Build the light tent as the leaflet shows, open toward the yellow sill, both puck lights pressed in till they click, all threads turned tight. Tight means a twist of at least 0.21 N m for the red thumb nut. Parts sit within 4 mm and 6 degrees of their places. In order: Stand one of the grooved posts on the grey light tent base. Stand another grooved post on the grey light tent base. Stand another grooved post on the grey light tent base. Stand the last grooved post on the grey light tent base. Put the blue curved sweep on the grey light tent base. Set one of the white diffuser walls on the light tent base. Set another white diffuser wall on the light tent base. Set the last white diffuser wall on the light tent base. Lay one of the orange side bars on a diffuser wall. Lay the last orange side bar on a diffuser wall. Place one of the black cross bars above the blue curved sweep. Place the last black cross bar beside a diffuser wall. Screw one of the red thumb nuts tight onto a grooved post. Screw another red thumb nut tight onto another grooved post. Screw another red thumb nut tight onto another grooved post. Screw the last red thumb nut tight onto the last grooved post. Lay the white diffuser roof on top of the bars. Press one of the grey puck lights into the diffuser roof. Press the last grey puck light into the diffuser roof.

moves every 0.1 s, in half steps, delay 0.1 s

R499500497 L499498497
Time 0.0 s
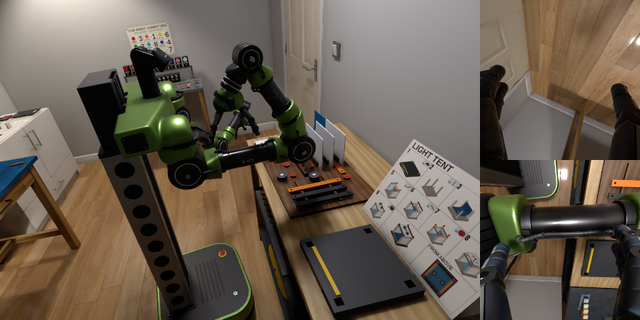C531 R480593445500600500595500530126t500425646i512574647m488574647e531615459 L479706685521588543408533477126t500575645i512426647m488426647e440678595

hold
hold
hold
L498496499
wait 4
Rt500501500i500499500m500499500 L497500496
Rt500509500i500491500m500491500 L489512494
Rt500512500i500488500m500488500 L479528488500498500500
Rt500511499i500489499m500489499 L461554479498496499500
Rt500510499i500490499m500490499 L448578467496494498500
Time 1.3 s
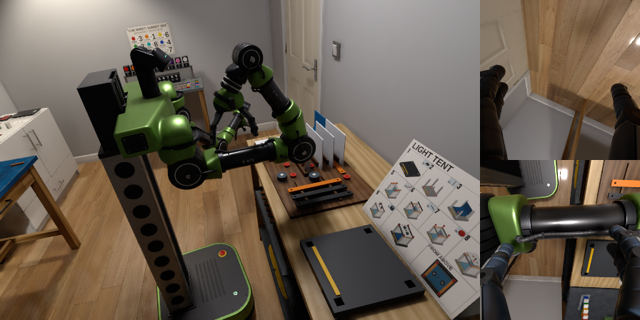C531 R481593445500600500595500530115t500433646i512565647m488565647e531615459 L477708685521588543408533477126t500575645i512426647m488426647e439679594

Rt500511500i500489500m500489500 L432602453496494498500
Rt500512500i500488500m500488500 L424616440495492497500
Rt500512500i500488500m500488500 L420624426495492497500
Rt500512500i500488500m500488500 L423624416495492497500
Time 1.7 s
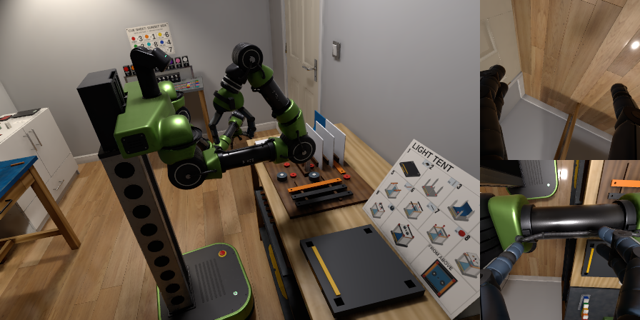C531 R480593445500600500595500530088t500447646i512552647m488552647e531615459 L467724678521588542410534473126t500575645i512426647m488426647e431688586

Rt500512500i500488500m500488500 L426622407495494497500
Rt500512500i500488500m500488500 L432620399494494494500
Rt500512500i500488500m500488500 L440616389494496494500
Rt500503500i500498500m500498500 L448612382495496493500
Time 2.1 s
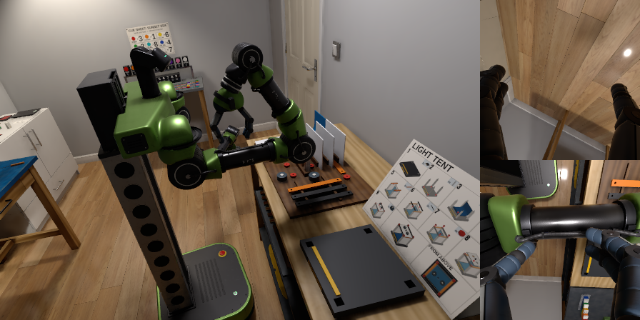C531 R480593445500600500595500530059t500461646i512537647m488537647e531615459 L455745663521589540412535469126t500575645i512426647m488426647e421698570

Rt500511498i500491499m500491499 L458608374495498493500
Rt500502500i500499500m500499500 L468604368493498492500
Rt500510498i500492499m500492499 L478600362494500490500
Rt500500501i500499501m500499501 L489596359492500489500
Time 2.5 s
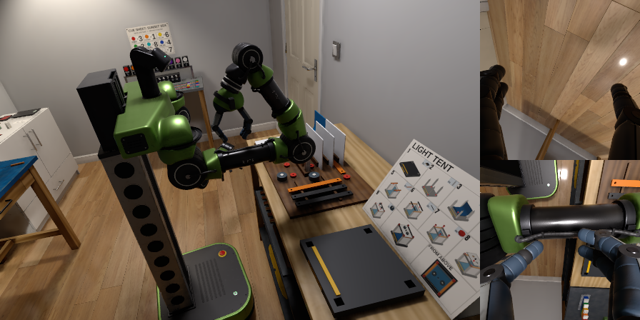C531 R480593445500600500595500530041t500471645i512529646m488529646e531615459 L447764643524590537414537466126t500575645i512426647m488426647e411703551

Rt500506499i500495499m500495499 L497592357492504489500
Rt500497501i500501500m500501500 L505588354493506487500
Ri500501500m500501500 L512584354493508487500
L516584351492508486500
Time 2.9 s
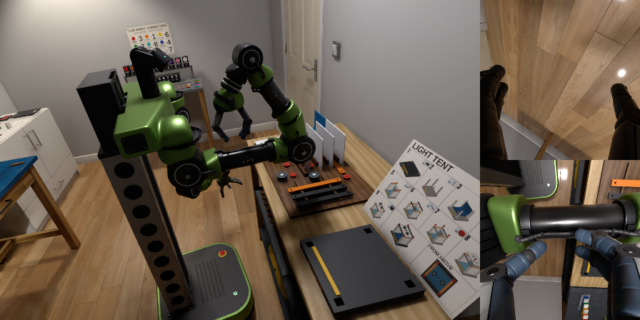C531 R481593445500600500595500530034t500475645i512526646m488526646e531615459 L447780619530589533416541465126t500575645i512426647m488426647e403703534

L518582352492510486500
L516584351491512488500
L510584353491512488500
L500586354490510490500
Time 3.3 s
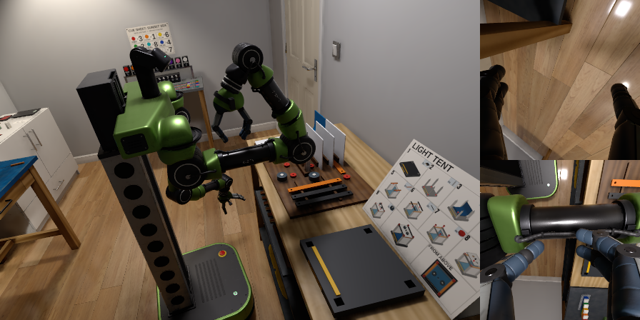C531 R481593445500600500595500530039t500471645i512528646m488528646e531616459 L450794594538588528417546468126t500575645i512426647m488426647e393701524

L488572381490508492500
L488544427
hold
hold
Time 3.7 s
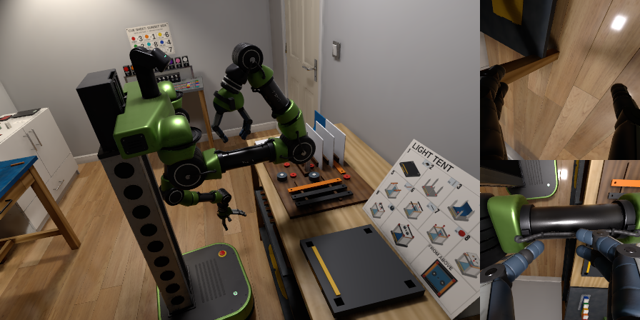C531 R481593445500600500595500530039t500471645i512528646m488528646e531616459 L449806574543588522418548470126t500575645i512426647m488426647e384699523

hold
hold
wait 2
R494498499
hold
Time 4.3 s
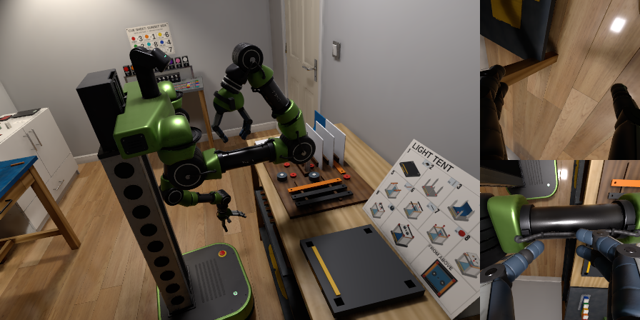C531 R480593445500600500595500530039t500471645i512528646m488528646e531616459 L449807573543588521418548470126t500575645i512426647m488426647e384699523

hold
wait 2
R498498499
R498494499e501494498 L498494499e500494500
R498486499e501488498 L498486499e500486500
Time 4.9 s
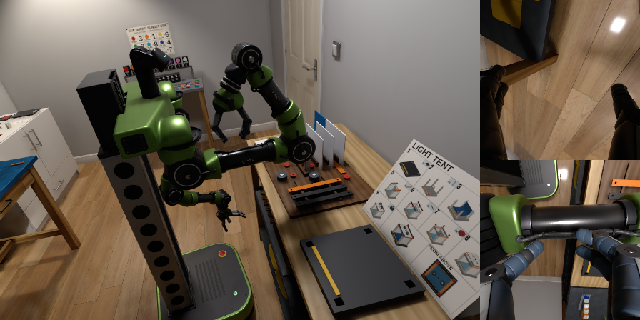C531 R480592445500600500595500530039t500471645i512528646m488528646e531615459 L449806573543588521418548470126t500575645i512426647m488426647e384699523

R498476499e500478500 L498476499e500476500
R498468499e500470500 L500470500e502468501
R497460501e500462500 L500462500e502462501
R497454501e500454500 L500454500e502454501
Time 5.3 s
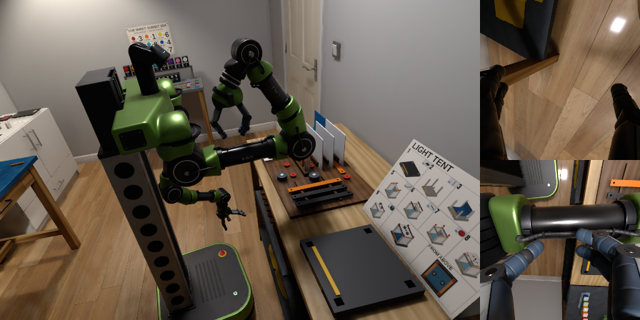C531 R480589444500600500595500530039t500471645i512528646m488528646e531612459 L449803573543588521418548470126t500575645i512426647m488426647e384696523

R497446501e500448500 L500444500e498448499
R496438498e500440500 L498436499e497444496
R496434498e501434498 L498434499e496444495
R496438498e501440498 L500438500e497446496
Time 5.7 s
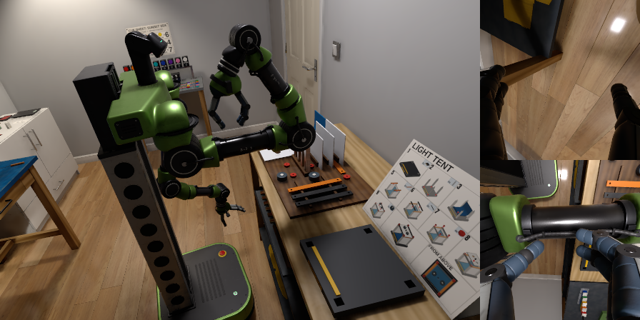C531 R480579445500600500595500530039t500471645i512528646m488528646e531603459 L449793573543588521418548470126t500575645i512426647m488426647e384688523

R498444499e500446500 L500444500e500448500
R498448499e500450500 L500448500e502448501
R498448499e500450500 L500448500e502448501
R497446501e500448500 L500446500e502448501
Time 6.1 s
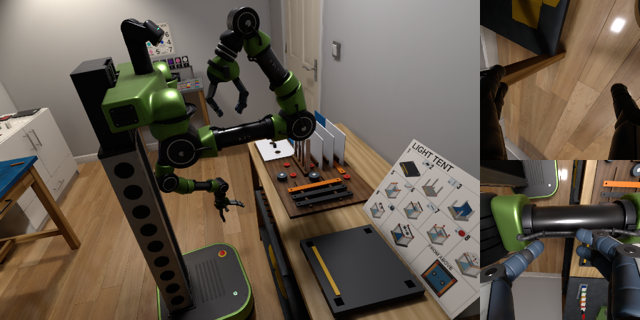C531 R480570444500600500595500530039t500471645i512528646m488528646e531593459 L449784573543588521418548470126t500575645i512426647m488426647e383679522

R497444501e500446500 L500444500e500448500
R497446501e500448500 L498446499e500448500
R498448499e500450500 L498450499e502448501
R498448499e500448500 L498448499e502448501
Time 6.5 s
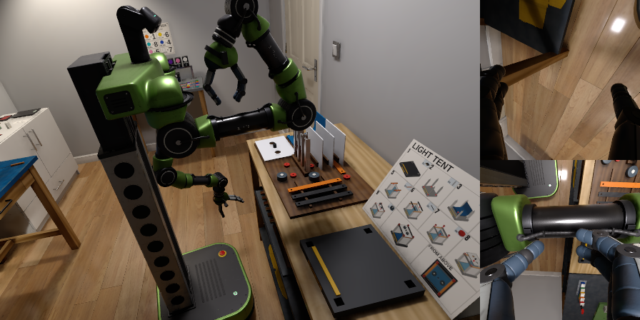C531 R480561445500600500595500530039t500471645i512528646m488528646e531584459 L449775573543588521418548470126t500575645i512426647m488426647e383670522

R498448499e500448500 L500448500e502448501
R496448498e500448500 L499446502e502448501
R496448500e500450500 L499448502e502448501
R497448501e500450500 L500448500e502448501
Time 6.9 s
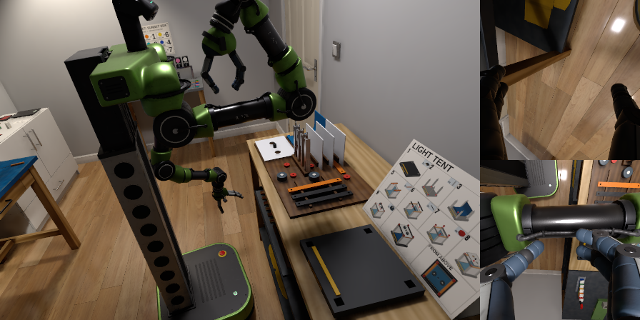C531 R480552444500600500595500530039t500471645i512528646m488528646e531576459 L449766573543588521418548470126t500575645i512426647m488426647e383661522

R497448501e500450500 L500448500e502448501
R498444499e500446500 L498444499e500448500
R498444499e500446500 L498444499e501446498
R496446498e500448500 L498446499e500446500
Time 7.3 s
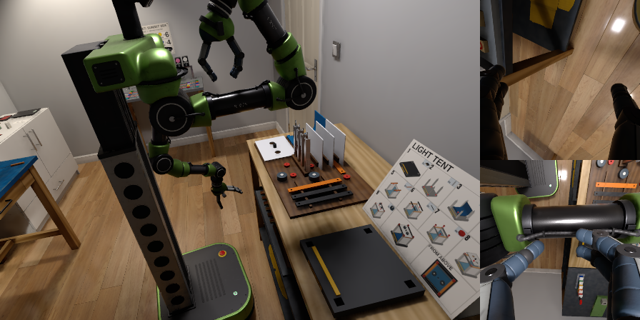C531 R480543445500600500595500530039t500471645i512528646m488528646e531567459 L449757573543588521418548470126t500575645i512426647m488426647e383652522

R496448498e500450500 L500448500e502446501
R496446500e500448500 L500446500e502446501
R497446501e500448500 L500446500e502446501
R497444501e500446500 L498444499e500446500
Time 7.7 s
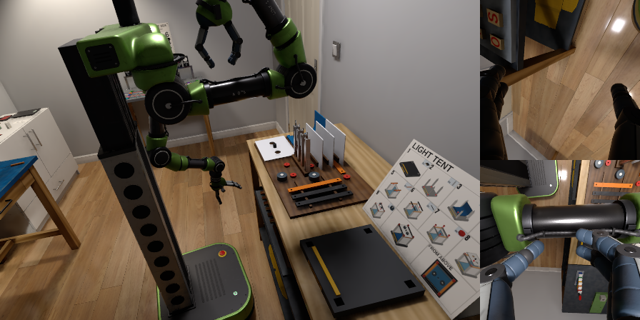C531 R480534444500600500595500530039t500471645i512528646m488528646e531558459 L449748573543588521418548470126t500575645i512426647m488426647e383643522

R498446499e500448500 L498446499e502446501
R498444499e500446500 L498444499e502446501
R498444499e500446500 L498444499e502446501
R498444499e500446500 L499444502e502446501
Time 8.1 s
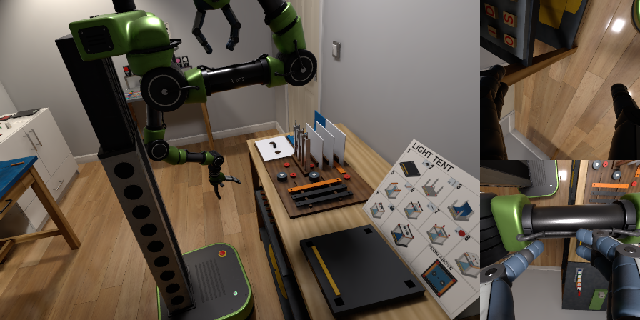C531 R480525445500600500595500530039t500471645i512528646m488528646e531549459 L449739573543588521418548470126t500575645i512426647m488426647e383634522

R496446498e500448500 L499446502e502446501
R496444500e500446500 L499444502e502446501
R496446500e500448500 L498446499e502446501
R497442501e500444500 L498444499e500446500
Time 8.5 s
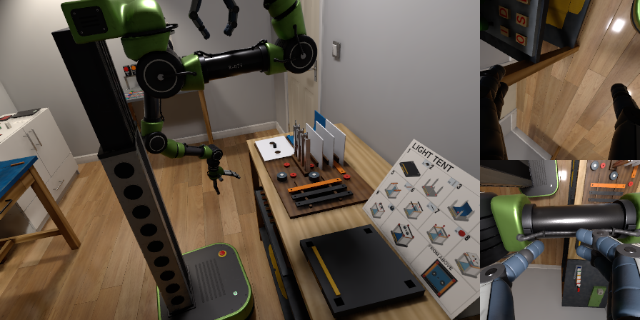C531 R480516444500600500595500530039t500471645i512528646m488528646e531540459 L449730573543588521418548470126t500575645i512426647m488426647e384625522

R498444499e500448500 L498446499e500446500
R498444499e500446500 L498444499e500446500
R496446498e500448500 L498444499e500446500
R496448498e500450500 L498446499e502446501
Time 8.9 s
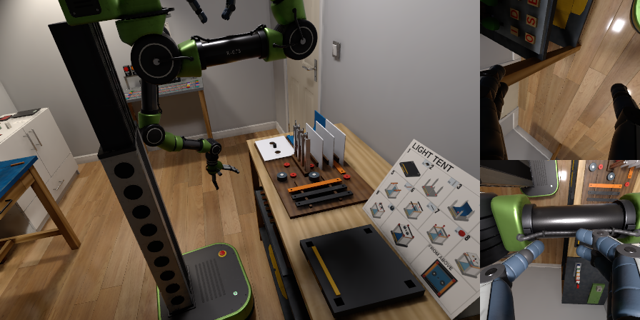C531 R480507445500600500595500530039t500471645i512528646m488528646e531530459 L449721573543588521418548470126t500575645i512426647m488426647e383616522

R496450500e500452500 L500450500e504446502
R497454501e500456500 L500454500e507448504
R497460501e500462500 L500460500e507452504
R498468499e500470500 L498468499e505462503
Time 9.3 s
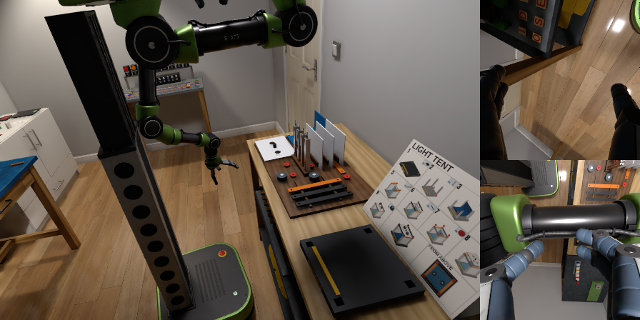C531 R480498445500600500595500530039t500471645i512528646m488528646e531522459 L449713573543588521418548470126t500575645i512426647m488426647e384607522

R496478498 L498478499e504474502
R496486498 L498486499
hold
hold
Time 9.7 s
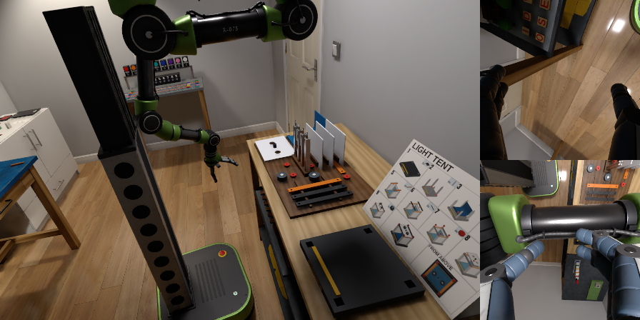C531 R480495444500600500595500530039t500471645i512528646m488528646e531518458 L449709573543588521418548470126t500575645i512426647m488426647e384602523

hold
hold
L496500498
hold
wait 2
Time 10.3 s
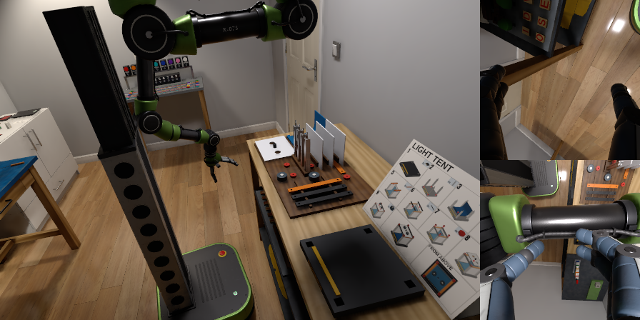C531 R480495444500600500595500530039t500471645i512528646m488528646e531517459 L449709572543588521418548470126t500575645i512426647m488426647e384601523

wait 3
L497498501
hold
hold
L498498499
hold
hold
L490514492498498499500
L481532485497498501500
L466558470495496502500
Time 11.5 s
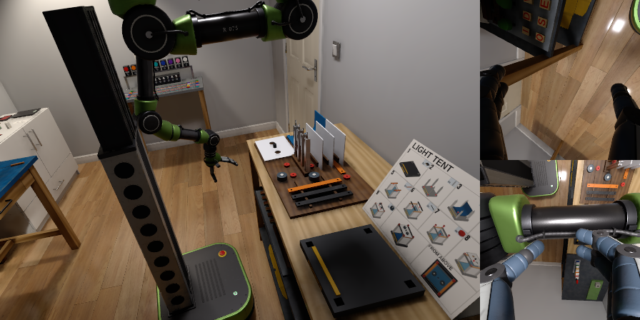C531 R480495444500600500595500530039t500471645i512528646m488528646e531517459 L449709572543588521418548470126t500575645i512426647m488426647e384601523

L451580457494494503500
L433598440490492506500
L418606430490490506500
L411598426491488509500
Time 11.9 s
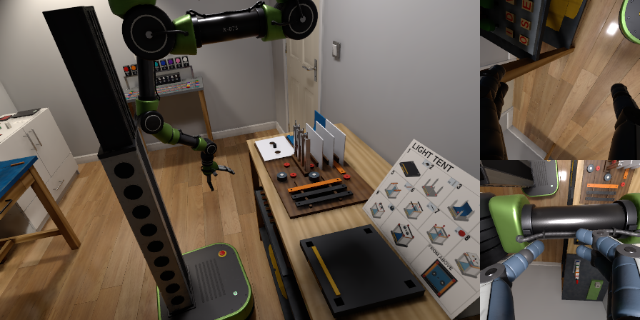C531 R480495444500600500595500530039t500471645i512528646m488528646e531517459 L440724564541589518418545464126t500575645i512426647m488426647e387602525

L412584428492490507500
L429560443494492506500
L446542457495494504500
L469522474
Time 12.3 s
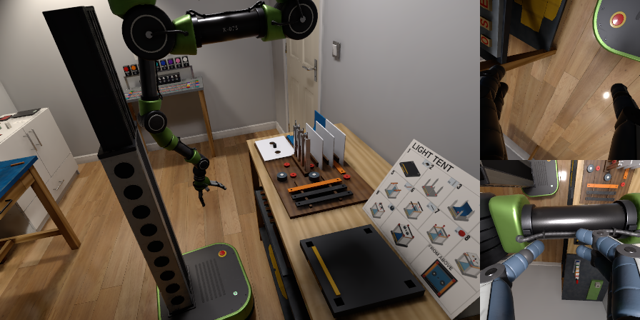C531 R480495444500600500595500530039t500471645i512528646m488528646e531517459 L428737554537591517419540458126t500575645i512426647m488426647e389603526

hold
hold
hold
hold
hold
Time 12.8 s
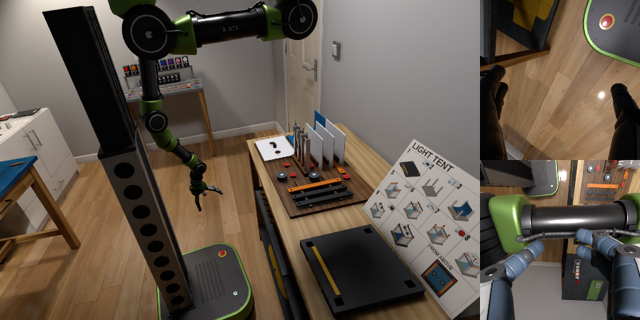C531 R480495444500600500595500530039t500471645i512528646m488528646e531517459 L424739551535592516419539457126t500575645i512426647m488426647e389603527

R497500501499500502500
R496500503498500508500
R495500504496500511500
R494500506495500518500
R494500506493502521500
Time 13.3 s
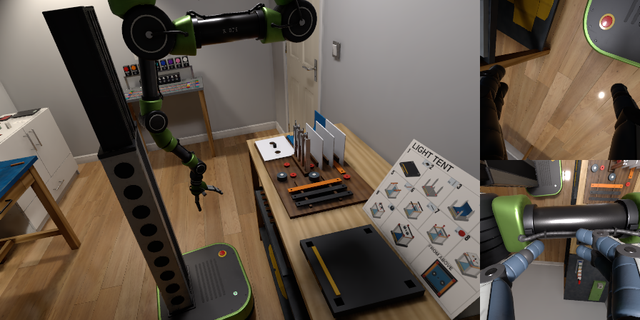C531 R480495445496600499595505530039t500471645i512528646m488528646e530519459 L424739551535592516419539457126t500575645i512426647m488426647e389603527

R493500508490502526500
R495500509488502530500
R496500511485500535500
R497498514482500540500 L497500501
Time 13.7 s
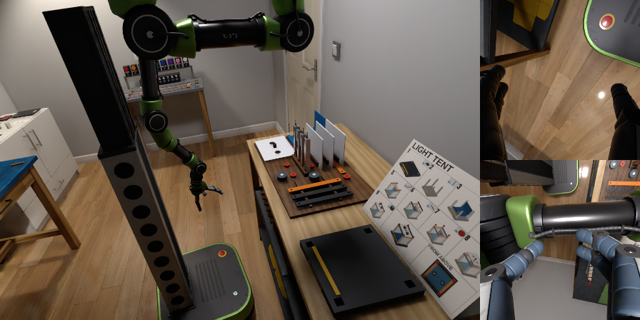C531 R479495446480598493593521529039t500471645i512528646m488528646e529526461 L424739551535592516419539457126t500575645i512426647m488426647e389603527

R498498517479500543500
R500496521475500546500
R503494524473500549500
R507494529470498554500
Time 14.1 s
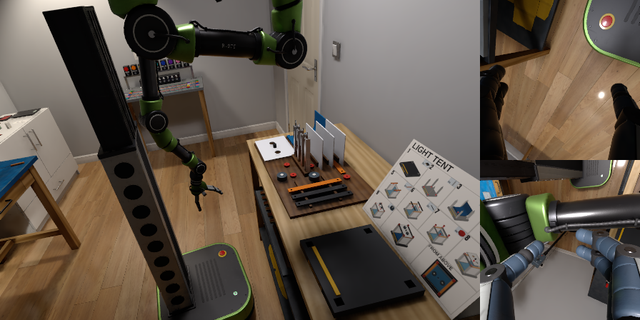C531 R479494449456588481585547524039t500471645i512528646m488528646e525538465 L424740551535592516419539457126t500575645i512426647m488426647e389603527

R512494532466498557500
R518494537463496559500
R524496543457494561500
R529498550454492563500
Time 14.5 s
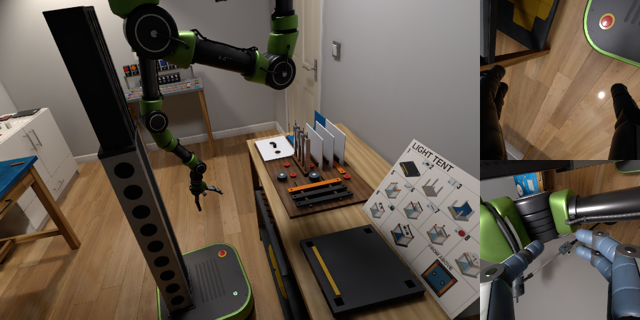C531 R481493454431564465564576513039t500471645i512528646m488528646e517553469 L424740551535592516419539457126t500575645i512426647m488426647e389603527

R535504560450490566500
R540510568447490567500
R547520576444488568500
R553532586441486570500
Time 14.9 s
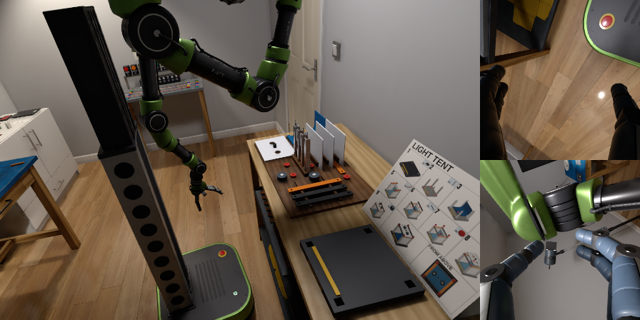C531 R487492464417521448530595490039t500471645i512528646m488528646e504571471 L424740551535592516419539457126t500575645i512426647m488426647e389603527

R554548596438484571500
R556566606435482572500
R555586612433480572500
R551606619430478573500
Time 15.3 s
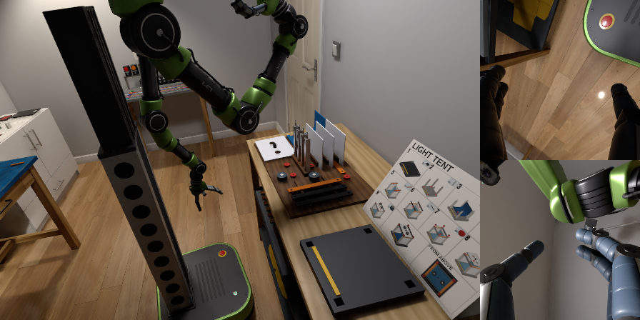C531 R497499481426467442493590456039t500471645i512528646m488528646e486587467 L424740551535592516419539457126t500575645i512426647m488426647e389603527

R544624627428484577500
R540624639424504579500
R539602640425534573500
R543574633427558558500
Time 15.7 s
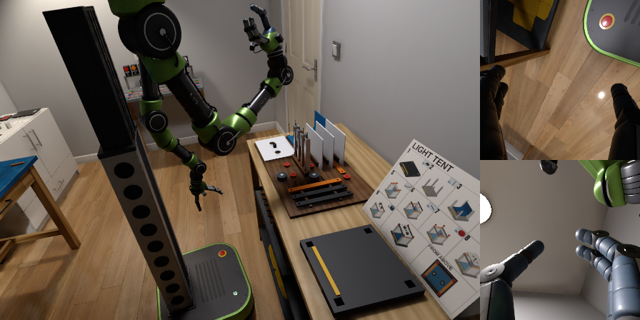C531 R506520507459414470458547423040t500471645i512528646m488528646e461601454 L424740551535592516419539457126t500575645i512426647m488426647e389603527

R551554619428574543500
R560554611427578533500
R566564600424580526500
R570574589420580520500
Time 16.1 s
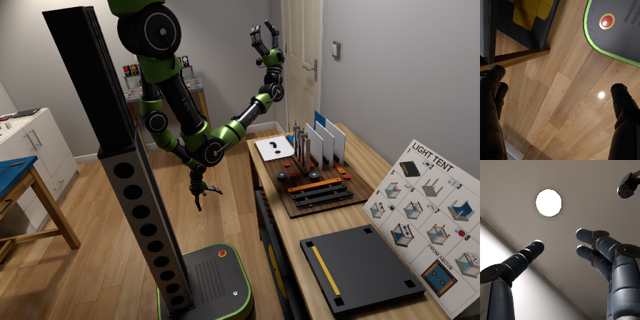C531 R515528525476404515425508434040t500471645i512528646m488528646e455604449 L424740551535592516419539457126t500575645i512426647m488426647e389603527

R572574576418580512500
R576568565416578504500
R575560555413574496500
R572552544412568490500
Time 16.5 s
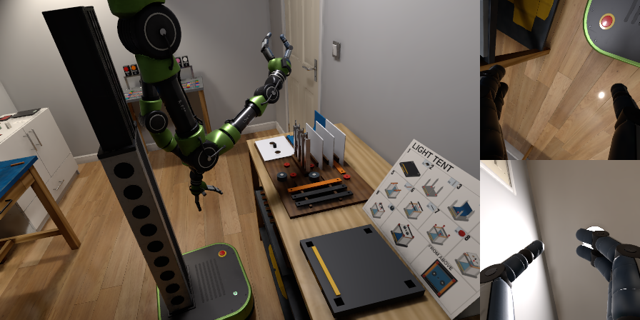C531 R528542540500422563405481477040t500471645i512528646m488528646e450605444 L424740551535592516419539457126t500575645i512426647m488426647e389603527

R567550532410560489500
R558552518410552489500
R550560505411542492500
R544570495411536496500
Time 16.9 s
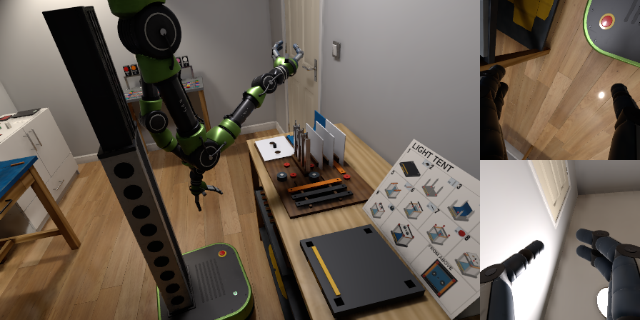C531 R541554546526468591403489523040t500471645i512528646m488528646e451604446 L424740551535592516419539457126t500575645i512426647m488426647e389603527

R541582488410528501500
R543598489409524504500
R548618492405516511500
R552632497404512518500
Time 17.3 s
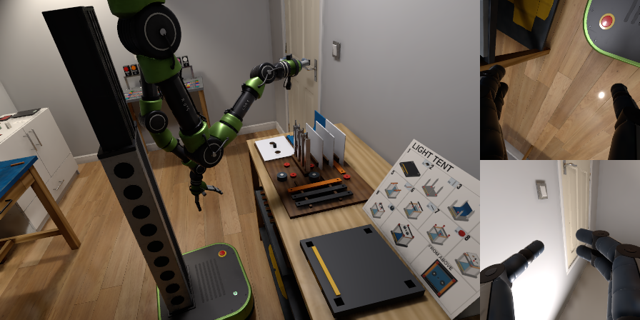C531 R548568545538511592408502538040t500471645i512528646m488528646e454604448 L424740551535592516419539457126t500575645i512426647m488426647e389603527

R553640499404508525500
R546634496407504528500
R535620490412500531500
R521598482419496531500
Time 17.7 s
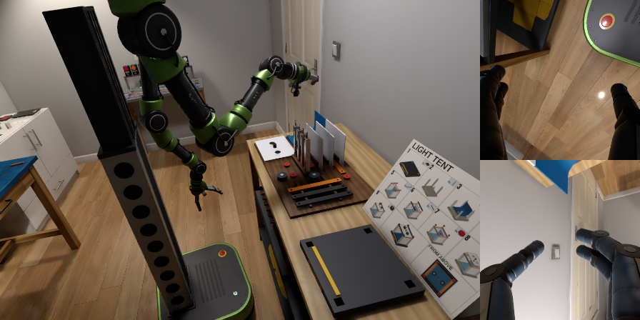C531 R557593544537561570408511538040t500471645i512528646m488528646e463600457 L424740551535592516419539457126t500575645i512426647m488426647e389603527

R509578475428494531500
R499560472433492530500
R493544471440492531500
R489530471446492527500
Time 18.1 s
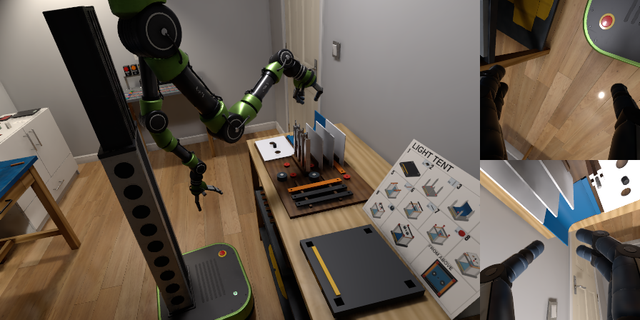C531 R558607540521590539405509531040t500471645i512528646m488528646e472594467 L424740551535592516419539457126t500575645i512426647m488426647e389603527

R486518472453492527500
R485510473461492524500
R485504478468494521500
R487500482474494518500
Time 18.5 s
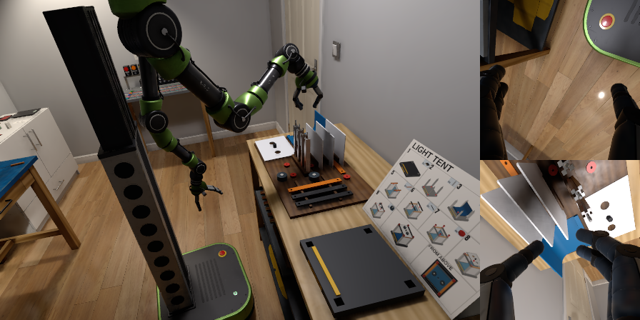C531 R556611534504599512403501524040t500471645i512528646m488528646e479587475 L424740551535592516419539457126t500575645i512426647m488426647e389603527

R490498485479496513500
R492496489485496510500
R493498492
hold
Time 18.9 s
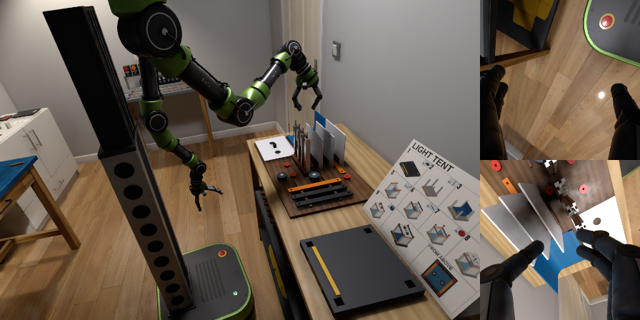C531 R554611532497600502403497522040t500471645i512528646m488528646e481585477 L424740551535592516419539457126t500575645i512426647m488426647e389603527

hold
R499498497
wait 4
R499498497
hold
hold
R497510496
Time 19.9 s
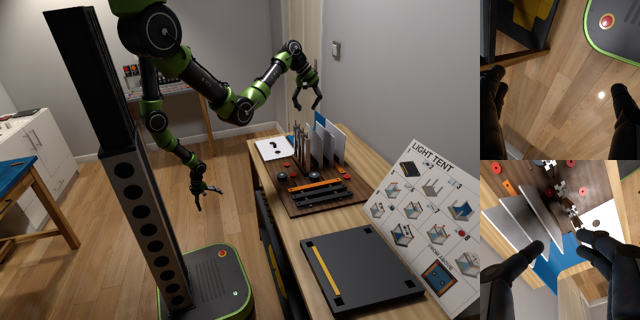C531 R554611532497600501402496522040t500471645i512528646m488528646e482584477 L424740551535592516419539457126t500575645i512426647m488426647e389603527

R496524495
R494534494
R493534496
R495524497
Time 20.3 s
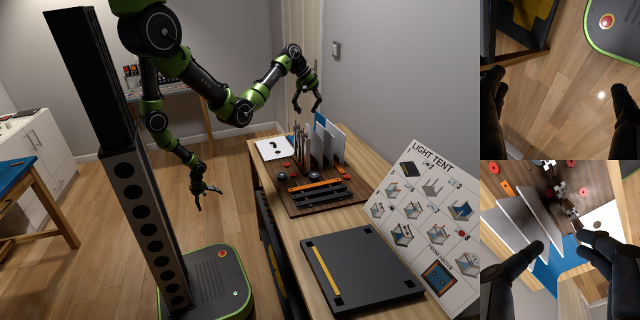C531 R554615532497600501402496522040t500471645i512528646m488528646e480586476 L424740551535592516419539457126t500575645i512426647m488426647e389603527

hold
hold
hold
hold
B499496501
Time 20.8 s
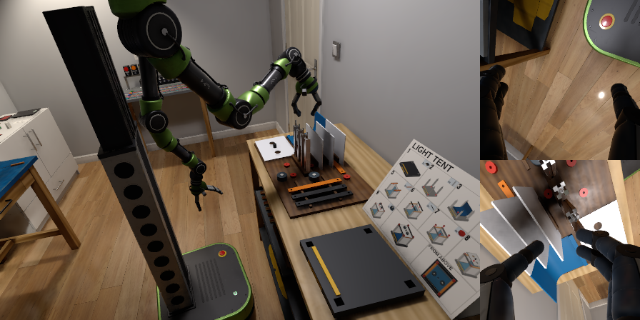C531 R553617532497600501402496522040t500471645i512528646m488528646e480586476 L424740551535592516419539457126t500575645i512426647m488426647e389603527

B495485504
B489469508
R498498487 B484456511
B482449513
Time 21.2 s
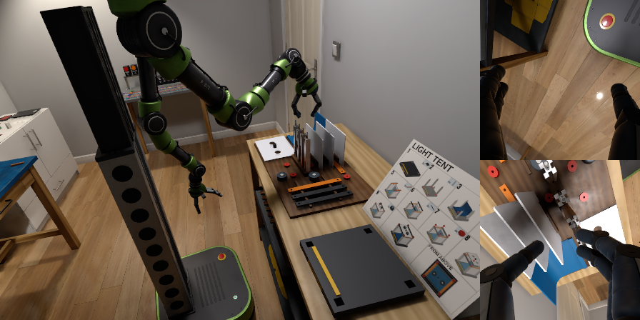C531 R552618527497600501402497520040t500471645i512528646m488528646e480586470 L422740544535592516419538455126t500575645i512426647m488426647e388603521

B482450512
B485457511
R500500512498500499500 B489470508
R500502516 B495486504
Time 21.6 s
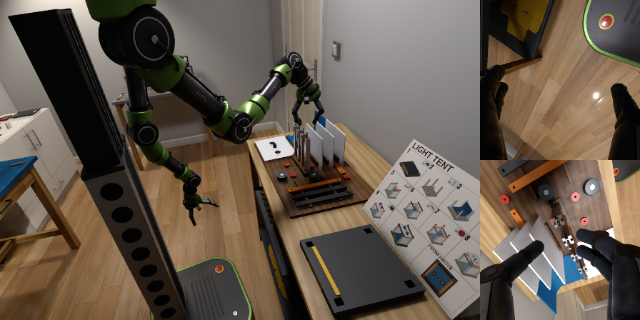C531 R550617507497600502402496517040t500471645i512528646m488528646e479586452 L420739522534592519421539453126t500575645i512426647m488426647e386603499

hold
hold
hold
L497498496500500500500
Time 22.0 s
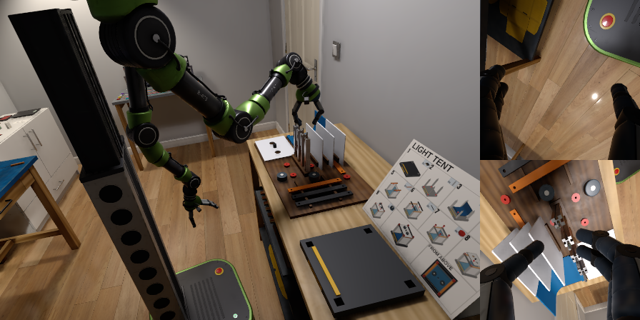C531 R550618510497600500401497517040t500471645i512528646m488528646e479586449 L420740522534592518421539452126t500575645i512426647m488426647e387603495

hold
hold
hold
hold
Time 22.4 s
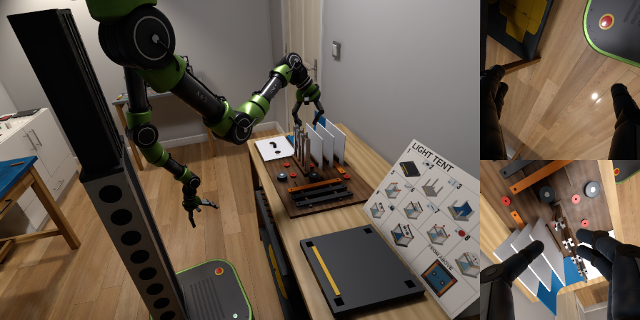C531 R550617508497600501401497517040t500471645i512528646m488528646e479586449 L419739521534592518421539452126t500575645i512426647m488426647e386603495

hold
hold
hold
L499498497
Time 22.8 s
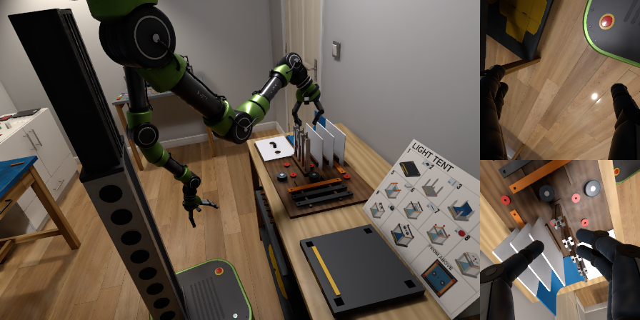C531 R550617509497600501401497517040t500471645i512528646m488528646e479586449 L419740521534592518421539452126t500575645i512426647m488426647e386603495

R499506497
R501522498
R502544496500502500500
R505568496
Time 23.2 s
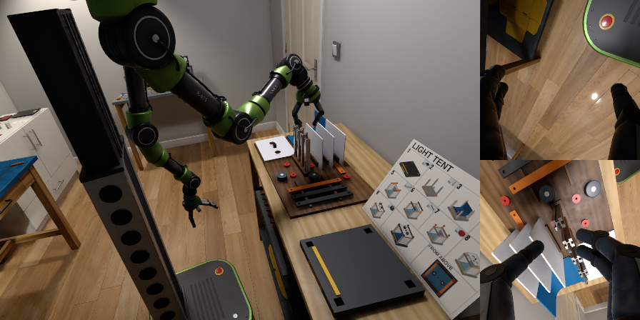C531 R550619508497600501401497517040t500471645i512528646m488528646e479586449 L419740521534592518421539452126t500575645i512426647m488426647e386603495

R503584495
R502592496
R499584497
R499568497
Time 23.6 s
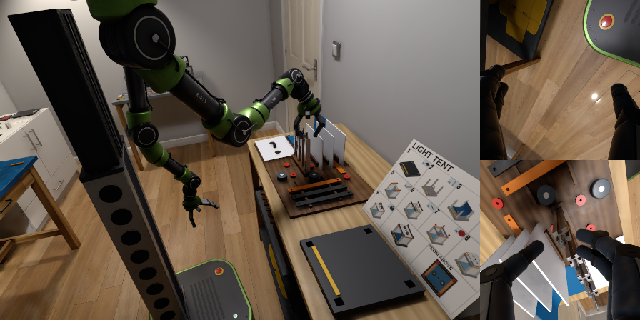C531 R551633508497600501402497518040t500471645i512528646m488528646e478588447 L420740521534592518421539452126t500575645i512426647m488426647e386603495

R498546499
hold
R498508499
hold
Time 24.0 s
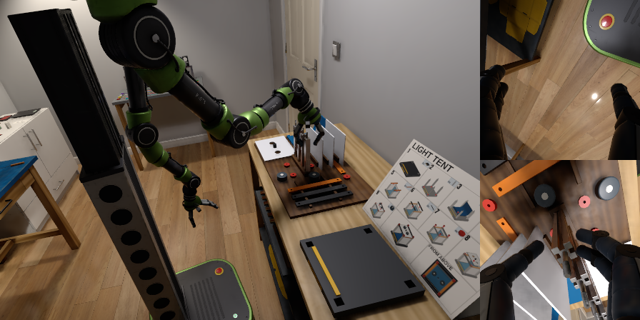C531 R551641508497600501402497518040t500471645i512528646m488528646e478588446 L419740521534592518421539452126t500575645i512426647m488426647e386603495

Rt500505500i500495500m500495500
hold
Rt500505500
Rt500505500i500495500m500495500
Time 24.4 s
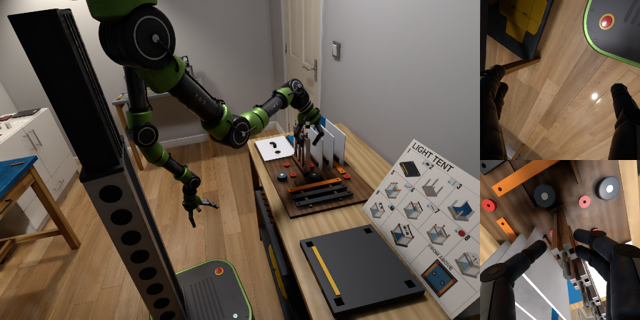C531 R551641508497600501402497518032t500475645i512524646m488524646e478589446 L419740521534592518421539452126t500575645i512426647m488426647e386603495

Rt500505500
Rt500505500i500496500m500496500
Rt500505500i500495500m500496500
Rt500505500m500496500
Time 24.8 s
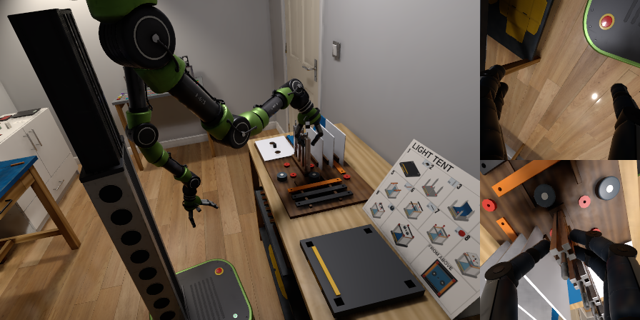C531 R551641508497600501402497518022t500481645i512520646m488520646e478589446 L419740521534592518421539452126t500575645i512426647m488426647e386603495

Rt500505500i500495500m500496500
Rt500505500i500495500m500495500
Rt500499500i500501500
Ri500500499m500495500
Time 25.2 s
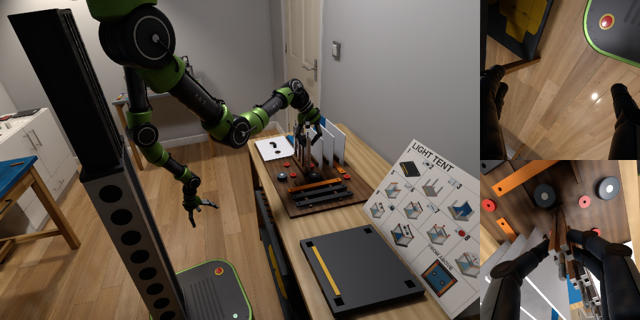C531 R551641508497600501402497518014t500485646i512517647m488514646e478589446 L419740521534592518421539452126t500575645i512426647m488426647e386603495

Rm500495500
Rm500495500
Rm500495500
Rm500495500
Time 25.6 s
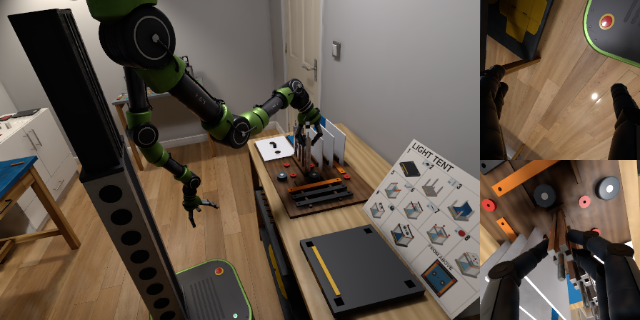C531 R551641508497600501402497518013t500483646i512517646m488509647e478589446 L420740521534592518421539452126t500575645i512426647m488426647e386603495

Rt500501500m500499500
Rt500509496i500494498m500495497
Rt500517493i500488496m500490495
Rt500520490i500483494m500486493
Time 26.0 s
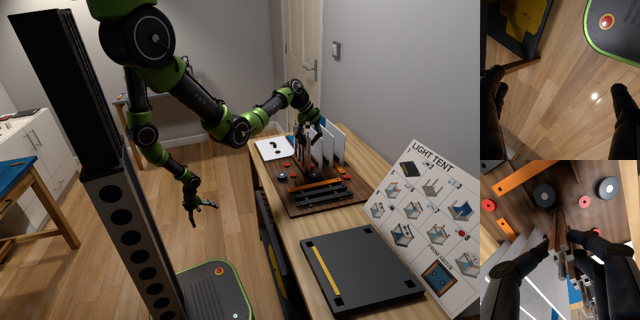C531 R551641508497600501402497518007t500486644i512517646m488505645e478589446 L419740521534592518421539452126t500575645i512426647m488426647e386603495

Rt500517492i500482493m500489495
Ri500481492m500492496
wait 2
R499480497m500493497
R497460496500502500500
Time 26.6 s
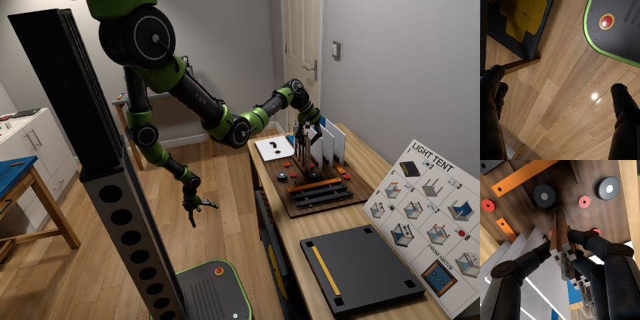C531 R551641508497600501402497518003t500489644i512517646m488501644e478589446 L419740521534592518421539452126t500575645i512426647m488426647e386603495

R498432492500504500500
R495418479501508498500
R493430439502516496500
R487454395500526496500
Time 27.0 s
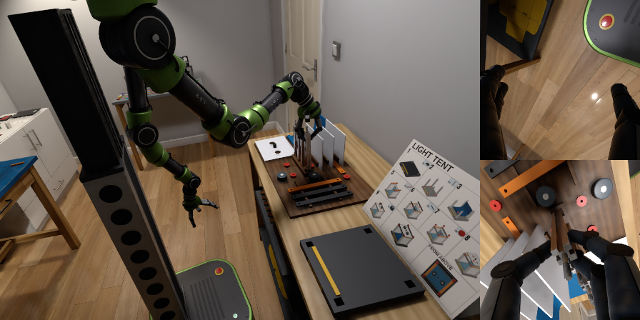C531 R551632507497600501402497520003t500489644i512517646m488501644e478589446 L420740521534592518421539452126t500575645i512426647m488426647e386603495

R481482360500534496500
R480494345500538496500
R479502340501542494500
R480506338499546493500
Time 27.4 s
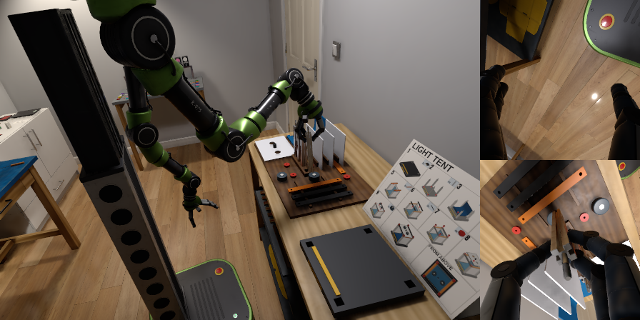C531 R549627488500600502407499536003t500489644i512517646m488501644e472596435 L419740521534592518421539452126t500575645i512426647m488426647e386603495

R480508338499550493500
R479508340499554493500
R480506341499556493500i500480492m500494497
R480506341500556491500
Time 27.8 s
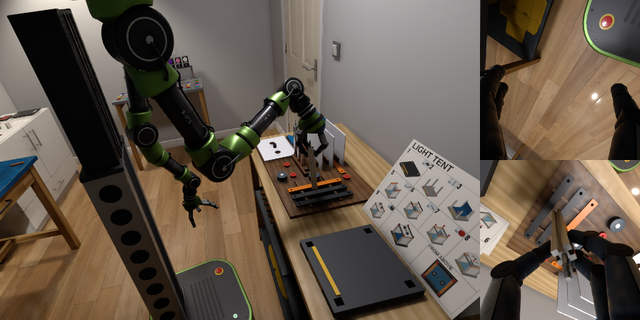C531 R546628461505600503420502560003t500489644i512517646m488501644e463602422 L419739521534592518421539452126t500575645i512426647m488426647e386603495

R480506341500558491500
R479508340500558491500
R479508340499558493500
R479508340499556493500
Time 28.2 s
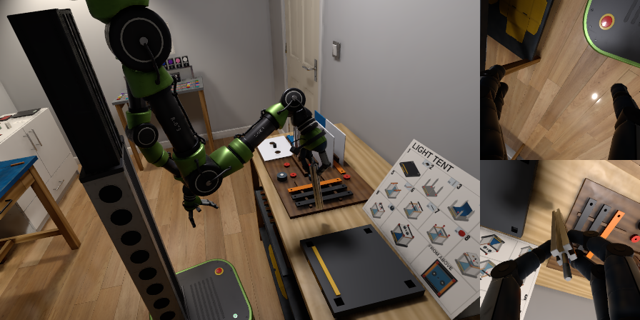C531 R543629435511599501444505583003t500489644i512517646m488501644e454605412 L420739521534592518421539452126t500575645i512426647m488426647e386603495

R480506341498556492500
R480506341499554490500
R480506341499552490500
R480506341499550493500
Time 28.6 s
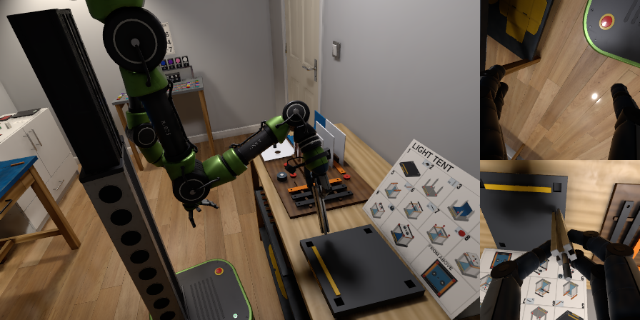C531 R540630408515599498473506596003t500489644i512517646m488501644e448606407 L420739521534592518421539452126t500575645i512426647m488426647e386603495

R480506341499548493500
R479506343498544495500t500515493i500479491
R480506350498538495500
R482506362498530495500
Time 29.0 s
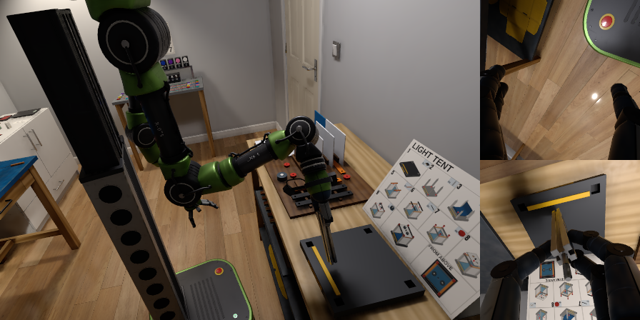C531 R537631382518598494501506600003t500489644i512517646m488501644e445606406 L420739521534592518421539452126t500575645i512426647m488426647e386603495

R487504390497522496500
R490504419499514497500
R494500453498508499500
hold
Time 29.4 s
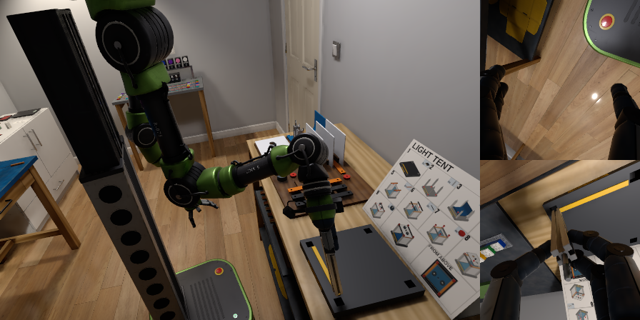C531 R534632362519598492516505599003t500488644i512517646m488501644e447606404 L420739521534592518421539452126t500575645i512426647m488426647e386603495

hold
hold
hold
Rm500495498
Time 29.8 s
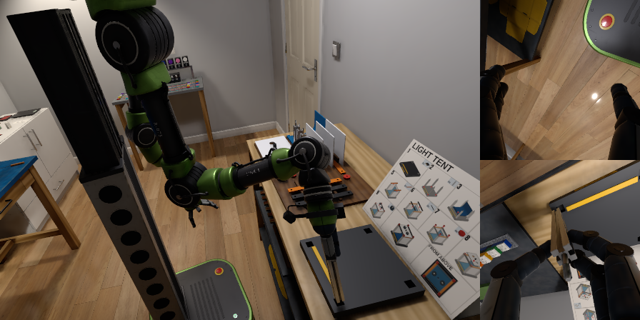C531 R534632359519598491517506598003t500488644i512517646m488501644e448606404 L420739521534592518421539452126t500575645i512426647m488426647e386603495

hold
R499500502
hold
hold
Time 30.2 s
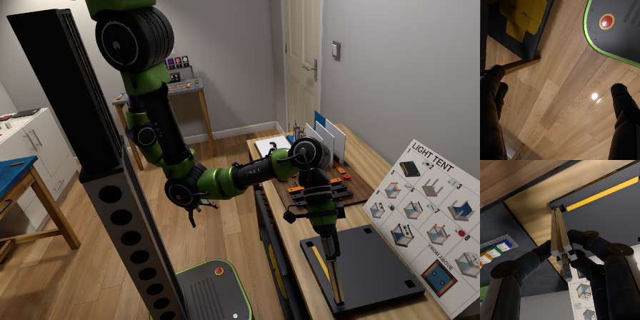C531 R534633359519598491517506598003t500489644i512517646m488501644e448606404 L420739521534592518421539452126t500575645i512426647m488426647e386603495

hold
R497498501t500515494i500478490
R499502502
R499506502501502498500
R501510503502502496500
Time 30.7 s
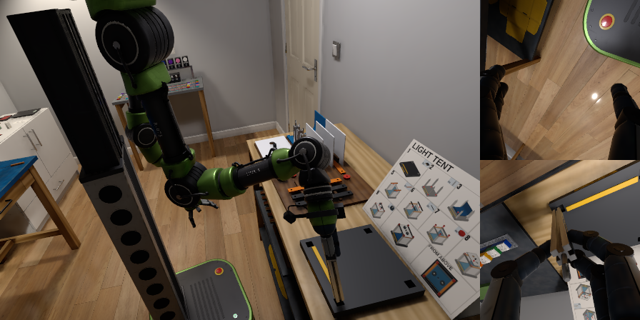C531 R534633359519598491517506598003t500488644i512517646m488501644e448606404 L420739521534592518421539452126t500575645i512426647m488426647e386603495

R499512502
R500512500502500496500
R500512500504500497500
R502512501
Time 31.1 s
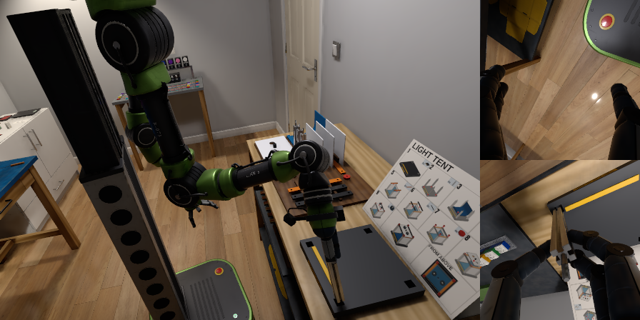C531 R535635359521597492518505598003t500488644i512517646m488501644e447606404 L420739521534592518421539452126t500575645i512426647m488426647e386603495

R501512503
R499512502501500498500
R499512502
R498512499
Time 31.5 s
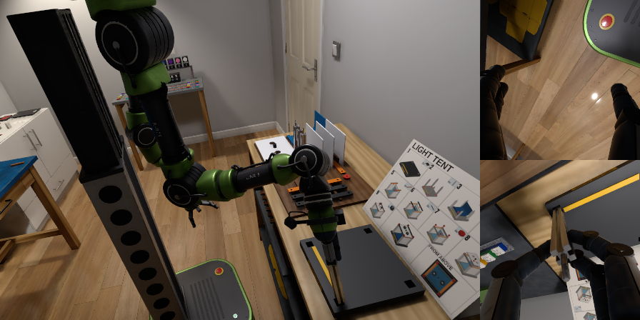C531 R535637360521597493518503598003t500488644i512517646m488501644e446606404 L420739521534592518421539452126t500575645i512426647m488426647e386603495

R498512499
R498512499
R497498501
hold
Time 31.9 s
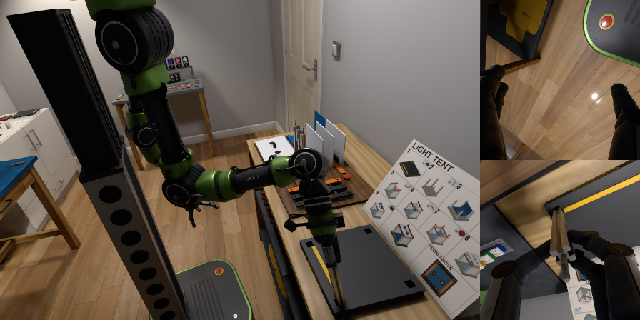C531 R535639359522597493518503598003t500488644i512516646m488501644e446606405 L419739521534592518421539452126t500575645i512426647m488426647e386603495

hold
hold
hold
hold
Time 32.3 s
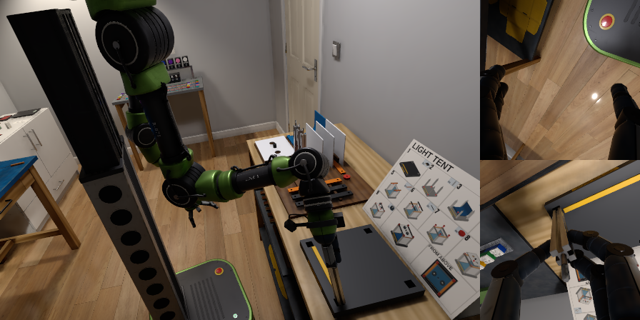C531 R535639359522597493518503598003t500488644i512516646m488501644e446606405 L420739521534592518421539452126t500575645i512426647m488426647e386603495

R497496501
R497496501
R494496503
R490498506
R488498509
R489498508t500515493i500478489m500496498
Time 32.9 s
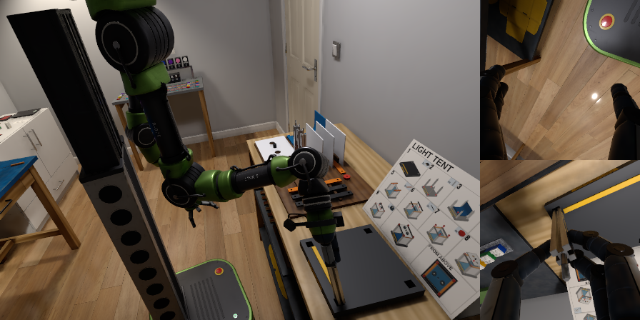C531 R535639360522597493518503598003t500488644i512516646m488501644e445606405 L420739521534592518421539452126t500575645i512426647m488426647e386603495

R500498500505500507500
R513498489510500515500
R526498482514500519500
R530500478516500520500
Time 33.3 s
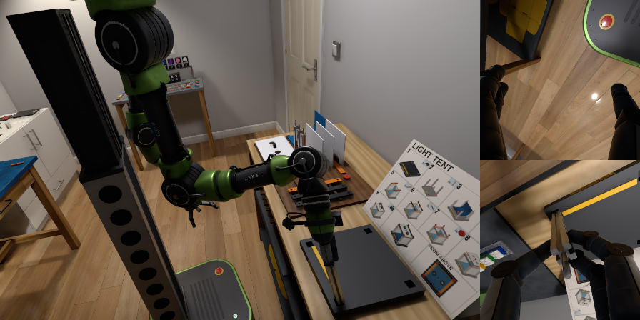C531 R534639360519598495518502598003t500488644i512516646m488501644e447606404 L419739521534592518421539452126t500575645i512426647m488426647e386603495

R530500478516500520500
R527502480514500519500
R518502487
R508502493505500507500
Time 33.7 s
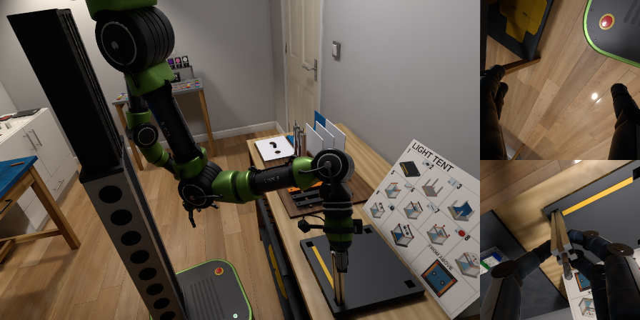C531 R539638356507600504518495598003t500489644i512516646m488501644e460604400 L420739521534592518421539452126t500575645i512426647m488426647e386603495

hold
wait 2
R499504502
R501506503500498500500
R502512501
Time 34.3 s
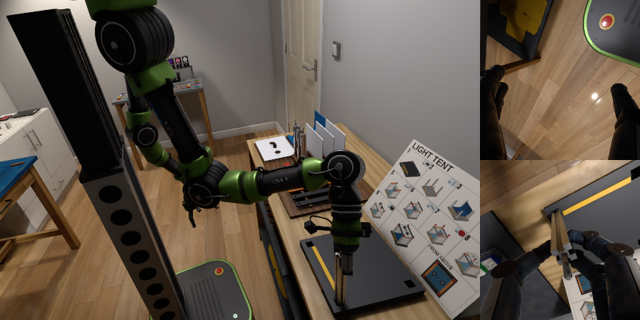C531 R540639355504600506518494598003t500489644i512516646m488501644e463603398 L419739521534592518421539452126t500575645i512426647m488426647e386603495

R502516501
R500500500
Rt500513495i500477489m500497499
hold
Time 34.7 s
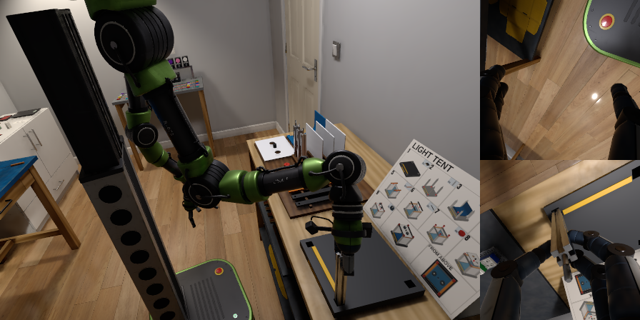C531 R541639355504600506518494598003t500489644i512517645m488501644e463603398 L419739521534592518421539452126t500575645i512426647m488426647e386603495

hold
R496500503
hold
hold
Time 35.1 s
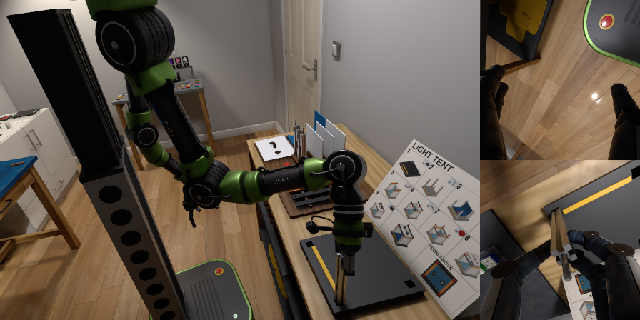C531 R541639355504600506518494598003t500488644i512516645m488501644e463603398 L420739521534592518421539452126t500575645i512426647m488426647e386603495

R495492504498500499500
R493480505497500496500
R484474512491500488500
R472472519485500478500
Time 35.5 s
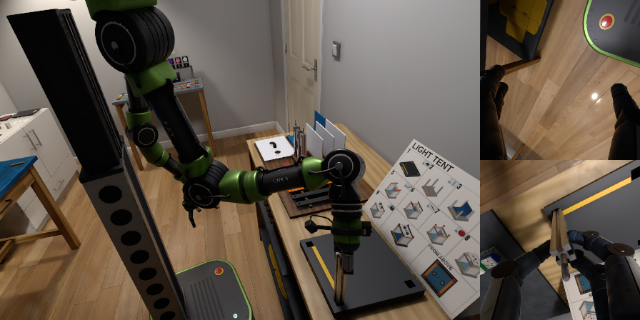C531 R541638356504600505518494598003t500488644i512516645m488501644e463603398 L420739521534592518421539452126t500575645i512426647m488426647e386603495

R463478525481502472500
R464480524483502472500
R472486517488500480500
hold
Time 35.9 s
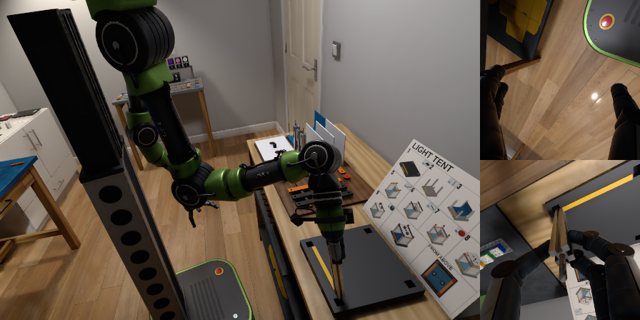C531 R536634359518598496518501598003t500488644i512516645m488501644e451605403 L420739521534592518421539452126t500575645i512426647m488426647e386603495

R495496502497500496500
hold
hold
hold
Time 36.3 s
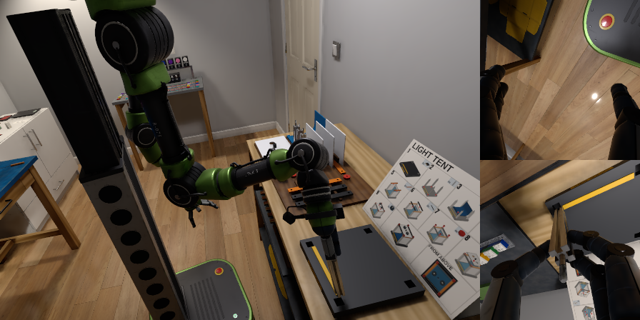C531 R535633360522597493518503598003t500488644i512516645m488501644e447606404 L419739521534592518421539452126t500575645i512426647m488426647e386603495

R497500501
R497504501497500501500
R500508500
R500510500495500502500
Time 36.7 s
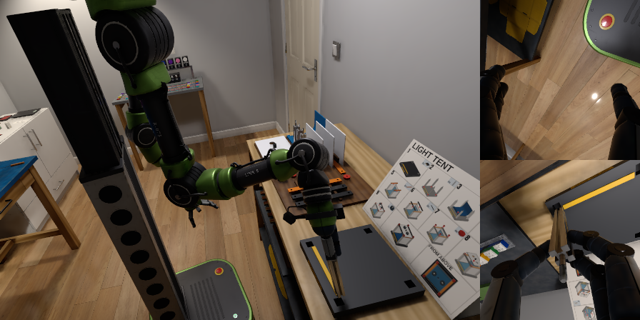C531 R535633360522597493518503598003t500488644i512516645m488501644e447606404 L419739521534592518421539452126t500575645i512426647m488426647e386603495

R500510500
R500510500496500500500
R500512500496500500500
R500512500496500500500
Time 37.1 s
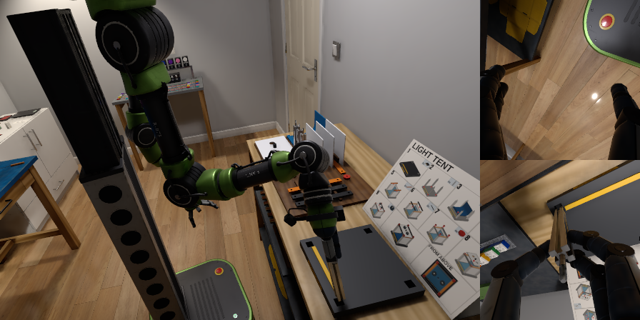C531 R535635360521597490518506598003t500488644i512516645m488501644e446606405 L420739521534592518421539452126t500575645i512426647m488426647e386603495

R500512500496500500500
R500512500
R497512501
R497512501
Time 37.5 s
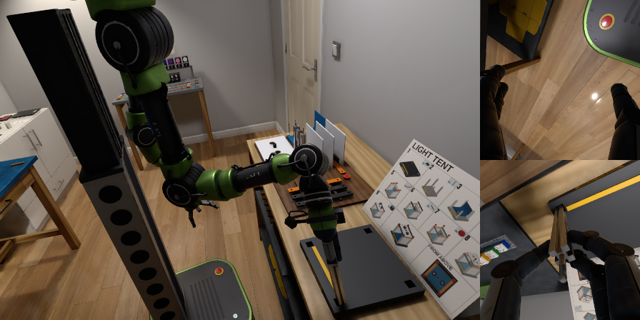C531 R535638359521597488518508598003t500488644i512516645m488501644e446606405 L420739521534592518421539452126t500575645i512426647m488426647e386603495

R497510501
R497510501
R497498501
hold
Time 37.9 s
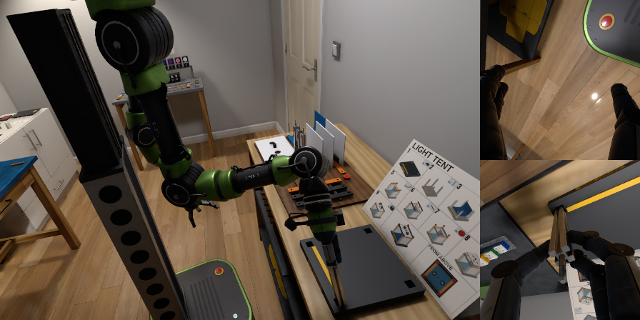C531 R535639359521597488518508598003t500488644i512516645m488500644e445606405 L419739521534592518421539452126t500575645i512426647m488426647e386603495

Rt500515493m500498499
hold
hold
hold
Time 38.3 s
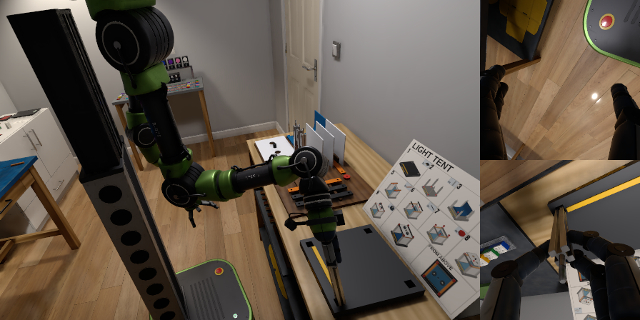C531 R535639359521597488518508598003t500488644i512516645m488501644e445606405 L420739521534592518421539452126t500575645i512426647m488426647e386603495

R497496501
hold
R494496503
R490496506
R486498508
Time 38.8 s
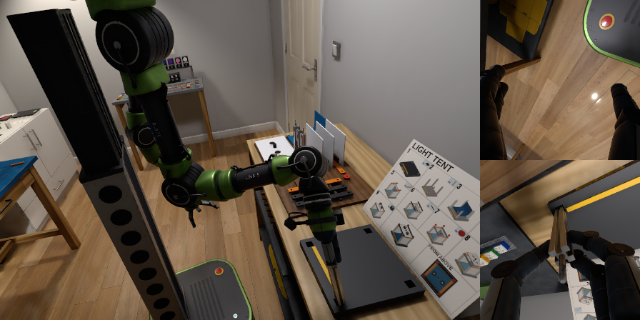C531 R535639360521597488518508598003t500488644i512516645m488501644e445606405 L420739521534592518421539452126t500575645i512426647m488426647e386603495

R489498508499502502500
R501498498505502507500
R515498490508500514500
R527498480513500518500
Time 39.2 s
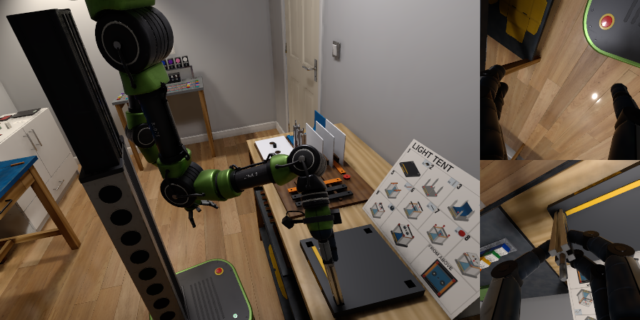C531 R534639360519597489519508598003t500488644i512516645m488501644e444606405 L419739521534592518421539452126t500575645i512426647m488426647e386603495

R529500480515500522500
R530500478515500522500
R527502480514500519500
R518502485511500513500
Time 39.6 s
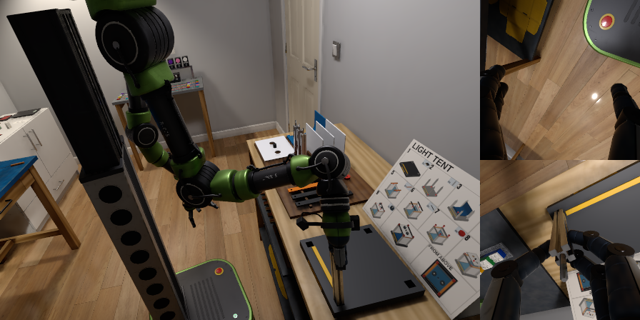C531 R539639357507600497518502598003t500488644i512516645m488501644e456604401 L420739521534592518421539452126t500575645i512426647m488426647e386603495

hold
hold
hold
hold
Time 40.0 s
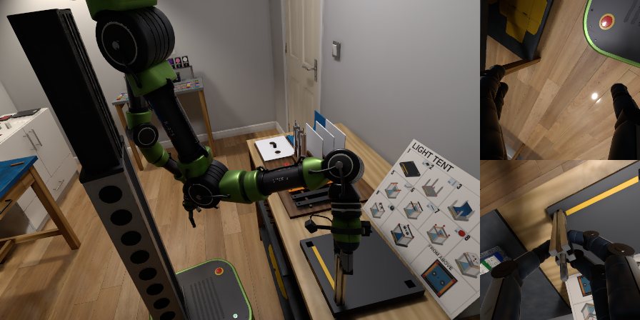C531 R541639356503600501518499598003t500488644i512516645m488501644e462603399 L420739521534592518421539452126t500575645i512426647m488426647e386603495

hold
R499498502
R502502501
R503504499498500499500
R503508499
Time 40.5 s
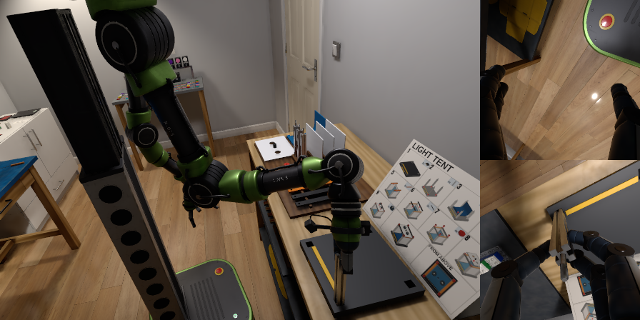C531 R541639356503600501518499598003t500488644i512516645m488501644e462603399 L420739521534592518421539452126t500575645i512426647m488426647e386603495

R501508498
R500510500
R500510500
R500510500
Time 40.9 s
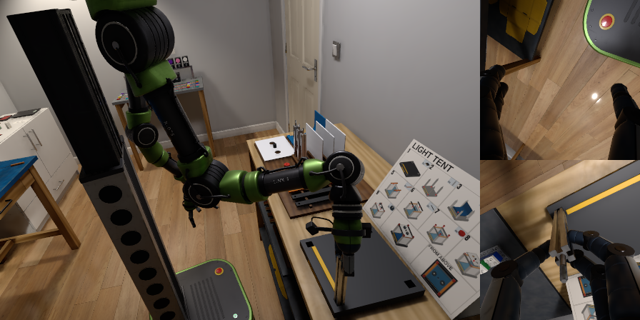C531 R541641355503600500518500598003t500488644i512516645m488501644e462603399 L420739521534592518421539452126t500575645i512426647m488426647e386603495

R498510499
R498510499
R497508501
R497504501
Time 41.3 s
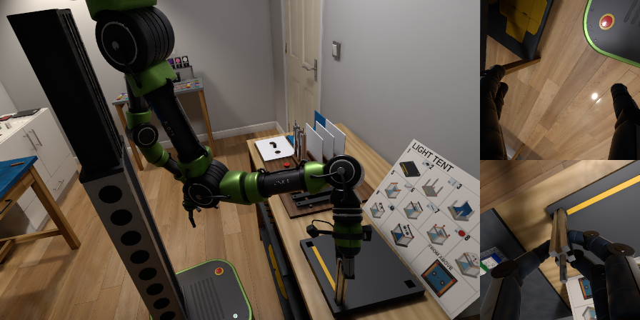C531 R542643355503600500518499598003t500488644i512516645m488501644e462603399 L420739521534592518421539452126t500575645i512426647m488426647e386603495

hold
R497498501
hold
hold
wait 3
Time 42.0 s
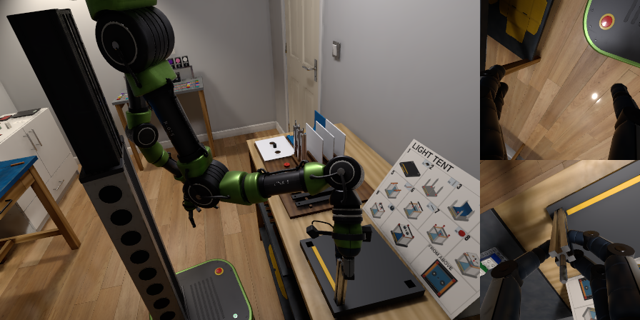C531 R542643355503600500518499598003t500488644i512516645m488501644e462603399 L420739521534592518421539452126t500575645i512426647m488426647e386603495

Rt500513495i500479491
Rt500506498i500490497m500499500
Rt500499500i500501500m500501500
Rt500498500i500502500m500502500
Rt500497500i500502500m500503500
Rt500497500i500503500m500505500
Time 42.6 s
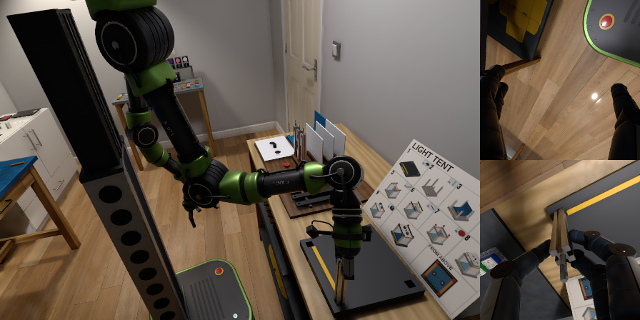C531 R542643355503600500518499598007t500486645i512518646m488502645e462603399 L420739521534592518421539452126t500575645i512426647m488426647e386603495

Rt500490500i500510500m500516501
Rt500489501i500512501m500522502
Ri500508501
Ri500501501
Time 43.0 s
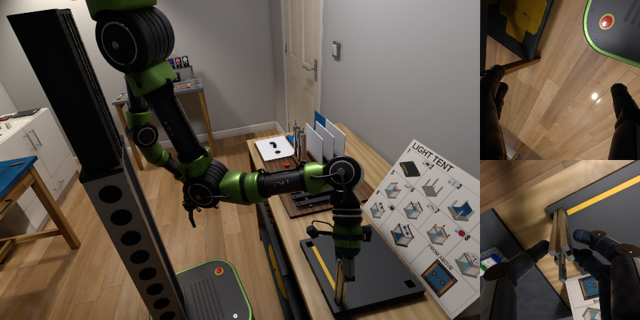C531 R542643355503600500518499598026t500478645i512526646m488515646e462603399 L420739521534592518421539452126t500575645i512426647m488426647e386603495

Rt500498500i500497500
hold
hold
hold
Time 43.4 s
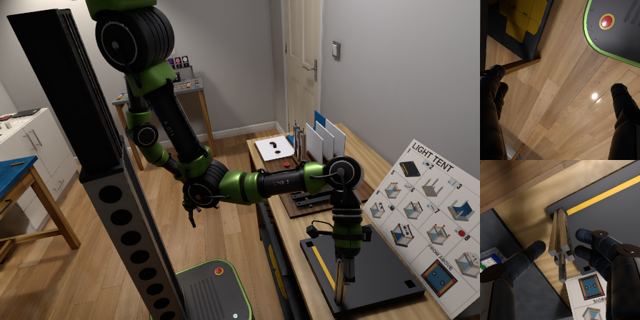C531 R542643355503600500518500598036t500473645i512527646m488525647e462603399 L420739521534592518421539452126t500575645i512426647m488426647e386603495

R497480501
R497460501
R500426500
R500402504499498502500t500498500i500501500m500502500
R501386528499492502500
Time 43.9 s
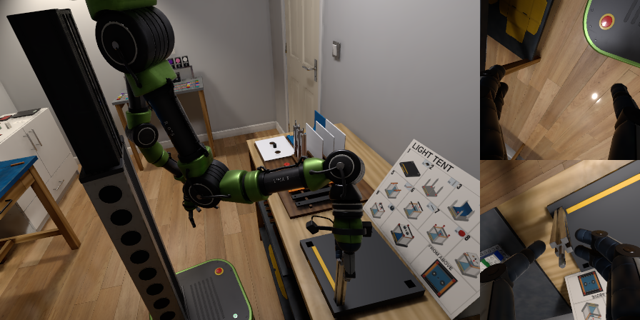C531 R542638355503600500518500598036t500473645i512527646m488526647e463603399 L420739521534592518421539452126t500575645i512426647m488426647e386603495

R500392557499486502500t500498500m500502500
R501424597502478501500i500501500
R503460627502472501500
R501488647501466503500
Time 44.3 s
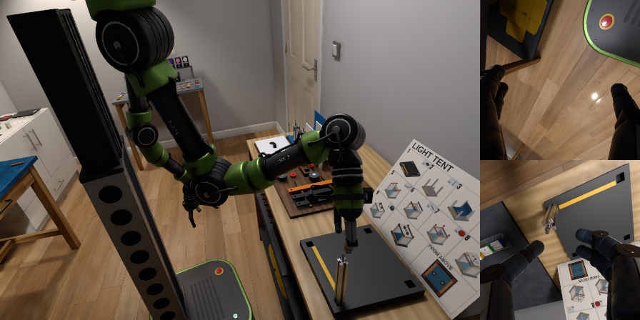C531 R542621363503600499511500599039t500471645i512527646m488528647e467602400 L420739521534592518421539452126t500575645i512426647m488426647e386603495

R502498654501464503500
R504500655502460501500
R504502655502458501500
R505502653502454501500
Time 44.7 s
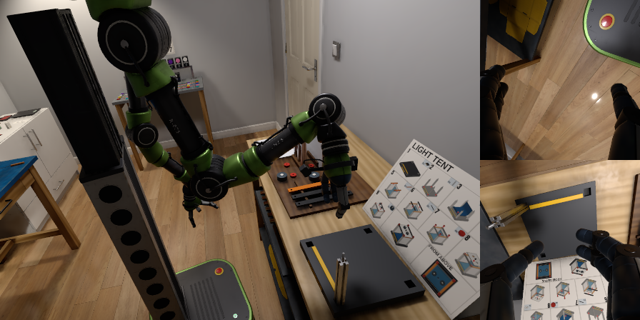C531 R543619388502600500491500600040t500471645i512528646m488528647e464603406 L420739521534592518421539452126t500575645i512426647m488426647e386603495

R505502653502454501500
R505502653504452502500
R504502655504450502500
R504500655504448502500
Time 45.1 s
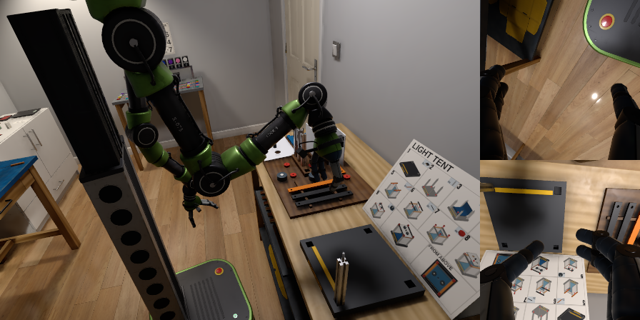C531 R544620413501600500465500594040t500471645i512528646m488528647e463603411 L420739521534592518421539452126t500575645i512426647m488426647e386603495

R505500656502448501500
R505500656502450501500
R504500655502450501500
R505500653502450501500
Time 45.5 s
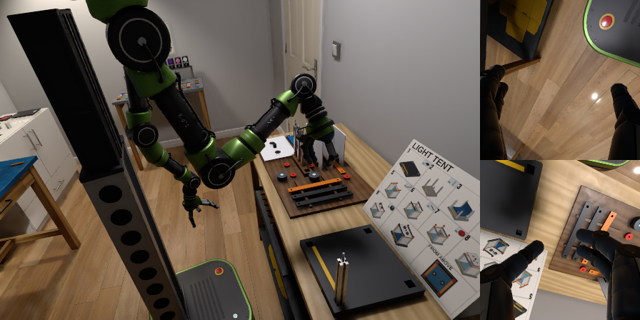C531 R545620443499600500437499577040t500471645i512528646m488528647e466601420 L420739521534592518421539452126t500575645i512426647m488426647e386603495

R505500653502450501500
R505502653504452502500
R504502655504454502500
R506500654504456502500
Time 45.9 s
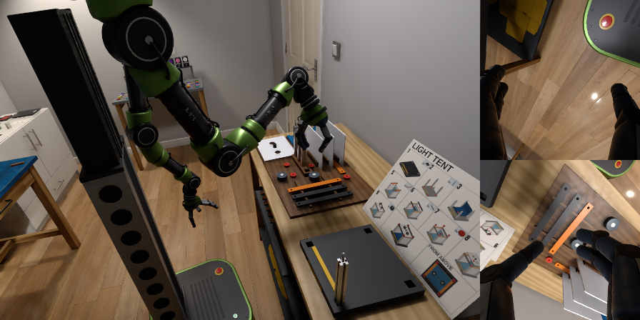C531 R546620465498600500419499559040t500471645i512528646m488528647e470599428 L420740521534592518421539452126t500575645i512426647m488426647e386603495

R506500654502458501500
R506500654502460501500
R506500652502464501500
R505500644503468499500
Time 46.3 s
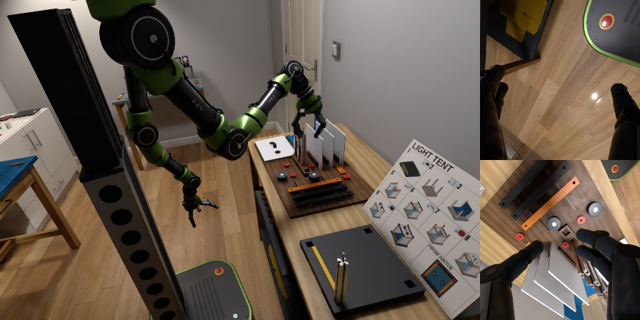C531 R547621491497600500407497537040t500471645i512528646m488528647e475593440 L420740521534592518421539452126t500575645i512426647m488426647e386603495

R505500628503474499500
R503500602503482499500
R502498574503488499500
R502498542
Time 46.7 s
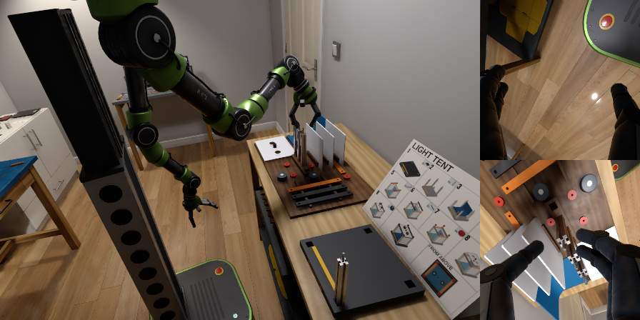C531 R548621516496600499402497521040t500471645i512528646m488528647e480582455 L419740521534592518421539452126t500575645i512426647m488426647e386603495

hold
hold
hold
hold
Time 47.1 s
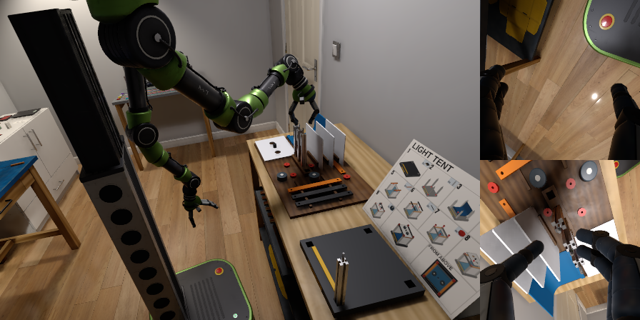C531 R548621520497600500402497519040t500471645i512528646m488528647e480581456 L419740521534592518421539452126t500575645i512426647m488426647e386603495

hold
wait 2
R498498495
hold
hold
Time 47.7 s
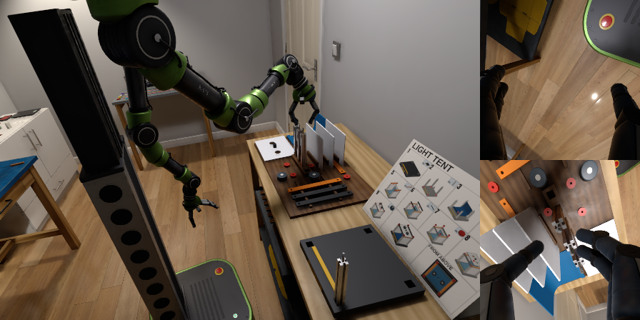C531 R548621520497600500402497519040t500471645i512528646m488528647e480581456 L419740521534592518421539452126t500575645i512426647m488426647e386603495

hold
R499498497
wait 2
R499510497
R500526496
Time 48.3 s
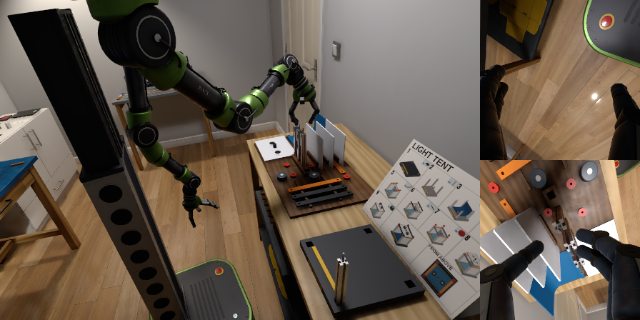C531 R548621519497600500402497519040t500471645i512528646m488528647e480581456 L419740521534592518421539452126t500575645i512426647m488426647e386603495

R502550496
R502566496502500501500
R500576496
R500576496
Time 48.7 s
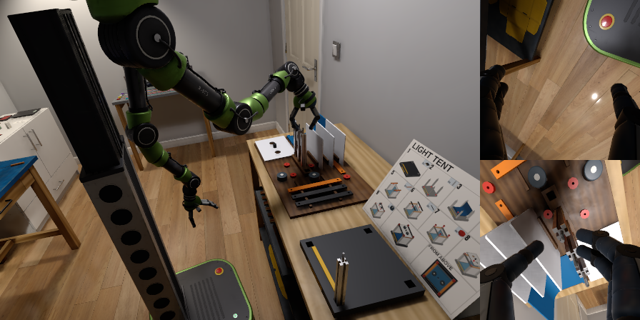C531 R549629519496600500402496519040t500471645i512528646m488528647e480582455 L419740521534592518421539452126t500575645i512426647m488426647e386603495

R497564496
R498548499
R498528499
hold
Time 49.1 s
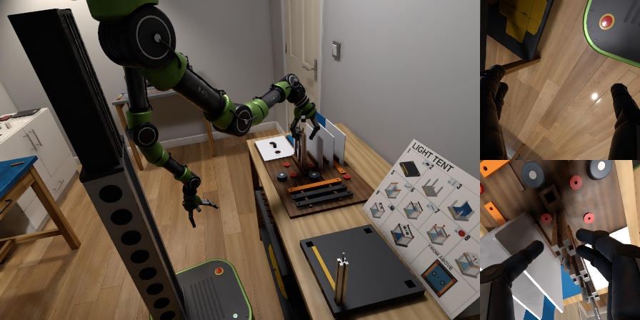C531 R549641519496600500402496519040t500471645i512528646m488528647e480583454 L419740521534592518421539452126t500575645i512426647m488426647e386603495

hold
Rt500504500i500496500m500496500
Rt500505500i500495500m500495500
Rt500505500m500495500
Rt500505500i500495500m500495500
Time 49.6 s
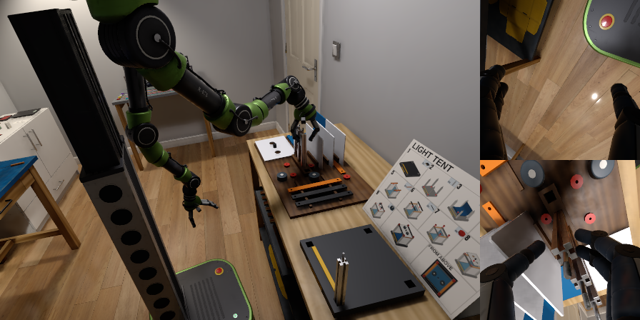C531 R549641519496600501402496519034t500474645i512525646m488525647e480583454 L419740521534592518421539452126t500575645i512426647m488426647e386603495

Rt500505500i500495500m500495500
Rt500505500m500495500
Rt500505500i500495500m500495500
Rt500505500i500495500m500495500
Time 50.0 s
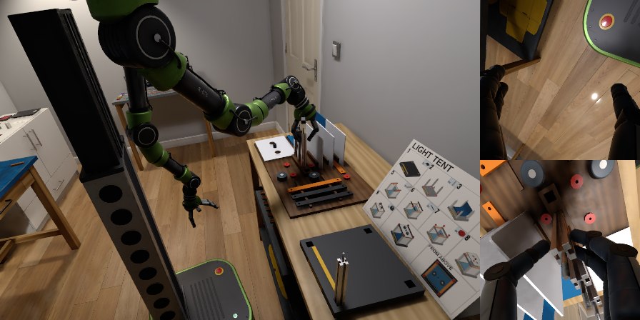C531 R549641519496600501402496519022t500480645i512520646m488519647e480583454 L419740521534592518421539452126t500575645i512426647m488426647e386603495

Rt500505500i500495500m500495500
Rt500505500i500495500m500495500
Rt500499500i500501500m500495500
Rt500499500m500495500
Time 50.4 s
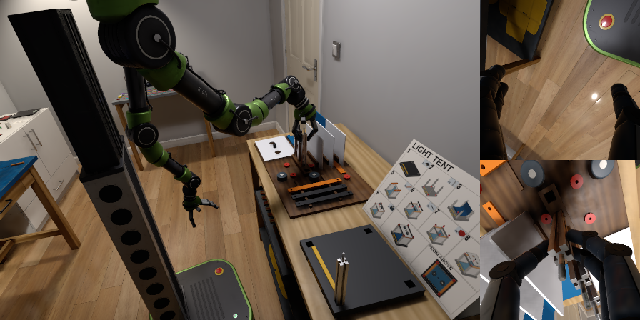C531 R549641519496600501402496519014t500485646i512516647m488514647e480583454 L419740521534592518421539452126t500575645i512426647m488426647e386603495

Rm500495500
Ri500499500m500495500
Rm500495500
Rt500509497i500493498m500495498
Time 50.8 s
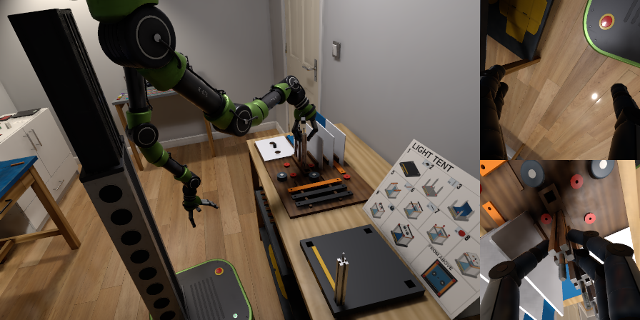C531 R549641519496600501402496519012t500483646i512518647m488508647e480583454 L419740521534592518421539452126t500575645i512426647m488426647e386603495

Rt500516493i500487495m500490494
Rt500518491i500485494m500489493
Rt500516492i500484493m500491495
Ri500482493m500493497
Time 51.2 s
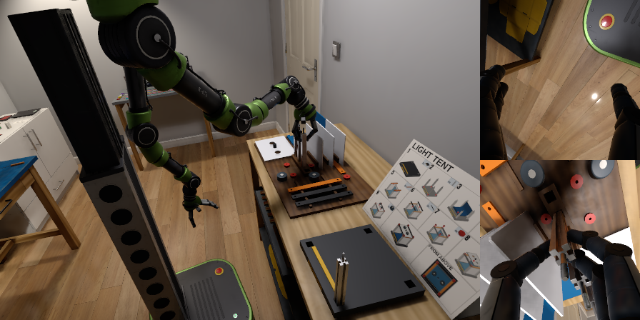C531 R549641519496600501402496519004t500488644i512517647m488502644e480583454 L420740521534592518421539452126t500575645i512426647m488426647e386603495

Rt500515493
Rt500516493i500481493
Ri500481492
Rt500517492
Ri500480492
R499488497m500493497
R497472496
R498450495501502498500
R499430490501506498500
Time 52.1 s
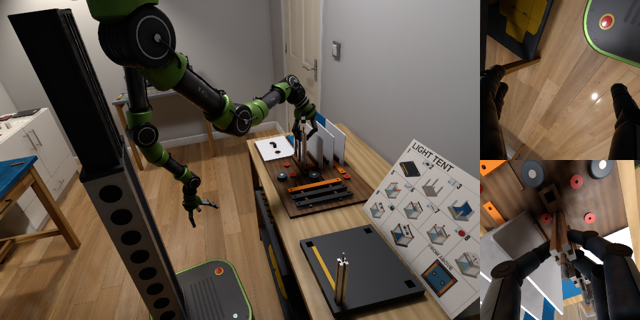C531 R549639519496600501402496519003t500488644i512517646m488501644e480583454 L419740521534592518421539452126t500575645i512426647m488426647e386603495

R505426466499510497500
R515438426499518497500
R523462387499526497500
R528484362500532496500
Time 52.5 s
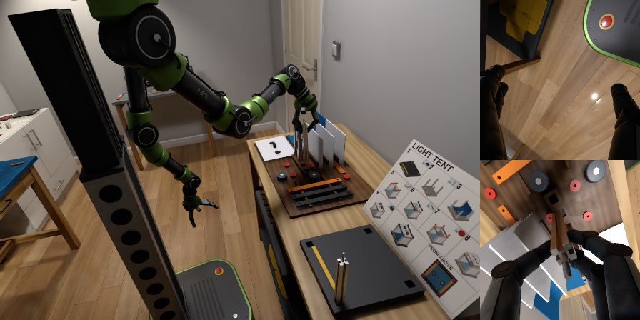C531 R550629515498600501403498524003t500488644i512517647m488501644e479584452 L419740521534592518421539452126t500575645i512426647m488426647e386603495

R531498353501536494500i500479491m500494498
R533504349501540494500
R533504349501544494500
R532504351501546494500
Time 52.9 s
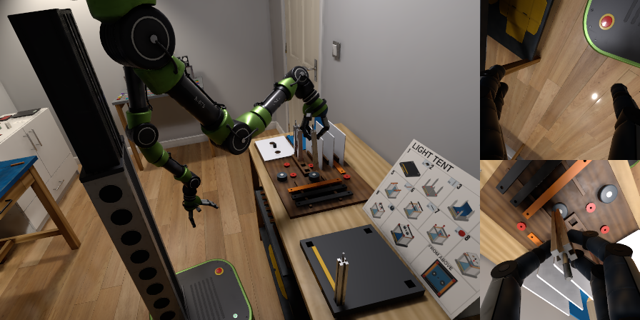C531 R555627491501600502410500543003t500488644i512517647m488501644e477592440 L420740521534592518421539452126t500575645i512426647m488426647e386603495

R532504351499548493500
R530506350499550493500
R530506350500552491500
R530506350500552491500
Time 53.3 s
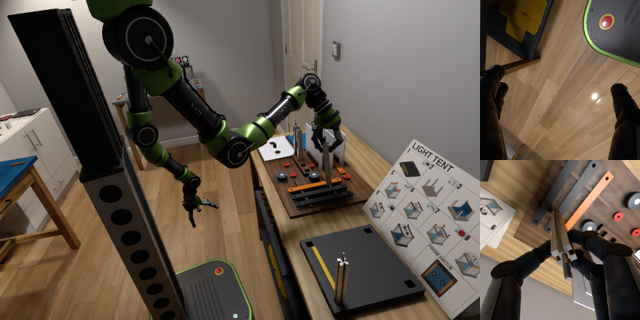C531 R561628466506600502425503566003t500488644i512517647m488501644e476596430 L420740521534592518421539452126t500575645i512426647m488426647e386603495

R532504351500552491500
R532504351499554493500
R531504353499554493500
R531504353500552491500
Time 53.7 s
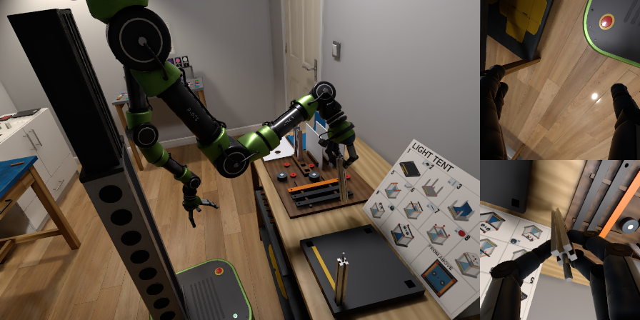C531 R567629441511599501448505585003t500488644i512517647m488501644e476598422 L420739521534592518421539452126t500575645i512426647m488426647e386603495

R531504353500550491500
R532504351500550491500i500478490m500495497
R532504351499548493500
R532504351499546493500
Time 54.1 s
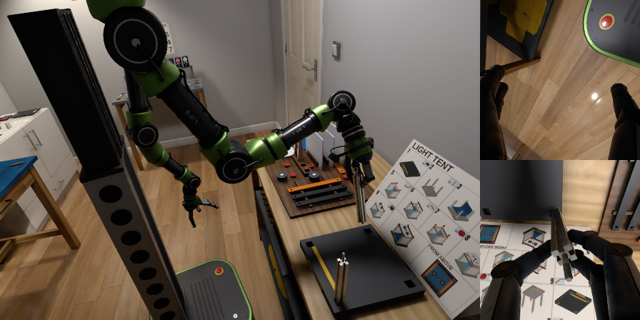C531 R573630416515599498476506597003t500488644i512517647m488501644e479598415 L420739521534592518421539452126t500575645i512426647m488426647e386603495

R533504354499542493500
R533504354499540493500
R530502359499536493500
R528502367498530495500
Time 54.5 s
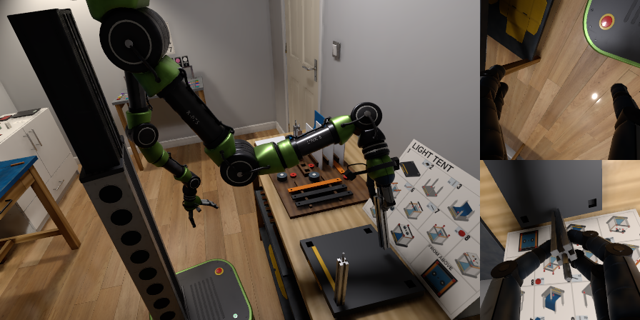C531 R579632391518598494502506600003t500488644i512516646m488501644e484595408 L420739521534592518421539452126t500575645i512426647m488426647e386603495

R523500387500524496500m500496498
R516500413499516497500
R509498446499510497500
R503498474
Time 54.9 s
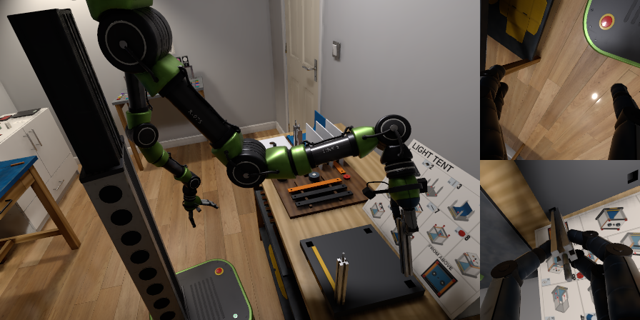C531 R584632370519598491518505598003t500488644i512517646m488501644e491591400 L420739521534592518421539452126t500575645i512426647m488426647e386603495

hold
hold
hold
R497498501
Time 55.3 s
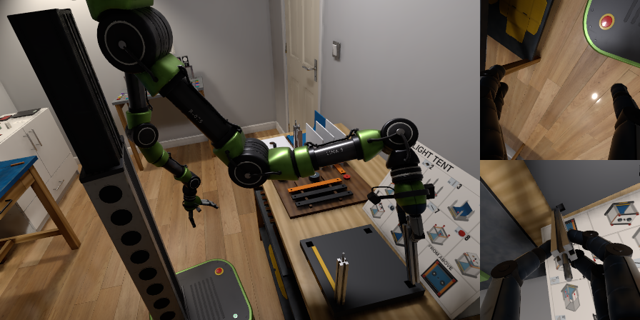C531 R584632368519598491519506598003t500488644i512517646m488501644e492591400 L420739521534592518421539452126t500575645i512426647m488426647e386603495

Rt500516493i500477489m500496499
R496498503
hold
hold
hold
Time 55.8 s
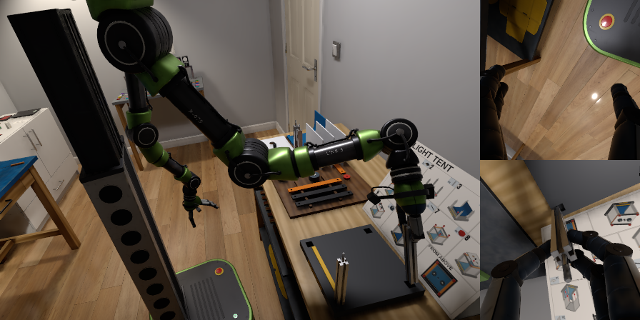C531 R584633368519598491519506598003t500488644i512516646m488501645e491591400 L420739521534592518421539452126t500575645i512426647m488426647e386603495

hold
R497500501
R497504501501500498500
R497508501502500496500
R499510502
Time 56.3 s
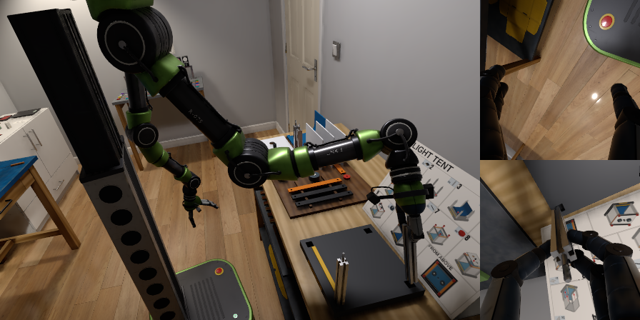C531 R584633368519598491519505598003t500488644i512516646m488501645e491591400 L420739521534592518421539452126t500575645i512426647m488426647e386603495

R499510502502500496500
R498510504502500496500
R496510503502500496500
R496510503502500496500
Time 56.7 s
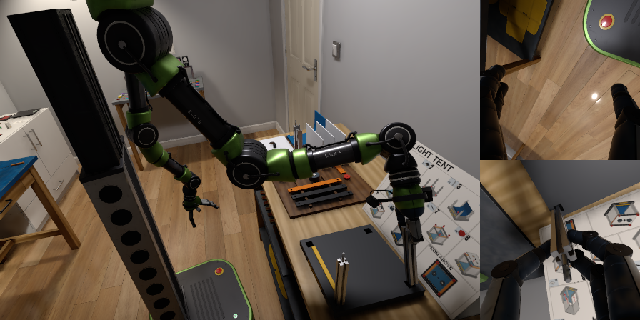C531 R584635368521597492519504598003t500488644i512516646m488501645e490592400 L420739521534592518421539452126t500575645i512426647m488426647e386603495

R497512501
R497512501
R497512501
R497510501
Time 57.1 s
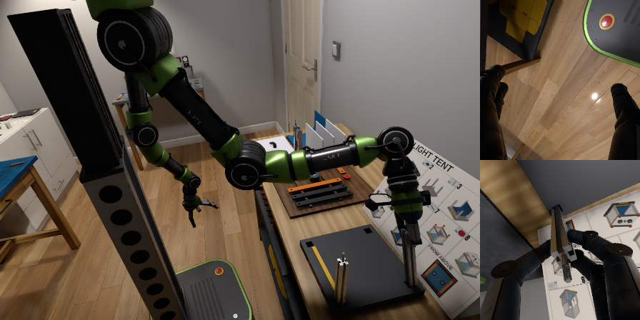C531 R584638368523597493519503598003t500488644i512516646m488501645e489592400 L420739521534592518421539452126t500575645i512426647m488426647e386603495

R497510501
R497510501
R497496501
R497496501
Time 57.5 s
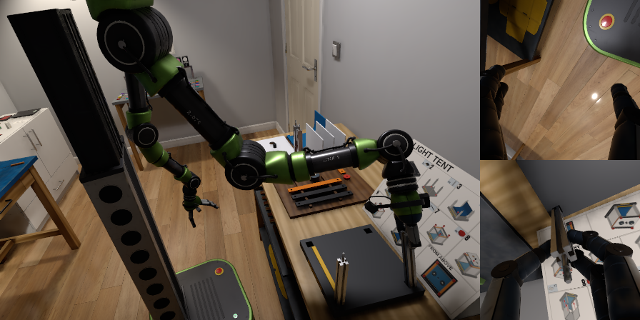C531 R584639368523597493519503598003t500488644i512516646m488501645e489592400 L420739521534592518421539452126t500575645i512426647m488426647e386603495

hold
Ri500477489m500497499
hold
hold
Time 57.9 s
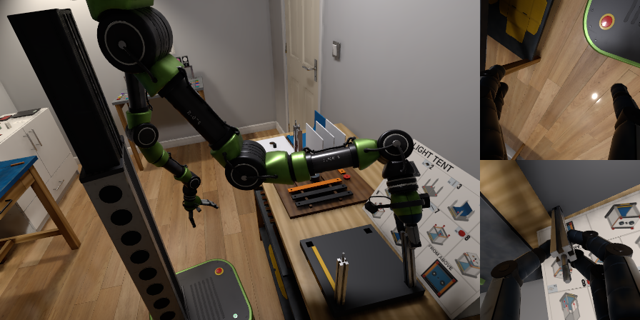C531 R584639368522597493519503598003t500488644i512516646m488501645e489592400 L420739521534592518421539452126t500575645i512426647m488426647e386603495

hold
R496494503
R493494505
R489496508
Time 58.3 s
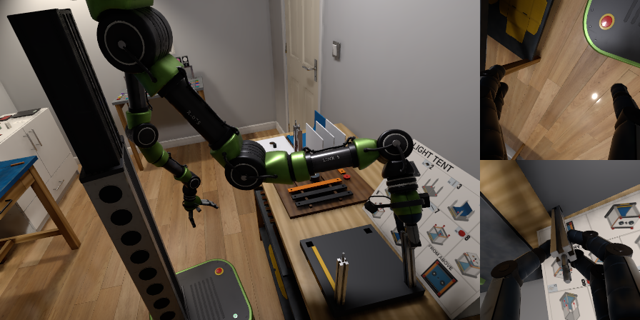C531 R584639368523597493519503598003t500488644i512516646m488501645e489592400 L420739521534592518421539452126t500575645i512426647m488426647e386603495

R486498508
R489498508502500501500
R501496498506500506500
R515496490511500513500
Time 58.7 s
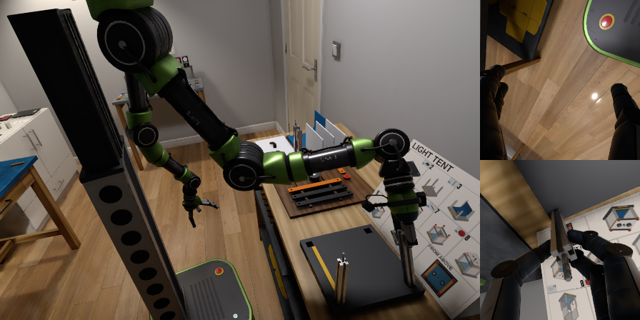C531 R583639369523597493519503598003t500488644i512516646m488501645e488593401 L420739521534592518421539452126t500575645i512426647m488426647e386603495

R524496481513500518500
R528500479515500522500i500476488m500498499
R528502479515500522500
R527502480514500519500
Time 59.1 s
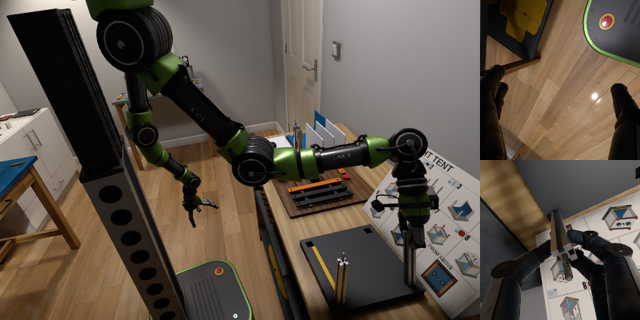C531 R586638367514599499519498598003t500488644i512516646m488501645e496588398 L420739521534592518421539452126t500575645i512426647m488426647e386603495

R517502486511500513500
hold
hold
hold
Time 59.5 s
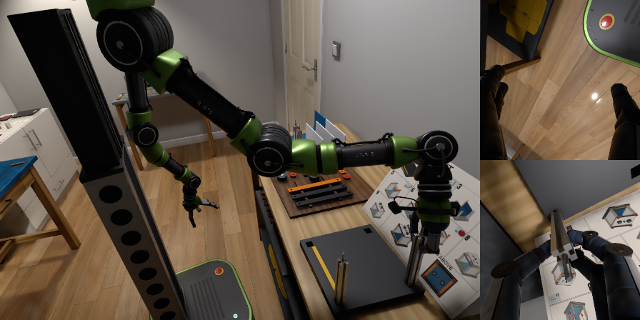C531 R589639365505600506520493598003t500488644i512516646m488501645e505580394 L420739521534592518421539452126t500575645i512426647m488426647e386603495

hold
R499502502
R500506500498498499500
R503508499
R501512498
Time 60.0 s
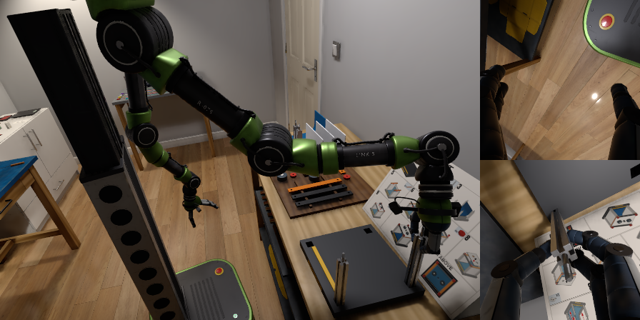C531 R590639364505600506519493598003t500488644i512516646m488501645e505580394 L420739521534592518421539452126t500575645i512426647m488426647e386603495

R503508499
R500508500
R497508501
R497508501
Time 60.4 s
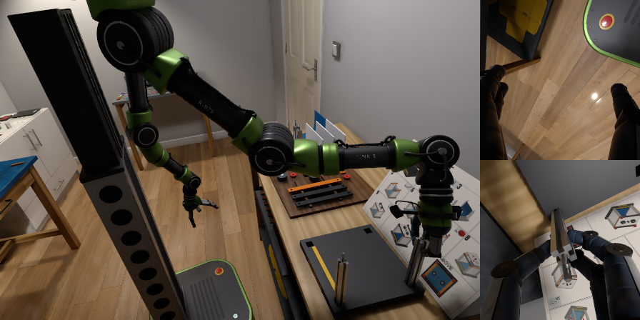C531 R590641364505600505519494598003t500488644i512516646m488501645e506579394 L420739521534592518421539452126t500575645i512426647m488426647e386603495

R500508500
R500508500
R499508502
R497504501
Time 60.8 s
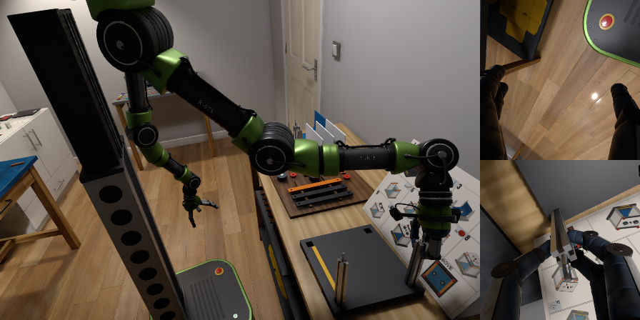C531 R591643364505600505519494598003t500488644i512516646m488501645e506579394 L420739521534592518421539452126t500575645i512426647m488426647e386603495

R497496501
R497496501
hold
R497498501
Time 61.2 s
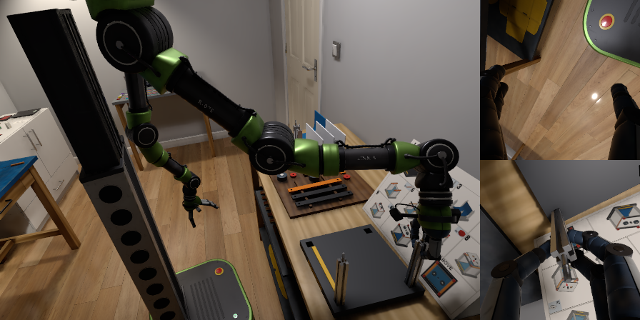C531 R591643364505600505519494598003t500488644i512516646m488501645e506579394 L420739521534592518421539452126t500575645i512426647m488426647e386603495

hold
hold
Rt500515494i500478490m500499500
Rt500507497i500488495
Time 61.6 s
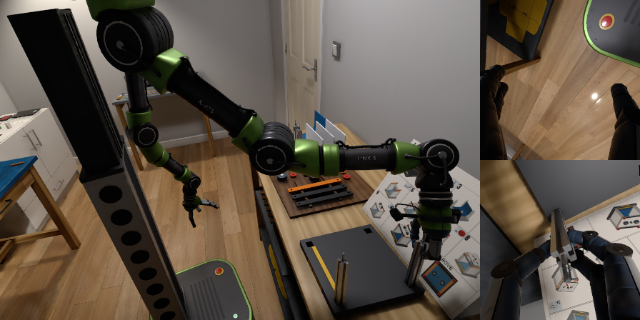C531 R590643364505600505519494598003t500488644i512516646m488501645e506579394 L420739521534592518421539452126t500575645i512426647m488426647e386603495

Rt500499500i500500501m500500499
Rt500498500i500501500m500502500
R496498503t500497500i500502500m500503500
Rt500497499i500503499m500505500
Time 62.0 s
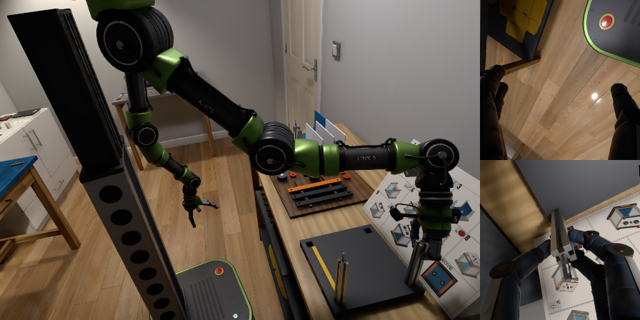C531 R591643364505600505519494598007t500486644i512518647m488502645e506579394 L420739521534592518421539452126t500575645i512426647m488426647e386603495

Rt500491500i500509499m500516501
Rt500488501i500512500m500523501
Rt500491501i500507500m500518501
Rt500495501i500501501m500510501
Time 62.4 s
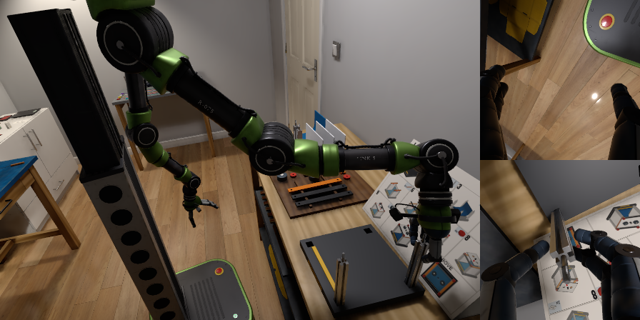C531 R590643364505600506519494598030t500476645i512527646m488519646e506579394 L420739521534592518421539452126t500575645i512426647m488426647e386603495

Rm500504501
Ri500498500
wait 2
R497478501
R497456501
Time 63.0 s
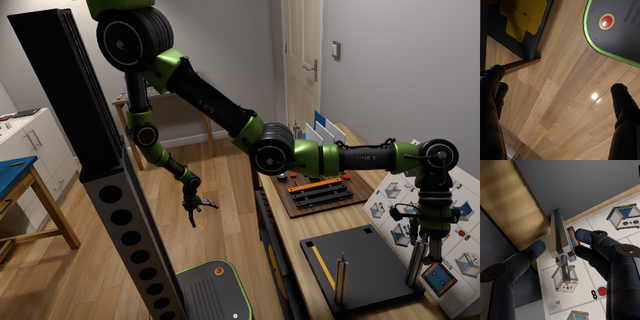C531 R590643364505600506519494598036t500473645i512526646m488526647e506579394 L420739521534592518421539452126t500575645i512426647m488426647e386603495

R497422501
R496396507t500498500i500502500m500502500
R490386531500490500500
R483394564499478502500t500498500m500502500
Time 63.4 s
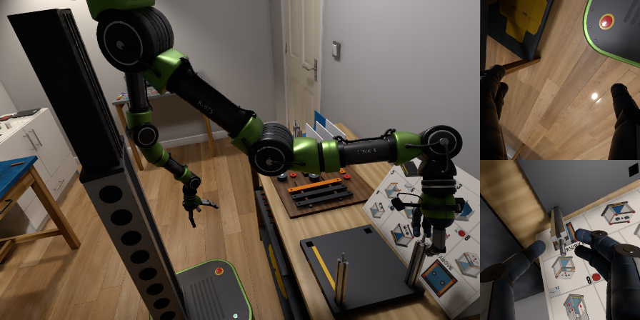C531 R590633364505600505519494598036t500473645i512526646m488526647e506579394 L420739521534592518421539452126t500575645i512426647m488426647e386603495

R471430603499464502500
R464464631499456502500
R459490649499448502500
R460498656499444502500
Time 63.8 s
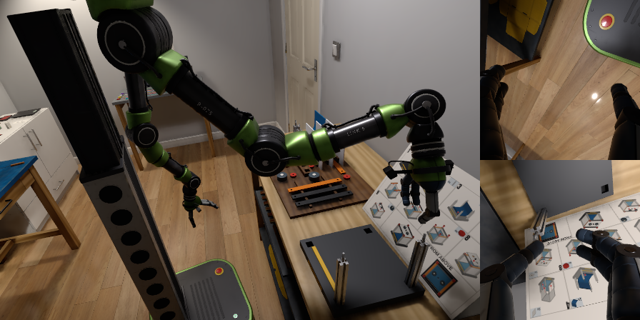C531 R586619381504600506499494600040t500471645i512528646m488528647e499586403 L420739521534592518421539452126t500575645i512426647m488426647e386603495

R460500656499438502500
R458500655500434500500
R459500653502432501500
R459500653502430501500
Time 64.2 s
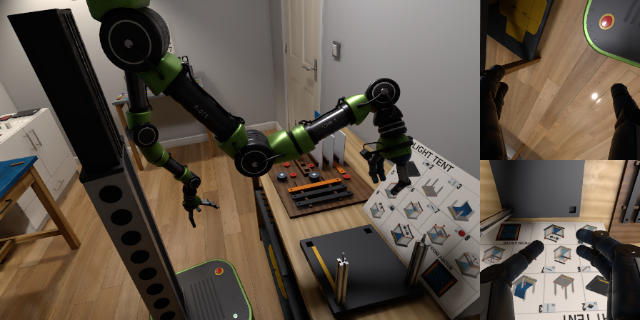C531 R581620404501600505468495595040t500471645i512528646m488528647e493590410 L420739521534592518421539452126t500575645i512426647m488426647e386603495

R459500653501426503500
R459500653499424502500
R461500654500424500500
R461500654500424500500
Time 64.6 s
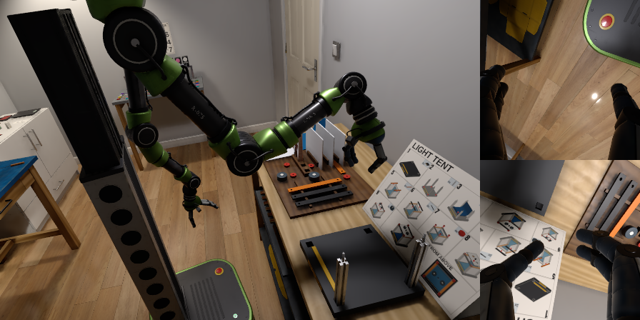C531 R573620433498600505428495570040t500471645i512528646m488528647e484594420 L420739521534592518421539452126t500575645i512426647m488426647e386603495

R459500653500424500500
R459500653502422501500
R459500653502424501500
R461500654502424501500
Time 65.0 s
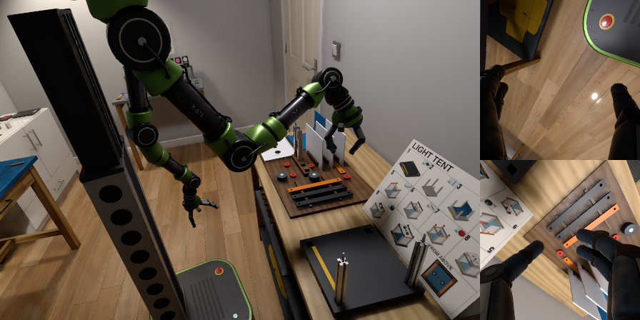C531 R568620456496600503407495537040t500471645i512528646m488528647e481595425 L420739521534592518421539452126t500575645i512426647m488426647e386603495

R461500654500428500500
R461500654500430500500
R459500653500434500500
R459498653502436501500
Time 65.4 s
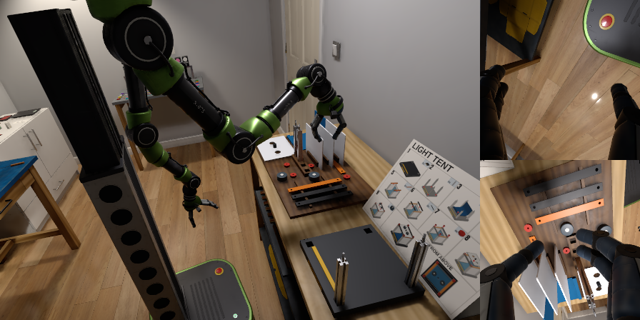C531 R560620485495600499401495490040t500471645i512528646m488528647e480592436 L420740521534592518421539452126t500575645i512426647m488426647e386603495

R459500653502440501500
R460500651502446501500
R462500643502454501500
R464498631502462501500
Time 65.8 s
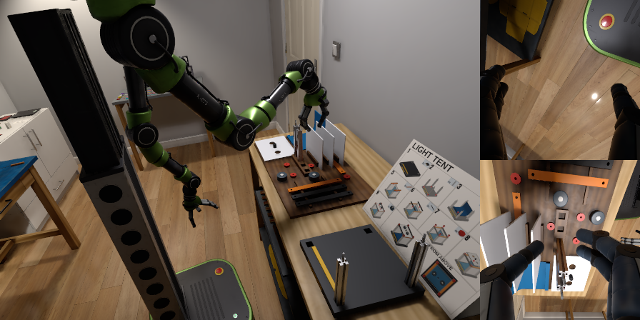C531 R554621511494600497410494457040t500471645i512528646m488528647e482586448 L420740521534592518421539452126t500575645i512426647m488426647e386603495

R473498604502472501500
R479498575502480501500
R488498542
hold
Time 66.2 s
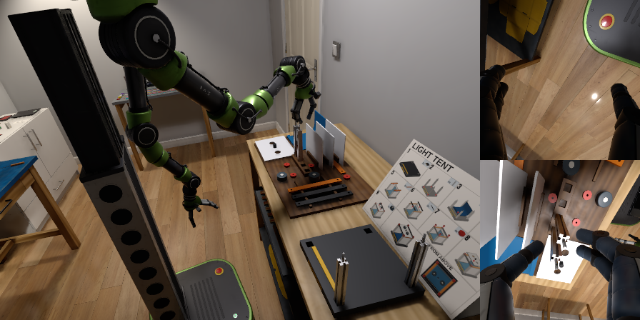C531 R550621527494600496418493444040t500471645i512528646m488528647e483581455 L419740521534592518421539452126t500575645i512426647m488426647e386603495

hold
hold
hold
hold
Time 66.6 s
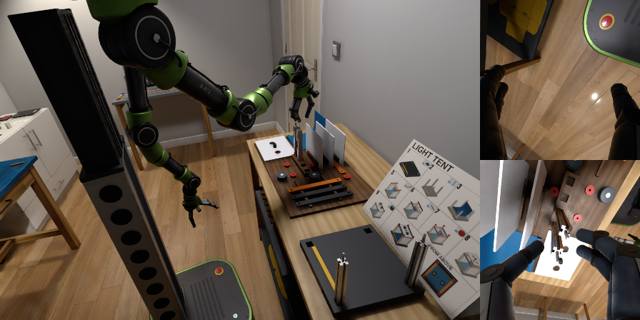C531 R549621530494600497419493442040t500471645i512528646m488528647e483579456 L419740521534592518421539452126t500575645i512426647m488426647e386603495

R500498496
R501498494
hold
hold
hold
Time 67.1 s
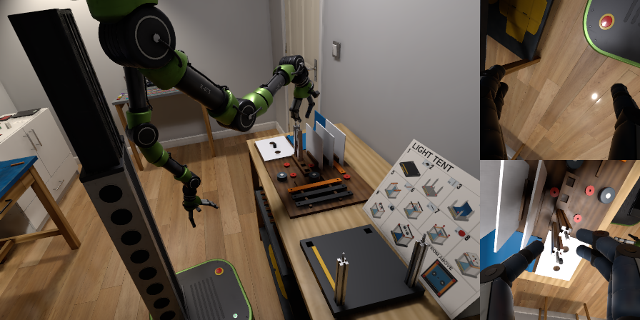C531 R549621529494600497419493442040t500471645i512528646m488528647e483580456 L419740521534592518421539452126t500575645i512426647m488426647e386603495

hold
R495512497501502498500
R491528495500506496500
R486550492501510494500
R484566491501512494500
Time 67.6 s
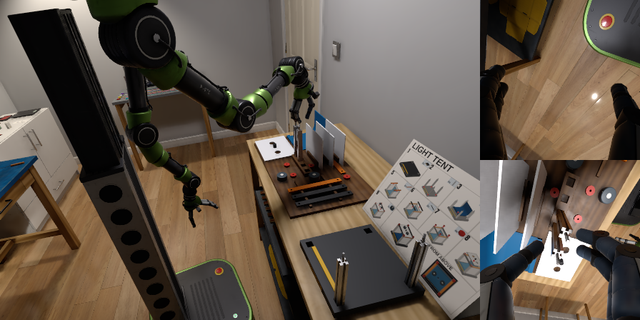C531 R549623529495600497418494443040t500471645i512528646m488528647e483580455 L419740521534592518421539452126t500575645i512426647m488426647e386603495

R488576493
R493578496
R496566498501502498500
R499550497
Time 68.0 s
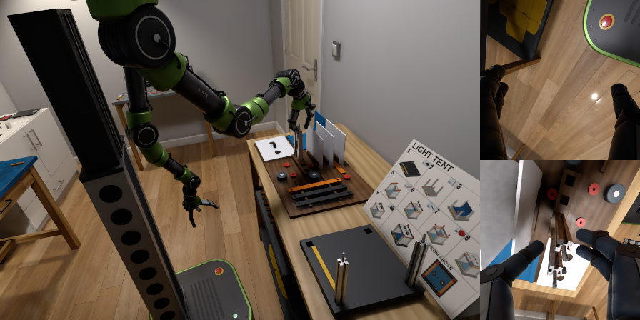C531 R547634528497600497415496447040t500471645i512528646m488528647e480584453 L419740521534592518421539452126t500575645i512426647m488426647e386603495

R499530497
hold
hold
Rt500504500i500496500m500496500
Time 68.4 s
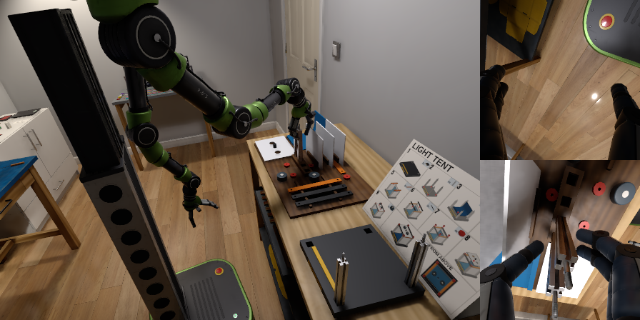C531 R547641528498600498415497448040t500471645i512528646m488528647e479584453 L420740521534592518421539452126t500575645i512426647m488426647e386603495

Rt500505500i500495500m500495500
Rt500505500m500495500
Rt500505500i500495500m500495500
Rt500505500i500495500m500495500
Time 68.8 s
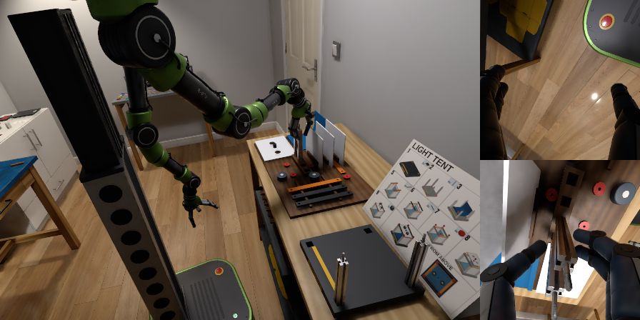C531 R547641528498600498415497448031t500475645i512524646m488524647e479584453 L419740521534592518421539452126t500575645i512426647m488426647e386603495

Rt500505500m500495500
Rt500505500i500495500m500495500
Rt500505500i500496500m500495500
Rt500505500i500495500m500495500
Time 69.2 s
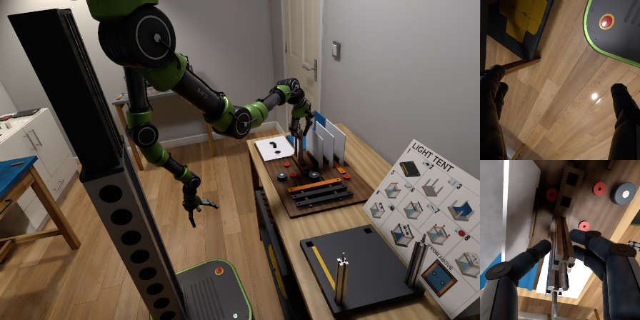C531 R547641528498600498415497448020t500481645i512519646m488518647e479584453 L419740521534592518421539452126t500575645i512426647m488426647e386603495

Rt500505500i500495500m500495500
Rt500499500i500495500m500499500
Ri500495500
Ri500495500
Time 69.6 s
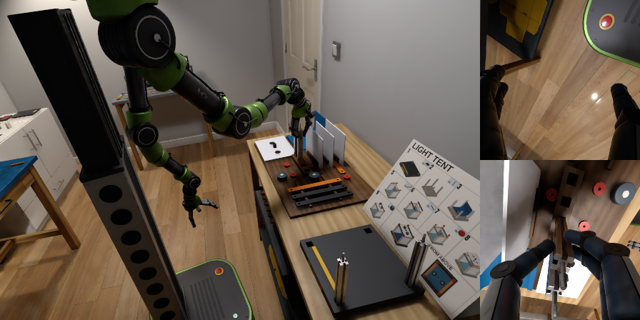C531 R547641528498600498415497448014t500483646i512513646m488516648e479584453 L419740521534592518421539452126t500575645i512426647m488426647e386603495

Ri500495500m500500499
Ri500495500
Rt500501500i500495500
Rt500508497i500496498m500493498
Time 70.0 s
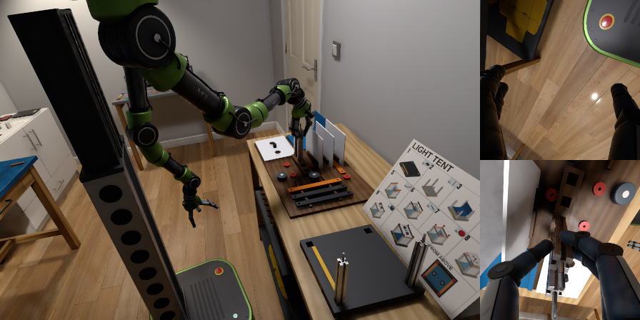C531 R547641528498600498415497448012t500482646i512508647m488516647e479584453 L419740521534592518421539452126t500575645i512426647m488426647e386603495

Rt500515494i500492495m500487496
Rt500515493i500492495m500487495
Rt500513495i500494497m500486495
Rt500512495m500485494
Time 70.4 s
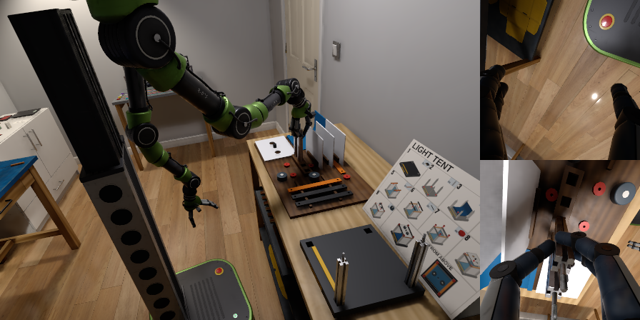C531 R547641528498600498415497448005t500487644i512502644m488516647e479584453 L420740521534592518421539452126t500575645i512426647m488426647e386603495

Rm500484494
Rt500513495
Rt500513494
Rm500483493
Rt500514494
Ri500495498m500482493
R498496499
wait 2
R498480499t500515493m500481492
R497460496
R496432491501504498500
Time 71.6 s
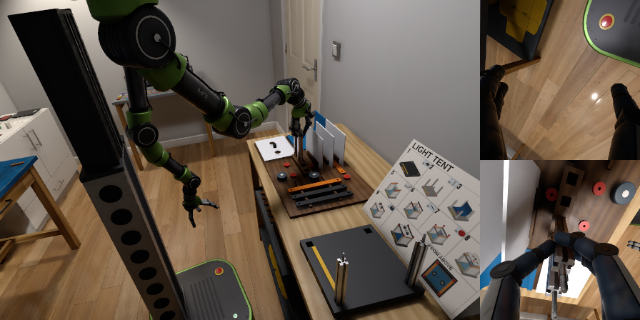C531 R547641528498600498415497448004t500487644i512502644m488516647e479584453 L419740521534592518421539452126t500575645i512426647m488426647e386603495

R495418477501510498500
R488430443502520496500t500517492i500494498m500479491
R481454405502530496500
R473484371500540496500
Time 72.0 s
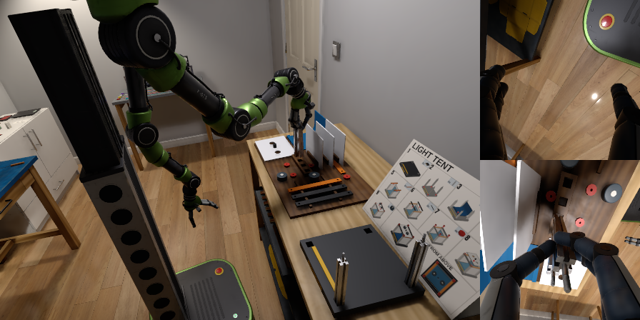C531 R546628524499600499411499454004t500487644i512501644m488516647e476588448 L420740521534592518421539452126t500575645i512426647m488426647e386603495

R470498351501548494500m500478490
R469506341500556491500
R467508340500560491500
R467510340499564490500
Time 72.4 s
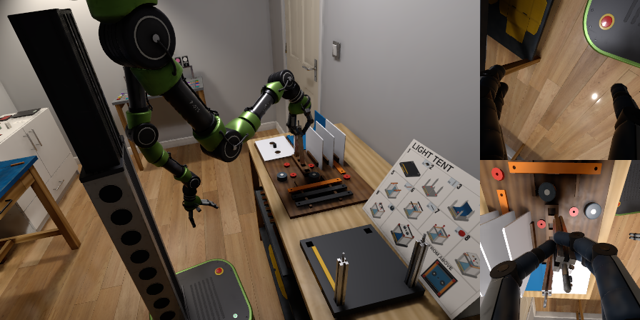C531 R542628500503600500402503480004t500487644i512501644m488516646e466599433 L419740521534592518421539452126t500575645i512426647m488426647e386603495

R469510341499568490500
R469510341500570488500
R469510341501570489500i500496498
R468510343501570489500
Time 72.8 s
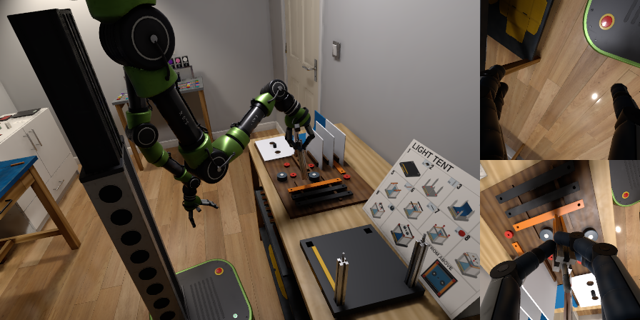C531 R537629477508600499401508513004t500487644i512501644m488516646e457603422 L419740521534592518421539452126t500575645i512426647m488426647e386603495

R468510343501570489500
R468510343499568490500
R469510341499566490500
R469510341499562490500
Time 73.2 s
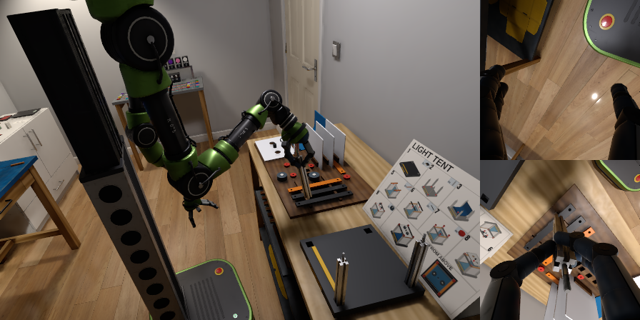C531 R532631450513599497415513551004t500488644i512501644m488516646e446606410 L420739521534592518421539452126t500575645i512426647m488426647e386603495

R468510343500556491500
R468508350499548493500
R472508364498540495500m500477489
R478506392497530496500
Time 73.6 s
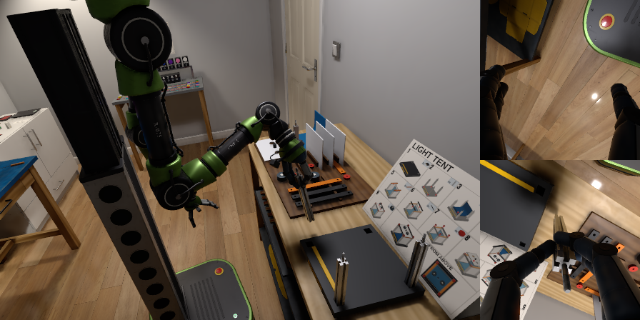C531 R527632421516598492439516578004t500488644i512501644m488516646e432605401 L419739521534592518421539452126t500575645i512426647m488426647e386603495

R484506421497520496500
R489504453i500497499
hold
hold
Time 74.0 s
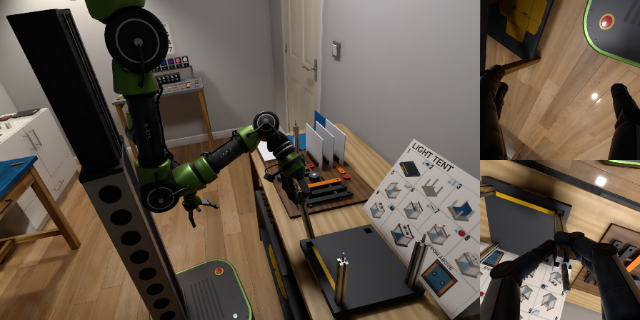C531 R524633408517598490448517584004t500488644i512501644m488516646e427605401 L419739521534592518421539452126t500575645i512426647m488426647e386603495

hold
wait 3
R499500502
hold
hold
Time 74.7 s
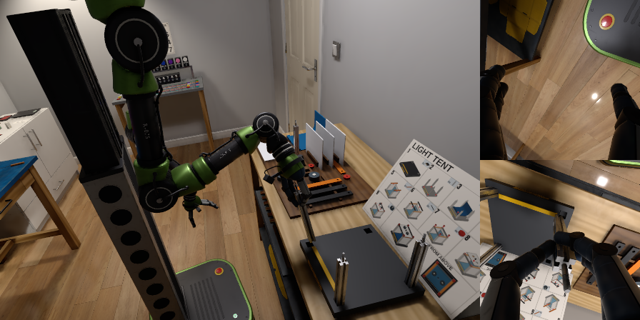C531 R524634408517598489449518584004t500488644i512501645m488516646e427605401 L419739521534592518421539452126t500575645i512426647m488426647e386603495

Rt500516493i500497499m500476488
hold
hold
R500502500
R500506500502502501500
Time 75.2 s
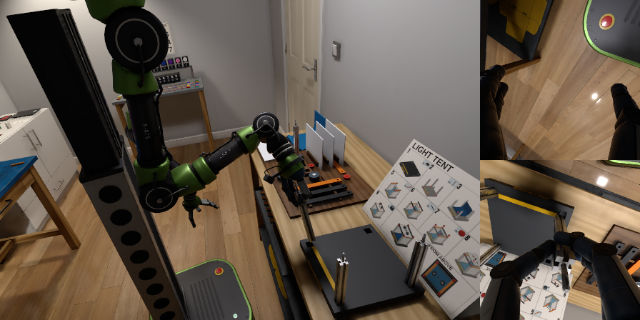C531 R524634408517598489449518584004t500487644i512501645m488515646e427605401 L419739521534592518421539452126t500575645i512426647m488426647e386603495

R500508500
R500510500
R498512499503500499500
R498512499504500500500
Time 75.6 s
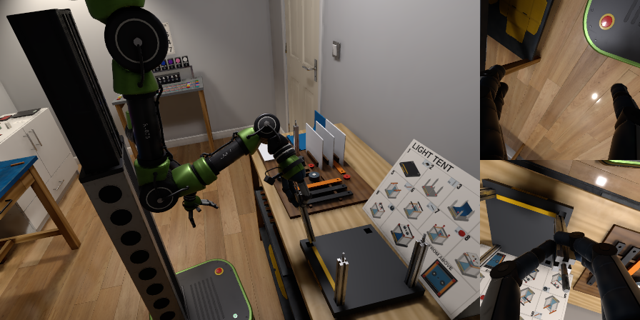C531 R524635408516598490449517584004t500487644i512501645m488515646e427605401 L419739521534592518421539452126t500575645i512426647m488426647e386603495

R498512499i500498500
R500510500
R499512502
R499512502
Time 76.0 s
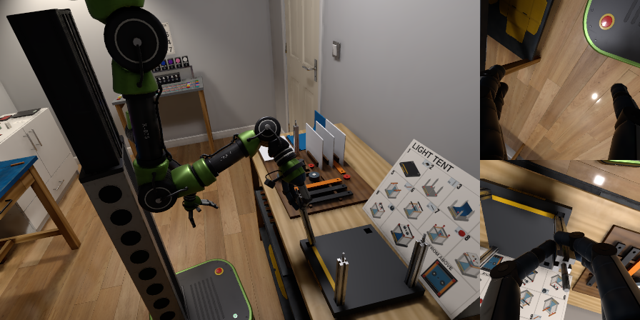C531 R524637408516598492449515585004t500487644i512501645m488515646e427604401 L419739521534592518421539452126t500575645i512426647m488426647e386603495

R497512501
R498510499
R498512499
R498512499
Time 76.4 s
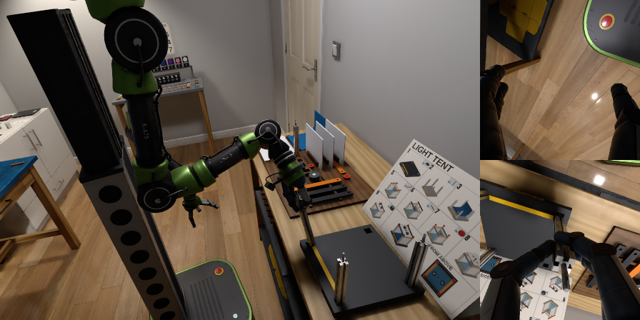C531 R524639408516598492449515585004t500487644i512501645m488515646e426604401 L419739521534592518421539452126t500575645i512426647m488426647e386603495

R498498499
hold
hold
hold
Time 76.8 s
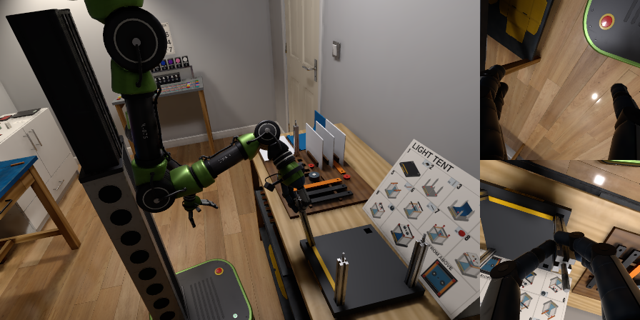C531 R524640408516598492449515585004t500487644i512501645m488515646e426604401 L419740521534592518421539452126t500575645i512426647m488426647e386603495

Ri500498499m500475488
hold
hold
R499498502
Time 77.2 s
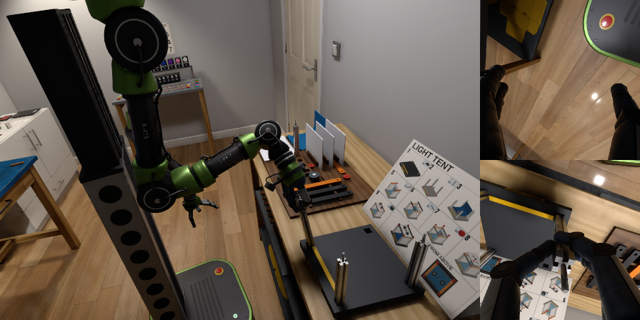C531 R524640408516598492449515585004t500487644i512501645m488515646e426604401 L419739521534592518421539452126t500575645i512426647m488426647e386603495

R499496502
R495496504
R490496506
R487498507
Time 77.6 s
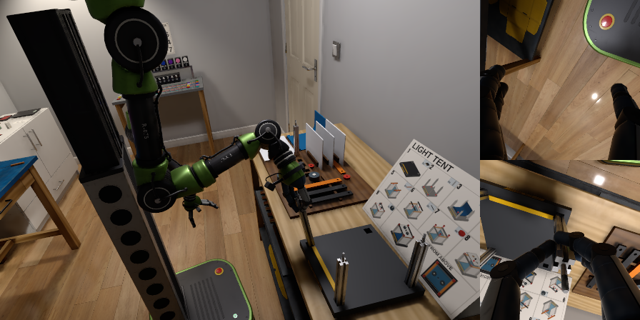C531 R524639409516598492449515585004t500487644i512501645m488515646e426604401 L419739521534592518421539452126t500575645i512426647m488426647e386603495

R488500505501500503500
R501498498505500507500
R515498490510500515500
R526498482513500518500
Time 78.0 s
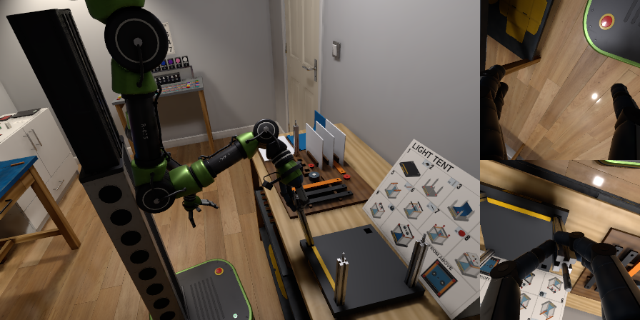C531 R523639409515599492449514585004t500487644i512501645m488515646e426604400 L419739521534592518421539452126t500575645i512426647m488426647e386603495

R529500480516500520500
R530502478516500520500
R528500479514500519500t500510496i500503500m500481491
R519502486t500511496i500501501m500480491
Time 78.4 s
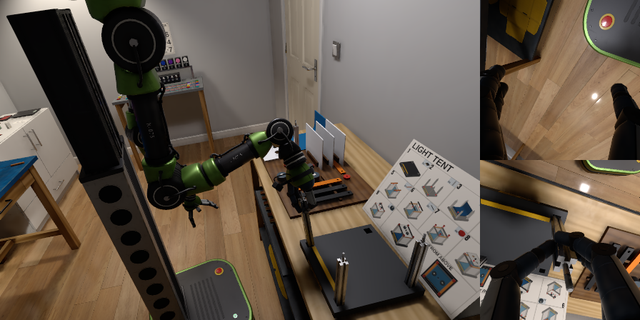C531 R527639407504600501448501586004t500488644i512501645m488515646e434605404 L419739521534592518421539452126t500575645i512426647m488426647e386603495

R509504491505500507500t500513495i500499500m500478490
Rt500515494i500497499m500476489
hold
R497504501
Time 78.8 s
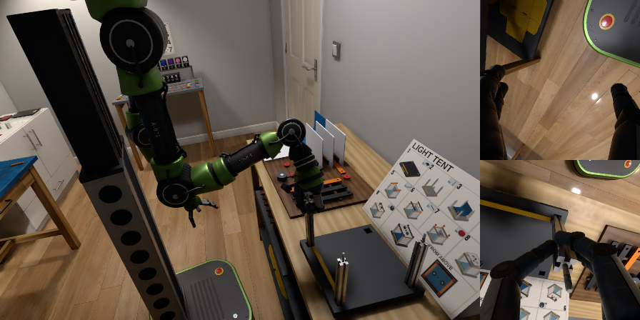C531 R530639405498600505448495585004t500488644i512502645m488516646e439606406 L419739521534592518421539452126t500575645i512426647m488426647e386603495

hold
R499506502
R500510500499498502500
R500514500
R501518498
R500500500500500500500
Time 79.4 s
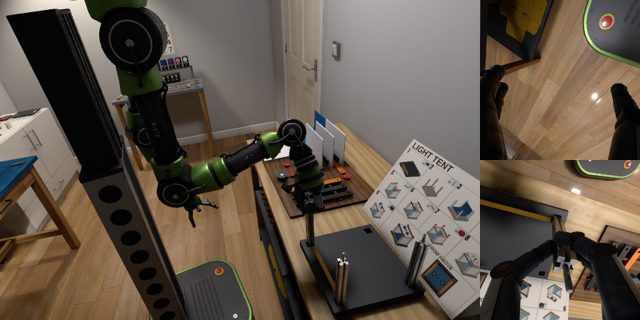C531 R530639404498600505448495585004t500488644i512502645m488516646e440606406 L419739521534592518421539452126t500575645i512426647m488426647e386603495

hold
hold
hold
R497500501
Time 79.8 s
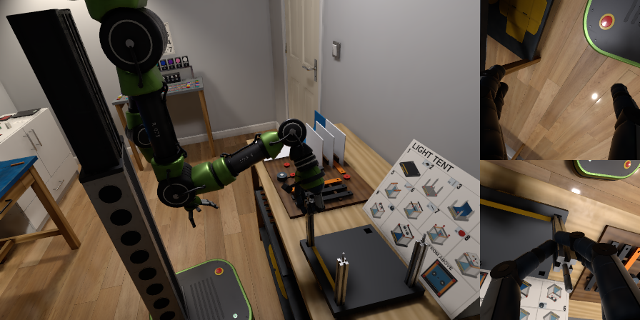C531 R530639404498600505448495585004t500488644i512502645m488515646e440606406 L419740521534592518421539452126t500575645i512426647m488426647e386603495

hold
R496496503498500499500m500476488
R494486503496500498500t500513494i500499499
R489476508494500494500t500509497i500502501m500481492
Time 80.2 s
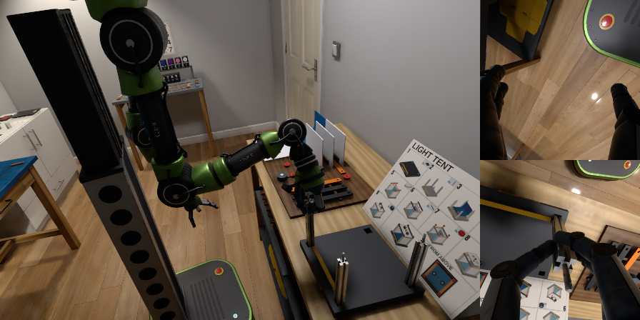C531 R530639404498600505448495585004t500488644i512502645m488515646e440606406 L419739521534592518421539452126t500575645i512426647m488426647e386603495

R476472514487498486500
R466476520482498479500i500501500
R465482522481498476500
R472488517486500481500t500512495i500498499m500480491
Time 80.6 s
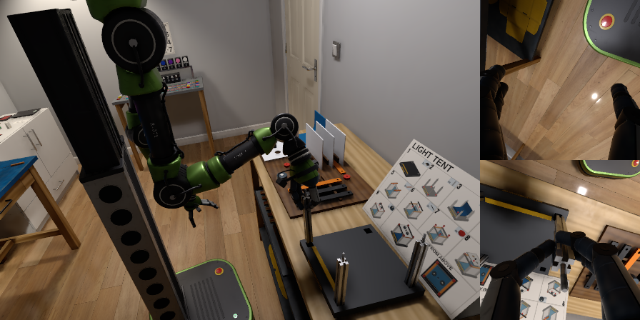C531 R526635407506600497447506585006t500487645i512503646m488515646e432605404 L420739521534592518421539452126t500575645i512426647m488426647e386603495

R484492509t500514494i500497499m500479490
Rt500516493i500495498m500477489
R500498500i500496498
hold
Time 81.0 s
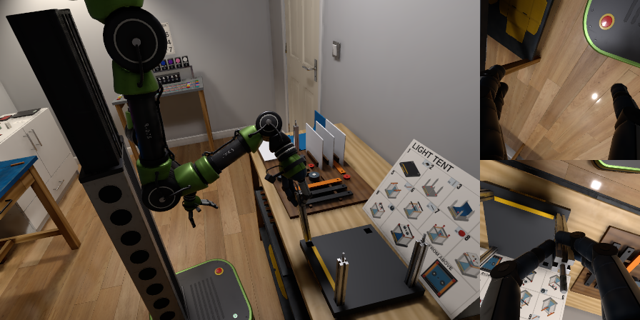C531 R524634408513599492448513584005t500487644i512502645m488515646e429605402 L419739521534592518421539452126t500575645i512426647m488426647e386603495

hold
hold
R497502501499500497500
R497506501
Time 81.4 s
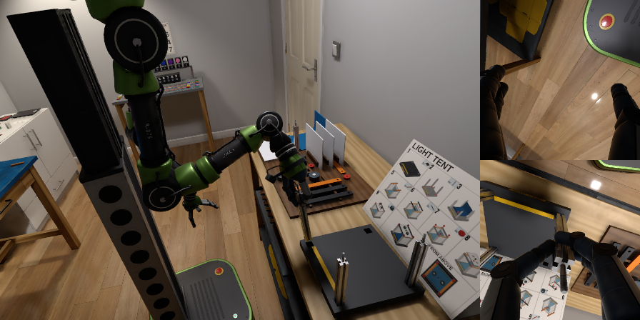C531 R524634408512599492448513584004t500487644i512502645m488515646e429605402 L419739521534592518421539452126t500575645i512426647m488426647e386603495

R498510499498498495500
R500512500497498494500
R500512500
R499512502496500495500
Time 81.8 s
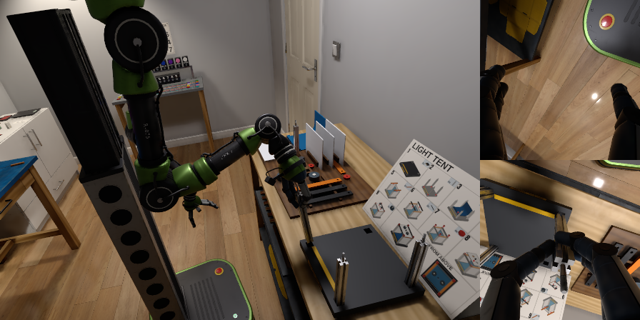C531 R524636408516598491448516584004t500487644i512502645m488515646e427605401 L419739521534592518421539452126t500575645i512426647m488426647e386603495

R498512499
R498514499497500496500
R498512499
R500512500
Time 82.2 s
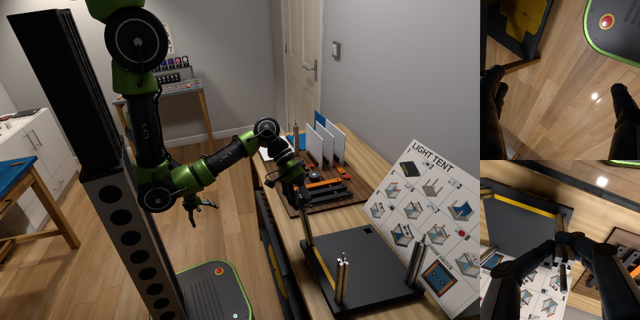C531 R524638408517598489448518583004t500487644i512502645m488515646e426604401 L419739521534592518421539452126t500575645i512426647m488426647e386603495

R500512500i500498499m500476488
R500512500
R497512501
R498498499
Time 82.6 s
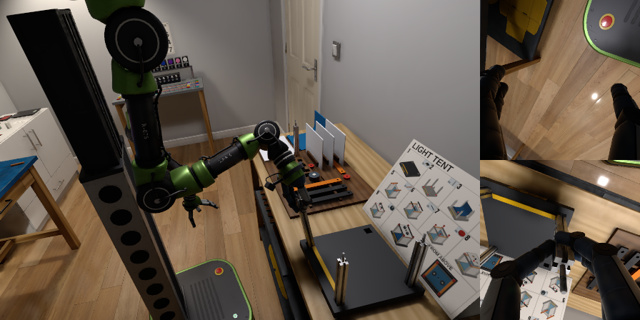C531 R524640408518598489448519583004t500487644i512502645m488515646e426604400 L419739521534592518421539452126t500575645i512426647m488426647e386603495

R498498499
hold
hold
hold
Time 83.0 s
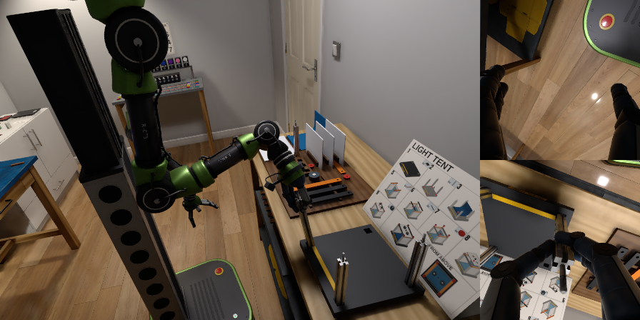C531 R524640408517598489448518583004t500487644i512502645m488515646e426604400 L419739521534592518421539452126t500575645i512426647m488426647e386603495

hold
R497498501
R497496501
R494496503
R490498506
R489498508
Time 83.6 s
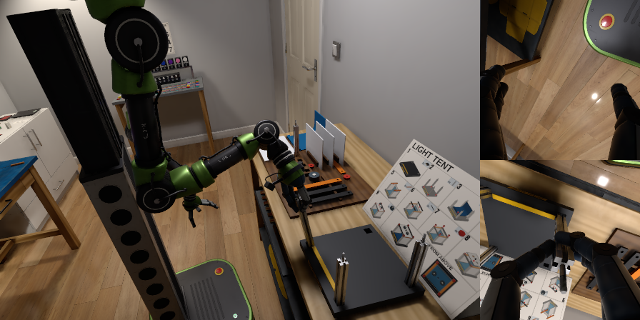C531 R524639409517598489448518583004t500487644i512502645m488515646e425604400 L419739521534592518421539452126t500575645i512426647m488426647e386603495

R490498506
R502498496506500506500
R516498488509500512500
R526498482513500518500
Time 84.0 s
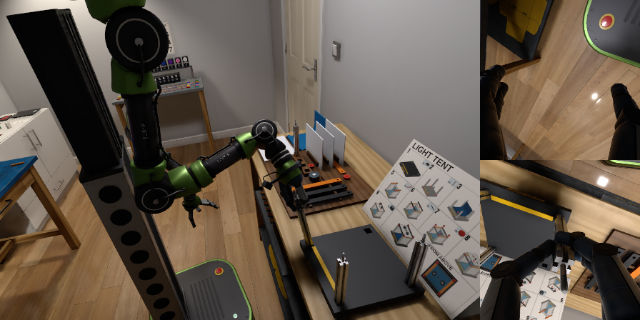C531 R523639409517598490448518583004t500487644i512502645m488515646e425604400 L419739521534592518421539452126t500575645i512426647m488426647e386603495

R529498480513500521500
R529500480515500522500
R529500480514500519500
R519500486
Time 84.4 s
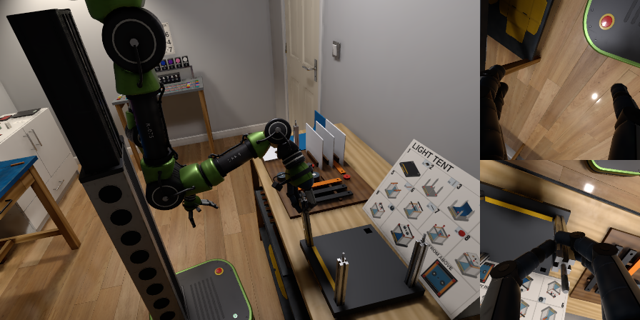C531 R527639406506600497447505584004t500487644i512502645m488515646e433605404 L419739521534592518421539452126t500575645i512426647m488426647e386603495

R509498491505500507500
hold
hold
hold
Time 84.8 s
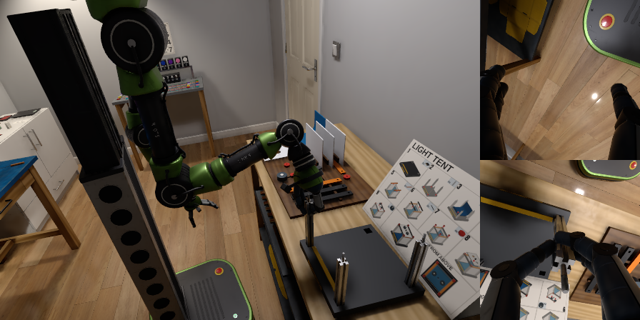C531 R530639405499600502446498584004t500487644i512502645m488515646e438606405 L420739521534592518421539452126t500575645i512426647m488426647e386603495

hold
R500504500
R503508499498502499500
R503512499
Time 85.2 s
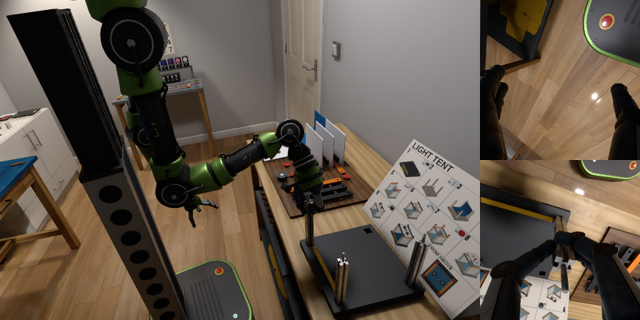C531 R530640405499600502447498584004t500487644i512502645m488515646e438606405 L419739521534592518421539452126t500575645i512426647m488426647e386603495

R501512498
R501512498
R498514499
R500514500i500499500m500476488
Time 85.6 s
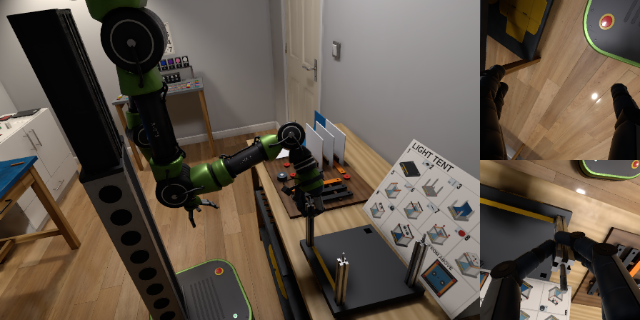C531 R530642404499600501447499585004t500487644i512502645m488515646e438606405 L419739521534592518421539452126t500575645i512426647m488426647e386603495

R498512499
R498508499
hold
R498498499
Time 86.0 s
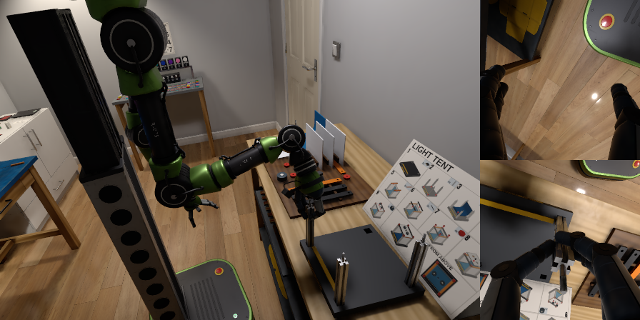C531 R530644404500600501447499585004t500487644i512503645m488515646e438606405 L419739521534592518421539452126t500575645i512426647m488426647e386603495

hold
hold
hold
hold
hold
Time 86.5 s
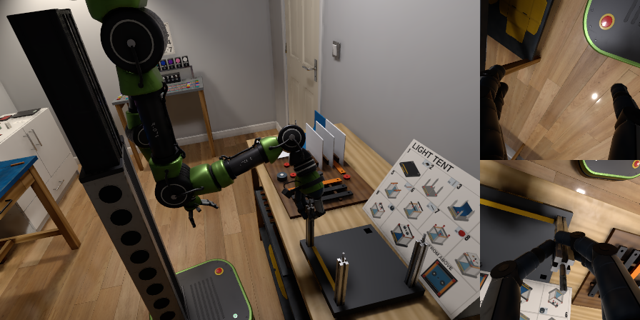C531 R530644404499600501447499585005t500487644i512503646m488515646e438606405 L419739521534592518421539452126t500575645i512426647m488426647e386603495

Rt500513495m500479490
Rt500505498i500499500m500491497
Rt500499500i500501500m500501500
Rt500498500i500502500m500502500
Rt500497500i500504500m500503500
Rt500496500i500505500m500503500
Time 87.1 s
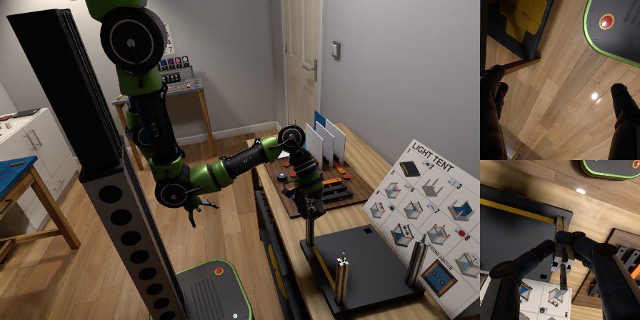C531 R530644404500600501447499585008t500485645i512503646m488517646e438606405 L419739521534592518421539452126t500575645i512426647m488426647e386603495

Rt500489500i500520500m500510500
Ri500520501m500511500
Rm500506500
Rt500497501m500501500
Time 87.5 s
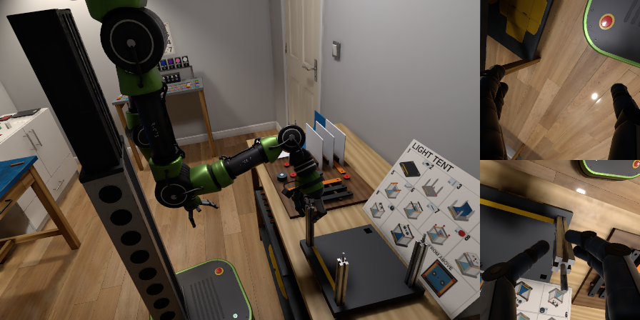C531 R530644404500600501447499585029t500476645i512518646m488525646e438606405 L419739521534592518421539452126t500575645i512426647m488426647e386603495

hold
hold
Ri500501500m500499500
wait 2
R499482502
R499462502
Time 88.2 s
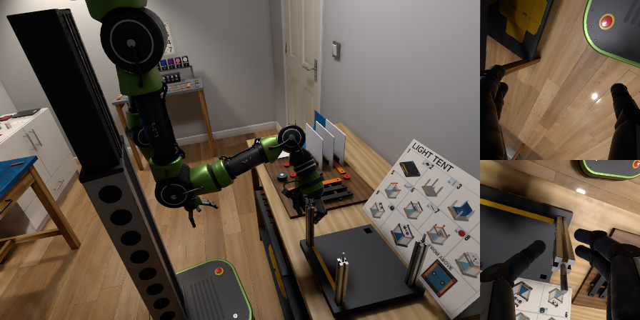C531 R530644404500600501447499585036t500473646i512526646m488526646e438606405 L419739521534592518421539452126t500575645i512426647m488426647e386603495

R500428500
R498402504t500498500i500502500m500502500
R501388523500492500500
R503392552500482500500
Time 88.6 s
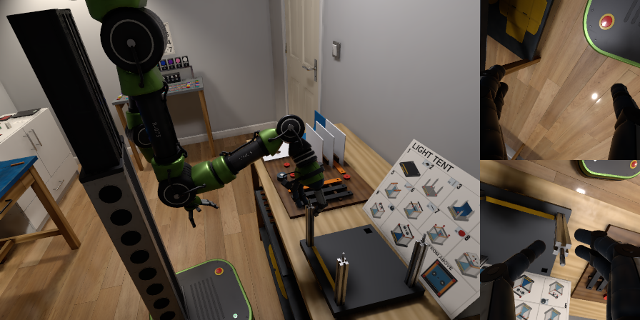C531 R530634404500600501447499585036t500473646i512526646m488526646e440606406 L419739521534592518421539452126t500575645i512426647m488426647e386603495

R509424592499472502500
R512460623501466503500
R515486643501460503500
R513498651502454501500
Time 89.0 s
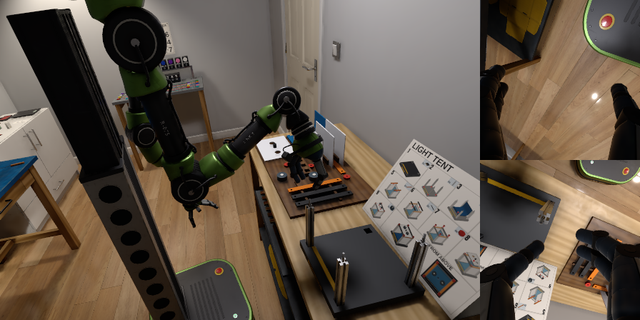C531 R532620417500600500437499577040t500471646i512528647m488528646e449605408 L419739521534592518421539452126t500575645i512426647m488426647e386603495

R514500652502450501500
R514502652502446501500
R514502652502444501500
R514502652502442501500
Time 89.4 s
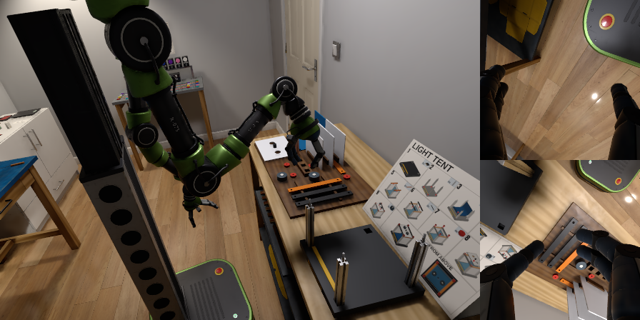C531 R535620445498600500416499554040t500471646i512528647m488528646e457604416 L420739521534592518421539452126t500575645i512426647m488426647e386603495

R514500652503440499500
R516500653503440499500
R516500653503438499500
R516500653502440501500
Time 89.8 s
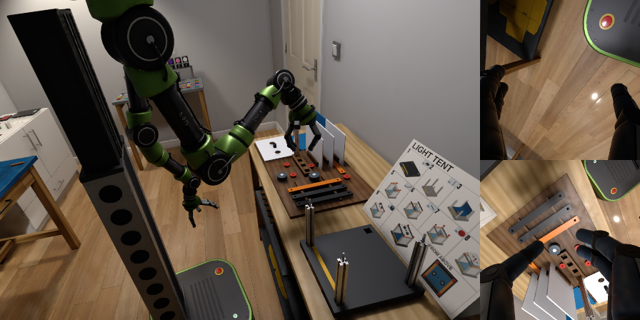C531 R537620467498600499404498526040t500471646i512528647m488528646e462602423 L420740521534592518421539452126t500575645i512426647m488426647e386603495

R514500652502440501500
R514500652502442501500
R514500652503444499500
R514500652503446499500
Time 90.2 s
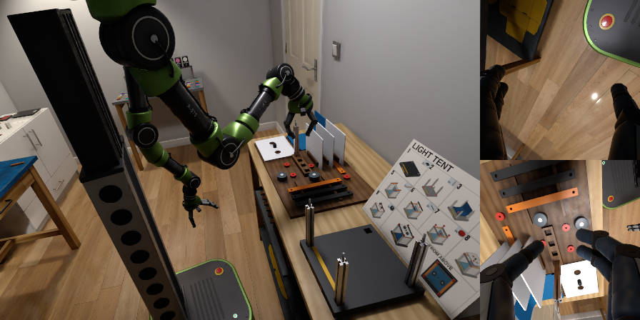C531 R540620496497600498401497488040t500471646i512528647m488528646e471595438 L420740521534592518421539452126t500575645i512426647m488426647e386603495

R514500652503450499500
R515500650503454499500
R516500641503462499500
R515500627504468500500
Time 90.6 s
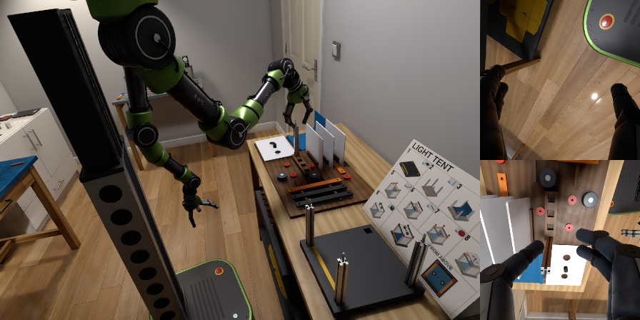C531 R543620519498600497407497463040t500471646i512528647m488528646e476588449 L419740521534592518421539452126t500575645i512426647m488426647e386603495

R511500600504478500500
R507500570503486499500
R504500539503492499500
hold
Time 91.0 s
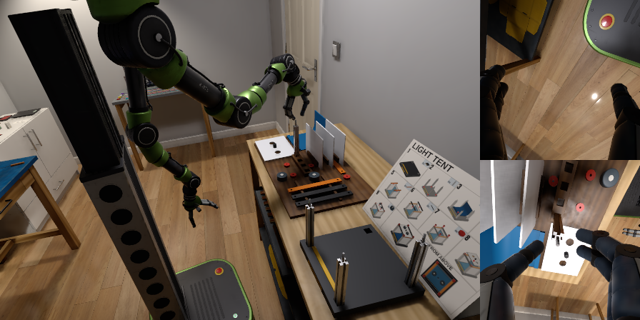C531 R545620538498600497414497449040t500471646i512528647m488528646e481578461 L420740521534592518421539452126t500575645i512426647m488426647e386603495

hold
hold
hold
hold
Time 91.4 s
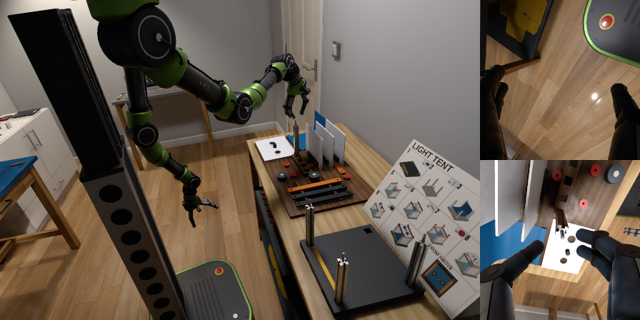C531 R545620540498600498415497448040t500471646i512528647m488528646e481576462 L419740521534592518421539452126t500575645i512426647m488426647e386603495

hold
hold
R500498496
hold
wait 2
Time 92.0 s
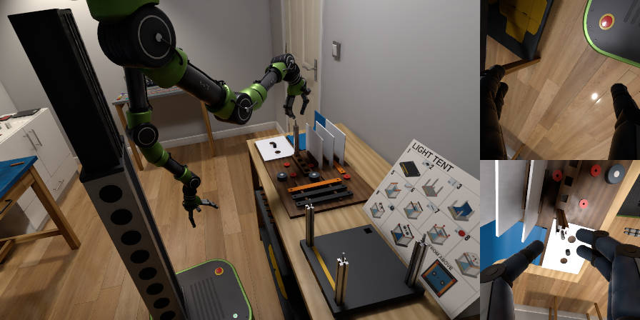C531 R545620540498600498415498448040t500471646i512528647m488528646e481576462 L419740521534592518421539452126t500575645i512426647m488426647e386603495

R497512496
R497526496
R497550496499500502500
R499566497
R499578497
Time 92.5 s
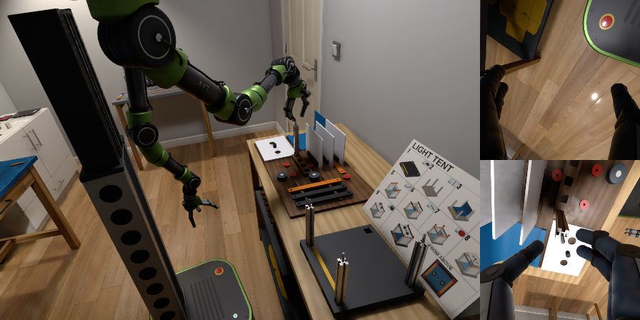C531 R545624539498600498415497448040t500471646i512528647m488528646e481577461 L419740521534592518421539452126t500575645i512426647m488426647e386603495

R499578497
R497566496
R497550496
R497528496
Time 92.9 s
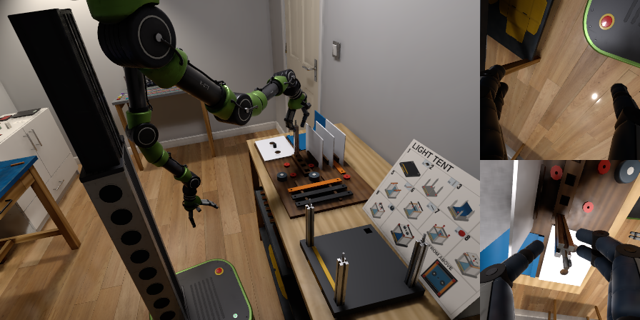C531 R545637539497600497415496448040t500471646i512528647m488528646e481577461 L420740521534592518421539452126t500575645i512426647m488426647e386603495

R499512497
hold
Rt500505500i500496500m500496500
Rt500506500i500495500m500495500
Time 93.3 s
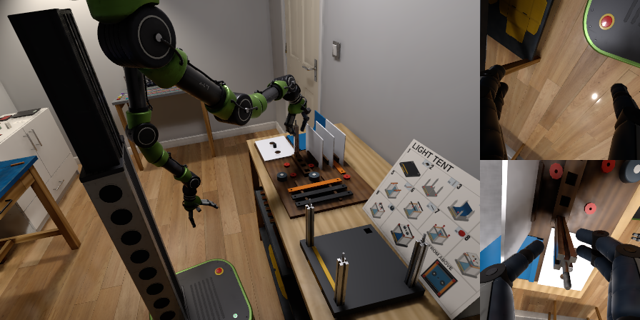C531 R545641539497600498415497448040t500471646i512528647m488528646e481577461 L419740521534592518421539452126t500575645i512426647m488426647e386603495

Rt500506500i500495500
Rt500506500i500495500m500495500
Rt500506500i500495500m500495500
Rt500506500i500495500
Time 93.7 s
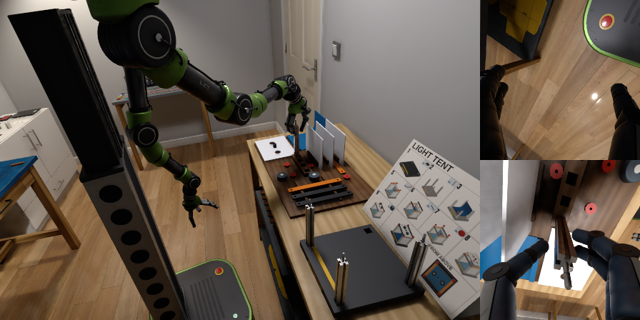C531 R545641539497600498415497448028t500478646i512522647m488523646e481577461 L419740521534592518421539452126t500575645i512426647m488426647e386603495

Rt500506500i500495500m500495500
Rt500506500i500495500m500495500
Rt500506500i500495500
Rt500501499i500495500m500501500
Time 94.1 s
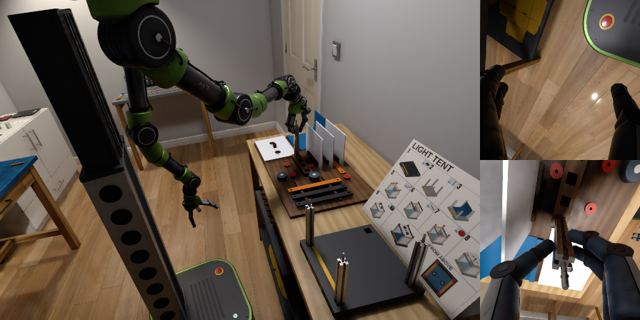C531 R545641539497600498415497448015t500485646i512517647m488518647e481577461 L419740521534592518421539452126t500575645i512426647m488426647e386603495

Rt500500499i500495500
Ri500495500
Ri500495500m500499500
Ri500495500
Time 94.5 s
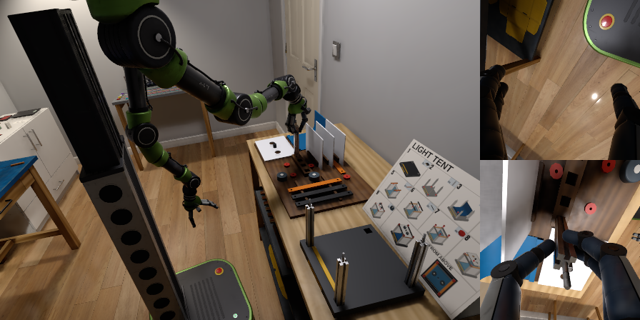C531 R545641539497600498415497448012t500486645i512511647m488519647e481577461 L419740521534592518421539452126t500575645i512426647m488426647e386603495

Ri500495500
Rt500504499i500498499m500496499
Rt500509496i500495497m500492497
Rt500511496i500494497m500491497
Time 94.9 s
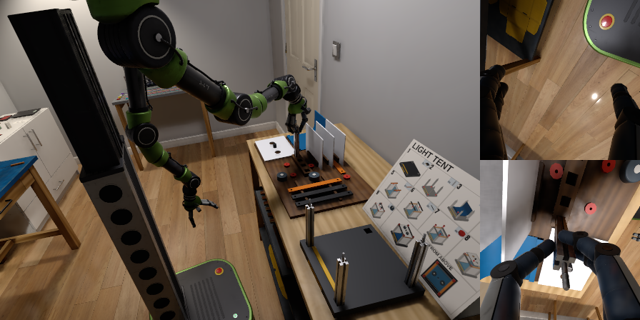C531 R545641539497600498415497448009t500486645i512506647m488519647e481577461 L419740521534592518421539452126t500575645i512426647m488426647e386603495

Rt500511495i500493496m500490496
Rt500512495i500493497m500488496
Ri500495497
Rt500512495i500495498m500487496
Rm500486495
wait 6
R496478498
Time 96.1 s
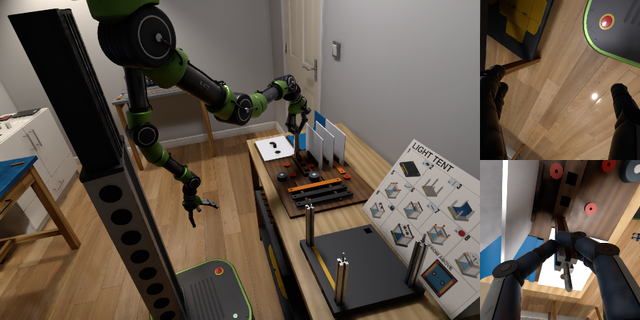C531 R545641539497600498415497448004t500489644i512503645m488518647e481577461 L419740521534592518421539452126t500575645i512426647m488426647e386603495

R497458496
R500430491500504500500
R504418477502508501500
R512430441504518500500t500514494m500484494
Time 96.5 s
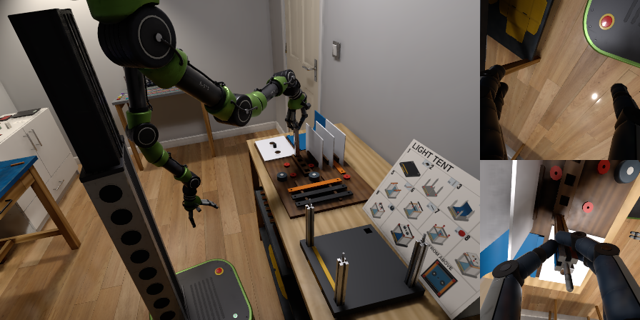C531 R545634539498600498414497449004t500489644i512503645m488518647e481577461 L419740521534592518421539452126t500575645i512426647m488426647e386603495

R519456399504528500500t500516492i500493497m500482493
R529482365506536501500t500517491i500492496m500480492
R533496349505542503500
R535504341508548502500
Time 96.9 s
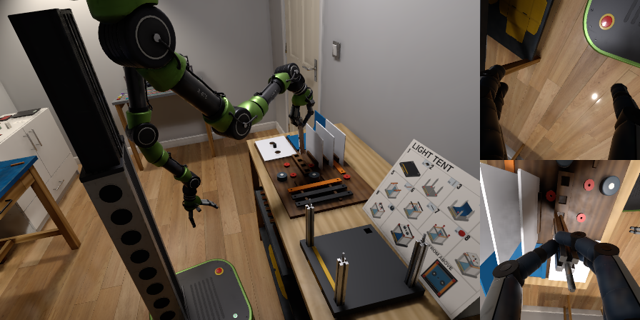C531 R549627523497600502407498463003t500490644i512503644m488518647e479584452 L419740521534592518421539452126t500575645i512426647m488426647e386603495

R535508341508554502500
R533508340508558502500
R532508342508560502500
R535508341508562502500
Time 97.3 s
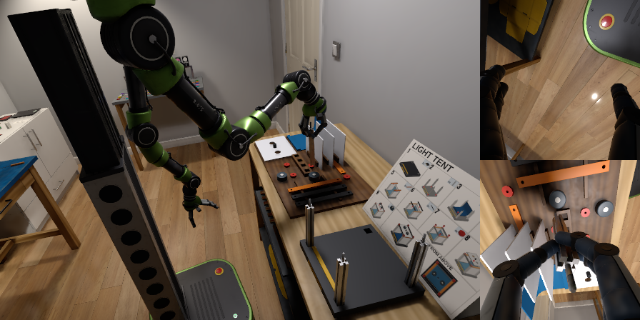C531 R555628497497600508400498493003t500490644i512503644m488518647e476593438 L420740521534592518421539452126t500575645i512426647m488426647e386603495

R535508341508562502500
R535508341510564503500
R532508342510562503500
R534508343508562502500t500516492i500493497m500479491
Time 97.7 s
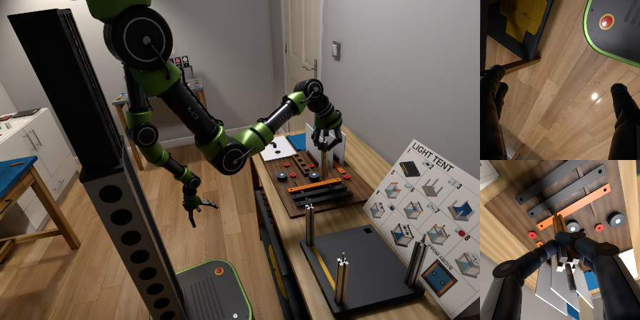C531 R562630467500599515406495533003t500490644i512503644m488518647e473599424 L420740521534592518421539452126t500575645i512426647m488426647e386603495

R534508343508560502500
R533508345508558502500
R531506344508556502500
R531506344506554501500
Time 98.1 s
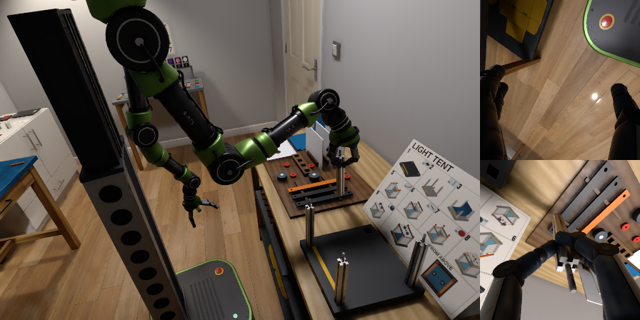C531 R568631441505598520422491562003t500490644i512503644m488518647e472600416 L420739521534592518421539452126t500575645i512426647m488426647e386603495

R532506346506548501500
R531508353506542501500i500494498
R528506367504534500500
R522504393503526499500
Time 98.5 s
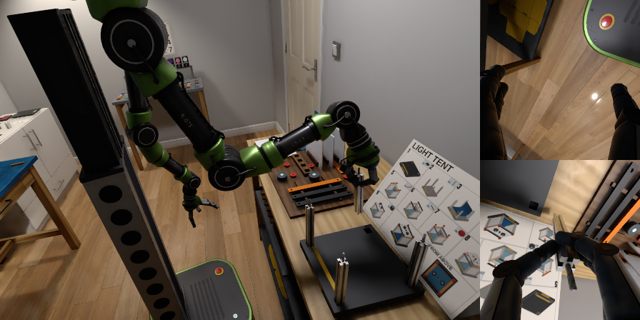C531 R573633419509597522439488578003t500490644i512503645m488518647e474600411 L420739521534592518421539452126t500575645i512426647m488426647e386603495

R516500422500516500500
R508500456500508500500
R502498480
hold
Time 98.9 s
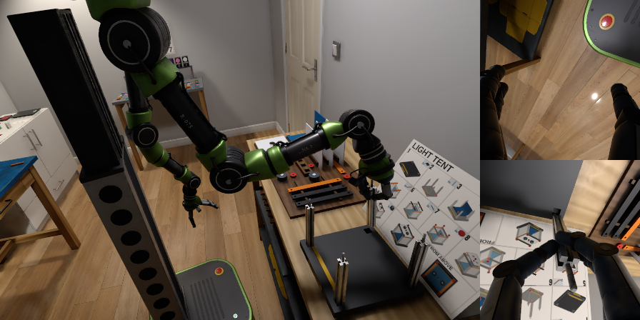C531 R576633406511597522447487584003t500490644i512503645m488518647e477599407 L420739521534592518421539452126t500575645i512426647m488426647e386603495

hold
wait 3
R496498503
hold
Ri500495498m500478490
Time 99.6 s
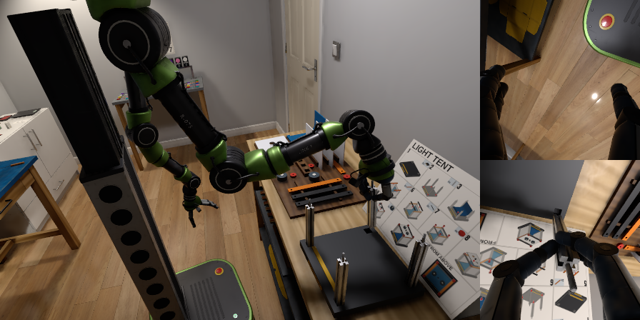C531 R576633406511597522447487584003t500490644i512503645m488518647e477599407 L420739521534592518421539452126t500575645i512426647m488426647e386603495

R497498501
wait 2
R498500499
R498504499502500501500
R498508499504500502500
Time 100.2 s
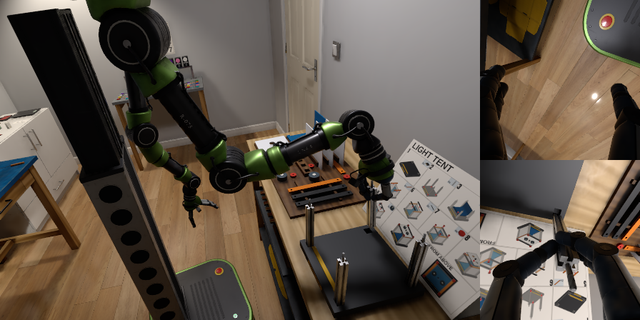C531 R576634406511597522447487584003t500490644i512503645m488518646e476599407 L420739521534592518421539452126t500575645i512426647m488426647e386603495

R498510499
R498512499504500502500
R498512499504500502500
R496512498504498502500
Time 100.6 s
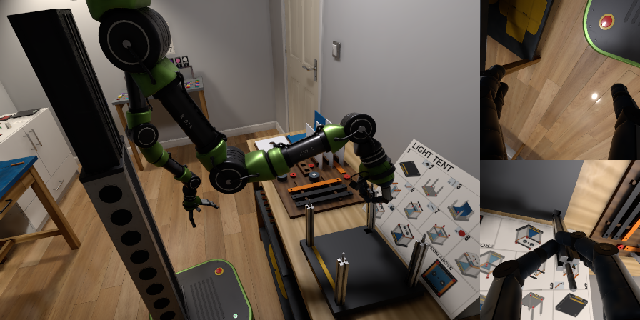C531 R576636406509597524447484583003t500490644i512503645m488518646e477599406 L420739521534592518421539452126t500575645i512426647m488426647e386603495

R496512498504498502500
R498512499
R497512501
R497510501
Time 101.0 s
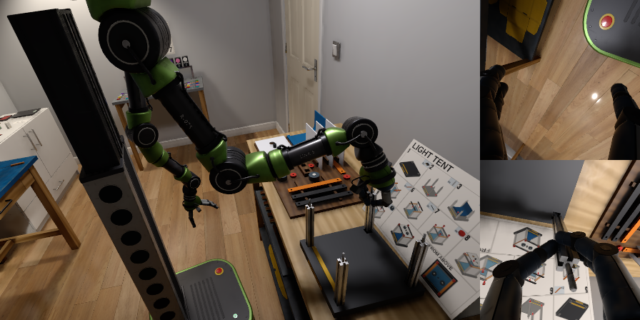C531 R576638406508596526447482583003t500490644i512503645m488518646e477599406 L420739521534592518421539452126t500575645i512426647m488426647e386603495

R497510501
R497512501
R497512501
R497498501
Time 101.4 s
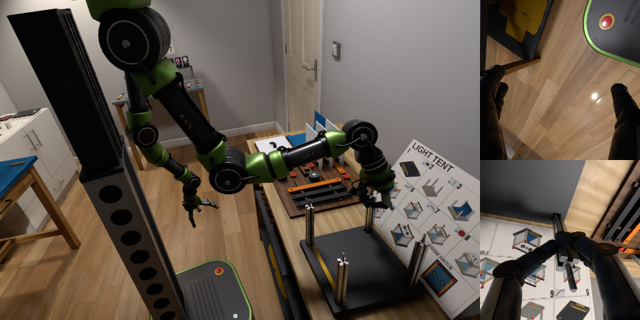C531 R576640406508596526447483583003t500490644i512503645m488518646e477599406 L420739521534592518421539452126t500575645i512426647m488426647e386603495

Rt500515493m500477489
hold
hold
hold
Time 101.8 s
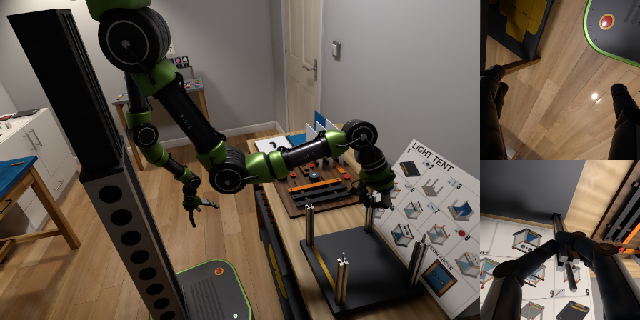C531 R576640406508596526447483583003t500490644i512503645m488518646e477599406 L420739521534592518421539452126t500575645i512426647m488426647e386603495

hold
R496496500
hold
R494494494
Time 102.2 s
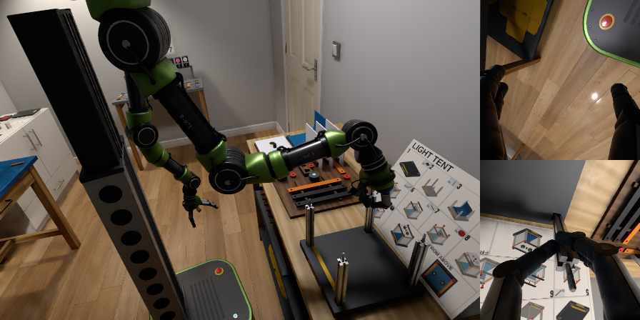C531 R575640406508596526447483583003t500490644i512503645m488518646e476599406 L420739521534592518421539452126t500575645i512426647m488426647e386603495

R493496492i500496499
R490498490
R490498492
R499496502494500503500
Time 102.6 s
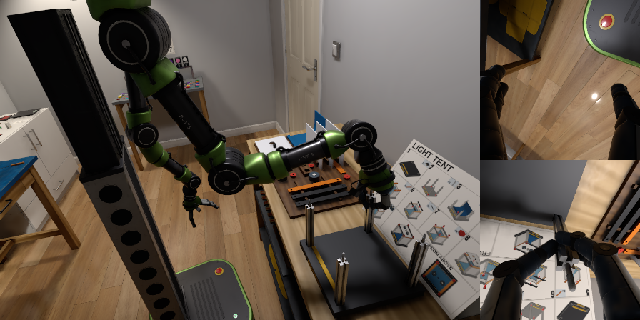C531 R574640405508596526447482583003t500490644i512503645m488518646e475599406 L420739521534592518421539452126t500575645i512426647m488426647e386603495

R510494515486500508500
R518494526482500513500
R519496531481500514500
R519496531478500515500
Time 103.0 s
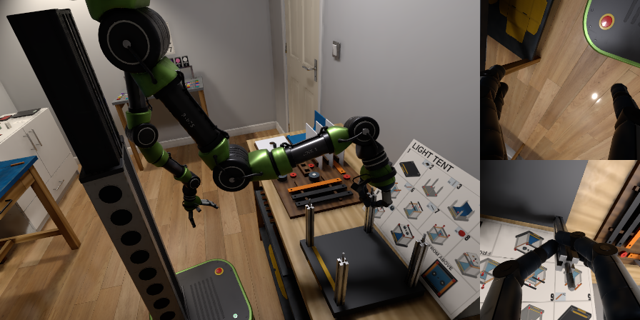C531 R576639407503598519447486584003t500490644i512503645m488518646e479598407 L420739521534592518421539452126t500575645i512426647m488426647e386603495

R518496530479500513500
R511496522485500510500
hold
hold
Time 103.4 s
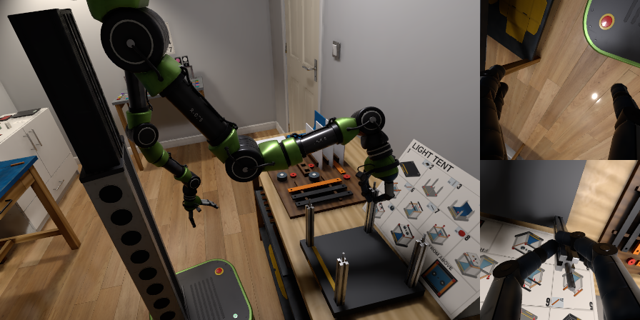C531 R579639411496600508448491585003t500490644i512503645m488518646e487594411 L420739521534592518421539452126t500575645i512426647m488426647e386603495

hold
R498498499
R502502501
R503506504
R503510504
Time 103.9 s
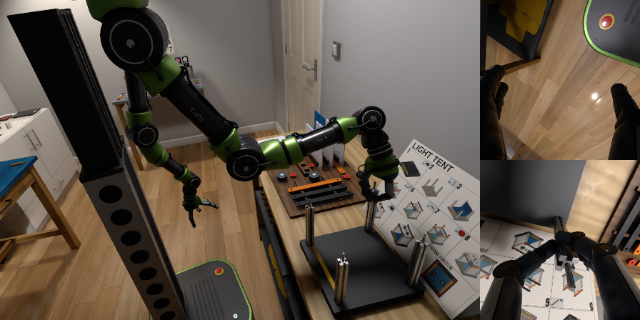C531 R579640411496600508448491585003t500490644i512503645m488518646e487594412 L420739521534592518421539452126t500575645i512426647m488426647e386603495

R501512503
R499512502
R499512502
R499512502
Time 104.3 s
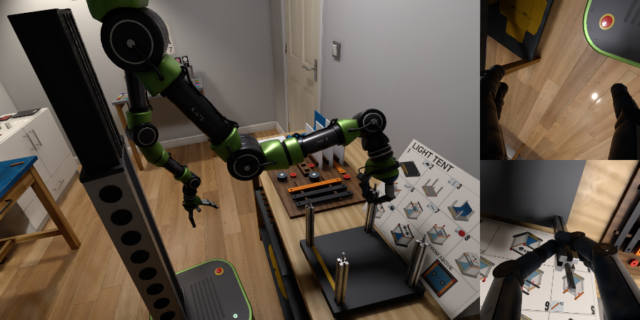C531 R580642412496600508448491585003t500490644i512502645m488518646e488593412 L420739521534592518421539452126t500575645i512426647m488426647e386603495

R499512502
hold
R497504501501500498500
hold
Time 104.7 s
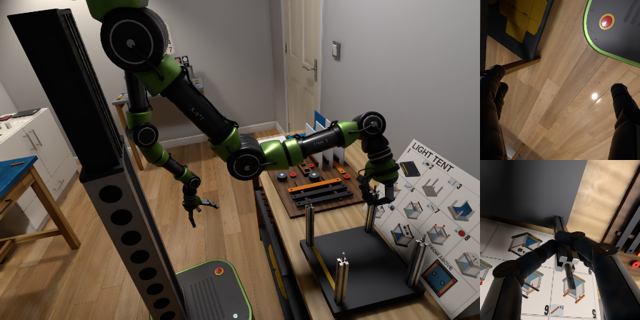C531 R580644412496600508448491585003t500490644i512502645m488518646e488593412 L420739521534592518421539452126t500575645i512426647m488426647e386603495

hold
R498498499
hold
hold
hold
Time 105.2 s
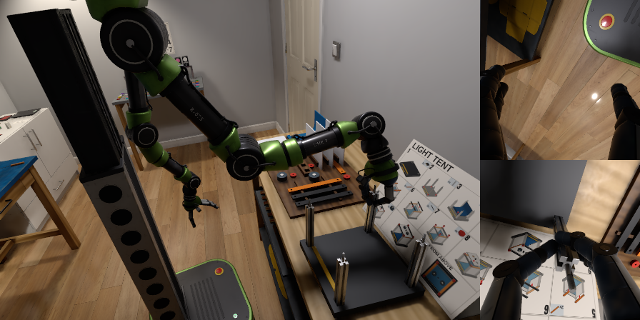C531 R580644412496600508448491585003t500490644i512502645m488518646e488593412 L420740521534592518421539452126t500575645i512426647m488426647e386603495

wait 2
R497500501t500512495i500497499m500481492
Rt500505498i500499499m500492497
R497498501t500499500i500501500m500501500
Rt500498500i500502500m500502500
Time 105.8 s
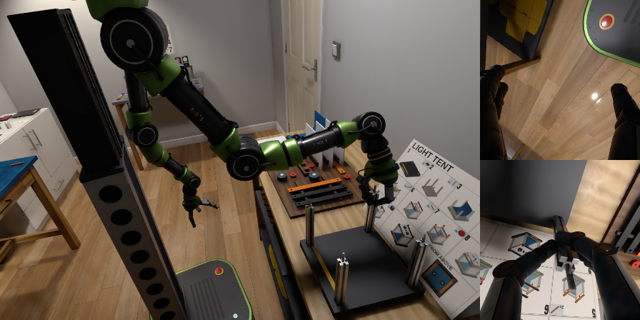C531 R580644412496600508448491585004t500490644i512503645m488519646e487593412 L420739521534592518421539452126t500575645i512426647m488426647e386603495

Rt500497500i500503500m500502500
Rt500496500i500505500m500503500
Rt500488501i500517501m500511500
Rt500488501i500522501m500512500
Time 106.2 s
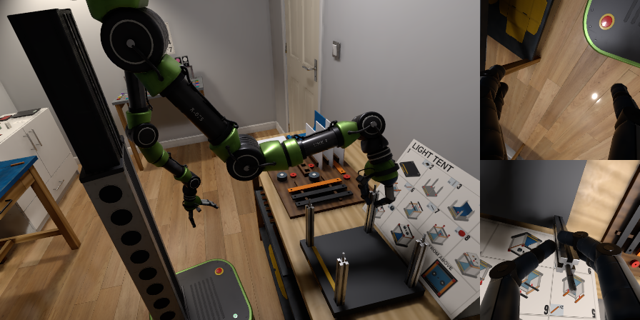C531 R580644412496600508448491585016t500483644i512509645m488524646e487594412 L420739521534592518421539452126t500575645i512426647m488426647e386603495

Rt500490501i500517501m500507500
Rm500501500
Rm500496500
Rm500495500
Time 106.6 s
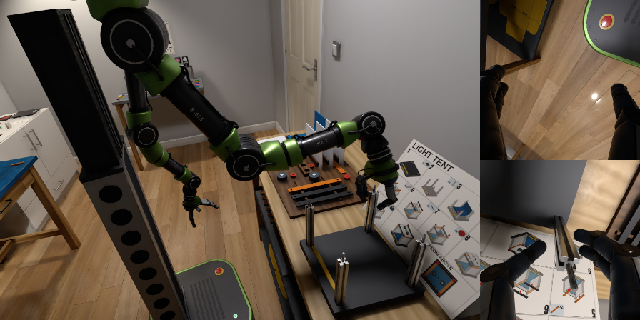C531 R580644412496600508448491585037t500474645i512525646m488531647e487594412 L420739521534592518421539452126t500575645i512426647m488426647e386603495

Rt500499500
hold
hold
R497484501m500499500
R497468501
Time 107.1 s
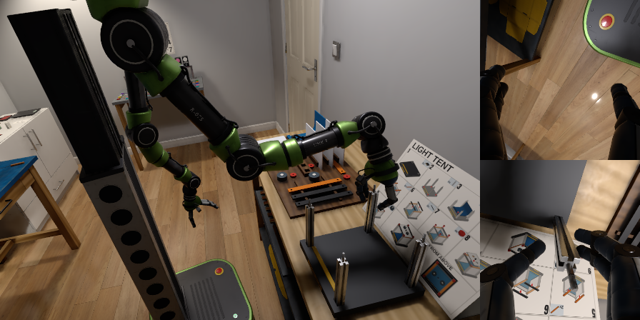C531 R580644412496600508448491585036t500473645i512526646m488527646e487594412 L420739521534592518421539452126t500575645i512426647m488426647e386603495

R498440499
R498420499t500504500i500496500m500496500
R498404499t500505500i500495500m500495500
R497404501
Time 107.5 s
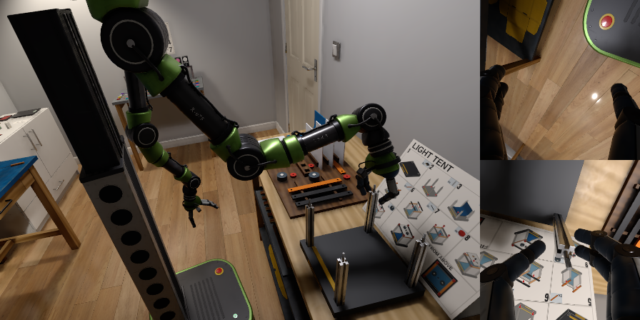C531 R580636412496600508448491585035t500474645i512525646m488525646e488593412 L420739521534592518421539452126t500575645i512426647m488426647e386603495

R499426502i500498500m500498500
R499456502t500508498i500494499m500494499
R500480500t500502500i500498500m500498500
R498492499t500506498i500495499m500495499
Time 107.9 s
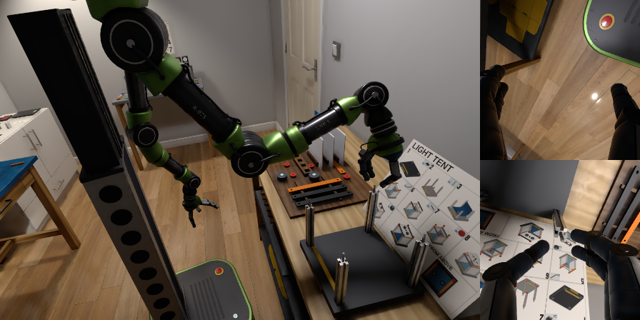C531 R580623412497600508448491585024t500479645i512521646m488521646e491591412 L420739521534592518421539452126t500575645i512426647m488426647e386603495

Rt500497501i500501501m500501501
hold
hold
Rm500501500 B500501500
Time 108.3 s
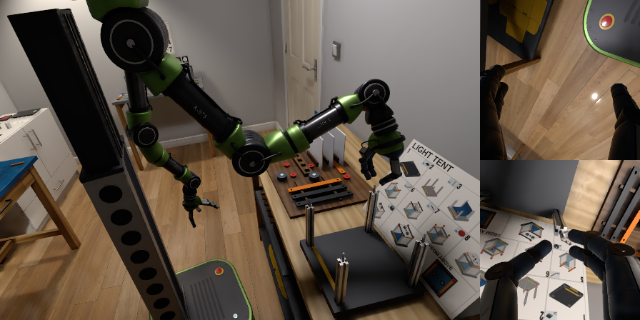C531 R580622412496600508448491585022t500480645i512519647m488519647e491591412 L420739521534592518421539452126t500575645i512426647m488426647e386603495

Ri500501500 B502505500
B504511500
B506517500
B508522500
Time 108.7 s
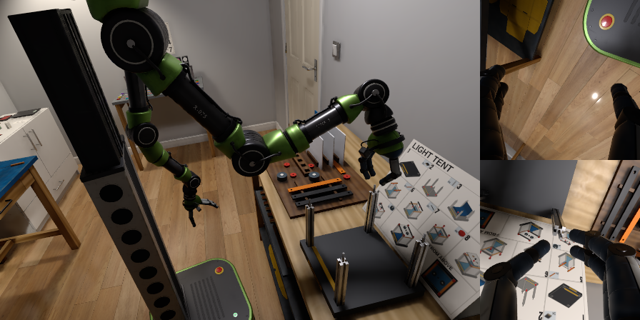C531 R580622414496600509448491585024t500479645i512520647m488520647e491591416 L419739523534592518421539453126t500575645i512426647m488426647e386603499

B510528500
B512534500
B514539499
B516543499
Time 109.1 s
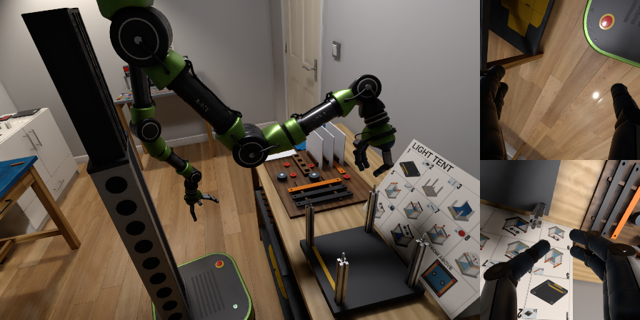C531 R580622425496600508448491585024t500479645i512520647m488520647e491591426 L419739535534592518421539452126t500575645i512426647m488426647e386603509

B518548500
B519553500
B520557500
B522560499
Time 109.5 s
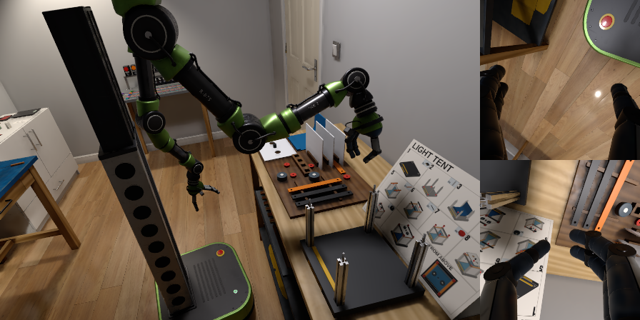C531 R580622449496600508449491585024t500479645i512520647m488520647e491591453 L419739558534592518421539453126t500575645i512426647m488426647e386603536

B523563499
B524566499
B524569500
B526571500
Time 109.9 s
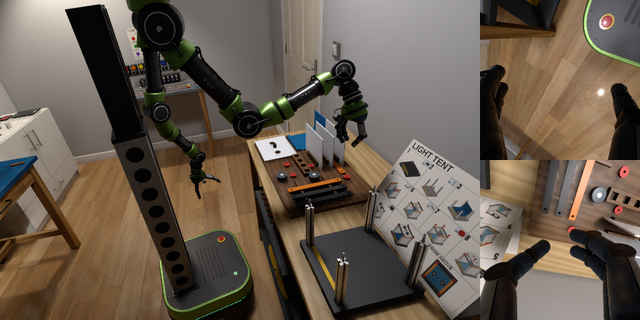C531 R579622473496600508449491585024t500479645i512520647m488520647e491591473 L419739582534592518421539453126t500575645i512426647m488426647e386603557

B526572500
B527573499
B526574499
B527574499
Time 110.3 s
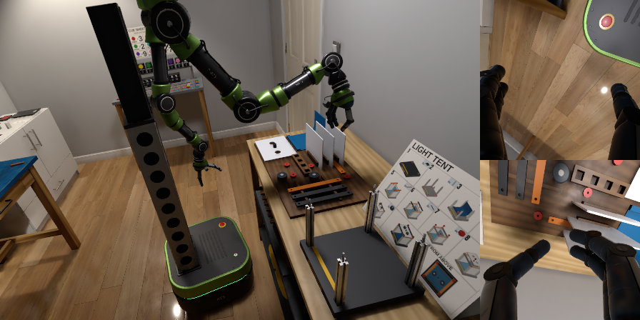C531 R579622504496600508449491585024t500479645i512520647m488520647e490591505 L419739614534592518421539453126t500575645i512426647m488426647e386603588

B526573500
B526573500
B526572500
B525570499
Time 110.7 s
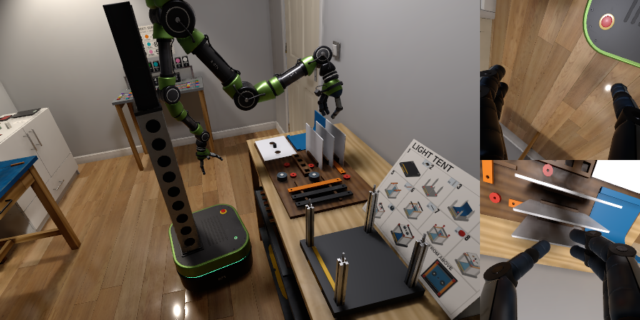C531 R579622536496600508449491585024t500479645i512520647m488520647e490591537 L419739646534592518421539453126t500575645i512426647m488426647e385603620

B524567499
B523564500
B523561500
B521558500
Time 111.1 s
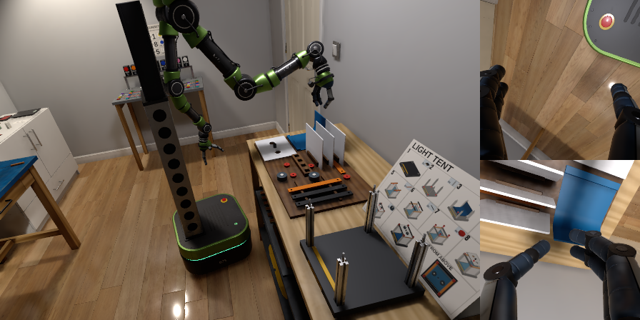C531 R578622566496600508449491586024t500479645i512520647m488520647e490591566 L419740676534592518421539453126t500575645i512426647m488426647e385603650

B519554499
B518549499
B517545500
B515541500
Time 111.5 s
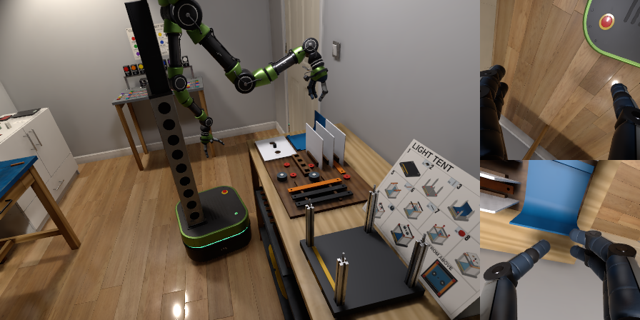C531 R578622589496600508449491586024t500479645i512520647m488520647e490591590 L419740700534592518421539453126t500575645i512426647m488426647e385603674

B512536500
B510530499
B509524500
B507518500
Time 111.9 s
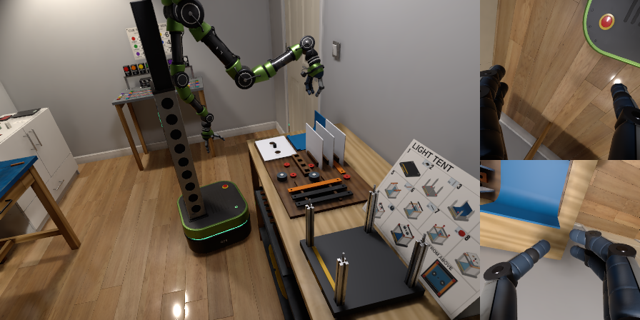C531 R578622606496600508449491586024t500479645i512520647m488520647e489591606 L419740716534592518421539453126t500575645i512426647m488426647e385603690

B505513500
B502507500
hold
hold
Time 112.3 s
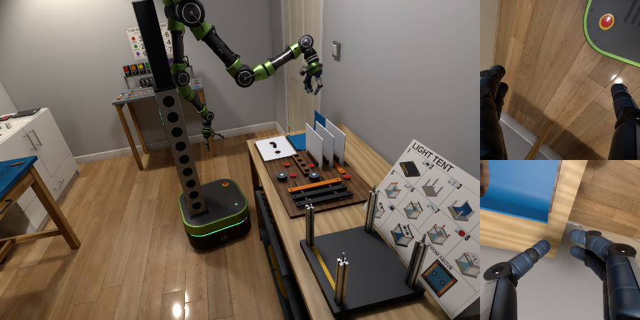C531 R578622612496600508449491586024t500479645i512520647m488520647e489591612 L419740722534592518421539453126t500575645i512426647m488426647e385603696

hold
hold
hold
hold
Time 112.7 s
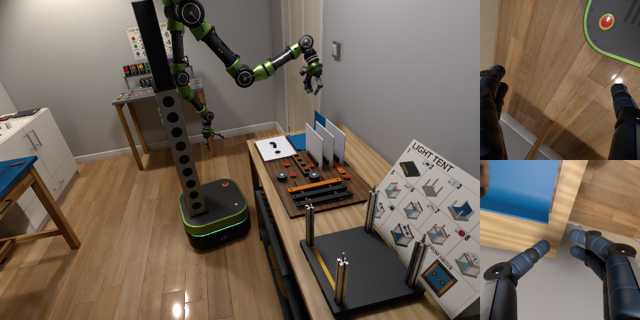C531 R578622611496600508449491586024t500479645i512520647m488520647e489591612 L419739722534592518421539453126t500575645i512426647m488426647e385603696

hold
hold
hold
R504500500503508495500
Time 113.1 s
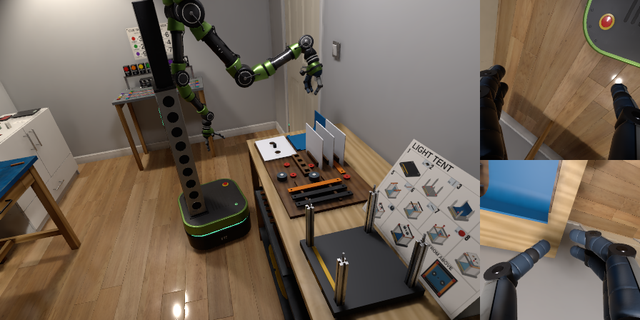C531 R578622611496600508449491586024t500479645i512520647m488520647e489591612 L419739722534592518421539453126t500575645i512426647m488426647e385603696

R513502505509516489500
R527504508516532479500
R538504510521544470500
R549500511526554464500
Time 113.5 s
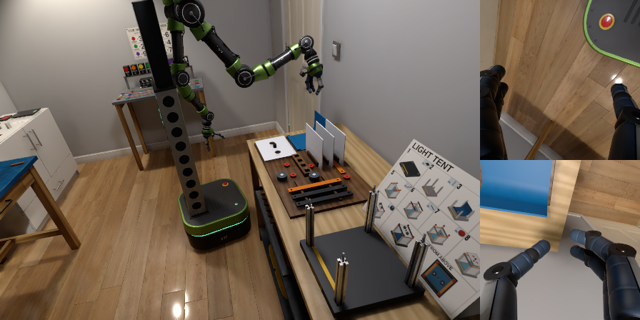C531 R581623612505599514458489590024t500479645i512520647m488520647e489591612 L419739722534592518421539453126t500575645i512426647m488426647e385603696

R554496509531558460500
R558492507532562458500
R558488502534562459500
R557482497534564459500
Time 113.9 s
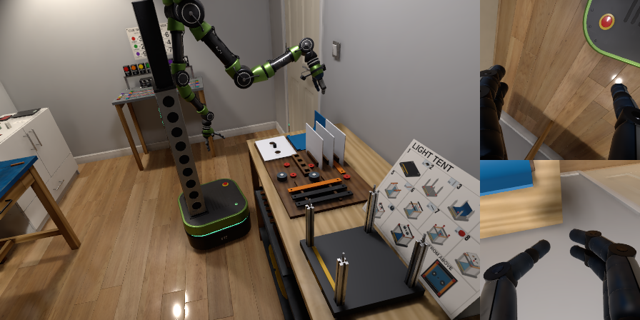C531 R593622614537590524491477597024t500479645i512520647m488520647e488592611 L419739722534592518421539453126t500575645i512426647m488426647e385603696

R555478491536564460500
R551474487536564460500
R547472480537564461500
R543470476537564461500
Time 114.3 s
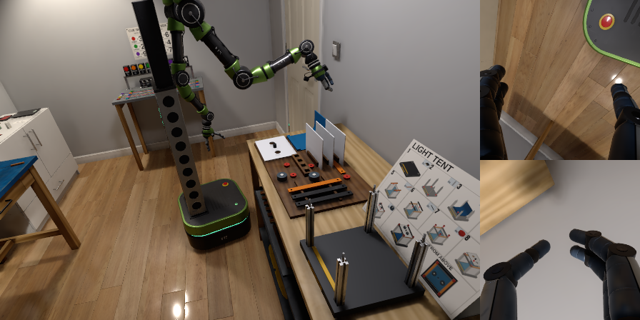C531 R603618612564573522518457588024t500479645i512520647m488520647e487593610 L419739722534592518421539453126t500575645i512426647m488426647e385603696

R541470472539564462500
R535470469539562462500
R529470464540562465500
R523470458540562465500
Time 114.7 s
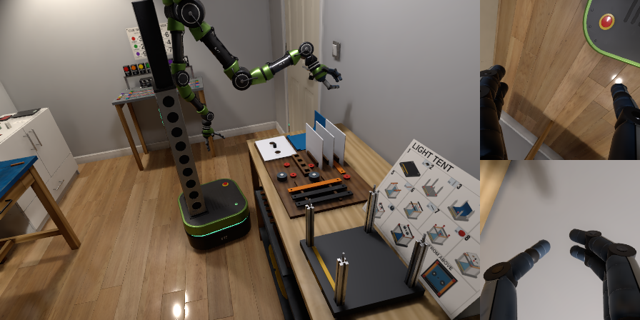C531 R610613607584553509535433566024t500479645i512520647m488520647e486594609 L419739722534592518421539453126t500575645i512426647m488426647e385603696

R518472455542564466500
R511476451542564466500
R505478450542564469500
R498482449544564470500
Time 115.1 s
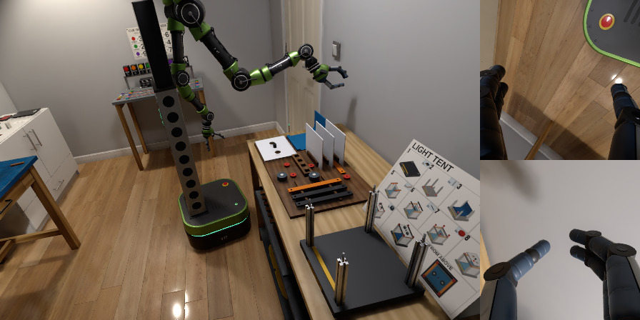C531 R613609599592538490539416537024t500479645i512520647m488520647e485594608 L419739722534592518421539453126t500575645i512426647m488426647e385603696

R494484449544562470500
R490490449546562471500
R485494448546562471500
R480498450548562471500
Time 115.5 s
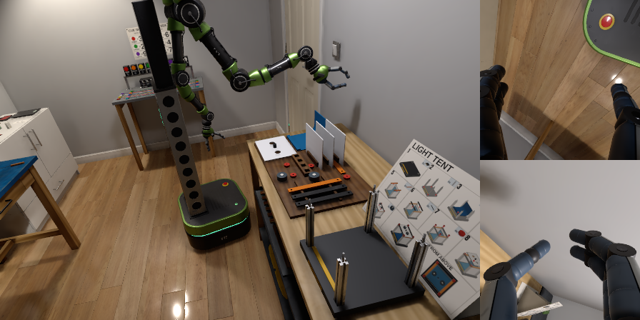C531 R612606590589528465530405500024t500479645i512520647m488520647e484595608 L419739722534592518421539453126t500575645i512426647m488426647e385603696

R474504452547562473500
R470510456548562474500
R468514459548562474500
R465520465550562475500
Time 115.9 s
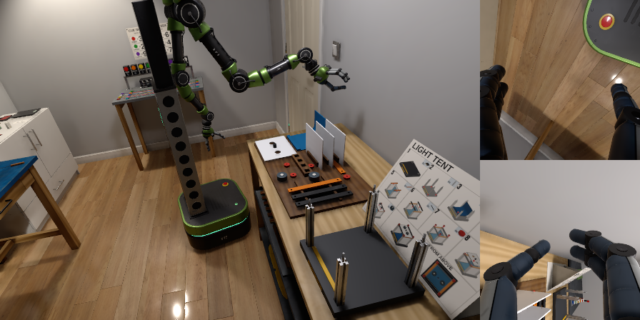C531 R608608582577528442509406466024t500479645i512520647m488520647e483595607 L419739722534592518421539453126t500575645i512426647m488426647e385603696

R461524467549562477500
R460530473551562478500
R460532478551562478500
R459534484553562479500
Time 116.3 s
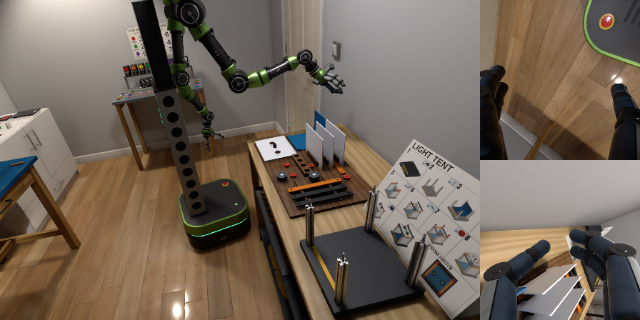C531 R602612576557538427480420443024t500479645i512520647m488520647e482596606 L419739722534592518421539453126t500575645i512426647m488426647e385603696

R457538490553560479500
R458540497554560482500
R460542503554560482500
R463542509554560482500
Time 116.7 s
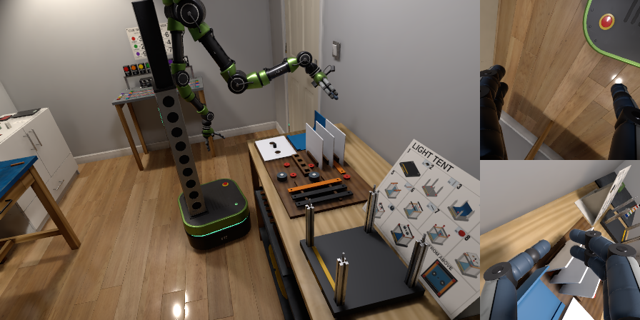C531 R595619574536556425450444434024t500479645i512520647m488520647e481596606 L419739722534592518421539453126t500575645i512426647m488426647e385603696

R464542515554560482500
R467542523554558484500
R469542527556558485500
R474540531556558485500
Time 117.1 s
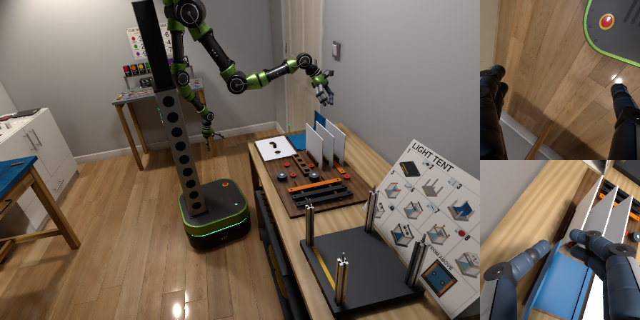C531 R589627577519575436424470443024t500479645i512520647m488520647e480596605 L419739722534592518421539453126t500575645i512426647m488426647e385603696

R476538535556558485500
R482534536555556487500
R485530535551552490500
R491522529541542493500
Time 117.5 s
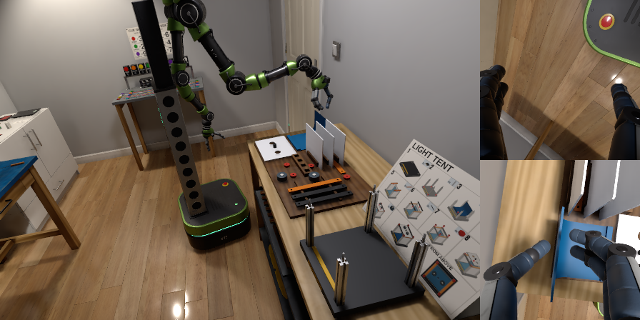C531 R585634583508591459407492465024t500479645i512520647m488520647e479597604 L419739722534592518421539453126t500575645i512426647m488426647e385603696

R493514521531530494500
R496506511518518496500
R497502505
hold
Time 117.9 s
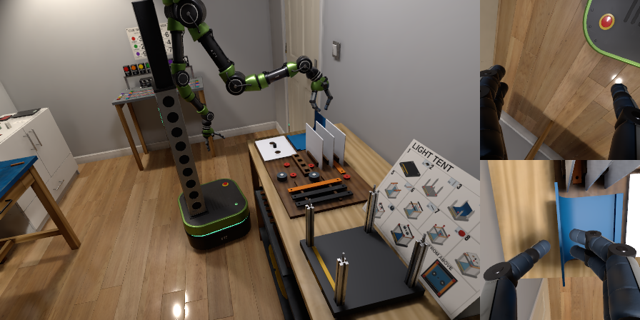C531 R584637587505597475402500481024t500479645i512520647m488520647e479597604 L419739722534592518421539453126t500575645i512426647m488426647e385603696

hold
hold
R497510501
R497526501498500499500
R497548501
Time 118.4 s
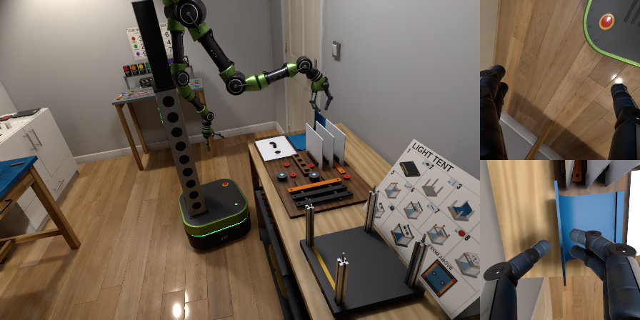C531 R584638587505597475402500482024t500479645i512520647m488520647e479597604 L419739722534592518421539453126t500575645i512426647m488426647e385603696

R497562501
R498562499
R498550499
R498530499
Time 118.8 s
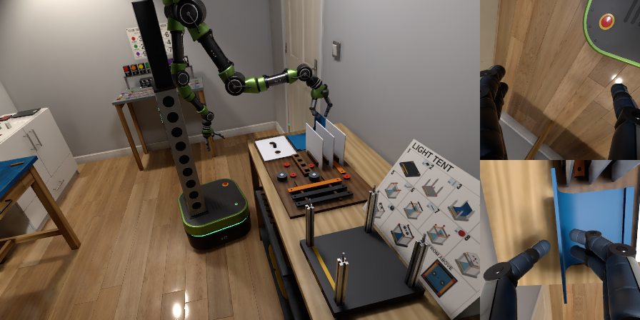C531 R584648587505597474402500482024t500479645i512520647m488520647e478597604 L419739722534592518421539453126t500575645i512426647m488426647e385603696

hold
hold
Rt500504500i500495500m500496500
Rt500505500i500494500m500495500
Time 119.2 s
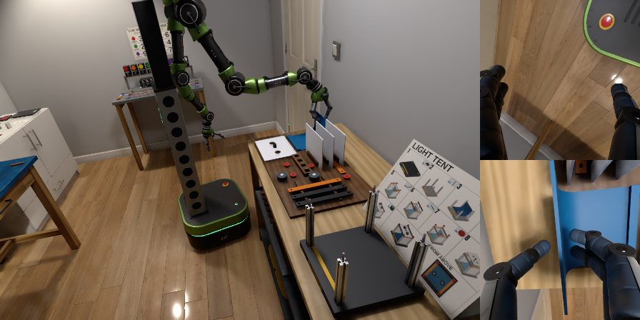C531 R584651587505597474402500482024t500479645i512520647m488520647e478597604 L419739722534592518421539453126t500575645i512426647m488426647e385603696

Rt500505500i500494500m500495500
Rt500505500i500494500m500495500
Rt500505500i500494500m500495500
Rt500505500i500494500m500495500
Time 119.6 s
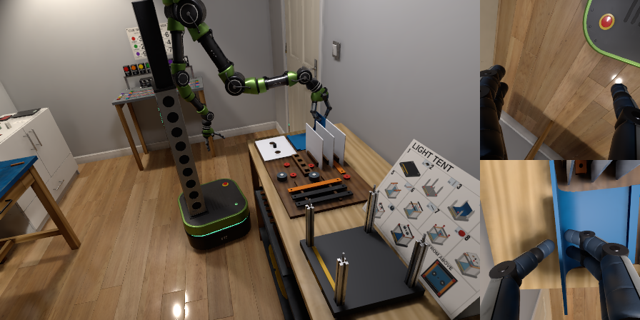C531 R584651587505597474402500482011t500485645i512513647m488514647e478597604 L419739722534592518421539453126t500575645i512426647m488426647e385603696

Rt500505500i500494500m500495500
Rt500505500i500494500m500494500
Rt500505500i500498499m500494500
Rt500505498i500495497m500497498
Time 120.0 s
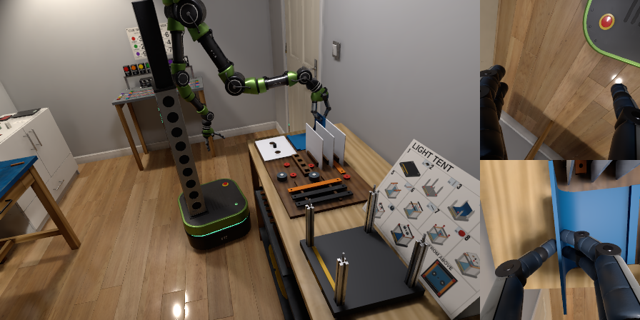C531 R584651587505597474402500482001t500490646i512508648m488508647e478597604 L419739722534592518421539453126t500575645i512426647m488426647e385603696

Rt500514493i500488494m500490495
Rt500522487i500481491m500483491
Rt500523486i500479489m500481490
Ri500479489m500481490
hold
R497488501
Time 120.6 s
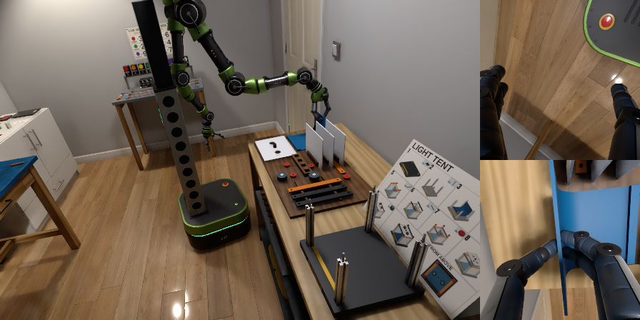C531 R584651587505597474402500482000t500492645i512507647m488507646e478597604 L419739722534592518421539453126t500575645i512426647m488426647e385603696

R497472501
R497452501
R497432501
R499420502
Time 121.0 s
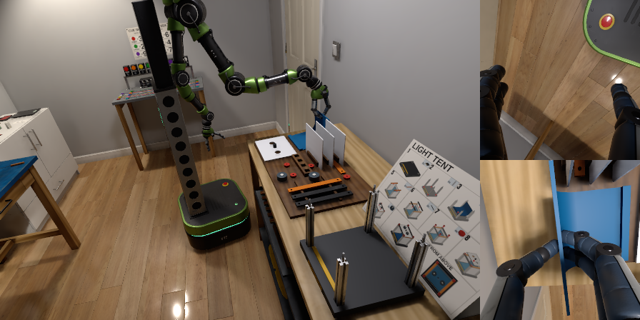C531 R584646587505597474402500482000t500493644i512507647m488507646e478598604 L419739722534592518421539453126t500575645i512426647m488426647e385603696

R499412502
R492408502
R481400501t500520488i500477488m500480489
R455398498
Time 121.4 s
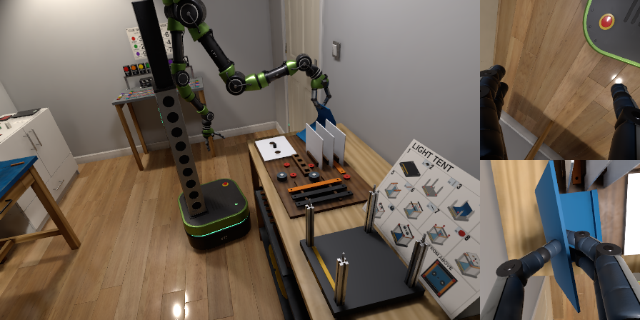C531 R584632587506597475402501482000t500494643i512508647m488508647e479597604 L419739722534592518421539453126t500575645i512426647m488426647e385603696

R425400495
R398406490
R382410483499502502500t500519490m500479489
R378412472
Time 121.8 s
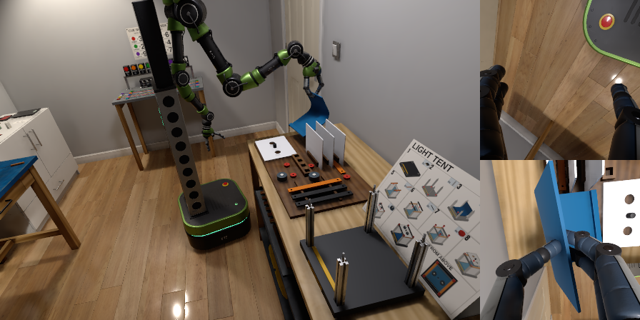C531 R572616586506597475402501482000t500494643i512508647m488508647e475599604 L419739722534592518421539453126t500575645i512426647m488426647e385603696

R383412460
R392414443
R405414425
R422420402
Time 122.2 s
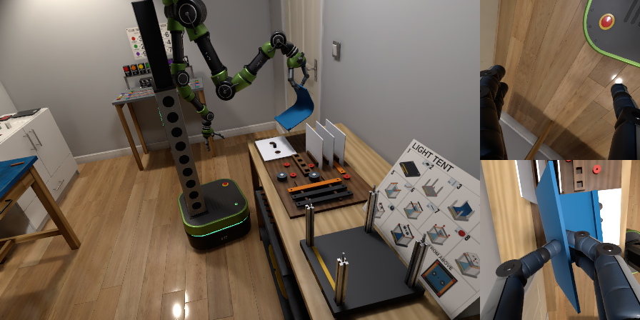C531 R553602579506596474402502482000t500494643i512508647m488508647e466602602 L419739722534592518421539453126t500575645i512426647m488426647e385603696

R443426384
R467436370499502502500
R488446361
R505456363
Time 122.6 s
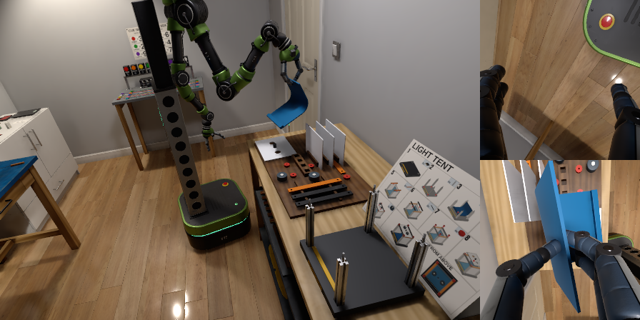C531 R545589557506596474401501483000t500494643i512508647m488508647e471599592 L419739722534592518421539453126t500575645i512426647m488426647e385603696

R516466372
R519476392
R518482418t500518491i500476487m500478488
R511488447
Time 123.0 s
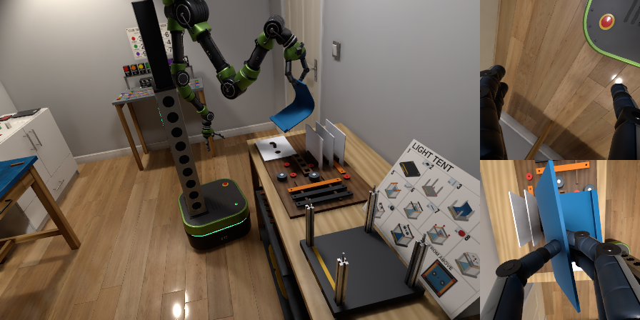C531 R548585539505597475401500483000t500494643i512508647m488508647e477595583 L419739722534592518421539453126t500575645i512426647m488426647e385603696

hold
hold
hold
hold
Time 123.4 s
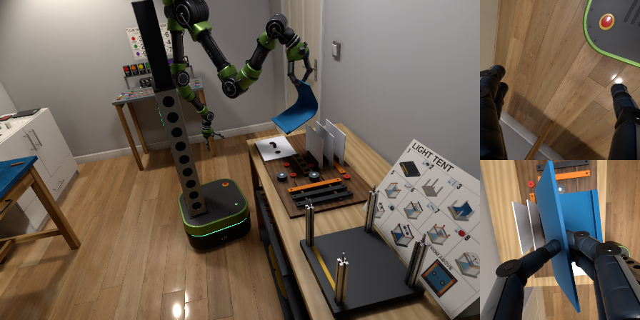C531 R549584534505596474401501483000t500493644i512508647m488508647e479593579 L419739722534592518421539453126t500575645i512426647m488426647e385603696

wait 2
B499497500
B498491500
B497484500
B495478500
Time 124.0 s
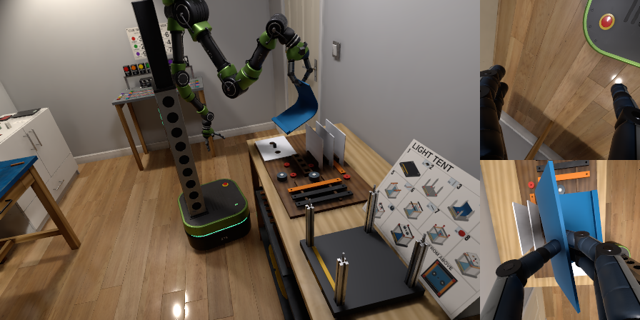C531 R549584533505596474401501483000t500493644i512508647m488508647e479593578 L419740721534592518421539453126t500575645i512426647m488426647e385603695

B494471500
B493465501
B492459501
B490454500
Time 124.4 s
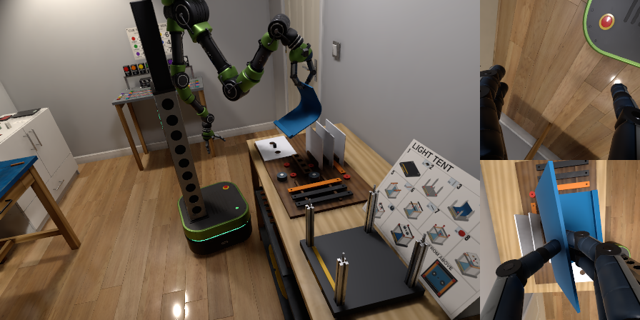C531 R551584521505596474401501483000t500493644i512508647m488508647e481593567 L420740709534592518421539453126t500575645i512426647m488426647e387603684

B489449500
B488445500
Rt500518491i500475486m500478487 B487441501
B486438501
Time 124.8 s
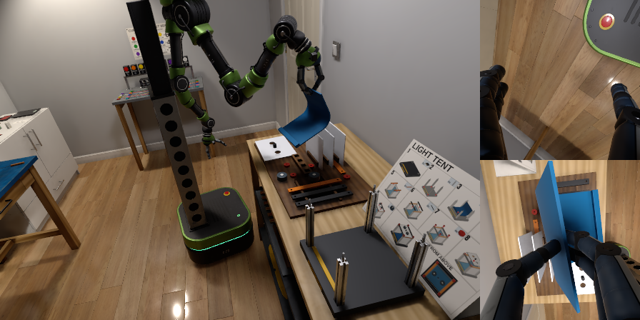C531 R554584501505596474401501483000t500493644i512508647m488508647e484593546 L423740689534592518421539453126t500575645i512426647m488426647e390603663

B486435501
B485433500
B485431500
B485430501
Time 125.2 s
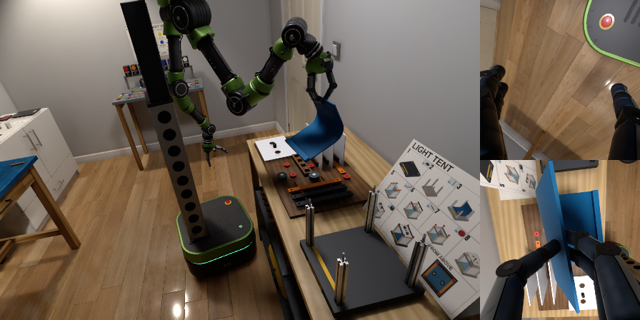C531 R558585471505596474401501483000t500493644i512508647m488508647e489593512 L427739658534592518421539453126t500575645i512426647m488426647e394603629

B485430501
B485431501
Rt500517492 B485432500
B486434500
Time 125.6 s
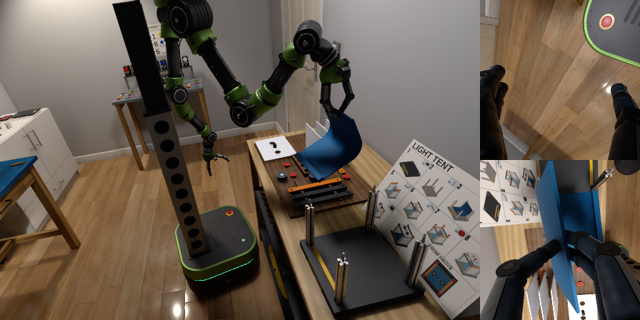C531 R563585442505596474402501483000t500493644i512508647m488508647e493593484 L431739629534592518421539453126t500575645i512426647m488426647e398603600

B486436500
B487439501
B488442501
B489447500
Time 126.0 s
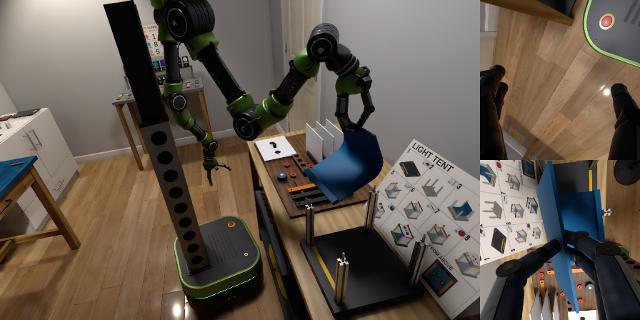C531 R566585419505596474402501483000t500493644i512508647m488508647e496593464 L434739606534592518421539453126t500575645i512426647m488426647e401603580

B489452500
B490457500
B492462501
B493468500
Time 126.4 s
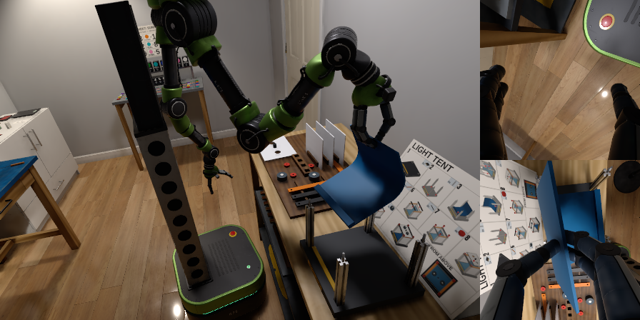C531 R569585398505596474402501482000t500493644i512508647m488508647e499593443 L437739585534592518421539453126t500575645i512426647m488426647e404603560

B494474500
B496481500
B498487501
hold
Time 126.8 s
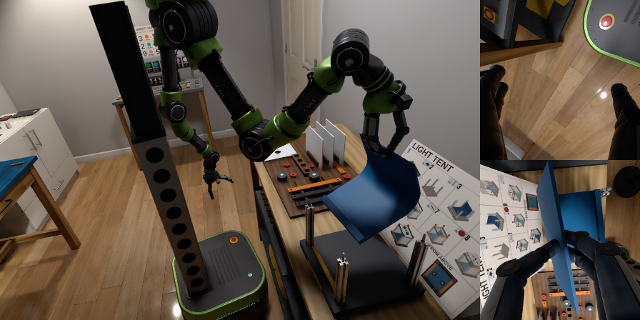C531 R571585387505596474402501482000t500493644i512508647m488508647e500593432 L439739574534592518421539453126t500575645i512426647m488426647e406603548

hold
hold
hold
hold
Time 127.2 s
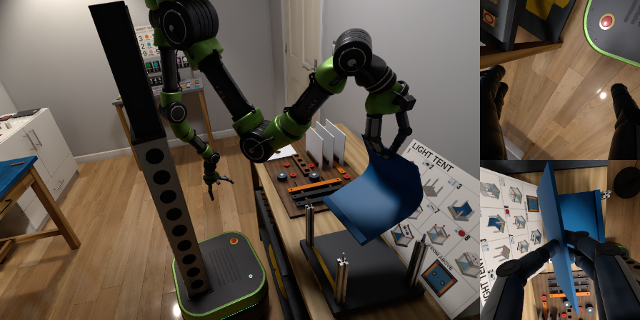C531 R571584386505596474402501482000t500493644i512508647m488508646e501593431 L439740573534592518421539452126t500575645i512426647m488426647e406603547

hold
hold
hold
hold
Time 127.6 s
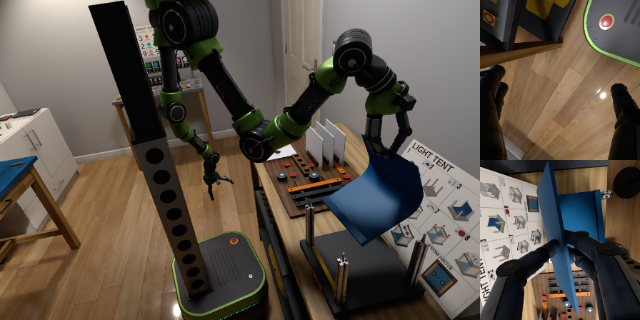C531 R571585385505596474402501482000t500493644i512508647m488508646e501593431 L439739572534592518421539452126t500575645i512426647m488426647e406603547

hold
Rt500517492i500475485m500478487
hold
hold
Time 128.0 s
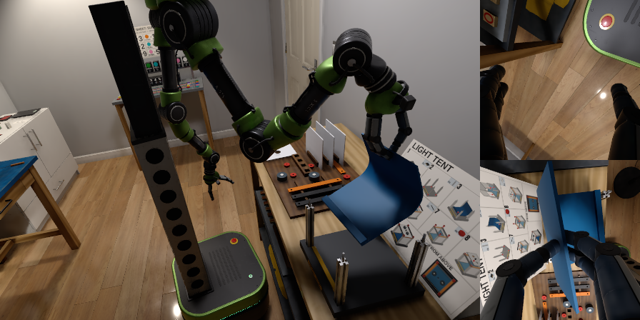C531 R571584386505596474402501482000t500493644i512508647m488508646e501593431 L439739572534592518421539452126t500575645i512426647m488426647e406603547

R493506505498508499500
R489520508497514501500
R487552511497516501500
R489580508497514501500
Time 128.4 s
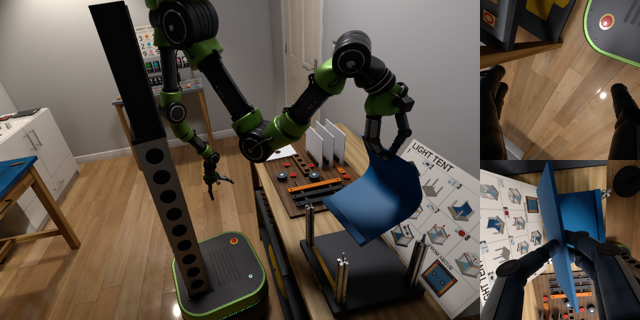C531 R570587386504596473401501487000t500493644i512507647m488508646e499594433 L439739572534592518421539452126t500575645i512426647m488426647e406603547

R490608506
R492620502
R495626502
R495628502
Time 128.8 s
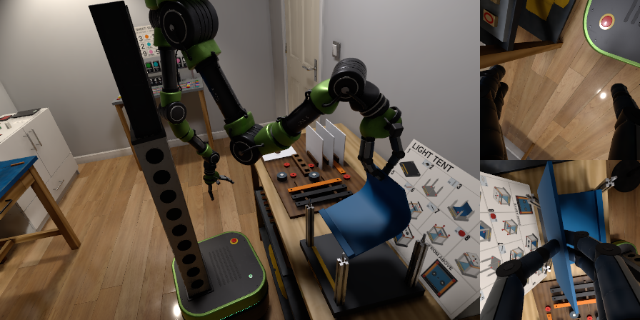C531 R570602387502596472400500492000t500493644i512507647m488508646e491599438 L439739572534592518421539452126t500575645i512426647m488426647e406603547

R495628502
R496624503
R505608503
R513590505498496499500
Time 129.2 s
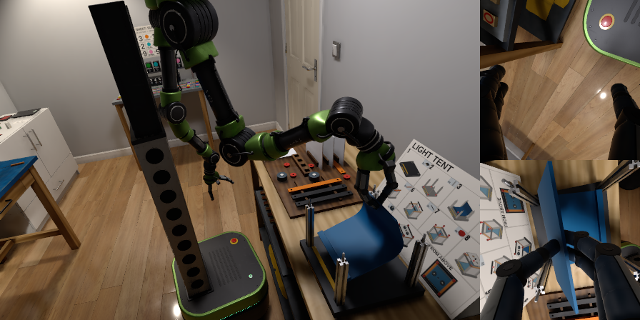C531 R569627387502596472400500492000t500493644i512507647m488508646e481603445 L439739572534592518421539452126t500575645i512426647m488426647e406603547

R526568507500494500500
R534556509500490500500
R538550510500490500500
R536548509498490499500
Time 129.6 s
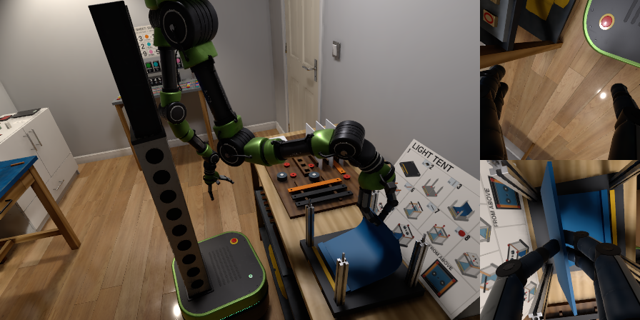C531 R573638387503596472401500489000t500492644i512507647m488507646e482603445 L439739572534592518421539452126t500575645i512426647m488426647e406603547

R531544506498490499500
R524538506500490500500
R514524503
R505510503
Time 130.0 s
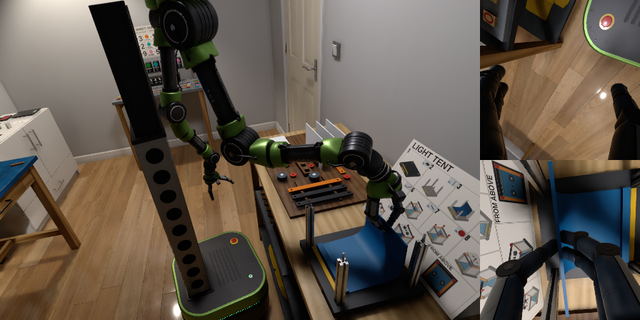C531 R580647389504596472402499482000t500491645i512506646m488506645e485601444 L439739572534592518421539452126t500575645i512426647m488426647e406603547

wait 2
Rt500515493i500482490m500485492
Rt500505498i500494497m500495498
R499496502t500499500i500501500m500501500
Rt500498500i500502500m500502500
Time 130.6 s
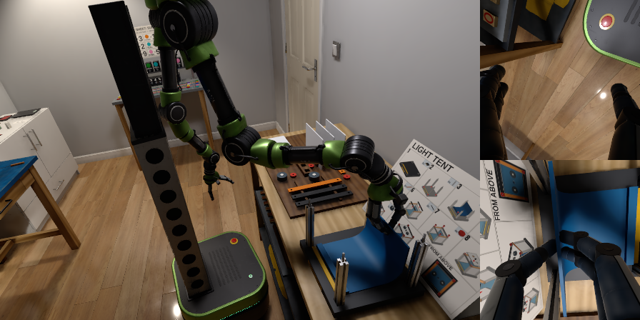C531 R580648389505596472402499482000t500490645i512507647m488507646e485601444 L439739572534592518421539452126t500575645i512426647m488426647e406603547

Rt500497500i500503500m500503500
Rt500496500i500503500m500503500
Rt500493500i500508500m500507500
Rt500495500
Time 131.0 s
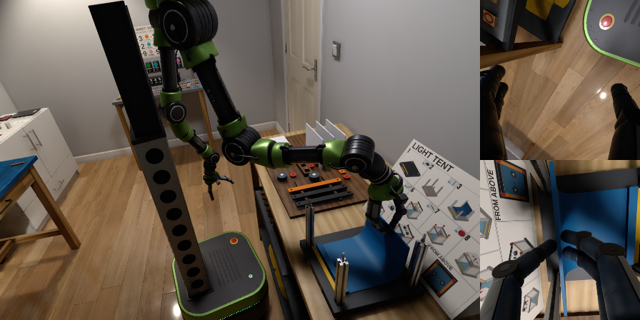C531 R580648389505596472402499482009t500485645i512512647m488512646e486601444 L439739572534592518421539452126t500575645i512426647m488426647e406603547

hold
Rm500503501
hold
hold
R497480501
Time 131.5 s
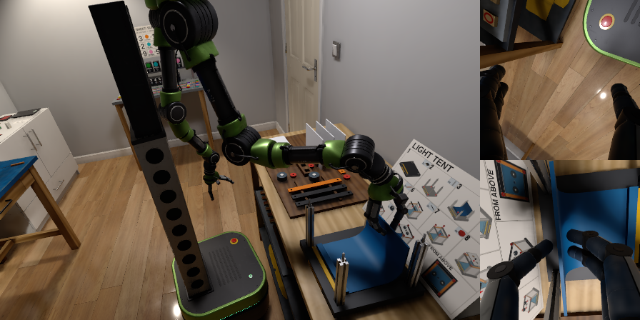C531 R580648389505596472402499482017t500482645i512517647m488517647e486601444 L439739572534592518421539452126t500575645i512426647m488426647e406603547

R498458499499500497500t500497500i500503500m500503500
R506426489491494495500
R513404484480484491500t500497500
R516390491460466489500
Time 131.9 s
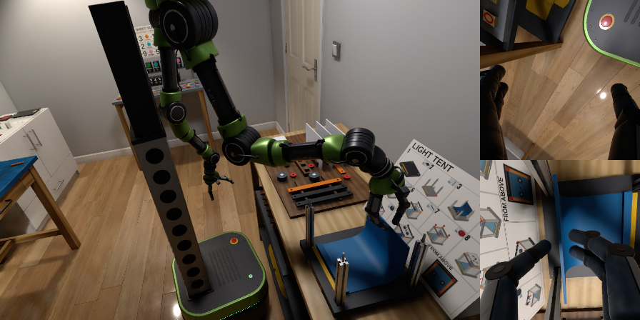C531 R581640388507595470402501480022t500480645i512519647m488519647e486601443 L439739572534592518421539452126t500575645i512426647m488426647e406603547

R516390509444450490500
R512400527433438493500
R510412540431434496500
R513422551430434498500
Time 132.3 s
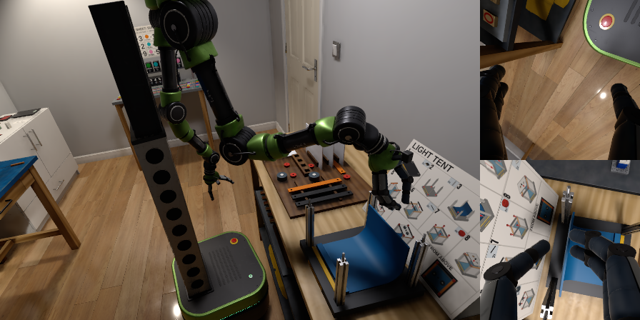C531 R584622389524581447412495454024t500479645i512520647m488520647e483602446 L439739572534592518421539452126t500575645i512426647m488426647e406603547

R517428557431434501500
R523432563431434501500
R527432567433434502500
R532434575434436500500
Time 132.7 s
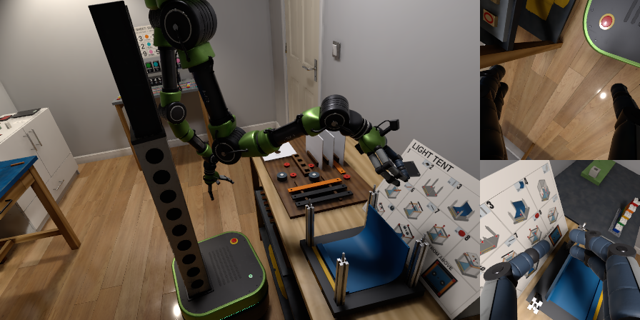C531 R588610398547556432435471430024t500479645i512520647m488520647e476604452 L439739573534592518421539452126t500575645i512426647m488426647e406603547

R533436582434436500500
R532438591433436497500
R531440597433436497500
R532444604433438497500
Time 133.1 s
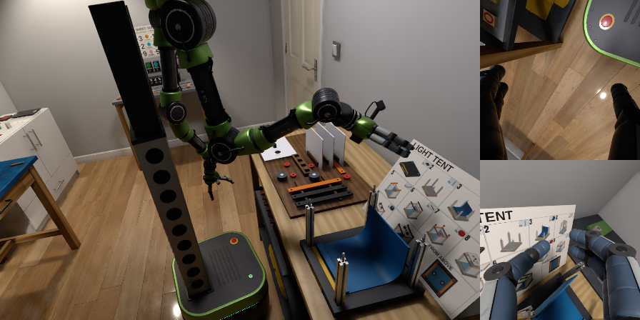C531 R595599412572531438462443428024t500479645i512520647m488520647e472605454 L439739573534592518421539452126t500575645i512426647m488426647e406603547

R530446610433438497500
R527454617436438497500
R524458623437436495500
R518464629435436494500
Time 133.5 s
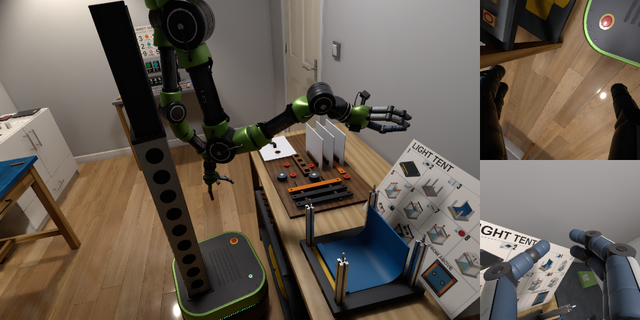C531 R601589433593507464486416448024t500479645i512520647m488520647e469605456 L439739573534592518421539452126t500575645i512426647m488426647e406603547

R514468631435436494500
R508474635434436491500
R504480637437436490500
R497488638435436489500
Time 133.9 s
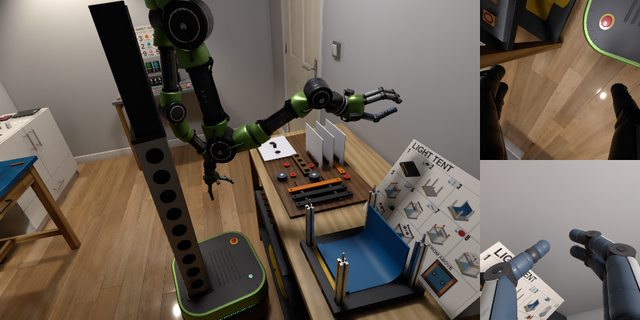C531 R603584454600496495495403476024t500479645i512520647m488520647e469605457 L439739573534592518421539452126t500575645i512426647m488426647e406603547

R493494638436438488500
R487500635436438488500
R482506632436436488500
R478514627436436488500
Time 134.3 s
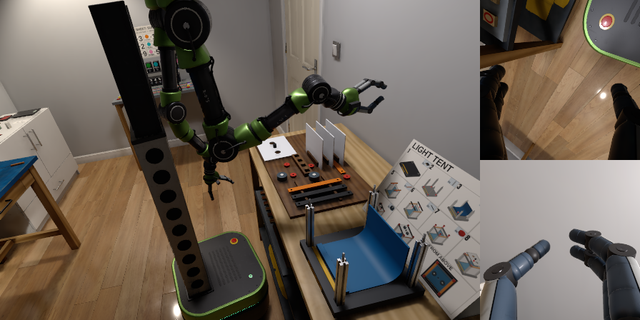C531 R602584481593496536490402515024t500479645i512520647m488520647e470605458 L439739573534592518421539452126t500575645i512426647m488426647e406603547

R473520624437436486500
R469528618438436484500
R467530614436436483500
R465538604436436483500
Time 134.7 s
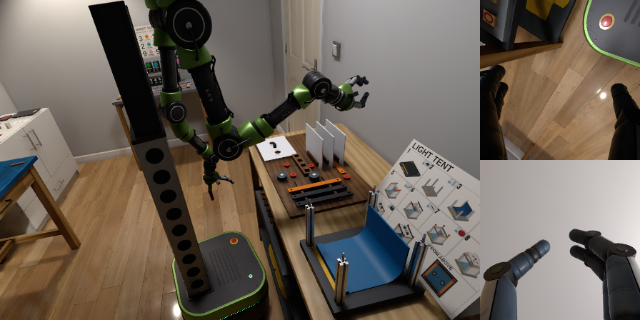C531 R597588502574508567471414542024t500479645i512520647m488520647e473605459 L439739573534592518421539452126t500575645i512426647m488426647e406603547

R464542599437436481500
R464548590437436481500
R464552583437436481500
R467554573437434481500
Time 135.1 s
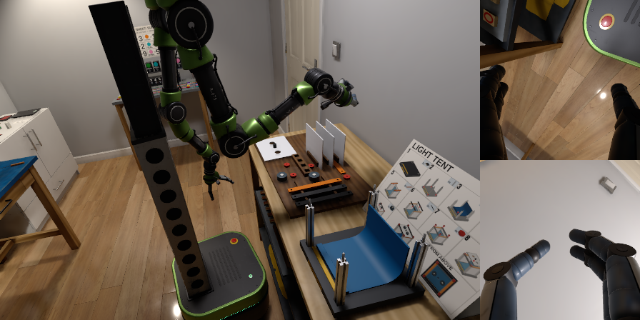C531 R592596516551526582448434554024t500479645i512520647m488520647e477604461 L439739573534592518421539452126t500575645i512426647m488426647e406603547

R469556565438434480500
R473560558438434480500
R475562550438434480500
R481562542437432481500
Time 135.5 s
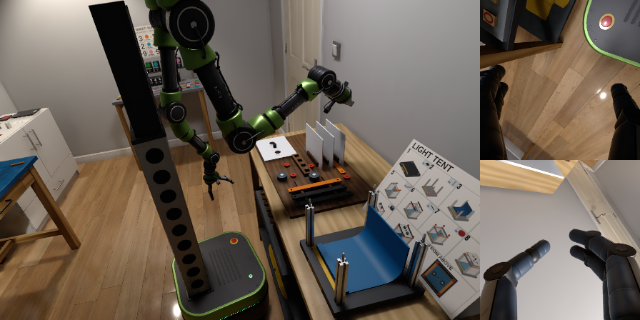C531 R586606528524553582422461548024t500479645i512520647m488520647e483603465 L439739573534592518421539452126t500575645i512426647m488426647e406603547

R487562536437430481500
R497562530439428482500
R503564527438428484500
R512562525439426487500
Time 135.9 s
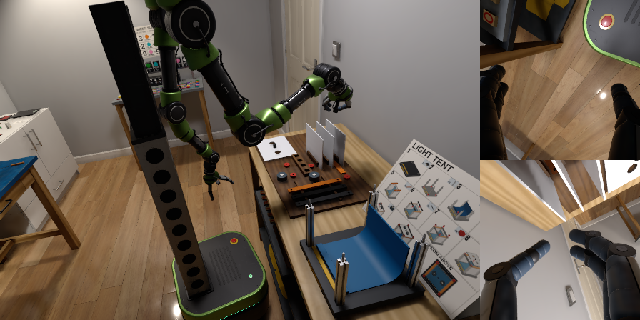C531 R584618533500578563404483522024t500479645i512520647m488520647e491600470 L439739573534592518421539452126t500575645i512426647m488426647e406603547

R517558523442428489500
R520546522451438494500
R517534519462452495500
R510520510476472498500
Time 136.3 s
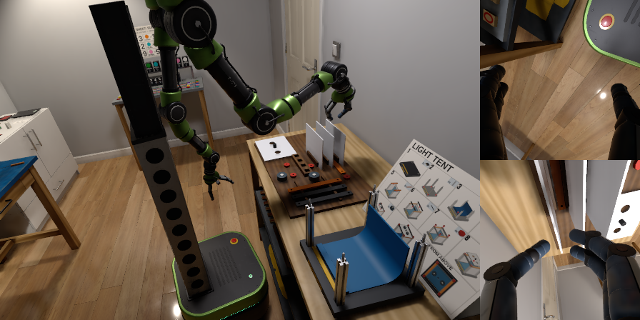C531 R587628537486594532401490487024t500479645i512520647m488520647e501594478 L439740573534592518421539452126t500575645i512426647m488426647e406603547

R504508505489486499500
hold
hold
hold
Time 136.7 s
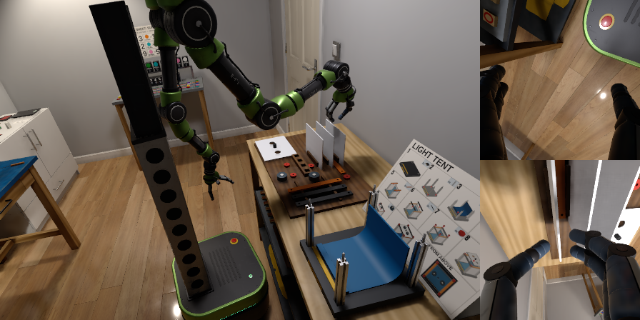C531 R588630538484596523403489478024t500479645i512520647m488520647e505591481 L439740573534592518421539452126t500575645i512426647m488426647e406603547

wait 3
R499500497
hold
hold
R497512496
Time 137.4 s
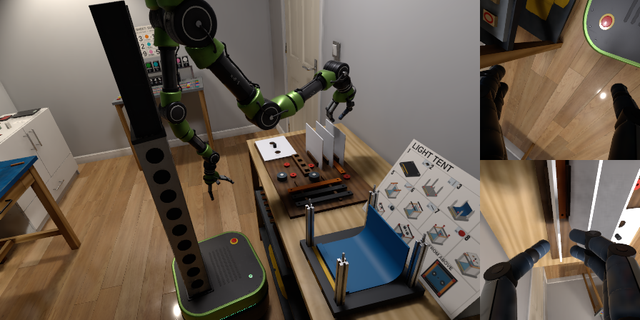C531 R588630538484596523403489478024t500479645i512520647m488520647e505591481 L439740573534592518421539452126t500575645i512426647m488426647e406603547

R496528498
R496552498499502502500
R498566499
R496566498
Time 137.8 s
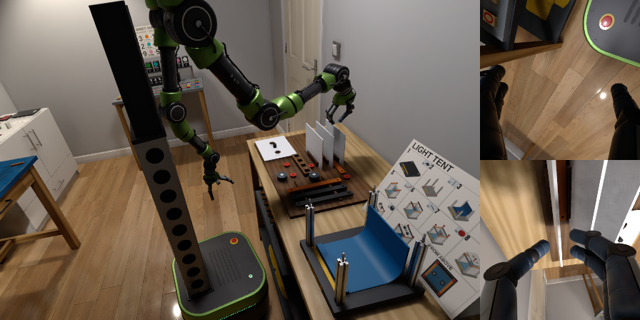C531 R588634537484596523403489479024t500479645i512520647m488520647e504592481 L439740573534592518421539452126t500575645i512426647m488426647e406603547

R499552497
R498532499
R498514499
hold
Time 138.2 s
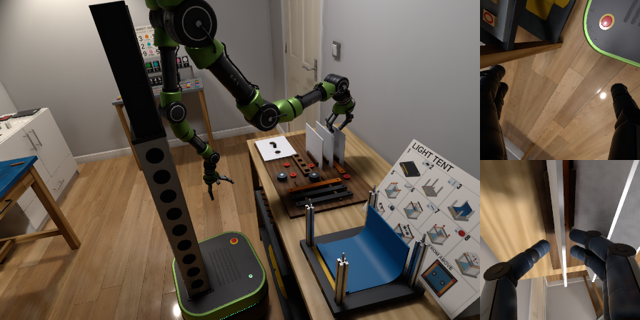C531 R588643537483596523403488479024t500479645i512520647m488520647e504592480 L439740573534592518421539452126t500575645i512426647m488426647e406603547

Rt500504500i500495500m500495500
Rt500505500m500494500
Rt500505500i500494500
Rt500505500i500494500m500494500
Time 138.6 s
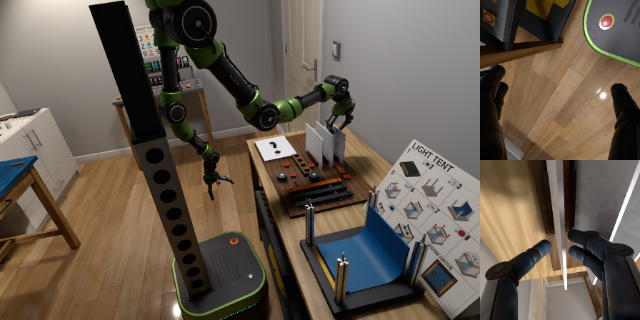C531 R588644537483596523403488479018t500482645i512517647m488516647e504592480 L439740573534592518421539452126t500575645i512426647m488426647e406603547

Rt500505500i500494500m500494500
Rt500505500i500494500m500494500
Rt500505500i500494500m500494500
Rt500505500i500494500m500494500
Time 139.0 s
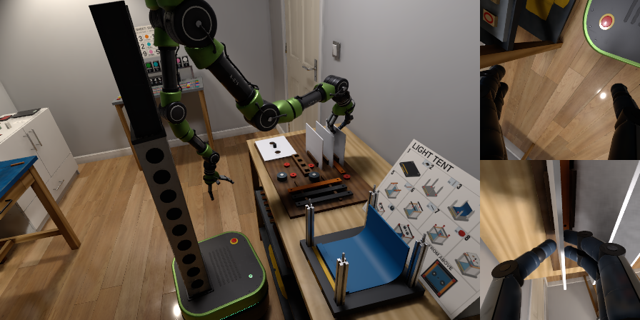C531 R588644537483596523403488479005t500488646i512510647m488510647e504592480 L439740573534592518421539452126t500575645i512426647m488426647e406603547

Rt500501500i500498500m500498500
Rt500509495i500493496m500492496
Rt500518490i500486492m500485492
Rt500524485i500481489m500481489
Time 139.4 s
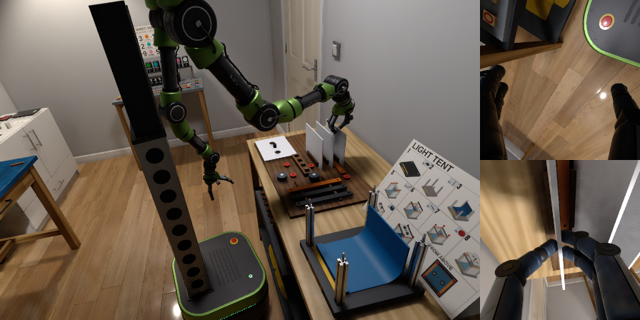C531 R588644537483596523403488479000t500491645i512507646m488507647e504592480 L439740573534592518421539452126t500575645i512426647m488426647e406603547

Rt500523487
Rm500481490
hold
hold
hold
R498496499
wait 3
R498480499
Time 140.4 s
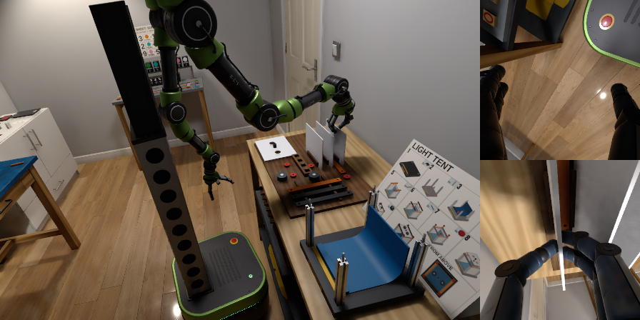C531 R588644537483596523403488479000t500492644i512506646m488506646e504592480 L439740573534592518421539452126t500575645i512426647m488426647e406603547

R498460499
R498432499500502500500
R497412496500506500500
R496386491500512500500
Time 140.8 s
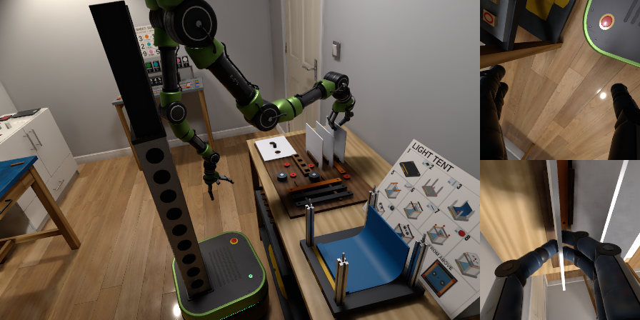C531 R588639537484596523403488480000t500492644i512506646m488506646e504592480 L439740573534592518421539452126t500575645i512426647m488426647e406603547

R494368481500518500500
R492358461499522502500
R490362440499526502500
R487382408499528502500
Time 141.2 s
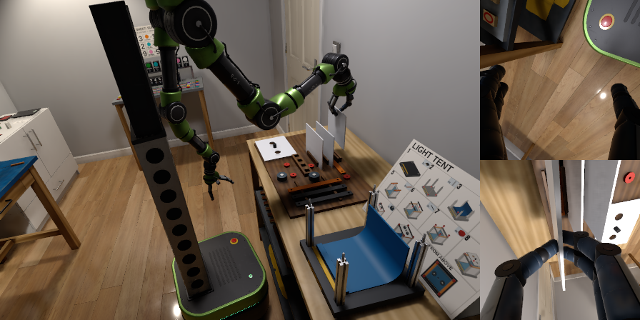C531 R588619535486596525401489488000t500492644i512506646m488506646e505591481 L439740573534592518421539452126t500575645i512426647m488426647e406603547

R482406383499532502500
R481432361496534503500
R479448351496536503500
R478460349496536503500
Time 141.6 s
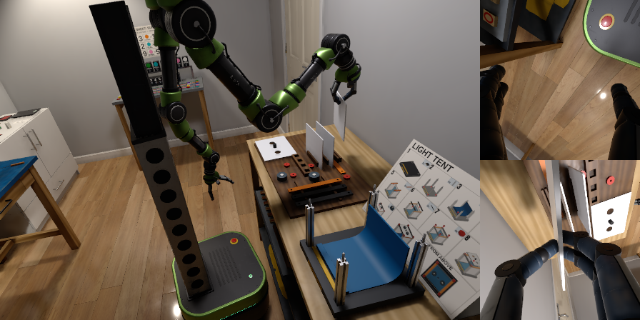C531 R585602518490596527401488506000t500492644i512506646m488506646e506592476 L439740573534592518421539452126t500575645i512426647m488426647e406603547

R478466346499538502500
R478472346499540502500
R479474344499542502500
R479476344496542503500
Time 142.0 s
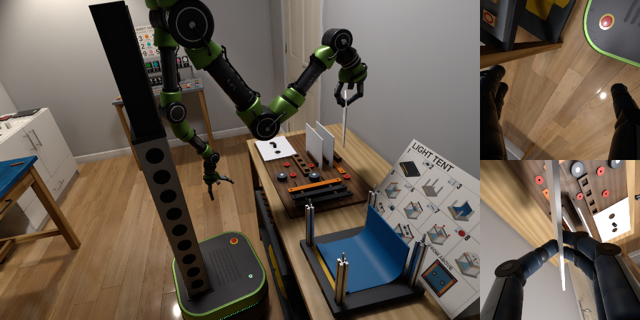C531 R582595489496596528405488530000t500492644i512506646m488506646e503596465 L439739573534592518421539452126t500575645i512426647m488426647e406603547

R477478343496542503500
R477480343496544503500
R476482345496544503500
R477484343496544503500
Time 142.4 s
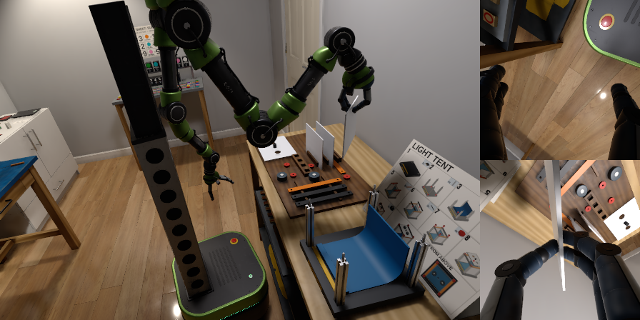C531 R579592467501596527414487550000t500492644i512506646m488506646e502597459 L439739573534592518421539452126t500575645i512426647m488426647e406603547

R477486343496544503500
R479488344497542501500
R478490346497542501500
R478494346497542501500t500521488i500481490m500480489
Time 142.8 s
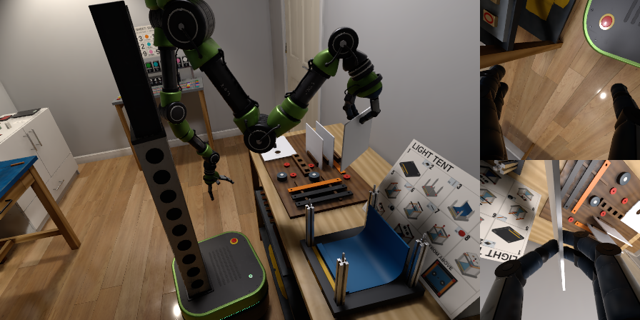C531 R576590441507597525429487570000t500492644i512506646m488506646e501596450 L439739572534592518421539452126t500575645i512426647m488426647e406603547

R476494345497540501500
R478496346497538501500
R478498346497536501500
R478500346497536501500
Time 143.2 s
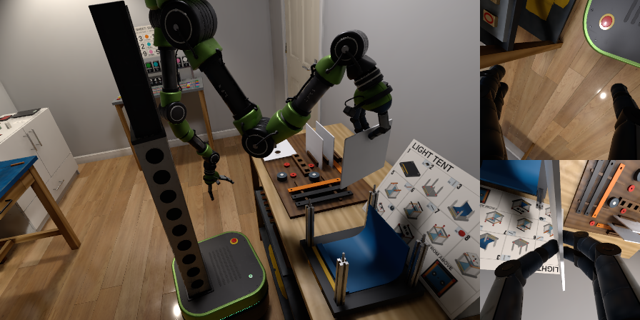C531 R573589415512597522448487584000t500492644i512506646m488506646e501595440 L439739572534592518421539452126t500575645i512426647m488426647e406603547

R478500346497534501500
R477502348497532501500
R476502350497528501500
R478504358497524501500
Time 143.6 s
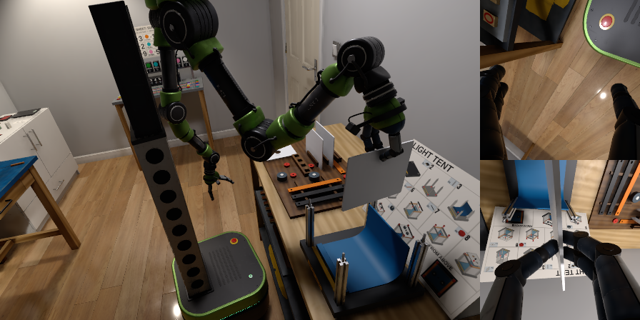C531 R570590388516597519466487593000t500492644i512506646m488506646e502592430 L439739572534592518421539452126t500575645i512426647m488426647e406603547

R480504370497520501500
R484504397497516501500
R486502426498512499500
R491500458
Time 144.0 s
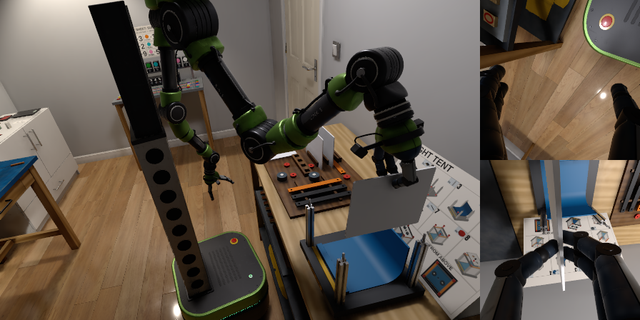C531 R567591366517597517478487597000t500492644i512506646m488506646e503587420 L439739572534592518421539452126t500575645i512426647m488426647e406603547

hold
hold
hold
hold
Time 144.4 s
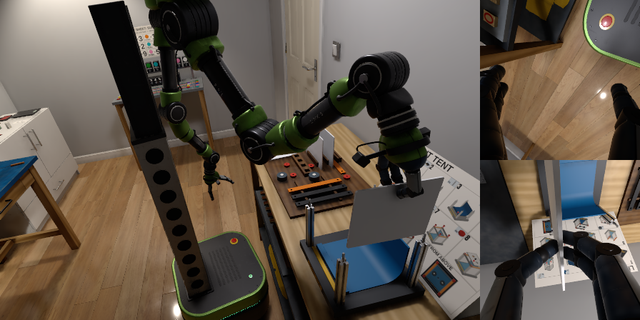C531 R566591360518597516481488597000t500492644i512506646m488506646e502586417 L439739572534592518421539452126t500575645i512426647m488426647e406603547

hold
R498498504
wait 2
R496498503
hold
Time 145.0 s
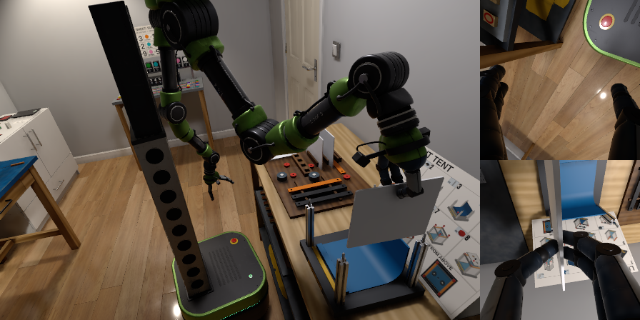C531 R566592361518597515481488597000t500492644i512506646m488506646e502586418 L439739572534592518421539452126t500575645i512426647m488426647e406603547

hold
R497498501
R499502502501498503500
R499508502
R499510502501498503500
R499512502
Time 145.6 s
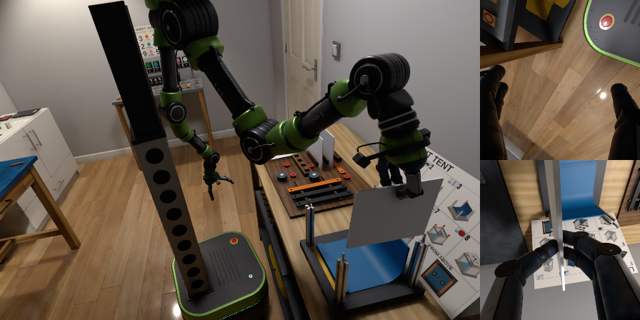C531 R566593361517597516480487597000t500492644i512506646m488506646e502586418 L439739572534592518421539452126t500575645i512426647m488426647e406603547

R499512502
R497512501
R496510503
R496510503
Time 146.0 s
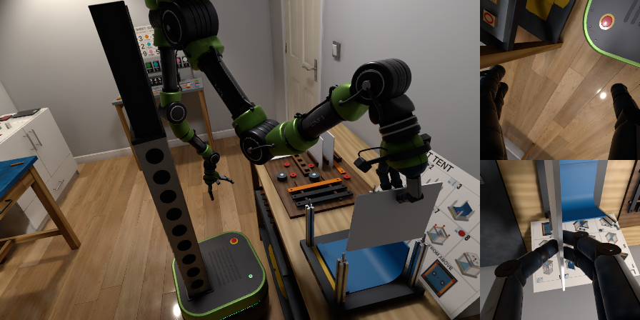C531 R566595361516597516480487597000t500492644i512506646m488506646e502587418 L439739572534592518421539452126t500575645i512426647m488426647e406603547

R497510501500498500500
R497512501
R497512501t500520489
R496512503
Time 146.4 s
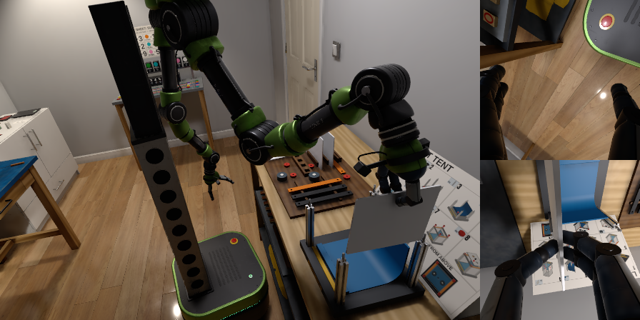C531 R566598361516597516479487597000t500492644i512506646m488506646e501588419 L439739572534592518421539452126t500575645i512426647m488426647e406603547

R496510503
R497510501
R497510501
R500512500
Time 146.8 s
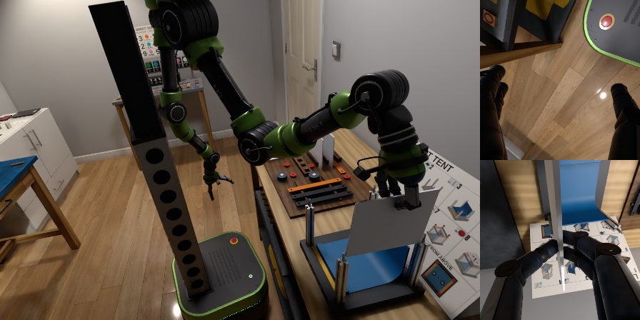C531 R566600361516597517479487597000t500491644i512506646m488506646e500588420 L439739572534592518421539452126t500575645i512426647m488426647e406603547

R501510503
R501510503
R499510502499500497500
R495510502500500496500
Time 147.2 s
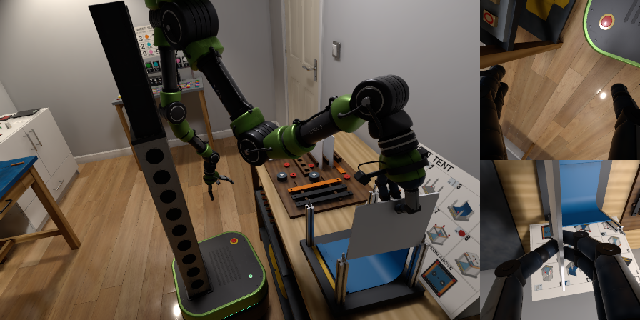C531 R567602361516597517479487597000t500491644i512506646m488506646e500589420 L439739572534592518421539452126t500575645i512426647m488426647e406603547

R491510500
R488508500501502494500
R487508499
R488508500501500494500
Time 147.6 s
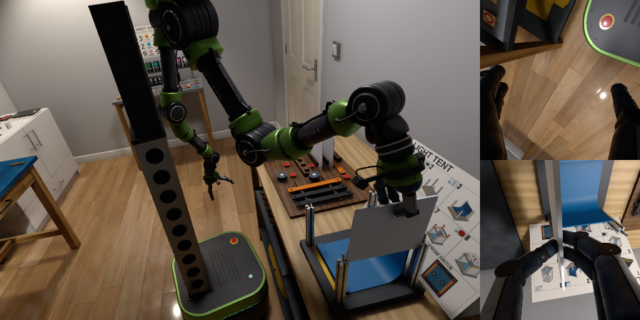C531 R566604361518597517479487597000t500491644i512506646m488506646e498590421 L439739572534592518421539452126t500575645i512426647m488426647e406603547

R488508500501500494500
R489506499
R491502500
hold
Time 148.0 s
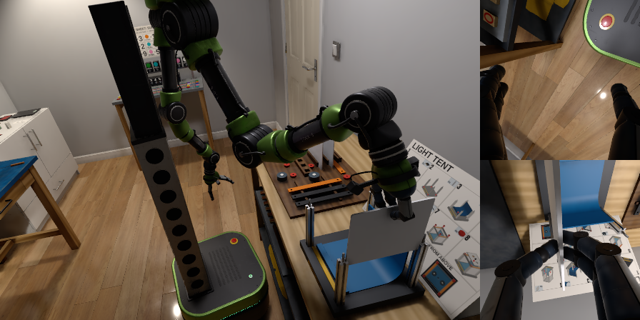C531 R565606360521596517479487597000t500491644i512506646m488506646e496592422 L439739572534592518421539452126t500575645i512426647m488426647e406603547

hold
hold
R497514501
R497534501
R496560503
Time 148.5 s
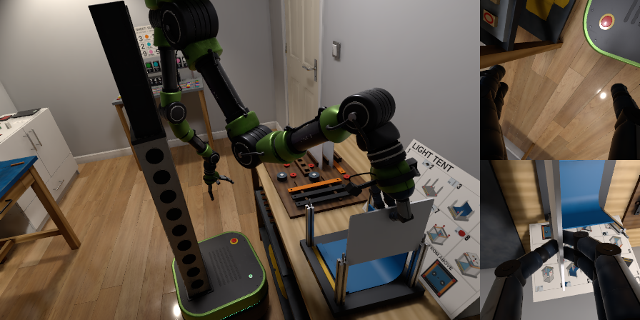C531 R564607360521596517479487597000t500491644i512506646m488506646e496592422 L439739572534592518421539452126t500575645i512426647m488426647e406603547

R498578504501500498500
R498588504
R499592502
R497594501
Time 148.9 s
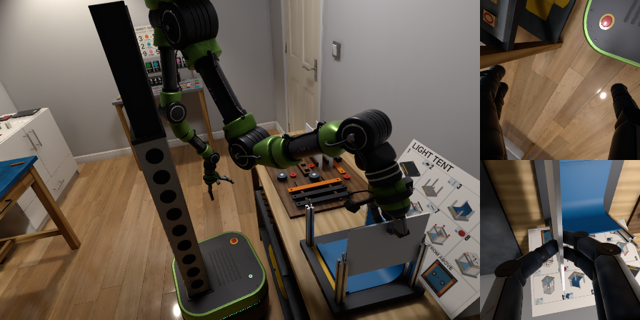C531 R565619360522596518479487597000t500491644i512506646m488506646e492594425 L439739572534592518421539452126t500575645i512426647m488426647e406603547

R497592501
R496582503
R496566503
R498548504
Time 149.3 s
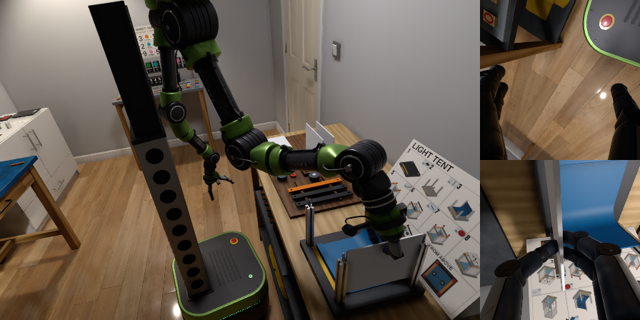C531 R565635360522596518479486597000t500491644i512506646m488506646e490596428 L439739572534592518421539452126t500575645i512426647m488426647e406603547

R498532504
R499516502t500520490m500479488
hold
R497500501
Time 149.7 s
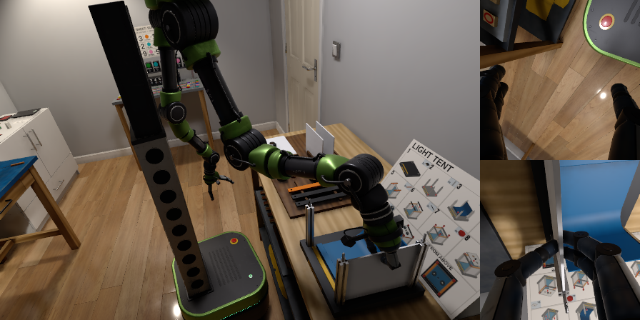C531 R565641360522596518479487597000t500491644i512506646m488506646e489597429 L439739572534592518421539452126t500575645i512426647m488426647e406603547

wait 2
Rt500510496i500490496m500489495
Rt500501500i500499500m500499500
Rt500499500i500501500m500501500
Rt500497500i500503500m500502500
Rt500496499i500503499m500503499
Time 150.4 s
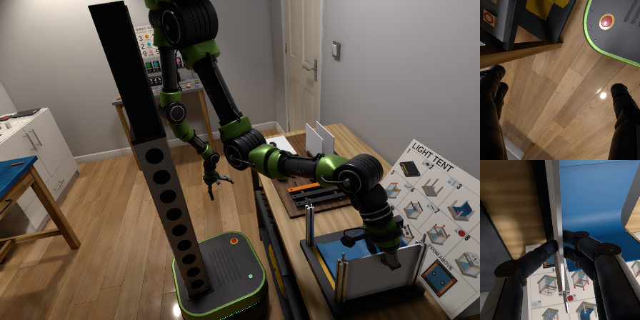C531 R564641360522596518479487597001t500490645i512508647m488508647e489597429 L439739572534592518421539452126t500575645i512426647m488426647e406603547

Rt500494500i500507500m500508500
Rt500494500
Rt500497501
hold
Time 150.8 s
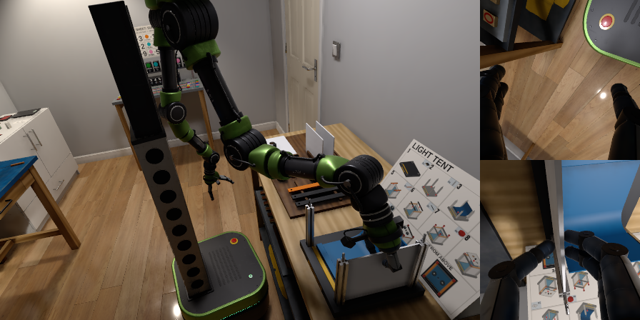C531 R565642360522596518479487597013t500484645i512513647m488514647e489597429 L439739572534592518421539452126t500575645i512426647m488426647e406603547

Ri500501500
hold
hold
R499480502
R502458501499502497500t500496500i500504500m500504500
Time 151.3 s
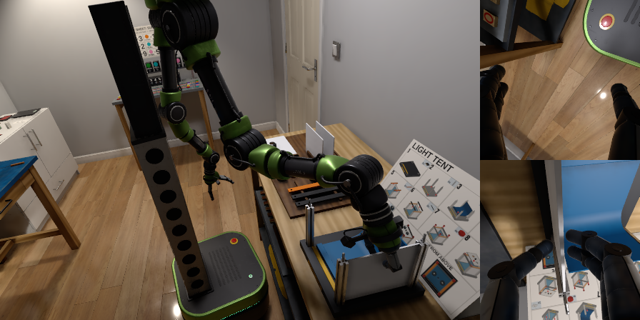C531 R564642360522596518479487597016t500483645i512516647m488516647e489597429 L439739572534592518421539452126t500575645i512426647m488426647e406603547

R517430502502512488500
R537414504505526475500i500504500
R565408520512542461500
R584414537520552452500
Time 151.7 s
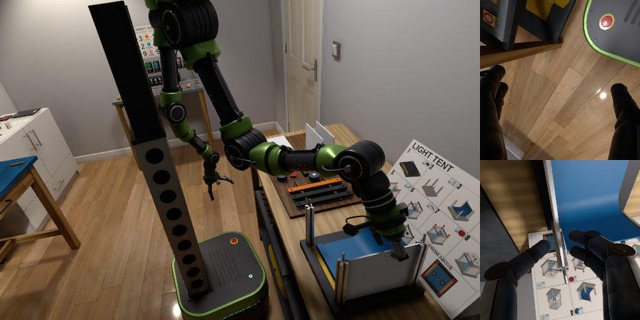C531 R569631361532593517486487598023t500479645i512519647m488520647e489597429 L439739572534592518421539452126t500575645i512426647m488426647e406603547

R593428551528560445500
R592442557534562446500
R582452554539562446500
R574454548540562449500
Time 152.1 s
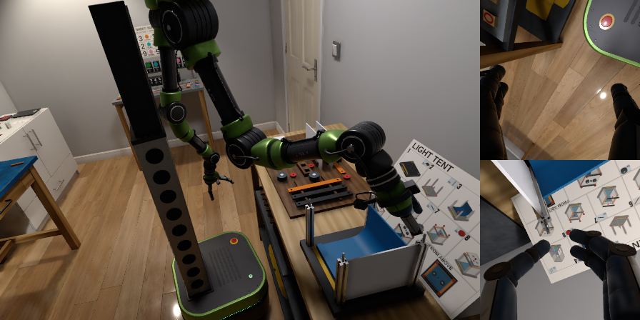C531 R585619369563577514513472595024t500479645i512520647m488520647e490597431 L439739572534592518421539452126t500575645i512426647m488426647e406603547

R565454540541562450500
R558454532543562451500
R550454525544562453500
R542458519546560454500
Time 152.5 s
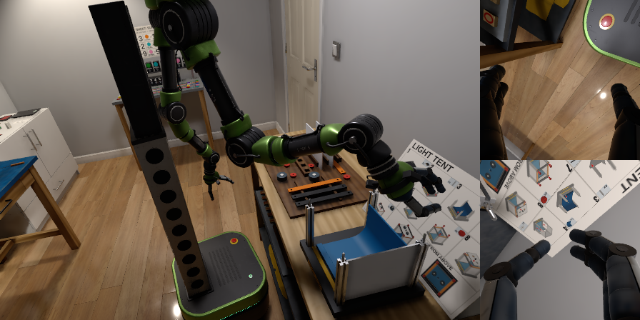C531 R597611375585553502533444576024t500479645i512520647m488520647e489599436 L439739572534592518421539452126t500575645i512426647m488426647e406603547

R534460512545560456500
R527462508545560456500
R520466504546562457500
R513470505548562458500
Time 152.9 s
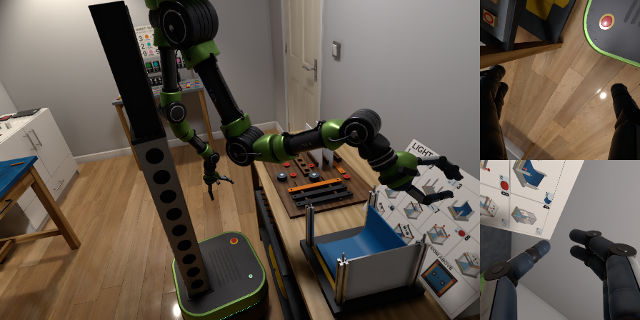C531 R603604376593532482537419545024t500479645i512520647m488520647e489599439 L439739572534592518421539452126t500575645i512426647m488426647e406603547

R507478504549562461500
R501482503549562461500
R495488502548562463500
R489494503550562464500
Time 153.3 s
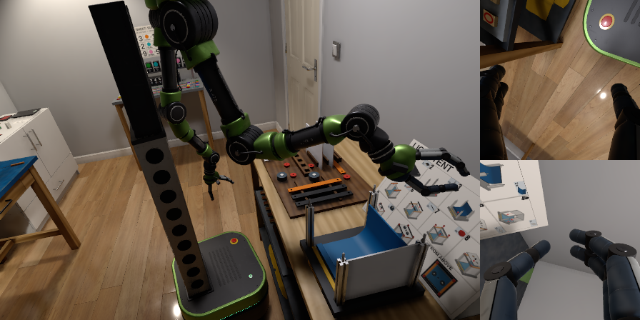C531 R605600376586519452523403504024t500479645i512520647m488520647e489600442 L439739572534592518421539452126t500575645i512426647m488426647e406603547

R484500507550560464500
R481508510552560464500
R478514515552562467500
R475518520552562467500
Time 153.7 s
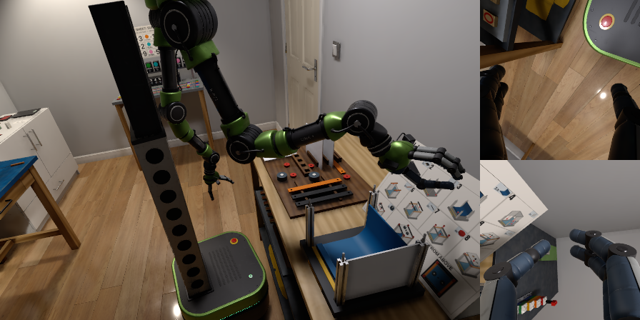C531 R602601376571519433502403474024t500479645i512520647m488520647e489601444 L439739572534592518421539452126t500575645i512426647m488426647e406603547

R474524527553562470500
R471530532553562470500
R471536541555562471500
R468540549556562474500
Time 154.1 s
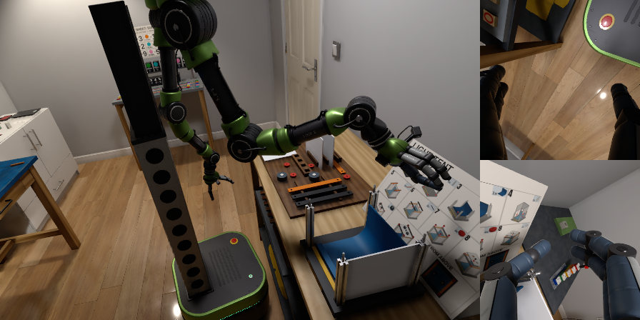C531 R598606380548532419472418451024t500479645i512520647m488520647e489601446 L439739573534592518421539452126t500575645i512426647m488426647e406603547

R470542559556562474500
R470544566556564476500
R475546575556564476500
R478546586558564477500
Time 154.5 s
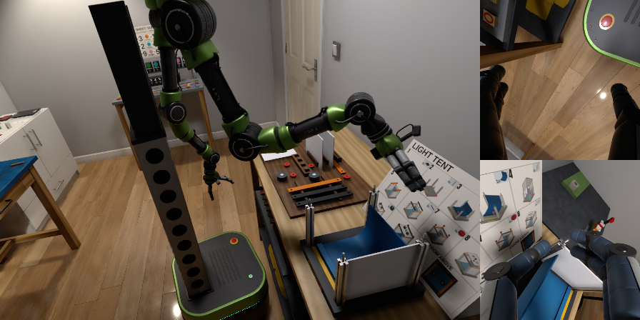C531 R592615392522556420438445444024t500479645i512520647m488520647e490601449 L439739573534592518421539452126t500575645i512426647m488426647e406603547

R481546597560564478500
R484546608561564481500
R491544620560564483500
R495540630561564485500
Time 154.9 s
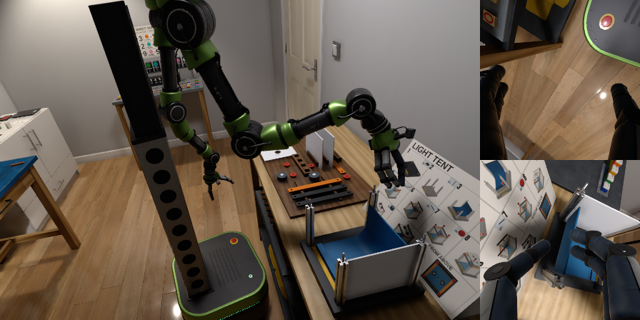C531 R590622407505577436417468455024t500479645i512520647m488520647e491601451 L439739573534592518421539452126t500575645i512426647m488426647e406603547

R500534632555558487500
R502528625551550490500
R503520602539538492500
R502512574528526495500
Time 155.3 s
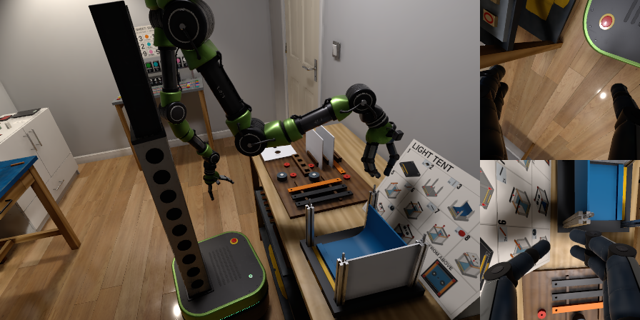C531 R590629429495593463404485477024t500479645i512520647m488520647e493600454 L439739573534592518421539452126t500575645i512426647m488426647e406603547

R502506542515514497500
R501500519507506499500
hold
R497498501
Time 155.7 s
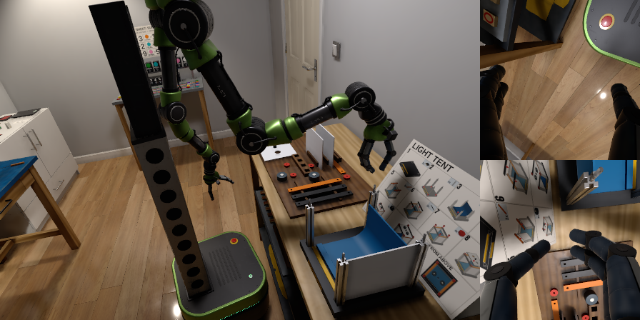C531 R590630436493596472402489485024t500479645i512520647m488520647e494600455 L439739573534592518421539452126t500575645i512426647m488426647e406603547

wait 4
R498498499
hold
hold
R498498499 B500502500
B502509500
B504518500
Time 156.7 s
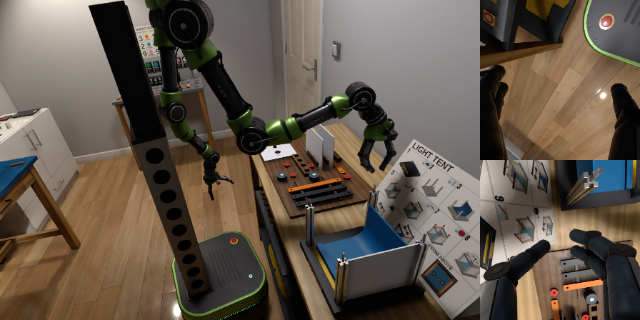C531 R590630436493596472402489485024t500479645i512520647m488520647e494600455 L439739573534592518421539452126t500575645i512426647m488426647e406603547

B506529500
B508538500
B510547500
B512554500
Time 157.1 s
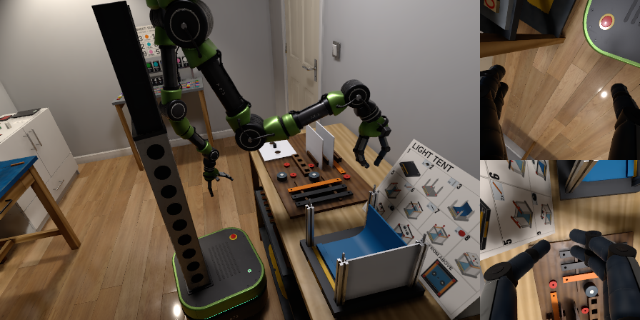C531 R589630446493596473402489485024t500479645i512520647m488520647e493600466 L438739583534592518421539453126t500575645i512426647m488426647e405603558

B513560500
B514565500
B514569500
B514571500
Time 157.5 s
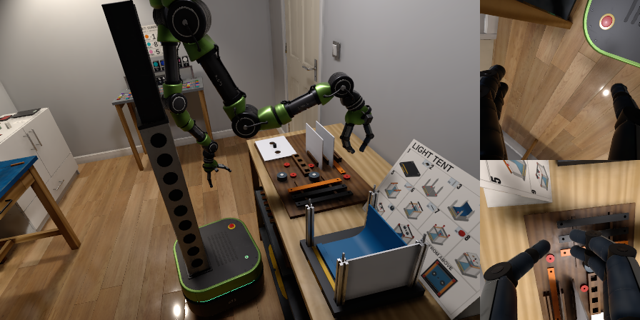C531 R585630475493596472402488485024t500479645i512520647m488520647e488600497 L433739611534592518421539452126t500575645i512426647m488426647e400603589

B515571500
B515570500
B514568500
B513564500
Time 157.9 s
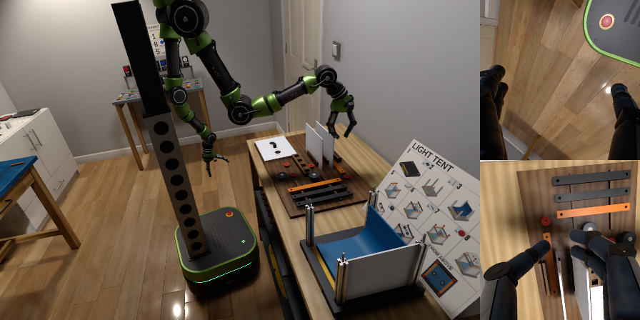C531 R580630501493596472402489485024t500479645i512520647m488520647e485600519 L429740637534592518421539452126t500575645i512426647m488426647e396603611

B512558501
B511552501
B509544500
B508536499
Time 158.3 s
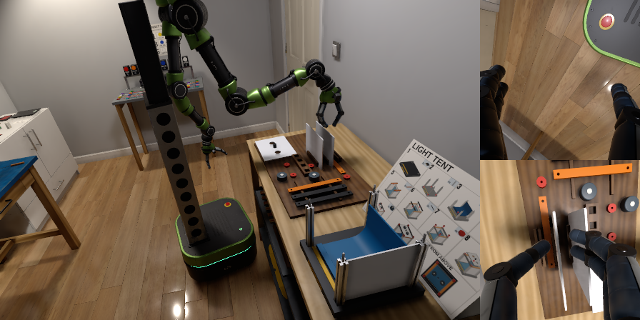C531 R577630526493596472402489485024t500479645i512520647m488520647e481600544 L425740662534592518421539452126t500575645i512426647m488426647e392603636

B506526500
B504516500
hold
hold
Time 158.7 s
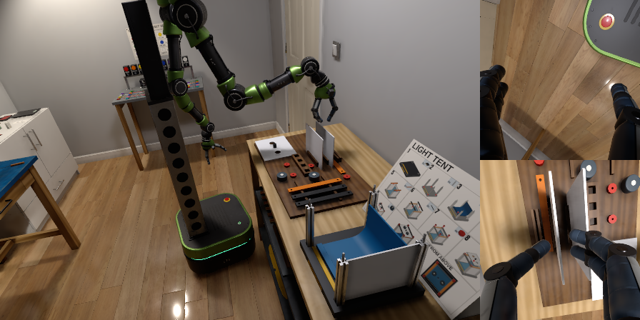C531 R575630538493596472402489485024t500479645i512520647m488520647e479600556 L424740674534592518421539452126t500575645i512426647m488426647e391603648

hold
hold
hold
hold
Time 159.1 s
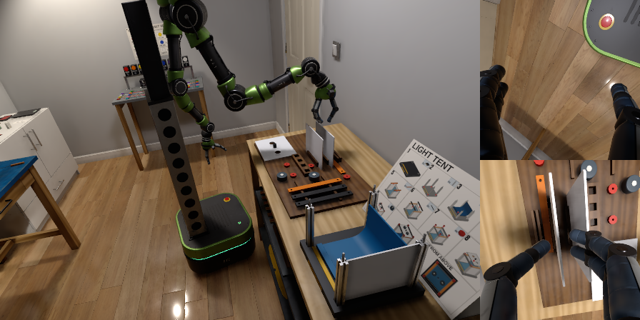C531 R575630537493596473402489485024t500479645i512520647m488520647e479600556 L424739673534592518421539452126t500575645i512426647m488426647e391603648

R497510501
R499526493
R501550489
R501564489
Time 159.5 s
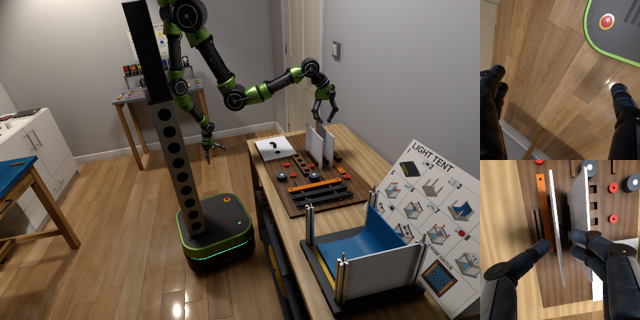C531 R575632537493596472402489485024t500479645i512520647m488520647e479600556 L424740674534592518421539452126t500575645i512426647m488426647e391603648

R500564496
R498552499
R497530501
hold
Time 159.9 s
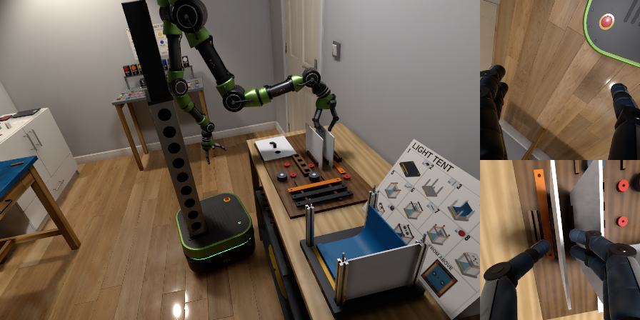C531 R576642536493596472402488485024t500479645i512520647m488520647e477600556 L424739674534592518421539452126t500575645i512426647m488426647e391603648

hold
Rt500504500i500495500m500495500
Rt500505500m500494500
Rt500505500i500495500m500494500
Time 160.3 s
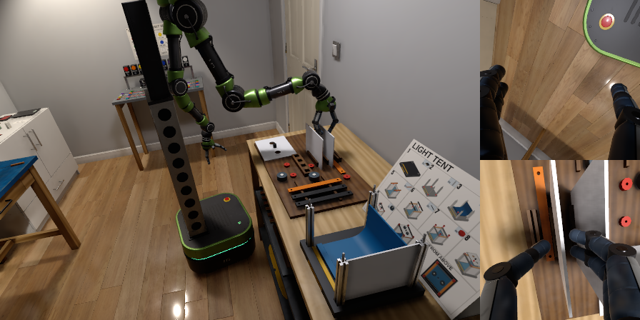C531 R576644536493596472402488485020t500481645i512518647m488518647e477600556 L424739674534592518421539452126t500575645i512426647m488426647e391603648

Rt500505500i500494500m500494500
Rt500505500i500495500m500494500
Rt500505500i500494500m500494500
Rt500505500i500494500m500494500
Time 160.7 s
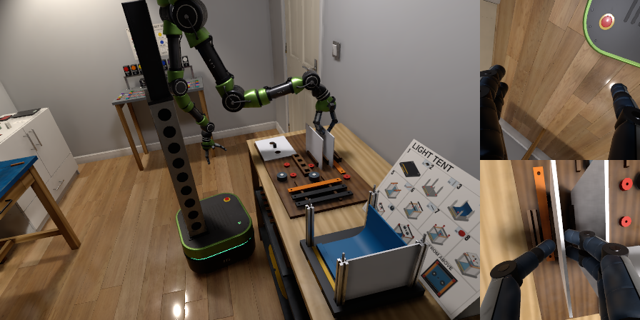C531 R576644536493596472402489485009t500486645i512513647m488512647e477600556 L424739674534592518421539452126t500575645i512426647m488426647e391603648

Rt500505500i500494500m500494500
Rt500501500i500497500m500498500
Rt500509496i500493497m500492496
Rt500518490i500487493m500485492
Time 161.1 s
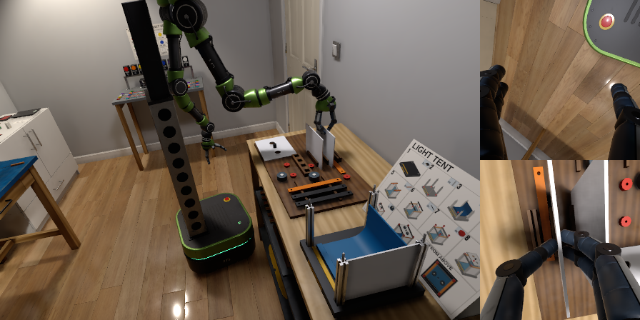C531 R576644536493596472402489485001t500490646i512508648m488508648e477600556 L424739674534592518421539452126t500575645i512426647m488426647e391603648

Rt500524485i500482490m500480489
Rt500523486
R497498501500502500500t500523487i500482491
Rm500480489
hold
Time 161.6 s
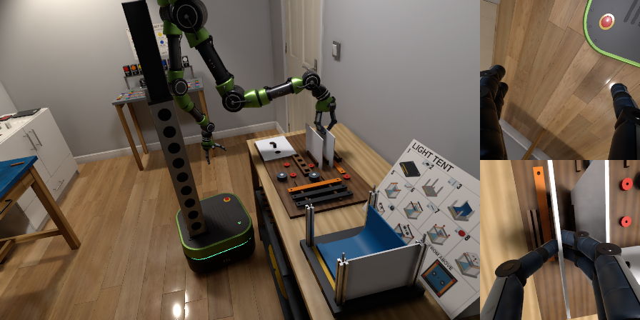C531 R576644536493596472402488485000t500492644i512507646m488507647e477600556 L424739674534592518421539452126t500575645i512426647m488426647e391603648

hold
R499484502
R499470502
R500448500
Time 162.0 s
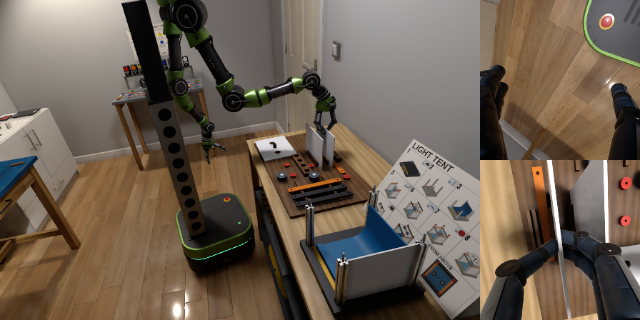C531 R576643536493596472402488485000t500492644i512507646m488507647e477600556 L424739674534592518421539452126t500575645i512426647m488426647e391603648

R497436501
R498422499
R497418501
R497428501
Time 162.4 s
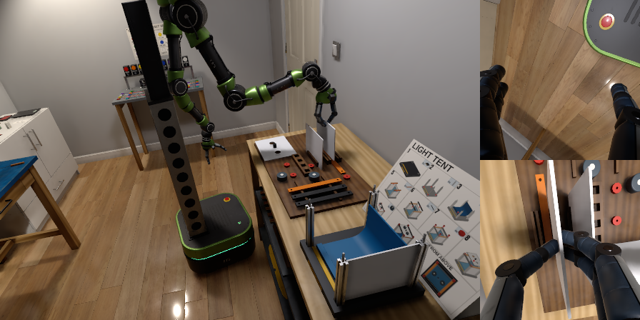C531 R576633536493596472402489485000t500492644i512507646m488506647e479600556 L424739674534592518421539452126t500575645i512426647m488426647e391603648

R497444501
R497466501
hold
hold
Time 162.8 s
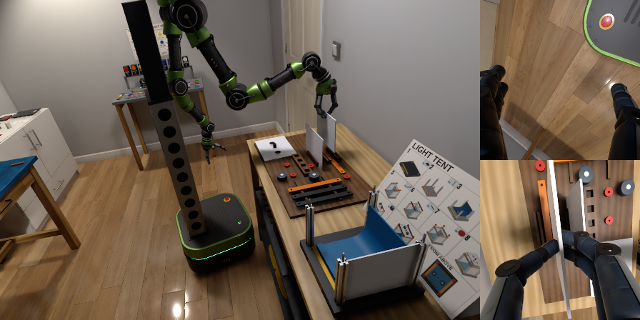C531 R576624536493596472402489485000t500492644i512507646m488506647e481599556 L424739674534592518421539452126t500575645i512426647m488426647e391603648

hold
hold
B500497500
B498491500
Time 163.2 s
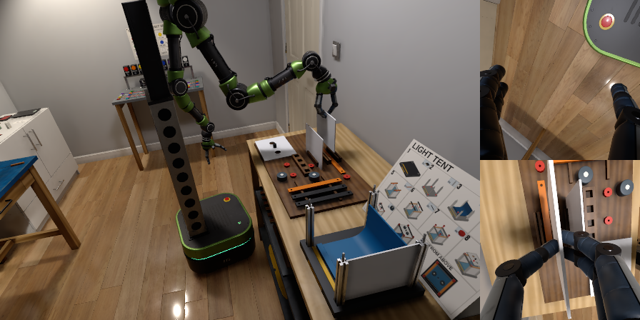C531 R576624536493596472402488486000t500492644i512507646m488506647e482599555 L424739673534592518421539452126t500575645i512426647m488426647e391603648

B496481500
B493470500
B491460500
B489452500
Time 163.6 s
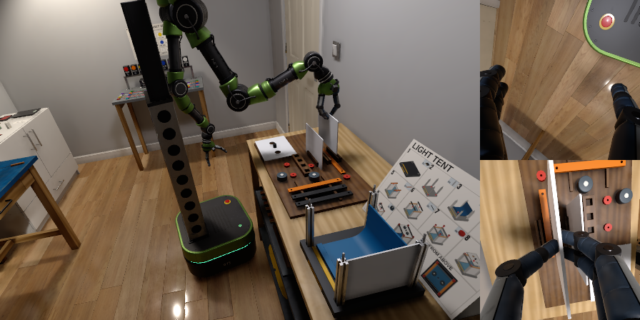C531 R577624525493596472402488486000t500492644i512507646m488506647e483599544 L425740663534592518421538452126t500575645i512426647m488426647e392603637

Rt500522488i500481490 B488445500
B487439500
B486435500
B486434500
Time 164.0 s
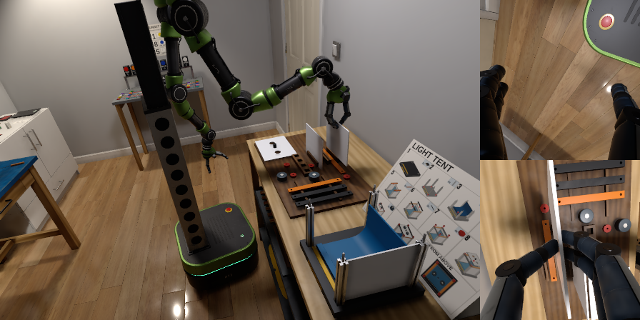C531 R580624503493596472402488486000t500492644i512507646m488506647e486599526 L428740641534592518421539452126t500575645i512426647m488426647e395603619

B485433500
B486434499
B486436499
B487442500
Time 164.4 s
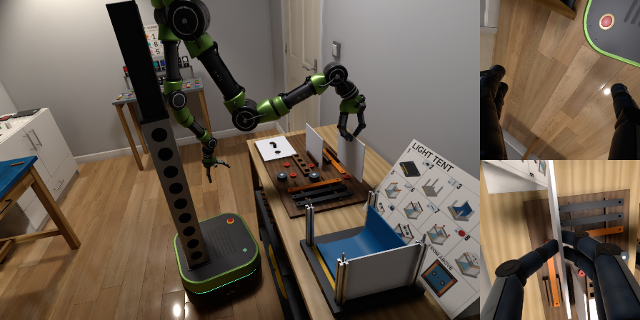C531 R584624475493596473402488486000t500492644i512507646m488506647e490599499 L433739613534592518421539453126t500575645i512426647m488426647e399603591

B488448500
B491455500
B493464500
B494474500
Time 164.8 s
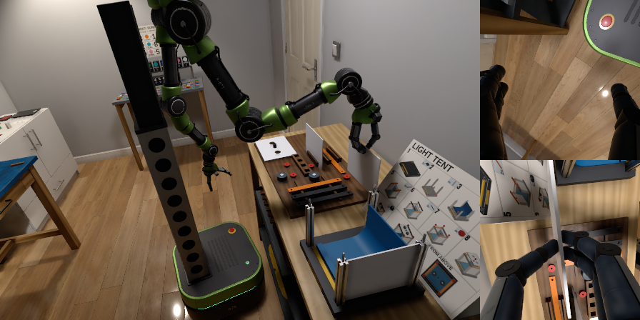C531 R587624454493596473402488486000t500492644i512507646m488506647e493599476 L436739592534592518421539453126t500575645i512426647m488426647e402603569

B496484500
hold
hold
hold
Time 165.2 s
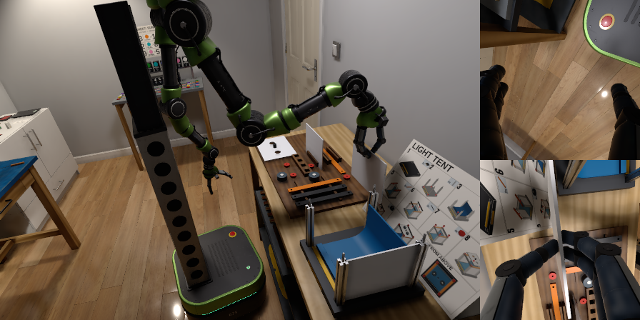C531 R588624448493596473402488486000t500492644i512507646m488506647e494599469 L437739586534592518421539453126t500575645i512426647m488426647e404603561

hold
hold
hold
hold
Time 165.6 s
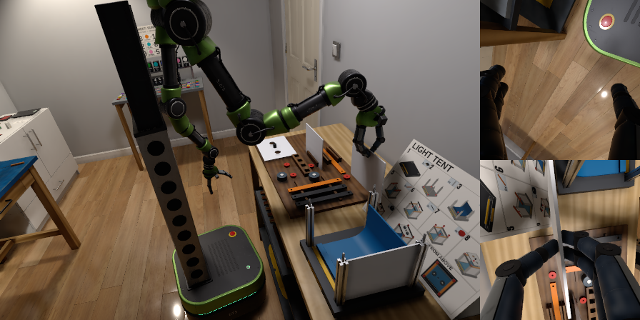C531 R588624449493596472402488486000t500492644i512507646m488506647e494599469 L436740587534592518421539452126t500575645i512426647m488426647e403603561

hold
hold
R497484494
R495470479
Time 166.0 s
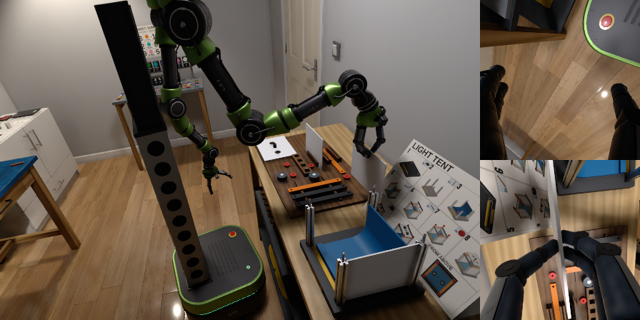C531 R588624449493596472402488486000t500492644i512507646m488506647e494599469 L436739587534592518421539452126t500575645i512426647m488426647e403603561

R495446459
R493426442498500499500
R493406425
R490396415496500500500
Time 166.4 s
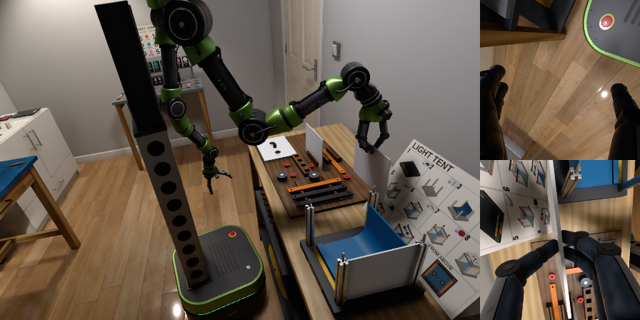C531 R588615442493596472402489486000t500492644i512507646m488506647e496597467 L436739587534592518421539452126t500575645i512426647m488426647e403603561

R491392404496500500500
R491396397496500500500
R490406389496500500500
R490414382496500500500
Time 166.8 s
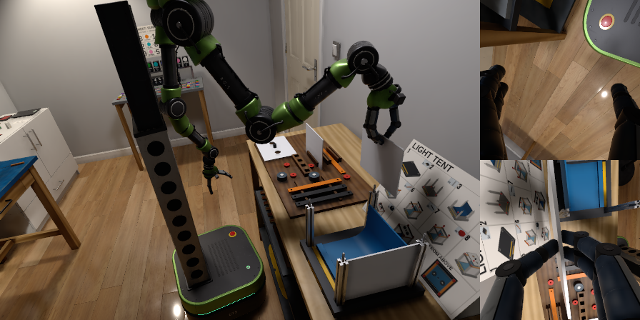C531 R587598426493595470402489486000t500492644i512507646m488506647e504593460 L436739587534592518421539452126t500575645i512426647m488426647e403603561

R489426375496500500500
R487440370496500500500
R487468379
R487494395496500498500
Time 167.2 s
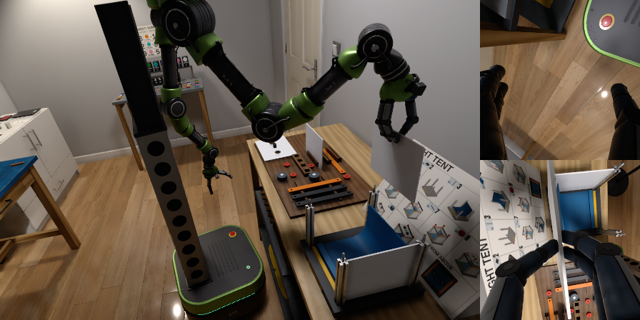C531 R585587404493595468402488486000t500492644i512507646m488506647e510587449 L436739587534592518421539452126t500575645i512426647m488426647e403603561

R491518429
R493530462
R498524487
R496514498
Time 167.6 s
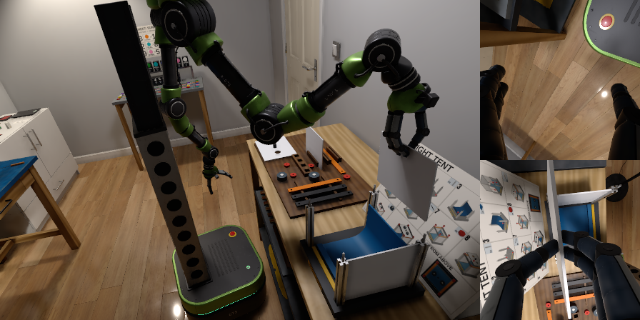C531 R584590392494594467402489486000t500492644i512507646m488506647e510585443 L436739587534592518421539453126t500575645i512426647m488426647e403603561

Rt500521489m500479489
hold
hold
hold
R497500501499500502500
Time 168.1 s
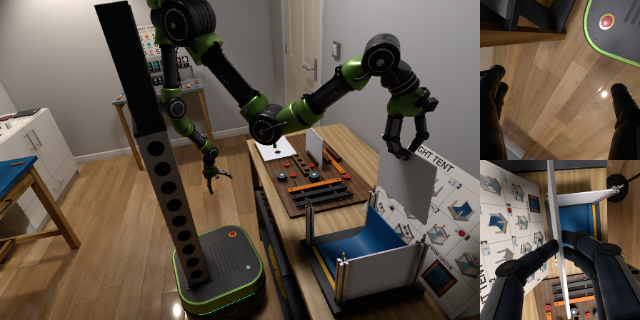C531 R584591392494594467402489486000t500492644i512507646m488506647e509586443 L436739587534592518421539452126t500575645i512426647m488426647e403603561

R499506502498498504500
R499510502
R497512501
R497512501499500502500
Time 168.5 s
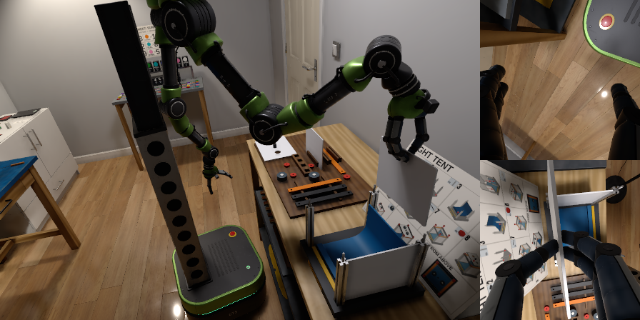C531 R585593392493594466402487485000t500492644i512507646m488506647e509586443 L436739587534592518421539452126t500575645i512426647m488426647e403603561

R497512501
R497510501
R497510501
R497510501
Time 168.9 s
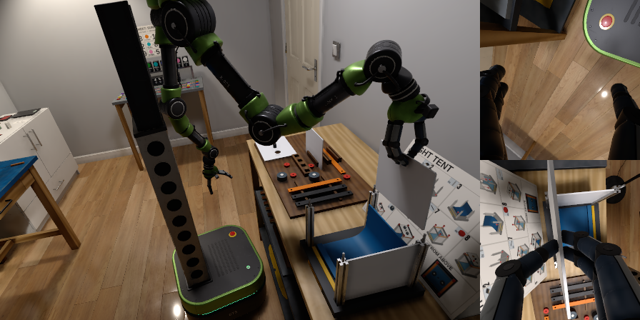C531 R585595392492594466402486486000t500492644i512507646m488506647e508587444 L436739587534592518421539452126t500575645i512426647m488426647e403603561

R496510503
R496512503
R496512503
R497512501
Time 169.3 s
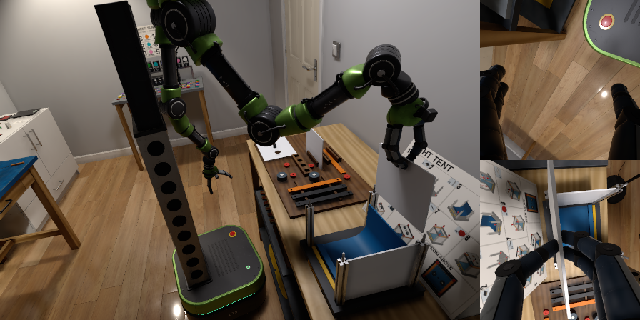C531 R585597392492594466402486486000t500492644i512507646m488506647e507587444 L436739587534592518421539452126t500575645i512426647m488426647e403603561

R497512501
R496512503
R496510503
R497510505
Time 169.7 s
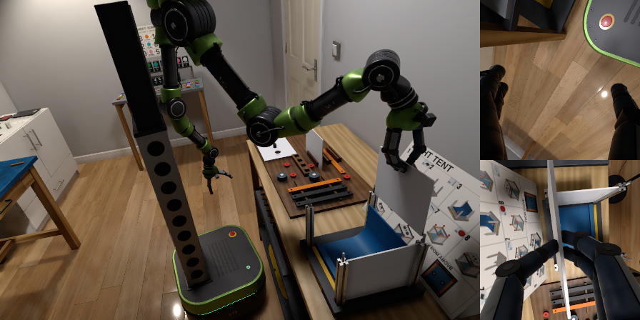C531 R585600392492594466402486486000t500492644i512507646m488506647e506588445 L436739587534592518421539452126t500575645i512426647m488426647e403603561

R497508505502500501500
R497510505
R497510501
R497510496503500499500
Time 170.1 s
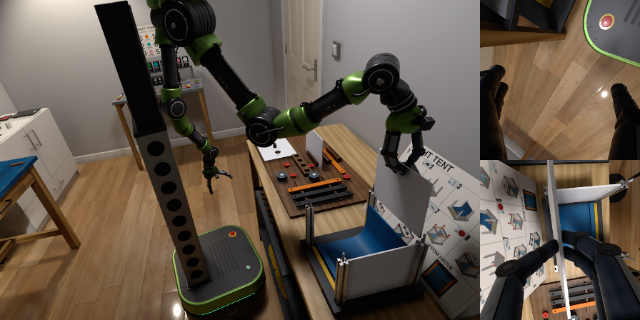C531 R585603393491594467402486485000t500492644i512507646m488506647e506589445 L436739587534592518421539452126t500575645i512426647m488426647e403603561

R498508495504500500500
R497508494506500501500
R498508492506500501500
R498508492506500501500
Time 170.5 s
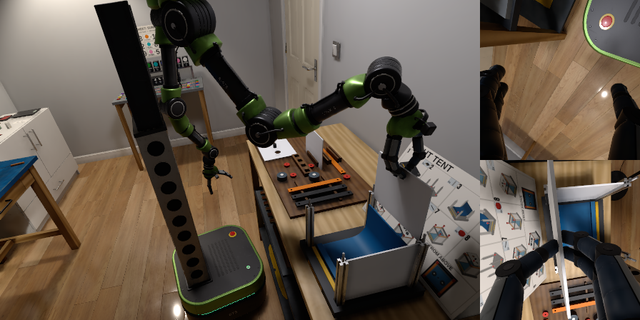C531 R585605391491595470402486485000t500492644i512507646m488506647e506588444 L436739587534592518421539452126t500575645i512426647m488426647e403603561

R499506493504500500500
hold
R498500499i500480489
hold
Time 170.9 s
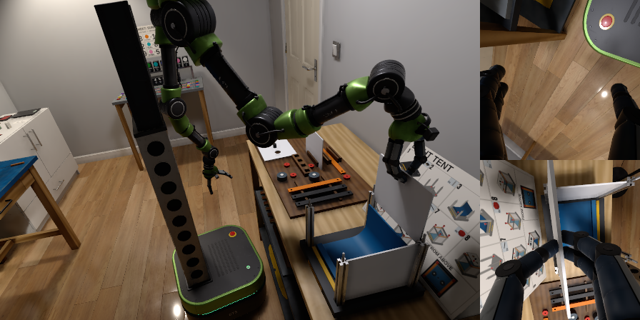C531 R585606390491595471402486485000t500492644i512507646m488506647e506588443 L436739587534592518421539453126t500575645i512426647m488426647e403603561

hold
R497514501
R497534501
R497560501503500499500
R497576501
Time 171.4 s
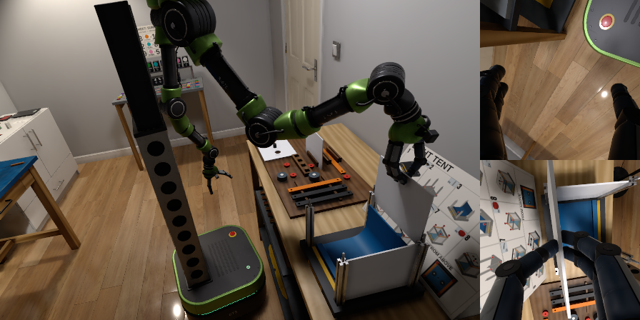C531 R585609390491595472402486485000t500492644i512507646m488506647e505589444 L436739587534592518421539452126t500575645i512426647m488426647e403603561

R497588501
R495594502
R496594500
R496590503
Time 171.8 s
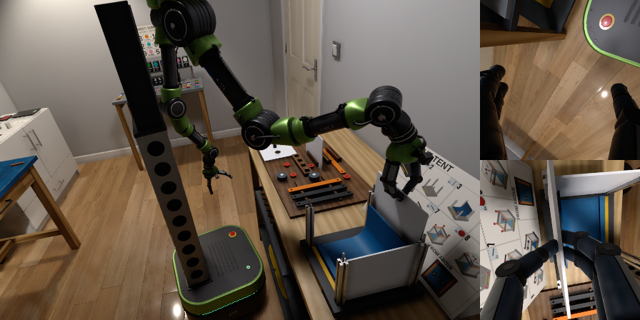C531 R585622390491596473402486485000t500492644i512507646m488506647e502591445 L436739587534592518421539453126t500575645i512426647m488426647e403603561

R497580501
R497566501
R497548501
R496532503
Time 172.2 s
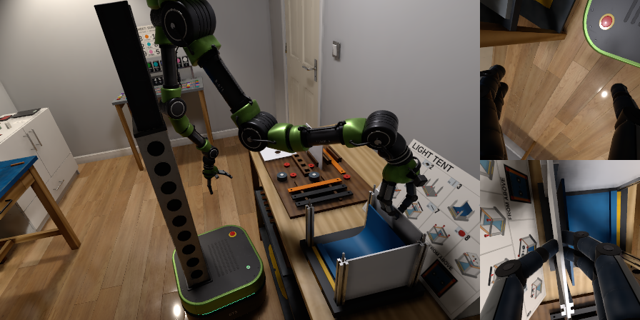C531 R585638390491596473402486485000t500492644i512507646m488506647e499593447 L436739587534592518421539452126t500575645i512426647m488426647e403603561

hold
R496504503
hold
hold
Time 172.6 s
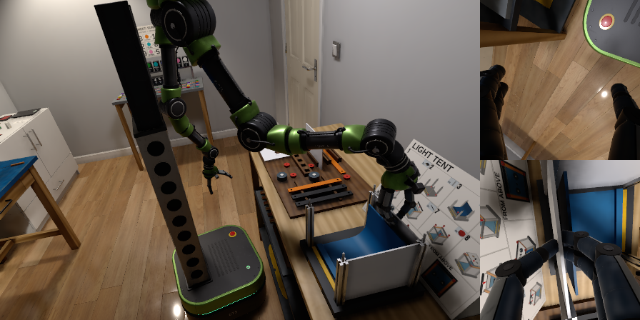C531 R585641390491596472402486485000t500492644i512507646m488506647e499593447 L436739587534592518421539452126t500575645i512426647m488426647e403603561

Rt500511495i500490495m500489495
Rt500499500i500499500m500499500
Rt500498500i500501500m500501500
Rt500498500i500503500m500503500
Rt500497500i500504500m500504500
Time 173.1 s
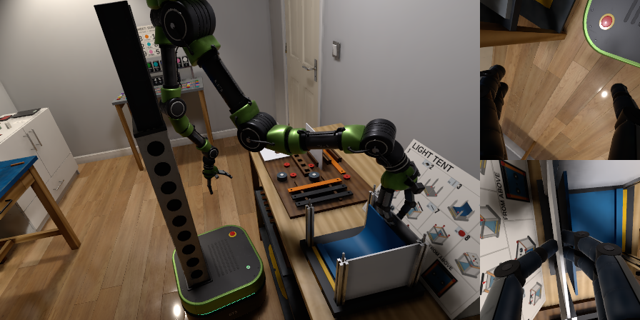C531 R585641390491596472402486485002t500489645i512508647m488508647e499593447 L436739587534592518421539452126t500575645i512426647m488426647e403603561

Rt500494500i500508500m500508500
Rt500494500i500506500m500508500
Rt500497500m500509500
Rm500508501
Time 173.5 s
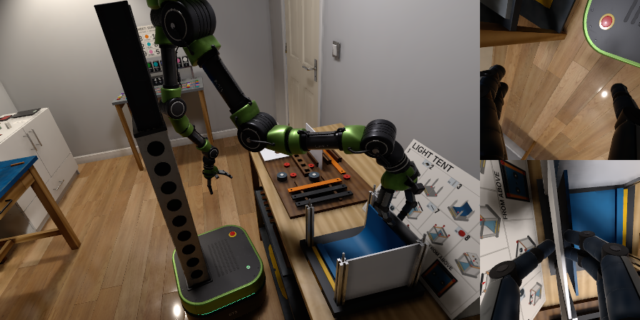C531 R585641390491596473402486485012t500484645i512514647m488511646e499593447 L437739587534592518421539452126t500575645i512426647m488426647e403603561

Rt500500501i500501500m500508501
hold
Rm500507502
hold
Rm500507503
hold
Rm500507503
R496496500
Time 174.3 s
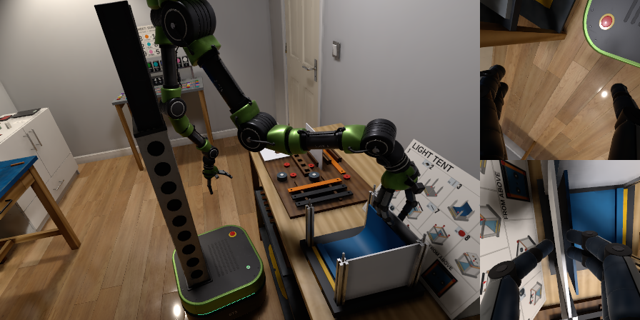C531 R585641390491596473402486485015t500483646i512516647m488515645e499593447 L436739587534592518421539452126t500575645i512426647m488426647e403603561

R496482500m500508503
R498460499498498499500t500496500i500504500m500512503
R506428489490492497500
R515404481479480493500m500500499
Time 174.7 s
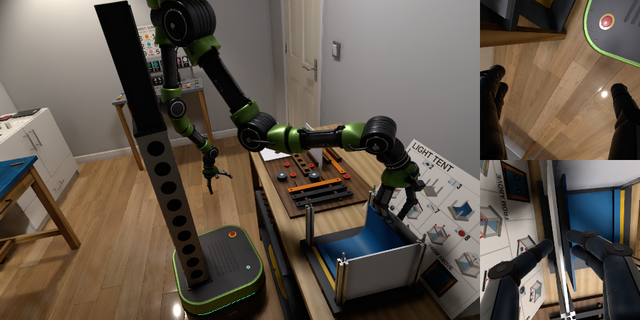C531 R585638390491596472402486484022t500481646i512518647m488524648e499593447 L436739587534592518421539453126t500575645i512426647m488426647e403603561

R518396485464464491500m500496498
R516404495453450490500m500495499
R512418511447440493500m500497499
R513428521443436496500
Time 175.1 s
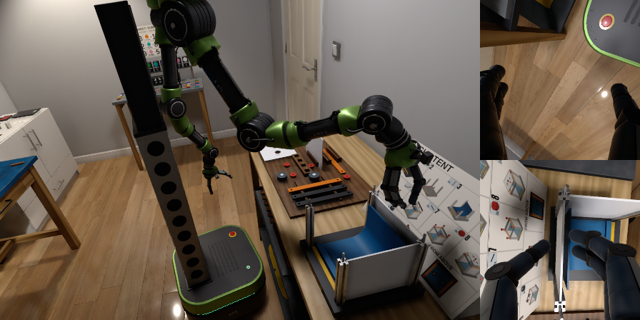C531 R588622387504588453407486467024t500479646i512520647m488521647e498593448 L436739587534592518421539453126t500575645i512426647m488426647e403603561

R513436530443436500500
R516438534442436502500
R519438540441436504500
R522438544441438504500
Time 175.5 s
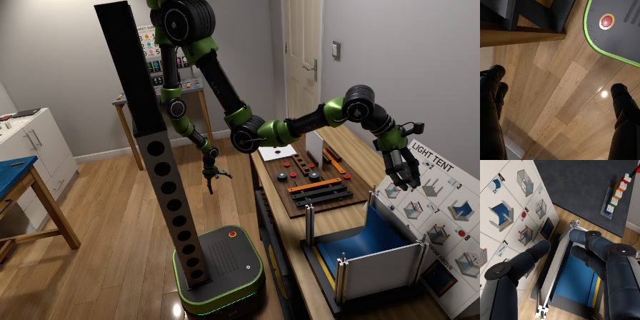C531 R592609392529565430427468440024t500479646i512520647m488520646e491598456 L436739587534592518421539452126t500575645i512426647m488426647e403603561

R524440552441438504500
R525442557441438504500
R526444565440438506500
R528446570440438506500
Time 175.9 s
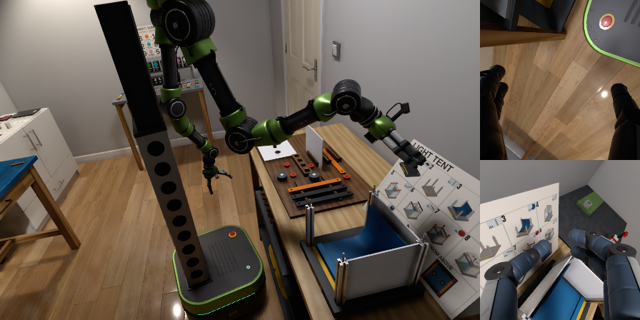C531 R597599401554541427452444433024t500479646i512520647m488520646e486601460 L436739587534592518421539452126t500575645i512426647m488426647e403603561

R527448579440438506500
R526452585442438507500
R524456593441438504500
R521462598441438504500
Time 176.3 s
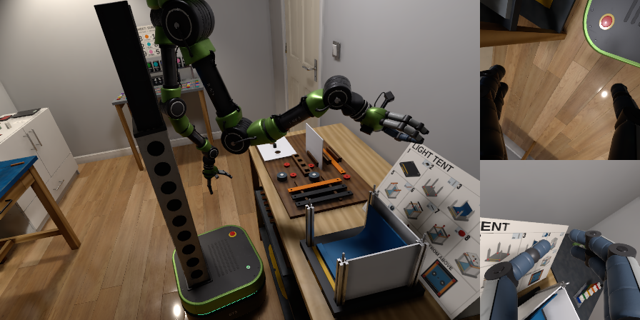C531 R602591413574523437474423442024t500479646i512520647m488520646e483602463 L436739587534592518421539452126t500575645i512426647m488426647e403603561

R518466604441438504500
R515472609441438504500
R511476613441438504500
R507482616441438504500
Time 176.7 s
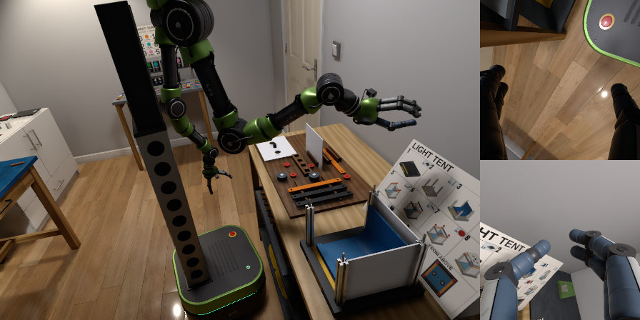C531 R606586431592507463493406466024t500479646i512520647m488520646e479603466 L436739587534592518421539452126t500575645i512426647m488426647e403603561

R501488619441438504500
R495494621441438504500
R490500622440436501500
R484506624440436501500
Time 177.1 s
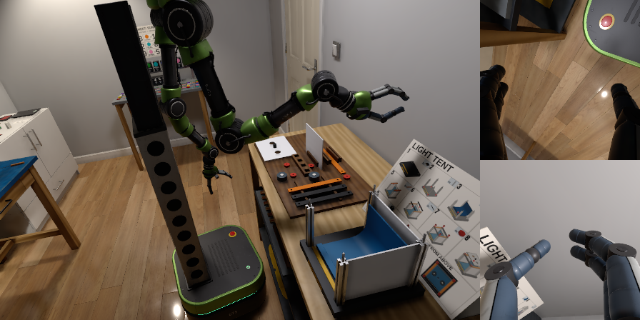C531 R607584452600502496502400499024t500479646i512520647m488520646e476604468 L436739587534592518421539452126t500575645i512426647m488426647e403603561

R478512623441436499500
R473516620443436500500
R468522617444436499500
R462528614442436498500
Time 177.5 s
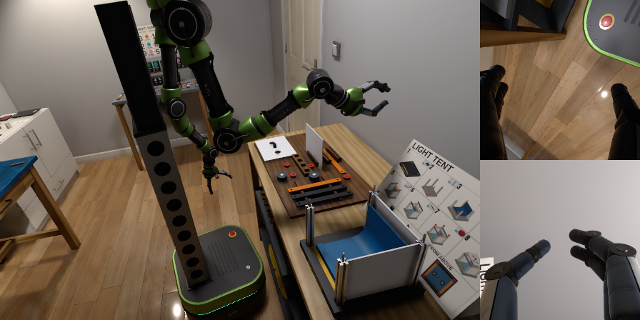C531 R603587476593509535495407537024t500479646i512520647m488520646e473604470 L436739587534592518421539452126t500575645i512426647m488426647e403603561

R458532609442436498500
R453536606442436498500
R449540600443436496500
R446544594445434497500
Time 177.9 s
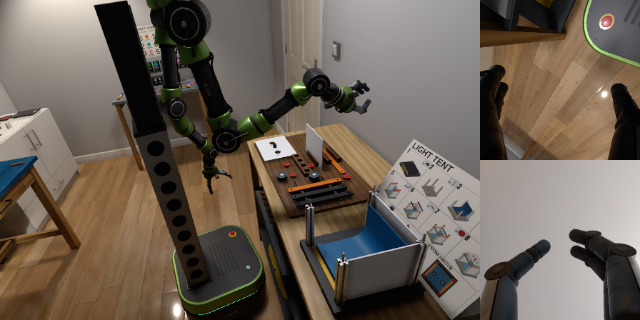C531 R595593494575524561475424560024t500479646i512520647m488520646e472605472 L436739587534592518421539452126t500575645i512426647m488426647e403603561

R445546588446434495500
R444548581446434495500
R443550574445434492500
R442550568445432492500
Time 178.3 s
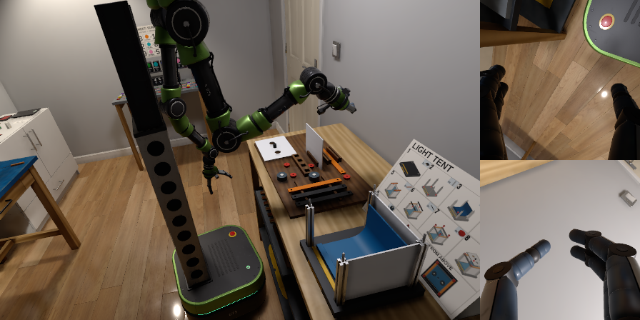C531 R586602509550544574449446567024t500479646i512520647m488520646e471605473 L436739587534592518421539452126t500575645i512426647m488426647e403603561

R441552561447432493500
R444552556448432492500
R445552550448432490500
R448552544448432490500
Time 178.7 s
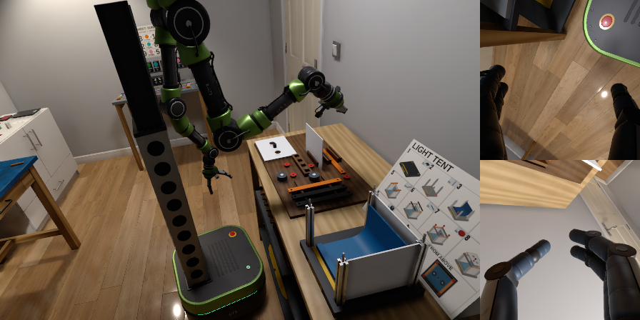C531 R577610518527563573425466557024t500479646i512520647m488520646e472605474 L436739587534592518421539452126t500575645i512426647m488426647e403603561

R452550542448432490500
R455550539450430491500
R461548538451430489500
R466548536453428490500
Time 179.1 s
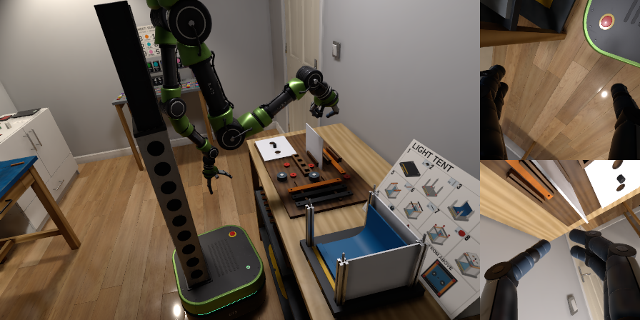C531 R569619525504582557406484530024t500479646i512520647m488520646e473604476 L436739587534592518421539452126t500575645i512426647m488426647e403603561

R473546537456430489500
R479542539459434491500
R483534534467448493500
R490524526478460495500
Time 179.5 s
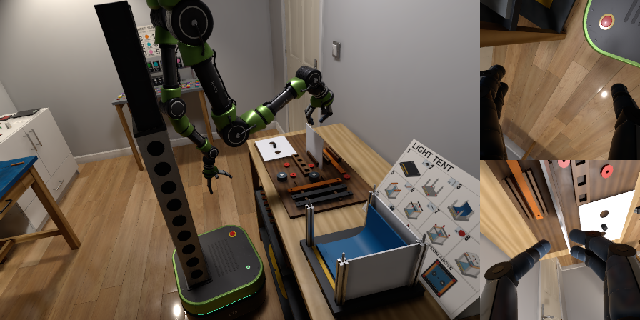C531 R564628531490595530401493490024t500479646i512520647m488520646e477603480 L436739587534592518421539452126t500575645i512426647m488426647e403603561

R492514514488478498500
R494506506
hold
hold
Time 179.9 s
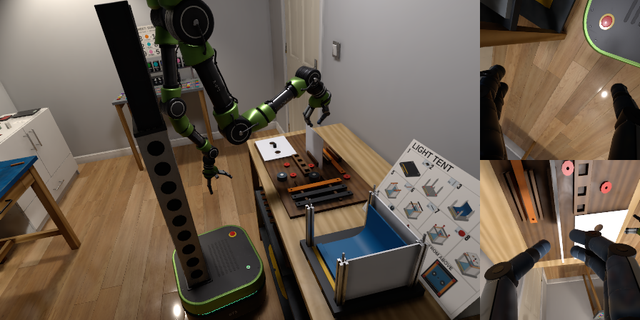C531 R563630533489596524402493481024t500479646i512520647m488520646e478603481 L436739587534592518421539452126t500575645i512426647m488426647e403603561

hold
R498512499501498498500
R498526499
R498548499
R498562499
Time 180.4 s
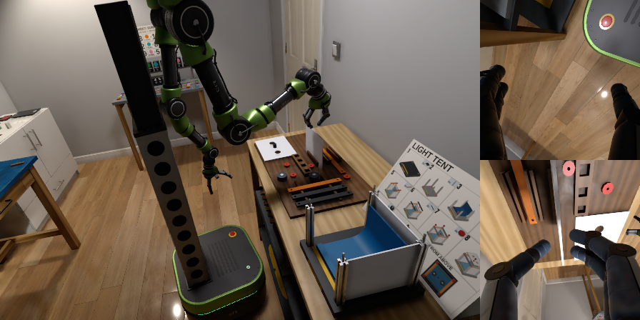C531 R563633533489596524402494480024t500479646i512520647m488520646e478603481 L436740587534592518421539452126t500575645i512426647m488426647e403603561

R498562499
R498552499
R498530499
hold
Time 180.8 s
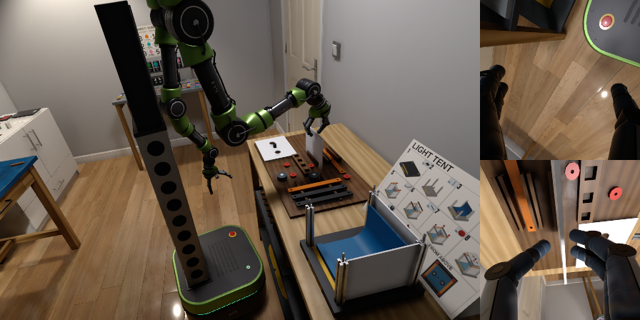C531 R564643533489596524402494480024t500479646i512520647m488520646e476604480 L436739587534592518421539452126t500575645i512426647m488426647e403603561

hold
Rt500505500i500496500m500496500
Rt500506500i500495500
Rt500506500i500495500m500496500
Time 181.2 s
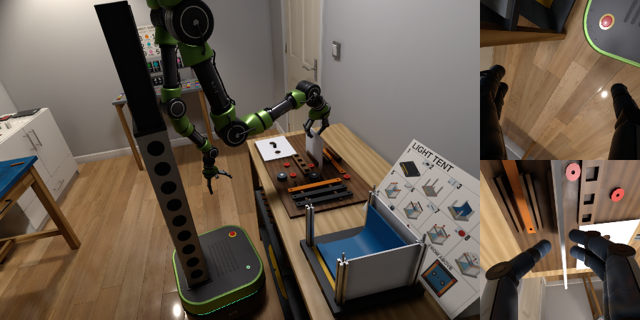C531 R563644533489596524402494480018t500483646i512517647m488518646e475604480 L436740587534592518421539452126t500575645i512426647m488426647e403603561

Rt500506500i500495500m500495500
Rt500506500i500495500
Rt500506500i500495500m500495500
Rt500506500i500495500m500495500
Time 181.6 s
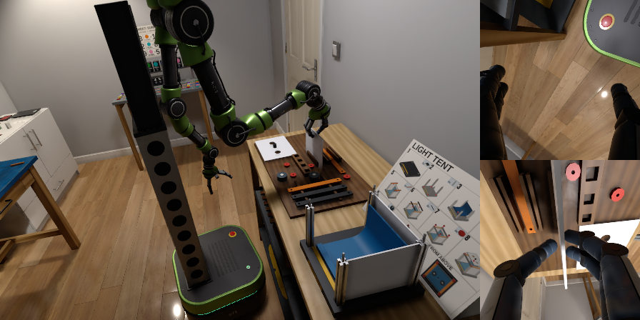C531 R563644533489596524402494480007t500489646i512512647m488513646e475604480 L436739587534592518421539452126t500575645i512426647m488426647e403603561

Rt500505500i500495500m500495500
Rt500501499i500499499m500495500
Rt500506497i500496498m500497499
Rt500515492i500489495m500490495
Rt500524487i500482492m500484492
Rt500525485i500480490m500482490
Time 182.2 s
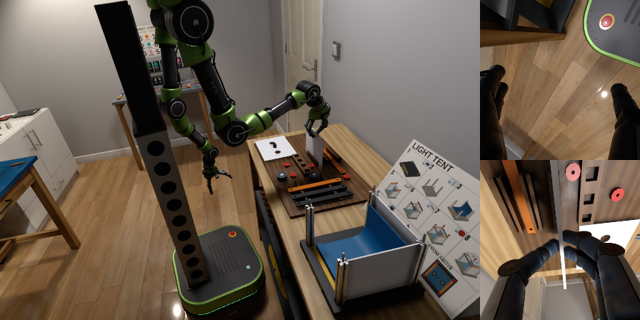C531 R563644533489596524402494480000t500493645i512509647m488509646e475604480 L436740587534592518421539452126t500575645i512426647m488426647e403603561

hold
Rt500523486m500482491
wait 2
R498482499
R498462499
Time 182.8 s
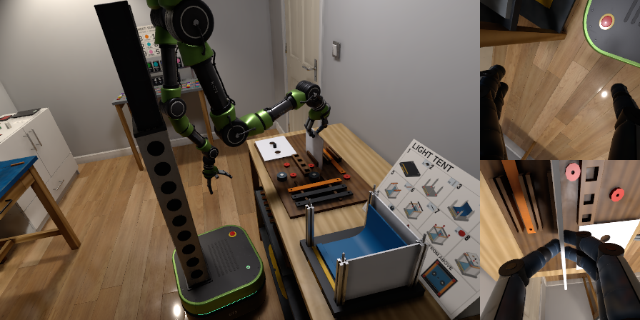C531 R563644533489596524402494480000t500494645i512509646m488509646e475604480 L436739587534592518421539452126t500575645i512426647m488426647e403603561

R497436496500502500500
R499418486500508500500
R497414452500518500500
R496418416499526502500
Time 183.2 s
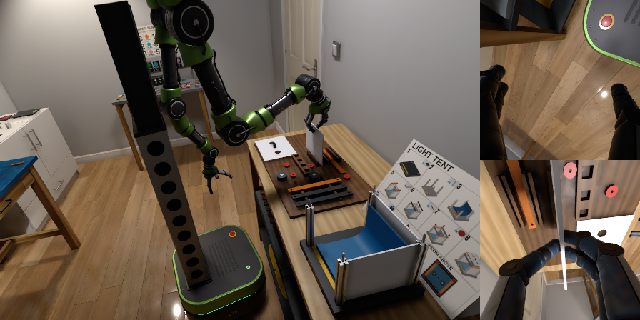C531 R563636532489596524402494481000t500494645i512509646m488509646e476604480 L436739587534592518421539452126t500575645i512426647m488426647e403603561

R492434382499536502500
R493444364498542504500
R492452354498550504500
R493454352498554504500
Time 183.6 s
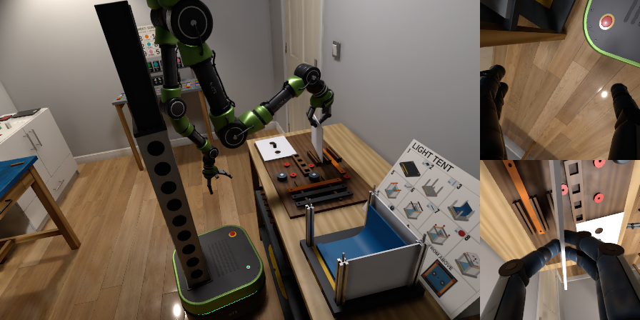C531 R563623513494596526400493503000t500494645i512509646m488509646e473604476 L436739587534592518421539452126t500575645i512426647m488426647e403603561

R491456351496558503500
R490456353496560503500
R490454353496562503500
R490454353496562503500
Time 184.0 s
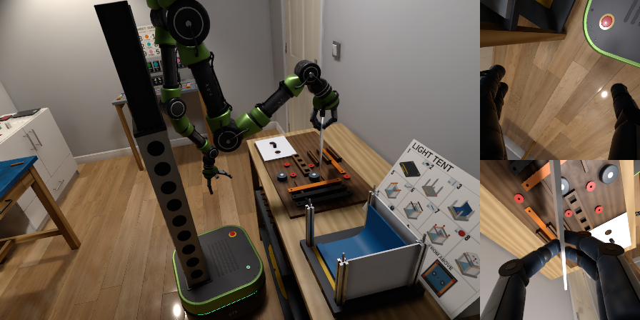C531 R562615488502597526407492536000t500494645i512509646m488509646e471605473 L436739587534592518421539452126t500575645i512426647m488426647e403603561

R491454351496564503500
R493456352496564503500
R493454352496564503500
R492454354495562504500
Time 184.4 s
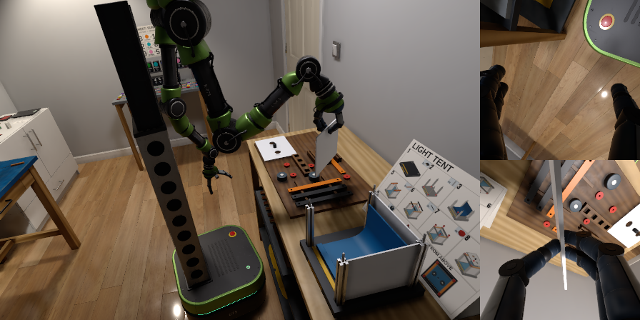C531 R561609467509597524423491563000t500494645i512509646m488509646e473605471 L436739587534592518421539452126t500575645i512426647m488426647e403603561

R492454354495560504500
R492454354495556504500t500522487i500480490m500481490
R493454352496552503500
R492454354496548503500
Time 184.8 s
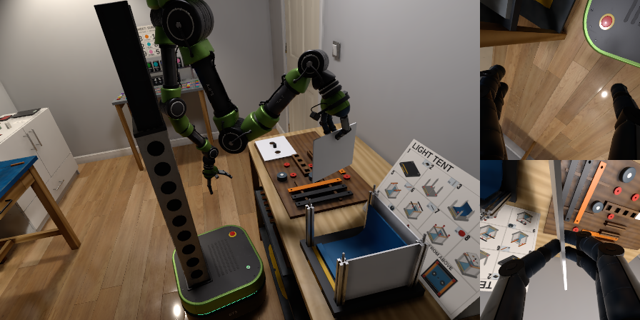C531 R560602442514597518449491586000t500494645i512509646m488509646e481603465 L436739587534592518421539452126t500575645i512426647m488426647e403603561

R492458361496542503500
R493460375497534501500
R493468400497526501500
R494476428497516501500
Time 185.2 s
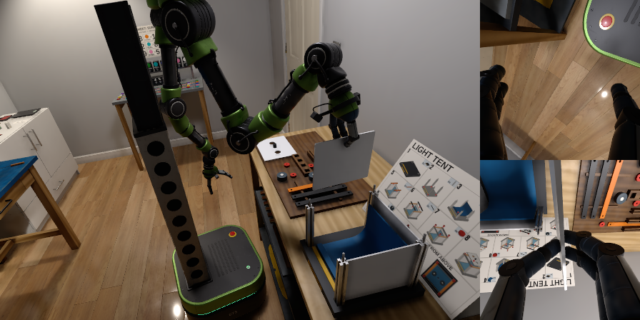C531 R559595419517598513473492596000t500494645i512509646m488509646e490599456 L436739587534592518421539452126t500575645i512426647m488426647e403603561

R494484460497510501500
hold
hold
R497498501
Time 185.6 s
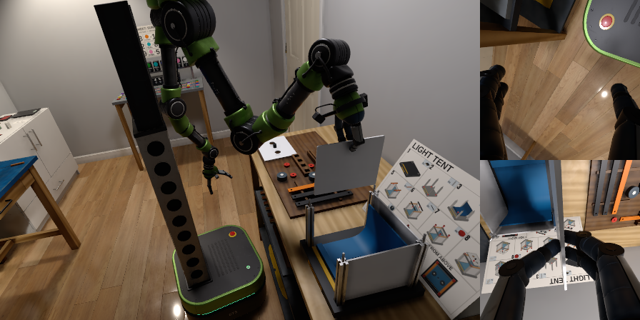C531 R559592409518598511480492598000t500494645i512509646m488509646e493597451 L436739587534592518421539453126t500575645i512426647m488426647e403603561

hold
hold
R495498502
R492502502
R490506501
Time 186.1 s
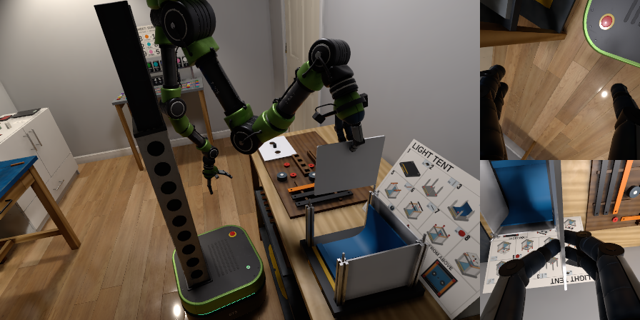C531 R559592409518598511480493598000t500494645i512509646m488509646e493597451 L436739587534592518421539453126t500575645i512426647m488426647e403603561

R490508501502500501500
R492510502
R495510502
R496512503
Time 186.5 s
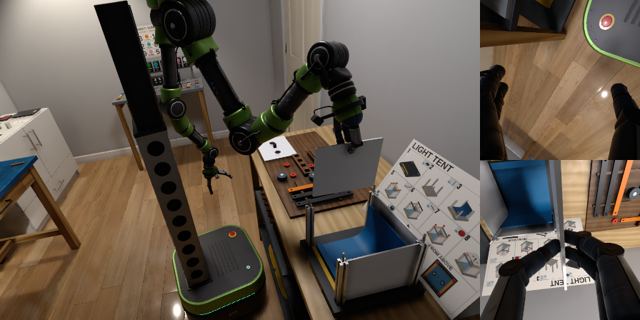C531 R558594409517598512480492598000t500494645i512509646m488509646e491598452 L436739587534592518421539452126t500575645i512426647m488426647e403603561

R497512501
R497512501
R497512501
R497512501
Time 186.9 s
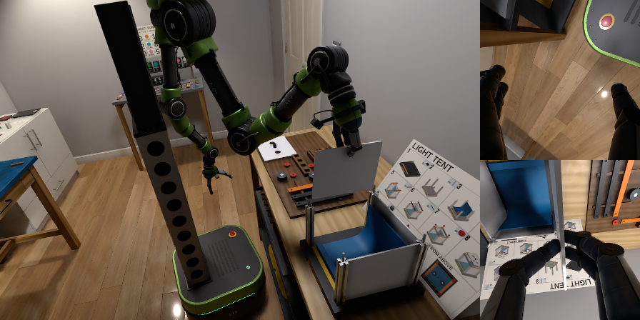C531 R558596409517598512480492598000t500494645i512509646m488509646e490598453 L436739587534592518421539452126t500575645i512426647m488426647e403603561

R496512503
R496510503
R496510503t500521488i500479490
R497510501
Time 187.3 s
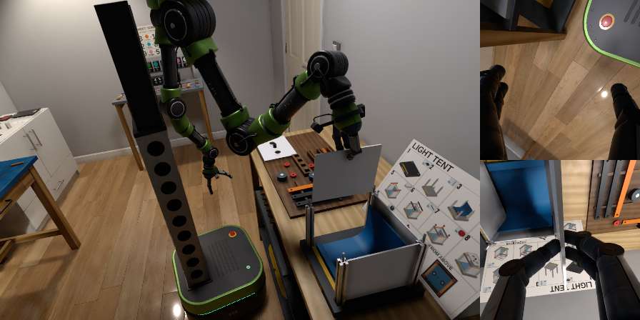C531 R558599409517598512480492598000t500494645i512509646m488509646e488599454 L436739587534592518421539452126t500575645i512426647m488426647e403603561

R499512502
R499512502
R501510503
R501510503499500497500
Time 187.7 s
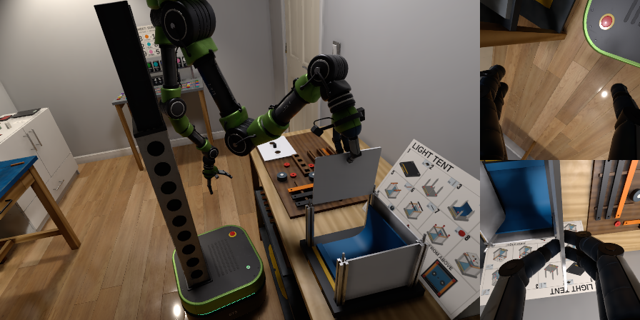C531 R558601409517598512480492598000t500494645i512509646m488509646e487599454 L436739587534592518421539452126t500575645i512426647m488426647e403603561

R499510502
R496510500500500496500
R491510500
R489510499501500494500
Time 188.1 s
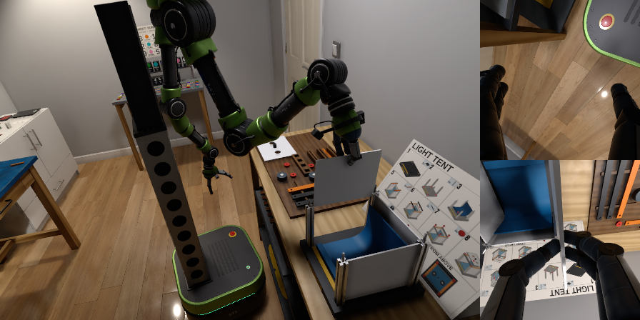C531 R558603409518598512480492598000t500494645i512509646m488509646e486600455 L436739587534592518421539452126t500575645i512426647m488426647e403603561

R487510499501500494500
R487508499501500494500
R487508499501500494500
R488506500
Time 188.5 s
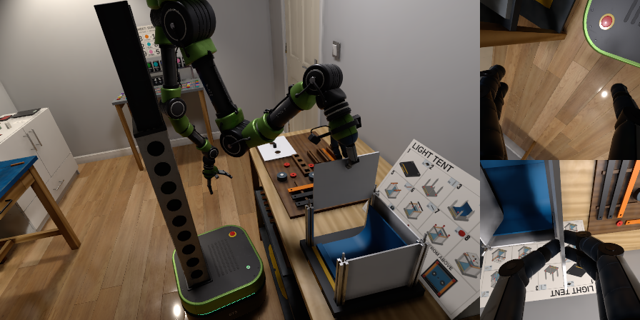C531 R557605409522597512480492598000t500494645i512509646m488509646e482601457 L436739587534592518421539452126t500575645i512426647m488426647e403603561

hold
hold
hold
R497516501
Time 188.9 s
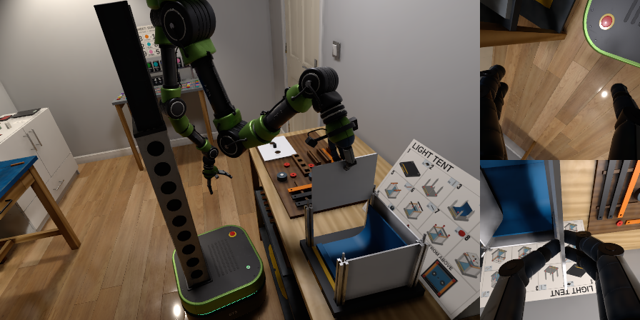C531 R556606409523596513480492598000t500494645i512509646m488509646e481602457 L436739587534592518421539452126t500575645i512426647m488426647e403603561

R497534501
R497560501
R497576501
R496588503
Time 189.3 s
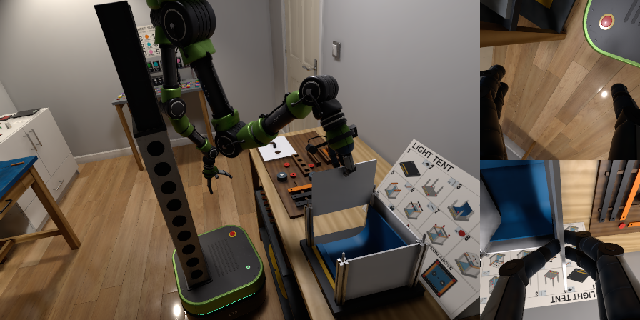C531 R556613409523597513480492598000t500494645i512509646m488509646e479603459 L436739587534592518421539452126t500575645i512426647m488426647e403603561

R496592503
R496594503
R497592501
R496582503
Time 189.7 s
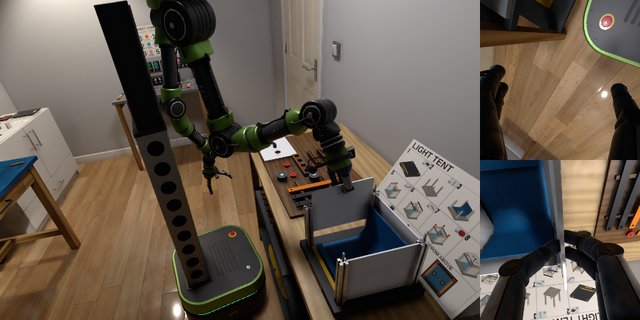C531 R556629409523597513480492598000t500494645i512509646m488509646e473604462 L436739587534592518421539452126t500575645i512426647m488426647e403603561

R497568501
R497548501
R497532501t500521489i500479489m500480490
R497516501
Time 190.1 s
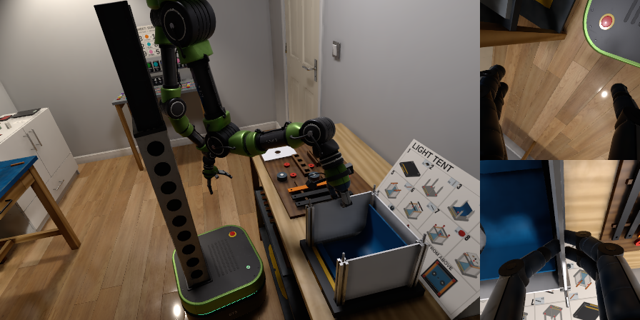C531 R556640409523597513480492598000t500494645i512509646m488509646e469605465 L436739587534592518421539452126t500575645i512426647m488426647e403603561

hold
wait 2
R498498499500500500500
hold
hold
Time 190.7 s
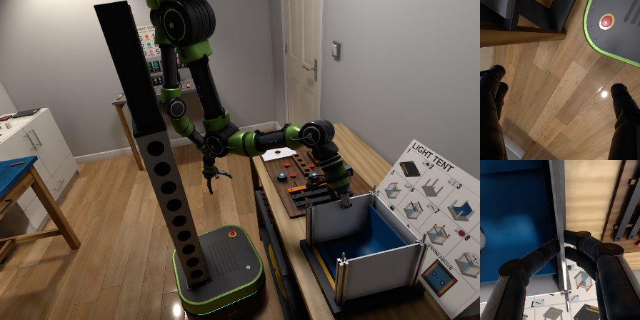C531 R556641409523596512480492598000t500494645i512509646m488509646e469605465 L436739587534592518421539452126t500575645i512426647m488426647e403603561

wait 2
R499500502t500515492i500485493m500486493
Rt500505498i500495498m500496498
R496502503t500499500i500501500m500501500
Rt500498500i500502500m500502500
Rt500497500i500503500m500503500
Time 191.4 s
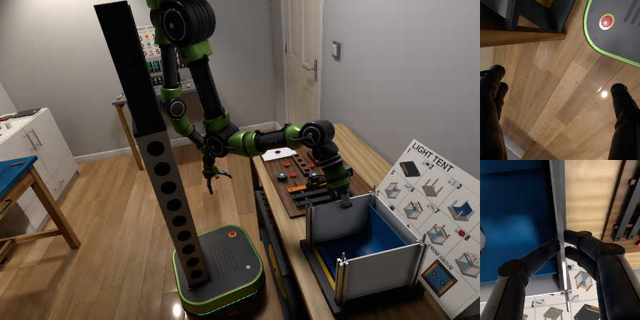C531 R556641409523596512480492598001t500492645i512511647m488511646e469605465 L436739587534592518421539452126t500575645i512426647m488426647e403603561

Rt500495500i500504500m500504500
Rt500491500i500506500m500506500
Rt500493500i500503500m500503500
hold
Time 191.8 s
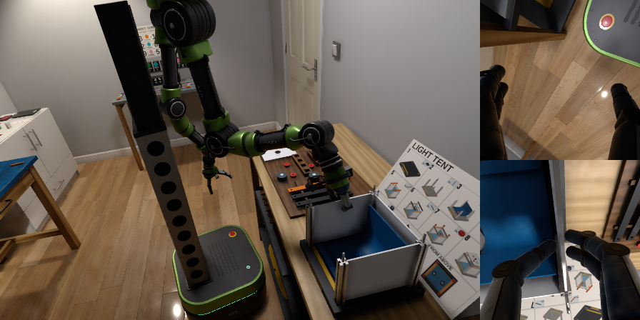C531 R556642409523596513480492598013t500485645i512515647m488515646e468605465 L436739587534592518421539452126t500575645i512426647m488426647e403603561

hold
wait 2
R499484502
R499464502m500501500
R498436508t500504499i500497499m500498500
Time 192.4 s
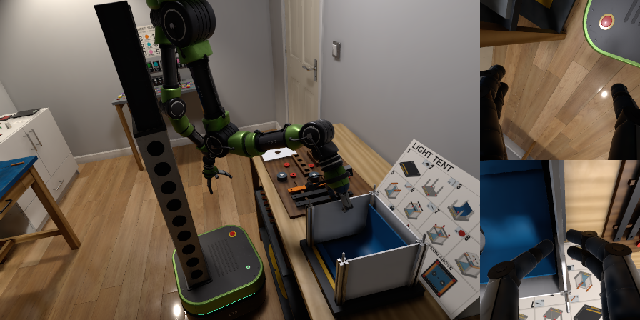C531 R556641409523596513480492598016t500483645i512516647m488516646e468605465 L436739587534592518421539452126t500575645i512426647m488426647e403603561

R496422523499500502500t500501500i500499500
R494448561497500505500t500503499i500498499
R489488599495500509500t500499500i500501500m500501500
R487528627493500512500i500500501m500500501
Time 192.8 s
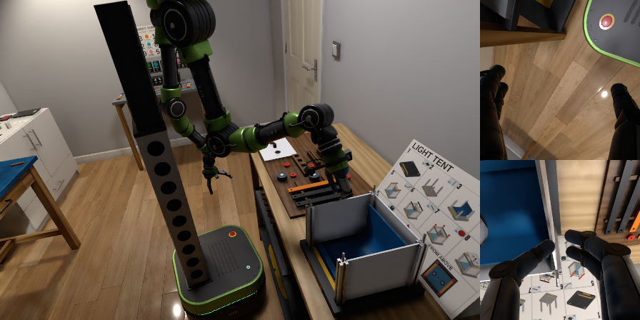C531 R555631414522597511480493598012t500485645i512514646m488514646e470605465 L436739587534592518421539452126t500575645i512426647m488426647e403603561

R485546635491502513500t500499501i500500501
R485552635490502515500
R485554635490502515500
R486554634490500515500
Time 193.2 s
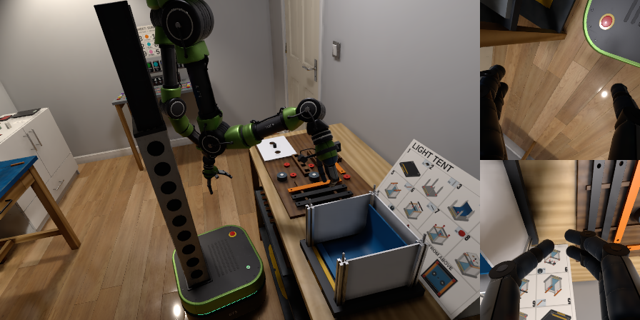C531 R553639440513599505482498598013t500484646i512514647m488515647e460606471 L436739587534592518421539452126t500575645i512426647m488426647e403603561

R486556634492500514500
R487556635492500514500
R486554634493500512500
R486550625493500512500
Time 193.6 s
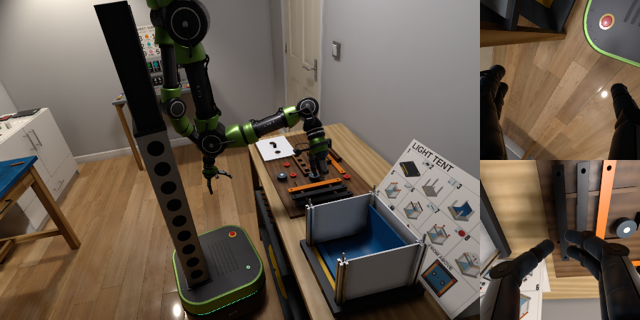C531 R551647459506600499482502598013t500484646i512514647m488514647e459606472 L436739587534592518421539452126t500575645i512426647m488426647e403603561

R487544611495500509500
R490534588496500507500
R494524565
R496514537
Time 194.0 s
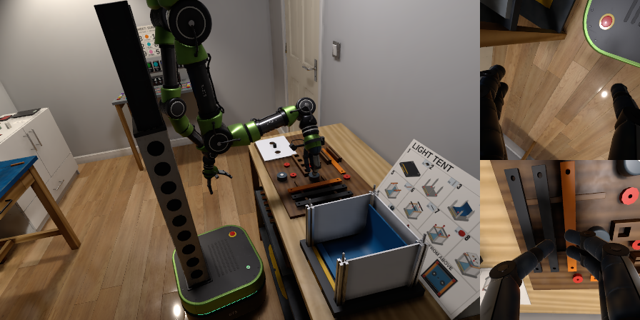C531 R549655477501600495482505598013t500484646i512514647m488514647e462606473 L436739587534592518421539452126t500575645i512426647m488426647e403603561

hold
hold
hold
hold
R498516499
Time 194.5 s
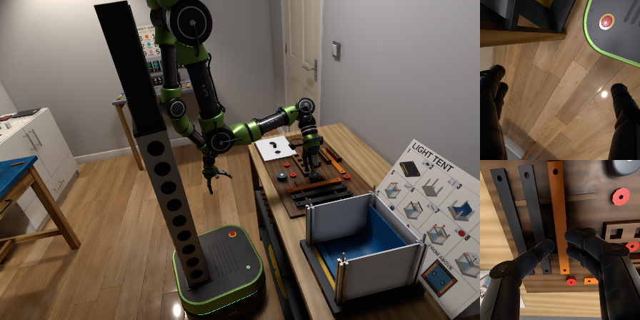C531 R548656480500600496482504598013t500484646i512514647m488514647e463606473 L436739587534592518421539452126t500575645i512426647m488426647e403603561

R498534499
R498562499502502501500
R498578499
R498576499
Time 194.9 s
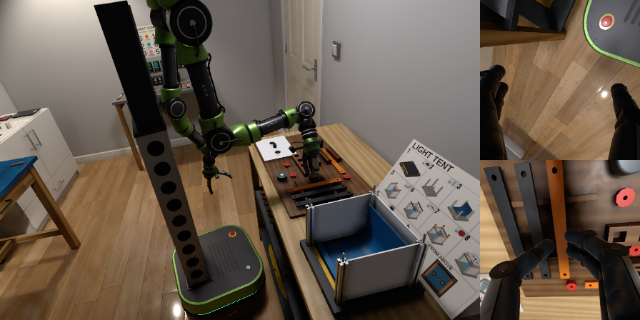C531 R548663480500600496482504598013t500484646i512514647m488514647e463606473 L436739587534592518421539452126t500575645i512426647m488426647e403603561

R498562499
R498536499
hold
hold
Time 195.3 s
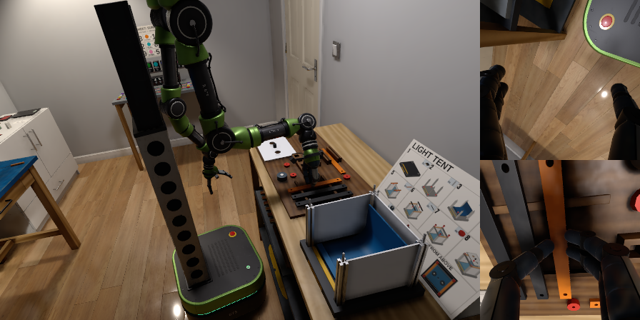C531 R549673480500600496483504598013t500484646i512514647m488514647e464606474 L436739587534592518421539452126t500575645i512426647m488426647e403603561

Rt500505500i500495500m500499500
Ri500494500
Rt500506500i500499500
Rt500506499i500500499
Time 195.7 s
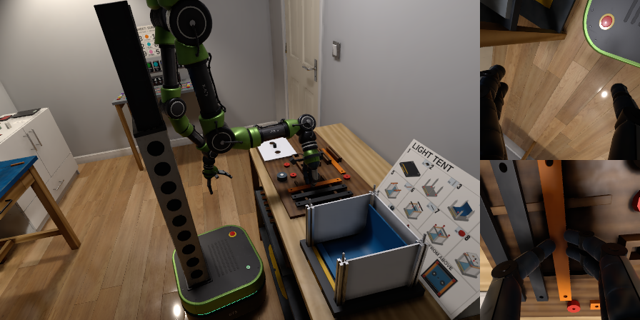C531 R548672480500600496483504598008t500488646i512512648m488514647e464606474 L436739587534592518421539452126t500575645i512426647m488426647e403603561

Rt500502499i500496498m500498499
R497504501t500509496i500490497m500492497
Rt500517491i500483494m500485494
Rt500523487i500480491m500482492
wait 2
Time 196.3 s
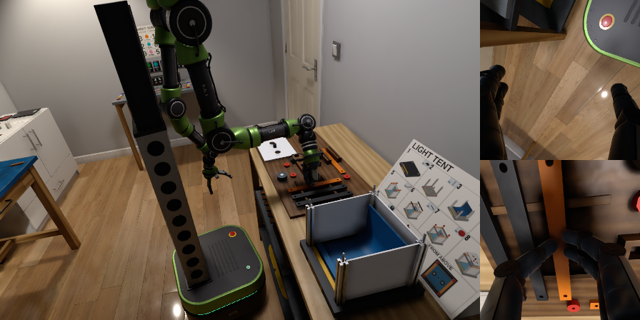C531 R548672480500600497482503598006t500488646i512511647m488511646e464606474 L436739587534592518421539452126t500575645i512426647m488426647e403603561

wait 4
R498486499
R498464499
R499428497
R500398496
R500374484
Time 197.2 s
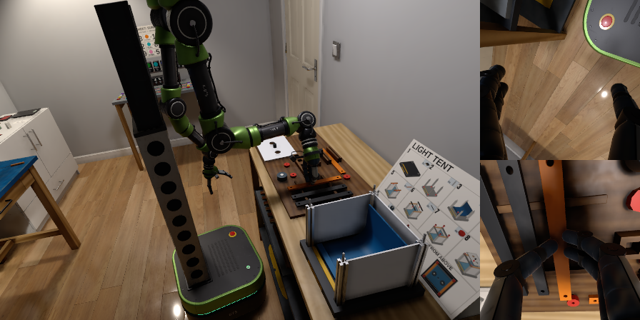C531 R548668480500600497482503598006t500489646i512511647m488512646e463606473 L436739587534592518421539452126t500575645i512426647m488426647e403603561

R502360471
R504362447
R507372426
R509394397
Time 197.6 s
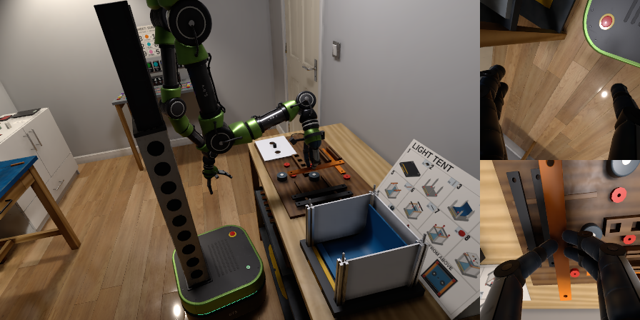C531 R549646476500600497482503598005t500489646i512511647m488512646e464606473 L436739587534592518421539452126t500575645i512426647m488426647e403603561

R510414378
R512432363500500500500
R513444356
R515454353
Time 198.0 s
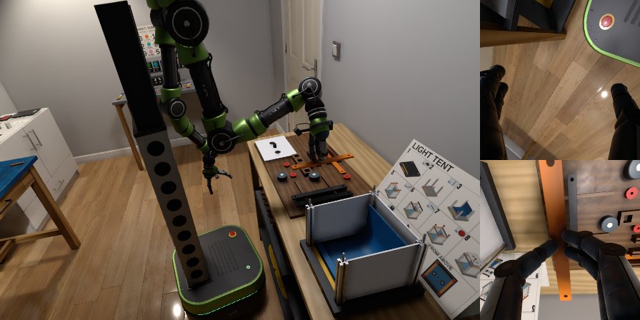C531 R551630457500600497483503598005t500489645i512511647m488512647e467605472 L436739587534592518421539452126t500575645i512426647m488426647e403603561

R514462350
R515468348
R515472348
R514478346
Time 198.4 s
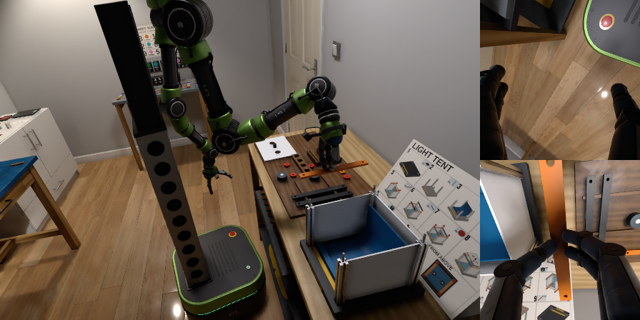C531 R553623433500600498482502598005t500489645i512511647m488512647e474604468 L436739587534592518421539452126t500575645i512426647m488426647e403603561

R514484346
R514490346
R516492347
R516498347
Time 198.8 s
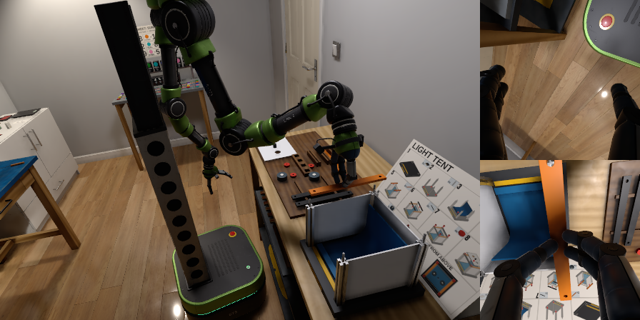C531 R556620407500600498482502598005t500489645i512511647m488512647e483602460 L436739587534592518421539452126t500575645i512426647m488426647e403603561

R515500348
R513504356
R512506370
R509506397
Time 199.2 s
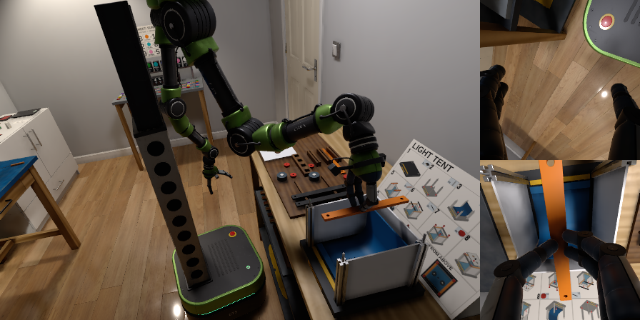C531 R559620378499600498482502598005t500489645i512511647m488512647e493595445 L436739587534592518421539453126t500575645i512426647m488426647e403603561

R507504426
R504502459
hold
hold
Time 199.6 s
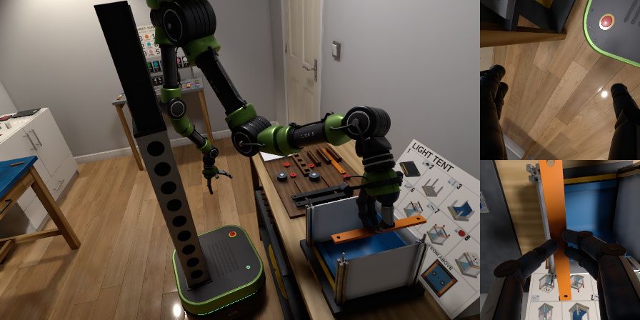C531 R560621366500600497483502598005t500489645i512511647m488512647e495592439 L436739587534592518421539453126t500575645i512426647m488426647e403603561

hold
hold
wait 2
R498498504
hold
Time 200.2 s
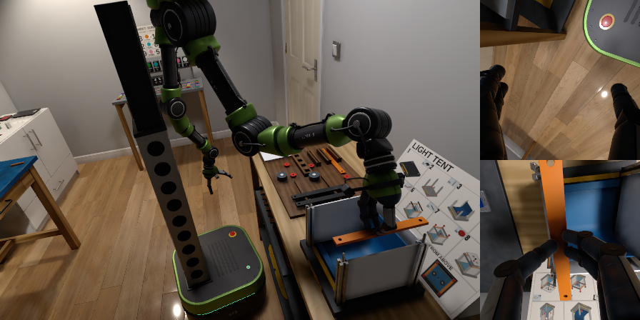C531 R560622366500600497482503598005t500489645i512511647m488512647e495592439 L436739587534592518421539453126t500575645i512426647m488426647e403603561

hold
hold
R500500488502500501500
R500502475
R500508466
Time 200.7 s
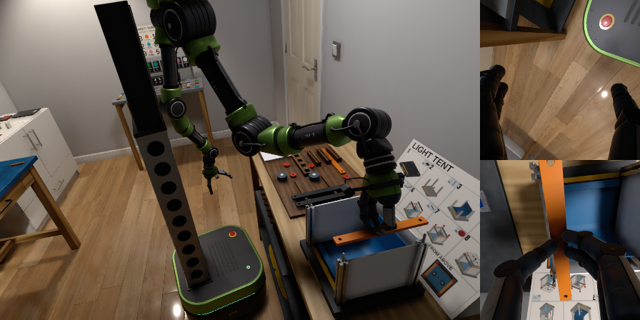C531 R561622365500600497482502598005t500489645i512511647m488512647e496591438 L436739587534592518421539452126t500575645i512426647m488426647e403603561

R501512469503502499500
R499518481
R498516492
R497512501
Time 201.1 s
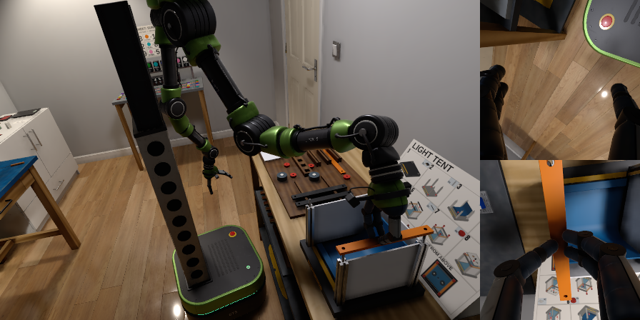C531 R561624360500600499483501599005t500489645i512511647m488512647e497589436 L436739587534592518421539453126t500575645i512426647m488426647e403603561

hold
hold
R497498501
hold
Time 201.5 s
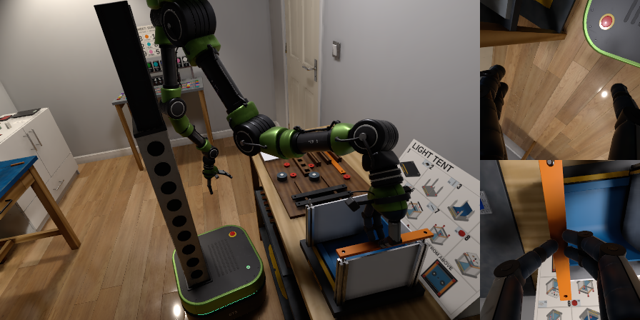C531 R561626360500600499483501599005t500489645i512511647m488512647e497590436 L436739587534592518421539452126t500575645i512426647m488426647e403603561

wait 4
R497496501
hold
hold
R497498501
R497502501502498501500
R498504499
R498508499
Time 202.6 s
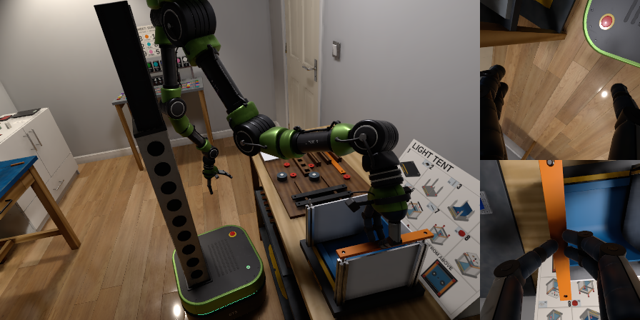C531 R561626360500600499483501599005t500489645i512511647m488512647e497590436 L436739587534592518421539452126t500575645i512426647m488426647e403603561

R497510501
R497510501
R496510503
R497508501
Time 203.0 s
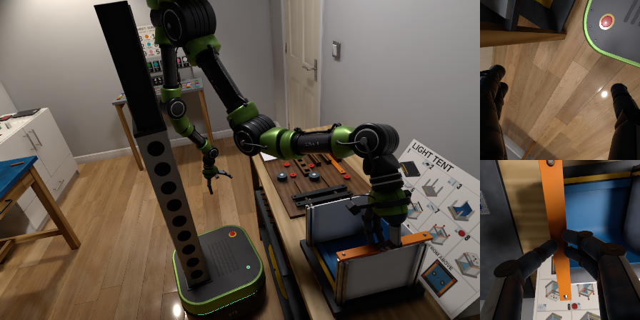C531 R561628360499600500482500598005t500489645i512511647m488512647e497589436 L436739587534592518421539452126t500575645i512426647m488426647e403603561

R496510503
R497510501
R497510501
R497508501
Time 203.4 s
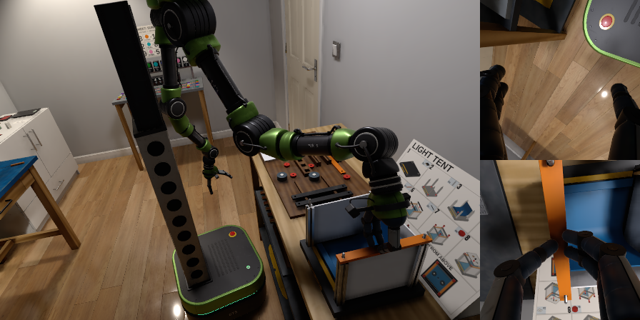C531 R561631360499600500482500598005t500489645i512511647m488512647e496590436 L436739587534592518421539452126t500575645i512426647m488426647e403603561

R497506501
hold
hold
Rm500483492
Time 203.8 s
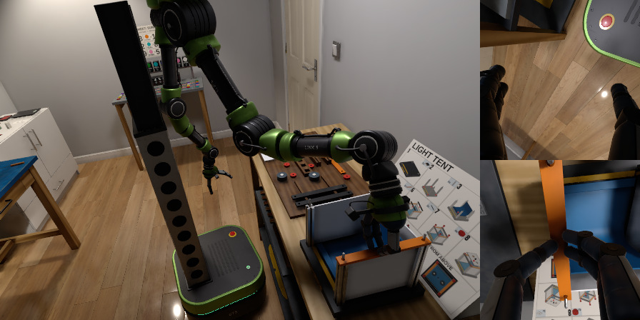C531 R561632360499600500482500598005t500489645i512511647m488512647e496590436 L436739587534592518421539452126t500575645i512426647m488426647e403603561

Rt500514492i500488494m500490495
Rt500499498i500501498m500502499
Rt500488500i500511499m500511500
Rt500485501i500513500m500512500
Rt500488501i500511501m500510501
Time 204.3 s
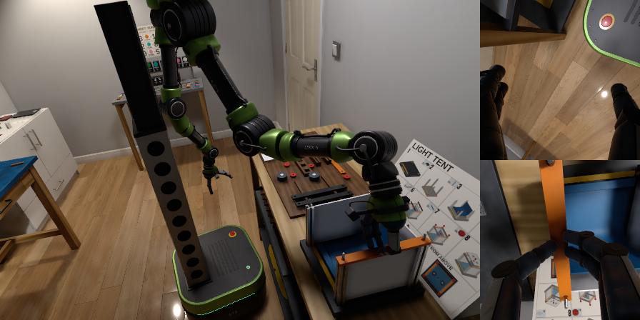C531 R561632360499600500482500598010t500487644i512513646m488514646e496590436 L436739587534592518421539453126t500575645i512426647m488426647e403603561

hold
Rt500499500i500501500
hold
hold
R497480501
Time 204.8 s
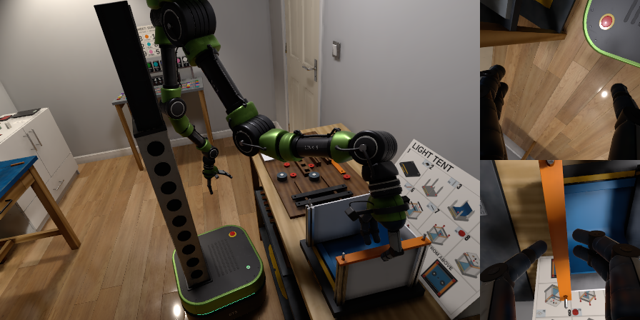C531 R561632360499600500482500598032t500475645i512524646m488524647e496590436 L436739587534592518421539452126t500575645i512426647m488426647e403603561

R501460503499502497500t500496500i500504500m500504500
R518432508497506485500
R536422522494514469500
R546438562498520453500i500502500
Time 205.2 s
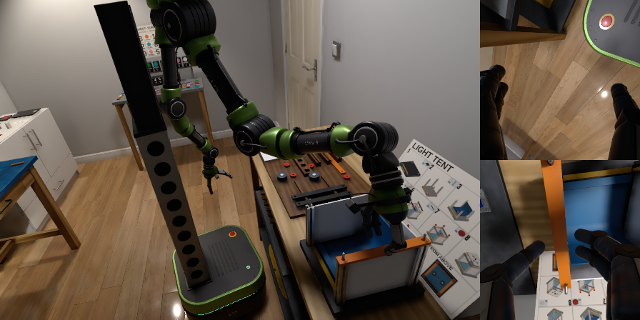C531 R563625360503600499484502599038t500472645i512527646m488527647e497590436 L436739587534592518421539453126t500575645i512426647m488426647e403603561

R548466604506524444500m500501500
R546488637514526441500
R546494649521528441500
R545492650527530442500
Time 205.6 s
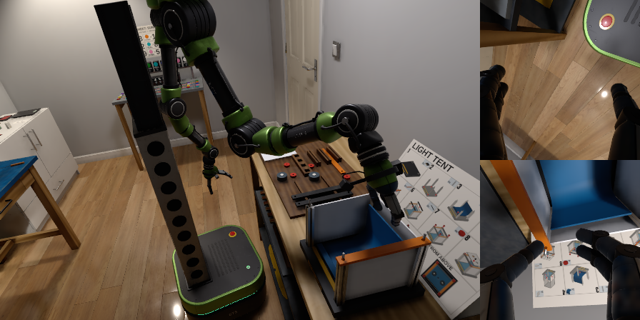C531 R572619377534594499499502600040t500471645i512528646m488528647e491595444 L436739587534592518421539452126t500575645i512426647m488426647e403603561

R543490649534530443500
R543488649540530444500
R541486648545530447500
R541482650549530449500
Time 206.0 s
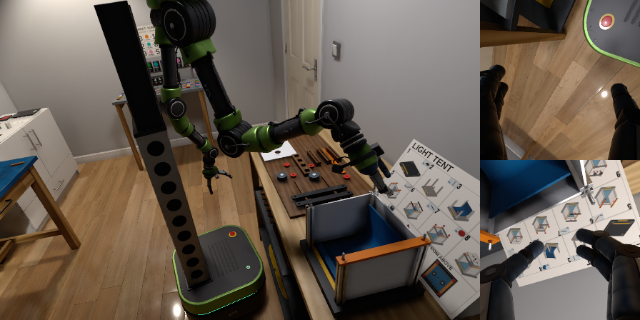C531 R581617402563578506514481597040t500471645i512528646m488528647e481602457 L436739587534592518421539453126t500575645i512426647m488426647e403603561

R539480649554530452500
R535480652558530457500
R531480652563532460500
R527484650567532466500
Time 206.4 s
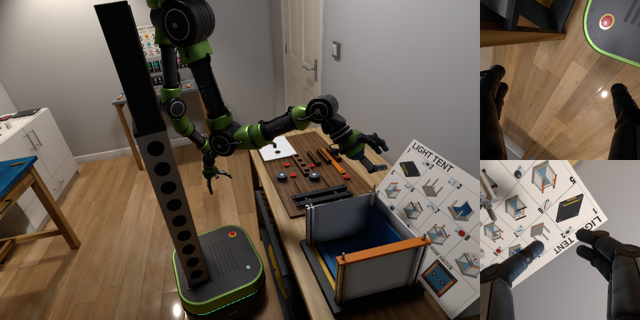C531 R588614428583554513521448583040t500471645i512528646m488528647e472604466 L436739587534592518421539452126t500575645i512426647m488426647e403603561

R525488649569534470500
R523492645573534476500
R519500643574536481500
R515506638575536489500
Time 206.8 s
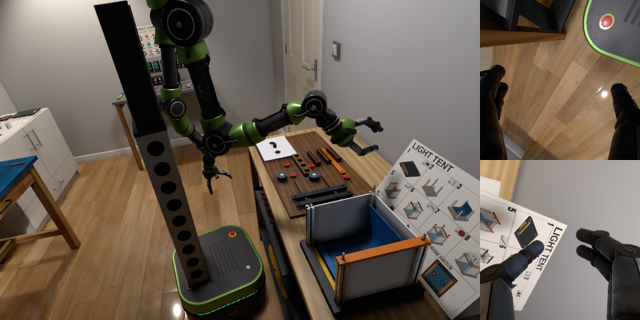C531 R593611452593534513523417551040t500471645i512528646m488528647e465605470 L436739587534592518421539452126t500575645i512426647m488426647e403603561

R512516637574536495500
R508524635574538502500
R505534631573538508500
R502542629571540516500
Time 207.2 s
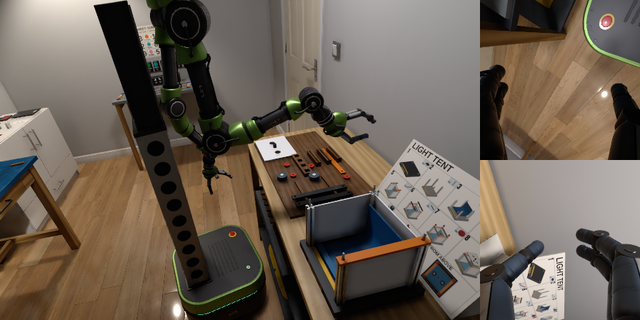C531 R595614475596527504527404506040t500471645i512528646m488528647e463606472 L436739587534592518421539452126t500575645i512426647m488426647e403603561

R501550626568542522500
R498558624564544529500
R491566623560546533500
R487570623557546538500
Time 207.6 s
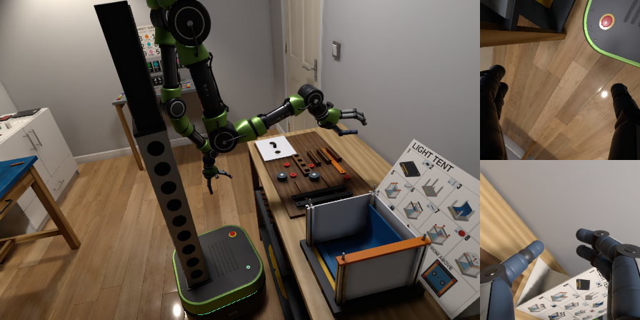C531 R595623496592539493534414462040t500471645i512528646m488528647e467605474 L436739587534592518421539452126t500575645i512426647m488426647e403603561

R481572622552548542500
R476574622546550546500
R472576622541552550500
R466576620534552555500
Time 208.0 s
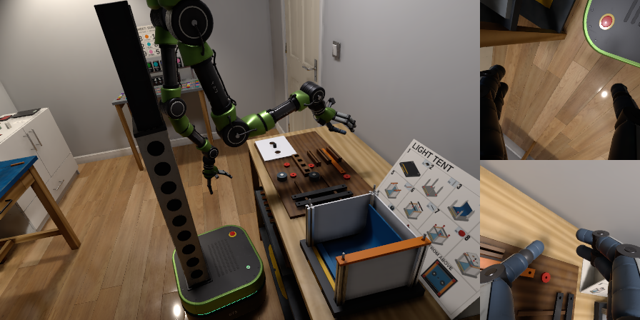C531 R591638519573566482535442427040t500471645i512528646m488528647e479603481 L436739587534592518421539452126t500575645i512426647m488426647e403603561

R462572618528552557500
R460566615518552558500
R458560609512550557500
R460550597504544555500
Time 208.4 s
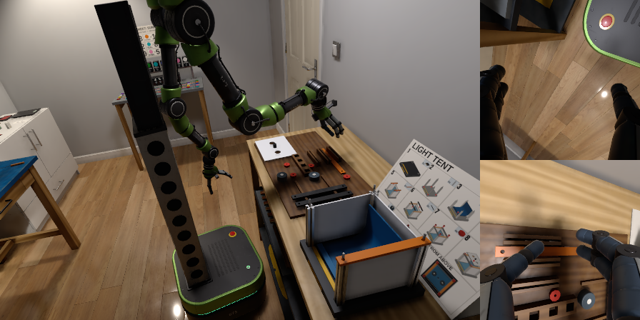C531 R586649536545586475527461412040t500471645i512528646m488528647e489599489 L436740587534592518421539452126t500575645i512426647m488426647e403603561

R463538584500538550500
R467526564495528543500
R472516546493520533500
R482508524496512520500
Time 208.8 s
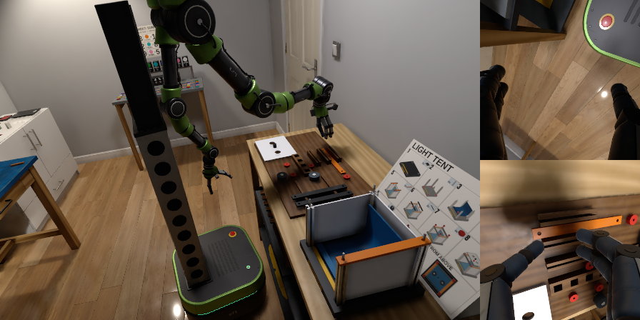C531 R579656550513594468518466408040t500471645i512528646m488528647e503589502 L436740587534592518421539452126t500575645i512426647m488426647e403603561

hold
hold
hold
hold
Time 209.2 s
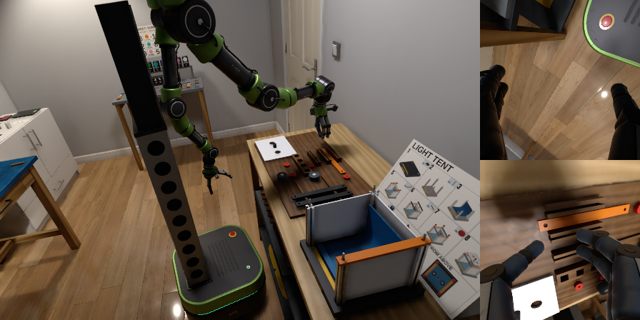C531 R577657552506594466516466407040t500471645i512528646m488528647e507585506 L436740587534592518421539452126t500575645i512426647m488426647e403603561

hold
hold
R499500497
R500500496
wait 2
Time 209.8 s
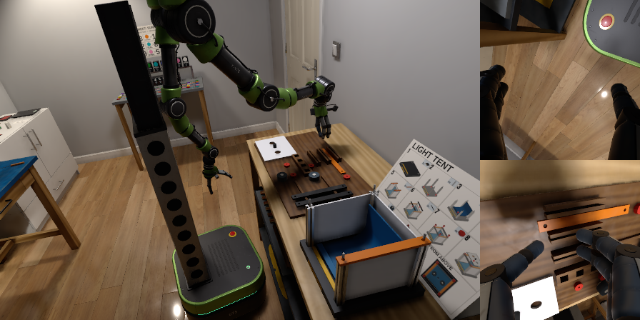C531 R578657552506594467516466407040t500471645i512528646m488528647e507585506 L436740587534592518421539452126t500575645i512426647m488426647e403603561

hold
R498512499500504500500
R496528500500510500500
R496552500498518499500
R494566499499522497500
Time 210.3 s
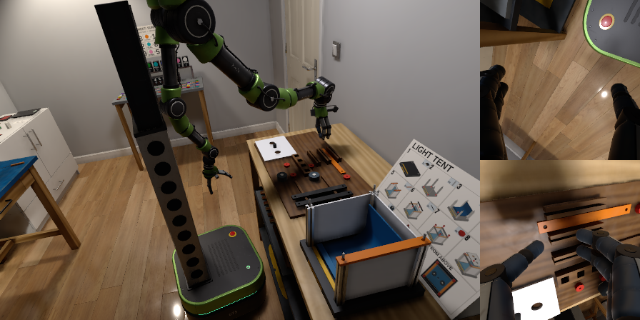C531 R577660552504594466513466407040t500471645i512528646m488528647e508584506 L436740587534592518421539452126t500575645i512426647m488426647e403603561

R496568500501518498500
R496560498
R497540496
R499526490500500500500
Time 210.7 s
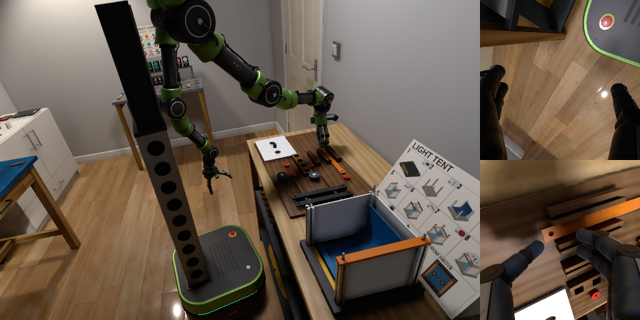C531 R577670552502594466505466406040t500471645i512528646m488528647e510581508 L436740587534592518421539452126t500575645i512426647m488426647e403603561

R502510480
R504504472
R503504465
R503504465
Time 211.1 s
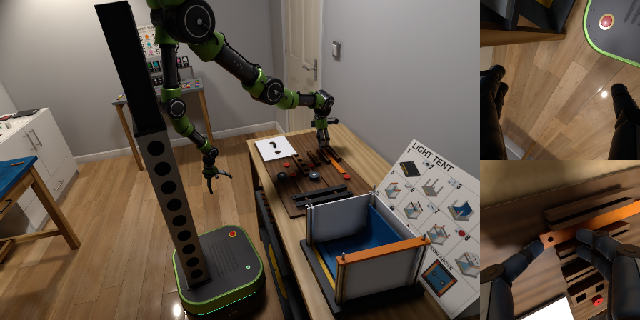C531 R577673550502594465505465406039t500471645i512528646m488527646e512580508 L436740587534592518421539452126t500575645i512426647m488426647e403603561

R501504473
Rm500502501
hold
hold
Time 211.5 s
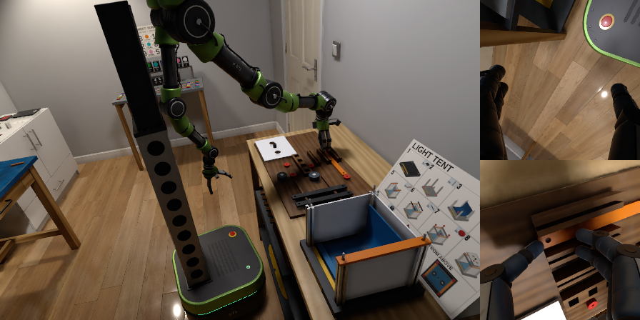C531 R578673546502594466505466406039t500471645i512528646m488527646e510582505 L436740587534592518421539452126t500575645i512426647m488426647e403603561

R497504494
Rm500503501
R499496493501498498500t500508500i500492500m500493501
R501482494501496498500t500511500i500488500m500489501
R515470497501484489500t500512500i500488500
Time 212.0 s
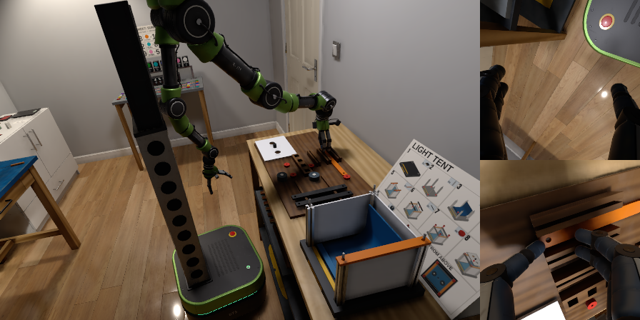C531 R578672546502594466505466406029t500477645i512522647m488523647e509583505 L436740587534592518421539452126t500575645i512426647m488426647e403603561

R539462503502466476500t500503499i500497499m500497499
R560460508501448464500t500511496i500492497m500492497
R572458510501436457500t500502500i500498500m500497500
R576456512498432453500t500504499i500496499m500496499
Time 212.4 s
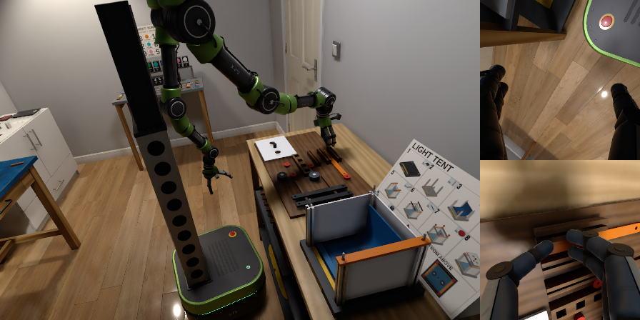C531 R586667547522593469519465408012t500486643i512515645m488515645e507586503 L436739587534592518421539452126t500575645i512426647m488426647e403603561

R574456511496430454500t500509497i500493498m500492498
R567454514493428455500t500498502i500500501m500500501
R561454513489428453500t500500501i500500501m500499500
R553454516487428454500t500494503i500504502m500504502
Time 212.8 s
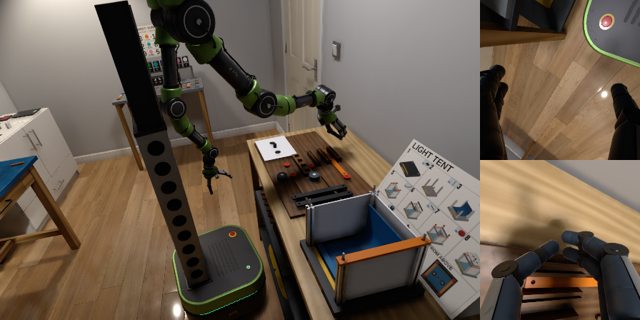C531 R599659549555582483544454422005t500489644i512511645m488511645e504589501 L436739587534592518421539452126t500575645i512426647m488426647e403603561

R546454516484428455500
R539454521481428455500
R530458521480428457500
R520462525478428458500
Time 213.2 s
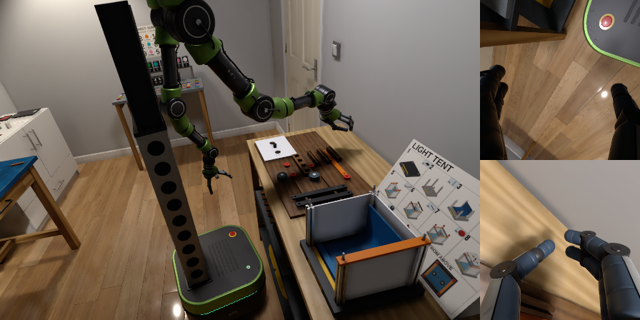C531 R607651553577564504556435449012t500485646i512514646m488514647e501591498 L436739587534592518421539452126t500575645i512426647m488426647e403603561

R514462524475428459500
R504466525475428459500
R497468526472428459500
R491472525471430461500
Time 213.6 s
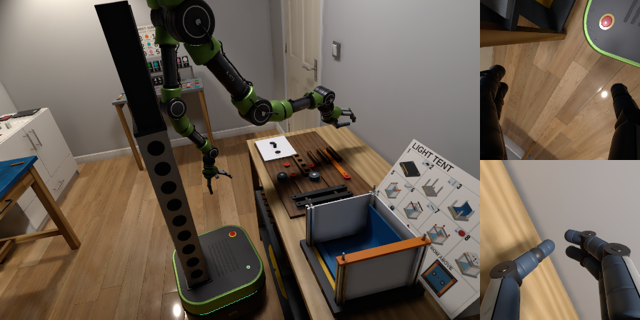C531 R610645558583547531553417483012t500485646i512514646m488514647e499593495 L436740587534592518421539452126t500575645i512426647m488426647e403603561

R485476524469430460500
R477482521468430462500
R472486519467430461500
R466492516466430463500
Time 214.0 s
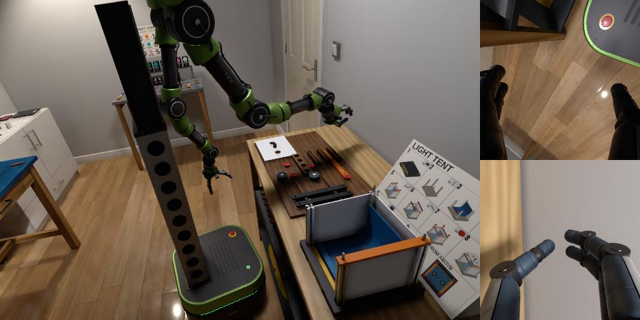C531 R607641563573536559529407521012t500485646i512514646m488514647e496595492 L436739587534592518421539452126t500575645i512426647m488426647e403603561

R463498509463430464500
R460502506462430465500
R457506499462432465500
R455512494461432467500
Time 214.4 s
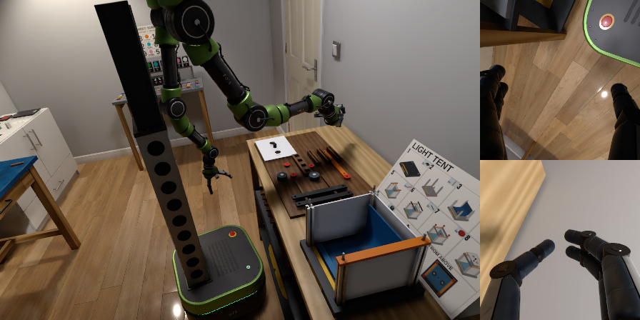C531 R601641565555537575500410544012t500485646i512514646m488514647e494596491 L436739587534592518421539452126t500575645i512426647m488426647e403603561

R454518488459432466500
R455520482457432467500
R455524473457434467500
R458526465456434469500
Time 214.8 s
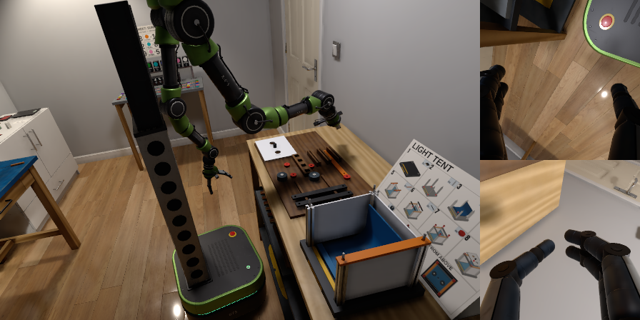C531 R593644563532548582464426557012t500485646i512514646m488514647e492598489 L436739587534592518421539452126t500575645i512426647m488426647e403603561

R460530457455436470500
R463530452453436469500
R465532444450436470500
R469532437449436472500
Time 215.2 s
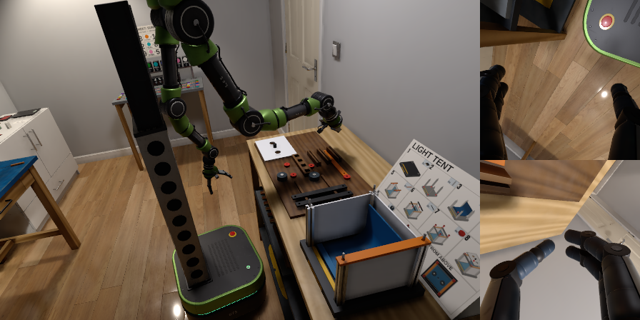C531 R586650556512565575432450553012t500485646i512514646m488514647e490599487 L436739587534592518421539452126t500575645i512426647m488426647e403603561

R474532431449436472500
R481528423448436474500
R486528417446438475500
R492524411446438475500
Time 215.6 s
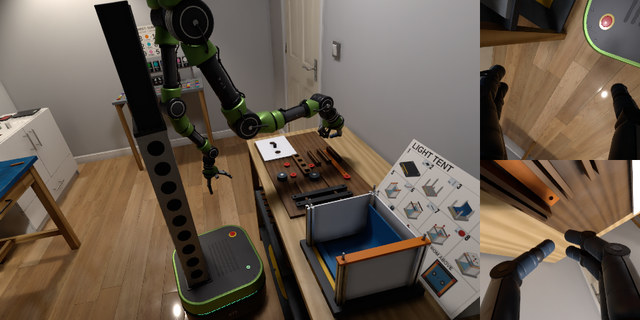C531 R582656542498586551407480531012t500485646i512514646m488514647e487600484 L436739587534592518421539452126t500575645i512426647m488426647e403603561

R497520407443440475500
R501514402445442476500
R507508401444444478500
R511504410451452482500
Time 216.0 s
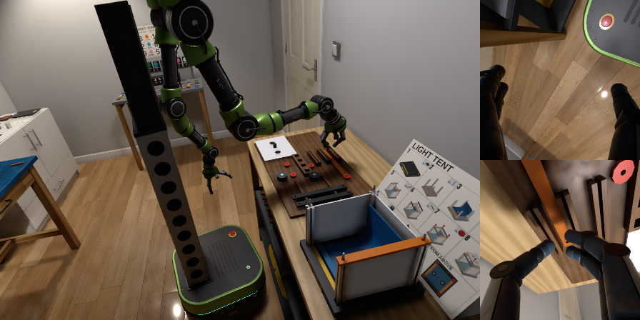C531 R582659527498597524400497505012t500485646i512514646m488514647e485601483 L436739587534592518421539452126t500575645i512426647m488426647e403603561

R511500426459462487500
R507498449474476490500
hold
hold
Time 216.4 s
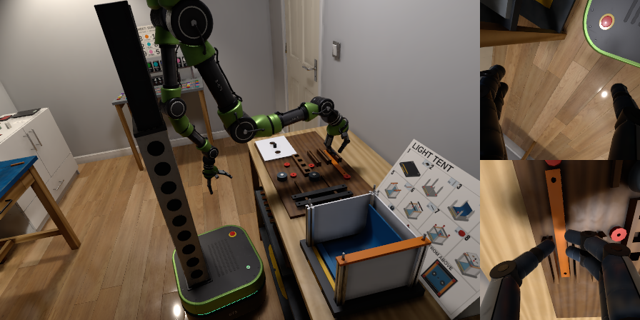C531 R584660515503600502401504484012t500485646i512514646m488514647e484602481 L436739587534592518421539452126t500575645i512426647m488426647e403603561

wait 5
R497500501
hold
hold
R498514499
R499532502497500501500
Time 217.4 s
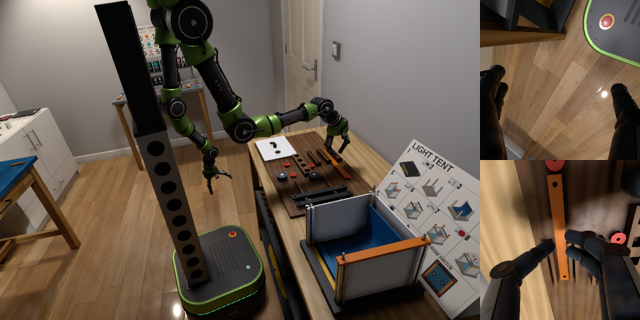C531 R584660515504600501402504483012t500485646i512514646m488514647e483602481 L436739587534592518421539452126t500575645i512426647m488426647e403603561

R501556503
R503570504
R501570503
R500558500
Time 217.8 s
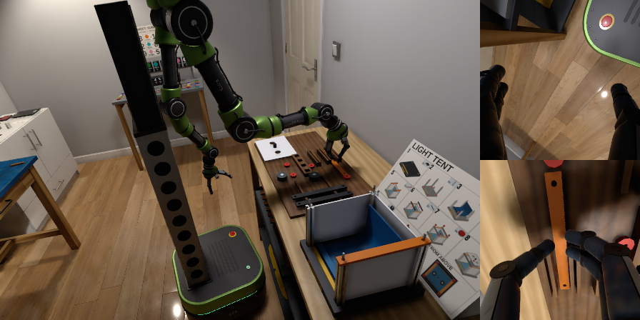C531 R584669515503600500402503483012t500485646i512514646m488514647e485601482 L436739587534592518421539452126t500575645i512426647m488426647e403603561

R498534499
hold
hold
Rt500504500i500496500
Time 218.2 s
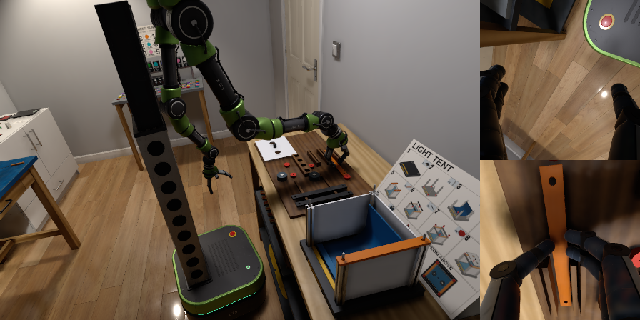C531 R584675515503600500402503483012t500485646i512514646m488514647e486601482 L436739587534592518421539452126t500575645i512426647m488426647e403603561

Rt500505500
Rt500505500i500498500
R497502501t500506500i500501500m500499500
Rt500506500
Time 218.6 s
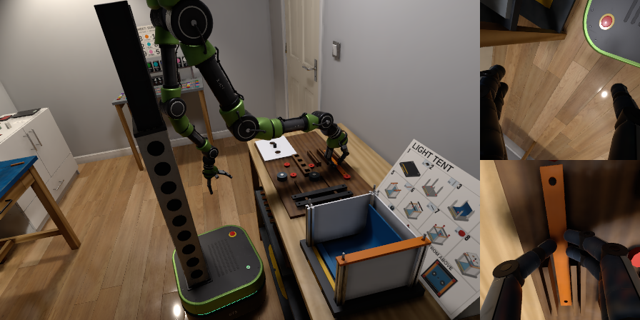C531 R584675515504600500402504483008t500489646i512513647m488514647e486601482 L436739587534592518421539452126t500575645i512426647m488426647e403603561

Rt500504498i500496499m500496499
Rt500512493i500488496m500489496
Rt500519488i500482492m500483492
Rt500522487i500481492m500483492
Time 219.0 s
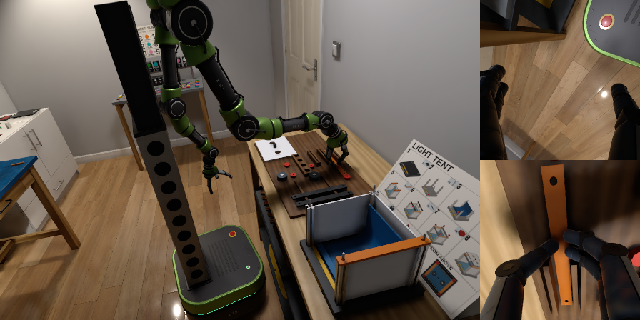C531 R584675515504600500402504483006t500490645i512512646m488512646e486601482 L436740587534592518421539452126t500575645i512426647m488426647e403603561

Ri500482492
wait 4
R496486498
R496468498
R496440498500502500500
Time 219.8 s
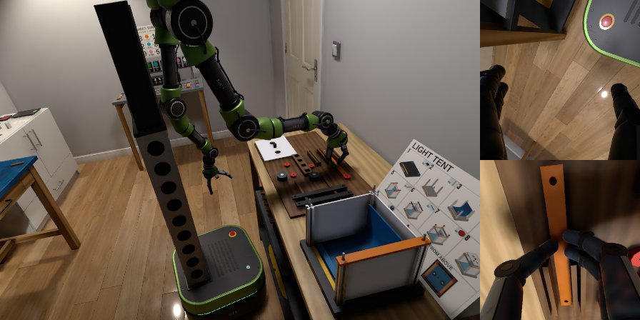C531 R584675515503600500402503483006t500490645i512512646m488512646e486601482 L436740587534592518421539452126t500575645i512426647m488426647e403603561

R495420493500506500500
R485410464500518500500
R475410434500528500500
R462422399500540500500
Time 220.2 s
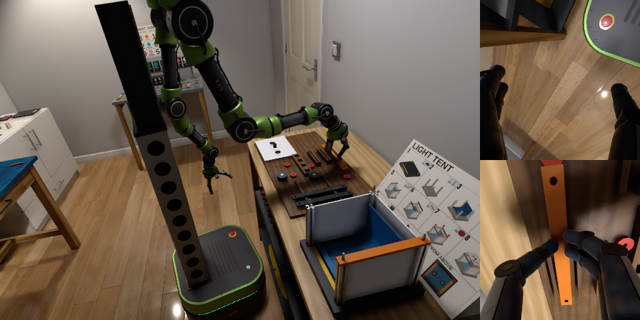C531 R583664514503600500401503486006t500490645i512512647m488513646e483602481 L436739587534592518421539452126t500575645i512426647m488426647e403603561

R456434380500548500500
R452444368500556500500
R451448366500562500500
R449448365499566502500
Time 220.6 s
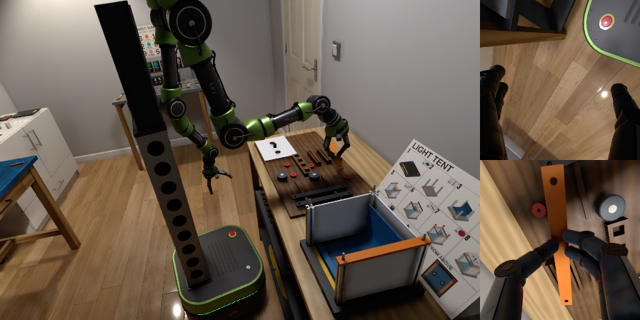C531 R576651493504600500401504516006t500490645i512513647m488513646e472605475 L436739587534592518421539452126t500575645i512426647m488426647e403603561

R449448365499570502500
R450448363499570502500
R450448363497572501500
R448448362497572501500
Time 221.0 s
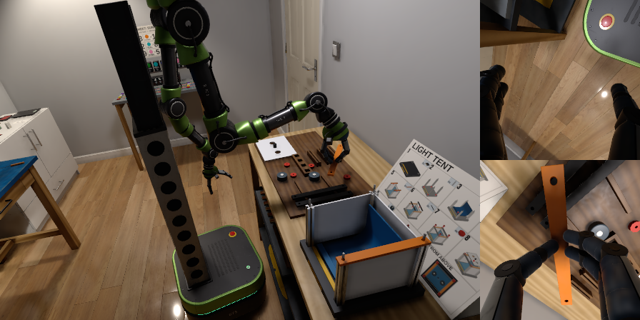C531 R569643473503600499413503548006t500490645i512513647m488513646e468605473 L436739587534592518421539452126t500575645i512426647m488426647e403603561

R449448365497572501500
R449446365499570502500
R449448365499566502500
R450446363497562501500
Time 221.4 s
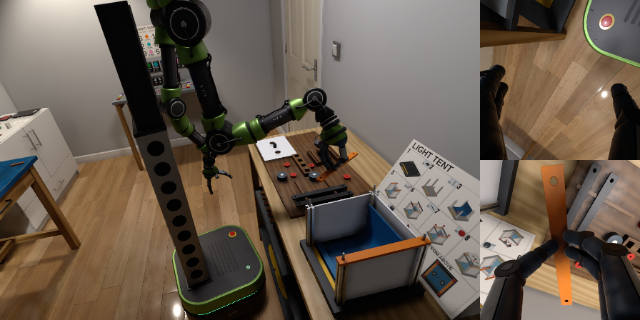C531 R560635451502600498439503579006t500490645i512513647m488513646e466605471 L436739587534592518421539452126t500575645i512426647m488426647e403603561

R451448366497556501500
R454450372497548501500
R458456386499540502500
R464464407499530502500
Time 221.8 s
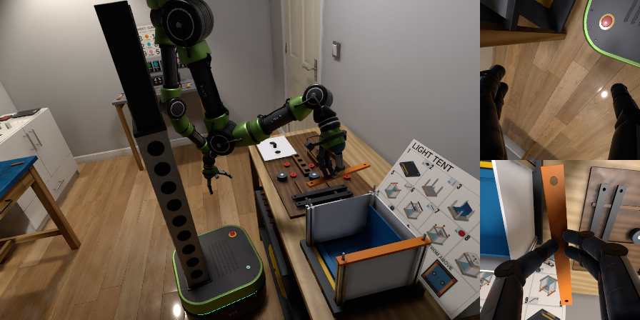C531 R552626428501600497468503595006t500490645i512513647m488513646e470605468 L436739587534592518421539452126t500575645i512426647m488426647e403603561

R474474431499520502500
R484484459497510501500
hold
hold
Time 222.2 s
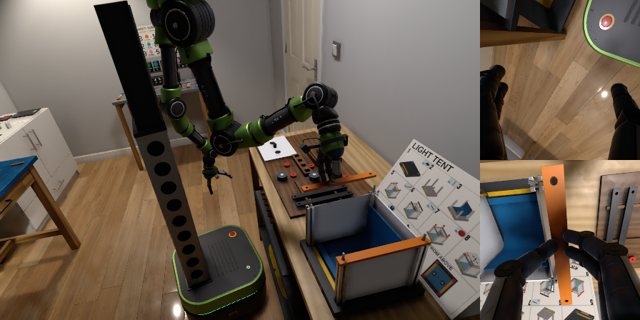C531 R548622415500600497482503598006t500490645i512513647m488513646e473604465 L436739587534592518421539452126t500575645i512426647m488426647e403603561

R497496501
hold
hold
hold
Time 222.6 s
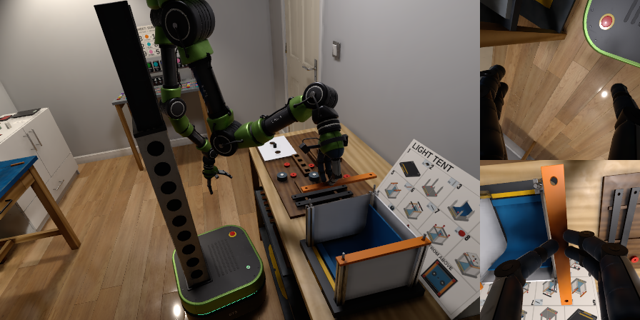C531 R547621414500600496482504598006t500490645i512513647m488513646e473604465 L436739587534592518421539452126t500575645i512426647m488426647e403603561

R500500491
R503502481503500499500
R505506471
R505508466504500497500
R503512474
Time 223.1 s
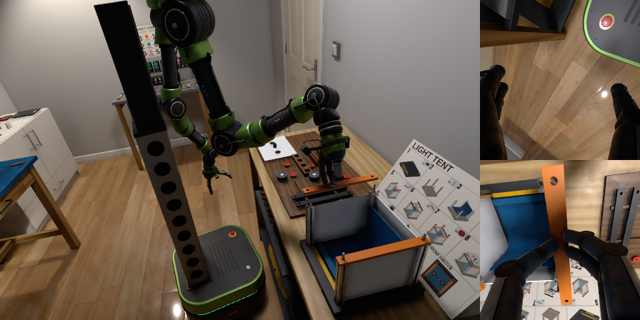C531 R548622412500600497482503598006t500490645i512513647m488513646e475604464 L436739587534592518421539452126t500575645i512426647m488426647e403603561

R500514484
R498516495
R498514499500500500500
R497510501
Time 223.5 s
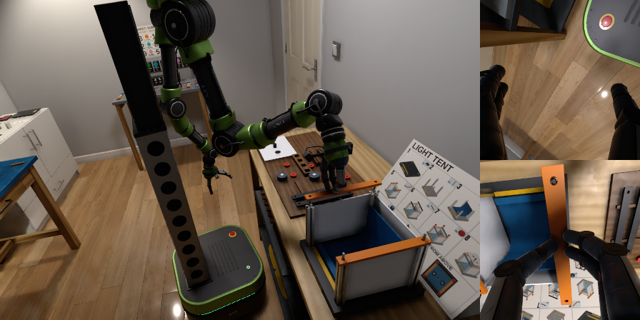C531 R549625408501600498482502598006t500490645i512513647m488513646e475604463 L436739587534592518421539452126t500575645i512426647m488426647e403603561

hold
hold
hold
hold
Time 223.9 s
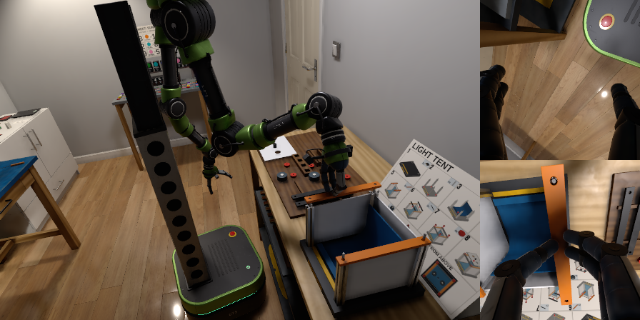C531 R549626408500600499482502598006t500490645i512513647m488513646e475604463 L436739587534592518421539452126t500575645i512426647m488426647e403603561

R497500501
R497502501503500499500
R497506501504500500500
R497508501
R497510501
R499512502
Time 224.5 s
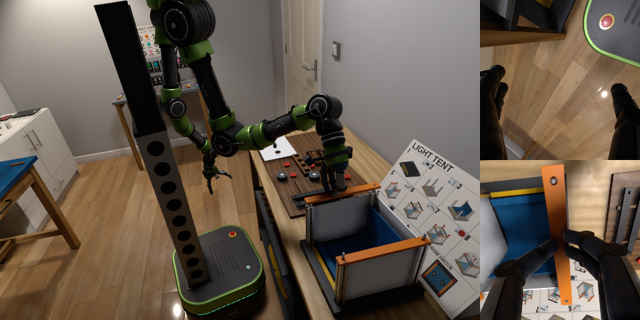C531 R548627408500600500482500598006t500490645i512513647m488513646e475604463 L436739587534592518421539452126t500575645i512426647m488426647e403603561

R499512502
R499510502
R497510501
R497510501
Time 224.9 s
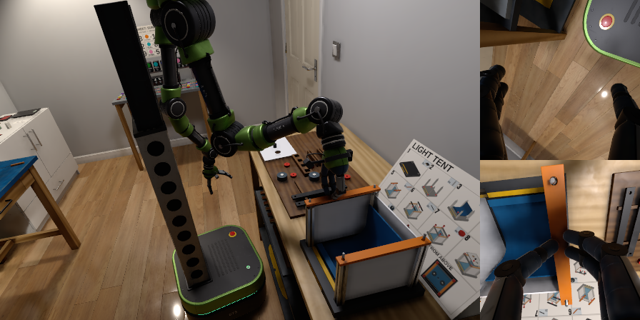C531 R549630408500600501482499598006t500490645i512513647m488513646e474604463 L436739587534592518421539452126t500575645i512426647m488426647e403603561

R497510501
R497510501
R497508501
hold
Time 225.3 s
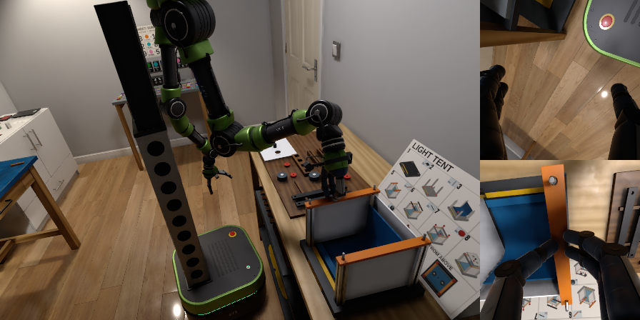C531 R549632408500600501482499598006t500490645i512513647m488513646e473604464 L436739587534592518421539452126t500575645i512426647m488426647e403603561

R497498501
hold
hold
hold
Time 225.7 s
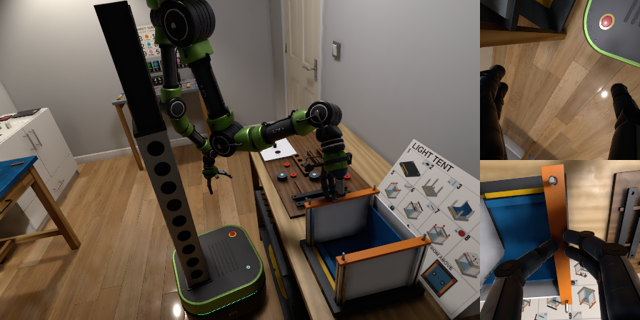C531 R548632408500600501482499598006t500490645i512513647m488513646e473604464 L436739587534592518421539452126t500575645i512426647m488426647e403603561

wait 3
Rt500514492i500488495m500489495
Rt500498498i500501498m500501498
Rt500487500i500510500m500510500
Rt500485501i500512500m500512500
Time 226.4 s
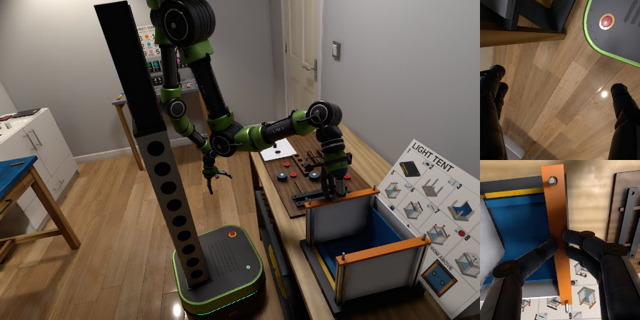C531 R548632408500600501482500598007t500489644i512513646m488513645e473604464 L436739587534592518421539452126t500575645i512426647m488426647e403603561

Ri500510501m500510501
Rt500495501m500504501
Ri500501500
R500498500
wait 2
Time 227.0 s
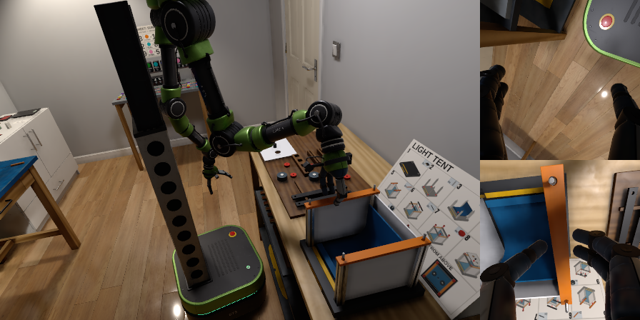C531 R548632408500600501482500598032t500475646i512524646m488524647e473604464 L436739587534592518421539452126t500575645i512426647m488426647e403603561

R497498501
hold
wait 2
R497480501
R503462504499502497500t500501500m500499500
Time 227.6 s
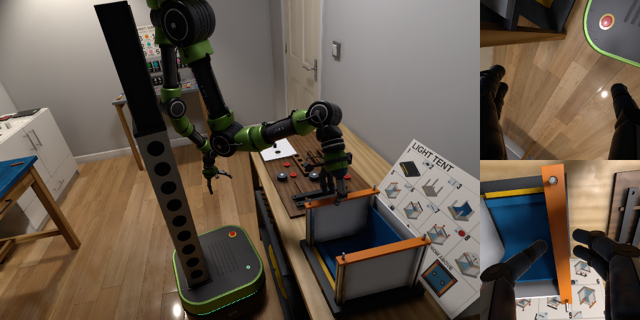C531 R548632408500600501482500598031t500475646i512524646m488524647e473604464 L436739587534592518421539452126t500575645i512426647m488426647e403603561

R528444511505510482500t500504499i500498500m500497499
R556442526512522466500t500502500m500498500
R576466553525534454500t500503499m500497499
R582492579536542451500t500499500m500500501
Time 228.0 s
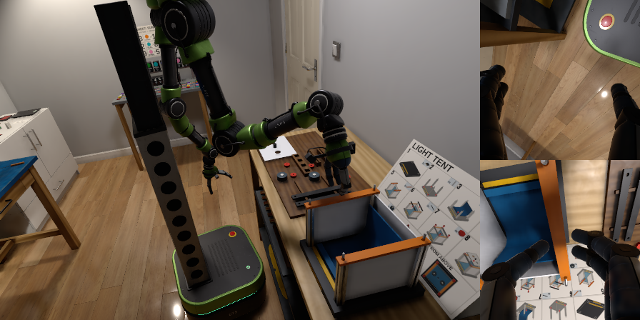C531 R554624411512599504489498599027t500478645i512522646m488522646e476604463 L436739587534592518421539452126t500575645i512426647m488426647e403603561

R577516593545548456500m500501500
R570522593550554459500
R562520582550556464500
R556516572550560468500
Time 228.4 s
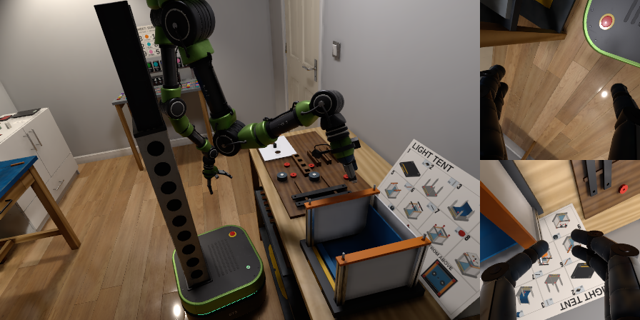C531 R570626427543588521517469594028t500477645i512522646m488522646e475604464 L436739587534592518421539452126t500575645i512426647m488426647e403603561

R551514560551562473500
R548512554552564476500
R542510544552564481500
R536510538549566486500
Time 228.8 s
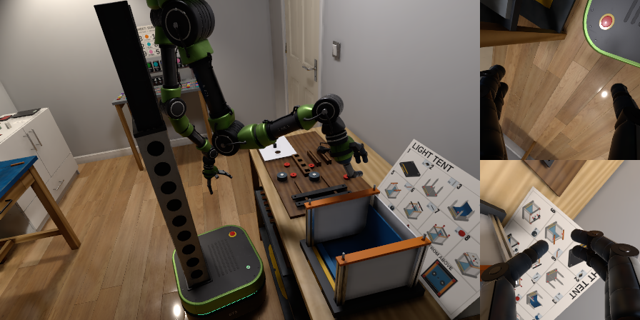C531 R578628436561575525538444573028t500477645i512522646m488522646e475604465 L436739587534592518421539452126t500575645i512426647m488426647e403603561

R531510531549566490500
R526514528547568494500
R520518522548568497500
R513522518547570501500
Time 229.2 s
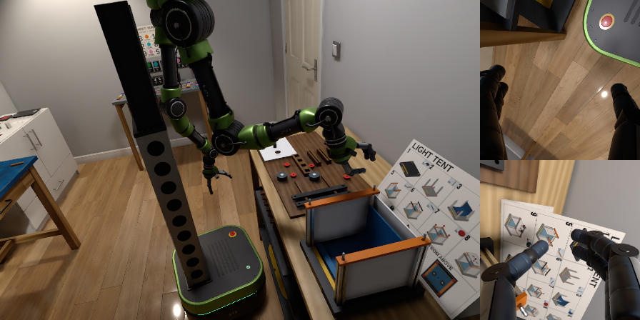C531 R584630441574564518556425536028t500477645i512522646m488522646e474604466 L436739587534592518421539452126t500575645i512426647m488426647e403603561

R506526517547570505500
R500530516546570512500
R493534517544568515500
R488536518542568519500
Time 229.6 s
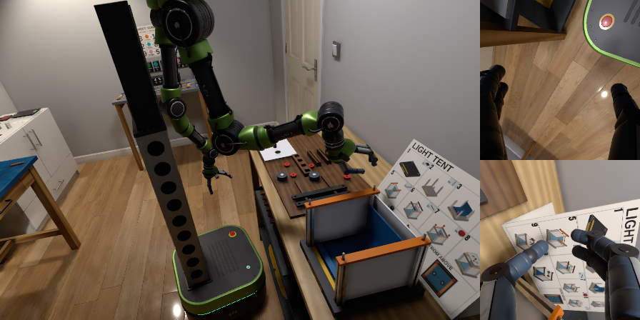C531 R585635444576565503564425485028t500477645i512522646m488522646e474604467 L436739587534592518421539452126t500575645i512426647m488426647e403603561

R479540521542568523500
R473544524540568527500
R467546527540566531500
R461546533538566535500
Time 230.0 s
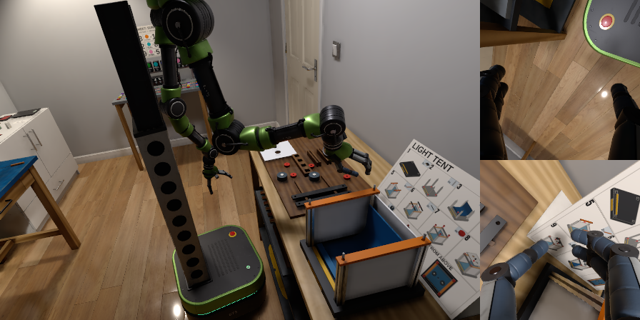C531 R582642447567574492561440448028t500477645i512522646m488522646e474604467 L436739587534592518421539452126t500575645i512426647m488426647e403603561

R453548540536564538500
R447548546533562543500
R439546553533560548500
R434544557531556551500
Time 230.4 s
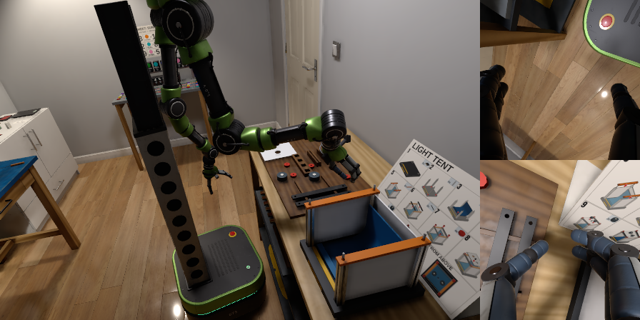C531 R574650454544589488546466418028t500477645i512522646m488522646e475604468 L436739587534592518421539452126t500575645i512426647m488426647e403603561

R430540564528552552500
R431536567524546552500
R441528561519536545500
R452520549513524535500
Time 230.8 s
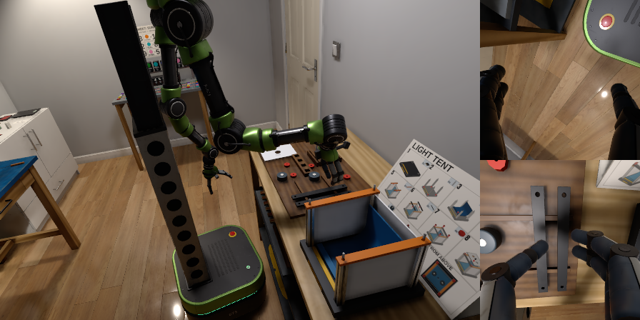C531 R562658465513599494525491404028t500477645i512522646m488522646e475604468 L436739587534592518421539452126t500575645i512426647m488426647e403603561

R472510530507512520500
hold
R495500504501502503500
hold
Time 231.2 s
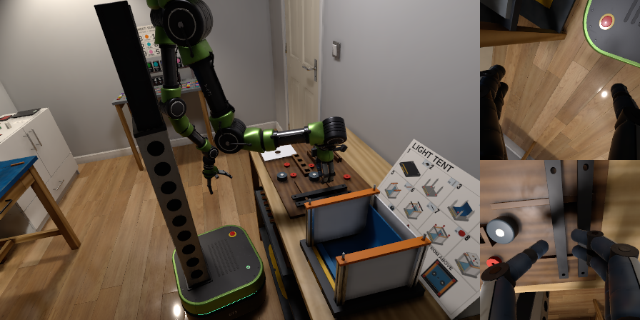C531 R558660470500600498518498402028t500477645i512522646m488522646e476604469 L436739587534592518421539452126t500575645i512426647m488426647e403603561

hold
hold
R497514501
R497532501503500499500
R497558501
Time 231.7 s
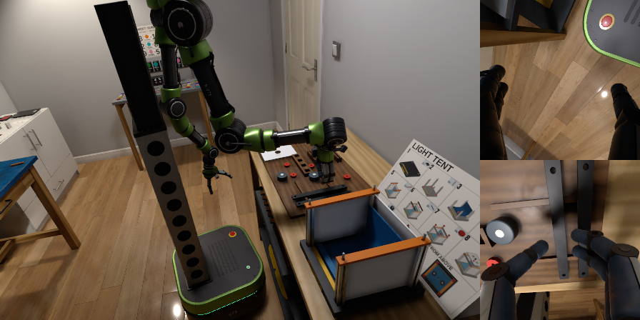C531 R558661470500600498518498402028t500477645i512522646m488522646e476604469 L436739587534592518421539452126t500575645i512426647m488426647e403603561

R498574499
R498574499
R497560501
R497536501
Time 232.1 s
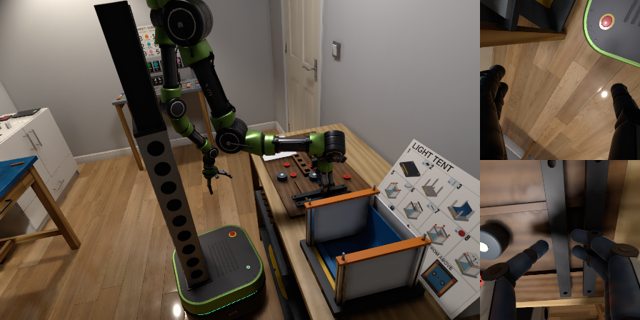C531 R558672470500600499518499402028t500477645i512522646m488522646e477604468 L436739587534592518421539452126t500575645i512426647m488426647e403603561

hold
hold
Rt500503500i500496500m500497500
Rt500504500m500496500
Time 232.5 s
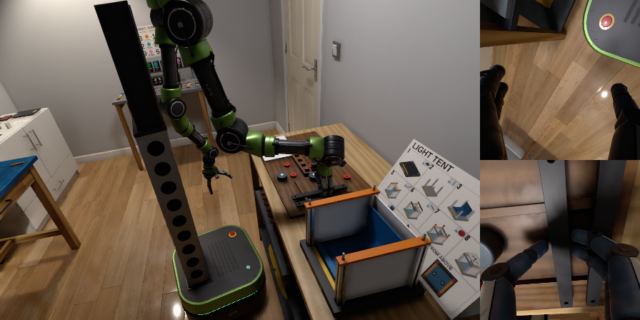C531 R558676470500600499518499402027t500477645i512521646m488521646e477604468 L436739587534592518421539452126t500575645i512426647m488426647e403603561

Rt500504500i500496500m500496500
Rt500504500i500496500m500496500
Rt500504500i500495500m500496500
Rt500501500i500499500m500499500
Rt500505498i500496498m500496498
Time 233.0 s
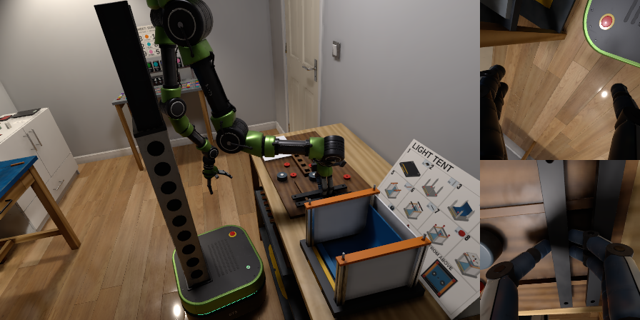C531 R558676470500600499518499402019t500481645i512517647m488518647e477604468 L436739587534592518421539452126t500575645i512426647m488426647e403603561

Rt500510496i500492497m500492497
Rt500513494i500490496m500490496
hold
Rt500512495i500489496m500490496
Rt500512496
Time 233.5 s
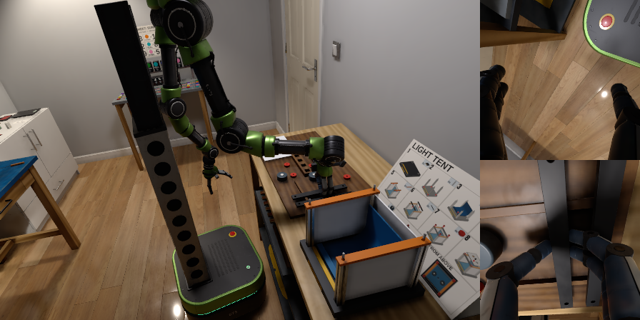C531 R558676470500600499518499402017t500483644i512517646m488517646e477604468 L436739587534592518421539452126t500575645i512426647m488426647e403603561

hold
hold
R498482499
R498462499500502500500
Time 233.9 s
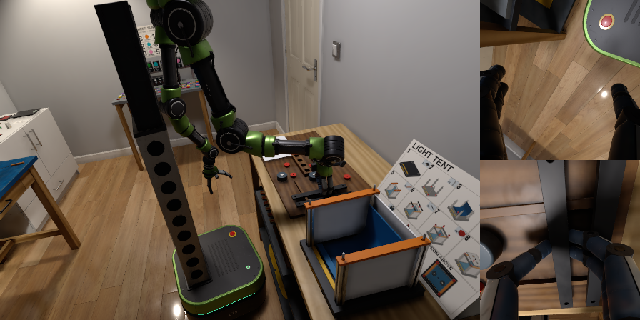C531 R558676470500600499518499402017t500483644i512517646m488517646e477604468 L436739587534592518421539452126t500575645i512426647m488426647e403603561

R498432499500510500500
R496406498500518500500
R494382490500530500500
R494366478500538500500
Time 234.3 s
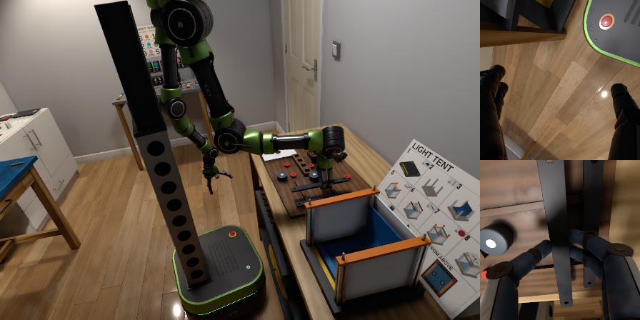C531 R558665470500600499512499401017t500483644i512517646m488517646e475604469 L436739587534592518421539452126t500575645i512426647m488426647e403603561

R490364460500548500500
R487370440502552501500
R484386418502558501500
R481400398500560500500
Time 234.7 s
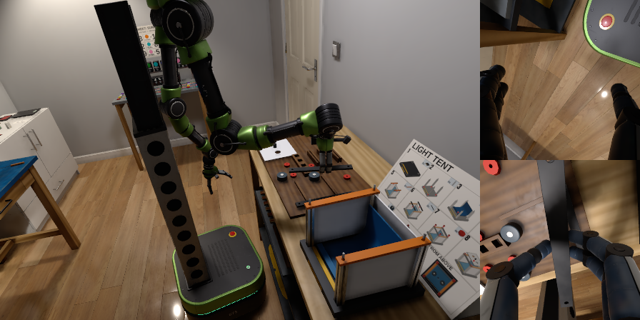C531 R556642463500600499485499401017t500483644i512517646m488517646e472605468 L436739587534592518421539452126t500575645i512426647m488426647e403603561

R479420381500564500500
R475434372500566500500
R474448365500568500500
R473458362498568499500
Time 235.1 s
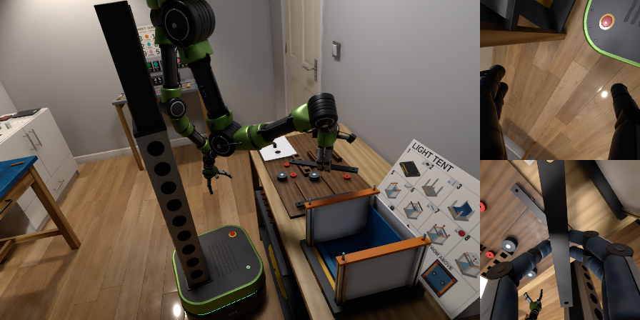C531 R552628440500600500445500416017t500483644i512517646m488517646e472604464 L436739587534592518421539452126t500575645i512426647m488426647e403603561

R475466358497566501500
R475474358497566501500
R474480356499564502500
R474488356498562499500
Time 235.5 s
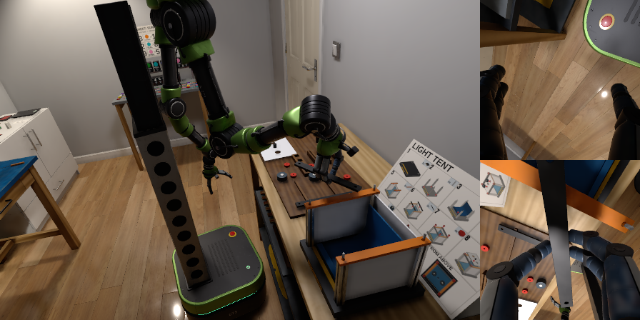C531 R549624419500600500421500439017t500483644i512517646m488517646e474604459 L436739587534592518421539452126t500575645i512426647m488426647e403603561

R473494355498556499500
R474500358498552499500
R476504366497544501500
R477506380497536501500
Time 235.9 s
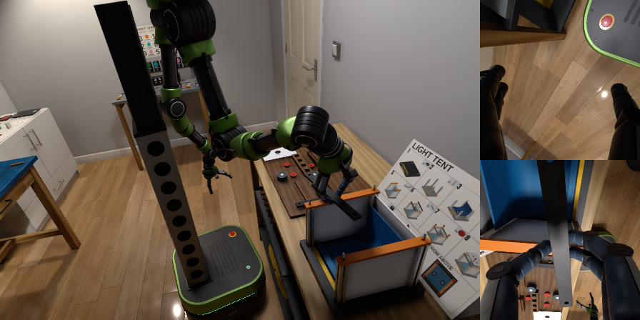C531 R545623395501600500405501468017t500483644i512517646m488517646e476602451 L436739587534592518421539452126t500575645i512426647m488426647e403603561

R483506406497524501500
R488504431497516501500
R493502462
hold
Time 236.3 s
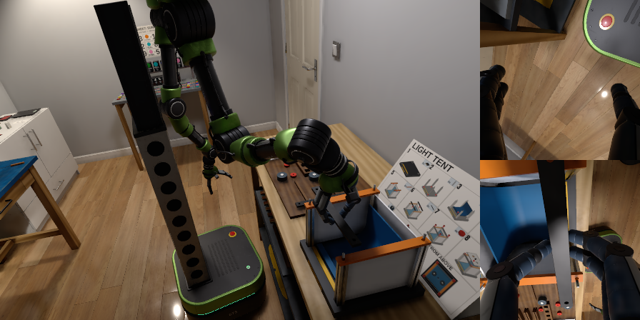C531 R542624378500600500401500483017t500483644i512517646m488517646e479599442 L436739587534592518421539453126t500575645i512426647m488426647e403603561

hold
hold
hold
hold
hold
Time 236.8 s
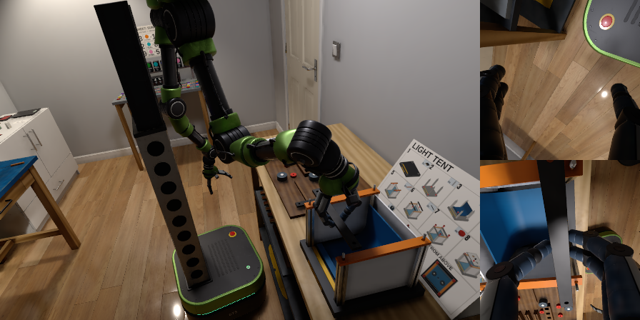C531 R542624378500600499401500483017t500483644i512517646m488517646e479599442 L436739587534592518421539453126t500575645i512426647m488426647e403603561

hold
R498498504
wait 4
R495498502
R491500500
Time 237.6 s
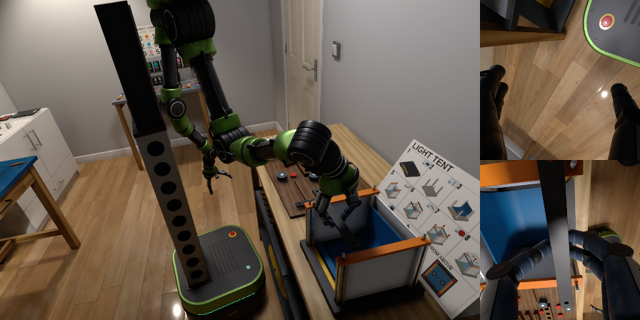C531 R542624378500600499401500483017t500483644i512517646m488517646e479599442 L436739587534592518421539452126t500575645i512426647m488426647e403603561

R487500499
R485502498
R484502500502502501500
R484502500
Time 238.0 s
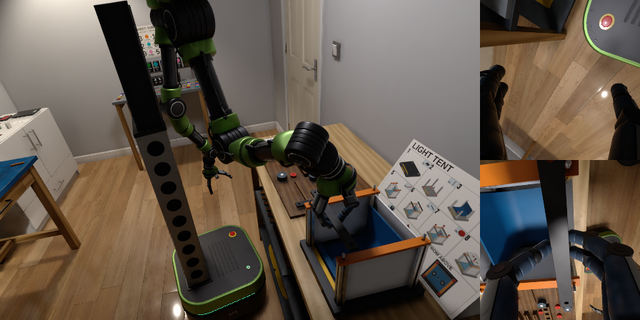C531 R540625378500600499401500483017t500483644i512517646m488517646e478599443 L436739587534592518421539452126t500575645i512426647m488426647e403603561

R484500500
R485502498
R485502498
R487504499
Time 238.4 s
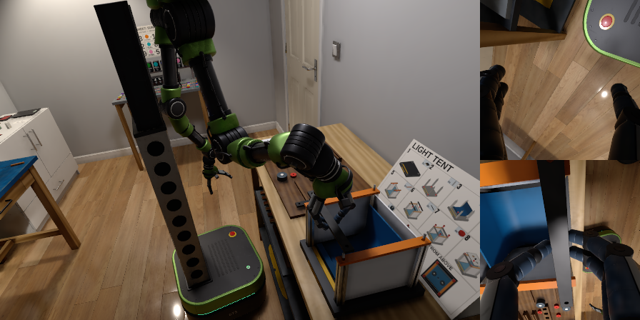C531 R538626377499600500401499484017t500483644i512517646m488517646e477599443 L436739587534592518421539452126t500575645i512426647m488426647e403603561

R490506501
R493508501
R496510500
R497512501
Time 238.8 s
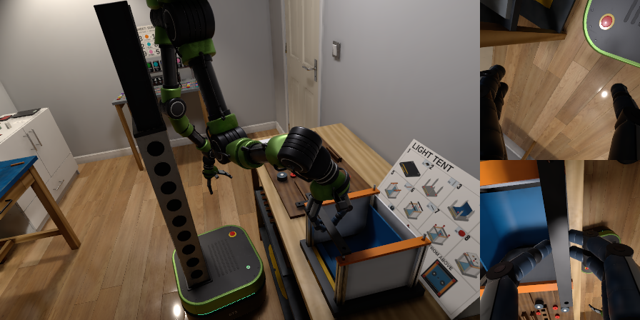C531 R536627377499600500401499484017t500483644i512517646m488517646e476600444 L436739587534592518421539452126t500575645i512426647m488426647e403603561

R497512501
R498512504
R498512504
R499512502
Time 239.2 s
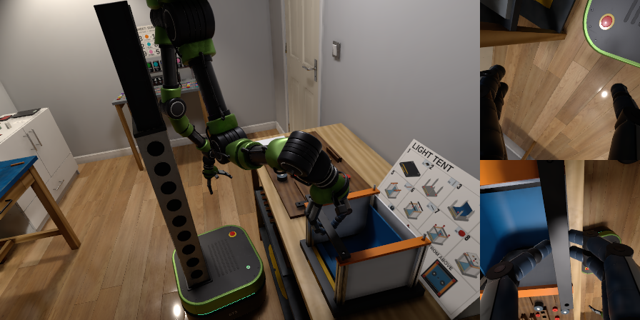C531 R536629377499600500401499484017t500483644i512517646m488517646e476600444 L436739587534592518421539453126t500575645i512426647m488426647e403603561

R497512501
R497510501
R496512503
R498510504
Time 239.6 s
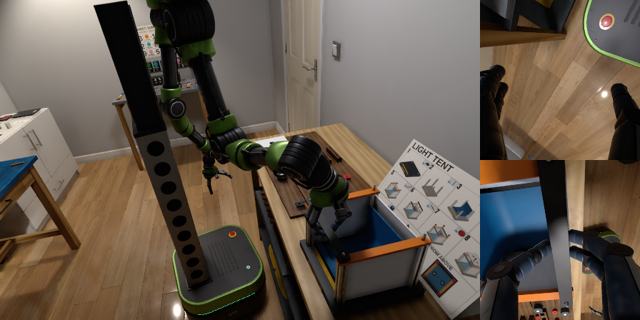C531 R536632377499600500401499484017t500483644i512517646m488517646e475600444 L436739587534592518421539453126t500575645i512426647m488426647e403603561

hold
R499502502
hold
R499498502
hold
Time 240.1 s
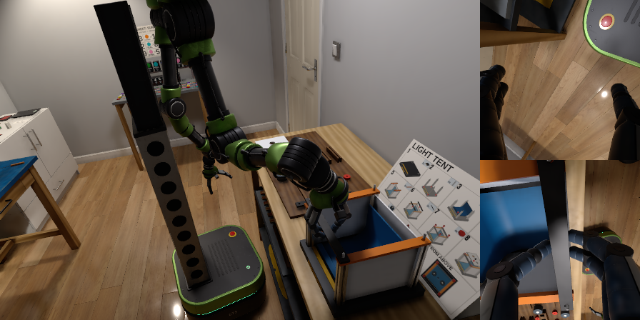C531 R536633377499600500401499484017t500483644i512517646m488517646e475600445 L436739587534592518421539452126t500575645i512426647m488426647e403603561

hold
hold
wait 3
R500498500501498498500
R500496500
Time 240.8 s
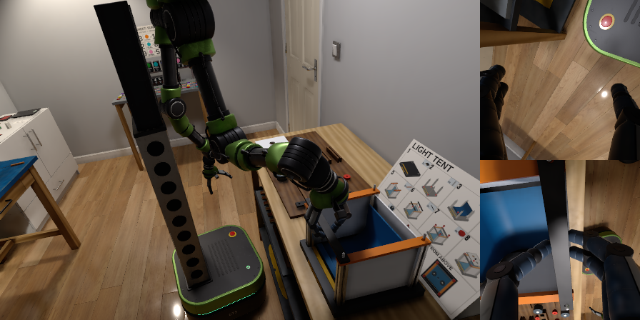C531 R536633377499600500401499484017t500483644i512517646m488517646e475600445 L436739587534592518421539453126t500575645i512426647m488426647e403603561

R501498498
R498498499
R496498498
R493498501
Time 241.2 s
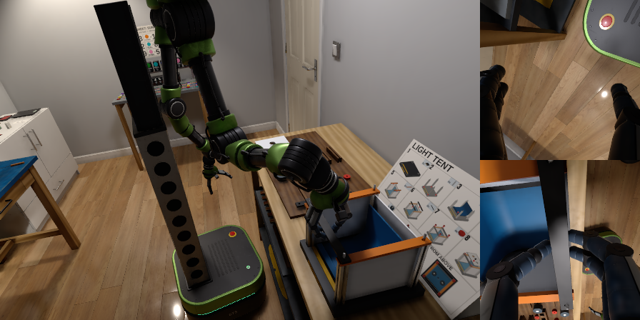C531 R537633377500600500401500483017t500483644i512517646m488517646e475600444 L436739587534592518421539453126t500575645i512426647m488426647e403603561

R494500503
hold
R499498506
R502498505
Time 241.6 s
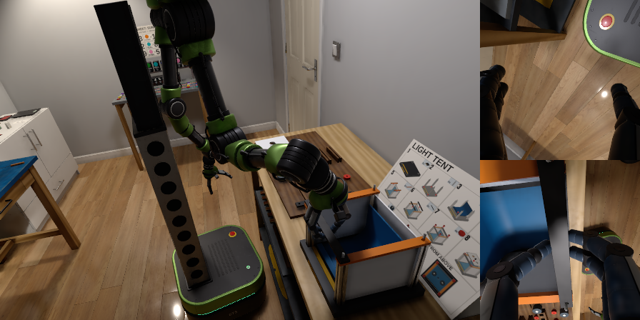C531 R536633377500600500401500483017t500483645i512517646m488517646e475600445 L436739587534592518421539453126t500575645i512426647m488426647e403603561

R503498504t500511496i500488495m500490497
R502500501
R498500499
hold
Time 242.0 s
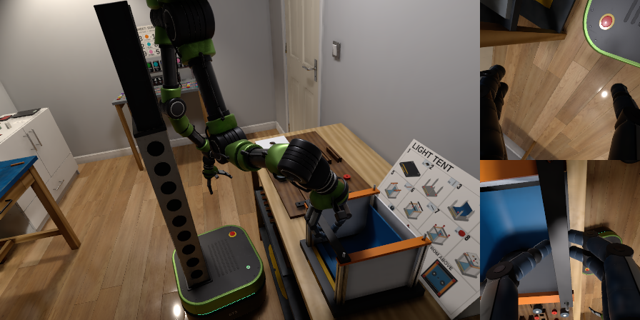C531 R537633377500600500401500483017t500483645i512516646m488517646e475600445 L436739587534592518421539453126t500575645i512426647m488426647e403603561

hold
R497498501
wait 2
Rt500508497i500492497m500493498
Rt500502499i500498499m500498499
Rt500499500i500501500m500501500
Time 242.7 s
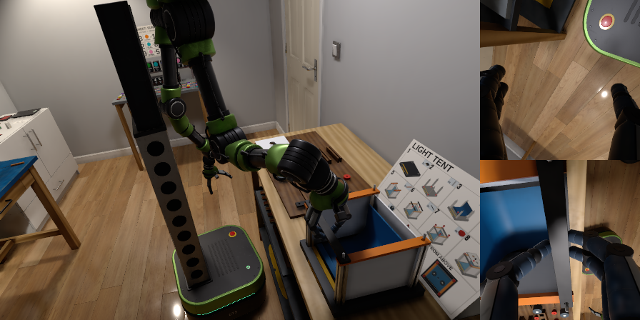C531 R536633377500600500401500483017t500482645i512516646m488517646e475600445 L436739587534592518421539452126t500575645i512426647m488426647e403603561

Rt500498500i500502500m500502500
Rt500497500i500503500m500503500
Rt500497500i500503500m500504500
Ri500503500
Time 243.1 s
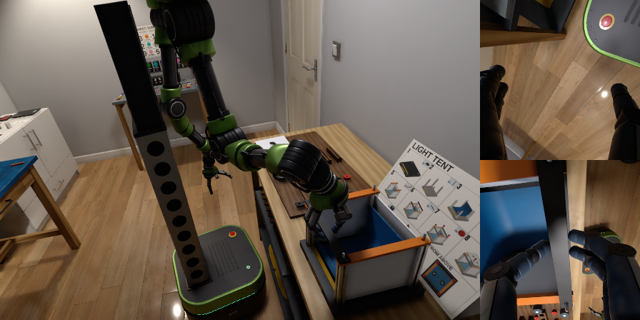C531 R536633377500600500401500483023t500479645i512519646m488519646e475600445 L436739587534592518421539453126t500575645i512426647m488426647e403603561

Rt500498500i500503500m500503500
hold
Rt500498501i500502501
hold
hold
Rm500501501
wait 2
R499488502
R499472502
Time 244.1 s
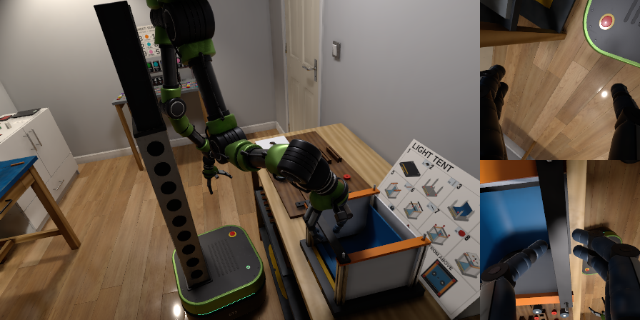C531 R536633377500600500401500483031t500475646i512523647m488524647e475600445 L436739587534592518421539453126t500575645i512426647m488426647e403603561

R501448510500494500500t500498500i500503500m500502500
R504426523498486499500
R510426556497474496500
R520444593497464496500
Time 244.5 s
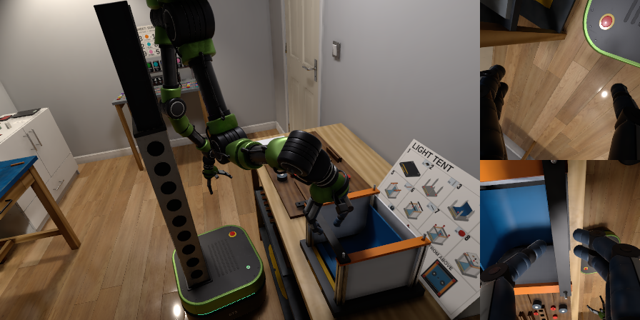C531 R537627378500600500402500480034t500474646i512525647m488525647e476600444 L436739587534592518421539453126t500575645i512426647m488426647e403603561

R527472625497452494500
R531490638497444494500
R534502642497436494500
R534512642497432494500
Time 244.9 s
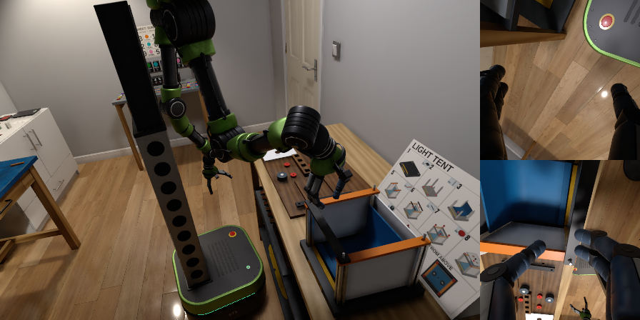C531 R541620395503600498410502457036t500473646i512526647m488526647e475602450 L436739587534592518421539452126t500575645i512426647m488426647e403603561

R532522641496428491500
R530532640496426491500
R529540637496426491500
R530548635496426491500
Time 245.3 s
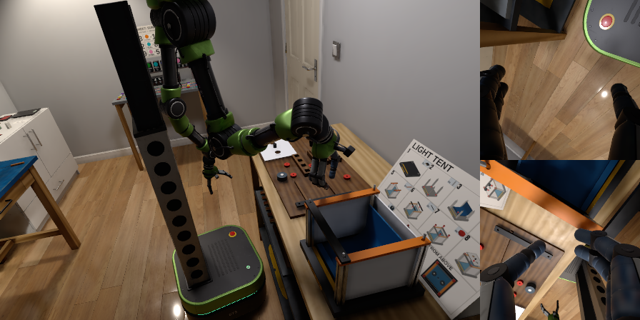C531 R548624422509600497438503421036t500473646i512526647m488526647e471604461 L436739587534592518421539453126t500575645i512426647m488426647e403603561

R531558631496426491500
R528566627498428492500
R526580615498432492500
R522596601498438492500
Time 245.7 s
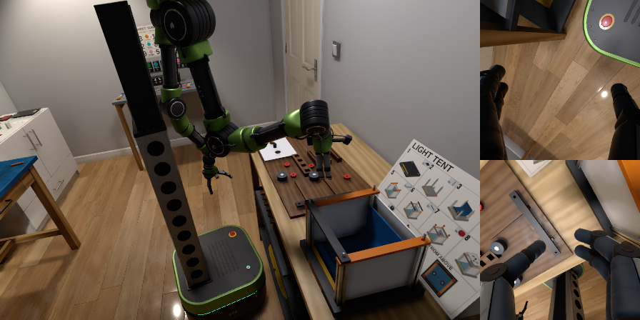C531 R552632441514599498472503404036t500473646i512526647m488526647e469605466 L436739587534592518421539452126t500575645i512426647m488426647e403603561

R517608578498446492500
R511610554499454493500
R504596530500466496500
R501576514499478497500
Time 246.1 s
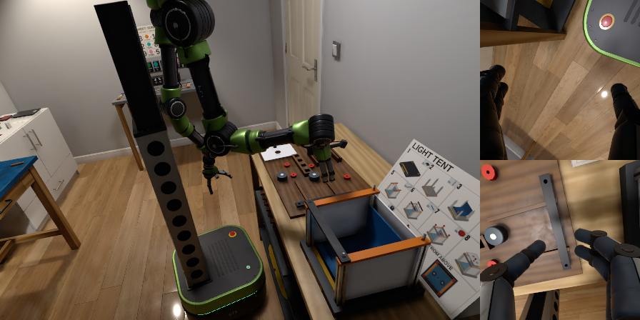C531 R556649456518598502505501400036t500473646i512526647m488526647e467605468 L436739587534592518421539452126t500575645i512426647m488426647e403603561

R499548506499488497500
hold
hold
hold
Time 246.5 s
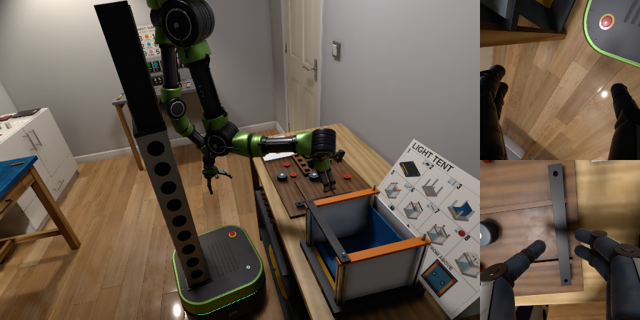C531 R556659458519598504515501401036t500473646i512526647m488526647e468605468 L436739587534592518421539452126t500575645i512426647m488426647e403603561

hold
hold
R498500499
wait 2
R498498499
hold
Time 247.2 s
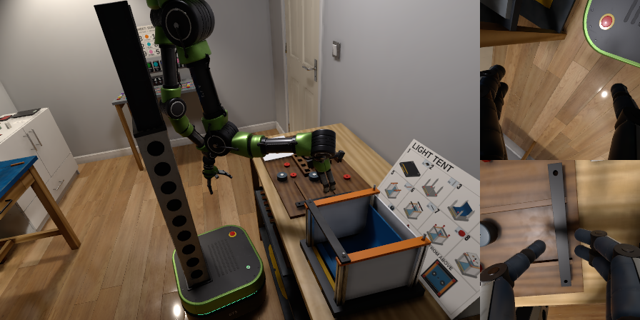C531 R556660457519598504515501401036t500473646i512526647m488526647e467605468 L436739587534592518421539452126t500575645i512426647m488426647e403603561

hold
R497514501
R497532501500498500500
R496558500498498499500
R498574499
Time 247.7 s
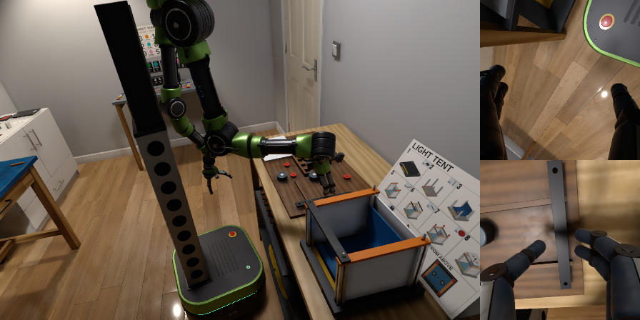C531 R556664457519598504516501401036t500473646i512526647m488526647e468605468 L436739587534592518421539452126t500575645i512426647m488426647e403603561

R497574501
R498560499
R497536501
hold
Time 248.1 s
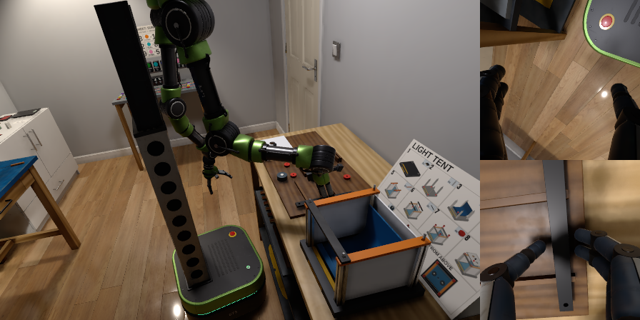C531 R556675457519598503516500401036t500473646i512526647m488526647e468605468 L436739587534592518421539452126t500575645i512426647m488426647e403603561

R497504501501500498500
Rt500505500i500495500m500495500
Rt500506500i500494500
Rt500506500i500494500m500494500
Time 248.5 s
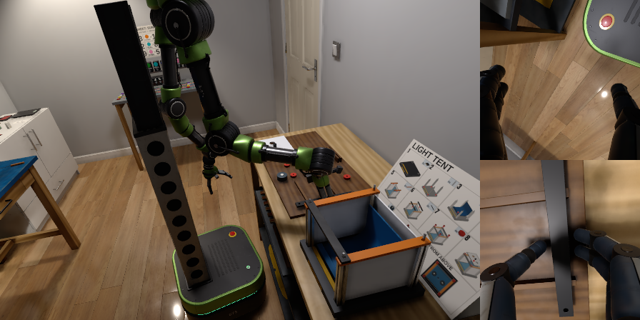C531 R556676457520598504516500401032t500476646i512524647m488525647e468605468 L436739587534592518421539452126t500575645i512426647m488426647e403603561

Rt500506500i500494500m500494500
Rt500506500i500494500m500494500
Rt500506500i500494500m500494500
Rt500500499i500499500m500494500
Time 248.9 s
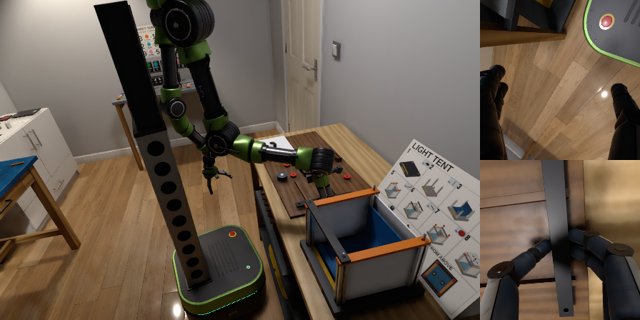C531 R556676457520598504516500401020t500482646i512518647m488519647e468605468 L436739587534592518421539452126t500575645i512426647m488426647e403603561

Rt500504498i500496498m500497499
Rt500510496i500492497m500494498
R499500502t500516494i500489496m500491496
Rt500516494i500488496m500489496
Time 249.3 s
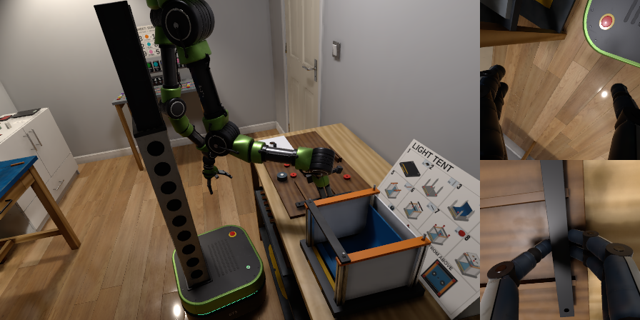C531 R556676457520598504516500401017t500483645i512517647m488518647e468605468 L436739587534592518421539452126t500575645i512426647m488426647e403603561

hold
Ri500487495
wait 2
R500484500
R500464500500502500500
R500432500498510499500
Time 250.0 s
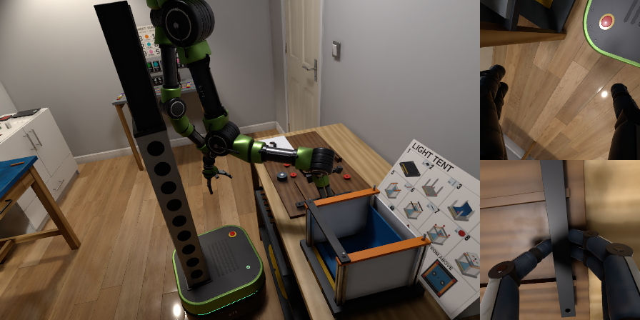C531 R556675457520598504516501401017t500484645i512517647m488518647e468605468 L436739587534592518421539452126t500575645i512426647m488426647e403603561

R500406500498520499500
R505382496498534499500
R513368489500544500500
R526362478499552502500
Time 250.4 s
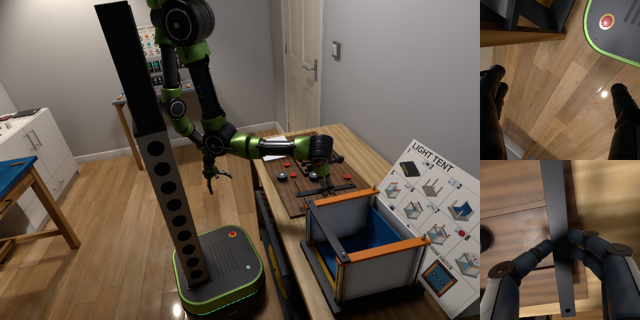C531 R557662457521598501506500400017t500484645i512517647m488518647e465605469 L436739587534592518421539452126t500575645i512426647m488426647e403603561

R542368466497560501500
R561382451497566501500
R575398439498570499500
R582412422498572499500
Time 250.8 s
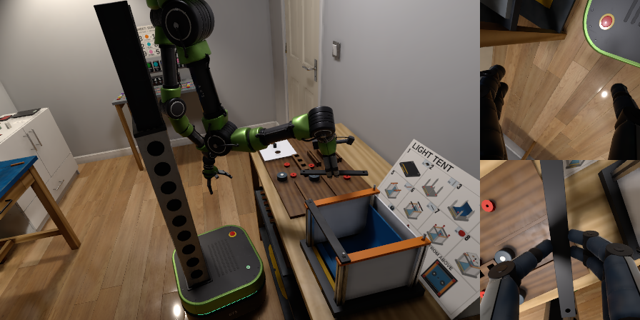C531 R563640452519598493474498404017t500484645i512517647m488518647e469605468 L436739587534592518421539452126t500575645i512426647m488426647e403603561

R581426407496572500500
R571440393496574500500
R558450382496574500500
R542462370496572498500
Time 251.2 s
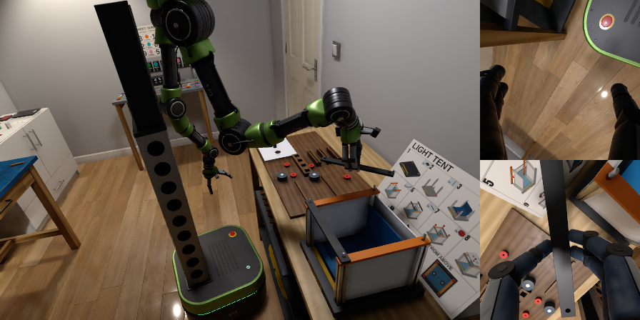C531 R576627437514598485437497423017t500484645i512517647m488518647e482602462 L436739587534592518421539452126t500575645i512426647m488426647e403603561

R528472362496568498500
R510484357496564500500
R499492358496558500500
R488498365496550500500
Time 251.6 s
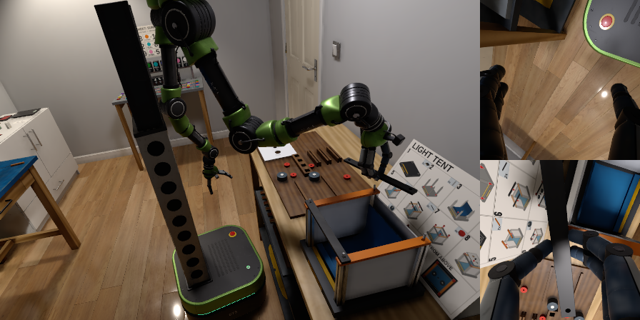C531 R583622415506598479411496454017t500484645i512517647m488518647e492598455 L437739587534592518421539452126t500575645i512426647m488426647e403603561

R482504380496540500500
R481506405496530500500
R484506434496518498500
R489502462498510499500
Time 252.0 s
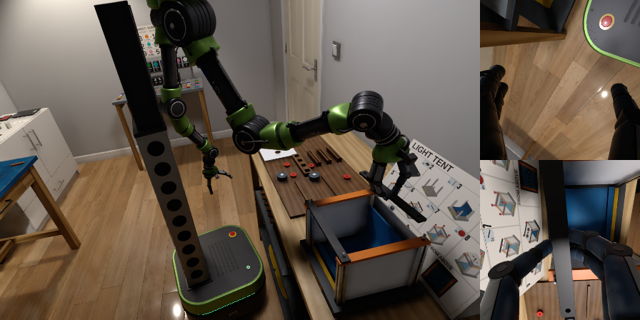C531 R581623392500597477402495480017t500484645i512517647m488518647e495595447 L436739587534592518421539453126t500575645i512426647m488426647e403603561

R493498484498504499500
hold
hold
hold
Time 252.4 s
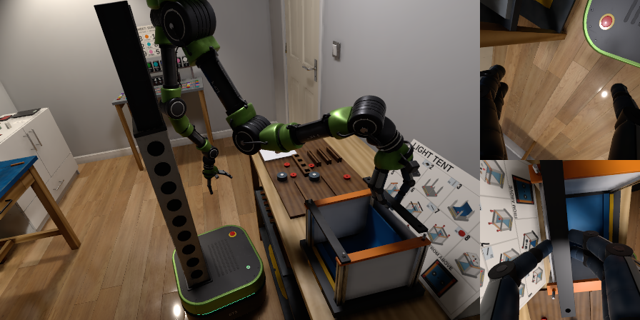C531 R580623388500597476402496483017t500484645i512517647m488518647e495594446 L436739587534592518421539452126t500575645i512426647m488426647e403603561

hold
hold
hold
R496496503
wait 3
Rt500513495m500488495
R501498503
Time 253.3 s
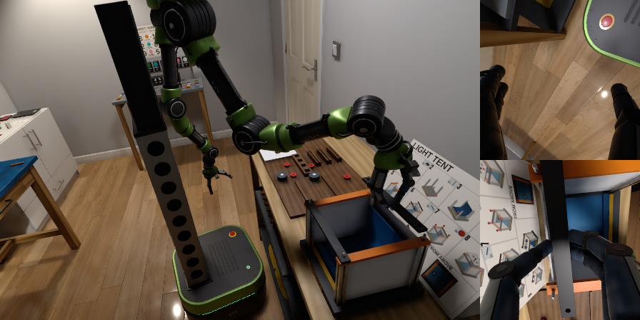C531 R580623389500597476402496483017t500484645i512517647m488518647e495594446 L436739587534592518421539452126t500575645i512426647m488426647e403603561

R505500503
R510502503503500499500
R510504503
R510504503
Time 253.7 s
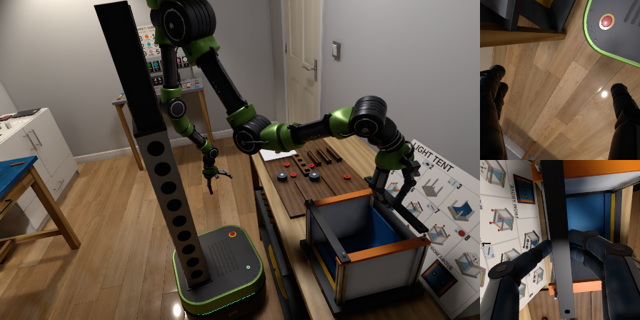C531 R581623389500597477402496483017t500484645i512517647m488517646e495594446 L436739587534592518421539452126t500575645i512426647m488426647e403603561

R510504503
R510504503501500498500
R510504503
R510504503
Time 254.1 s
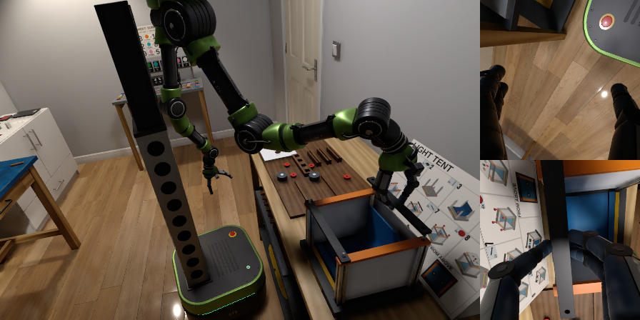C531 R583625389500597478402496483017t500484645i512517647m488517646e497593446 L436739587534592518421539453126t500575645i512426647m488426647e403603561

R510504503501502498500
R507506504
R504508502
R501510503
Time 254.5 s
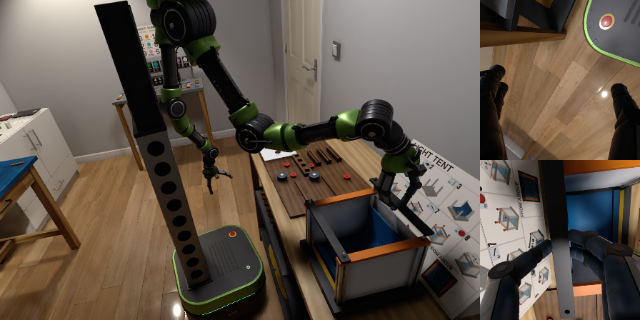C531 R585626390500598478401497484017t500484645i512517647m488517646e498593445 L436739587534592518421539452126t500575645i512426647m488426647e403603561

R499512502
R496512503
R497512501
R497510501
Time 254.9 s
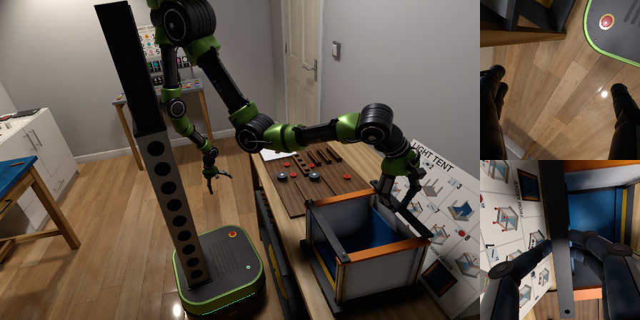C531 R585629390500598478401497484017t500484645i512517647m488517646e497593446 L436739587534592518421539452126t500575645i512426647m488426647e403603561

R497512501
R497510501
R497512501
R497510501
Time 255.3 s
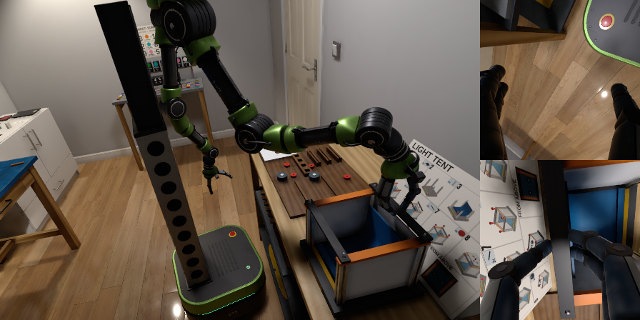C531 R585631389500598478401497484017t500484645i512517647m488517646e497593446 L436739587534592518421539452126t500575645i512426647m488426647e403603561

R497512501
hold
hold
R497496501
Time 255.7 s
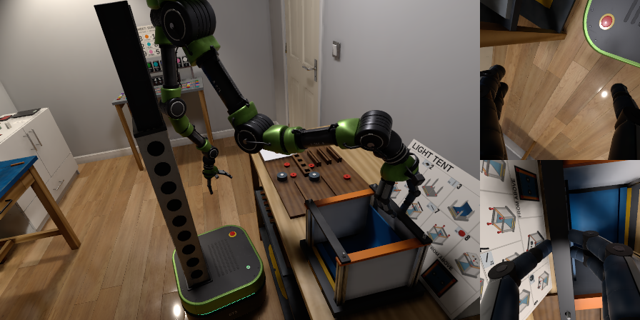C531 R585633389501598478401497484017t500484645i512517647m488517646e497593446 L436739587534592518421539452126t500575645i512426647m488426647e403603561

hold
hold
hold
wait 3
R498496504500498500500
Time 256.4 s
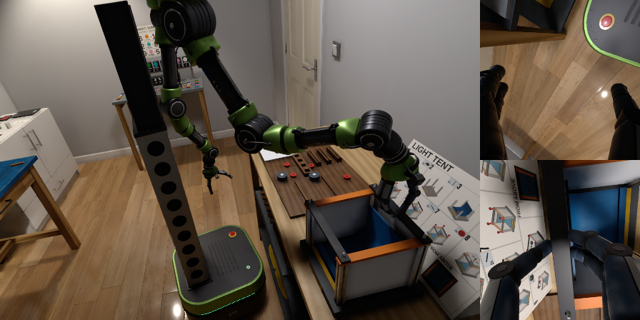C531 R585632389501598478401497484017t500484645i512517647m488517646e497593446 L436739587534592518421539452126t500575645i512426647m488426647e403603561

hold
R497496501
hold
R494498499
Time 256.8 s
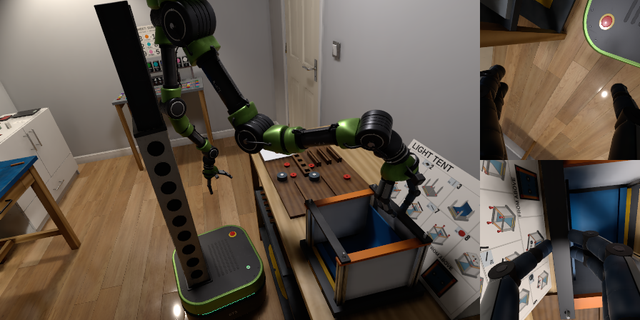C531 R585632389501598478401497483017t500484645i512517647m488517646e497593446 L436739587534592518421539453126t500575645i512426647m488426647e403603561

hold
R494500503
hold
R497498505
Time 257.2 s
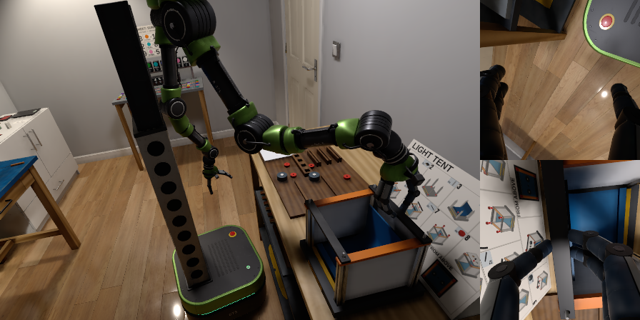C531 R585633389501598478401497483017t500484645i512517647m488517646e497594446 L436739587534592518421539452126t500575645i512426647m488426647e403603561

R500498504
R501498503
hold
R498500499
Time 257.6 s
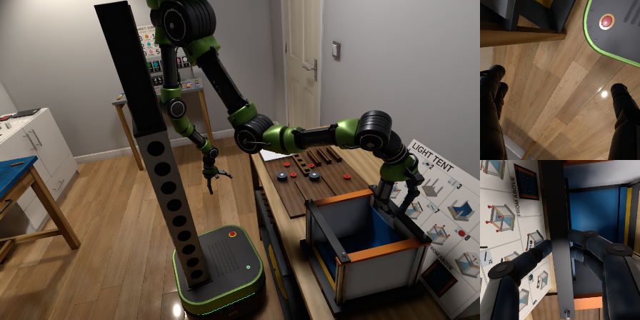C531 R585633390501598478401497483017t500484645i512517647m488517646e497594446 L436739587534592518421539452126t500575645i512426647m488426647e403603561

hold
hold
hold
Rt500508497i500492497m500493498
Rt500501500i500499500m500499500
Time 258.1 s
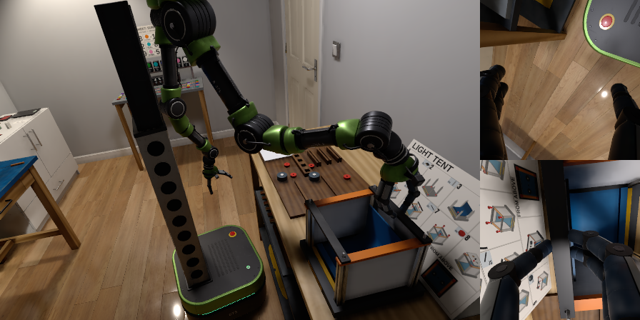C531 R585633390501598478401497483017t500484645i512517647m488517646e497594446 L436739587534592518421539452126t500575645i512426647m488426647e403603561

Rt500499500i500501500m500501500
Rt500498500i500502500m500502500
Rt500497500i500503500m500503500
Rt500494500i500505500m500505500
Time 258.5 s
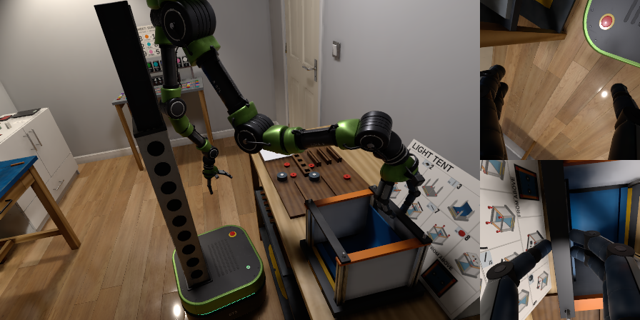C531 R585633390501598478401497483022t500481646i512520647m488520646e497594446 L436739587534592518421539452126t500575645i512426647m488426647e403603561

hold
Rm500502500
hold
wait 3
R496480503
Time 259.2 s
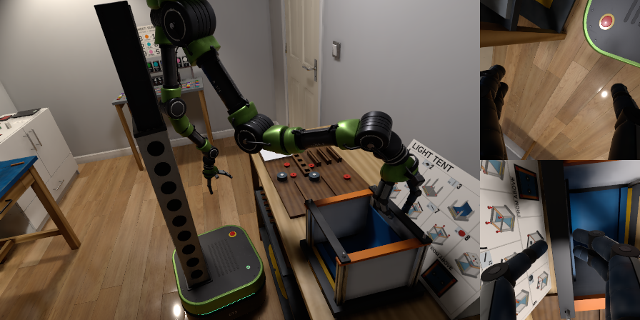C531 R585633390501598478401497483031t500476646i512524647m488523647e497594446 L436739587534592518421539452126t500575645i512426647m488426647e403603561

R495460504t500496500i500503499m500504500
R498434517502496501500
R498420537504492502500i500503500
R500432578504488500500
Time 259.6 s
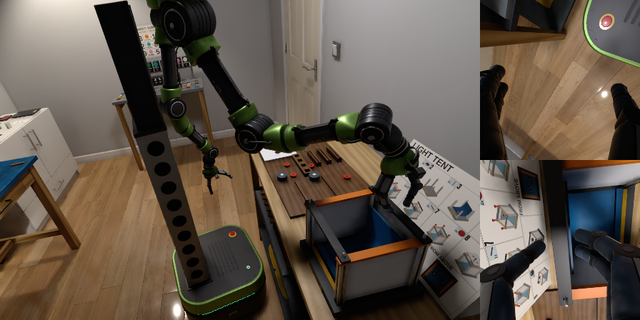C531 R585627391501598479402497482037t500472646i512526646m488527647e497593446 L436739587534592518421539452126t500575645i512426647m488426647e403603561

R501456615506484501500
R500482641505482503500
R499494650507478504500
R501504651507476504500
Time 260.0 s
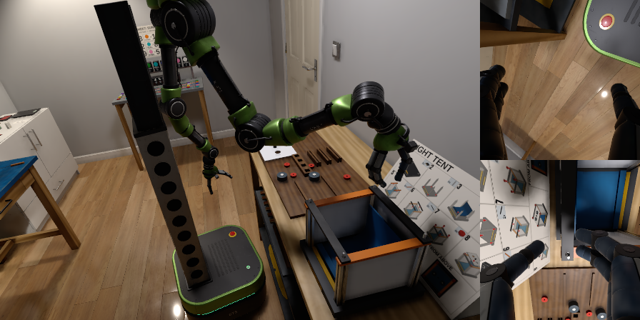C531 R586620409502598481404497473039t500472646i512527647m488527647e497595451 L436739587534592518421539452126t500575645i512426647m488426647e403603561

R502510650510474503500
R500518649510474503500
R500522649510474503500
R499530648510472503500
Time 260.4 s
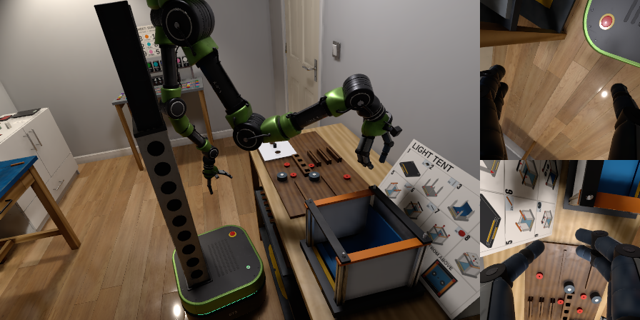C531 R586622435502599486409496459039t500472646i512527647m488527647e494598459 L436739587534592518421539452126t500575645i512426647m488426647e403603561

R501534647511472504500
R500542644511472504500
R502546641510472503500
R502554638511472501500
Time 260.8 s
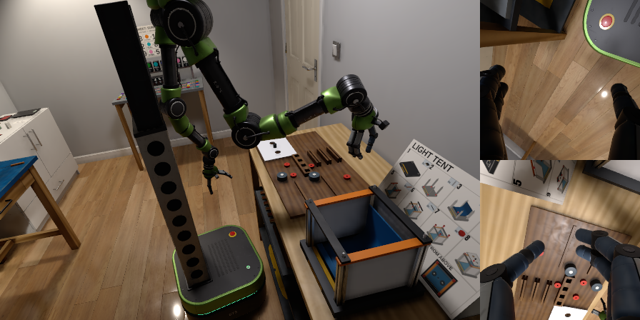C531 R587629462501600492418497443039t500472646i512527647m488527647e491600467 L436739587534592518421539452126t500575645i512426647m488426647e403603561

R499562634511474501500
R500578624510476503500
R499592609508478502500
R500604582506482501500
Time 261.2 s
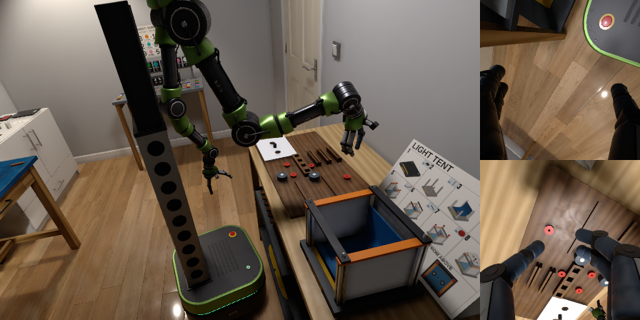C531 R588639481500600497426498433039t500472646i512527647m488527647e489600471 L436739587534592518421539452126t500575645i512426647m488426647e403603561

R500606555506486501500
R499592527504490500500
R498568512
R498540504501496498500
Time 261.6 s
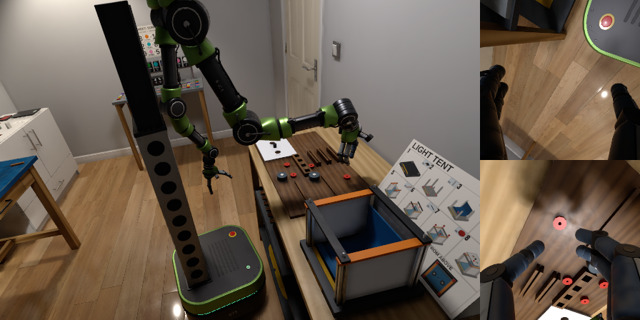C531 R588656491499600500432499427039t500472646i512527647m488527647e490600473 L436739587534592518421539452126t500575645i512426647m488426647e403603561

R497518501501498498500
hold
hold
hold
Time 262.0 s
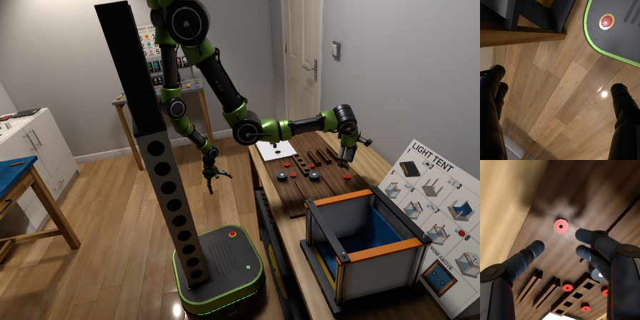C531 R588660491500600500433500426039t500472646i512527647m488527647e490600473 L436739587534592518421539452126t500575645i512426647m488426647e403603561

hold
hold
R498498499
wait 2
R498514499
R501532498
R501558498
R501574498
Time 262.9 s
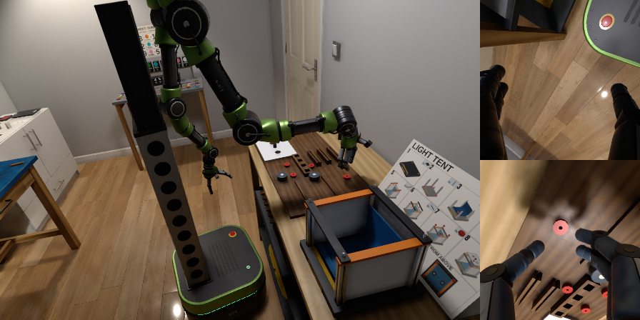C531 R588662491500600500433500426039t500472646i512527647m488527647e490600473 L436739587534592518421539452126t500575645i512426647m488426647e403603561

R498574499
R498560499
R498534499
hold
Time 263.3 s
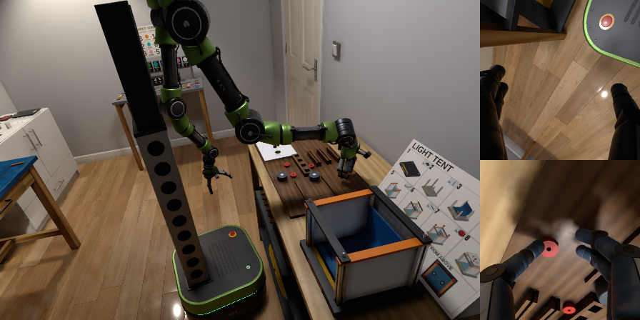C531 R588675491500600500433500426039t500472646i512527647m488527647e493599473 L436739587534592518421539452126t500575645i512426647m488426647e403603561

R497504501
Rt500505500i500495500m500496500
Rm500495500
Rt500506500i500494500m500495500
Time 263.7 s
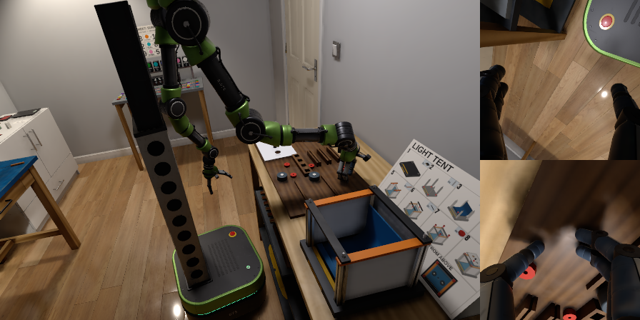C531 R588676491500600500433500426037t500473646i512526647m488527647e493599473 L436739587534592518421539452126t500575645i512426647m488426647e403603561

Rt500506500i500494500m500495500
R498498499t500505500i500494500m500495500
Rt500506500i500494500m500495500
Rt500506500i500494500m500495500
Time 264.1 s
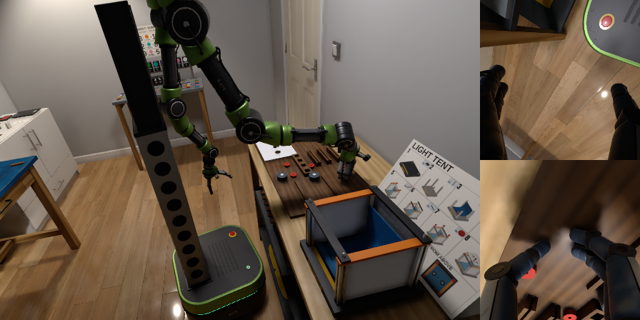C531 R588676491500600500433500426021t500481646i512518647m488520647e492599473 L436739587534592518421539452126t500575645i512426647m488426647e403603561

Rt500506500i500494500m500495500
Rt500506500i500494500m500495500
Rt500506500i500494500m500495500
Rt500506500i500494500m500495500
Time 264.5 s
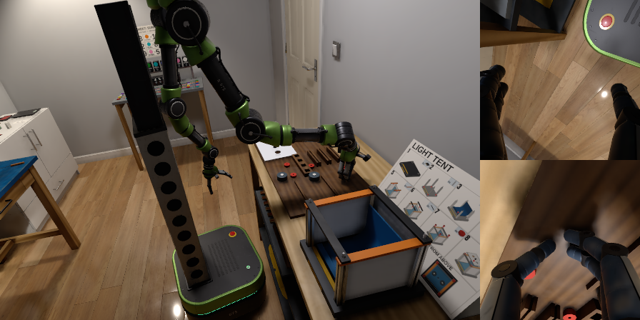C531 R588676491500600500433500426008t500488646i512512647m488514647e492599473 L436739587534592518421539452126t500575645i512426647m488426647e403603561

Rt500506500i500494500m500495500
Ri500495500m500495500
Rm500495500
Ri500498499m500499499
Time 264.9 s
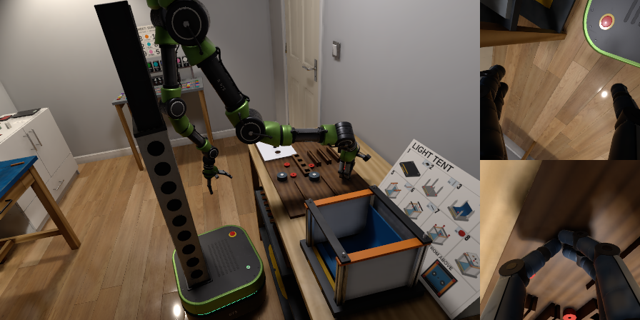C531 R588676491500600500433500426000t500494646i512506647m488508647e492599473 L436739587534592518421539452126t500575645i512426647m488426647e403603561

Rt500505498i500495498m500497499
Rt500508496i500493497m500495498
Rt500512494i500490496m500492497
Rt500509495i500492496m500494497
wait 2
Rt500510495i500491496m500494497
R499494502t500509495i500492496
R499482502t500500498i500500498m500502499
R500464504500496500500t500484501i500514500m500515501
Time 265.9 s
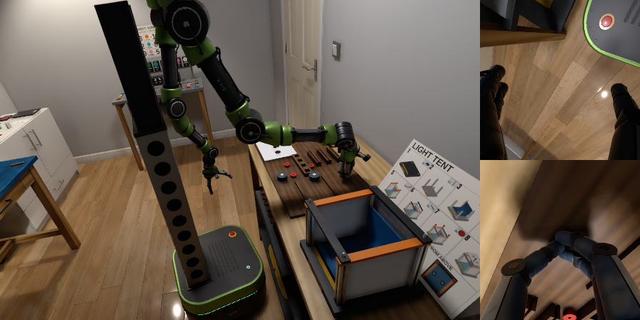C531 R588676491500600500433500426000t500498644i512503646m488504645e492599473 L436739587534592518421539452126t500575645i512426647m488426647e403603561

R501442519500486500500t500477502i500524501m500520502
R503428540500476500500t500477502m500520502
R507432566500468500500m500512501
R508446580500466500500t500494500
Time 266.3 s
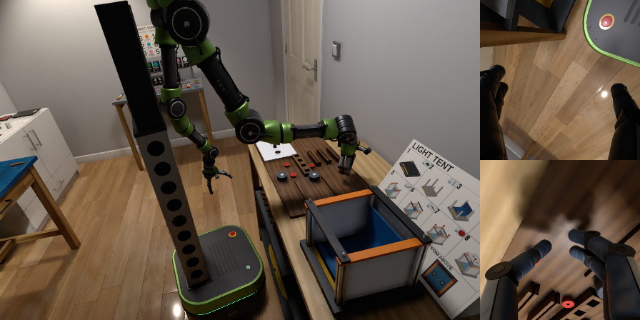C531 R589668493500600500438500422028t500477646i512522647m488522647e492599474 L436739587534592518421539452126t500575645i512426647m488426647e403603561

R509466576500470500500
R506478560500480500500
R502488533
hold
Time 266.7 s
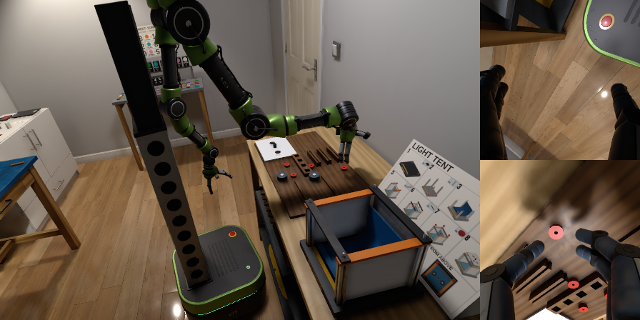C531 R590661506500600500453500412039t500471646i512527647m488527647e497597478 L436740587534592518421539452126t500575645i512426647m488426647e403603561

R498496504
hold
hold
R498500499
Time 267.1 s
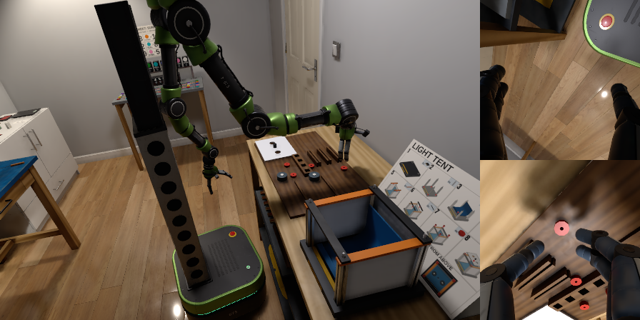C531 R590661507500600500453500412039t500471646i512527647m488527647e497597478 L436739587534592518421539452126t500575645i512426647m488426647e403603561

R498514499
R496530498500498500500
R496556500
R496572500
R496572500
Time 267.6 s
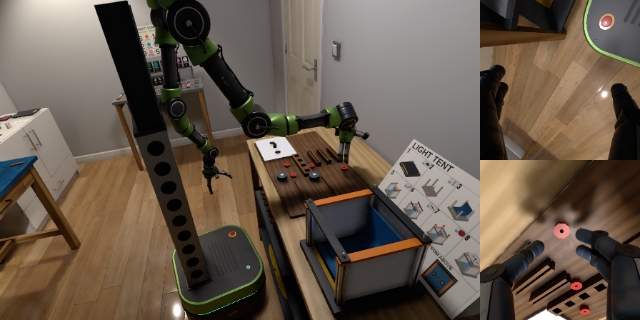C531 R590665507500600500454500411039t500471646i512527647m488527647e498597478 L436739587534592518421539452126t500575645i512426647m488426647e403603561

R496558500
R497534501
hold
hold
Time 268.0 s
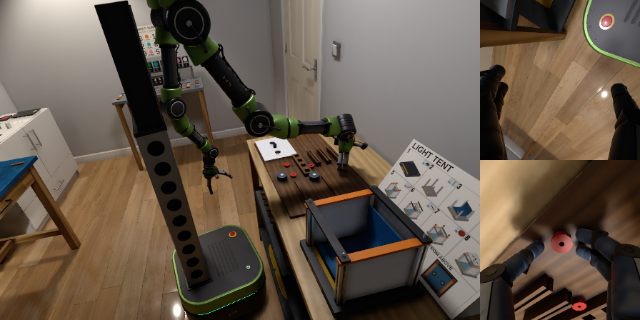C531 R590676507500600500454500411039t500471646i512527647m488527647e500596479 L436739587534592518421539452126t500575645i512426647m488426647e403603561

Rt500504500i500495500m500495500
Rt500505500i500494500m500494500
Rt500505500i500494500m500494500
Rt500505500i500494500m500494500
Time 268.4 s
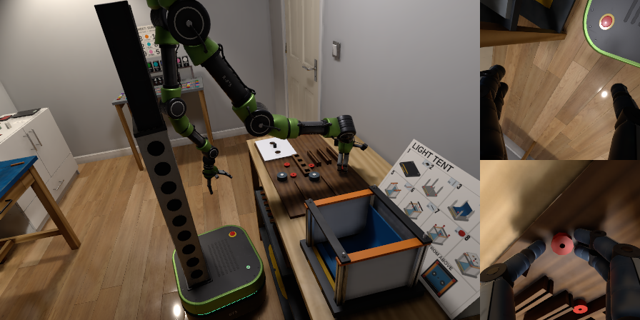C531 R590676508500600500454500411031t500475646i512523647m488523647e500596479 L436739587534592518421539452126t500575645i512426647m488426647e403603561

Rt500505500i500494500m500494500
Rt500505500i500494500m500494500
Rt500505500i500494500m500494500
Rt500503499i500497499m500497499
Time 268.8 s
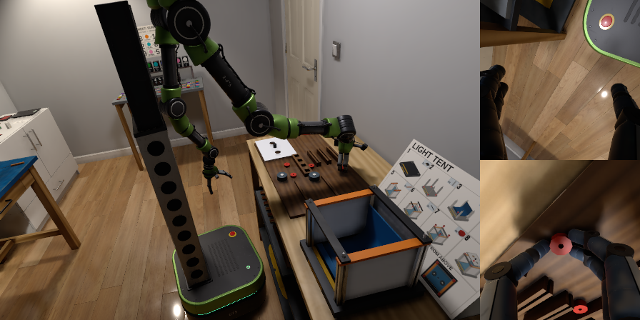C531 R590676508500600500454500411021t500480646i512518647m488518647e500596479 L436739587534592518421539452126t500575645i512426647m488426647e403603561

R498500499t500508497i500494497m500494497
Rt500513495i500491496m500491496
Rt500513494i500490496m500490496
Rt500513495i500489496
Rm500489496
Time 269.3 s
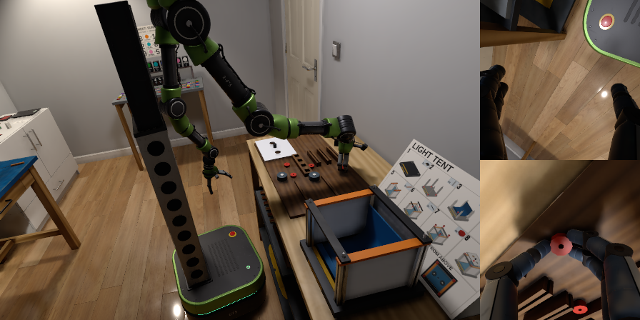C531 R590676507500600500454500411019t500481645i512517647m488517647e500596479 L436739587534592518421539452126t500575645i512426647m488426647e403603561

hold
hold
R498480499
R497458496
R493430480500504500500
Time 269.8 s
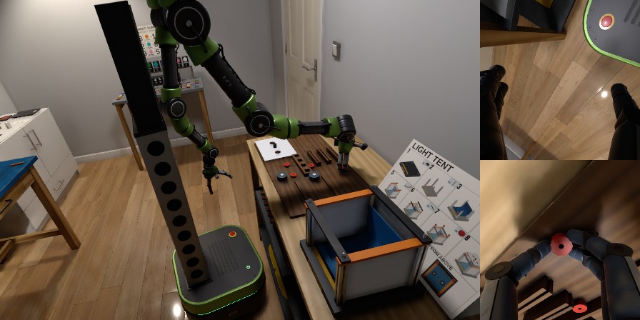C531 R590675507500600500454500411018t500481645i512517647m488517647e500596479 L436739587534592518421539452126t500575645i512426647m488426647e403603561

R484412459500508500500
R472408423500512500500
R461414392500516500500
R454424372499520502500
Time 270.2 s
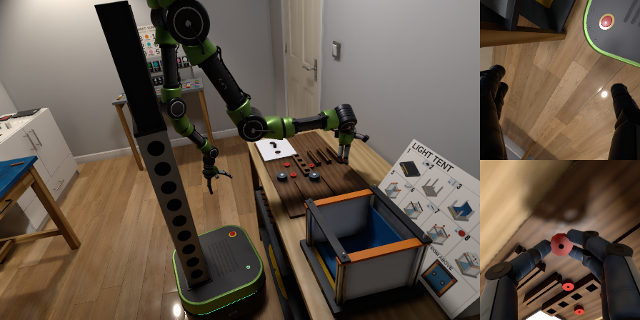C531 R588661500501600500450501413018t500481645i512517647m488517647e494599476 L436740587534592518421539452126t500575645i512426647m488426647e403603561

R452430364499522502500
R451432361499524502500
R452436359499524502500
R452438359499526502500
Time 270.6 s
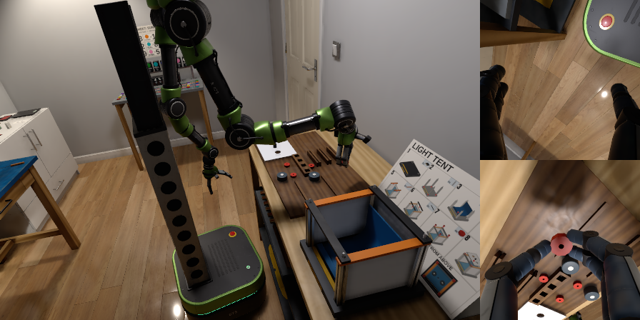C531 R580649477501600500439501421018t500481645i512517647m488517647e484602470 L436739587534592518421539452126t500575645i512426647m488426647e403603561

R450438358499528502500
R448440357499528502500
R449442356499530502500
R449446356497530501500
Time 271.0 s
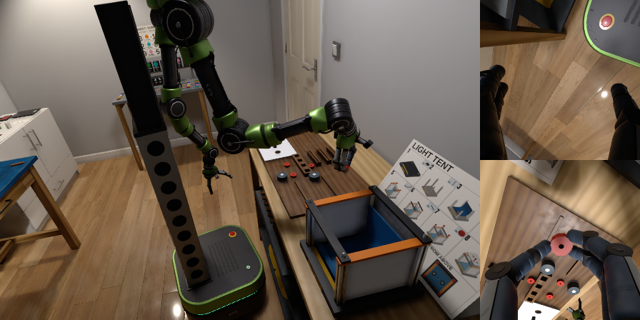C531 R571638450500600501426501433018t500481645i512517647m488517647e478603465 L436739587534592518421539452126t500575645i512426647m488426647e403603561

R450448354497530501500
R450450354497530501500
R449452353499530502500
R449454353499530502500
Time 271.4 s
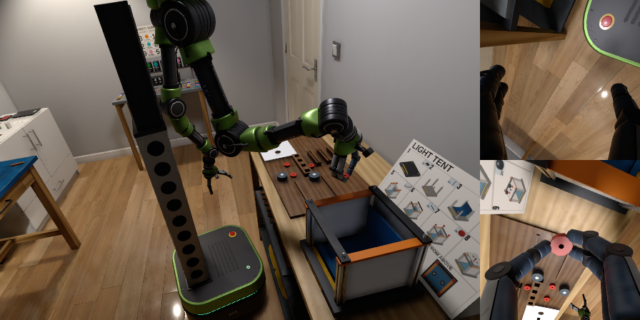C531 R564631429500600500417500445018t500481645i512517647m488517647e478603461 L436739587534592518421539452126t500575645i512426647m488426647e403603561

R450458351499530502500
R450460351497528501500
R450462351497526501500
R447464352497526501500
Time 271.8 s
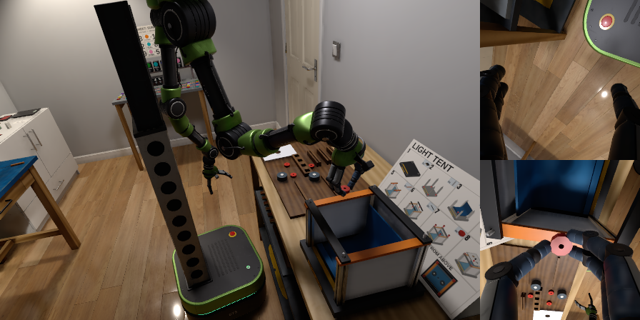C531 R556624404500600500409500460018t500481645i512517647m488517647e480601453 L436739587534592518421539452126t500575645i512426647m488426647e403603561

R447466352499524502500
R447470352497524501500
R449472353497522501500
R450486363497518501500
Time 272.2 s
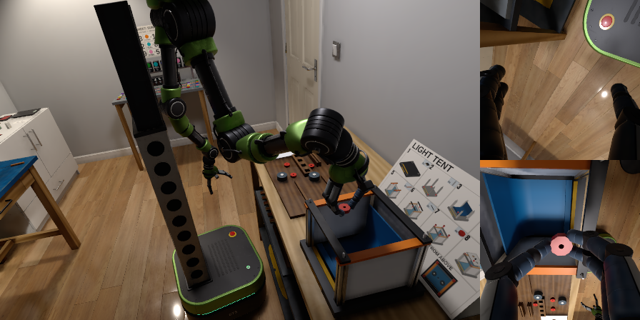C531 R547619379499600500404499473018t500481645i512517647m488517647e483597440 L436739587534592518421539452126t500575645i512426647m488426647e403603561

R455500379498514499500
R467522415498510499500
R480534453498508499500
R494530483
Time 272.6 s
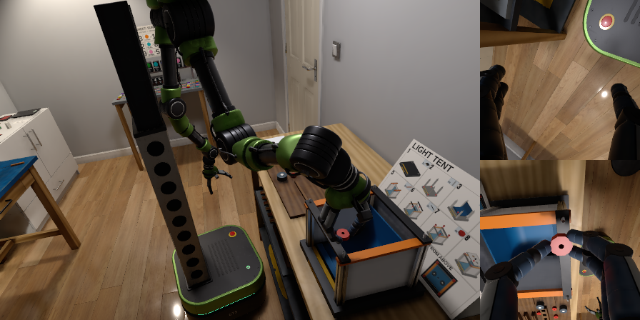C531 R540621359500600500402499481018t500481645i512517647m488517647e483591428 L436739587534592518421539453126t500575645i512426647m488426647e403603561

hold
R499504502
hold
hold
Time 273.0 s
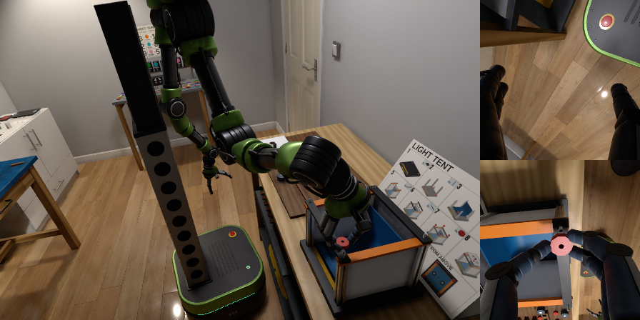C531 R540623359499600499402499482018t500481645i512517647m488517647e482591428 L436739587534592518421539452126t500575645i512426647m488426647e403603561

hold
R498502499499500502500
R500504496
R499508493
R500508491499500502500
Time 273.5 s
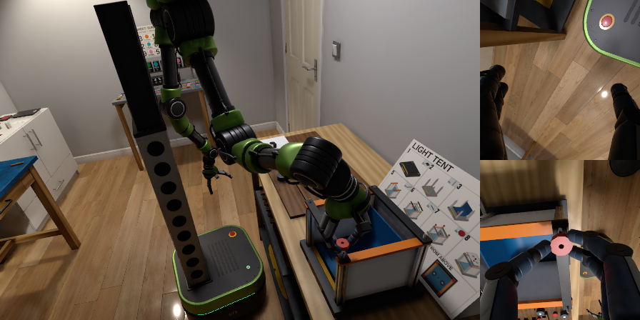C531 R540624358499600499402498482018t500481645i512517647m488517647e483591428 L436739587534592518421539453126t500575645i512426647m488426647e403603561

R499510493
R498510495
R499510497
R498512499
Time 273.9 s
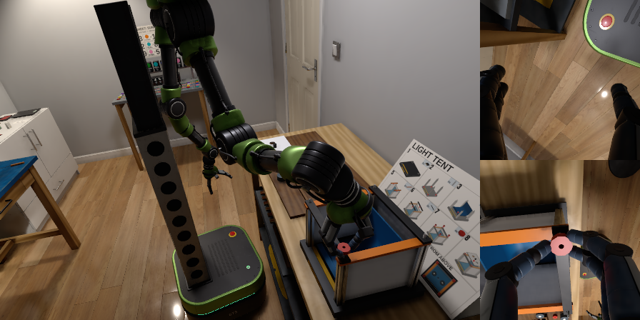C531 R540626356498600498402498482018t500481645i512517647m488517647e483591427 L436739587534592518421539453126t500575645i512426647m488426647e403603561

R497512501
R499512502
R499512502
R499512502t500511497
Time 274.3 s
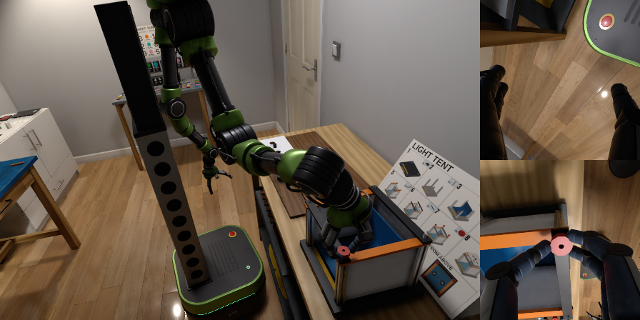C531 R540628356498600498402498482018t500481645i512517647m488517647e483591428 L436739587534592518421539452126t500575645i512426647m488426647e403603561

hold
hold
R499498502
R499498502
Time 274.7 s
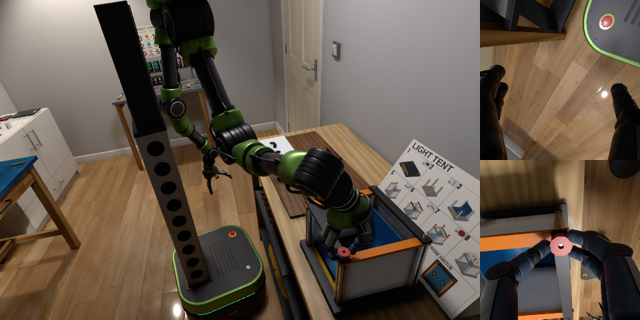C531 R540629356498600498402498482019t500481645i512517646m488517646e483591428 L436739587534592518421539452126t500575645i512426647m488426647e403603561

hold
hold
hold
hold
R497500501500510500500
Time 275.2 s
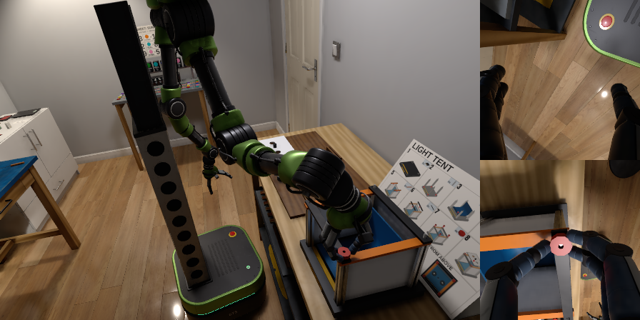C531 R540629356498600498402498482019t500481645i512517646m488517646e483591428 L436739587534592518421539453126t500575645i512426647m488426647e403603561

R497500501500522500500
R497500501500544500500
R497500501499564502500
R498500499499584502500
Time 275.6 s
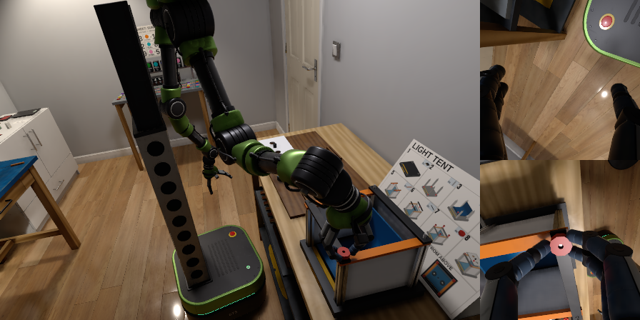C531 R540629356498600499400498497019t500481645i512516646m488517646e482592429 L436739587534592518421539452126t500575645i512426647m488426647e403603561

R498500499497596501500
R498500499498598499500
R497500501498590499500
R497498501498570499500
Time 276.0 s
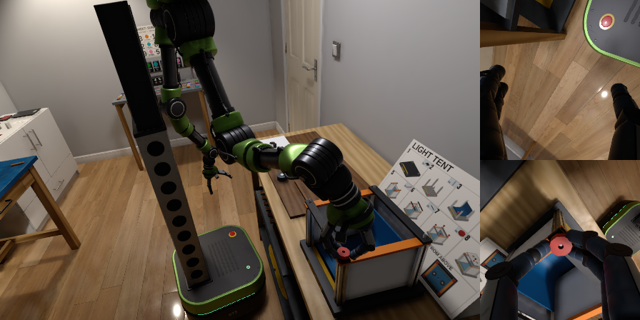C531 R540629356497600501416497554018t500481645i512516646m488517646e482595435 L436739587534592518421539452126t500575645i512426647m488426647e403603561

R497498501498546499500t500509497i500493497m500492497
R499496502496516498500t500503499i500497499m500497499
R499496502497486496500t500499500i500501500m500501500
R498494504499452497500t500498500i500502500m500502500
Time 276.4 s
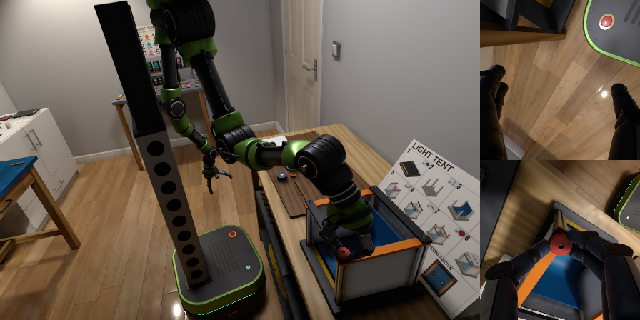C531 R540629356498600500427499568020t500480645i512517646m488517646e482596437 L436739587534592518421539453126t500575645i512426647m488426647e403603561

R496494503501422498500t500497500i500503500m500503500
R496494503501396498500t500498500
R499496502501380498500
R499496502501372498500t500501500i500502500m500502500
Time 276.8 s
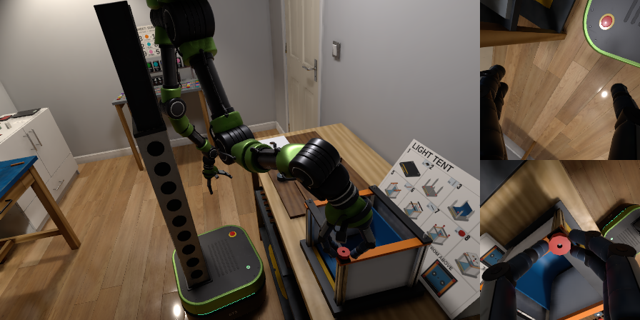C531 R540628356499600500404499529026t500477645i512520647m488520647e481595434 L436739587534592518421539452126t500575645i512426647m488426647e403603561

R499496502501370498500t500501500
R499496502501376498500
R499496502503388499500t500504500i500496500m500496500
R499498502503414499500t500505500i500495500m500495500
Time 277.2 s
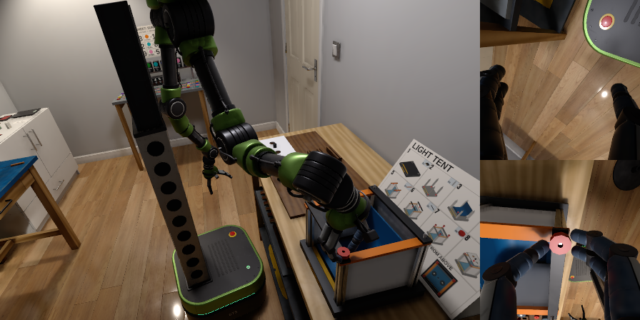C531 R540628356499600499409499457026t500478645i512521647m488521647e483589425 L436739587534592518421539453126t500575645i512426647m488426647e403603561

R499500502503444499500t500505500i500495500m500495500
R498500504500480500500t500499500i500495500m500498500
R498500504500512500500t500504499i500497499m500497499
R499500502500548500500t500510496i500494497m500493497
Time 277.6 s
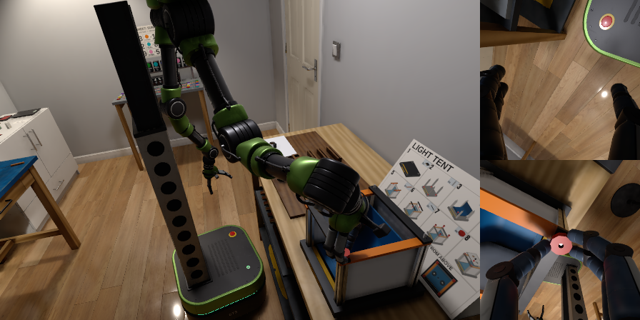C531 R540628357500600500425499433020t500480646i512517647m488518647e486585420 L436739587534592518421539453126t500575645i512426647m488426647e403603561

R500500500500578500500t500515494i500491496m500491496
R498500499500604500500t500511495i500493497m500492497
R498500499498620499500t500511496i500492497m500492497
R497498501498630499500t500511496i500491497m500491497
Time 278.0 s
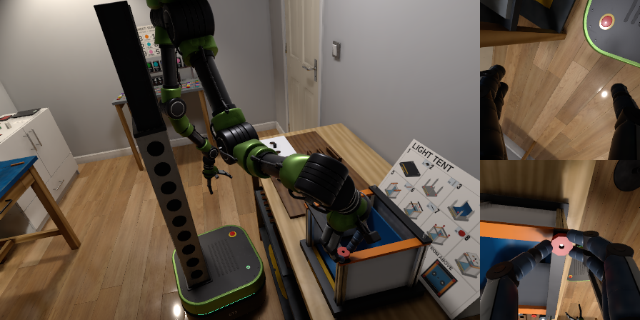C531 R540629356499600500404499471017t500483644i512517646m488517646e484589424 L436739587534592518421539452126t500575645i512426647m488426647e403603561

R499498502498630499500
R499498502498624499500
R500498500496610498500
R500498500496586498500
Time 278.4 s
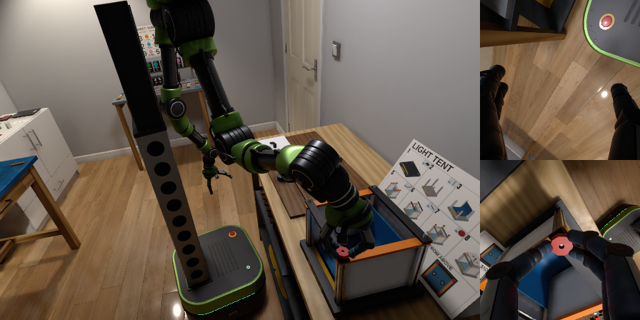C531 R540629356499600501410499543017t500483644i512517646m488517646e481594433 L436739587534592518421539452126t500575645i512426647m488426647e403603561

R500498500496556500500t500508497i500493498m500493498
R499498502497520501500t500503499i500498499m500498499
R499496502499488502500t500499500i500501500m500501500
R496496503500452500500t500498500i500502500m500502500
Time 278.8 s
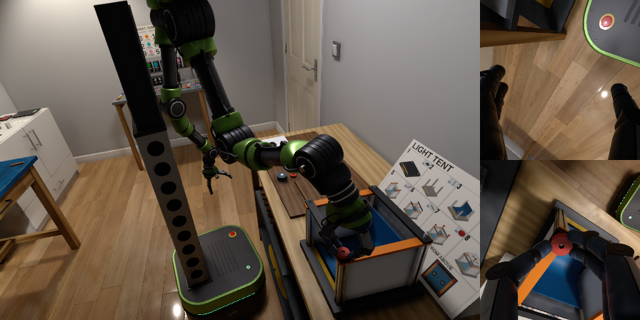C531 R540629356500600500426500568019t500482645i512517646m488518646e481596437 L436739587534592518421539453126t500575645i512426647m488426647e403603561

R496496503500422500500t500498500i500502500m500502500
R497496501500396500500
R499496502500380500500
R499496502503372499500
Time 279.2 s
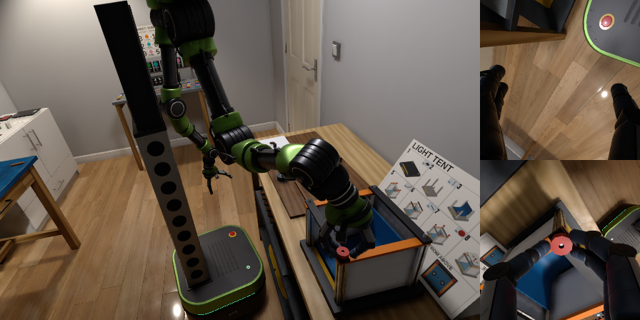C531 R540628356499600499402499520024t500479645i512520646m488520646e481594432 L436739587534592518421539452126t500575645i512426647m488426647e403603561

R499496502503370499500
R499496502503376499500
R498498504501388498500t500503501i500497501m500497501
R498498504501416498500i500496501m500496501
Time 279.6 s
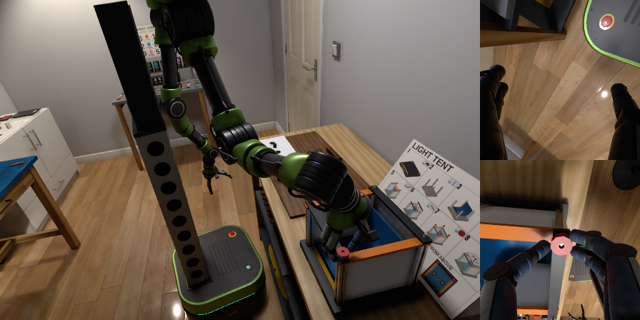C531 R540628356499600499410499457023t500479645i512520646m488520646e484589425 L436739587534592518421539453126t500575645i512426647m488426647e403603561

R498500504501444498500t500501500i500495500m500496500
R499500502503480499500i500498499m500499499
R499500502502510501500t500506498i500495498m500497499
R500500500500548500500t500512496i500492497m500494498
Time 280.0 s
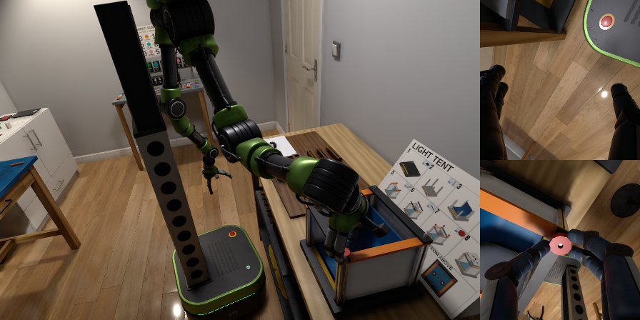C531 R540628357500600500425500433020t500480645i512518647m488517646e486585420 L436739587534592518421539453126t500575645i512426647m488426647e403603561

R500500500500578500500t500515495i500489496m500491497
R497500501498606499500t500513495
R497498501498620499500i500489496
R497498501498630499500m500491497
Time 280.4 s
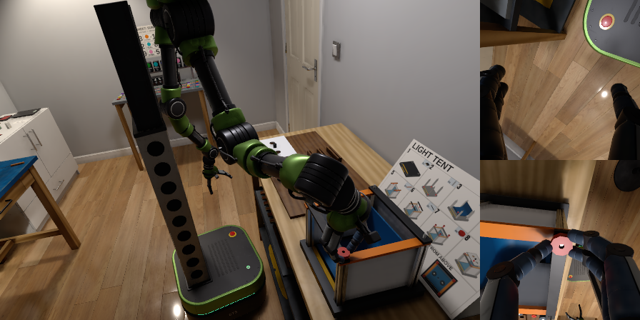C531 R540629356499600500404499471017t500483645i512518647m488516646e484589424 L436739587534592518421539452126t500575645i512426647m488426647e403603561

R499498502498630499500
R500498500498624499500
R500498500496610498500
R498498499496586498500
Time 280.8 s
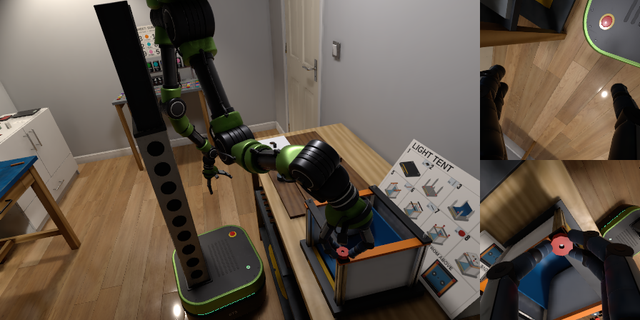C531 R540629356499600501410499543017t500483645i512518647m488516646e481595434 L436739587534592518421539452126t500575645i512426647m488426647e403603561

R497498501498560499500
R499498502498532499500
hold
hold
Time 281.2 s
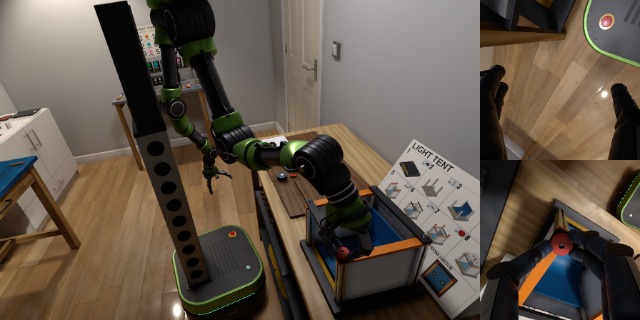C531 R540629356500600500429500570017t500483645i512518647m488516646e481596437 L436739587534592518421539453126t500575645i512426647m488426647e403603561

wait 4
R498498504
hold
hold
hold
R496498503500490500500t500508497i500491497m500493498
R496496503500476500500t500503499i500497499m500498499
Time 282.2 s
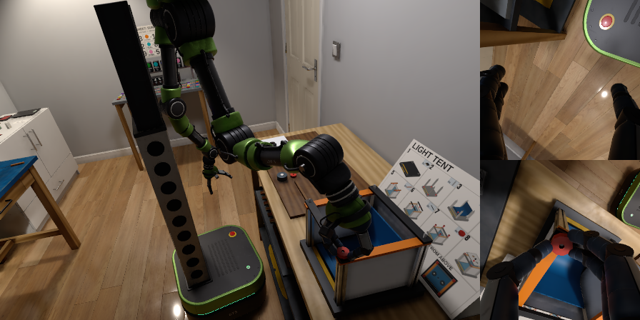C531 R540629356500600500429500570017t500483645i512518647m488516646e481596438 L436739587534592518421539453126t500575645i512426647m488426647e403603561

R498496504500448500500t500499500i500501500m500501500
R499496502500422500500t500498500i500502500m500503500
R499496502500396500500t500498500i500503500m500503500
R499496502500380500500
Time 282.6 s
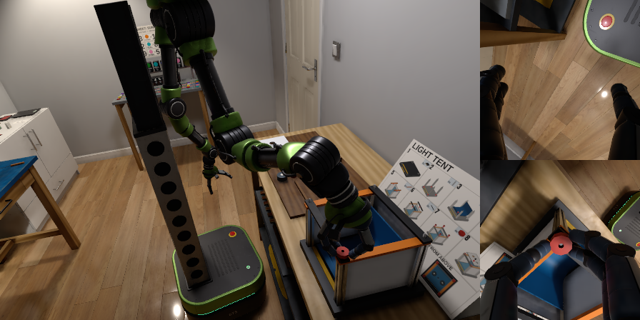C531 R540629357499600500411500545022t500480645i512520647m488518646e481596436 L436739587534592518421539452126t500575645i512426647m488426647e403603561

R499496502500370500500t500499500
R499496502501368498500m500501500
R499496502503376499500m500501500
R499496502503390499500t500503500i500495499m500496500
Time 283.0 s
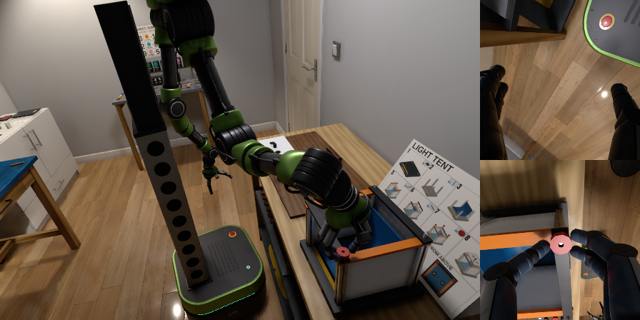C531 R540628357499600499404499473025t500479645i512521647m488520646e482591428 L436739587534592518421539453126t500575645i512426647m488426647e403603561

R499498502503416499500t500504500i500494499
R499500502501444498500t500504500i500495500m500496500
R498500504500480500500t500502500i500499500m500499500
R498500504500510500500t500506497i500495498m500497498
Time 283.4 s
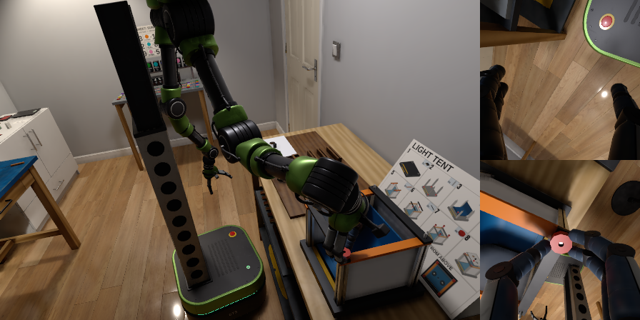C531 R540628357500600500426500432020t500481646i512519647m488517646e486585420 L436739587534592518421539453126t500575645i512426647m488426647e403603561

R499500502500548500500t500511495i500491496m500493497
R498500499500578500500t500512495i500489496m500492497
R498500499500604500500t500507498i500493498m500496499
R497500501500620500500t500506498
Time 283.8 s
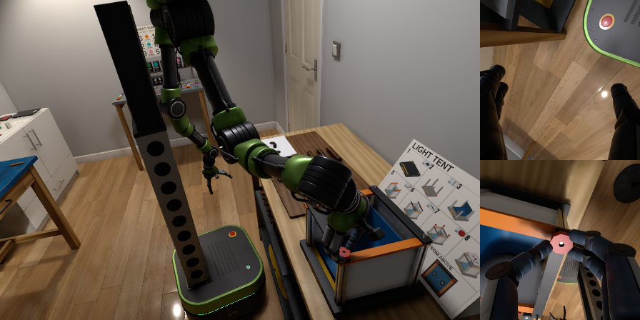C531 R540629357499600500407499463018t500482644i512519646m488516646e484589425 L436739587534592518421539452126t500575645i512426647m488426647e403603561

R499498502498630499500t500507498i500492498m500496499
R499498502498630499500t500508497m500494498
R500500500496624498500t500510496i500491497
R498500499496610498500i500490497m500493498
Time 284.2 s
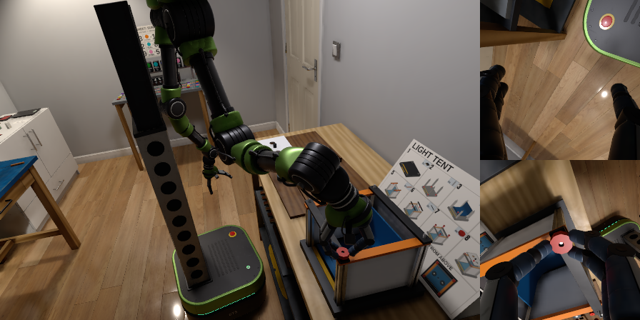C531 R540629357499600501404499527018t500482645i512519646m488516646e481594432 L436739587534592518421539452126t500575645i512426647m488426647e403603561

R498498499496586498500
R497498501498556499500t500508498i500492498m500495499
R497498501500520500500t500503499i500498499m500499499
R499498502499488502500t500499500i500501500m500501500
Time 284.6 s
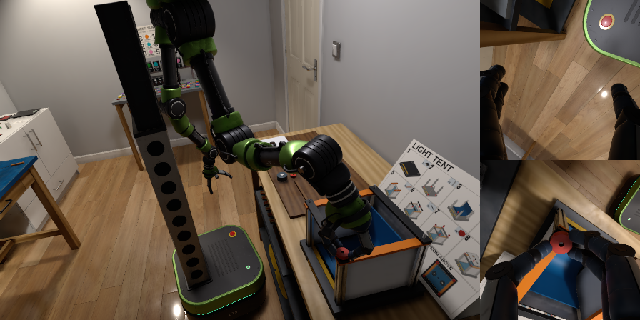C531 R540629356500600500426500568018t500482645i512519646m488516646e481596437 L436739587534592518421539452126t500575645i512426647m488426647e403603561

R499496502499452502500t500498500i500502500m500502500
R498496504500422500500m500502500
R498496504500396500500
R498496504501380498500
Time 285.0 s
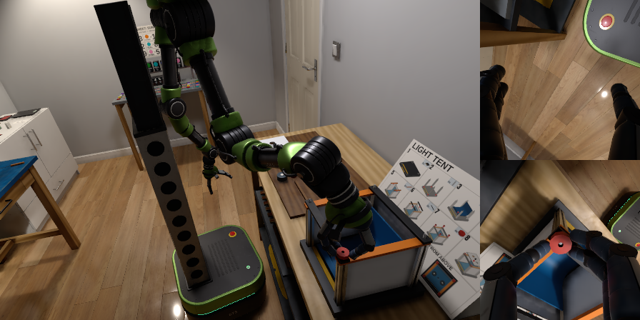C531 R540629356499600500411499545023t500480645i512521646m488518646e481596436 L436739587534592518421539453126t500575645i512426647m488426647e403603561

R499496502501372498500
R499496502501370498500
R499496502501376498500
R499496502503388499500t500502501i500496500m500498501
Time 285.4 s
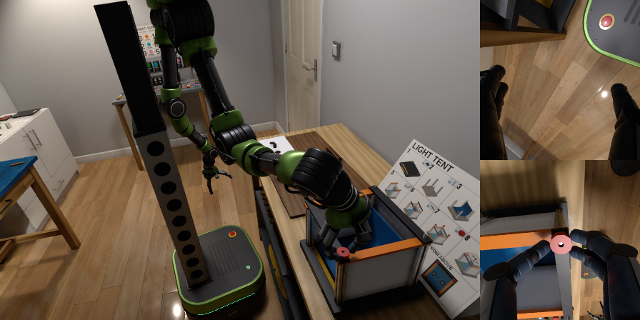C531 R540629357499600499404499474023t500480645i512521646m488519646e482591428 L436739587534592518421539453126t500575645i512426647m488426647e403603561

R499498502503414499500t500503501m500497501
R499500502502444501500t500504501i500495500
R498500504500480500500t500502499i500498499m500499499
R498502504500512500500t500507497i500495498m500496498
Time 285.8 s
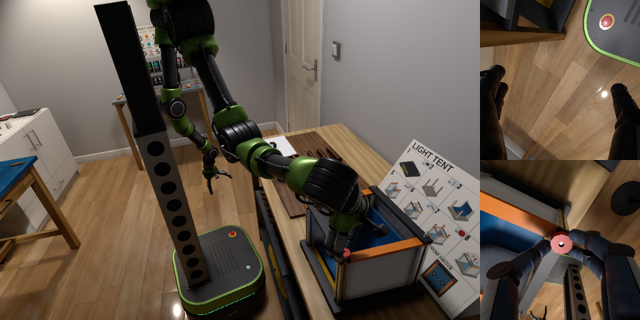C531 R540628357500600499426499432020t500481646i512519647m488517647e486585420 L436739587534592518421539453126t500575645i512426647m488426647e403603561

R497502501500548500500t500511495i500491497m500492497
R498500499500578500500t500512495i500490497m500491497
R498500499500604500500i500489497m500490497
R499500502498622499500m500491497
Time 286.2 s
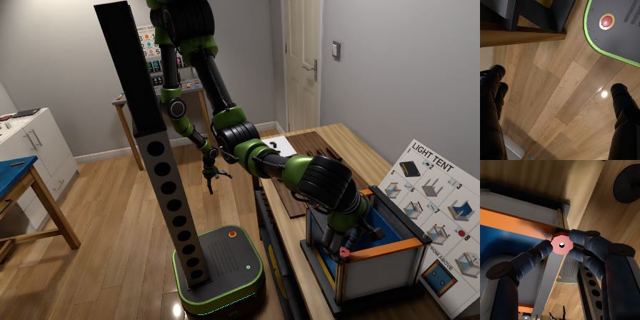C531 R540629357499600500411499455018t500483644i512518646m488517646e485587423 L436739587534592518421539452126t500575645i512426647m488426647e403603561

R499498502498630499500i500490497
R499498502498632499500
R500498500498624499500
R498498499496610498500
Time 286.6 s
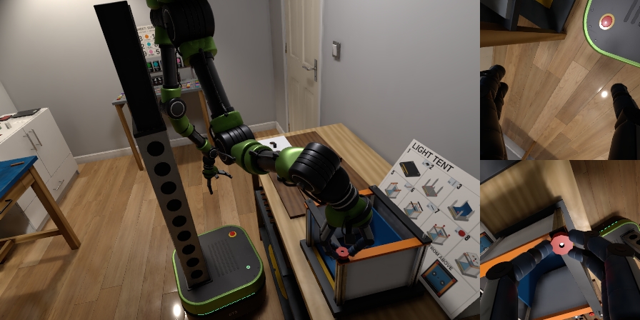C531 R540629356499600501406498535017t500483644i512518646m488516646e481595434 L436739587534592518421539452126t500575645i512426647m488426647e403603561

R500498500496584498500
R497498501496558498500t500508497i500493497m500494498
R499498502498522499500t500503499i500497499m500498499
R499498502498490499500t500499500i500501500m500501500
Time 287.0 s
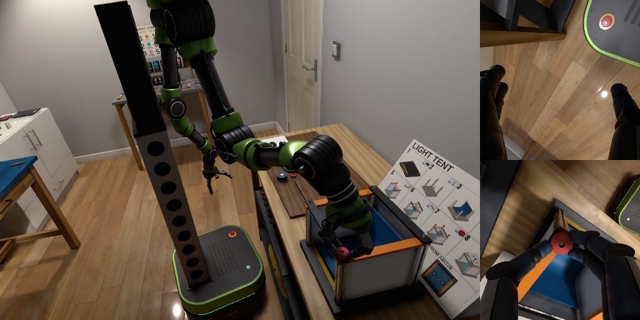C531 R540629356500600500426500568018t500482644i512518646m488516646e481596437 L436739587534592518421539453126t500575645i512426647m488426647e403603561

R499496502500452500500t500498500i500502500m500502500
R499496502499422502500t500498500i500502500m500502500
R499496502500396500500
R499496502500380500500
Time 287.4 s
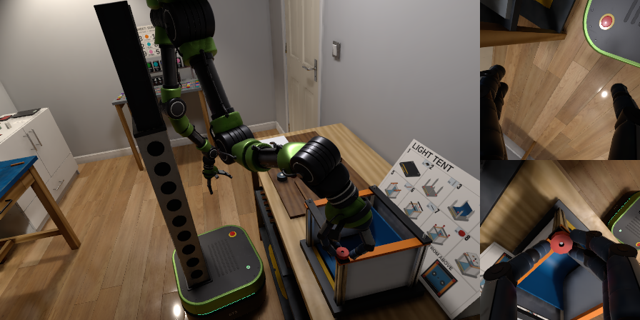C531 R540629356499600500411499545023t500480645i512521646m488518646e481596436 L436739587534592518421539452126t500575645i512426647m488426647e403603561

R496496503503370499500
R499496502501368498500m500502500
R499496502501376498500
R499496502501390498500t500502501i500496500m500497501
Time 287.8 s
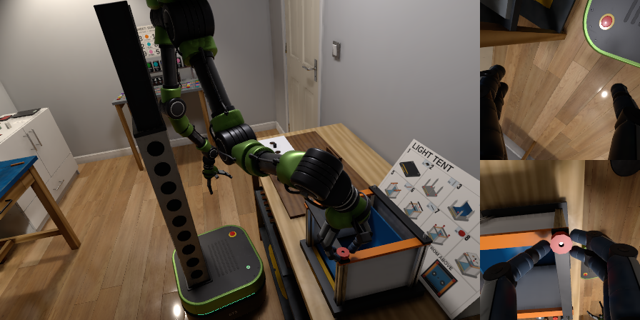C531 R540629357499600499406499465024t500479645i512521646m488520646e483590425 L436739587534592518421539453126t500575645i512426647m488426647e403603561

R498498504503416499500t500503501
R498500504502444501500t500504500i500495500m500496500
R498502504502480501500t500499500i500501500m500494500
R499500502500510500500t500502499i500498499m500499499
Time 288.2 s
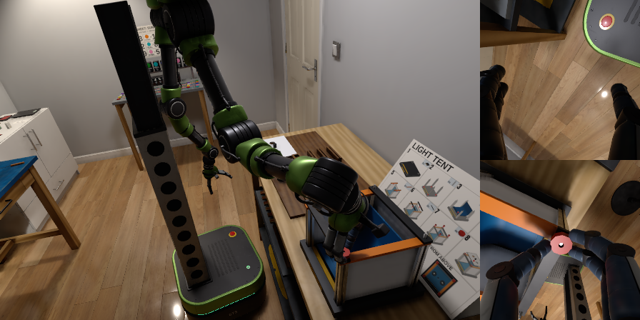C531 R540629357500600499426499432020t500481646i512519647m488517647e486586421 L436739587534592518421539453126t500575645i512426647m488426647e403603561

R499500502500548500500t500507498i500495498m500496498
R500500500500578500500t500512496i500491497m500493497
R498500499500604500500t500510497i500492498m500493498
R498500499498620499500t500510497i500491498m500492498
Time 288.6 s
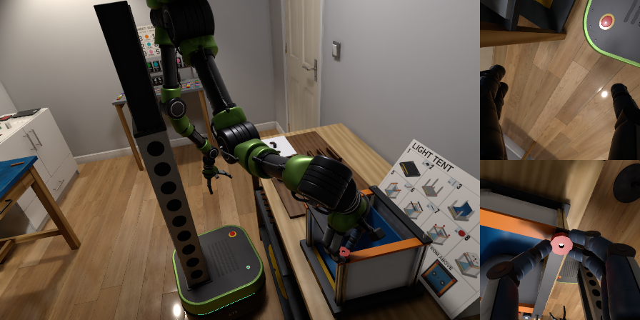C531 R540629357499600500411499455018t500482645i512519646m488516646e485587423 L436739587534592518421539452126t500575645i512426647m488426647e403603561

R497498501498630499500t500511496i500490497m500491497
R499498502498632499500t500512496m500490497
R499498502496624498500t500512495
R500498500496610498500
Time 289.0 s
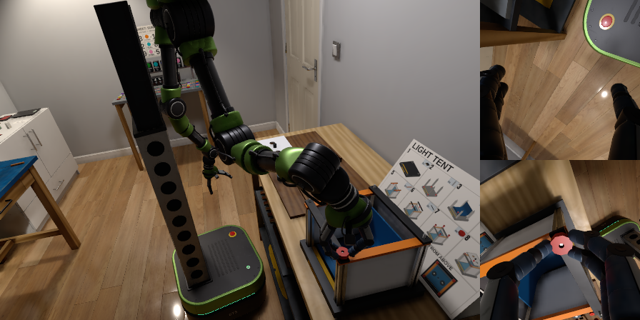C531 R540629356499600501404499527017t500483645i512518647m488516646e481594432 L436739587534592518421539452126t500575645i512426647m488426647e403603561

R500498500496584498500
R498498499498558499500
R499498502497532501500
hold
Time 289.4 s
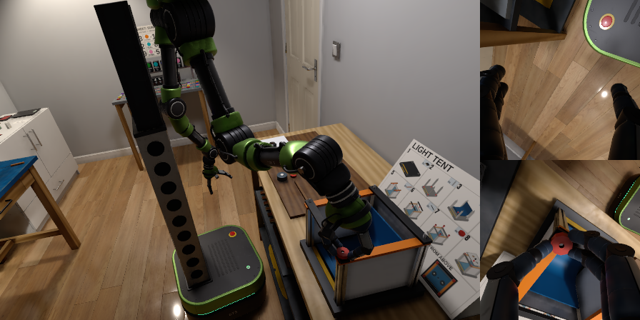C531 R540629356500600500427500568017t500483645i512518647m488516646e481596437 L436739587534592518421539453126t500575645i512426647m488426647e403603561

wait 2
R497498501500500500500
hold
R497498501500494500500t500506498i500495498m500495498
R499498502500484500500t500500501i500499500m500499500
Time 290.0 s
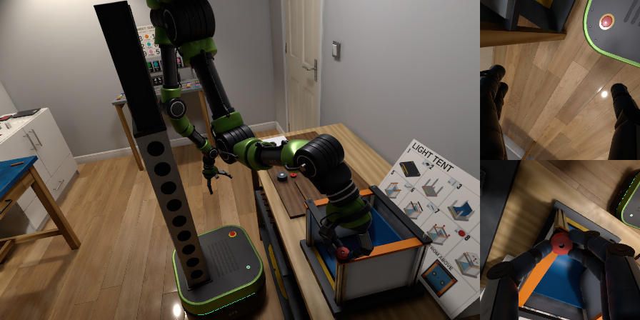C531 R540629356499600500429500571017t500483645i512518647m488516646e481596438 L436739587534592518421539452126t500575645i512426647m488426647e403603561

R499496502500462500500t500499500i500501500m500502500
R498496504500434500500t500498500i500503500m500503500
R496496503500408500500t500498499i500503500m500503500
R498496504501388498500
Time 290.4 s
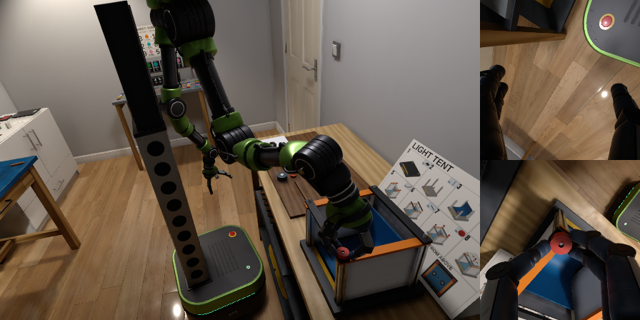C531 R540629356499600500418499557021t500480645i512520647m488517647e481596436 L436739587534592518421539452126t500575645i512426647m488426647e403603561

R499496502503376499500i500501500m500502500
R499496502503370499500m500501500
R499496502501372498500i500499500m500502500
R499498502501380498500t500499501
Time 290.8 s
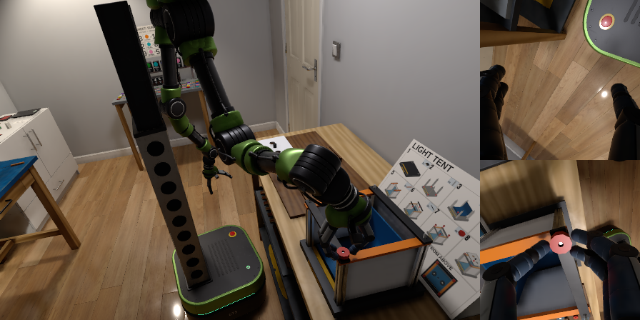C531 R540629357498600500400498492025t500479645i512522647m488520647e482592429 L436739587534592518421539453126t500575645i512426647m488426647e403603561

R499498502501400498500t500503501i500495500m500495500
R499500502503428499500i500495500m500495500
Rt500505500i500495500m500495500
R499500502500496500500t500500499i500499500m500495500
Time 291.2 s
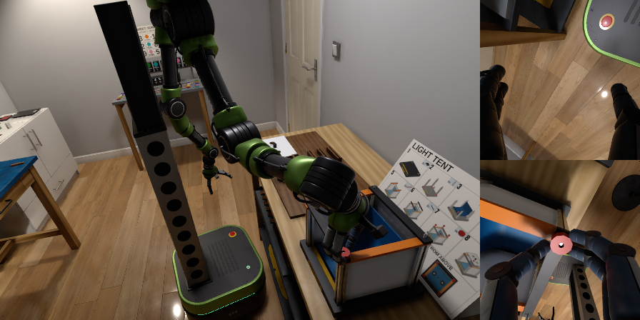C531 R540629357500600499423499436021t500480646i512519647m488518647e486586421 L436739587534592518421539453126t500575645i512426647m488426647e403603561

R499500502500530500500t500505498i500495498m500497499
R499500502500564500500t500510496i500491497m500494497
R497500501500592500500i500492497
R497498501498614499500t500510496m500493497
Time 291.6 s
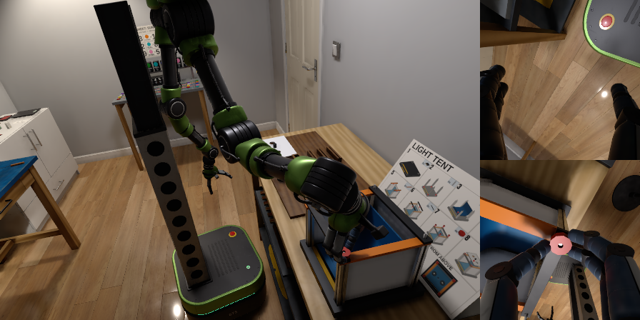C531 R540629357499600500418499443019t500481645i512518647m488516647e485587422 L436739587534592518421539452126t500575645i512426647m488426647e403603561

R497498501498626499500t500511496i500491497m500492497
R499498502498630499500t500512496i500490497m500491497
R500498500498626499500t500513496
R500498500498618499500
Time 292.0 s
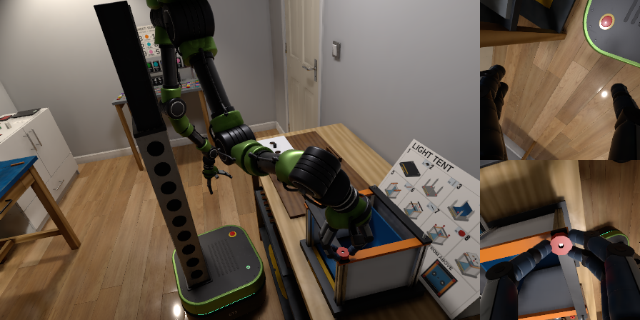C531 R540629356499600500400499508018t500482645i512518647m488516646e481593431 L436739587534592518421539452126t500575645i512426647m488426647e403603561

R500498500496598498500t500512496i500489496
R499498502496572498500
Rt500506498i500494498m500495498
R499496502499506502500t500500499i500500501m500499500
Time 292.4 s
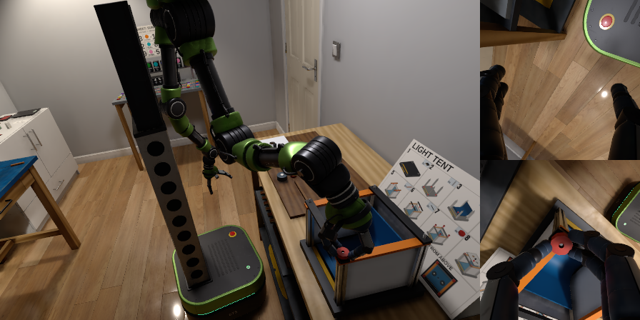C531 R540629356500600500425500566018t500482645i512518647m488516646e481596438 L436739587534592518421539452126t500575645i512426647m488426647e403603561

R497496501499470502500t500499500i500502500m500502500
R499496502500438500500t500498500i500503500m500503500
R497496501500408500500t500498500m500503500
R498496504500386500500
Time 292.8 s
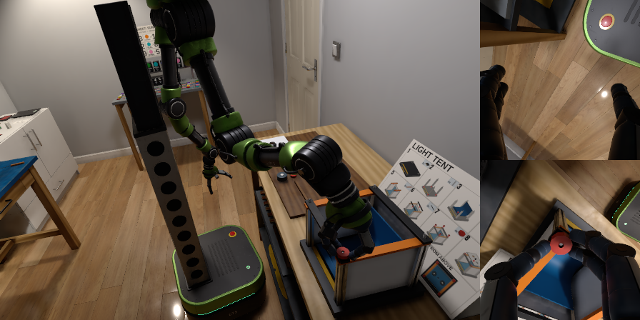C531 R540629356499600500418499557022t500480645i512521647m488518646e481596437 L436739587534592518421539453126t500575645i512426647m488426647e403603561

R498496504500374500500m500502500
R499496502503370499500
R499496502503374499500
R499496502503382499500t500499500m500501500
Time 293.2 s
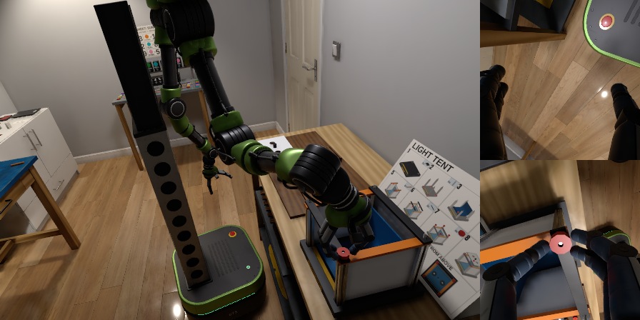C531 R540629357499600499400498492025t500478645i512522647m488520646e482592429 L436739587534592518421539452126t500575645i512426647m488426647e403603561

R498498504501402498500t500504500i500494499m500495500
R498500504501428498500m500495500
Ri500494500
R499500502502494501500t500501500i500498500m500499500
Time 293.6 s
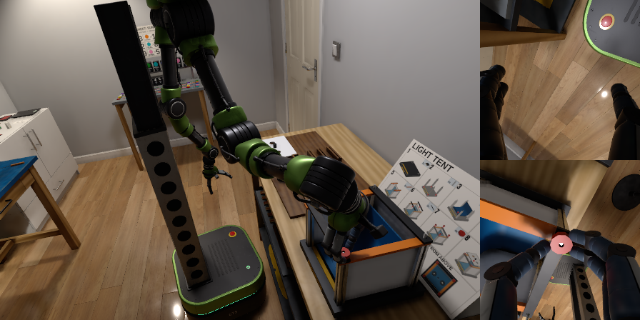C531 R540629357500600499423499437021t500480645i512519647m488518647e486586421 L436739587534592518421539453126t500575645i512426647m488426647e403603561

R499500502502530501500t500506497i500495498m500496498
R500500500500564500500t500511495i500491496m500493497
R498500499500592500500t500513495i500490496m500492497
R498500499498614499500t500510497i500492497m500494498
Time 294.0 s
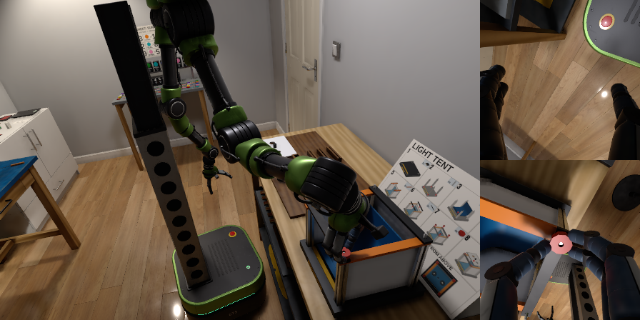C531 R540629357499600500418499443019t500481645i512518646m488516646e485587422 L436739587534592518421539453126t500575645i512426647m488426647e403603561

R497498501498626499500t500508498
R499498502498630499500t500507498i500493498m500496499
R499498502498626499500t500508497m500495498
R500500500496618498500t500510496i500491497m500494498
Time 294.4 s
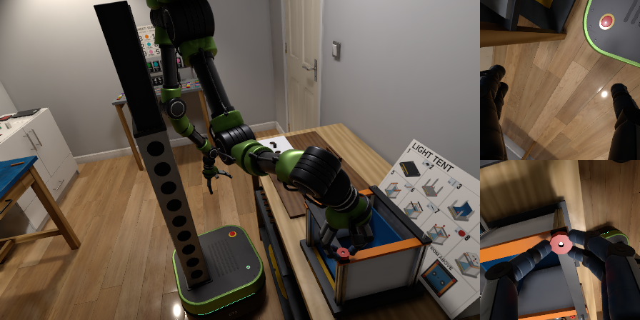C531 R540629357499600500400499509019t500481645i512518646m488516646e482593431 L436739587534592518421539452126t500575645i512426647m488426647e403603561

R498500499496598498500t500511496i500490497m500493498
R500498500496572498500
Rt500505499i500495499m500496499
R499498502500506500500t500499500i500499500m500501500
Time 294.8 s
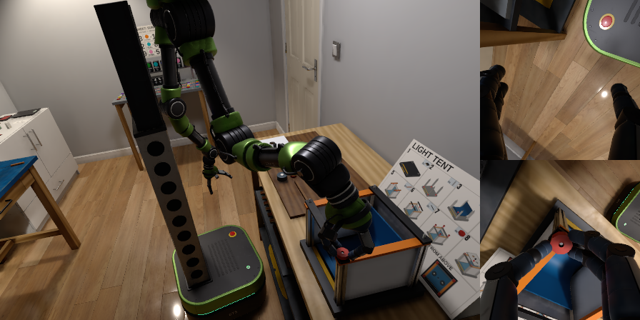C531 R540629356500600500423500563018t500482644i512518646m488516646e481596437 L436739587534592518421539452126t500575645i512426647m488426647e403603561

R496496503499470502500t500498500i500501500m500502500
R496496503500436500500i500502500
R498496504500408500500
R499496502500386500500
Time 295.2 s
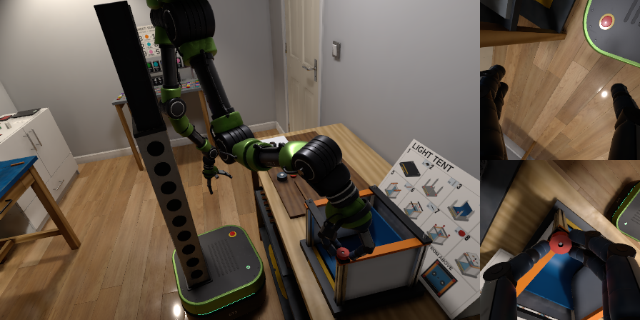C531 R540629356499600500418499557022t500479645i512520647m488518646e481596437 L436739587534592518421539453126t500575645i512426647m488426647e403603561

R499496502500376500500
R499496502501370498500
R499496502503372499500
R499496502503380499500
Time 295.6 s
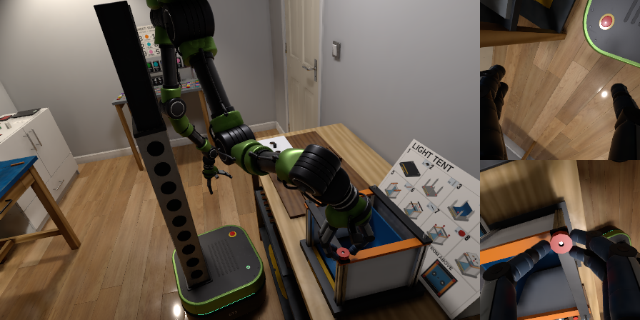C531 R540629357499600499400499492023t500479645i512521647m488518646e482592429 L436739587534592518421539452126t500575645i512426647m488426647e403603561

R499498502503402499500t500503501i500495500m500496501
R498500504503428499500
Rt500500501i500495500m500501500
R498502504500494500500t500503499i500497499m500498499
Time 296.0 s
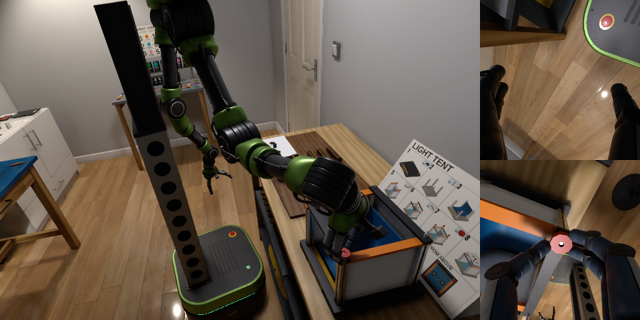C531 R540629357499600500423499437020t500480646i512519647m488517647e486586421 L436739587534592518421539453126t500575645i512426647m488426647e403603561

R499502502500530500500t500508496i500494497m500494497
R500502500500564500500t500513494i500491496m500491496
R500500500500594500500t500511496m500491497
R498498499498614499500t500511496i500490497
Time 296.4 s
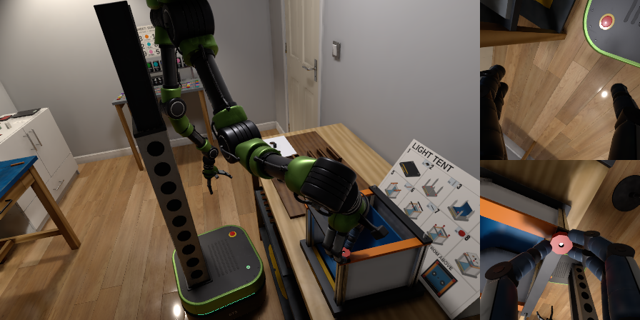C531 R540629357499600500418499443018t500482644i512518646m488516646e485587422 L436739587534592518421539452126t500575645i512426647m488426647e403603561

R497498501498626499500
R497498501498630499500
R499500502498628499500
R500498500496620498500
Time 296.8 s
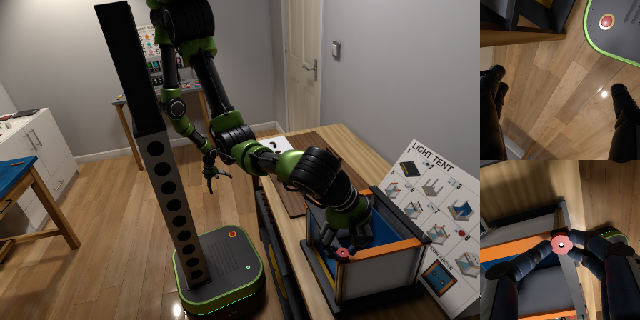C531 R540629356499600501402499517017t500482644i512518646m488516646e481594433 L436739587534592518421539452126t500575645i512426647m488426647e403603561

R500498500496600498500
R500498500496572498500
R499498502498544499500
Rt500507498i500494498m500494498
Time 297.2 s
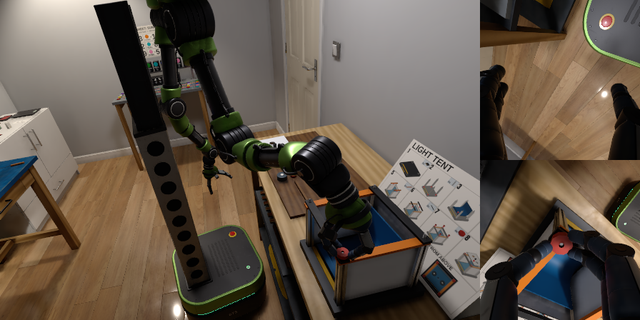C531 R540629356500600500423500564017t500482644i512518646m488516646e481596437 L436739587534592518421539452126t500575645i512426647m488426647e403603561

R497498501
hold
hold
R499498502499490502500t500504499i500497499m500497499
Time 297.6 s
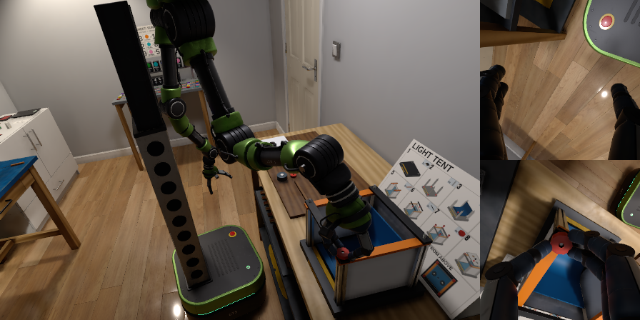C531 R540629356500600500429500570018t500482644i512518646m488516646e481596438 L436739587534592518421539453126t500575645i512426647m488426647e403603561

R499498502499476502500t500501500i500499500m500499500
R498496504500448500500t500499500i500501500m500502500
R498496504500420500500t500498500i500502500m500502500
R498496504501396498500
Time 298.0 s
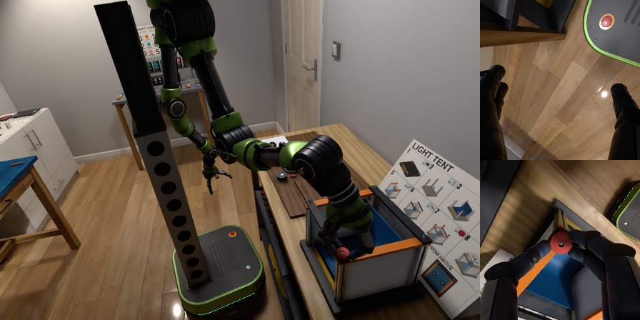C531 R540629356499600500418499557021t500480645i512519647m488517646e481596437 L436739587534592518421539452126t500575645i512426647m488426647e403603561

R499496502501380498500
R497496501501372498500
R499496502501368498500m500502500
R499496502503376499500
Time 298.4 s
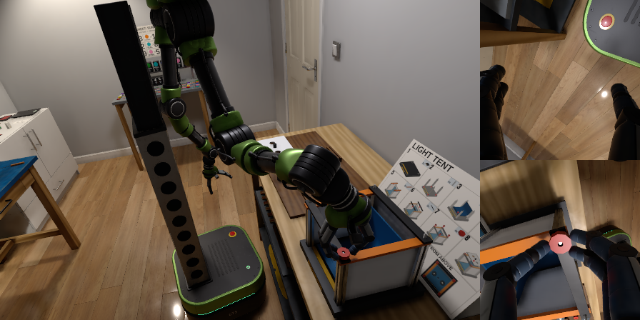C531 R540629357499600499400499492023t500479645i512521647m488518646e482593430 L436739587534592518421539453126t500575645i512426647m488426647e403603561

R499498502503388499500t500503501i500496500m500497501
R499498502503416499500i500495500
R499500502500444500500t500504500m500496500
R499500502500480500500t500499500i500500499m500494500
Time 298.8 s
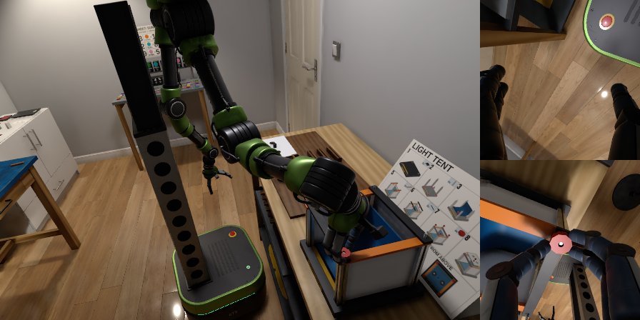C531 R540629357500600500425500434020t500481646i512519647m488516647e486585420 L436739587534592518421539453126t500575645i512426647m488426647e403603561

R498500504500510500500t500502499i500498499m500498499
R499500502500548500500t500507497i500494498m500496498
R499500502500578500500t500512496i500491498m500494497
R500500500500604500500m500493498
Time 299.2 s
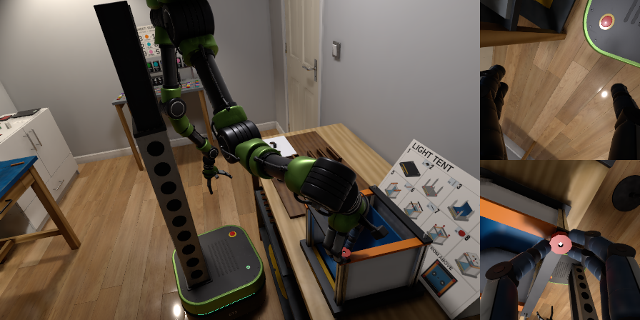C531 R540629357499600500418499443019t500481645i512519646m488516647e486586421 L436739587534592518421539453126t500575645i512426647m488426647e403603561

R497500501498620499500i500491497m500492497
R499498502498630499500t500511496i500489497m500491497
R499498502498630499500t500513495i500488496m500490496
R500498500498624499500
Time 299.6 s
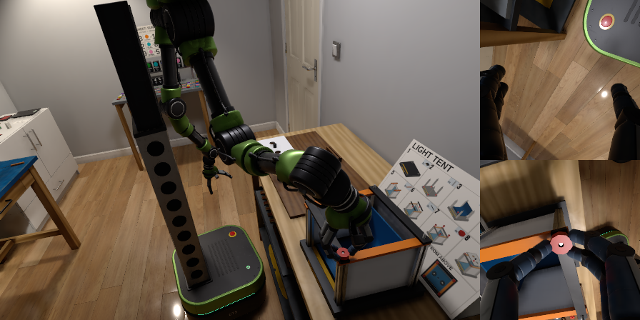C531 R540629357499600500400499508017t500482645i512519647m488515646e482592430 L436739587534592518421539452126t500575645i512426647m488426647e403603561

R498498499496610498500
R498498499496586498500
R497498501496556498500t500509497i500491498m500493498
R499498502498520499500t500503499i500497499m500498499
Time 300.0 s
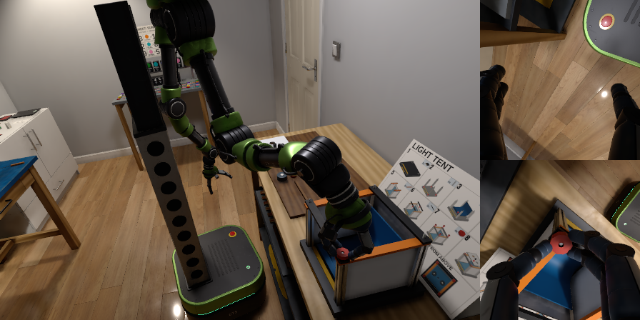C531 R540629356500600500423500564017t500482645i512519647m488515646e481596437 L436739587534592518421539452126t500575645i512426647m488426647e403603561

R499496502499488502500t500499500i500501500m500501500
R499496502499452502500t500498500i500502500m500502500
R499496502500422500500t500497500i500503500m500503500
R499496502500396500500
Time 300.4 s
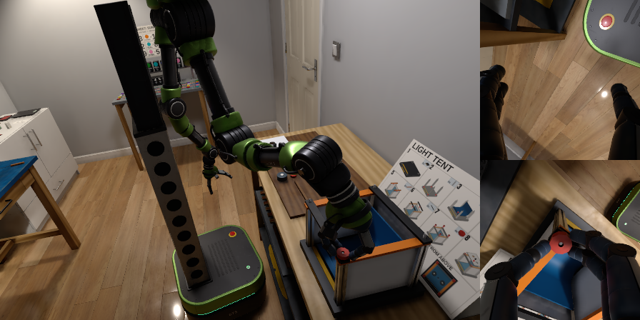C531 R540629356499600499414499551022t500480645i512521647m488517646e481596436 L436739587534592518421539453126t500575645i512426647m488426647e403603561

R498496504503380499500
R498496504503372499500i500500499m500503500
R499496502501370498500i500499500
R499496502501376498500
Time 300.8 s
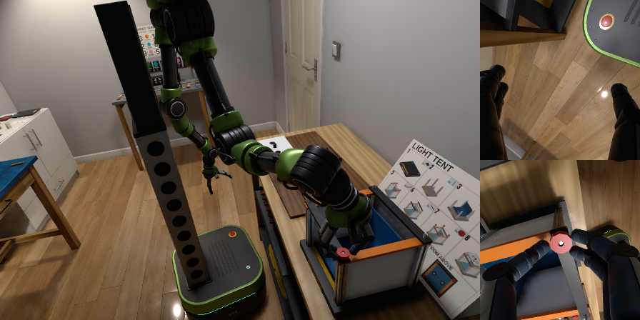C531 R540629357499600500400499492025t500478645i512522646m488520646e482593430 L436739587534592518421539452126t500575645i512426647m488426647e403603561

R499498502501388498500t500503500i500496500m500496500
R499498502503414499500t500504500i500495500
R499500502503444499500t500504500i500495500m500495500
R499500502502480501500t500501500i500498500m500499500
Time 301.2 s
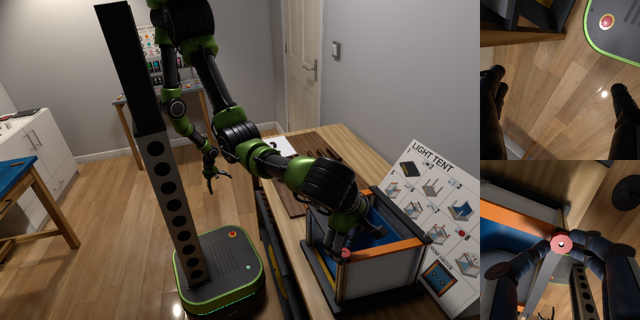C531 R540629357500600499423499436021t500480645i512519647m488518647e485586422 L436739587534592518421539453126t500575645i512426647m488426647e403603561

R498500504500512500500t500506498i500495498m500497499
R499500502500548500500t500510495i500491496m500493497
R499500502500578500500t500512495i500490496m500492497
R498500499500604500500i500489496m500491497
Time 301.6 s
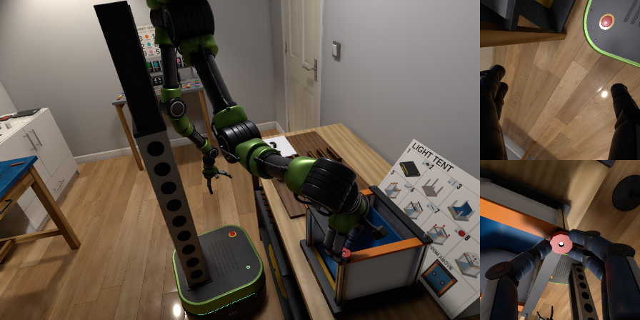C531 R540629357499600500414499449018t500482644i512519646m488516646e485587423 L436739587534592518421539453126t500575645i512426647m488426647e403603561

R498498499498620499500t500511496
R498498499498630499500
R499498502496630498500
R499498502498624499500
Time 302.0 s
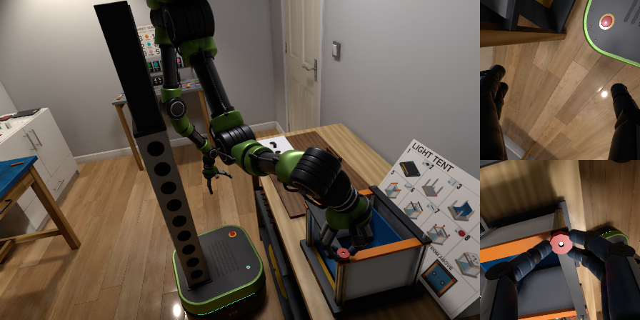C531 R540629356499600501402499518018t500482644i512518646m488516646e481594432 L436739587534592518421539452126t500575645i512426647m488426647e403603561

R499498502496610498500
R500498500498584499500
R500498500498556499500t500507498i500493498m500496499
R499496502498522499500t500502499i500498499m500499499
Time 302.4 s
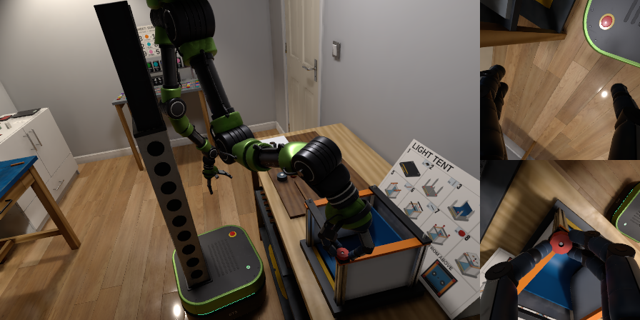C531 R540629356500600500423500563018t500482644i512518646m488516646e481596437 L436739587534592518421539452126t500575645i512426647m488426647e403603561

R499496502498490499500t500499500i500501500m500501500
R496496503500452500500t500498500i500502500m500502500
R496496503500422500500
R498496504500396500500
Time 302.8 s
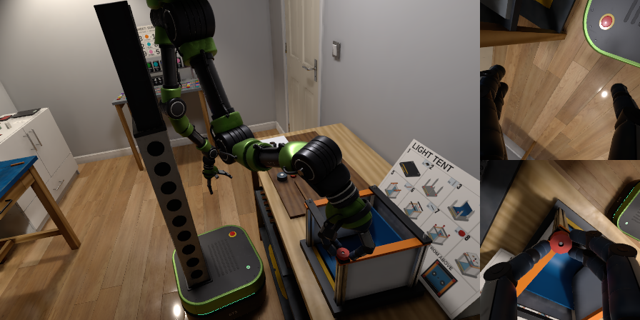C531 R540629356500600500418500557022t500480645i512520646m488517646e481596437 L436739587534592518421539453126t500575645i512426647m488426647e403603561

R499496502500380500500
R499496502500370500500
R499496502501368498500
R499496502503376499500
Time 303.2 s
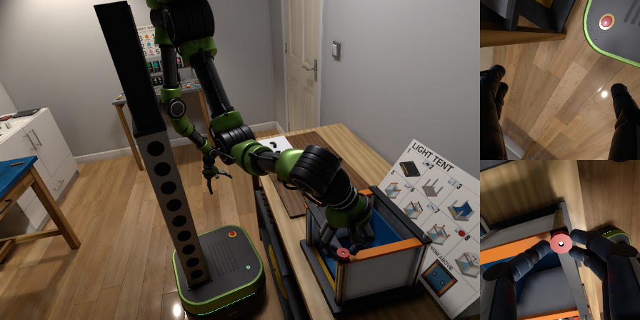C531 R540629357499600499400499492023t500479645i512521646m488518646e482593430 L436739587534592518421539452126t500575645i512426647m488426647e403603561

R499496502503390499500t500502501i500496500m500497500
R499498502503416499500t500503501m500496500
R498500504501444498500i500495500
R498502504500480500500t500502499i500498499m500499500
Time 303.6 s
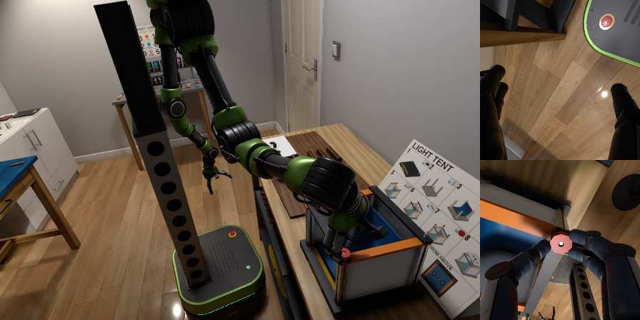C531 R540629357500600500423499437020t500480646i512519647m488516646e485586421 L436739587534592518421539453126t500575645i512426647m488426647e403603561

R498502504500510500500t500507497i500495498m500496498
R499502502500548500500t500511495i500492497m500492497
R500500500500578500500t500511495i500491497
R500500500500604500500t500511496i500490497m500491497
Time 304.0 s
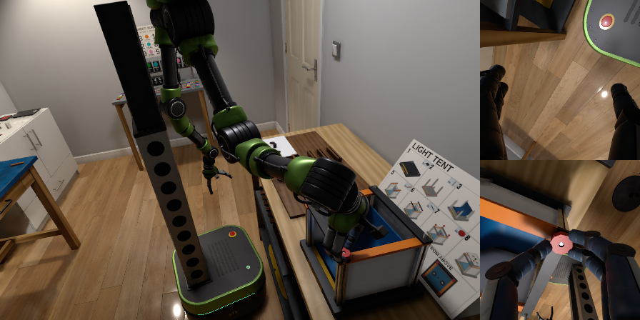C531 R540629357500600500418499443018t500482644i512518646m488516646e486586421 L436739587534592518421539452126t500575645i512426647m488426647e403603561

R500500500500620500500
R497500501498630499500
R497500501498632499500
R499500502496624498500
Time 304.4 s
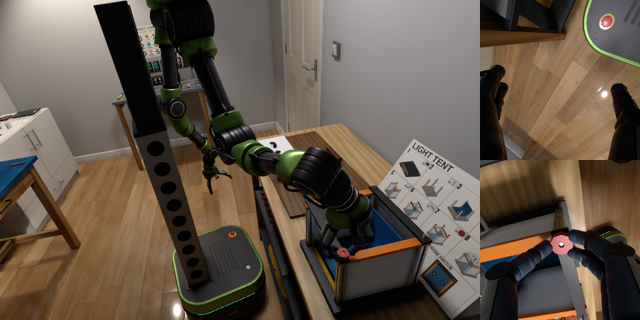C531 R540629356499600500400499508017t500482644i512518646m488515646e482592429 L436739587534592518421539452126t500575645i512426647m488426647e403603561

R500498500496612498500
R500498500496586498500
R498498499498560499500
R498500499498532499500
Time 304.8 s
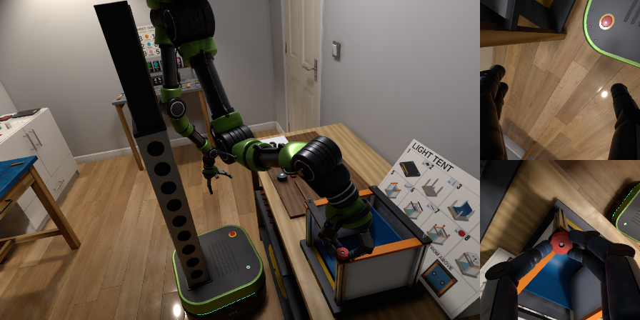C531 R540629356500600500425500566017t500482644i512518646m488515646e481596437 L436739587534592518421539453126t500575645i512426647m488426647e403603561

R497498501t500507498i500494498m500494498
hold
Rt500508498i500493498
Rt500507498i500494498
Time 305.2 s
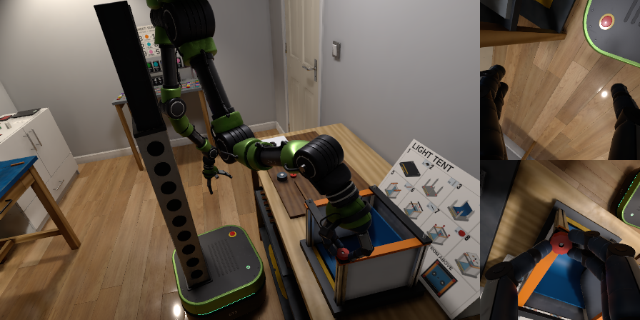C531 R540629356500600500429500571018t500482645i512518646m488515646e481596438 L436739587534592518421539452126t500575645i512426647m488426647e403603561

R499500502
R499500502500494500500t500504499i500497499m500497499
R497498501500484500500t500500499i500499500m500499500
R497498501500462500500t500498500i500501500m500502500
R497496501500434500500t500498500i500502500m500503500
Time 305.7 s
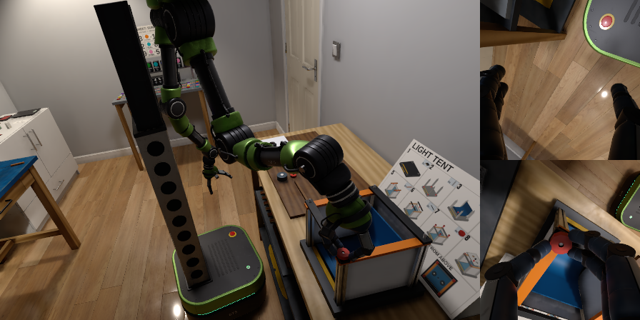C531 R540629356500600500426500567020t500480645i512519646m488516646e481596438 L436739587534592518421539452126t500575645i512426647m488426647e403603561

R496496503502408501500i500502500
R498496504500386500500
R499496502500376500500
R499496502501370498500
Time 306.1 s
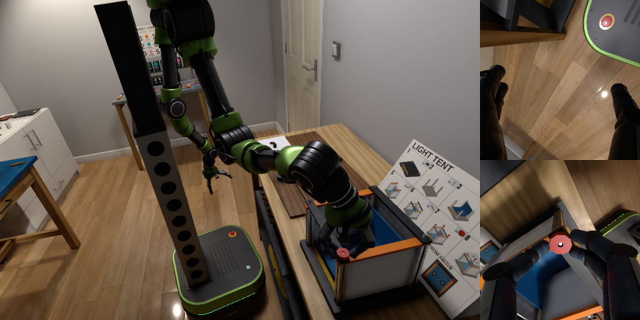C531 R540629357499600500402499520023t500479645i512521646m488518646e481595433 L436739587534592518421539453126t500575645i512426647m488426647e403603561

R499496502501372498500m500501500
R499496502503380499500
R499498502503402499500t500503500i500495500m500496500
R499500502503428499500m500496500
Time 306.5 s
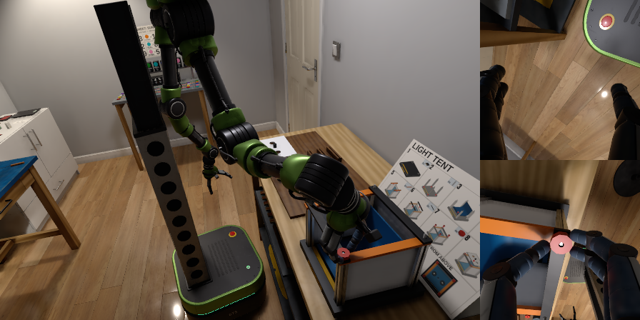C531 R540629357499600499413499450024t500479645i512521646m488519646e484589424 L436739587534592518421539453126t500575645i512426647m488426647e403603561

Rt500503501m500496501
R498500504500494500500t500499500i500499499m500501500
R498500504500530500500t500505498i500496498m500498499
R499500502500564500500t500510496i500492497m500494497
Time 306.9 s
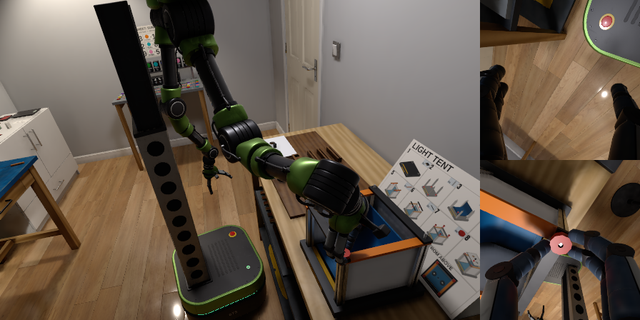C531 R540629357500600500424499435020t500480645i512519646m488517646e486586421 L436739587534592518421539453126t500575645i512426647m488426647e403603561

R497500501500592500500t500512495i500490497m500492497
R498498499498614499500t500511496m500492497
R498498499498626499500
R499498502498632499500
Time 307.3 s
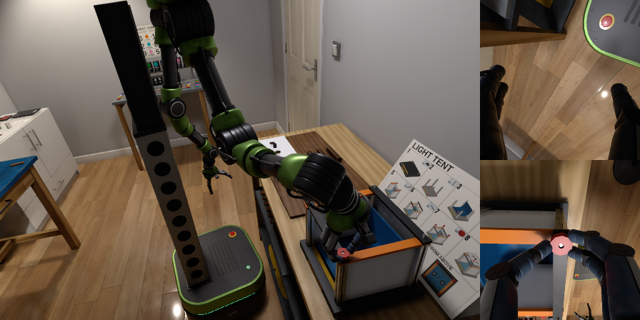C531 R540629356499600500401499489017t500482644i512518646m488516646e482592428 L436739587534592518421539452126t500575645i512426647m488426647e403603561

R499498502498628499500
R499498502496618498500
R500498500496598498500
R500498500498572499500
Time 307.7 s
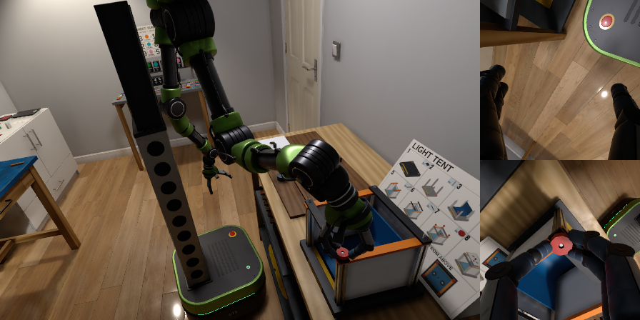C531 R540629356500600500417500555017t500482644i512518646m488516646e481596436 L436739587534592518421539452126t500575645i512426647m488426647e403603561

Rt500505499i500495499m500496499
R499496502497506501500t500499500i500499500m500499500
R497496501499470502500t500499500i500501500m500502500
R498496504500436500500t500499500i500502500m500502500
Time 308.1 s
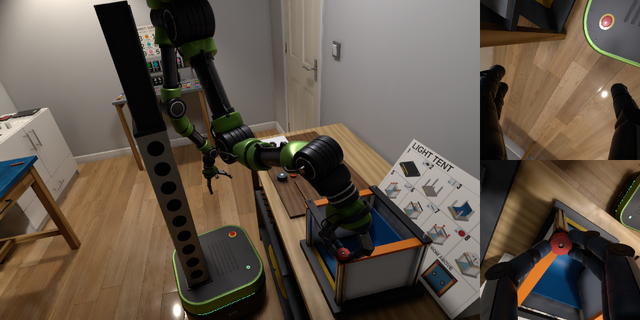C531 R540629356500600500426500567020t500481645i512518647m488516646e481596437 L436739587534592518421539453126t500575645i512426647m488426647e403603561

R497496501500408500500
R499496502500386500500
R497496501500374500500
R499496502501368498500t500500499
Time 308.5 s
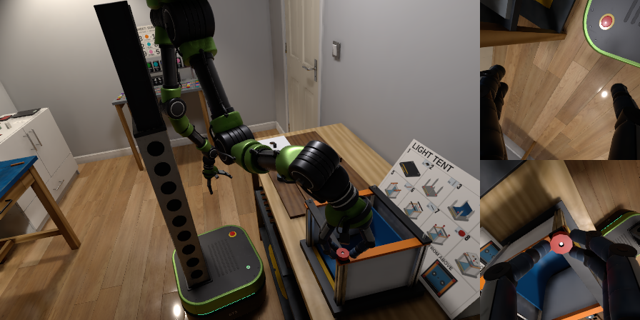C531 R540629356498600499402499521022t500480645i512520647m488518646e481595434 L436739587534592518421539452126t500575645i512426647m488426647e403603561

R498496504503372499500
R498496504503380499500
R498498504503402499500t500502501i500495500m500501501
R499500502503428499500t500497502
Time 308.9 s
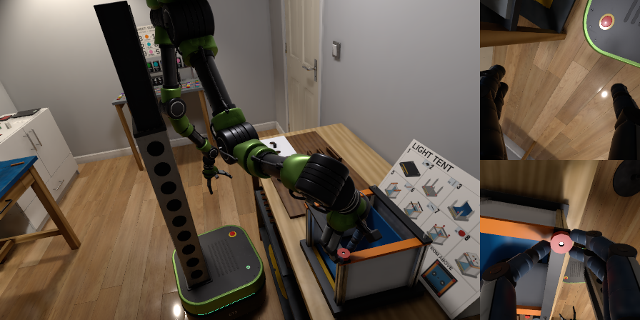C531 R540629357499600499413499450023t500480644i512520647m488518646e484589424 L436739587534592518421539453126t500575645i512426647m488426647e403603561

Rt500497501i500499500
R499500502500494500500t500503499i500498499m500497499
R499500502500530500500t500509496i500493497m500493497
R499500502500564500500t500512496i500490497m500490497
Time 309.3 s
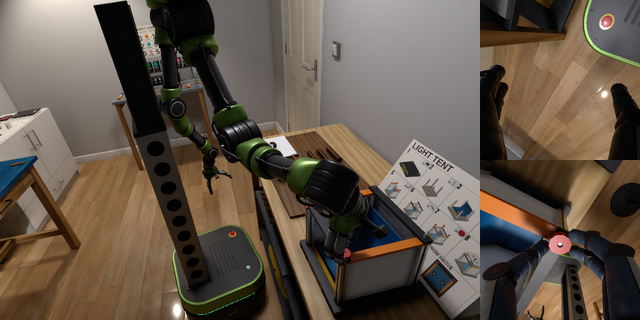C531 R540629356499600500426499433022t500479645i512519647m488518646e486585420 L436739587534592518421539453126t500575645i512426647m488426647e403603561

R499498502500594500500t500508497i500492497m500494498
R499498502498614499500t500508498i500491497
R497498501498626499500t500506498i500492497m500496499
R497498501498630499500t500506499i500493498
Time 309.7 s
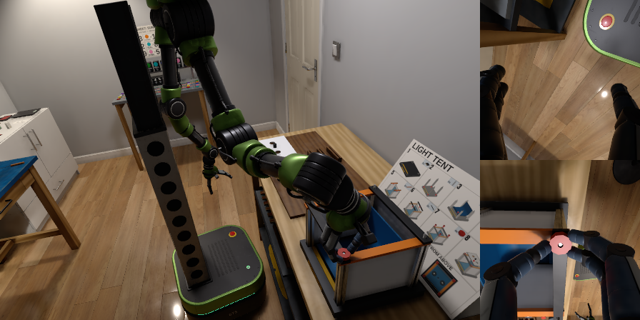C531 R540629356499600500401499489018t500481644i512518646m488515645e482592428 L436739587534592518421539452126t500575645i512426647m488426647e403603561

R500498500498626499500t500507498i500492498
R500498500496618498500t500509497i500491497m500495498
R500498500496598498500t500510497i500490497m500494498
R499498502496572498500
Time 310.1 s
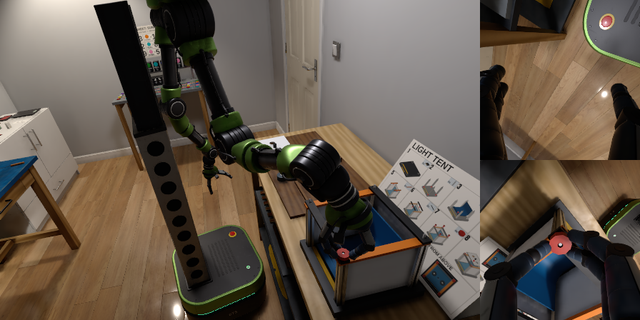C531 R540629356499600500417499555018t500481644i512518646m488515645e481596436 L436739587534592518421539452126t500575645i512426647m488426647e403603561

R497496501498540499500t500505498i500495498m500497499
R497496501500508500500t500499500i500499500m500501500
R497496501500478500500t500498500i500502500m500502500
R499494502500450500500m500502500
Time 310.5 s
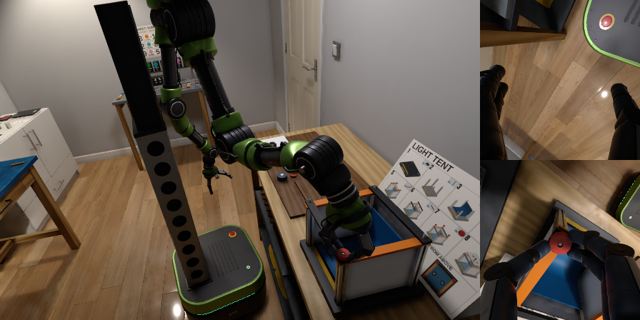C531 R540629356500600500426500567020t500480645i512518647m488516646e481596438 L436739587534592518421539453126t500575645i512426647m488426647e403603561

R498496504500426500500t500499500
R498496504500408500500
R498498504500402500500
R499496502501404498500
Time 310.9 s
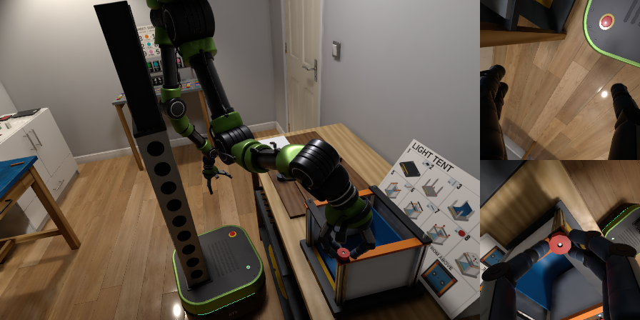C531 R540629356499600499405499531023t500478645i512520646m488517646e481595435 L436739587534592518421539453126t500575645i512426647m488426647e403603561

R499498502501420498500t500498501i500495500m500502501
R497500501501442498500
Ri500495500
R499500502502496501500t500503499i500499499m500499500
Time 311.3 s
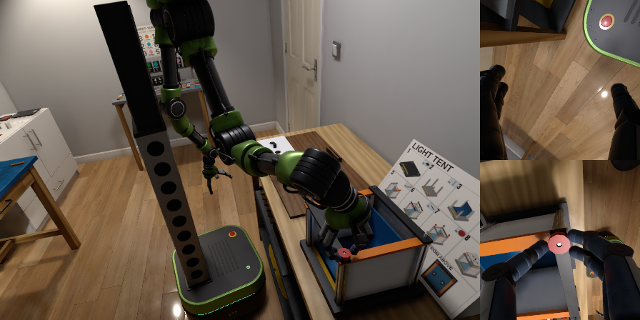C531 R540629356500600499401500486024t500477646i512517647m488519646e482592428 L436739587534592518421539453126t500575645i512426647m488426647e403603561

R499500502500524500500t500508498i500495498m500495499
R500500500500552500500t500511496i500493497m500492497
R499498502500574500500t500505498i500495498m500496498
R499498502500592500500t500505498i500492497m500497499
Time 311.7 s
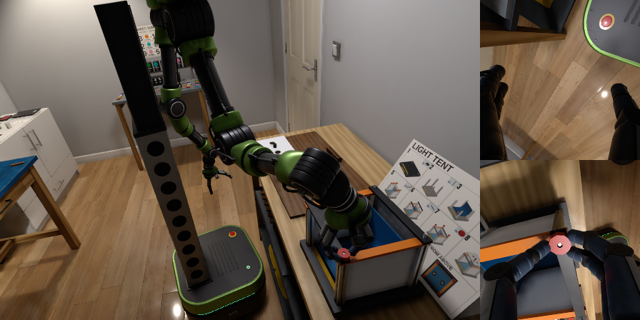C531 R540629356499600500400499503019t500480644i512517646m488515645e482592430 L436739587534592518421539452126t500575645i512426647m488426647e403603561

R499498502498598499500t500507498i500491497m500496499
R498498499498594499500
R498496499498580499500i500492498
R498496499498558499500m500497499
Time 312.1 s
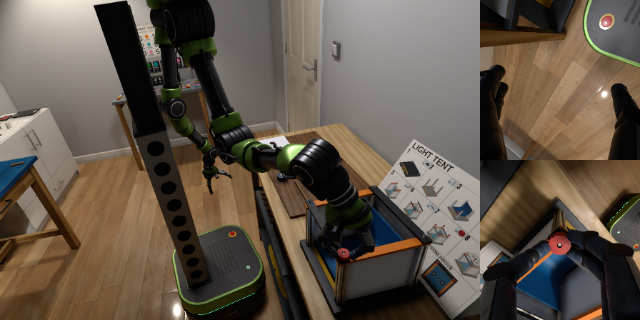C531 R540629356499600500416499554018t500480644i512517646m488514645e481596436 L436739587534592518421539452126t500575645i512426647m488426647e403603561

R497498501498536499500
R497498501
hold
Rt500508498i500491497m500496499
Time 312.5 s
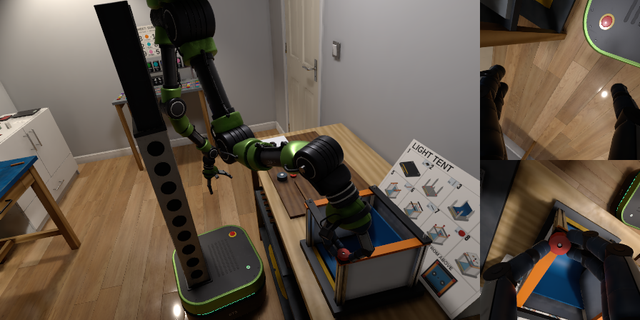C531 R540629356500600500429500570019t500480644i512517646m488515645e481596438 L436739587534592518421539452126t500575645i512426647m488426647e403603561

Rt500509497i500490496m500495498
Rt500511496i500489496m500494498
Rt500508497i500492497m500495498
R497496501500490500500t500503499i500497499m500499499
R499496502500476500500t500499500i500501500m500501500
R499494502500448500500t500498500i500502500m500503500
R499494502500422500500t500497500i500503500m500504500
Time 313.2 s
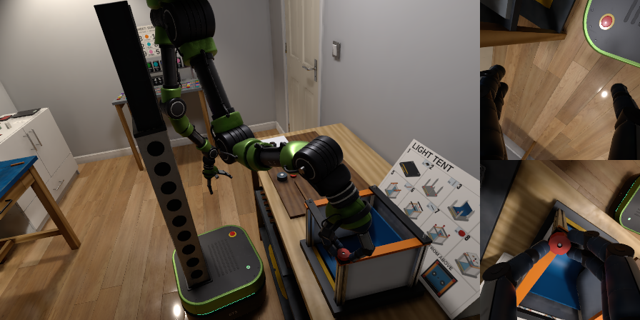C531 R540629356499600500424500565021t500479645i512518646m488515645e481596437 L436739587534592518421539452126t500575645i512426647m488426647e403603561

R497494501500396500500t500496500i500504500m500505500
R498496504500380500500t500496501i500506500m500507501
R498498504501370498500m500506501
R501498503503370499500m500505501
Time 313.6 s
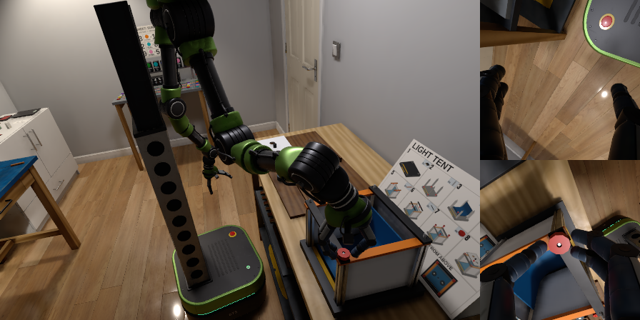C531 R540629356499600499401499511030t500475645i512523646m488521646e481594433 L436739587534592518421539453126t500575645i512426647m488426647e403603561

R499498502503376499500
R499496502503390499500i500501500
R498496504501414498500
R499496502501442498500
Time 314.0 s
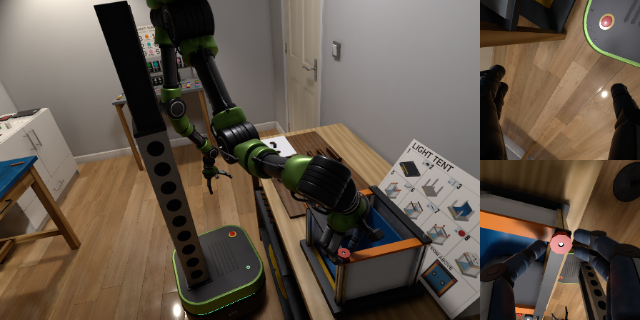C531 R540629357499600499420499440034t500474645i512525646m488525646e485586421 L436739587534592518421539453126t500575645i512426647m488426647e403603561

R498498504500468500500
hold
hold
hold
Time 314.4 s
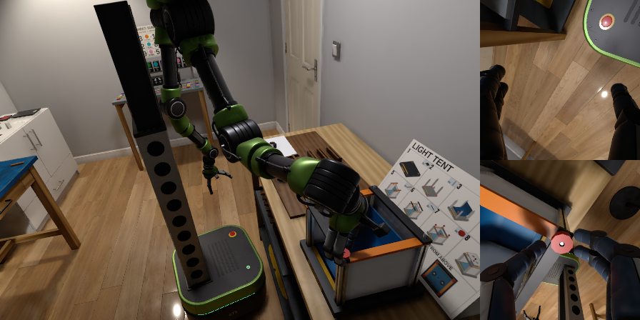C531 R540629357500600499429499429034t500474645i512525646m488525646e487585420 L436739587534592518421539452126t500575645i512426647m488426647e403603561

R498498499503500499500
R499500497t500505499i500497500m500497500
Rt500503500
Rt500505500i500495500m500496500
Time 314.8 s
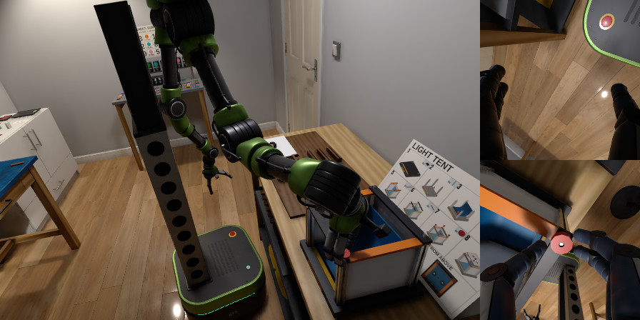C531 R540629356500600500429500429031t500476645i512524646m488524646e487584419 L436739587534592518421539453126t500575645i512426647m488426647e403603561

Rt500504500i500495500m500496500
Rt500504500i500495500m500496500
R499498502500498500500t500504500i500495500m500496500
Rt500499500i500499500m500496500
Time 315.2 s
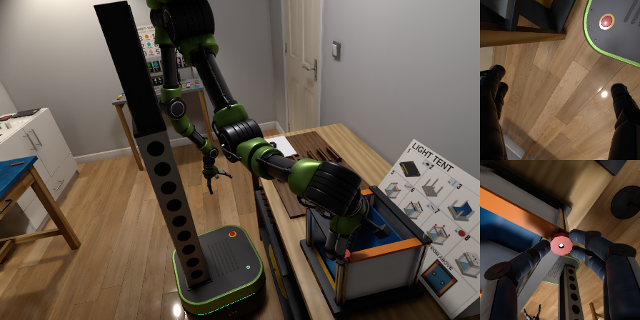C531 R540629356500600501429500429022t500480645i512519647m488519646e487584419 L436739587534592518421539452126t500575645i512426647m488426647e403603561

Ri500501500m500496500
Rt500506498i500495498m500497499
Rt500516494i500488496m500491496
Rt500519493i500485495m500487495
hold
R497498501500502500500
R497498501500508500500t500517493i500484495m500486495
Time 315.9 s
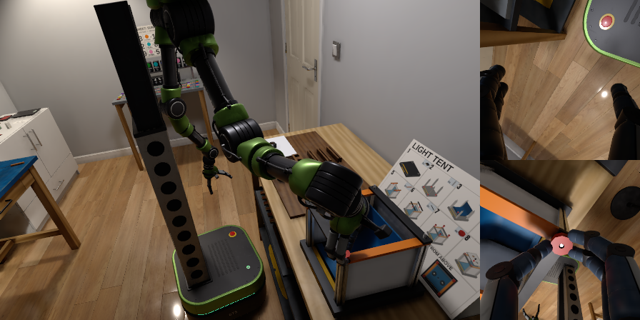C531 R540629356500600501430500429018t500483645i512518646m488516646e487584419 L436739587534592518421539453126t500575645i512426647m488426647e403603561

R497498501500518500500t500520491i500482493m500484494
R499498502500536500500t500522490i500481493m500483493
R499498502500552500500t500523489i500480492m500482493
R499496502498566499500
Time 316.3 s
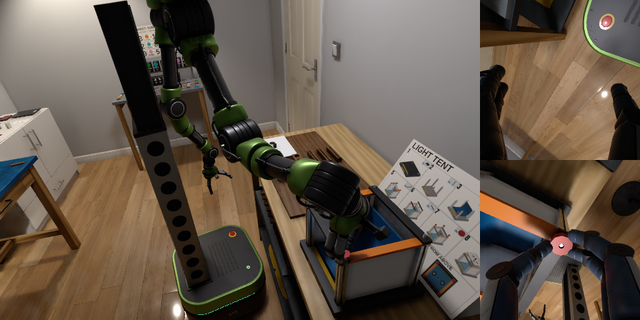C531 R540629356499600501424500435017t500483645i512518646m488516646e486585420 L436739587534592518421539452126t500575645i512426647m488426647e403603561

R497496501498570499500
R497496501498572499500
R498498499500572500500
R500498500500572500500
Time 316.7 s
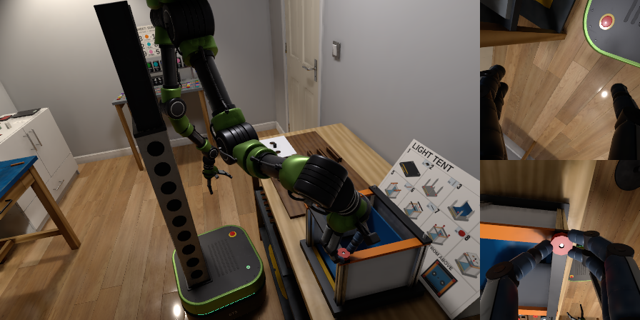C531 R540629356499600500405500469017t500483644i512518646m488516646e483589425 L436739587534592518421539452126t500575645i512426647m488426647e403603561

R498496499500568500500
R497496501498556499500
R497496501498540499500
hold
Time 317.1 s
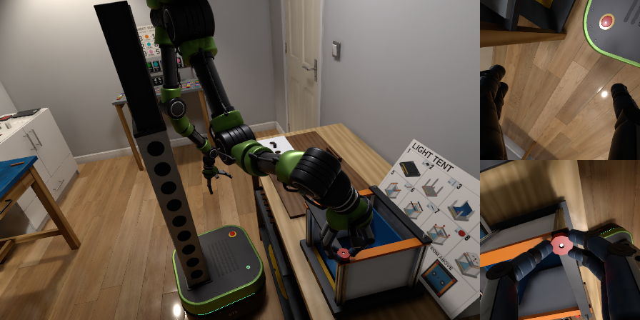C531 R540629356500600501401499510017t500483644i512518646m488516646e481593431 L436739587534592518421539452126t500575645i512426647m488426647e403603561

hold
hold
hold
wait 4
R497496501500510500500
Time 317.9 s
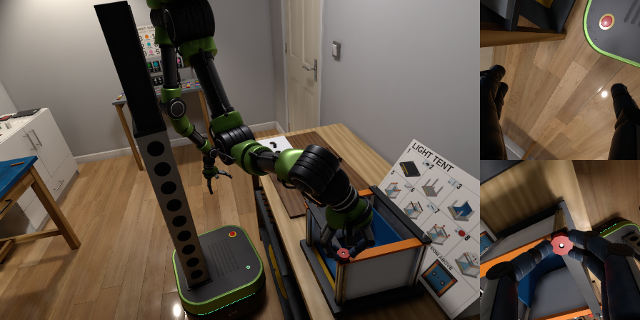C531 R540629356500600500401500516017t500483644i512518646m488516646e481593431 L436739587534592518421539452126t500575645i512426647m488426647e403603561

R497496501500522500500
R497496501500542500500
R497496501498560499500
R497496501498574499500
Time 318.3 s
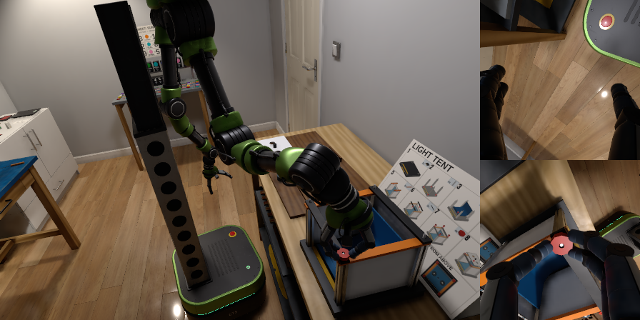C531 R540629356499600501405499530017t500483644i512518646m488516646e481594432 L436739587534592518421539452126t500575645i512426647m488426647e403603561

R497496501498576499500
R497496501500564500500
R497496501500546500500
R497496501500526500500
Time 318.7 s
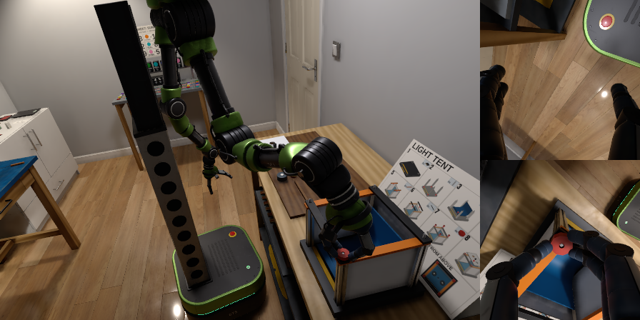C531 R540629356500600501423499564017t500483644i512517646m488517646e481596436 L436739587534592518421539452126t500575645i512426647m488426647e403603561

Rm500480491
hold
hold
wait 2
R499496502498492499500t500512496i500491497m500489496
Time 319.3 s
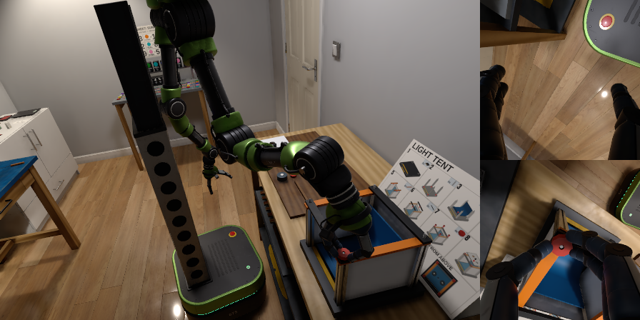C531 R540629355500600501429499570017t500483644i512515646m488518646e481596437 L436739587534592518421539453126t500575645i512426647m488426647e403603561

R499494502498480499500t500499500i500499500m500499500
R498494504500456500500t500498500i500501500m500501500
R498494504500434500500t500498500i500502500m500503500
R499494502500414500500t500498500i500503500m500504500
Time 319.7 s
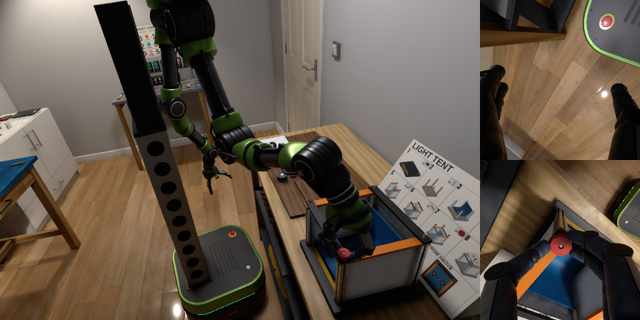C531 R540629356500600501419499559022t500479645i512518647m488519647e481596436 L436739587534592518421539452126t500575645i512426647m488426647e403603561

R499496502501402498500t500495500i500507500m500506500
R499496502501402498500t500494500i500507499
R499498502501410498500t500496500i500505500
R499498502501430498500
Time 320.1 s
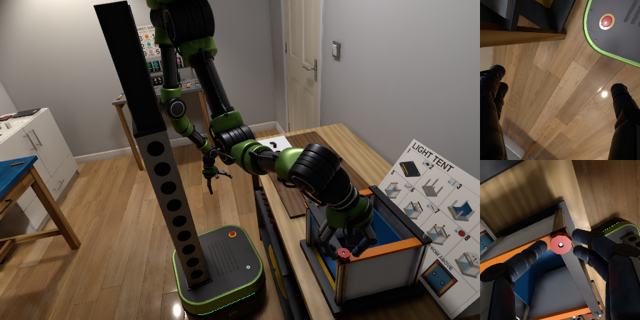C531 R540628356499600500400499508033t500474645i512524646m488524647e481593431 L436739587534592518421539452126t500575645i512426647m488426647e403603561

R499498502501452498500m500501500
R499496502501474498500
hold
R496498503500496500500
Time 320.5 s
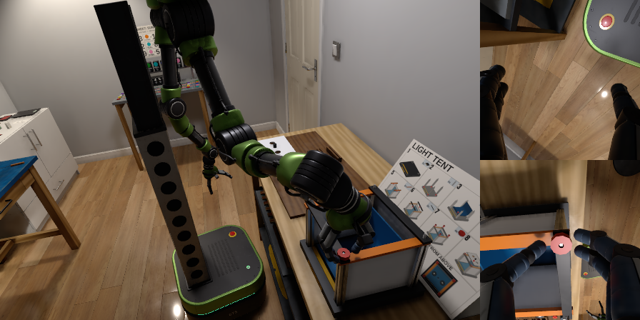C531 R540628356500600501402500480035t500474645i512525647m488525647e483590427 L436739587534592518421539453126t500575645i512426647m488426647e403603561

hold
hold
R499498502
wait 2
R501498503
hold
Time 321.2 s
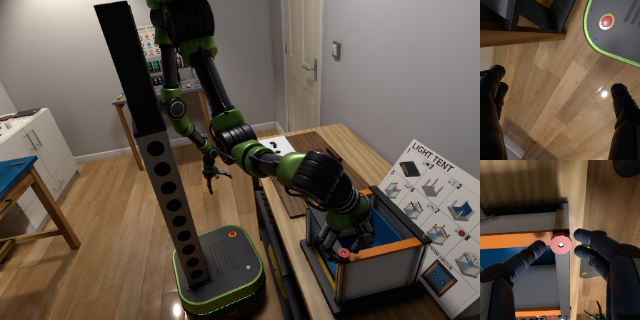C531 R540628356500600501402500480035t500474645i512525647m488525647e483590426 L436739587534592518421539453126t500575645i512426647m488426647e403603561

hold
hold
R499502502
R499504502498502499500t500504499i500496499m500496499
Rt500503500i500496500m500496500
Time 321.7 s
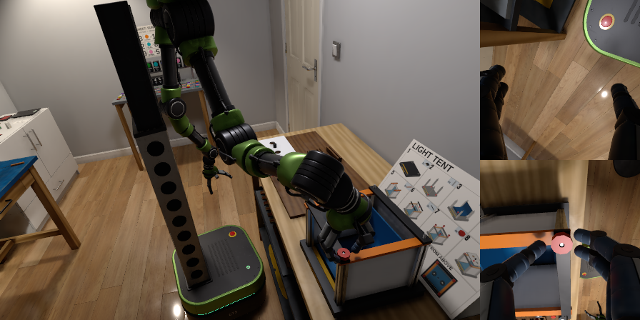C531 R541629356500600501402500480035t500474645i512525647m488525647e483590427 L436739587534592518421539452126t500575645i512426647m488426647e403603561

Rt500504500i500495500m500495500
Rt500503500i500496500m500496500
Rt500504500i500495500m500495500
Rt500504501i500495500m500495500
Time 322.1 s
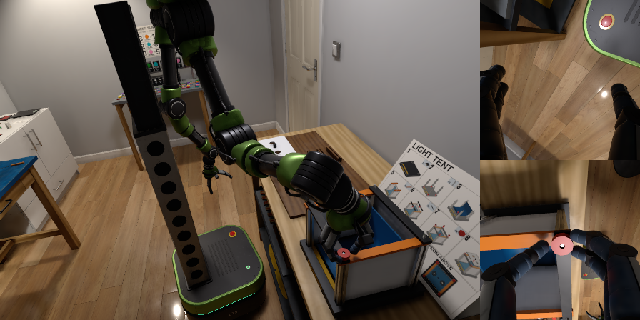C531 R541629356500600500402500481025t500478645i512520647m488520646e483591427 L436739587534592518421539452126t500575645i512426647m488426647e403603561

Ri500501500m500495500
Rt500500501i500499500m500499500
Rt500510496i500491497m500492497
Rt500517492i500485495m500486495
Rt500517492m500486494
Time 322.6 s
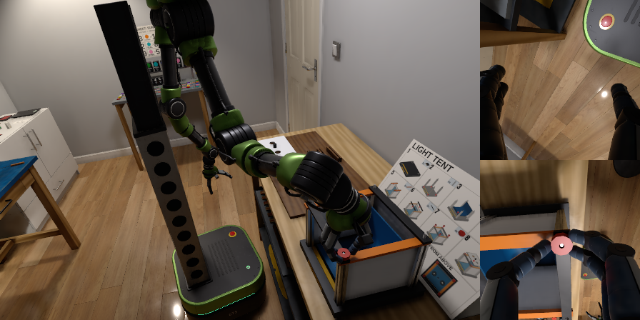C531 R541629356500600500402500481019t500482645i512518647m488518647e483591427 L436739587534592518421539453126t500575645i512426647m488426647e403603561

R499498502500506500500t500516493i500485495m500485495
R497498501500514500500t500517493i500484494m500484494
R497498501500530500500t500519491i500482493m500483493
R498498499500544500500t500521490i500480492m500481492
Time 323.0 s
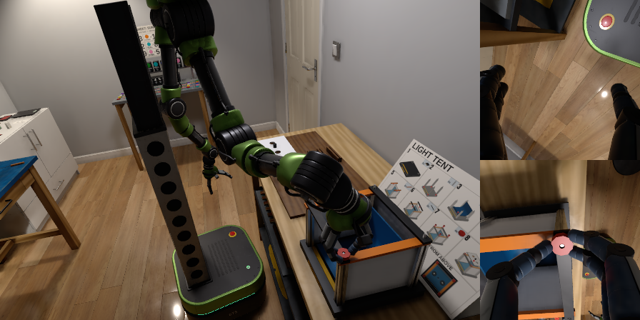C531 R541629356500600500401500487018t500483644i512518646m488517646e482591428 L436739587534592518421539452126t500575645i512426647m488426647e403603561

R499498502498554499500t500523489i500480492m500479492
R499498502498556499500
R499498502499548497500i500483493m500478491
R501498503501534498500
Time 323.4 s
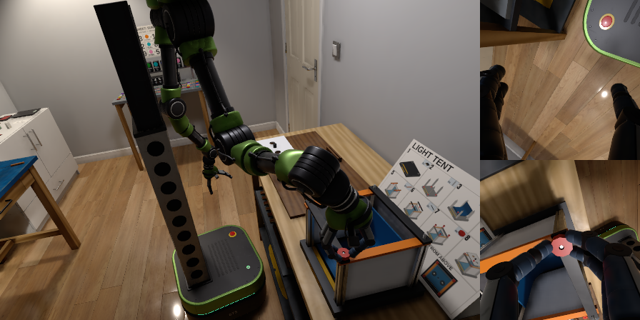C531 R540629356500600500401500514016t500483644i512515646m488518647e481593431 L436739587534592518421539453126t500575645i512426647m488426647e403603561

R500498504500520500500
Ri500486494
hold
hold
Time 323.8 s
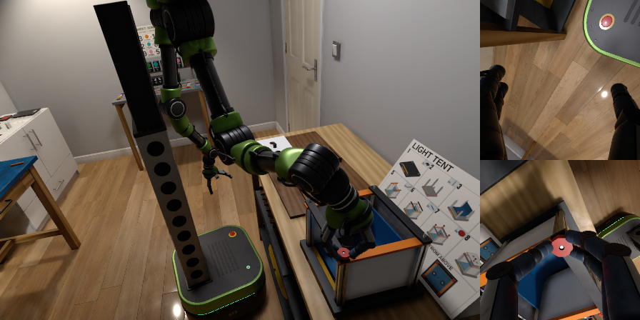C531 R540629356500600500403500525016t500483644i512514646m488518647e481594433 L436739587534592518421539453126t500575645i512426647m488426647e403603561

R500498504501508498500
R500498504501516498500
R500498504501520498500
R500498504498520499500
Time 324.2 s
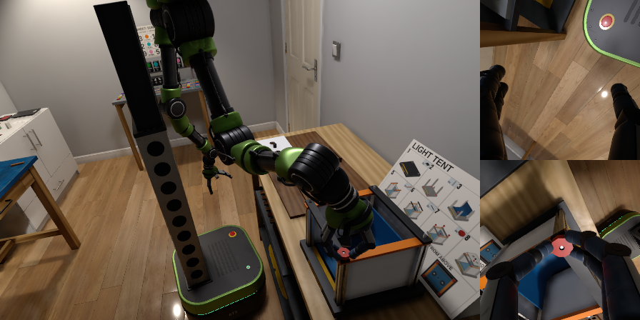C531 R540629356500600500404500529016t500483644i512514646m488518647e481594433 L436739587534592518421539453126t500575645i512426647m488426647e403603561

R500498504498516499500
R500498504
hold
hold
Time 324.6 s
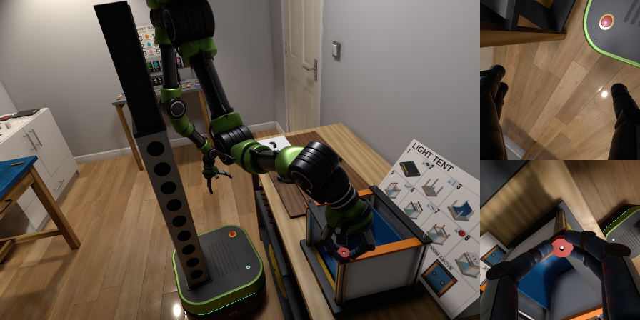C531 R540629355500600500407501537015t500483644i512513645m488518647e481595434 L436739587534592518421539453126t500575645i512426647m488426647e403603561

R501496507502492501500t500517493i500490496m500482493
R501496507502486501500t500506498i500497499m500494498
R501496507502486501500t500499500i500501500m500501500
R501496507500492500500t500498500i500502500m500502500
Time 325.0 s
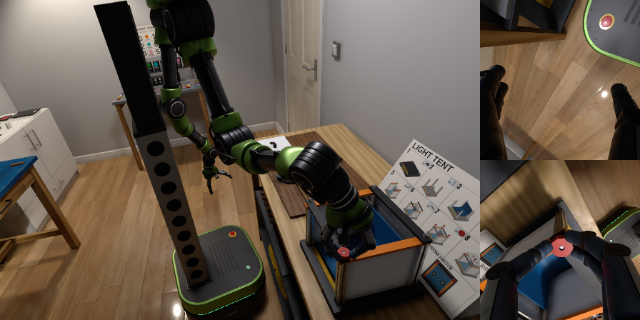C531 R540629356500600500405500531018t500482644i512514646m488520647e481594433 L436739587534592518421539453126t500575645i512426647m488426647e403603561

Rt500497500i500503500m500503500
Rt500496500i500504500m500503500
Rt500493501i500510500m500506500
Ri500511500m500504500
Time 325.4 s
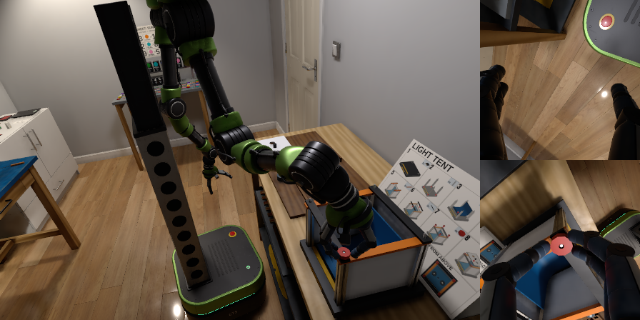C531 R541629356500600500405500530025t500478644i512519646m488523647e481594433 L436739587534592518421539452126t500575645i512426647m488426647e403603561

Ri500510500
Ri500504500
R497490501i500499500
R497474501
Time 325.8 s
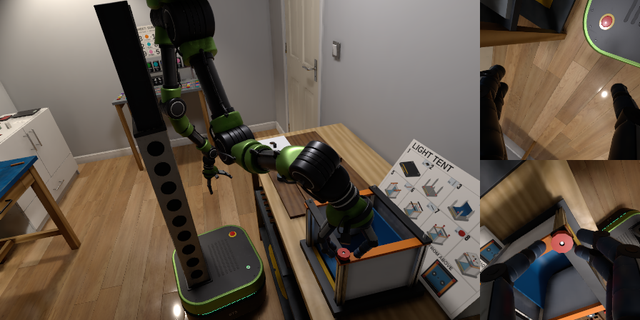C531 R541629356500600500405500530036t500474645i512529646m488526647e481594433 L436739587534592518421539452126t500575645i512426647m488426647e403603561

R500450512500496500500t500498500i500499500m500502499
R505430528500490500500
R512434561500480500500m500501500
R521460598500472500500
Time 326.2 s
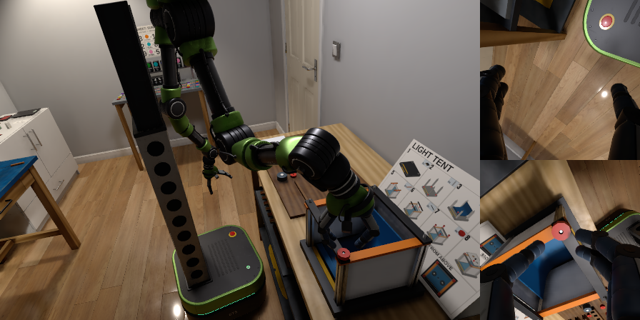C531 R541621359500600500404500527038t500472645i512527646m488527646e482594433 L436739587534592518421539453126t500575645i512426647m488426647e403603561

R525492628502464501500
R528510643502458501500
R525518649502452501500
R521522649500448500500
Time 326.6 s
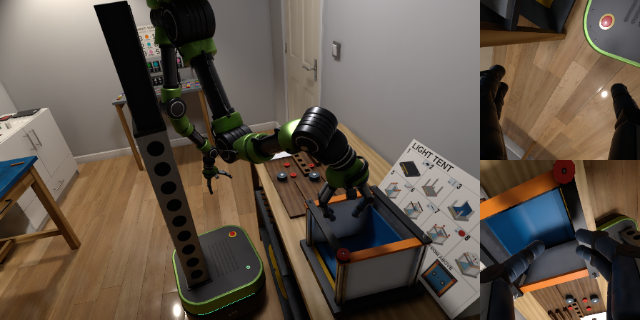C531 R546619382499600500400499503038t500472645i512527646m488527647e480599444 L436739587534592518421539452126t500575645i512426647m488426647e403603561

R516526648501446498500
R512530648503444499500
R509532649503442499500
R505534649502438501500
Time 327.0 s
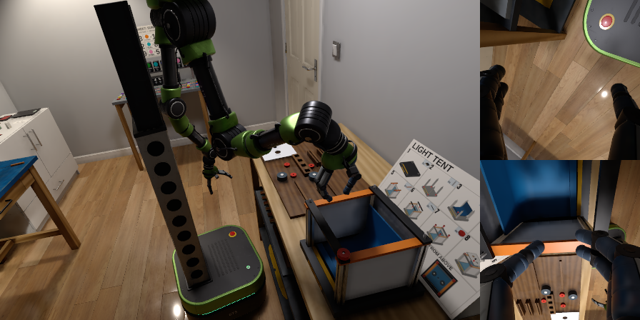C531 R549623404500600499403500475038t500472645i512527646m488527647e476602453 L436739587534592518421539453126t500575645i512426647m488426647e403603561

R501536647502438501500
R497538647502436501500
R493540645503436499500
R489544645503436499500
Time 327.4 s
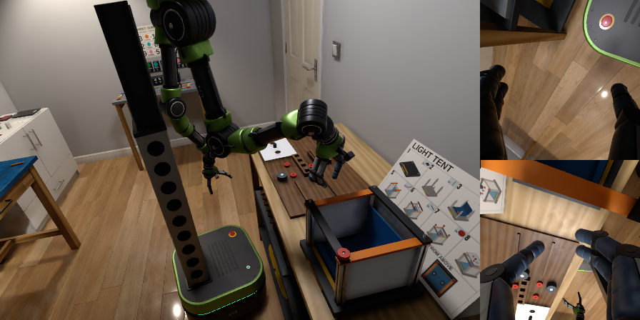C531 R550630428499600499418499442038t500472645i512527646m488527647e470605463 L436739587534592518421539452126t500575645i512426647m488426647e403603561

R485546643503438499500
R481548642501438498500
R477550641501440498500
R476552640503440499500
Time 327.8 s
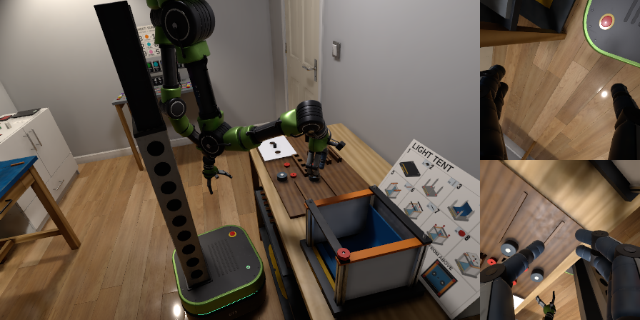C531 R547639455500600499448499414038t500472645i512527646m488527647e460606471 L436739587534592518421539452126t500575645i512426647m488426647e403603561

R472556638502444501500
R469558636502446501500
R465558634502450501500
R462560632503454499500
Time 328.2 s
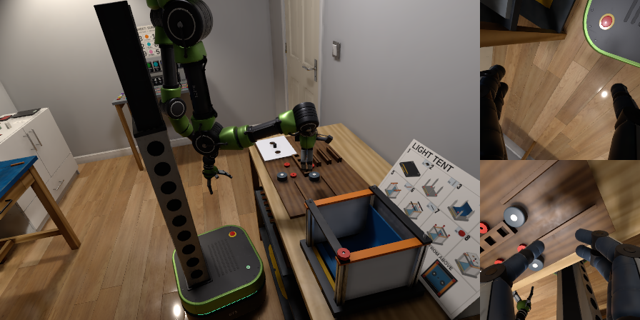C531 R542648478500600499478499402038t500472645i512527646m488527647e454606472 L436739587534592518421539452126t500575645i512426647m488426647e403603561

R462558627503458499500
R460558617503466499500
R467548598502474501500
R473538574502482501500
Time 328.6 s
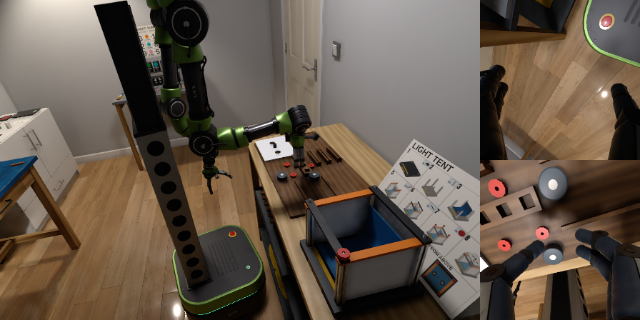C531 R537657497500600499498499400038t500472645i512527646m488527647e451605471 L436739587534592518421539452126t500575645i512426647m488426647e403603561

R483524548503488499500
hold
hold
R499500502
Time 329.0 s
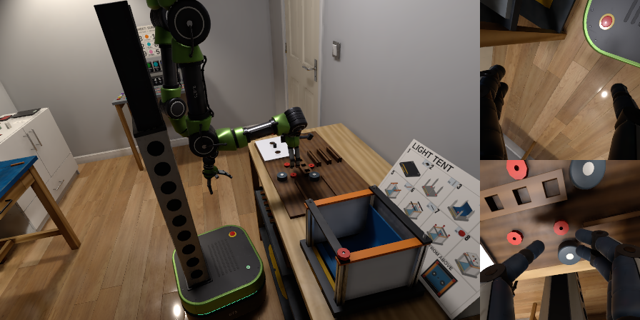C531 R534661504500600500505500400038t500472645i512527646m488527647e450605470 L436739587534592518421539452126t500575645i512426647m488426647e403603561

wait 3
R498500499
hold
hold
R498516499
R499532497
R497558496
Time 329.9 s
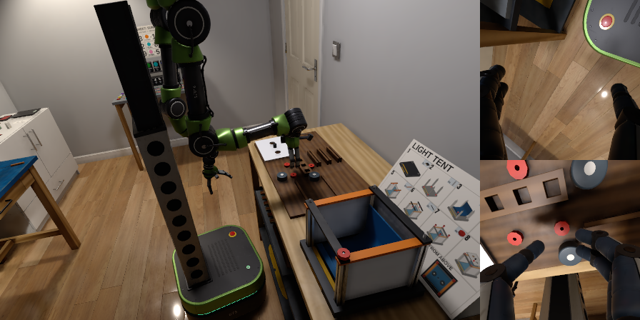C531 R534663504500600500505500400038t500472645i512527646m488527647e450605470 L436739587534592518421539452126t500575645i512426647m488426647e403603561

R497572496
R496572498
R498558499
R500534500
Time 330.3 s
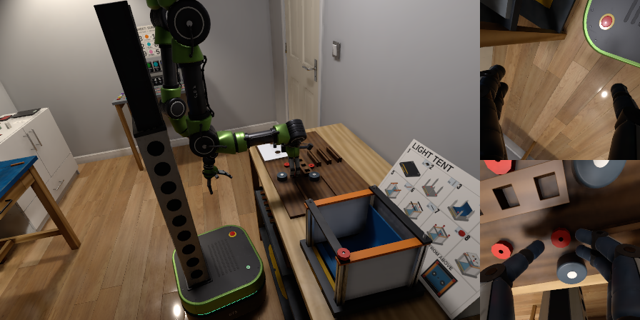C531 R534674504500600500505500400038t500472645i512527646m488527647e451605470 L436739587534592518421539452126t500575645i512426647m488426647e403603561

hold
hold
R498500499t500504500i500497500m500496500
Rt500505500i500496500m500495500
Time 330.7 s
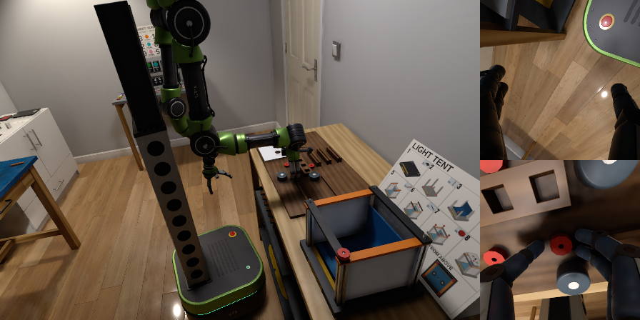C531 R534676504500600500505500400037t500472645i512527646m488527647e451605470 L436739587534592518421539452126t500575645i512426647m488426647e403603561

Rt500505500m500495500
Rt500505500i500496500m500495500
Rt500505500i500496500m500495500
Rt500505500i500496500m500495500
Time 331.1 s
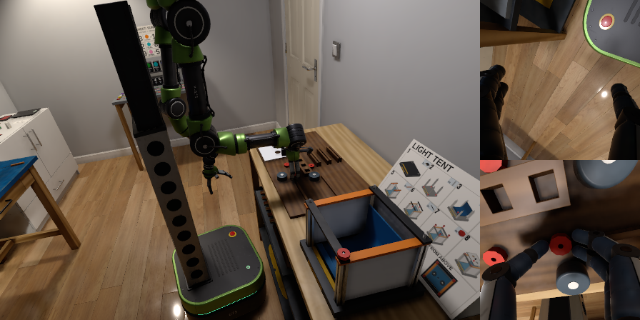C531 R534676504500600500505500400027t500478645i512522646m488522647e451605470 L436739587534592518421539452126t500575645i512426647m488426647e403603561

Rt500505500i500496500m500495500
Rt500501500i500496500m500498500
Ri500500501
Rt500506498i500497499m500495498
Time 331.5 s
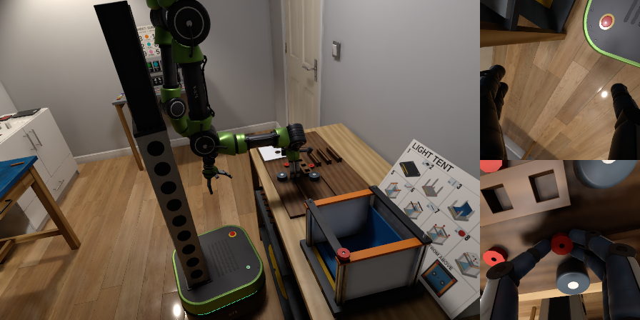C531 R534676504500600500505500400021t500481646i512519647m488519647e451605470 L436739587534592518421539452126t500575645i512426647m488426647e403603561

Rt500511496i500494498m500492497
Rt500514494i500491496m500489496
Rt500512495i500491497
hold
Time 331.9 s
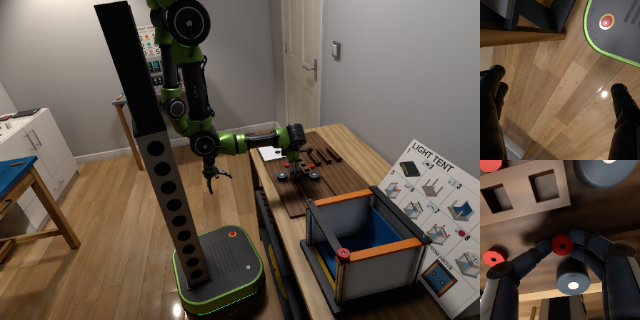C531 R534676504500600500505500400018t500484644i512519646m488518646e451605470 L436739587534592518421539452126t500575645i512426647m488426647e403603561

hold
R500482500500502500500
R500458500
R501424494500506500500
R504398484500510500500
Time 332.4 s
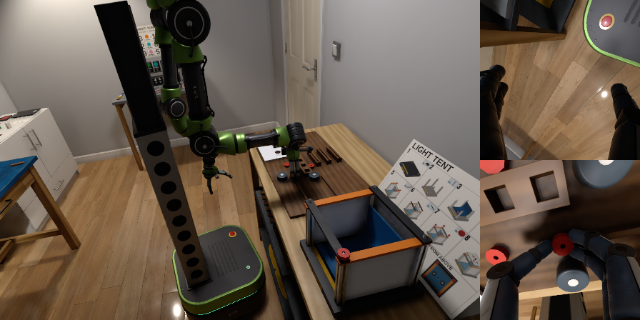C531 R534674504500600500504500400018t500484644i512519646m488518646e451605470 L436739587534592518421539452126t500575645i512426647m488426647e403603561

R515382460499518502500
R525380434497522501500
R539394405497526501500
R546410384498528499500
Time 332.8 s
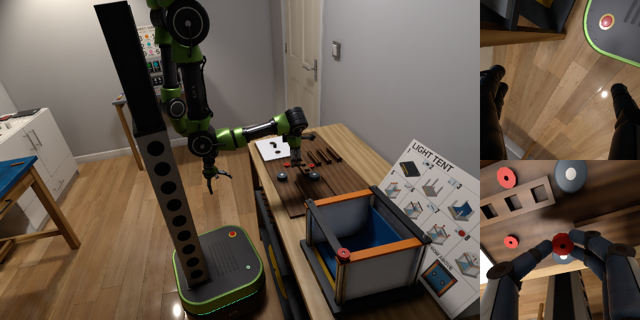C531 R536656499500600500496500400018t500484644i512519646m488518646e450605471 L436739587534592518421539452126t500575645i512426647m488426647e403603561

R551426370500530500500
R554434365500532500500
R554438361497534501500
R554440361497536501500
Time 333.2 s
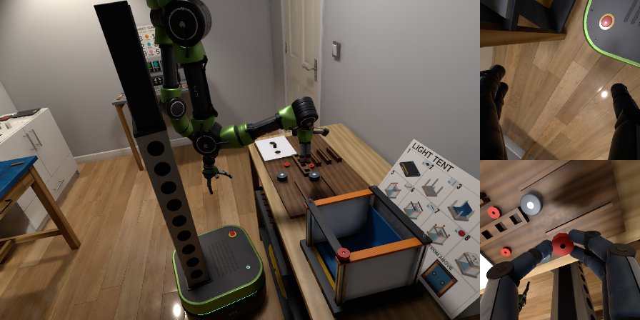C531 R544642479500600500479500402018t500484644i512519646m488518646e457606472 L436739587534592518421539452126t500575645i512426647m488426647e403603561

R555444359497538501500
R555446359498538499500
R556450357498538499500
R556452357498538499500t500510497i500490497
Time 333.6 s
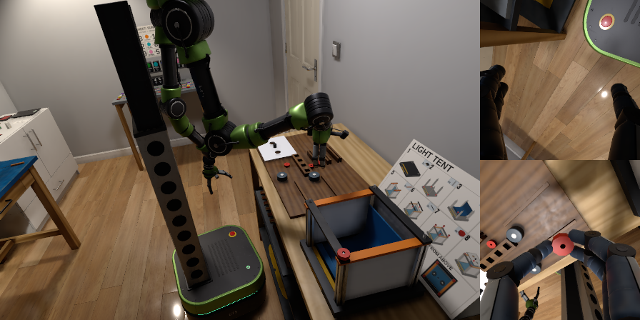C531 R553633455500600500459500409018t500484644i512519646m488518646e469605468 L436739587534592518421539452126t500575645i512426647m488426647e403603561

R556456357497540501500
R556456357497540501500
R556460357496538500500
R556462357496538498500
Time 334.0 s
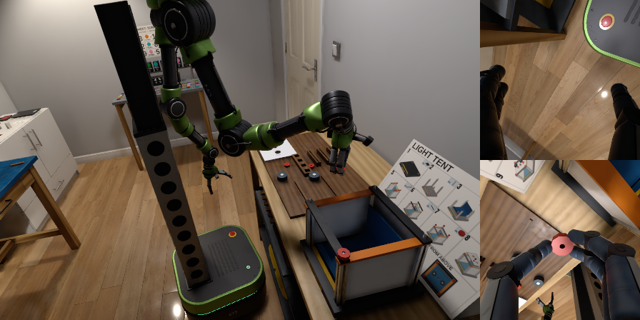C531 R563625431500600500439500420018t500483645i512518646m488518646e483601458 L436739587534592518421539452126t500575645i512426647m488426647e403603561

R556466357496536498500
R555468355498536499500
R555472355498534499500
R555474355498532499500
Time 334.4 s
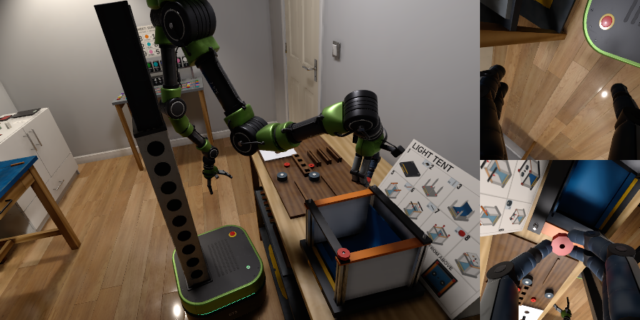C531 R574619404499600499422499437018t500483645i512518646m488518646e497591441 L436739587534592518421539452126t500575645i512426647m488426647e403603561

R556478357496528498500
R553482362496524498500
R547494377497520496500
R539510396499518497500
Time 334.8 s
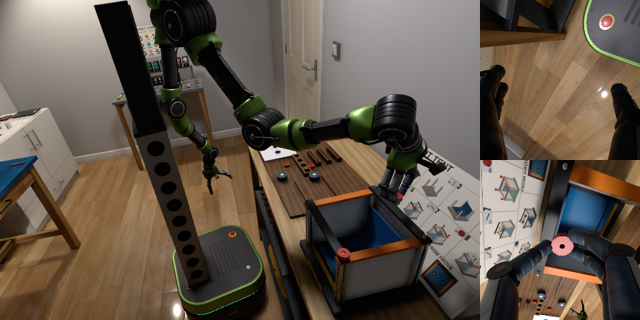C531 R583616380499600499413499450018t500483645i512518646m488518646e507578427 L437739587534592518421539453126t500575645i512426647m488426647e403603561

R527528430498514499500
R514538462
R505532487496504498500
hold
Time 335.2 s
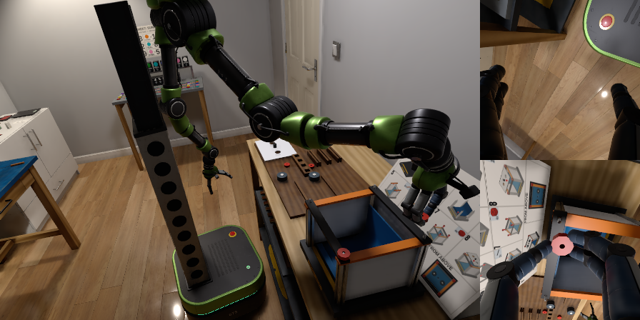C531 R588620368499600499410499457018t500483645i512518646m488518646e510572421 L437739587534592518421539453126t500575645i512426647m488426647e403603561

hold
hold
R497498501
hold
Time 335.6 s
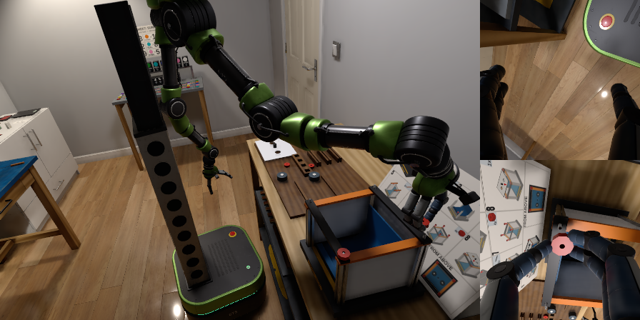C531 R588622368500600498409499458018t500483645i512518646m488518646e510572422 L437739587534592518421539452126t500575645i512426647m488426647e403603561

hold
hold
R496496503
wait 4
R498500499
R500502496
R501506494
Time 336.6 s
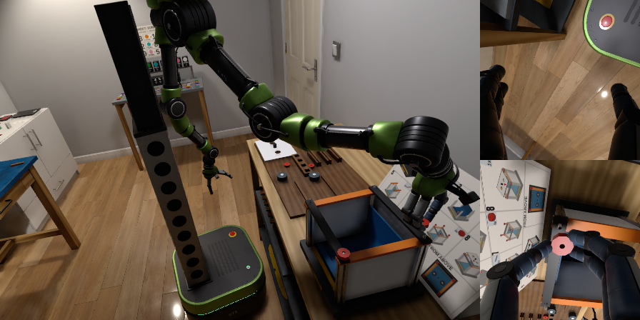C531 R588623368500600498409499458018t500483645i512518646m488518646e510572421 L436739587534592518421539452126t500575645i512426647m488426647e403603561

R502506492
R501508494
R503508495
R503510495
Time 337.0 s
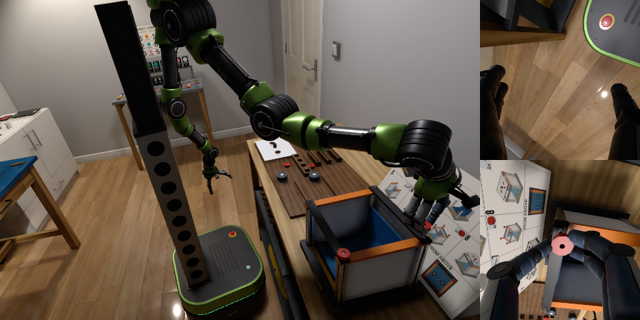C531 R589624367500600498409499458018t500483645i512518646m488518646e511570421 L437739587534592518421539452126t500575645i512426647m488426647e403603561

R502508496500500500500
R499510497
R498510499
R497512501
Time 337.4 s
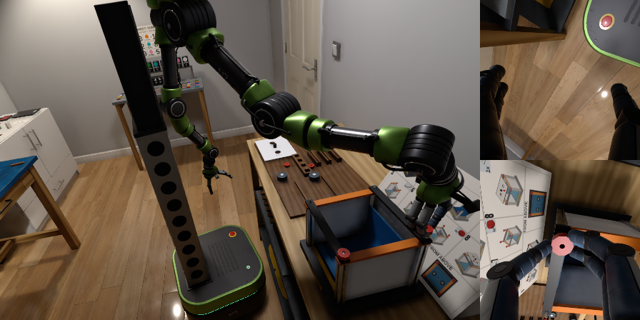C531 R590626366500600498409499458018t500483645i512518646m488518646e512569420 L437739587534592518421539452126t500575645i512426647m488426647e403603561

R497512501
R496512503
R497510501
R497506501
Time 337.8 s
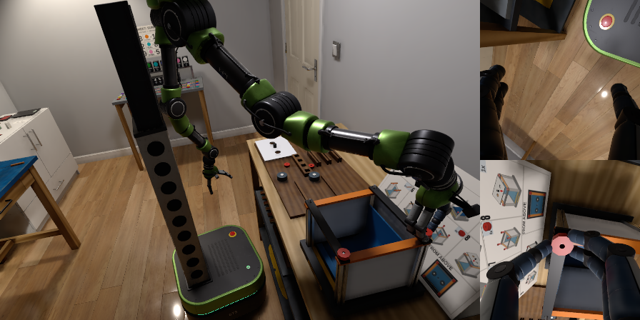C531 R590628365500600498409499458018t500483645i512518646m488518646e512568419 L437739587534592518421539452126t500575645i512426647m488426647e403603561

hold
hold
R497498501
hold
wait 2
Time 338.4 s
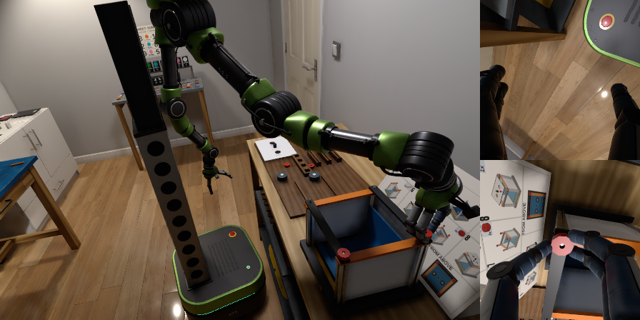C531 R590629365500600498409499458018t500483645i512518646m488518646e512568419 L437739587534592518421539452126t500575645i512426647m488426647e403603561

R496498503
hold
R496498503500504500500
R497498501500514500500
R497498501500532500500
R497498501500554500500
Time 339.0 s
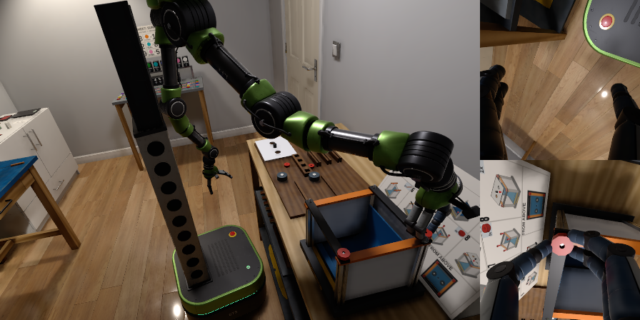C531 R590629365499600498408499460018t500483645i512518646m488518646e512569420 L436739587534592518421539452126t500575645i512426647m488426647e403603561

R497498501500574500500
R497500501500590500500i500490496
R498498499500596500500
R498498499498594499500
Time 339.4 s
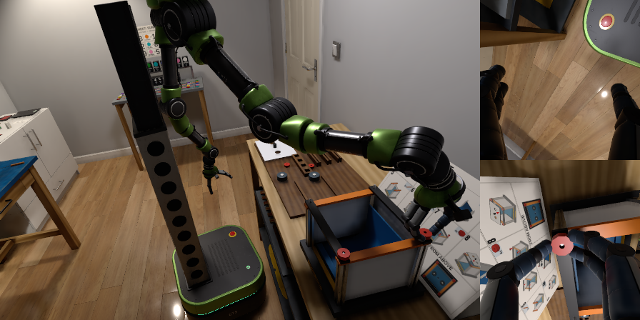C531 R590629365498600499400498496018t500483645i512518646m488517646e510574424 L436739587534592518421539452126t500575645i512426647m488426647e403603561

R498498499498580499500
R497498501498560499500
R497498501499532497500t500506498i500495498m500496499
R496494503502504496500t500499500i500499500m500499500
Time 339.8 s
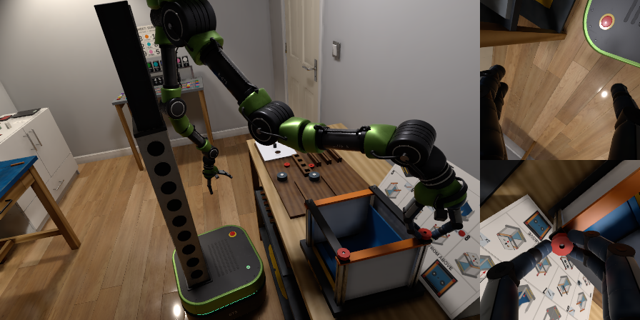C531 R590629365498600500411499545018t500483645i512518646m488517646e509578429 L437739587534592518421539452126t500575645i512426647m488426647e403603561

R495492502502474496500t500498500i500501500m500501500
R496492503501446498500t500498500i500503500m500503500
R496492503500422500500
R498494504500406500500
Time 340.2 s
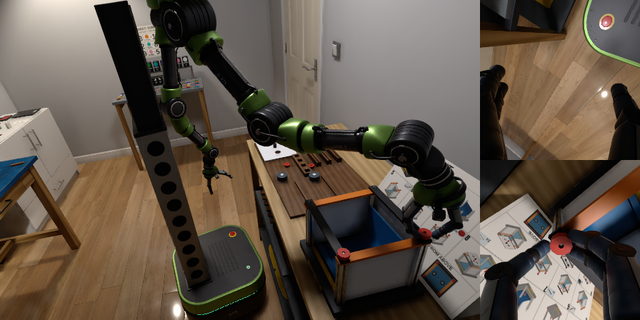C531 R589629365500600500407499536023t500480645i512519646m488519646e508578428 L437739587534592518421539453126t500575645i512426647m488426647e403603561

R496496503501396498500i500499500
R497496501501392498500
R497496501502394496500
R497496501501400498500m500499500
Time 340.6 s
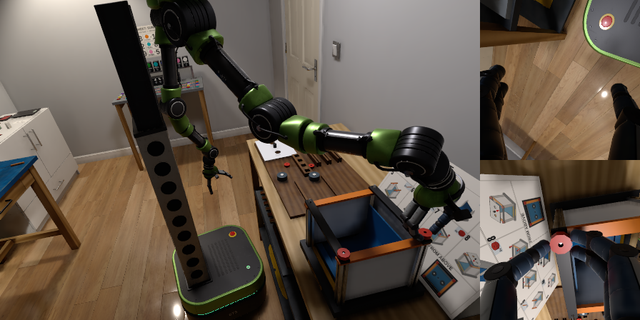C531 R589628365499600500404499472024t500480645i512520646m488521646e511569420 L436739587534592518421539452126t500575645i512426647m488426647e403603561

R498496504501418498500i500497501m500495500
R498498504501440498500i500497501
Ri500501500m500495500
R496498503500496500500i500499500m500499500
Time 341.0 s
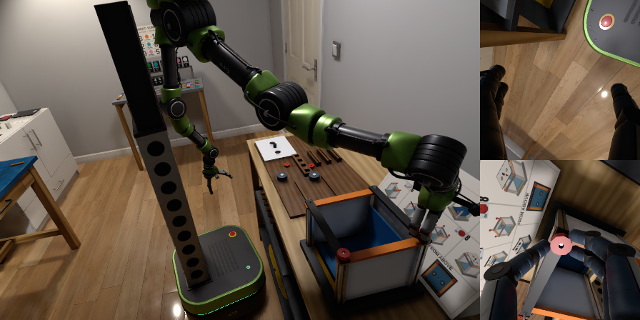C531 R590628365500600500424500435022t500479645i512519647m488518647e515560415 L437739587534592518421539453126t500575645i512426647m488426647e403603561

R496498503500526500500t500505499i500495499m500497499
R497500501500554500500t500509497i500492498m500494498
R497500501500576500500t500507498i500494498m500495498
R497498501500594500500t500508498i500493498m500494498
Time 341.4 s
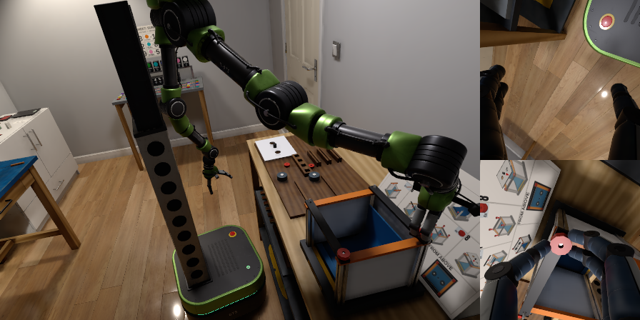C531 R589628365500600500416500445019t500481645i512518647m488517646e513565417 L437739587534592518421539452126t500575645i512426647m488426647e403603561

R497498501500604500500t500508497i500492497m500493497
R497498501500610500500t500510496i500491497m500492497
R499498502498606499500t500511496
R497498501498600499500i500491497m500492497
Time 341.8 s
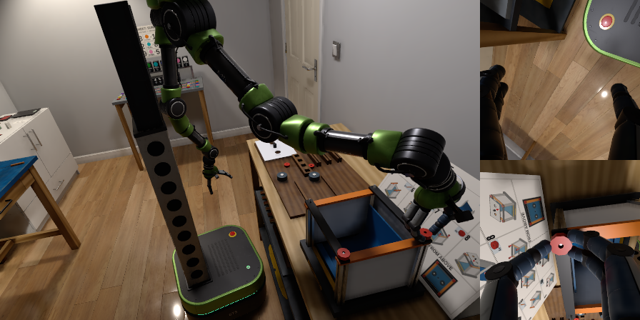C531 R589629365499600501400499493018t500481645i512518646m488516646e509574423 L436739587534592518421539452126t500575645i512426647m488426647e403603561

R499498502498582499500
R497498501498560499500
Rt500505499i500495499m500496499
R497496501498504499500t500499500i500499500m500500501
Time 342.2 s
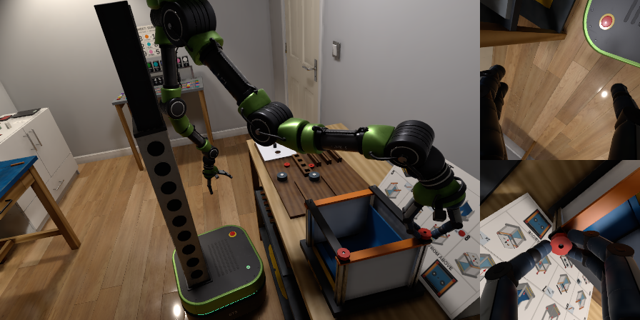C531 R589629365500600501409500542018t500482645i512518646m488516646e508579428 L436739587534592518421539452126t500575645i512426647m488426647e403603561

R497496501500476500500t500499500i500502500m500502500
R497494501500448500500t500498500i500502500m500502500
R499494502500424500500
R499494502500406500500
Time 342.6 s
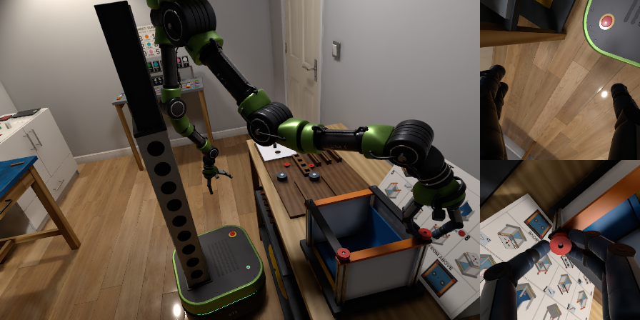C531 R589628365500600501407500536022t500479645i512520647m488517646e508578428 L436739587534592518421539452126t500575645i512426647m488426647e403603561

R496496503501396498500t500501500
R496496503501390498500
R496496503501394498500
R497496501501400498500
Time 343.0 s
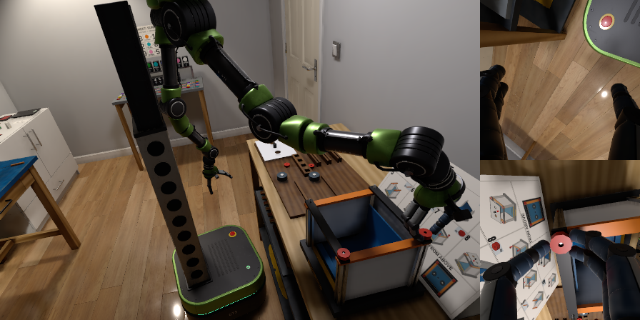C531 R589628365499600500402499480023t500479645i512520647m488518646e510572422 L436739587534592518421539452126t500575645i512426647m488426647e403603561

R499496502501418498500t500504500i500494500m500495500
R498498504501440498500
Rt500499500m500501500
R496500503501496498500t500503499i500497499m500497499
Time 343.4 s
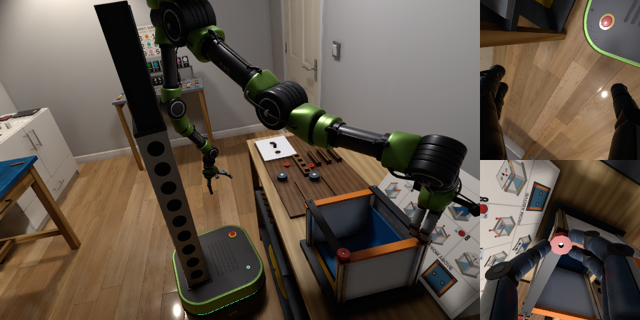C531 R590628365500600500426500433020t500481645i512518648m488517647e516558414 L437739587534592518421539453126t500575645i512426647m488426647e403603561

R496500503500524500500t500508497i500494497m500494498
R497500501500552500500t500509497m500493498
R497500501500576500500t500510496i500493497m500493497
R497498501500596500500t500510496i500492497m500492497
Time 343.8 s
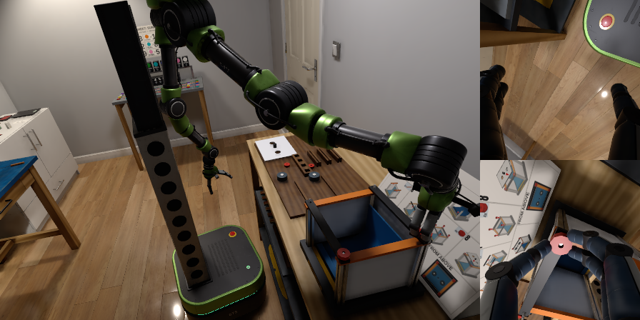C531 R589628365500600500420500440018t500482645i512517647m488516646e514562415 L437739587534592518421539452126t500575645i512426647m488426647e403603561

R497498501500606500500t500511496i500491497m500491497
R497498501500610500500
R497498501498606499500
R497498501498600499500
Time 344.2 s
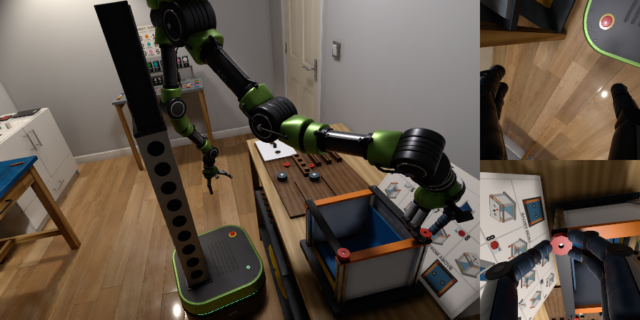C531 R589629365499600501400499493017t500482644i512517646m488516646e509574423 L436739587534592518421539452126t500575645i512426647m488426647e403603561

R497498501498582499500
R497498501498560499500
R497498501498538499500
Rt500509497i500493497m500493497
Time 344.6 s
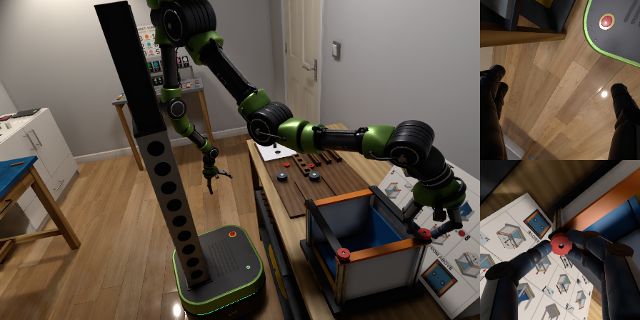C531 R589629365500600501411500545017t500482644i512517646m488516646e508579429 L437739587534592518421539452126t500575645i512426647m488426647e403603561

Rt500507498i500494498m500494498
hold
hold
R497496501500490500500t500505499i500496499m500496499
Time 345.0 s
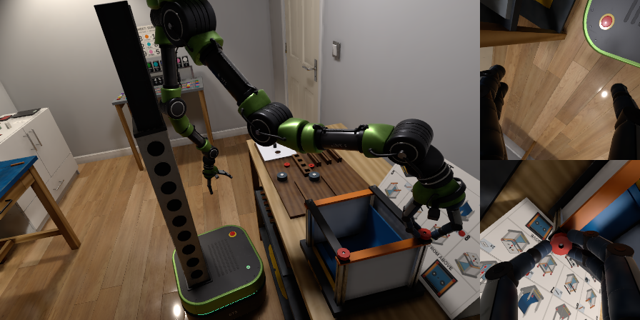C531 R589629365500600500413500550018t500482645i512517646m488516646e508579429 L436739587534592518421539453126t500575645i512426647m488426647e403603561

R499496502500478500500t500502500i500499500m500499500
R497496501500456500500t500499500i500501500m500501500
R496494503500434500500t500498500i500502500m500502500
R496494503500414500500m500502500
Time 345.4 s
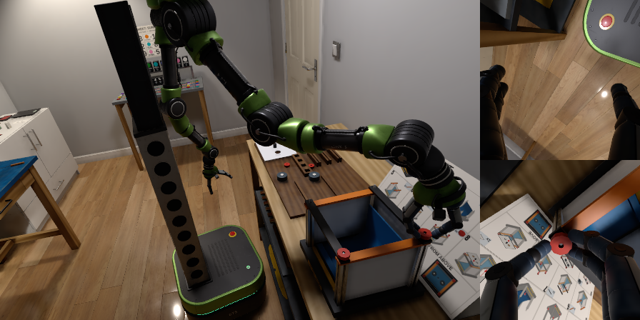C531 R589628365500600500407500536020t500480645i512518647m488517646e508579428 L436739587534592518421539452126t500575645i512426647m488426647e403603561

R496496503501400498500
R497496501501392498500
R499496502501392498500t500500499
R499494502501398498500
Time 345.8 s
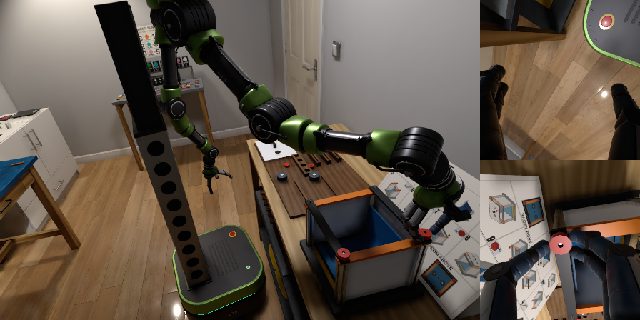C531 R589628365499600500402499480023t500479645i512520647m488519646e509574423 L436739587534592518421539453126t500575645i512426647m488426647e403603561

R498496504501408498500t500503500i500496500m500496500
R496498503501428498500t500503501i500495500m500495500
R496498503501452498500t500500501i500495500m500501500
R496500503501482498500t500502499i500497499m500498499
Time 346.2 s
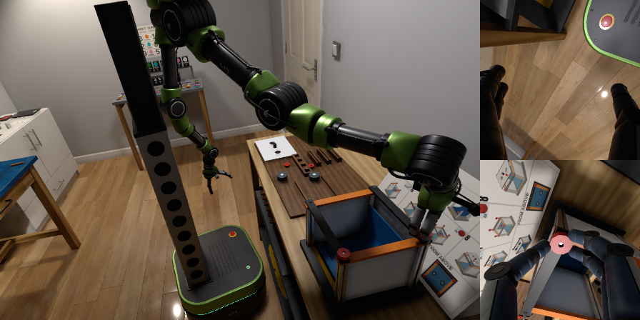C531 R589628365500600500424500435021t500480645i512518647m488517647e515561415 L437739587534592518421539453126t500575645i512426647m488426647e403603561

R496500503500510500500t500507496i500494497m500494497
R497500501500540500500t500510496i500492496m500492497
R497498501500566500500t500507498i500494498m500494499
R497498501500588500500
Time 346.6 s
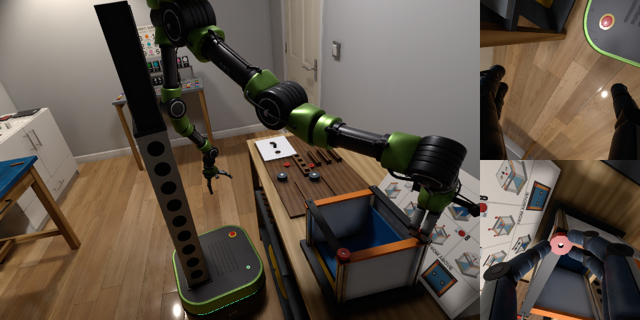C531 R589629365500600500420500440019t500481644i512517646m488516646e515561415 L437739587534592518421539452126t500575645i512426647m488426647e403603561

R497498501500600500500t500508498i500493498m500493498
R497498501500608500500t500510497m500492498
R499498502500608500500t500511496i500491497m500491497
R499498502498602499500
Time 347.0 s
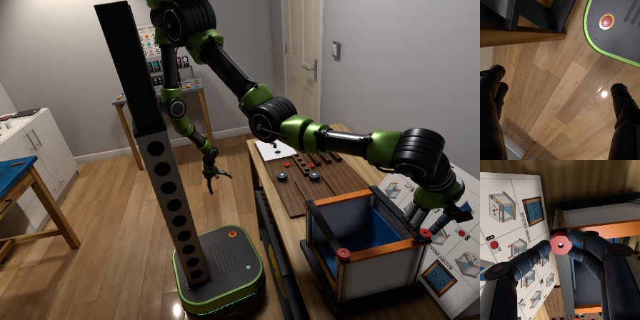C531 R589629365499600501400499493018t500481644i512517646m488516646e510573422 L436739587534592518421539452126t500575645i512426647m488426647e403603561

R498498499498592499500
R497498501498572499500
R497498501498548499500t500508498i500493498m500494498
R497498501498518499500t500503499i500498499m500498499
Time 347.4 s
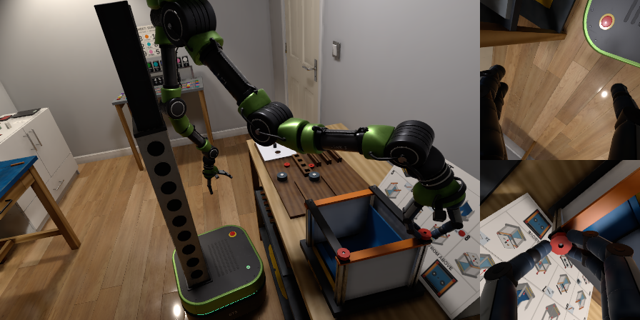C531 R589629365500600501409500543018t500481644i512517646m488516646e508578428 L437739587534592518421539452126t500575645i512426647m488426647e403603561

R497496501498490499500t500499500i500501500m500501500
R497496501500460500500t500498500i500502500m500502500
R497494501500436500500i500502500
R498496504500414500500
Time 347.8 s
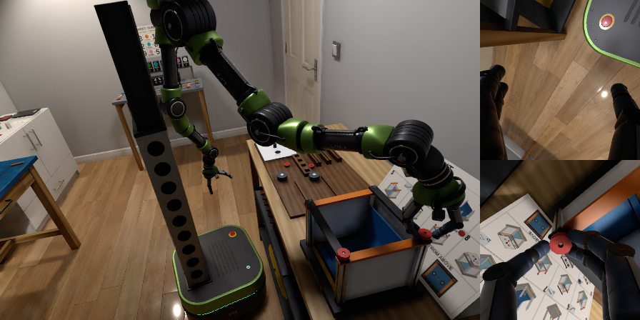C531 R589628365500600500405499531023t500479645i512519646m488518646e508578428 L436739587534592518421539452126t500575645i512426647m488426647e403603561

R498496504501400498500m500501500
R498496504501392498500
R499494502501390498500t500501500
R497494501501396498500
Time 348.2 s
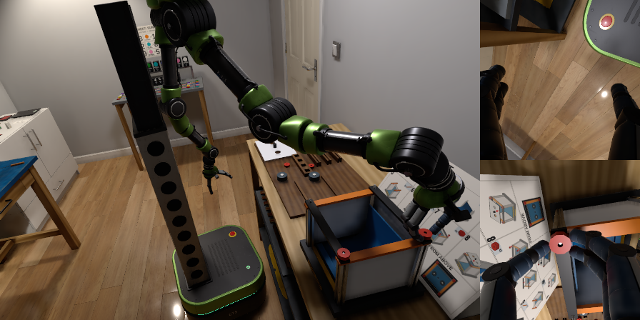C531 R589628365499600500404499472023t500479645i512520647m488519647e511571421 L436739587534592518421539453126t500575645i512426647m488426647e403603561

R497496501501408498500t500502501i500496500m500496500
R496498503501430498500t500498501i500495500m500495500
R496498503501454498500
R496498503501482498500t500503499i500498499m500499499
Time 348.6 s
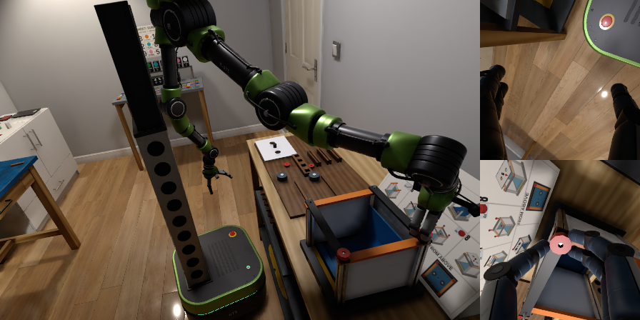C531 R589628365500600500424500435022t500478646i512518647m488516647e515561415 L437739587534592518421539453126t500575645i512426647m488426647e403603561

R498500504500510500500t500509497i500494498m500496498
R499500502500540500500t500513496i500491497m500493497
R499498502500566500500t500512496i500490496m500492497
R497498501500586500500i500489496m500491497
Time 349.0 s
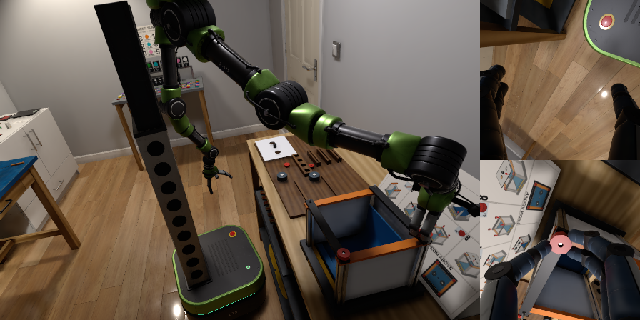C531 R589629365500600500417500445018t500482644i512518647m488515646e514564416 L437739587534592518421539452126t500575645i512426647m488426647e403603561

R497498501500600500500
R497498501500608500500
R497498501498610499500
R497498501498604499500
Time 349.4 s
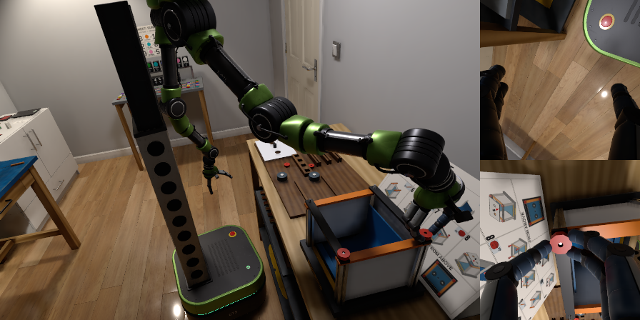C531 R589629365499600501400499493017t500482645i512518646m488515646e510573422 L436739587534592518421539452126t500575645i512426647m488426647e403603561

R498498499498592499500
R498498499498570499500
R497498501500548500500t500508498i500492498m500494498
R497496501500518500500t500503499i500497499m500498499
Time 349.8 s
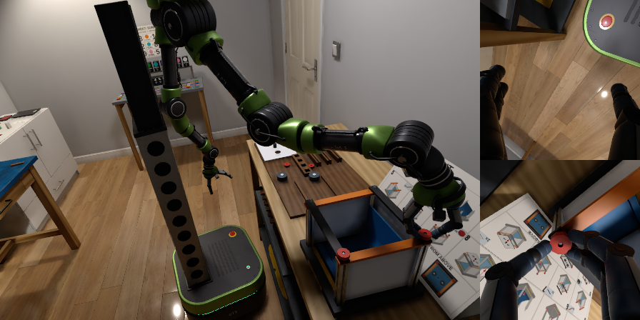C531 R589629365500600500411500545018t500481645i512518646m488515646e508579429 L437739587534592518421539452126t500575645i512426647m488426647e403603561

R497496501500490500500t500499500i500501500m500501500
R497496501500460500500t500498500i500502500m500502500
R496494503500434500500t500498500i500502500m500502500
R498494504500414500500
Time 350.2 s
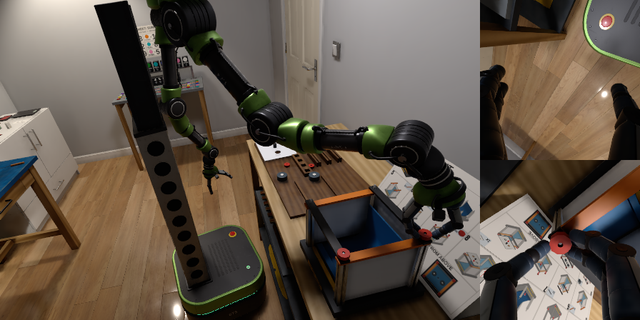C531 R589629365500600501407499536022t500479645i512520647m488516646e508579428 L436739587534592518421539453126t500575645i512426647m488426647e403603561

R498496504501400498500
R498496504501392498500
R499496502501390498500
R497496501501396498500t500501500
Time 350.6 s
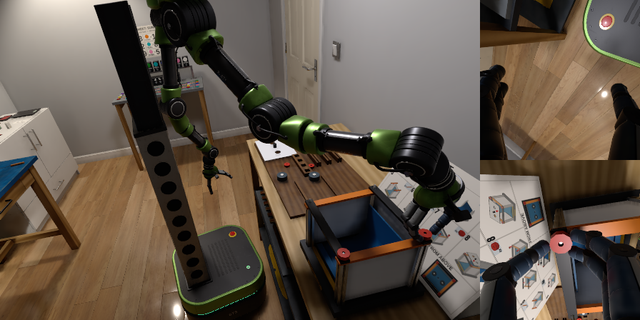C531 R589628365499600500402499480024t500478645i512521647m488517646e510573423 L436739587534592518421539453126t500575645i512426647m488426647e403603561

R497496501501408498500t500503501i500495500m500497501
R496498503501430498500t500504501m500501501
R496498503501454498500t500504500i500498500m500501500
R496500503501482498500t500502499i500498499m500498499
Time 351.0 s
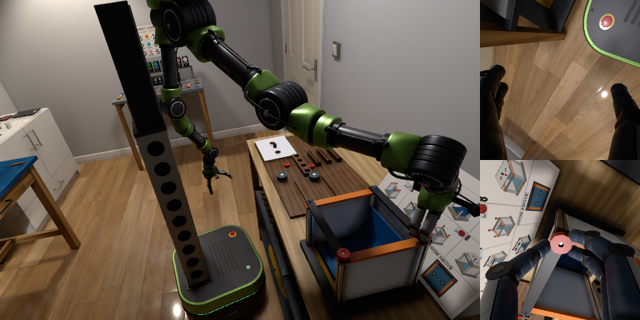C531 R589628365500600500424500435020t500481646i512519647m488517647e515561415 L436739587534592518421539453126t500575645i512426647m488426647e403603561

R496500503500510500500t500506497i500494498m500493498
R497498501500540500500t500508496i500491497m500491497
R497498501500566500500t500508497
R497498501500586500500i500493498m500493498
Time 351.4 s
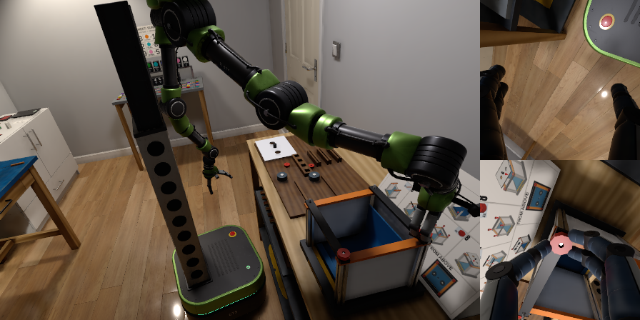C531 R589629365500600500419500441018t500482645i512518646m488515646e515560415 L437739587534592518421539452126t500575645i512426647m488426647e403603561

R497498501500600500500
R497498501500608500500t500509497
R497498501498608499500t500510497i500492498m500492498
R497498501498602499500t500511496i500491497m500491497
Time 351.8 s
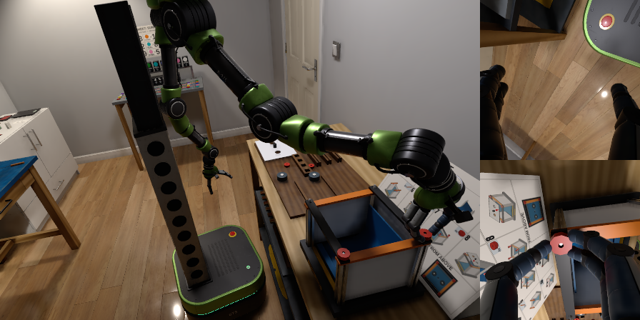C531 R589629365499600501400499501018t500482645i512518646m488515646e509575424 L436739587534592518421539452126t500575645i512426647m488426647e403603561

R497498501498592499500t500512496
R499498502498572499500
R497498501498550499500
Rt500508497i500494498m500494498
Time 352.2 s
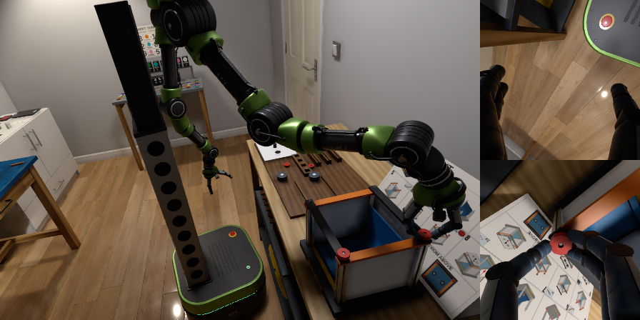C531 R589629365500600500411500545017t500482645i512517646m488515646e508579429 L437739587534592518421539452126t500575645i512426647m488426647e403603561

R497498501500512500500
hold
hold
hold
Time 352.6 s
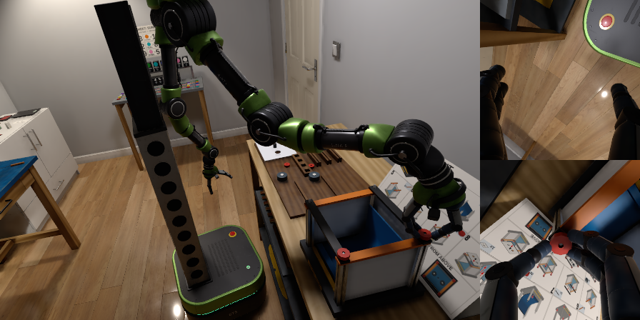C531 R589629365500600500413499550018t500482645i512517646m488515646e508579429 L436739587534592518421539452126t500575645i512426647m488426647e403603561

R496496503500490500500t500506498i500495498m500495498
R496496503500478500500t500502500i500498500m500498500
R496494503500454500500t500499500i500501500m500501500
R497494501501434498500t500498500i500502500m500502500
R497494501501414498500t500498500i500503500m500503500
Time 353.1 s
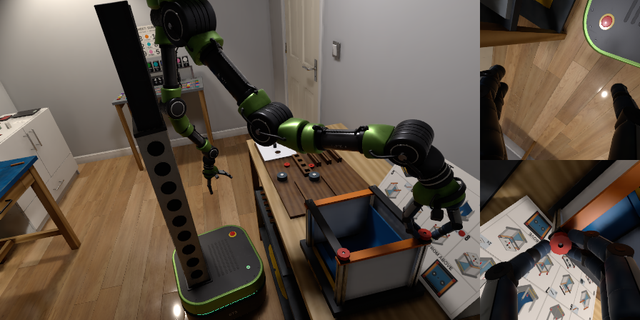C531 R589629365499600500408499540020t500480645i512518647m488515647e508579428 L437739587534592518421539452126t500575645i512426647m488426647e403603561

R497496501501400498500
R496496503501392498500m500502500
R498496504501390498500
R498496504501398498500m500503500
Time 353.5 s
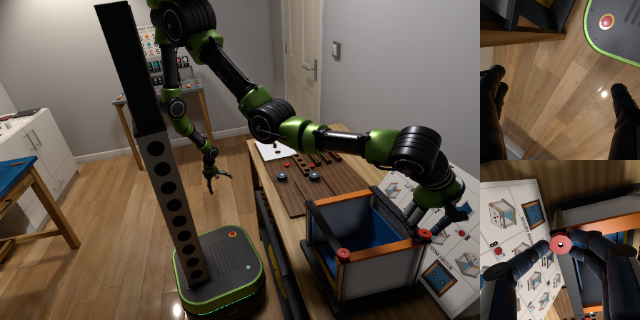C531 R589629365499600500401499488024t500478645i512521647m488518647e510573423 L436739587534592518421539453126t500575645i512426647m488426647e403603561

R498496504501408498500t500504500i500495500m500496500
R498498504501430498500i500494500
R496498503501452498500t500504500m500499500
R496498503501482498500t500502499i500497499m500498499
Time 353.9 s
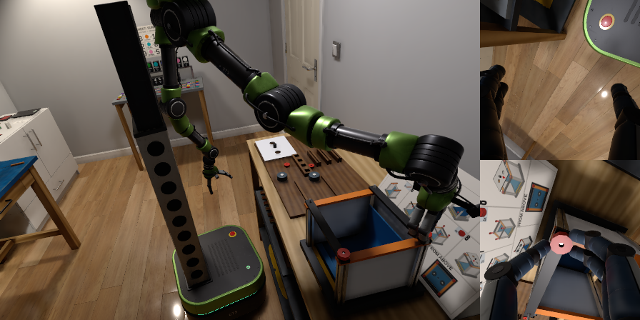C531 R589629365499600500422499438021t500480645i512519647m488518647e515561415 L437739587534592518421539453126t500575645i512426647m488426647e403603561

R497498501501510498500t500507497i500494497m500495498
R497498501500540500500t500511495i500491496m500491497
R497498501500566500500t500509497i500493497m500493498
R497498501500586500500
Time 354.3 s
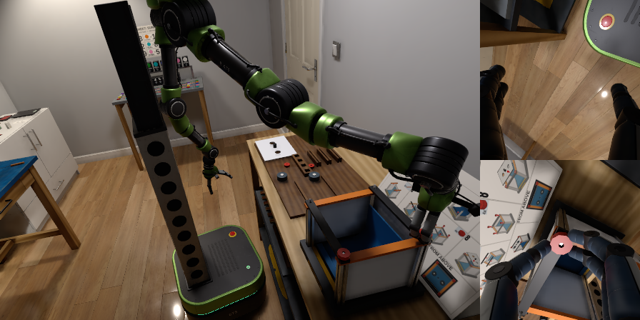C531 R589629365500600500420500441019t500482645i512518646m488517646e514564416 L437739587534592518421539452126t500575645i512426647m488426647e403603561

R497498501500600500500
R497498501500608500500i500493498m500493498
R497498501498608499500t500510497i500492498m500492498
R497498501498602499500t500511496i500491497m500491497
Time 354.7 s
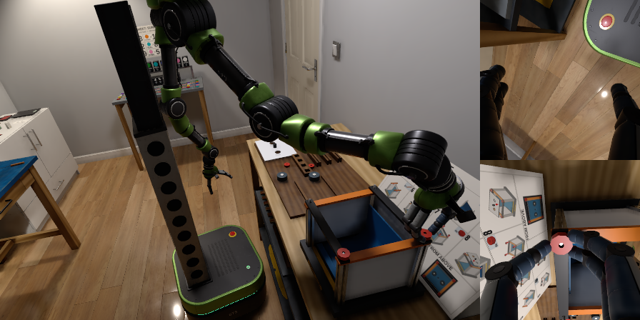C531 R589629365499600501401499485019t500481645i512518646m488516646e510573422 L436739587534592518421539452126t500575645i512426647m488426647e403603561

R497498501498592499500t500512496
R497498501498572499500i500491497
R497498501500548500500t500509497i500493498m500494498
R497496501500518500500t500503499i500498499m500498499
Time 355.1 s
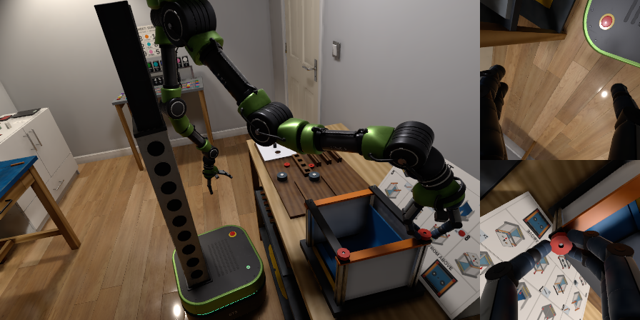C531 R589629365500600501408500539018t500481645i512517646m488516646e508579428 L437739587534592518421539452126t500575645i512426647m488426647e403603561

R497496501500490500500t500499500i500501500m500501500
R496494503500460500500t500498500i500502500m500502500
R496494503500434500500t500498500i500502500m500502500
R496494503500414500500
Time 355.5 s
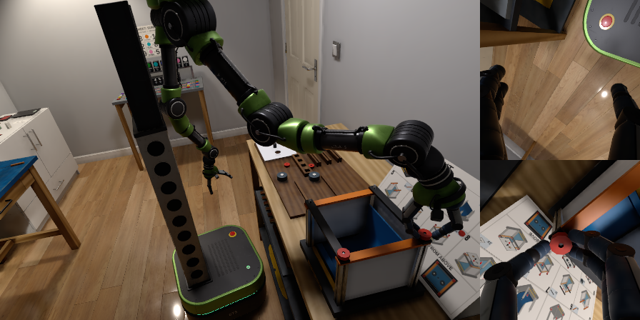C531 R589629365500600501408500540022t500479645i512519647m488517646e508579428 L437739587534592518421539453126t500575645i512426647m488426647e403603561

R498496504501400498500
R498496504501392498500
R499496502501392498500i500501500m500501500
R497496501501398498500m500502500
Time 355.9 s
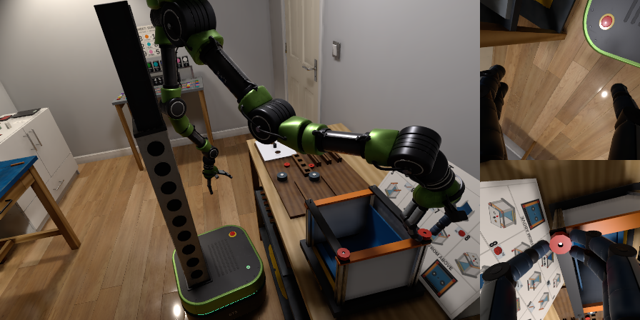C531 R589629365499600500401499488024t500478645i512520647m488519646e509574423 L436739587534592518421539453126t500575645i512426647m488426647e403603561

R497496501501408498500t500503500i500496500m500496500
R496496503501428498500t500504500i500495500
R496498503501452498500i500495500
R498498504501482498500t500501500i500498499m500499500
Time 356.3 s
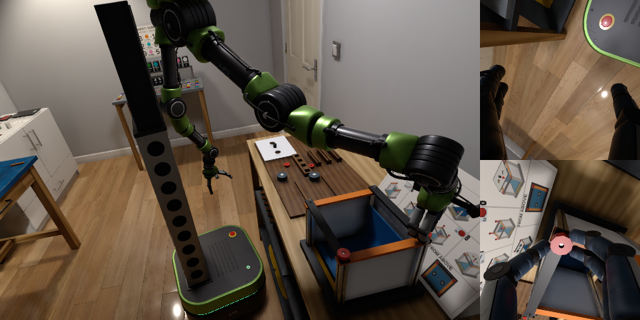C531 R589629365499600500422499438021t500480645i512519647m488518647e515561415 L437739587534592518421539453126t500575645i512426647m488426647e403603561

R496500503501510498500t500506498i500494498m500496499
R497498501500540500500t500510496i500490496m500493497
R497498501500566500500t500512495i500489496m500491496
R497498501500588500500m500491497
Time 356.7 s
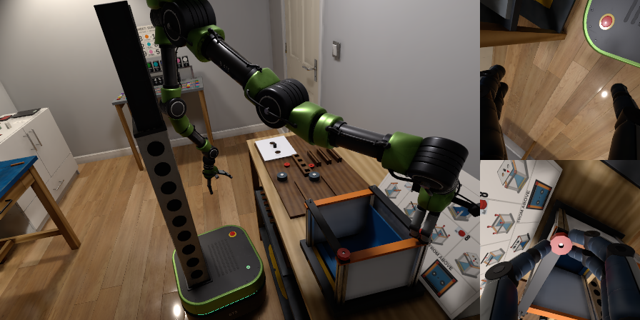C531 R589629365500600500420500440018t500482645i512518646m488516646e514564416 L437739587534592518421539452126t500575645i512426647m488426647e403603561

R497498501500600500500i500489497
R497498501500608500500
R497498501498608499500
R497498501498602499500
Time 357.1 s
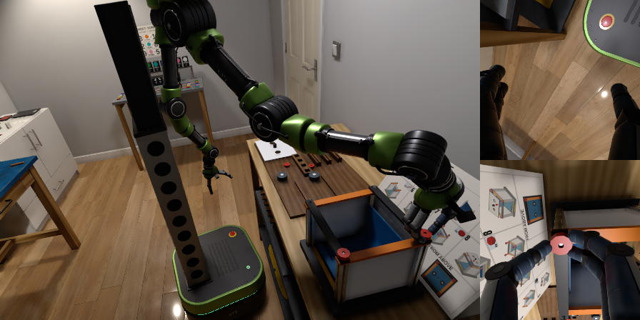C531 R589629365499600501401499485018t500482644i512518647m488516646e510573422 L436739587534592518421539452126t500575645i512426647m488426647e403603561

R497498501498592499500
R499498502498570499500
R497498501500548500500t500509497i500492497m500494498
R497496501500518500500t500503499i500497499m500498499
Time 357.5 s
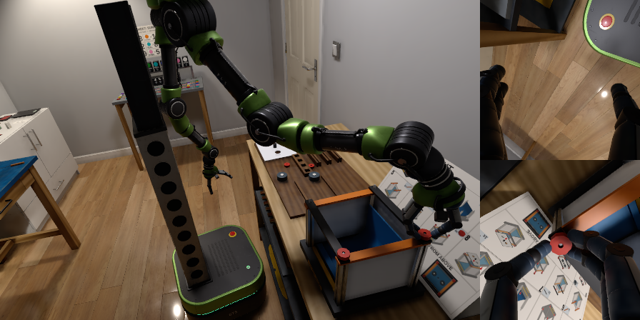C531 R589629365500600500409500542018t500482644i512518647m488515646e508579429 L437739587534592518421539452126t500575645i512426647m488426647e403603561

R497496501500492500500t500499500i500501500m500501500
R496494503500460500500t500498500i500502500m500502500
R496494503500434500500t500498500i500502500m500502500
R498494504500412500500
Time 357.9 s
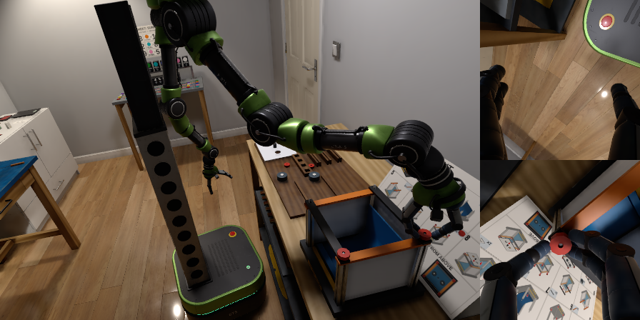C531 R589629365500600501409499541021t500480645i512519647m488517646e508579428 L437739587534592518421539453126t500575645i512426647m488426647e403603561

R499496502501400498500
R498496504501394498500
R499496502502392496500
R497496501501396498500t500501500
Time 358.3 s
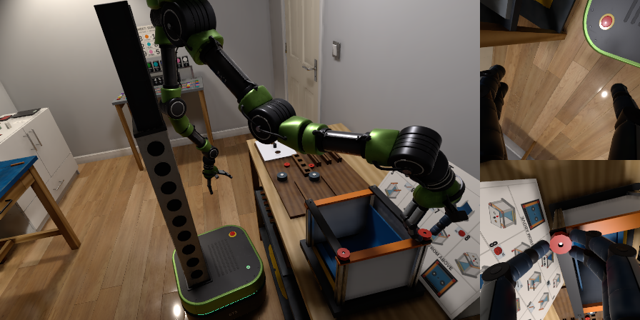C531 R589629365499600500401499488024t500478645i512520647m488518646e510573423 L436739587534592518421539453126t500575645i512426647m488426647e403603561

R497496501501408498500t500502501i500495500m500496500
R496498503501428498500t500503501
R496498503501452498500t500504500i500494499m500501500
R496498503501482498500t500502499i500498499m500499500
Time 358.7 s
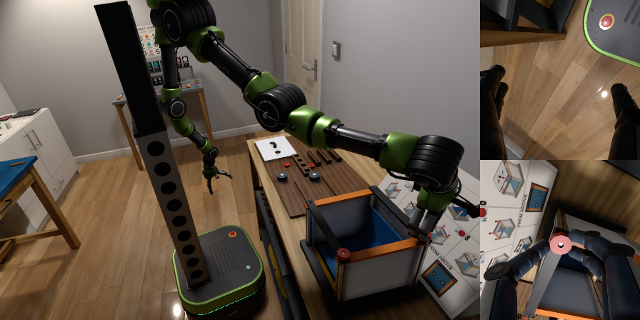C531 R589629365499600500422500438021t500480646i512518647m488516646e515561415 L436739587534592518421539453126t500575645i512426647m488426647e403603561

R496498503500510500500t500506497i500494497m500495498
R497500501500542500500t500508497i500492497m500492498
R497498501500566500500m500493498
R497498501500586500500
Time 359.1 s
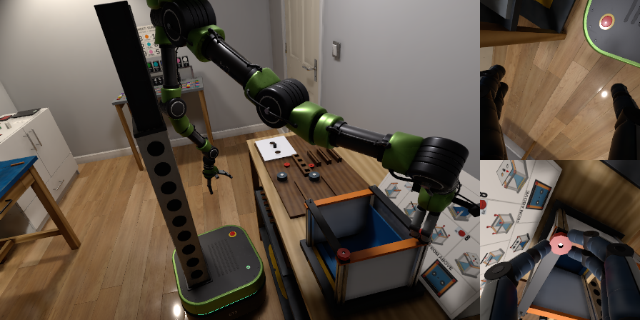C531 R589629365500600500422500437018t500481645i512517646m488516646e515560415 L437739587534592518421539452126t500575645i512426647m488426647e403603561

R496498503500600500500t500509497
R497498501500608500500t500510496i500492497m500493497
R499498502498610499500t500512496i500491497m500492497
R497498501498602499500
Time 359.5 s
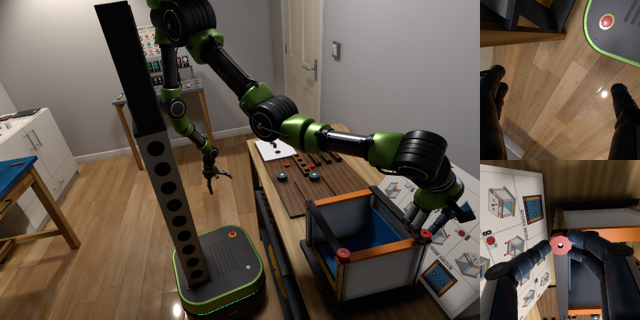C531 R589629365499600501401499485018t500481645i512517646m488515646e510573422 L436739587534592518421539452126t500575645i512426647m488426647e403603561

R497498501498592499500t500511496
R497498501498570499500
R497498501498550499500
hold
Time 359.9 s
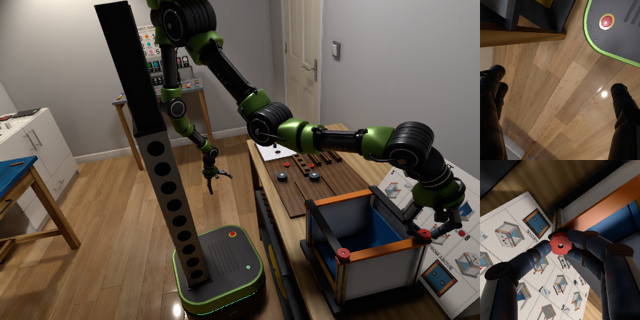C531 R589629365500600501408500539017t500482644i512517646m488515646e508579428 L437739587534592518421539452126t500575645i512426647m488426647e403603561

R497496501500512500500t500507498i500494498m500495498
hold
hold
hold
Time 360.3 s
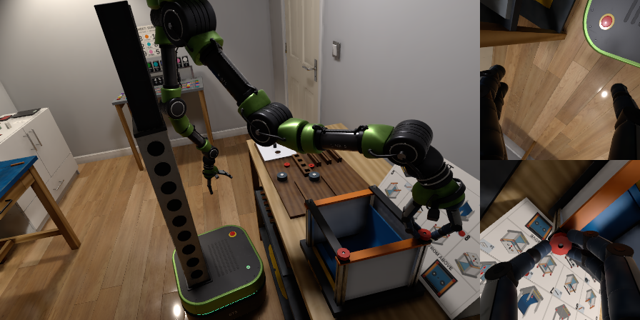C531 R589629365500600501413500550018t500481645i512517646m488515646e508579429 L436739587534592518421539453126t500575645i512426647m488426647e403603561

R497496501500490500500t500506498i500495499m500496499
R496496503500478500500t500502500i500498500m500499500
R496494503500456500500t500499500i500501500m500501500
R496494503500434500500t500498500i500502500m500502500
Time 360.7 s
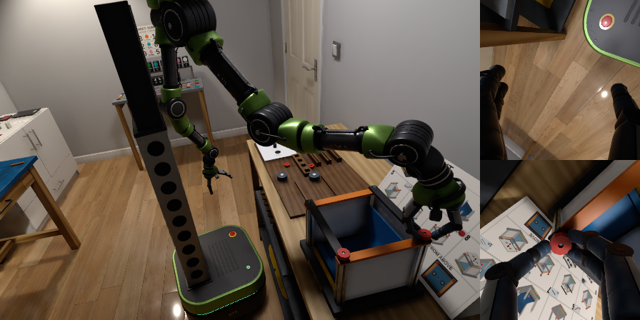C531 R589629365500600501410500543019t500481645i512518647m488516646e508579429 L436739587534592518421539452126t500575645i512426647m488426647e403603561

R496494503500414500500t500498500m500502500
R499496502501400498500m500502500
R496496503501392498500
R499496502502392496500
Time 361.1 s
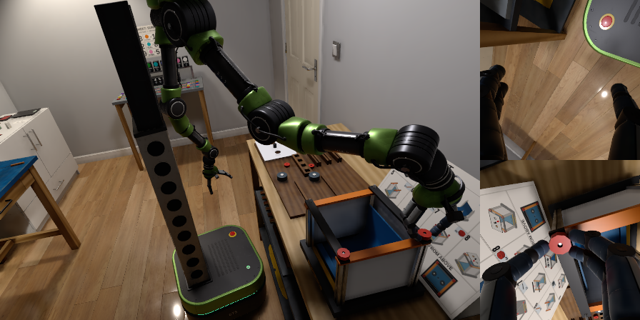C531 R589629365499600500400499496024t500478645i512519647m488518646e509576425 L436739587534592518421539453126t500575645i512426647m488426647e403603561

R497496501501398498500t500501500i500501500m500501500
R499496502501408498500t500504500i500495499m500497500
R498498504501428498500t500504500i500494499m500496500
R496498503501452498500t500504500i500495500m500501500
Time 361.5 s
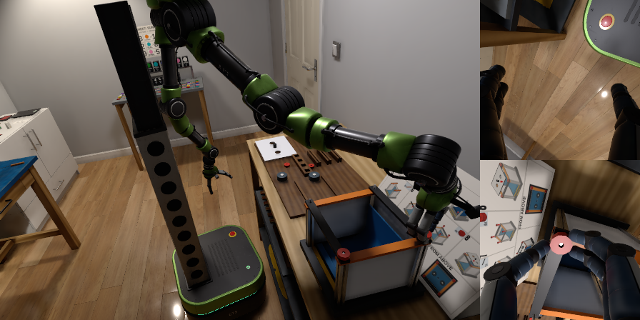C531 R589629365499600500419499442021t500480645i512519647m488518646e513564417 L437739587534592518421539453126t500575645i512426647m488426647e403603561

R496500503501482498500t500504498i500497499m500498499
R496500503500510500500t500508497i500494498m500494498
R497500501500540500500t500508497
R497498501500566500500t500508497i500493497m500493498
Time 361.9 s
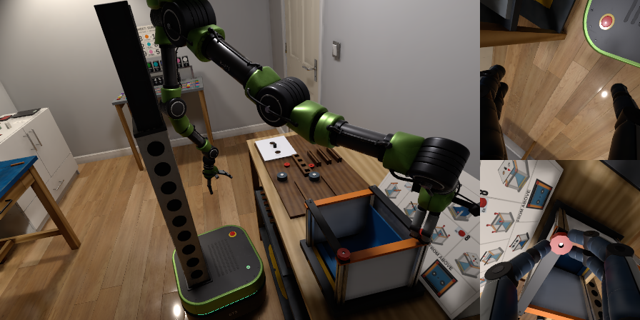C531 R589629365500600500425500434019t500481645i512518647m488517646e516558414 L437739587534592518421539452126t500575645i512426647m488426647e403603561

R497498501500588500500i500493498
R497498501500600500500t500509497i500493498m500493498
R497498501500608500500t500511496i500492497
R497498501498608499500t500512496i500491497m500491497
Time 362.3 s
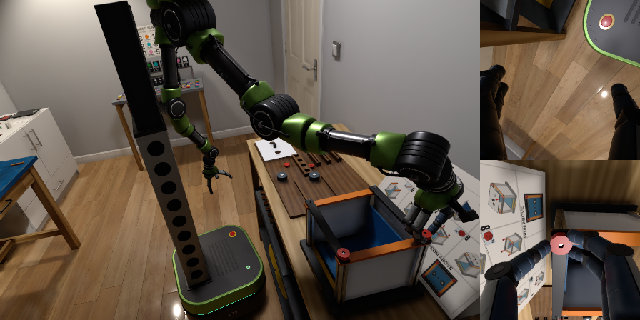C531 R589629365499600501403499478018t500481645i512517646m488516646e511570420 L436739587534592518421539452126t500575645i512426647m488426647e403603561

R497498501498602499500
R497498501498592499500
R497498501498572499500
R497498501498548499500t500509497i500493498m500494498
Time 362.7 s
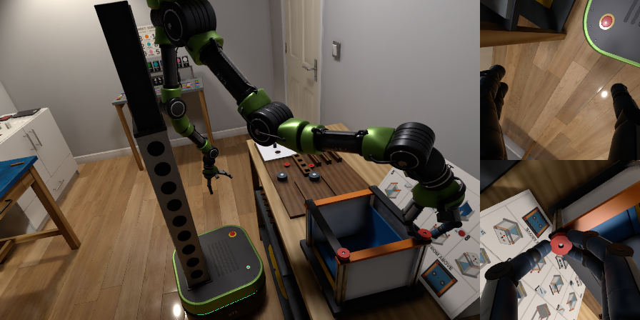C531 R589629365500600501406499534018t500481645i512517646m488516646e508578427 L437739587534592518421539452126t500575645i512426647m488426647e403603561

R497496501498518499500t500503499i500498499m500498499
R496496503500490500500t500499500i500501500m500501500
R496496503500460500500t500498500i500502500m500502500
R496494503500434500500t500498500i500502500m500502500
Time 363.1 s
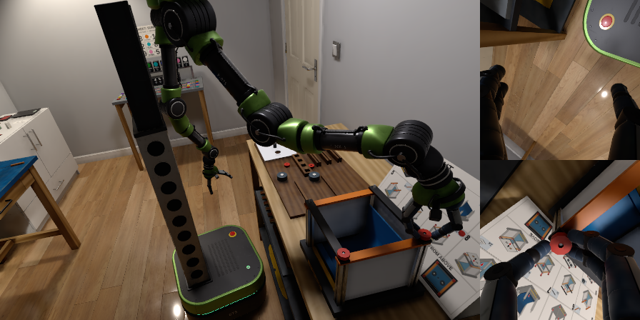C531 R589629365500600500410500543021t500480645i512518646m488517646e508579429 L437739587534592518421539452126t500575645i512426647m488426647e403603561

R496494503500414500500
R497494501501400498500
R498496504501394498500
R499496502501392498500
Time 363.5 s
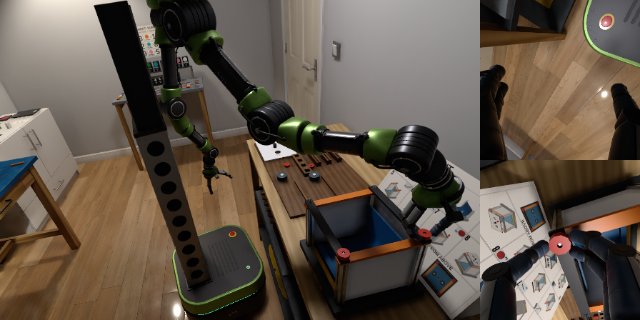C531 R589629365499600500400499496024t500478645i512520646m488519646e508576425 L436739587534592518421539453126t500575645i512426647m488426647e403603561

R499496502501396498500t500501500i500501500m500502500
R499496502501406498500t500503500i500496500m500497500
R496496503501428498500
R496498503501454498500t500504500i500495500
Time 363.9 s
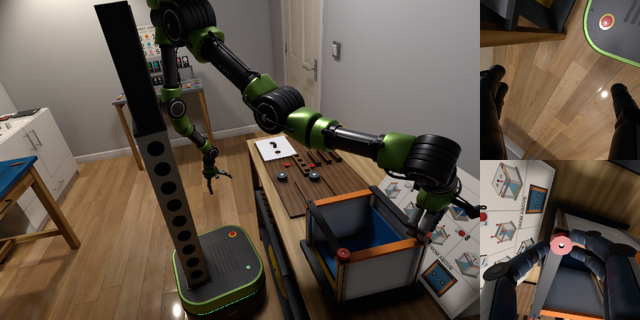C531 R589629365499600500419500441022t500480645i512519647m488518646e513564417 L437739587534592518421539453126t500575645i512426647m488426647e403603561

R496500503501484498500t500501500i500498499m500499500
R496500503500510500500t500506498i500494498m500497499
R497500501500540500500t500510496i500491497m500493498
R497498501500564500500t500511495i500490496m500493497
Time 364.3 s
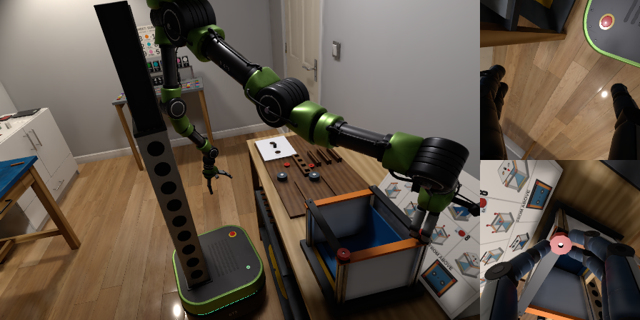C531 R589629365500600500425500434020t500481645i512518647m488517646e516558414 L436739587534592518421539452126t500575645i512426647m488426647e403603561

R497498501500586500500t500510497i500491497m500493498
R497498501500600500500t500510497i500490497
R497498501500608500500t500509497i500491497m500494498
R497498501498610499500t500511496i500490497m500493498
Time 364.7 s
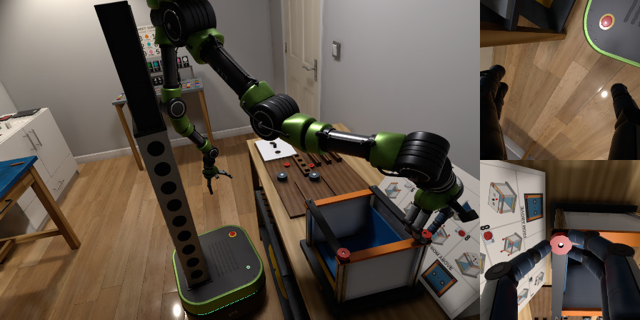C531 R589629365499600501403499477018t500481645i512518646m488516646e511570420 L437739587534592518421539452126t500575645i512426647m488426647e403603561

R497498501498604499500
R497498501498592499500
R497498501498570499500
R497498501500548500500t500509497i500492497m500495498
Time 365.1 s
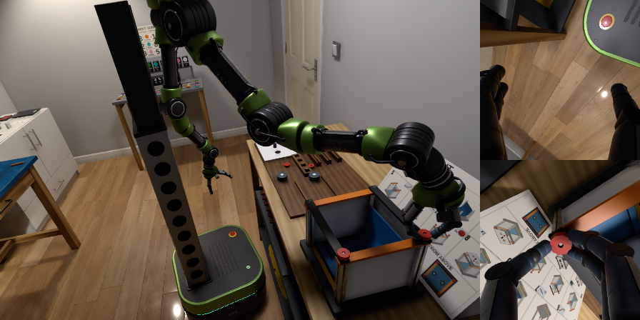C531 R589629365500600501406500535018t500481645i512518646m488515646e508578427 L437739587534592518421539452126t500575645i512426647m488426647e403603561

R497496501500518500500t500503499i500497499m500498499
R497496501500490500500t500499500i500501500m500501500
R496496503500460500500t500498500i500502500m500502500
R496494503500434500500t500498500i500502500m500502500
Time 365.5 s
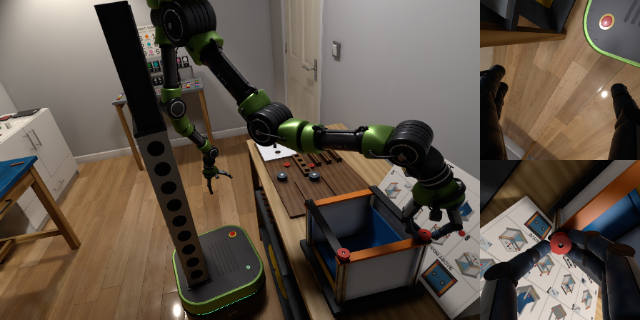C531 R589629365500600501408499540021t500479645i512519647m488517646e508579428 L437739587534592518421539453126t500575645i512426647m488426647e403603561

R496494503500414500500
R497496501499400497500
R496496503501394498500
R498496504501392498500
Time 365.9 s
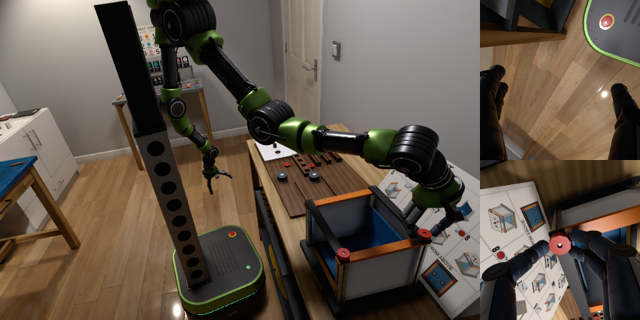C531 R589629365499600500401499488024t500478645i512520647m488518646e509574423 L436739587534592518421539453126t500575645i512426647m488426647e403603561

R499496502501396498500
R499496502501406498500t500503501i500496500m500497501
R496496503501428498500i500495500
R496498503501454498500t500504500i500495500m500501500
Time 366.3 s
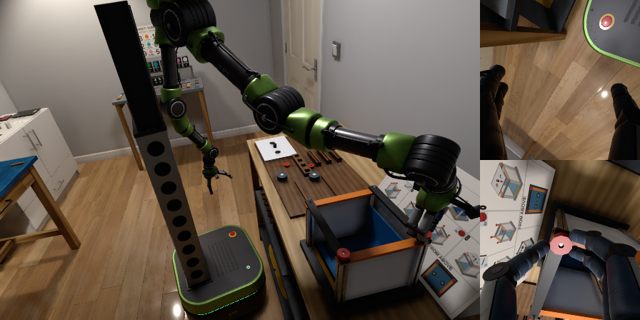C531 R589629365499600500419499441022t500479645i512519647m488517647e513564417 L436739587534592518421539453126t500575645i512426647m488426647e403603561

R496500503501484498500t500502499i500499499m500498499
R496500503500510500500t500507497i500495498m500495498
R497498501500540500500t500508497i500493498m500492498
R497498501500564500500i500493498m500493498
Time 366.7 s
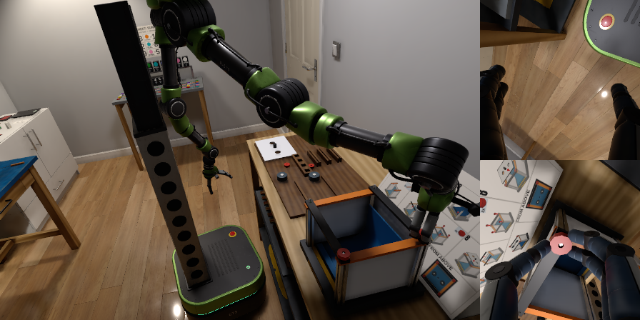C531 R589629365500600500422500437018t500481645i512518646m488516646e515561415 L437739587534592518421539452126t500575645i512426647m488426647e403603561

R497498501500586500500t500508497i500493498m500493498
R497498501500600500500t500510496i500492497m500492497
R497498501500608500500t500511496i500491497
R497498501500610500500t500511496m500491497
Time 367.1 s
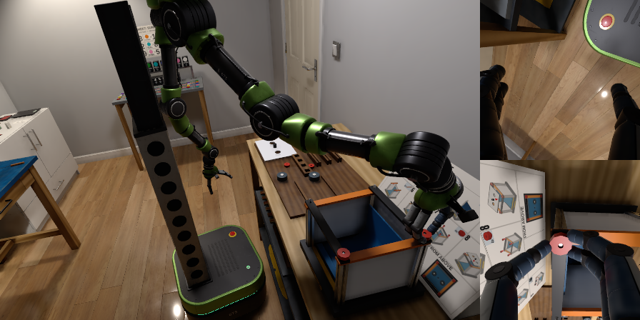C531 R589629365499600500403499477017t500482645i512517646m488515646e511570420 L436739587534592518421539452126t500575645i512426647m488426647e403603561

R497498501498604499500
R497498501498592499500
R497498501498570499500
R497498501498548499500
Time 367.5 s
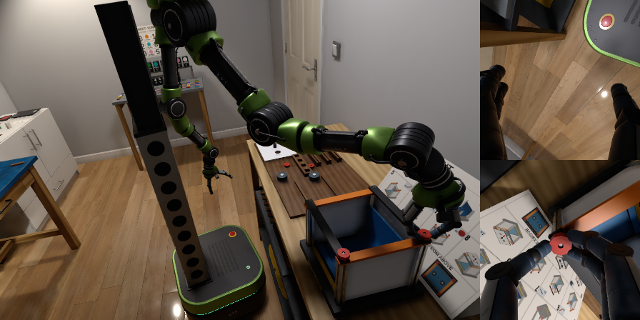C531 R589629365500600501406499535017t500482645i512517646m488515646e508578427 L437739587534592518421539452126t500575645i512426647m488426647e403603561

R497496501498526499500
Rt500509497i500493498m500493498
R497498501500504500500
Rt500507498i500494498m500494498
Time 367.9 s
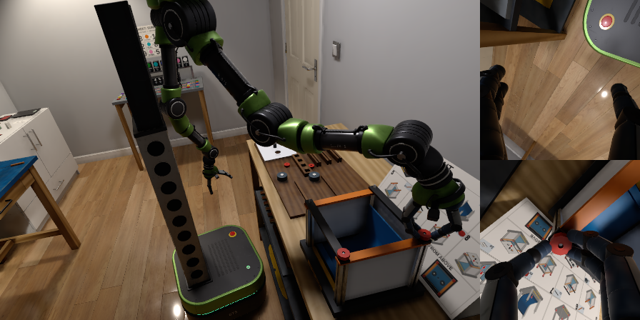C531 R589629365500600500413500549017t500482645i512517646m488515646e508579429 L437739587534592518421539452126t500575645i512426647m488426647e403603561

hold
hold
R497496501500490500500t500504499i500497499m500497499
R497496501500478500500t500501500i500500501m500500501
R496494503500456500500t500499500i500501500m500502500
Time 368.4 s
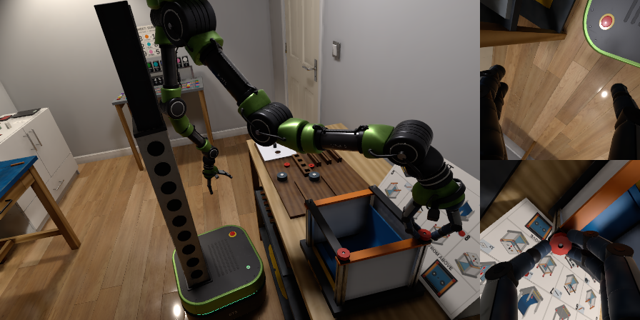C531 R589629365500600500413500549018t500481645i512517646m488515646e508579429 L436739587534592518421539452126t500575645i512426647m488426647e403603561

R496494503500434500500t500497500i500503500m500503500
R496496503501414498500
R497496501501400498500
R496496503501394498500
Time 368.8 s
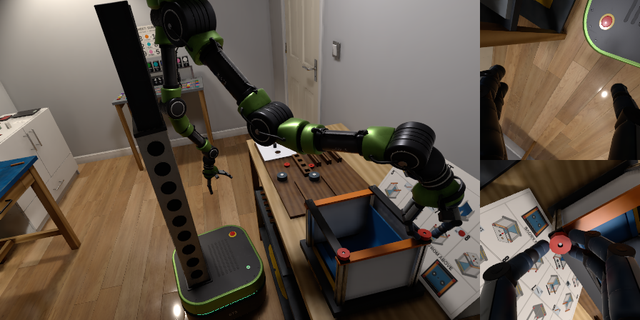C531 R589629365499600500402499518024t500478645i512520647m488518647e508577426 L437739587534592518421539453126t500575645i512426647m488426647e403603561

R498494504501392498500
R498496504501398498500t500501500m500503500
R499496502501408498500t500503500i500495500m500496500
R497498501501428498500t500504500m500495500
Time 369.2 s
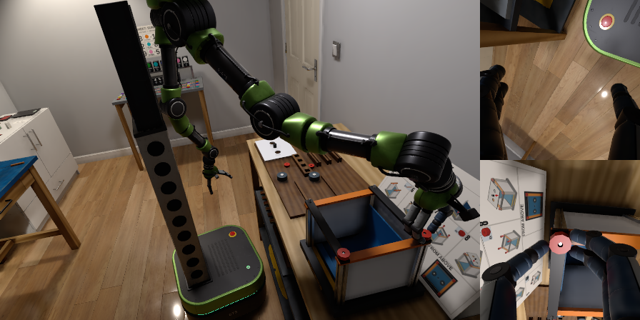C531 R589629365499600500409499458025t500478645i512521647m488519647e512568419 L436739587534592518421539453126t500575645i512426647m488426647e403603561

R496498503501452498500t500504500i500495500
R496498503501482498500t500502499i500498499m500499499
R496500503500510500500t500507498i500494498m500495498
R497500501500540500500t500511495i500490496m500492496
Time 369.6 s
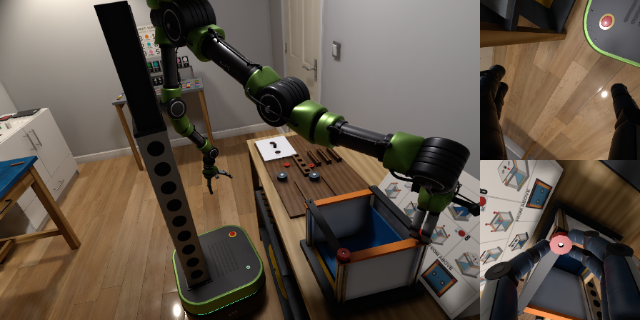C531 R589629365500600500428500431021t500480646i512518647m488517647e516558414 L436739587534592518421539453126t500575645i512426647m488426647e403603561

R497498501500566500500t500512495i500490496m500490496
R497498501500586500500t500512496i500490497m500490497
R497498501500600500500i500490497
R497498501500608500500t500510497i500491498m500492498
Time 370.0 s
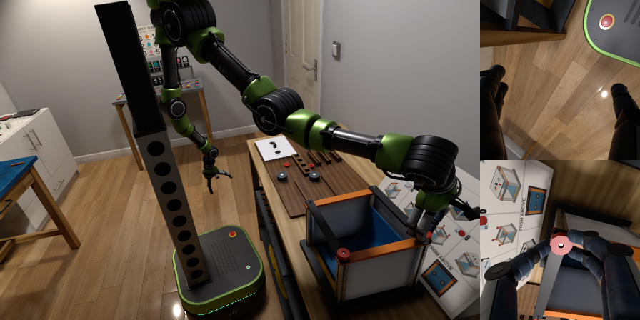C531 R589629365499600500410500456018t500481644i512517646m488516646e512567418 L437739587534592518421539452126t500575645i512426647m488426647e403603561

R497498501498608499500t500512496i500491497m500491497
R497498501498602499500
R497498501498592499500
R497498501498572499500
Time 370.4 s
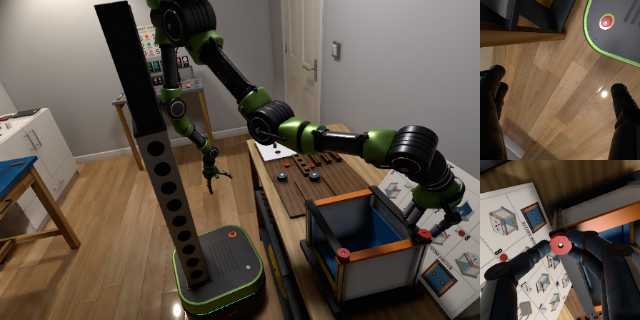C531 R589629365500600501403499523018t500481645i512516647m488516646e508578427 L437739587534592518421539452126t500575645i512426647m488426647e403603561

R497498501498548499500t500509497i500493498m500493498
R497496501500518500500t500503499i500498499m500498499
R496496503500490500500t500499500i500501500m500501500
R496496503500460500500t500498500i500502500m500502500
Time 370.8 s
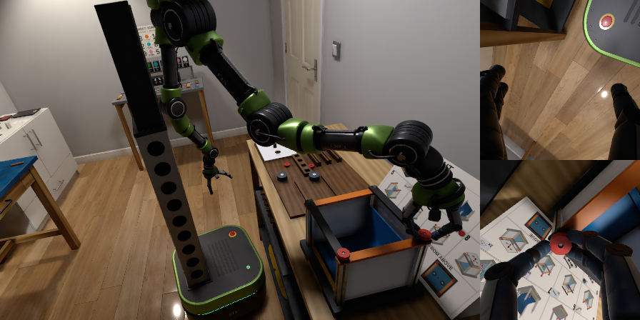C531 R589629365500600500412500547019t500480645i512517647m488516646e508579429 L437739587534592518421539452126t500575645i512426647m488426647e403603561

R496494503500434500500t500498500i500502500m500502500
R496494503500414500500
R497494501501400498500
R497496501501392498500i500502500m500503500
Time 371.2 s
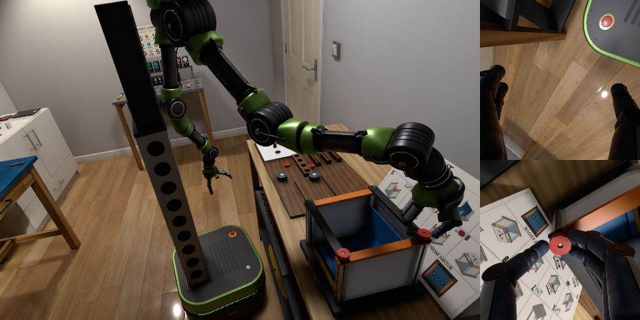C531 R589629365499600500402499518024t500478645i512519647m488518646e508577426 L436739587534592518421539453126t500575645i512426647m488426647e403603561

R499496502501390498500t500501500i500502500
R499496502501398498500
R498496504501408498500t500503501i500495500m500496500
R496496503501430498500t500504501
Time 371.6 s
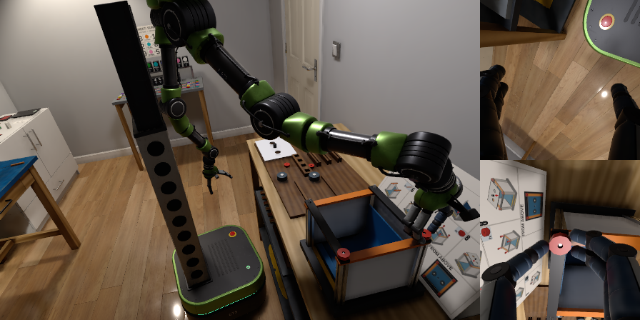C531 R589629365499600500409499458026t500478645i512521647m488521647e512568419 L436739587534592518421539453126t500575645i512426647m488426647e403603561

R496498503501452498500t500504500i500494500m500495500
R496500503501482498500t500501499i500500499m500495500
R496500503500510500500t500504499i500496499m500498500
R496498503500540500500t500509497i500493497m500495498
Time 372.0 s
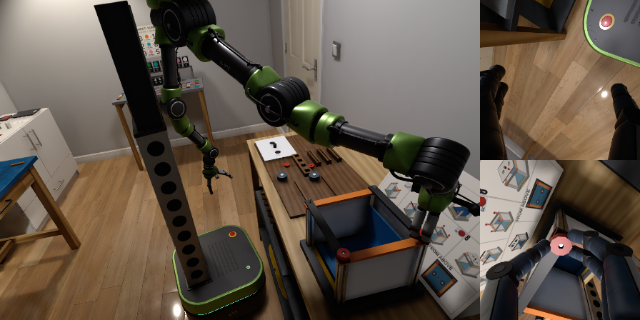C531 R589629365500600500427500431020t500480646i512518647m488517647e516558414 L436739587534592518421539453126t500575645i512426647m488426647e403603561

R497498501500566500500t500513496i500489497m500492497
R497498501500588500500t500511496i500491497m500493497
R497498501500600500500t500512496i500490497m500492497
R497498501500608500500t500513495m500491497
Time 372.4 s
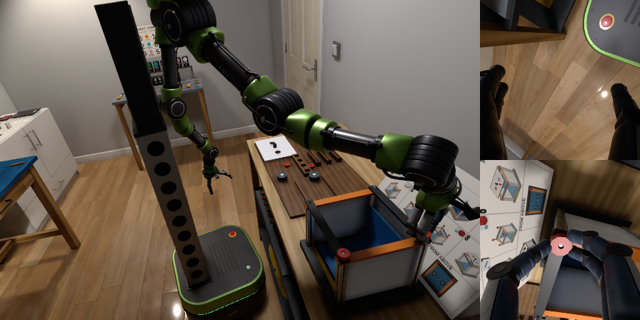C531 R589629365499600500410500456018t500482645i512517647m488516646e512567418 L437739587534592518421539452126t500575645i512426647m488426647e403603561

R497498501498608499500
R497498501498602499500
R497498501498592499500i500490496
R497498501498572499500
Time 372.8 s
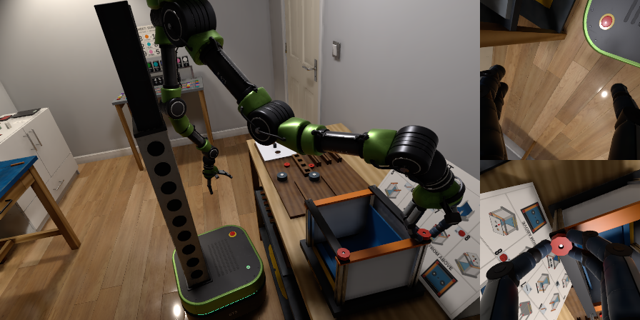C531 R589629365500600501403499523017t500482645i512517647m488516646e508578427 L437739587534592518421539452126t500575645i512426647m488426647e403603561

R497498501498548499500t500509497i500492498m500493498
R497496501498518499500t500503499i500497499m500498499
R497496501500490500500t500499500i500501500m500501500
R497496501500460500500t500498500i500502500m500502500
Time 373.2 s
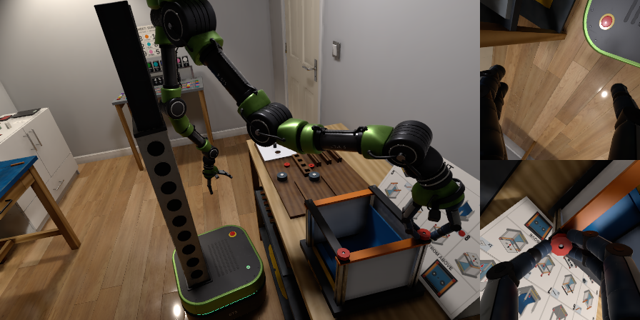C531 R589629365500600501412500547018t500482645i512517647m488516646e508579429 L437739587534592518421539452126t500575645i512426647m488426647e403603561

R496494503500434500500t500497500i500503500m500503500
R496494503500414500500m500503500
R496494503500400500500t500498500i500502500
R496496503501392498500
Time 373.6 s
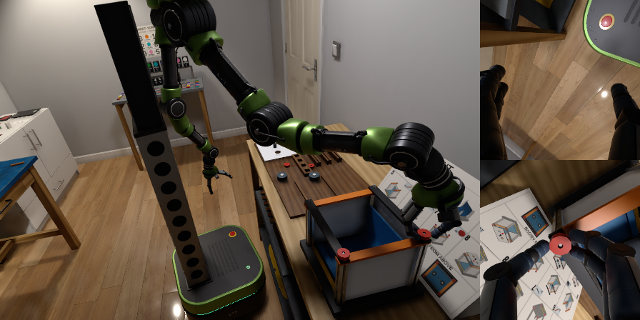C531 R589629365499600500402499518024t500478645i512520647m488519646e508577426 L436739587534592518421539453126t500575645i512426647m488426647e403603561

R499496502501390498500
R499496502502398496500t500501500i500501500m500501500
R499496502501408498500t500504500i500495500m500496500
R496498503501430498500t500505500i500494500m500495500
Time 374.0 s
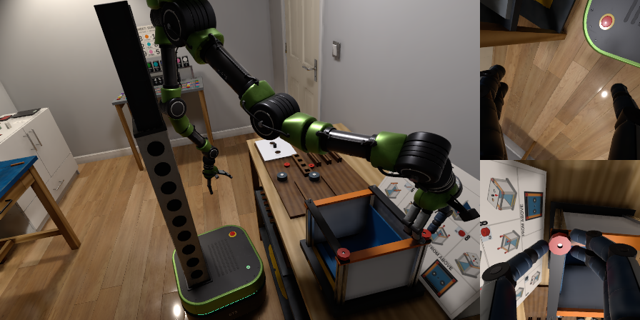C531 R589629365499600500412500452026t500478645i512521647m488521647e513565417 L436739587534592518421539453126t500575645i512426647m488426647e403603561

R496498503501452498500t500505500i500494500m500495500
R496498503501482498500t500501500i500498500m500499500
R496498503500510500500t500505498i500495498m500496498
R497500501500540500500t500510496i500491496m500492497
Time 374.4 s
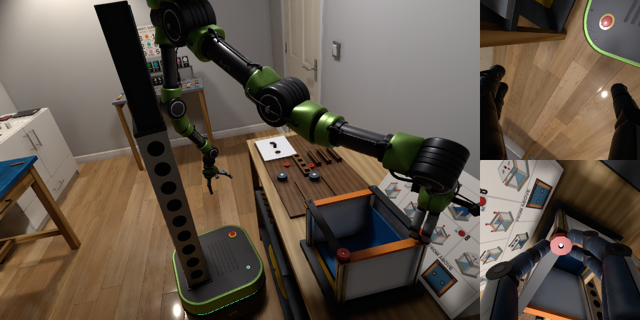C531 R589629365500600500428500431021t500480646i512518648m488518647e516558413 L437739587534592518421539453126t500575645i512426647m488426647e403603561

R497500501500566500500t500514494i500489495m500490496
R497498501500586500500t500513495i500491497
R497498501500600500500i500491497m500490497
R497498501500608500500
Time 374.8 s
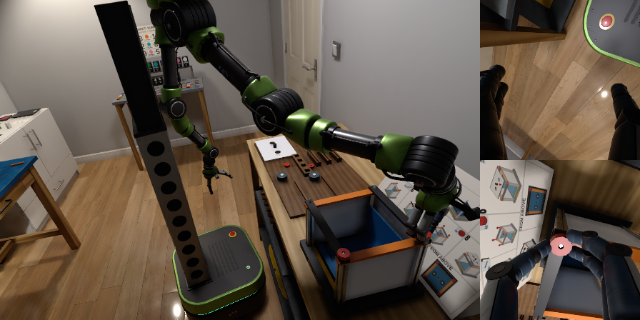C531 R589629365500600501410500456018t500482645i512516646m488517646e512567418 L437739587534592518421539452126t500575645i512426647m488426647e403603561

R497498501498610499500
R497498501498604499500
R497498501498592499500
R497498501498570499500
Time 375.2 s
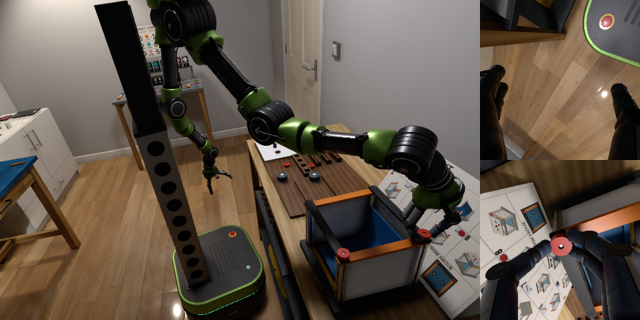C531 R589629365500600501403500523018t500482645i512516646m488517646e508578427 L436739587534592518421539452126t500575645i512426647m488426647e403603561

R497498501498548499500
R497496501500526500500
R497498501500512500500
hold
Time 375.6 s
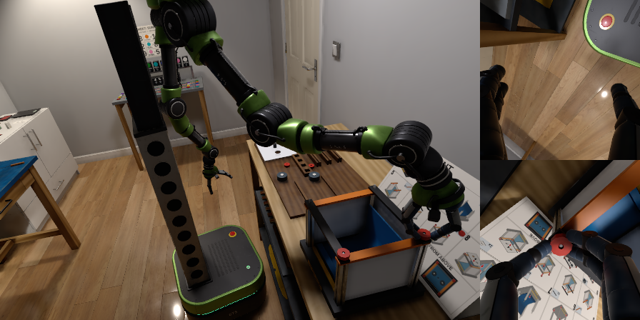C531 R589629365500600501412500548018t500482645i512516646m488517646e508579429 L437739587534592518421539452126t500575645i512426647m488426647e403603561

hold
hold
R496496503499490502500t500506498i500495498m500495498
R496496503500478500500t500501500i500499500m500499500
R496494503500456500500t500499500i500502500m500502500
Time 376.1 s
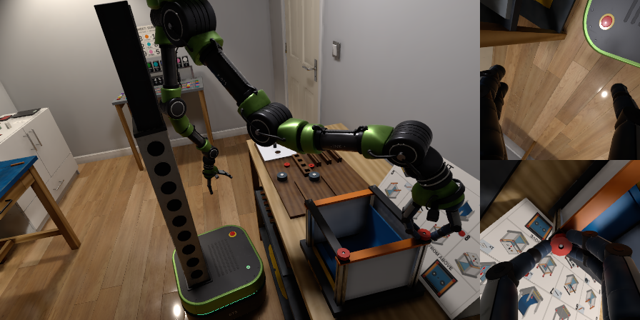C531 R589629365500600500412500547019t500481645i512516646m488517646e508579429 L436739587534592518421539452126t500575645i512426647m488426647e403603561

R496494503500434500500t500498500i500503500m500503500
R496494503500414500500t500498500
R497496501501400498500
R497496501501394498500t500500499
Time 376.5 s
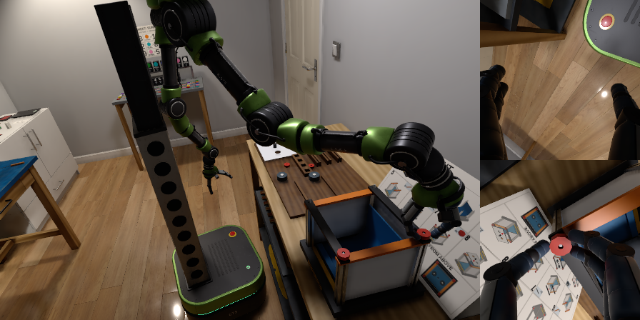C531 R589629365499600500401499511024t500478645i512519647m488520646e508576425 L436739587534592518421539453126t500575645i512426647m488426647e403603561

R499496502501392498500
R499494502501398498500i500502500m500501500
R498496504502408496500t500503501i500496500m500496500
R496496503501428498500i500495500
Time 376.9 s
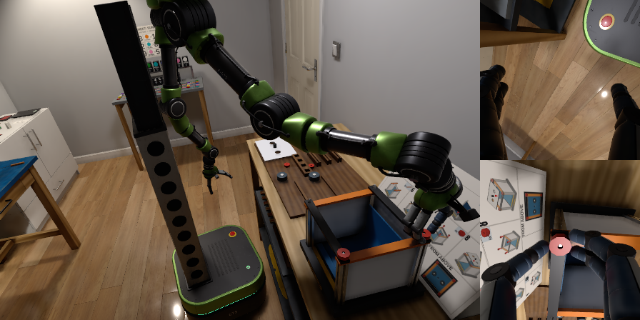C531 R589629365499600500412499452025t500478645i512520647m488521646e513564417 L436739587534592518421539452126t500575645i512426647m488426647e403603561

R496498503501452498500t500503501m500495500
R496498503500482500500t500498500i500500499m500498500
R496500503500510500500t500505498i500495498m500498499
R497500501500540500500t500511496i500492497m500495498
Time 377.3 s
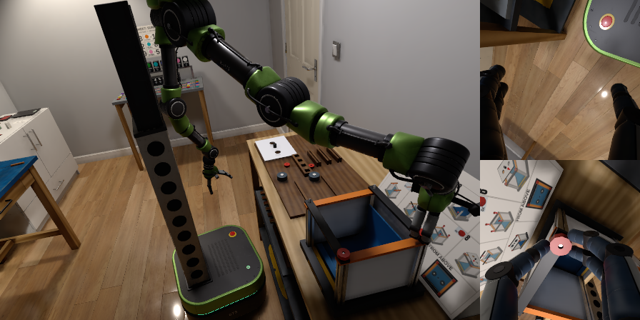C531 R589629365500600500428500431021t500479646i512518647m488517647e516558413 L437739587534592518421539453126t500575645i512426647m488426647e403603561

R497498501500566500500t500514495i500489497m500492497
R497498501500586500500m500492497
R497498501500600500500
R497498501500608500500i500489496
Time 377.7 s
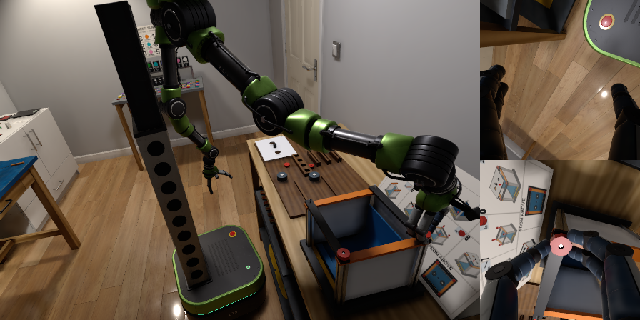C531 R589629365499600500410500456018t500481645i512517647m488516646e512567418 L437739587534592518421539452126t500575645i512426647m488426647e403603561

R497498501498608499500
R497498501498602499500
R497498501498592499500
R497498501498572499500
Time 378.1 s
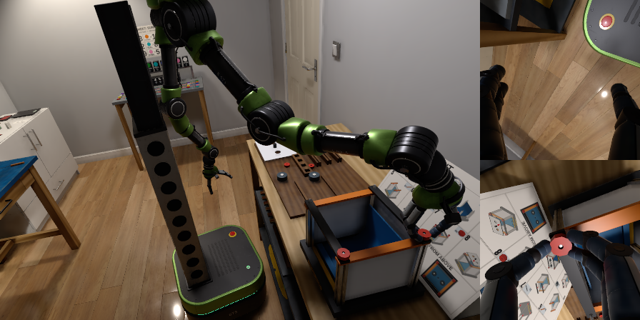C531 R589629365499600501401499516018t500481645i512517646m488516646e508577426 L436739587534592518421539452126t500575645i512426647m488426647e403603561

R497498501498548499500t500509497i500492497m500494498
R497496501498518499500t500503499i500497499m500498499
R497496501500490500500t500499500i500501500m500501500
R496494503500460500500t500498500i500502500m500502500
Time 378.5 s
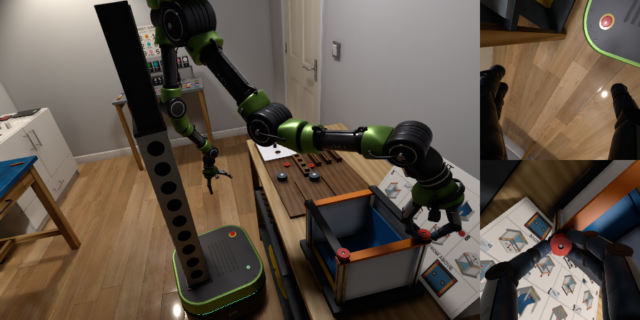C531 R589629365500600500412500547019t500481645i512517646m488516646e508579429 L437739587534592518421539452126t500575645i512426647m488426647e403603561

R496494503500434500500t500498500i500502500m500502500
R496494503500414500500m500502500
R497496501501400498500
R496496503501394498500
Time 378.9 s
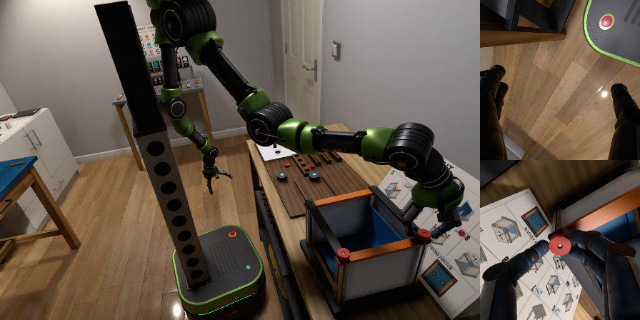C531 R589629365499600500402499518024t500478645i512519647m488518646e508577426 L436739587534592518421539453126t500575645i512426647m488426647e403603561

R498496504501392498500
R498496504501396498500
R498496504501406498500t500499500i500496500m500497501
R496496503501428498500i500495500m500496501
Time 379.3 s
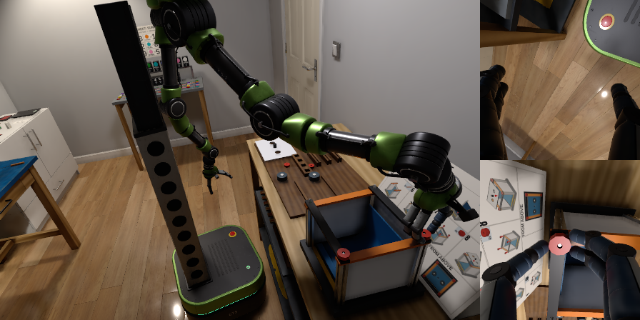C531 R589629365499600500412499452025t500478645i512520647m488519646e513565417 L436739587534592518421539453126t500575645i512426647m488426647e403603561

R496498503501454498500i500495500
R497498501501484498500i500499500m500494500
R497498501500510500500t500502500i500498499m500498499
R497498501500540500500t500506498i500495498m500496498
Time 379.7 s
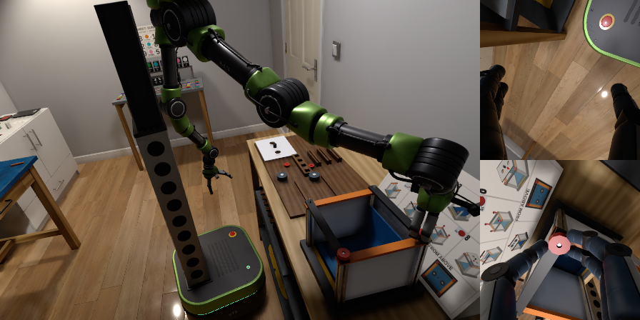C531 R589629365500600500427500432022t500477645i512517647m488515647e515559414 L437739587534592518421539453126t500575645i512426647m488426647e403603561

R497498501500566500500
R497498501500586500500t500506498m500495498
R497498501500600500500t500507498i500494498m500495498
R497498501500608500500
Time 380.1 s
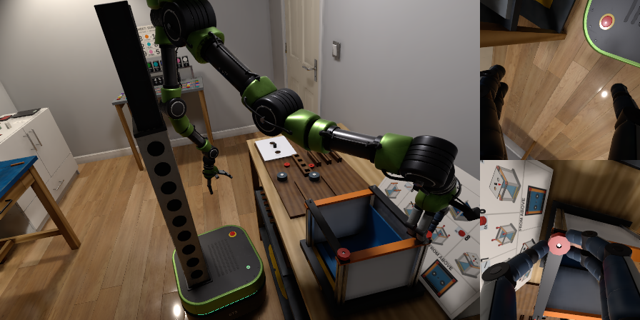C531 R589629365499600500407500463019t500479645i512515646m488514646e510570420 L437739587534592518421539452126t500575645i512426647m488426647e403603561

R497498501498608499500t500507498
R497498501498602499500t500508498i500494498m500495498
R497498501498592499500
R499496502498572499500t500507498
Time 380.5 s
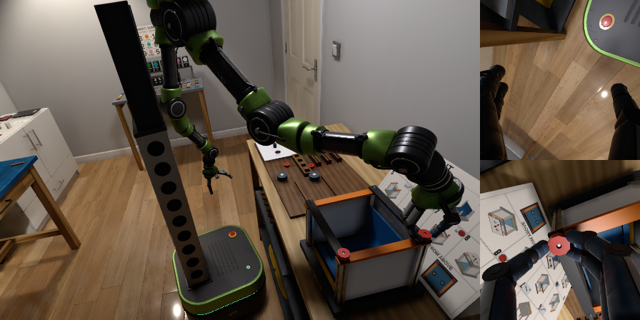C531 R589629365500600501401499516018t500479645i512515646m488514646e508577426 L436739587534592518421539452126t500575645i512426647m488426647e403603561

R497496501500548500500t500505499i500496499m500496499
R497496501500516500500t500502500i500499500m500499500
R497496501500488500500t500499500i500501500m500501500
R497496501500454500500t500498500i500502500m500502500
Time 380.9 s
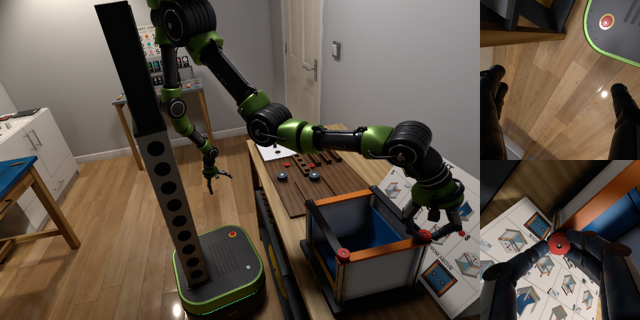C531 R589629365500600501411500547020t500478645i512516647m488515646e508579429 L437739587534592518421539452126t500575645i512426647m488426647e403603561

R496494503500426500500
R496494503500402500500
R497496501501388498500
R499496502501388498500
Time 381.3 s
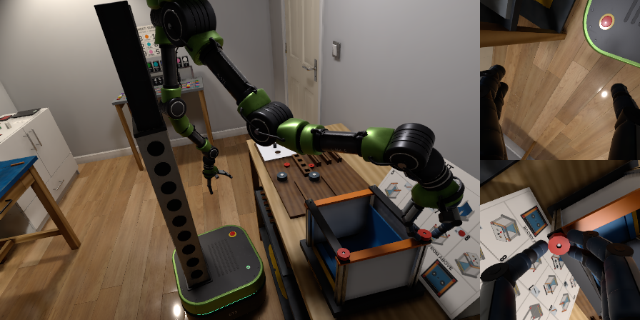C531 R589629365499600500401499514023t500476645i512517647m488516646e508577426 L436739587534592518421539453126t500575645i512426647m488426647e403603561

R499496502502396496500t500503500i500496500m500497500
R498496504502420496500t500504500i500495500m500496500
R498498504501446498500i500495500m500501500
R498500504501480498500t500502499i500498499m500499499
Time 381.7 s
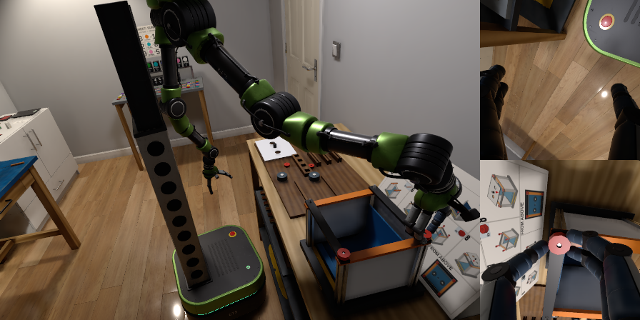C531 R589629365500600500410500455021t500478645i512516647m488515647e512567418 L437739587534592518421539453126t500575645i512426647m488426647e403603561

R496500503500510500500t500507498i500494497m500495498
R497500501500546500500t500510496i500491496m500491497
R497498501500574500500t500508497i500493497m500493498
R497498501500598500500t500507498i500494498
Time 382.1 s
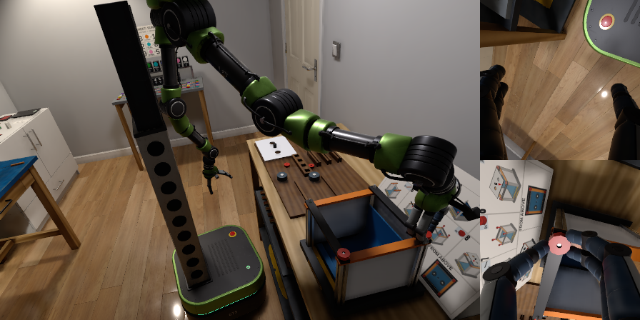C531 R589629365500600500411500454019t500479645i512515646m488514646e512567418 L436739587534592518421539452126t500575645i512426647m488426647e403603561

R497498501500612500500t500508498i500493498
R497498501498612499500t500509497i500492497m500493498
R497498501498604499500t500511496i500491497
R497498501498580499500m500493497
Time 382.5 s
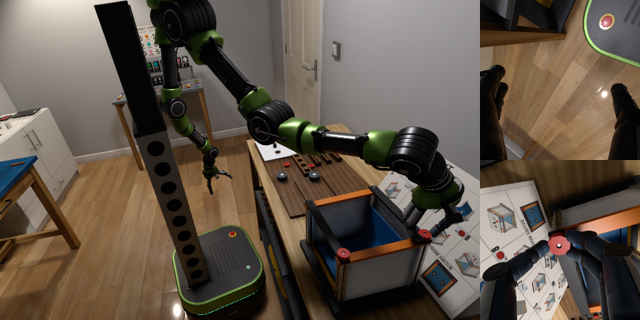C531 R589629365499600501401499512018t500479645i512515646m488514646e508577425 L436739587534592518421539452126t500575645i512426647m488426647e403603561

R498498499498556499500i500492497
R498498499498530499500
hold
R497498501500504500500
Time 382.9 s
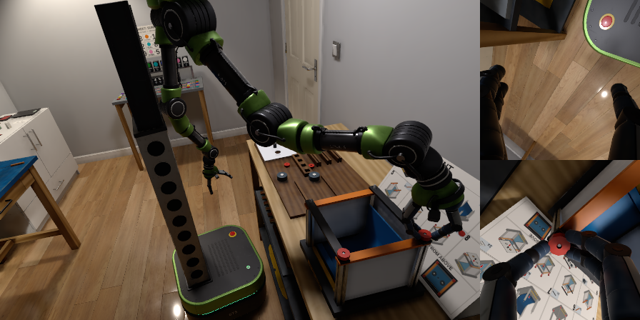C531 R589629365500600500412500548017t500480644i512515646m488514646e508579429 L437739587534592518421539452126t500575645i512426647m488426647e403603561

hold
hold
hold
R496496500500490500500t500508498i500494498m500494498
R496496500500478500500t500503499i500498499m500498499
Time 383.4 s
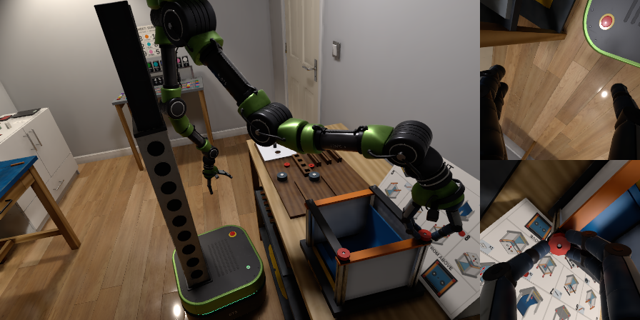C531 R589629365500600500413500550017t500480644i512515646m488514646e508579429 L436739587534592518421539452126t500575645i512426647m488426647e403603561

R496494503500456500500t500499500i500501500m500501500
R496494503500434500500t500498500i500502500m500502500
R496494503500414500500t500497500i500503500m500503500
R497494501501400498500t500496500i500504500m500505500
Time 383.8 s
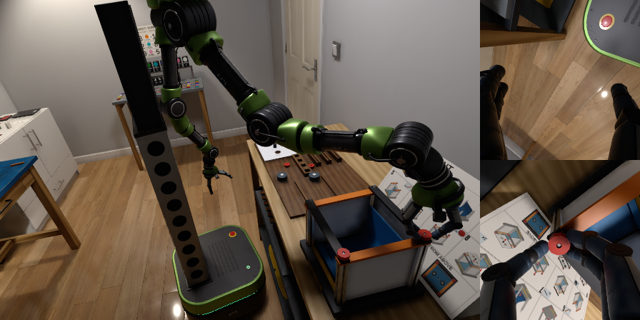C531 R589629365499600500405499531021t500477645i512517646m488515646e508578428 L437739587534592518421539452126t500575645i512426647m488426647e403603561

R497496501501392498500t500495500i500508500m500510500
R499496502502390496500t500495500
R498496504502396496500t500499501m500505501
R498494504502408496500t500502501m500502501
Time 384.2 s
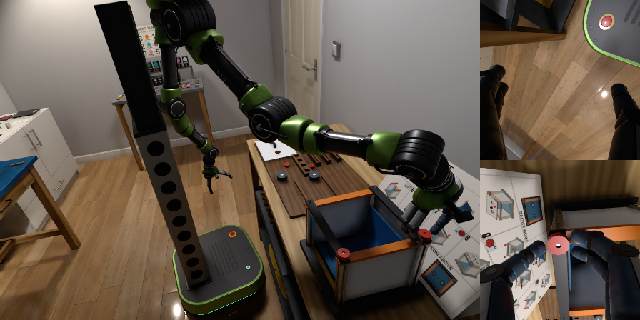C531 R589629365499600500404499472034t500472645i512523646m488523646e510571421 L436739587534592518421539453126t500575645i512426647m488426647e403603561

R498494504501430498500
R496494503500452500500t500501500
R496496503500474500500
R496496503500488500500
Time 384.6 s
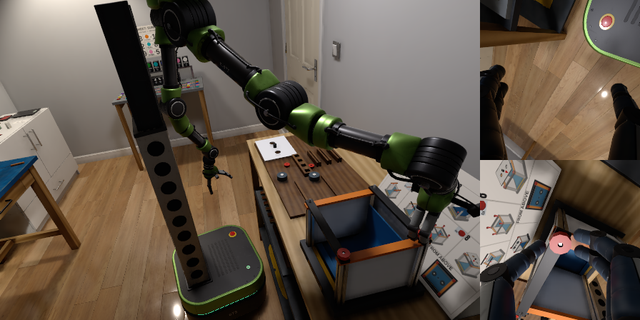C531 R589629365500600500426500433035t500474646i512525646m488525647e515559414 L437739587534592518421539453126t500575645i512426647m488426647e403603561

hold
hold
hold
R497500501t500501500
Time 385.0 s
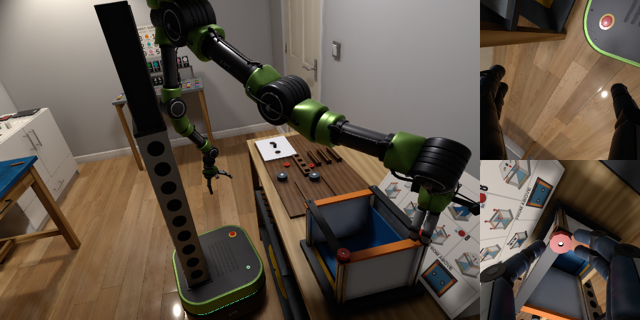C531 R589629365500600500430500429035t500473646i512525646m488525647e516557413 L437739587534592518421539452126t500575645i512426647m488426647e403603561

R500502500t500505499i500497500m500496499
Rt500503500m500496500
Rt500505500i500496500m500495500
Rt500504500i500496500m500496500
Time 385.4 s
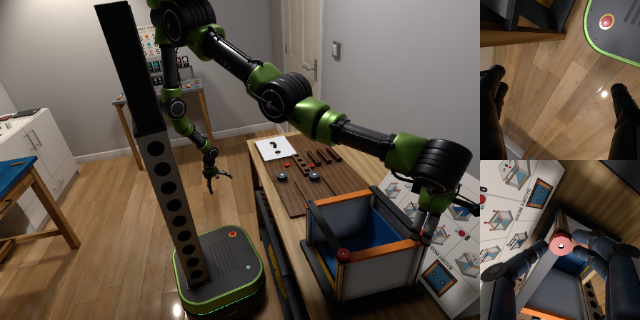C531 R589629365500600500429500429028t500477645i512522646m488522647e517555412 L437739587534592518421539452126t500575645i512426647m488426647e403603561

Rt500505500i500496500m500495500
Rt500505500i500496500m500495500
Rt500499500i500496500m500495500
Rt500505498i500497499m500497499
Rt500515494i500490496m500490496
Rt500524489i500484493m500484493
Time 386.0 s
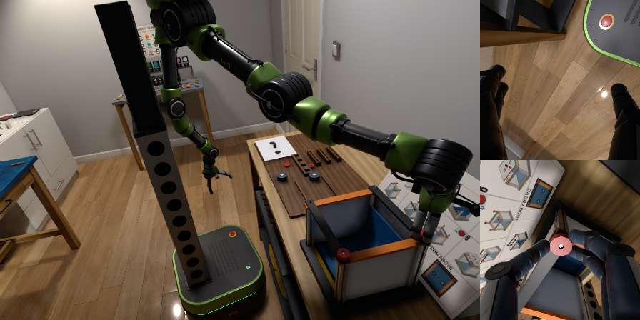C531 R589629365500600500429500429021t500480645i512519647m488517647e517555412 L436739587534592518421539452126t500575645i512426647m488426647e403603561

Rt500524488i500482493m500482492
R496496503500508500500i500481493
R497496501500518500500
R497496501500536500500t500522490
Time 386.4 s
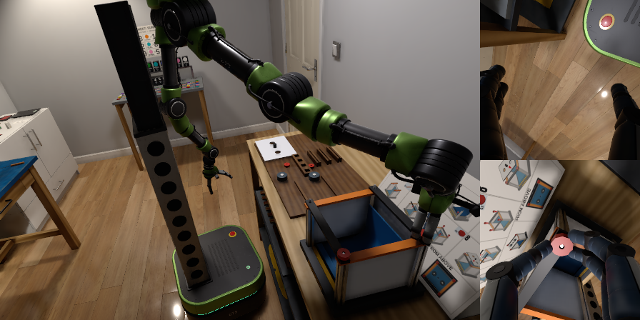C531 R589630365500600500428500431017t500483644i512518646m488516646e517557413 L437739587534592518421539453126t500575645i512426647m488426647e403603561

R497496501498552499500
R496496503499564497500
R496496503501570498500
R497496501501572498500
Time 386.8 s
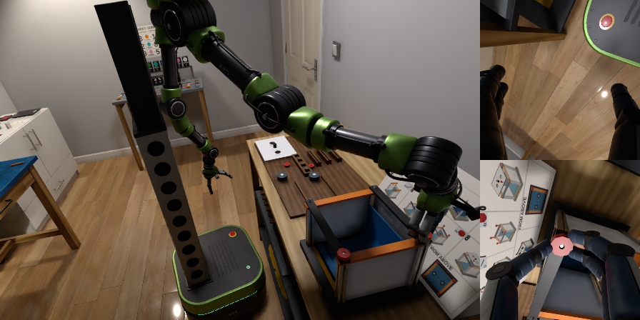C531 R589630365500600500414500450017t500483644i512518646m488516646e513565417 L437739587534592518421539452126t500575645i512426647m488426647e403603561

R497496501500572500500
R497496501500572500500
R497496501498568499500
R497496501498556499500
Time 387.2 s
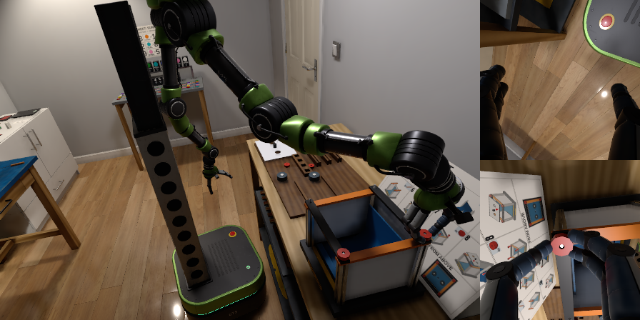C531 R589629365500600500401500489017t500483644i512518646m488516646e509573423 L437739587534592518421539452126t500575645i512426647m488426647e403603561

R497496501498540499500
hold
R497496501500510500500
hold
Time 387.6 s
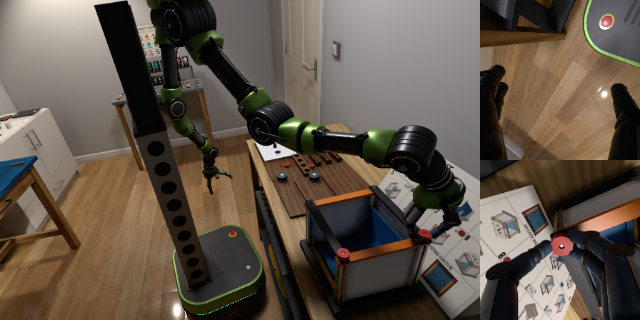C531 R590629365500600500401500516017t500483644i512518646m488516646e508577426 L437739587534592518421539452126t500575645i512426647m488426647e403603561

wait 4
R495496502
hold
hold
hold
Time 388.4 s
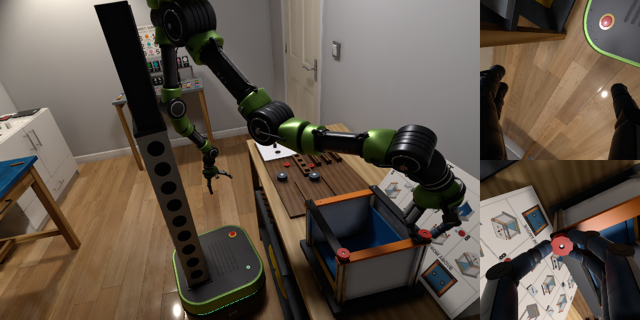C531 R589629365500600500401500517017t500483644i512518646m488516646e508577426 L437739587534592518421539452126t500575645i512426647m488426647e403603561

R495496502500508500500
R495496502501520498500
R495496502498538499500
R496496500498554499500
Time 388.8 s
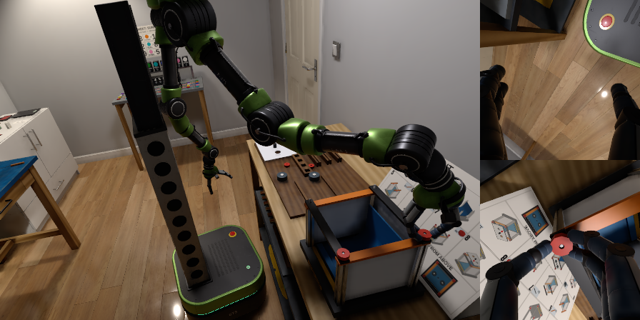C531 R589629365500600501402500522017t500483644i512518646m488516646e508577426 L437739587534592518421539452126t500575645i512426647m488426647e403603561

R497496501498552499500
R497496501500540500500
R496496503500524500500
hold
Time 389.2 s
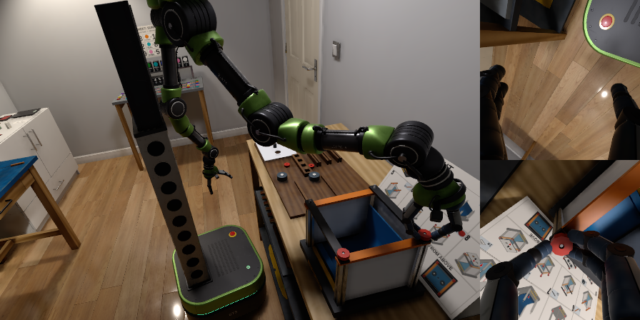C531 R589629365500600500411500547017t500483644i512517646m488516646e508579429 L437739587534592518421539452126t500575645i512426647m488426647e403603561

hold
hold
hold
R495496502498492499500t500512496i500490497m500491497
R495494502500480500500t500501500i500499500m500499500
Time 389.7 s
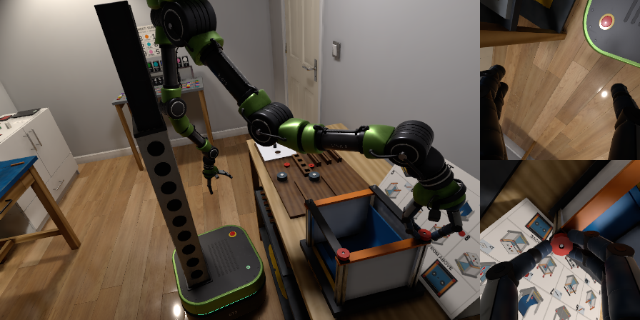C531 R589629365500600500412500548018t500482645i512518646m488516646e508579429 L437739587534592518421539453126t500575645i512426647m488426647e403603561

R495494502501460498500t500499500i500501500m500502500
R496494503501438498500t500498500i500503500m500503500
R496494503501418498500t500497500i500504500m500504500
R497494501500406500500t500495499i500505500m500506500
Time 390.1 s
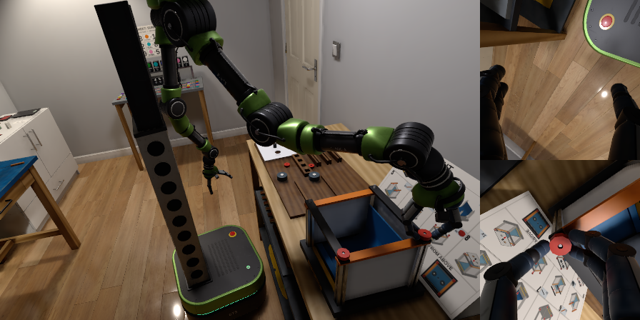C531 R589629365500600500402500520024t500479645i512520646m488519646e508577426 L436739587534592518421539453126t500575645i512426647m488426647e403603561

R497496501500406500500t500495500i500505500m500506500
R499496502501414498500
R499496502501434498500
R498496504501454498500
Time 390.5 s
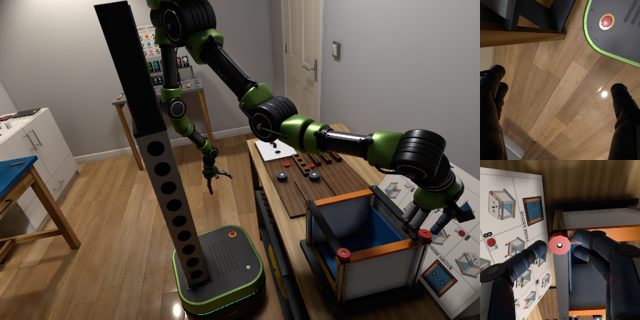C531 R589629365499600500403499474033t500474645i512525646m488524646e510572422 L436739587534592518421539452126t500575645i512426647m488426647e403603561

R496496503501474498500
hold
hold
hold
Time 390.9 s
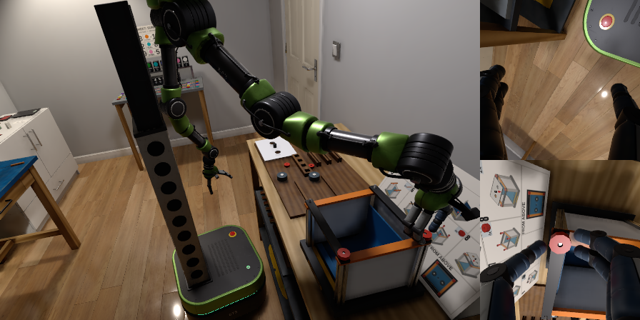C531 R589629365500600500409500459034t500474645i512525646m488525646e511568419 L437739587534592518421539452126t500575645i512426647m488426647e403603561

hold
R499500502t500501500i500499500m500499500
R502502501t500506499i500495499m500496499
Rt500504500i500495500m500496500
Rt500504500
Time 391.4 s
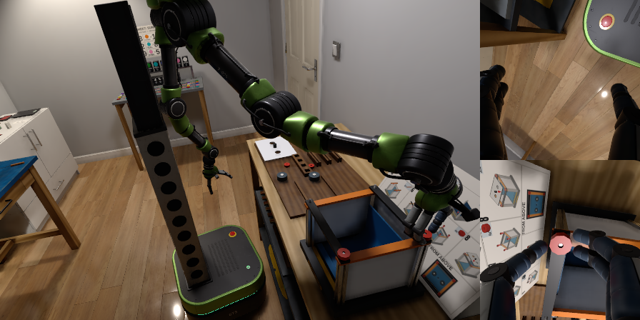C531 R590629365500600500409500459027t500478645i512522646m488522646e512568418 L437739587534592518421539452126t500575645i512426647m488426647e403603561

Rt500503501i500496501m500497501
Rt500504500i500496500m500496500
Rt500504500i500495500m500496500
Rt500502500i500500499m500495500
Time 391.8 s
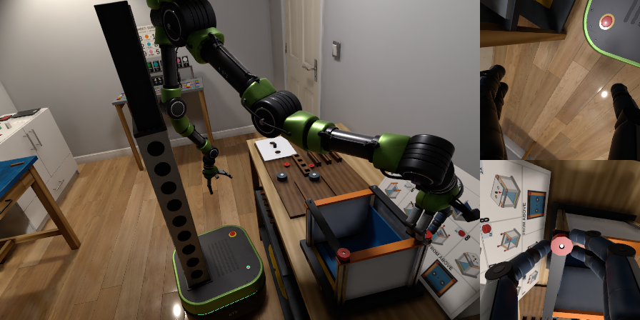C531 R590629365500600500409500459021t500481645i512519647m488519646e512568418 L436739587534592518421539453126t500575645i512426647m488426647e403603561

Rt500501500i500498499m500500501
Rt500510496i500491497m500493498
Rt500519492i500484495m500487495
R497498501500502500500
R497496501500506500500m500487495
R496496503500514500500t500519492i500483494m500485494
R496496503500528500500t500521490i500482493m500483493
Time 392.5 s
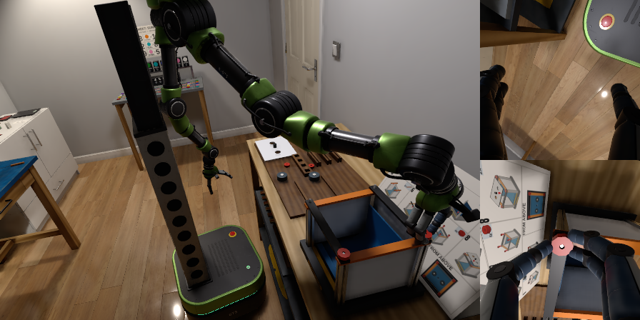C531 R590629365500600500408500461017t500483645i512518646m488517646e512568418 L437739587534592518421539452126t500575645i512426647m488426647e403603561

R497496501498540499500t500523489i500480492m500482492
R497496501498550499500
R497496501498552499500
R497496501500544500500
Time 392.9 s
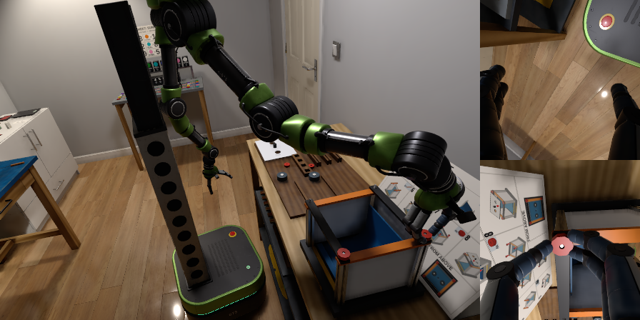C531 R590629365500600500401500486017t500483645i512518646m488517646e510573422 L437739587534592518421539452126t500575645i512426647m488426647e403603561

R497496501500532500500
hold
hold
hold
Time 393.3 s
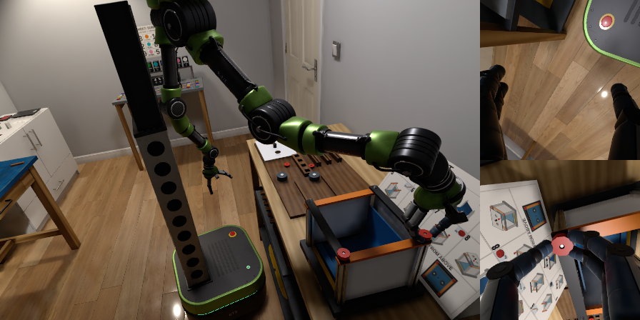C531 R590629365500600500400500499017t500483645i512518646m488517646e509575424 L437739587534592518421539452126t500575645i512426647m488426647e403603561

hold
R496496503500506500500
R496496503500514500500
R497496501500524500500
R497496501500532500500
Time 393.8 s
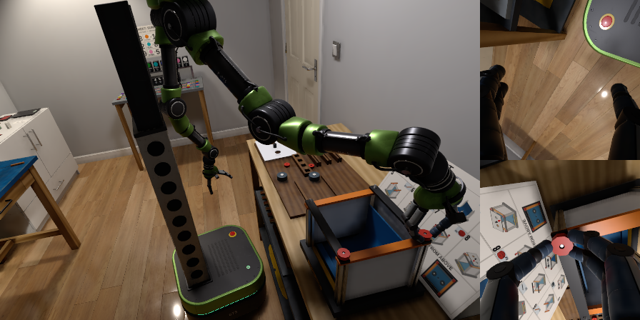C531 R590629365500600500400500503017t500483645i512518646m488517646e509575424 L437739587534592518421539453126t500575645i512426647m488426647e403603561

R497496501501532498500
R496496503499526497500
hold
hold
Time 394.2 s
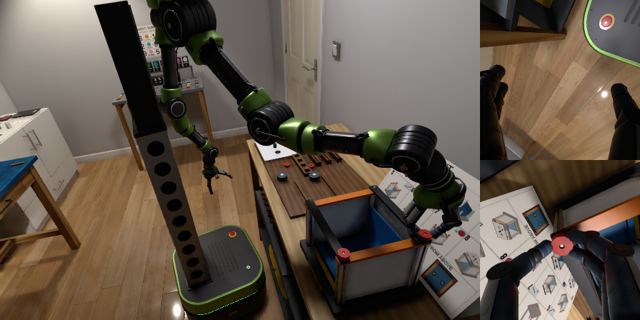C531 R590629365500600500402500519017t500483645i512518646m488517646e508577426 L437739587534592518421539452126t500575645i512426647m488426647e403603561

R497496501500504500500
hold
hold
hold
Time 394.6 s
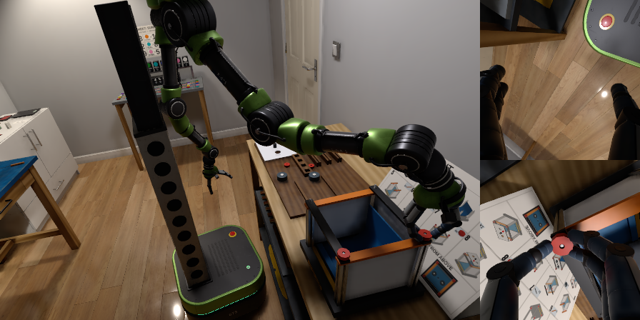C531 R590629365500600500402500520017t500483645i512518646m488517646e508577426 L437739587534592518421539452126t500575645i512426647m488426647e403603561

R496494503500492500500t500512496i500490497m500490497
R496492503500484500500t500499500i500499500m500499500
Rt500499500i500501500m500501500
Rt500498500i500503500m500503500
Rt500497500i500504500m500504500
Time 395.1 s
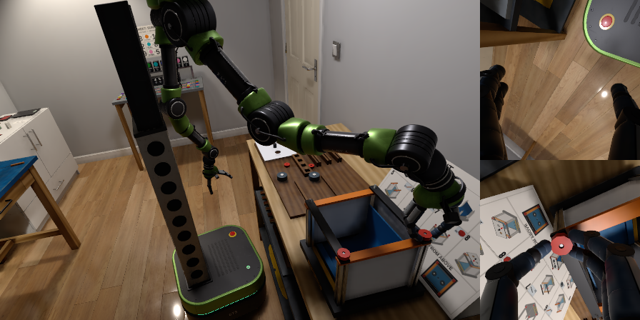C531 R590629365500600500401500514021t500481645i512519647m488518647e508577426 L437739587534592518421539453126t500575645i512426647m488426647e403603561

Rt500494500i500506500m500507500
Rt500494500
hold
hold
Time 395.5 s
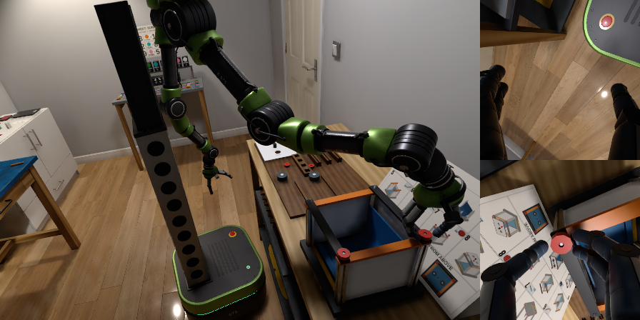C531 R590629365500600500401500513033t500475645i512525647m488525647e508576426 L436739587534592518421539452126t500575645i512426647m488426647e403603561

Rt500499500
R496498503
hold
hold
R497498501
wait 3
R497486501
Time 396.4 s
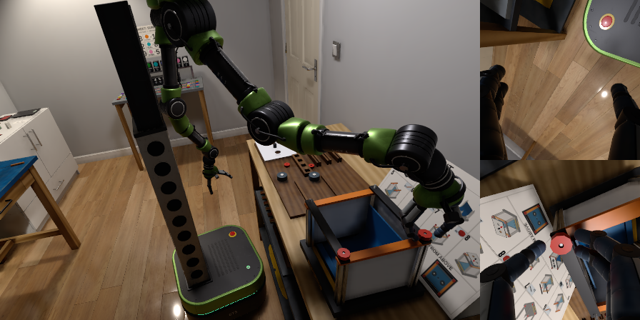C531 R590629365500600500401500513035t500473645i512526647m488526647e508577426 L436739587534592518421539452126t500575645i512426647m488426647e403603561

R497472501t500498500i500502500m500502500
R497450501
R497440501
R496448503
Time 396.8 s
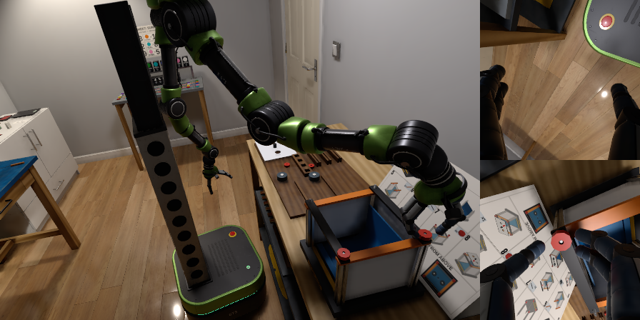C531 R590626365500600500401500513038t500472645i512527647m488527647e508576426 L437739587534592518421539452126t500575645i512426647m488426647e403603561

R496468503
R496486503
hold
hold
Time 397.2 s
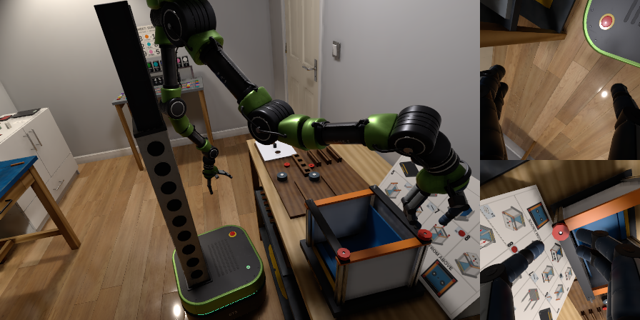C531 R589619365500600500401500513039t500471645i512528647m488527647e509576425 L436739587534592518421539452126t500575645i512426647m488426647e403603561

hold
R497492501 L497496501
R497480501e501482498 L497484501e500484500
R497462501e501464498 L497466501e500466500
R497444501e501448498 L499448502e496448498
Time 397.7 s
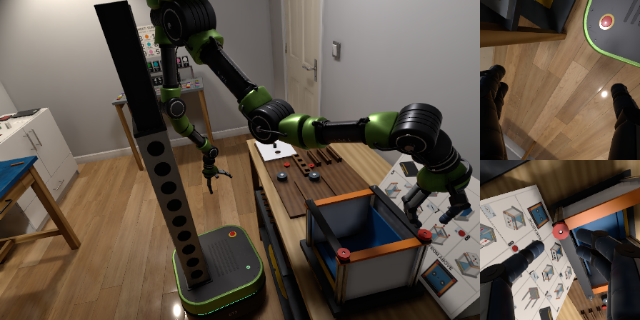C531 R590617365500600500401500513039t500471645i512528647m488527647e509575425 L436738587534592518421539453126t500575645i512426647m488426647e403603561

R497432501e502442496 L497434501e487442491
R496436503e501442498 L497436501e490442492
R496438503e501442498 L496440500e493442496
R496444503e501442498 L499446502e499444502
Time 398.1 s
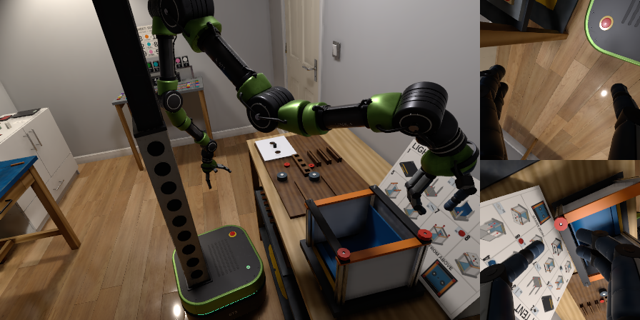C531 R590607365500600500401500513039t500471645i512528647m488527647e509567425 L436728587534592518421539452126t500575645i512426647m488426647e402594560

R499444502e501444498 L499446502e499446502
R499450502e501446498 L499454502e505448507
R497466501e500454500 L499468502e512460511
hold
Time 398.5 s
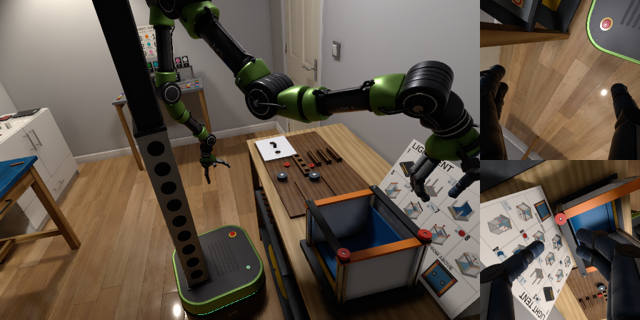C531 R590599365500600500401500513039t500471645i512528647m488527647e509557425 L436719587534592518421539452126t500575645i512426647m488426647e402585560

hold
hold
hold
R495496504500498500500
R490500518
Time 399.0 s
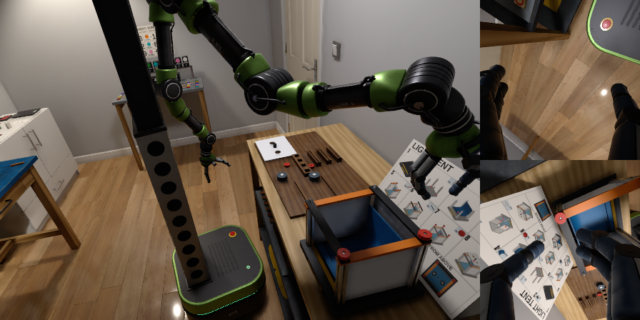C531 R590598365500600500401500513039t500471645i512528647m488527647e509554425 L437718587534592518421539452126t500575645i512426647m488426647e403582561

R485508535500494500500
R474520563500490500500
R466530586500484500500
R455540610500480500500
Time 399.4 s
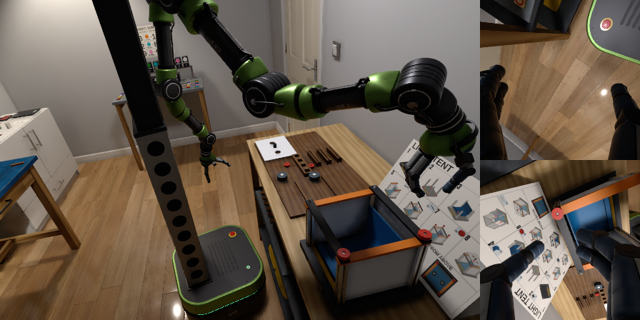C531 R588599369500600500401500510039t500471645i512528647m488527647e507558428 L437718587534592518421539453126t500575645i512426647m488426647e403582561

R451546626500476500500
R447550633500472500500
R446550635500468500500
R446550635502466501500
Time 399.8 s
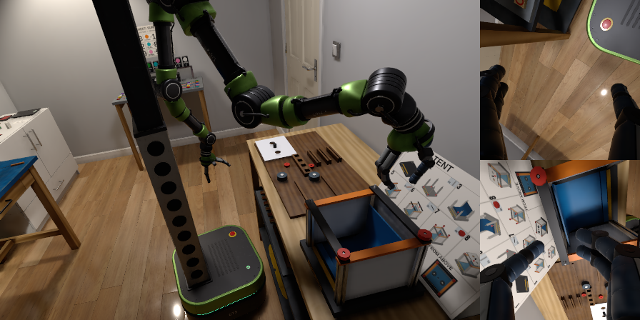C531 R581607389500600499400500497039t500471645i512528647m488527647e497570441 L437718587534592518421539452126t500575645i512426647m488426647e403582561

R445550637502462501500
R446552635502460501500
R448552636502460501500
R448550636502458501500
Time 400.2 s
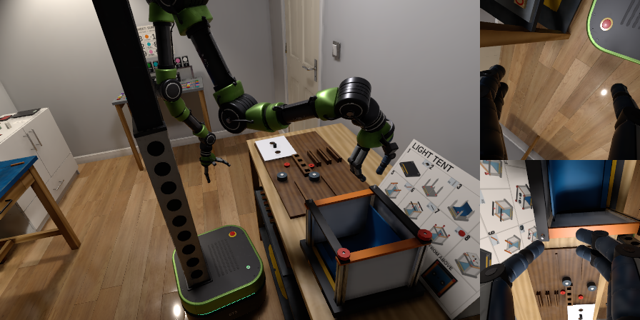C531 R572616411500600499403500476039t500471645i512528647m488527647e485579454 L436718587534592518421539452126t500575645i512426647m488426647e403582561

R446550635503458499500
R446550635501456498500
R446552635501456498500
R446552635500456500500
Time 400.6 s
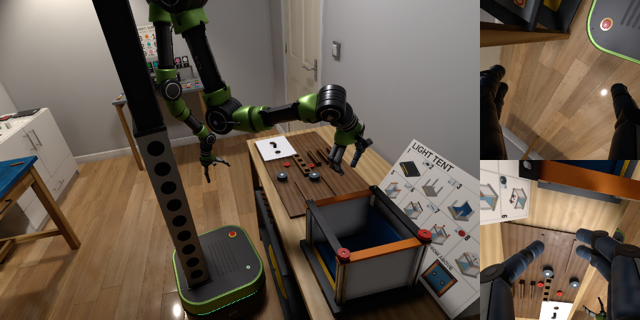C531 R564624434500600500412500453039t500471645i512528647m488527647e472583465 L436718587534592518421539452126t500575645i512426647m488426647e403582561

R446550635502456501500
R446550635502456501500
R449550634502456501500
R449552634502458501500
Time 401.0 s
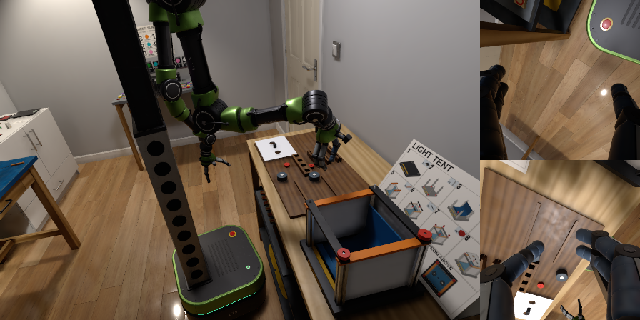C531 R554634460500600499429499430039t500471645i512528647m488527647e457584472 L436718587534592518421539452126t500575645i512426647m488426647e403582561

R449552634503458499500
R446552635503460499500
R446552635503462499500
R447552633502464501500
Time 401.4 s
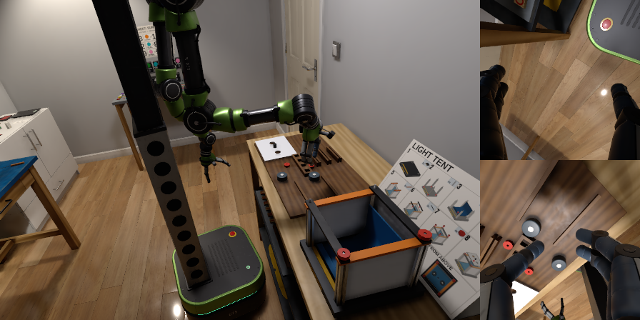C531 R547642479500600499445500416039t500471645i512528647m488527647e451584472 L436718587534592518421539452126t500575645i512426647m488426647e403582561

R447552633502466501500
R449552634502468501500
R450550632503470499500
R452548624503474499500
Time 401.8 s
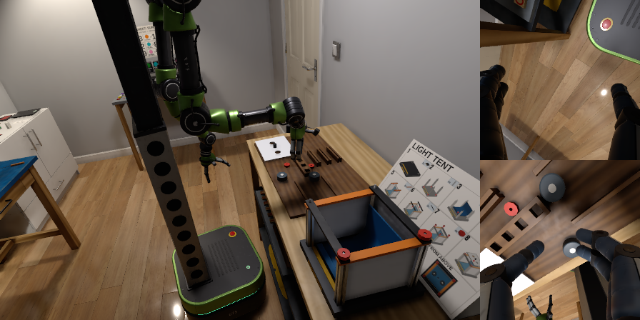C531 R538651502500600499463499407039t500471645i512528647m488527647e448584470 L436718587534592518421539452126t500575645i512426647m488426647e403582561

R456544613503478499500
R466534591503484499500
R477524567503490499500
R486514538
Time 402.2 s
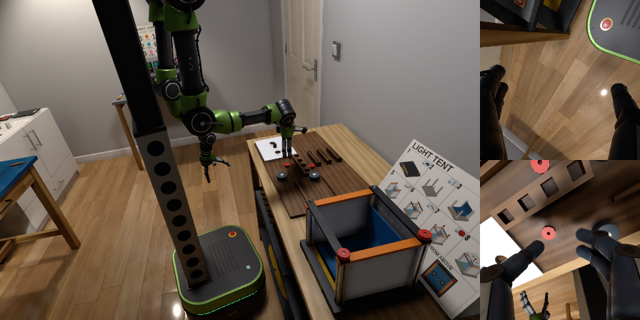C531 R531659521500600499477499403039t500471645i512528647m488527647e450584468 L436718587534592518421539452126t500575645i512426647m488426647e403582561

R492506518
hold
hold
hold
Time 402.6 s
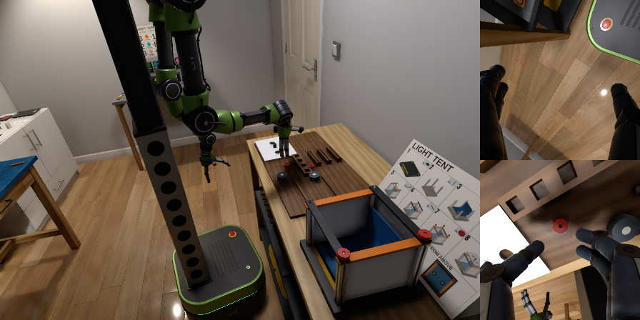C531 R529660526500600500479500402039t500471645i512528647m488527647e452584468 L436718587534592518421539452126t500575645i512426647m488426647e403582561

hold
hold
R501500498
hold
R501500498
R501500498
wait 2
R500514500
R502532501
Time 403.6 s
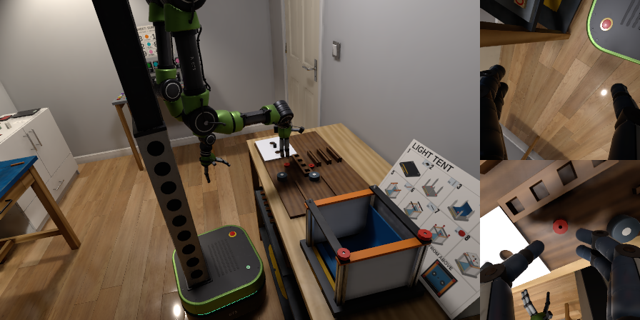C531 R529661526500600500479500402039t500471645i512528647m488527647e452584468 L436718587534592518421539452126t500575645i512426647m488426647e403582561

R503556499499500502500
R504572500
R503572499
R500560500
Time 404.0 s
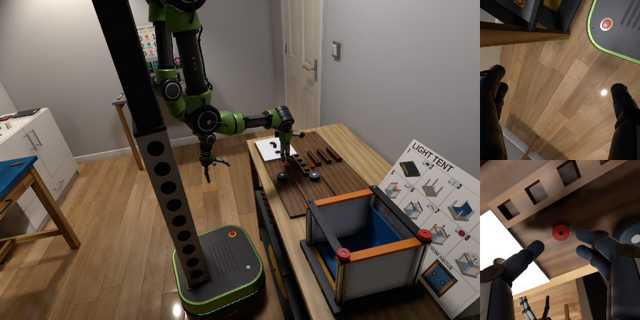C531 R530668526500600500479500402039t500471645i512528647m488527647e455584470 L436718587534592518421539452126t500575645i512426647m488426647e403582561

R498536499
hold
hold
Rt500504500i500495500m500496500
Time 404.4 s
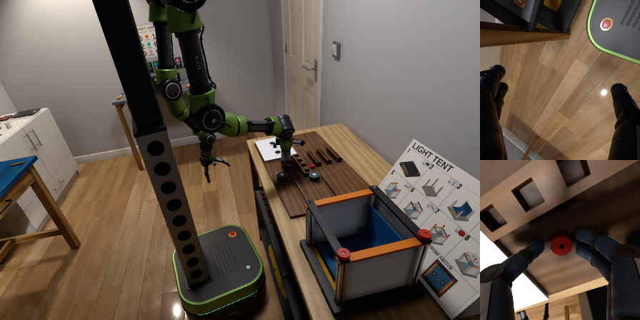C531 R530676526499600500479500402039t500471645i512528647m488527647e458584472 L436718587534592518421539452126t500575645i512426647m488426647e403582561

Ri500494500m500495500
Rt500505500i500494500m500495500
Rt500504500i500494500m500495500
Rt500504500i500494500m500495500
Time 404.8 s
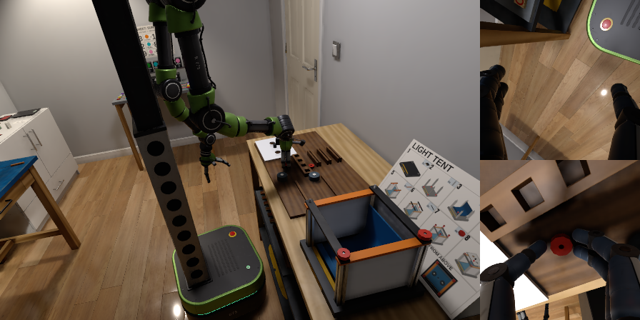C531 R530676526500600500479500402029t500476645i512522647m488523647e458584472 L436718587534592518421539452126t500575645i512426647m488426647e403582561

Rt500504500i500494500m500495500
Rt500504500i500494499m500495500
Rt500504500i500494499m500495500
Rt500501500i500499500m500499500
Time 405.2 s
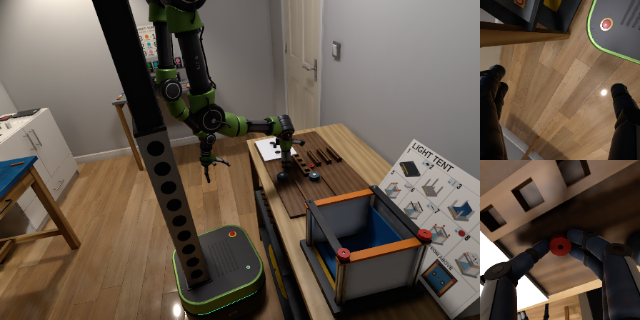C531 R530676526500600500479500402020t500480646i512516647m488517647e458584472 L436718587534592518421539452126t500575645i512426647m488426647e403582561

Rt500505498i500496498m500497498
Rt500510496i500492497m500493497
Rt500513495i500489496m500490496
hold
hold
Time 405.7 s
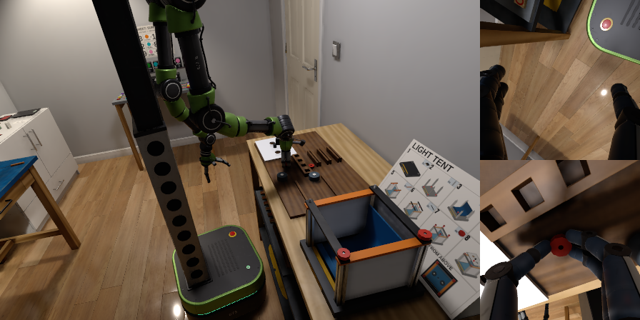C531 R530676526500600500479500402017t500482645i512515647m488517646e458584472 L436718587534592518421539452126t500575645i512426647m488426647e403582561

R500482500
R502462496
R511436483500504500500
R522422464500510500500
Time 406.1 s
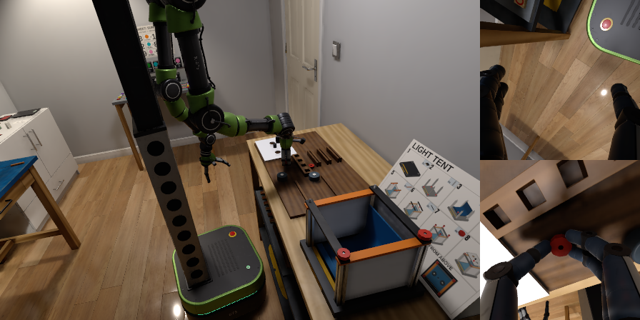C531 R531671526500600500478500402017t500482645i512515647m488517646e456584471 L436718587534592518421539452126t500575645i512426647m488426647e403582561

R544424433500516500500
R559436405498520499500
R569448383498524499500
R568454373498526499500
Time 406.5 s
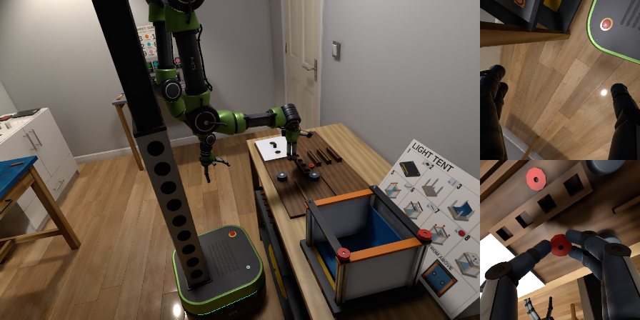C531 R538661515500600500470500405017t500482645i512515647m488517646e454584470 L436718587534592518421539452126t500575645i512426647m488426647e403582561

R562454367500530500500
R554452365498532499500
R544450362497534501500
R534448359497534501500
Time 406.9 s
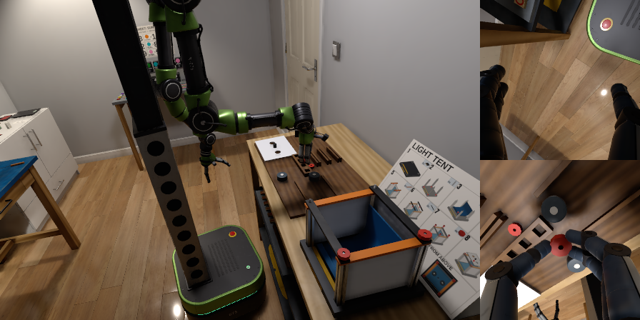C531 R548653493500600501454501411017t500482645i512515647m488517646e454584471 L436718587534592518421539452126t500575645i512426647m488426647e403582561

R522448357497534501500
R513448356498534499500
R500448356498536499500
R491448356498536499500
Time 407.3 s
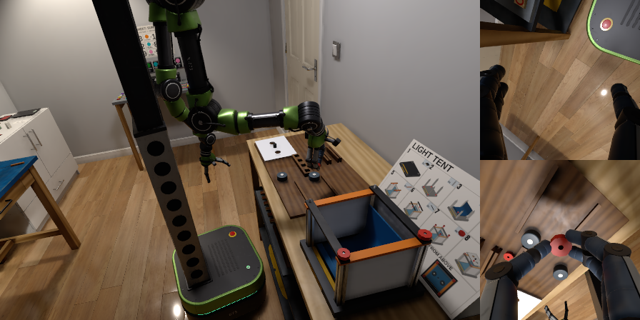C531 R552644469500600501437501422017t500482645i512515647m488517646e456584472 L436718587534592518421539452126t500575645i512426647m488426647e403582561

R479448356497536501500
R469450357497534501500
R460450361497532501500
R452450364497530501500
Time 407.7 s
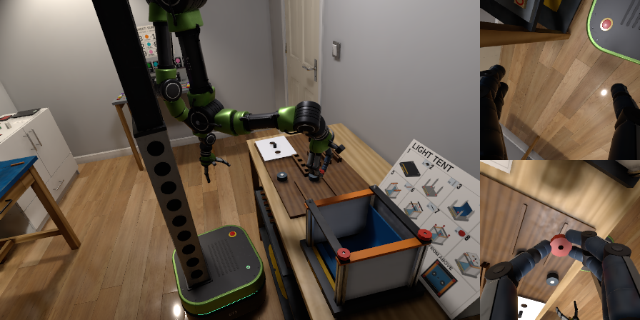C531 R548635442501600500421501438017t500482645i512515647m488517646e458584472 L436718587534592518421539452126t500575645i512426647m488426647e403582561

R444452366497528501500
R437452369497526501500
R434458379497524501500
R436460392497520501500
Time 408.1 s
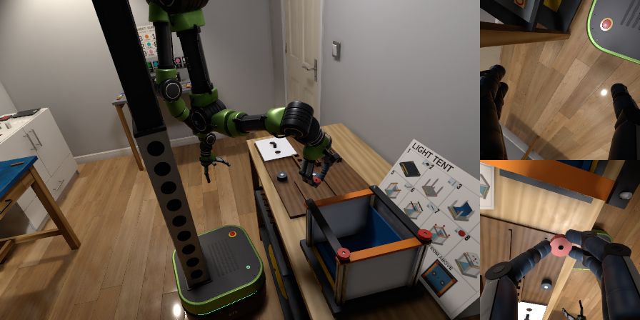C531 R540628423501600500414501450017t500482645i512515647m488517646e459584471 L436718587534592518421539452126t500575645i512426647m488426647e403582561

R446470415499514502500
R459478438499508502500
R475488466
hold
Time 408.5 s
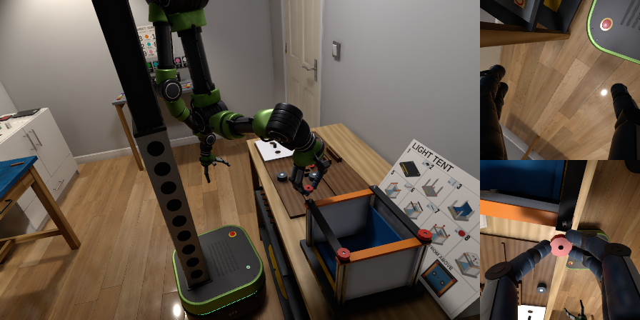C531 R531623409501600499410500457017t500482645i512515647m488517646e461584468 L436718587534592518421539452126t500575645i512426647m488426647e403582561

hold
hold
R499498502
hold
hold
R499498502
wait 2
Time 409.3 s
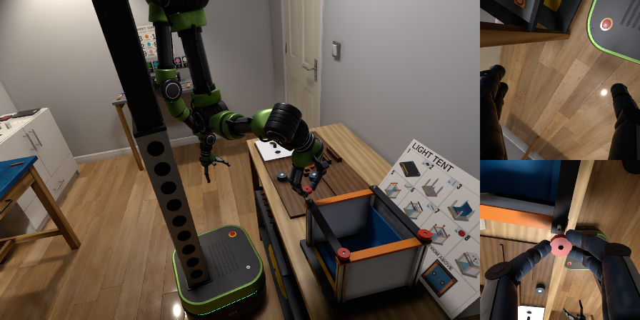C531 R530623408500600499410500457017t500482645i512515647m488517646e462584467 L436718587534592518421539452126t500575645i512426647m488426647e403582561

hold
R501502498
R503506495
R504508493
R502508492498502499500
R502508492
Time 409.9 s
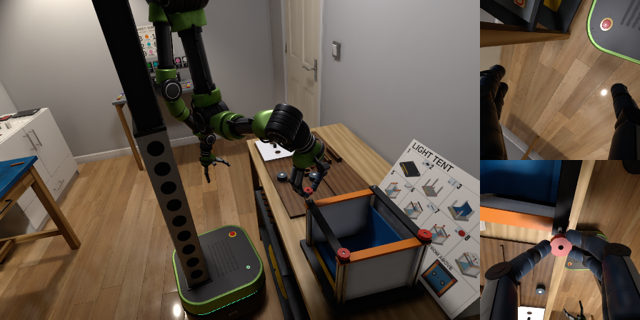C531 R531623407500600499410500457017t500482645i512515647m488517646e462584467 L436718587534592518421539452126t500575645i512426647m488426647e403582561

R502510492
R503510495
R502510496
R501512498
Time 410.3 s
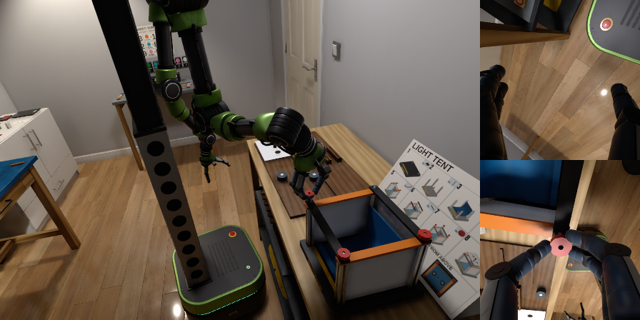C531 R531625406500600498409500458017t500482645i512515647m488517646e463584466 L436718587534592518421539452126t500575645i512426647m488426647e403582561

R500512500
R500512500
R499512502
R497512501
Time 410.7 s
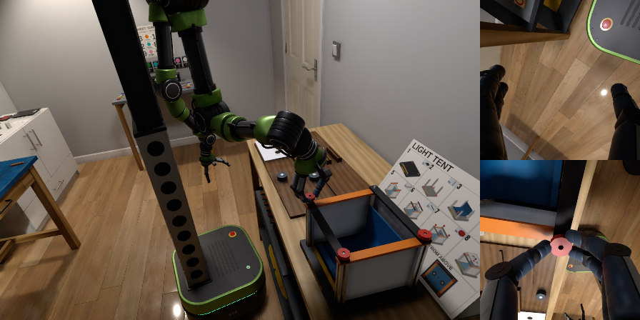C531 R532628405500600498409500458017t500482645i512515647m488517646e463584466 L436718587534592518421539452126t500575645i512426647m488426647e403582561

R497510501
hold
R499498502
hold
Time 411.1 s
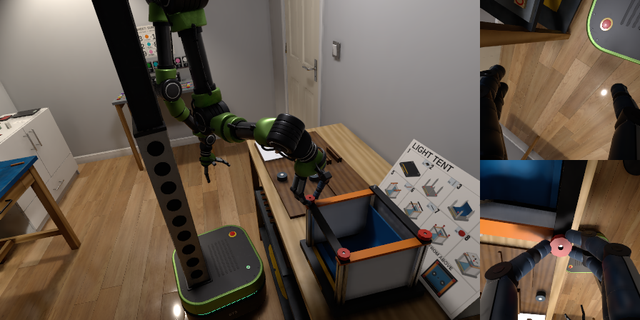C531 R532629405500600498409500458017t500482645i512515646m488516646e463584466 L436718587534592518421539452126t500575645i512426647m488426647e403582561

hold
hold
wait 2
R499500502500510500500
R498500499500522500500
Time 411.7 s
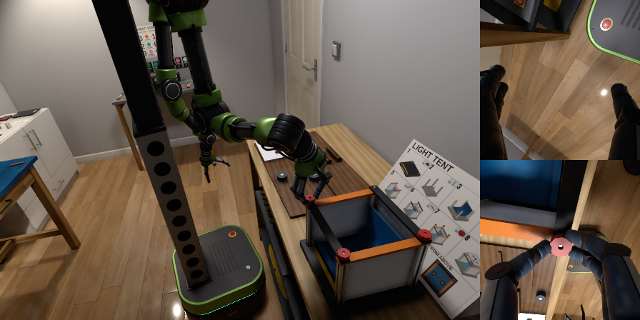C531 R532629405500600498409499458017t500482645i512515646m488516646e463584466 L436718587534592518421539452126t500575645i512426647m488426647e403582561

R498500499500544500500
R498500499500566500500
R497500501500588500500
R497500501498600499500
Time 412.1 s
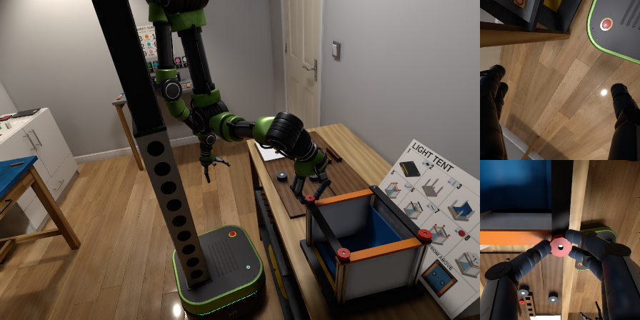C531 R532629405499600499403499477017t500482645i512515646m488516646e461584468 L436718587534592518421539452126t500575645i512426647m488426647e403582561

R499500502498602499500
R500500500498594499500
R500500500498572499500
R498500499498548499500t500508497i500492497m500493498
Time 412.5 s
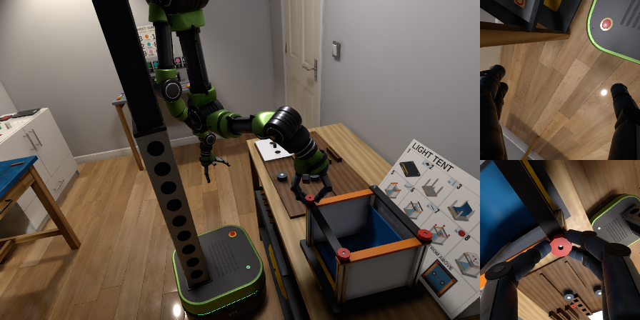C531 R532629405498600499406499533017t500482645i512515646m488516646e457584473 L436718587534592518421539452126t500575645i512426647m488426647e403582561

R500498500499516497500t500503499i500497499m500498499
R499496502501486498500t500499500i500501500m500501500
R501494503501450498500t500498500i500502500m500502500
R499494502503422499500t500498500i500502500m500502500
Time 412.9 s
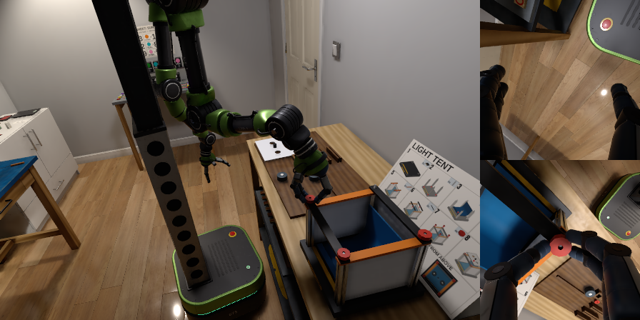C531 R532629405499600499413500549019t500480645i512516647m488517646e456584474 L436718587534592518421539452126t500575645i512426647m488426647e403582561

R499496502502396501500m500502500
R499498502500380500500i500501500
R499498502501370498500
R499498502501370498500
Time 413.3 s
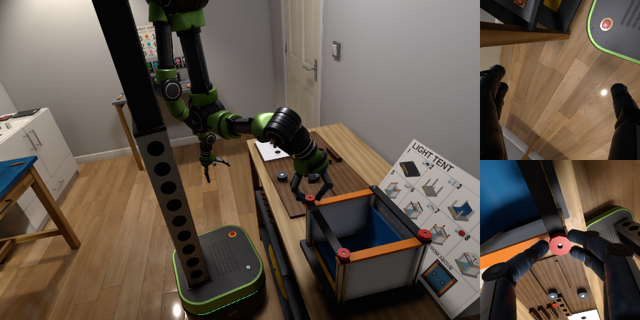C531 R531628406499600499401498489024t500478645i512518647m488520646e461584469 L436718587534592518421539452126t500575645i512426647m488426647e403582561

R500496500503376499500
R500498500502390501500t500503501i500495500m500497501
R499500502502414501500i500494500m500496501
R499502502502442501500t500499500i500497499m500496500
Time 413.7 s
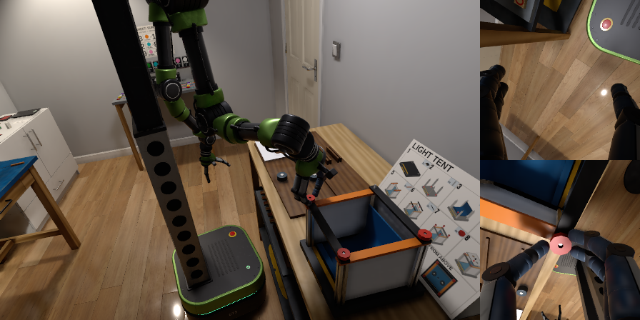C531 R532628406500600499426499433023t500478645i512518647m488520646e466583462 L436718587534592518421539452126t500575645i512426647m488426647e403582561

R499502502502478501500i500500499m500494500
R499500502502512501500t500505498i500495498m500497499
R499500502500550500500t500510497i500491497m500494497
R499500502500580500500t500514495i500488496m500491496
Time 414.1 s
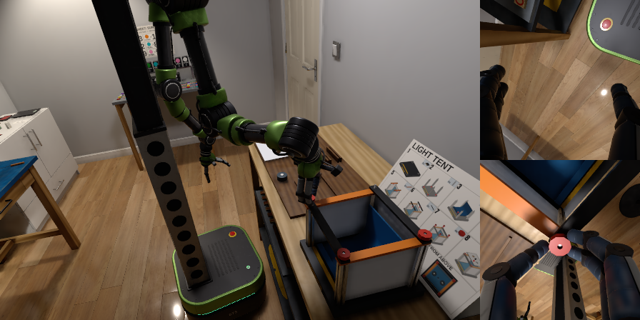C531 R532629405500600500442499419021t500479645i512517647m488516647e469583459 L436718587534592518421539453126t500575645i512426647m488426647e403582561

R499500502498604499500t500512497i500490497
R499498502498620499500t500510497m500493497
R499498502498628499500t500510497i500490497m500492497
R498498499499630497500t500512496i500489496m500491497
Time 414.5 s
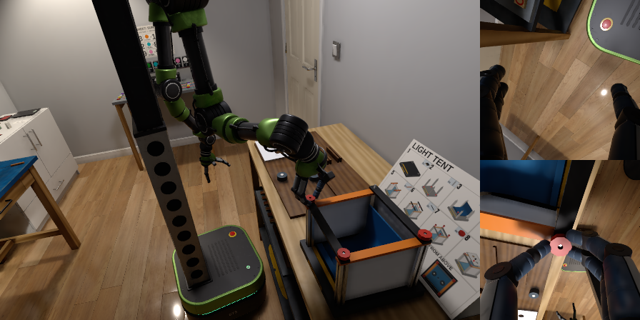C531 R532629405499600500405499468018t500481645i512516647m488516646e462584468 L436718587534592518421539452126t500575645i512426647m488426647e403582561

R498498499499624497500i500488496m500490497
R498498499496612498500
R500498500496586498500
R500498500496558498500t500509497i500491497m500493497
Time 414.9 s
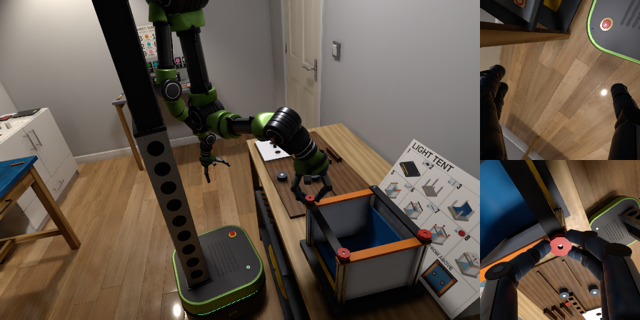C531 R532629405499600501404499529017t500481645i512516647m488515646e457584473 L436718587534592518421539452126t500575645i512426647m488426647e403582561

R500498500498520499500t500503499i500497499m500498499
R500496500498488499500t500499500i500501500m500501500
R500496500500452500500t500498500i500502500m500502500
R499496502500422500500t500497500i500503500m500503500
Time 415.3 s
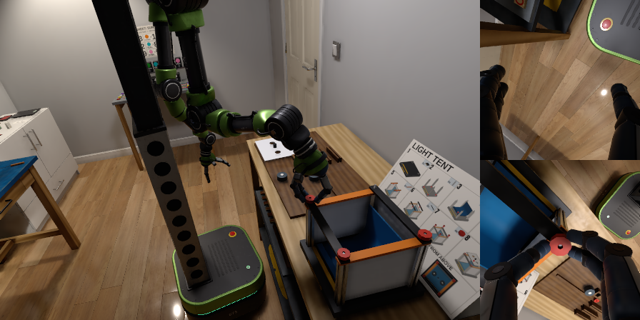C531 R532629405500600500413500549020t500480645i512517647m488516646e456584474 L436718587534592518421539452126t500575645i512426647m488426647e403582561

R499496502500396500500
R499498502500380500500
R499498502500372500500t500501500i500502500m500502500
R499498502503370499500m500502500
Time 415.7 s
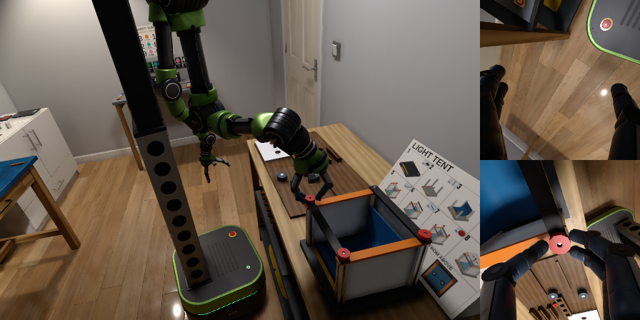C531 R532628405499600499400499499025t500477645i512520647m488519646e459584471 L436718587534592518421539452126t500575645i512426647m488426647e403582561

R499498502503376499500t500501500m500502500
R500498500503388499500t500503500i500495499m500496500
R499500502502414501500t500504500
R497500501502442501500t500504500i500495500m500495500
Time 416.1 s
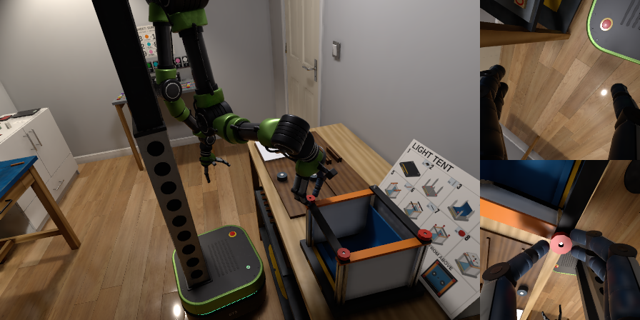C531 R532628406500600499426499433024t500479645i512520647m488520647e466583462 L436718587534592518421539452126t500575645i512426647m488426647e403582561

R499502502502480501500t500500501i500499500m500499500
R499502502500512500500t500504499i500496499m500497499
R499502502500548500500t500510496i500492497m500494497
R499500502500578500500t500513494i500490496m500491496
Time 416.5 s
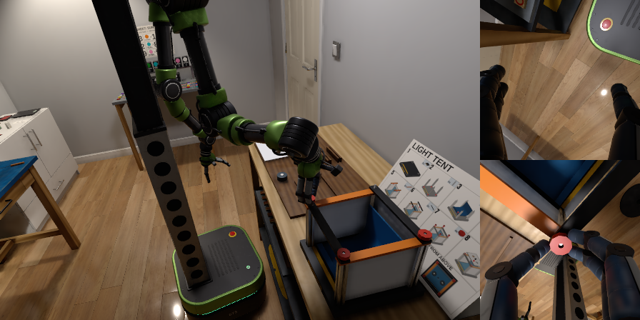C531 R532628406500600500442500419021t500480646i512518647m488517647e468583459 L436718587534592518421539452126t500575645i512426647m488426647e403582561

R498500499500604500500t500512495m500491497
R498498499500620500500t500512496i500489497
R498498499498630499500m500491497
R497498501498630499500
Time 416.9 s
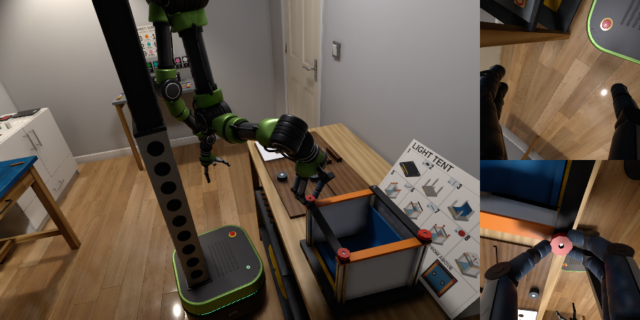C531 R532629405499600500409499459019t500481645i512517646m488517646e463584465 L436718587534592518421539452126t500575645i512426647m488426647e403582561

R497500501496624498500
R498500499496610498500
R498498499496586498500
R498498499498560499500
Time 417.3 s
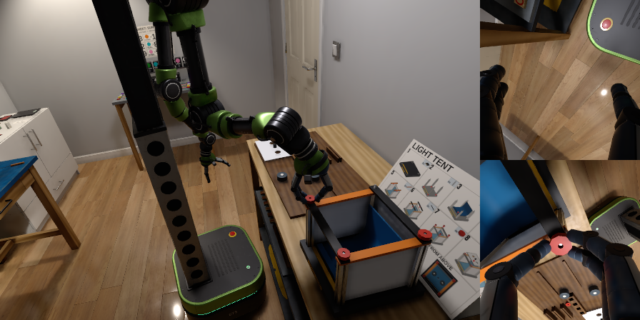C531 R532629405499600500407499536018t500481645i512517646m488516646e457584474 L436718587534592518421539452126t500575645i512426647m488426647e403582561

R499498502498532499500t500511496i500492497m500493498
Rt500509497i500493498m500495499
R499498502498504499500
R498498499
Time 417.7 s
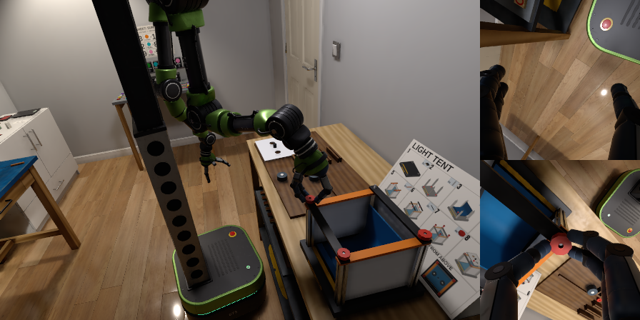C531 R532629405499600500415500553019t500481645i512517647m488517646e456584474 L436718587534592518421539452126t500575645i512426647m488426647e403582561

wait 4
R498500499
hold
hold
R497498501500488500500t500504499i500496499m500497499
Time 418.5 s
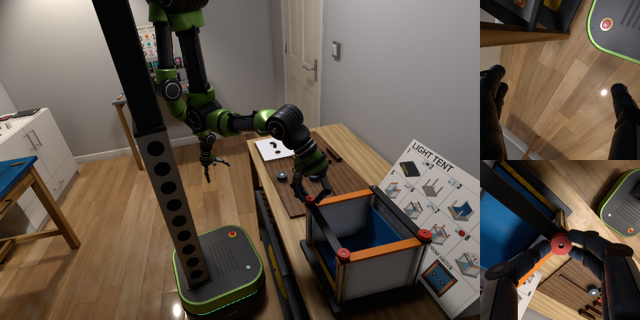C531 R532629405500600499416500554019t500481645i512517647m488517646e456584474 L436718587534592518421539452126t500575645i512426647m488426647e403582561

R497498501500474500500t500501500i500499500m500499500
R497498501500446500500t500499500i500502500m500502500
R497498501502422501500t500498500i500503500m500503500
R497498501502396501500
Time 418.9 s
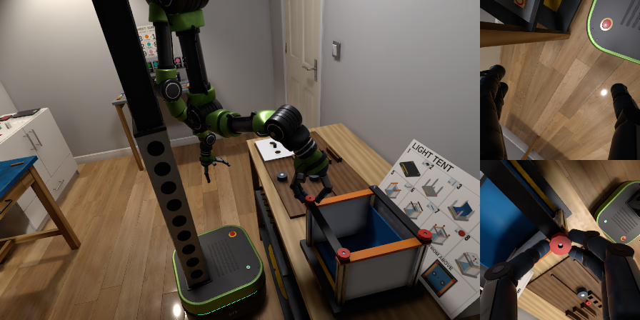C531 R532629405499600499407500537022t500479645i512519647m488518646e456584474 L436718587534592518421539452126t500575645i512426647m488426647e403582561

R499498502503380499500
R501496503501370498500
R501498503501370498500
R499498502501376498500t500500499
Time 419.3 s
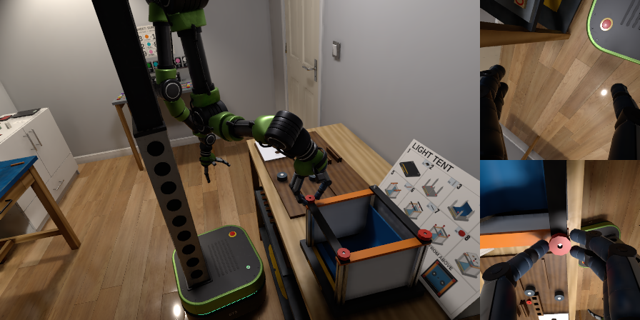C531 R532628405499600499405499470025t500478645i512521647m488520646e461584468 L436718587534592518421539452126t500575645i512426647m488426647e403582561

R497498501503390499500t500504500i500495500m500496500
R497498501502414501500t500504500i500494499m500495500
R497500501502444501500
R499502502502480501500t500501500i500499500m500499500
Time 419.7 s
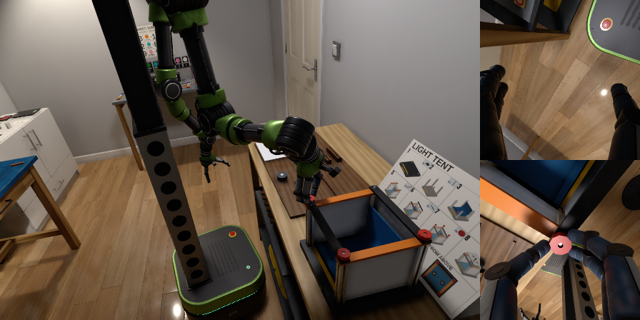C531 R531628405500600499439499421021t500480646i512518647m488517647e467583460 L436718587534592518421539452126t500575645i512426647m488426647e403582561

R499502502500512500500t500506498i500496499m500496499
R500502500500548500500t500510496i500492497m500493497
R500500500500578500500t500513495i500490496m500490496
R500500500500604500500
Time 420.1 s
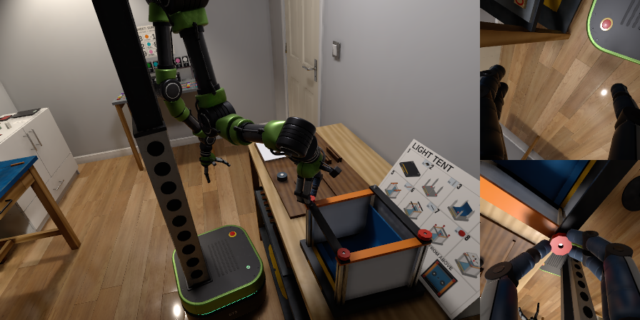C531 R532629405500600500432500427018t500481645i512516646m488517646e468583460 L436718587534592518421539452126t500575645i512426647m488426647e403582561

R498500499498620499500i500490497
R498500499498630499500
R498500499498632499500
R498500499498624499500i500491497
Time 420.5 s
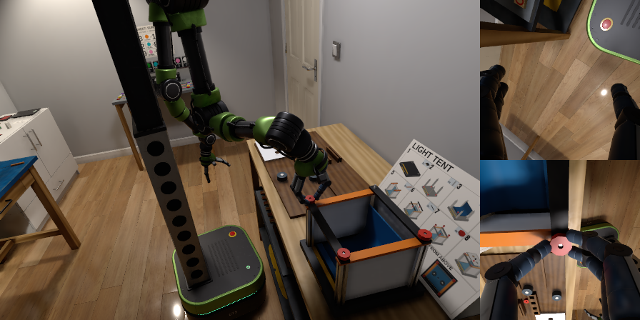C531 R532629405499600500400499496017t500482645i512516646m488516646e460584470 L436718587534592518421539452126t500575645i512426647m488426647e403582561

R498500499496610498500
R498500499496586498500
R498498499496558498500t500509497i500493498m500493498
R499498502498522499500t500503499i500498499m500498499
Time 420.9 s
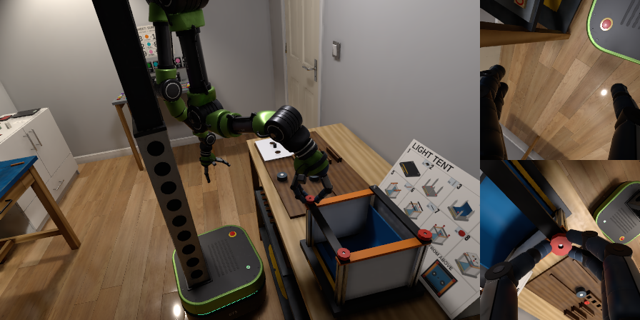C531 R532629405499600500411499545017t500482645i512516646m488516646e457584474 L436718587534592518421539452126t500575645i512426647m488426647e403582561

R499498502500488500500t500499500i500501500m500501500
R499498502500452500500t500498500i500502500m500502500
R497496501500422500500t500498500i500502500m500502500
R497496501500396500500
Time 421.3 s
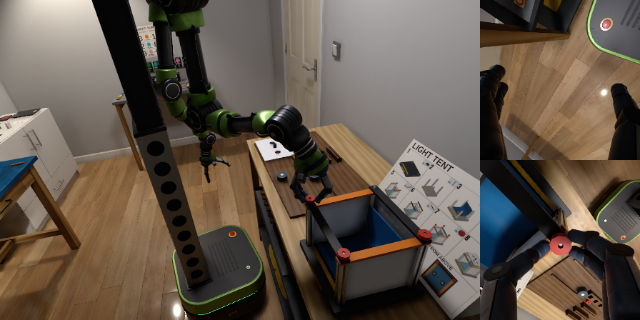C531 R532629405499600500405499532023t500479645i512518647m488519646e457584473 L436718587534592518421539452126t500575645i512426647m488426647e403582561

R499496502500380500500
R501498503501370498500
R499498502503370499500
R500498500503376499500i500502500m500502500
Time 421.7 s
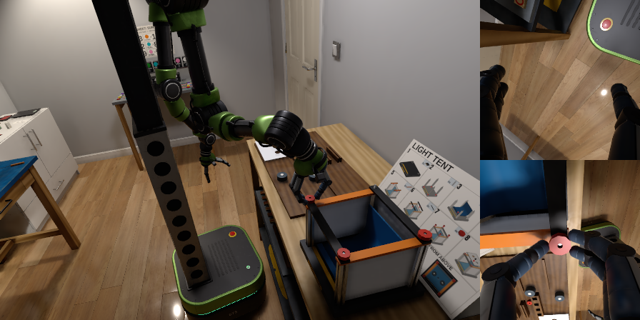C531 R532628405499600499404499471024t500478645i512519647m488519646e461584469 L436718587534592518421539452126t500575645i512426647m488426647e403582561

R500498500502388501500t500503500i500496500m500497500
R499500502502414501500t500499500i500495500m500496500
R497500501502442501500
R497500501502480501500t500499500i500499499m500501500
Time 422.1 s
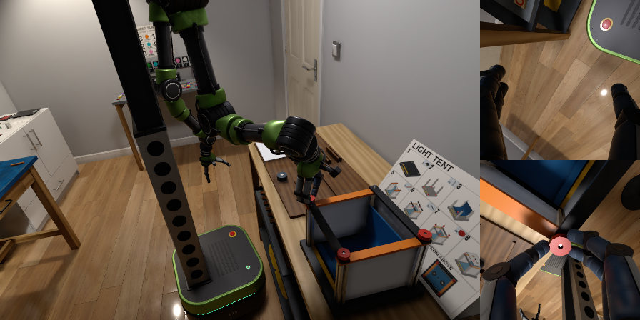C531 R532629405500600499439499421022t500478645i512517647m488517646e467583460 L436718587534592518421539453126t500575645i512426647m488426647e403582561

R499500502500512500500t500505499i500496498m500498499
R499500502500548500500t500511497i500493497m500494498
R499500502500578500500t500509497i500494498m500494498
R499500502500604500500t500507498i500493498
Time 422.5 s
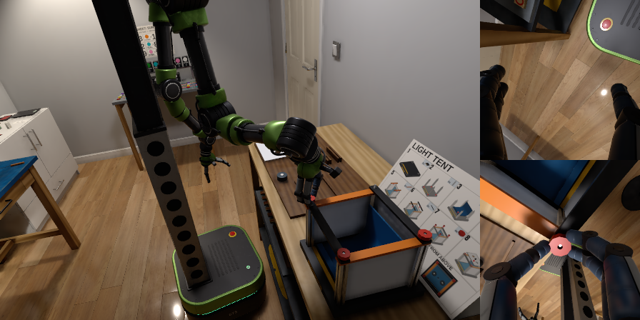C531 R532629405499600500432499427018t500480644i512516646m488516646e468583460 L436718587534592518421539452126t500575645i512426647m488426647e403582561

R499498502498620499500
R497498501498630499500t500508498i500492498m500493498
R498498499496632498500t500509497i500491497m500492497
R500498500497624496500t500511496
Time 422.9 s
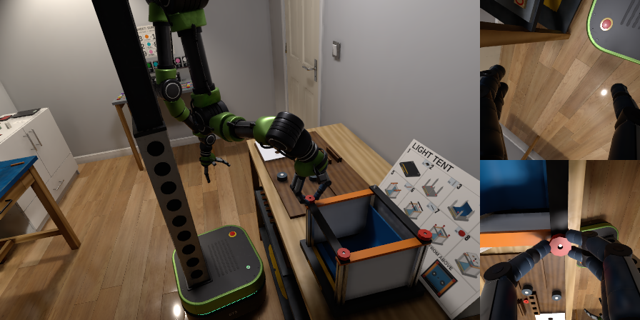C531 R531629405498600500400498496018t500481645i512515646m488516646e460584470 L436718587534592518421539452126t500575645i512426647m488426647e403582561

R500498500496610498500
R500498500496584498500i500491497
R501498498498556499500t500508498i500493498m500494498
R500498500498522499500t500503499i500498499m500498499
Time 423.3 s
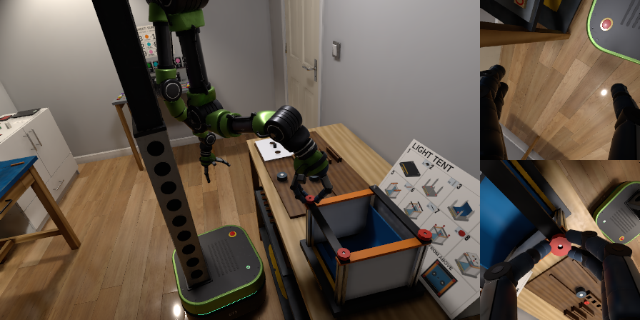C531 R532629405499600500411499545017t500481644i512515646m488516646e456584474 L436718587534592518421539452126t500575645i512426647m488426647e403582561

R500496500498490499500t500499500i500501500m500501500
R499496502500452500500t500498500i500502500m500502500
R499496502500422500500t500498500
R497496501500396500500
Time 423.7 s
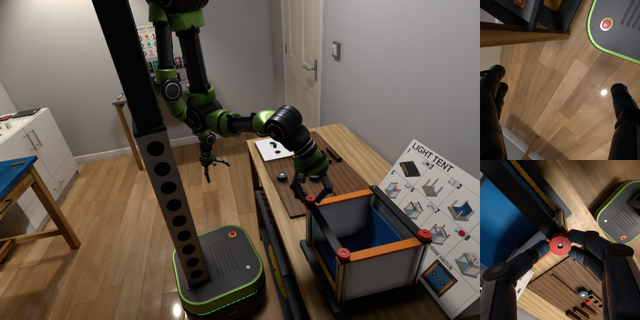C531 R532629405499600500405499531022t500478645i512518646m488518646e457584473 L436718587534592518421539452126t500575645i512426647m488426647e403582561

R499498502500380500500
R499498502503370499500
R499498502503368499500
R500498500503376499500t500501500
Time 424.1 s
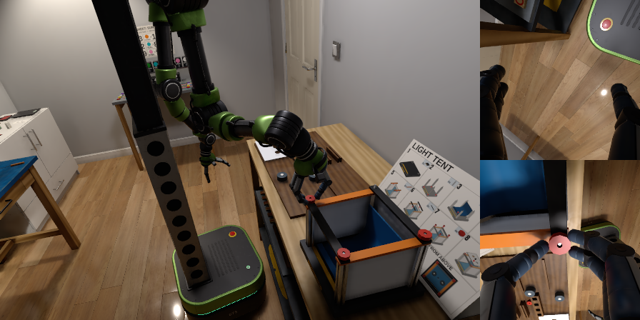C531 R532629405499600499404499471023t500478645i512518646m488518646e461584469 L436718587534592518421539452126t500575645i512426647m488426647e403582561

R500498500503390499500t500502501i500496500m500498501
R499500502502414501500t500503501i500495500m500497501
R496502503502442501500t500499500i500501500m500496500
R498502504502478501500t500501500i500499500m500499500
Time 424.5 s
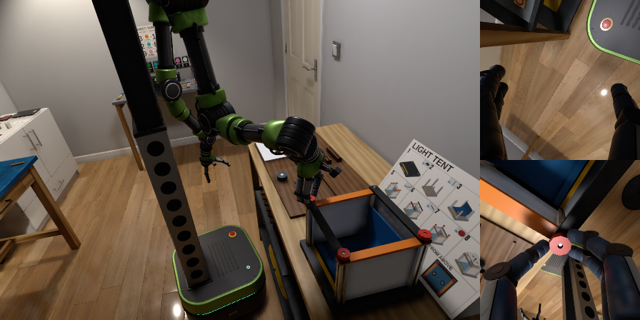C531 R532628405500600499438499421021t500479646i512517647m488517647e467583460 L436718587534592518421539453126t500575645i512426647m488426647e403582561

R499500502500512500500t500506498i500494498m500497499
R499500502500548500500t500511496i500490497m500493497
R500500500500580500500t500513495i500488496m500490496
R500500500500604500500i500489496
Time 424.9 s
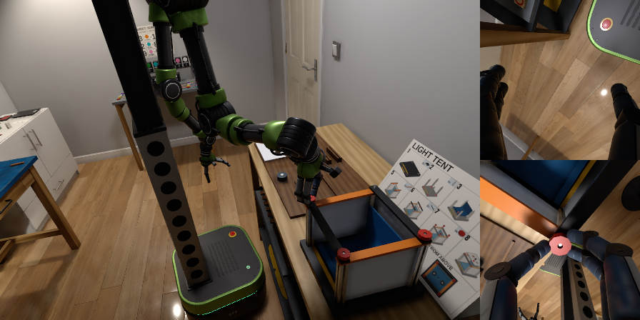C531 R532629405500600500432499427018t500481645i512517647m488515646e468583460 L436718587534592518421539453126t500575645i512426647m488426647e403582561

R500498500498620499500
R499500502498628499500
R499500502498630499500
R498498499499624497500
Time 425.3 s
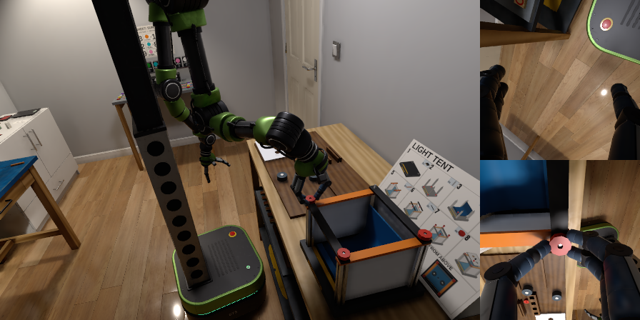C531 R532629405498600500401498486018t500481645i512517647m488515646e462584468 L436718587534592518421539452126t500575645i512426647m488426647e403582561

R498498499496612498500
R499498497496586498500
R501498498496558498500
R500498500498532499500
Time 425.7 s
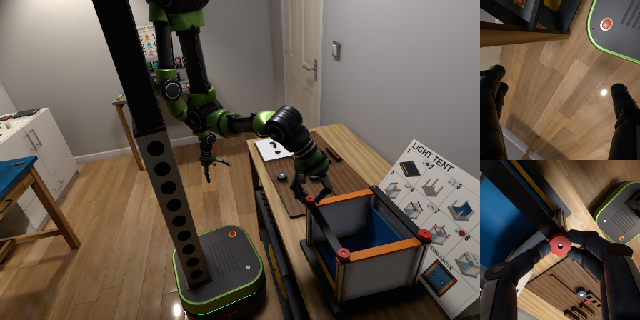C531 R532629405499600500411499545018t500481645i512517646m488515646e457584474 L436718587534592518421539452126t500575645i512426647m488426647e403582561

hold
hold
hold
hold
R498498499500488500500t500506498i500494498m500496498
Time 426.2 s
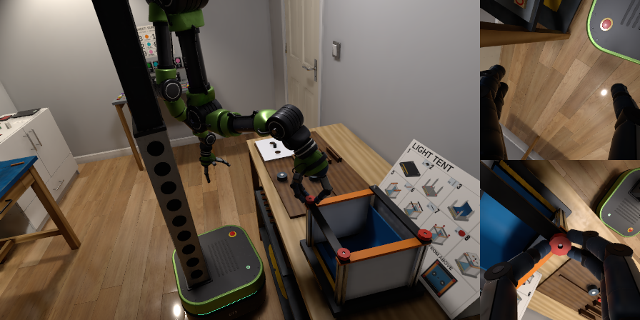C531 R532629405499600500416500554018t500481645i512517646m488515646e456584474 L436718587534592518421539452126t500575645i512426647m488426647e403582561

R500496500500474500500t500500499i500499500m500499500
R499496502500446500500t500498500i500501500m500501500
R499496502500422500500t500498500i500502500m500502500
R497496501501396498500m500502500
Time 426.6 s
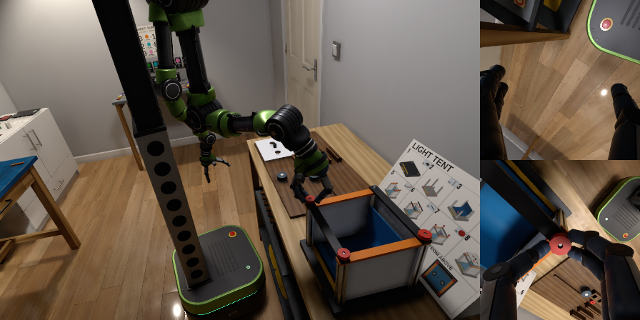C531 R532629405499600500409499542021t500479644i512518647m488516646e456584474 L436718587534592518421539452126t500575645i512426647m488426647e403582561

R499498502503380499500t500499500
R499498502503370499500m500501500
R499498502503368499500
R499498502501376498500t500501500i500502500m500503500
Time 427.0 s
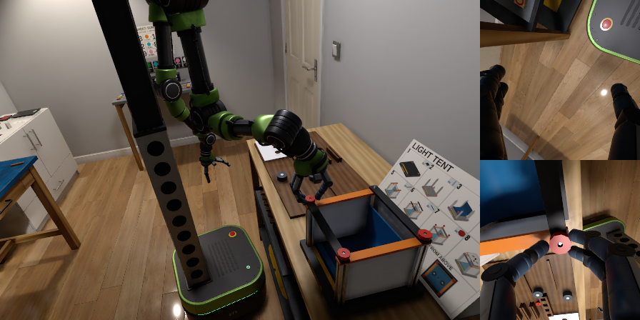C531 R532628405499600499402499480024t500478645i512519647m488518646e461584468 L436718587534592518421539452126t500575645i512426647m488426647e403582561

R499498502503390499500t500502501i500499500m500497501
R499500502502414501500t500503501m500499501
R497502501502442501500t500503501i500499500m500501500
R499502502502478501500t500500501m500498499
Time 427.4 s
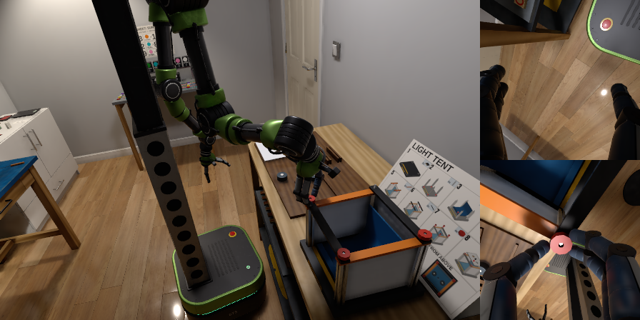C531 R532628405500600499435500424023t500479645i512520647m488518647e467583460 L436718587534592518421539452126t500575645i512426647m488426647e403582561

R497502501500512500500t500504498i500496498m500494498
R497500501499548502500t500507497i500493498m500492498
R497500501499578502500t500505498i500495499m500495499
R499500502500604500500t500506498i500495499m500495499
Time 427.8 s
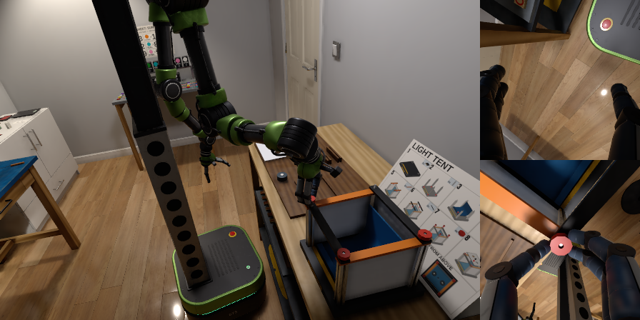C531 R532629405500600500436500423020t500480645i512518646m488517646e468583460 L436718587534592518421539452126t500575645i512426647m488426647e403582561

R500500500498620499500t500508497m500494498
R500500500498630499500t500509497i500494498m500493498
R498500499498630499500t500510496i500493497m500492497
R498498499497624496500t500511496i500491497m500491497
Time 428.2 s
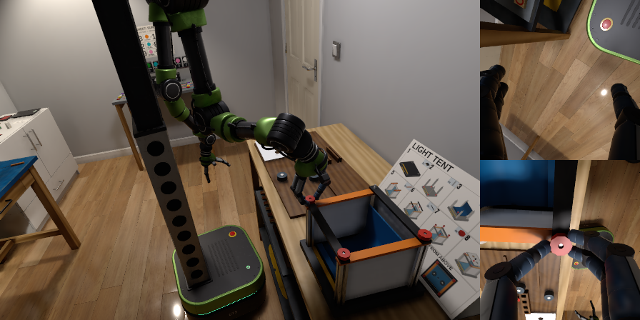C531 R532629405498600500403498477019t500481645i512518646m488516646e462584468 L436718587534592518421539452126t500575645i512426647m488426647e403582561

R498498499497610496500m500491497
R498498499496586498500
R498498499498556499500t500509497i500494498m500493498
R500498500498520499500t500503499i500498499m500498499
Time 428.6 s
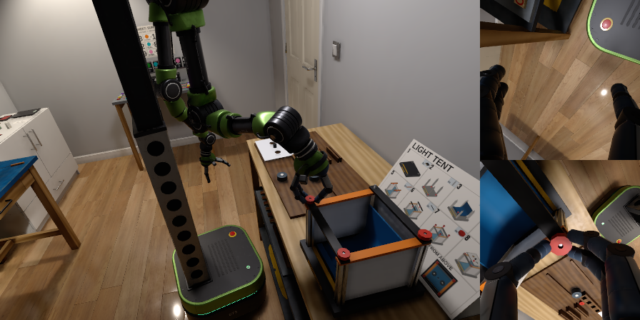C531 R532629405499600500411499545018t500481645i512517646m488516646e456584474 L436718587534592518421539452126t500575645i512426647m488426647e403582561

R499496502498488499500t500499500i500501500m500501500
R499496502500452500500t500498500i500502500m500502500
R499496502500422500500t500498500
R497496501502396501500
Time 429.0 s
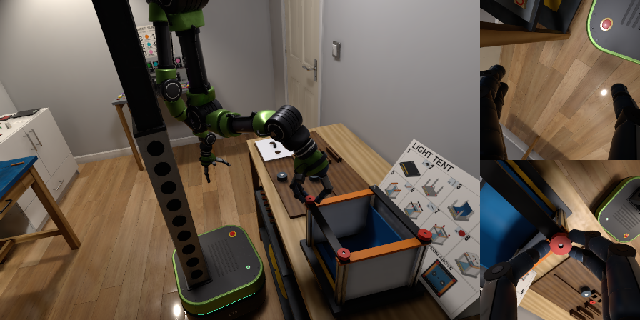C531 R532629405500600500409500542022t500479645i512519646m488517646e456584474 L436718587534592518421539452126t500575645i512426647m488426647e403582561

R499498502500380500500m500501500
R499498502501372498500t500501500m500503500
R499498502501370498500t500501500
R499498502503376499500
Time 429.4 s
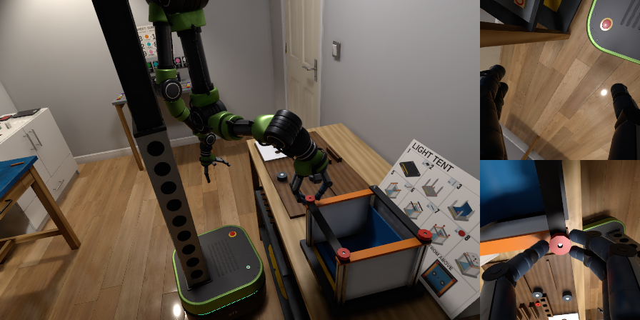C531 R532629405499600499402499480024t500478645i512520646m488519646e461584469 L436718587534592518421539452126t500575645i512426647m488426647e403582561

R500498500502388501500t500503500i500497500m500496500
R499500502502414501500t500504500
R499500502502444501500i500496500m500495500
R499502502502480501500t500498500i500496500m500501500
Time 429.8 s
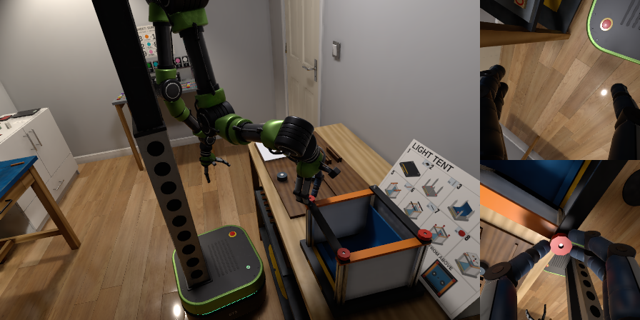C531 R532629405500600499435499424021t500480645i512518646m488518647e467583460 L436718587534592518421539452126t500575645i512426647m488426647e403582561

R497500501500512500500t500502499i500499500m500497499
R497502501500548500500t500508498i500496499m500493498
R497500501500578500500t500513495i500493497m500490496
R500500500500604500500t500513495i500492497m500490496
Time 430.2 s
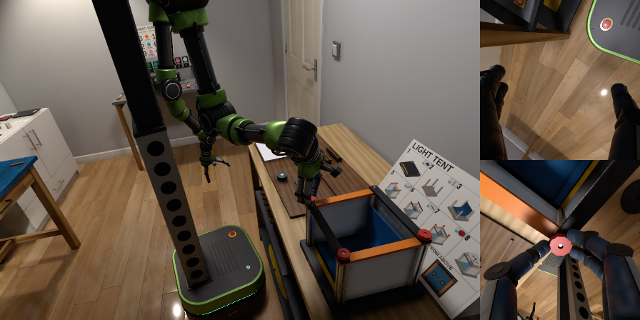C531 R532629405500600499432499427019t500481645i512517646m488518647e466583461 L436718587534592518421539452126t500575645i512426647m488426647e403582561

R500500500498620499500m500489496
R498500499498630499500m500489497
R497500501498632499500
R498498499499624497500
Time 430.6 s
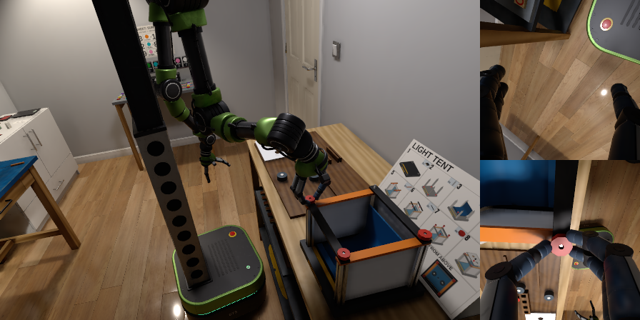C531 R532629405498600500403499477018t500482644i512516646m488518646e462584468 L436718587534592518421539452126t500575645i512426647m488426647e403582561

R498498499497612496500
R498498499496586498500
R500498500496558498500t500509497i500494498m500492497
R500498500498520499500t500503499i500498499m500497499
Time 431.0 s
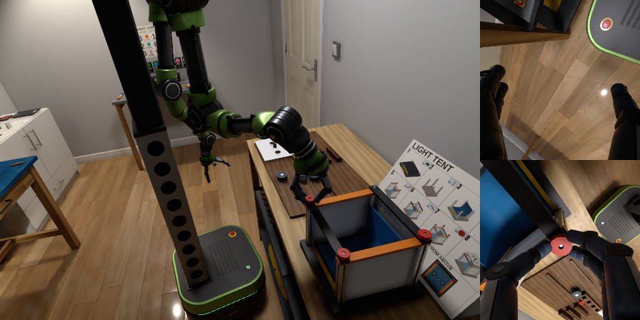C531 R532629405499600500411499545018t500482644i512516646m488517647e456584474 L436718587534592518421539452126t500575645i512426647m488426647e403582561

R500498500498488499500t500499500i500501500m500501500
R499496502500452500500t500498500i500502500m500502500
R499496502500422500500t500498500
R499496502500396500500i500501500
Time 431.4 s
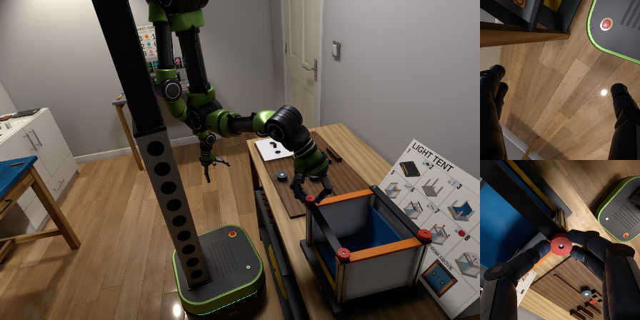C531 R532629405500600500409500543022t500480645i512518646m488519647e456584474 L436718587534592518421539452126t500575645i512426647m488426647e403582561

R499498502500380500500
R499498502501370498500
R499498502501370498500t500501500
R499498502503376499500
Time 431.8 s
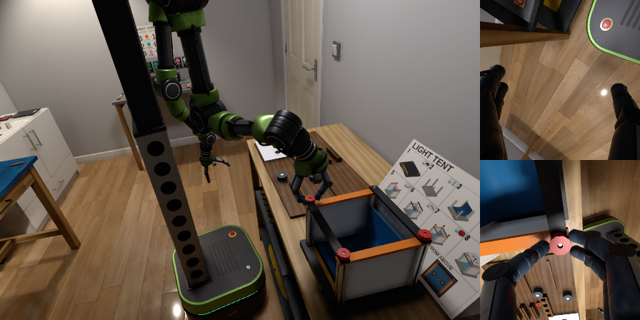C531 R532629405499600499402499480024t500479645i512519646m488520647e461584469 L436718587534592518421539452126t500575645i512426647m488426647e403582561

R499498502502390501500t500502501i500497501m500496500
R499500502502414501500t500498501i500496501m500495500
R497500501502442501500i500501500m500495500
R499500502502478501500t500501500i500498499m500499500
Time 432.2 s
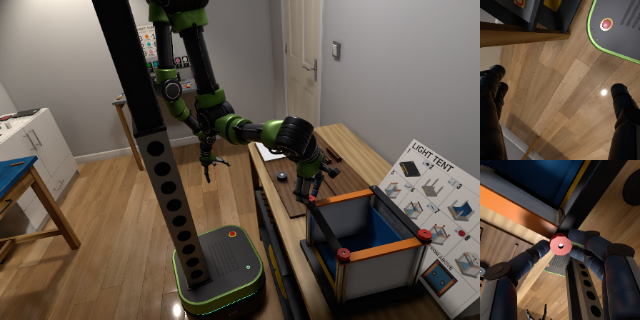C531 R532629405500600499435499424022t500479646i512518647m488517647e467583460 L436718587534592518421539452126t500575645i512426647m488426647e403582561

R499500502500512500500t500507498i500495498m500497499
R500500500500548500500t500512496i500491497m500494497
R500500500500578500500t500509497i500492498
R500500500500604500500m500493498
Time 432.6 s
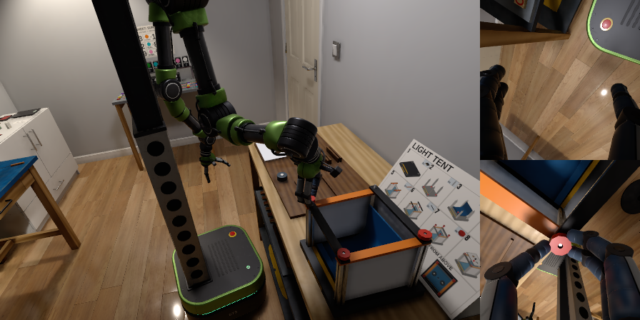C531 R532629405499600500432499427018t500481645i512516646m488516646e467583461 L436718587534592518421539453126t500575645i512426647m488426647e403582561

R500500500498622499500m500494498
R499500502498630499500
R497500501498630499500t500509497i500492497m500493498
R498500499499622497500t500510497i500491497m500492498
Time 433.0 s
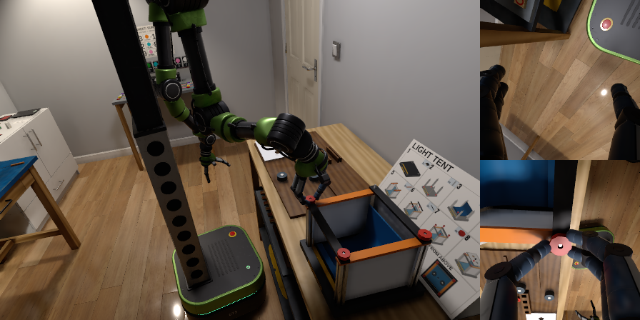C531 R532629405499600500403499477018t500481645i512516646m488515646e462584468 L436718587534592518421539452126t500575645i512426647m488426647e403582561

R498498499496610498500t500512496i500490497m500491497
R500498500496586498500
R500498500496560498500t500510496i500492497m500492497
R500498500498532499500t500507498i500493498m500494498
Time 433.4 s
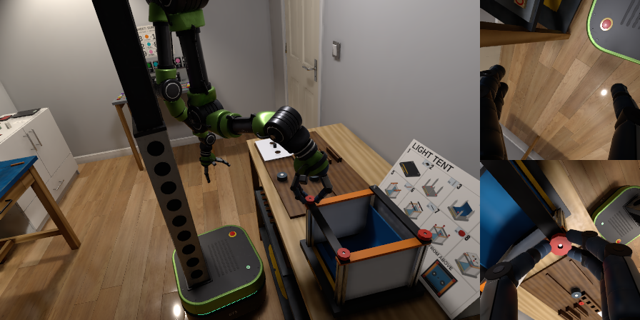C531 R532629405499600500411499545017t500481645i512516646m488515646e456584474 L436718587534592518421539452126t500575645i512426647m488426647e403582561

hold
hold
hold
hold
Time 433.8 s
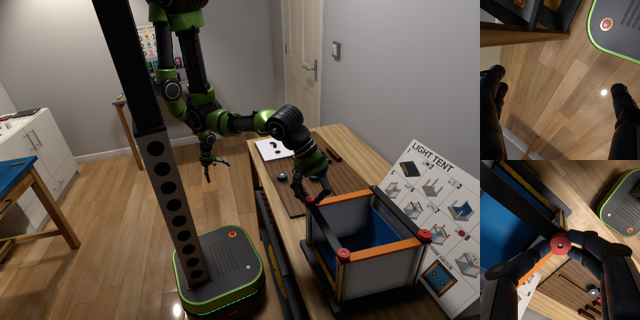C531 R532629405499600500416500554018t500481645i512516647m488515646e456584474 L436718587534592518421539452126t500575645i512426647m488426647e403582561

R500498500500490500500t500504499i500497499m500497499
R500498500500474500500t500499500i500499500m500499500
R499498502500446500500t500498500i500501500m500501500
R497496501500420500500t500497500i500503500m500503500
R497498501500396500500
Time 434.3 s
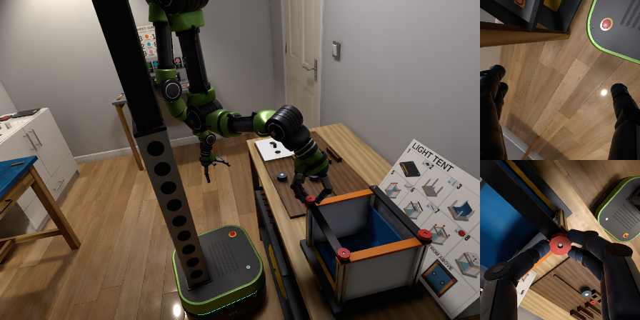C531 R532629405499600500409499542020t500479645i512517647m488516646e456584474 L436718587534592518421539452126t500575645i512426647m488426647e403582561

R499498502501380498500
R499498502503372499500
R499498502503370499500t500501500i500502500m500503500
R499498502503376499500
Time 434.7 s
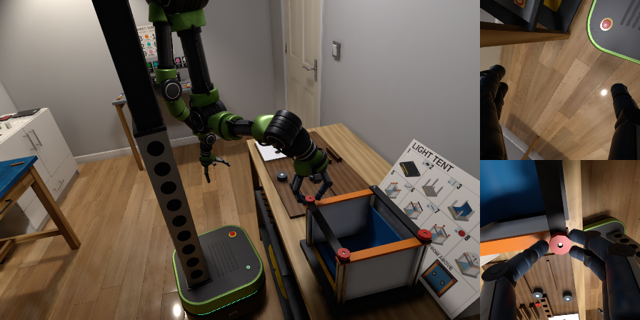C531 R532629405499600499404499471025t500477645i512520647m488519646e463584466 L436718587534592518421539452126t500575645i512426647m488426647e403582561

R499498502502388501500t500504500i500495500m500496500
R499500502502414501500t500504500m500495500
R499500502502442501500t500504500i500494500
R499502502502480501500t500501500i500498499m500499500
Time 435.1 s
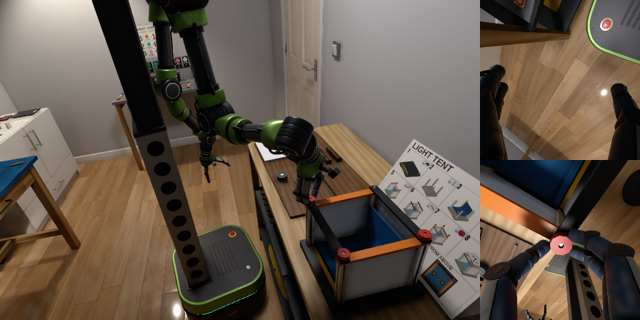C531 R532629405500600499438499421021t500480646i512518647m488517647e468583459 L436718587534592518421539453126t500575645i512426647m488426647e403582561

R499500502502512501500t500505498i500495498m500497499
R499502502500548500500t500510496i500491496m500493497
R499500502500578500500t500513495i500489496m500491497
R497500501498604499500
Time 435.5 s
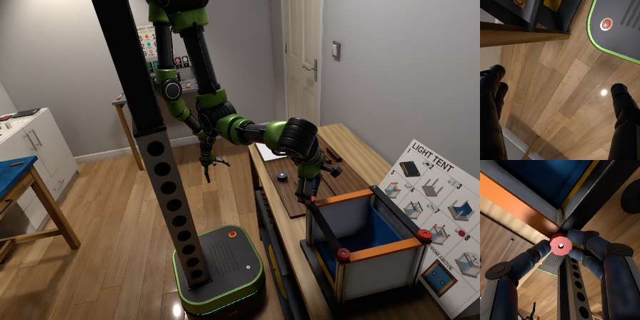C531 R532629405499600500436499423019t500481645i512518647m488516646e468583459 L436718587534592518421539452126t500575645i512426647m488426647e403582561

R498500499498620499500m500491497
R498500499498628499500
R500500500499630497500
R500500500499624497500
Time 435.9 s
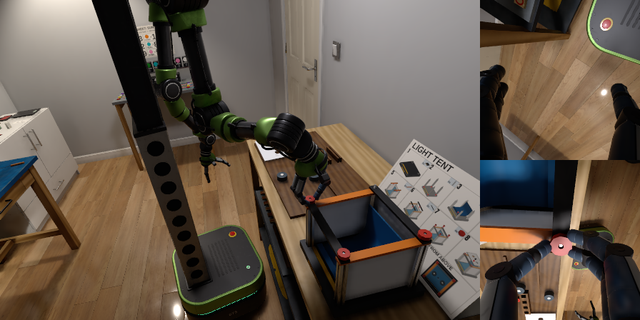C531 R532629405499600500403499477018t500482645i512517647m488516646e462584468 L436718587534592518421539452126t500575645i512426647m488426647e403582561

R500500500497612496500
R498500499496586498500
R500498500496556498500t500509497i500492497m500493498
R500498500498520499500t500503499i500497499m500498499
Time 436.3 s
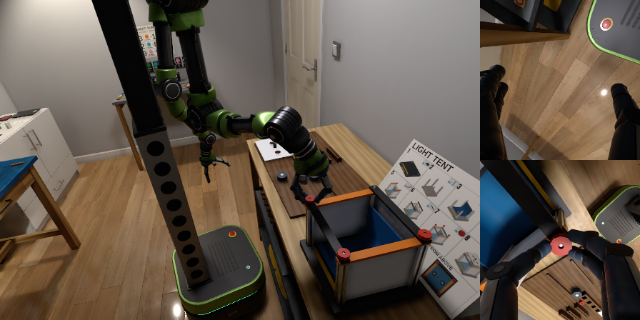C531 R532629405500600500409500541018t500482645i512517647m488516646e456584474 L436718587534592518421539452126t500575645i512426647m488426647e403582561

R500498500500488500500t500499500i500501500m500501500
R499496502500452500500t500498500i500502500m500502500
R499496502500422500500t500498500i500502500m500502500
R497496501500396500500
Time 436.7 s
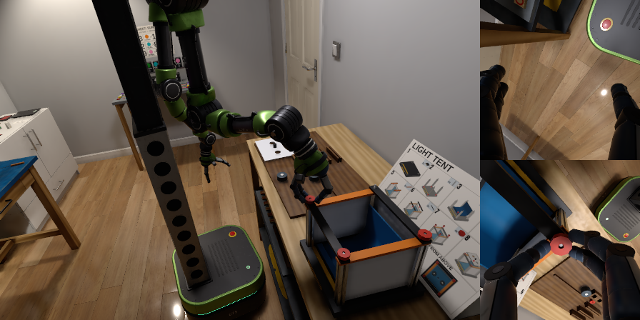C531 R532629405500600500409500542022t500480645i512519647m488518646e456584474 L436718587534592518421539452126t500575645i512426647m488426647e403582561

R499498502500380500500
R499498502500372500500
R499498502503370499500
R499498502503376499500i500501500m500501500
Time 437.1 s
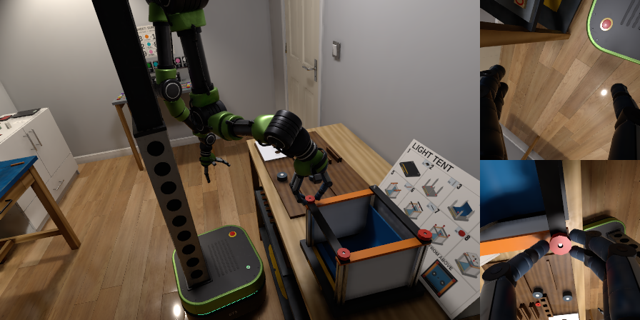C531 R532629406499600499404499471024t500478645i512520647m488519646e462584466 L436718587534592518421539452126t500575645i512426647m488426647e403582561

R500498500503388499500t500503501i500495500m500497501
R499500502502414501500t500504501m500496501
R497500501502444501500t500504500i500495500m500501500
R499502502502480501500i500498499m500498499
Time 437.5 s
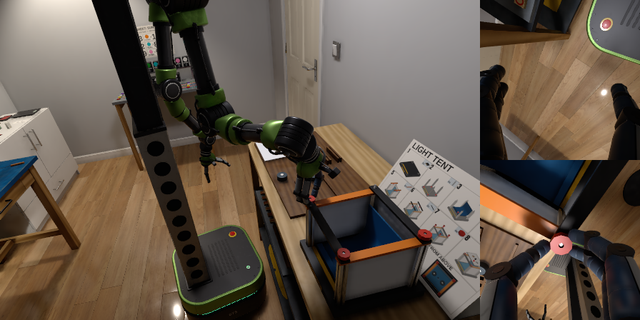C531 R532629405500600499438499421021t500480646i512518647m488518647e468583459 L436718587534592518421539452126t500575645i512426647m488426647e403582561

R499502502500512500500t500507497i500494498m500494498
R500502500500548500500t500512495i500490496m500489496
R498500499500578500500t500512495m500489496
R498500499500604500500t500512495i500490496m500488496
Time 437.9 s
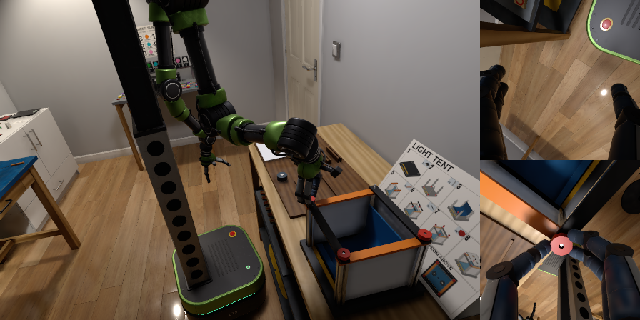C531 R532629405500600500432500427019t500482645i512517646m488518647e467583461 L436718587534592518421539452126t500575645i512426647m488426647e403582561

R497500501500620500500i500490497
R499500502498628499500
R499500502498630499500t500512496i500491497
R497500501496624498500
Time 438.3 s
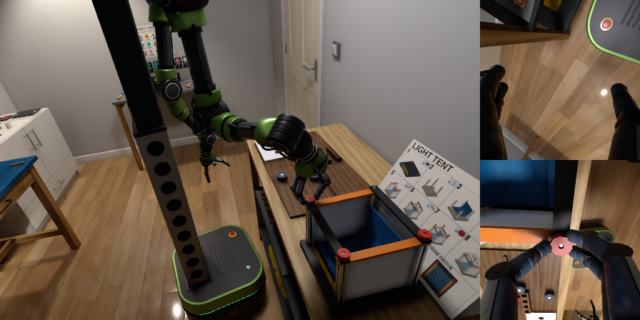C531 R532629405499600500403499477018t500482645i512516646m488517646e462584468 L436718587534592518421539452126t500575645i512426647m488426647e403582561

R498500499496612498500
R498498499496586498500
R500498500498556499500t500509497i500493498m500492497
R500498500498520499500t500503499i500498499m500497499
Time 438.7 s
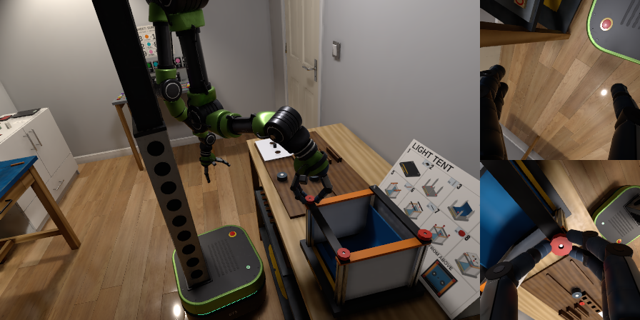C531 R532629405499600500409499541018t500482645i512516646m488517646e456584474 L436718587534592518421539452126t500575645i512426647m488426647e403582561

R500498500498488499500t500499500i500501500m500501500
R499496502500452500500t500498500i500502500m500502500
R499496502500422500500t500498500i500502500m500502500
R499496502500396500500
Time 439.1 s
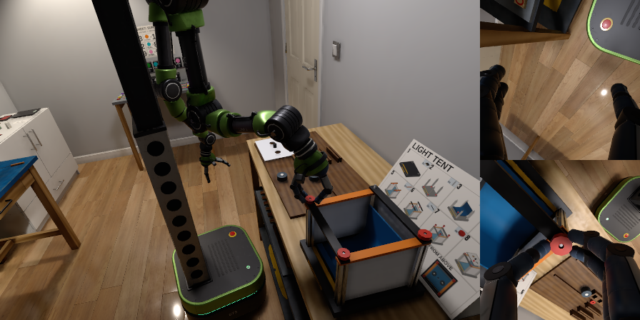C531 R532629405500600500409500542022t500480645i512518647m488519647e456584474 L436718587534592518421539452126t500575645i512426647m488426647e403582561

R499498502500380500500
R500498500500372500500
R500498500503370499500i500501500m500501500
R500498500503376499500
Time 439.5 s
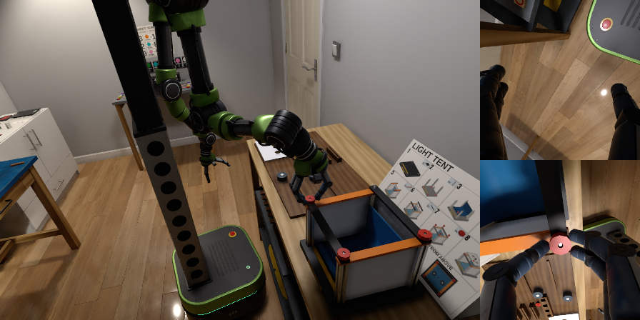C531 R532629405499600499402499480024t500478645i512519646m488520647e461584469 L436718587534592518421539452126t500575645i512426647m488426647e403582561

R499498502503388499500t500503500i500496500m500495500
R496500503502414501500t500504500i500495500
R496502503502442501500i500495500m500495500
R499500502502480501500t500499500i500499500m500499500
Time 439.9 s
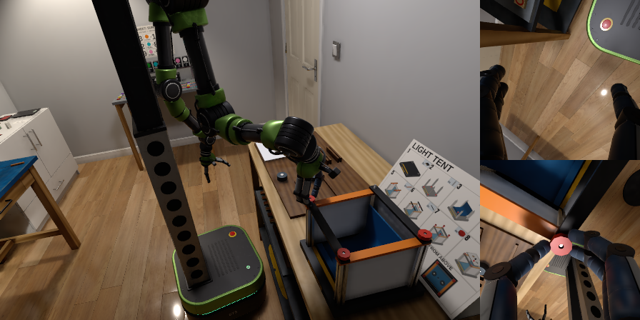C531 R532629405500600499435499424021t500480645i512518647m488518647e467583460 L436718587534592518421539452126t500575645i512426647m488426647e403582561

R499500502502512501500t500505498i500497498m500496498
R499500502500548500500t500510496i500493497m500492497
R499500502500578500500t500513495i500491496m500490496
R500500500498604499500t500508498i500494499m500493498
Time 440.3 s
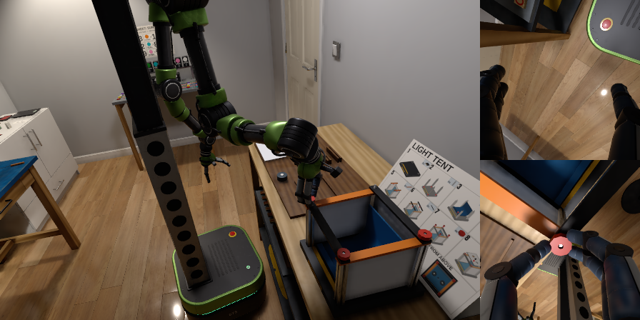C531 R532629405500600500436500423018t500481645i512516646m488517646e468583459 L436718587534592518421539453126t500575645i512426647m488426647e403582561

R498500499498620499500
R498500499498630499500t500507498
R497500501498630499500t500508497i500493498m500492498
R500500500498624499500t500510496i500492497m500491497
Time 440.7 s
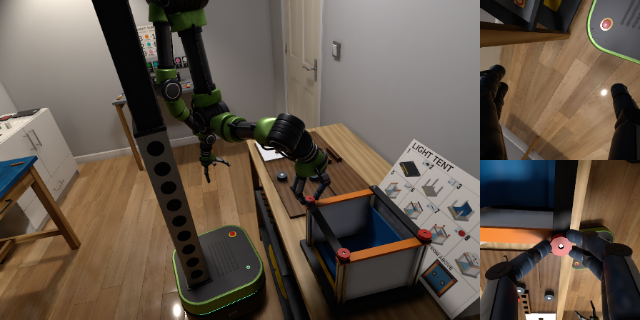C531 R532629405499600500401499486018t500482645i512516647m488517646e460584470 L436718587534592518421539452126t500575645i512426647m488426647e403582561

R500500500496610498500t500511496
R500500500496586498500i500492497
R500498500496558498500m500491497
R500500500498532499500t500509497i500493497m500492497
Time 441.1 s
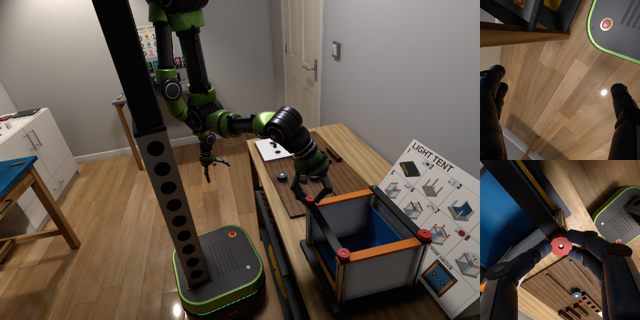C531 R532629405499600500409499541017t500482644i512516646m488517646e457584474 L436718587534592518421539452126t500575645i512426647m488426647e403582561

Rt500507498i500495498m500494498
hold
hold
hold
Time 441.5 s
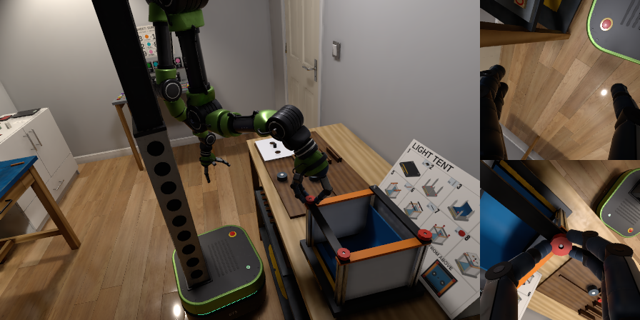C531 R532629405499600500416500554018t500482645i512516646m488517646e456584474 L436718587534592518421539452126t500575645i512426647m488426647e403582561

R498498499500490500500t500504499i500497499m500497499
R497498501500474500500t500501500i500499500m500499500
R499496502500446500500t500499500i500502500m500501500
R499496502500420500500t500497500i500503500m500503500
R499498502502396501500
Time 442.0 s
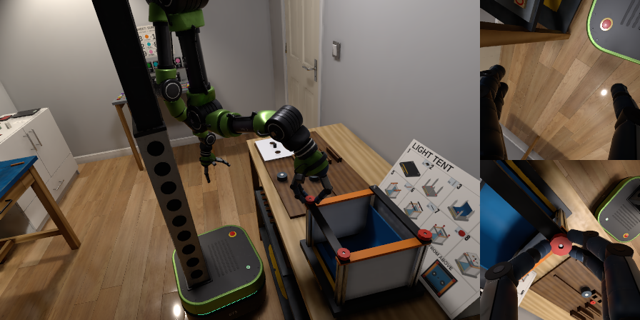C531 R532629405499600499409499542020t500481645i512517647m488518647e456584474 L436718587534592518421539452126t500575645i512426647m488426647e403582561

R499498502503380499500
R500498500501372498500
R499498502501370498500i500501500m500501500
R499498502501376498500t500501500m500501500
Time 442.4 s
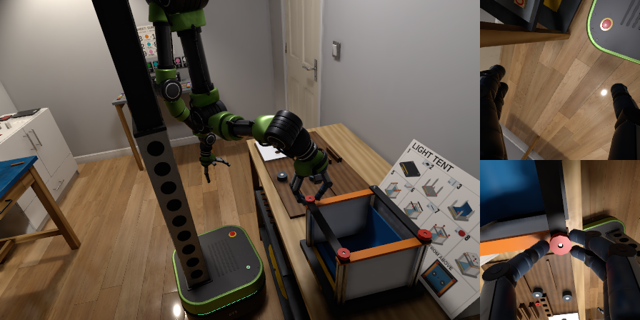C531 R532629405499600499402499480025t500478645i512520646m488520647e461584468 L436718587534592518421539452126t500575645i512426647m488426647e403582561

R499498502502388501500t500503500i500496500m500496500
R499500502502414501500t500504500m500495500
R497500501502444501500i500495500m500495500
R497500501502480501500t500501500i500499500m500499500
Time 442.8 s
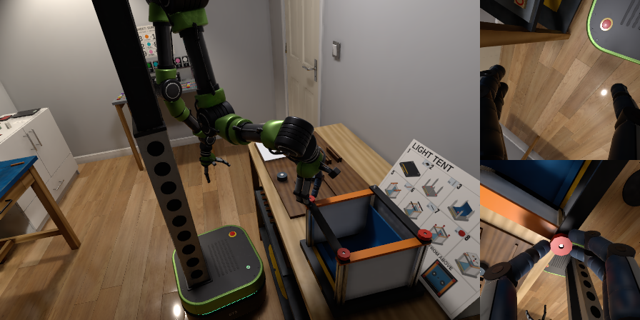C531 R532629405500600499435499424022t500480645i512519647m488518647e467583460 L436718587534592518421539452126t500575645i512426647m488426647e403582561

R499500502502512501500t500505498i500496498m500497498
R499500502500548500500t500510496i500492497m500493497
R500500500500578500500t500512495i500490496m500491496
R498500499500604500500m500491497
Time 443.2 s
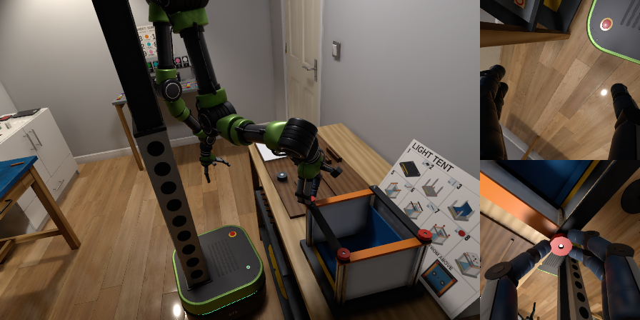C531 R532629405499600500436499423019t500481645i512518646m488517646e468583460 L436718587534592518421539452126t500575645i512426647m488426647e403582561

R498500499498620499500i500490497
R497500501498628499500
R499500502498630499500
R499498502499624497500
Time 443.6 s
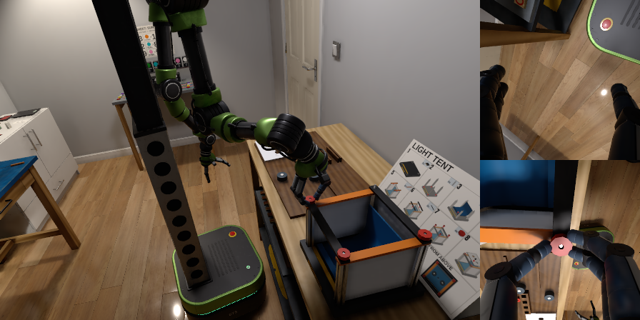C531 R532629405498600500401499486018t500482644i512517646m488516646e460584470 L436718587534592518421539452126t500575645i512426647m488426647e403582561

R500498500496612498500
R498498499496586498500
R500498500496556498500t500508497i500493497m500494498
R500498500498520499500t500503499i500497499m500498499
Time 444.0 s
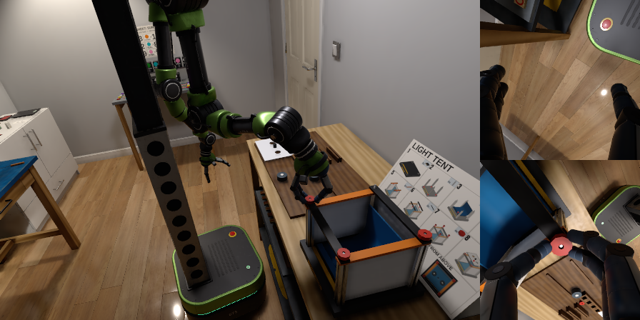C531 R532629405499600500409499541018t500482644i512517646m488516646e457584473 L436718587534592518421539452126t500575645i512426647m488426647e403582561

R500498500498488499500t500499500i500501500m500501500
R499496502500452500500t500498500i500502500m500502500
R499496502500422500500
R499496502500396500500
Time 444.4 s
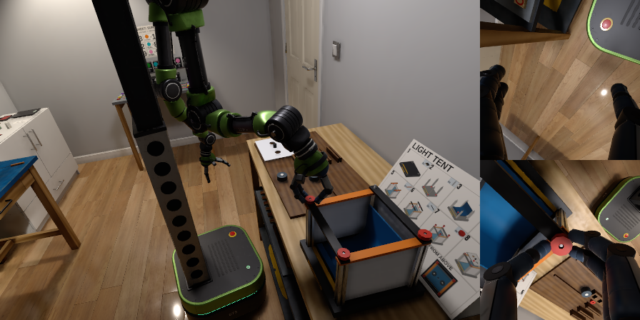C531 R532629405500600500409500542021t500480644i512519646m488518646e456584474 L436718587534592518421539452126t500575645i512426647m488426647e403582561

R499498502500380500500
R499498502501372498500
R499498502503370499500
R499498502503376499500
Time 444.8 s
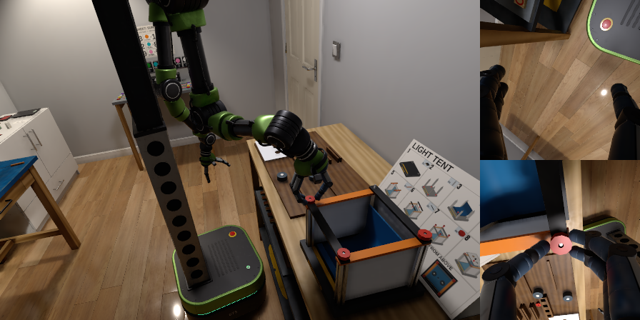C531 R532629406499600499404499471023t500479644i512520646m488519646e462584466 L436718587534592518421539452126t500575645i512426647m488426647e403582561

R500498500502388501500t500502501i500501500m500497500
R499500502502414501500m500501500
R497500501502442501500t500503501
R497502501502478501500t500501500i500498500m500498500
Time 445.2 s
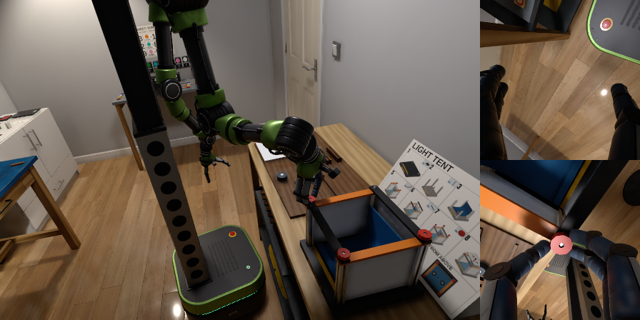C531 R532629406500600499435499424023t500480645i512520646m488518646e467583460 L436718587534592518421539452126t500575645i512426647m488426647e403582561

R497500501500512500500t500506497i500494498m500494498
R497500501500548500500t500510495i500490497m500490497
R499500502500578500500t500507497i500494498m500494498
R500498500500604500500m500494499
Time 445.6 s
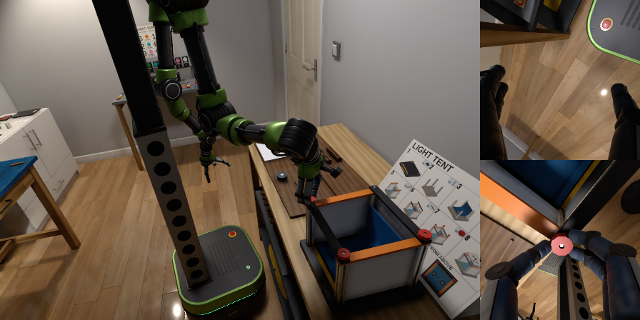C531 R532629405500600500436500423019t500482644i512519646m488518646e468583460 L436718587534592518421539452126t500575645i512426647m488426647e403582561

R500498500500620500500i500495499
R498498499498630499500
R498500499498630499500t500508498i500494499m500493498
R498500499496624498500t500509497i500493498m500492497
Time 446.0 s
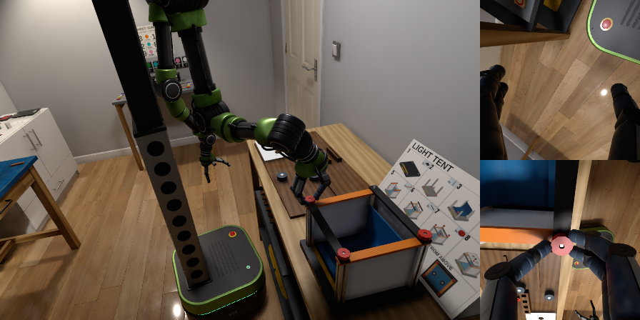C531 R532629405499600500403499477019t500482644i512519646m488518646e462584468 L436718587534592518421539452126t500575645i512426647m488426647e403582561

R500498500496610498500t500510497i500492498m500491497
R500498500496586498500
R500498500496558498500t500506498i500495499m500495499
R500498500498524499500t500502499i500498499m500498499
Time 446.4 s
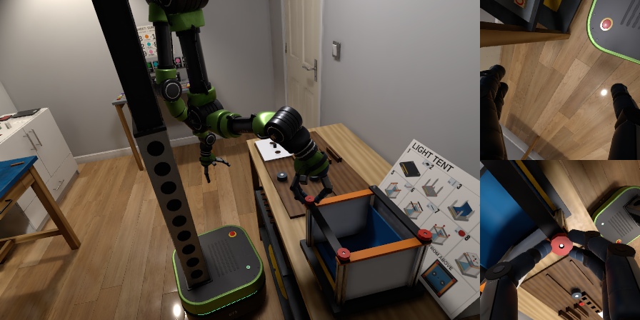C531 R532629405499600500411499545019t500482645i512518646m488517646e456584474 L436718587534592518421539452126t500575645i512426647m488426647e403582561

R499498502500494500500t500499500i500501500m500501500
R499496502500464500500t500498500i500502500m500502500
R499496502500440500500m500501500
R499496502500420500500
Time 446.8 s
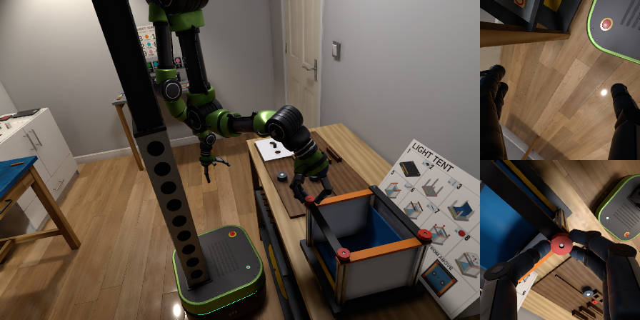C531 R532629405499600500411499545022t500480645i512520646m488519646e456584474 L436718587534592518421539452126t500575645i512426647m488426647e403582561

R499498502501408498500
R499498502501406498500t500501500
R500498500501414498500t500502501i500496500m500497500
R500500500500434500500t500503501m500501500
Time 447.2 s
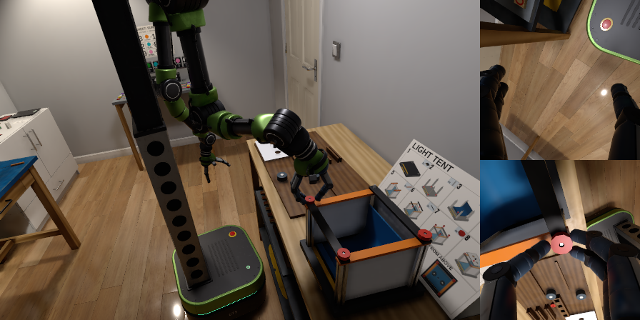C531 R532629405500600499400500498023t500479645i512521646m488519646e459584471 L436718587534592518421539452126t500575645i512426647m488426647e403582561

R500502500502456501500t500504500i500495500
R498502499502484501500t500502499i500498499m500498499
R498502499502508501500t500506497i500494497m500493498
R497502501500538500500t500507497i500492497m500492498
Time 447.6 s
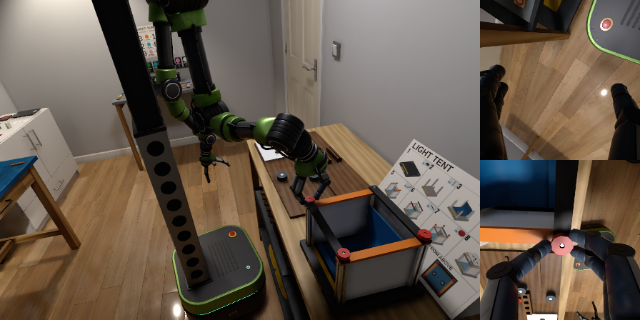C531 R532629405500600499405500468021t500481645i512520647m488520646e462584467 L436718587534592518421539452126t500575645i512426647m488426647e403582561

R499500502500560500500i500493498m500494499
R499500502498582499500t500508497m500494498
R500500500498592499500t500509497i500492498m500493498
R498500499498592499500t500510496i500491497m500492497
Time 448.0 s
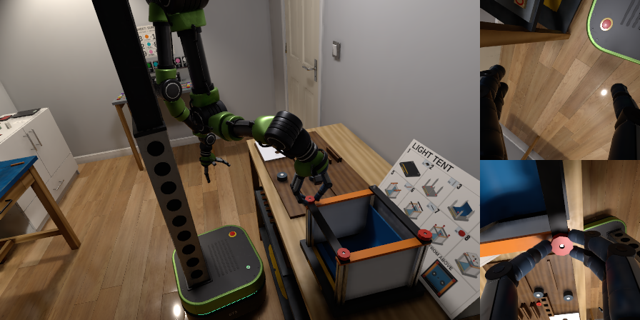C531 R532629405499600500400499496019t500482645i512519646m488518646e460584470 L436718587534592518421539452126t500575645i512426647m488426647e403582561

R498500499498584499500t500511496m500491497
R500498500498566499500i500491497
R500498500498546499500
R499498502498526499500
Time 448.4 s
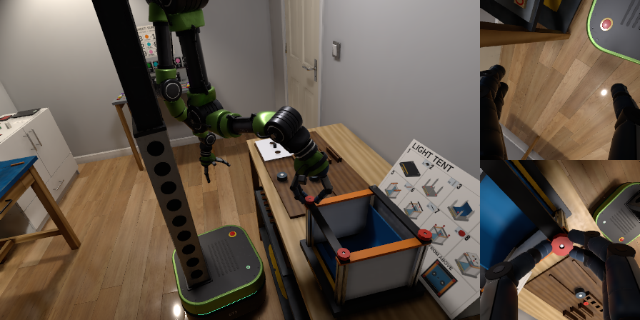C531 R532629405499600500410499544019t500482644i512518646m488518646e456584474 L436718587534592518421539452126t500575645i512426647m488426647e403582561

hold
hold
hold
hold
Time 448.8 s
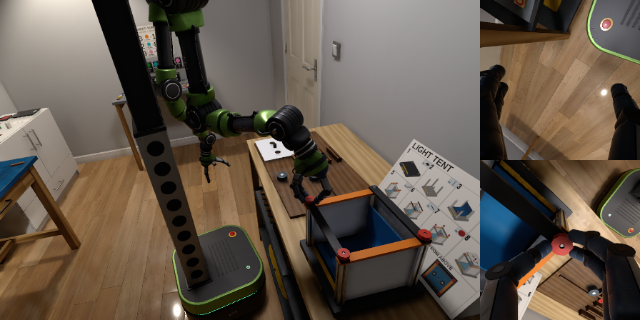C531 R532629405499600499416500554019t500482644i512518646m488518646e456584474 L436718587534592518421539452126t500575645i512426647m488426647e403582561

hold
hold
hold
R501498503
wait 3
R499498502500490500500t500505498i500495499m500496499
R499498502500474500500t500501500i500499500m500499500
R499496502500446500500t500499500i500501500m500502500
R501496503500420500500t500497500i500503500m500503500
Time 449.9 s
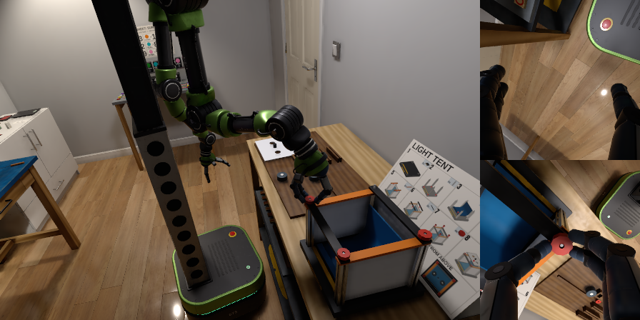C531 R532629405499600499411500546020t500481645i512519647m488518646e456584474 L436718587534592518421539452126t500575645i512426647m488426647e403582561

R500496504502396501500t500496500i500503500m500504500
R499498502503380499500t500495500i500504499m500505500
R500498500503372499500t500496501i500504500
R500498500503370499500t500497500i500503500m500503500
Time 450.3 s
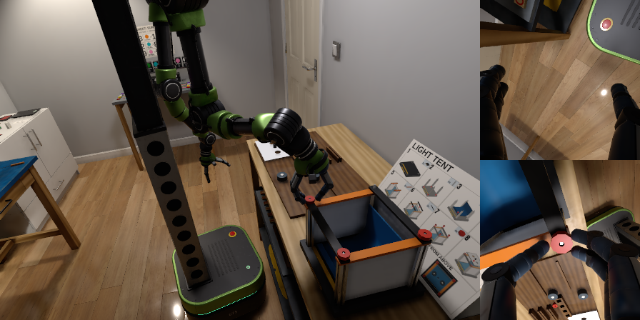C531 R532629406499600499400499498028t500477645i512523646m488522646e459584471 L436718587534592518421539452126t500575645i512426647m488426647e403582561

R499498502503376499500t500498500
R497498501503388499500t500498500
R496498503502414501500m500501500
R497498501502442501500
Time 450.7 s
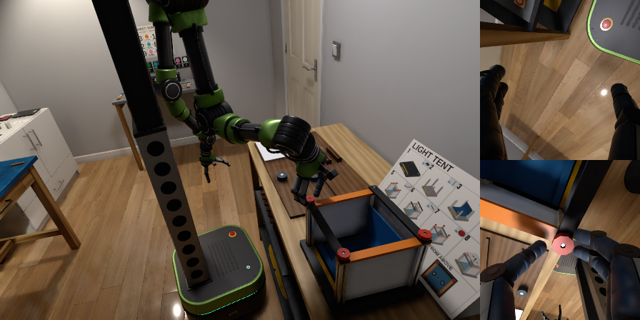C531 R532629406500600499431499428034t500474645i512525646m488525646e467583460 L436718587534592518421539452126t500575645i512426647m488426647e403582561

R499498502500468500500
hold
R499498502500496500500
hold
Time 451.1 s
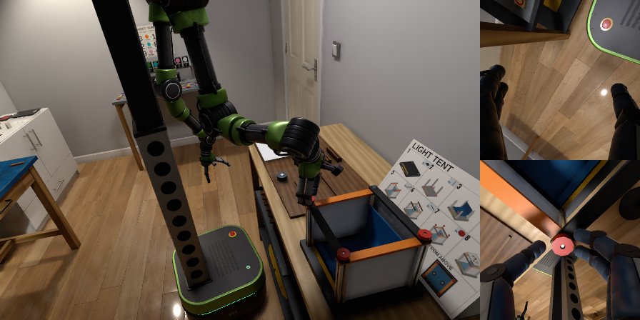C531 R532629406500600499446500416035t500474645i512525646m488525646e469583458 L436718587534592518421539452126t500575645i512426647m488426647e403582561

hold
R495500502t500501500i500499500m500499500
R493502501502502501500t500506499i500495499m500496499
Rt500504500i500496500m500496500
R495502502t500504501i500496501
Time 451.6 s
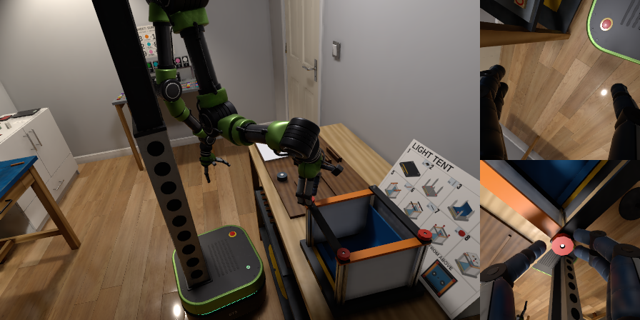C531 R532629406500600500446500416032t500475645i512524646m488524646e469583458 L436718587534592518421539452126t500575645i512426647m488426647e403582561

Rt500503501i500497501m500497501
Rt500504500i500495500m500496500
R499498502t500505500i500494500
Rt500501500i500499500m500496500
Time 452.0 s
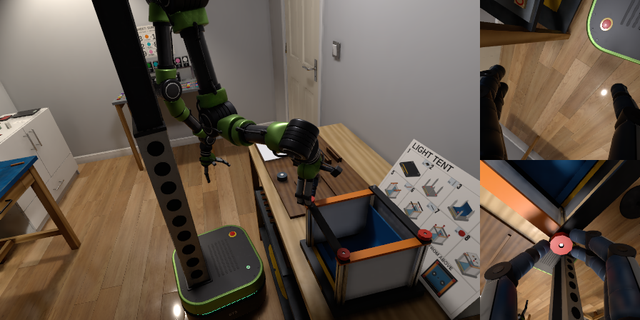C531 R531629406499600500446500416023t500480646i512520647m488520646e469583458 L436718587534592518421539452126t500575645i512426647m488426647e403582561

Rm500496501
Rm500499500
Rt500511496i500490497m500494498
Rt500520492i500483494m500488495
Rt500519492m500488495
Rm500488495
R500498500500506500500t500520491i500482493m500486494
R500498500500516500500t500522490i500480492m500484494
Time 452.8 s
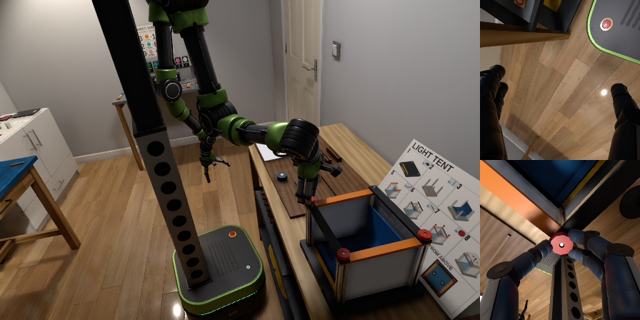C531 R531629406499600500446500416018t500483645i512518647m488517646e469583458 L436718587534592518421539452126t500575645i512426647m488426647e403582561

R500498500500536500500t500524488i500478491m500483492
R500498500500554500500
R500498500498566499500m500483493
R498498499498570499500
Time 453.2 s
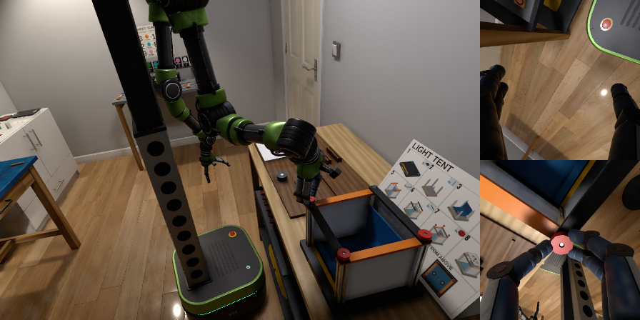C531 R531629406499600500429500429017t500483645i512518647m488516646e466583461 L436718587534592518421539452126t500575645i512426647m488426647e403582561

R498498499498572499500
R498498499500572500500
R498498499500572500500
R498498499498570499500
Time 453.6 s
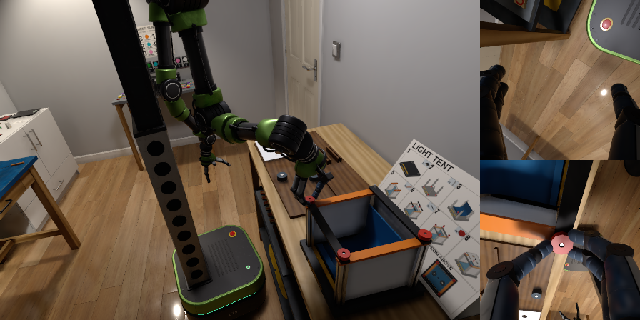C531 R532629406499600500407499463017t500483645i512518647m488516646e462584467 L436718587534592518421539452126t500575645i512426647m488426647e403582561

R498498499498556499500
R498498499499540497500
R496498500499522497500
hold
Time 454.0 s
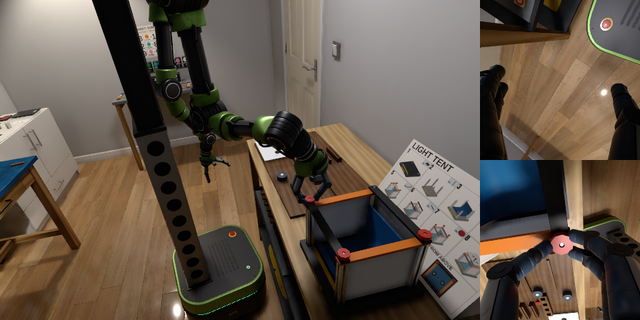C531 R532629406500600500400500493017t500483645i512518647m488516646e460584470 L436718587534592518421539452126t500575645i512426647m488426647e403582561

R496498500500504500500
hold
hold
hold
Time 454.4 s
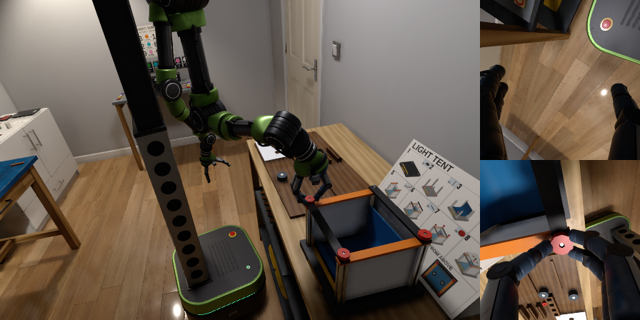C531 R532629406500600500400500496017t500483645i512518647m488516646e459584470 L437718587534592518421539452126t500575645i512426647m488426647e403582561

R496498500500508500500
R496498500500518500500
R496498500500536500500
R496498500500548500500
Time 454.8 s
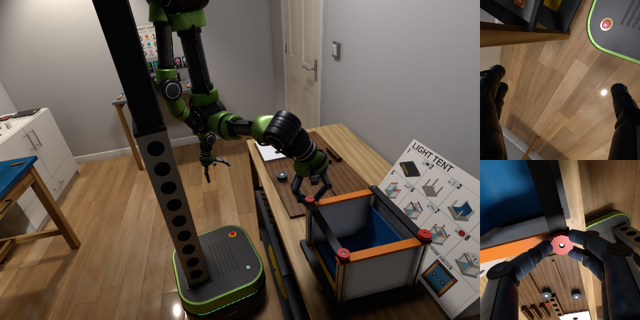C531 R532629405500600500400500504017t500483645i512517646m488516646e459584471 L437718587534592518421539452126t500575645i512426647m488426647e403582561

R497498501500548500500
R496498503500536500500t500523489i500482492m500481492
R498498504500522500500
hold
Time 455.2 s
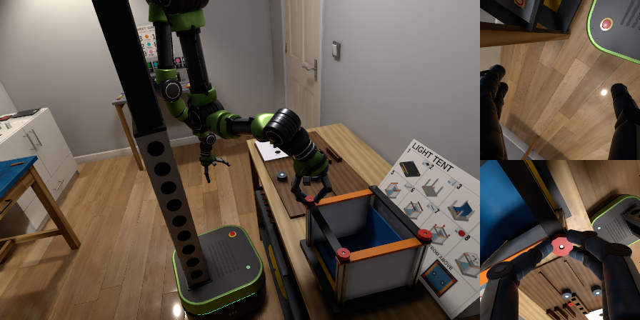C531 R532629405500600501403500525016t500483644i512515646m488517646e457584473 L436718587534592518421539453126t500575645i512426647m488426647e403582561

hold
hold
hold
R498498504499506502500
R496498503499514502500
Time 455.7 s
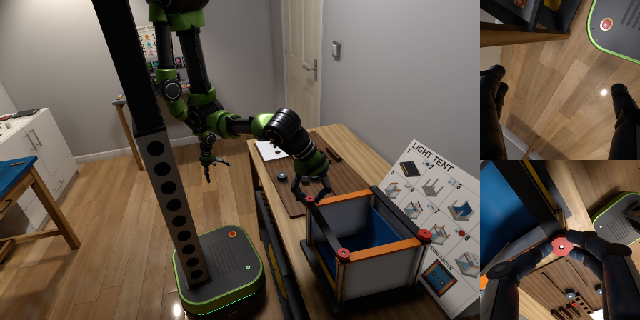C531 R532629405500600500404500529016t500483644i512515646m488517646e457584473 L436718587534592518421539453126t500575645i512426647m488426647e403582561

R496498503500530500500
R496498503500544500500
R498498504500542500500
R498498504500534500500
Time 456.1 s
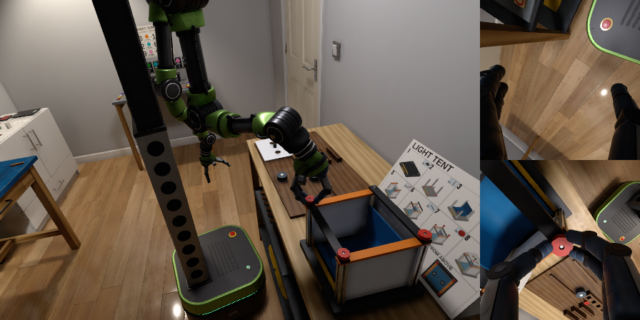C531 R532629405500600500410500544016t500483644i512515646m488517646e456584474 L436718587534592518421539452126t500575645i512426647m488426647e403582561

hold
hold
hold
Ri500484494m500479491
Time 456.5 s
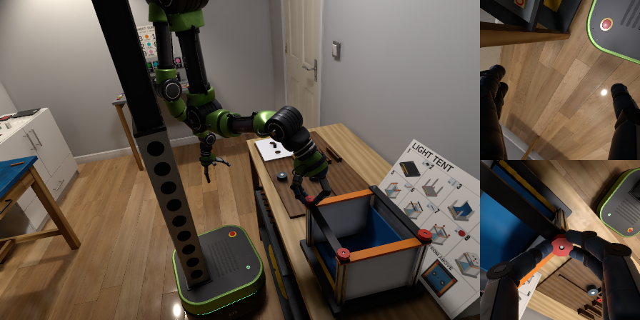C531 R532629405500600500415500553015t500483644i512515646m488517646e456584474 L436718587534592518421539453126t500575645i512426647m488426647e403582561

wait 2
R497496505500492500500t500512496i500492497m500489496
R499496506500478500500t500501500i500500499m500499500
R499494506500452500500t500499500i500502500m500501500
R499494506500430500500t500498500i500503500m500503500
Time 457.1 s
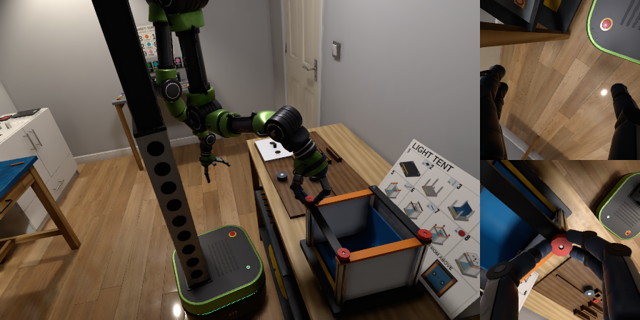C531 R532629405500600500412500547018t500482645i512516646m488518646e456584474 L436718587534592518421539453126t500575645i512426647m488426647e403582561

R497496505500414500500t500497500i500503500m500504500
R498498504500410500500t500494500i500507500m500507500
R499498502500426500500t500494499i500507499m500505500
R500498500501446498500t500495500i500505500
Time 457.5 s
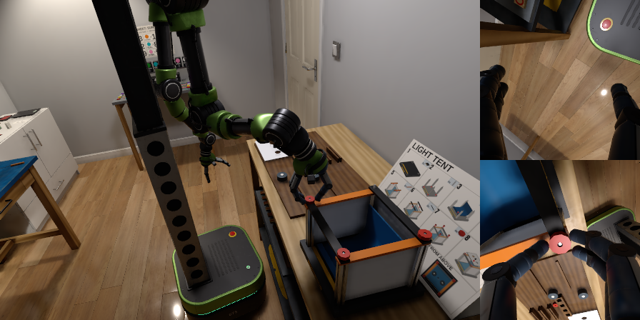C531 R531629406499600500400499502029t500476645i512521647m488523646e458584472 L436718587534592518421539452126t500575645i512426647m488426647e403582561

R500498500503470499500t500498500i500503500
hold
hold
hold
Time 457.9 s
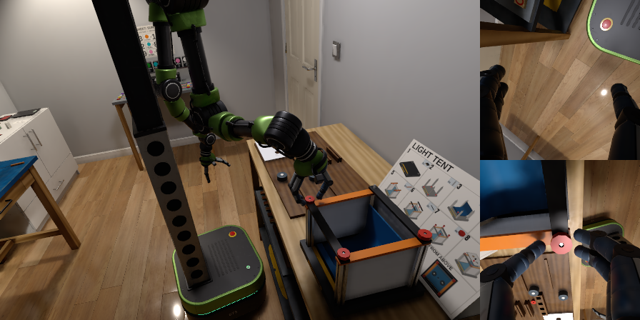C531 R532629405500600500401500483035t500473645i512525646m488525646e460584469 L436718587534592518421539452126t500575645i512426647m488426647e403582561

R499502502t500502500i500498500m500498500
R499504502t500504499
Rt500503500i500497500m500497500
Rt500504500i500496500m500496500
Ri500496500m500496500
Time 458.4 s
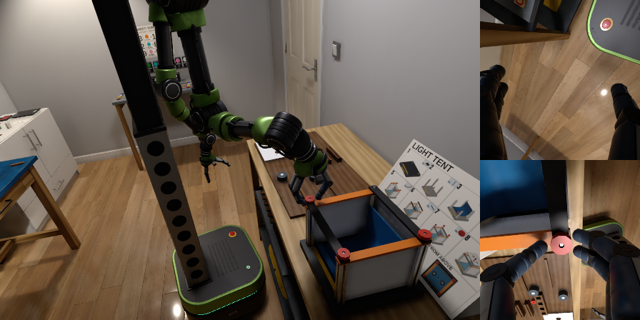C531 R532629406500600501401500484030t500476645i512523646m488523646e461584469 L436718587534592518421539452126t500575645i512426647m488426647e403582561

Rt500504500i500496500m500496500
Rt500504500i500496500m500496500
Rt500504500i500501500m500496500
Rt500504500i500501500m500496500
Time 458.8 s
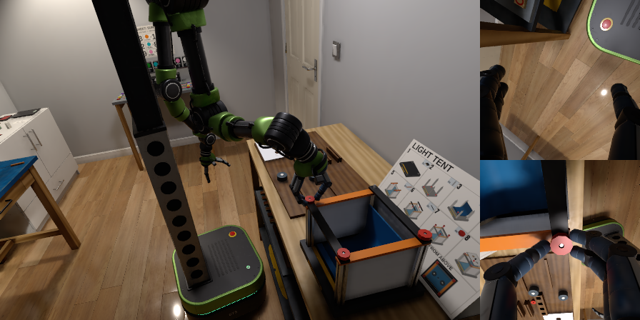C531 R532629405500600501401500484021t500481645i512520647m488518646e461584469 L436718587534592518421539452126t500575645i512426647m488426647e403582561

Rt500499500m500496500
Rt500507497i500493498m500494498
Rt500513494i500488496m500490496
Rt500511496i500490497m500492497
Rt500512495i500490497m500491496
R497498501498504499500t500514494i500488496m500489495
R497498501498510499500t500516494i500487496m500488495
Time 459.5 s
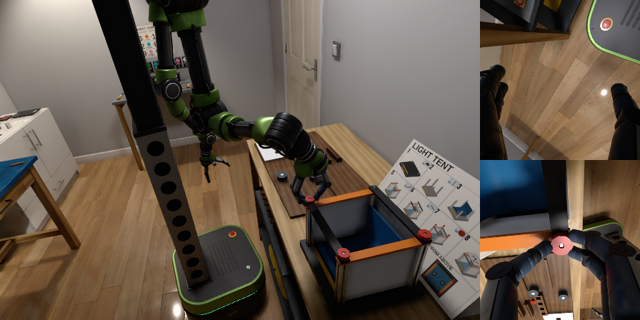C531 R532629405500600501401500484017t500483644i512519646m488516646e461584469 L436718587534592518421539452126t500575645i512426647m488426647e403582561

R497498501498522499500
R498498499500532500500t500518492i500485495m500486495
R498498499500532500500t500521491i500483494m500484494
R500498500500524500500t500522489i500483493m500483493
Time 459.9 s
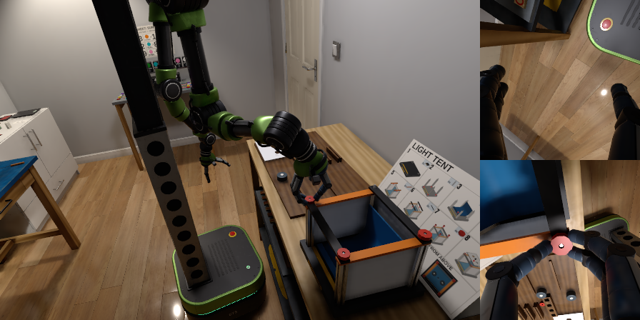C531 R532630405500600500400500496017t500483644i512518646m488516646e459584470 L436718587534592518421539452126t500575645i512426647m488426647e403582561

R497498501500514500500
Rm500482493
Rt500522490i500482493
hold
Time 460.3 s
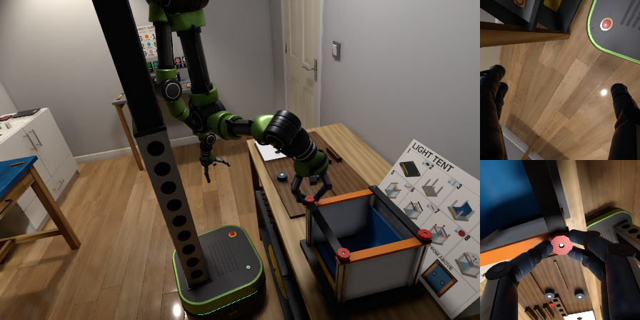C531 R532630406500600500400500503017t500483644i512518646m488516646e459584471 L436718587534592518421539452126t500575645i512426647m488426647e403582561

hold
R498494499498494499500t500511496i500491497m500491497
R497492496499486497500t500500499i500499500m500499500
R497492496499486497500t500499500i500501500m500501500
Rt500498500i500503500m500503500
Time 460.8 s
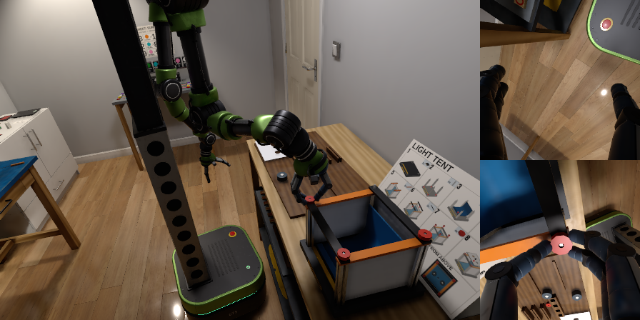C531 R532629405500600500400500497020t500481644i512519646m488517646e459584471 L436718587534592518421539452126t500575645i512426647m488426647e403582561

Rt500498500i500504500m500504500
Rt500494500i500506500m500508500
Rt500493500i500504500m500507500
R499500502t500495501i500503500
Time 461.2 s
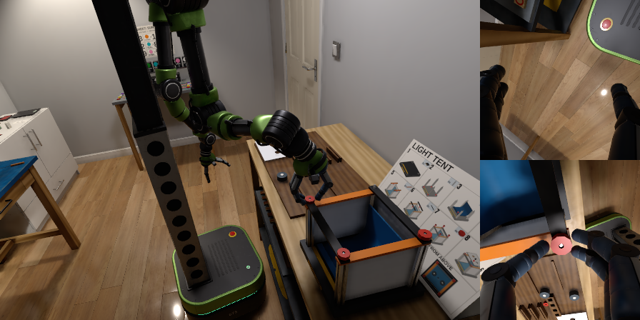C531 R532629405501600500400501497032t500475644i512524646m488524646e459584471 L436718587534592518421539453126t500575645i512426647m488426647e403582561

hold
hold
R499500502
hold
R499500502
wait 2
R497482501
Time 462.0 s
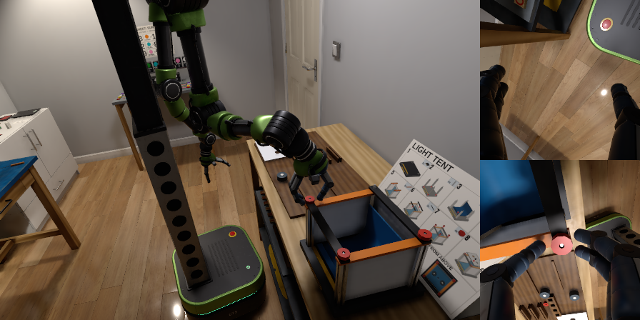C531 R532629405501600500400501497036t500473645i512526646m488526646e459584471 L436718587534592518421539452126t500575645i512426647m488426647e403582561

R500464504500498500500t500499500i500501500m500501500
R512444520500490500500
R526442544500478500500i500501500
R546472578500464500500
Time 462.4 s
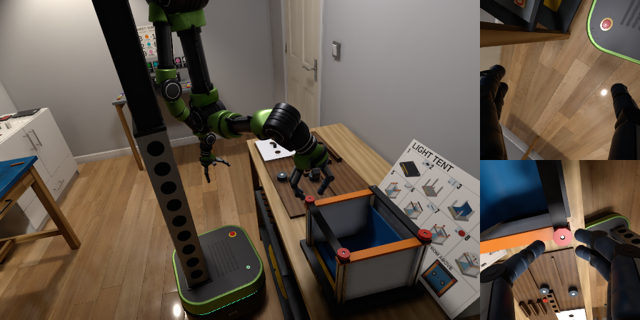C531 R533623407501600500400501494037t500472645i512526646m488527646e460584470 L436718587534592518421539452126t500575645i512426647m488426647e403582561

R559508604502452501500
R567540624502444501500
R565550630502436501500
R560554636501430498500
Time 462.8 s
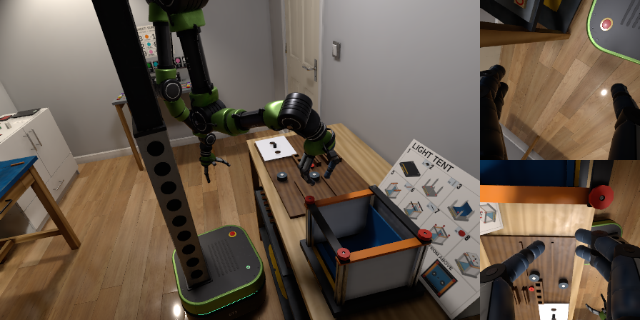C531 R543624423500600500406500467037t500472645i512527646m488527646e460584470 L436718587534592518421539452126t500575645i512426647m488426647e403582561

R554554637501426498500
R548554641503422499500
R541556641503420499500
R535556643503418499500
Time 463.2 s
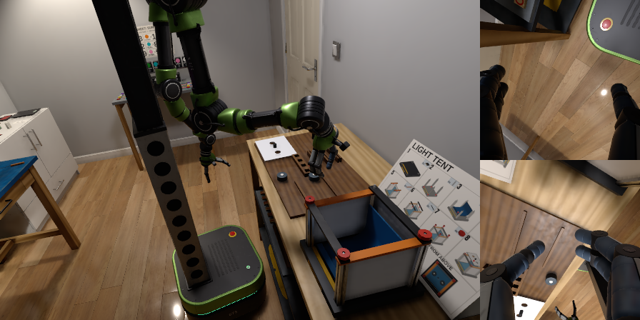C531 R552633446499600499428499431038t500472645i512527646m488527646e461584471 L436718587534592518421539452126t500575645i512426647m488426647e403582561

R528556643503416499500
R523554645503416499500
R517554647503418499500
R510556647503422499500
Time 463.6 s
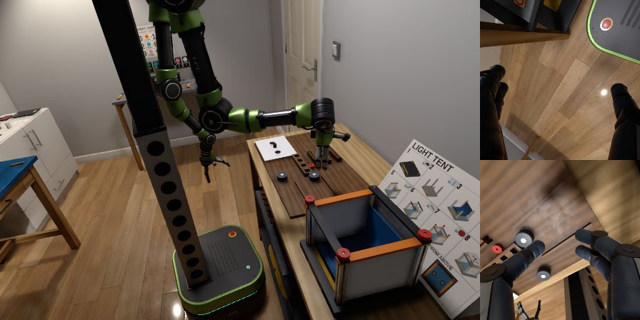C531 R557643470499600499468499405038t500472645i512527646m488527646e466584470 L436718587534592518421539452126t500575645i512426647m488426647e403582561

R505556649503426499500
R498554649503430499500
R494552647503434499500
R489550640503444499500
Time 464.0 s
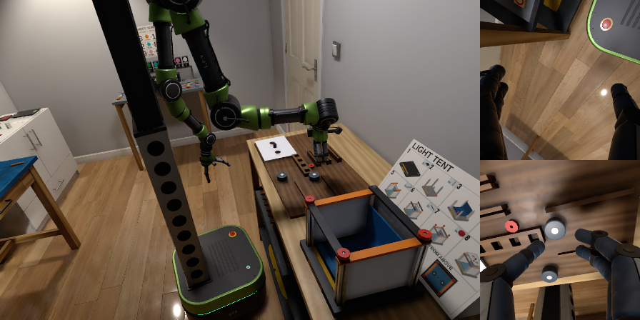C531 R558653498500600499515499401038t500472645i512527646m488527646e476583473 L436718587534592518421539452126t500575645i512426647m488426647e403582561

R487544627502454501500
R486536600502468501500
R487524573503478499500
R491514541503488499500
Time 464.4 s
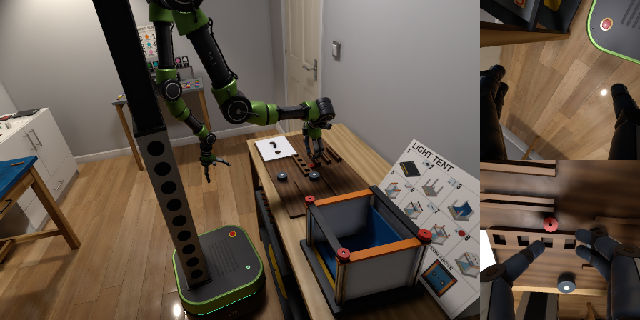C531 R556660516499600499537500407038t500472645i512527646m488527646e483581478 L437718587534592518421539452126t500575645i512426647m488426647e403582561

hold
hold
hold
hold
hold
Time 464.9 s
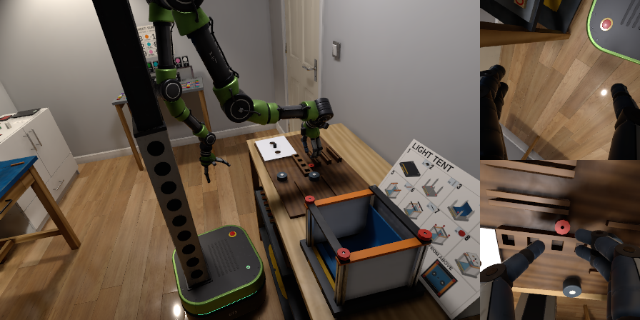C531 R556661519500600500539500408038t500472645i512527646m488527646e483581479 L436718587534592518421539452126t500575645i512426647m488426647e403582561

hold
R499498497
R497498496
hold
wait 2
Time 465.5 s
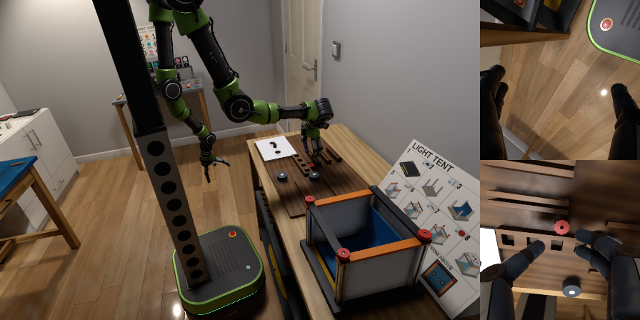C531 R556661519500600500539500408038t500472645i512527646m488527646e483581479 L436718587534592518421539452126t500575645i512426647m488426647e403582561

R500514500500502500500
R503534499
R504558500500504500500
R504570500498504499500
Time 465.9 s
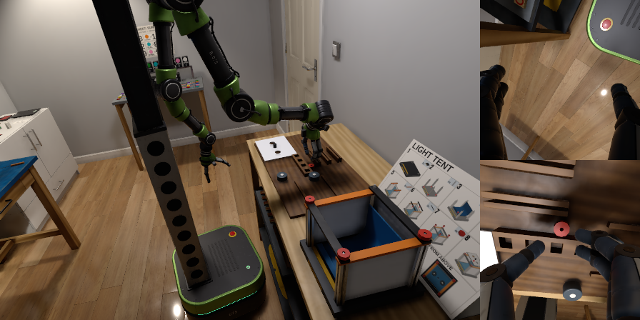C531 R556665519499600500538500408038t500472645i512527646m488527646e486580480 L436718587534592518421539452126t500575645i512426647m488426647e403582561

R503568499
R500556500
R498534499501502498500
hold
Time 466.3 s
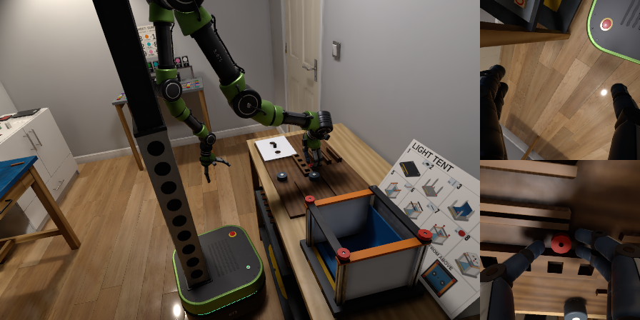C531 R557675519499600499537500407038t500472645i512527646m488527646e490578481 L437718587534592518421539452126t500575645i512426647m488426647e403582561

hold
R498500499t500504500i500496500m500496500
Rt500505500i500495500m500495500
Rt500505500
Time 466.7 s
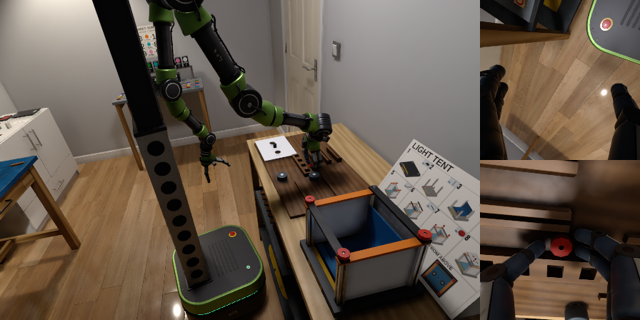C531 R557676519500600500536500407034t500474645i512525646m488525646e491578481 L436718587534592518421539452126t500575645i512426647m488426647e403582561

Rt500505500i500495500m500495500
Rt500505500i500495500m500495500
Rt500505500i500495500m500495500
Rt500505500i500495500m500495500
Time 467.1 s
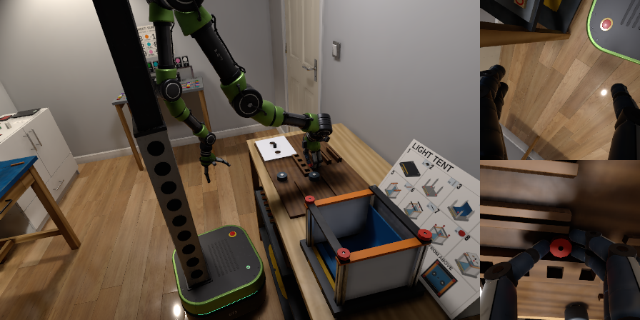C531 R557676519500600500536500407023t500480646i512519646m488520647e491578481 L436718587534592518421539452126t500575645i512426647m488426647e403582561

Rt500499500i500495500m500501500
Ri500495500
Rt500502499i500499500m500498499
Rt500508498i500498499m500494499
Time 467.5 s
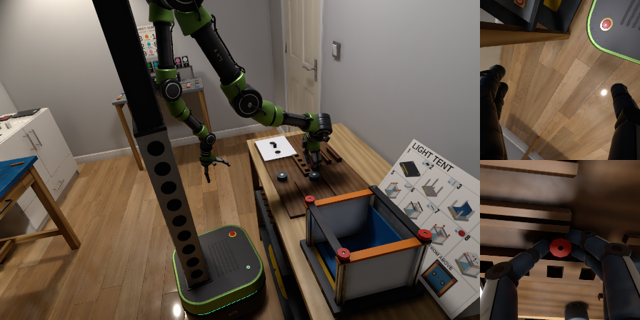C531 R557676519500600500536500407021t500479646i512515647m488520647e491578481 L436718587534592518421539452126t500575645i512426647m488426647e403582561

Rt500512496i500495498m500491498
Rt500510497i500495498m500493498
Rt500509497i500494497m500491497
Rt500509497i500493497
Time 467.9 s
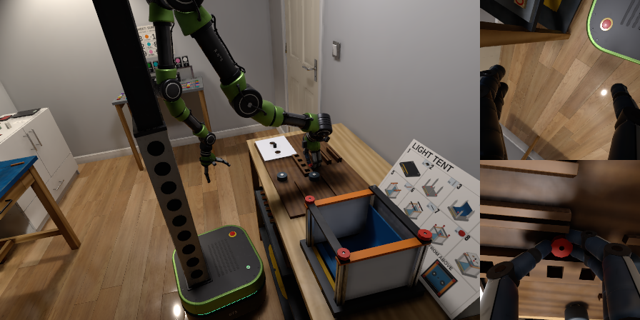C531 R557676519500600500536500407018t500482645i512515646m488519647e491578481 L436718587534592518421539452126t500575645i512426647m488426647e403582561

hold
hold
R498482499t500510497m500490497
R498464499
R499440497500502500500
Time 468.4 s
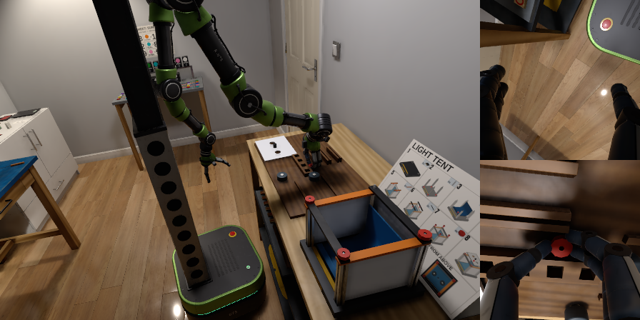C531 R557676519500600500536500407018t500482645i512515646m488519647e491578481 L436718587534592518421539452126t500575645i512426647m488426647e403582561

R500424488500504500500t500511496
R506416460500512500500i500492497
R513418427500518500500t500512495m500488496
R521426395500526500500i500491497
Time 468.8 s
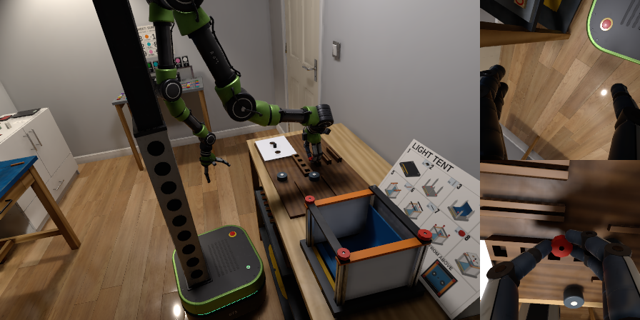C531 R557665517500600500534500406017t500483645i512515646m488519647e484580479 L436718587534592518421539452126t500575645i512426647m488426647e403582561

R526438375500532500500
R527446364499536502500
R528448362497540501500
R528448362497542501500
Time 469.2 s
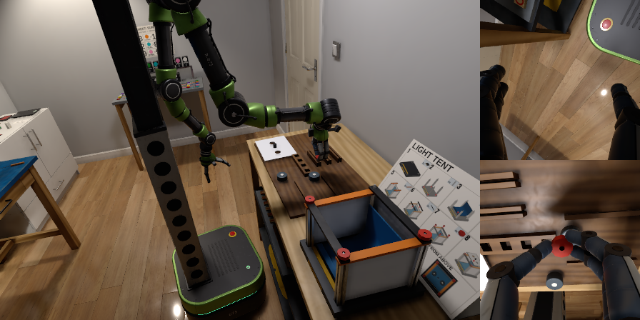C531 R562654498500600501517501402017t500483645i512515646m488519647e480582473 L436718587534592518421539452126t500575645i512426647m488426647e403582561

R527448364497544501500
R528448362498544499500
R528448362498544499500
R528446362498544499500
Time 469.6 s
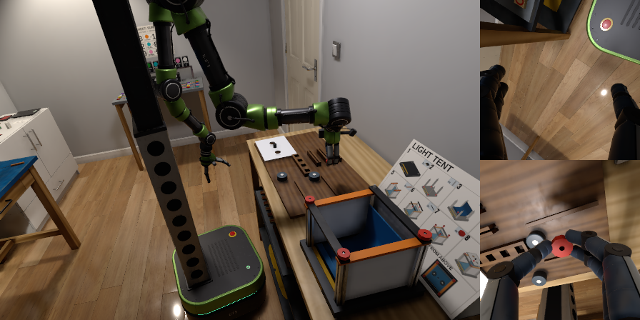C531 R566645475500600500493500400017t500483645i512515646m488519647e480582469 L436718587534592518421539452126t500575645i512426647m488426647e403582561

R527446364497544501500
R527446364497544501500
R527448364497542501500
R527448364500540500500
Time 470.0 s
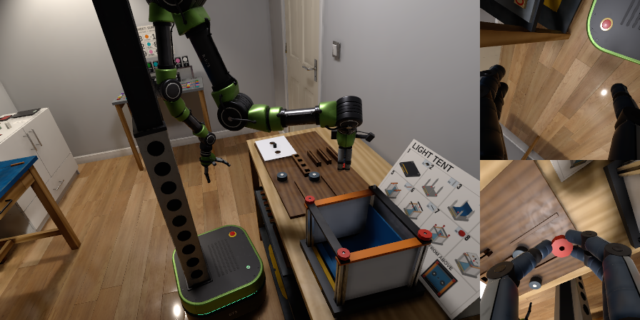C531 R572635449500600500464500407017t500483645i512515646m488519647e486580461 L437718587534592518421539452126t500575645i512426647m488426647e403582561

R527448364500536500500
R526450375498530499500
R522454386498524499500
R517464411498516499500
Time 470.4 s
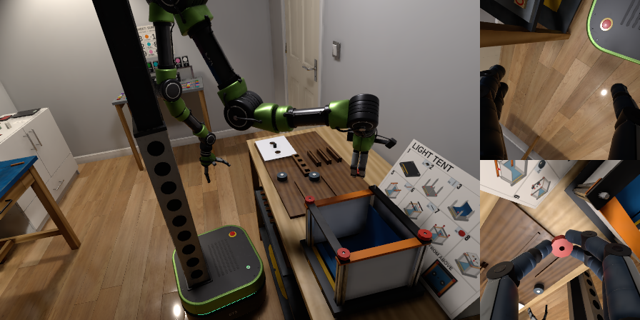C531 R576628429500600500448500415017t500483645i512515646m488519647e491577454 L437718587534592518421539452126t500575645i512426647m488426647e403582561

R511472435498512499500
R506484464
hold
Rt500511496m500487495
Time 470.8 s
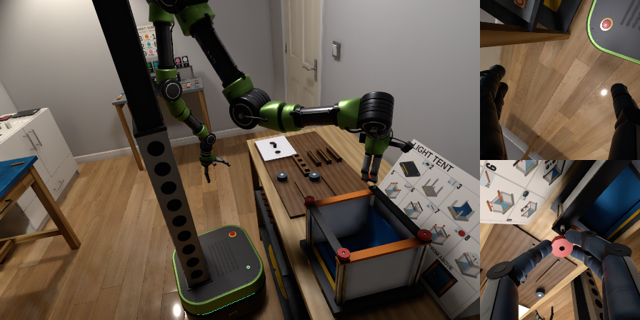C531 R579623416500600500441500419017t500483645i512515646m488519647e496573448 L437718587534592518421539453126t500575645i512426647m488426647e403582561

R497496501
hold
hold
hold
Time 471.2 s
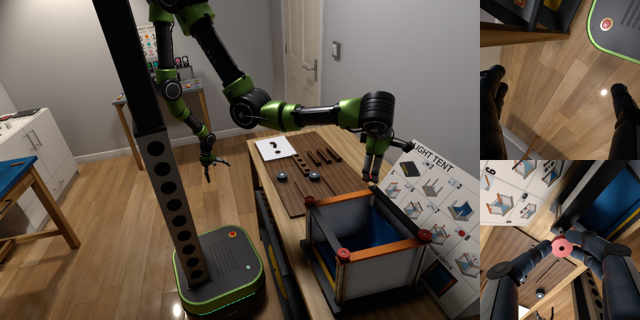C531 R579623416500600499441500420017t500483645i512515646m488519646e496573448 L437718587534592518421539453126t500575645i512426647m488426647e403582561

hold
R496496503
R495496504
hold
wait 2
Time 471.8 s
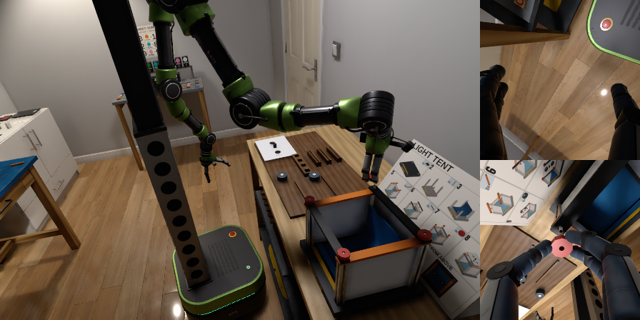C531 R579623416500600499441500420017t500483645i512515646m488519646e496573448 L437718587534592518421539452126t500575645i512426647m488426647e403582561

hold
R498500499
R501502498
R504504497
R505506496499500502500
R505506496
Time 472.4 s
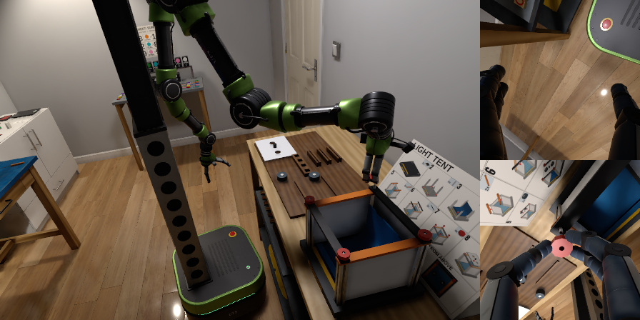C531 R580623416500600500441500420017t500483645i512515646m488519646e496573448 L437718587534592518421539452126t500575645i512426647m488426647e403582561

R505508496
R504508497498500499500
R502508496
R501508498
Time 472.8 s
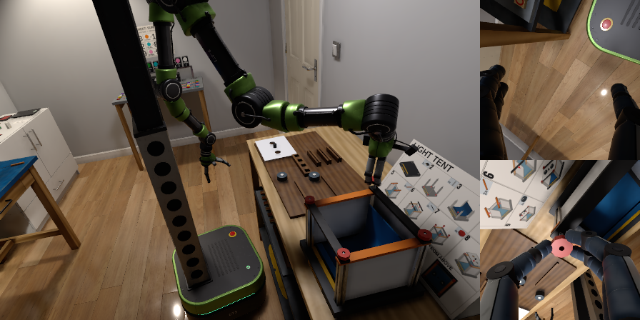C531 R581625415499600499441499420017t500483645i512515646m488519646e498572447 L437718587534592518421539452126t500575645i512426647m488426647e403582561

R498510499
R497510501
R497512501
R497510501
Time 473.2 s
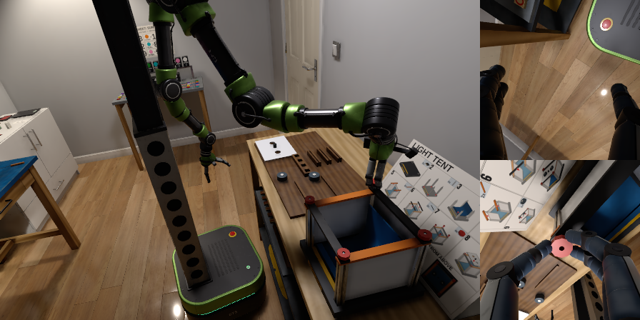C531 R581627414499600499441498420017t500483645i512515646m488519646e498572447 L437718587534592518421539452126t500575645i512426647m488426647e403582561

R497510501
R497508501
hold
R496496503
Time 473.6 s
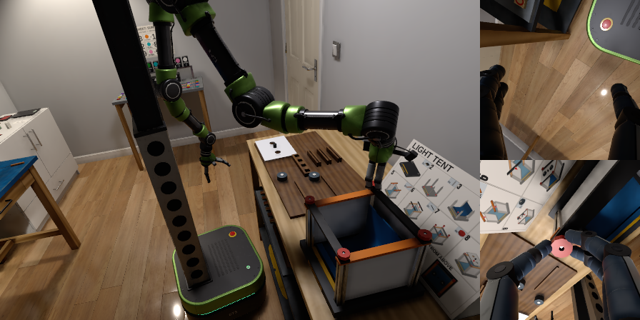C531 R581629414499600499441498420017t500483645i512515646m488518646e498572447 L436718587534592518421539452126t500575645i512426647m488426647e403582561

hold
hold
hold
hold
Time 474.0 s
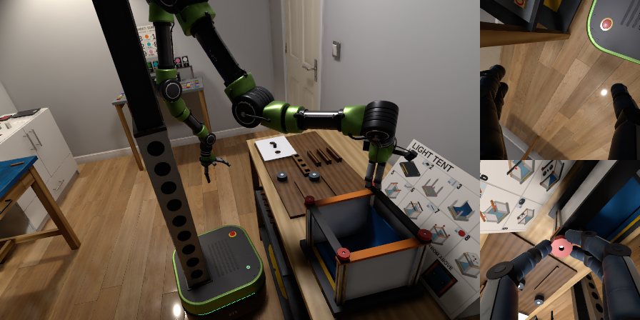C531 R581629414499600499441498420017t500482645i512515646m488518646e498572447 L437718587534592518421539453126t500575645i512426647m488426647e403582561

hold
R497498501500512500500
R497498501500528500500
R497498501500556500500t500511497m500487495
R498498499500582500500
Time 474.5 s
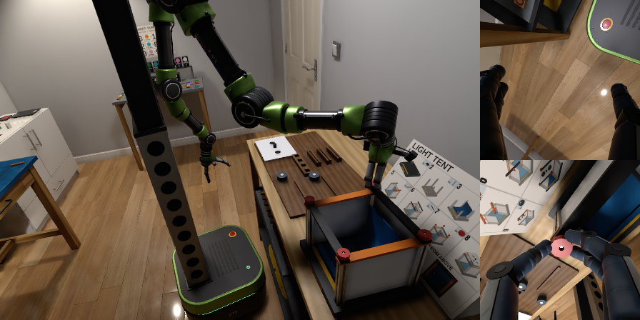C531 R581629414499600499436498423017t500482645i512514646m488518646e497572447 L437718587534592518421539452126t500575645i512426647m488426647e403582561

R496498498500606500500
R496500500498622499500
R496498500499622497500
R496498500499612497500
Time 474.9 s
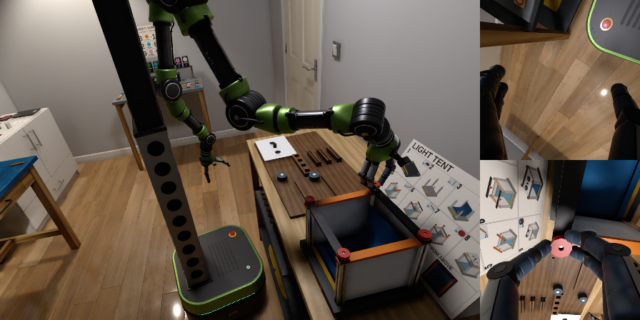C531 R581629414498600500406498467017t500482646i512514646m488518646e491576452 L436718587534592518421539452126t500575645i512426647m488426647e403582561

R496498500499586497500
R497498501498560499500t500509497i500494498m500491497
R498496504499522497500t500503499i500498499m500497499
R499496506499490497500t500499500i500501500m500501500
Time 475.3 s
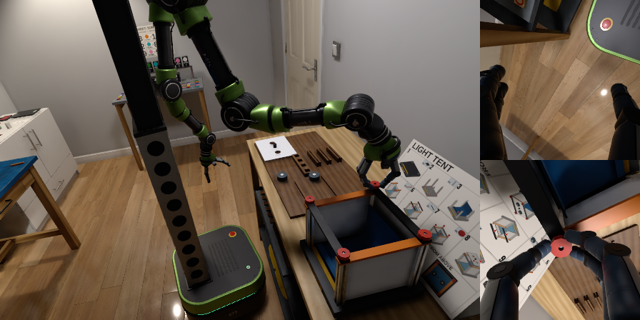C531 R581629413499600500402499522017t500482646i512514646m488518646e487578457 L436718587534592518421539452126t500575645i512426647m488426647e403582561

R498494508499452497500t500498500i500502500m500502500
R497494505498424499500t500497500i500503500m500503500
R497494505500398500500
R498496504500382500500t500498500m500501500
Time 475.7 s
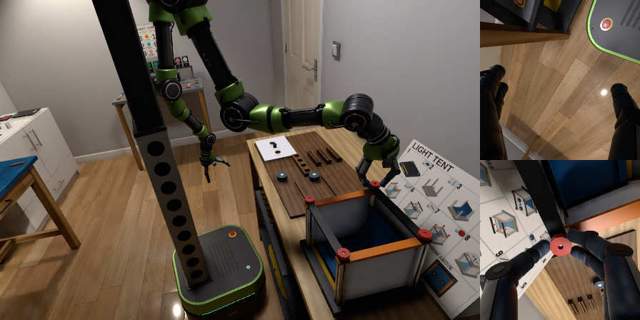C531 R581628414500600499400500497024t500478646i512518646m488521646e488578455 L437718587534592518421539453126t500575645i512426647m488426647e403582561

R499496502501374498500m500499500
R497496501501370498500
R497496501503370499500
R496496503502370501500i500501500
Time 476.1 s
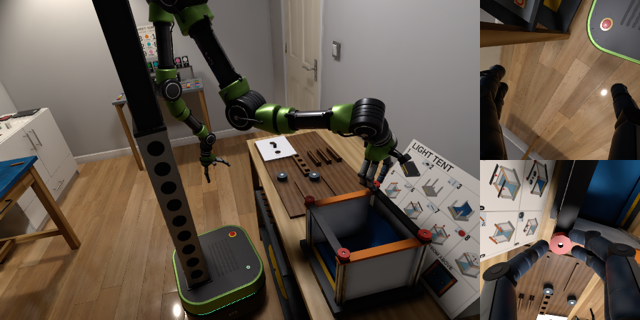C531 R581628415500600499421499439026t500477646i512519646m488521646e493575450 L436718587534592518421539452126t500575645i512426647m488426647e403582561

R496496503502378501500i500502500
R496496503502392501500t500505499i500496500m500497500
R496498503502416501500t500506499m500496500
R496500503502444501500m500496500
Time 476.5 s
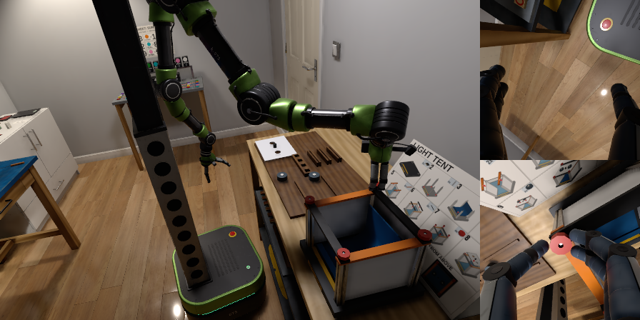C531 R580628415501600499480499402025t500478646i512519646m488520646e503568444 L437718587534592518421539453126t500575645i512426647m488426647e403582561

R497500501500480500500t500500501i500499500m500501500
R497500501500512500500t500504499i500495499m500497499
R497500501500548500500t500509497i500492497m500493498
R497500501500576500500t500513495i500489496m500490497
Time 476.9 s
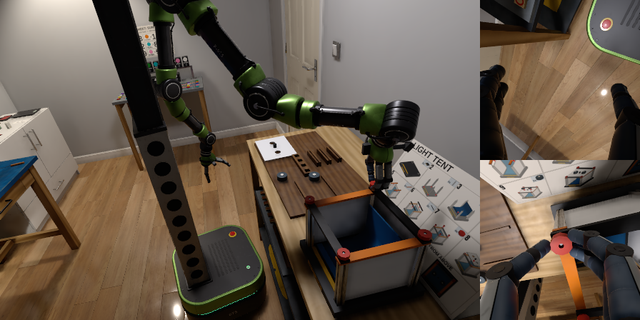C531 R580628415501600500500500400021t500480646i512518647m488519646e507565442 L437718587534592518421539453126t500575645i512426647m488426647e403582561

R497500501500602500500
R499498502500618500500t500512495m500491497
R499498502500628500500
R499498502501630498500i500490497
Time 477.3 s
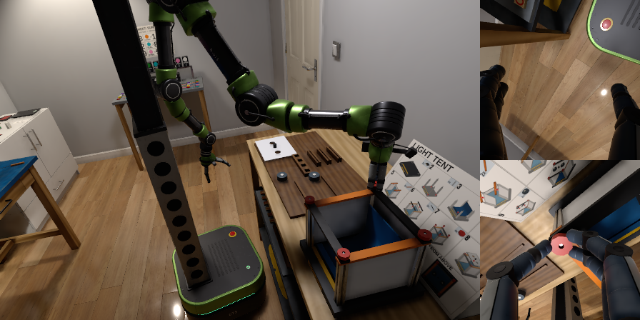C531 R581629414500600499451499413017t500482645i512516646m488517646e499571446 L437718587534592518421539452126t500575645i512426647m488426647e403582561

R497498501499632497500
R497498501499630497500
R497498501499622497500
R497498501499608497500
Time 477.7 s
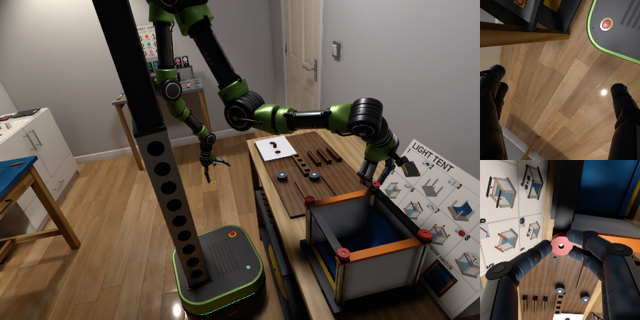C531 R581629414499600500405499470017t500482645i512516646m488517646e490577453 L437718587534592518421539452126t500575645i512426647m488426647e403582561

R497498501497584496500
R497498501496556498500t500509497i500492498m500494498
R497498501498522499500t500503499i500497499m500498499
R497496501500490500500t500499500i500501500m500501500
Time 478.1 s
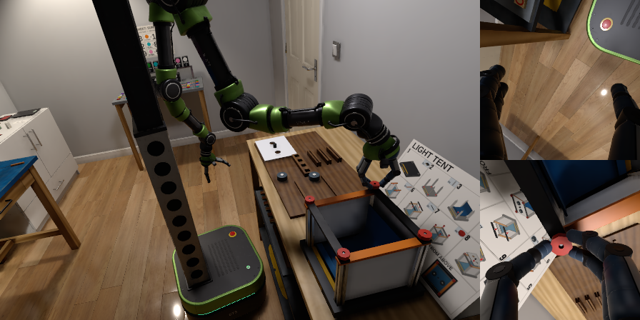C531 R581629414500600500402500522017t500482645i512516646m488517646e487579457 L437718587534592518421539452126t500575645i512426647m488426647e403582561

R499496502500454500500t500498500i500502500m500502500
R499496502500424500500t500498500i500503500m500503500
R497496501500398500500m500502500
R496496503500382500500
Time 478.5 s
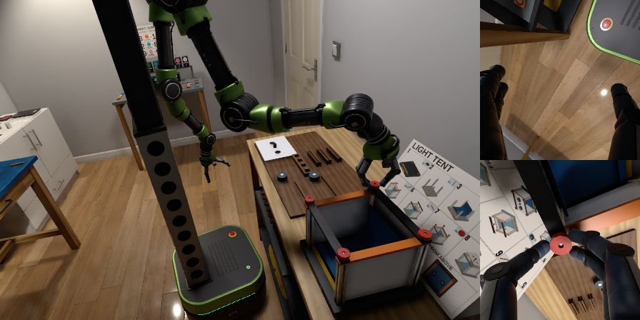C531 R581628414500600500400500505023t500479645i512519647m488519646e487578456 L437718587534592518421539452126t500575645i512426647m488426647e403582561

R497494501501374498500
R499496502501370498500
R499496502501368498500t500501500
R498496504503370499500t500501500i500501500
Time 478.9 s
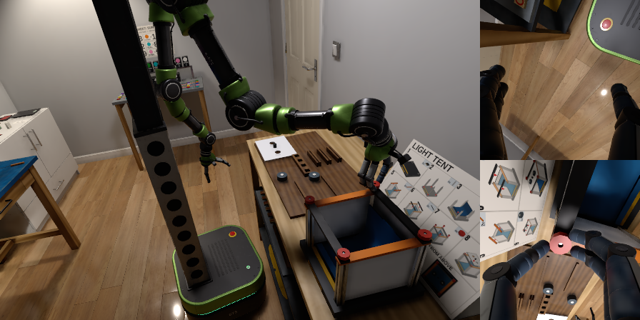C531 R580628414500600499420499439024t500479645i512520647m488520646e493575450 L436718587534592518421539452126t500575645i512426647m488426647e403582561

R496496503502378501500t500501500
R496496503502392501500t500503501i500495500m500497501
R496498503502416501500t500504501m500496501
R497500501500444500500t500504500i500495500m500499500
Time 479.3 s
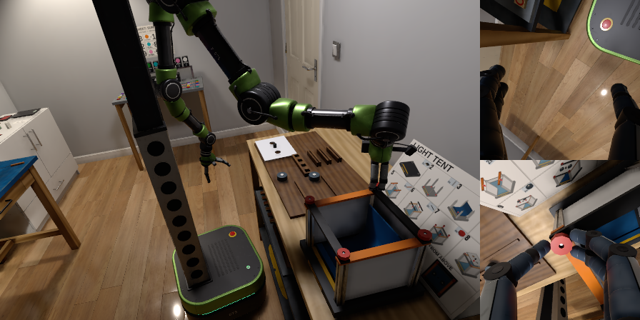C531 R580628415500600499480499402023t500480645i512520647m488520646e503568444 L437718587534592518421539453126t500575645i512426647m488426647e403582561

R497500501500480500500i500498499m500498499
R497500501500512500500t500507497i500494498m500494498
R497500501500548500500t500512495i500491496m500490496
R497500501500578500500t500513494i500490496m500489496
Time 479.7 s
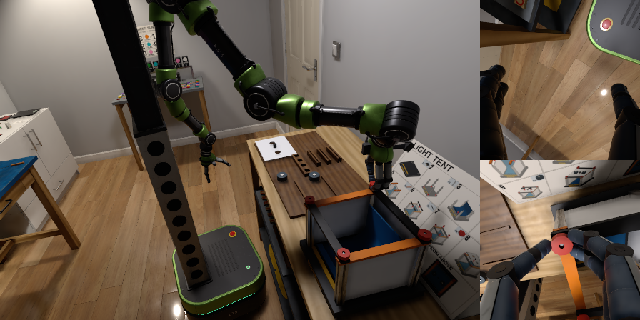C531 R580628415500600500500500400020t500482646i512518647m488519647e507565442 L436718587534592518421539452126t500575645i512426647m488426647e403582561

R497500501500602500500t500512495i500490496m500488496
R497498501500618500500i500490497m500489497
R497498501501626498500
R497498501501630498500
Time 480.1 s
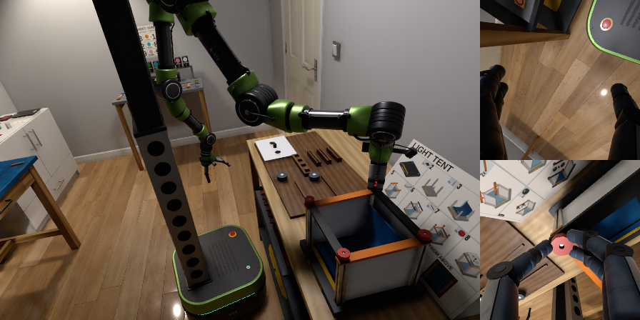C531 R581629415499600499451499413017t500483645i512517646m488518646e499571446 L437718587534592518421539452126t500575645i512426647m488426647e403582561

R497498501499632497500
R497498501499630497500
R497498501499622497500
R497498501499610497500
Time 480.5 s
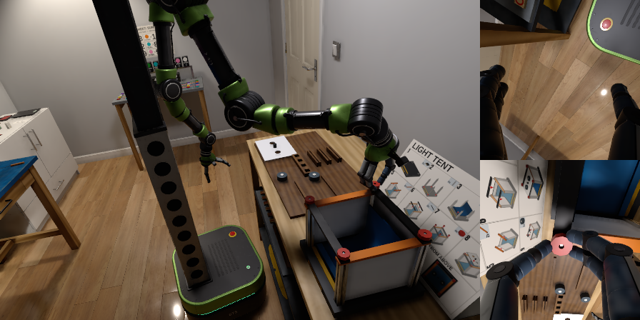C531 R581629414499600500405499469017t500482645i512516646m488517646e490577453 L437718587534592518421539452126t500575645i512426647m488426647e403582561

R497498501498584499500
R497498501498558499500
R499498502498532499500
hold
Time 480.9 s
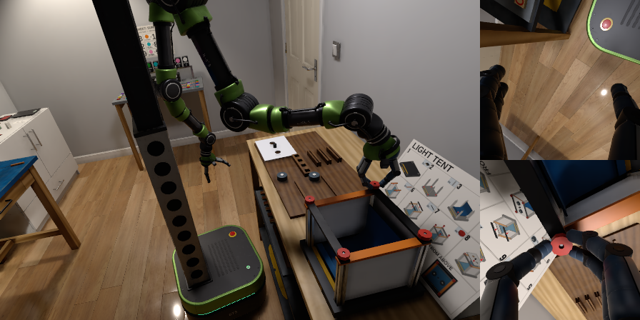C531 R581629414500600501403500522017t500482645i512516646m488517646e487579457 L437718587534592518421539453126t500575645i512426647m488426647e403582561

hold
hold
hold
hold
R497498501500490500500t500509497i500493498m500492498
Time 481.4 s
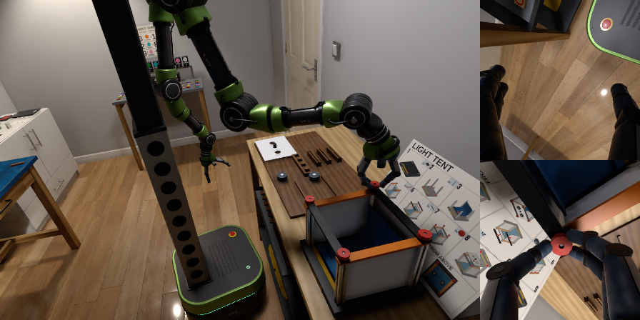C531 R581629414500600500404500528017t500482645i512516646m488517646e487579458 L436718587534592518421539453126t500575645i512426647m488426647e403582561

R496496503500474500500t500503499i500498499m500497499
R496496503500448500500t500499500i500501500m500501500
R496496503500422500500t500498500i500502500m500502500
R496496503500398500500t500498500i500503500m500503500
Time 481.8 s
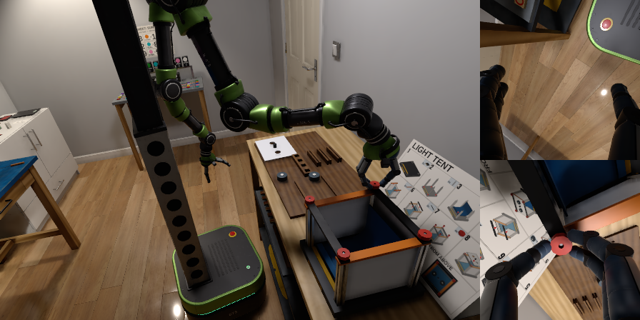C531 R581629414500600500401500511021t500480645i512518647m488519647e487579457 L437718587534592518421539452126t500575645i512426647m488426647e403582561

R498496504500382500500
R499496502501374498500
R499496502501370498500
R497496501501370498500
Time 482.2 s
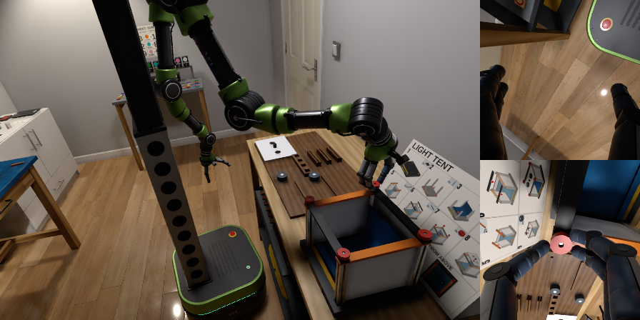C531 R581628415499600499421499439025t500479645i512521647m488521647e493575450 L436718587534592518421539452126t500575645i512426647m488426647e403582561

R497496501503370499500
R497496501502378501500t500499500i500501500
R497496501502392501500t500503500i500496500m500495500
R496498503502418501500t500504500i500495500
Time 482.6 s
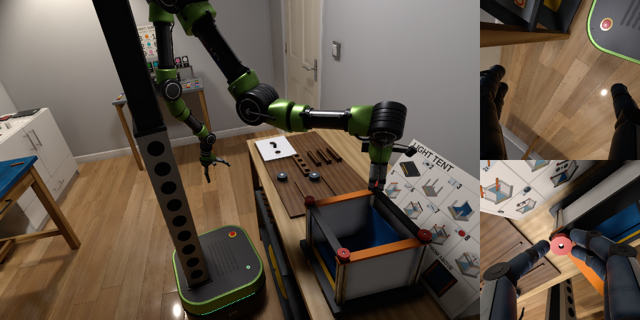C531 R581628415500600499473499404025t500479645i512521647m488521647e501569445 L437718587534592518421539452126t500575645i512426647m488426647e403582561

R496500503502444501500t500504500i500495500m500495500
R496500503500480500500t500499500i500495500m500500499
R496500503500510500500t500504498i500496498m500495498
R497500501500548500500t500509497i500493497m500491497
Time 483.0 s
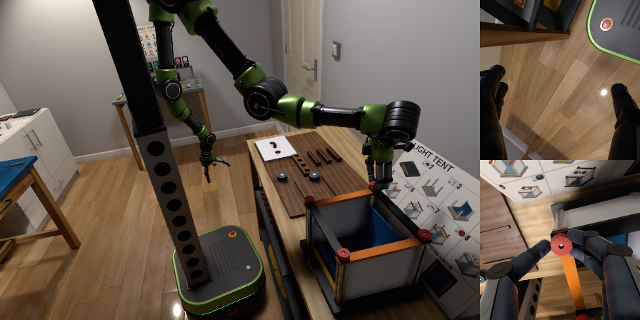C531 R580629415500600500502500400021t500480645i512517647m488519647e507565442 L437718587534592518421539453126t500575645i512426647m488426647e403582561

R499500502500576500500t500513495i500491496m500488496
R497498501500604500500
R499498502500618500500
R497498501501628498500
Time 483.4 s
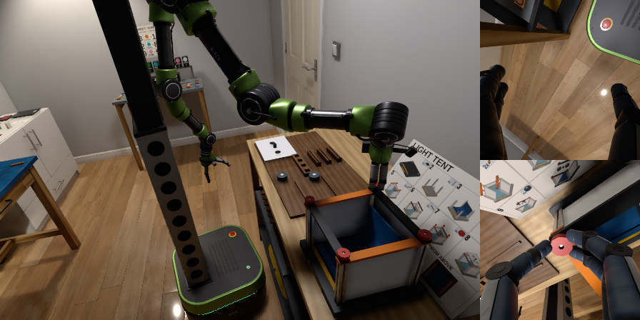C531 R581629415499600499451499413017t500482644i512516646m488517646e499571446 L437718587534592518421539452126t500575645i512426647m488426647e403582561

R497498501501630498500
R497498501499632497500
R497498501498630499500
R497498501498622499500
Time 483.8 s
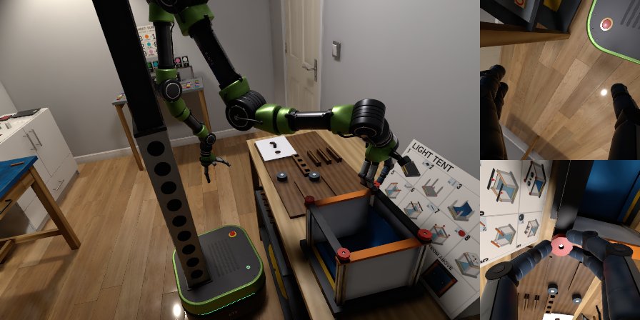C531 R581629414499600500408499461017t500482644i512516646m488517646e492575451 L437718587534592518421539452126t500575645i512426647m488426647e403582561

R497498501499610497500
R499498502497584496500
R499496502497556496500t500508497i500494498m500492498
R499496502498522499500t500503499i500498499m500497499
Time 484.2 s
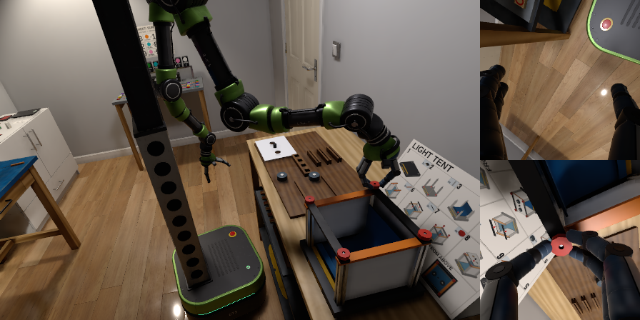C531 R581629414500600500402500519017t500482644i512516646m488517646e487578457 L437718587534592518421539453126t500575645i512426647m488426647e403582561

R499496502498490499500t500499500i500501500m500501500
R498496504500454500500t500498500i500502500m500502500
R498494504500424500500t500498500i500502500m500502500
R496496503500398500500
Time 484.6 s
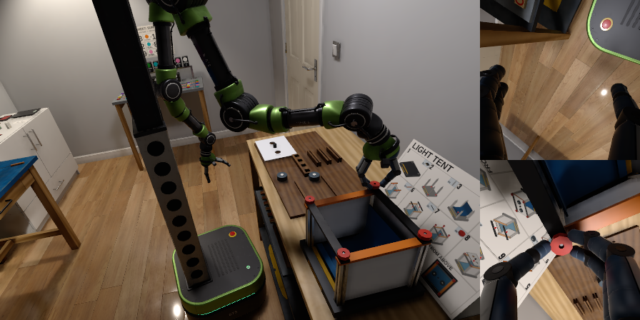C531 R581629414500600500400500505023t500479645i512519646m488520647e487578456 L437718587534592518421539453126t500575645i512426647m488426647e403582561

R496496503500382500500
R497496501501374498500
R499496502501370498500
R499496502501370498500t500501500
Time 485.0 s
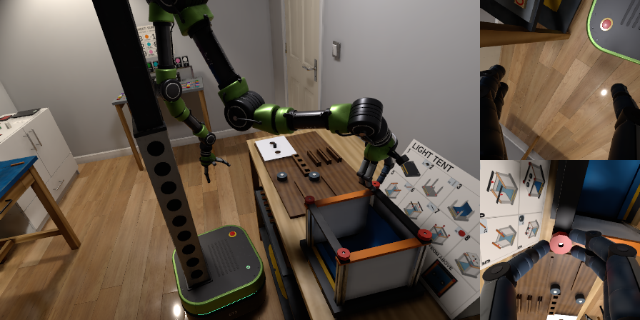C531 R581629415500600499415499447024t500479645i512520646m488520647e491576452 L436718587534592518421539452126t500575645i512426647m488426647e403582561

R497496501502370501500
R497496501502378501500
R496496503502390501500t500502501i500501500m500496500
R496498503502416501500t500503501m500495500
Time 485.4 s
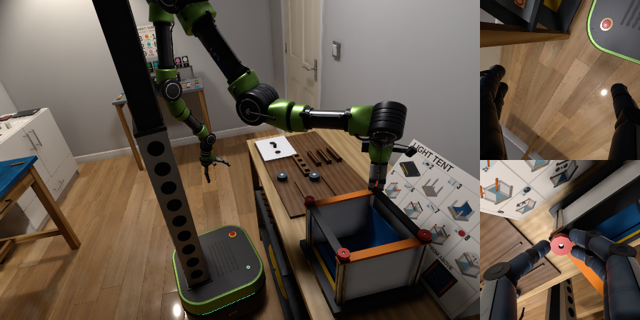C531 R581629415500600499473499404023t500480645i512520646m488520647e501569445 L437718587534592518421539452126t500575645i512426647m488426647e403582561

R496500503500444500500t500504500m500499500
R497500501500480500500t500503498i500496499m500497498
R497500501500512500500t500508496i500492498m500493497
R498500499500548500500t500511495i500490497m500489496
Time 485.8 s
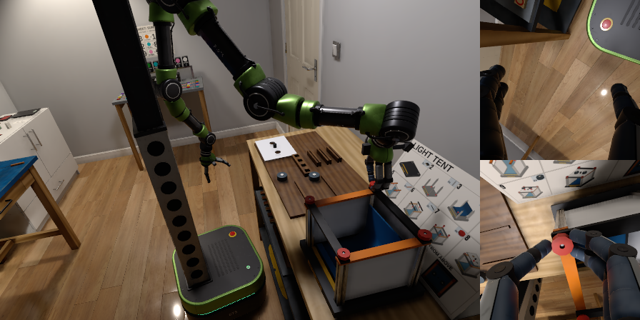C531 R580629415500600500500500400020t500482645i512518646m488519646e507565442 L437718587534592518421539452126t500575645i512426647m488426647e403582561

R498498499500578500500t500507498i500495499m500493498
R497498501500602500500t500506498m500493498
R499498502500618500500t500507498
R499498502501626498500t500509497i500495498m500492498
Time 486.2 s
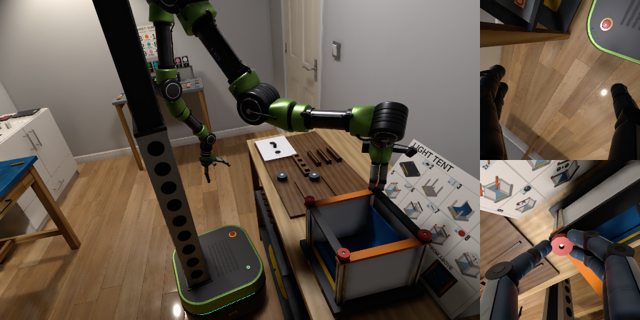C531 R581629414499600499451499413019t500482644i512517646m488519646e499571446 L437718587534592518421539452126t500575645i512426647m488426647e403582561

R497498501501630498500t500510496i500494498m500491497
R497498501499630497500i500493498m500490497
R497498501499630497500t500511496
R497498501498622499500m500490497
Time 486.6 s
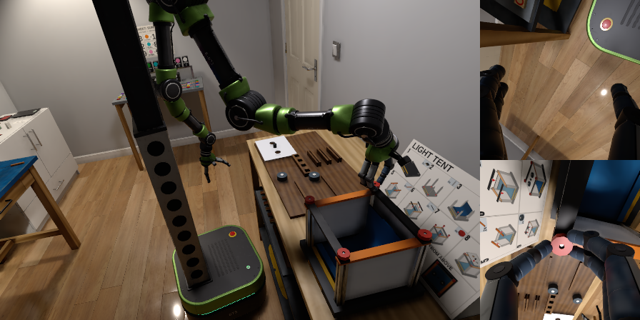C531 R581629414499600500408499461018t500482644i512517646m488518646e492575451 L437718587534592518421539452126t500575645i512426647m488426647e403582561

R497498501499610497500
R496498503498584499500
R496498503498558499500
R496498503498532499500
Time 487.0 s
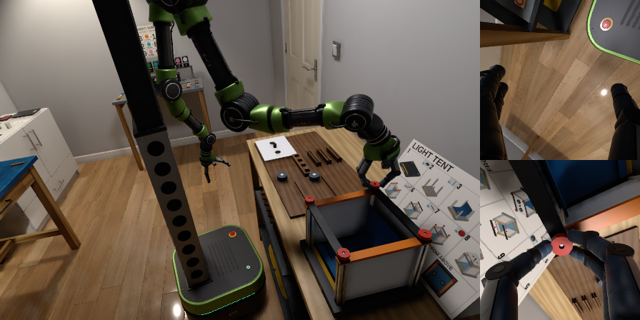C531 R581629414500600501402500519018t500482644i512517646m488518646e487578457 L437718587534592518421539453126t500575645i512426647m488426647e403582561

R496498503498514499500
Rt500509497i500494498m500492497
Rt500507498i500495499m500493498
hold
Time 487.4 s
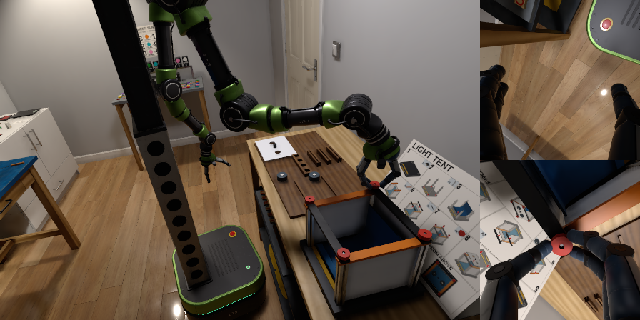C531 R581629414500600500404500529019t500482645i512517646m488518646e487579458 L437718587534592518421539453126t500575645i512426647m488426647e403582561

Rt500509497i500494498m500492498
R499498502500494500500t500505499i500497499m500496499
R498496504500484500500t500501500i500500499m500500499
R498496504500462500500t500499500i500502500m500502500
R498496504500436500500t500498500i500502500m500502500
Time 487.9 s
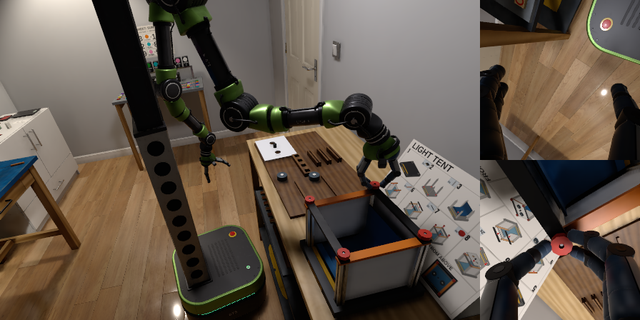C531 R581629414500600500402500521021t500481645i512518646m488519646e487579457 L436718587534592518421539453126t500575645i512426647m488426647e403582561

R496496503500410500500
R496496503500388500500
R497496501501376498500t500500499
R499496502501372498500
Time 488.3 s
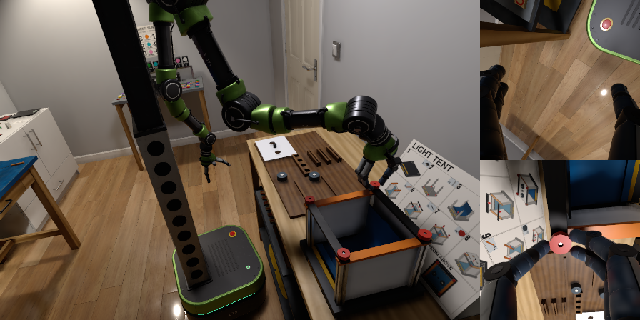C531 R581629415499600499404499472024t500479645i512520646m488520646e489578454 L436718587534592518421539452126t500575645i512426647m488426647e403582561

R500496500501370498500
R497496501500370500500
R497496501502374501500
R496496503502384501500
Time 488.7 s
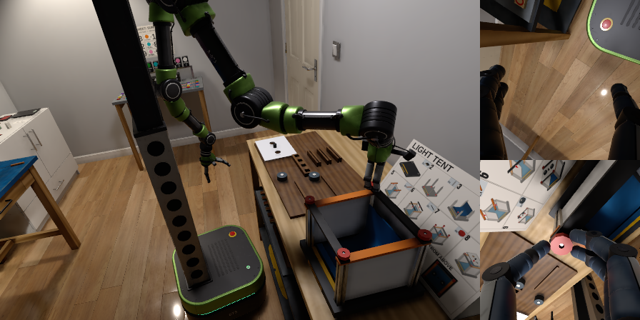C531 R581629415500600499457499410024t500479644i512520646m488520646e500571446 L437718587534592518421539452126t500575645i512426647m488426647e403582561

R496496503502404501500t500502501i500496500m500496500
R496498503502428501500
Rt500502501i500496500m500496500
R497500501500494500500i500498499m500499499
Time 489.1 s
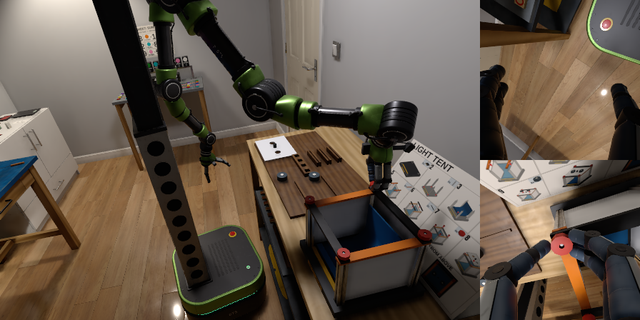C531 R580629415500600500500500400022t500480645i512519647m488519647e506566442 L437718587534592518421539453126t500575645i512426647m488426647e403582561

R499500502500530500500t500506497i500495498m500496498
R499500502500564500500t500511495i500491496m500492497
R499500502500592500500i500491497m500491497
R497498501500612500500t500510496m500490497
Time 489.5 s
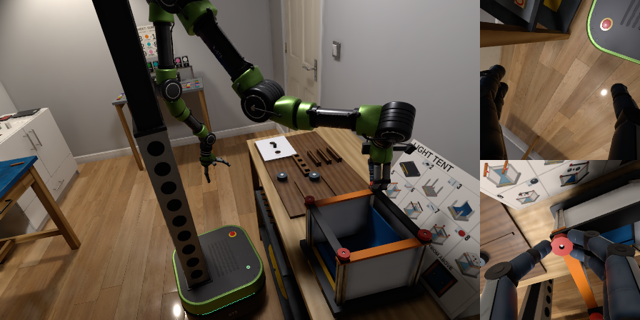C531 R581629415500600500482500402019t500482644i512517646m488519646e505566443 L437718587534592518421539452126t500575645i512426647m488426647e403582561

R497498501500622500500t500508497m500491497
R497498501501628498500t500510497m500490497
R499498502499630497500
R497498501499630497500
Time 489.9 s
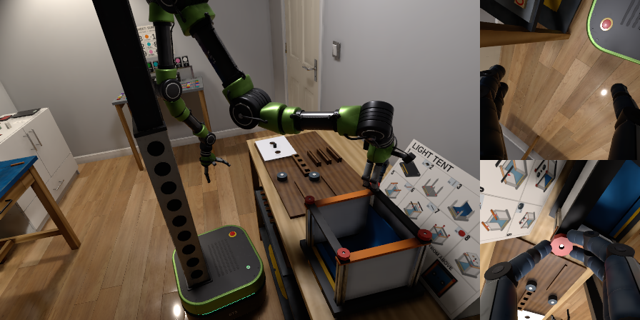C531 R581629414499600500423499437019t500482644i512517646m488518646e496573448 L437718587534592518421539452126t500575645i512426647m488426647e403582561

R497498501499626497500
R497498501499616497500
R499498502498596499500
R499498502498572499500
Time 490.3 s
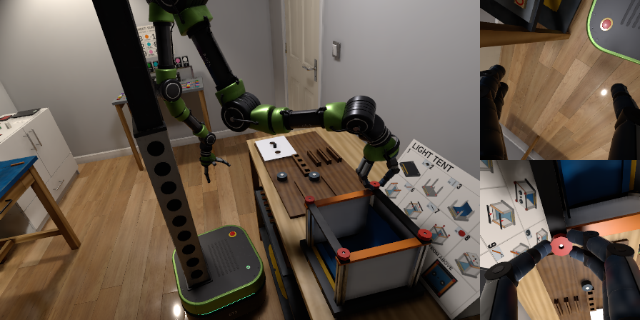C531 R581629414500600501400500502019t500482644i512517646m488518646e488578455 L437718587534592518421539453126t500575645i512426647m488426647e403582561

Rt500505498i500496499m500496499
R498496504498506499500t500499500i500499500m500499500
R498496504498470499500t500498500i500501500m500501500
R498496504497436501500i500501500m500501500
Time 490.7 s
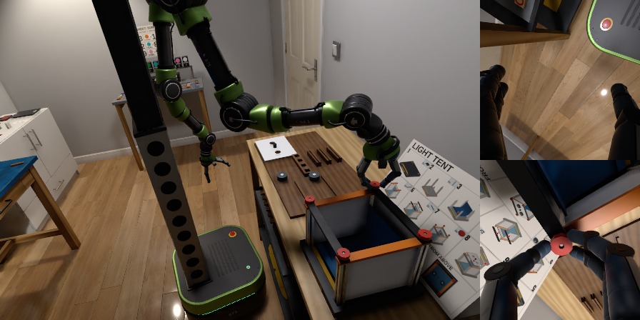C531 R581629414500600500403500524021t500480645i512518646m488519646e487579457 L436718587534592518421539453126t500575645i512426647m488426647e403582561

R496496503499408502500
R496496503500388500500
R497496501501378498500i500499499
R500496500501372498500
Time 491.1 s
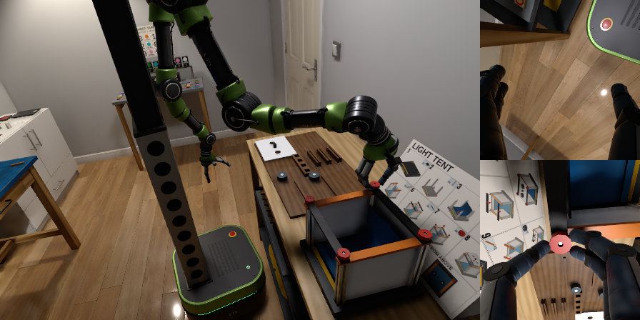C531 R581629415499600499404499472023t500479645i512520646m488519646e489577454 L436718587534592518421539452126t500575645i512426647m488426647e403582561

R499496502501370498500
R499496502502370501500i500499499
R496496503502374501500i500498499
R496496503502382501500
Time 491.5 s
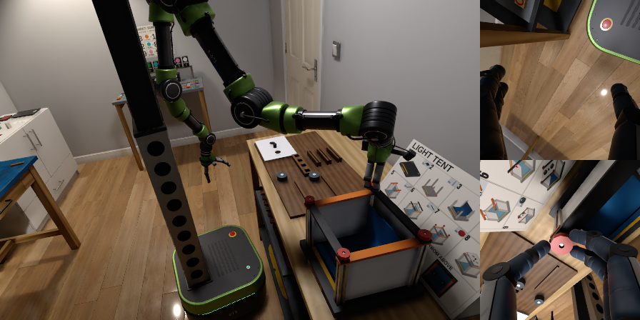C531 R581629415500600499448499414023t500479645i512520646m488519646e497572447 L436718587534592518421539452126t500575645i512426647m488426647e403582561

R496498503502402501500t500503501i500502501
R496498503502428501500
R496500503t500498501
R497500501500496500500t500502499i500497500m500496499
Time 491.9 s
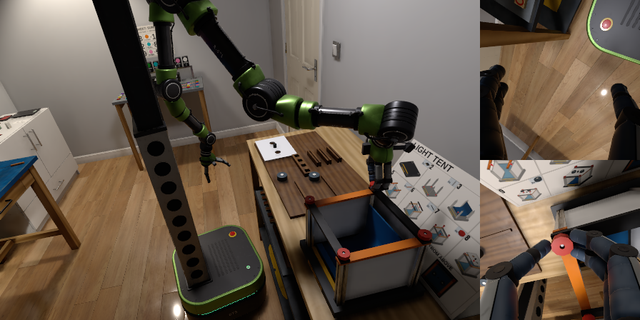C531 R581629415500600500500500400022t500481646i512521646m488520646e506566442 L437718587534592518421539452126t500575645i512426647m488426647e403582561

R497500501500530500500t500506497i500494498m500494498
R497498501500564500500t500509496i500493498m500492498
R497498501500592500500t500506498i500495499m500494499
R499498502500612500500
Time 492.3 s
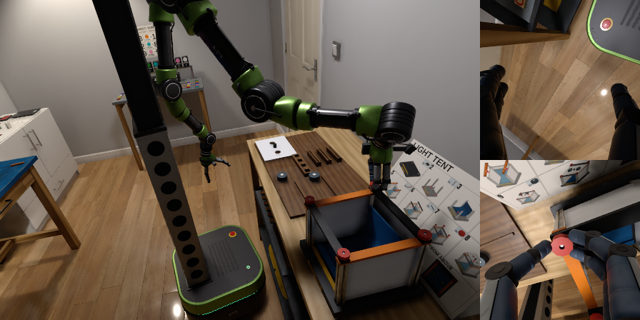C531 R581629415500600500482500402019t500482644i512519646m488518646e505567443 L437718587534592518421539452126t500575645i512426647m488426647e403582561

R499498502500622500500t500507498i500495499m500494498
R497498501500628500500t500508497i500494498m500493498
R497498501499630497500t500509496i500493497m500492497
R497498501499632497500
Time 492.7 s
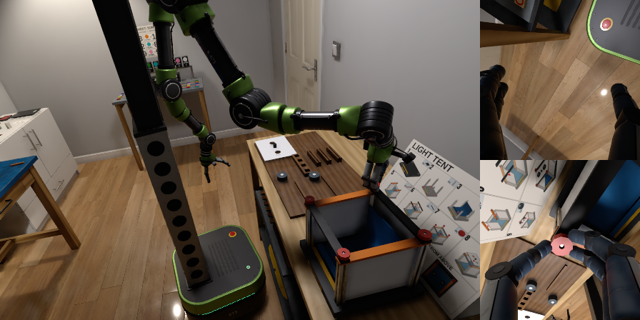C531 R581629414499600500423499437019t500482644i512518646m488517646e496573448 L436718587534592518421539452126t500575645i512426647m488426647e403582561

R497498501499626497500t500511496i500492498m500491497
R497498501499616497500
R499496502498596499500
R499496502496572498500
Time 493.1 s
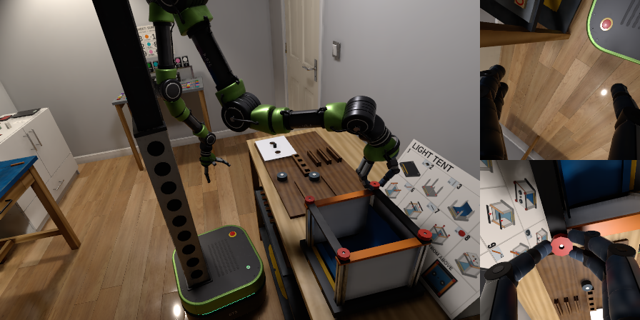C531 R581629414500600501400500509018t500482644i512518646m488517646e487578456 L437718587534592518421539453126t500575645i512426647m488426647e403582561

R499496502496544498500
R497498501498522499500
hold
hold
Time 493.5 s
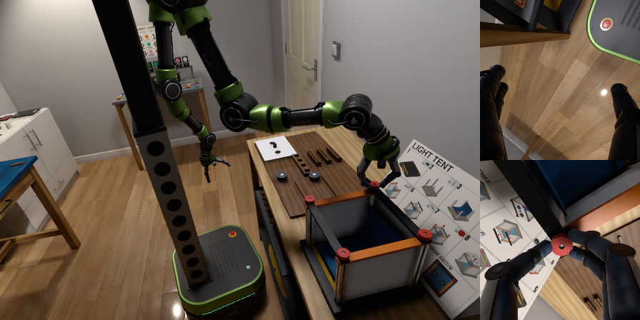C531 R581629414500600500404500528018t500482644i512518646m488517646e487579458 L436718587534592518421539453126t500575645i512426647m488426647e403582561

hold
R498496504500490500500t500508498i500494498m500493498
R498496504500474500500t500503499i500498499m500498499
R498494504500448500500t500499500i500501500m500501500
R498494504500422500500t500498500i500501500m500502500
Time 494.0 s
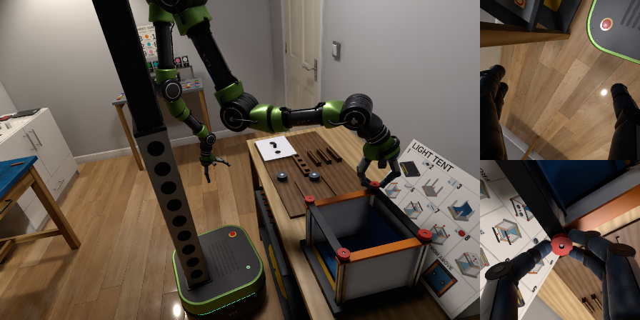C531 R581629414500600500403500524019t500482644i512519646m488517646e487579457 L436718587534592518421539453126t500575645i512426647m488426647e403582561

R496494503500398500500t500499500
R496496503501382498500
R497496501501374498500
R497498501501370498500
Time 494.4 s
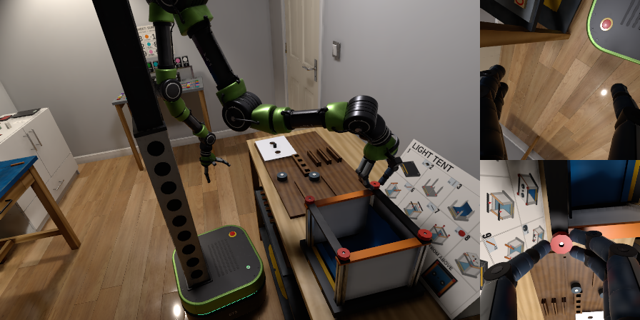C531 R581629415499600500404499472023t500480645i512520646m488519646e490577453 L436718587534592518421539452126t500575645i512426647m488426647e403582561

R497498501501370498500
R497496501501370498500
R497496501502378501500
R497496501502392501500t500498501i500497501m500501501
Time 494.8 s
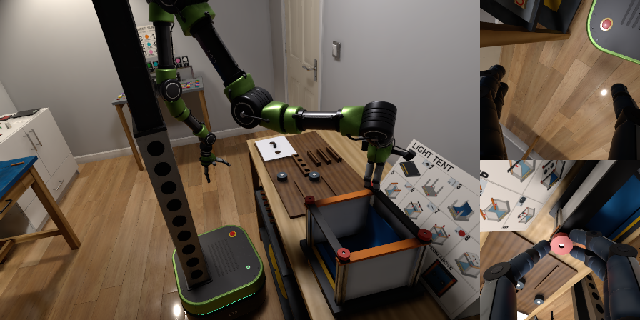C531 R581629415500600499449499414023t500480645i512520646m488519646e498572446 L436718587534592518421539452126t500575645i512426647m488426647e403582561

R496498503502416501500i500496501
R496500503500444500500i500495500
R496500503500480500500i500494499
R496500503499512502500t500503499i500497498m500497499
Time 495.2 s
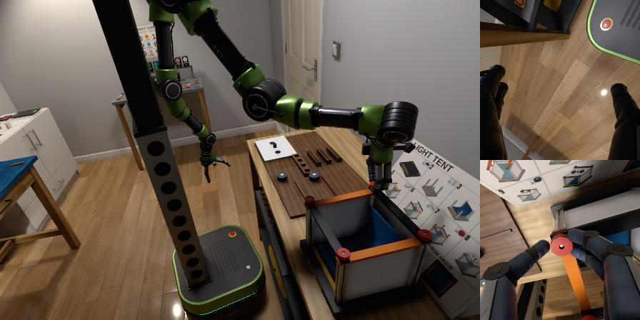C531 R581629415501600500500500400024t500478645i512518647m488520647e507565442 L437718587534592518421539453126t500575645i512426647m488426647e403582561

R497498501499548502500t500508498i500493498m500493498
R499498502500576500500t500512495i500490496m500490496
R497498501500602500500t500511496m500491497
R499498502501620498500t500511496i500490496m500491497
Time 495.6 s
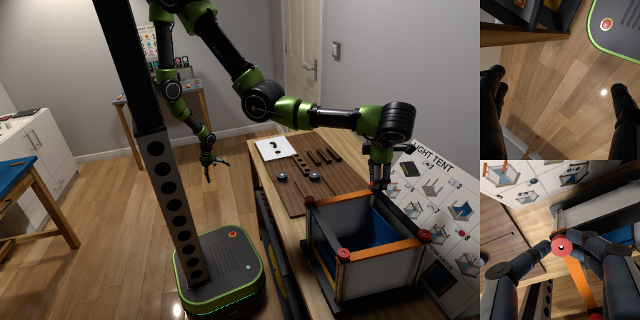C531 R581629415500600499482499402018t500482644i512516646m488518646e504567443 L437718587534592518421539453126t500575645i512426647m488426647e403582561

R497496501501628498500
R499496502501632498500
R498496504499632497500
R498496504499630497500
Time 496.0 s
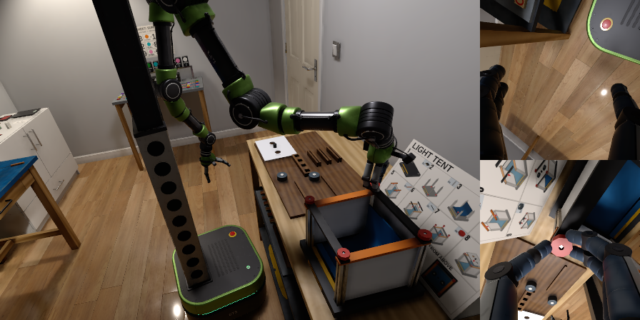C531 R581629414499600500423499436017t500482644i512515646m488518646e494574449 L436718587534592518421539452126t500575645i512426647m488426647e403582561

R498496504499622497500
R499496502499610497500
R499496502499584497500
R499496502499558497500t500508497i500493497m500493498
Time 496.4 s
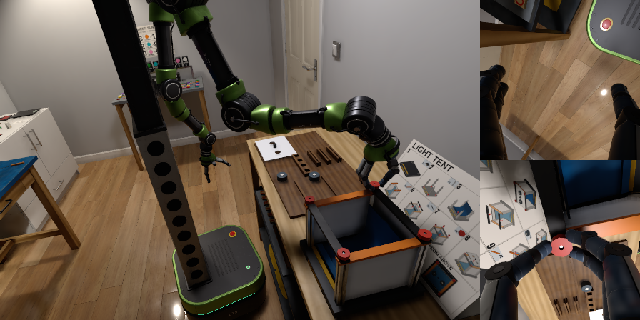C531 R581629414499600501400499502017t500482644i512515646m488517646e488578456 L437718587534592518421539453126t500575645i512426647m488426647e403582561

R500496504498522499500t500503499i500497499m500498499
R500494504498490499500t500499500i500501500m500501500
R500494504498454499500t500498500i500502500m500502500
R498494504500424500500t500498500
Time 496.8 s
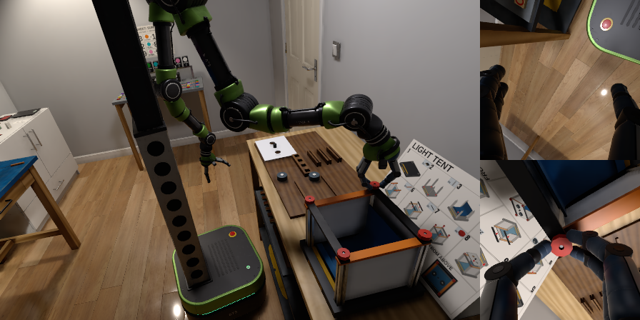C531 R581629414500600500403500523019t500481644i512517646m488519646e487579457 L437718587534592518421539453126t500575645i512426647m488426647e403582561

R498494504500398500500
R498494504500382500500
R499496502501374498500
R497496501501370498500t500501500i500498499
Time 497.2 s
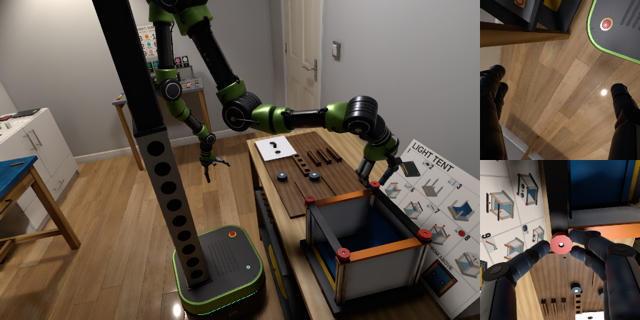C531 R581629415499600499407499464024t500479644i512520647m488520646e491576452 L436718587534592518421539452126t500575645i512426647m488426647e403582561

R497496501503370499500i500497499
R497496501503370499500t500501500i500497499
R498498504502378501500
R496496503502392501500t500498501i500501500m500497500
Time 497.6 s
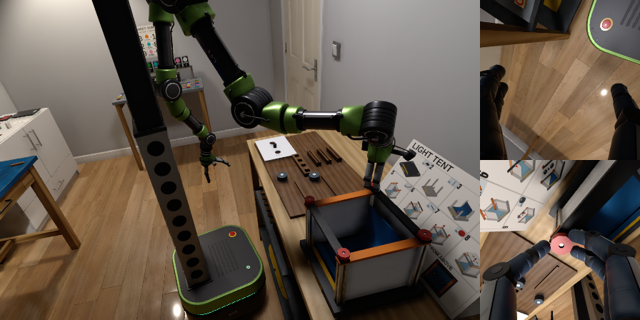C531 R581629415500600499449499414023t500480644i512519646m488520646e498571446 L436718587534592518421539452126t500575645i512426647m488426647e403582561

R496498503502416501500
R496498503502444501500t500499500i500500501m500501500
R499500502500480500500t500505499i500496499m500498499
R499500502500512500500t500510497i500492498m500494498
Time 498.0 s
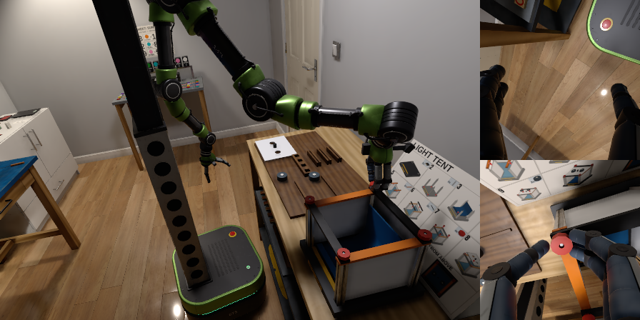C531 R580629415500600500500500400024t500478645i512520646m488519646e507565442 L437718587534592518421539453126t500575645i512426647m488426647e403582561

R500500500500548500500t500512496i500490496m500491497
R499498502500576500500i500491497
R499498502498602499500t500506498i500494498m500494498
R499498502498618499500m500494499
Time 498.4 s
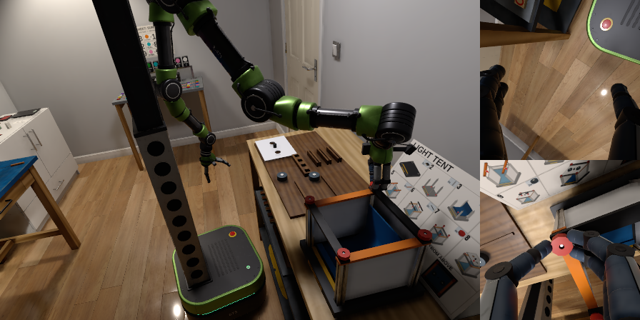C531 R581629415500600500482500402018t500482644i512517646m488518646e504567443 L437718587534592518421539452126t500575645i512426647m488426647e403582561

R499498502499628497500i500494499
R497498501501630498500t500507498i500493498m500493498
R497498501501630498500t500508497m500492497
R497498501501628498500t500510497i500491497m500491497
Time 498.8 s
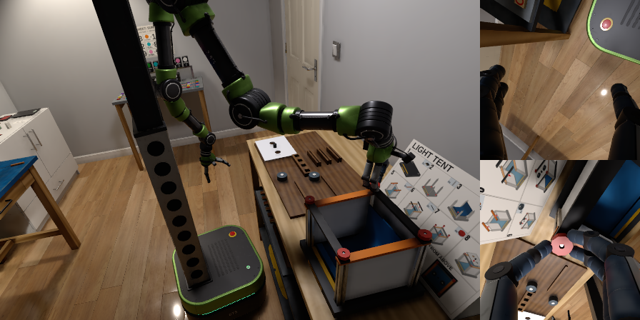C531 R581629415499600500422499437019t500482644i512517646m488518646e494574449 L436718587534592518421539452126t500575645i512426647m488426647e403582561

R497498501498620499500
R497498501498608499500
R499498502496584498500
R499498502498558499500
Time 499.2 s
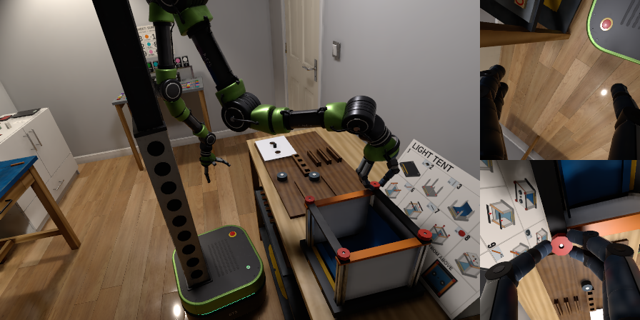C531 R581629414499600501400499502018t500482644i512517646m488517646e488578456 L437718587534592518421539453126t500575645i512426647m488426647e403582561

R497498501498532499500
hold
hold
Rt500508497i500493498m500493498
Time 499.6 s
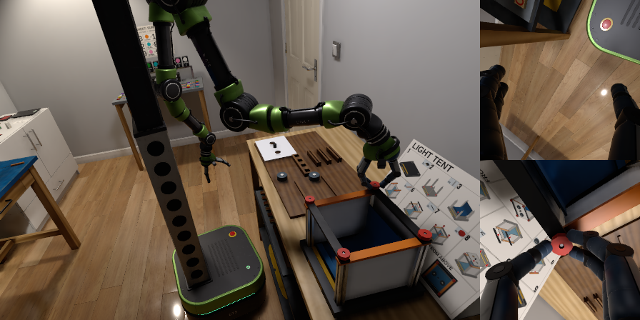C531 R581629414500600500404500528018t500482644i512517646m488518646e487579458 L436718587534592518421539453126t500575645i512426647m488426647e403582561

Rt500506498i500495498m500495498
hold
R498498504500494500500t500503499i500497499m500497499
R498496504500484500500t500501500i500499500m500499500
R496496503500462500500t500499500i500501500m500501500
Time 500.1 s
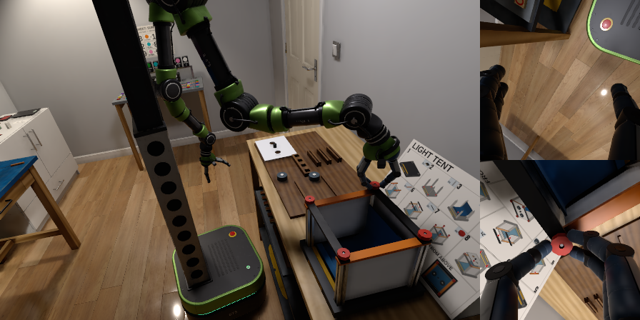C531 R581629414500600500404500528019t500482644i512517646m488518646e487579458 L436718587534592518421539452126t500575645i512426647m488426647e403582561

R496496503500436500500t500498500i500502500m500502500
R496496503500410500500
R496496503500390500500
R499496502501378498500
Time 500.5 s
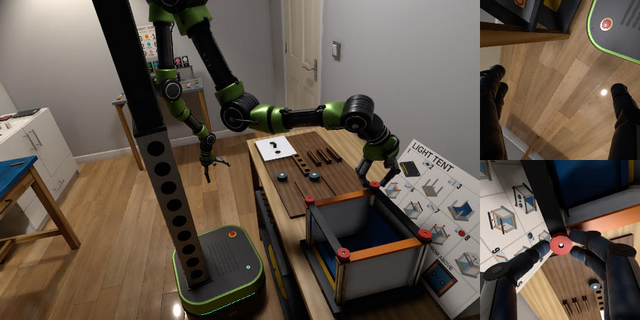C531 R581629415499600500401499489024t500479645i512520646m488520646e489578454 L437718587534592518421539452126t500575645i512426647m488426647e403582561

R499496502501372498500t500501500
R499496502501370498500
R497496501502368501500m500499500
R497496501502374501500
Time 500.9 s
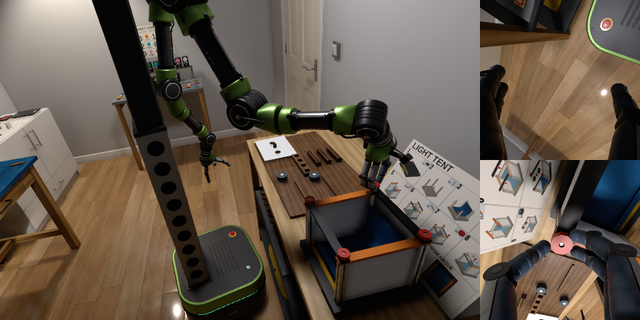C531 R581629415500600499427499432024t500480645i512520646m488520646e494574449 L436718587534592518421539452126t500575645i512426647m488426647e403582561

R497496501502382501500i500499500
R496496503502404501500t500503501i500501500m500497501
R496498503502430501500i500501500m500501501
R496500503t500499500i500499500
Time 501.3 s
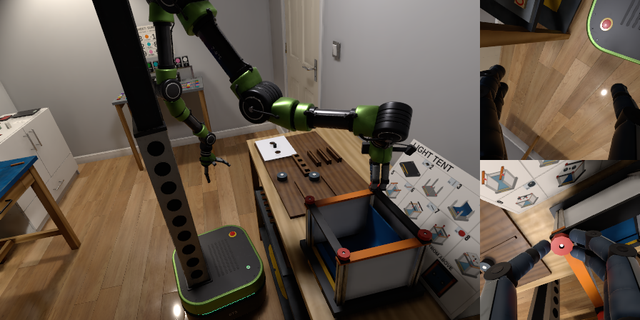C531 R581629415500600499487500401022t500480645i512520646m488520646e505567443 L437718587534592518421539453126t500575645i512426647m488426647e403582561

R497500501500494500500t500503498i500495499m500496498
R497500501500528500500t500508496i500491498m500491497
R497498501500562500500t500512496i500490497m500490497
R497498501500592500500t500509497i500493498m500493498
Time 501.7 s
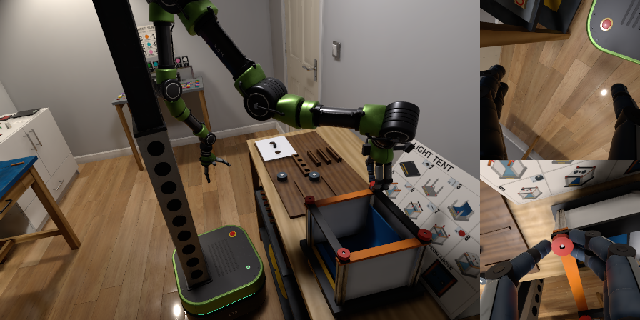C531 R581629415500600500498500400020t500482645i512519646m488519646e506565442 L437718587534592518421539452126t500575645i512426647m488426647e403582561

R497498501500612500500t500507498i500495499
R497498501500624500500t500508497i500494498m500493498
R499498502500630500500t500510497i500493498m500492498
R499498502499630497500t500511496i500492497m500491497
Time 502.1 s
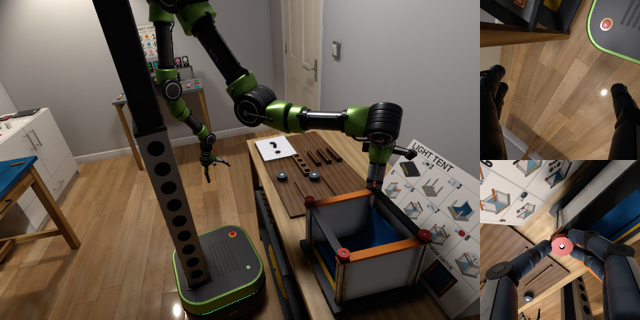C531 R581629415499600500444499417019t500482645i512518646m488519646e498572446 L437718587534592518421539452126t500575645i512426647m488426647e403582561

R497498501499632497500
R497498501499626497500
R497498501499618497500
R498498504498596499500
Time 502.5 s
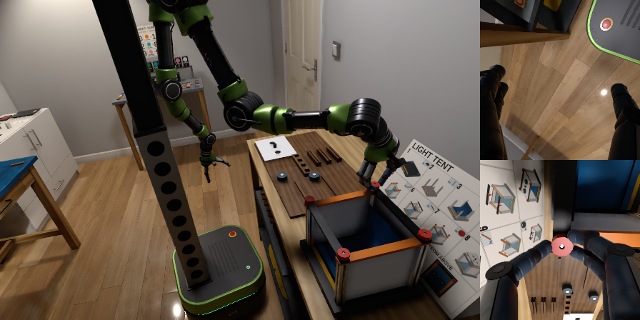C531 R581629414499600500402499478019t500482645i512517646m488518646e489577454 L437718587534592518421539452126t500575645i512426647m488426647e403582561

R498498504498572499500
R498496504t500505498i500496499m500495499
R498496504498506499500t500499500i500499500m500499500
R498496504498472499500t500499500i500501500m500501500
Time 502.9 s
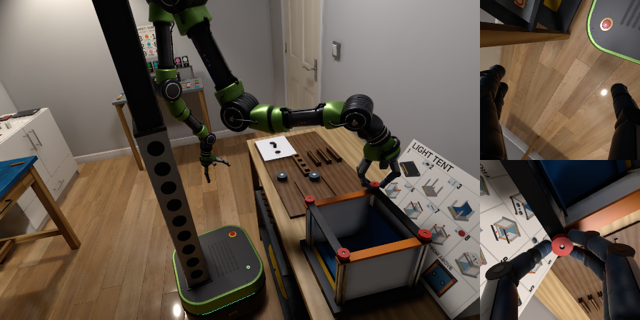C531 R581629414500600501403500524019t500482645i512518646m488519646e487579457 L437718587534592518421539453126t500575645i512426647m488426647e403582561

R498496504498438499500t500499500i500502500m500502500
R498496504500410500500
R496496503500388500500
R499494502501376498500
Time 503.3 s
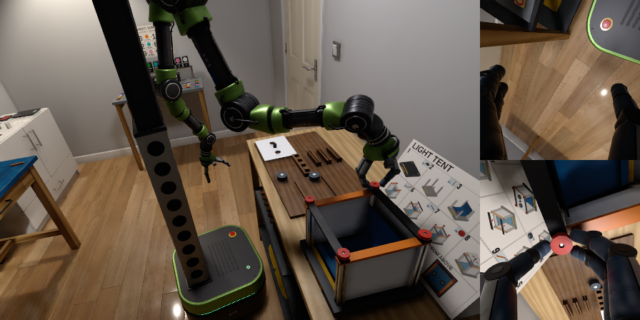C531 R581629415499600500400499498023t500480645i512521647m488520647e488578456 L436718587534592518421539452126t500575645i512426647m488426647e403582561

R497496501501372498500i500499499
R497496501501370498500
R497496501500370500500
R498496504502374501500i500499500
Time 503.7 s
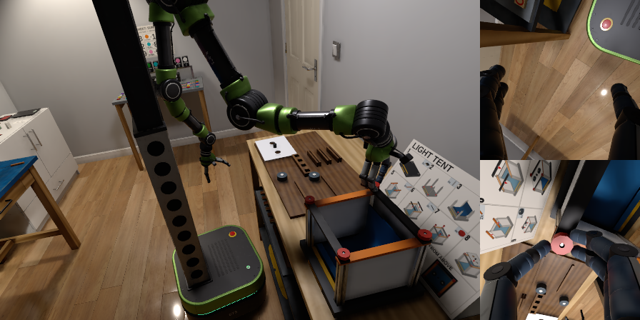C531 R581629415500600499433499425024t500480645i512521646m488521647e497572447 L436718587534592518421539452126t500575645i512426647m488426647e403582561

R498496504502384501500t500499500
R496498503502404501500t500503501i500497501m500495500
R496498503502430501500i500497501
R496500503t500501501i500496501m500495500
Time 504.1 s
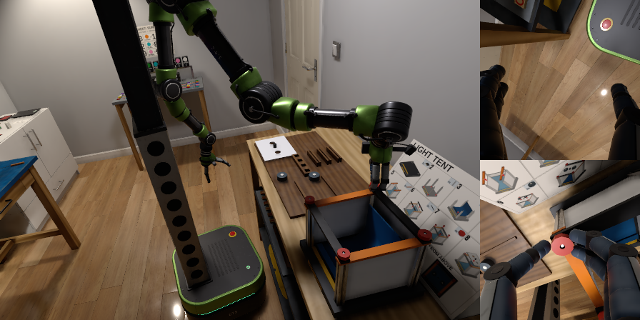C531 R581629415500600499486499401023t500480645i512520646m488520647e505567443 L437718587534592518421539452126t500575645i512426647m488426647e403582561

R497500501500494500500t500503499i500497499m500497499
R497500501500528500500t500508496i500493497m500494497
R499500502500562500500t500512494i500490495m500491496
R499498502500592500500t500511495i500491496
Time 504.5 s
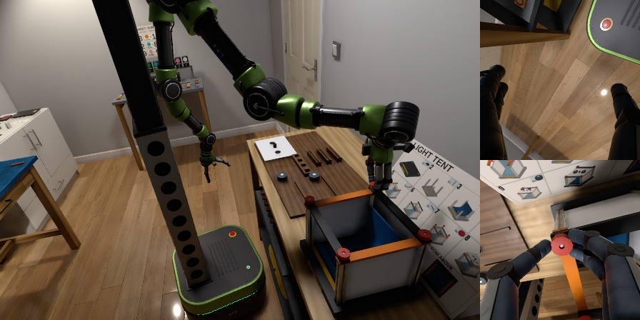C531 R581629415500600500498500400019t500482645i512518647m488518647e506565442 L436718587534592518421539453126t500575645i512426647m488426647e403582561

R499498502500612500500t500512496i500490497m500491497
R499498502501624498500
R499498502499628497500
R497498501499630497500
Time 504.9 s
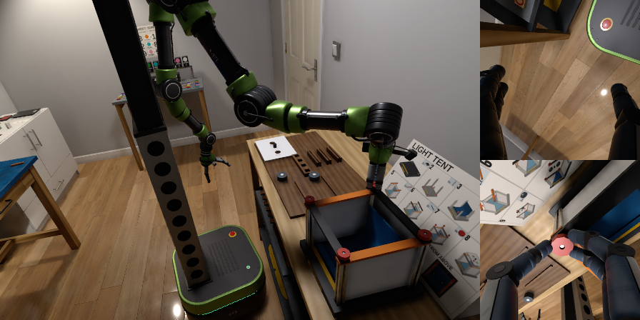C531 R581629415499600500436499423018t500483645i512518646m488518646e495573448 L437718587534592518421539452126t500575645i512426647m488426647e403582561

R497498501498630499500
R497498501499626497500
R497498501499616497500
R499498502499596497500
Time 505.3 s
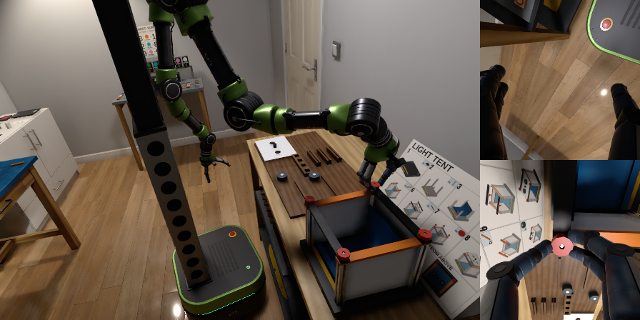C531 R581629414499600500401499487018t500483645i512518646m488517646e488578455 L437718587534592518421539452126t500575645i512426647m488426647e403582561

R499498502498570499500
R499498502498544499500
hold
hold
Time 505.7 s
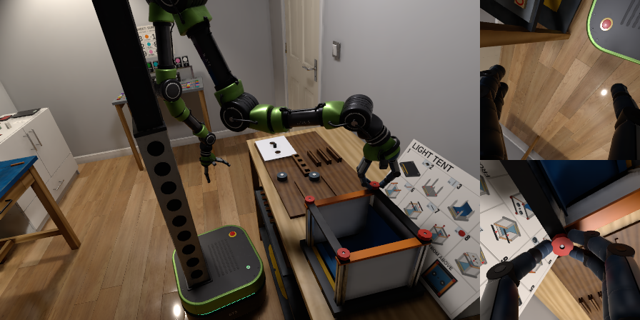C531 R581629414500600501403500525018t500483645i512518646m488518646e487579457 L436718587534592518421539453126t500575645i512426647m488426647e403582561

hold
hold
R498496504500488500500t500508497i500492497m500493498
R498496504500474500500t500503499i500497499m500498499
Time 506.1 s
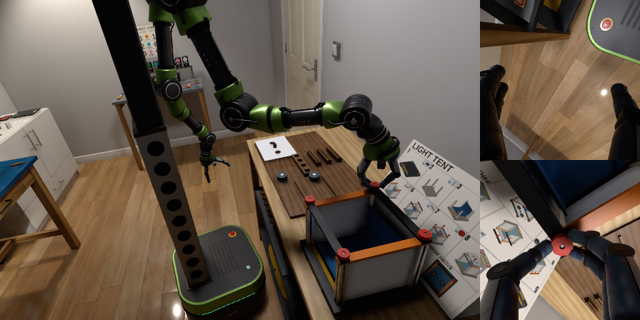C531 R581629414500600500404500528018t500483645i512518646m488518646e487579458 L436718587534592518421539453126t500575645i512426647m488426647e403582561

R498496504499444502500t500499500i500501500m500501500
R496494503499416502500t500498500i500502500m500502500
R496494503500390500500t500498500i500502500m500503500
R496496503500376500500m500502500
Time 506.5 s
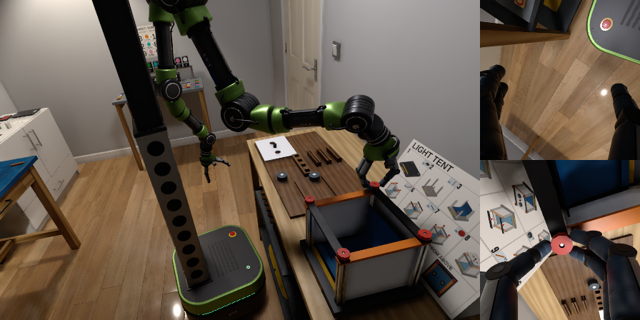C531 R581629415499600500401499487023t500480645i512521647m488520646e489578455 L436718587534592518421539452126t500575645i512426647m488426647e403582561

R497496501501374498500
R499498502501384498500t500499500i500496500m500497500
R497498501501410498500i500495500m500496501
R499500502503440499500i500495500
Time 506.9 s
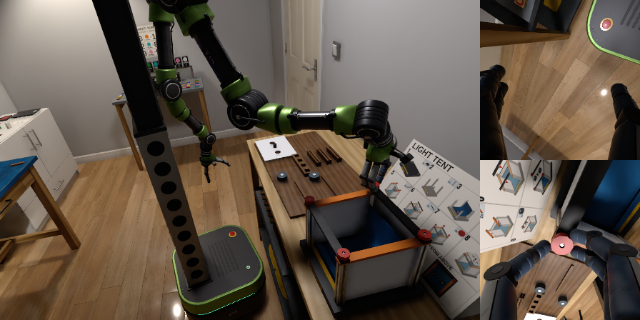C531 R581629415500600499426499432023t500480645i512520647m488519646e494575450 L436718587534592518421539452126t500575645i512426647m488426647e403582561

R497500501500478500500i500499499m500500499
R499500502500512500500t500505499i500496499m500498499
R499500502500550500500t500509497i500493497m500494497
R499500502500582500500t500512496i500490497m500491497
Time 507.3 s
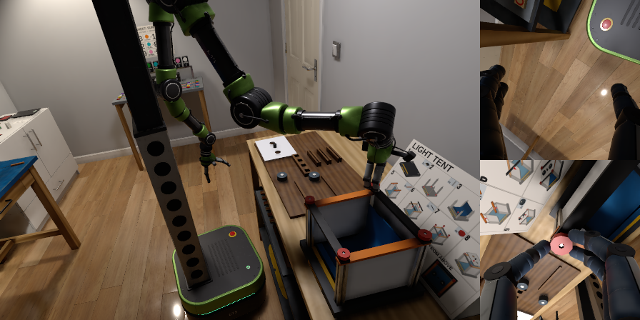C531 R581629415500600500435500424020t500481645i512518647m488518646e497573447 L436718587534592518421539453126t500575645i512426647m488426647e403582561

R498500499500610500500t500508497i500492497m500492497
R497498501500624500500t500506498i500493498m500494498
R497498501499626497500t500507498m500493498
R499498502499616497500t500509497i500492498m500492498
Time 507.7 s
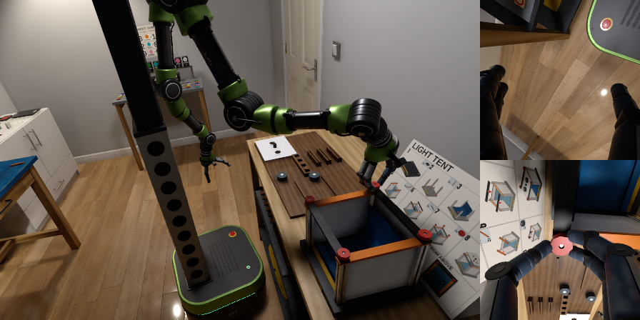C531 R581629414499600500403499475018t500482644i512517646m488517646e491576453 L436718587534592518421539452126t500575645i512426647m488426647e403582561

R500498500499590497500
R500498500498562499500t500510496i500491497
R499498502498534499500
hold
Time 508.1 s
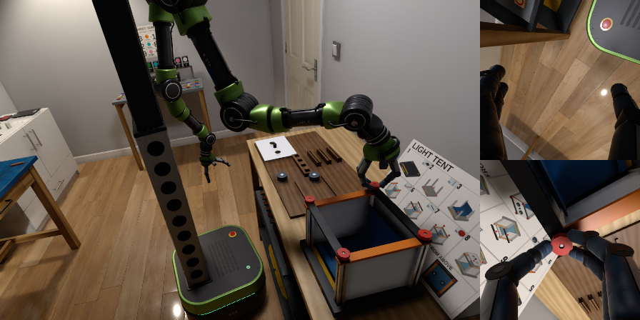C531 R581629414500600501403500525017t500483644i512517646m488517646e487579457 L436718587534592518421539453126t500575645i512426647m488426647e403582561

hold
hold
hold
R498498504500488500500t500505499i500495499m500495499
R498496504500474500500t500501500i500499500m500499500
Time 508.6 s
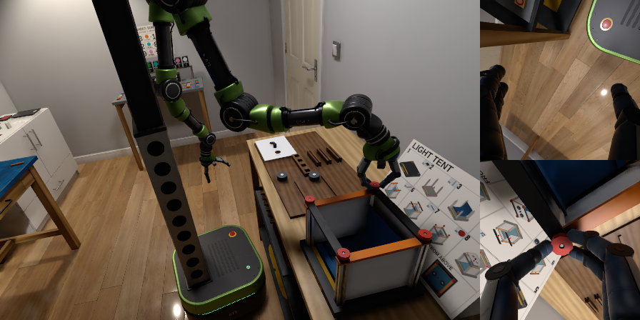C531 R581629414500600500404500529017t500483644i512517646m488517646e487579458 L436718587534592518421539453126t500575645i512426647m488426647e403582561

R498496504500448500500t500499500i500501500m500502500
R496496503500422500500t500498500i500503500m500503500
R496496503500398500500t500497500i500503500m500504500
R497496501500382500500t500494500i500506499m500506500
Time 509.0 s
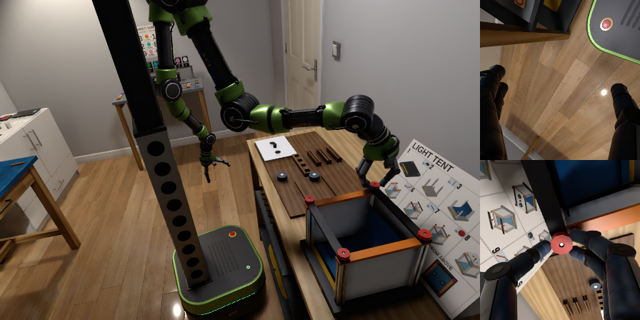C531 R581629415499600500401499490024t500479645i512521647m488520646e488578455 L436718587534592518421539452126t500575645i512426647m488426647e403582561

R497496501500374500500t500493500m500505500
R497496501501370498500t500496501i500503500
R497496501503368499500
R499496502503370499500m500501500
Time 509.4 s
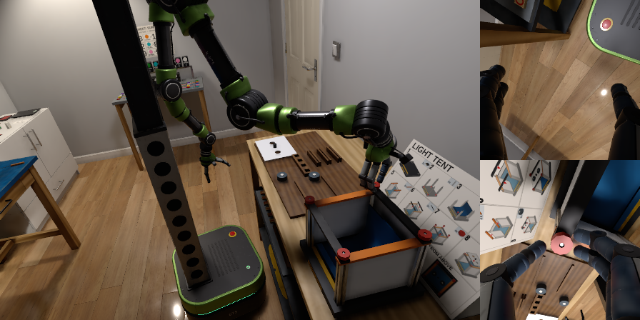C531 R581629415500600499427499432034t500474645i512525646m488525646e493575450 L436718587534592518421539452126t500575645i512426647m488426647e403582561

R496496503502378501500
R496496503502392501500
R496496503502416501500
R496496503500442500500t500499500
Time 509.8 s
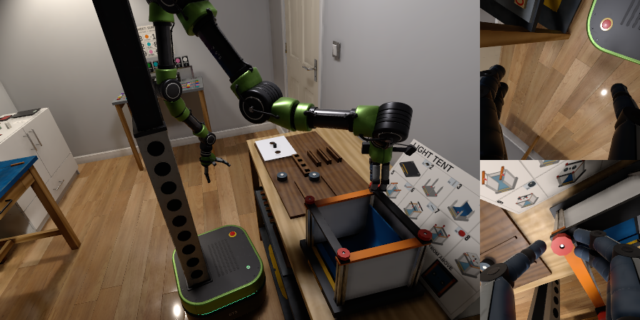C531 R581629415500600500487500401034t500474646i512525647m488525646e504568444 L437718587534592518421539453126t500575645i512426647m488426647e403582561

R497496501500468500500
hold
hold
hold
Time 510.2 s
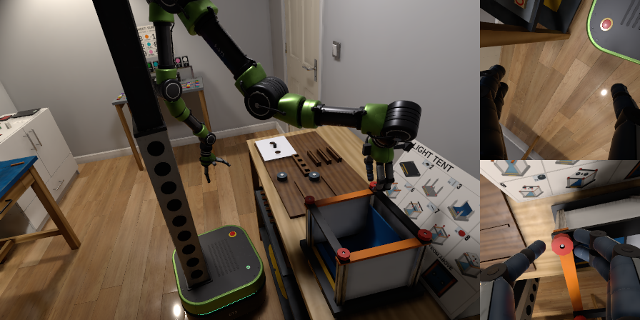C531 R581629415500600500506500400035t500473646i512525647m488525646e508564442 L437718587534592518421539452126t500575645i512426647m488426647e403582561

hold
R495502502t500502500i500498500m500499500
Rt500507498i500495499m500496499
R495502502t500505500i500495500m500496500
R496500500t500504500i500495500m500496500
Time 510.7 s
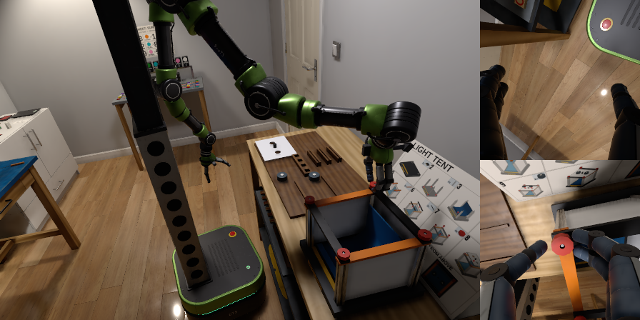C531 R580629415500600500506500400027t500478645i512521646m488523646e508565442 L437718587534592518421539452126t500575645i512426647m488426647e403582561

Rt500503501i500496501m500496501
Rt500504500i500495500m500496500
Rt500505500i500501500m500496500
Rt500499500i500501500m500495500
Rt500505498i500495498m500497499
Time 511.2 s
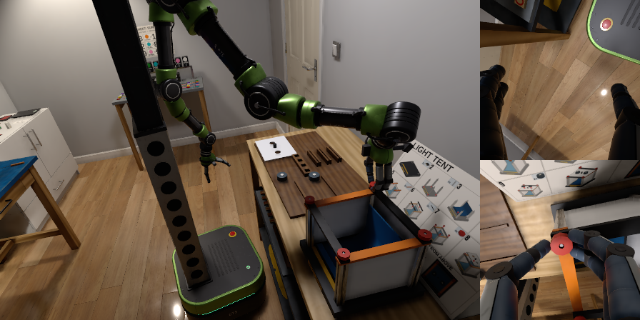C531 R580629415500600500506500400021t500481646i512519647m488519647e508565442 L436718587534592518421539452126t500575645i512426647m488426647e403582561

Rt500514494i500487496m500490496
Rt500523489i500480493m500483493
R497498501500502500500t500524488i500480492m500481492
R497498501500508500500m500482493
R499498502500518500500t500523489
R499496502500536500500
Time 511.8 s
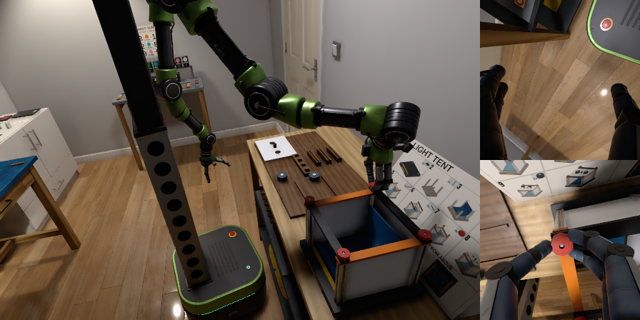C531 R580630415500600500505500400018t500483644i512517646m488517646e507565442 L437718587534592518421539452126t500575645i512426647m488426647e403582561

R497496501500552500500
R497496501500564500500
R497496501500570500500
R499496502501572498500
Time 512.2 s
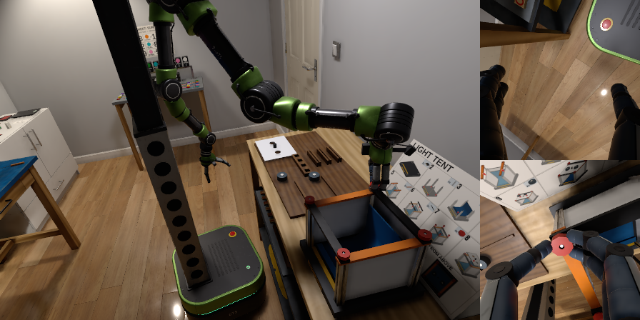C531 R581630415500600499480499402017t500483644i512516646m488517646e504568443 L437718587534592518421539452126t500575645i512426647m488426647e403582561

R497496501501574498500
R497496501501572498500
R497496501501570498500
R496496503500556500500
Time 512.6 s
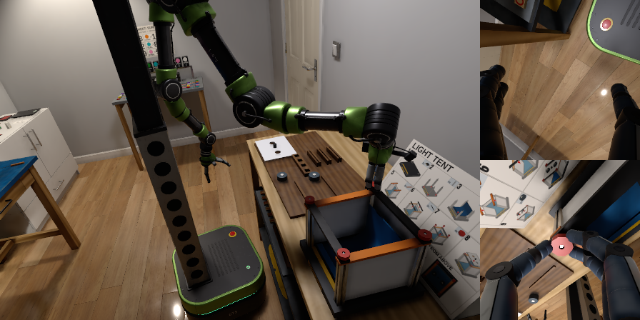C531 R581630415499600500442500419017t500483644i512516646m488517646e498572447 L437718587534592518421539452126t500575645i512426647m488426647e403582561

R496496503500540500500
R496496503498522499500
hold
Rt500522490i500483493m500481492
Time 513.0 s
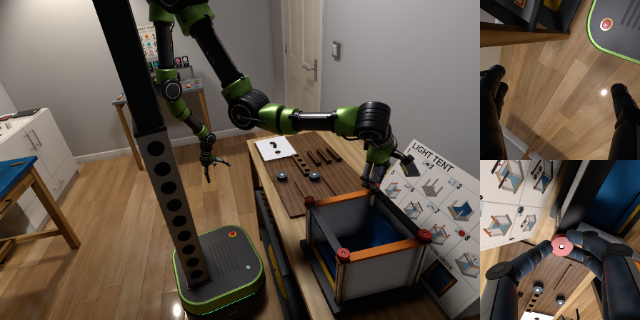C531 R581630414499600500422500437016t500483644i512516646m488517646e494574449 L437718587534592518421539453126t500575645i512426647m488426647e403582561

hold
hold
R496496503500508500500
R496496503500518500500
R496496503500538500500
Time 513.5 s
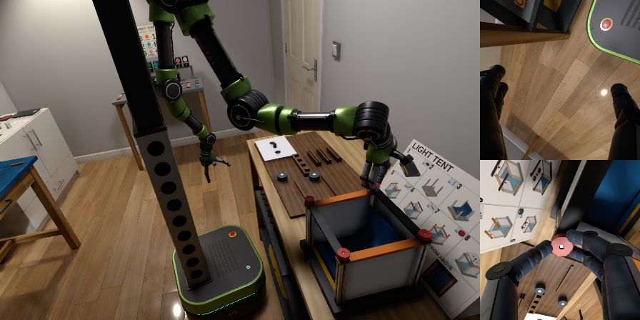C531 R581630414500600500421500439016t500483644i512516646m488517646e493575450 L437718587534592518421539453126t500575645i512426647m488426647e403582561

R496496503500556500500
R496496503500570500500
R496496503500576500500
R496496503498578499500
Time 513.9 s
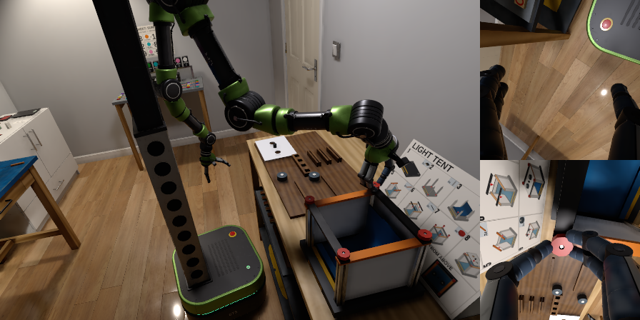C531 R581630414499600500408499462016t500483644i512516646m488517646e491576452 L437718587534592518421539453126t500575645i512426647m488426647e403582561

R496496503498574499500
R496496503498560499500
R496496503498544499500
hold
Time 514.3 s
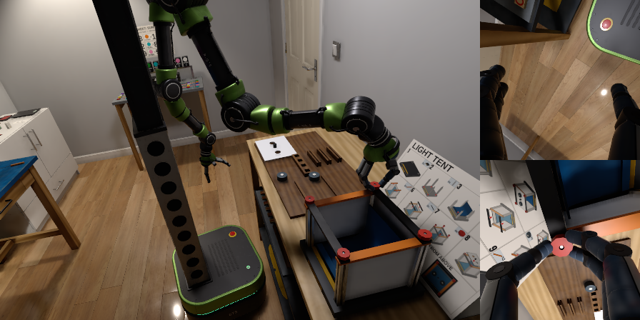C531 R581630414500600500400500506016t500483644i512515646m488517646e487578456 L437718587534592518421539453126t500575645i512426647m488426647e403582561

R497496505500512500500
hold
hold
R497496505500502500500
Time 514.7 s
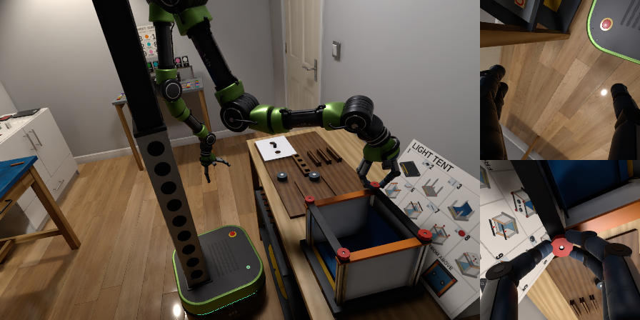C531 R581630414500600500401500513016t500483644i512514646m488517646e487578457 L437718587534592518421539453126t500575645i512426647m488426647e403582561

hold
R496496503500500500500
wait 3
R497496505500494500500t500513495i500491497m500488496
R497494505500482500500t500502499i500498499m500498499
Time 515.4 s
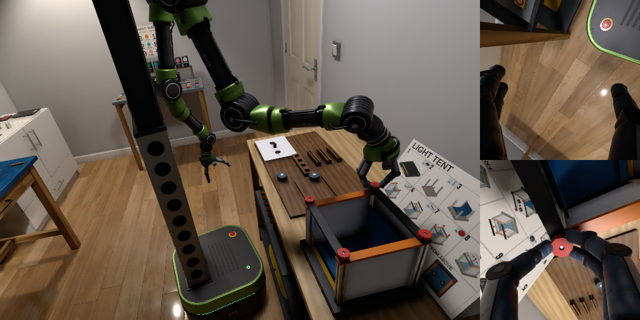C531 R581630414500600500401500512016t500483644i512514646m488517646e487578456 L437718587534592518421539452126t500575645i512426647m488426647e403582561

R497494505500460500500t500499500i500501500m500501500
R497494505500440500500t500498500i500502500m500502500
R497494505500426500500t500497500i500503500m500503500
R497494505500422500500t500495500i500507500m500506500
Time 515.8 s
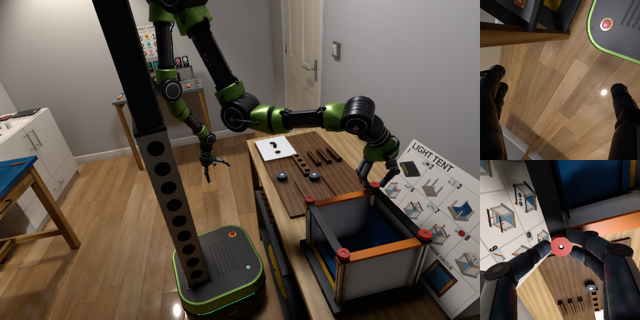C531 R581629414500600500401500489021t500480644i512518646m488519646e489578454 L437718587534592518421539453126t500575645i512426647m488426647e403582561

R498496504500436500500t500493501i500508500
R499496502501454498500t500495501i500507500
R497498501501476498500i500503500
hold
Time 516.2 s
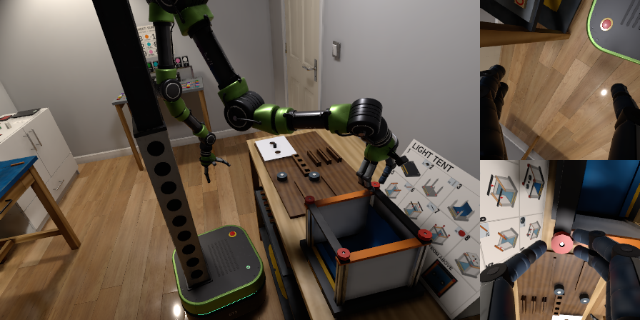C531 R581629415500600500410500457034t500474645i512525646m488524646e491576452 L436718587534592518421539452126t500575645i512426647m488426647e403582561

Rm500501500
R497496501
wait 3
R498500499500498500500
Rt500504499i500497500m500497500
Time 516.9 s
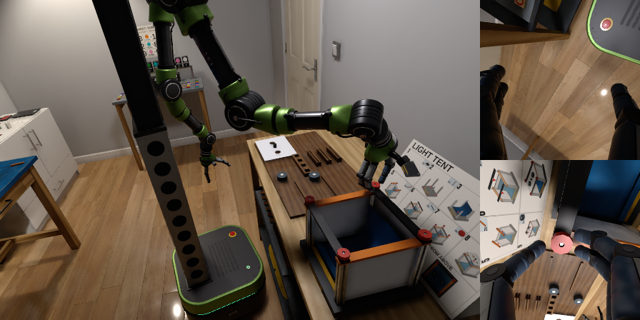C531 R581629415500600500412500453035t500473645i512526646m488526646e491576451 L437718587534592518421539452126t500575645i512426647m488426647e403582561

R498500499t500503500
Rt500504500i500496500m500496500
Rt500504500i500496500m500496500
Rt500504500i500496500m500496500
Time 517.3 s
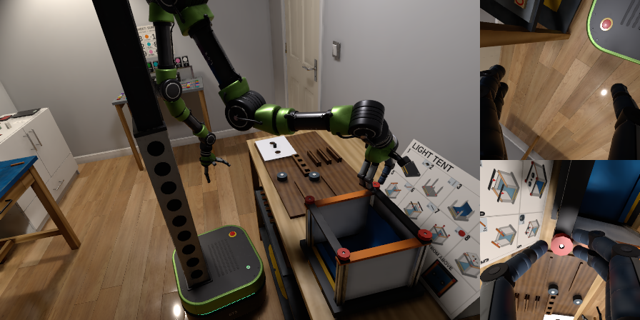C531 R581629414500600500412500452029t500477645i512523646m488523646e492576451 L437718587534592518421539452126t500575645i512426647m488426647e403582561

Rt500504500i500496500m500496500
Rt500504500i500496500m500496500
Rt500504500i500501500m500496500
Rt500502499i500498499m500498499
Rt500511496i500490497m500492497
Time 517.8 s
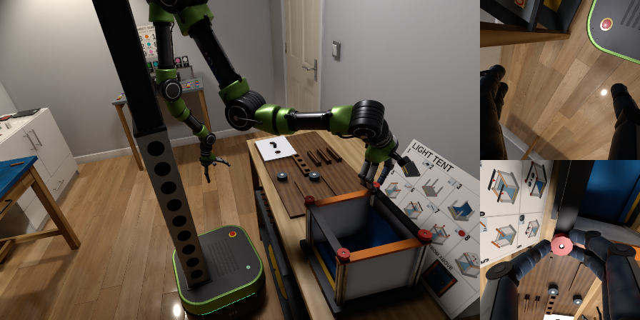C531 R581629414500600500412500452018t500483645i512518646m488517646e492576451 L437718587534592518421539452126t500575645i512426647m488426647e403582561

Rt500517492i500485495m500487495
hold
Rm500487495
R497498501500506500500t500518492i500484494m500485494
R497498501500514500500t500520491i500482493m500483493
R497496501500528500500t500522490i500480493m500482493
R497496501498538499500
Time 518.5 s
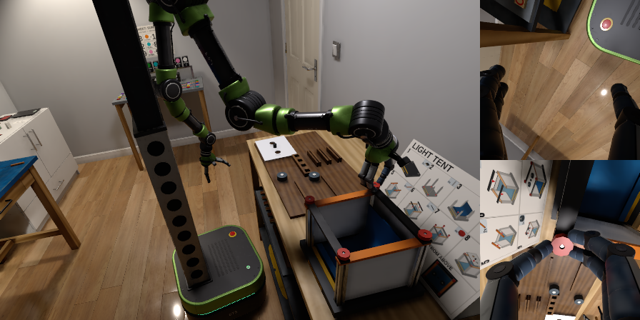C531 R581630414500600500410500456017t500483644i512518646m488517646e491576452 L437718587534592518421539452126t500575645i512426647m488426647e403582561

R497496501498538499500
R497498501498530499500i500481492
R497498501500518500500
hold
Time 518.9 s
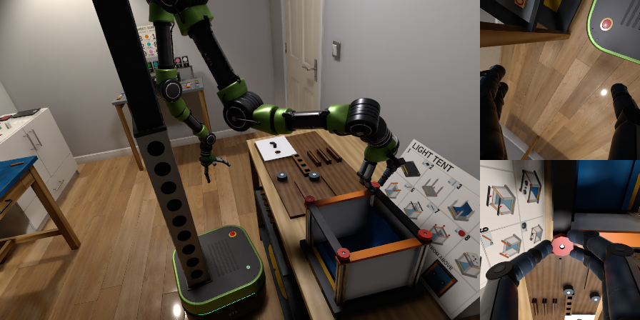C531 R581629414500600499404499472018t500483644i512517646m488518646e490577453 L437718587534592518421539452126t500575645i512426647m488426647e403582561

Rm500480492
hold
hold
R496496503501490498500t500512495i500491497m500489496
R496496503501480498500t500500499i500499500m500499500
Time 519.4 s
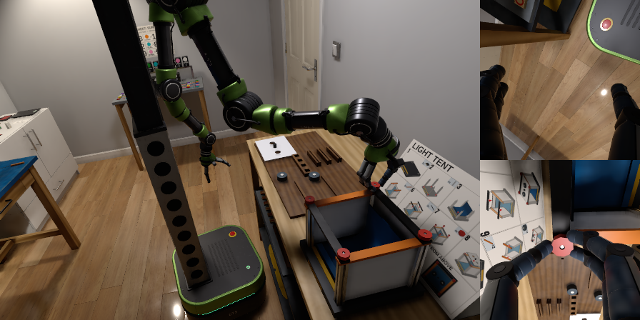C531 R581629414499600500403499475017t500483644i512517646m488518646e490577453 L437718587534592518421539453126t500575645i512426647m488426647e403582561

R496494503500470500500t500499500i500501500m500501500
R496494503500468500500t500498500i500502500m500503500
R496494503500476500500t500497500i500503500m500504500
Rt500495500i500505500m500505500
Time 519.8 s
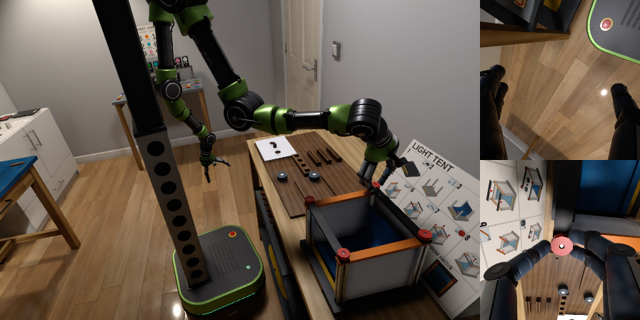C531 R581629414499600500408499462022t500480645i512519647m488520646e491576452 L437718587534592518421539453126t500575645i512426647m488426647e403582561

Rt500495501i500506500
Rt500496501i500504500m500503500
hold
hold
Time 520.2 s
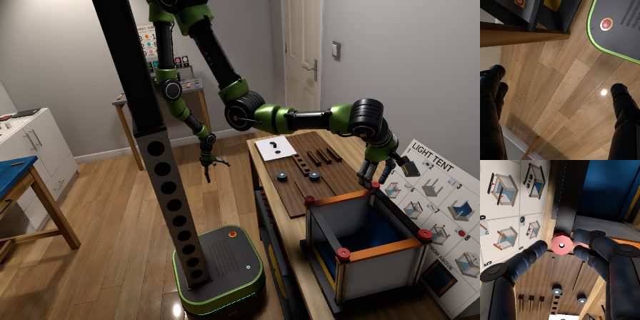C531 R581629414500600500410500457034t500474645i512525647m488525647e491576452 L436718587534592518421539452126t500575645i512426647m488426647e403582561

R497500501t500502500i500498500m500498500
R497502501t500507498i500495499m500495499
Rt500505500i500495500m500495500
Rt500504500i500495500m500496500
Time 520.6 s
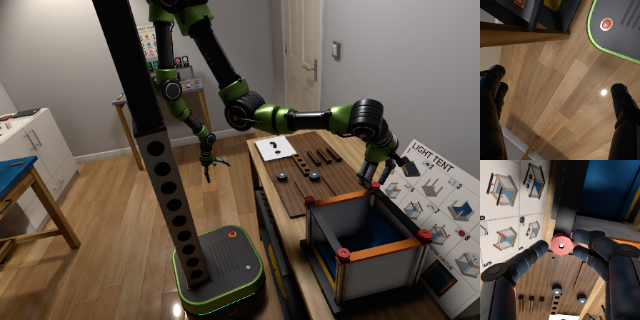C531 R581629414499600500410499457025t500479645i512522646m488521646e491576452 L437718587534592518421539452126t500575645i512426647m488426647e403582561

Rt500503501i500496501m500496501
Rt500504500i500495500m500496500
Rt500499500i500499500m500495500
Rm500498500
Rt500510496i500491497m500493497
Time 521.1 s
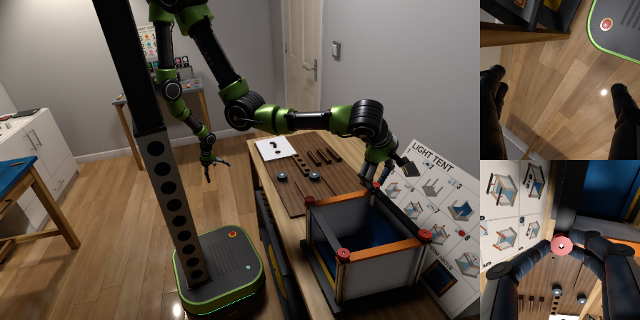C531 R581629414500600500410499457022t500480646i512519647m488518647e491576452 L436718587534592518421539452126t500575645i512426647m488426647e403582561

Rt500520492i500484494m500486494
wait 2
R497496501501506498500
R497496501501512498500
R497496501499522497500
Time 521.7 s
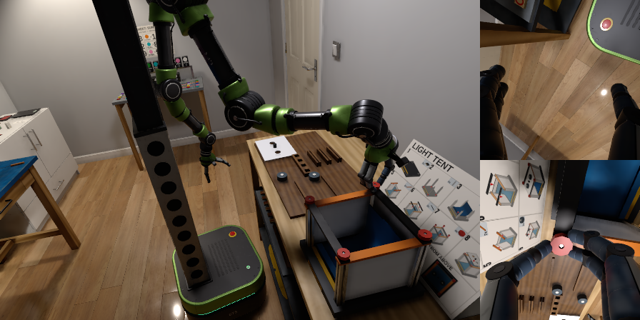C531 R581630414500600500409500458018t500482645i512518646m488516646e491576452 L437718587534592518421539452126t500575645i512426647m488426647e403582561

R498496499498530499500t500519492i500483494m500485494
R497496501500530500500t500521491i500482493m500483494
R497496501500524500500t500524489i500480492m500481492
Ri500481492
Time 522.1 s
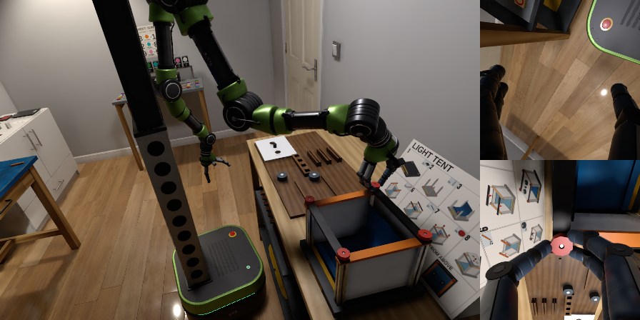C531 R581630414500600500404500472018t500482645i512517646m488517646e490577453 L437718587534592518421539452126t500575645i512426647m488426647e403582561

Rm500480492
R497496501501504498500
hold
hold
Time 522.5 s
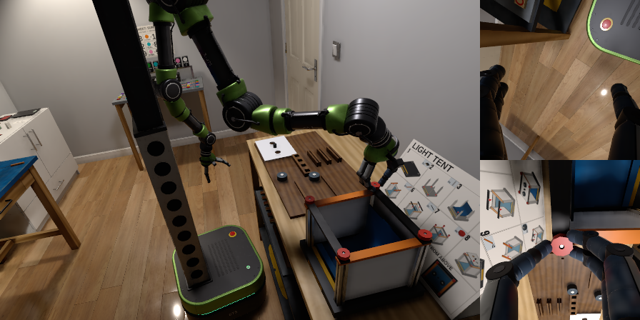C531 R581630414500600500403500476018t500482645i512517646m488517646e489577454 L437718587534592518421539453126t500575645i512426647m488426647e403582561

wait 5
R496494503498492499500t500512496i500491497m500489497
R496492503498486499500t500501500i500499500m500499500
R496492503498486499500t500499500i500501500m500501500
Rt500498500i500502500m500503500
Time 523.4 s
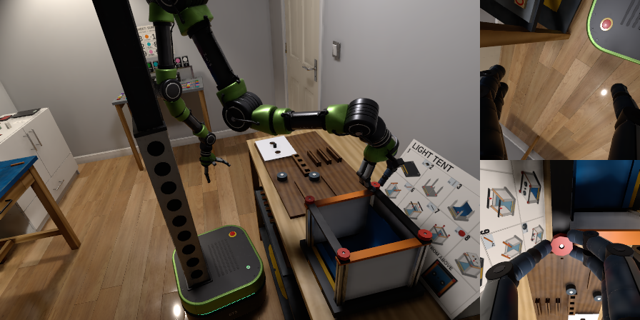C531 R581629414500600500404500472019t500481645i512518647m488518647e489577453 L437718587534592518421539453126t500575645i512426647m488426647e403582561

Rt500497499i500503499m500503499
Rt500494500i500507500m500507500
Rt500494500m500506500
hold
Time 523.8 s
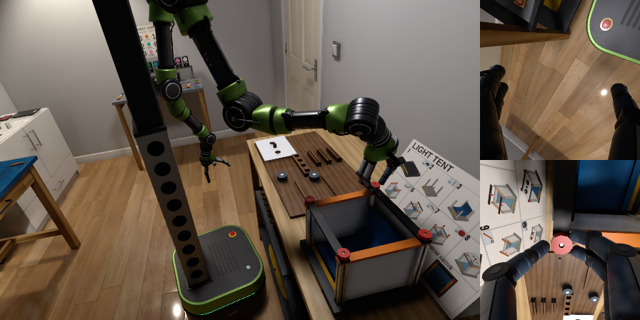C531 R581629414501600499405500469030t500476645i512523647m488523647e489577453 L436718587534592518421539452126t500575645i512426647m488426647e403582561

Ri500502500
hold
R497500501
hold
hold
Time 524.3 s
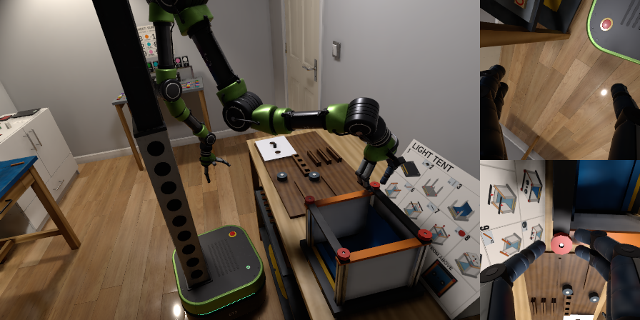C531 R581629414500600499405500469036t500473645i512526647m488526647e489577453 L437718587534592518421539452126t500575645i512426647m488426647e403582561

hold
R497498501t500502501i500498500m500497500
Rt500503499i500496499m500496499
R497498501502500501500t500502500i500497500m500496500
Rt500505500i500495500m500495500
R497498501m500496500
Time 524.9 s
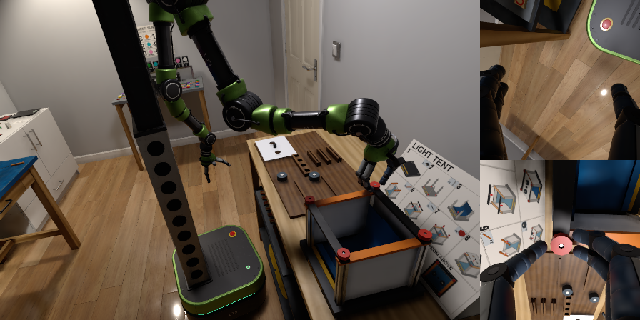C531 R581629414500600500405500469030t500476645i512523646m488522646e490577453 L437718587534592518421539452126t500575645i512426647m488426647e403582561

Rt500504500i500495500m500495500
Rt500505500i500495500m500495500
Ri500495500m500495500
Rt500504499i500497499m500496499
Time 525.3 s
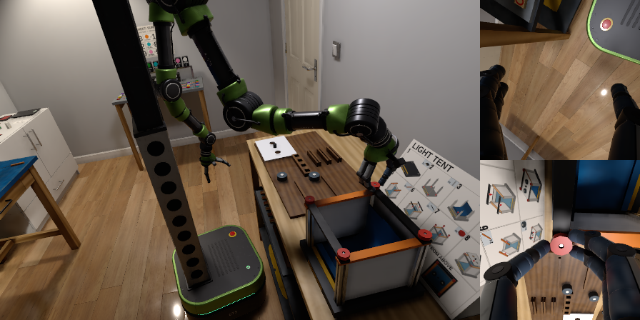C531 R581629414500600500405500469021t500480646i512518647m488518647e490577453 L437718587534592518421539452126t500575645i512426647m488426647e403582561

Rt500513494i500490496m500489496
Rt500522489i500483492m500483492
Rt500524488i500481492m500481492
R497496501498506499500m500481492
R497496501498512499500
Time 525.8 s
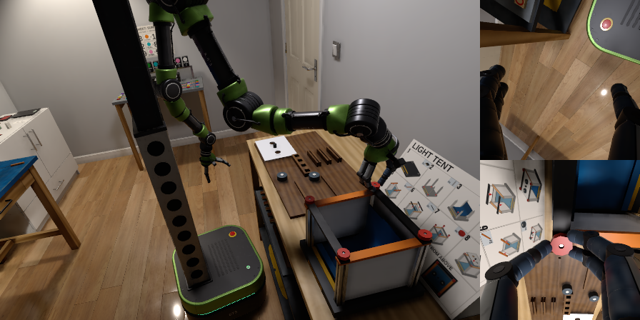C531 R581629414500600500405500469018t500482644i512517646m488517646e490577453 L437718587534592518421539452126t500575645i512426647m488426647e403582561

R497496501498528499500
R497496501500538500500
R497496501500538500500
R497496501500530500500
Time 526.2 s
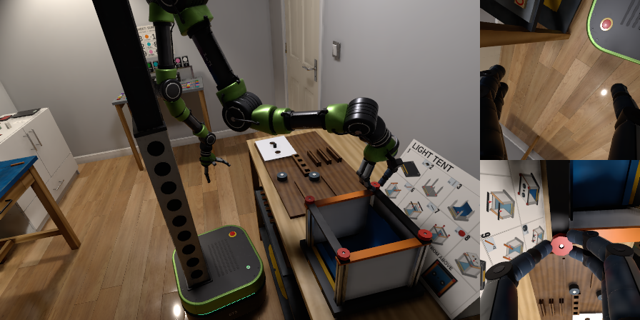C531 R581629414500600500401500484017t500482644i512516646m488517646e489578455 L437718587534592518421539452126t500575645i512426647m488426647e403582561

hold
hold
Rt500522490m500479491
hold
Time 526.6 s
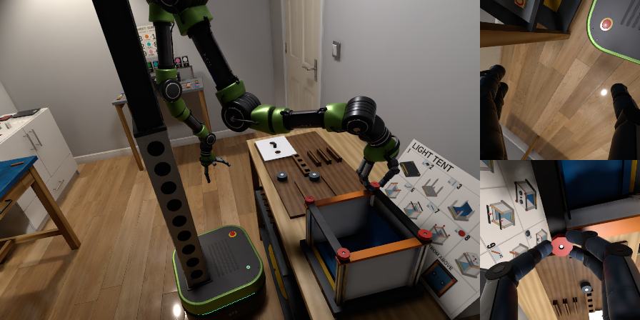C531 R581629414499600500400499494016t500483644i512515646m488517646e488578455 L437718587534592518421539453126t500575645i512426647m488426647e403582561

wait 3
R498494504
hold
hold
R498494504501518498500
R498494504499530497500
R498494504499530497500
hold
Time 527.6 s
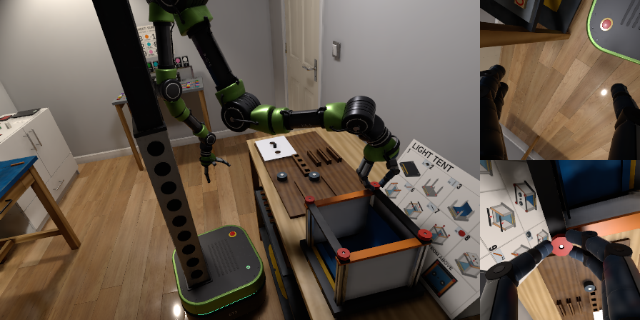C531 R581629414500600500400500500016t500483644i512515646m488517646e488578456 L437718587534592518421539453126t500575645i512426647m488426647e403582561

hold
hold
R498494504500502500500
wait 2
R498494504500518500500
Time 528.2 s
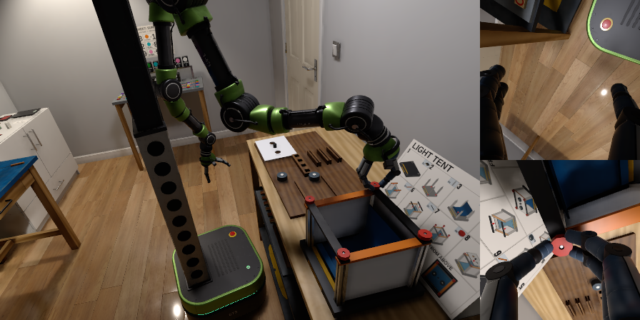C531 R581629414500600500400500507016t500483644i512514646m488517646e487578456 L437718587534592518421539453126t500575645i512426647m488426647e403582561

R498494504500530500500
R498494504501530498500
hold
hold
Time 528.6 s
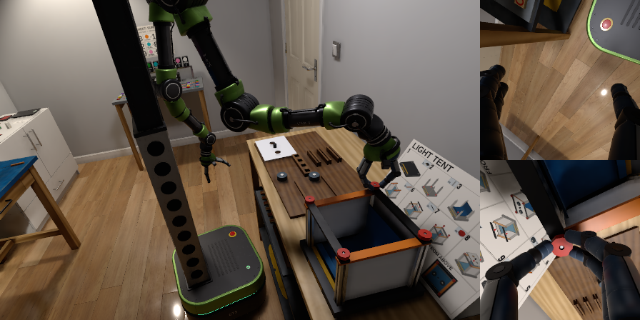C531 R581629414500600500402500520016t500483644i512514646m488517646e487579457 L437718587534592518421539453126t500575645i512426647m488426647e403582561

hold
Rt500521491i500486494m500478491
hold
R499492506500498500500t500511496i500493497m500488496
R498490508500492500500t500500499i500499500m500499500
R498490508498488499500t500499500i500501500m500501500
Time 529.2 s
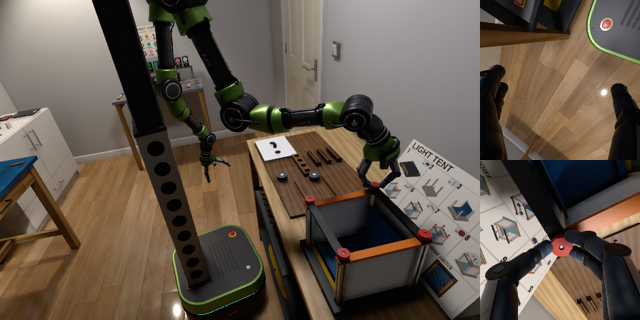C531 R581629414500600500402500520016t500483644i512514646m488518647e487579457 L437718587534592518421539453126t500575645i512426647m488426647e403582561

Rt500498500i500503500m500502500
Rt500497500i500503499m500503499
Rt500493500i500508499m500506499
Rt500493501i500509500
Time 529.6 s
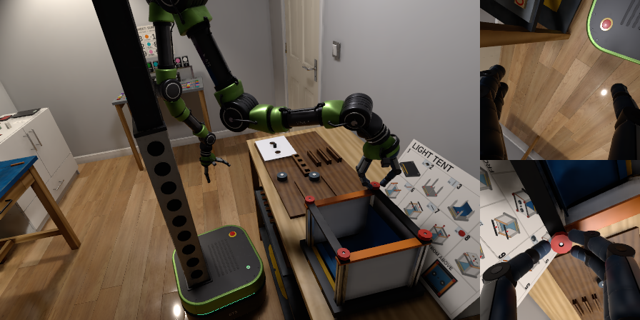C531 R581628414500600499401500515024t500479644i512519646m488521646e487579457 L436718587534592518421539452126t500575645i512426647m488426647e403582561

Rt500496501i500509500m500504500
Rt500498501i500504501
R497498501i500500501
R497500501
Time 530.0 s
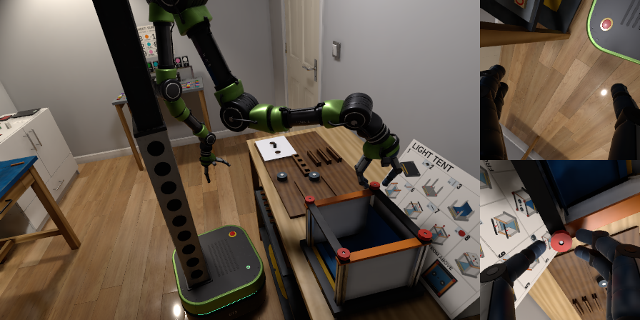C531 R581628415500600499401500515036t500473645i512528646m488525646e487579457 L437718587534592518421539452126t500575645i512426647m488426647e403582561

R496500500
hold
hold
hold
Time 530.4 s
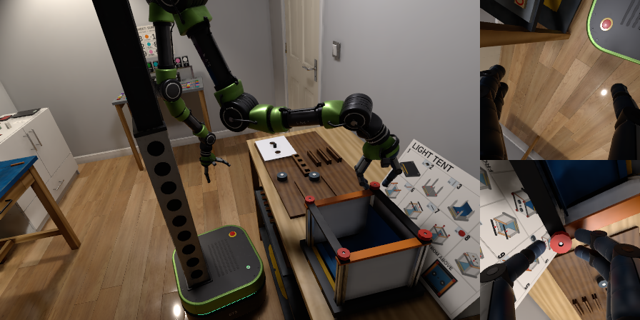C531 R581629414500600499401500515036t500473645i512526647m488526646e487579457 L436718587534592518421539452126t500575645i512426647m488426647e403582561

R497480501
R495460504500498500500t500504500i500496499m500497500
R490440522500488500500t500505499i500495499
R480436548500476500500t500503500i500497500
R464460585500462500500t500505498i500496499m500497499
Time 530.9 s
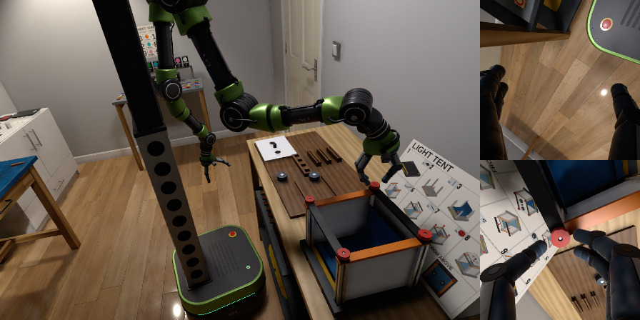C531 R581624415500600499401500514030t500476645i512523646m488524646e487579457 L437718587534592518421539452126t500575645i512426647m488426647e403582561

R451492617500452500500t500510497i500492498m500492498
R443522637502442501500t500499500i500500501m500499500
R440532643502436501500t500496502i500502501m500502501
R442534642502430501500i500504501
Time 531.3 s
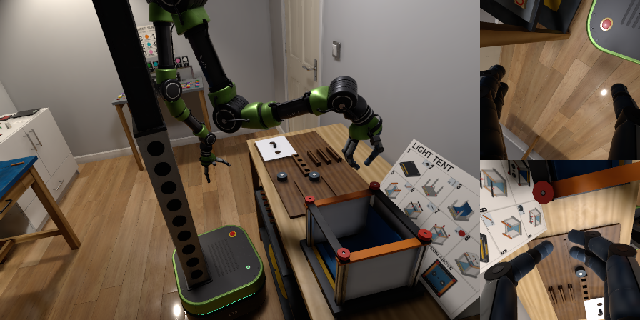C531 R574620432500600499401500489018t500483643i512518646m488519645e478582463 L437718587534592518421539452126t500575645i512426647m488426647e403582561

R441534641502424501500m500502501
R443534640502420501500
R442536639502418501500
R445534637502416501500
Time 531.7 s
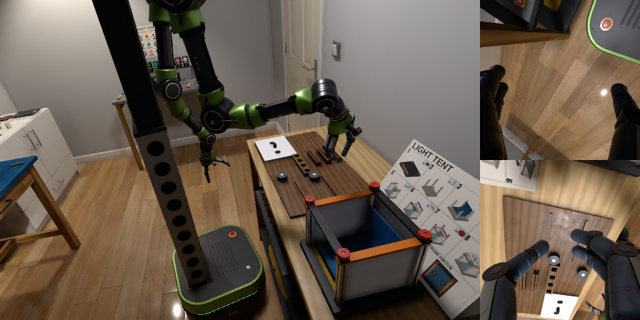C531 R565626455500600499414500449028t500477646i512522647m488522647e467584469 L436718587534592518421539452126t500575645i512426647m488426647e403582561

R445534632502416501500
R449532630503416499500
R447532629502416501500
R448532627502416501500
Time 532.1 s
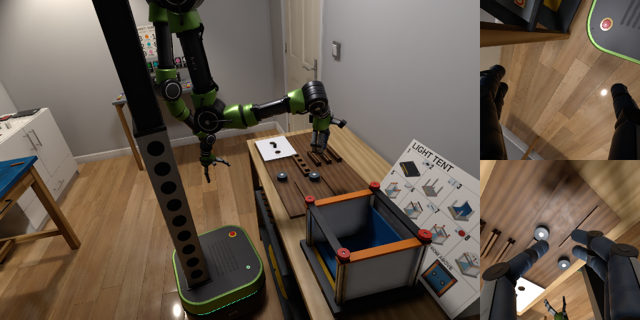C531 R556632478500600499448499415028t500477646i512522647m488522647e461584472 L436718587534592518421539452126t500575645i512426647m488426647e403582561

R448532627502416501500
R448532627502416501500
R449532630504416502500
R448532631502416501500
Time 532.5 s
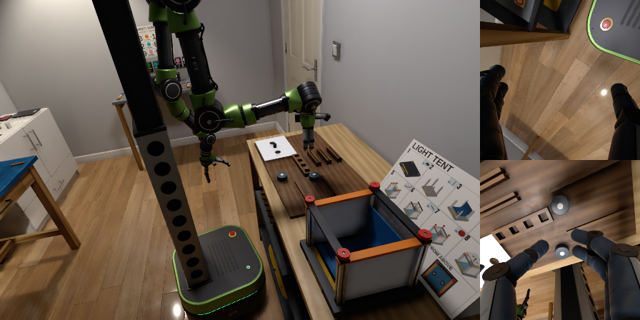C531 R547637499501600499494499400028t500477646i512522647m488522647e460584472 L436718587534592518421539452126t500575645i512426647m488426647e403582561

R447534633502416501500
R445534637502416501500
R444534638502418501500
R443536640501420503500
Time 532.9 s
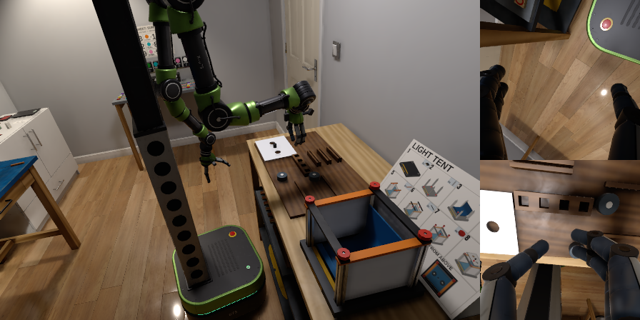C531 R537644524501600499547499412028t500477646i512522647m488522647e467584476 L436718587534592518421539452126t500575645i512426647m488426647e403582561

R444536643502424501500
R444536643502428501500
R444534643502434501500
R446532635502444501500
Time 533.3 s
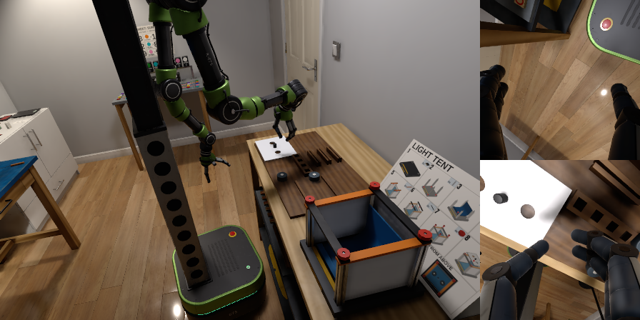C531 R529649545501600499577499436028t500477646i512522647m488522647e473582483 L436718587534592518421539452126t500575645i512426647m488426647e403582561

R450528623502454501500
R460522597502466501500
R470516570502476501500
R481508538
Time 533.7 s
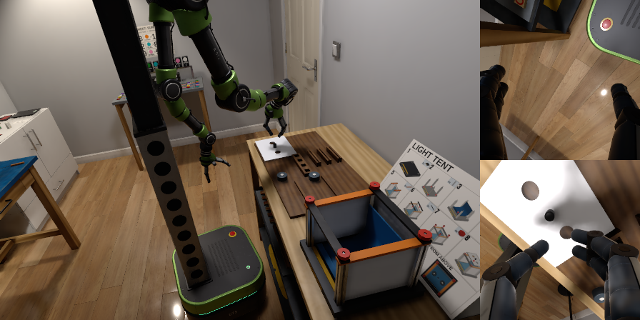C531 R521655566501600500592499461028t500477646i512522647m488522647e481578497 L436718587534592518421539452126t500575645i512426647m488426647e403582561

hold
hold
hold
hold
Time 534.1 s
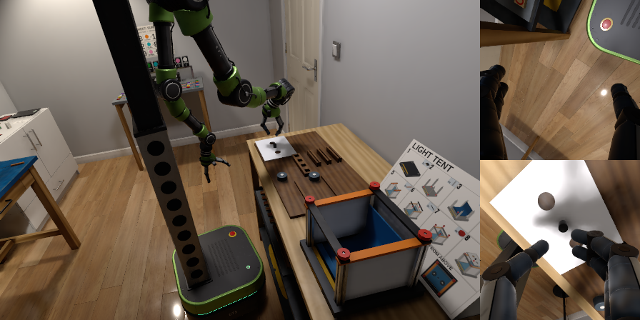C531 R519656571500600500594500466028t500477646i512522647m488522647e482576501 L436718587534592518421539452126t500575645i512426647m488426647e403582561

hold
R501500498
hold
R501500498
hold
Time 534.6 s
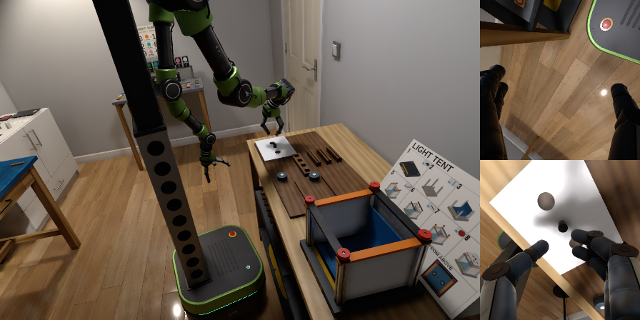C531 R519656571500600500594500466028t500477646i512522647m488522647e482576501 L436718587534592518421539452126t500575645i512426647m488426647e403582561

hold
R499516497
R499534497
R500562496
R501578498
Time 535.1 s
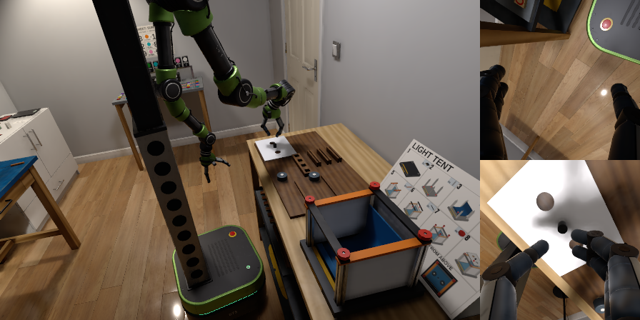C531 R519658571500600500594500466028t500477646i512522647m488522647e483576502 L436718587534592518421539452126t500575645i512426647m488426647e403582561

R499578497
R499564497
R499538497
hold
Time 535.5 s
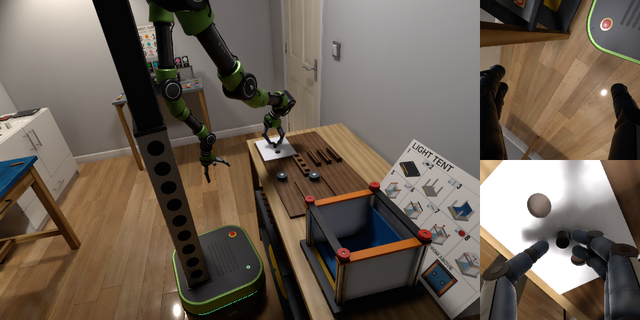C531 R520671571500600500594500466028t500477646i512522647m488522647e488572507 L436718587534592518421539452126t500575645i512426647m488426647e403582561

R498504499
Rt500504500i500496500m500496500
Rt500505500i500495500m500495500
Rt500505500i500495500m500495500
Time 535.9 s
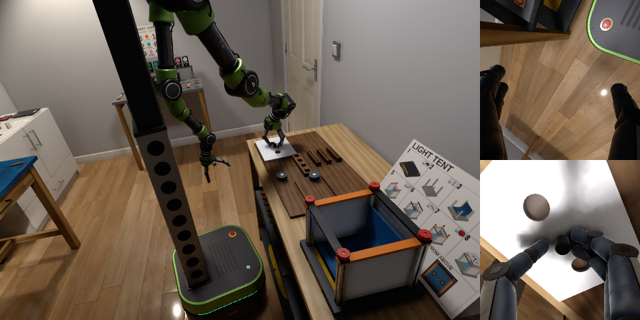C531 R520673571500600500594500466026t500478646i512521647m488522647e489571509 L436718587534592518421539452126t500575645i512426647m488426647e403582561

Rt500505500i500495500m500495500
Rt500505500i500495500m500495500
Rt500505500i500495500m500495500
Rt500505500i500495500m500495500
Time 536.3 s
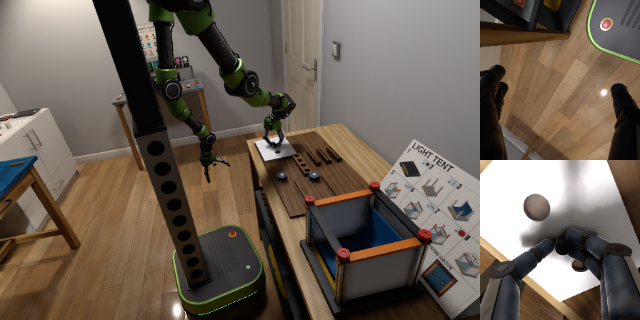C531 R520673571500600500594500466014t500485646i512515647m488515647e489571509 L436718587534592518421539452126t500575645i512426647m488426647e403582561

Rt500501500i500499500m500499500
Rt500510496i500493497m500492497
Rt500518490i500485493m500485493
Rt500524486i500480490m500481490
Ri500481491m500482491
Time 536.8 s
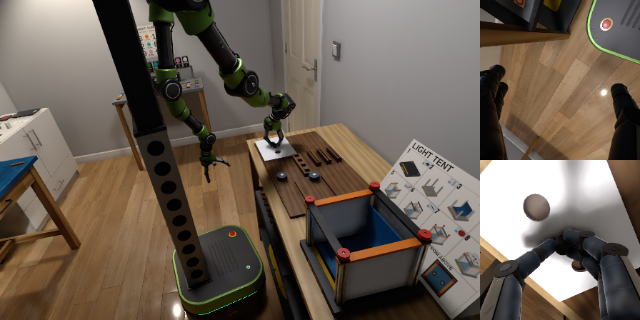C531 R519673571500600500594500466007t500488645i512513646m488513647e489571509 L436718587534592518421539452126t500575645i512426647m488426647e403582561

Rt500522488m500481492
hold
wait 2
R499480497
R499462497
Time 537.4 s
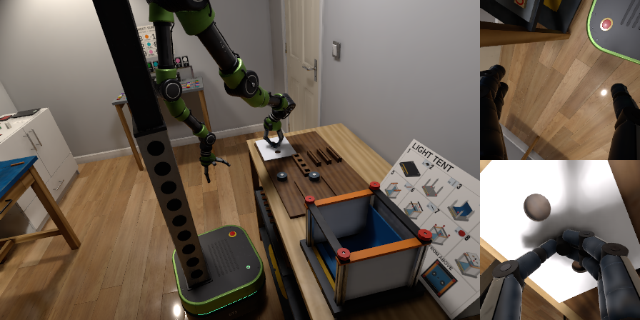C531 R520673571500600500594500466006t500489644i512512646m488512646e489571509 L436718587534592518421539452126t500575645i512426647m488426647e403582561

R499442493500504500500
R502430485500510500500
R507428463500518500500
R512432441500524500500
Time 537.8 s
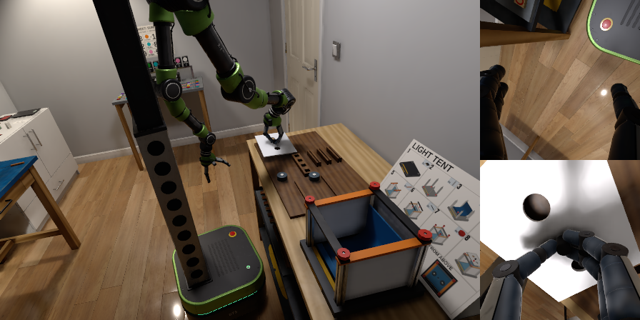C531 R520666570500600500593500464006t500489644i512512646m488512646e485575503 L436718587534592518421539452126t500575645i512426647m488426647e403582561

R517440411500534500500
R522444389500540500500
R527446373500548500500
R530446363500554500500
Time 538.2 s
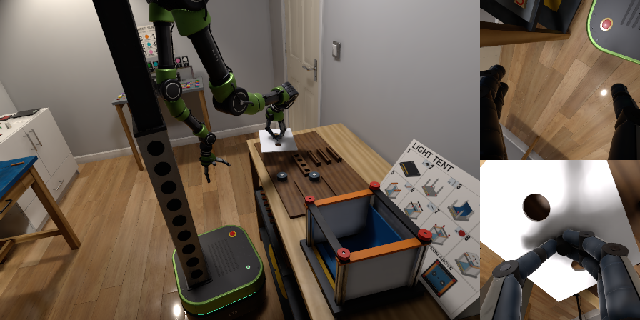C531 R523655558500600500586500449006t500489644i512512646m488512646e477581490 L436718587534592518421539452126t500575645i512426647m488426647e403582561

R531446362498560499500
R530448359497566501500
R530450359497568501500
R531450357497572501500
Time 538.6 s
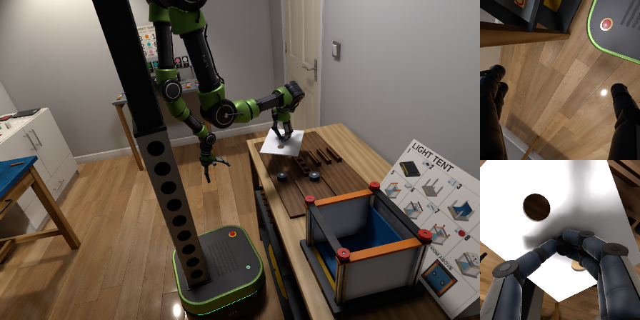C531 R529645532500600500560500420006t500490644i512512646m488512646e463584474 L436718587534592518421539452126t500575645i512426647m488426647e403582561

R531452357498574499500
R531454357498578499500t500521489i500481491m500480490
R531456357498580499500
R531456357496580500500
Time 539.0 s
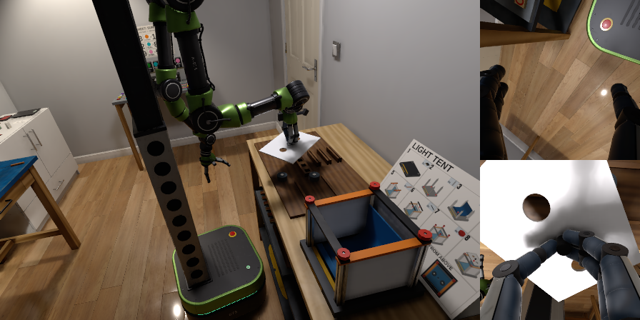C531 R533638511500600501527501404006t500490644i512512646m488512646e455584471 L436718587534592518421539452126t500575645i512426647m488426647e403582561

R533458358496582500500
R534460356496582500500
R534462356498582499500
R534464356498582499500
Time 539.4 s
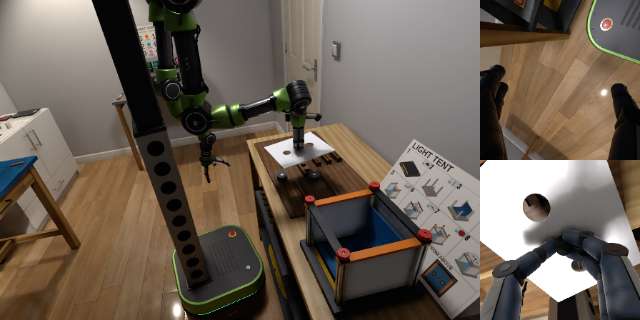C531 R539631484499600500474500403006t500489644i512512646m488512646e450584473 L436718587534592518421539452126t500575645i512426647m488426647e403582561

R534464356496582498500
R534466355496582500500
R535466353496582500500
R536468351497580501500
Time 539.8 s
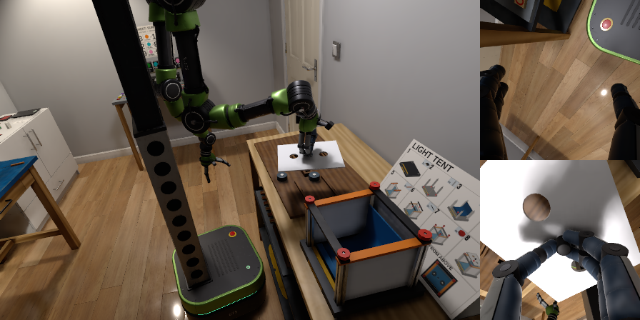C531 R544626463499600500438500422006t500489644i512512646m488512646e452584474 L436718587534592518421539452126t500575645i512426647m488426647e403582561

R535470350497578501500
R535470350497576501500
R535472350496574500500
R535474350496570500500
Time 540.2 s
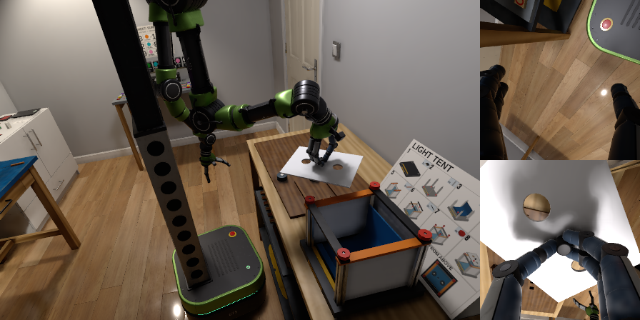C531 R550621438498600501410499457006t500489644i512512646m488512646e461584471 L436718587534592518421539452126t500575645i512426647m488426647e403582561

R535476350496566498500
R535476350496564498500
R535478350498560499500
R535482353497554501500
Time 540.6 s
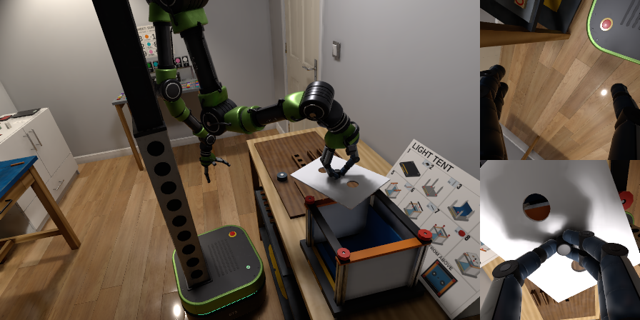C531 R555617414499600500400499496006t500489644i512512646m488512646e471583462 L436718587534592518421539452126t500575645i512426647m488426647e403582561

R532494363497546501500
R529508381496540500500
R519526419497530501500
R511534456498520499500
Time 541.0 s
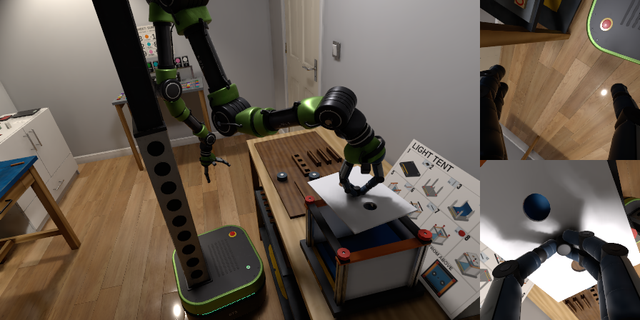C531 R561616390498600501403498524006t500489644i512512646m488512646e482579451 L437718587534592518421539453126t500575645i512426647m488426647e403582561

R502528483498510499500
hold
hold
hold
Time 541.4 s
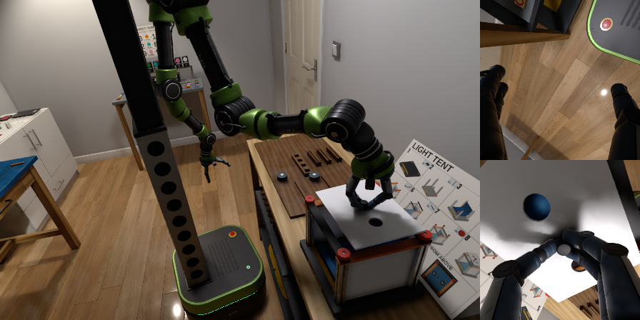C531 R562621384499600500406498533006t500489644i512512646m488512646e483578448 L437718587534592518421539453126t500575645i512426647m488426647e403582561

Rt500520490i500480491
hold
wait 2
R497494505
hold
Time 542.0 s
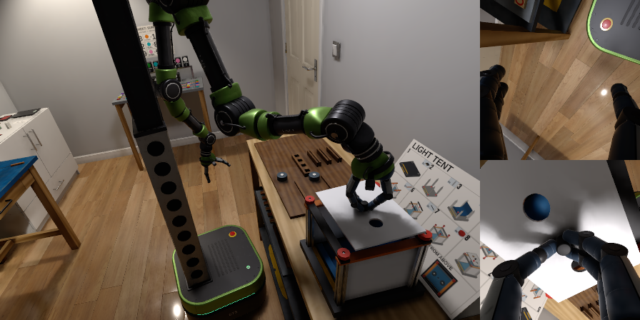C531 R562621384499600500406499533006t500489644i512512646m488512646e483578448 L437718587534592518421539453126t500575645i512426647m488426647e403582561

hold
hold
hold
R497498501499500502500
R495502502501500503500
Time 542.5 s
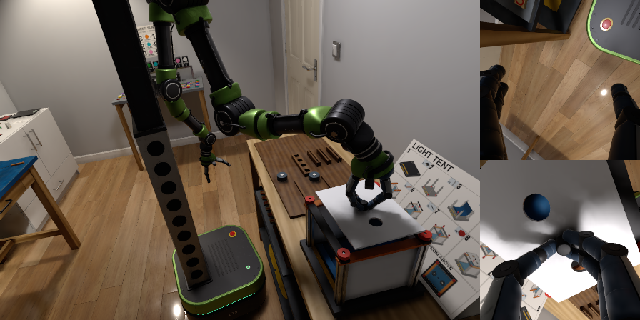C531 R562621385498600500406499533006t500489644i512512646m488512646e483578449 L437718587534592518421539452126t500575645i512426647m488426647e403582561

R495506502502500505500
R493508501502500505500
R495510502502500505500
R495510502
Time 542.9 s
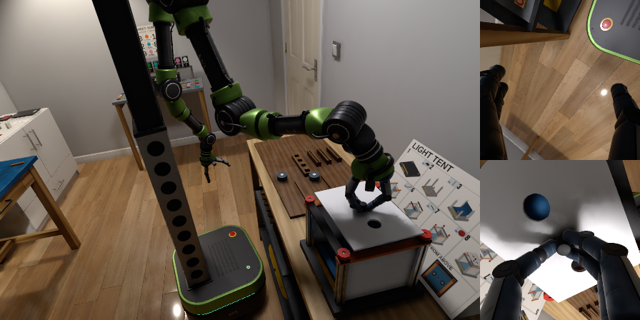C531 R561623385495600501406495533006t500489644i512512646m488512646e484578448 L437718587534592518421539452126t500575645i512426647m488426647e403582561

R496510503
R496510503
R496510503
R497510501
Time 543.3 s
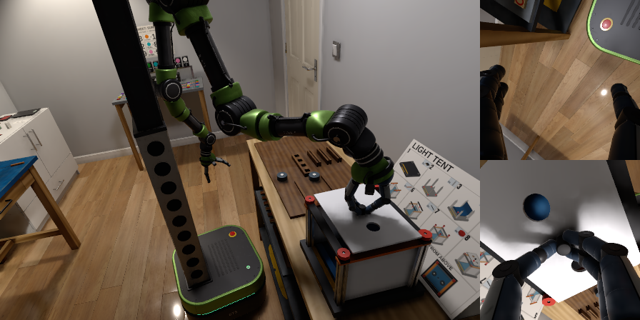C531 R561625385495600501406494533006t500489644i512512646m488512646e484578448 L437718587534592518421539453126t500575645i512426647m488426647e403582561

R497510501
R497512501
R497512501
R497512501
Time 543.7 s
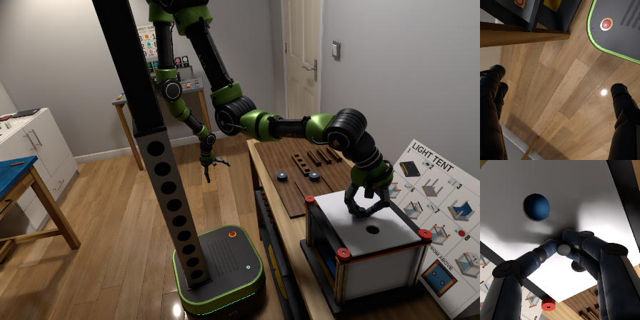C531 R561628385495600501406495533006t500489644i512512646m488512646e484578448 L437718587534592518421539452126t500575645i512426647m488426647e403582561

R497510501500500500500
R496510503
R496508503
hold
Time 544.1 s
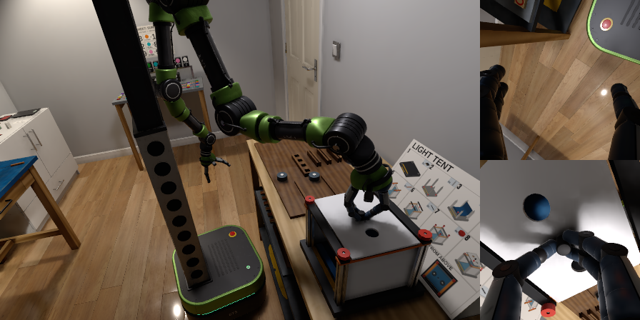C531 R561630385494600501406494533005t500489644i512512646m488512646e484578448 L437718587534592518421539452126t500575645i512426647m488426647e403582561

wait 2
Rt500510496i500490496m500489496
R497498501t500501500i500499500m500499500
Rt500499500i500501500m500501500
Rt500498500i500502500m500503500
Rt500497499i500503499m500503499
Rt500494500i500506500m500506500
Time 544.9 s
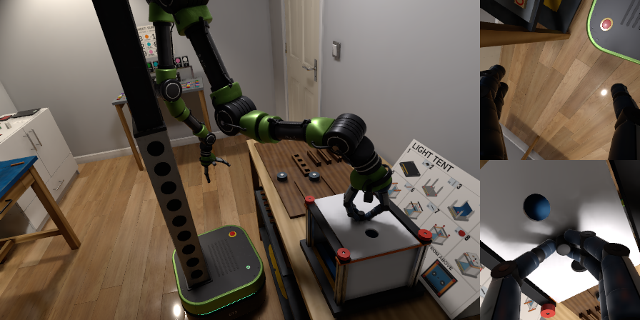C531 R561630385494600501406494533011t500487645i512514646m488514646e484578448 L436718587534592518421539452126t500575645i512426647m488426647e403582561

Rt500492500i500507500m500506500
Rt500492501i500504500
R499488502t500494501m500502500
R499474502t500495501
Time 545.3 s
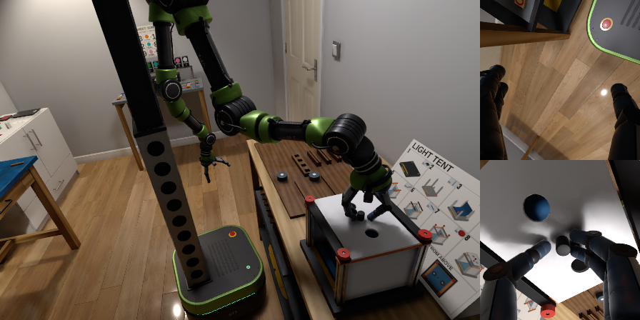C531 R561630385494600501406494533024t500479645i512520646m488520646e484578448 L436718587534592518421539452126t500575645i512426647m488426647e403582561

R500448509500498500500t500489500i500509500m500509500
R497424521500494500500t500485500i500516500m500516500
R494424552500486500500
R492452594501478498500i500509500
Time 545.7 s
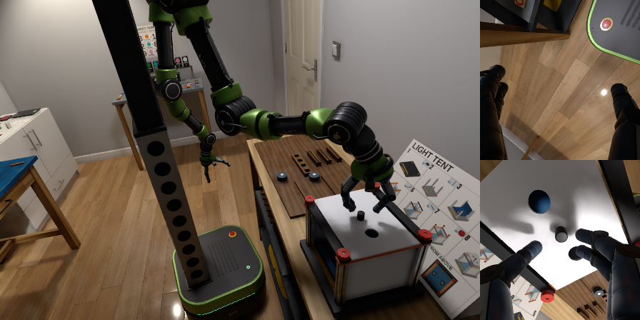C531 R561620388495600501405495530051t500464645i512533646m488533647e484578449 L437718587534592518421539453126t500575645i512426647m488426647e403582561

R490486627501470498500t500498500
R491510646501464498500
R490522650503460499500
R490530650503456499500
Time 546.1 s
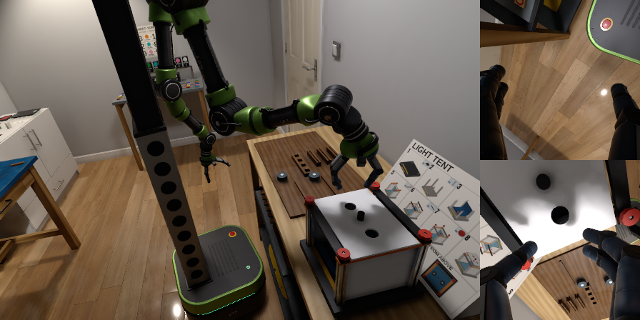C531 R560619410495600500401495511056t500462645i512536646m488536646e476582460 L436718587534592518421539452126t500575645i512426647m488426647e403582561

R490536647503454499500
R489540645502452496500
R490544643502450496500
R490548643502448496500
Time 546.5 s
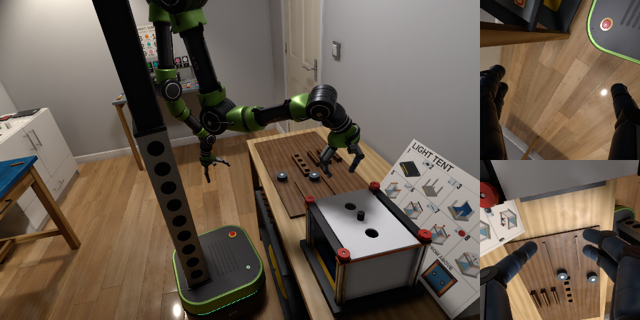C531 R559625431496600499401496487056t500462645i512536646m488536646e469584466 L436718587534592518421539452126t500575645i512426647m488426647e403582561

R491552641502450496500
R491556641504450497500
R490560638504452497500
R491566637504454497500
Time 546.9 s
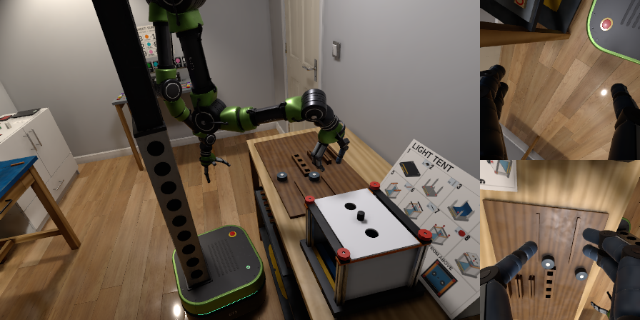C531 R558634455498600499409497459056t500462645i512536646m488536646e460584471 L436718587534592518421539452126t500575645i512426647m488426647e403582561

R490570634504456497500
R491572632504458497500
R492572626502464496500
R494568615502470496500
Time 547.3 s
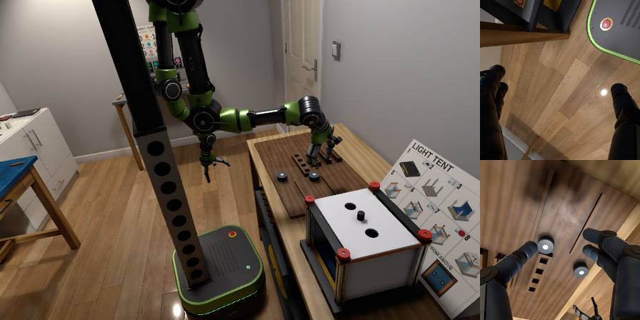C531 R556646478499600499422499437057t500462645i512536646m488536646e457584472 L436718587534592518421539452126t500575645i512426647m488426647e403582561

R494560597501478498500
R496546573503484499500
R496530548503490499500
hold
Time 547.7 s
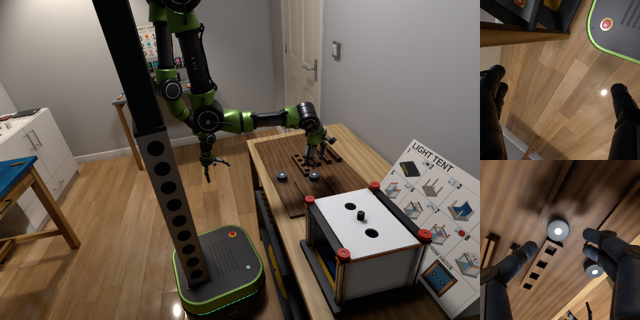C531 R556655493500600499431499428057t500462645i512536646m488536646e459584472 L436718587534592518421539452126t500575645i512426647m488426647e403582561

hold
hold
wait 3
R500500500
R501502498
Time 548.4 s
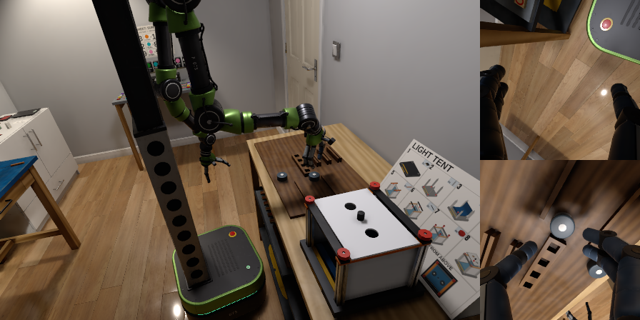C531 R555657495500600500432500427057t500462645i512536646m488536646e459584472 L436718587534592518421539452126t500575645i512426647m488426647e403582561

hold
hold
hold
R496514500
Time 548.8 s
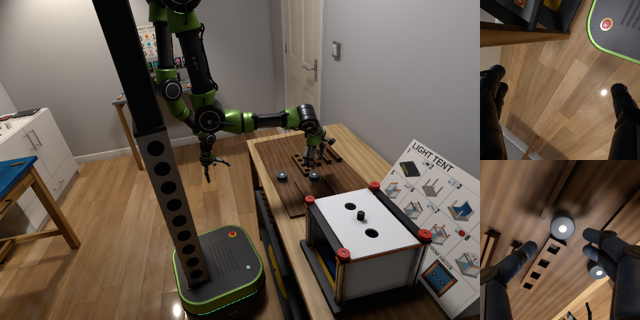C531 R556657495500600500432500427057t500462645i512536646m488536646e460584472 L436718587534592518421539452126t500575645i512426647m488426647e403582561

R496534500
R494562499
R496578498
R496578498498500499500
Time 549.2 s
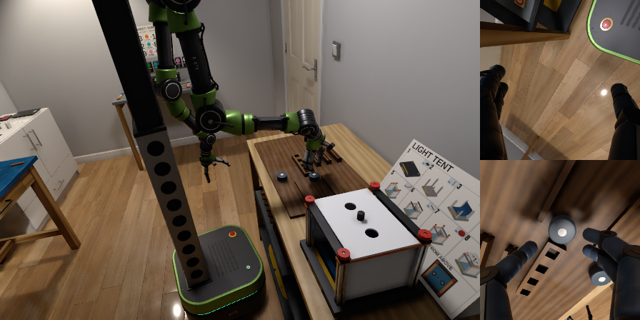C531 R555665495500600500432500427057t500462645i512536646m488536646e461584472 L436718587534592518421539452126t500575645i512426647m488426647e403582561

R496564498
R496538498
R498518499
hold
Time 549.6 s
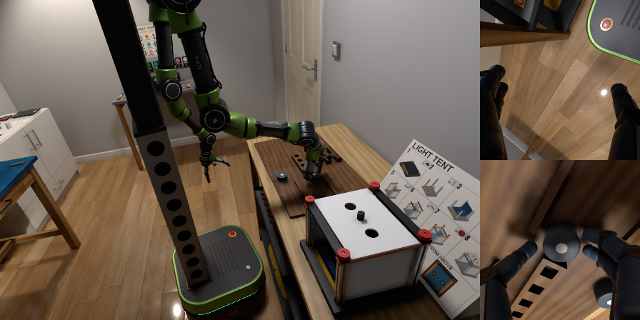C531 R555674495500600499432500427057t500462645i512536646m488536646e464584473 L436718587534592518421539452126t500575645i512426647m488426647e403582561

Rt500504500i500496500m500496500
Rt500505500i500495500m500495500
hold
Rt500505500i500495500m500495500
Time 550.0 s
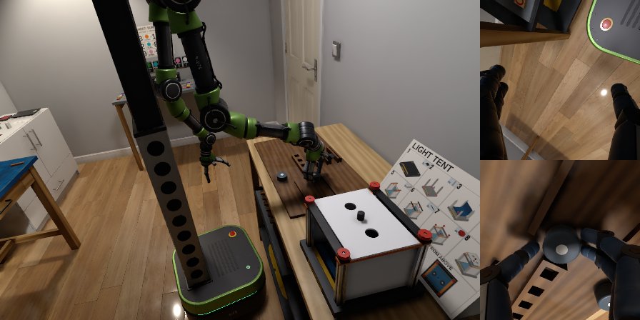C531 R555674495500600500432500427050t500466645i512533646m488533646e464584473 L436718587534592518421539452126t500575645i512426647m488426647e403582561

Rt500505500i500495500m500495500
Rm500495500
Rt500505500i500495500m500495500
Rt500500501m500495500
Rt500503499i500498499m500497499
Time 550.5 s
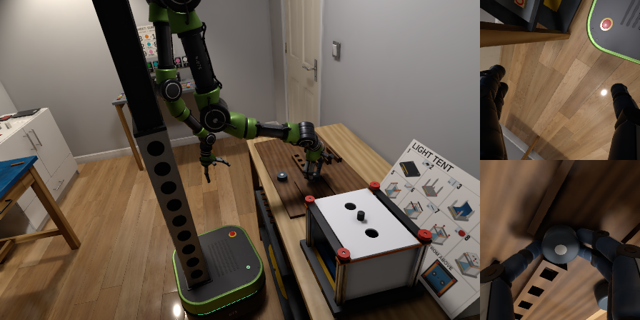C531 R555674495500600499432500427040t500471645i512528646m488528647e464584473 L436718587534592518421539452126t500575645i512426647m488426647e403582561

Rt500513496i500492498m500491498
Rt500522492i500486496m500485496
Rt500524491i500483495m500482494
Ri500481495m500481494
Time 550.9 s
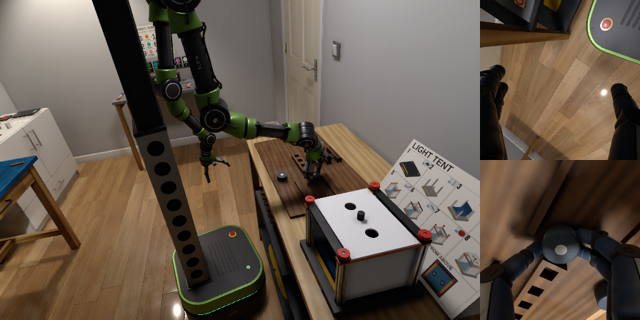C531 R555674495500600499432500427037t500473645i512527646m488527646e464584473 L436718587534592518421539452126t500575645i512426647m488426647e403582561

Rt500521493
hold
Ri500481494
hold
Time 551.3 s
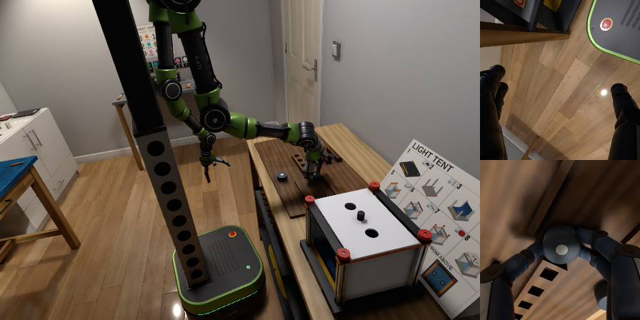C531 R555674495500600499432500427036t500474644i512527646m488527646e464584473 L436718587534592518421539452126t500575645i512426647m488426647e403582561

hold
R498480499
R498458499
R498424495500504500500
R499396486500508500500
R502378460500512500500
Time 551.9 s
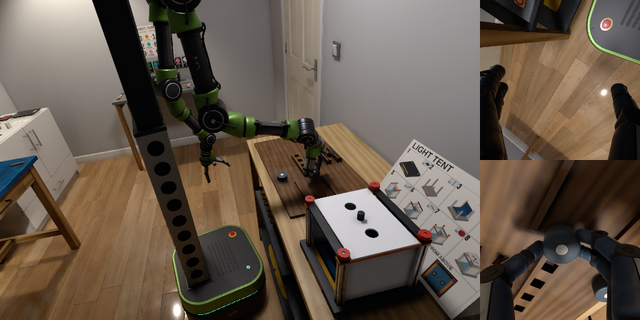C531 R555669495500600500432500427036t500474644i512527646m488527646e462584472 L436718587534592518421539452126t500575645i512426647m488426647e403582561

R501376432500514500500
R504388402500516500500
R505404379499518502500
R508420365499522502500
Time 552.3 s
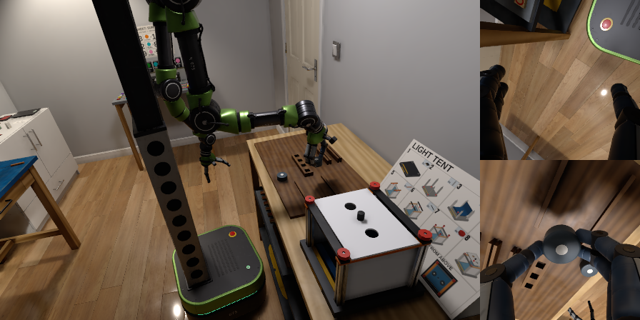C531 R555649485501600500427500432036t500474644i512527646m488527646e456584472 L436718587534592518421539452126t500575645i512426647m488426647e403582561

R508428358499522502500
R509434354499524502500
R509436352499524502500
R509440352499524502500
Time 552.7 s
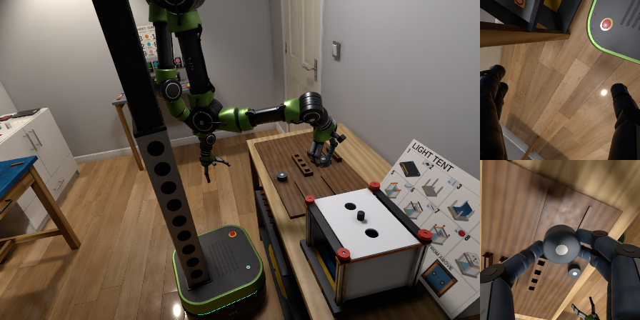C531 R557636462500600500419500442036t500474644i512527646m488527646e458584472 L436718587534592518421539452126t500575645i512426647m488426647e403582561

R508446349499524502500
R509450347496526503500
R510454346496526503500
R510458346497526501500
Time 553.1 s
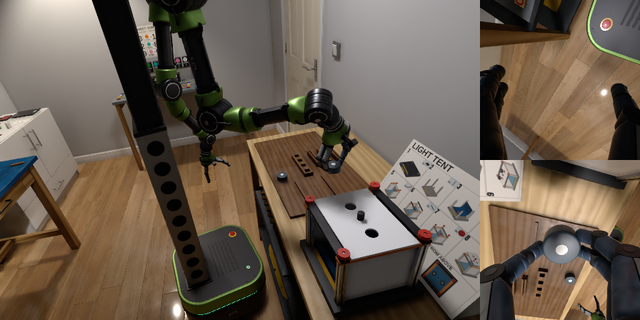C531 R558627438499600500411500454036t500474644i512527646m488527646e467584468 L436718587534592518421539452126t500575645i512426647m488426647e403582561

R510462346499524502500
R508466345499522502500
R508468345499522502500
R508472345497520501500
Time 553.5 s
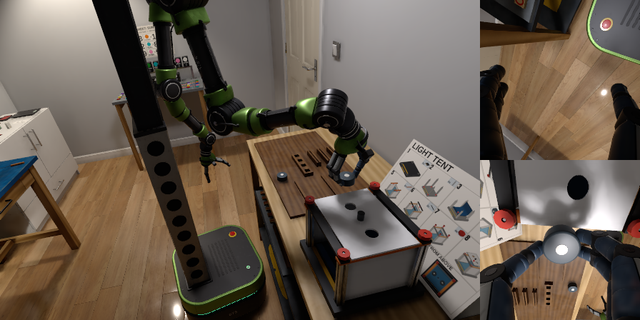C531 R560620412498600500406499467036t500474644i512527646m488527646e477581457 L436718587534592518421539452126t500575645i512426647m488426647e403582561

R507480346497518501500
R506494357497516501500
R505510375498514499500
R502526414498510499500
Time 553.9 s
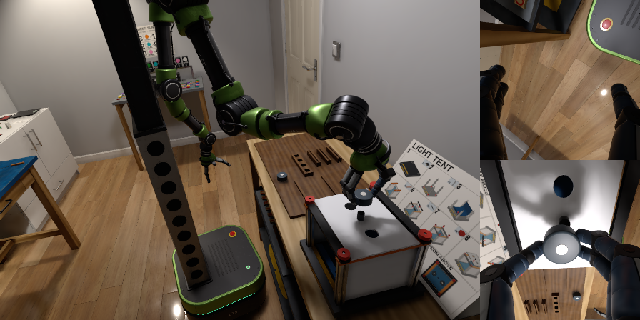C531 R562617383497600500402498479036t500474644i512527646m488527646e488573439 L437718587534592518421539453126t500575645i512426647m488426647e403582561

R501536453498506499500
R500530484
R499516497498502499500
hold
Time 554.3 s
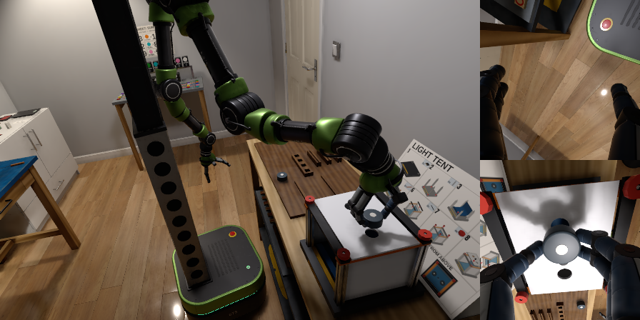C531 R563623374498600500402498482036t500474644i512527646m488527646e490571436 L437718587534592518421539453126t500575645i512426647m488426647e403582561

hold
hold
hold
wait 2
R495496504
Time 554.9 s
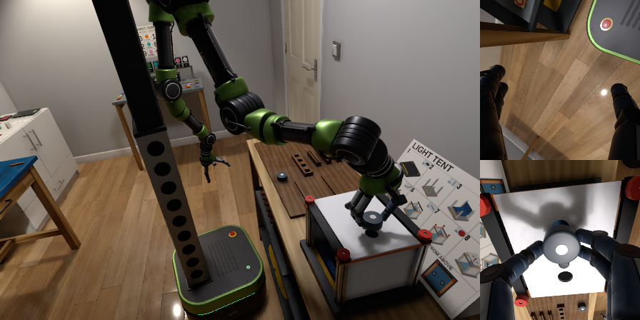C531 R563623374498600500401498483036t500474644i512527646m488527646e489571436 L437718587534592518421539453126t500575645i512426647m488426647e403582561

hold
hold
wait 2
R498500499
R499504497
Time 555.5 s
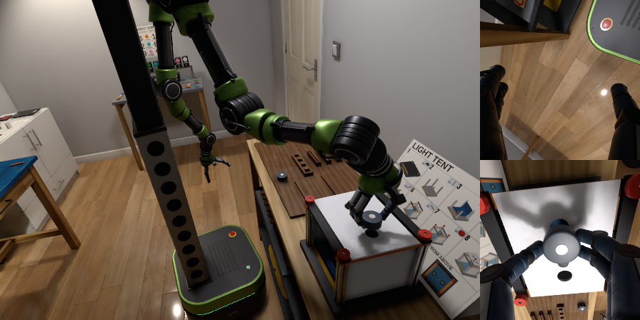C531 R562623374498600500401498483036t500474644i512527646m488527646e489572436 L436718587534592518421539452126t500575645i512426647m488426647e403582561

R499508497
R500510496
R498510495
R498510495499500502500
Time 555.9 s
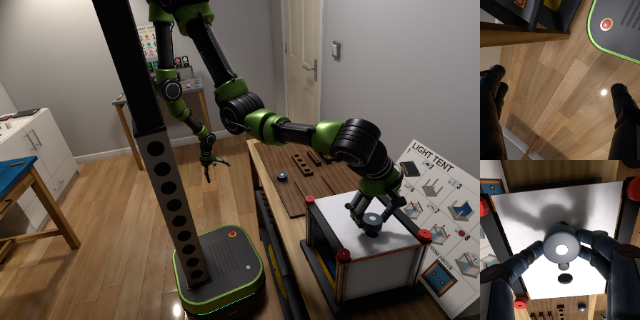C531 R563625374498600500402498483036t500474644i512527646m488527646e490571436 L436718587534592518421539453126t500575645i512426647m488426647e403582561

R497510496
R499512497t500520494m500480493
R498512499
R497512501
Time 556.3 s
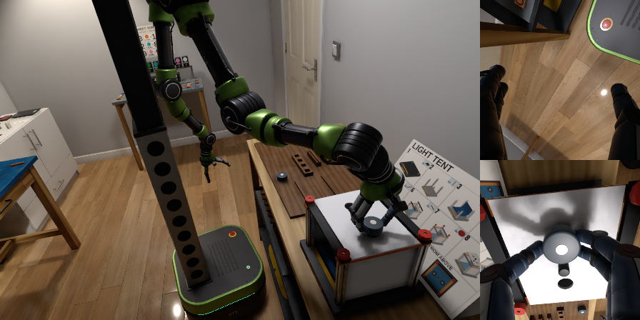C531 R563627372497600499402497483036t500474644i512526646m488526646e490571435 L436718587534592518421539452126t500575645i512426647m488426647e403582561

R497512501
R497512501
R496512503
R496512503
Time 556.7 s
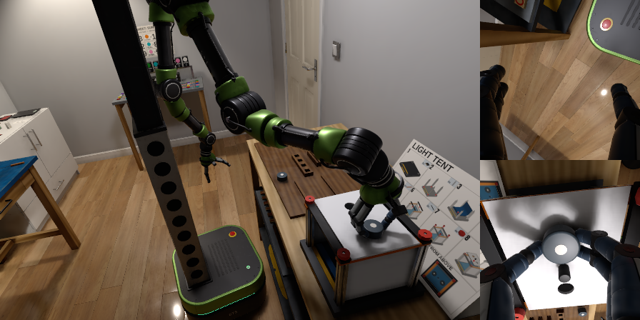C531 R563629372497600499402497483036t500473645i512526646m488526646e490571435 L436718587534592518421539452126t500575645i512426647m488426647e403582561

R496514503
R495518504
R494522503
R494526503m500482494
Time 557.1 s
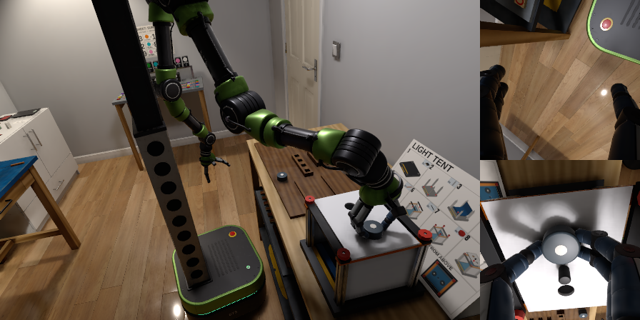C531 R563630372498600499402497483036t500473644i512526646m488526646e490570435 L436718587534592518421539452126t500575645i512426647m488426647e403582561

R494532503
R494534503t500523492i500483495m500483495
R493538505
R500502500502500501500
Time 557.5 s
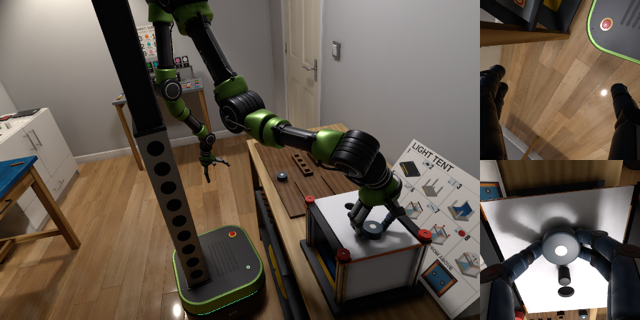C531 R563630372498600498401498483035t500473644i512526646m488526645e490570435 L436718587534592518421539452126t500575645i512426647m488426647e403582561

R498500499
hold
hold
hold
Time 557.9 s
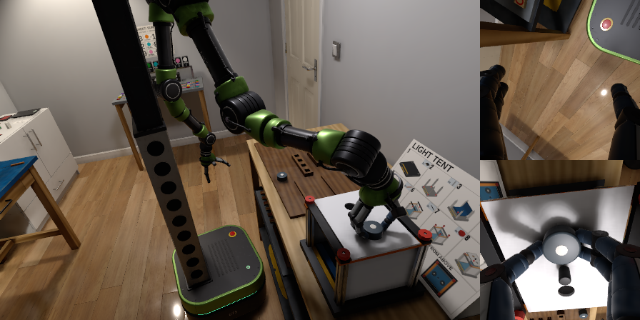C531 R563630372498600499401498483036t500474644i512526646m488526646e490571435 L436718587534592518421539452126t500575645i512426647m488426647e403582561

hold
R496500503t500513497i500489498m500489498
R496496503t500502500i500498500m500498500
Rt500499500i500501500m500501500
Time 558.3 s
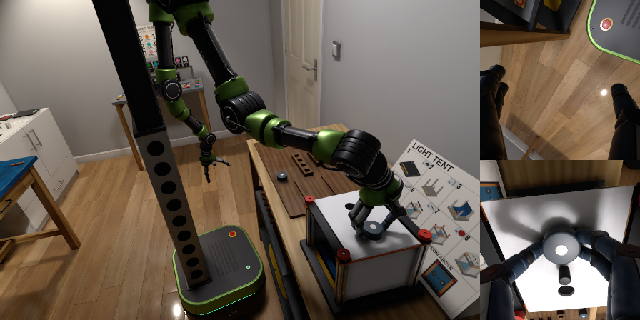C531 R563630372498600499401498483036t500473644i512527646m488526646e490571435 L436718587534592518421539452126t500575645i512426647m488426647e403582561

R496496503t500498500i500502500m500502500
Rt500497500i500503500m500503500
Rt500497500i500504500m500504500
R496498503
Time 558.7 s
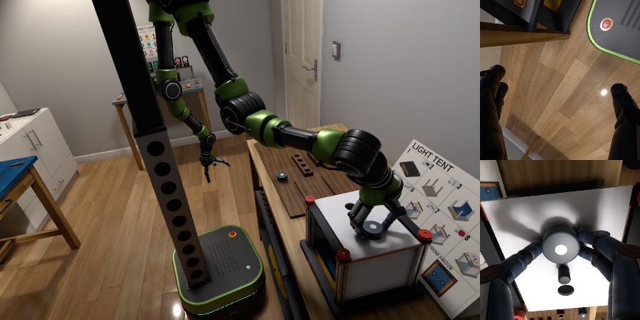C531 R563630372498600499401498483042t500470644i512529646m488529646e490571435 L437718587534592518421539453126t500575645i512426647m488426647e403582561

Rt500498500i500503500m500503500
R496490503t500497500m500502500
R497472501i500502500m500502500
R500446509t500495501i500504500m500504500
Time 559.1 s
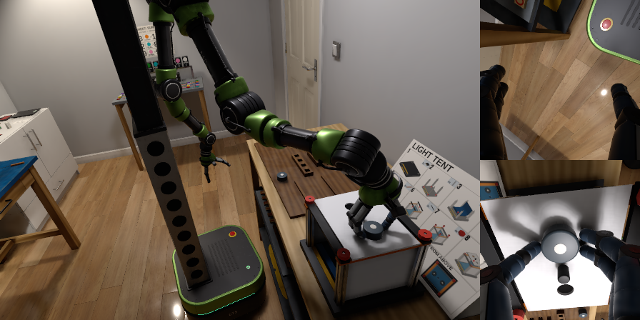C531 R562629372498600499401498483048t500467644i512532646m488532646e490571435 L436718587534592518421539452126t500575645i512426647m488426647e403582561

R505420523500498500500
R512420557499494502500
R521440598500492500500
R526466631502490501500
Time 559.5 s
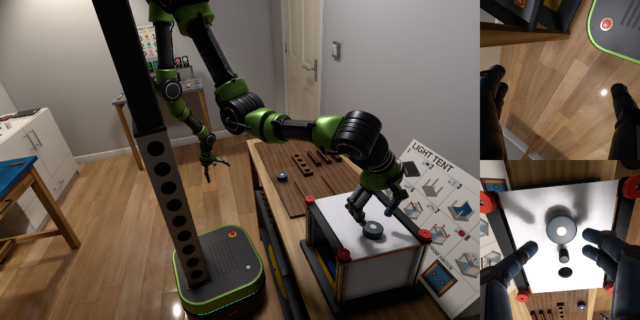C531 R563619375498600499402498482056t500463645i512536646m488536646e490572437 L436718587534592518421539453126t500575645i512426647m488426647e403582561

R525482649502488501500
R521488653502486501500
R514490656500486500500
R505490656501484498500
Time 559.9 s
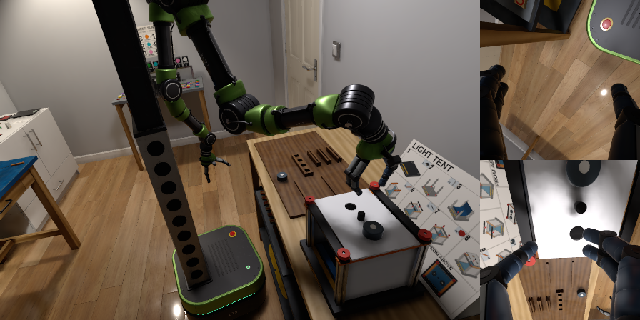C531 R568614398497600499403497475056t500463645i512536646m488536646e487577448 L437718587534592518421539452126t500575645i512426647m488426647e403582561

R496488656501484498500
R487488655503484499500
R480488653503484499500
R471488653503482499500
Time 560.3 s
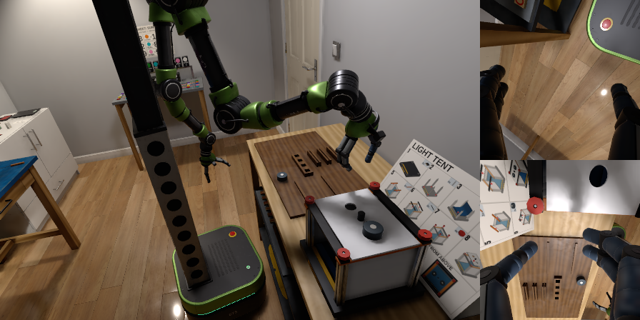C531 R568613428498600499406498466056t500463645i512536646m488536646e478582462 L436718587534592518421539452126t500575645i512426647m488426647e403582561

R461488650503482499500
R449488646502480501500
R440488643502480501500
R428488639503480499500
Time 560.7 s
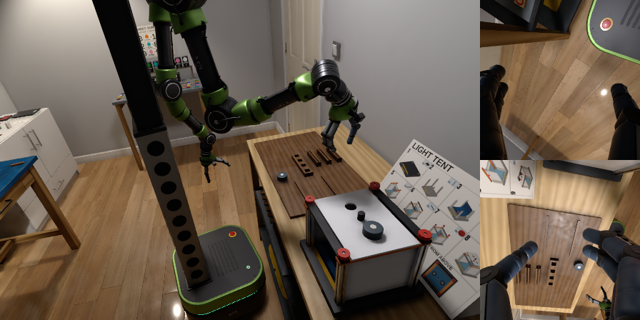C531 R562611453498600499410498456056t500463645i512536646m488536646e468584469 L436718587534592518421539452126t500575645i512426647m488426647e403582561

R419490634503482499500
R410490626503482499500
R402490620502482501500
R394490613502482501500
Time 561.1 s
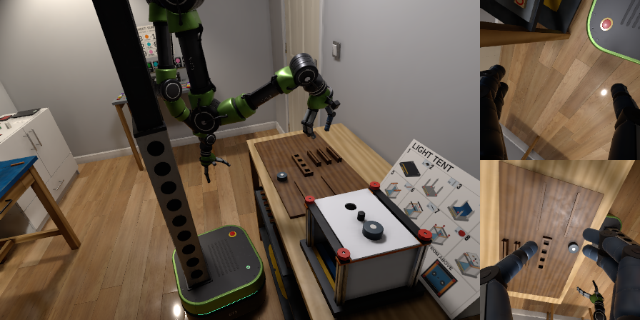C531 R551609473499600499415499447056t500463645i512536646m488536646e456584472 L436718587534592518421539452126t500575645i512426647m488426647e403582561

R388494607503482499500
R389514598503482499500
R397544587503482499500
R417582568502484501500
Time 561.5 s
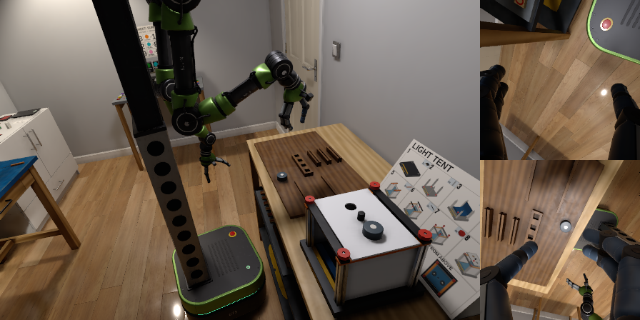C531 R533608491500600499421499439056t500463645i512536646m488536646e439582469 L436718587534592518421539452126t500575645i512426647m488426647e403582561

R443618546502486501500
R467640527502486501500
R484652512503486499500
R494650503503488499500
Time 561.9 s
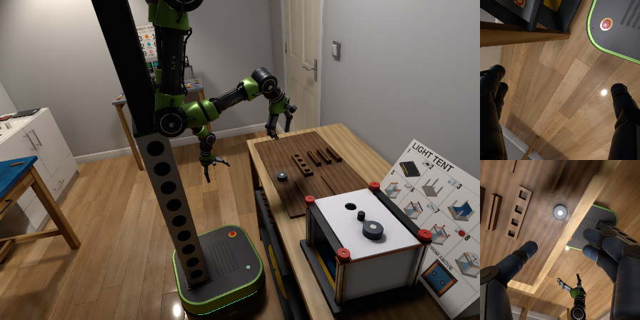C531 R522625501499600499427499432056t500463645i512536646m488536646e428579462 L436718587534592518421539452126t500575645i512426647m488426647e403582561

R498642499501490498500
R499620497
R498592499501494498500
R498558499
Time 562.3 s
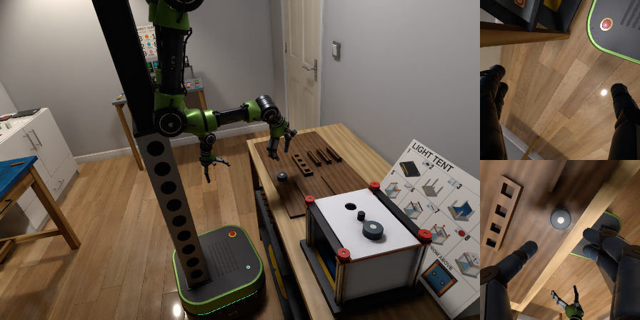C531 R521649501499600500431499427056t500463645i512536646m488536646e428579462 L436718587534592518421539452126t500575645i512426647m488426647e403582561

R498530499
hold
R500502500
hold
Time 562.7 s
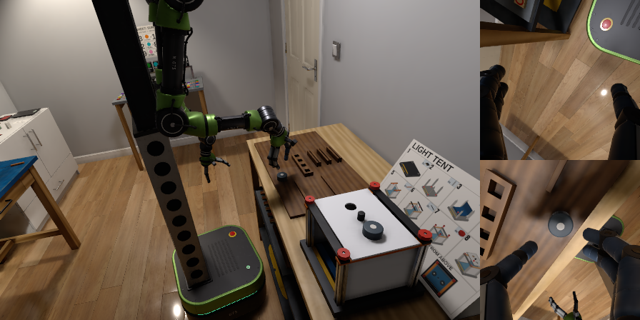C531 R521657501500600500432500426056t500463645i512536646m488536646e429579463 L436718587534592518421539452126t500575645i512426647m488426647e403582561

hold
hold
hold
R503500499
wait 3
R498516499
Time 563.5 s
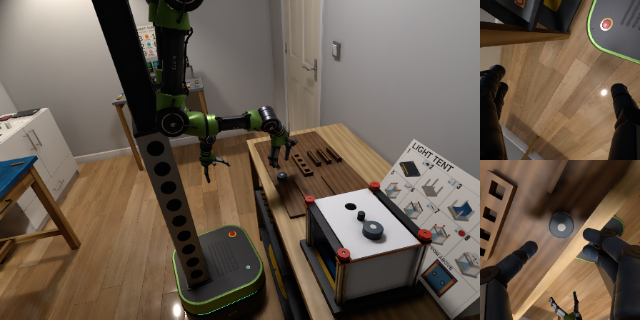C531 R521657501500600500432500426056t500463645i512536646m488536646e430579463 L436718587534592518421539452126t500575645i512426647m488426647e403582561

R498536499
R499564497
R501580498
R501578498
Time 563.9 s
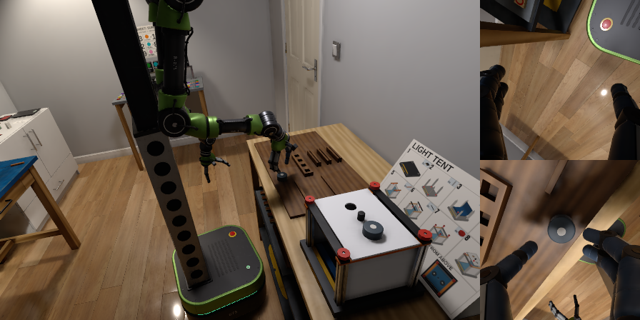C531 R521664501500600500432500426056t500463645i512536646m488536646e431580463 L436718587534592518421539452126t500575645i512426647m488426647e403582561

R501564498
R498538499
R498518499
hold
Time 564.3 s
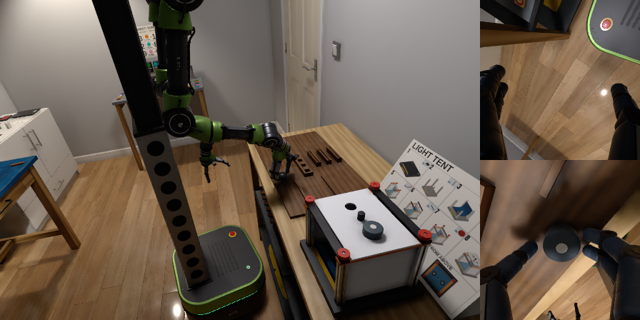C531 R521674501500600500432500426056t500463645i512536646m488536646e435581465 L436718587534592518421539452126t500575645i512426647m488426647e403582561

Rt500504500i500496500m500496500
Rt500505500
Rt500505500i500495500m500495500
Rt500505500i500496500m500496500
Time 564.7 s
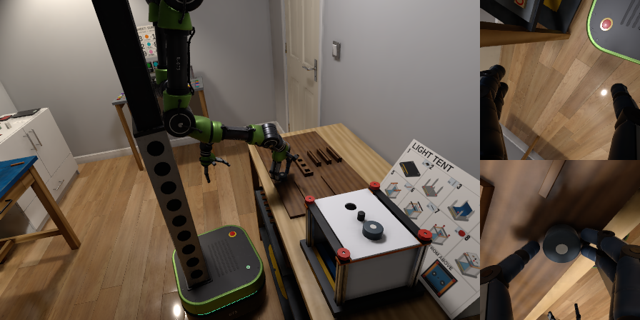C531 R521674501500600500432500426049t500467645i512533646m488533646e435581465 L436718587534592518421539452126t500575645i512426647m488426647e403582561

Rt500505500i500496500m500496500
Rt500505500i500496500m500496500
Rt500505500i500496500m500496500
Rt500505500i500496500m500496500
Rt500504499i500498500m500498500
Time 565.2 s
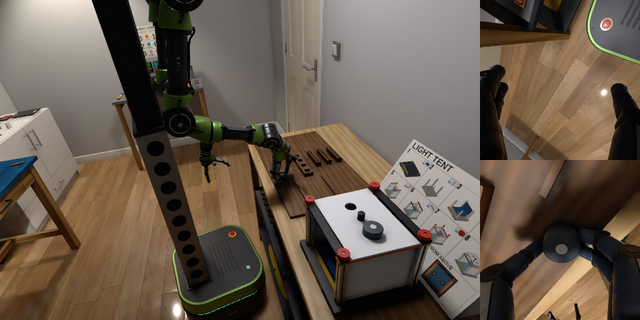C531 R521674501500600500432500426039t500472646i512529646m488528646e435581465 L436718587534592518421539452126t500575645i512426647m488426647e403582561

Rt500513496i500491498m500491498
Rt500521492i500484496m500484496
Rt500523491i500481495m500482495
Ri500480494m500480494
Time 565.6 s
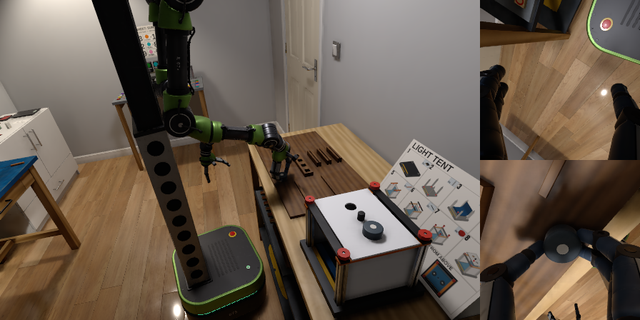C531 R521674501500600500432500426036t500475644i512528646m488528646e435581465 L436718587534592518421539452126t500575645i512426647m488426647e403582561

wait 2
R500484500
R503464499
R514438492498504499500
R531420481498506499500
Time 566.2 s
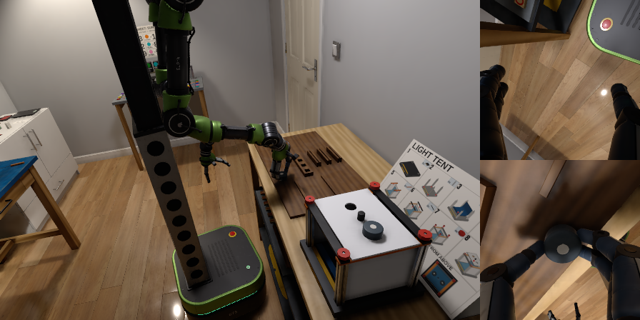C531 R522672501500600500432500426036t500475644i512528646m488528646e434581465 L436718587534592518421539452126t500575645i512426647m488426647e403582561

R562420459500512500500
R588430439499514502500
R606440424499518502500
R611444415499518502500
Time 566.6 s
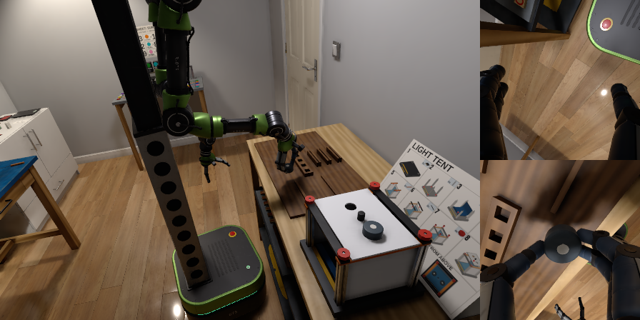C531 R530659495500600500428500430036t500475644i512528646m488528646e435581468 L436718587534592518421539452126t500575645i512426647m488426647e403582561

R605444405499520502500
R597444398499522502500
R587440392498524499500
R580438389498524499500
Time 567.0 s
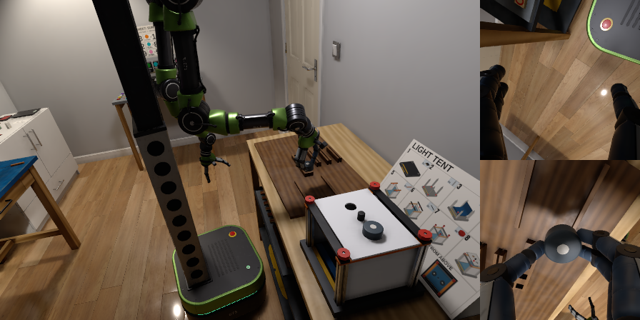C531 R550649478499600500420499440036t500475644i512528646m488528646e452584472 L436718587534592518421539452126t500575645i512426647m488426647e403582561

R566438384497526501500
R558438379497526501500
R545438372497526501500
R534438368497524501500
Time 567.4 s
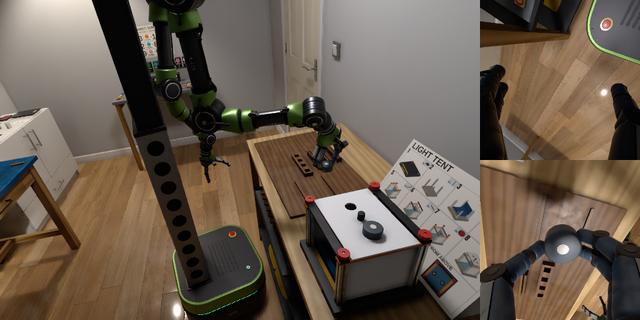C531 R560640461499600500413499451036t500475644i512528646m488528646e461584471 L436718587534592518421539452126t500575645i512426647m488426647e403582561

R520438365499524502500
R509438363499524502500
R498440362499524502500
R488440363497522501500
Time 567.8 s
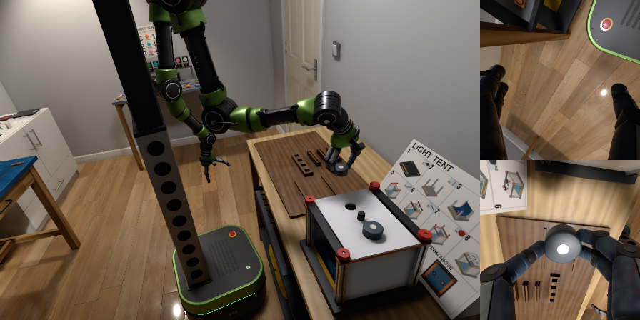C531 R565630438498600500407498464036t500475644i512528646m488528646e471583466 L437718587534592518421539452126t500575645i512426647m488426647e403582561

R477444364497520501500
R471446365498518499500
R467462374500516500500
R467480390500514500500
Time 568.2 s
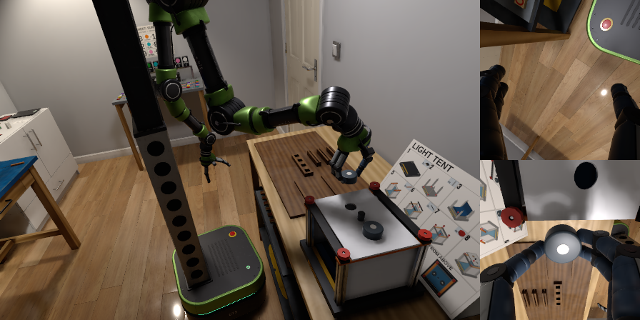C531 R562620412498600500403498477036t500475644i512528646m488528646e478581457 L436718587534592518421539452126t500575645i512426647m488426647e403582561

R473508425499510502500t500520493
R484524459
R492524486
R496514498498502499500
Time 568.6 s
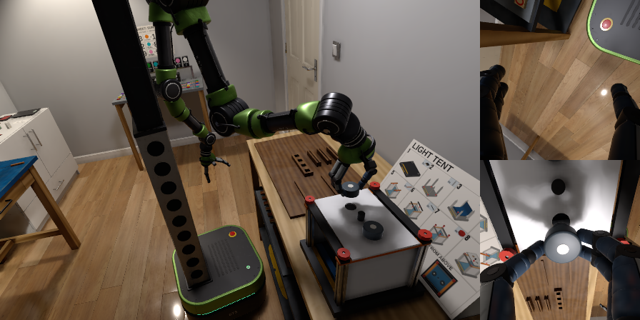C531 R558620400498600501402498482036t500475644i512528646m488528646e479580453 L436718587534592518421539453126t500575645i512426647m488426647e403582561

hold
hold
hold
hold
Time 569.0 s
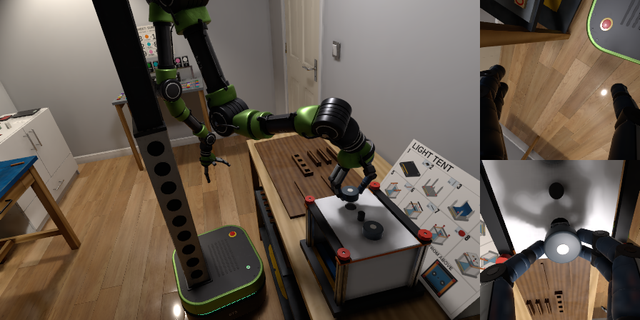C531 R558622400498600500402498483036t500475644i512528646m488528646e478580454 L436718587534592518421539453126t500575645i512426647m488426647e403582561

hold
hold
R496496503
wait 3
R497498501
R498502499
R499506497
R500510496499500502500
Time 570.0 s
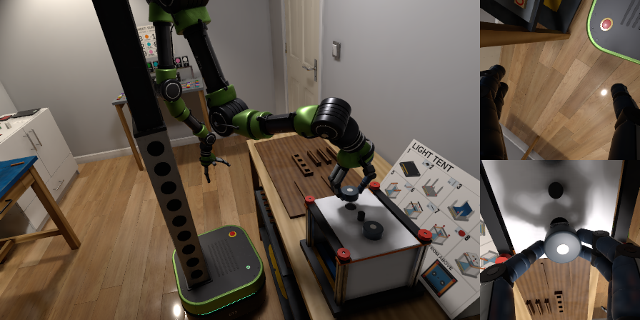C531 R558622400498600500402498483036t500475644i512528646m488528646e478580454 L436718587534592518421539452126t500575645i512426647m488426647e403582561

R500510496
R498510495501500503500
R498510495
R498510495
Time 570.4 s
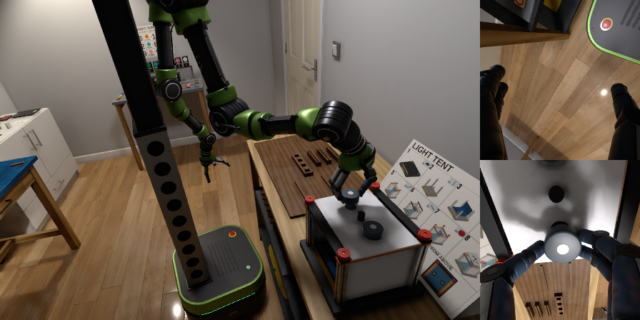C531 R558624399497600500402497483036t500475644i512528646m488528646e479580453 L436718587534592518421539452126t500575645i512426647m488426647e403582561

R500510496
R499510497
R499512497
R498512499
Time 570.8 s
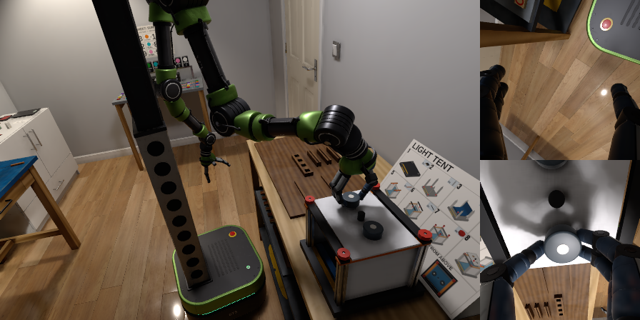C531 R558626398496600500402497483036t500475644i512528646m488528646e479580452 L436718587534592518421539452126t500575645i512426647m488426647e403582561

R497512501
R496510503
R496512503
R496514503
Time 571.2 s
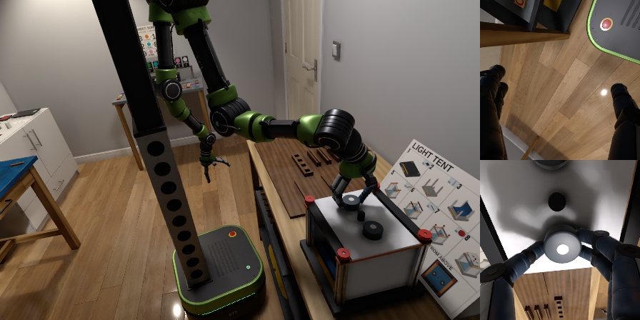C531 R559629398497600500402497483036t500475644i512528646m488528646e479580452 L436718587534592518421539452126t500575645i512426647m488426647e403582561

R497512501
R496518503
R496522503
R496526503
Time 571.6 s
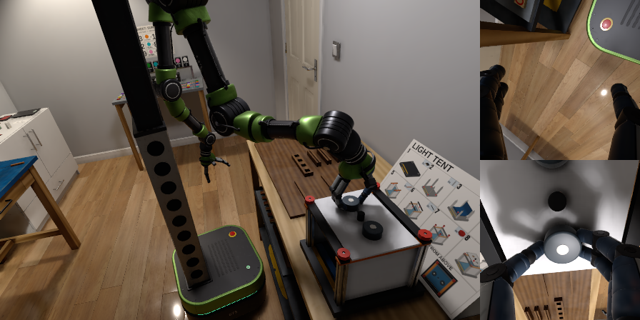C531 R558630398497600500402497483036t500475644i512528646m488527646e479580453 L436718587534592518421539452126t500575645i512426647m488426647e403582561

R495530502t500522492i500482495m500482495
R495532502
R494536503
R501502498502500501500
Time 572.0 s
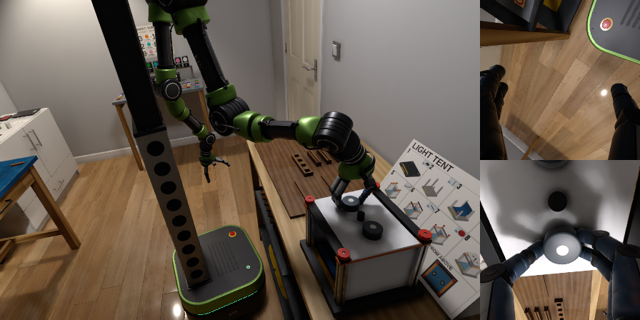C531 R558630398498600499402498483035t500475644i512528646m488527646e479580453 L436718587534592518421539452126t500575645i512426647m488426647e403582561

R500500500
hold
hold
hold
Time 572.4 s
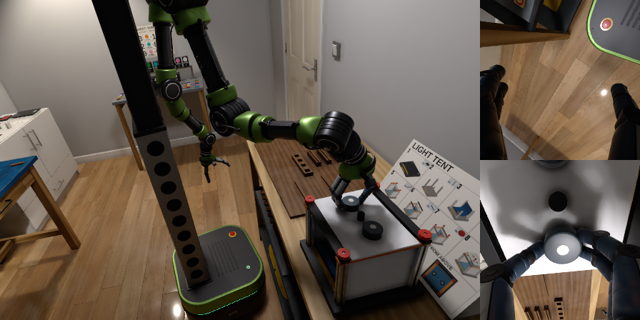C531 R558630398497600500402497483036t500475644i512528646m488528646e479580453 L436718587534592518421539452126t500575645i512426647m488426647e403582561

hold
R497500501502500501500t500515495i500488497m500488497
R497496501t500504499i500497499m500497499
Rt500499500i500501500m500501500
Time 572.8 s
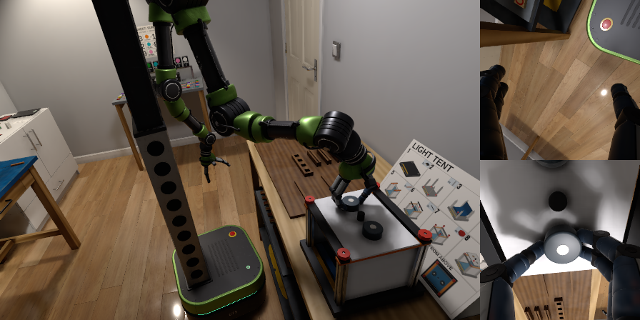C531 R558630398497600500402497483036t500475644i512528646m488528646e479580453 L436718587534592518421539452126t500575645i512426647m488426647e403582561

R497496501t500498500i500502500m500502500
Rt500497500i500503500m500503500
Rt500495500i500504500m500504500
Rt500493501
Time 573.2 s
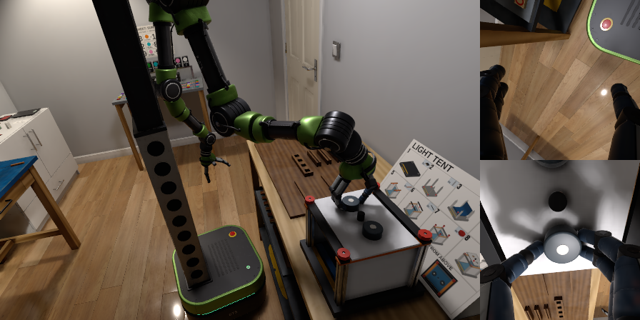C531 R558629398496600501402497483042t500471644i512531646m488531646e479580452 L436718587534592518421539452126t500575645i512426647m488426647e403582561

Rt500495501
R499490502t500497501i500501501
R499474502m500501501
R495450502t500491500i500508500m500509500
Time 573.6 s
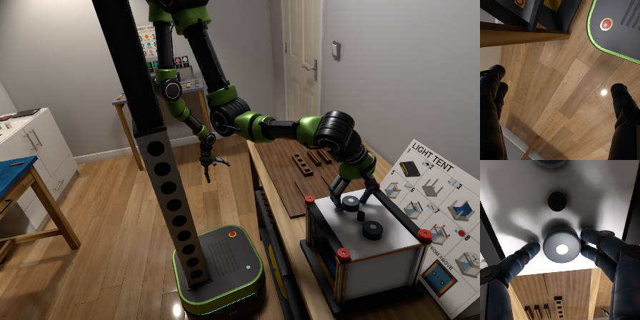C531 R558629398496600501402497483050t500466645i512534646m488533646e479580452 L436718587534592518421539452126t500575645i512426647m488426647e403582561

R487424499t500485500i500514500m500514500
R463408496t500487500
R433404493m500508500
R407412490
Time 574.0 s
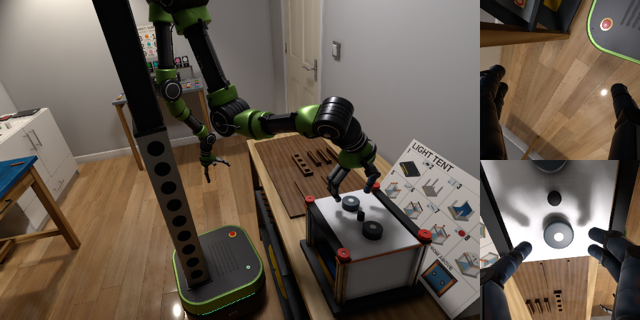C531 R557619397497600501402497483074t500453645i512545647m488545646e479580452 L437718587534592518421539452126t500575645i512426647m488426647e403582561

R399424488
R408440488
R427456492
R453472495
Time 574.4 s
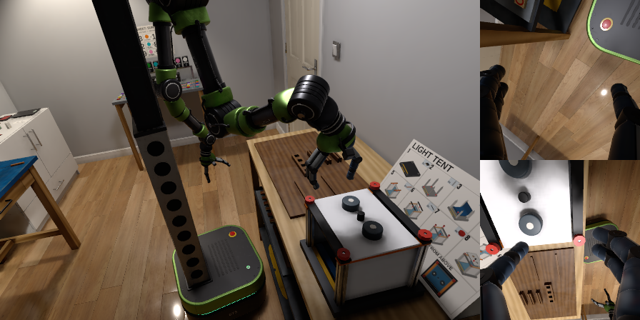C531 R542605395497600501402497483080t500451645i512548647m488548646e474581453 L436718587534592518421539452126t500575645i512426647m488426647e403582561

R474484497
hold
hold
hold
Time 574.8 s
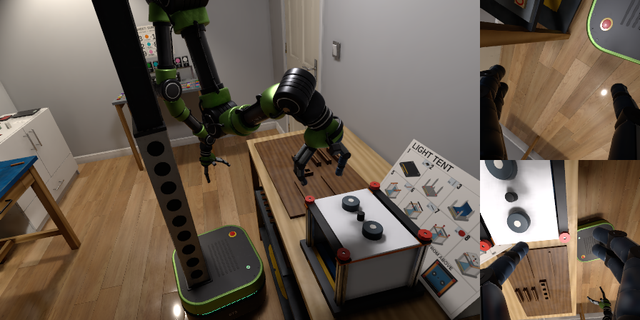C531 R536602394497600501402497483080t500451645i512548647m488548646e472581453 L436718587534592518421539452126t500575645i512426647m488426647e403582561

hold
hold
hold
hold
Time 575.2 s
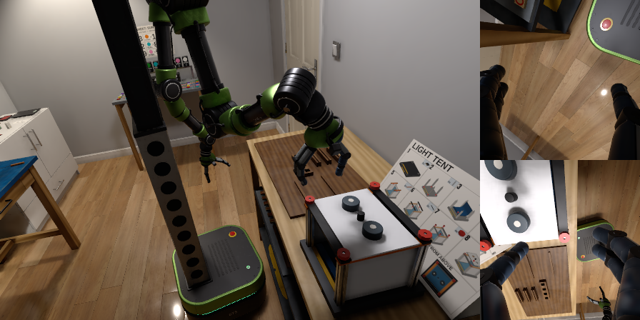C531 R536602394497600501402497483080t500451645i512548647m488548646e473581453 L436718587534592518421539452126t500575645i512426647m488426647e403582561

hold
hold
hold
hold
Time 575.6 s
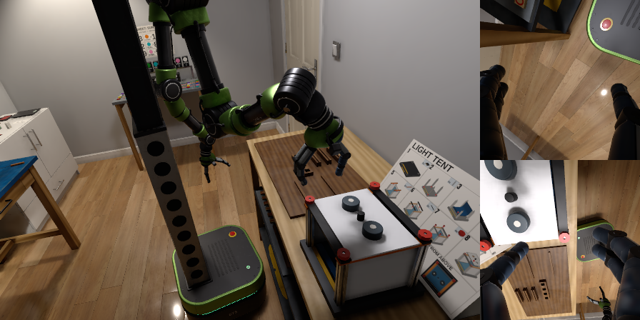C531 R536602394496600501402497483080t500451645i512548647m488548646e473581453 L436718587534592518421539452126t500575645i512426647m488426647e403582561

done
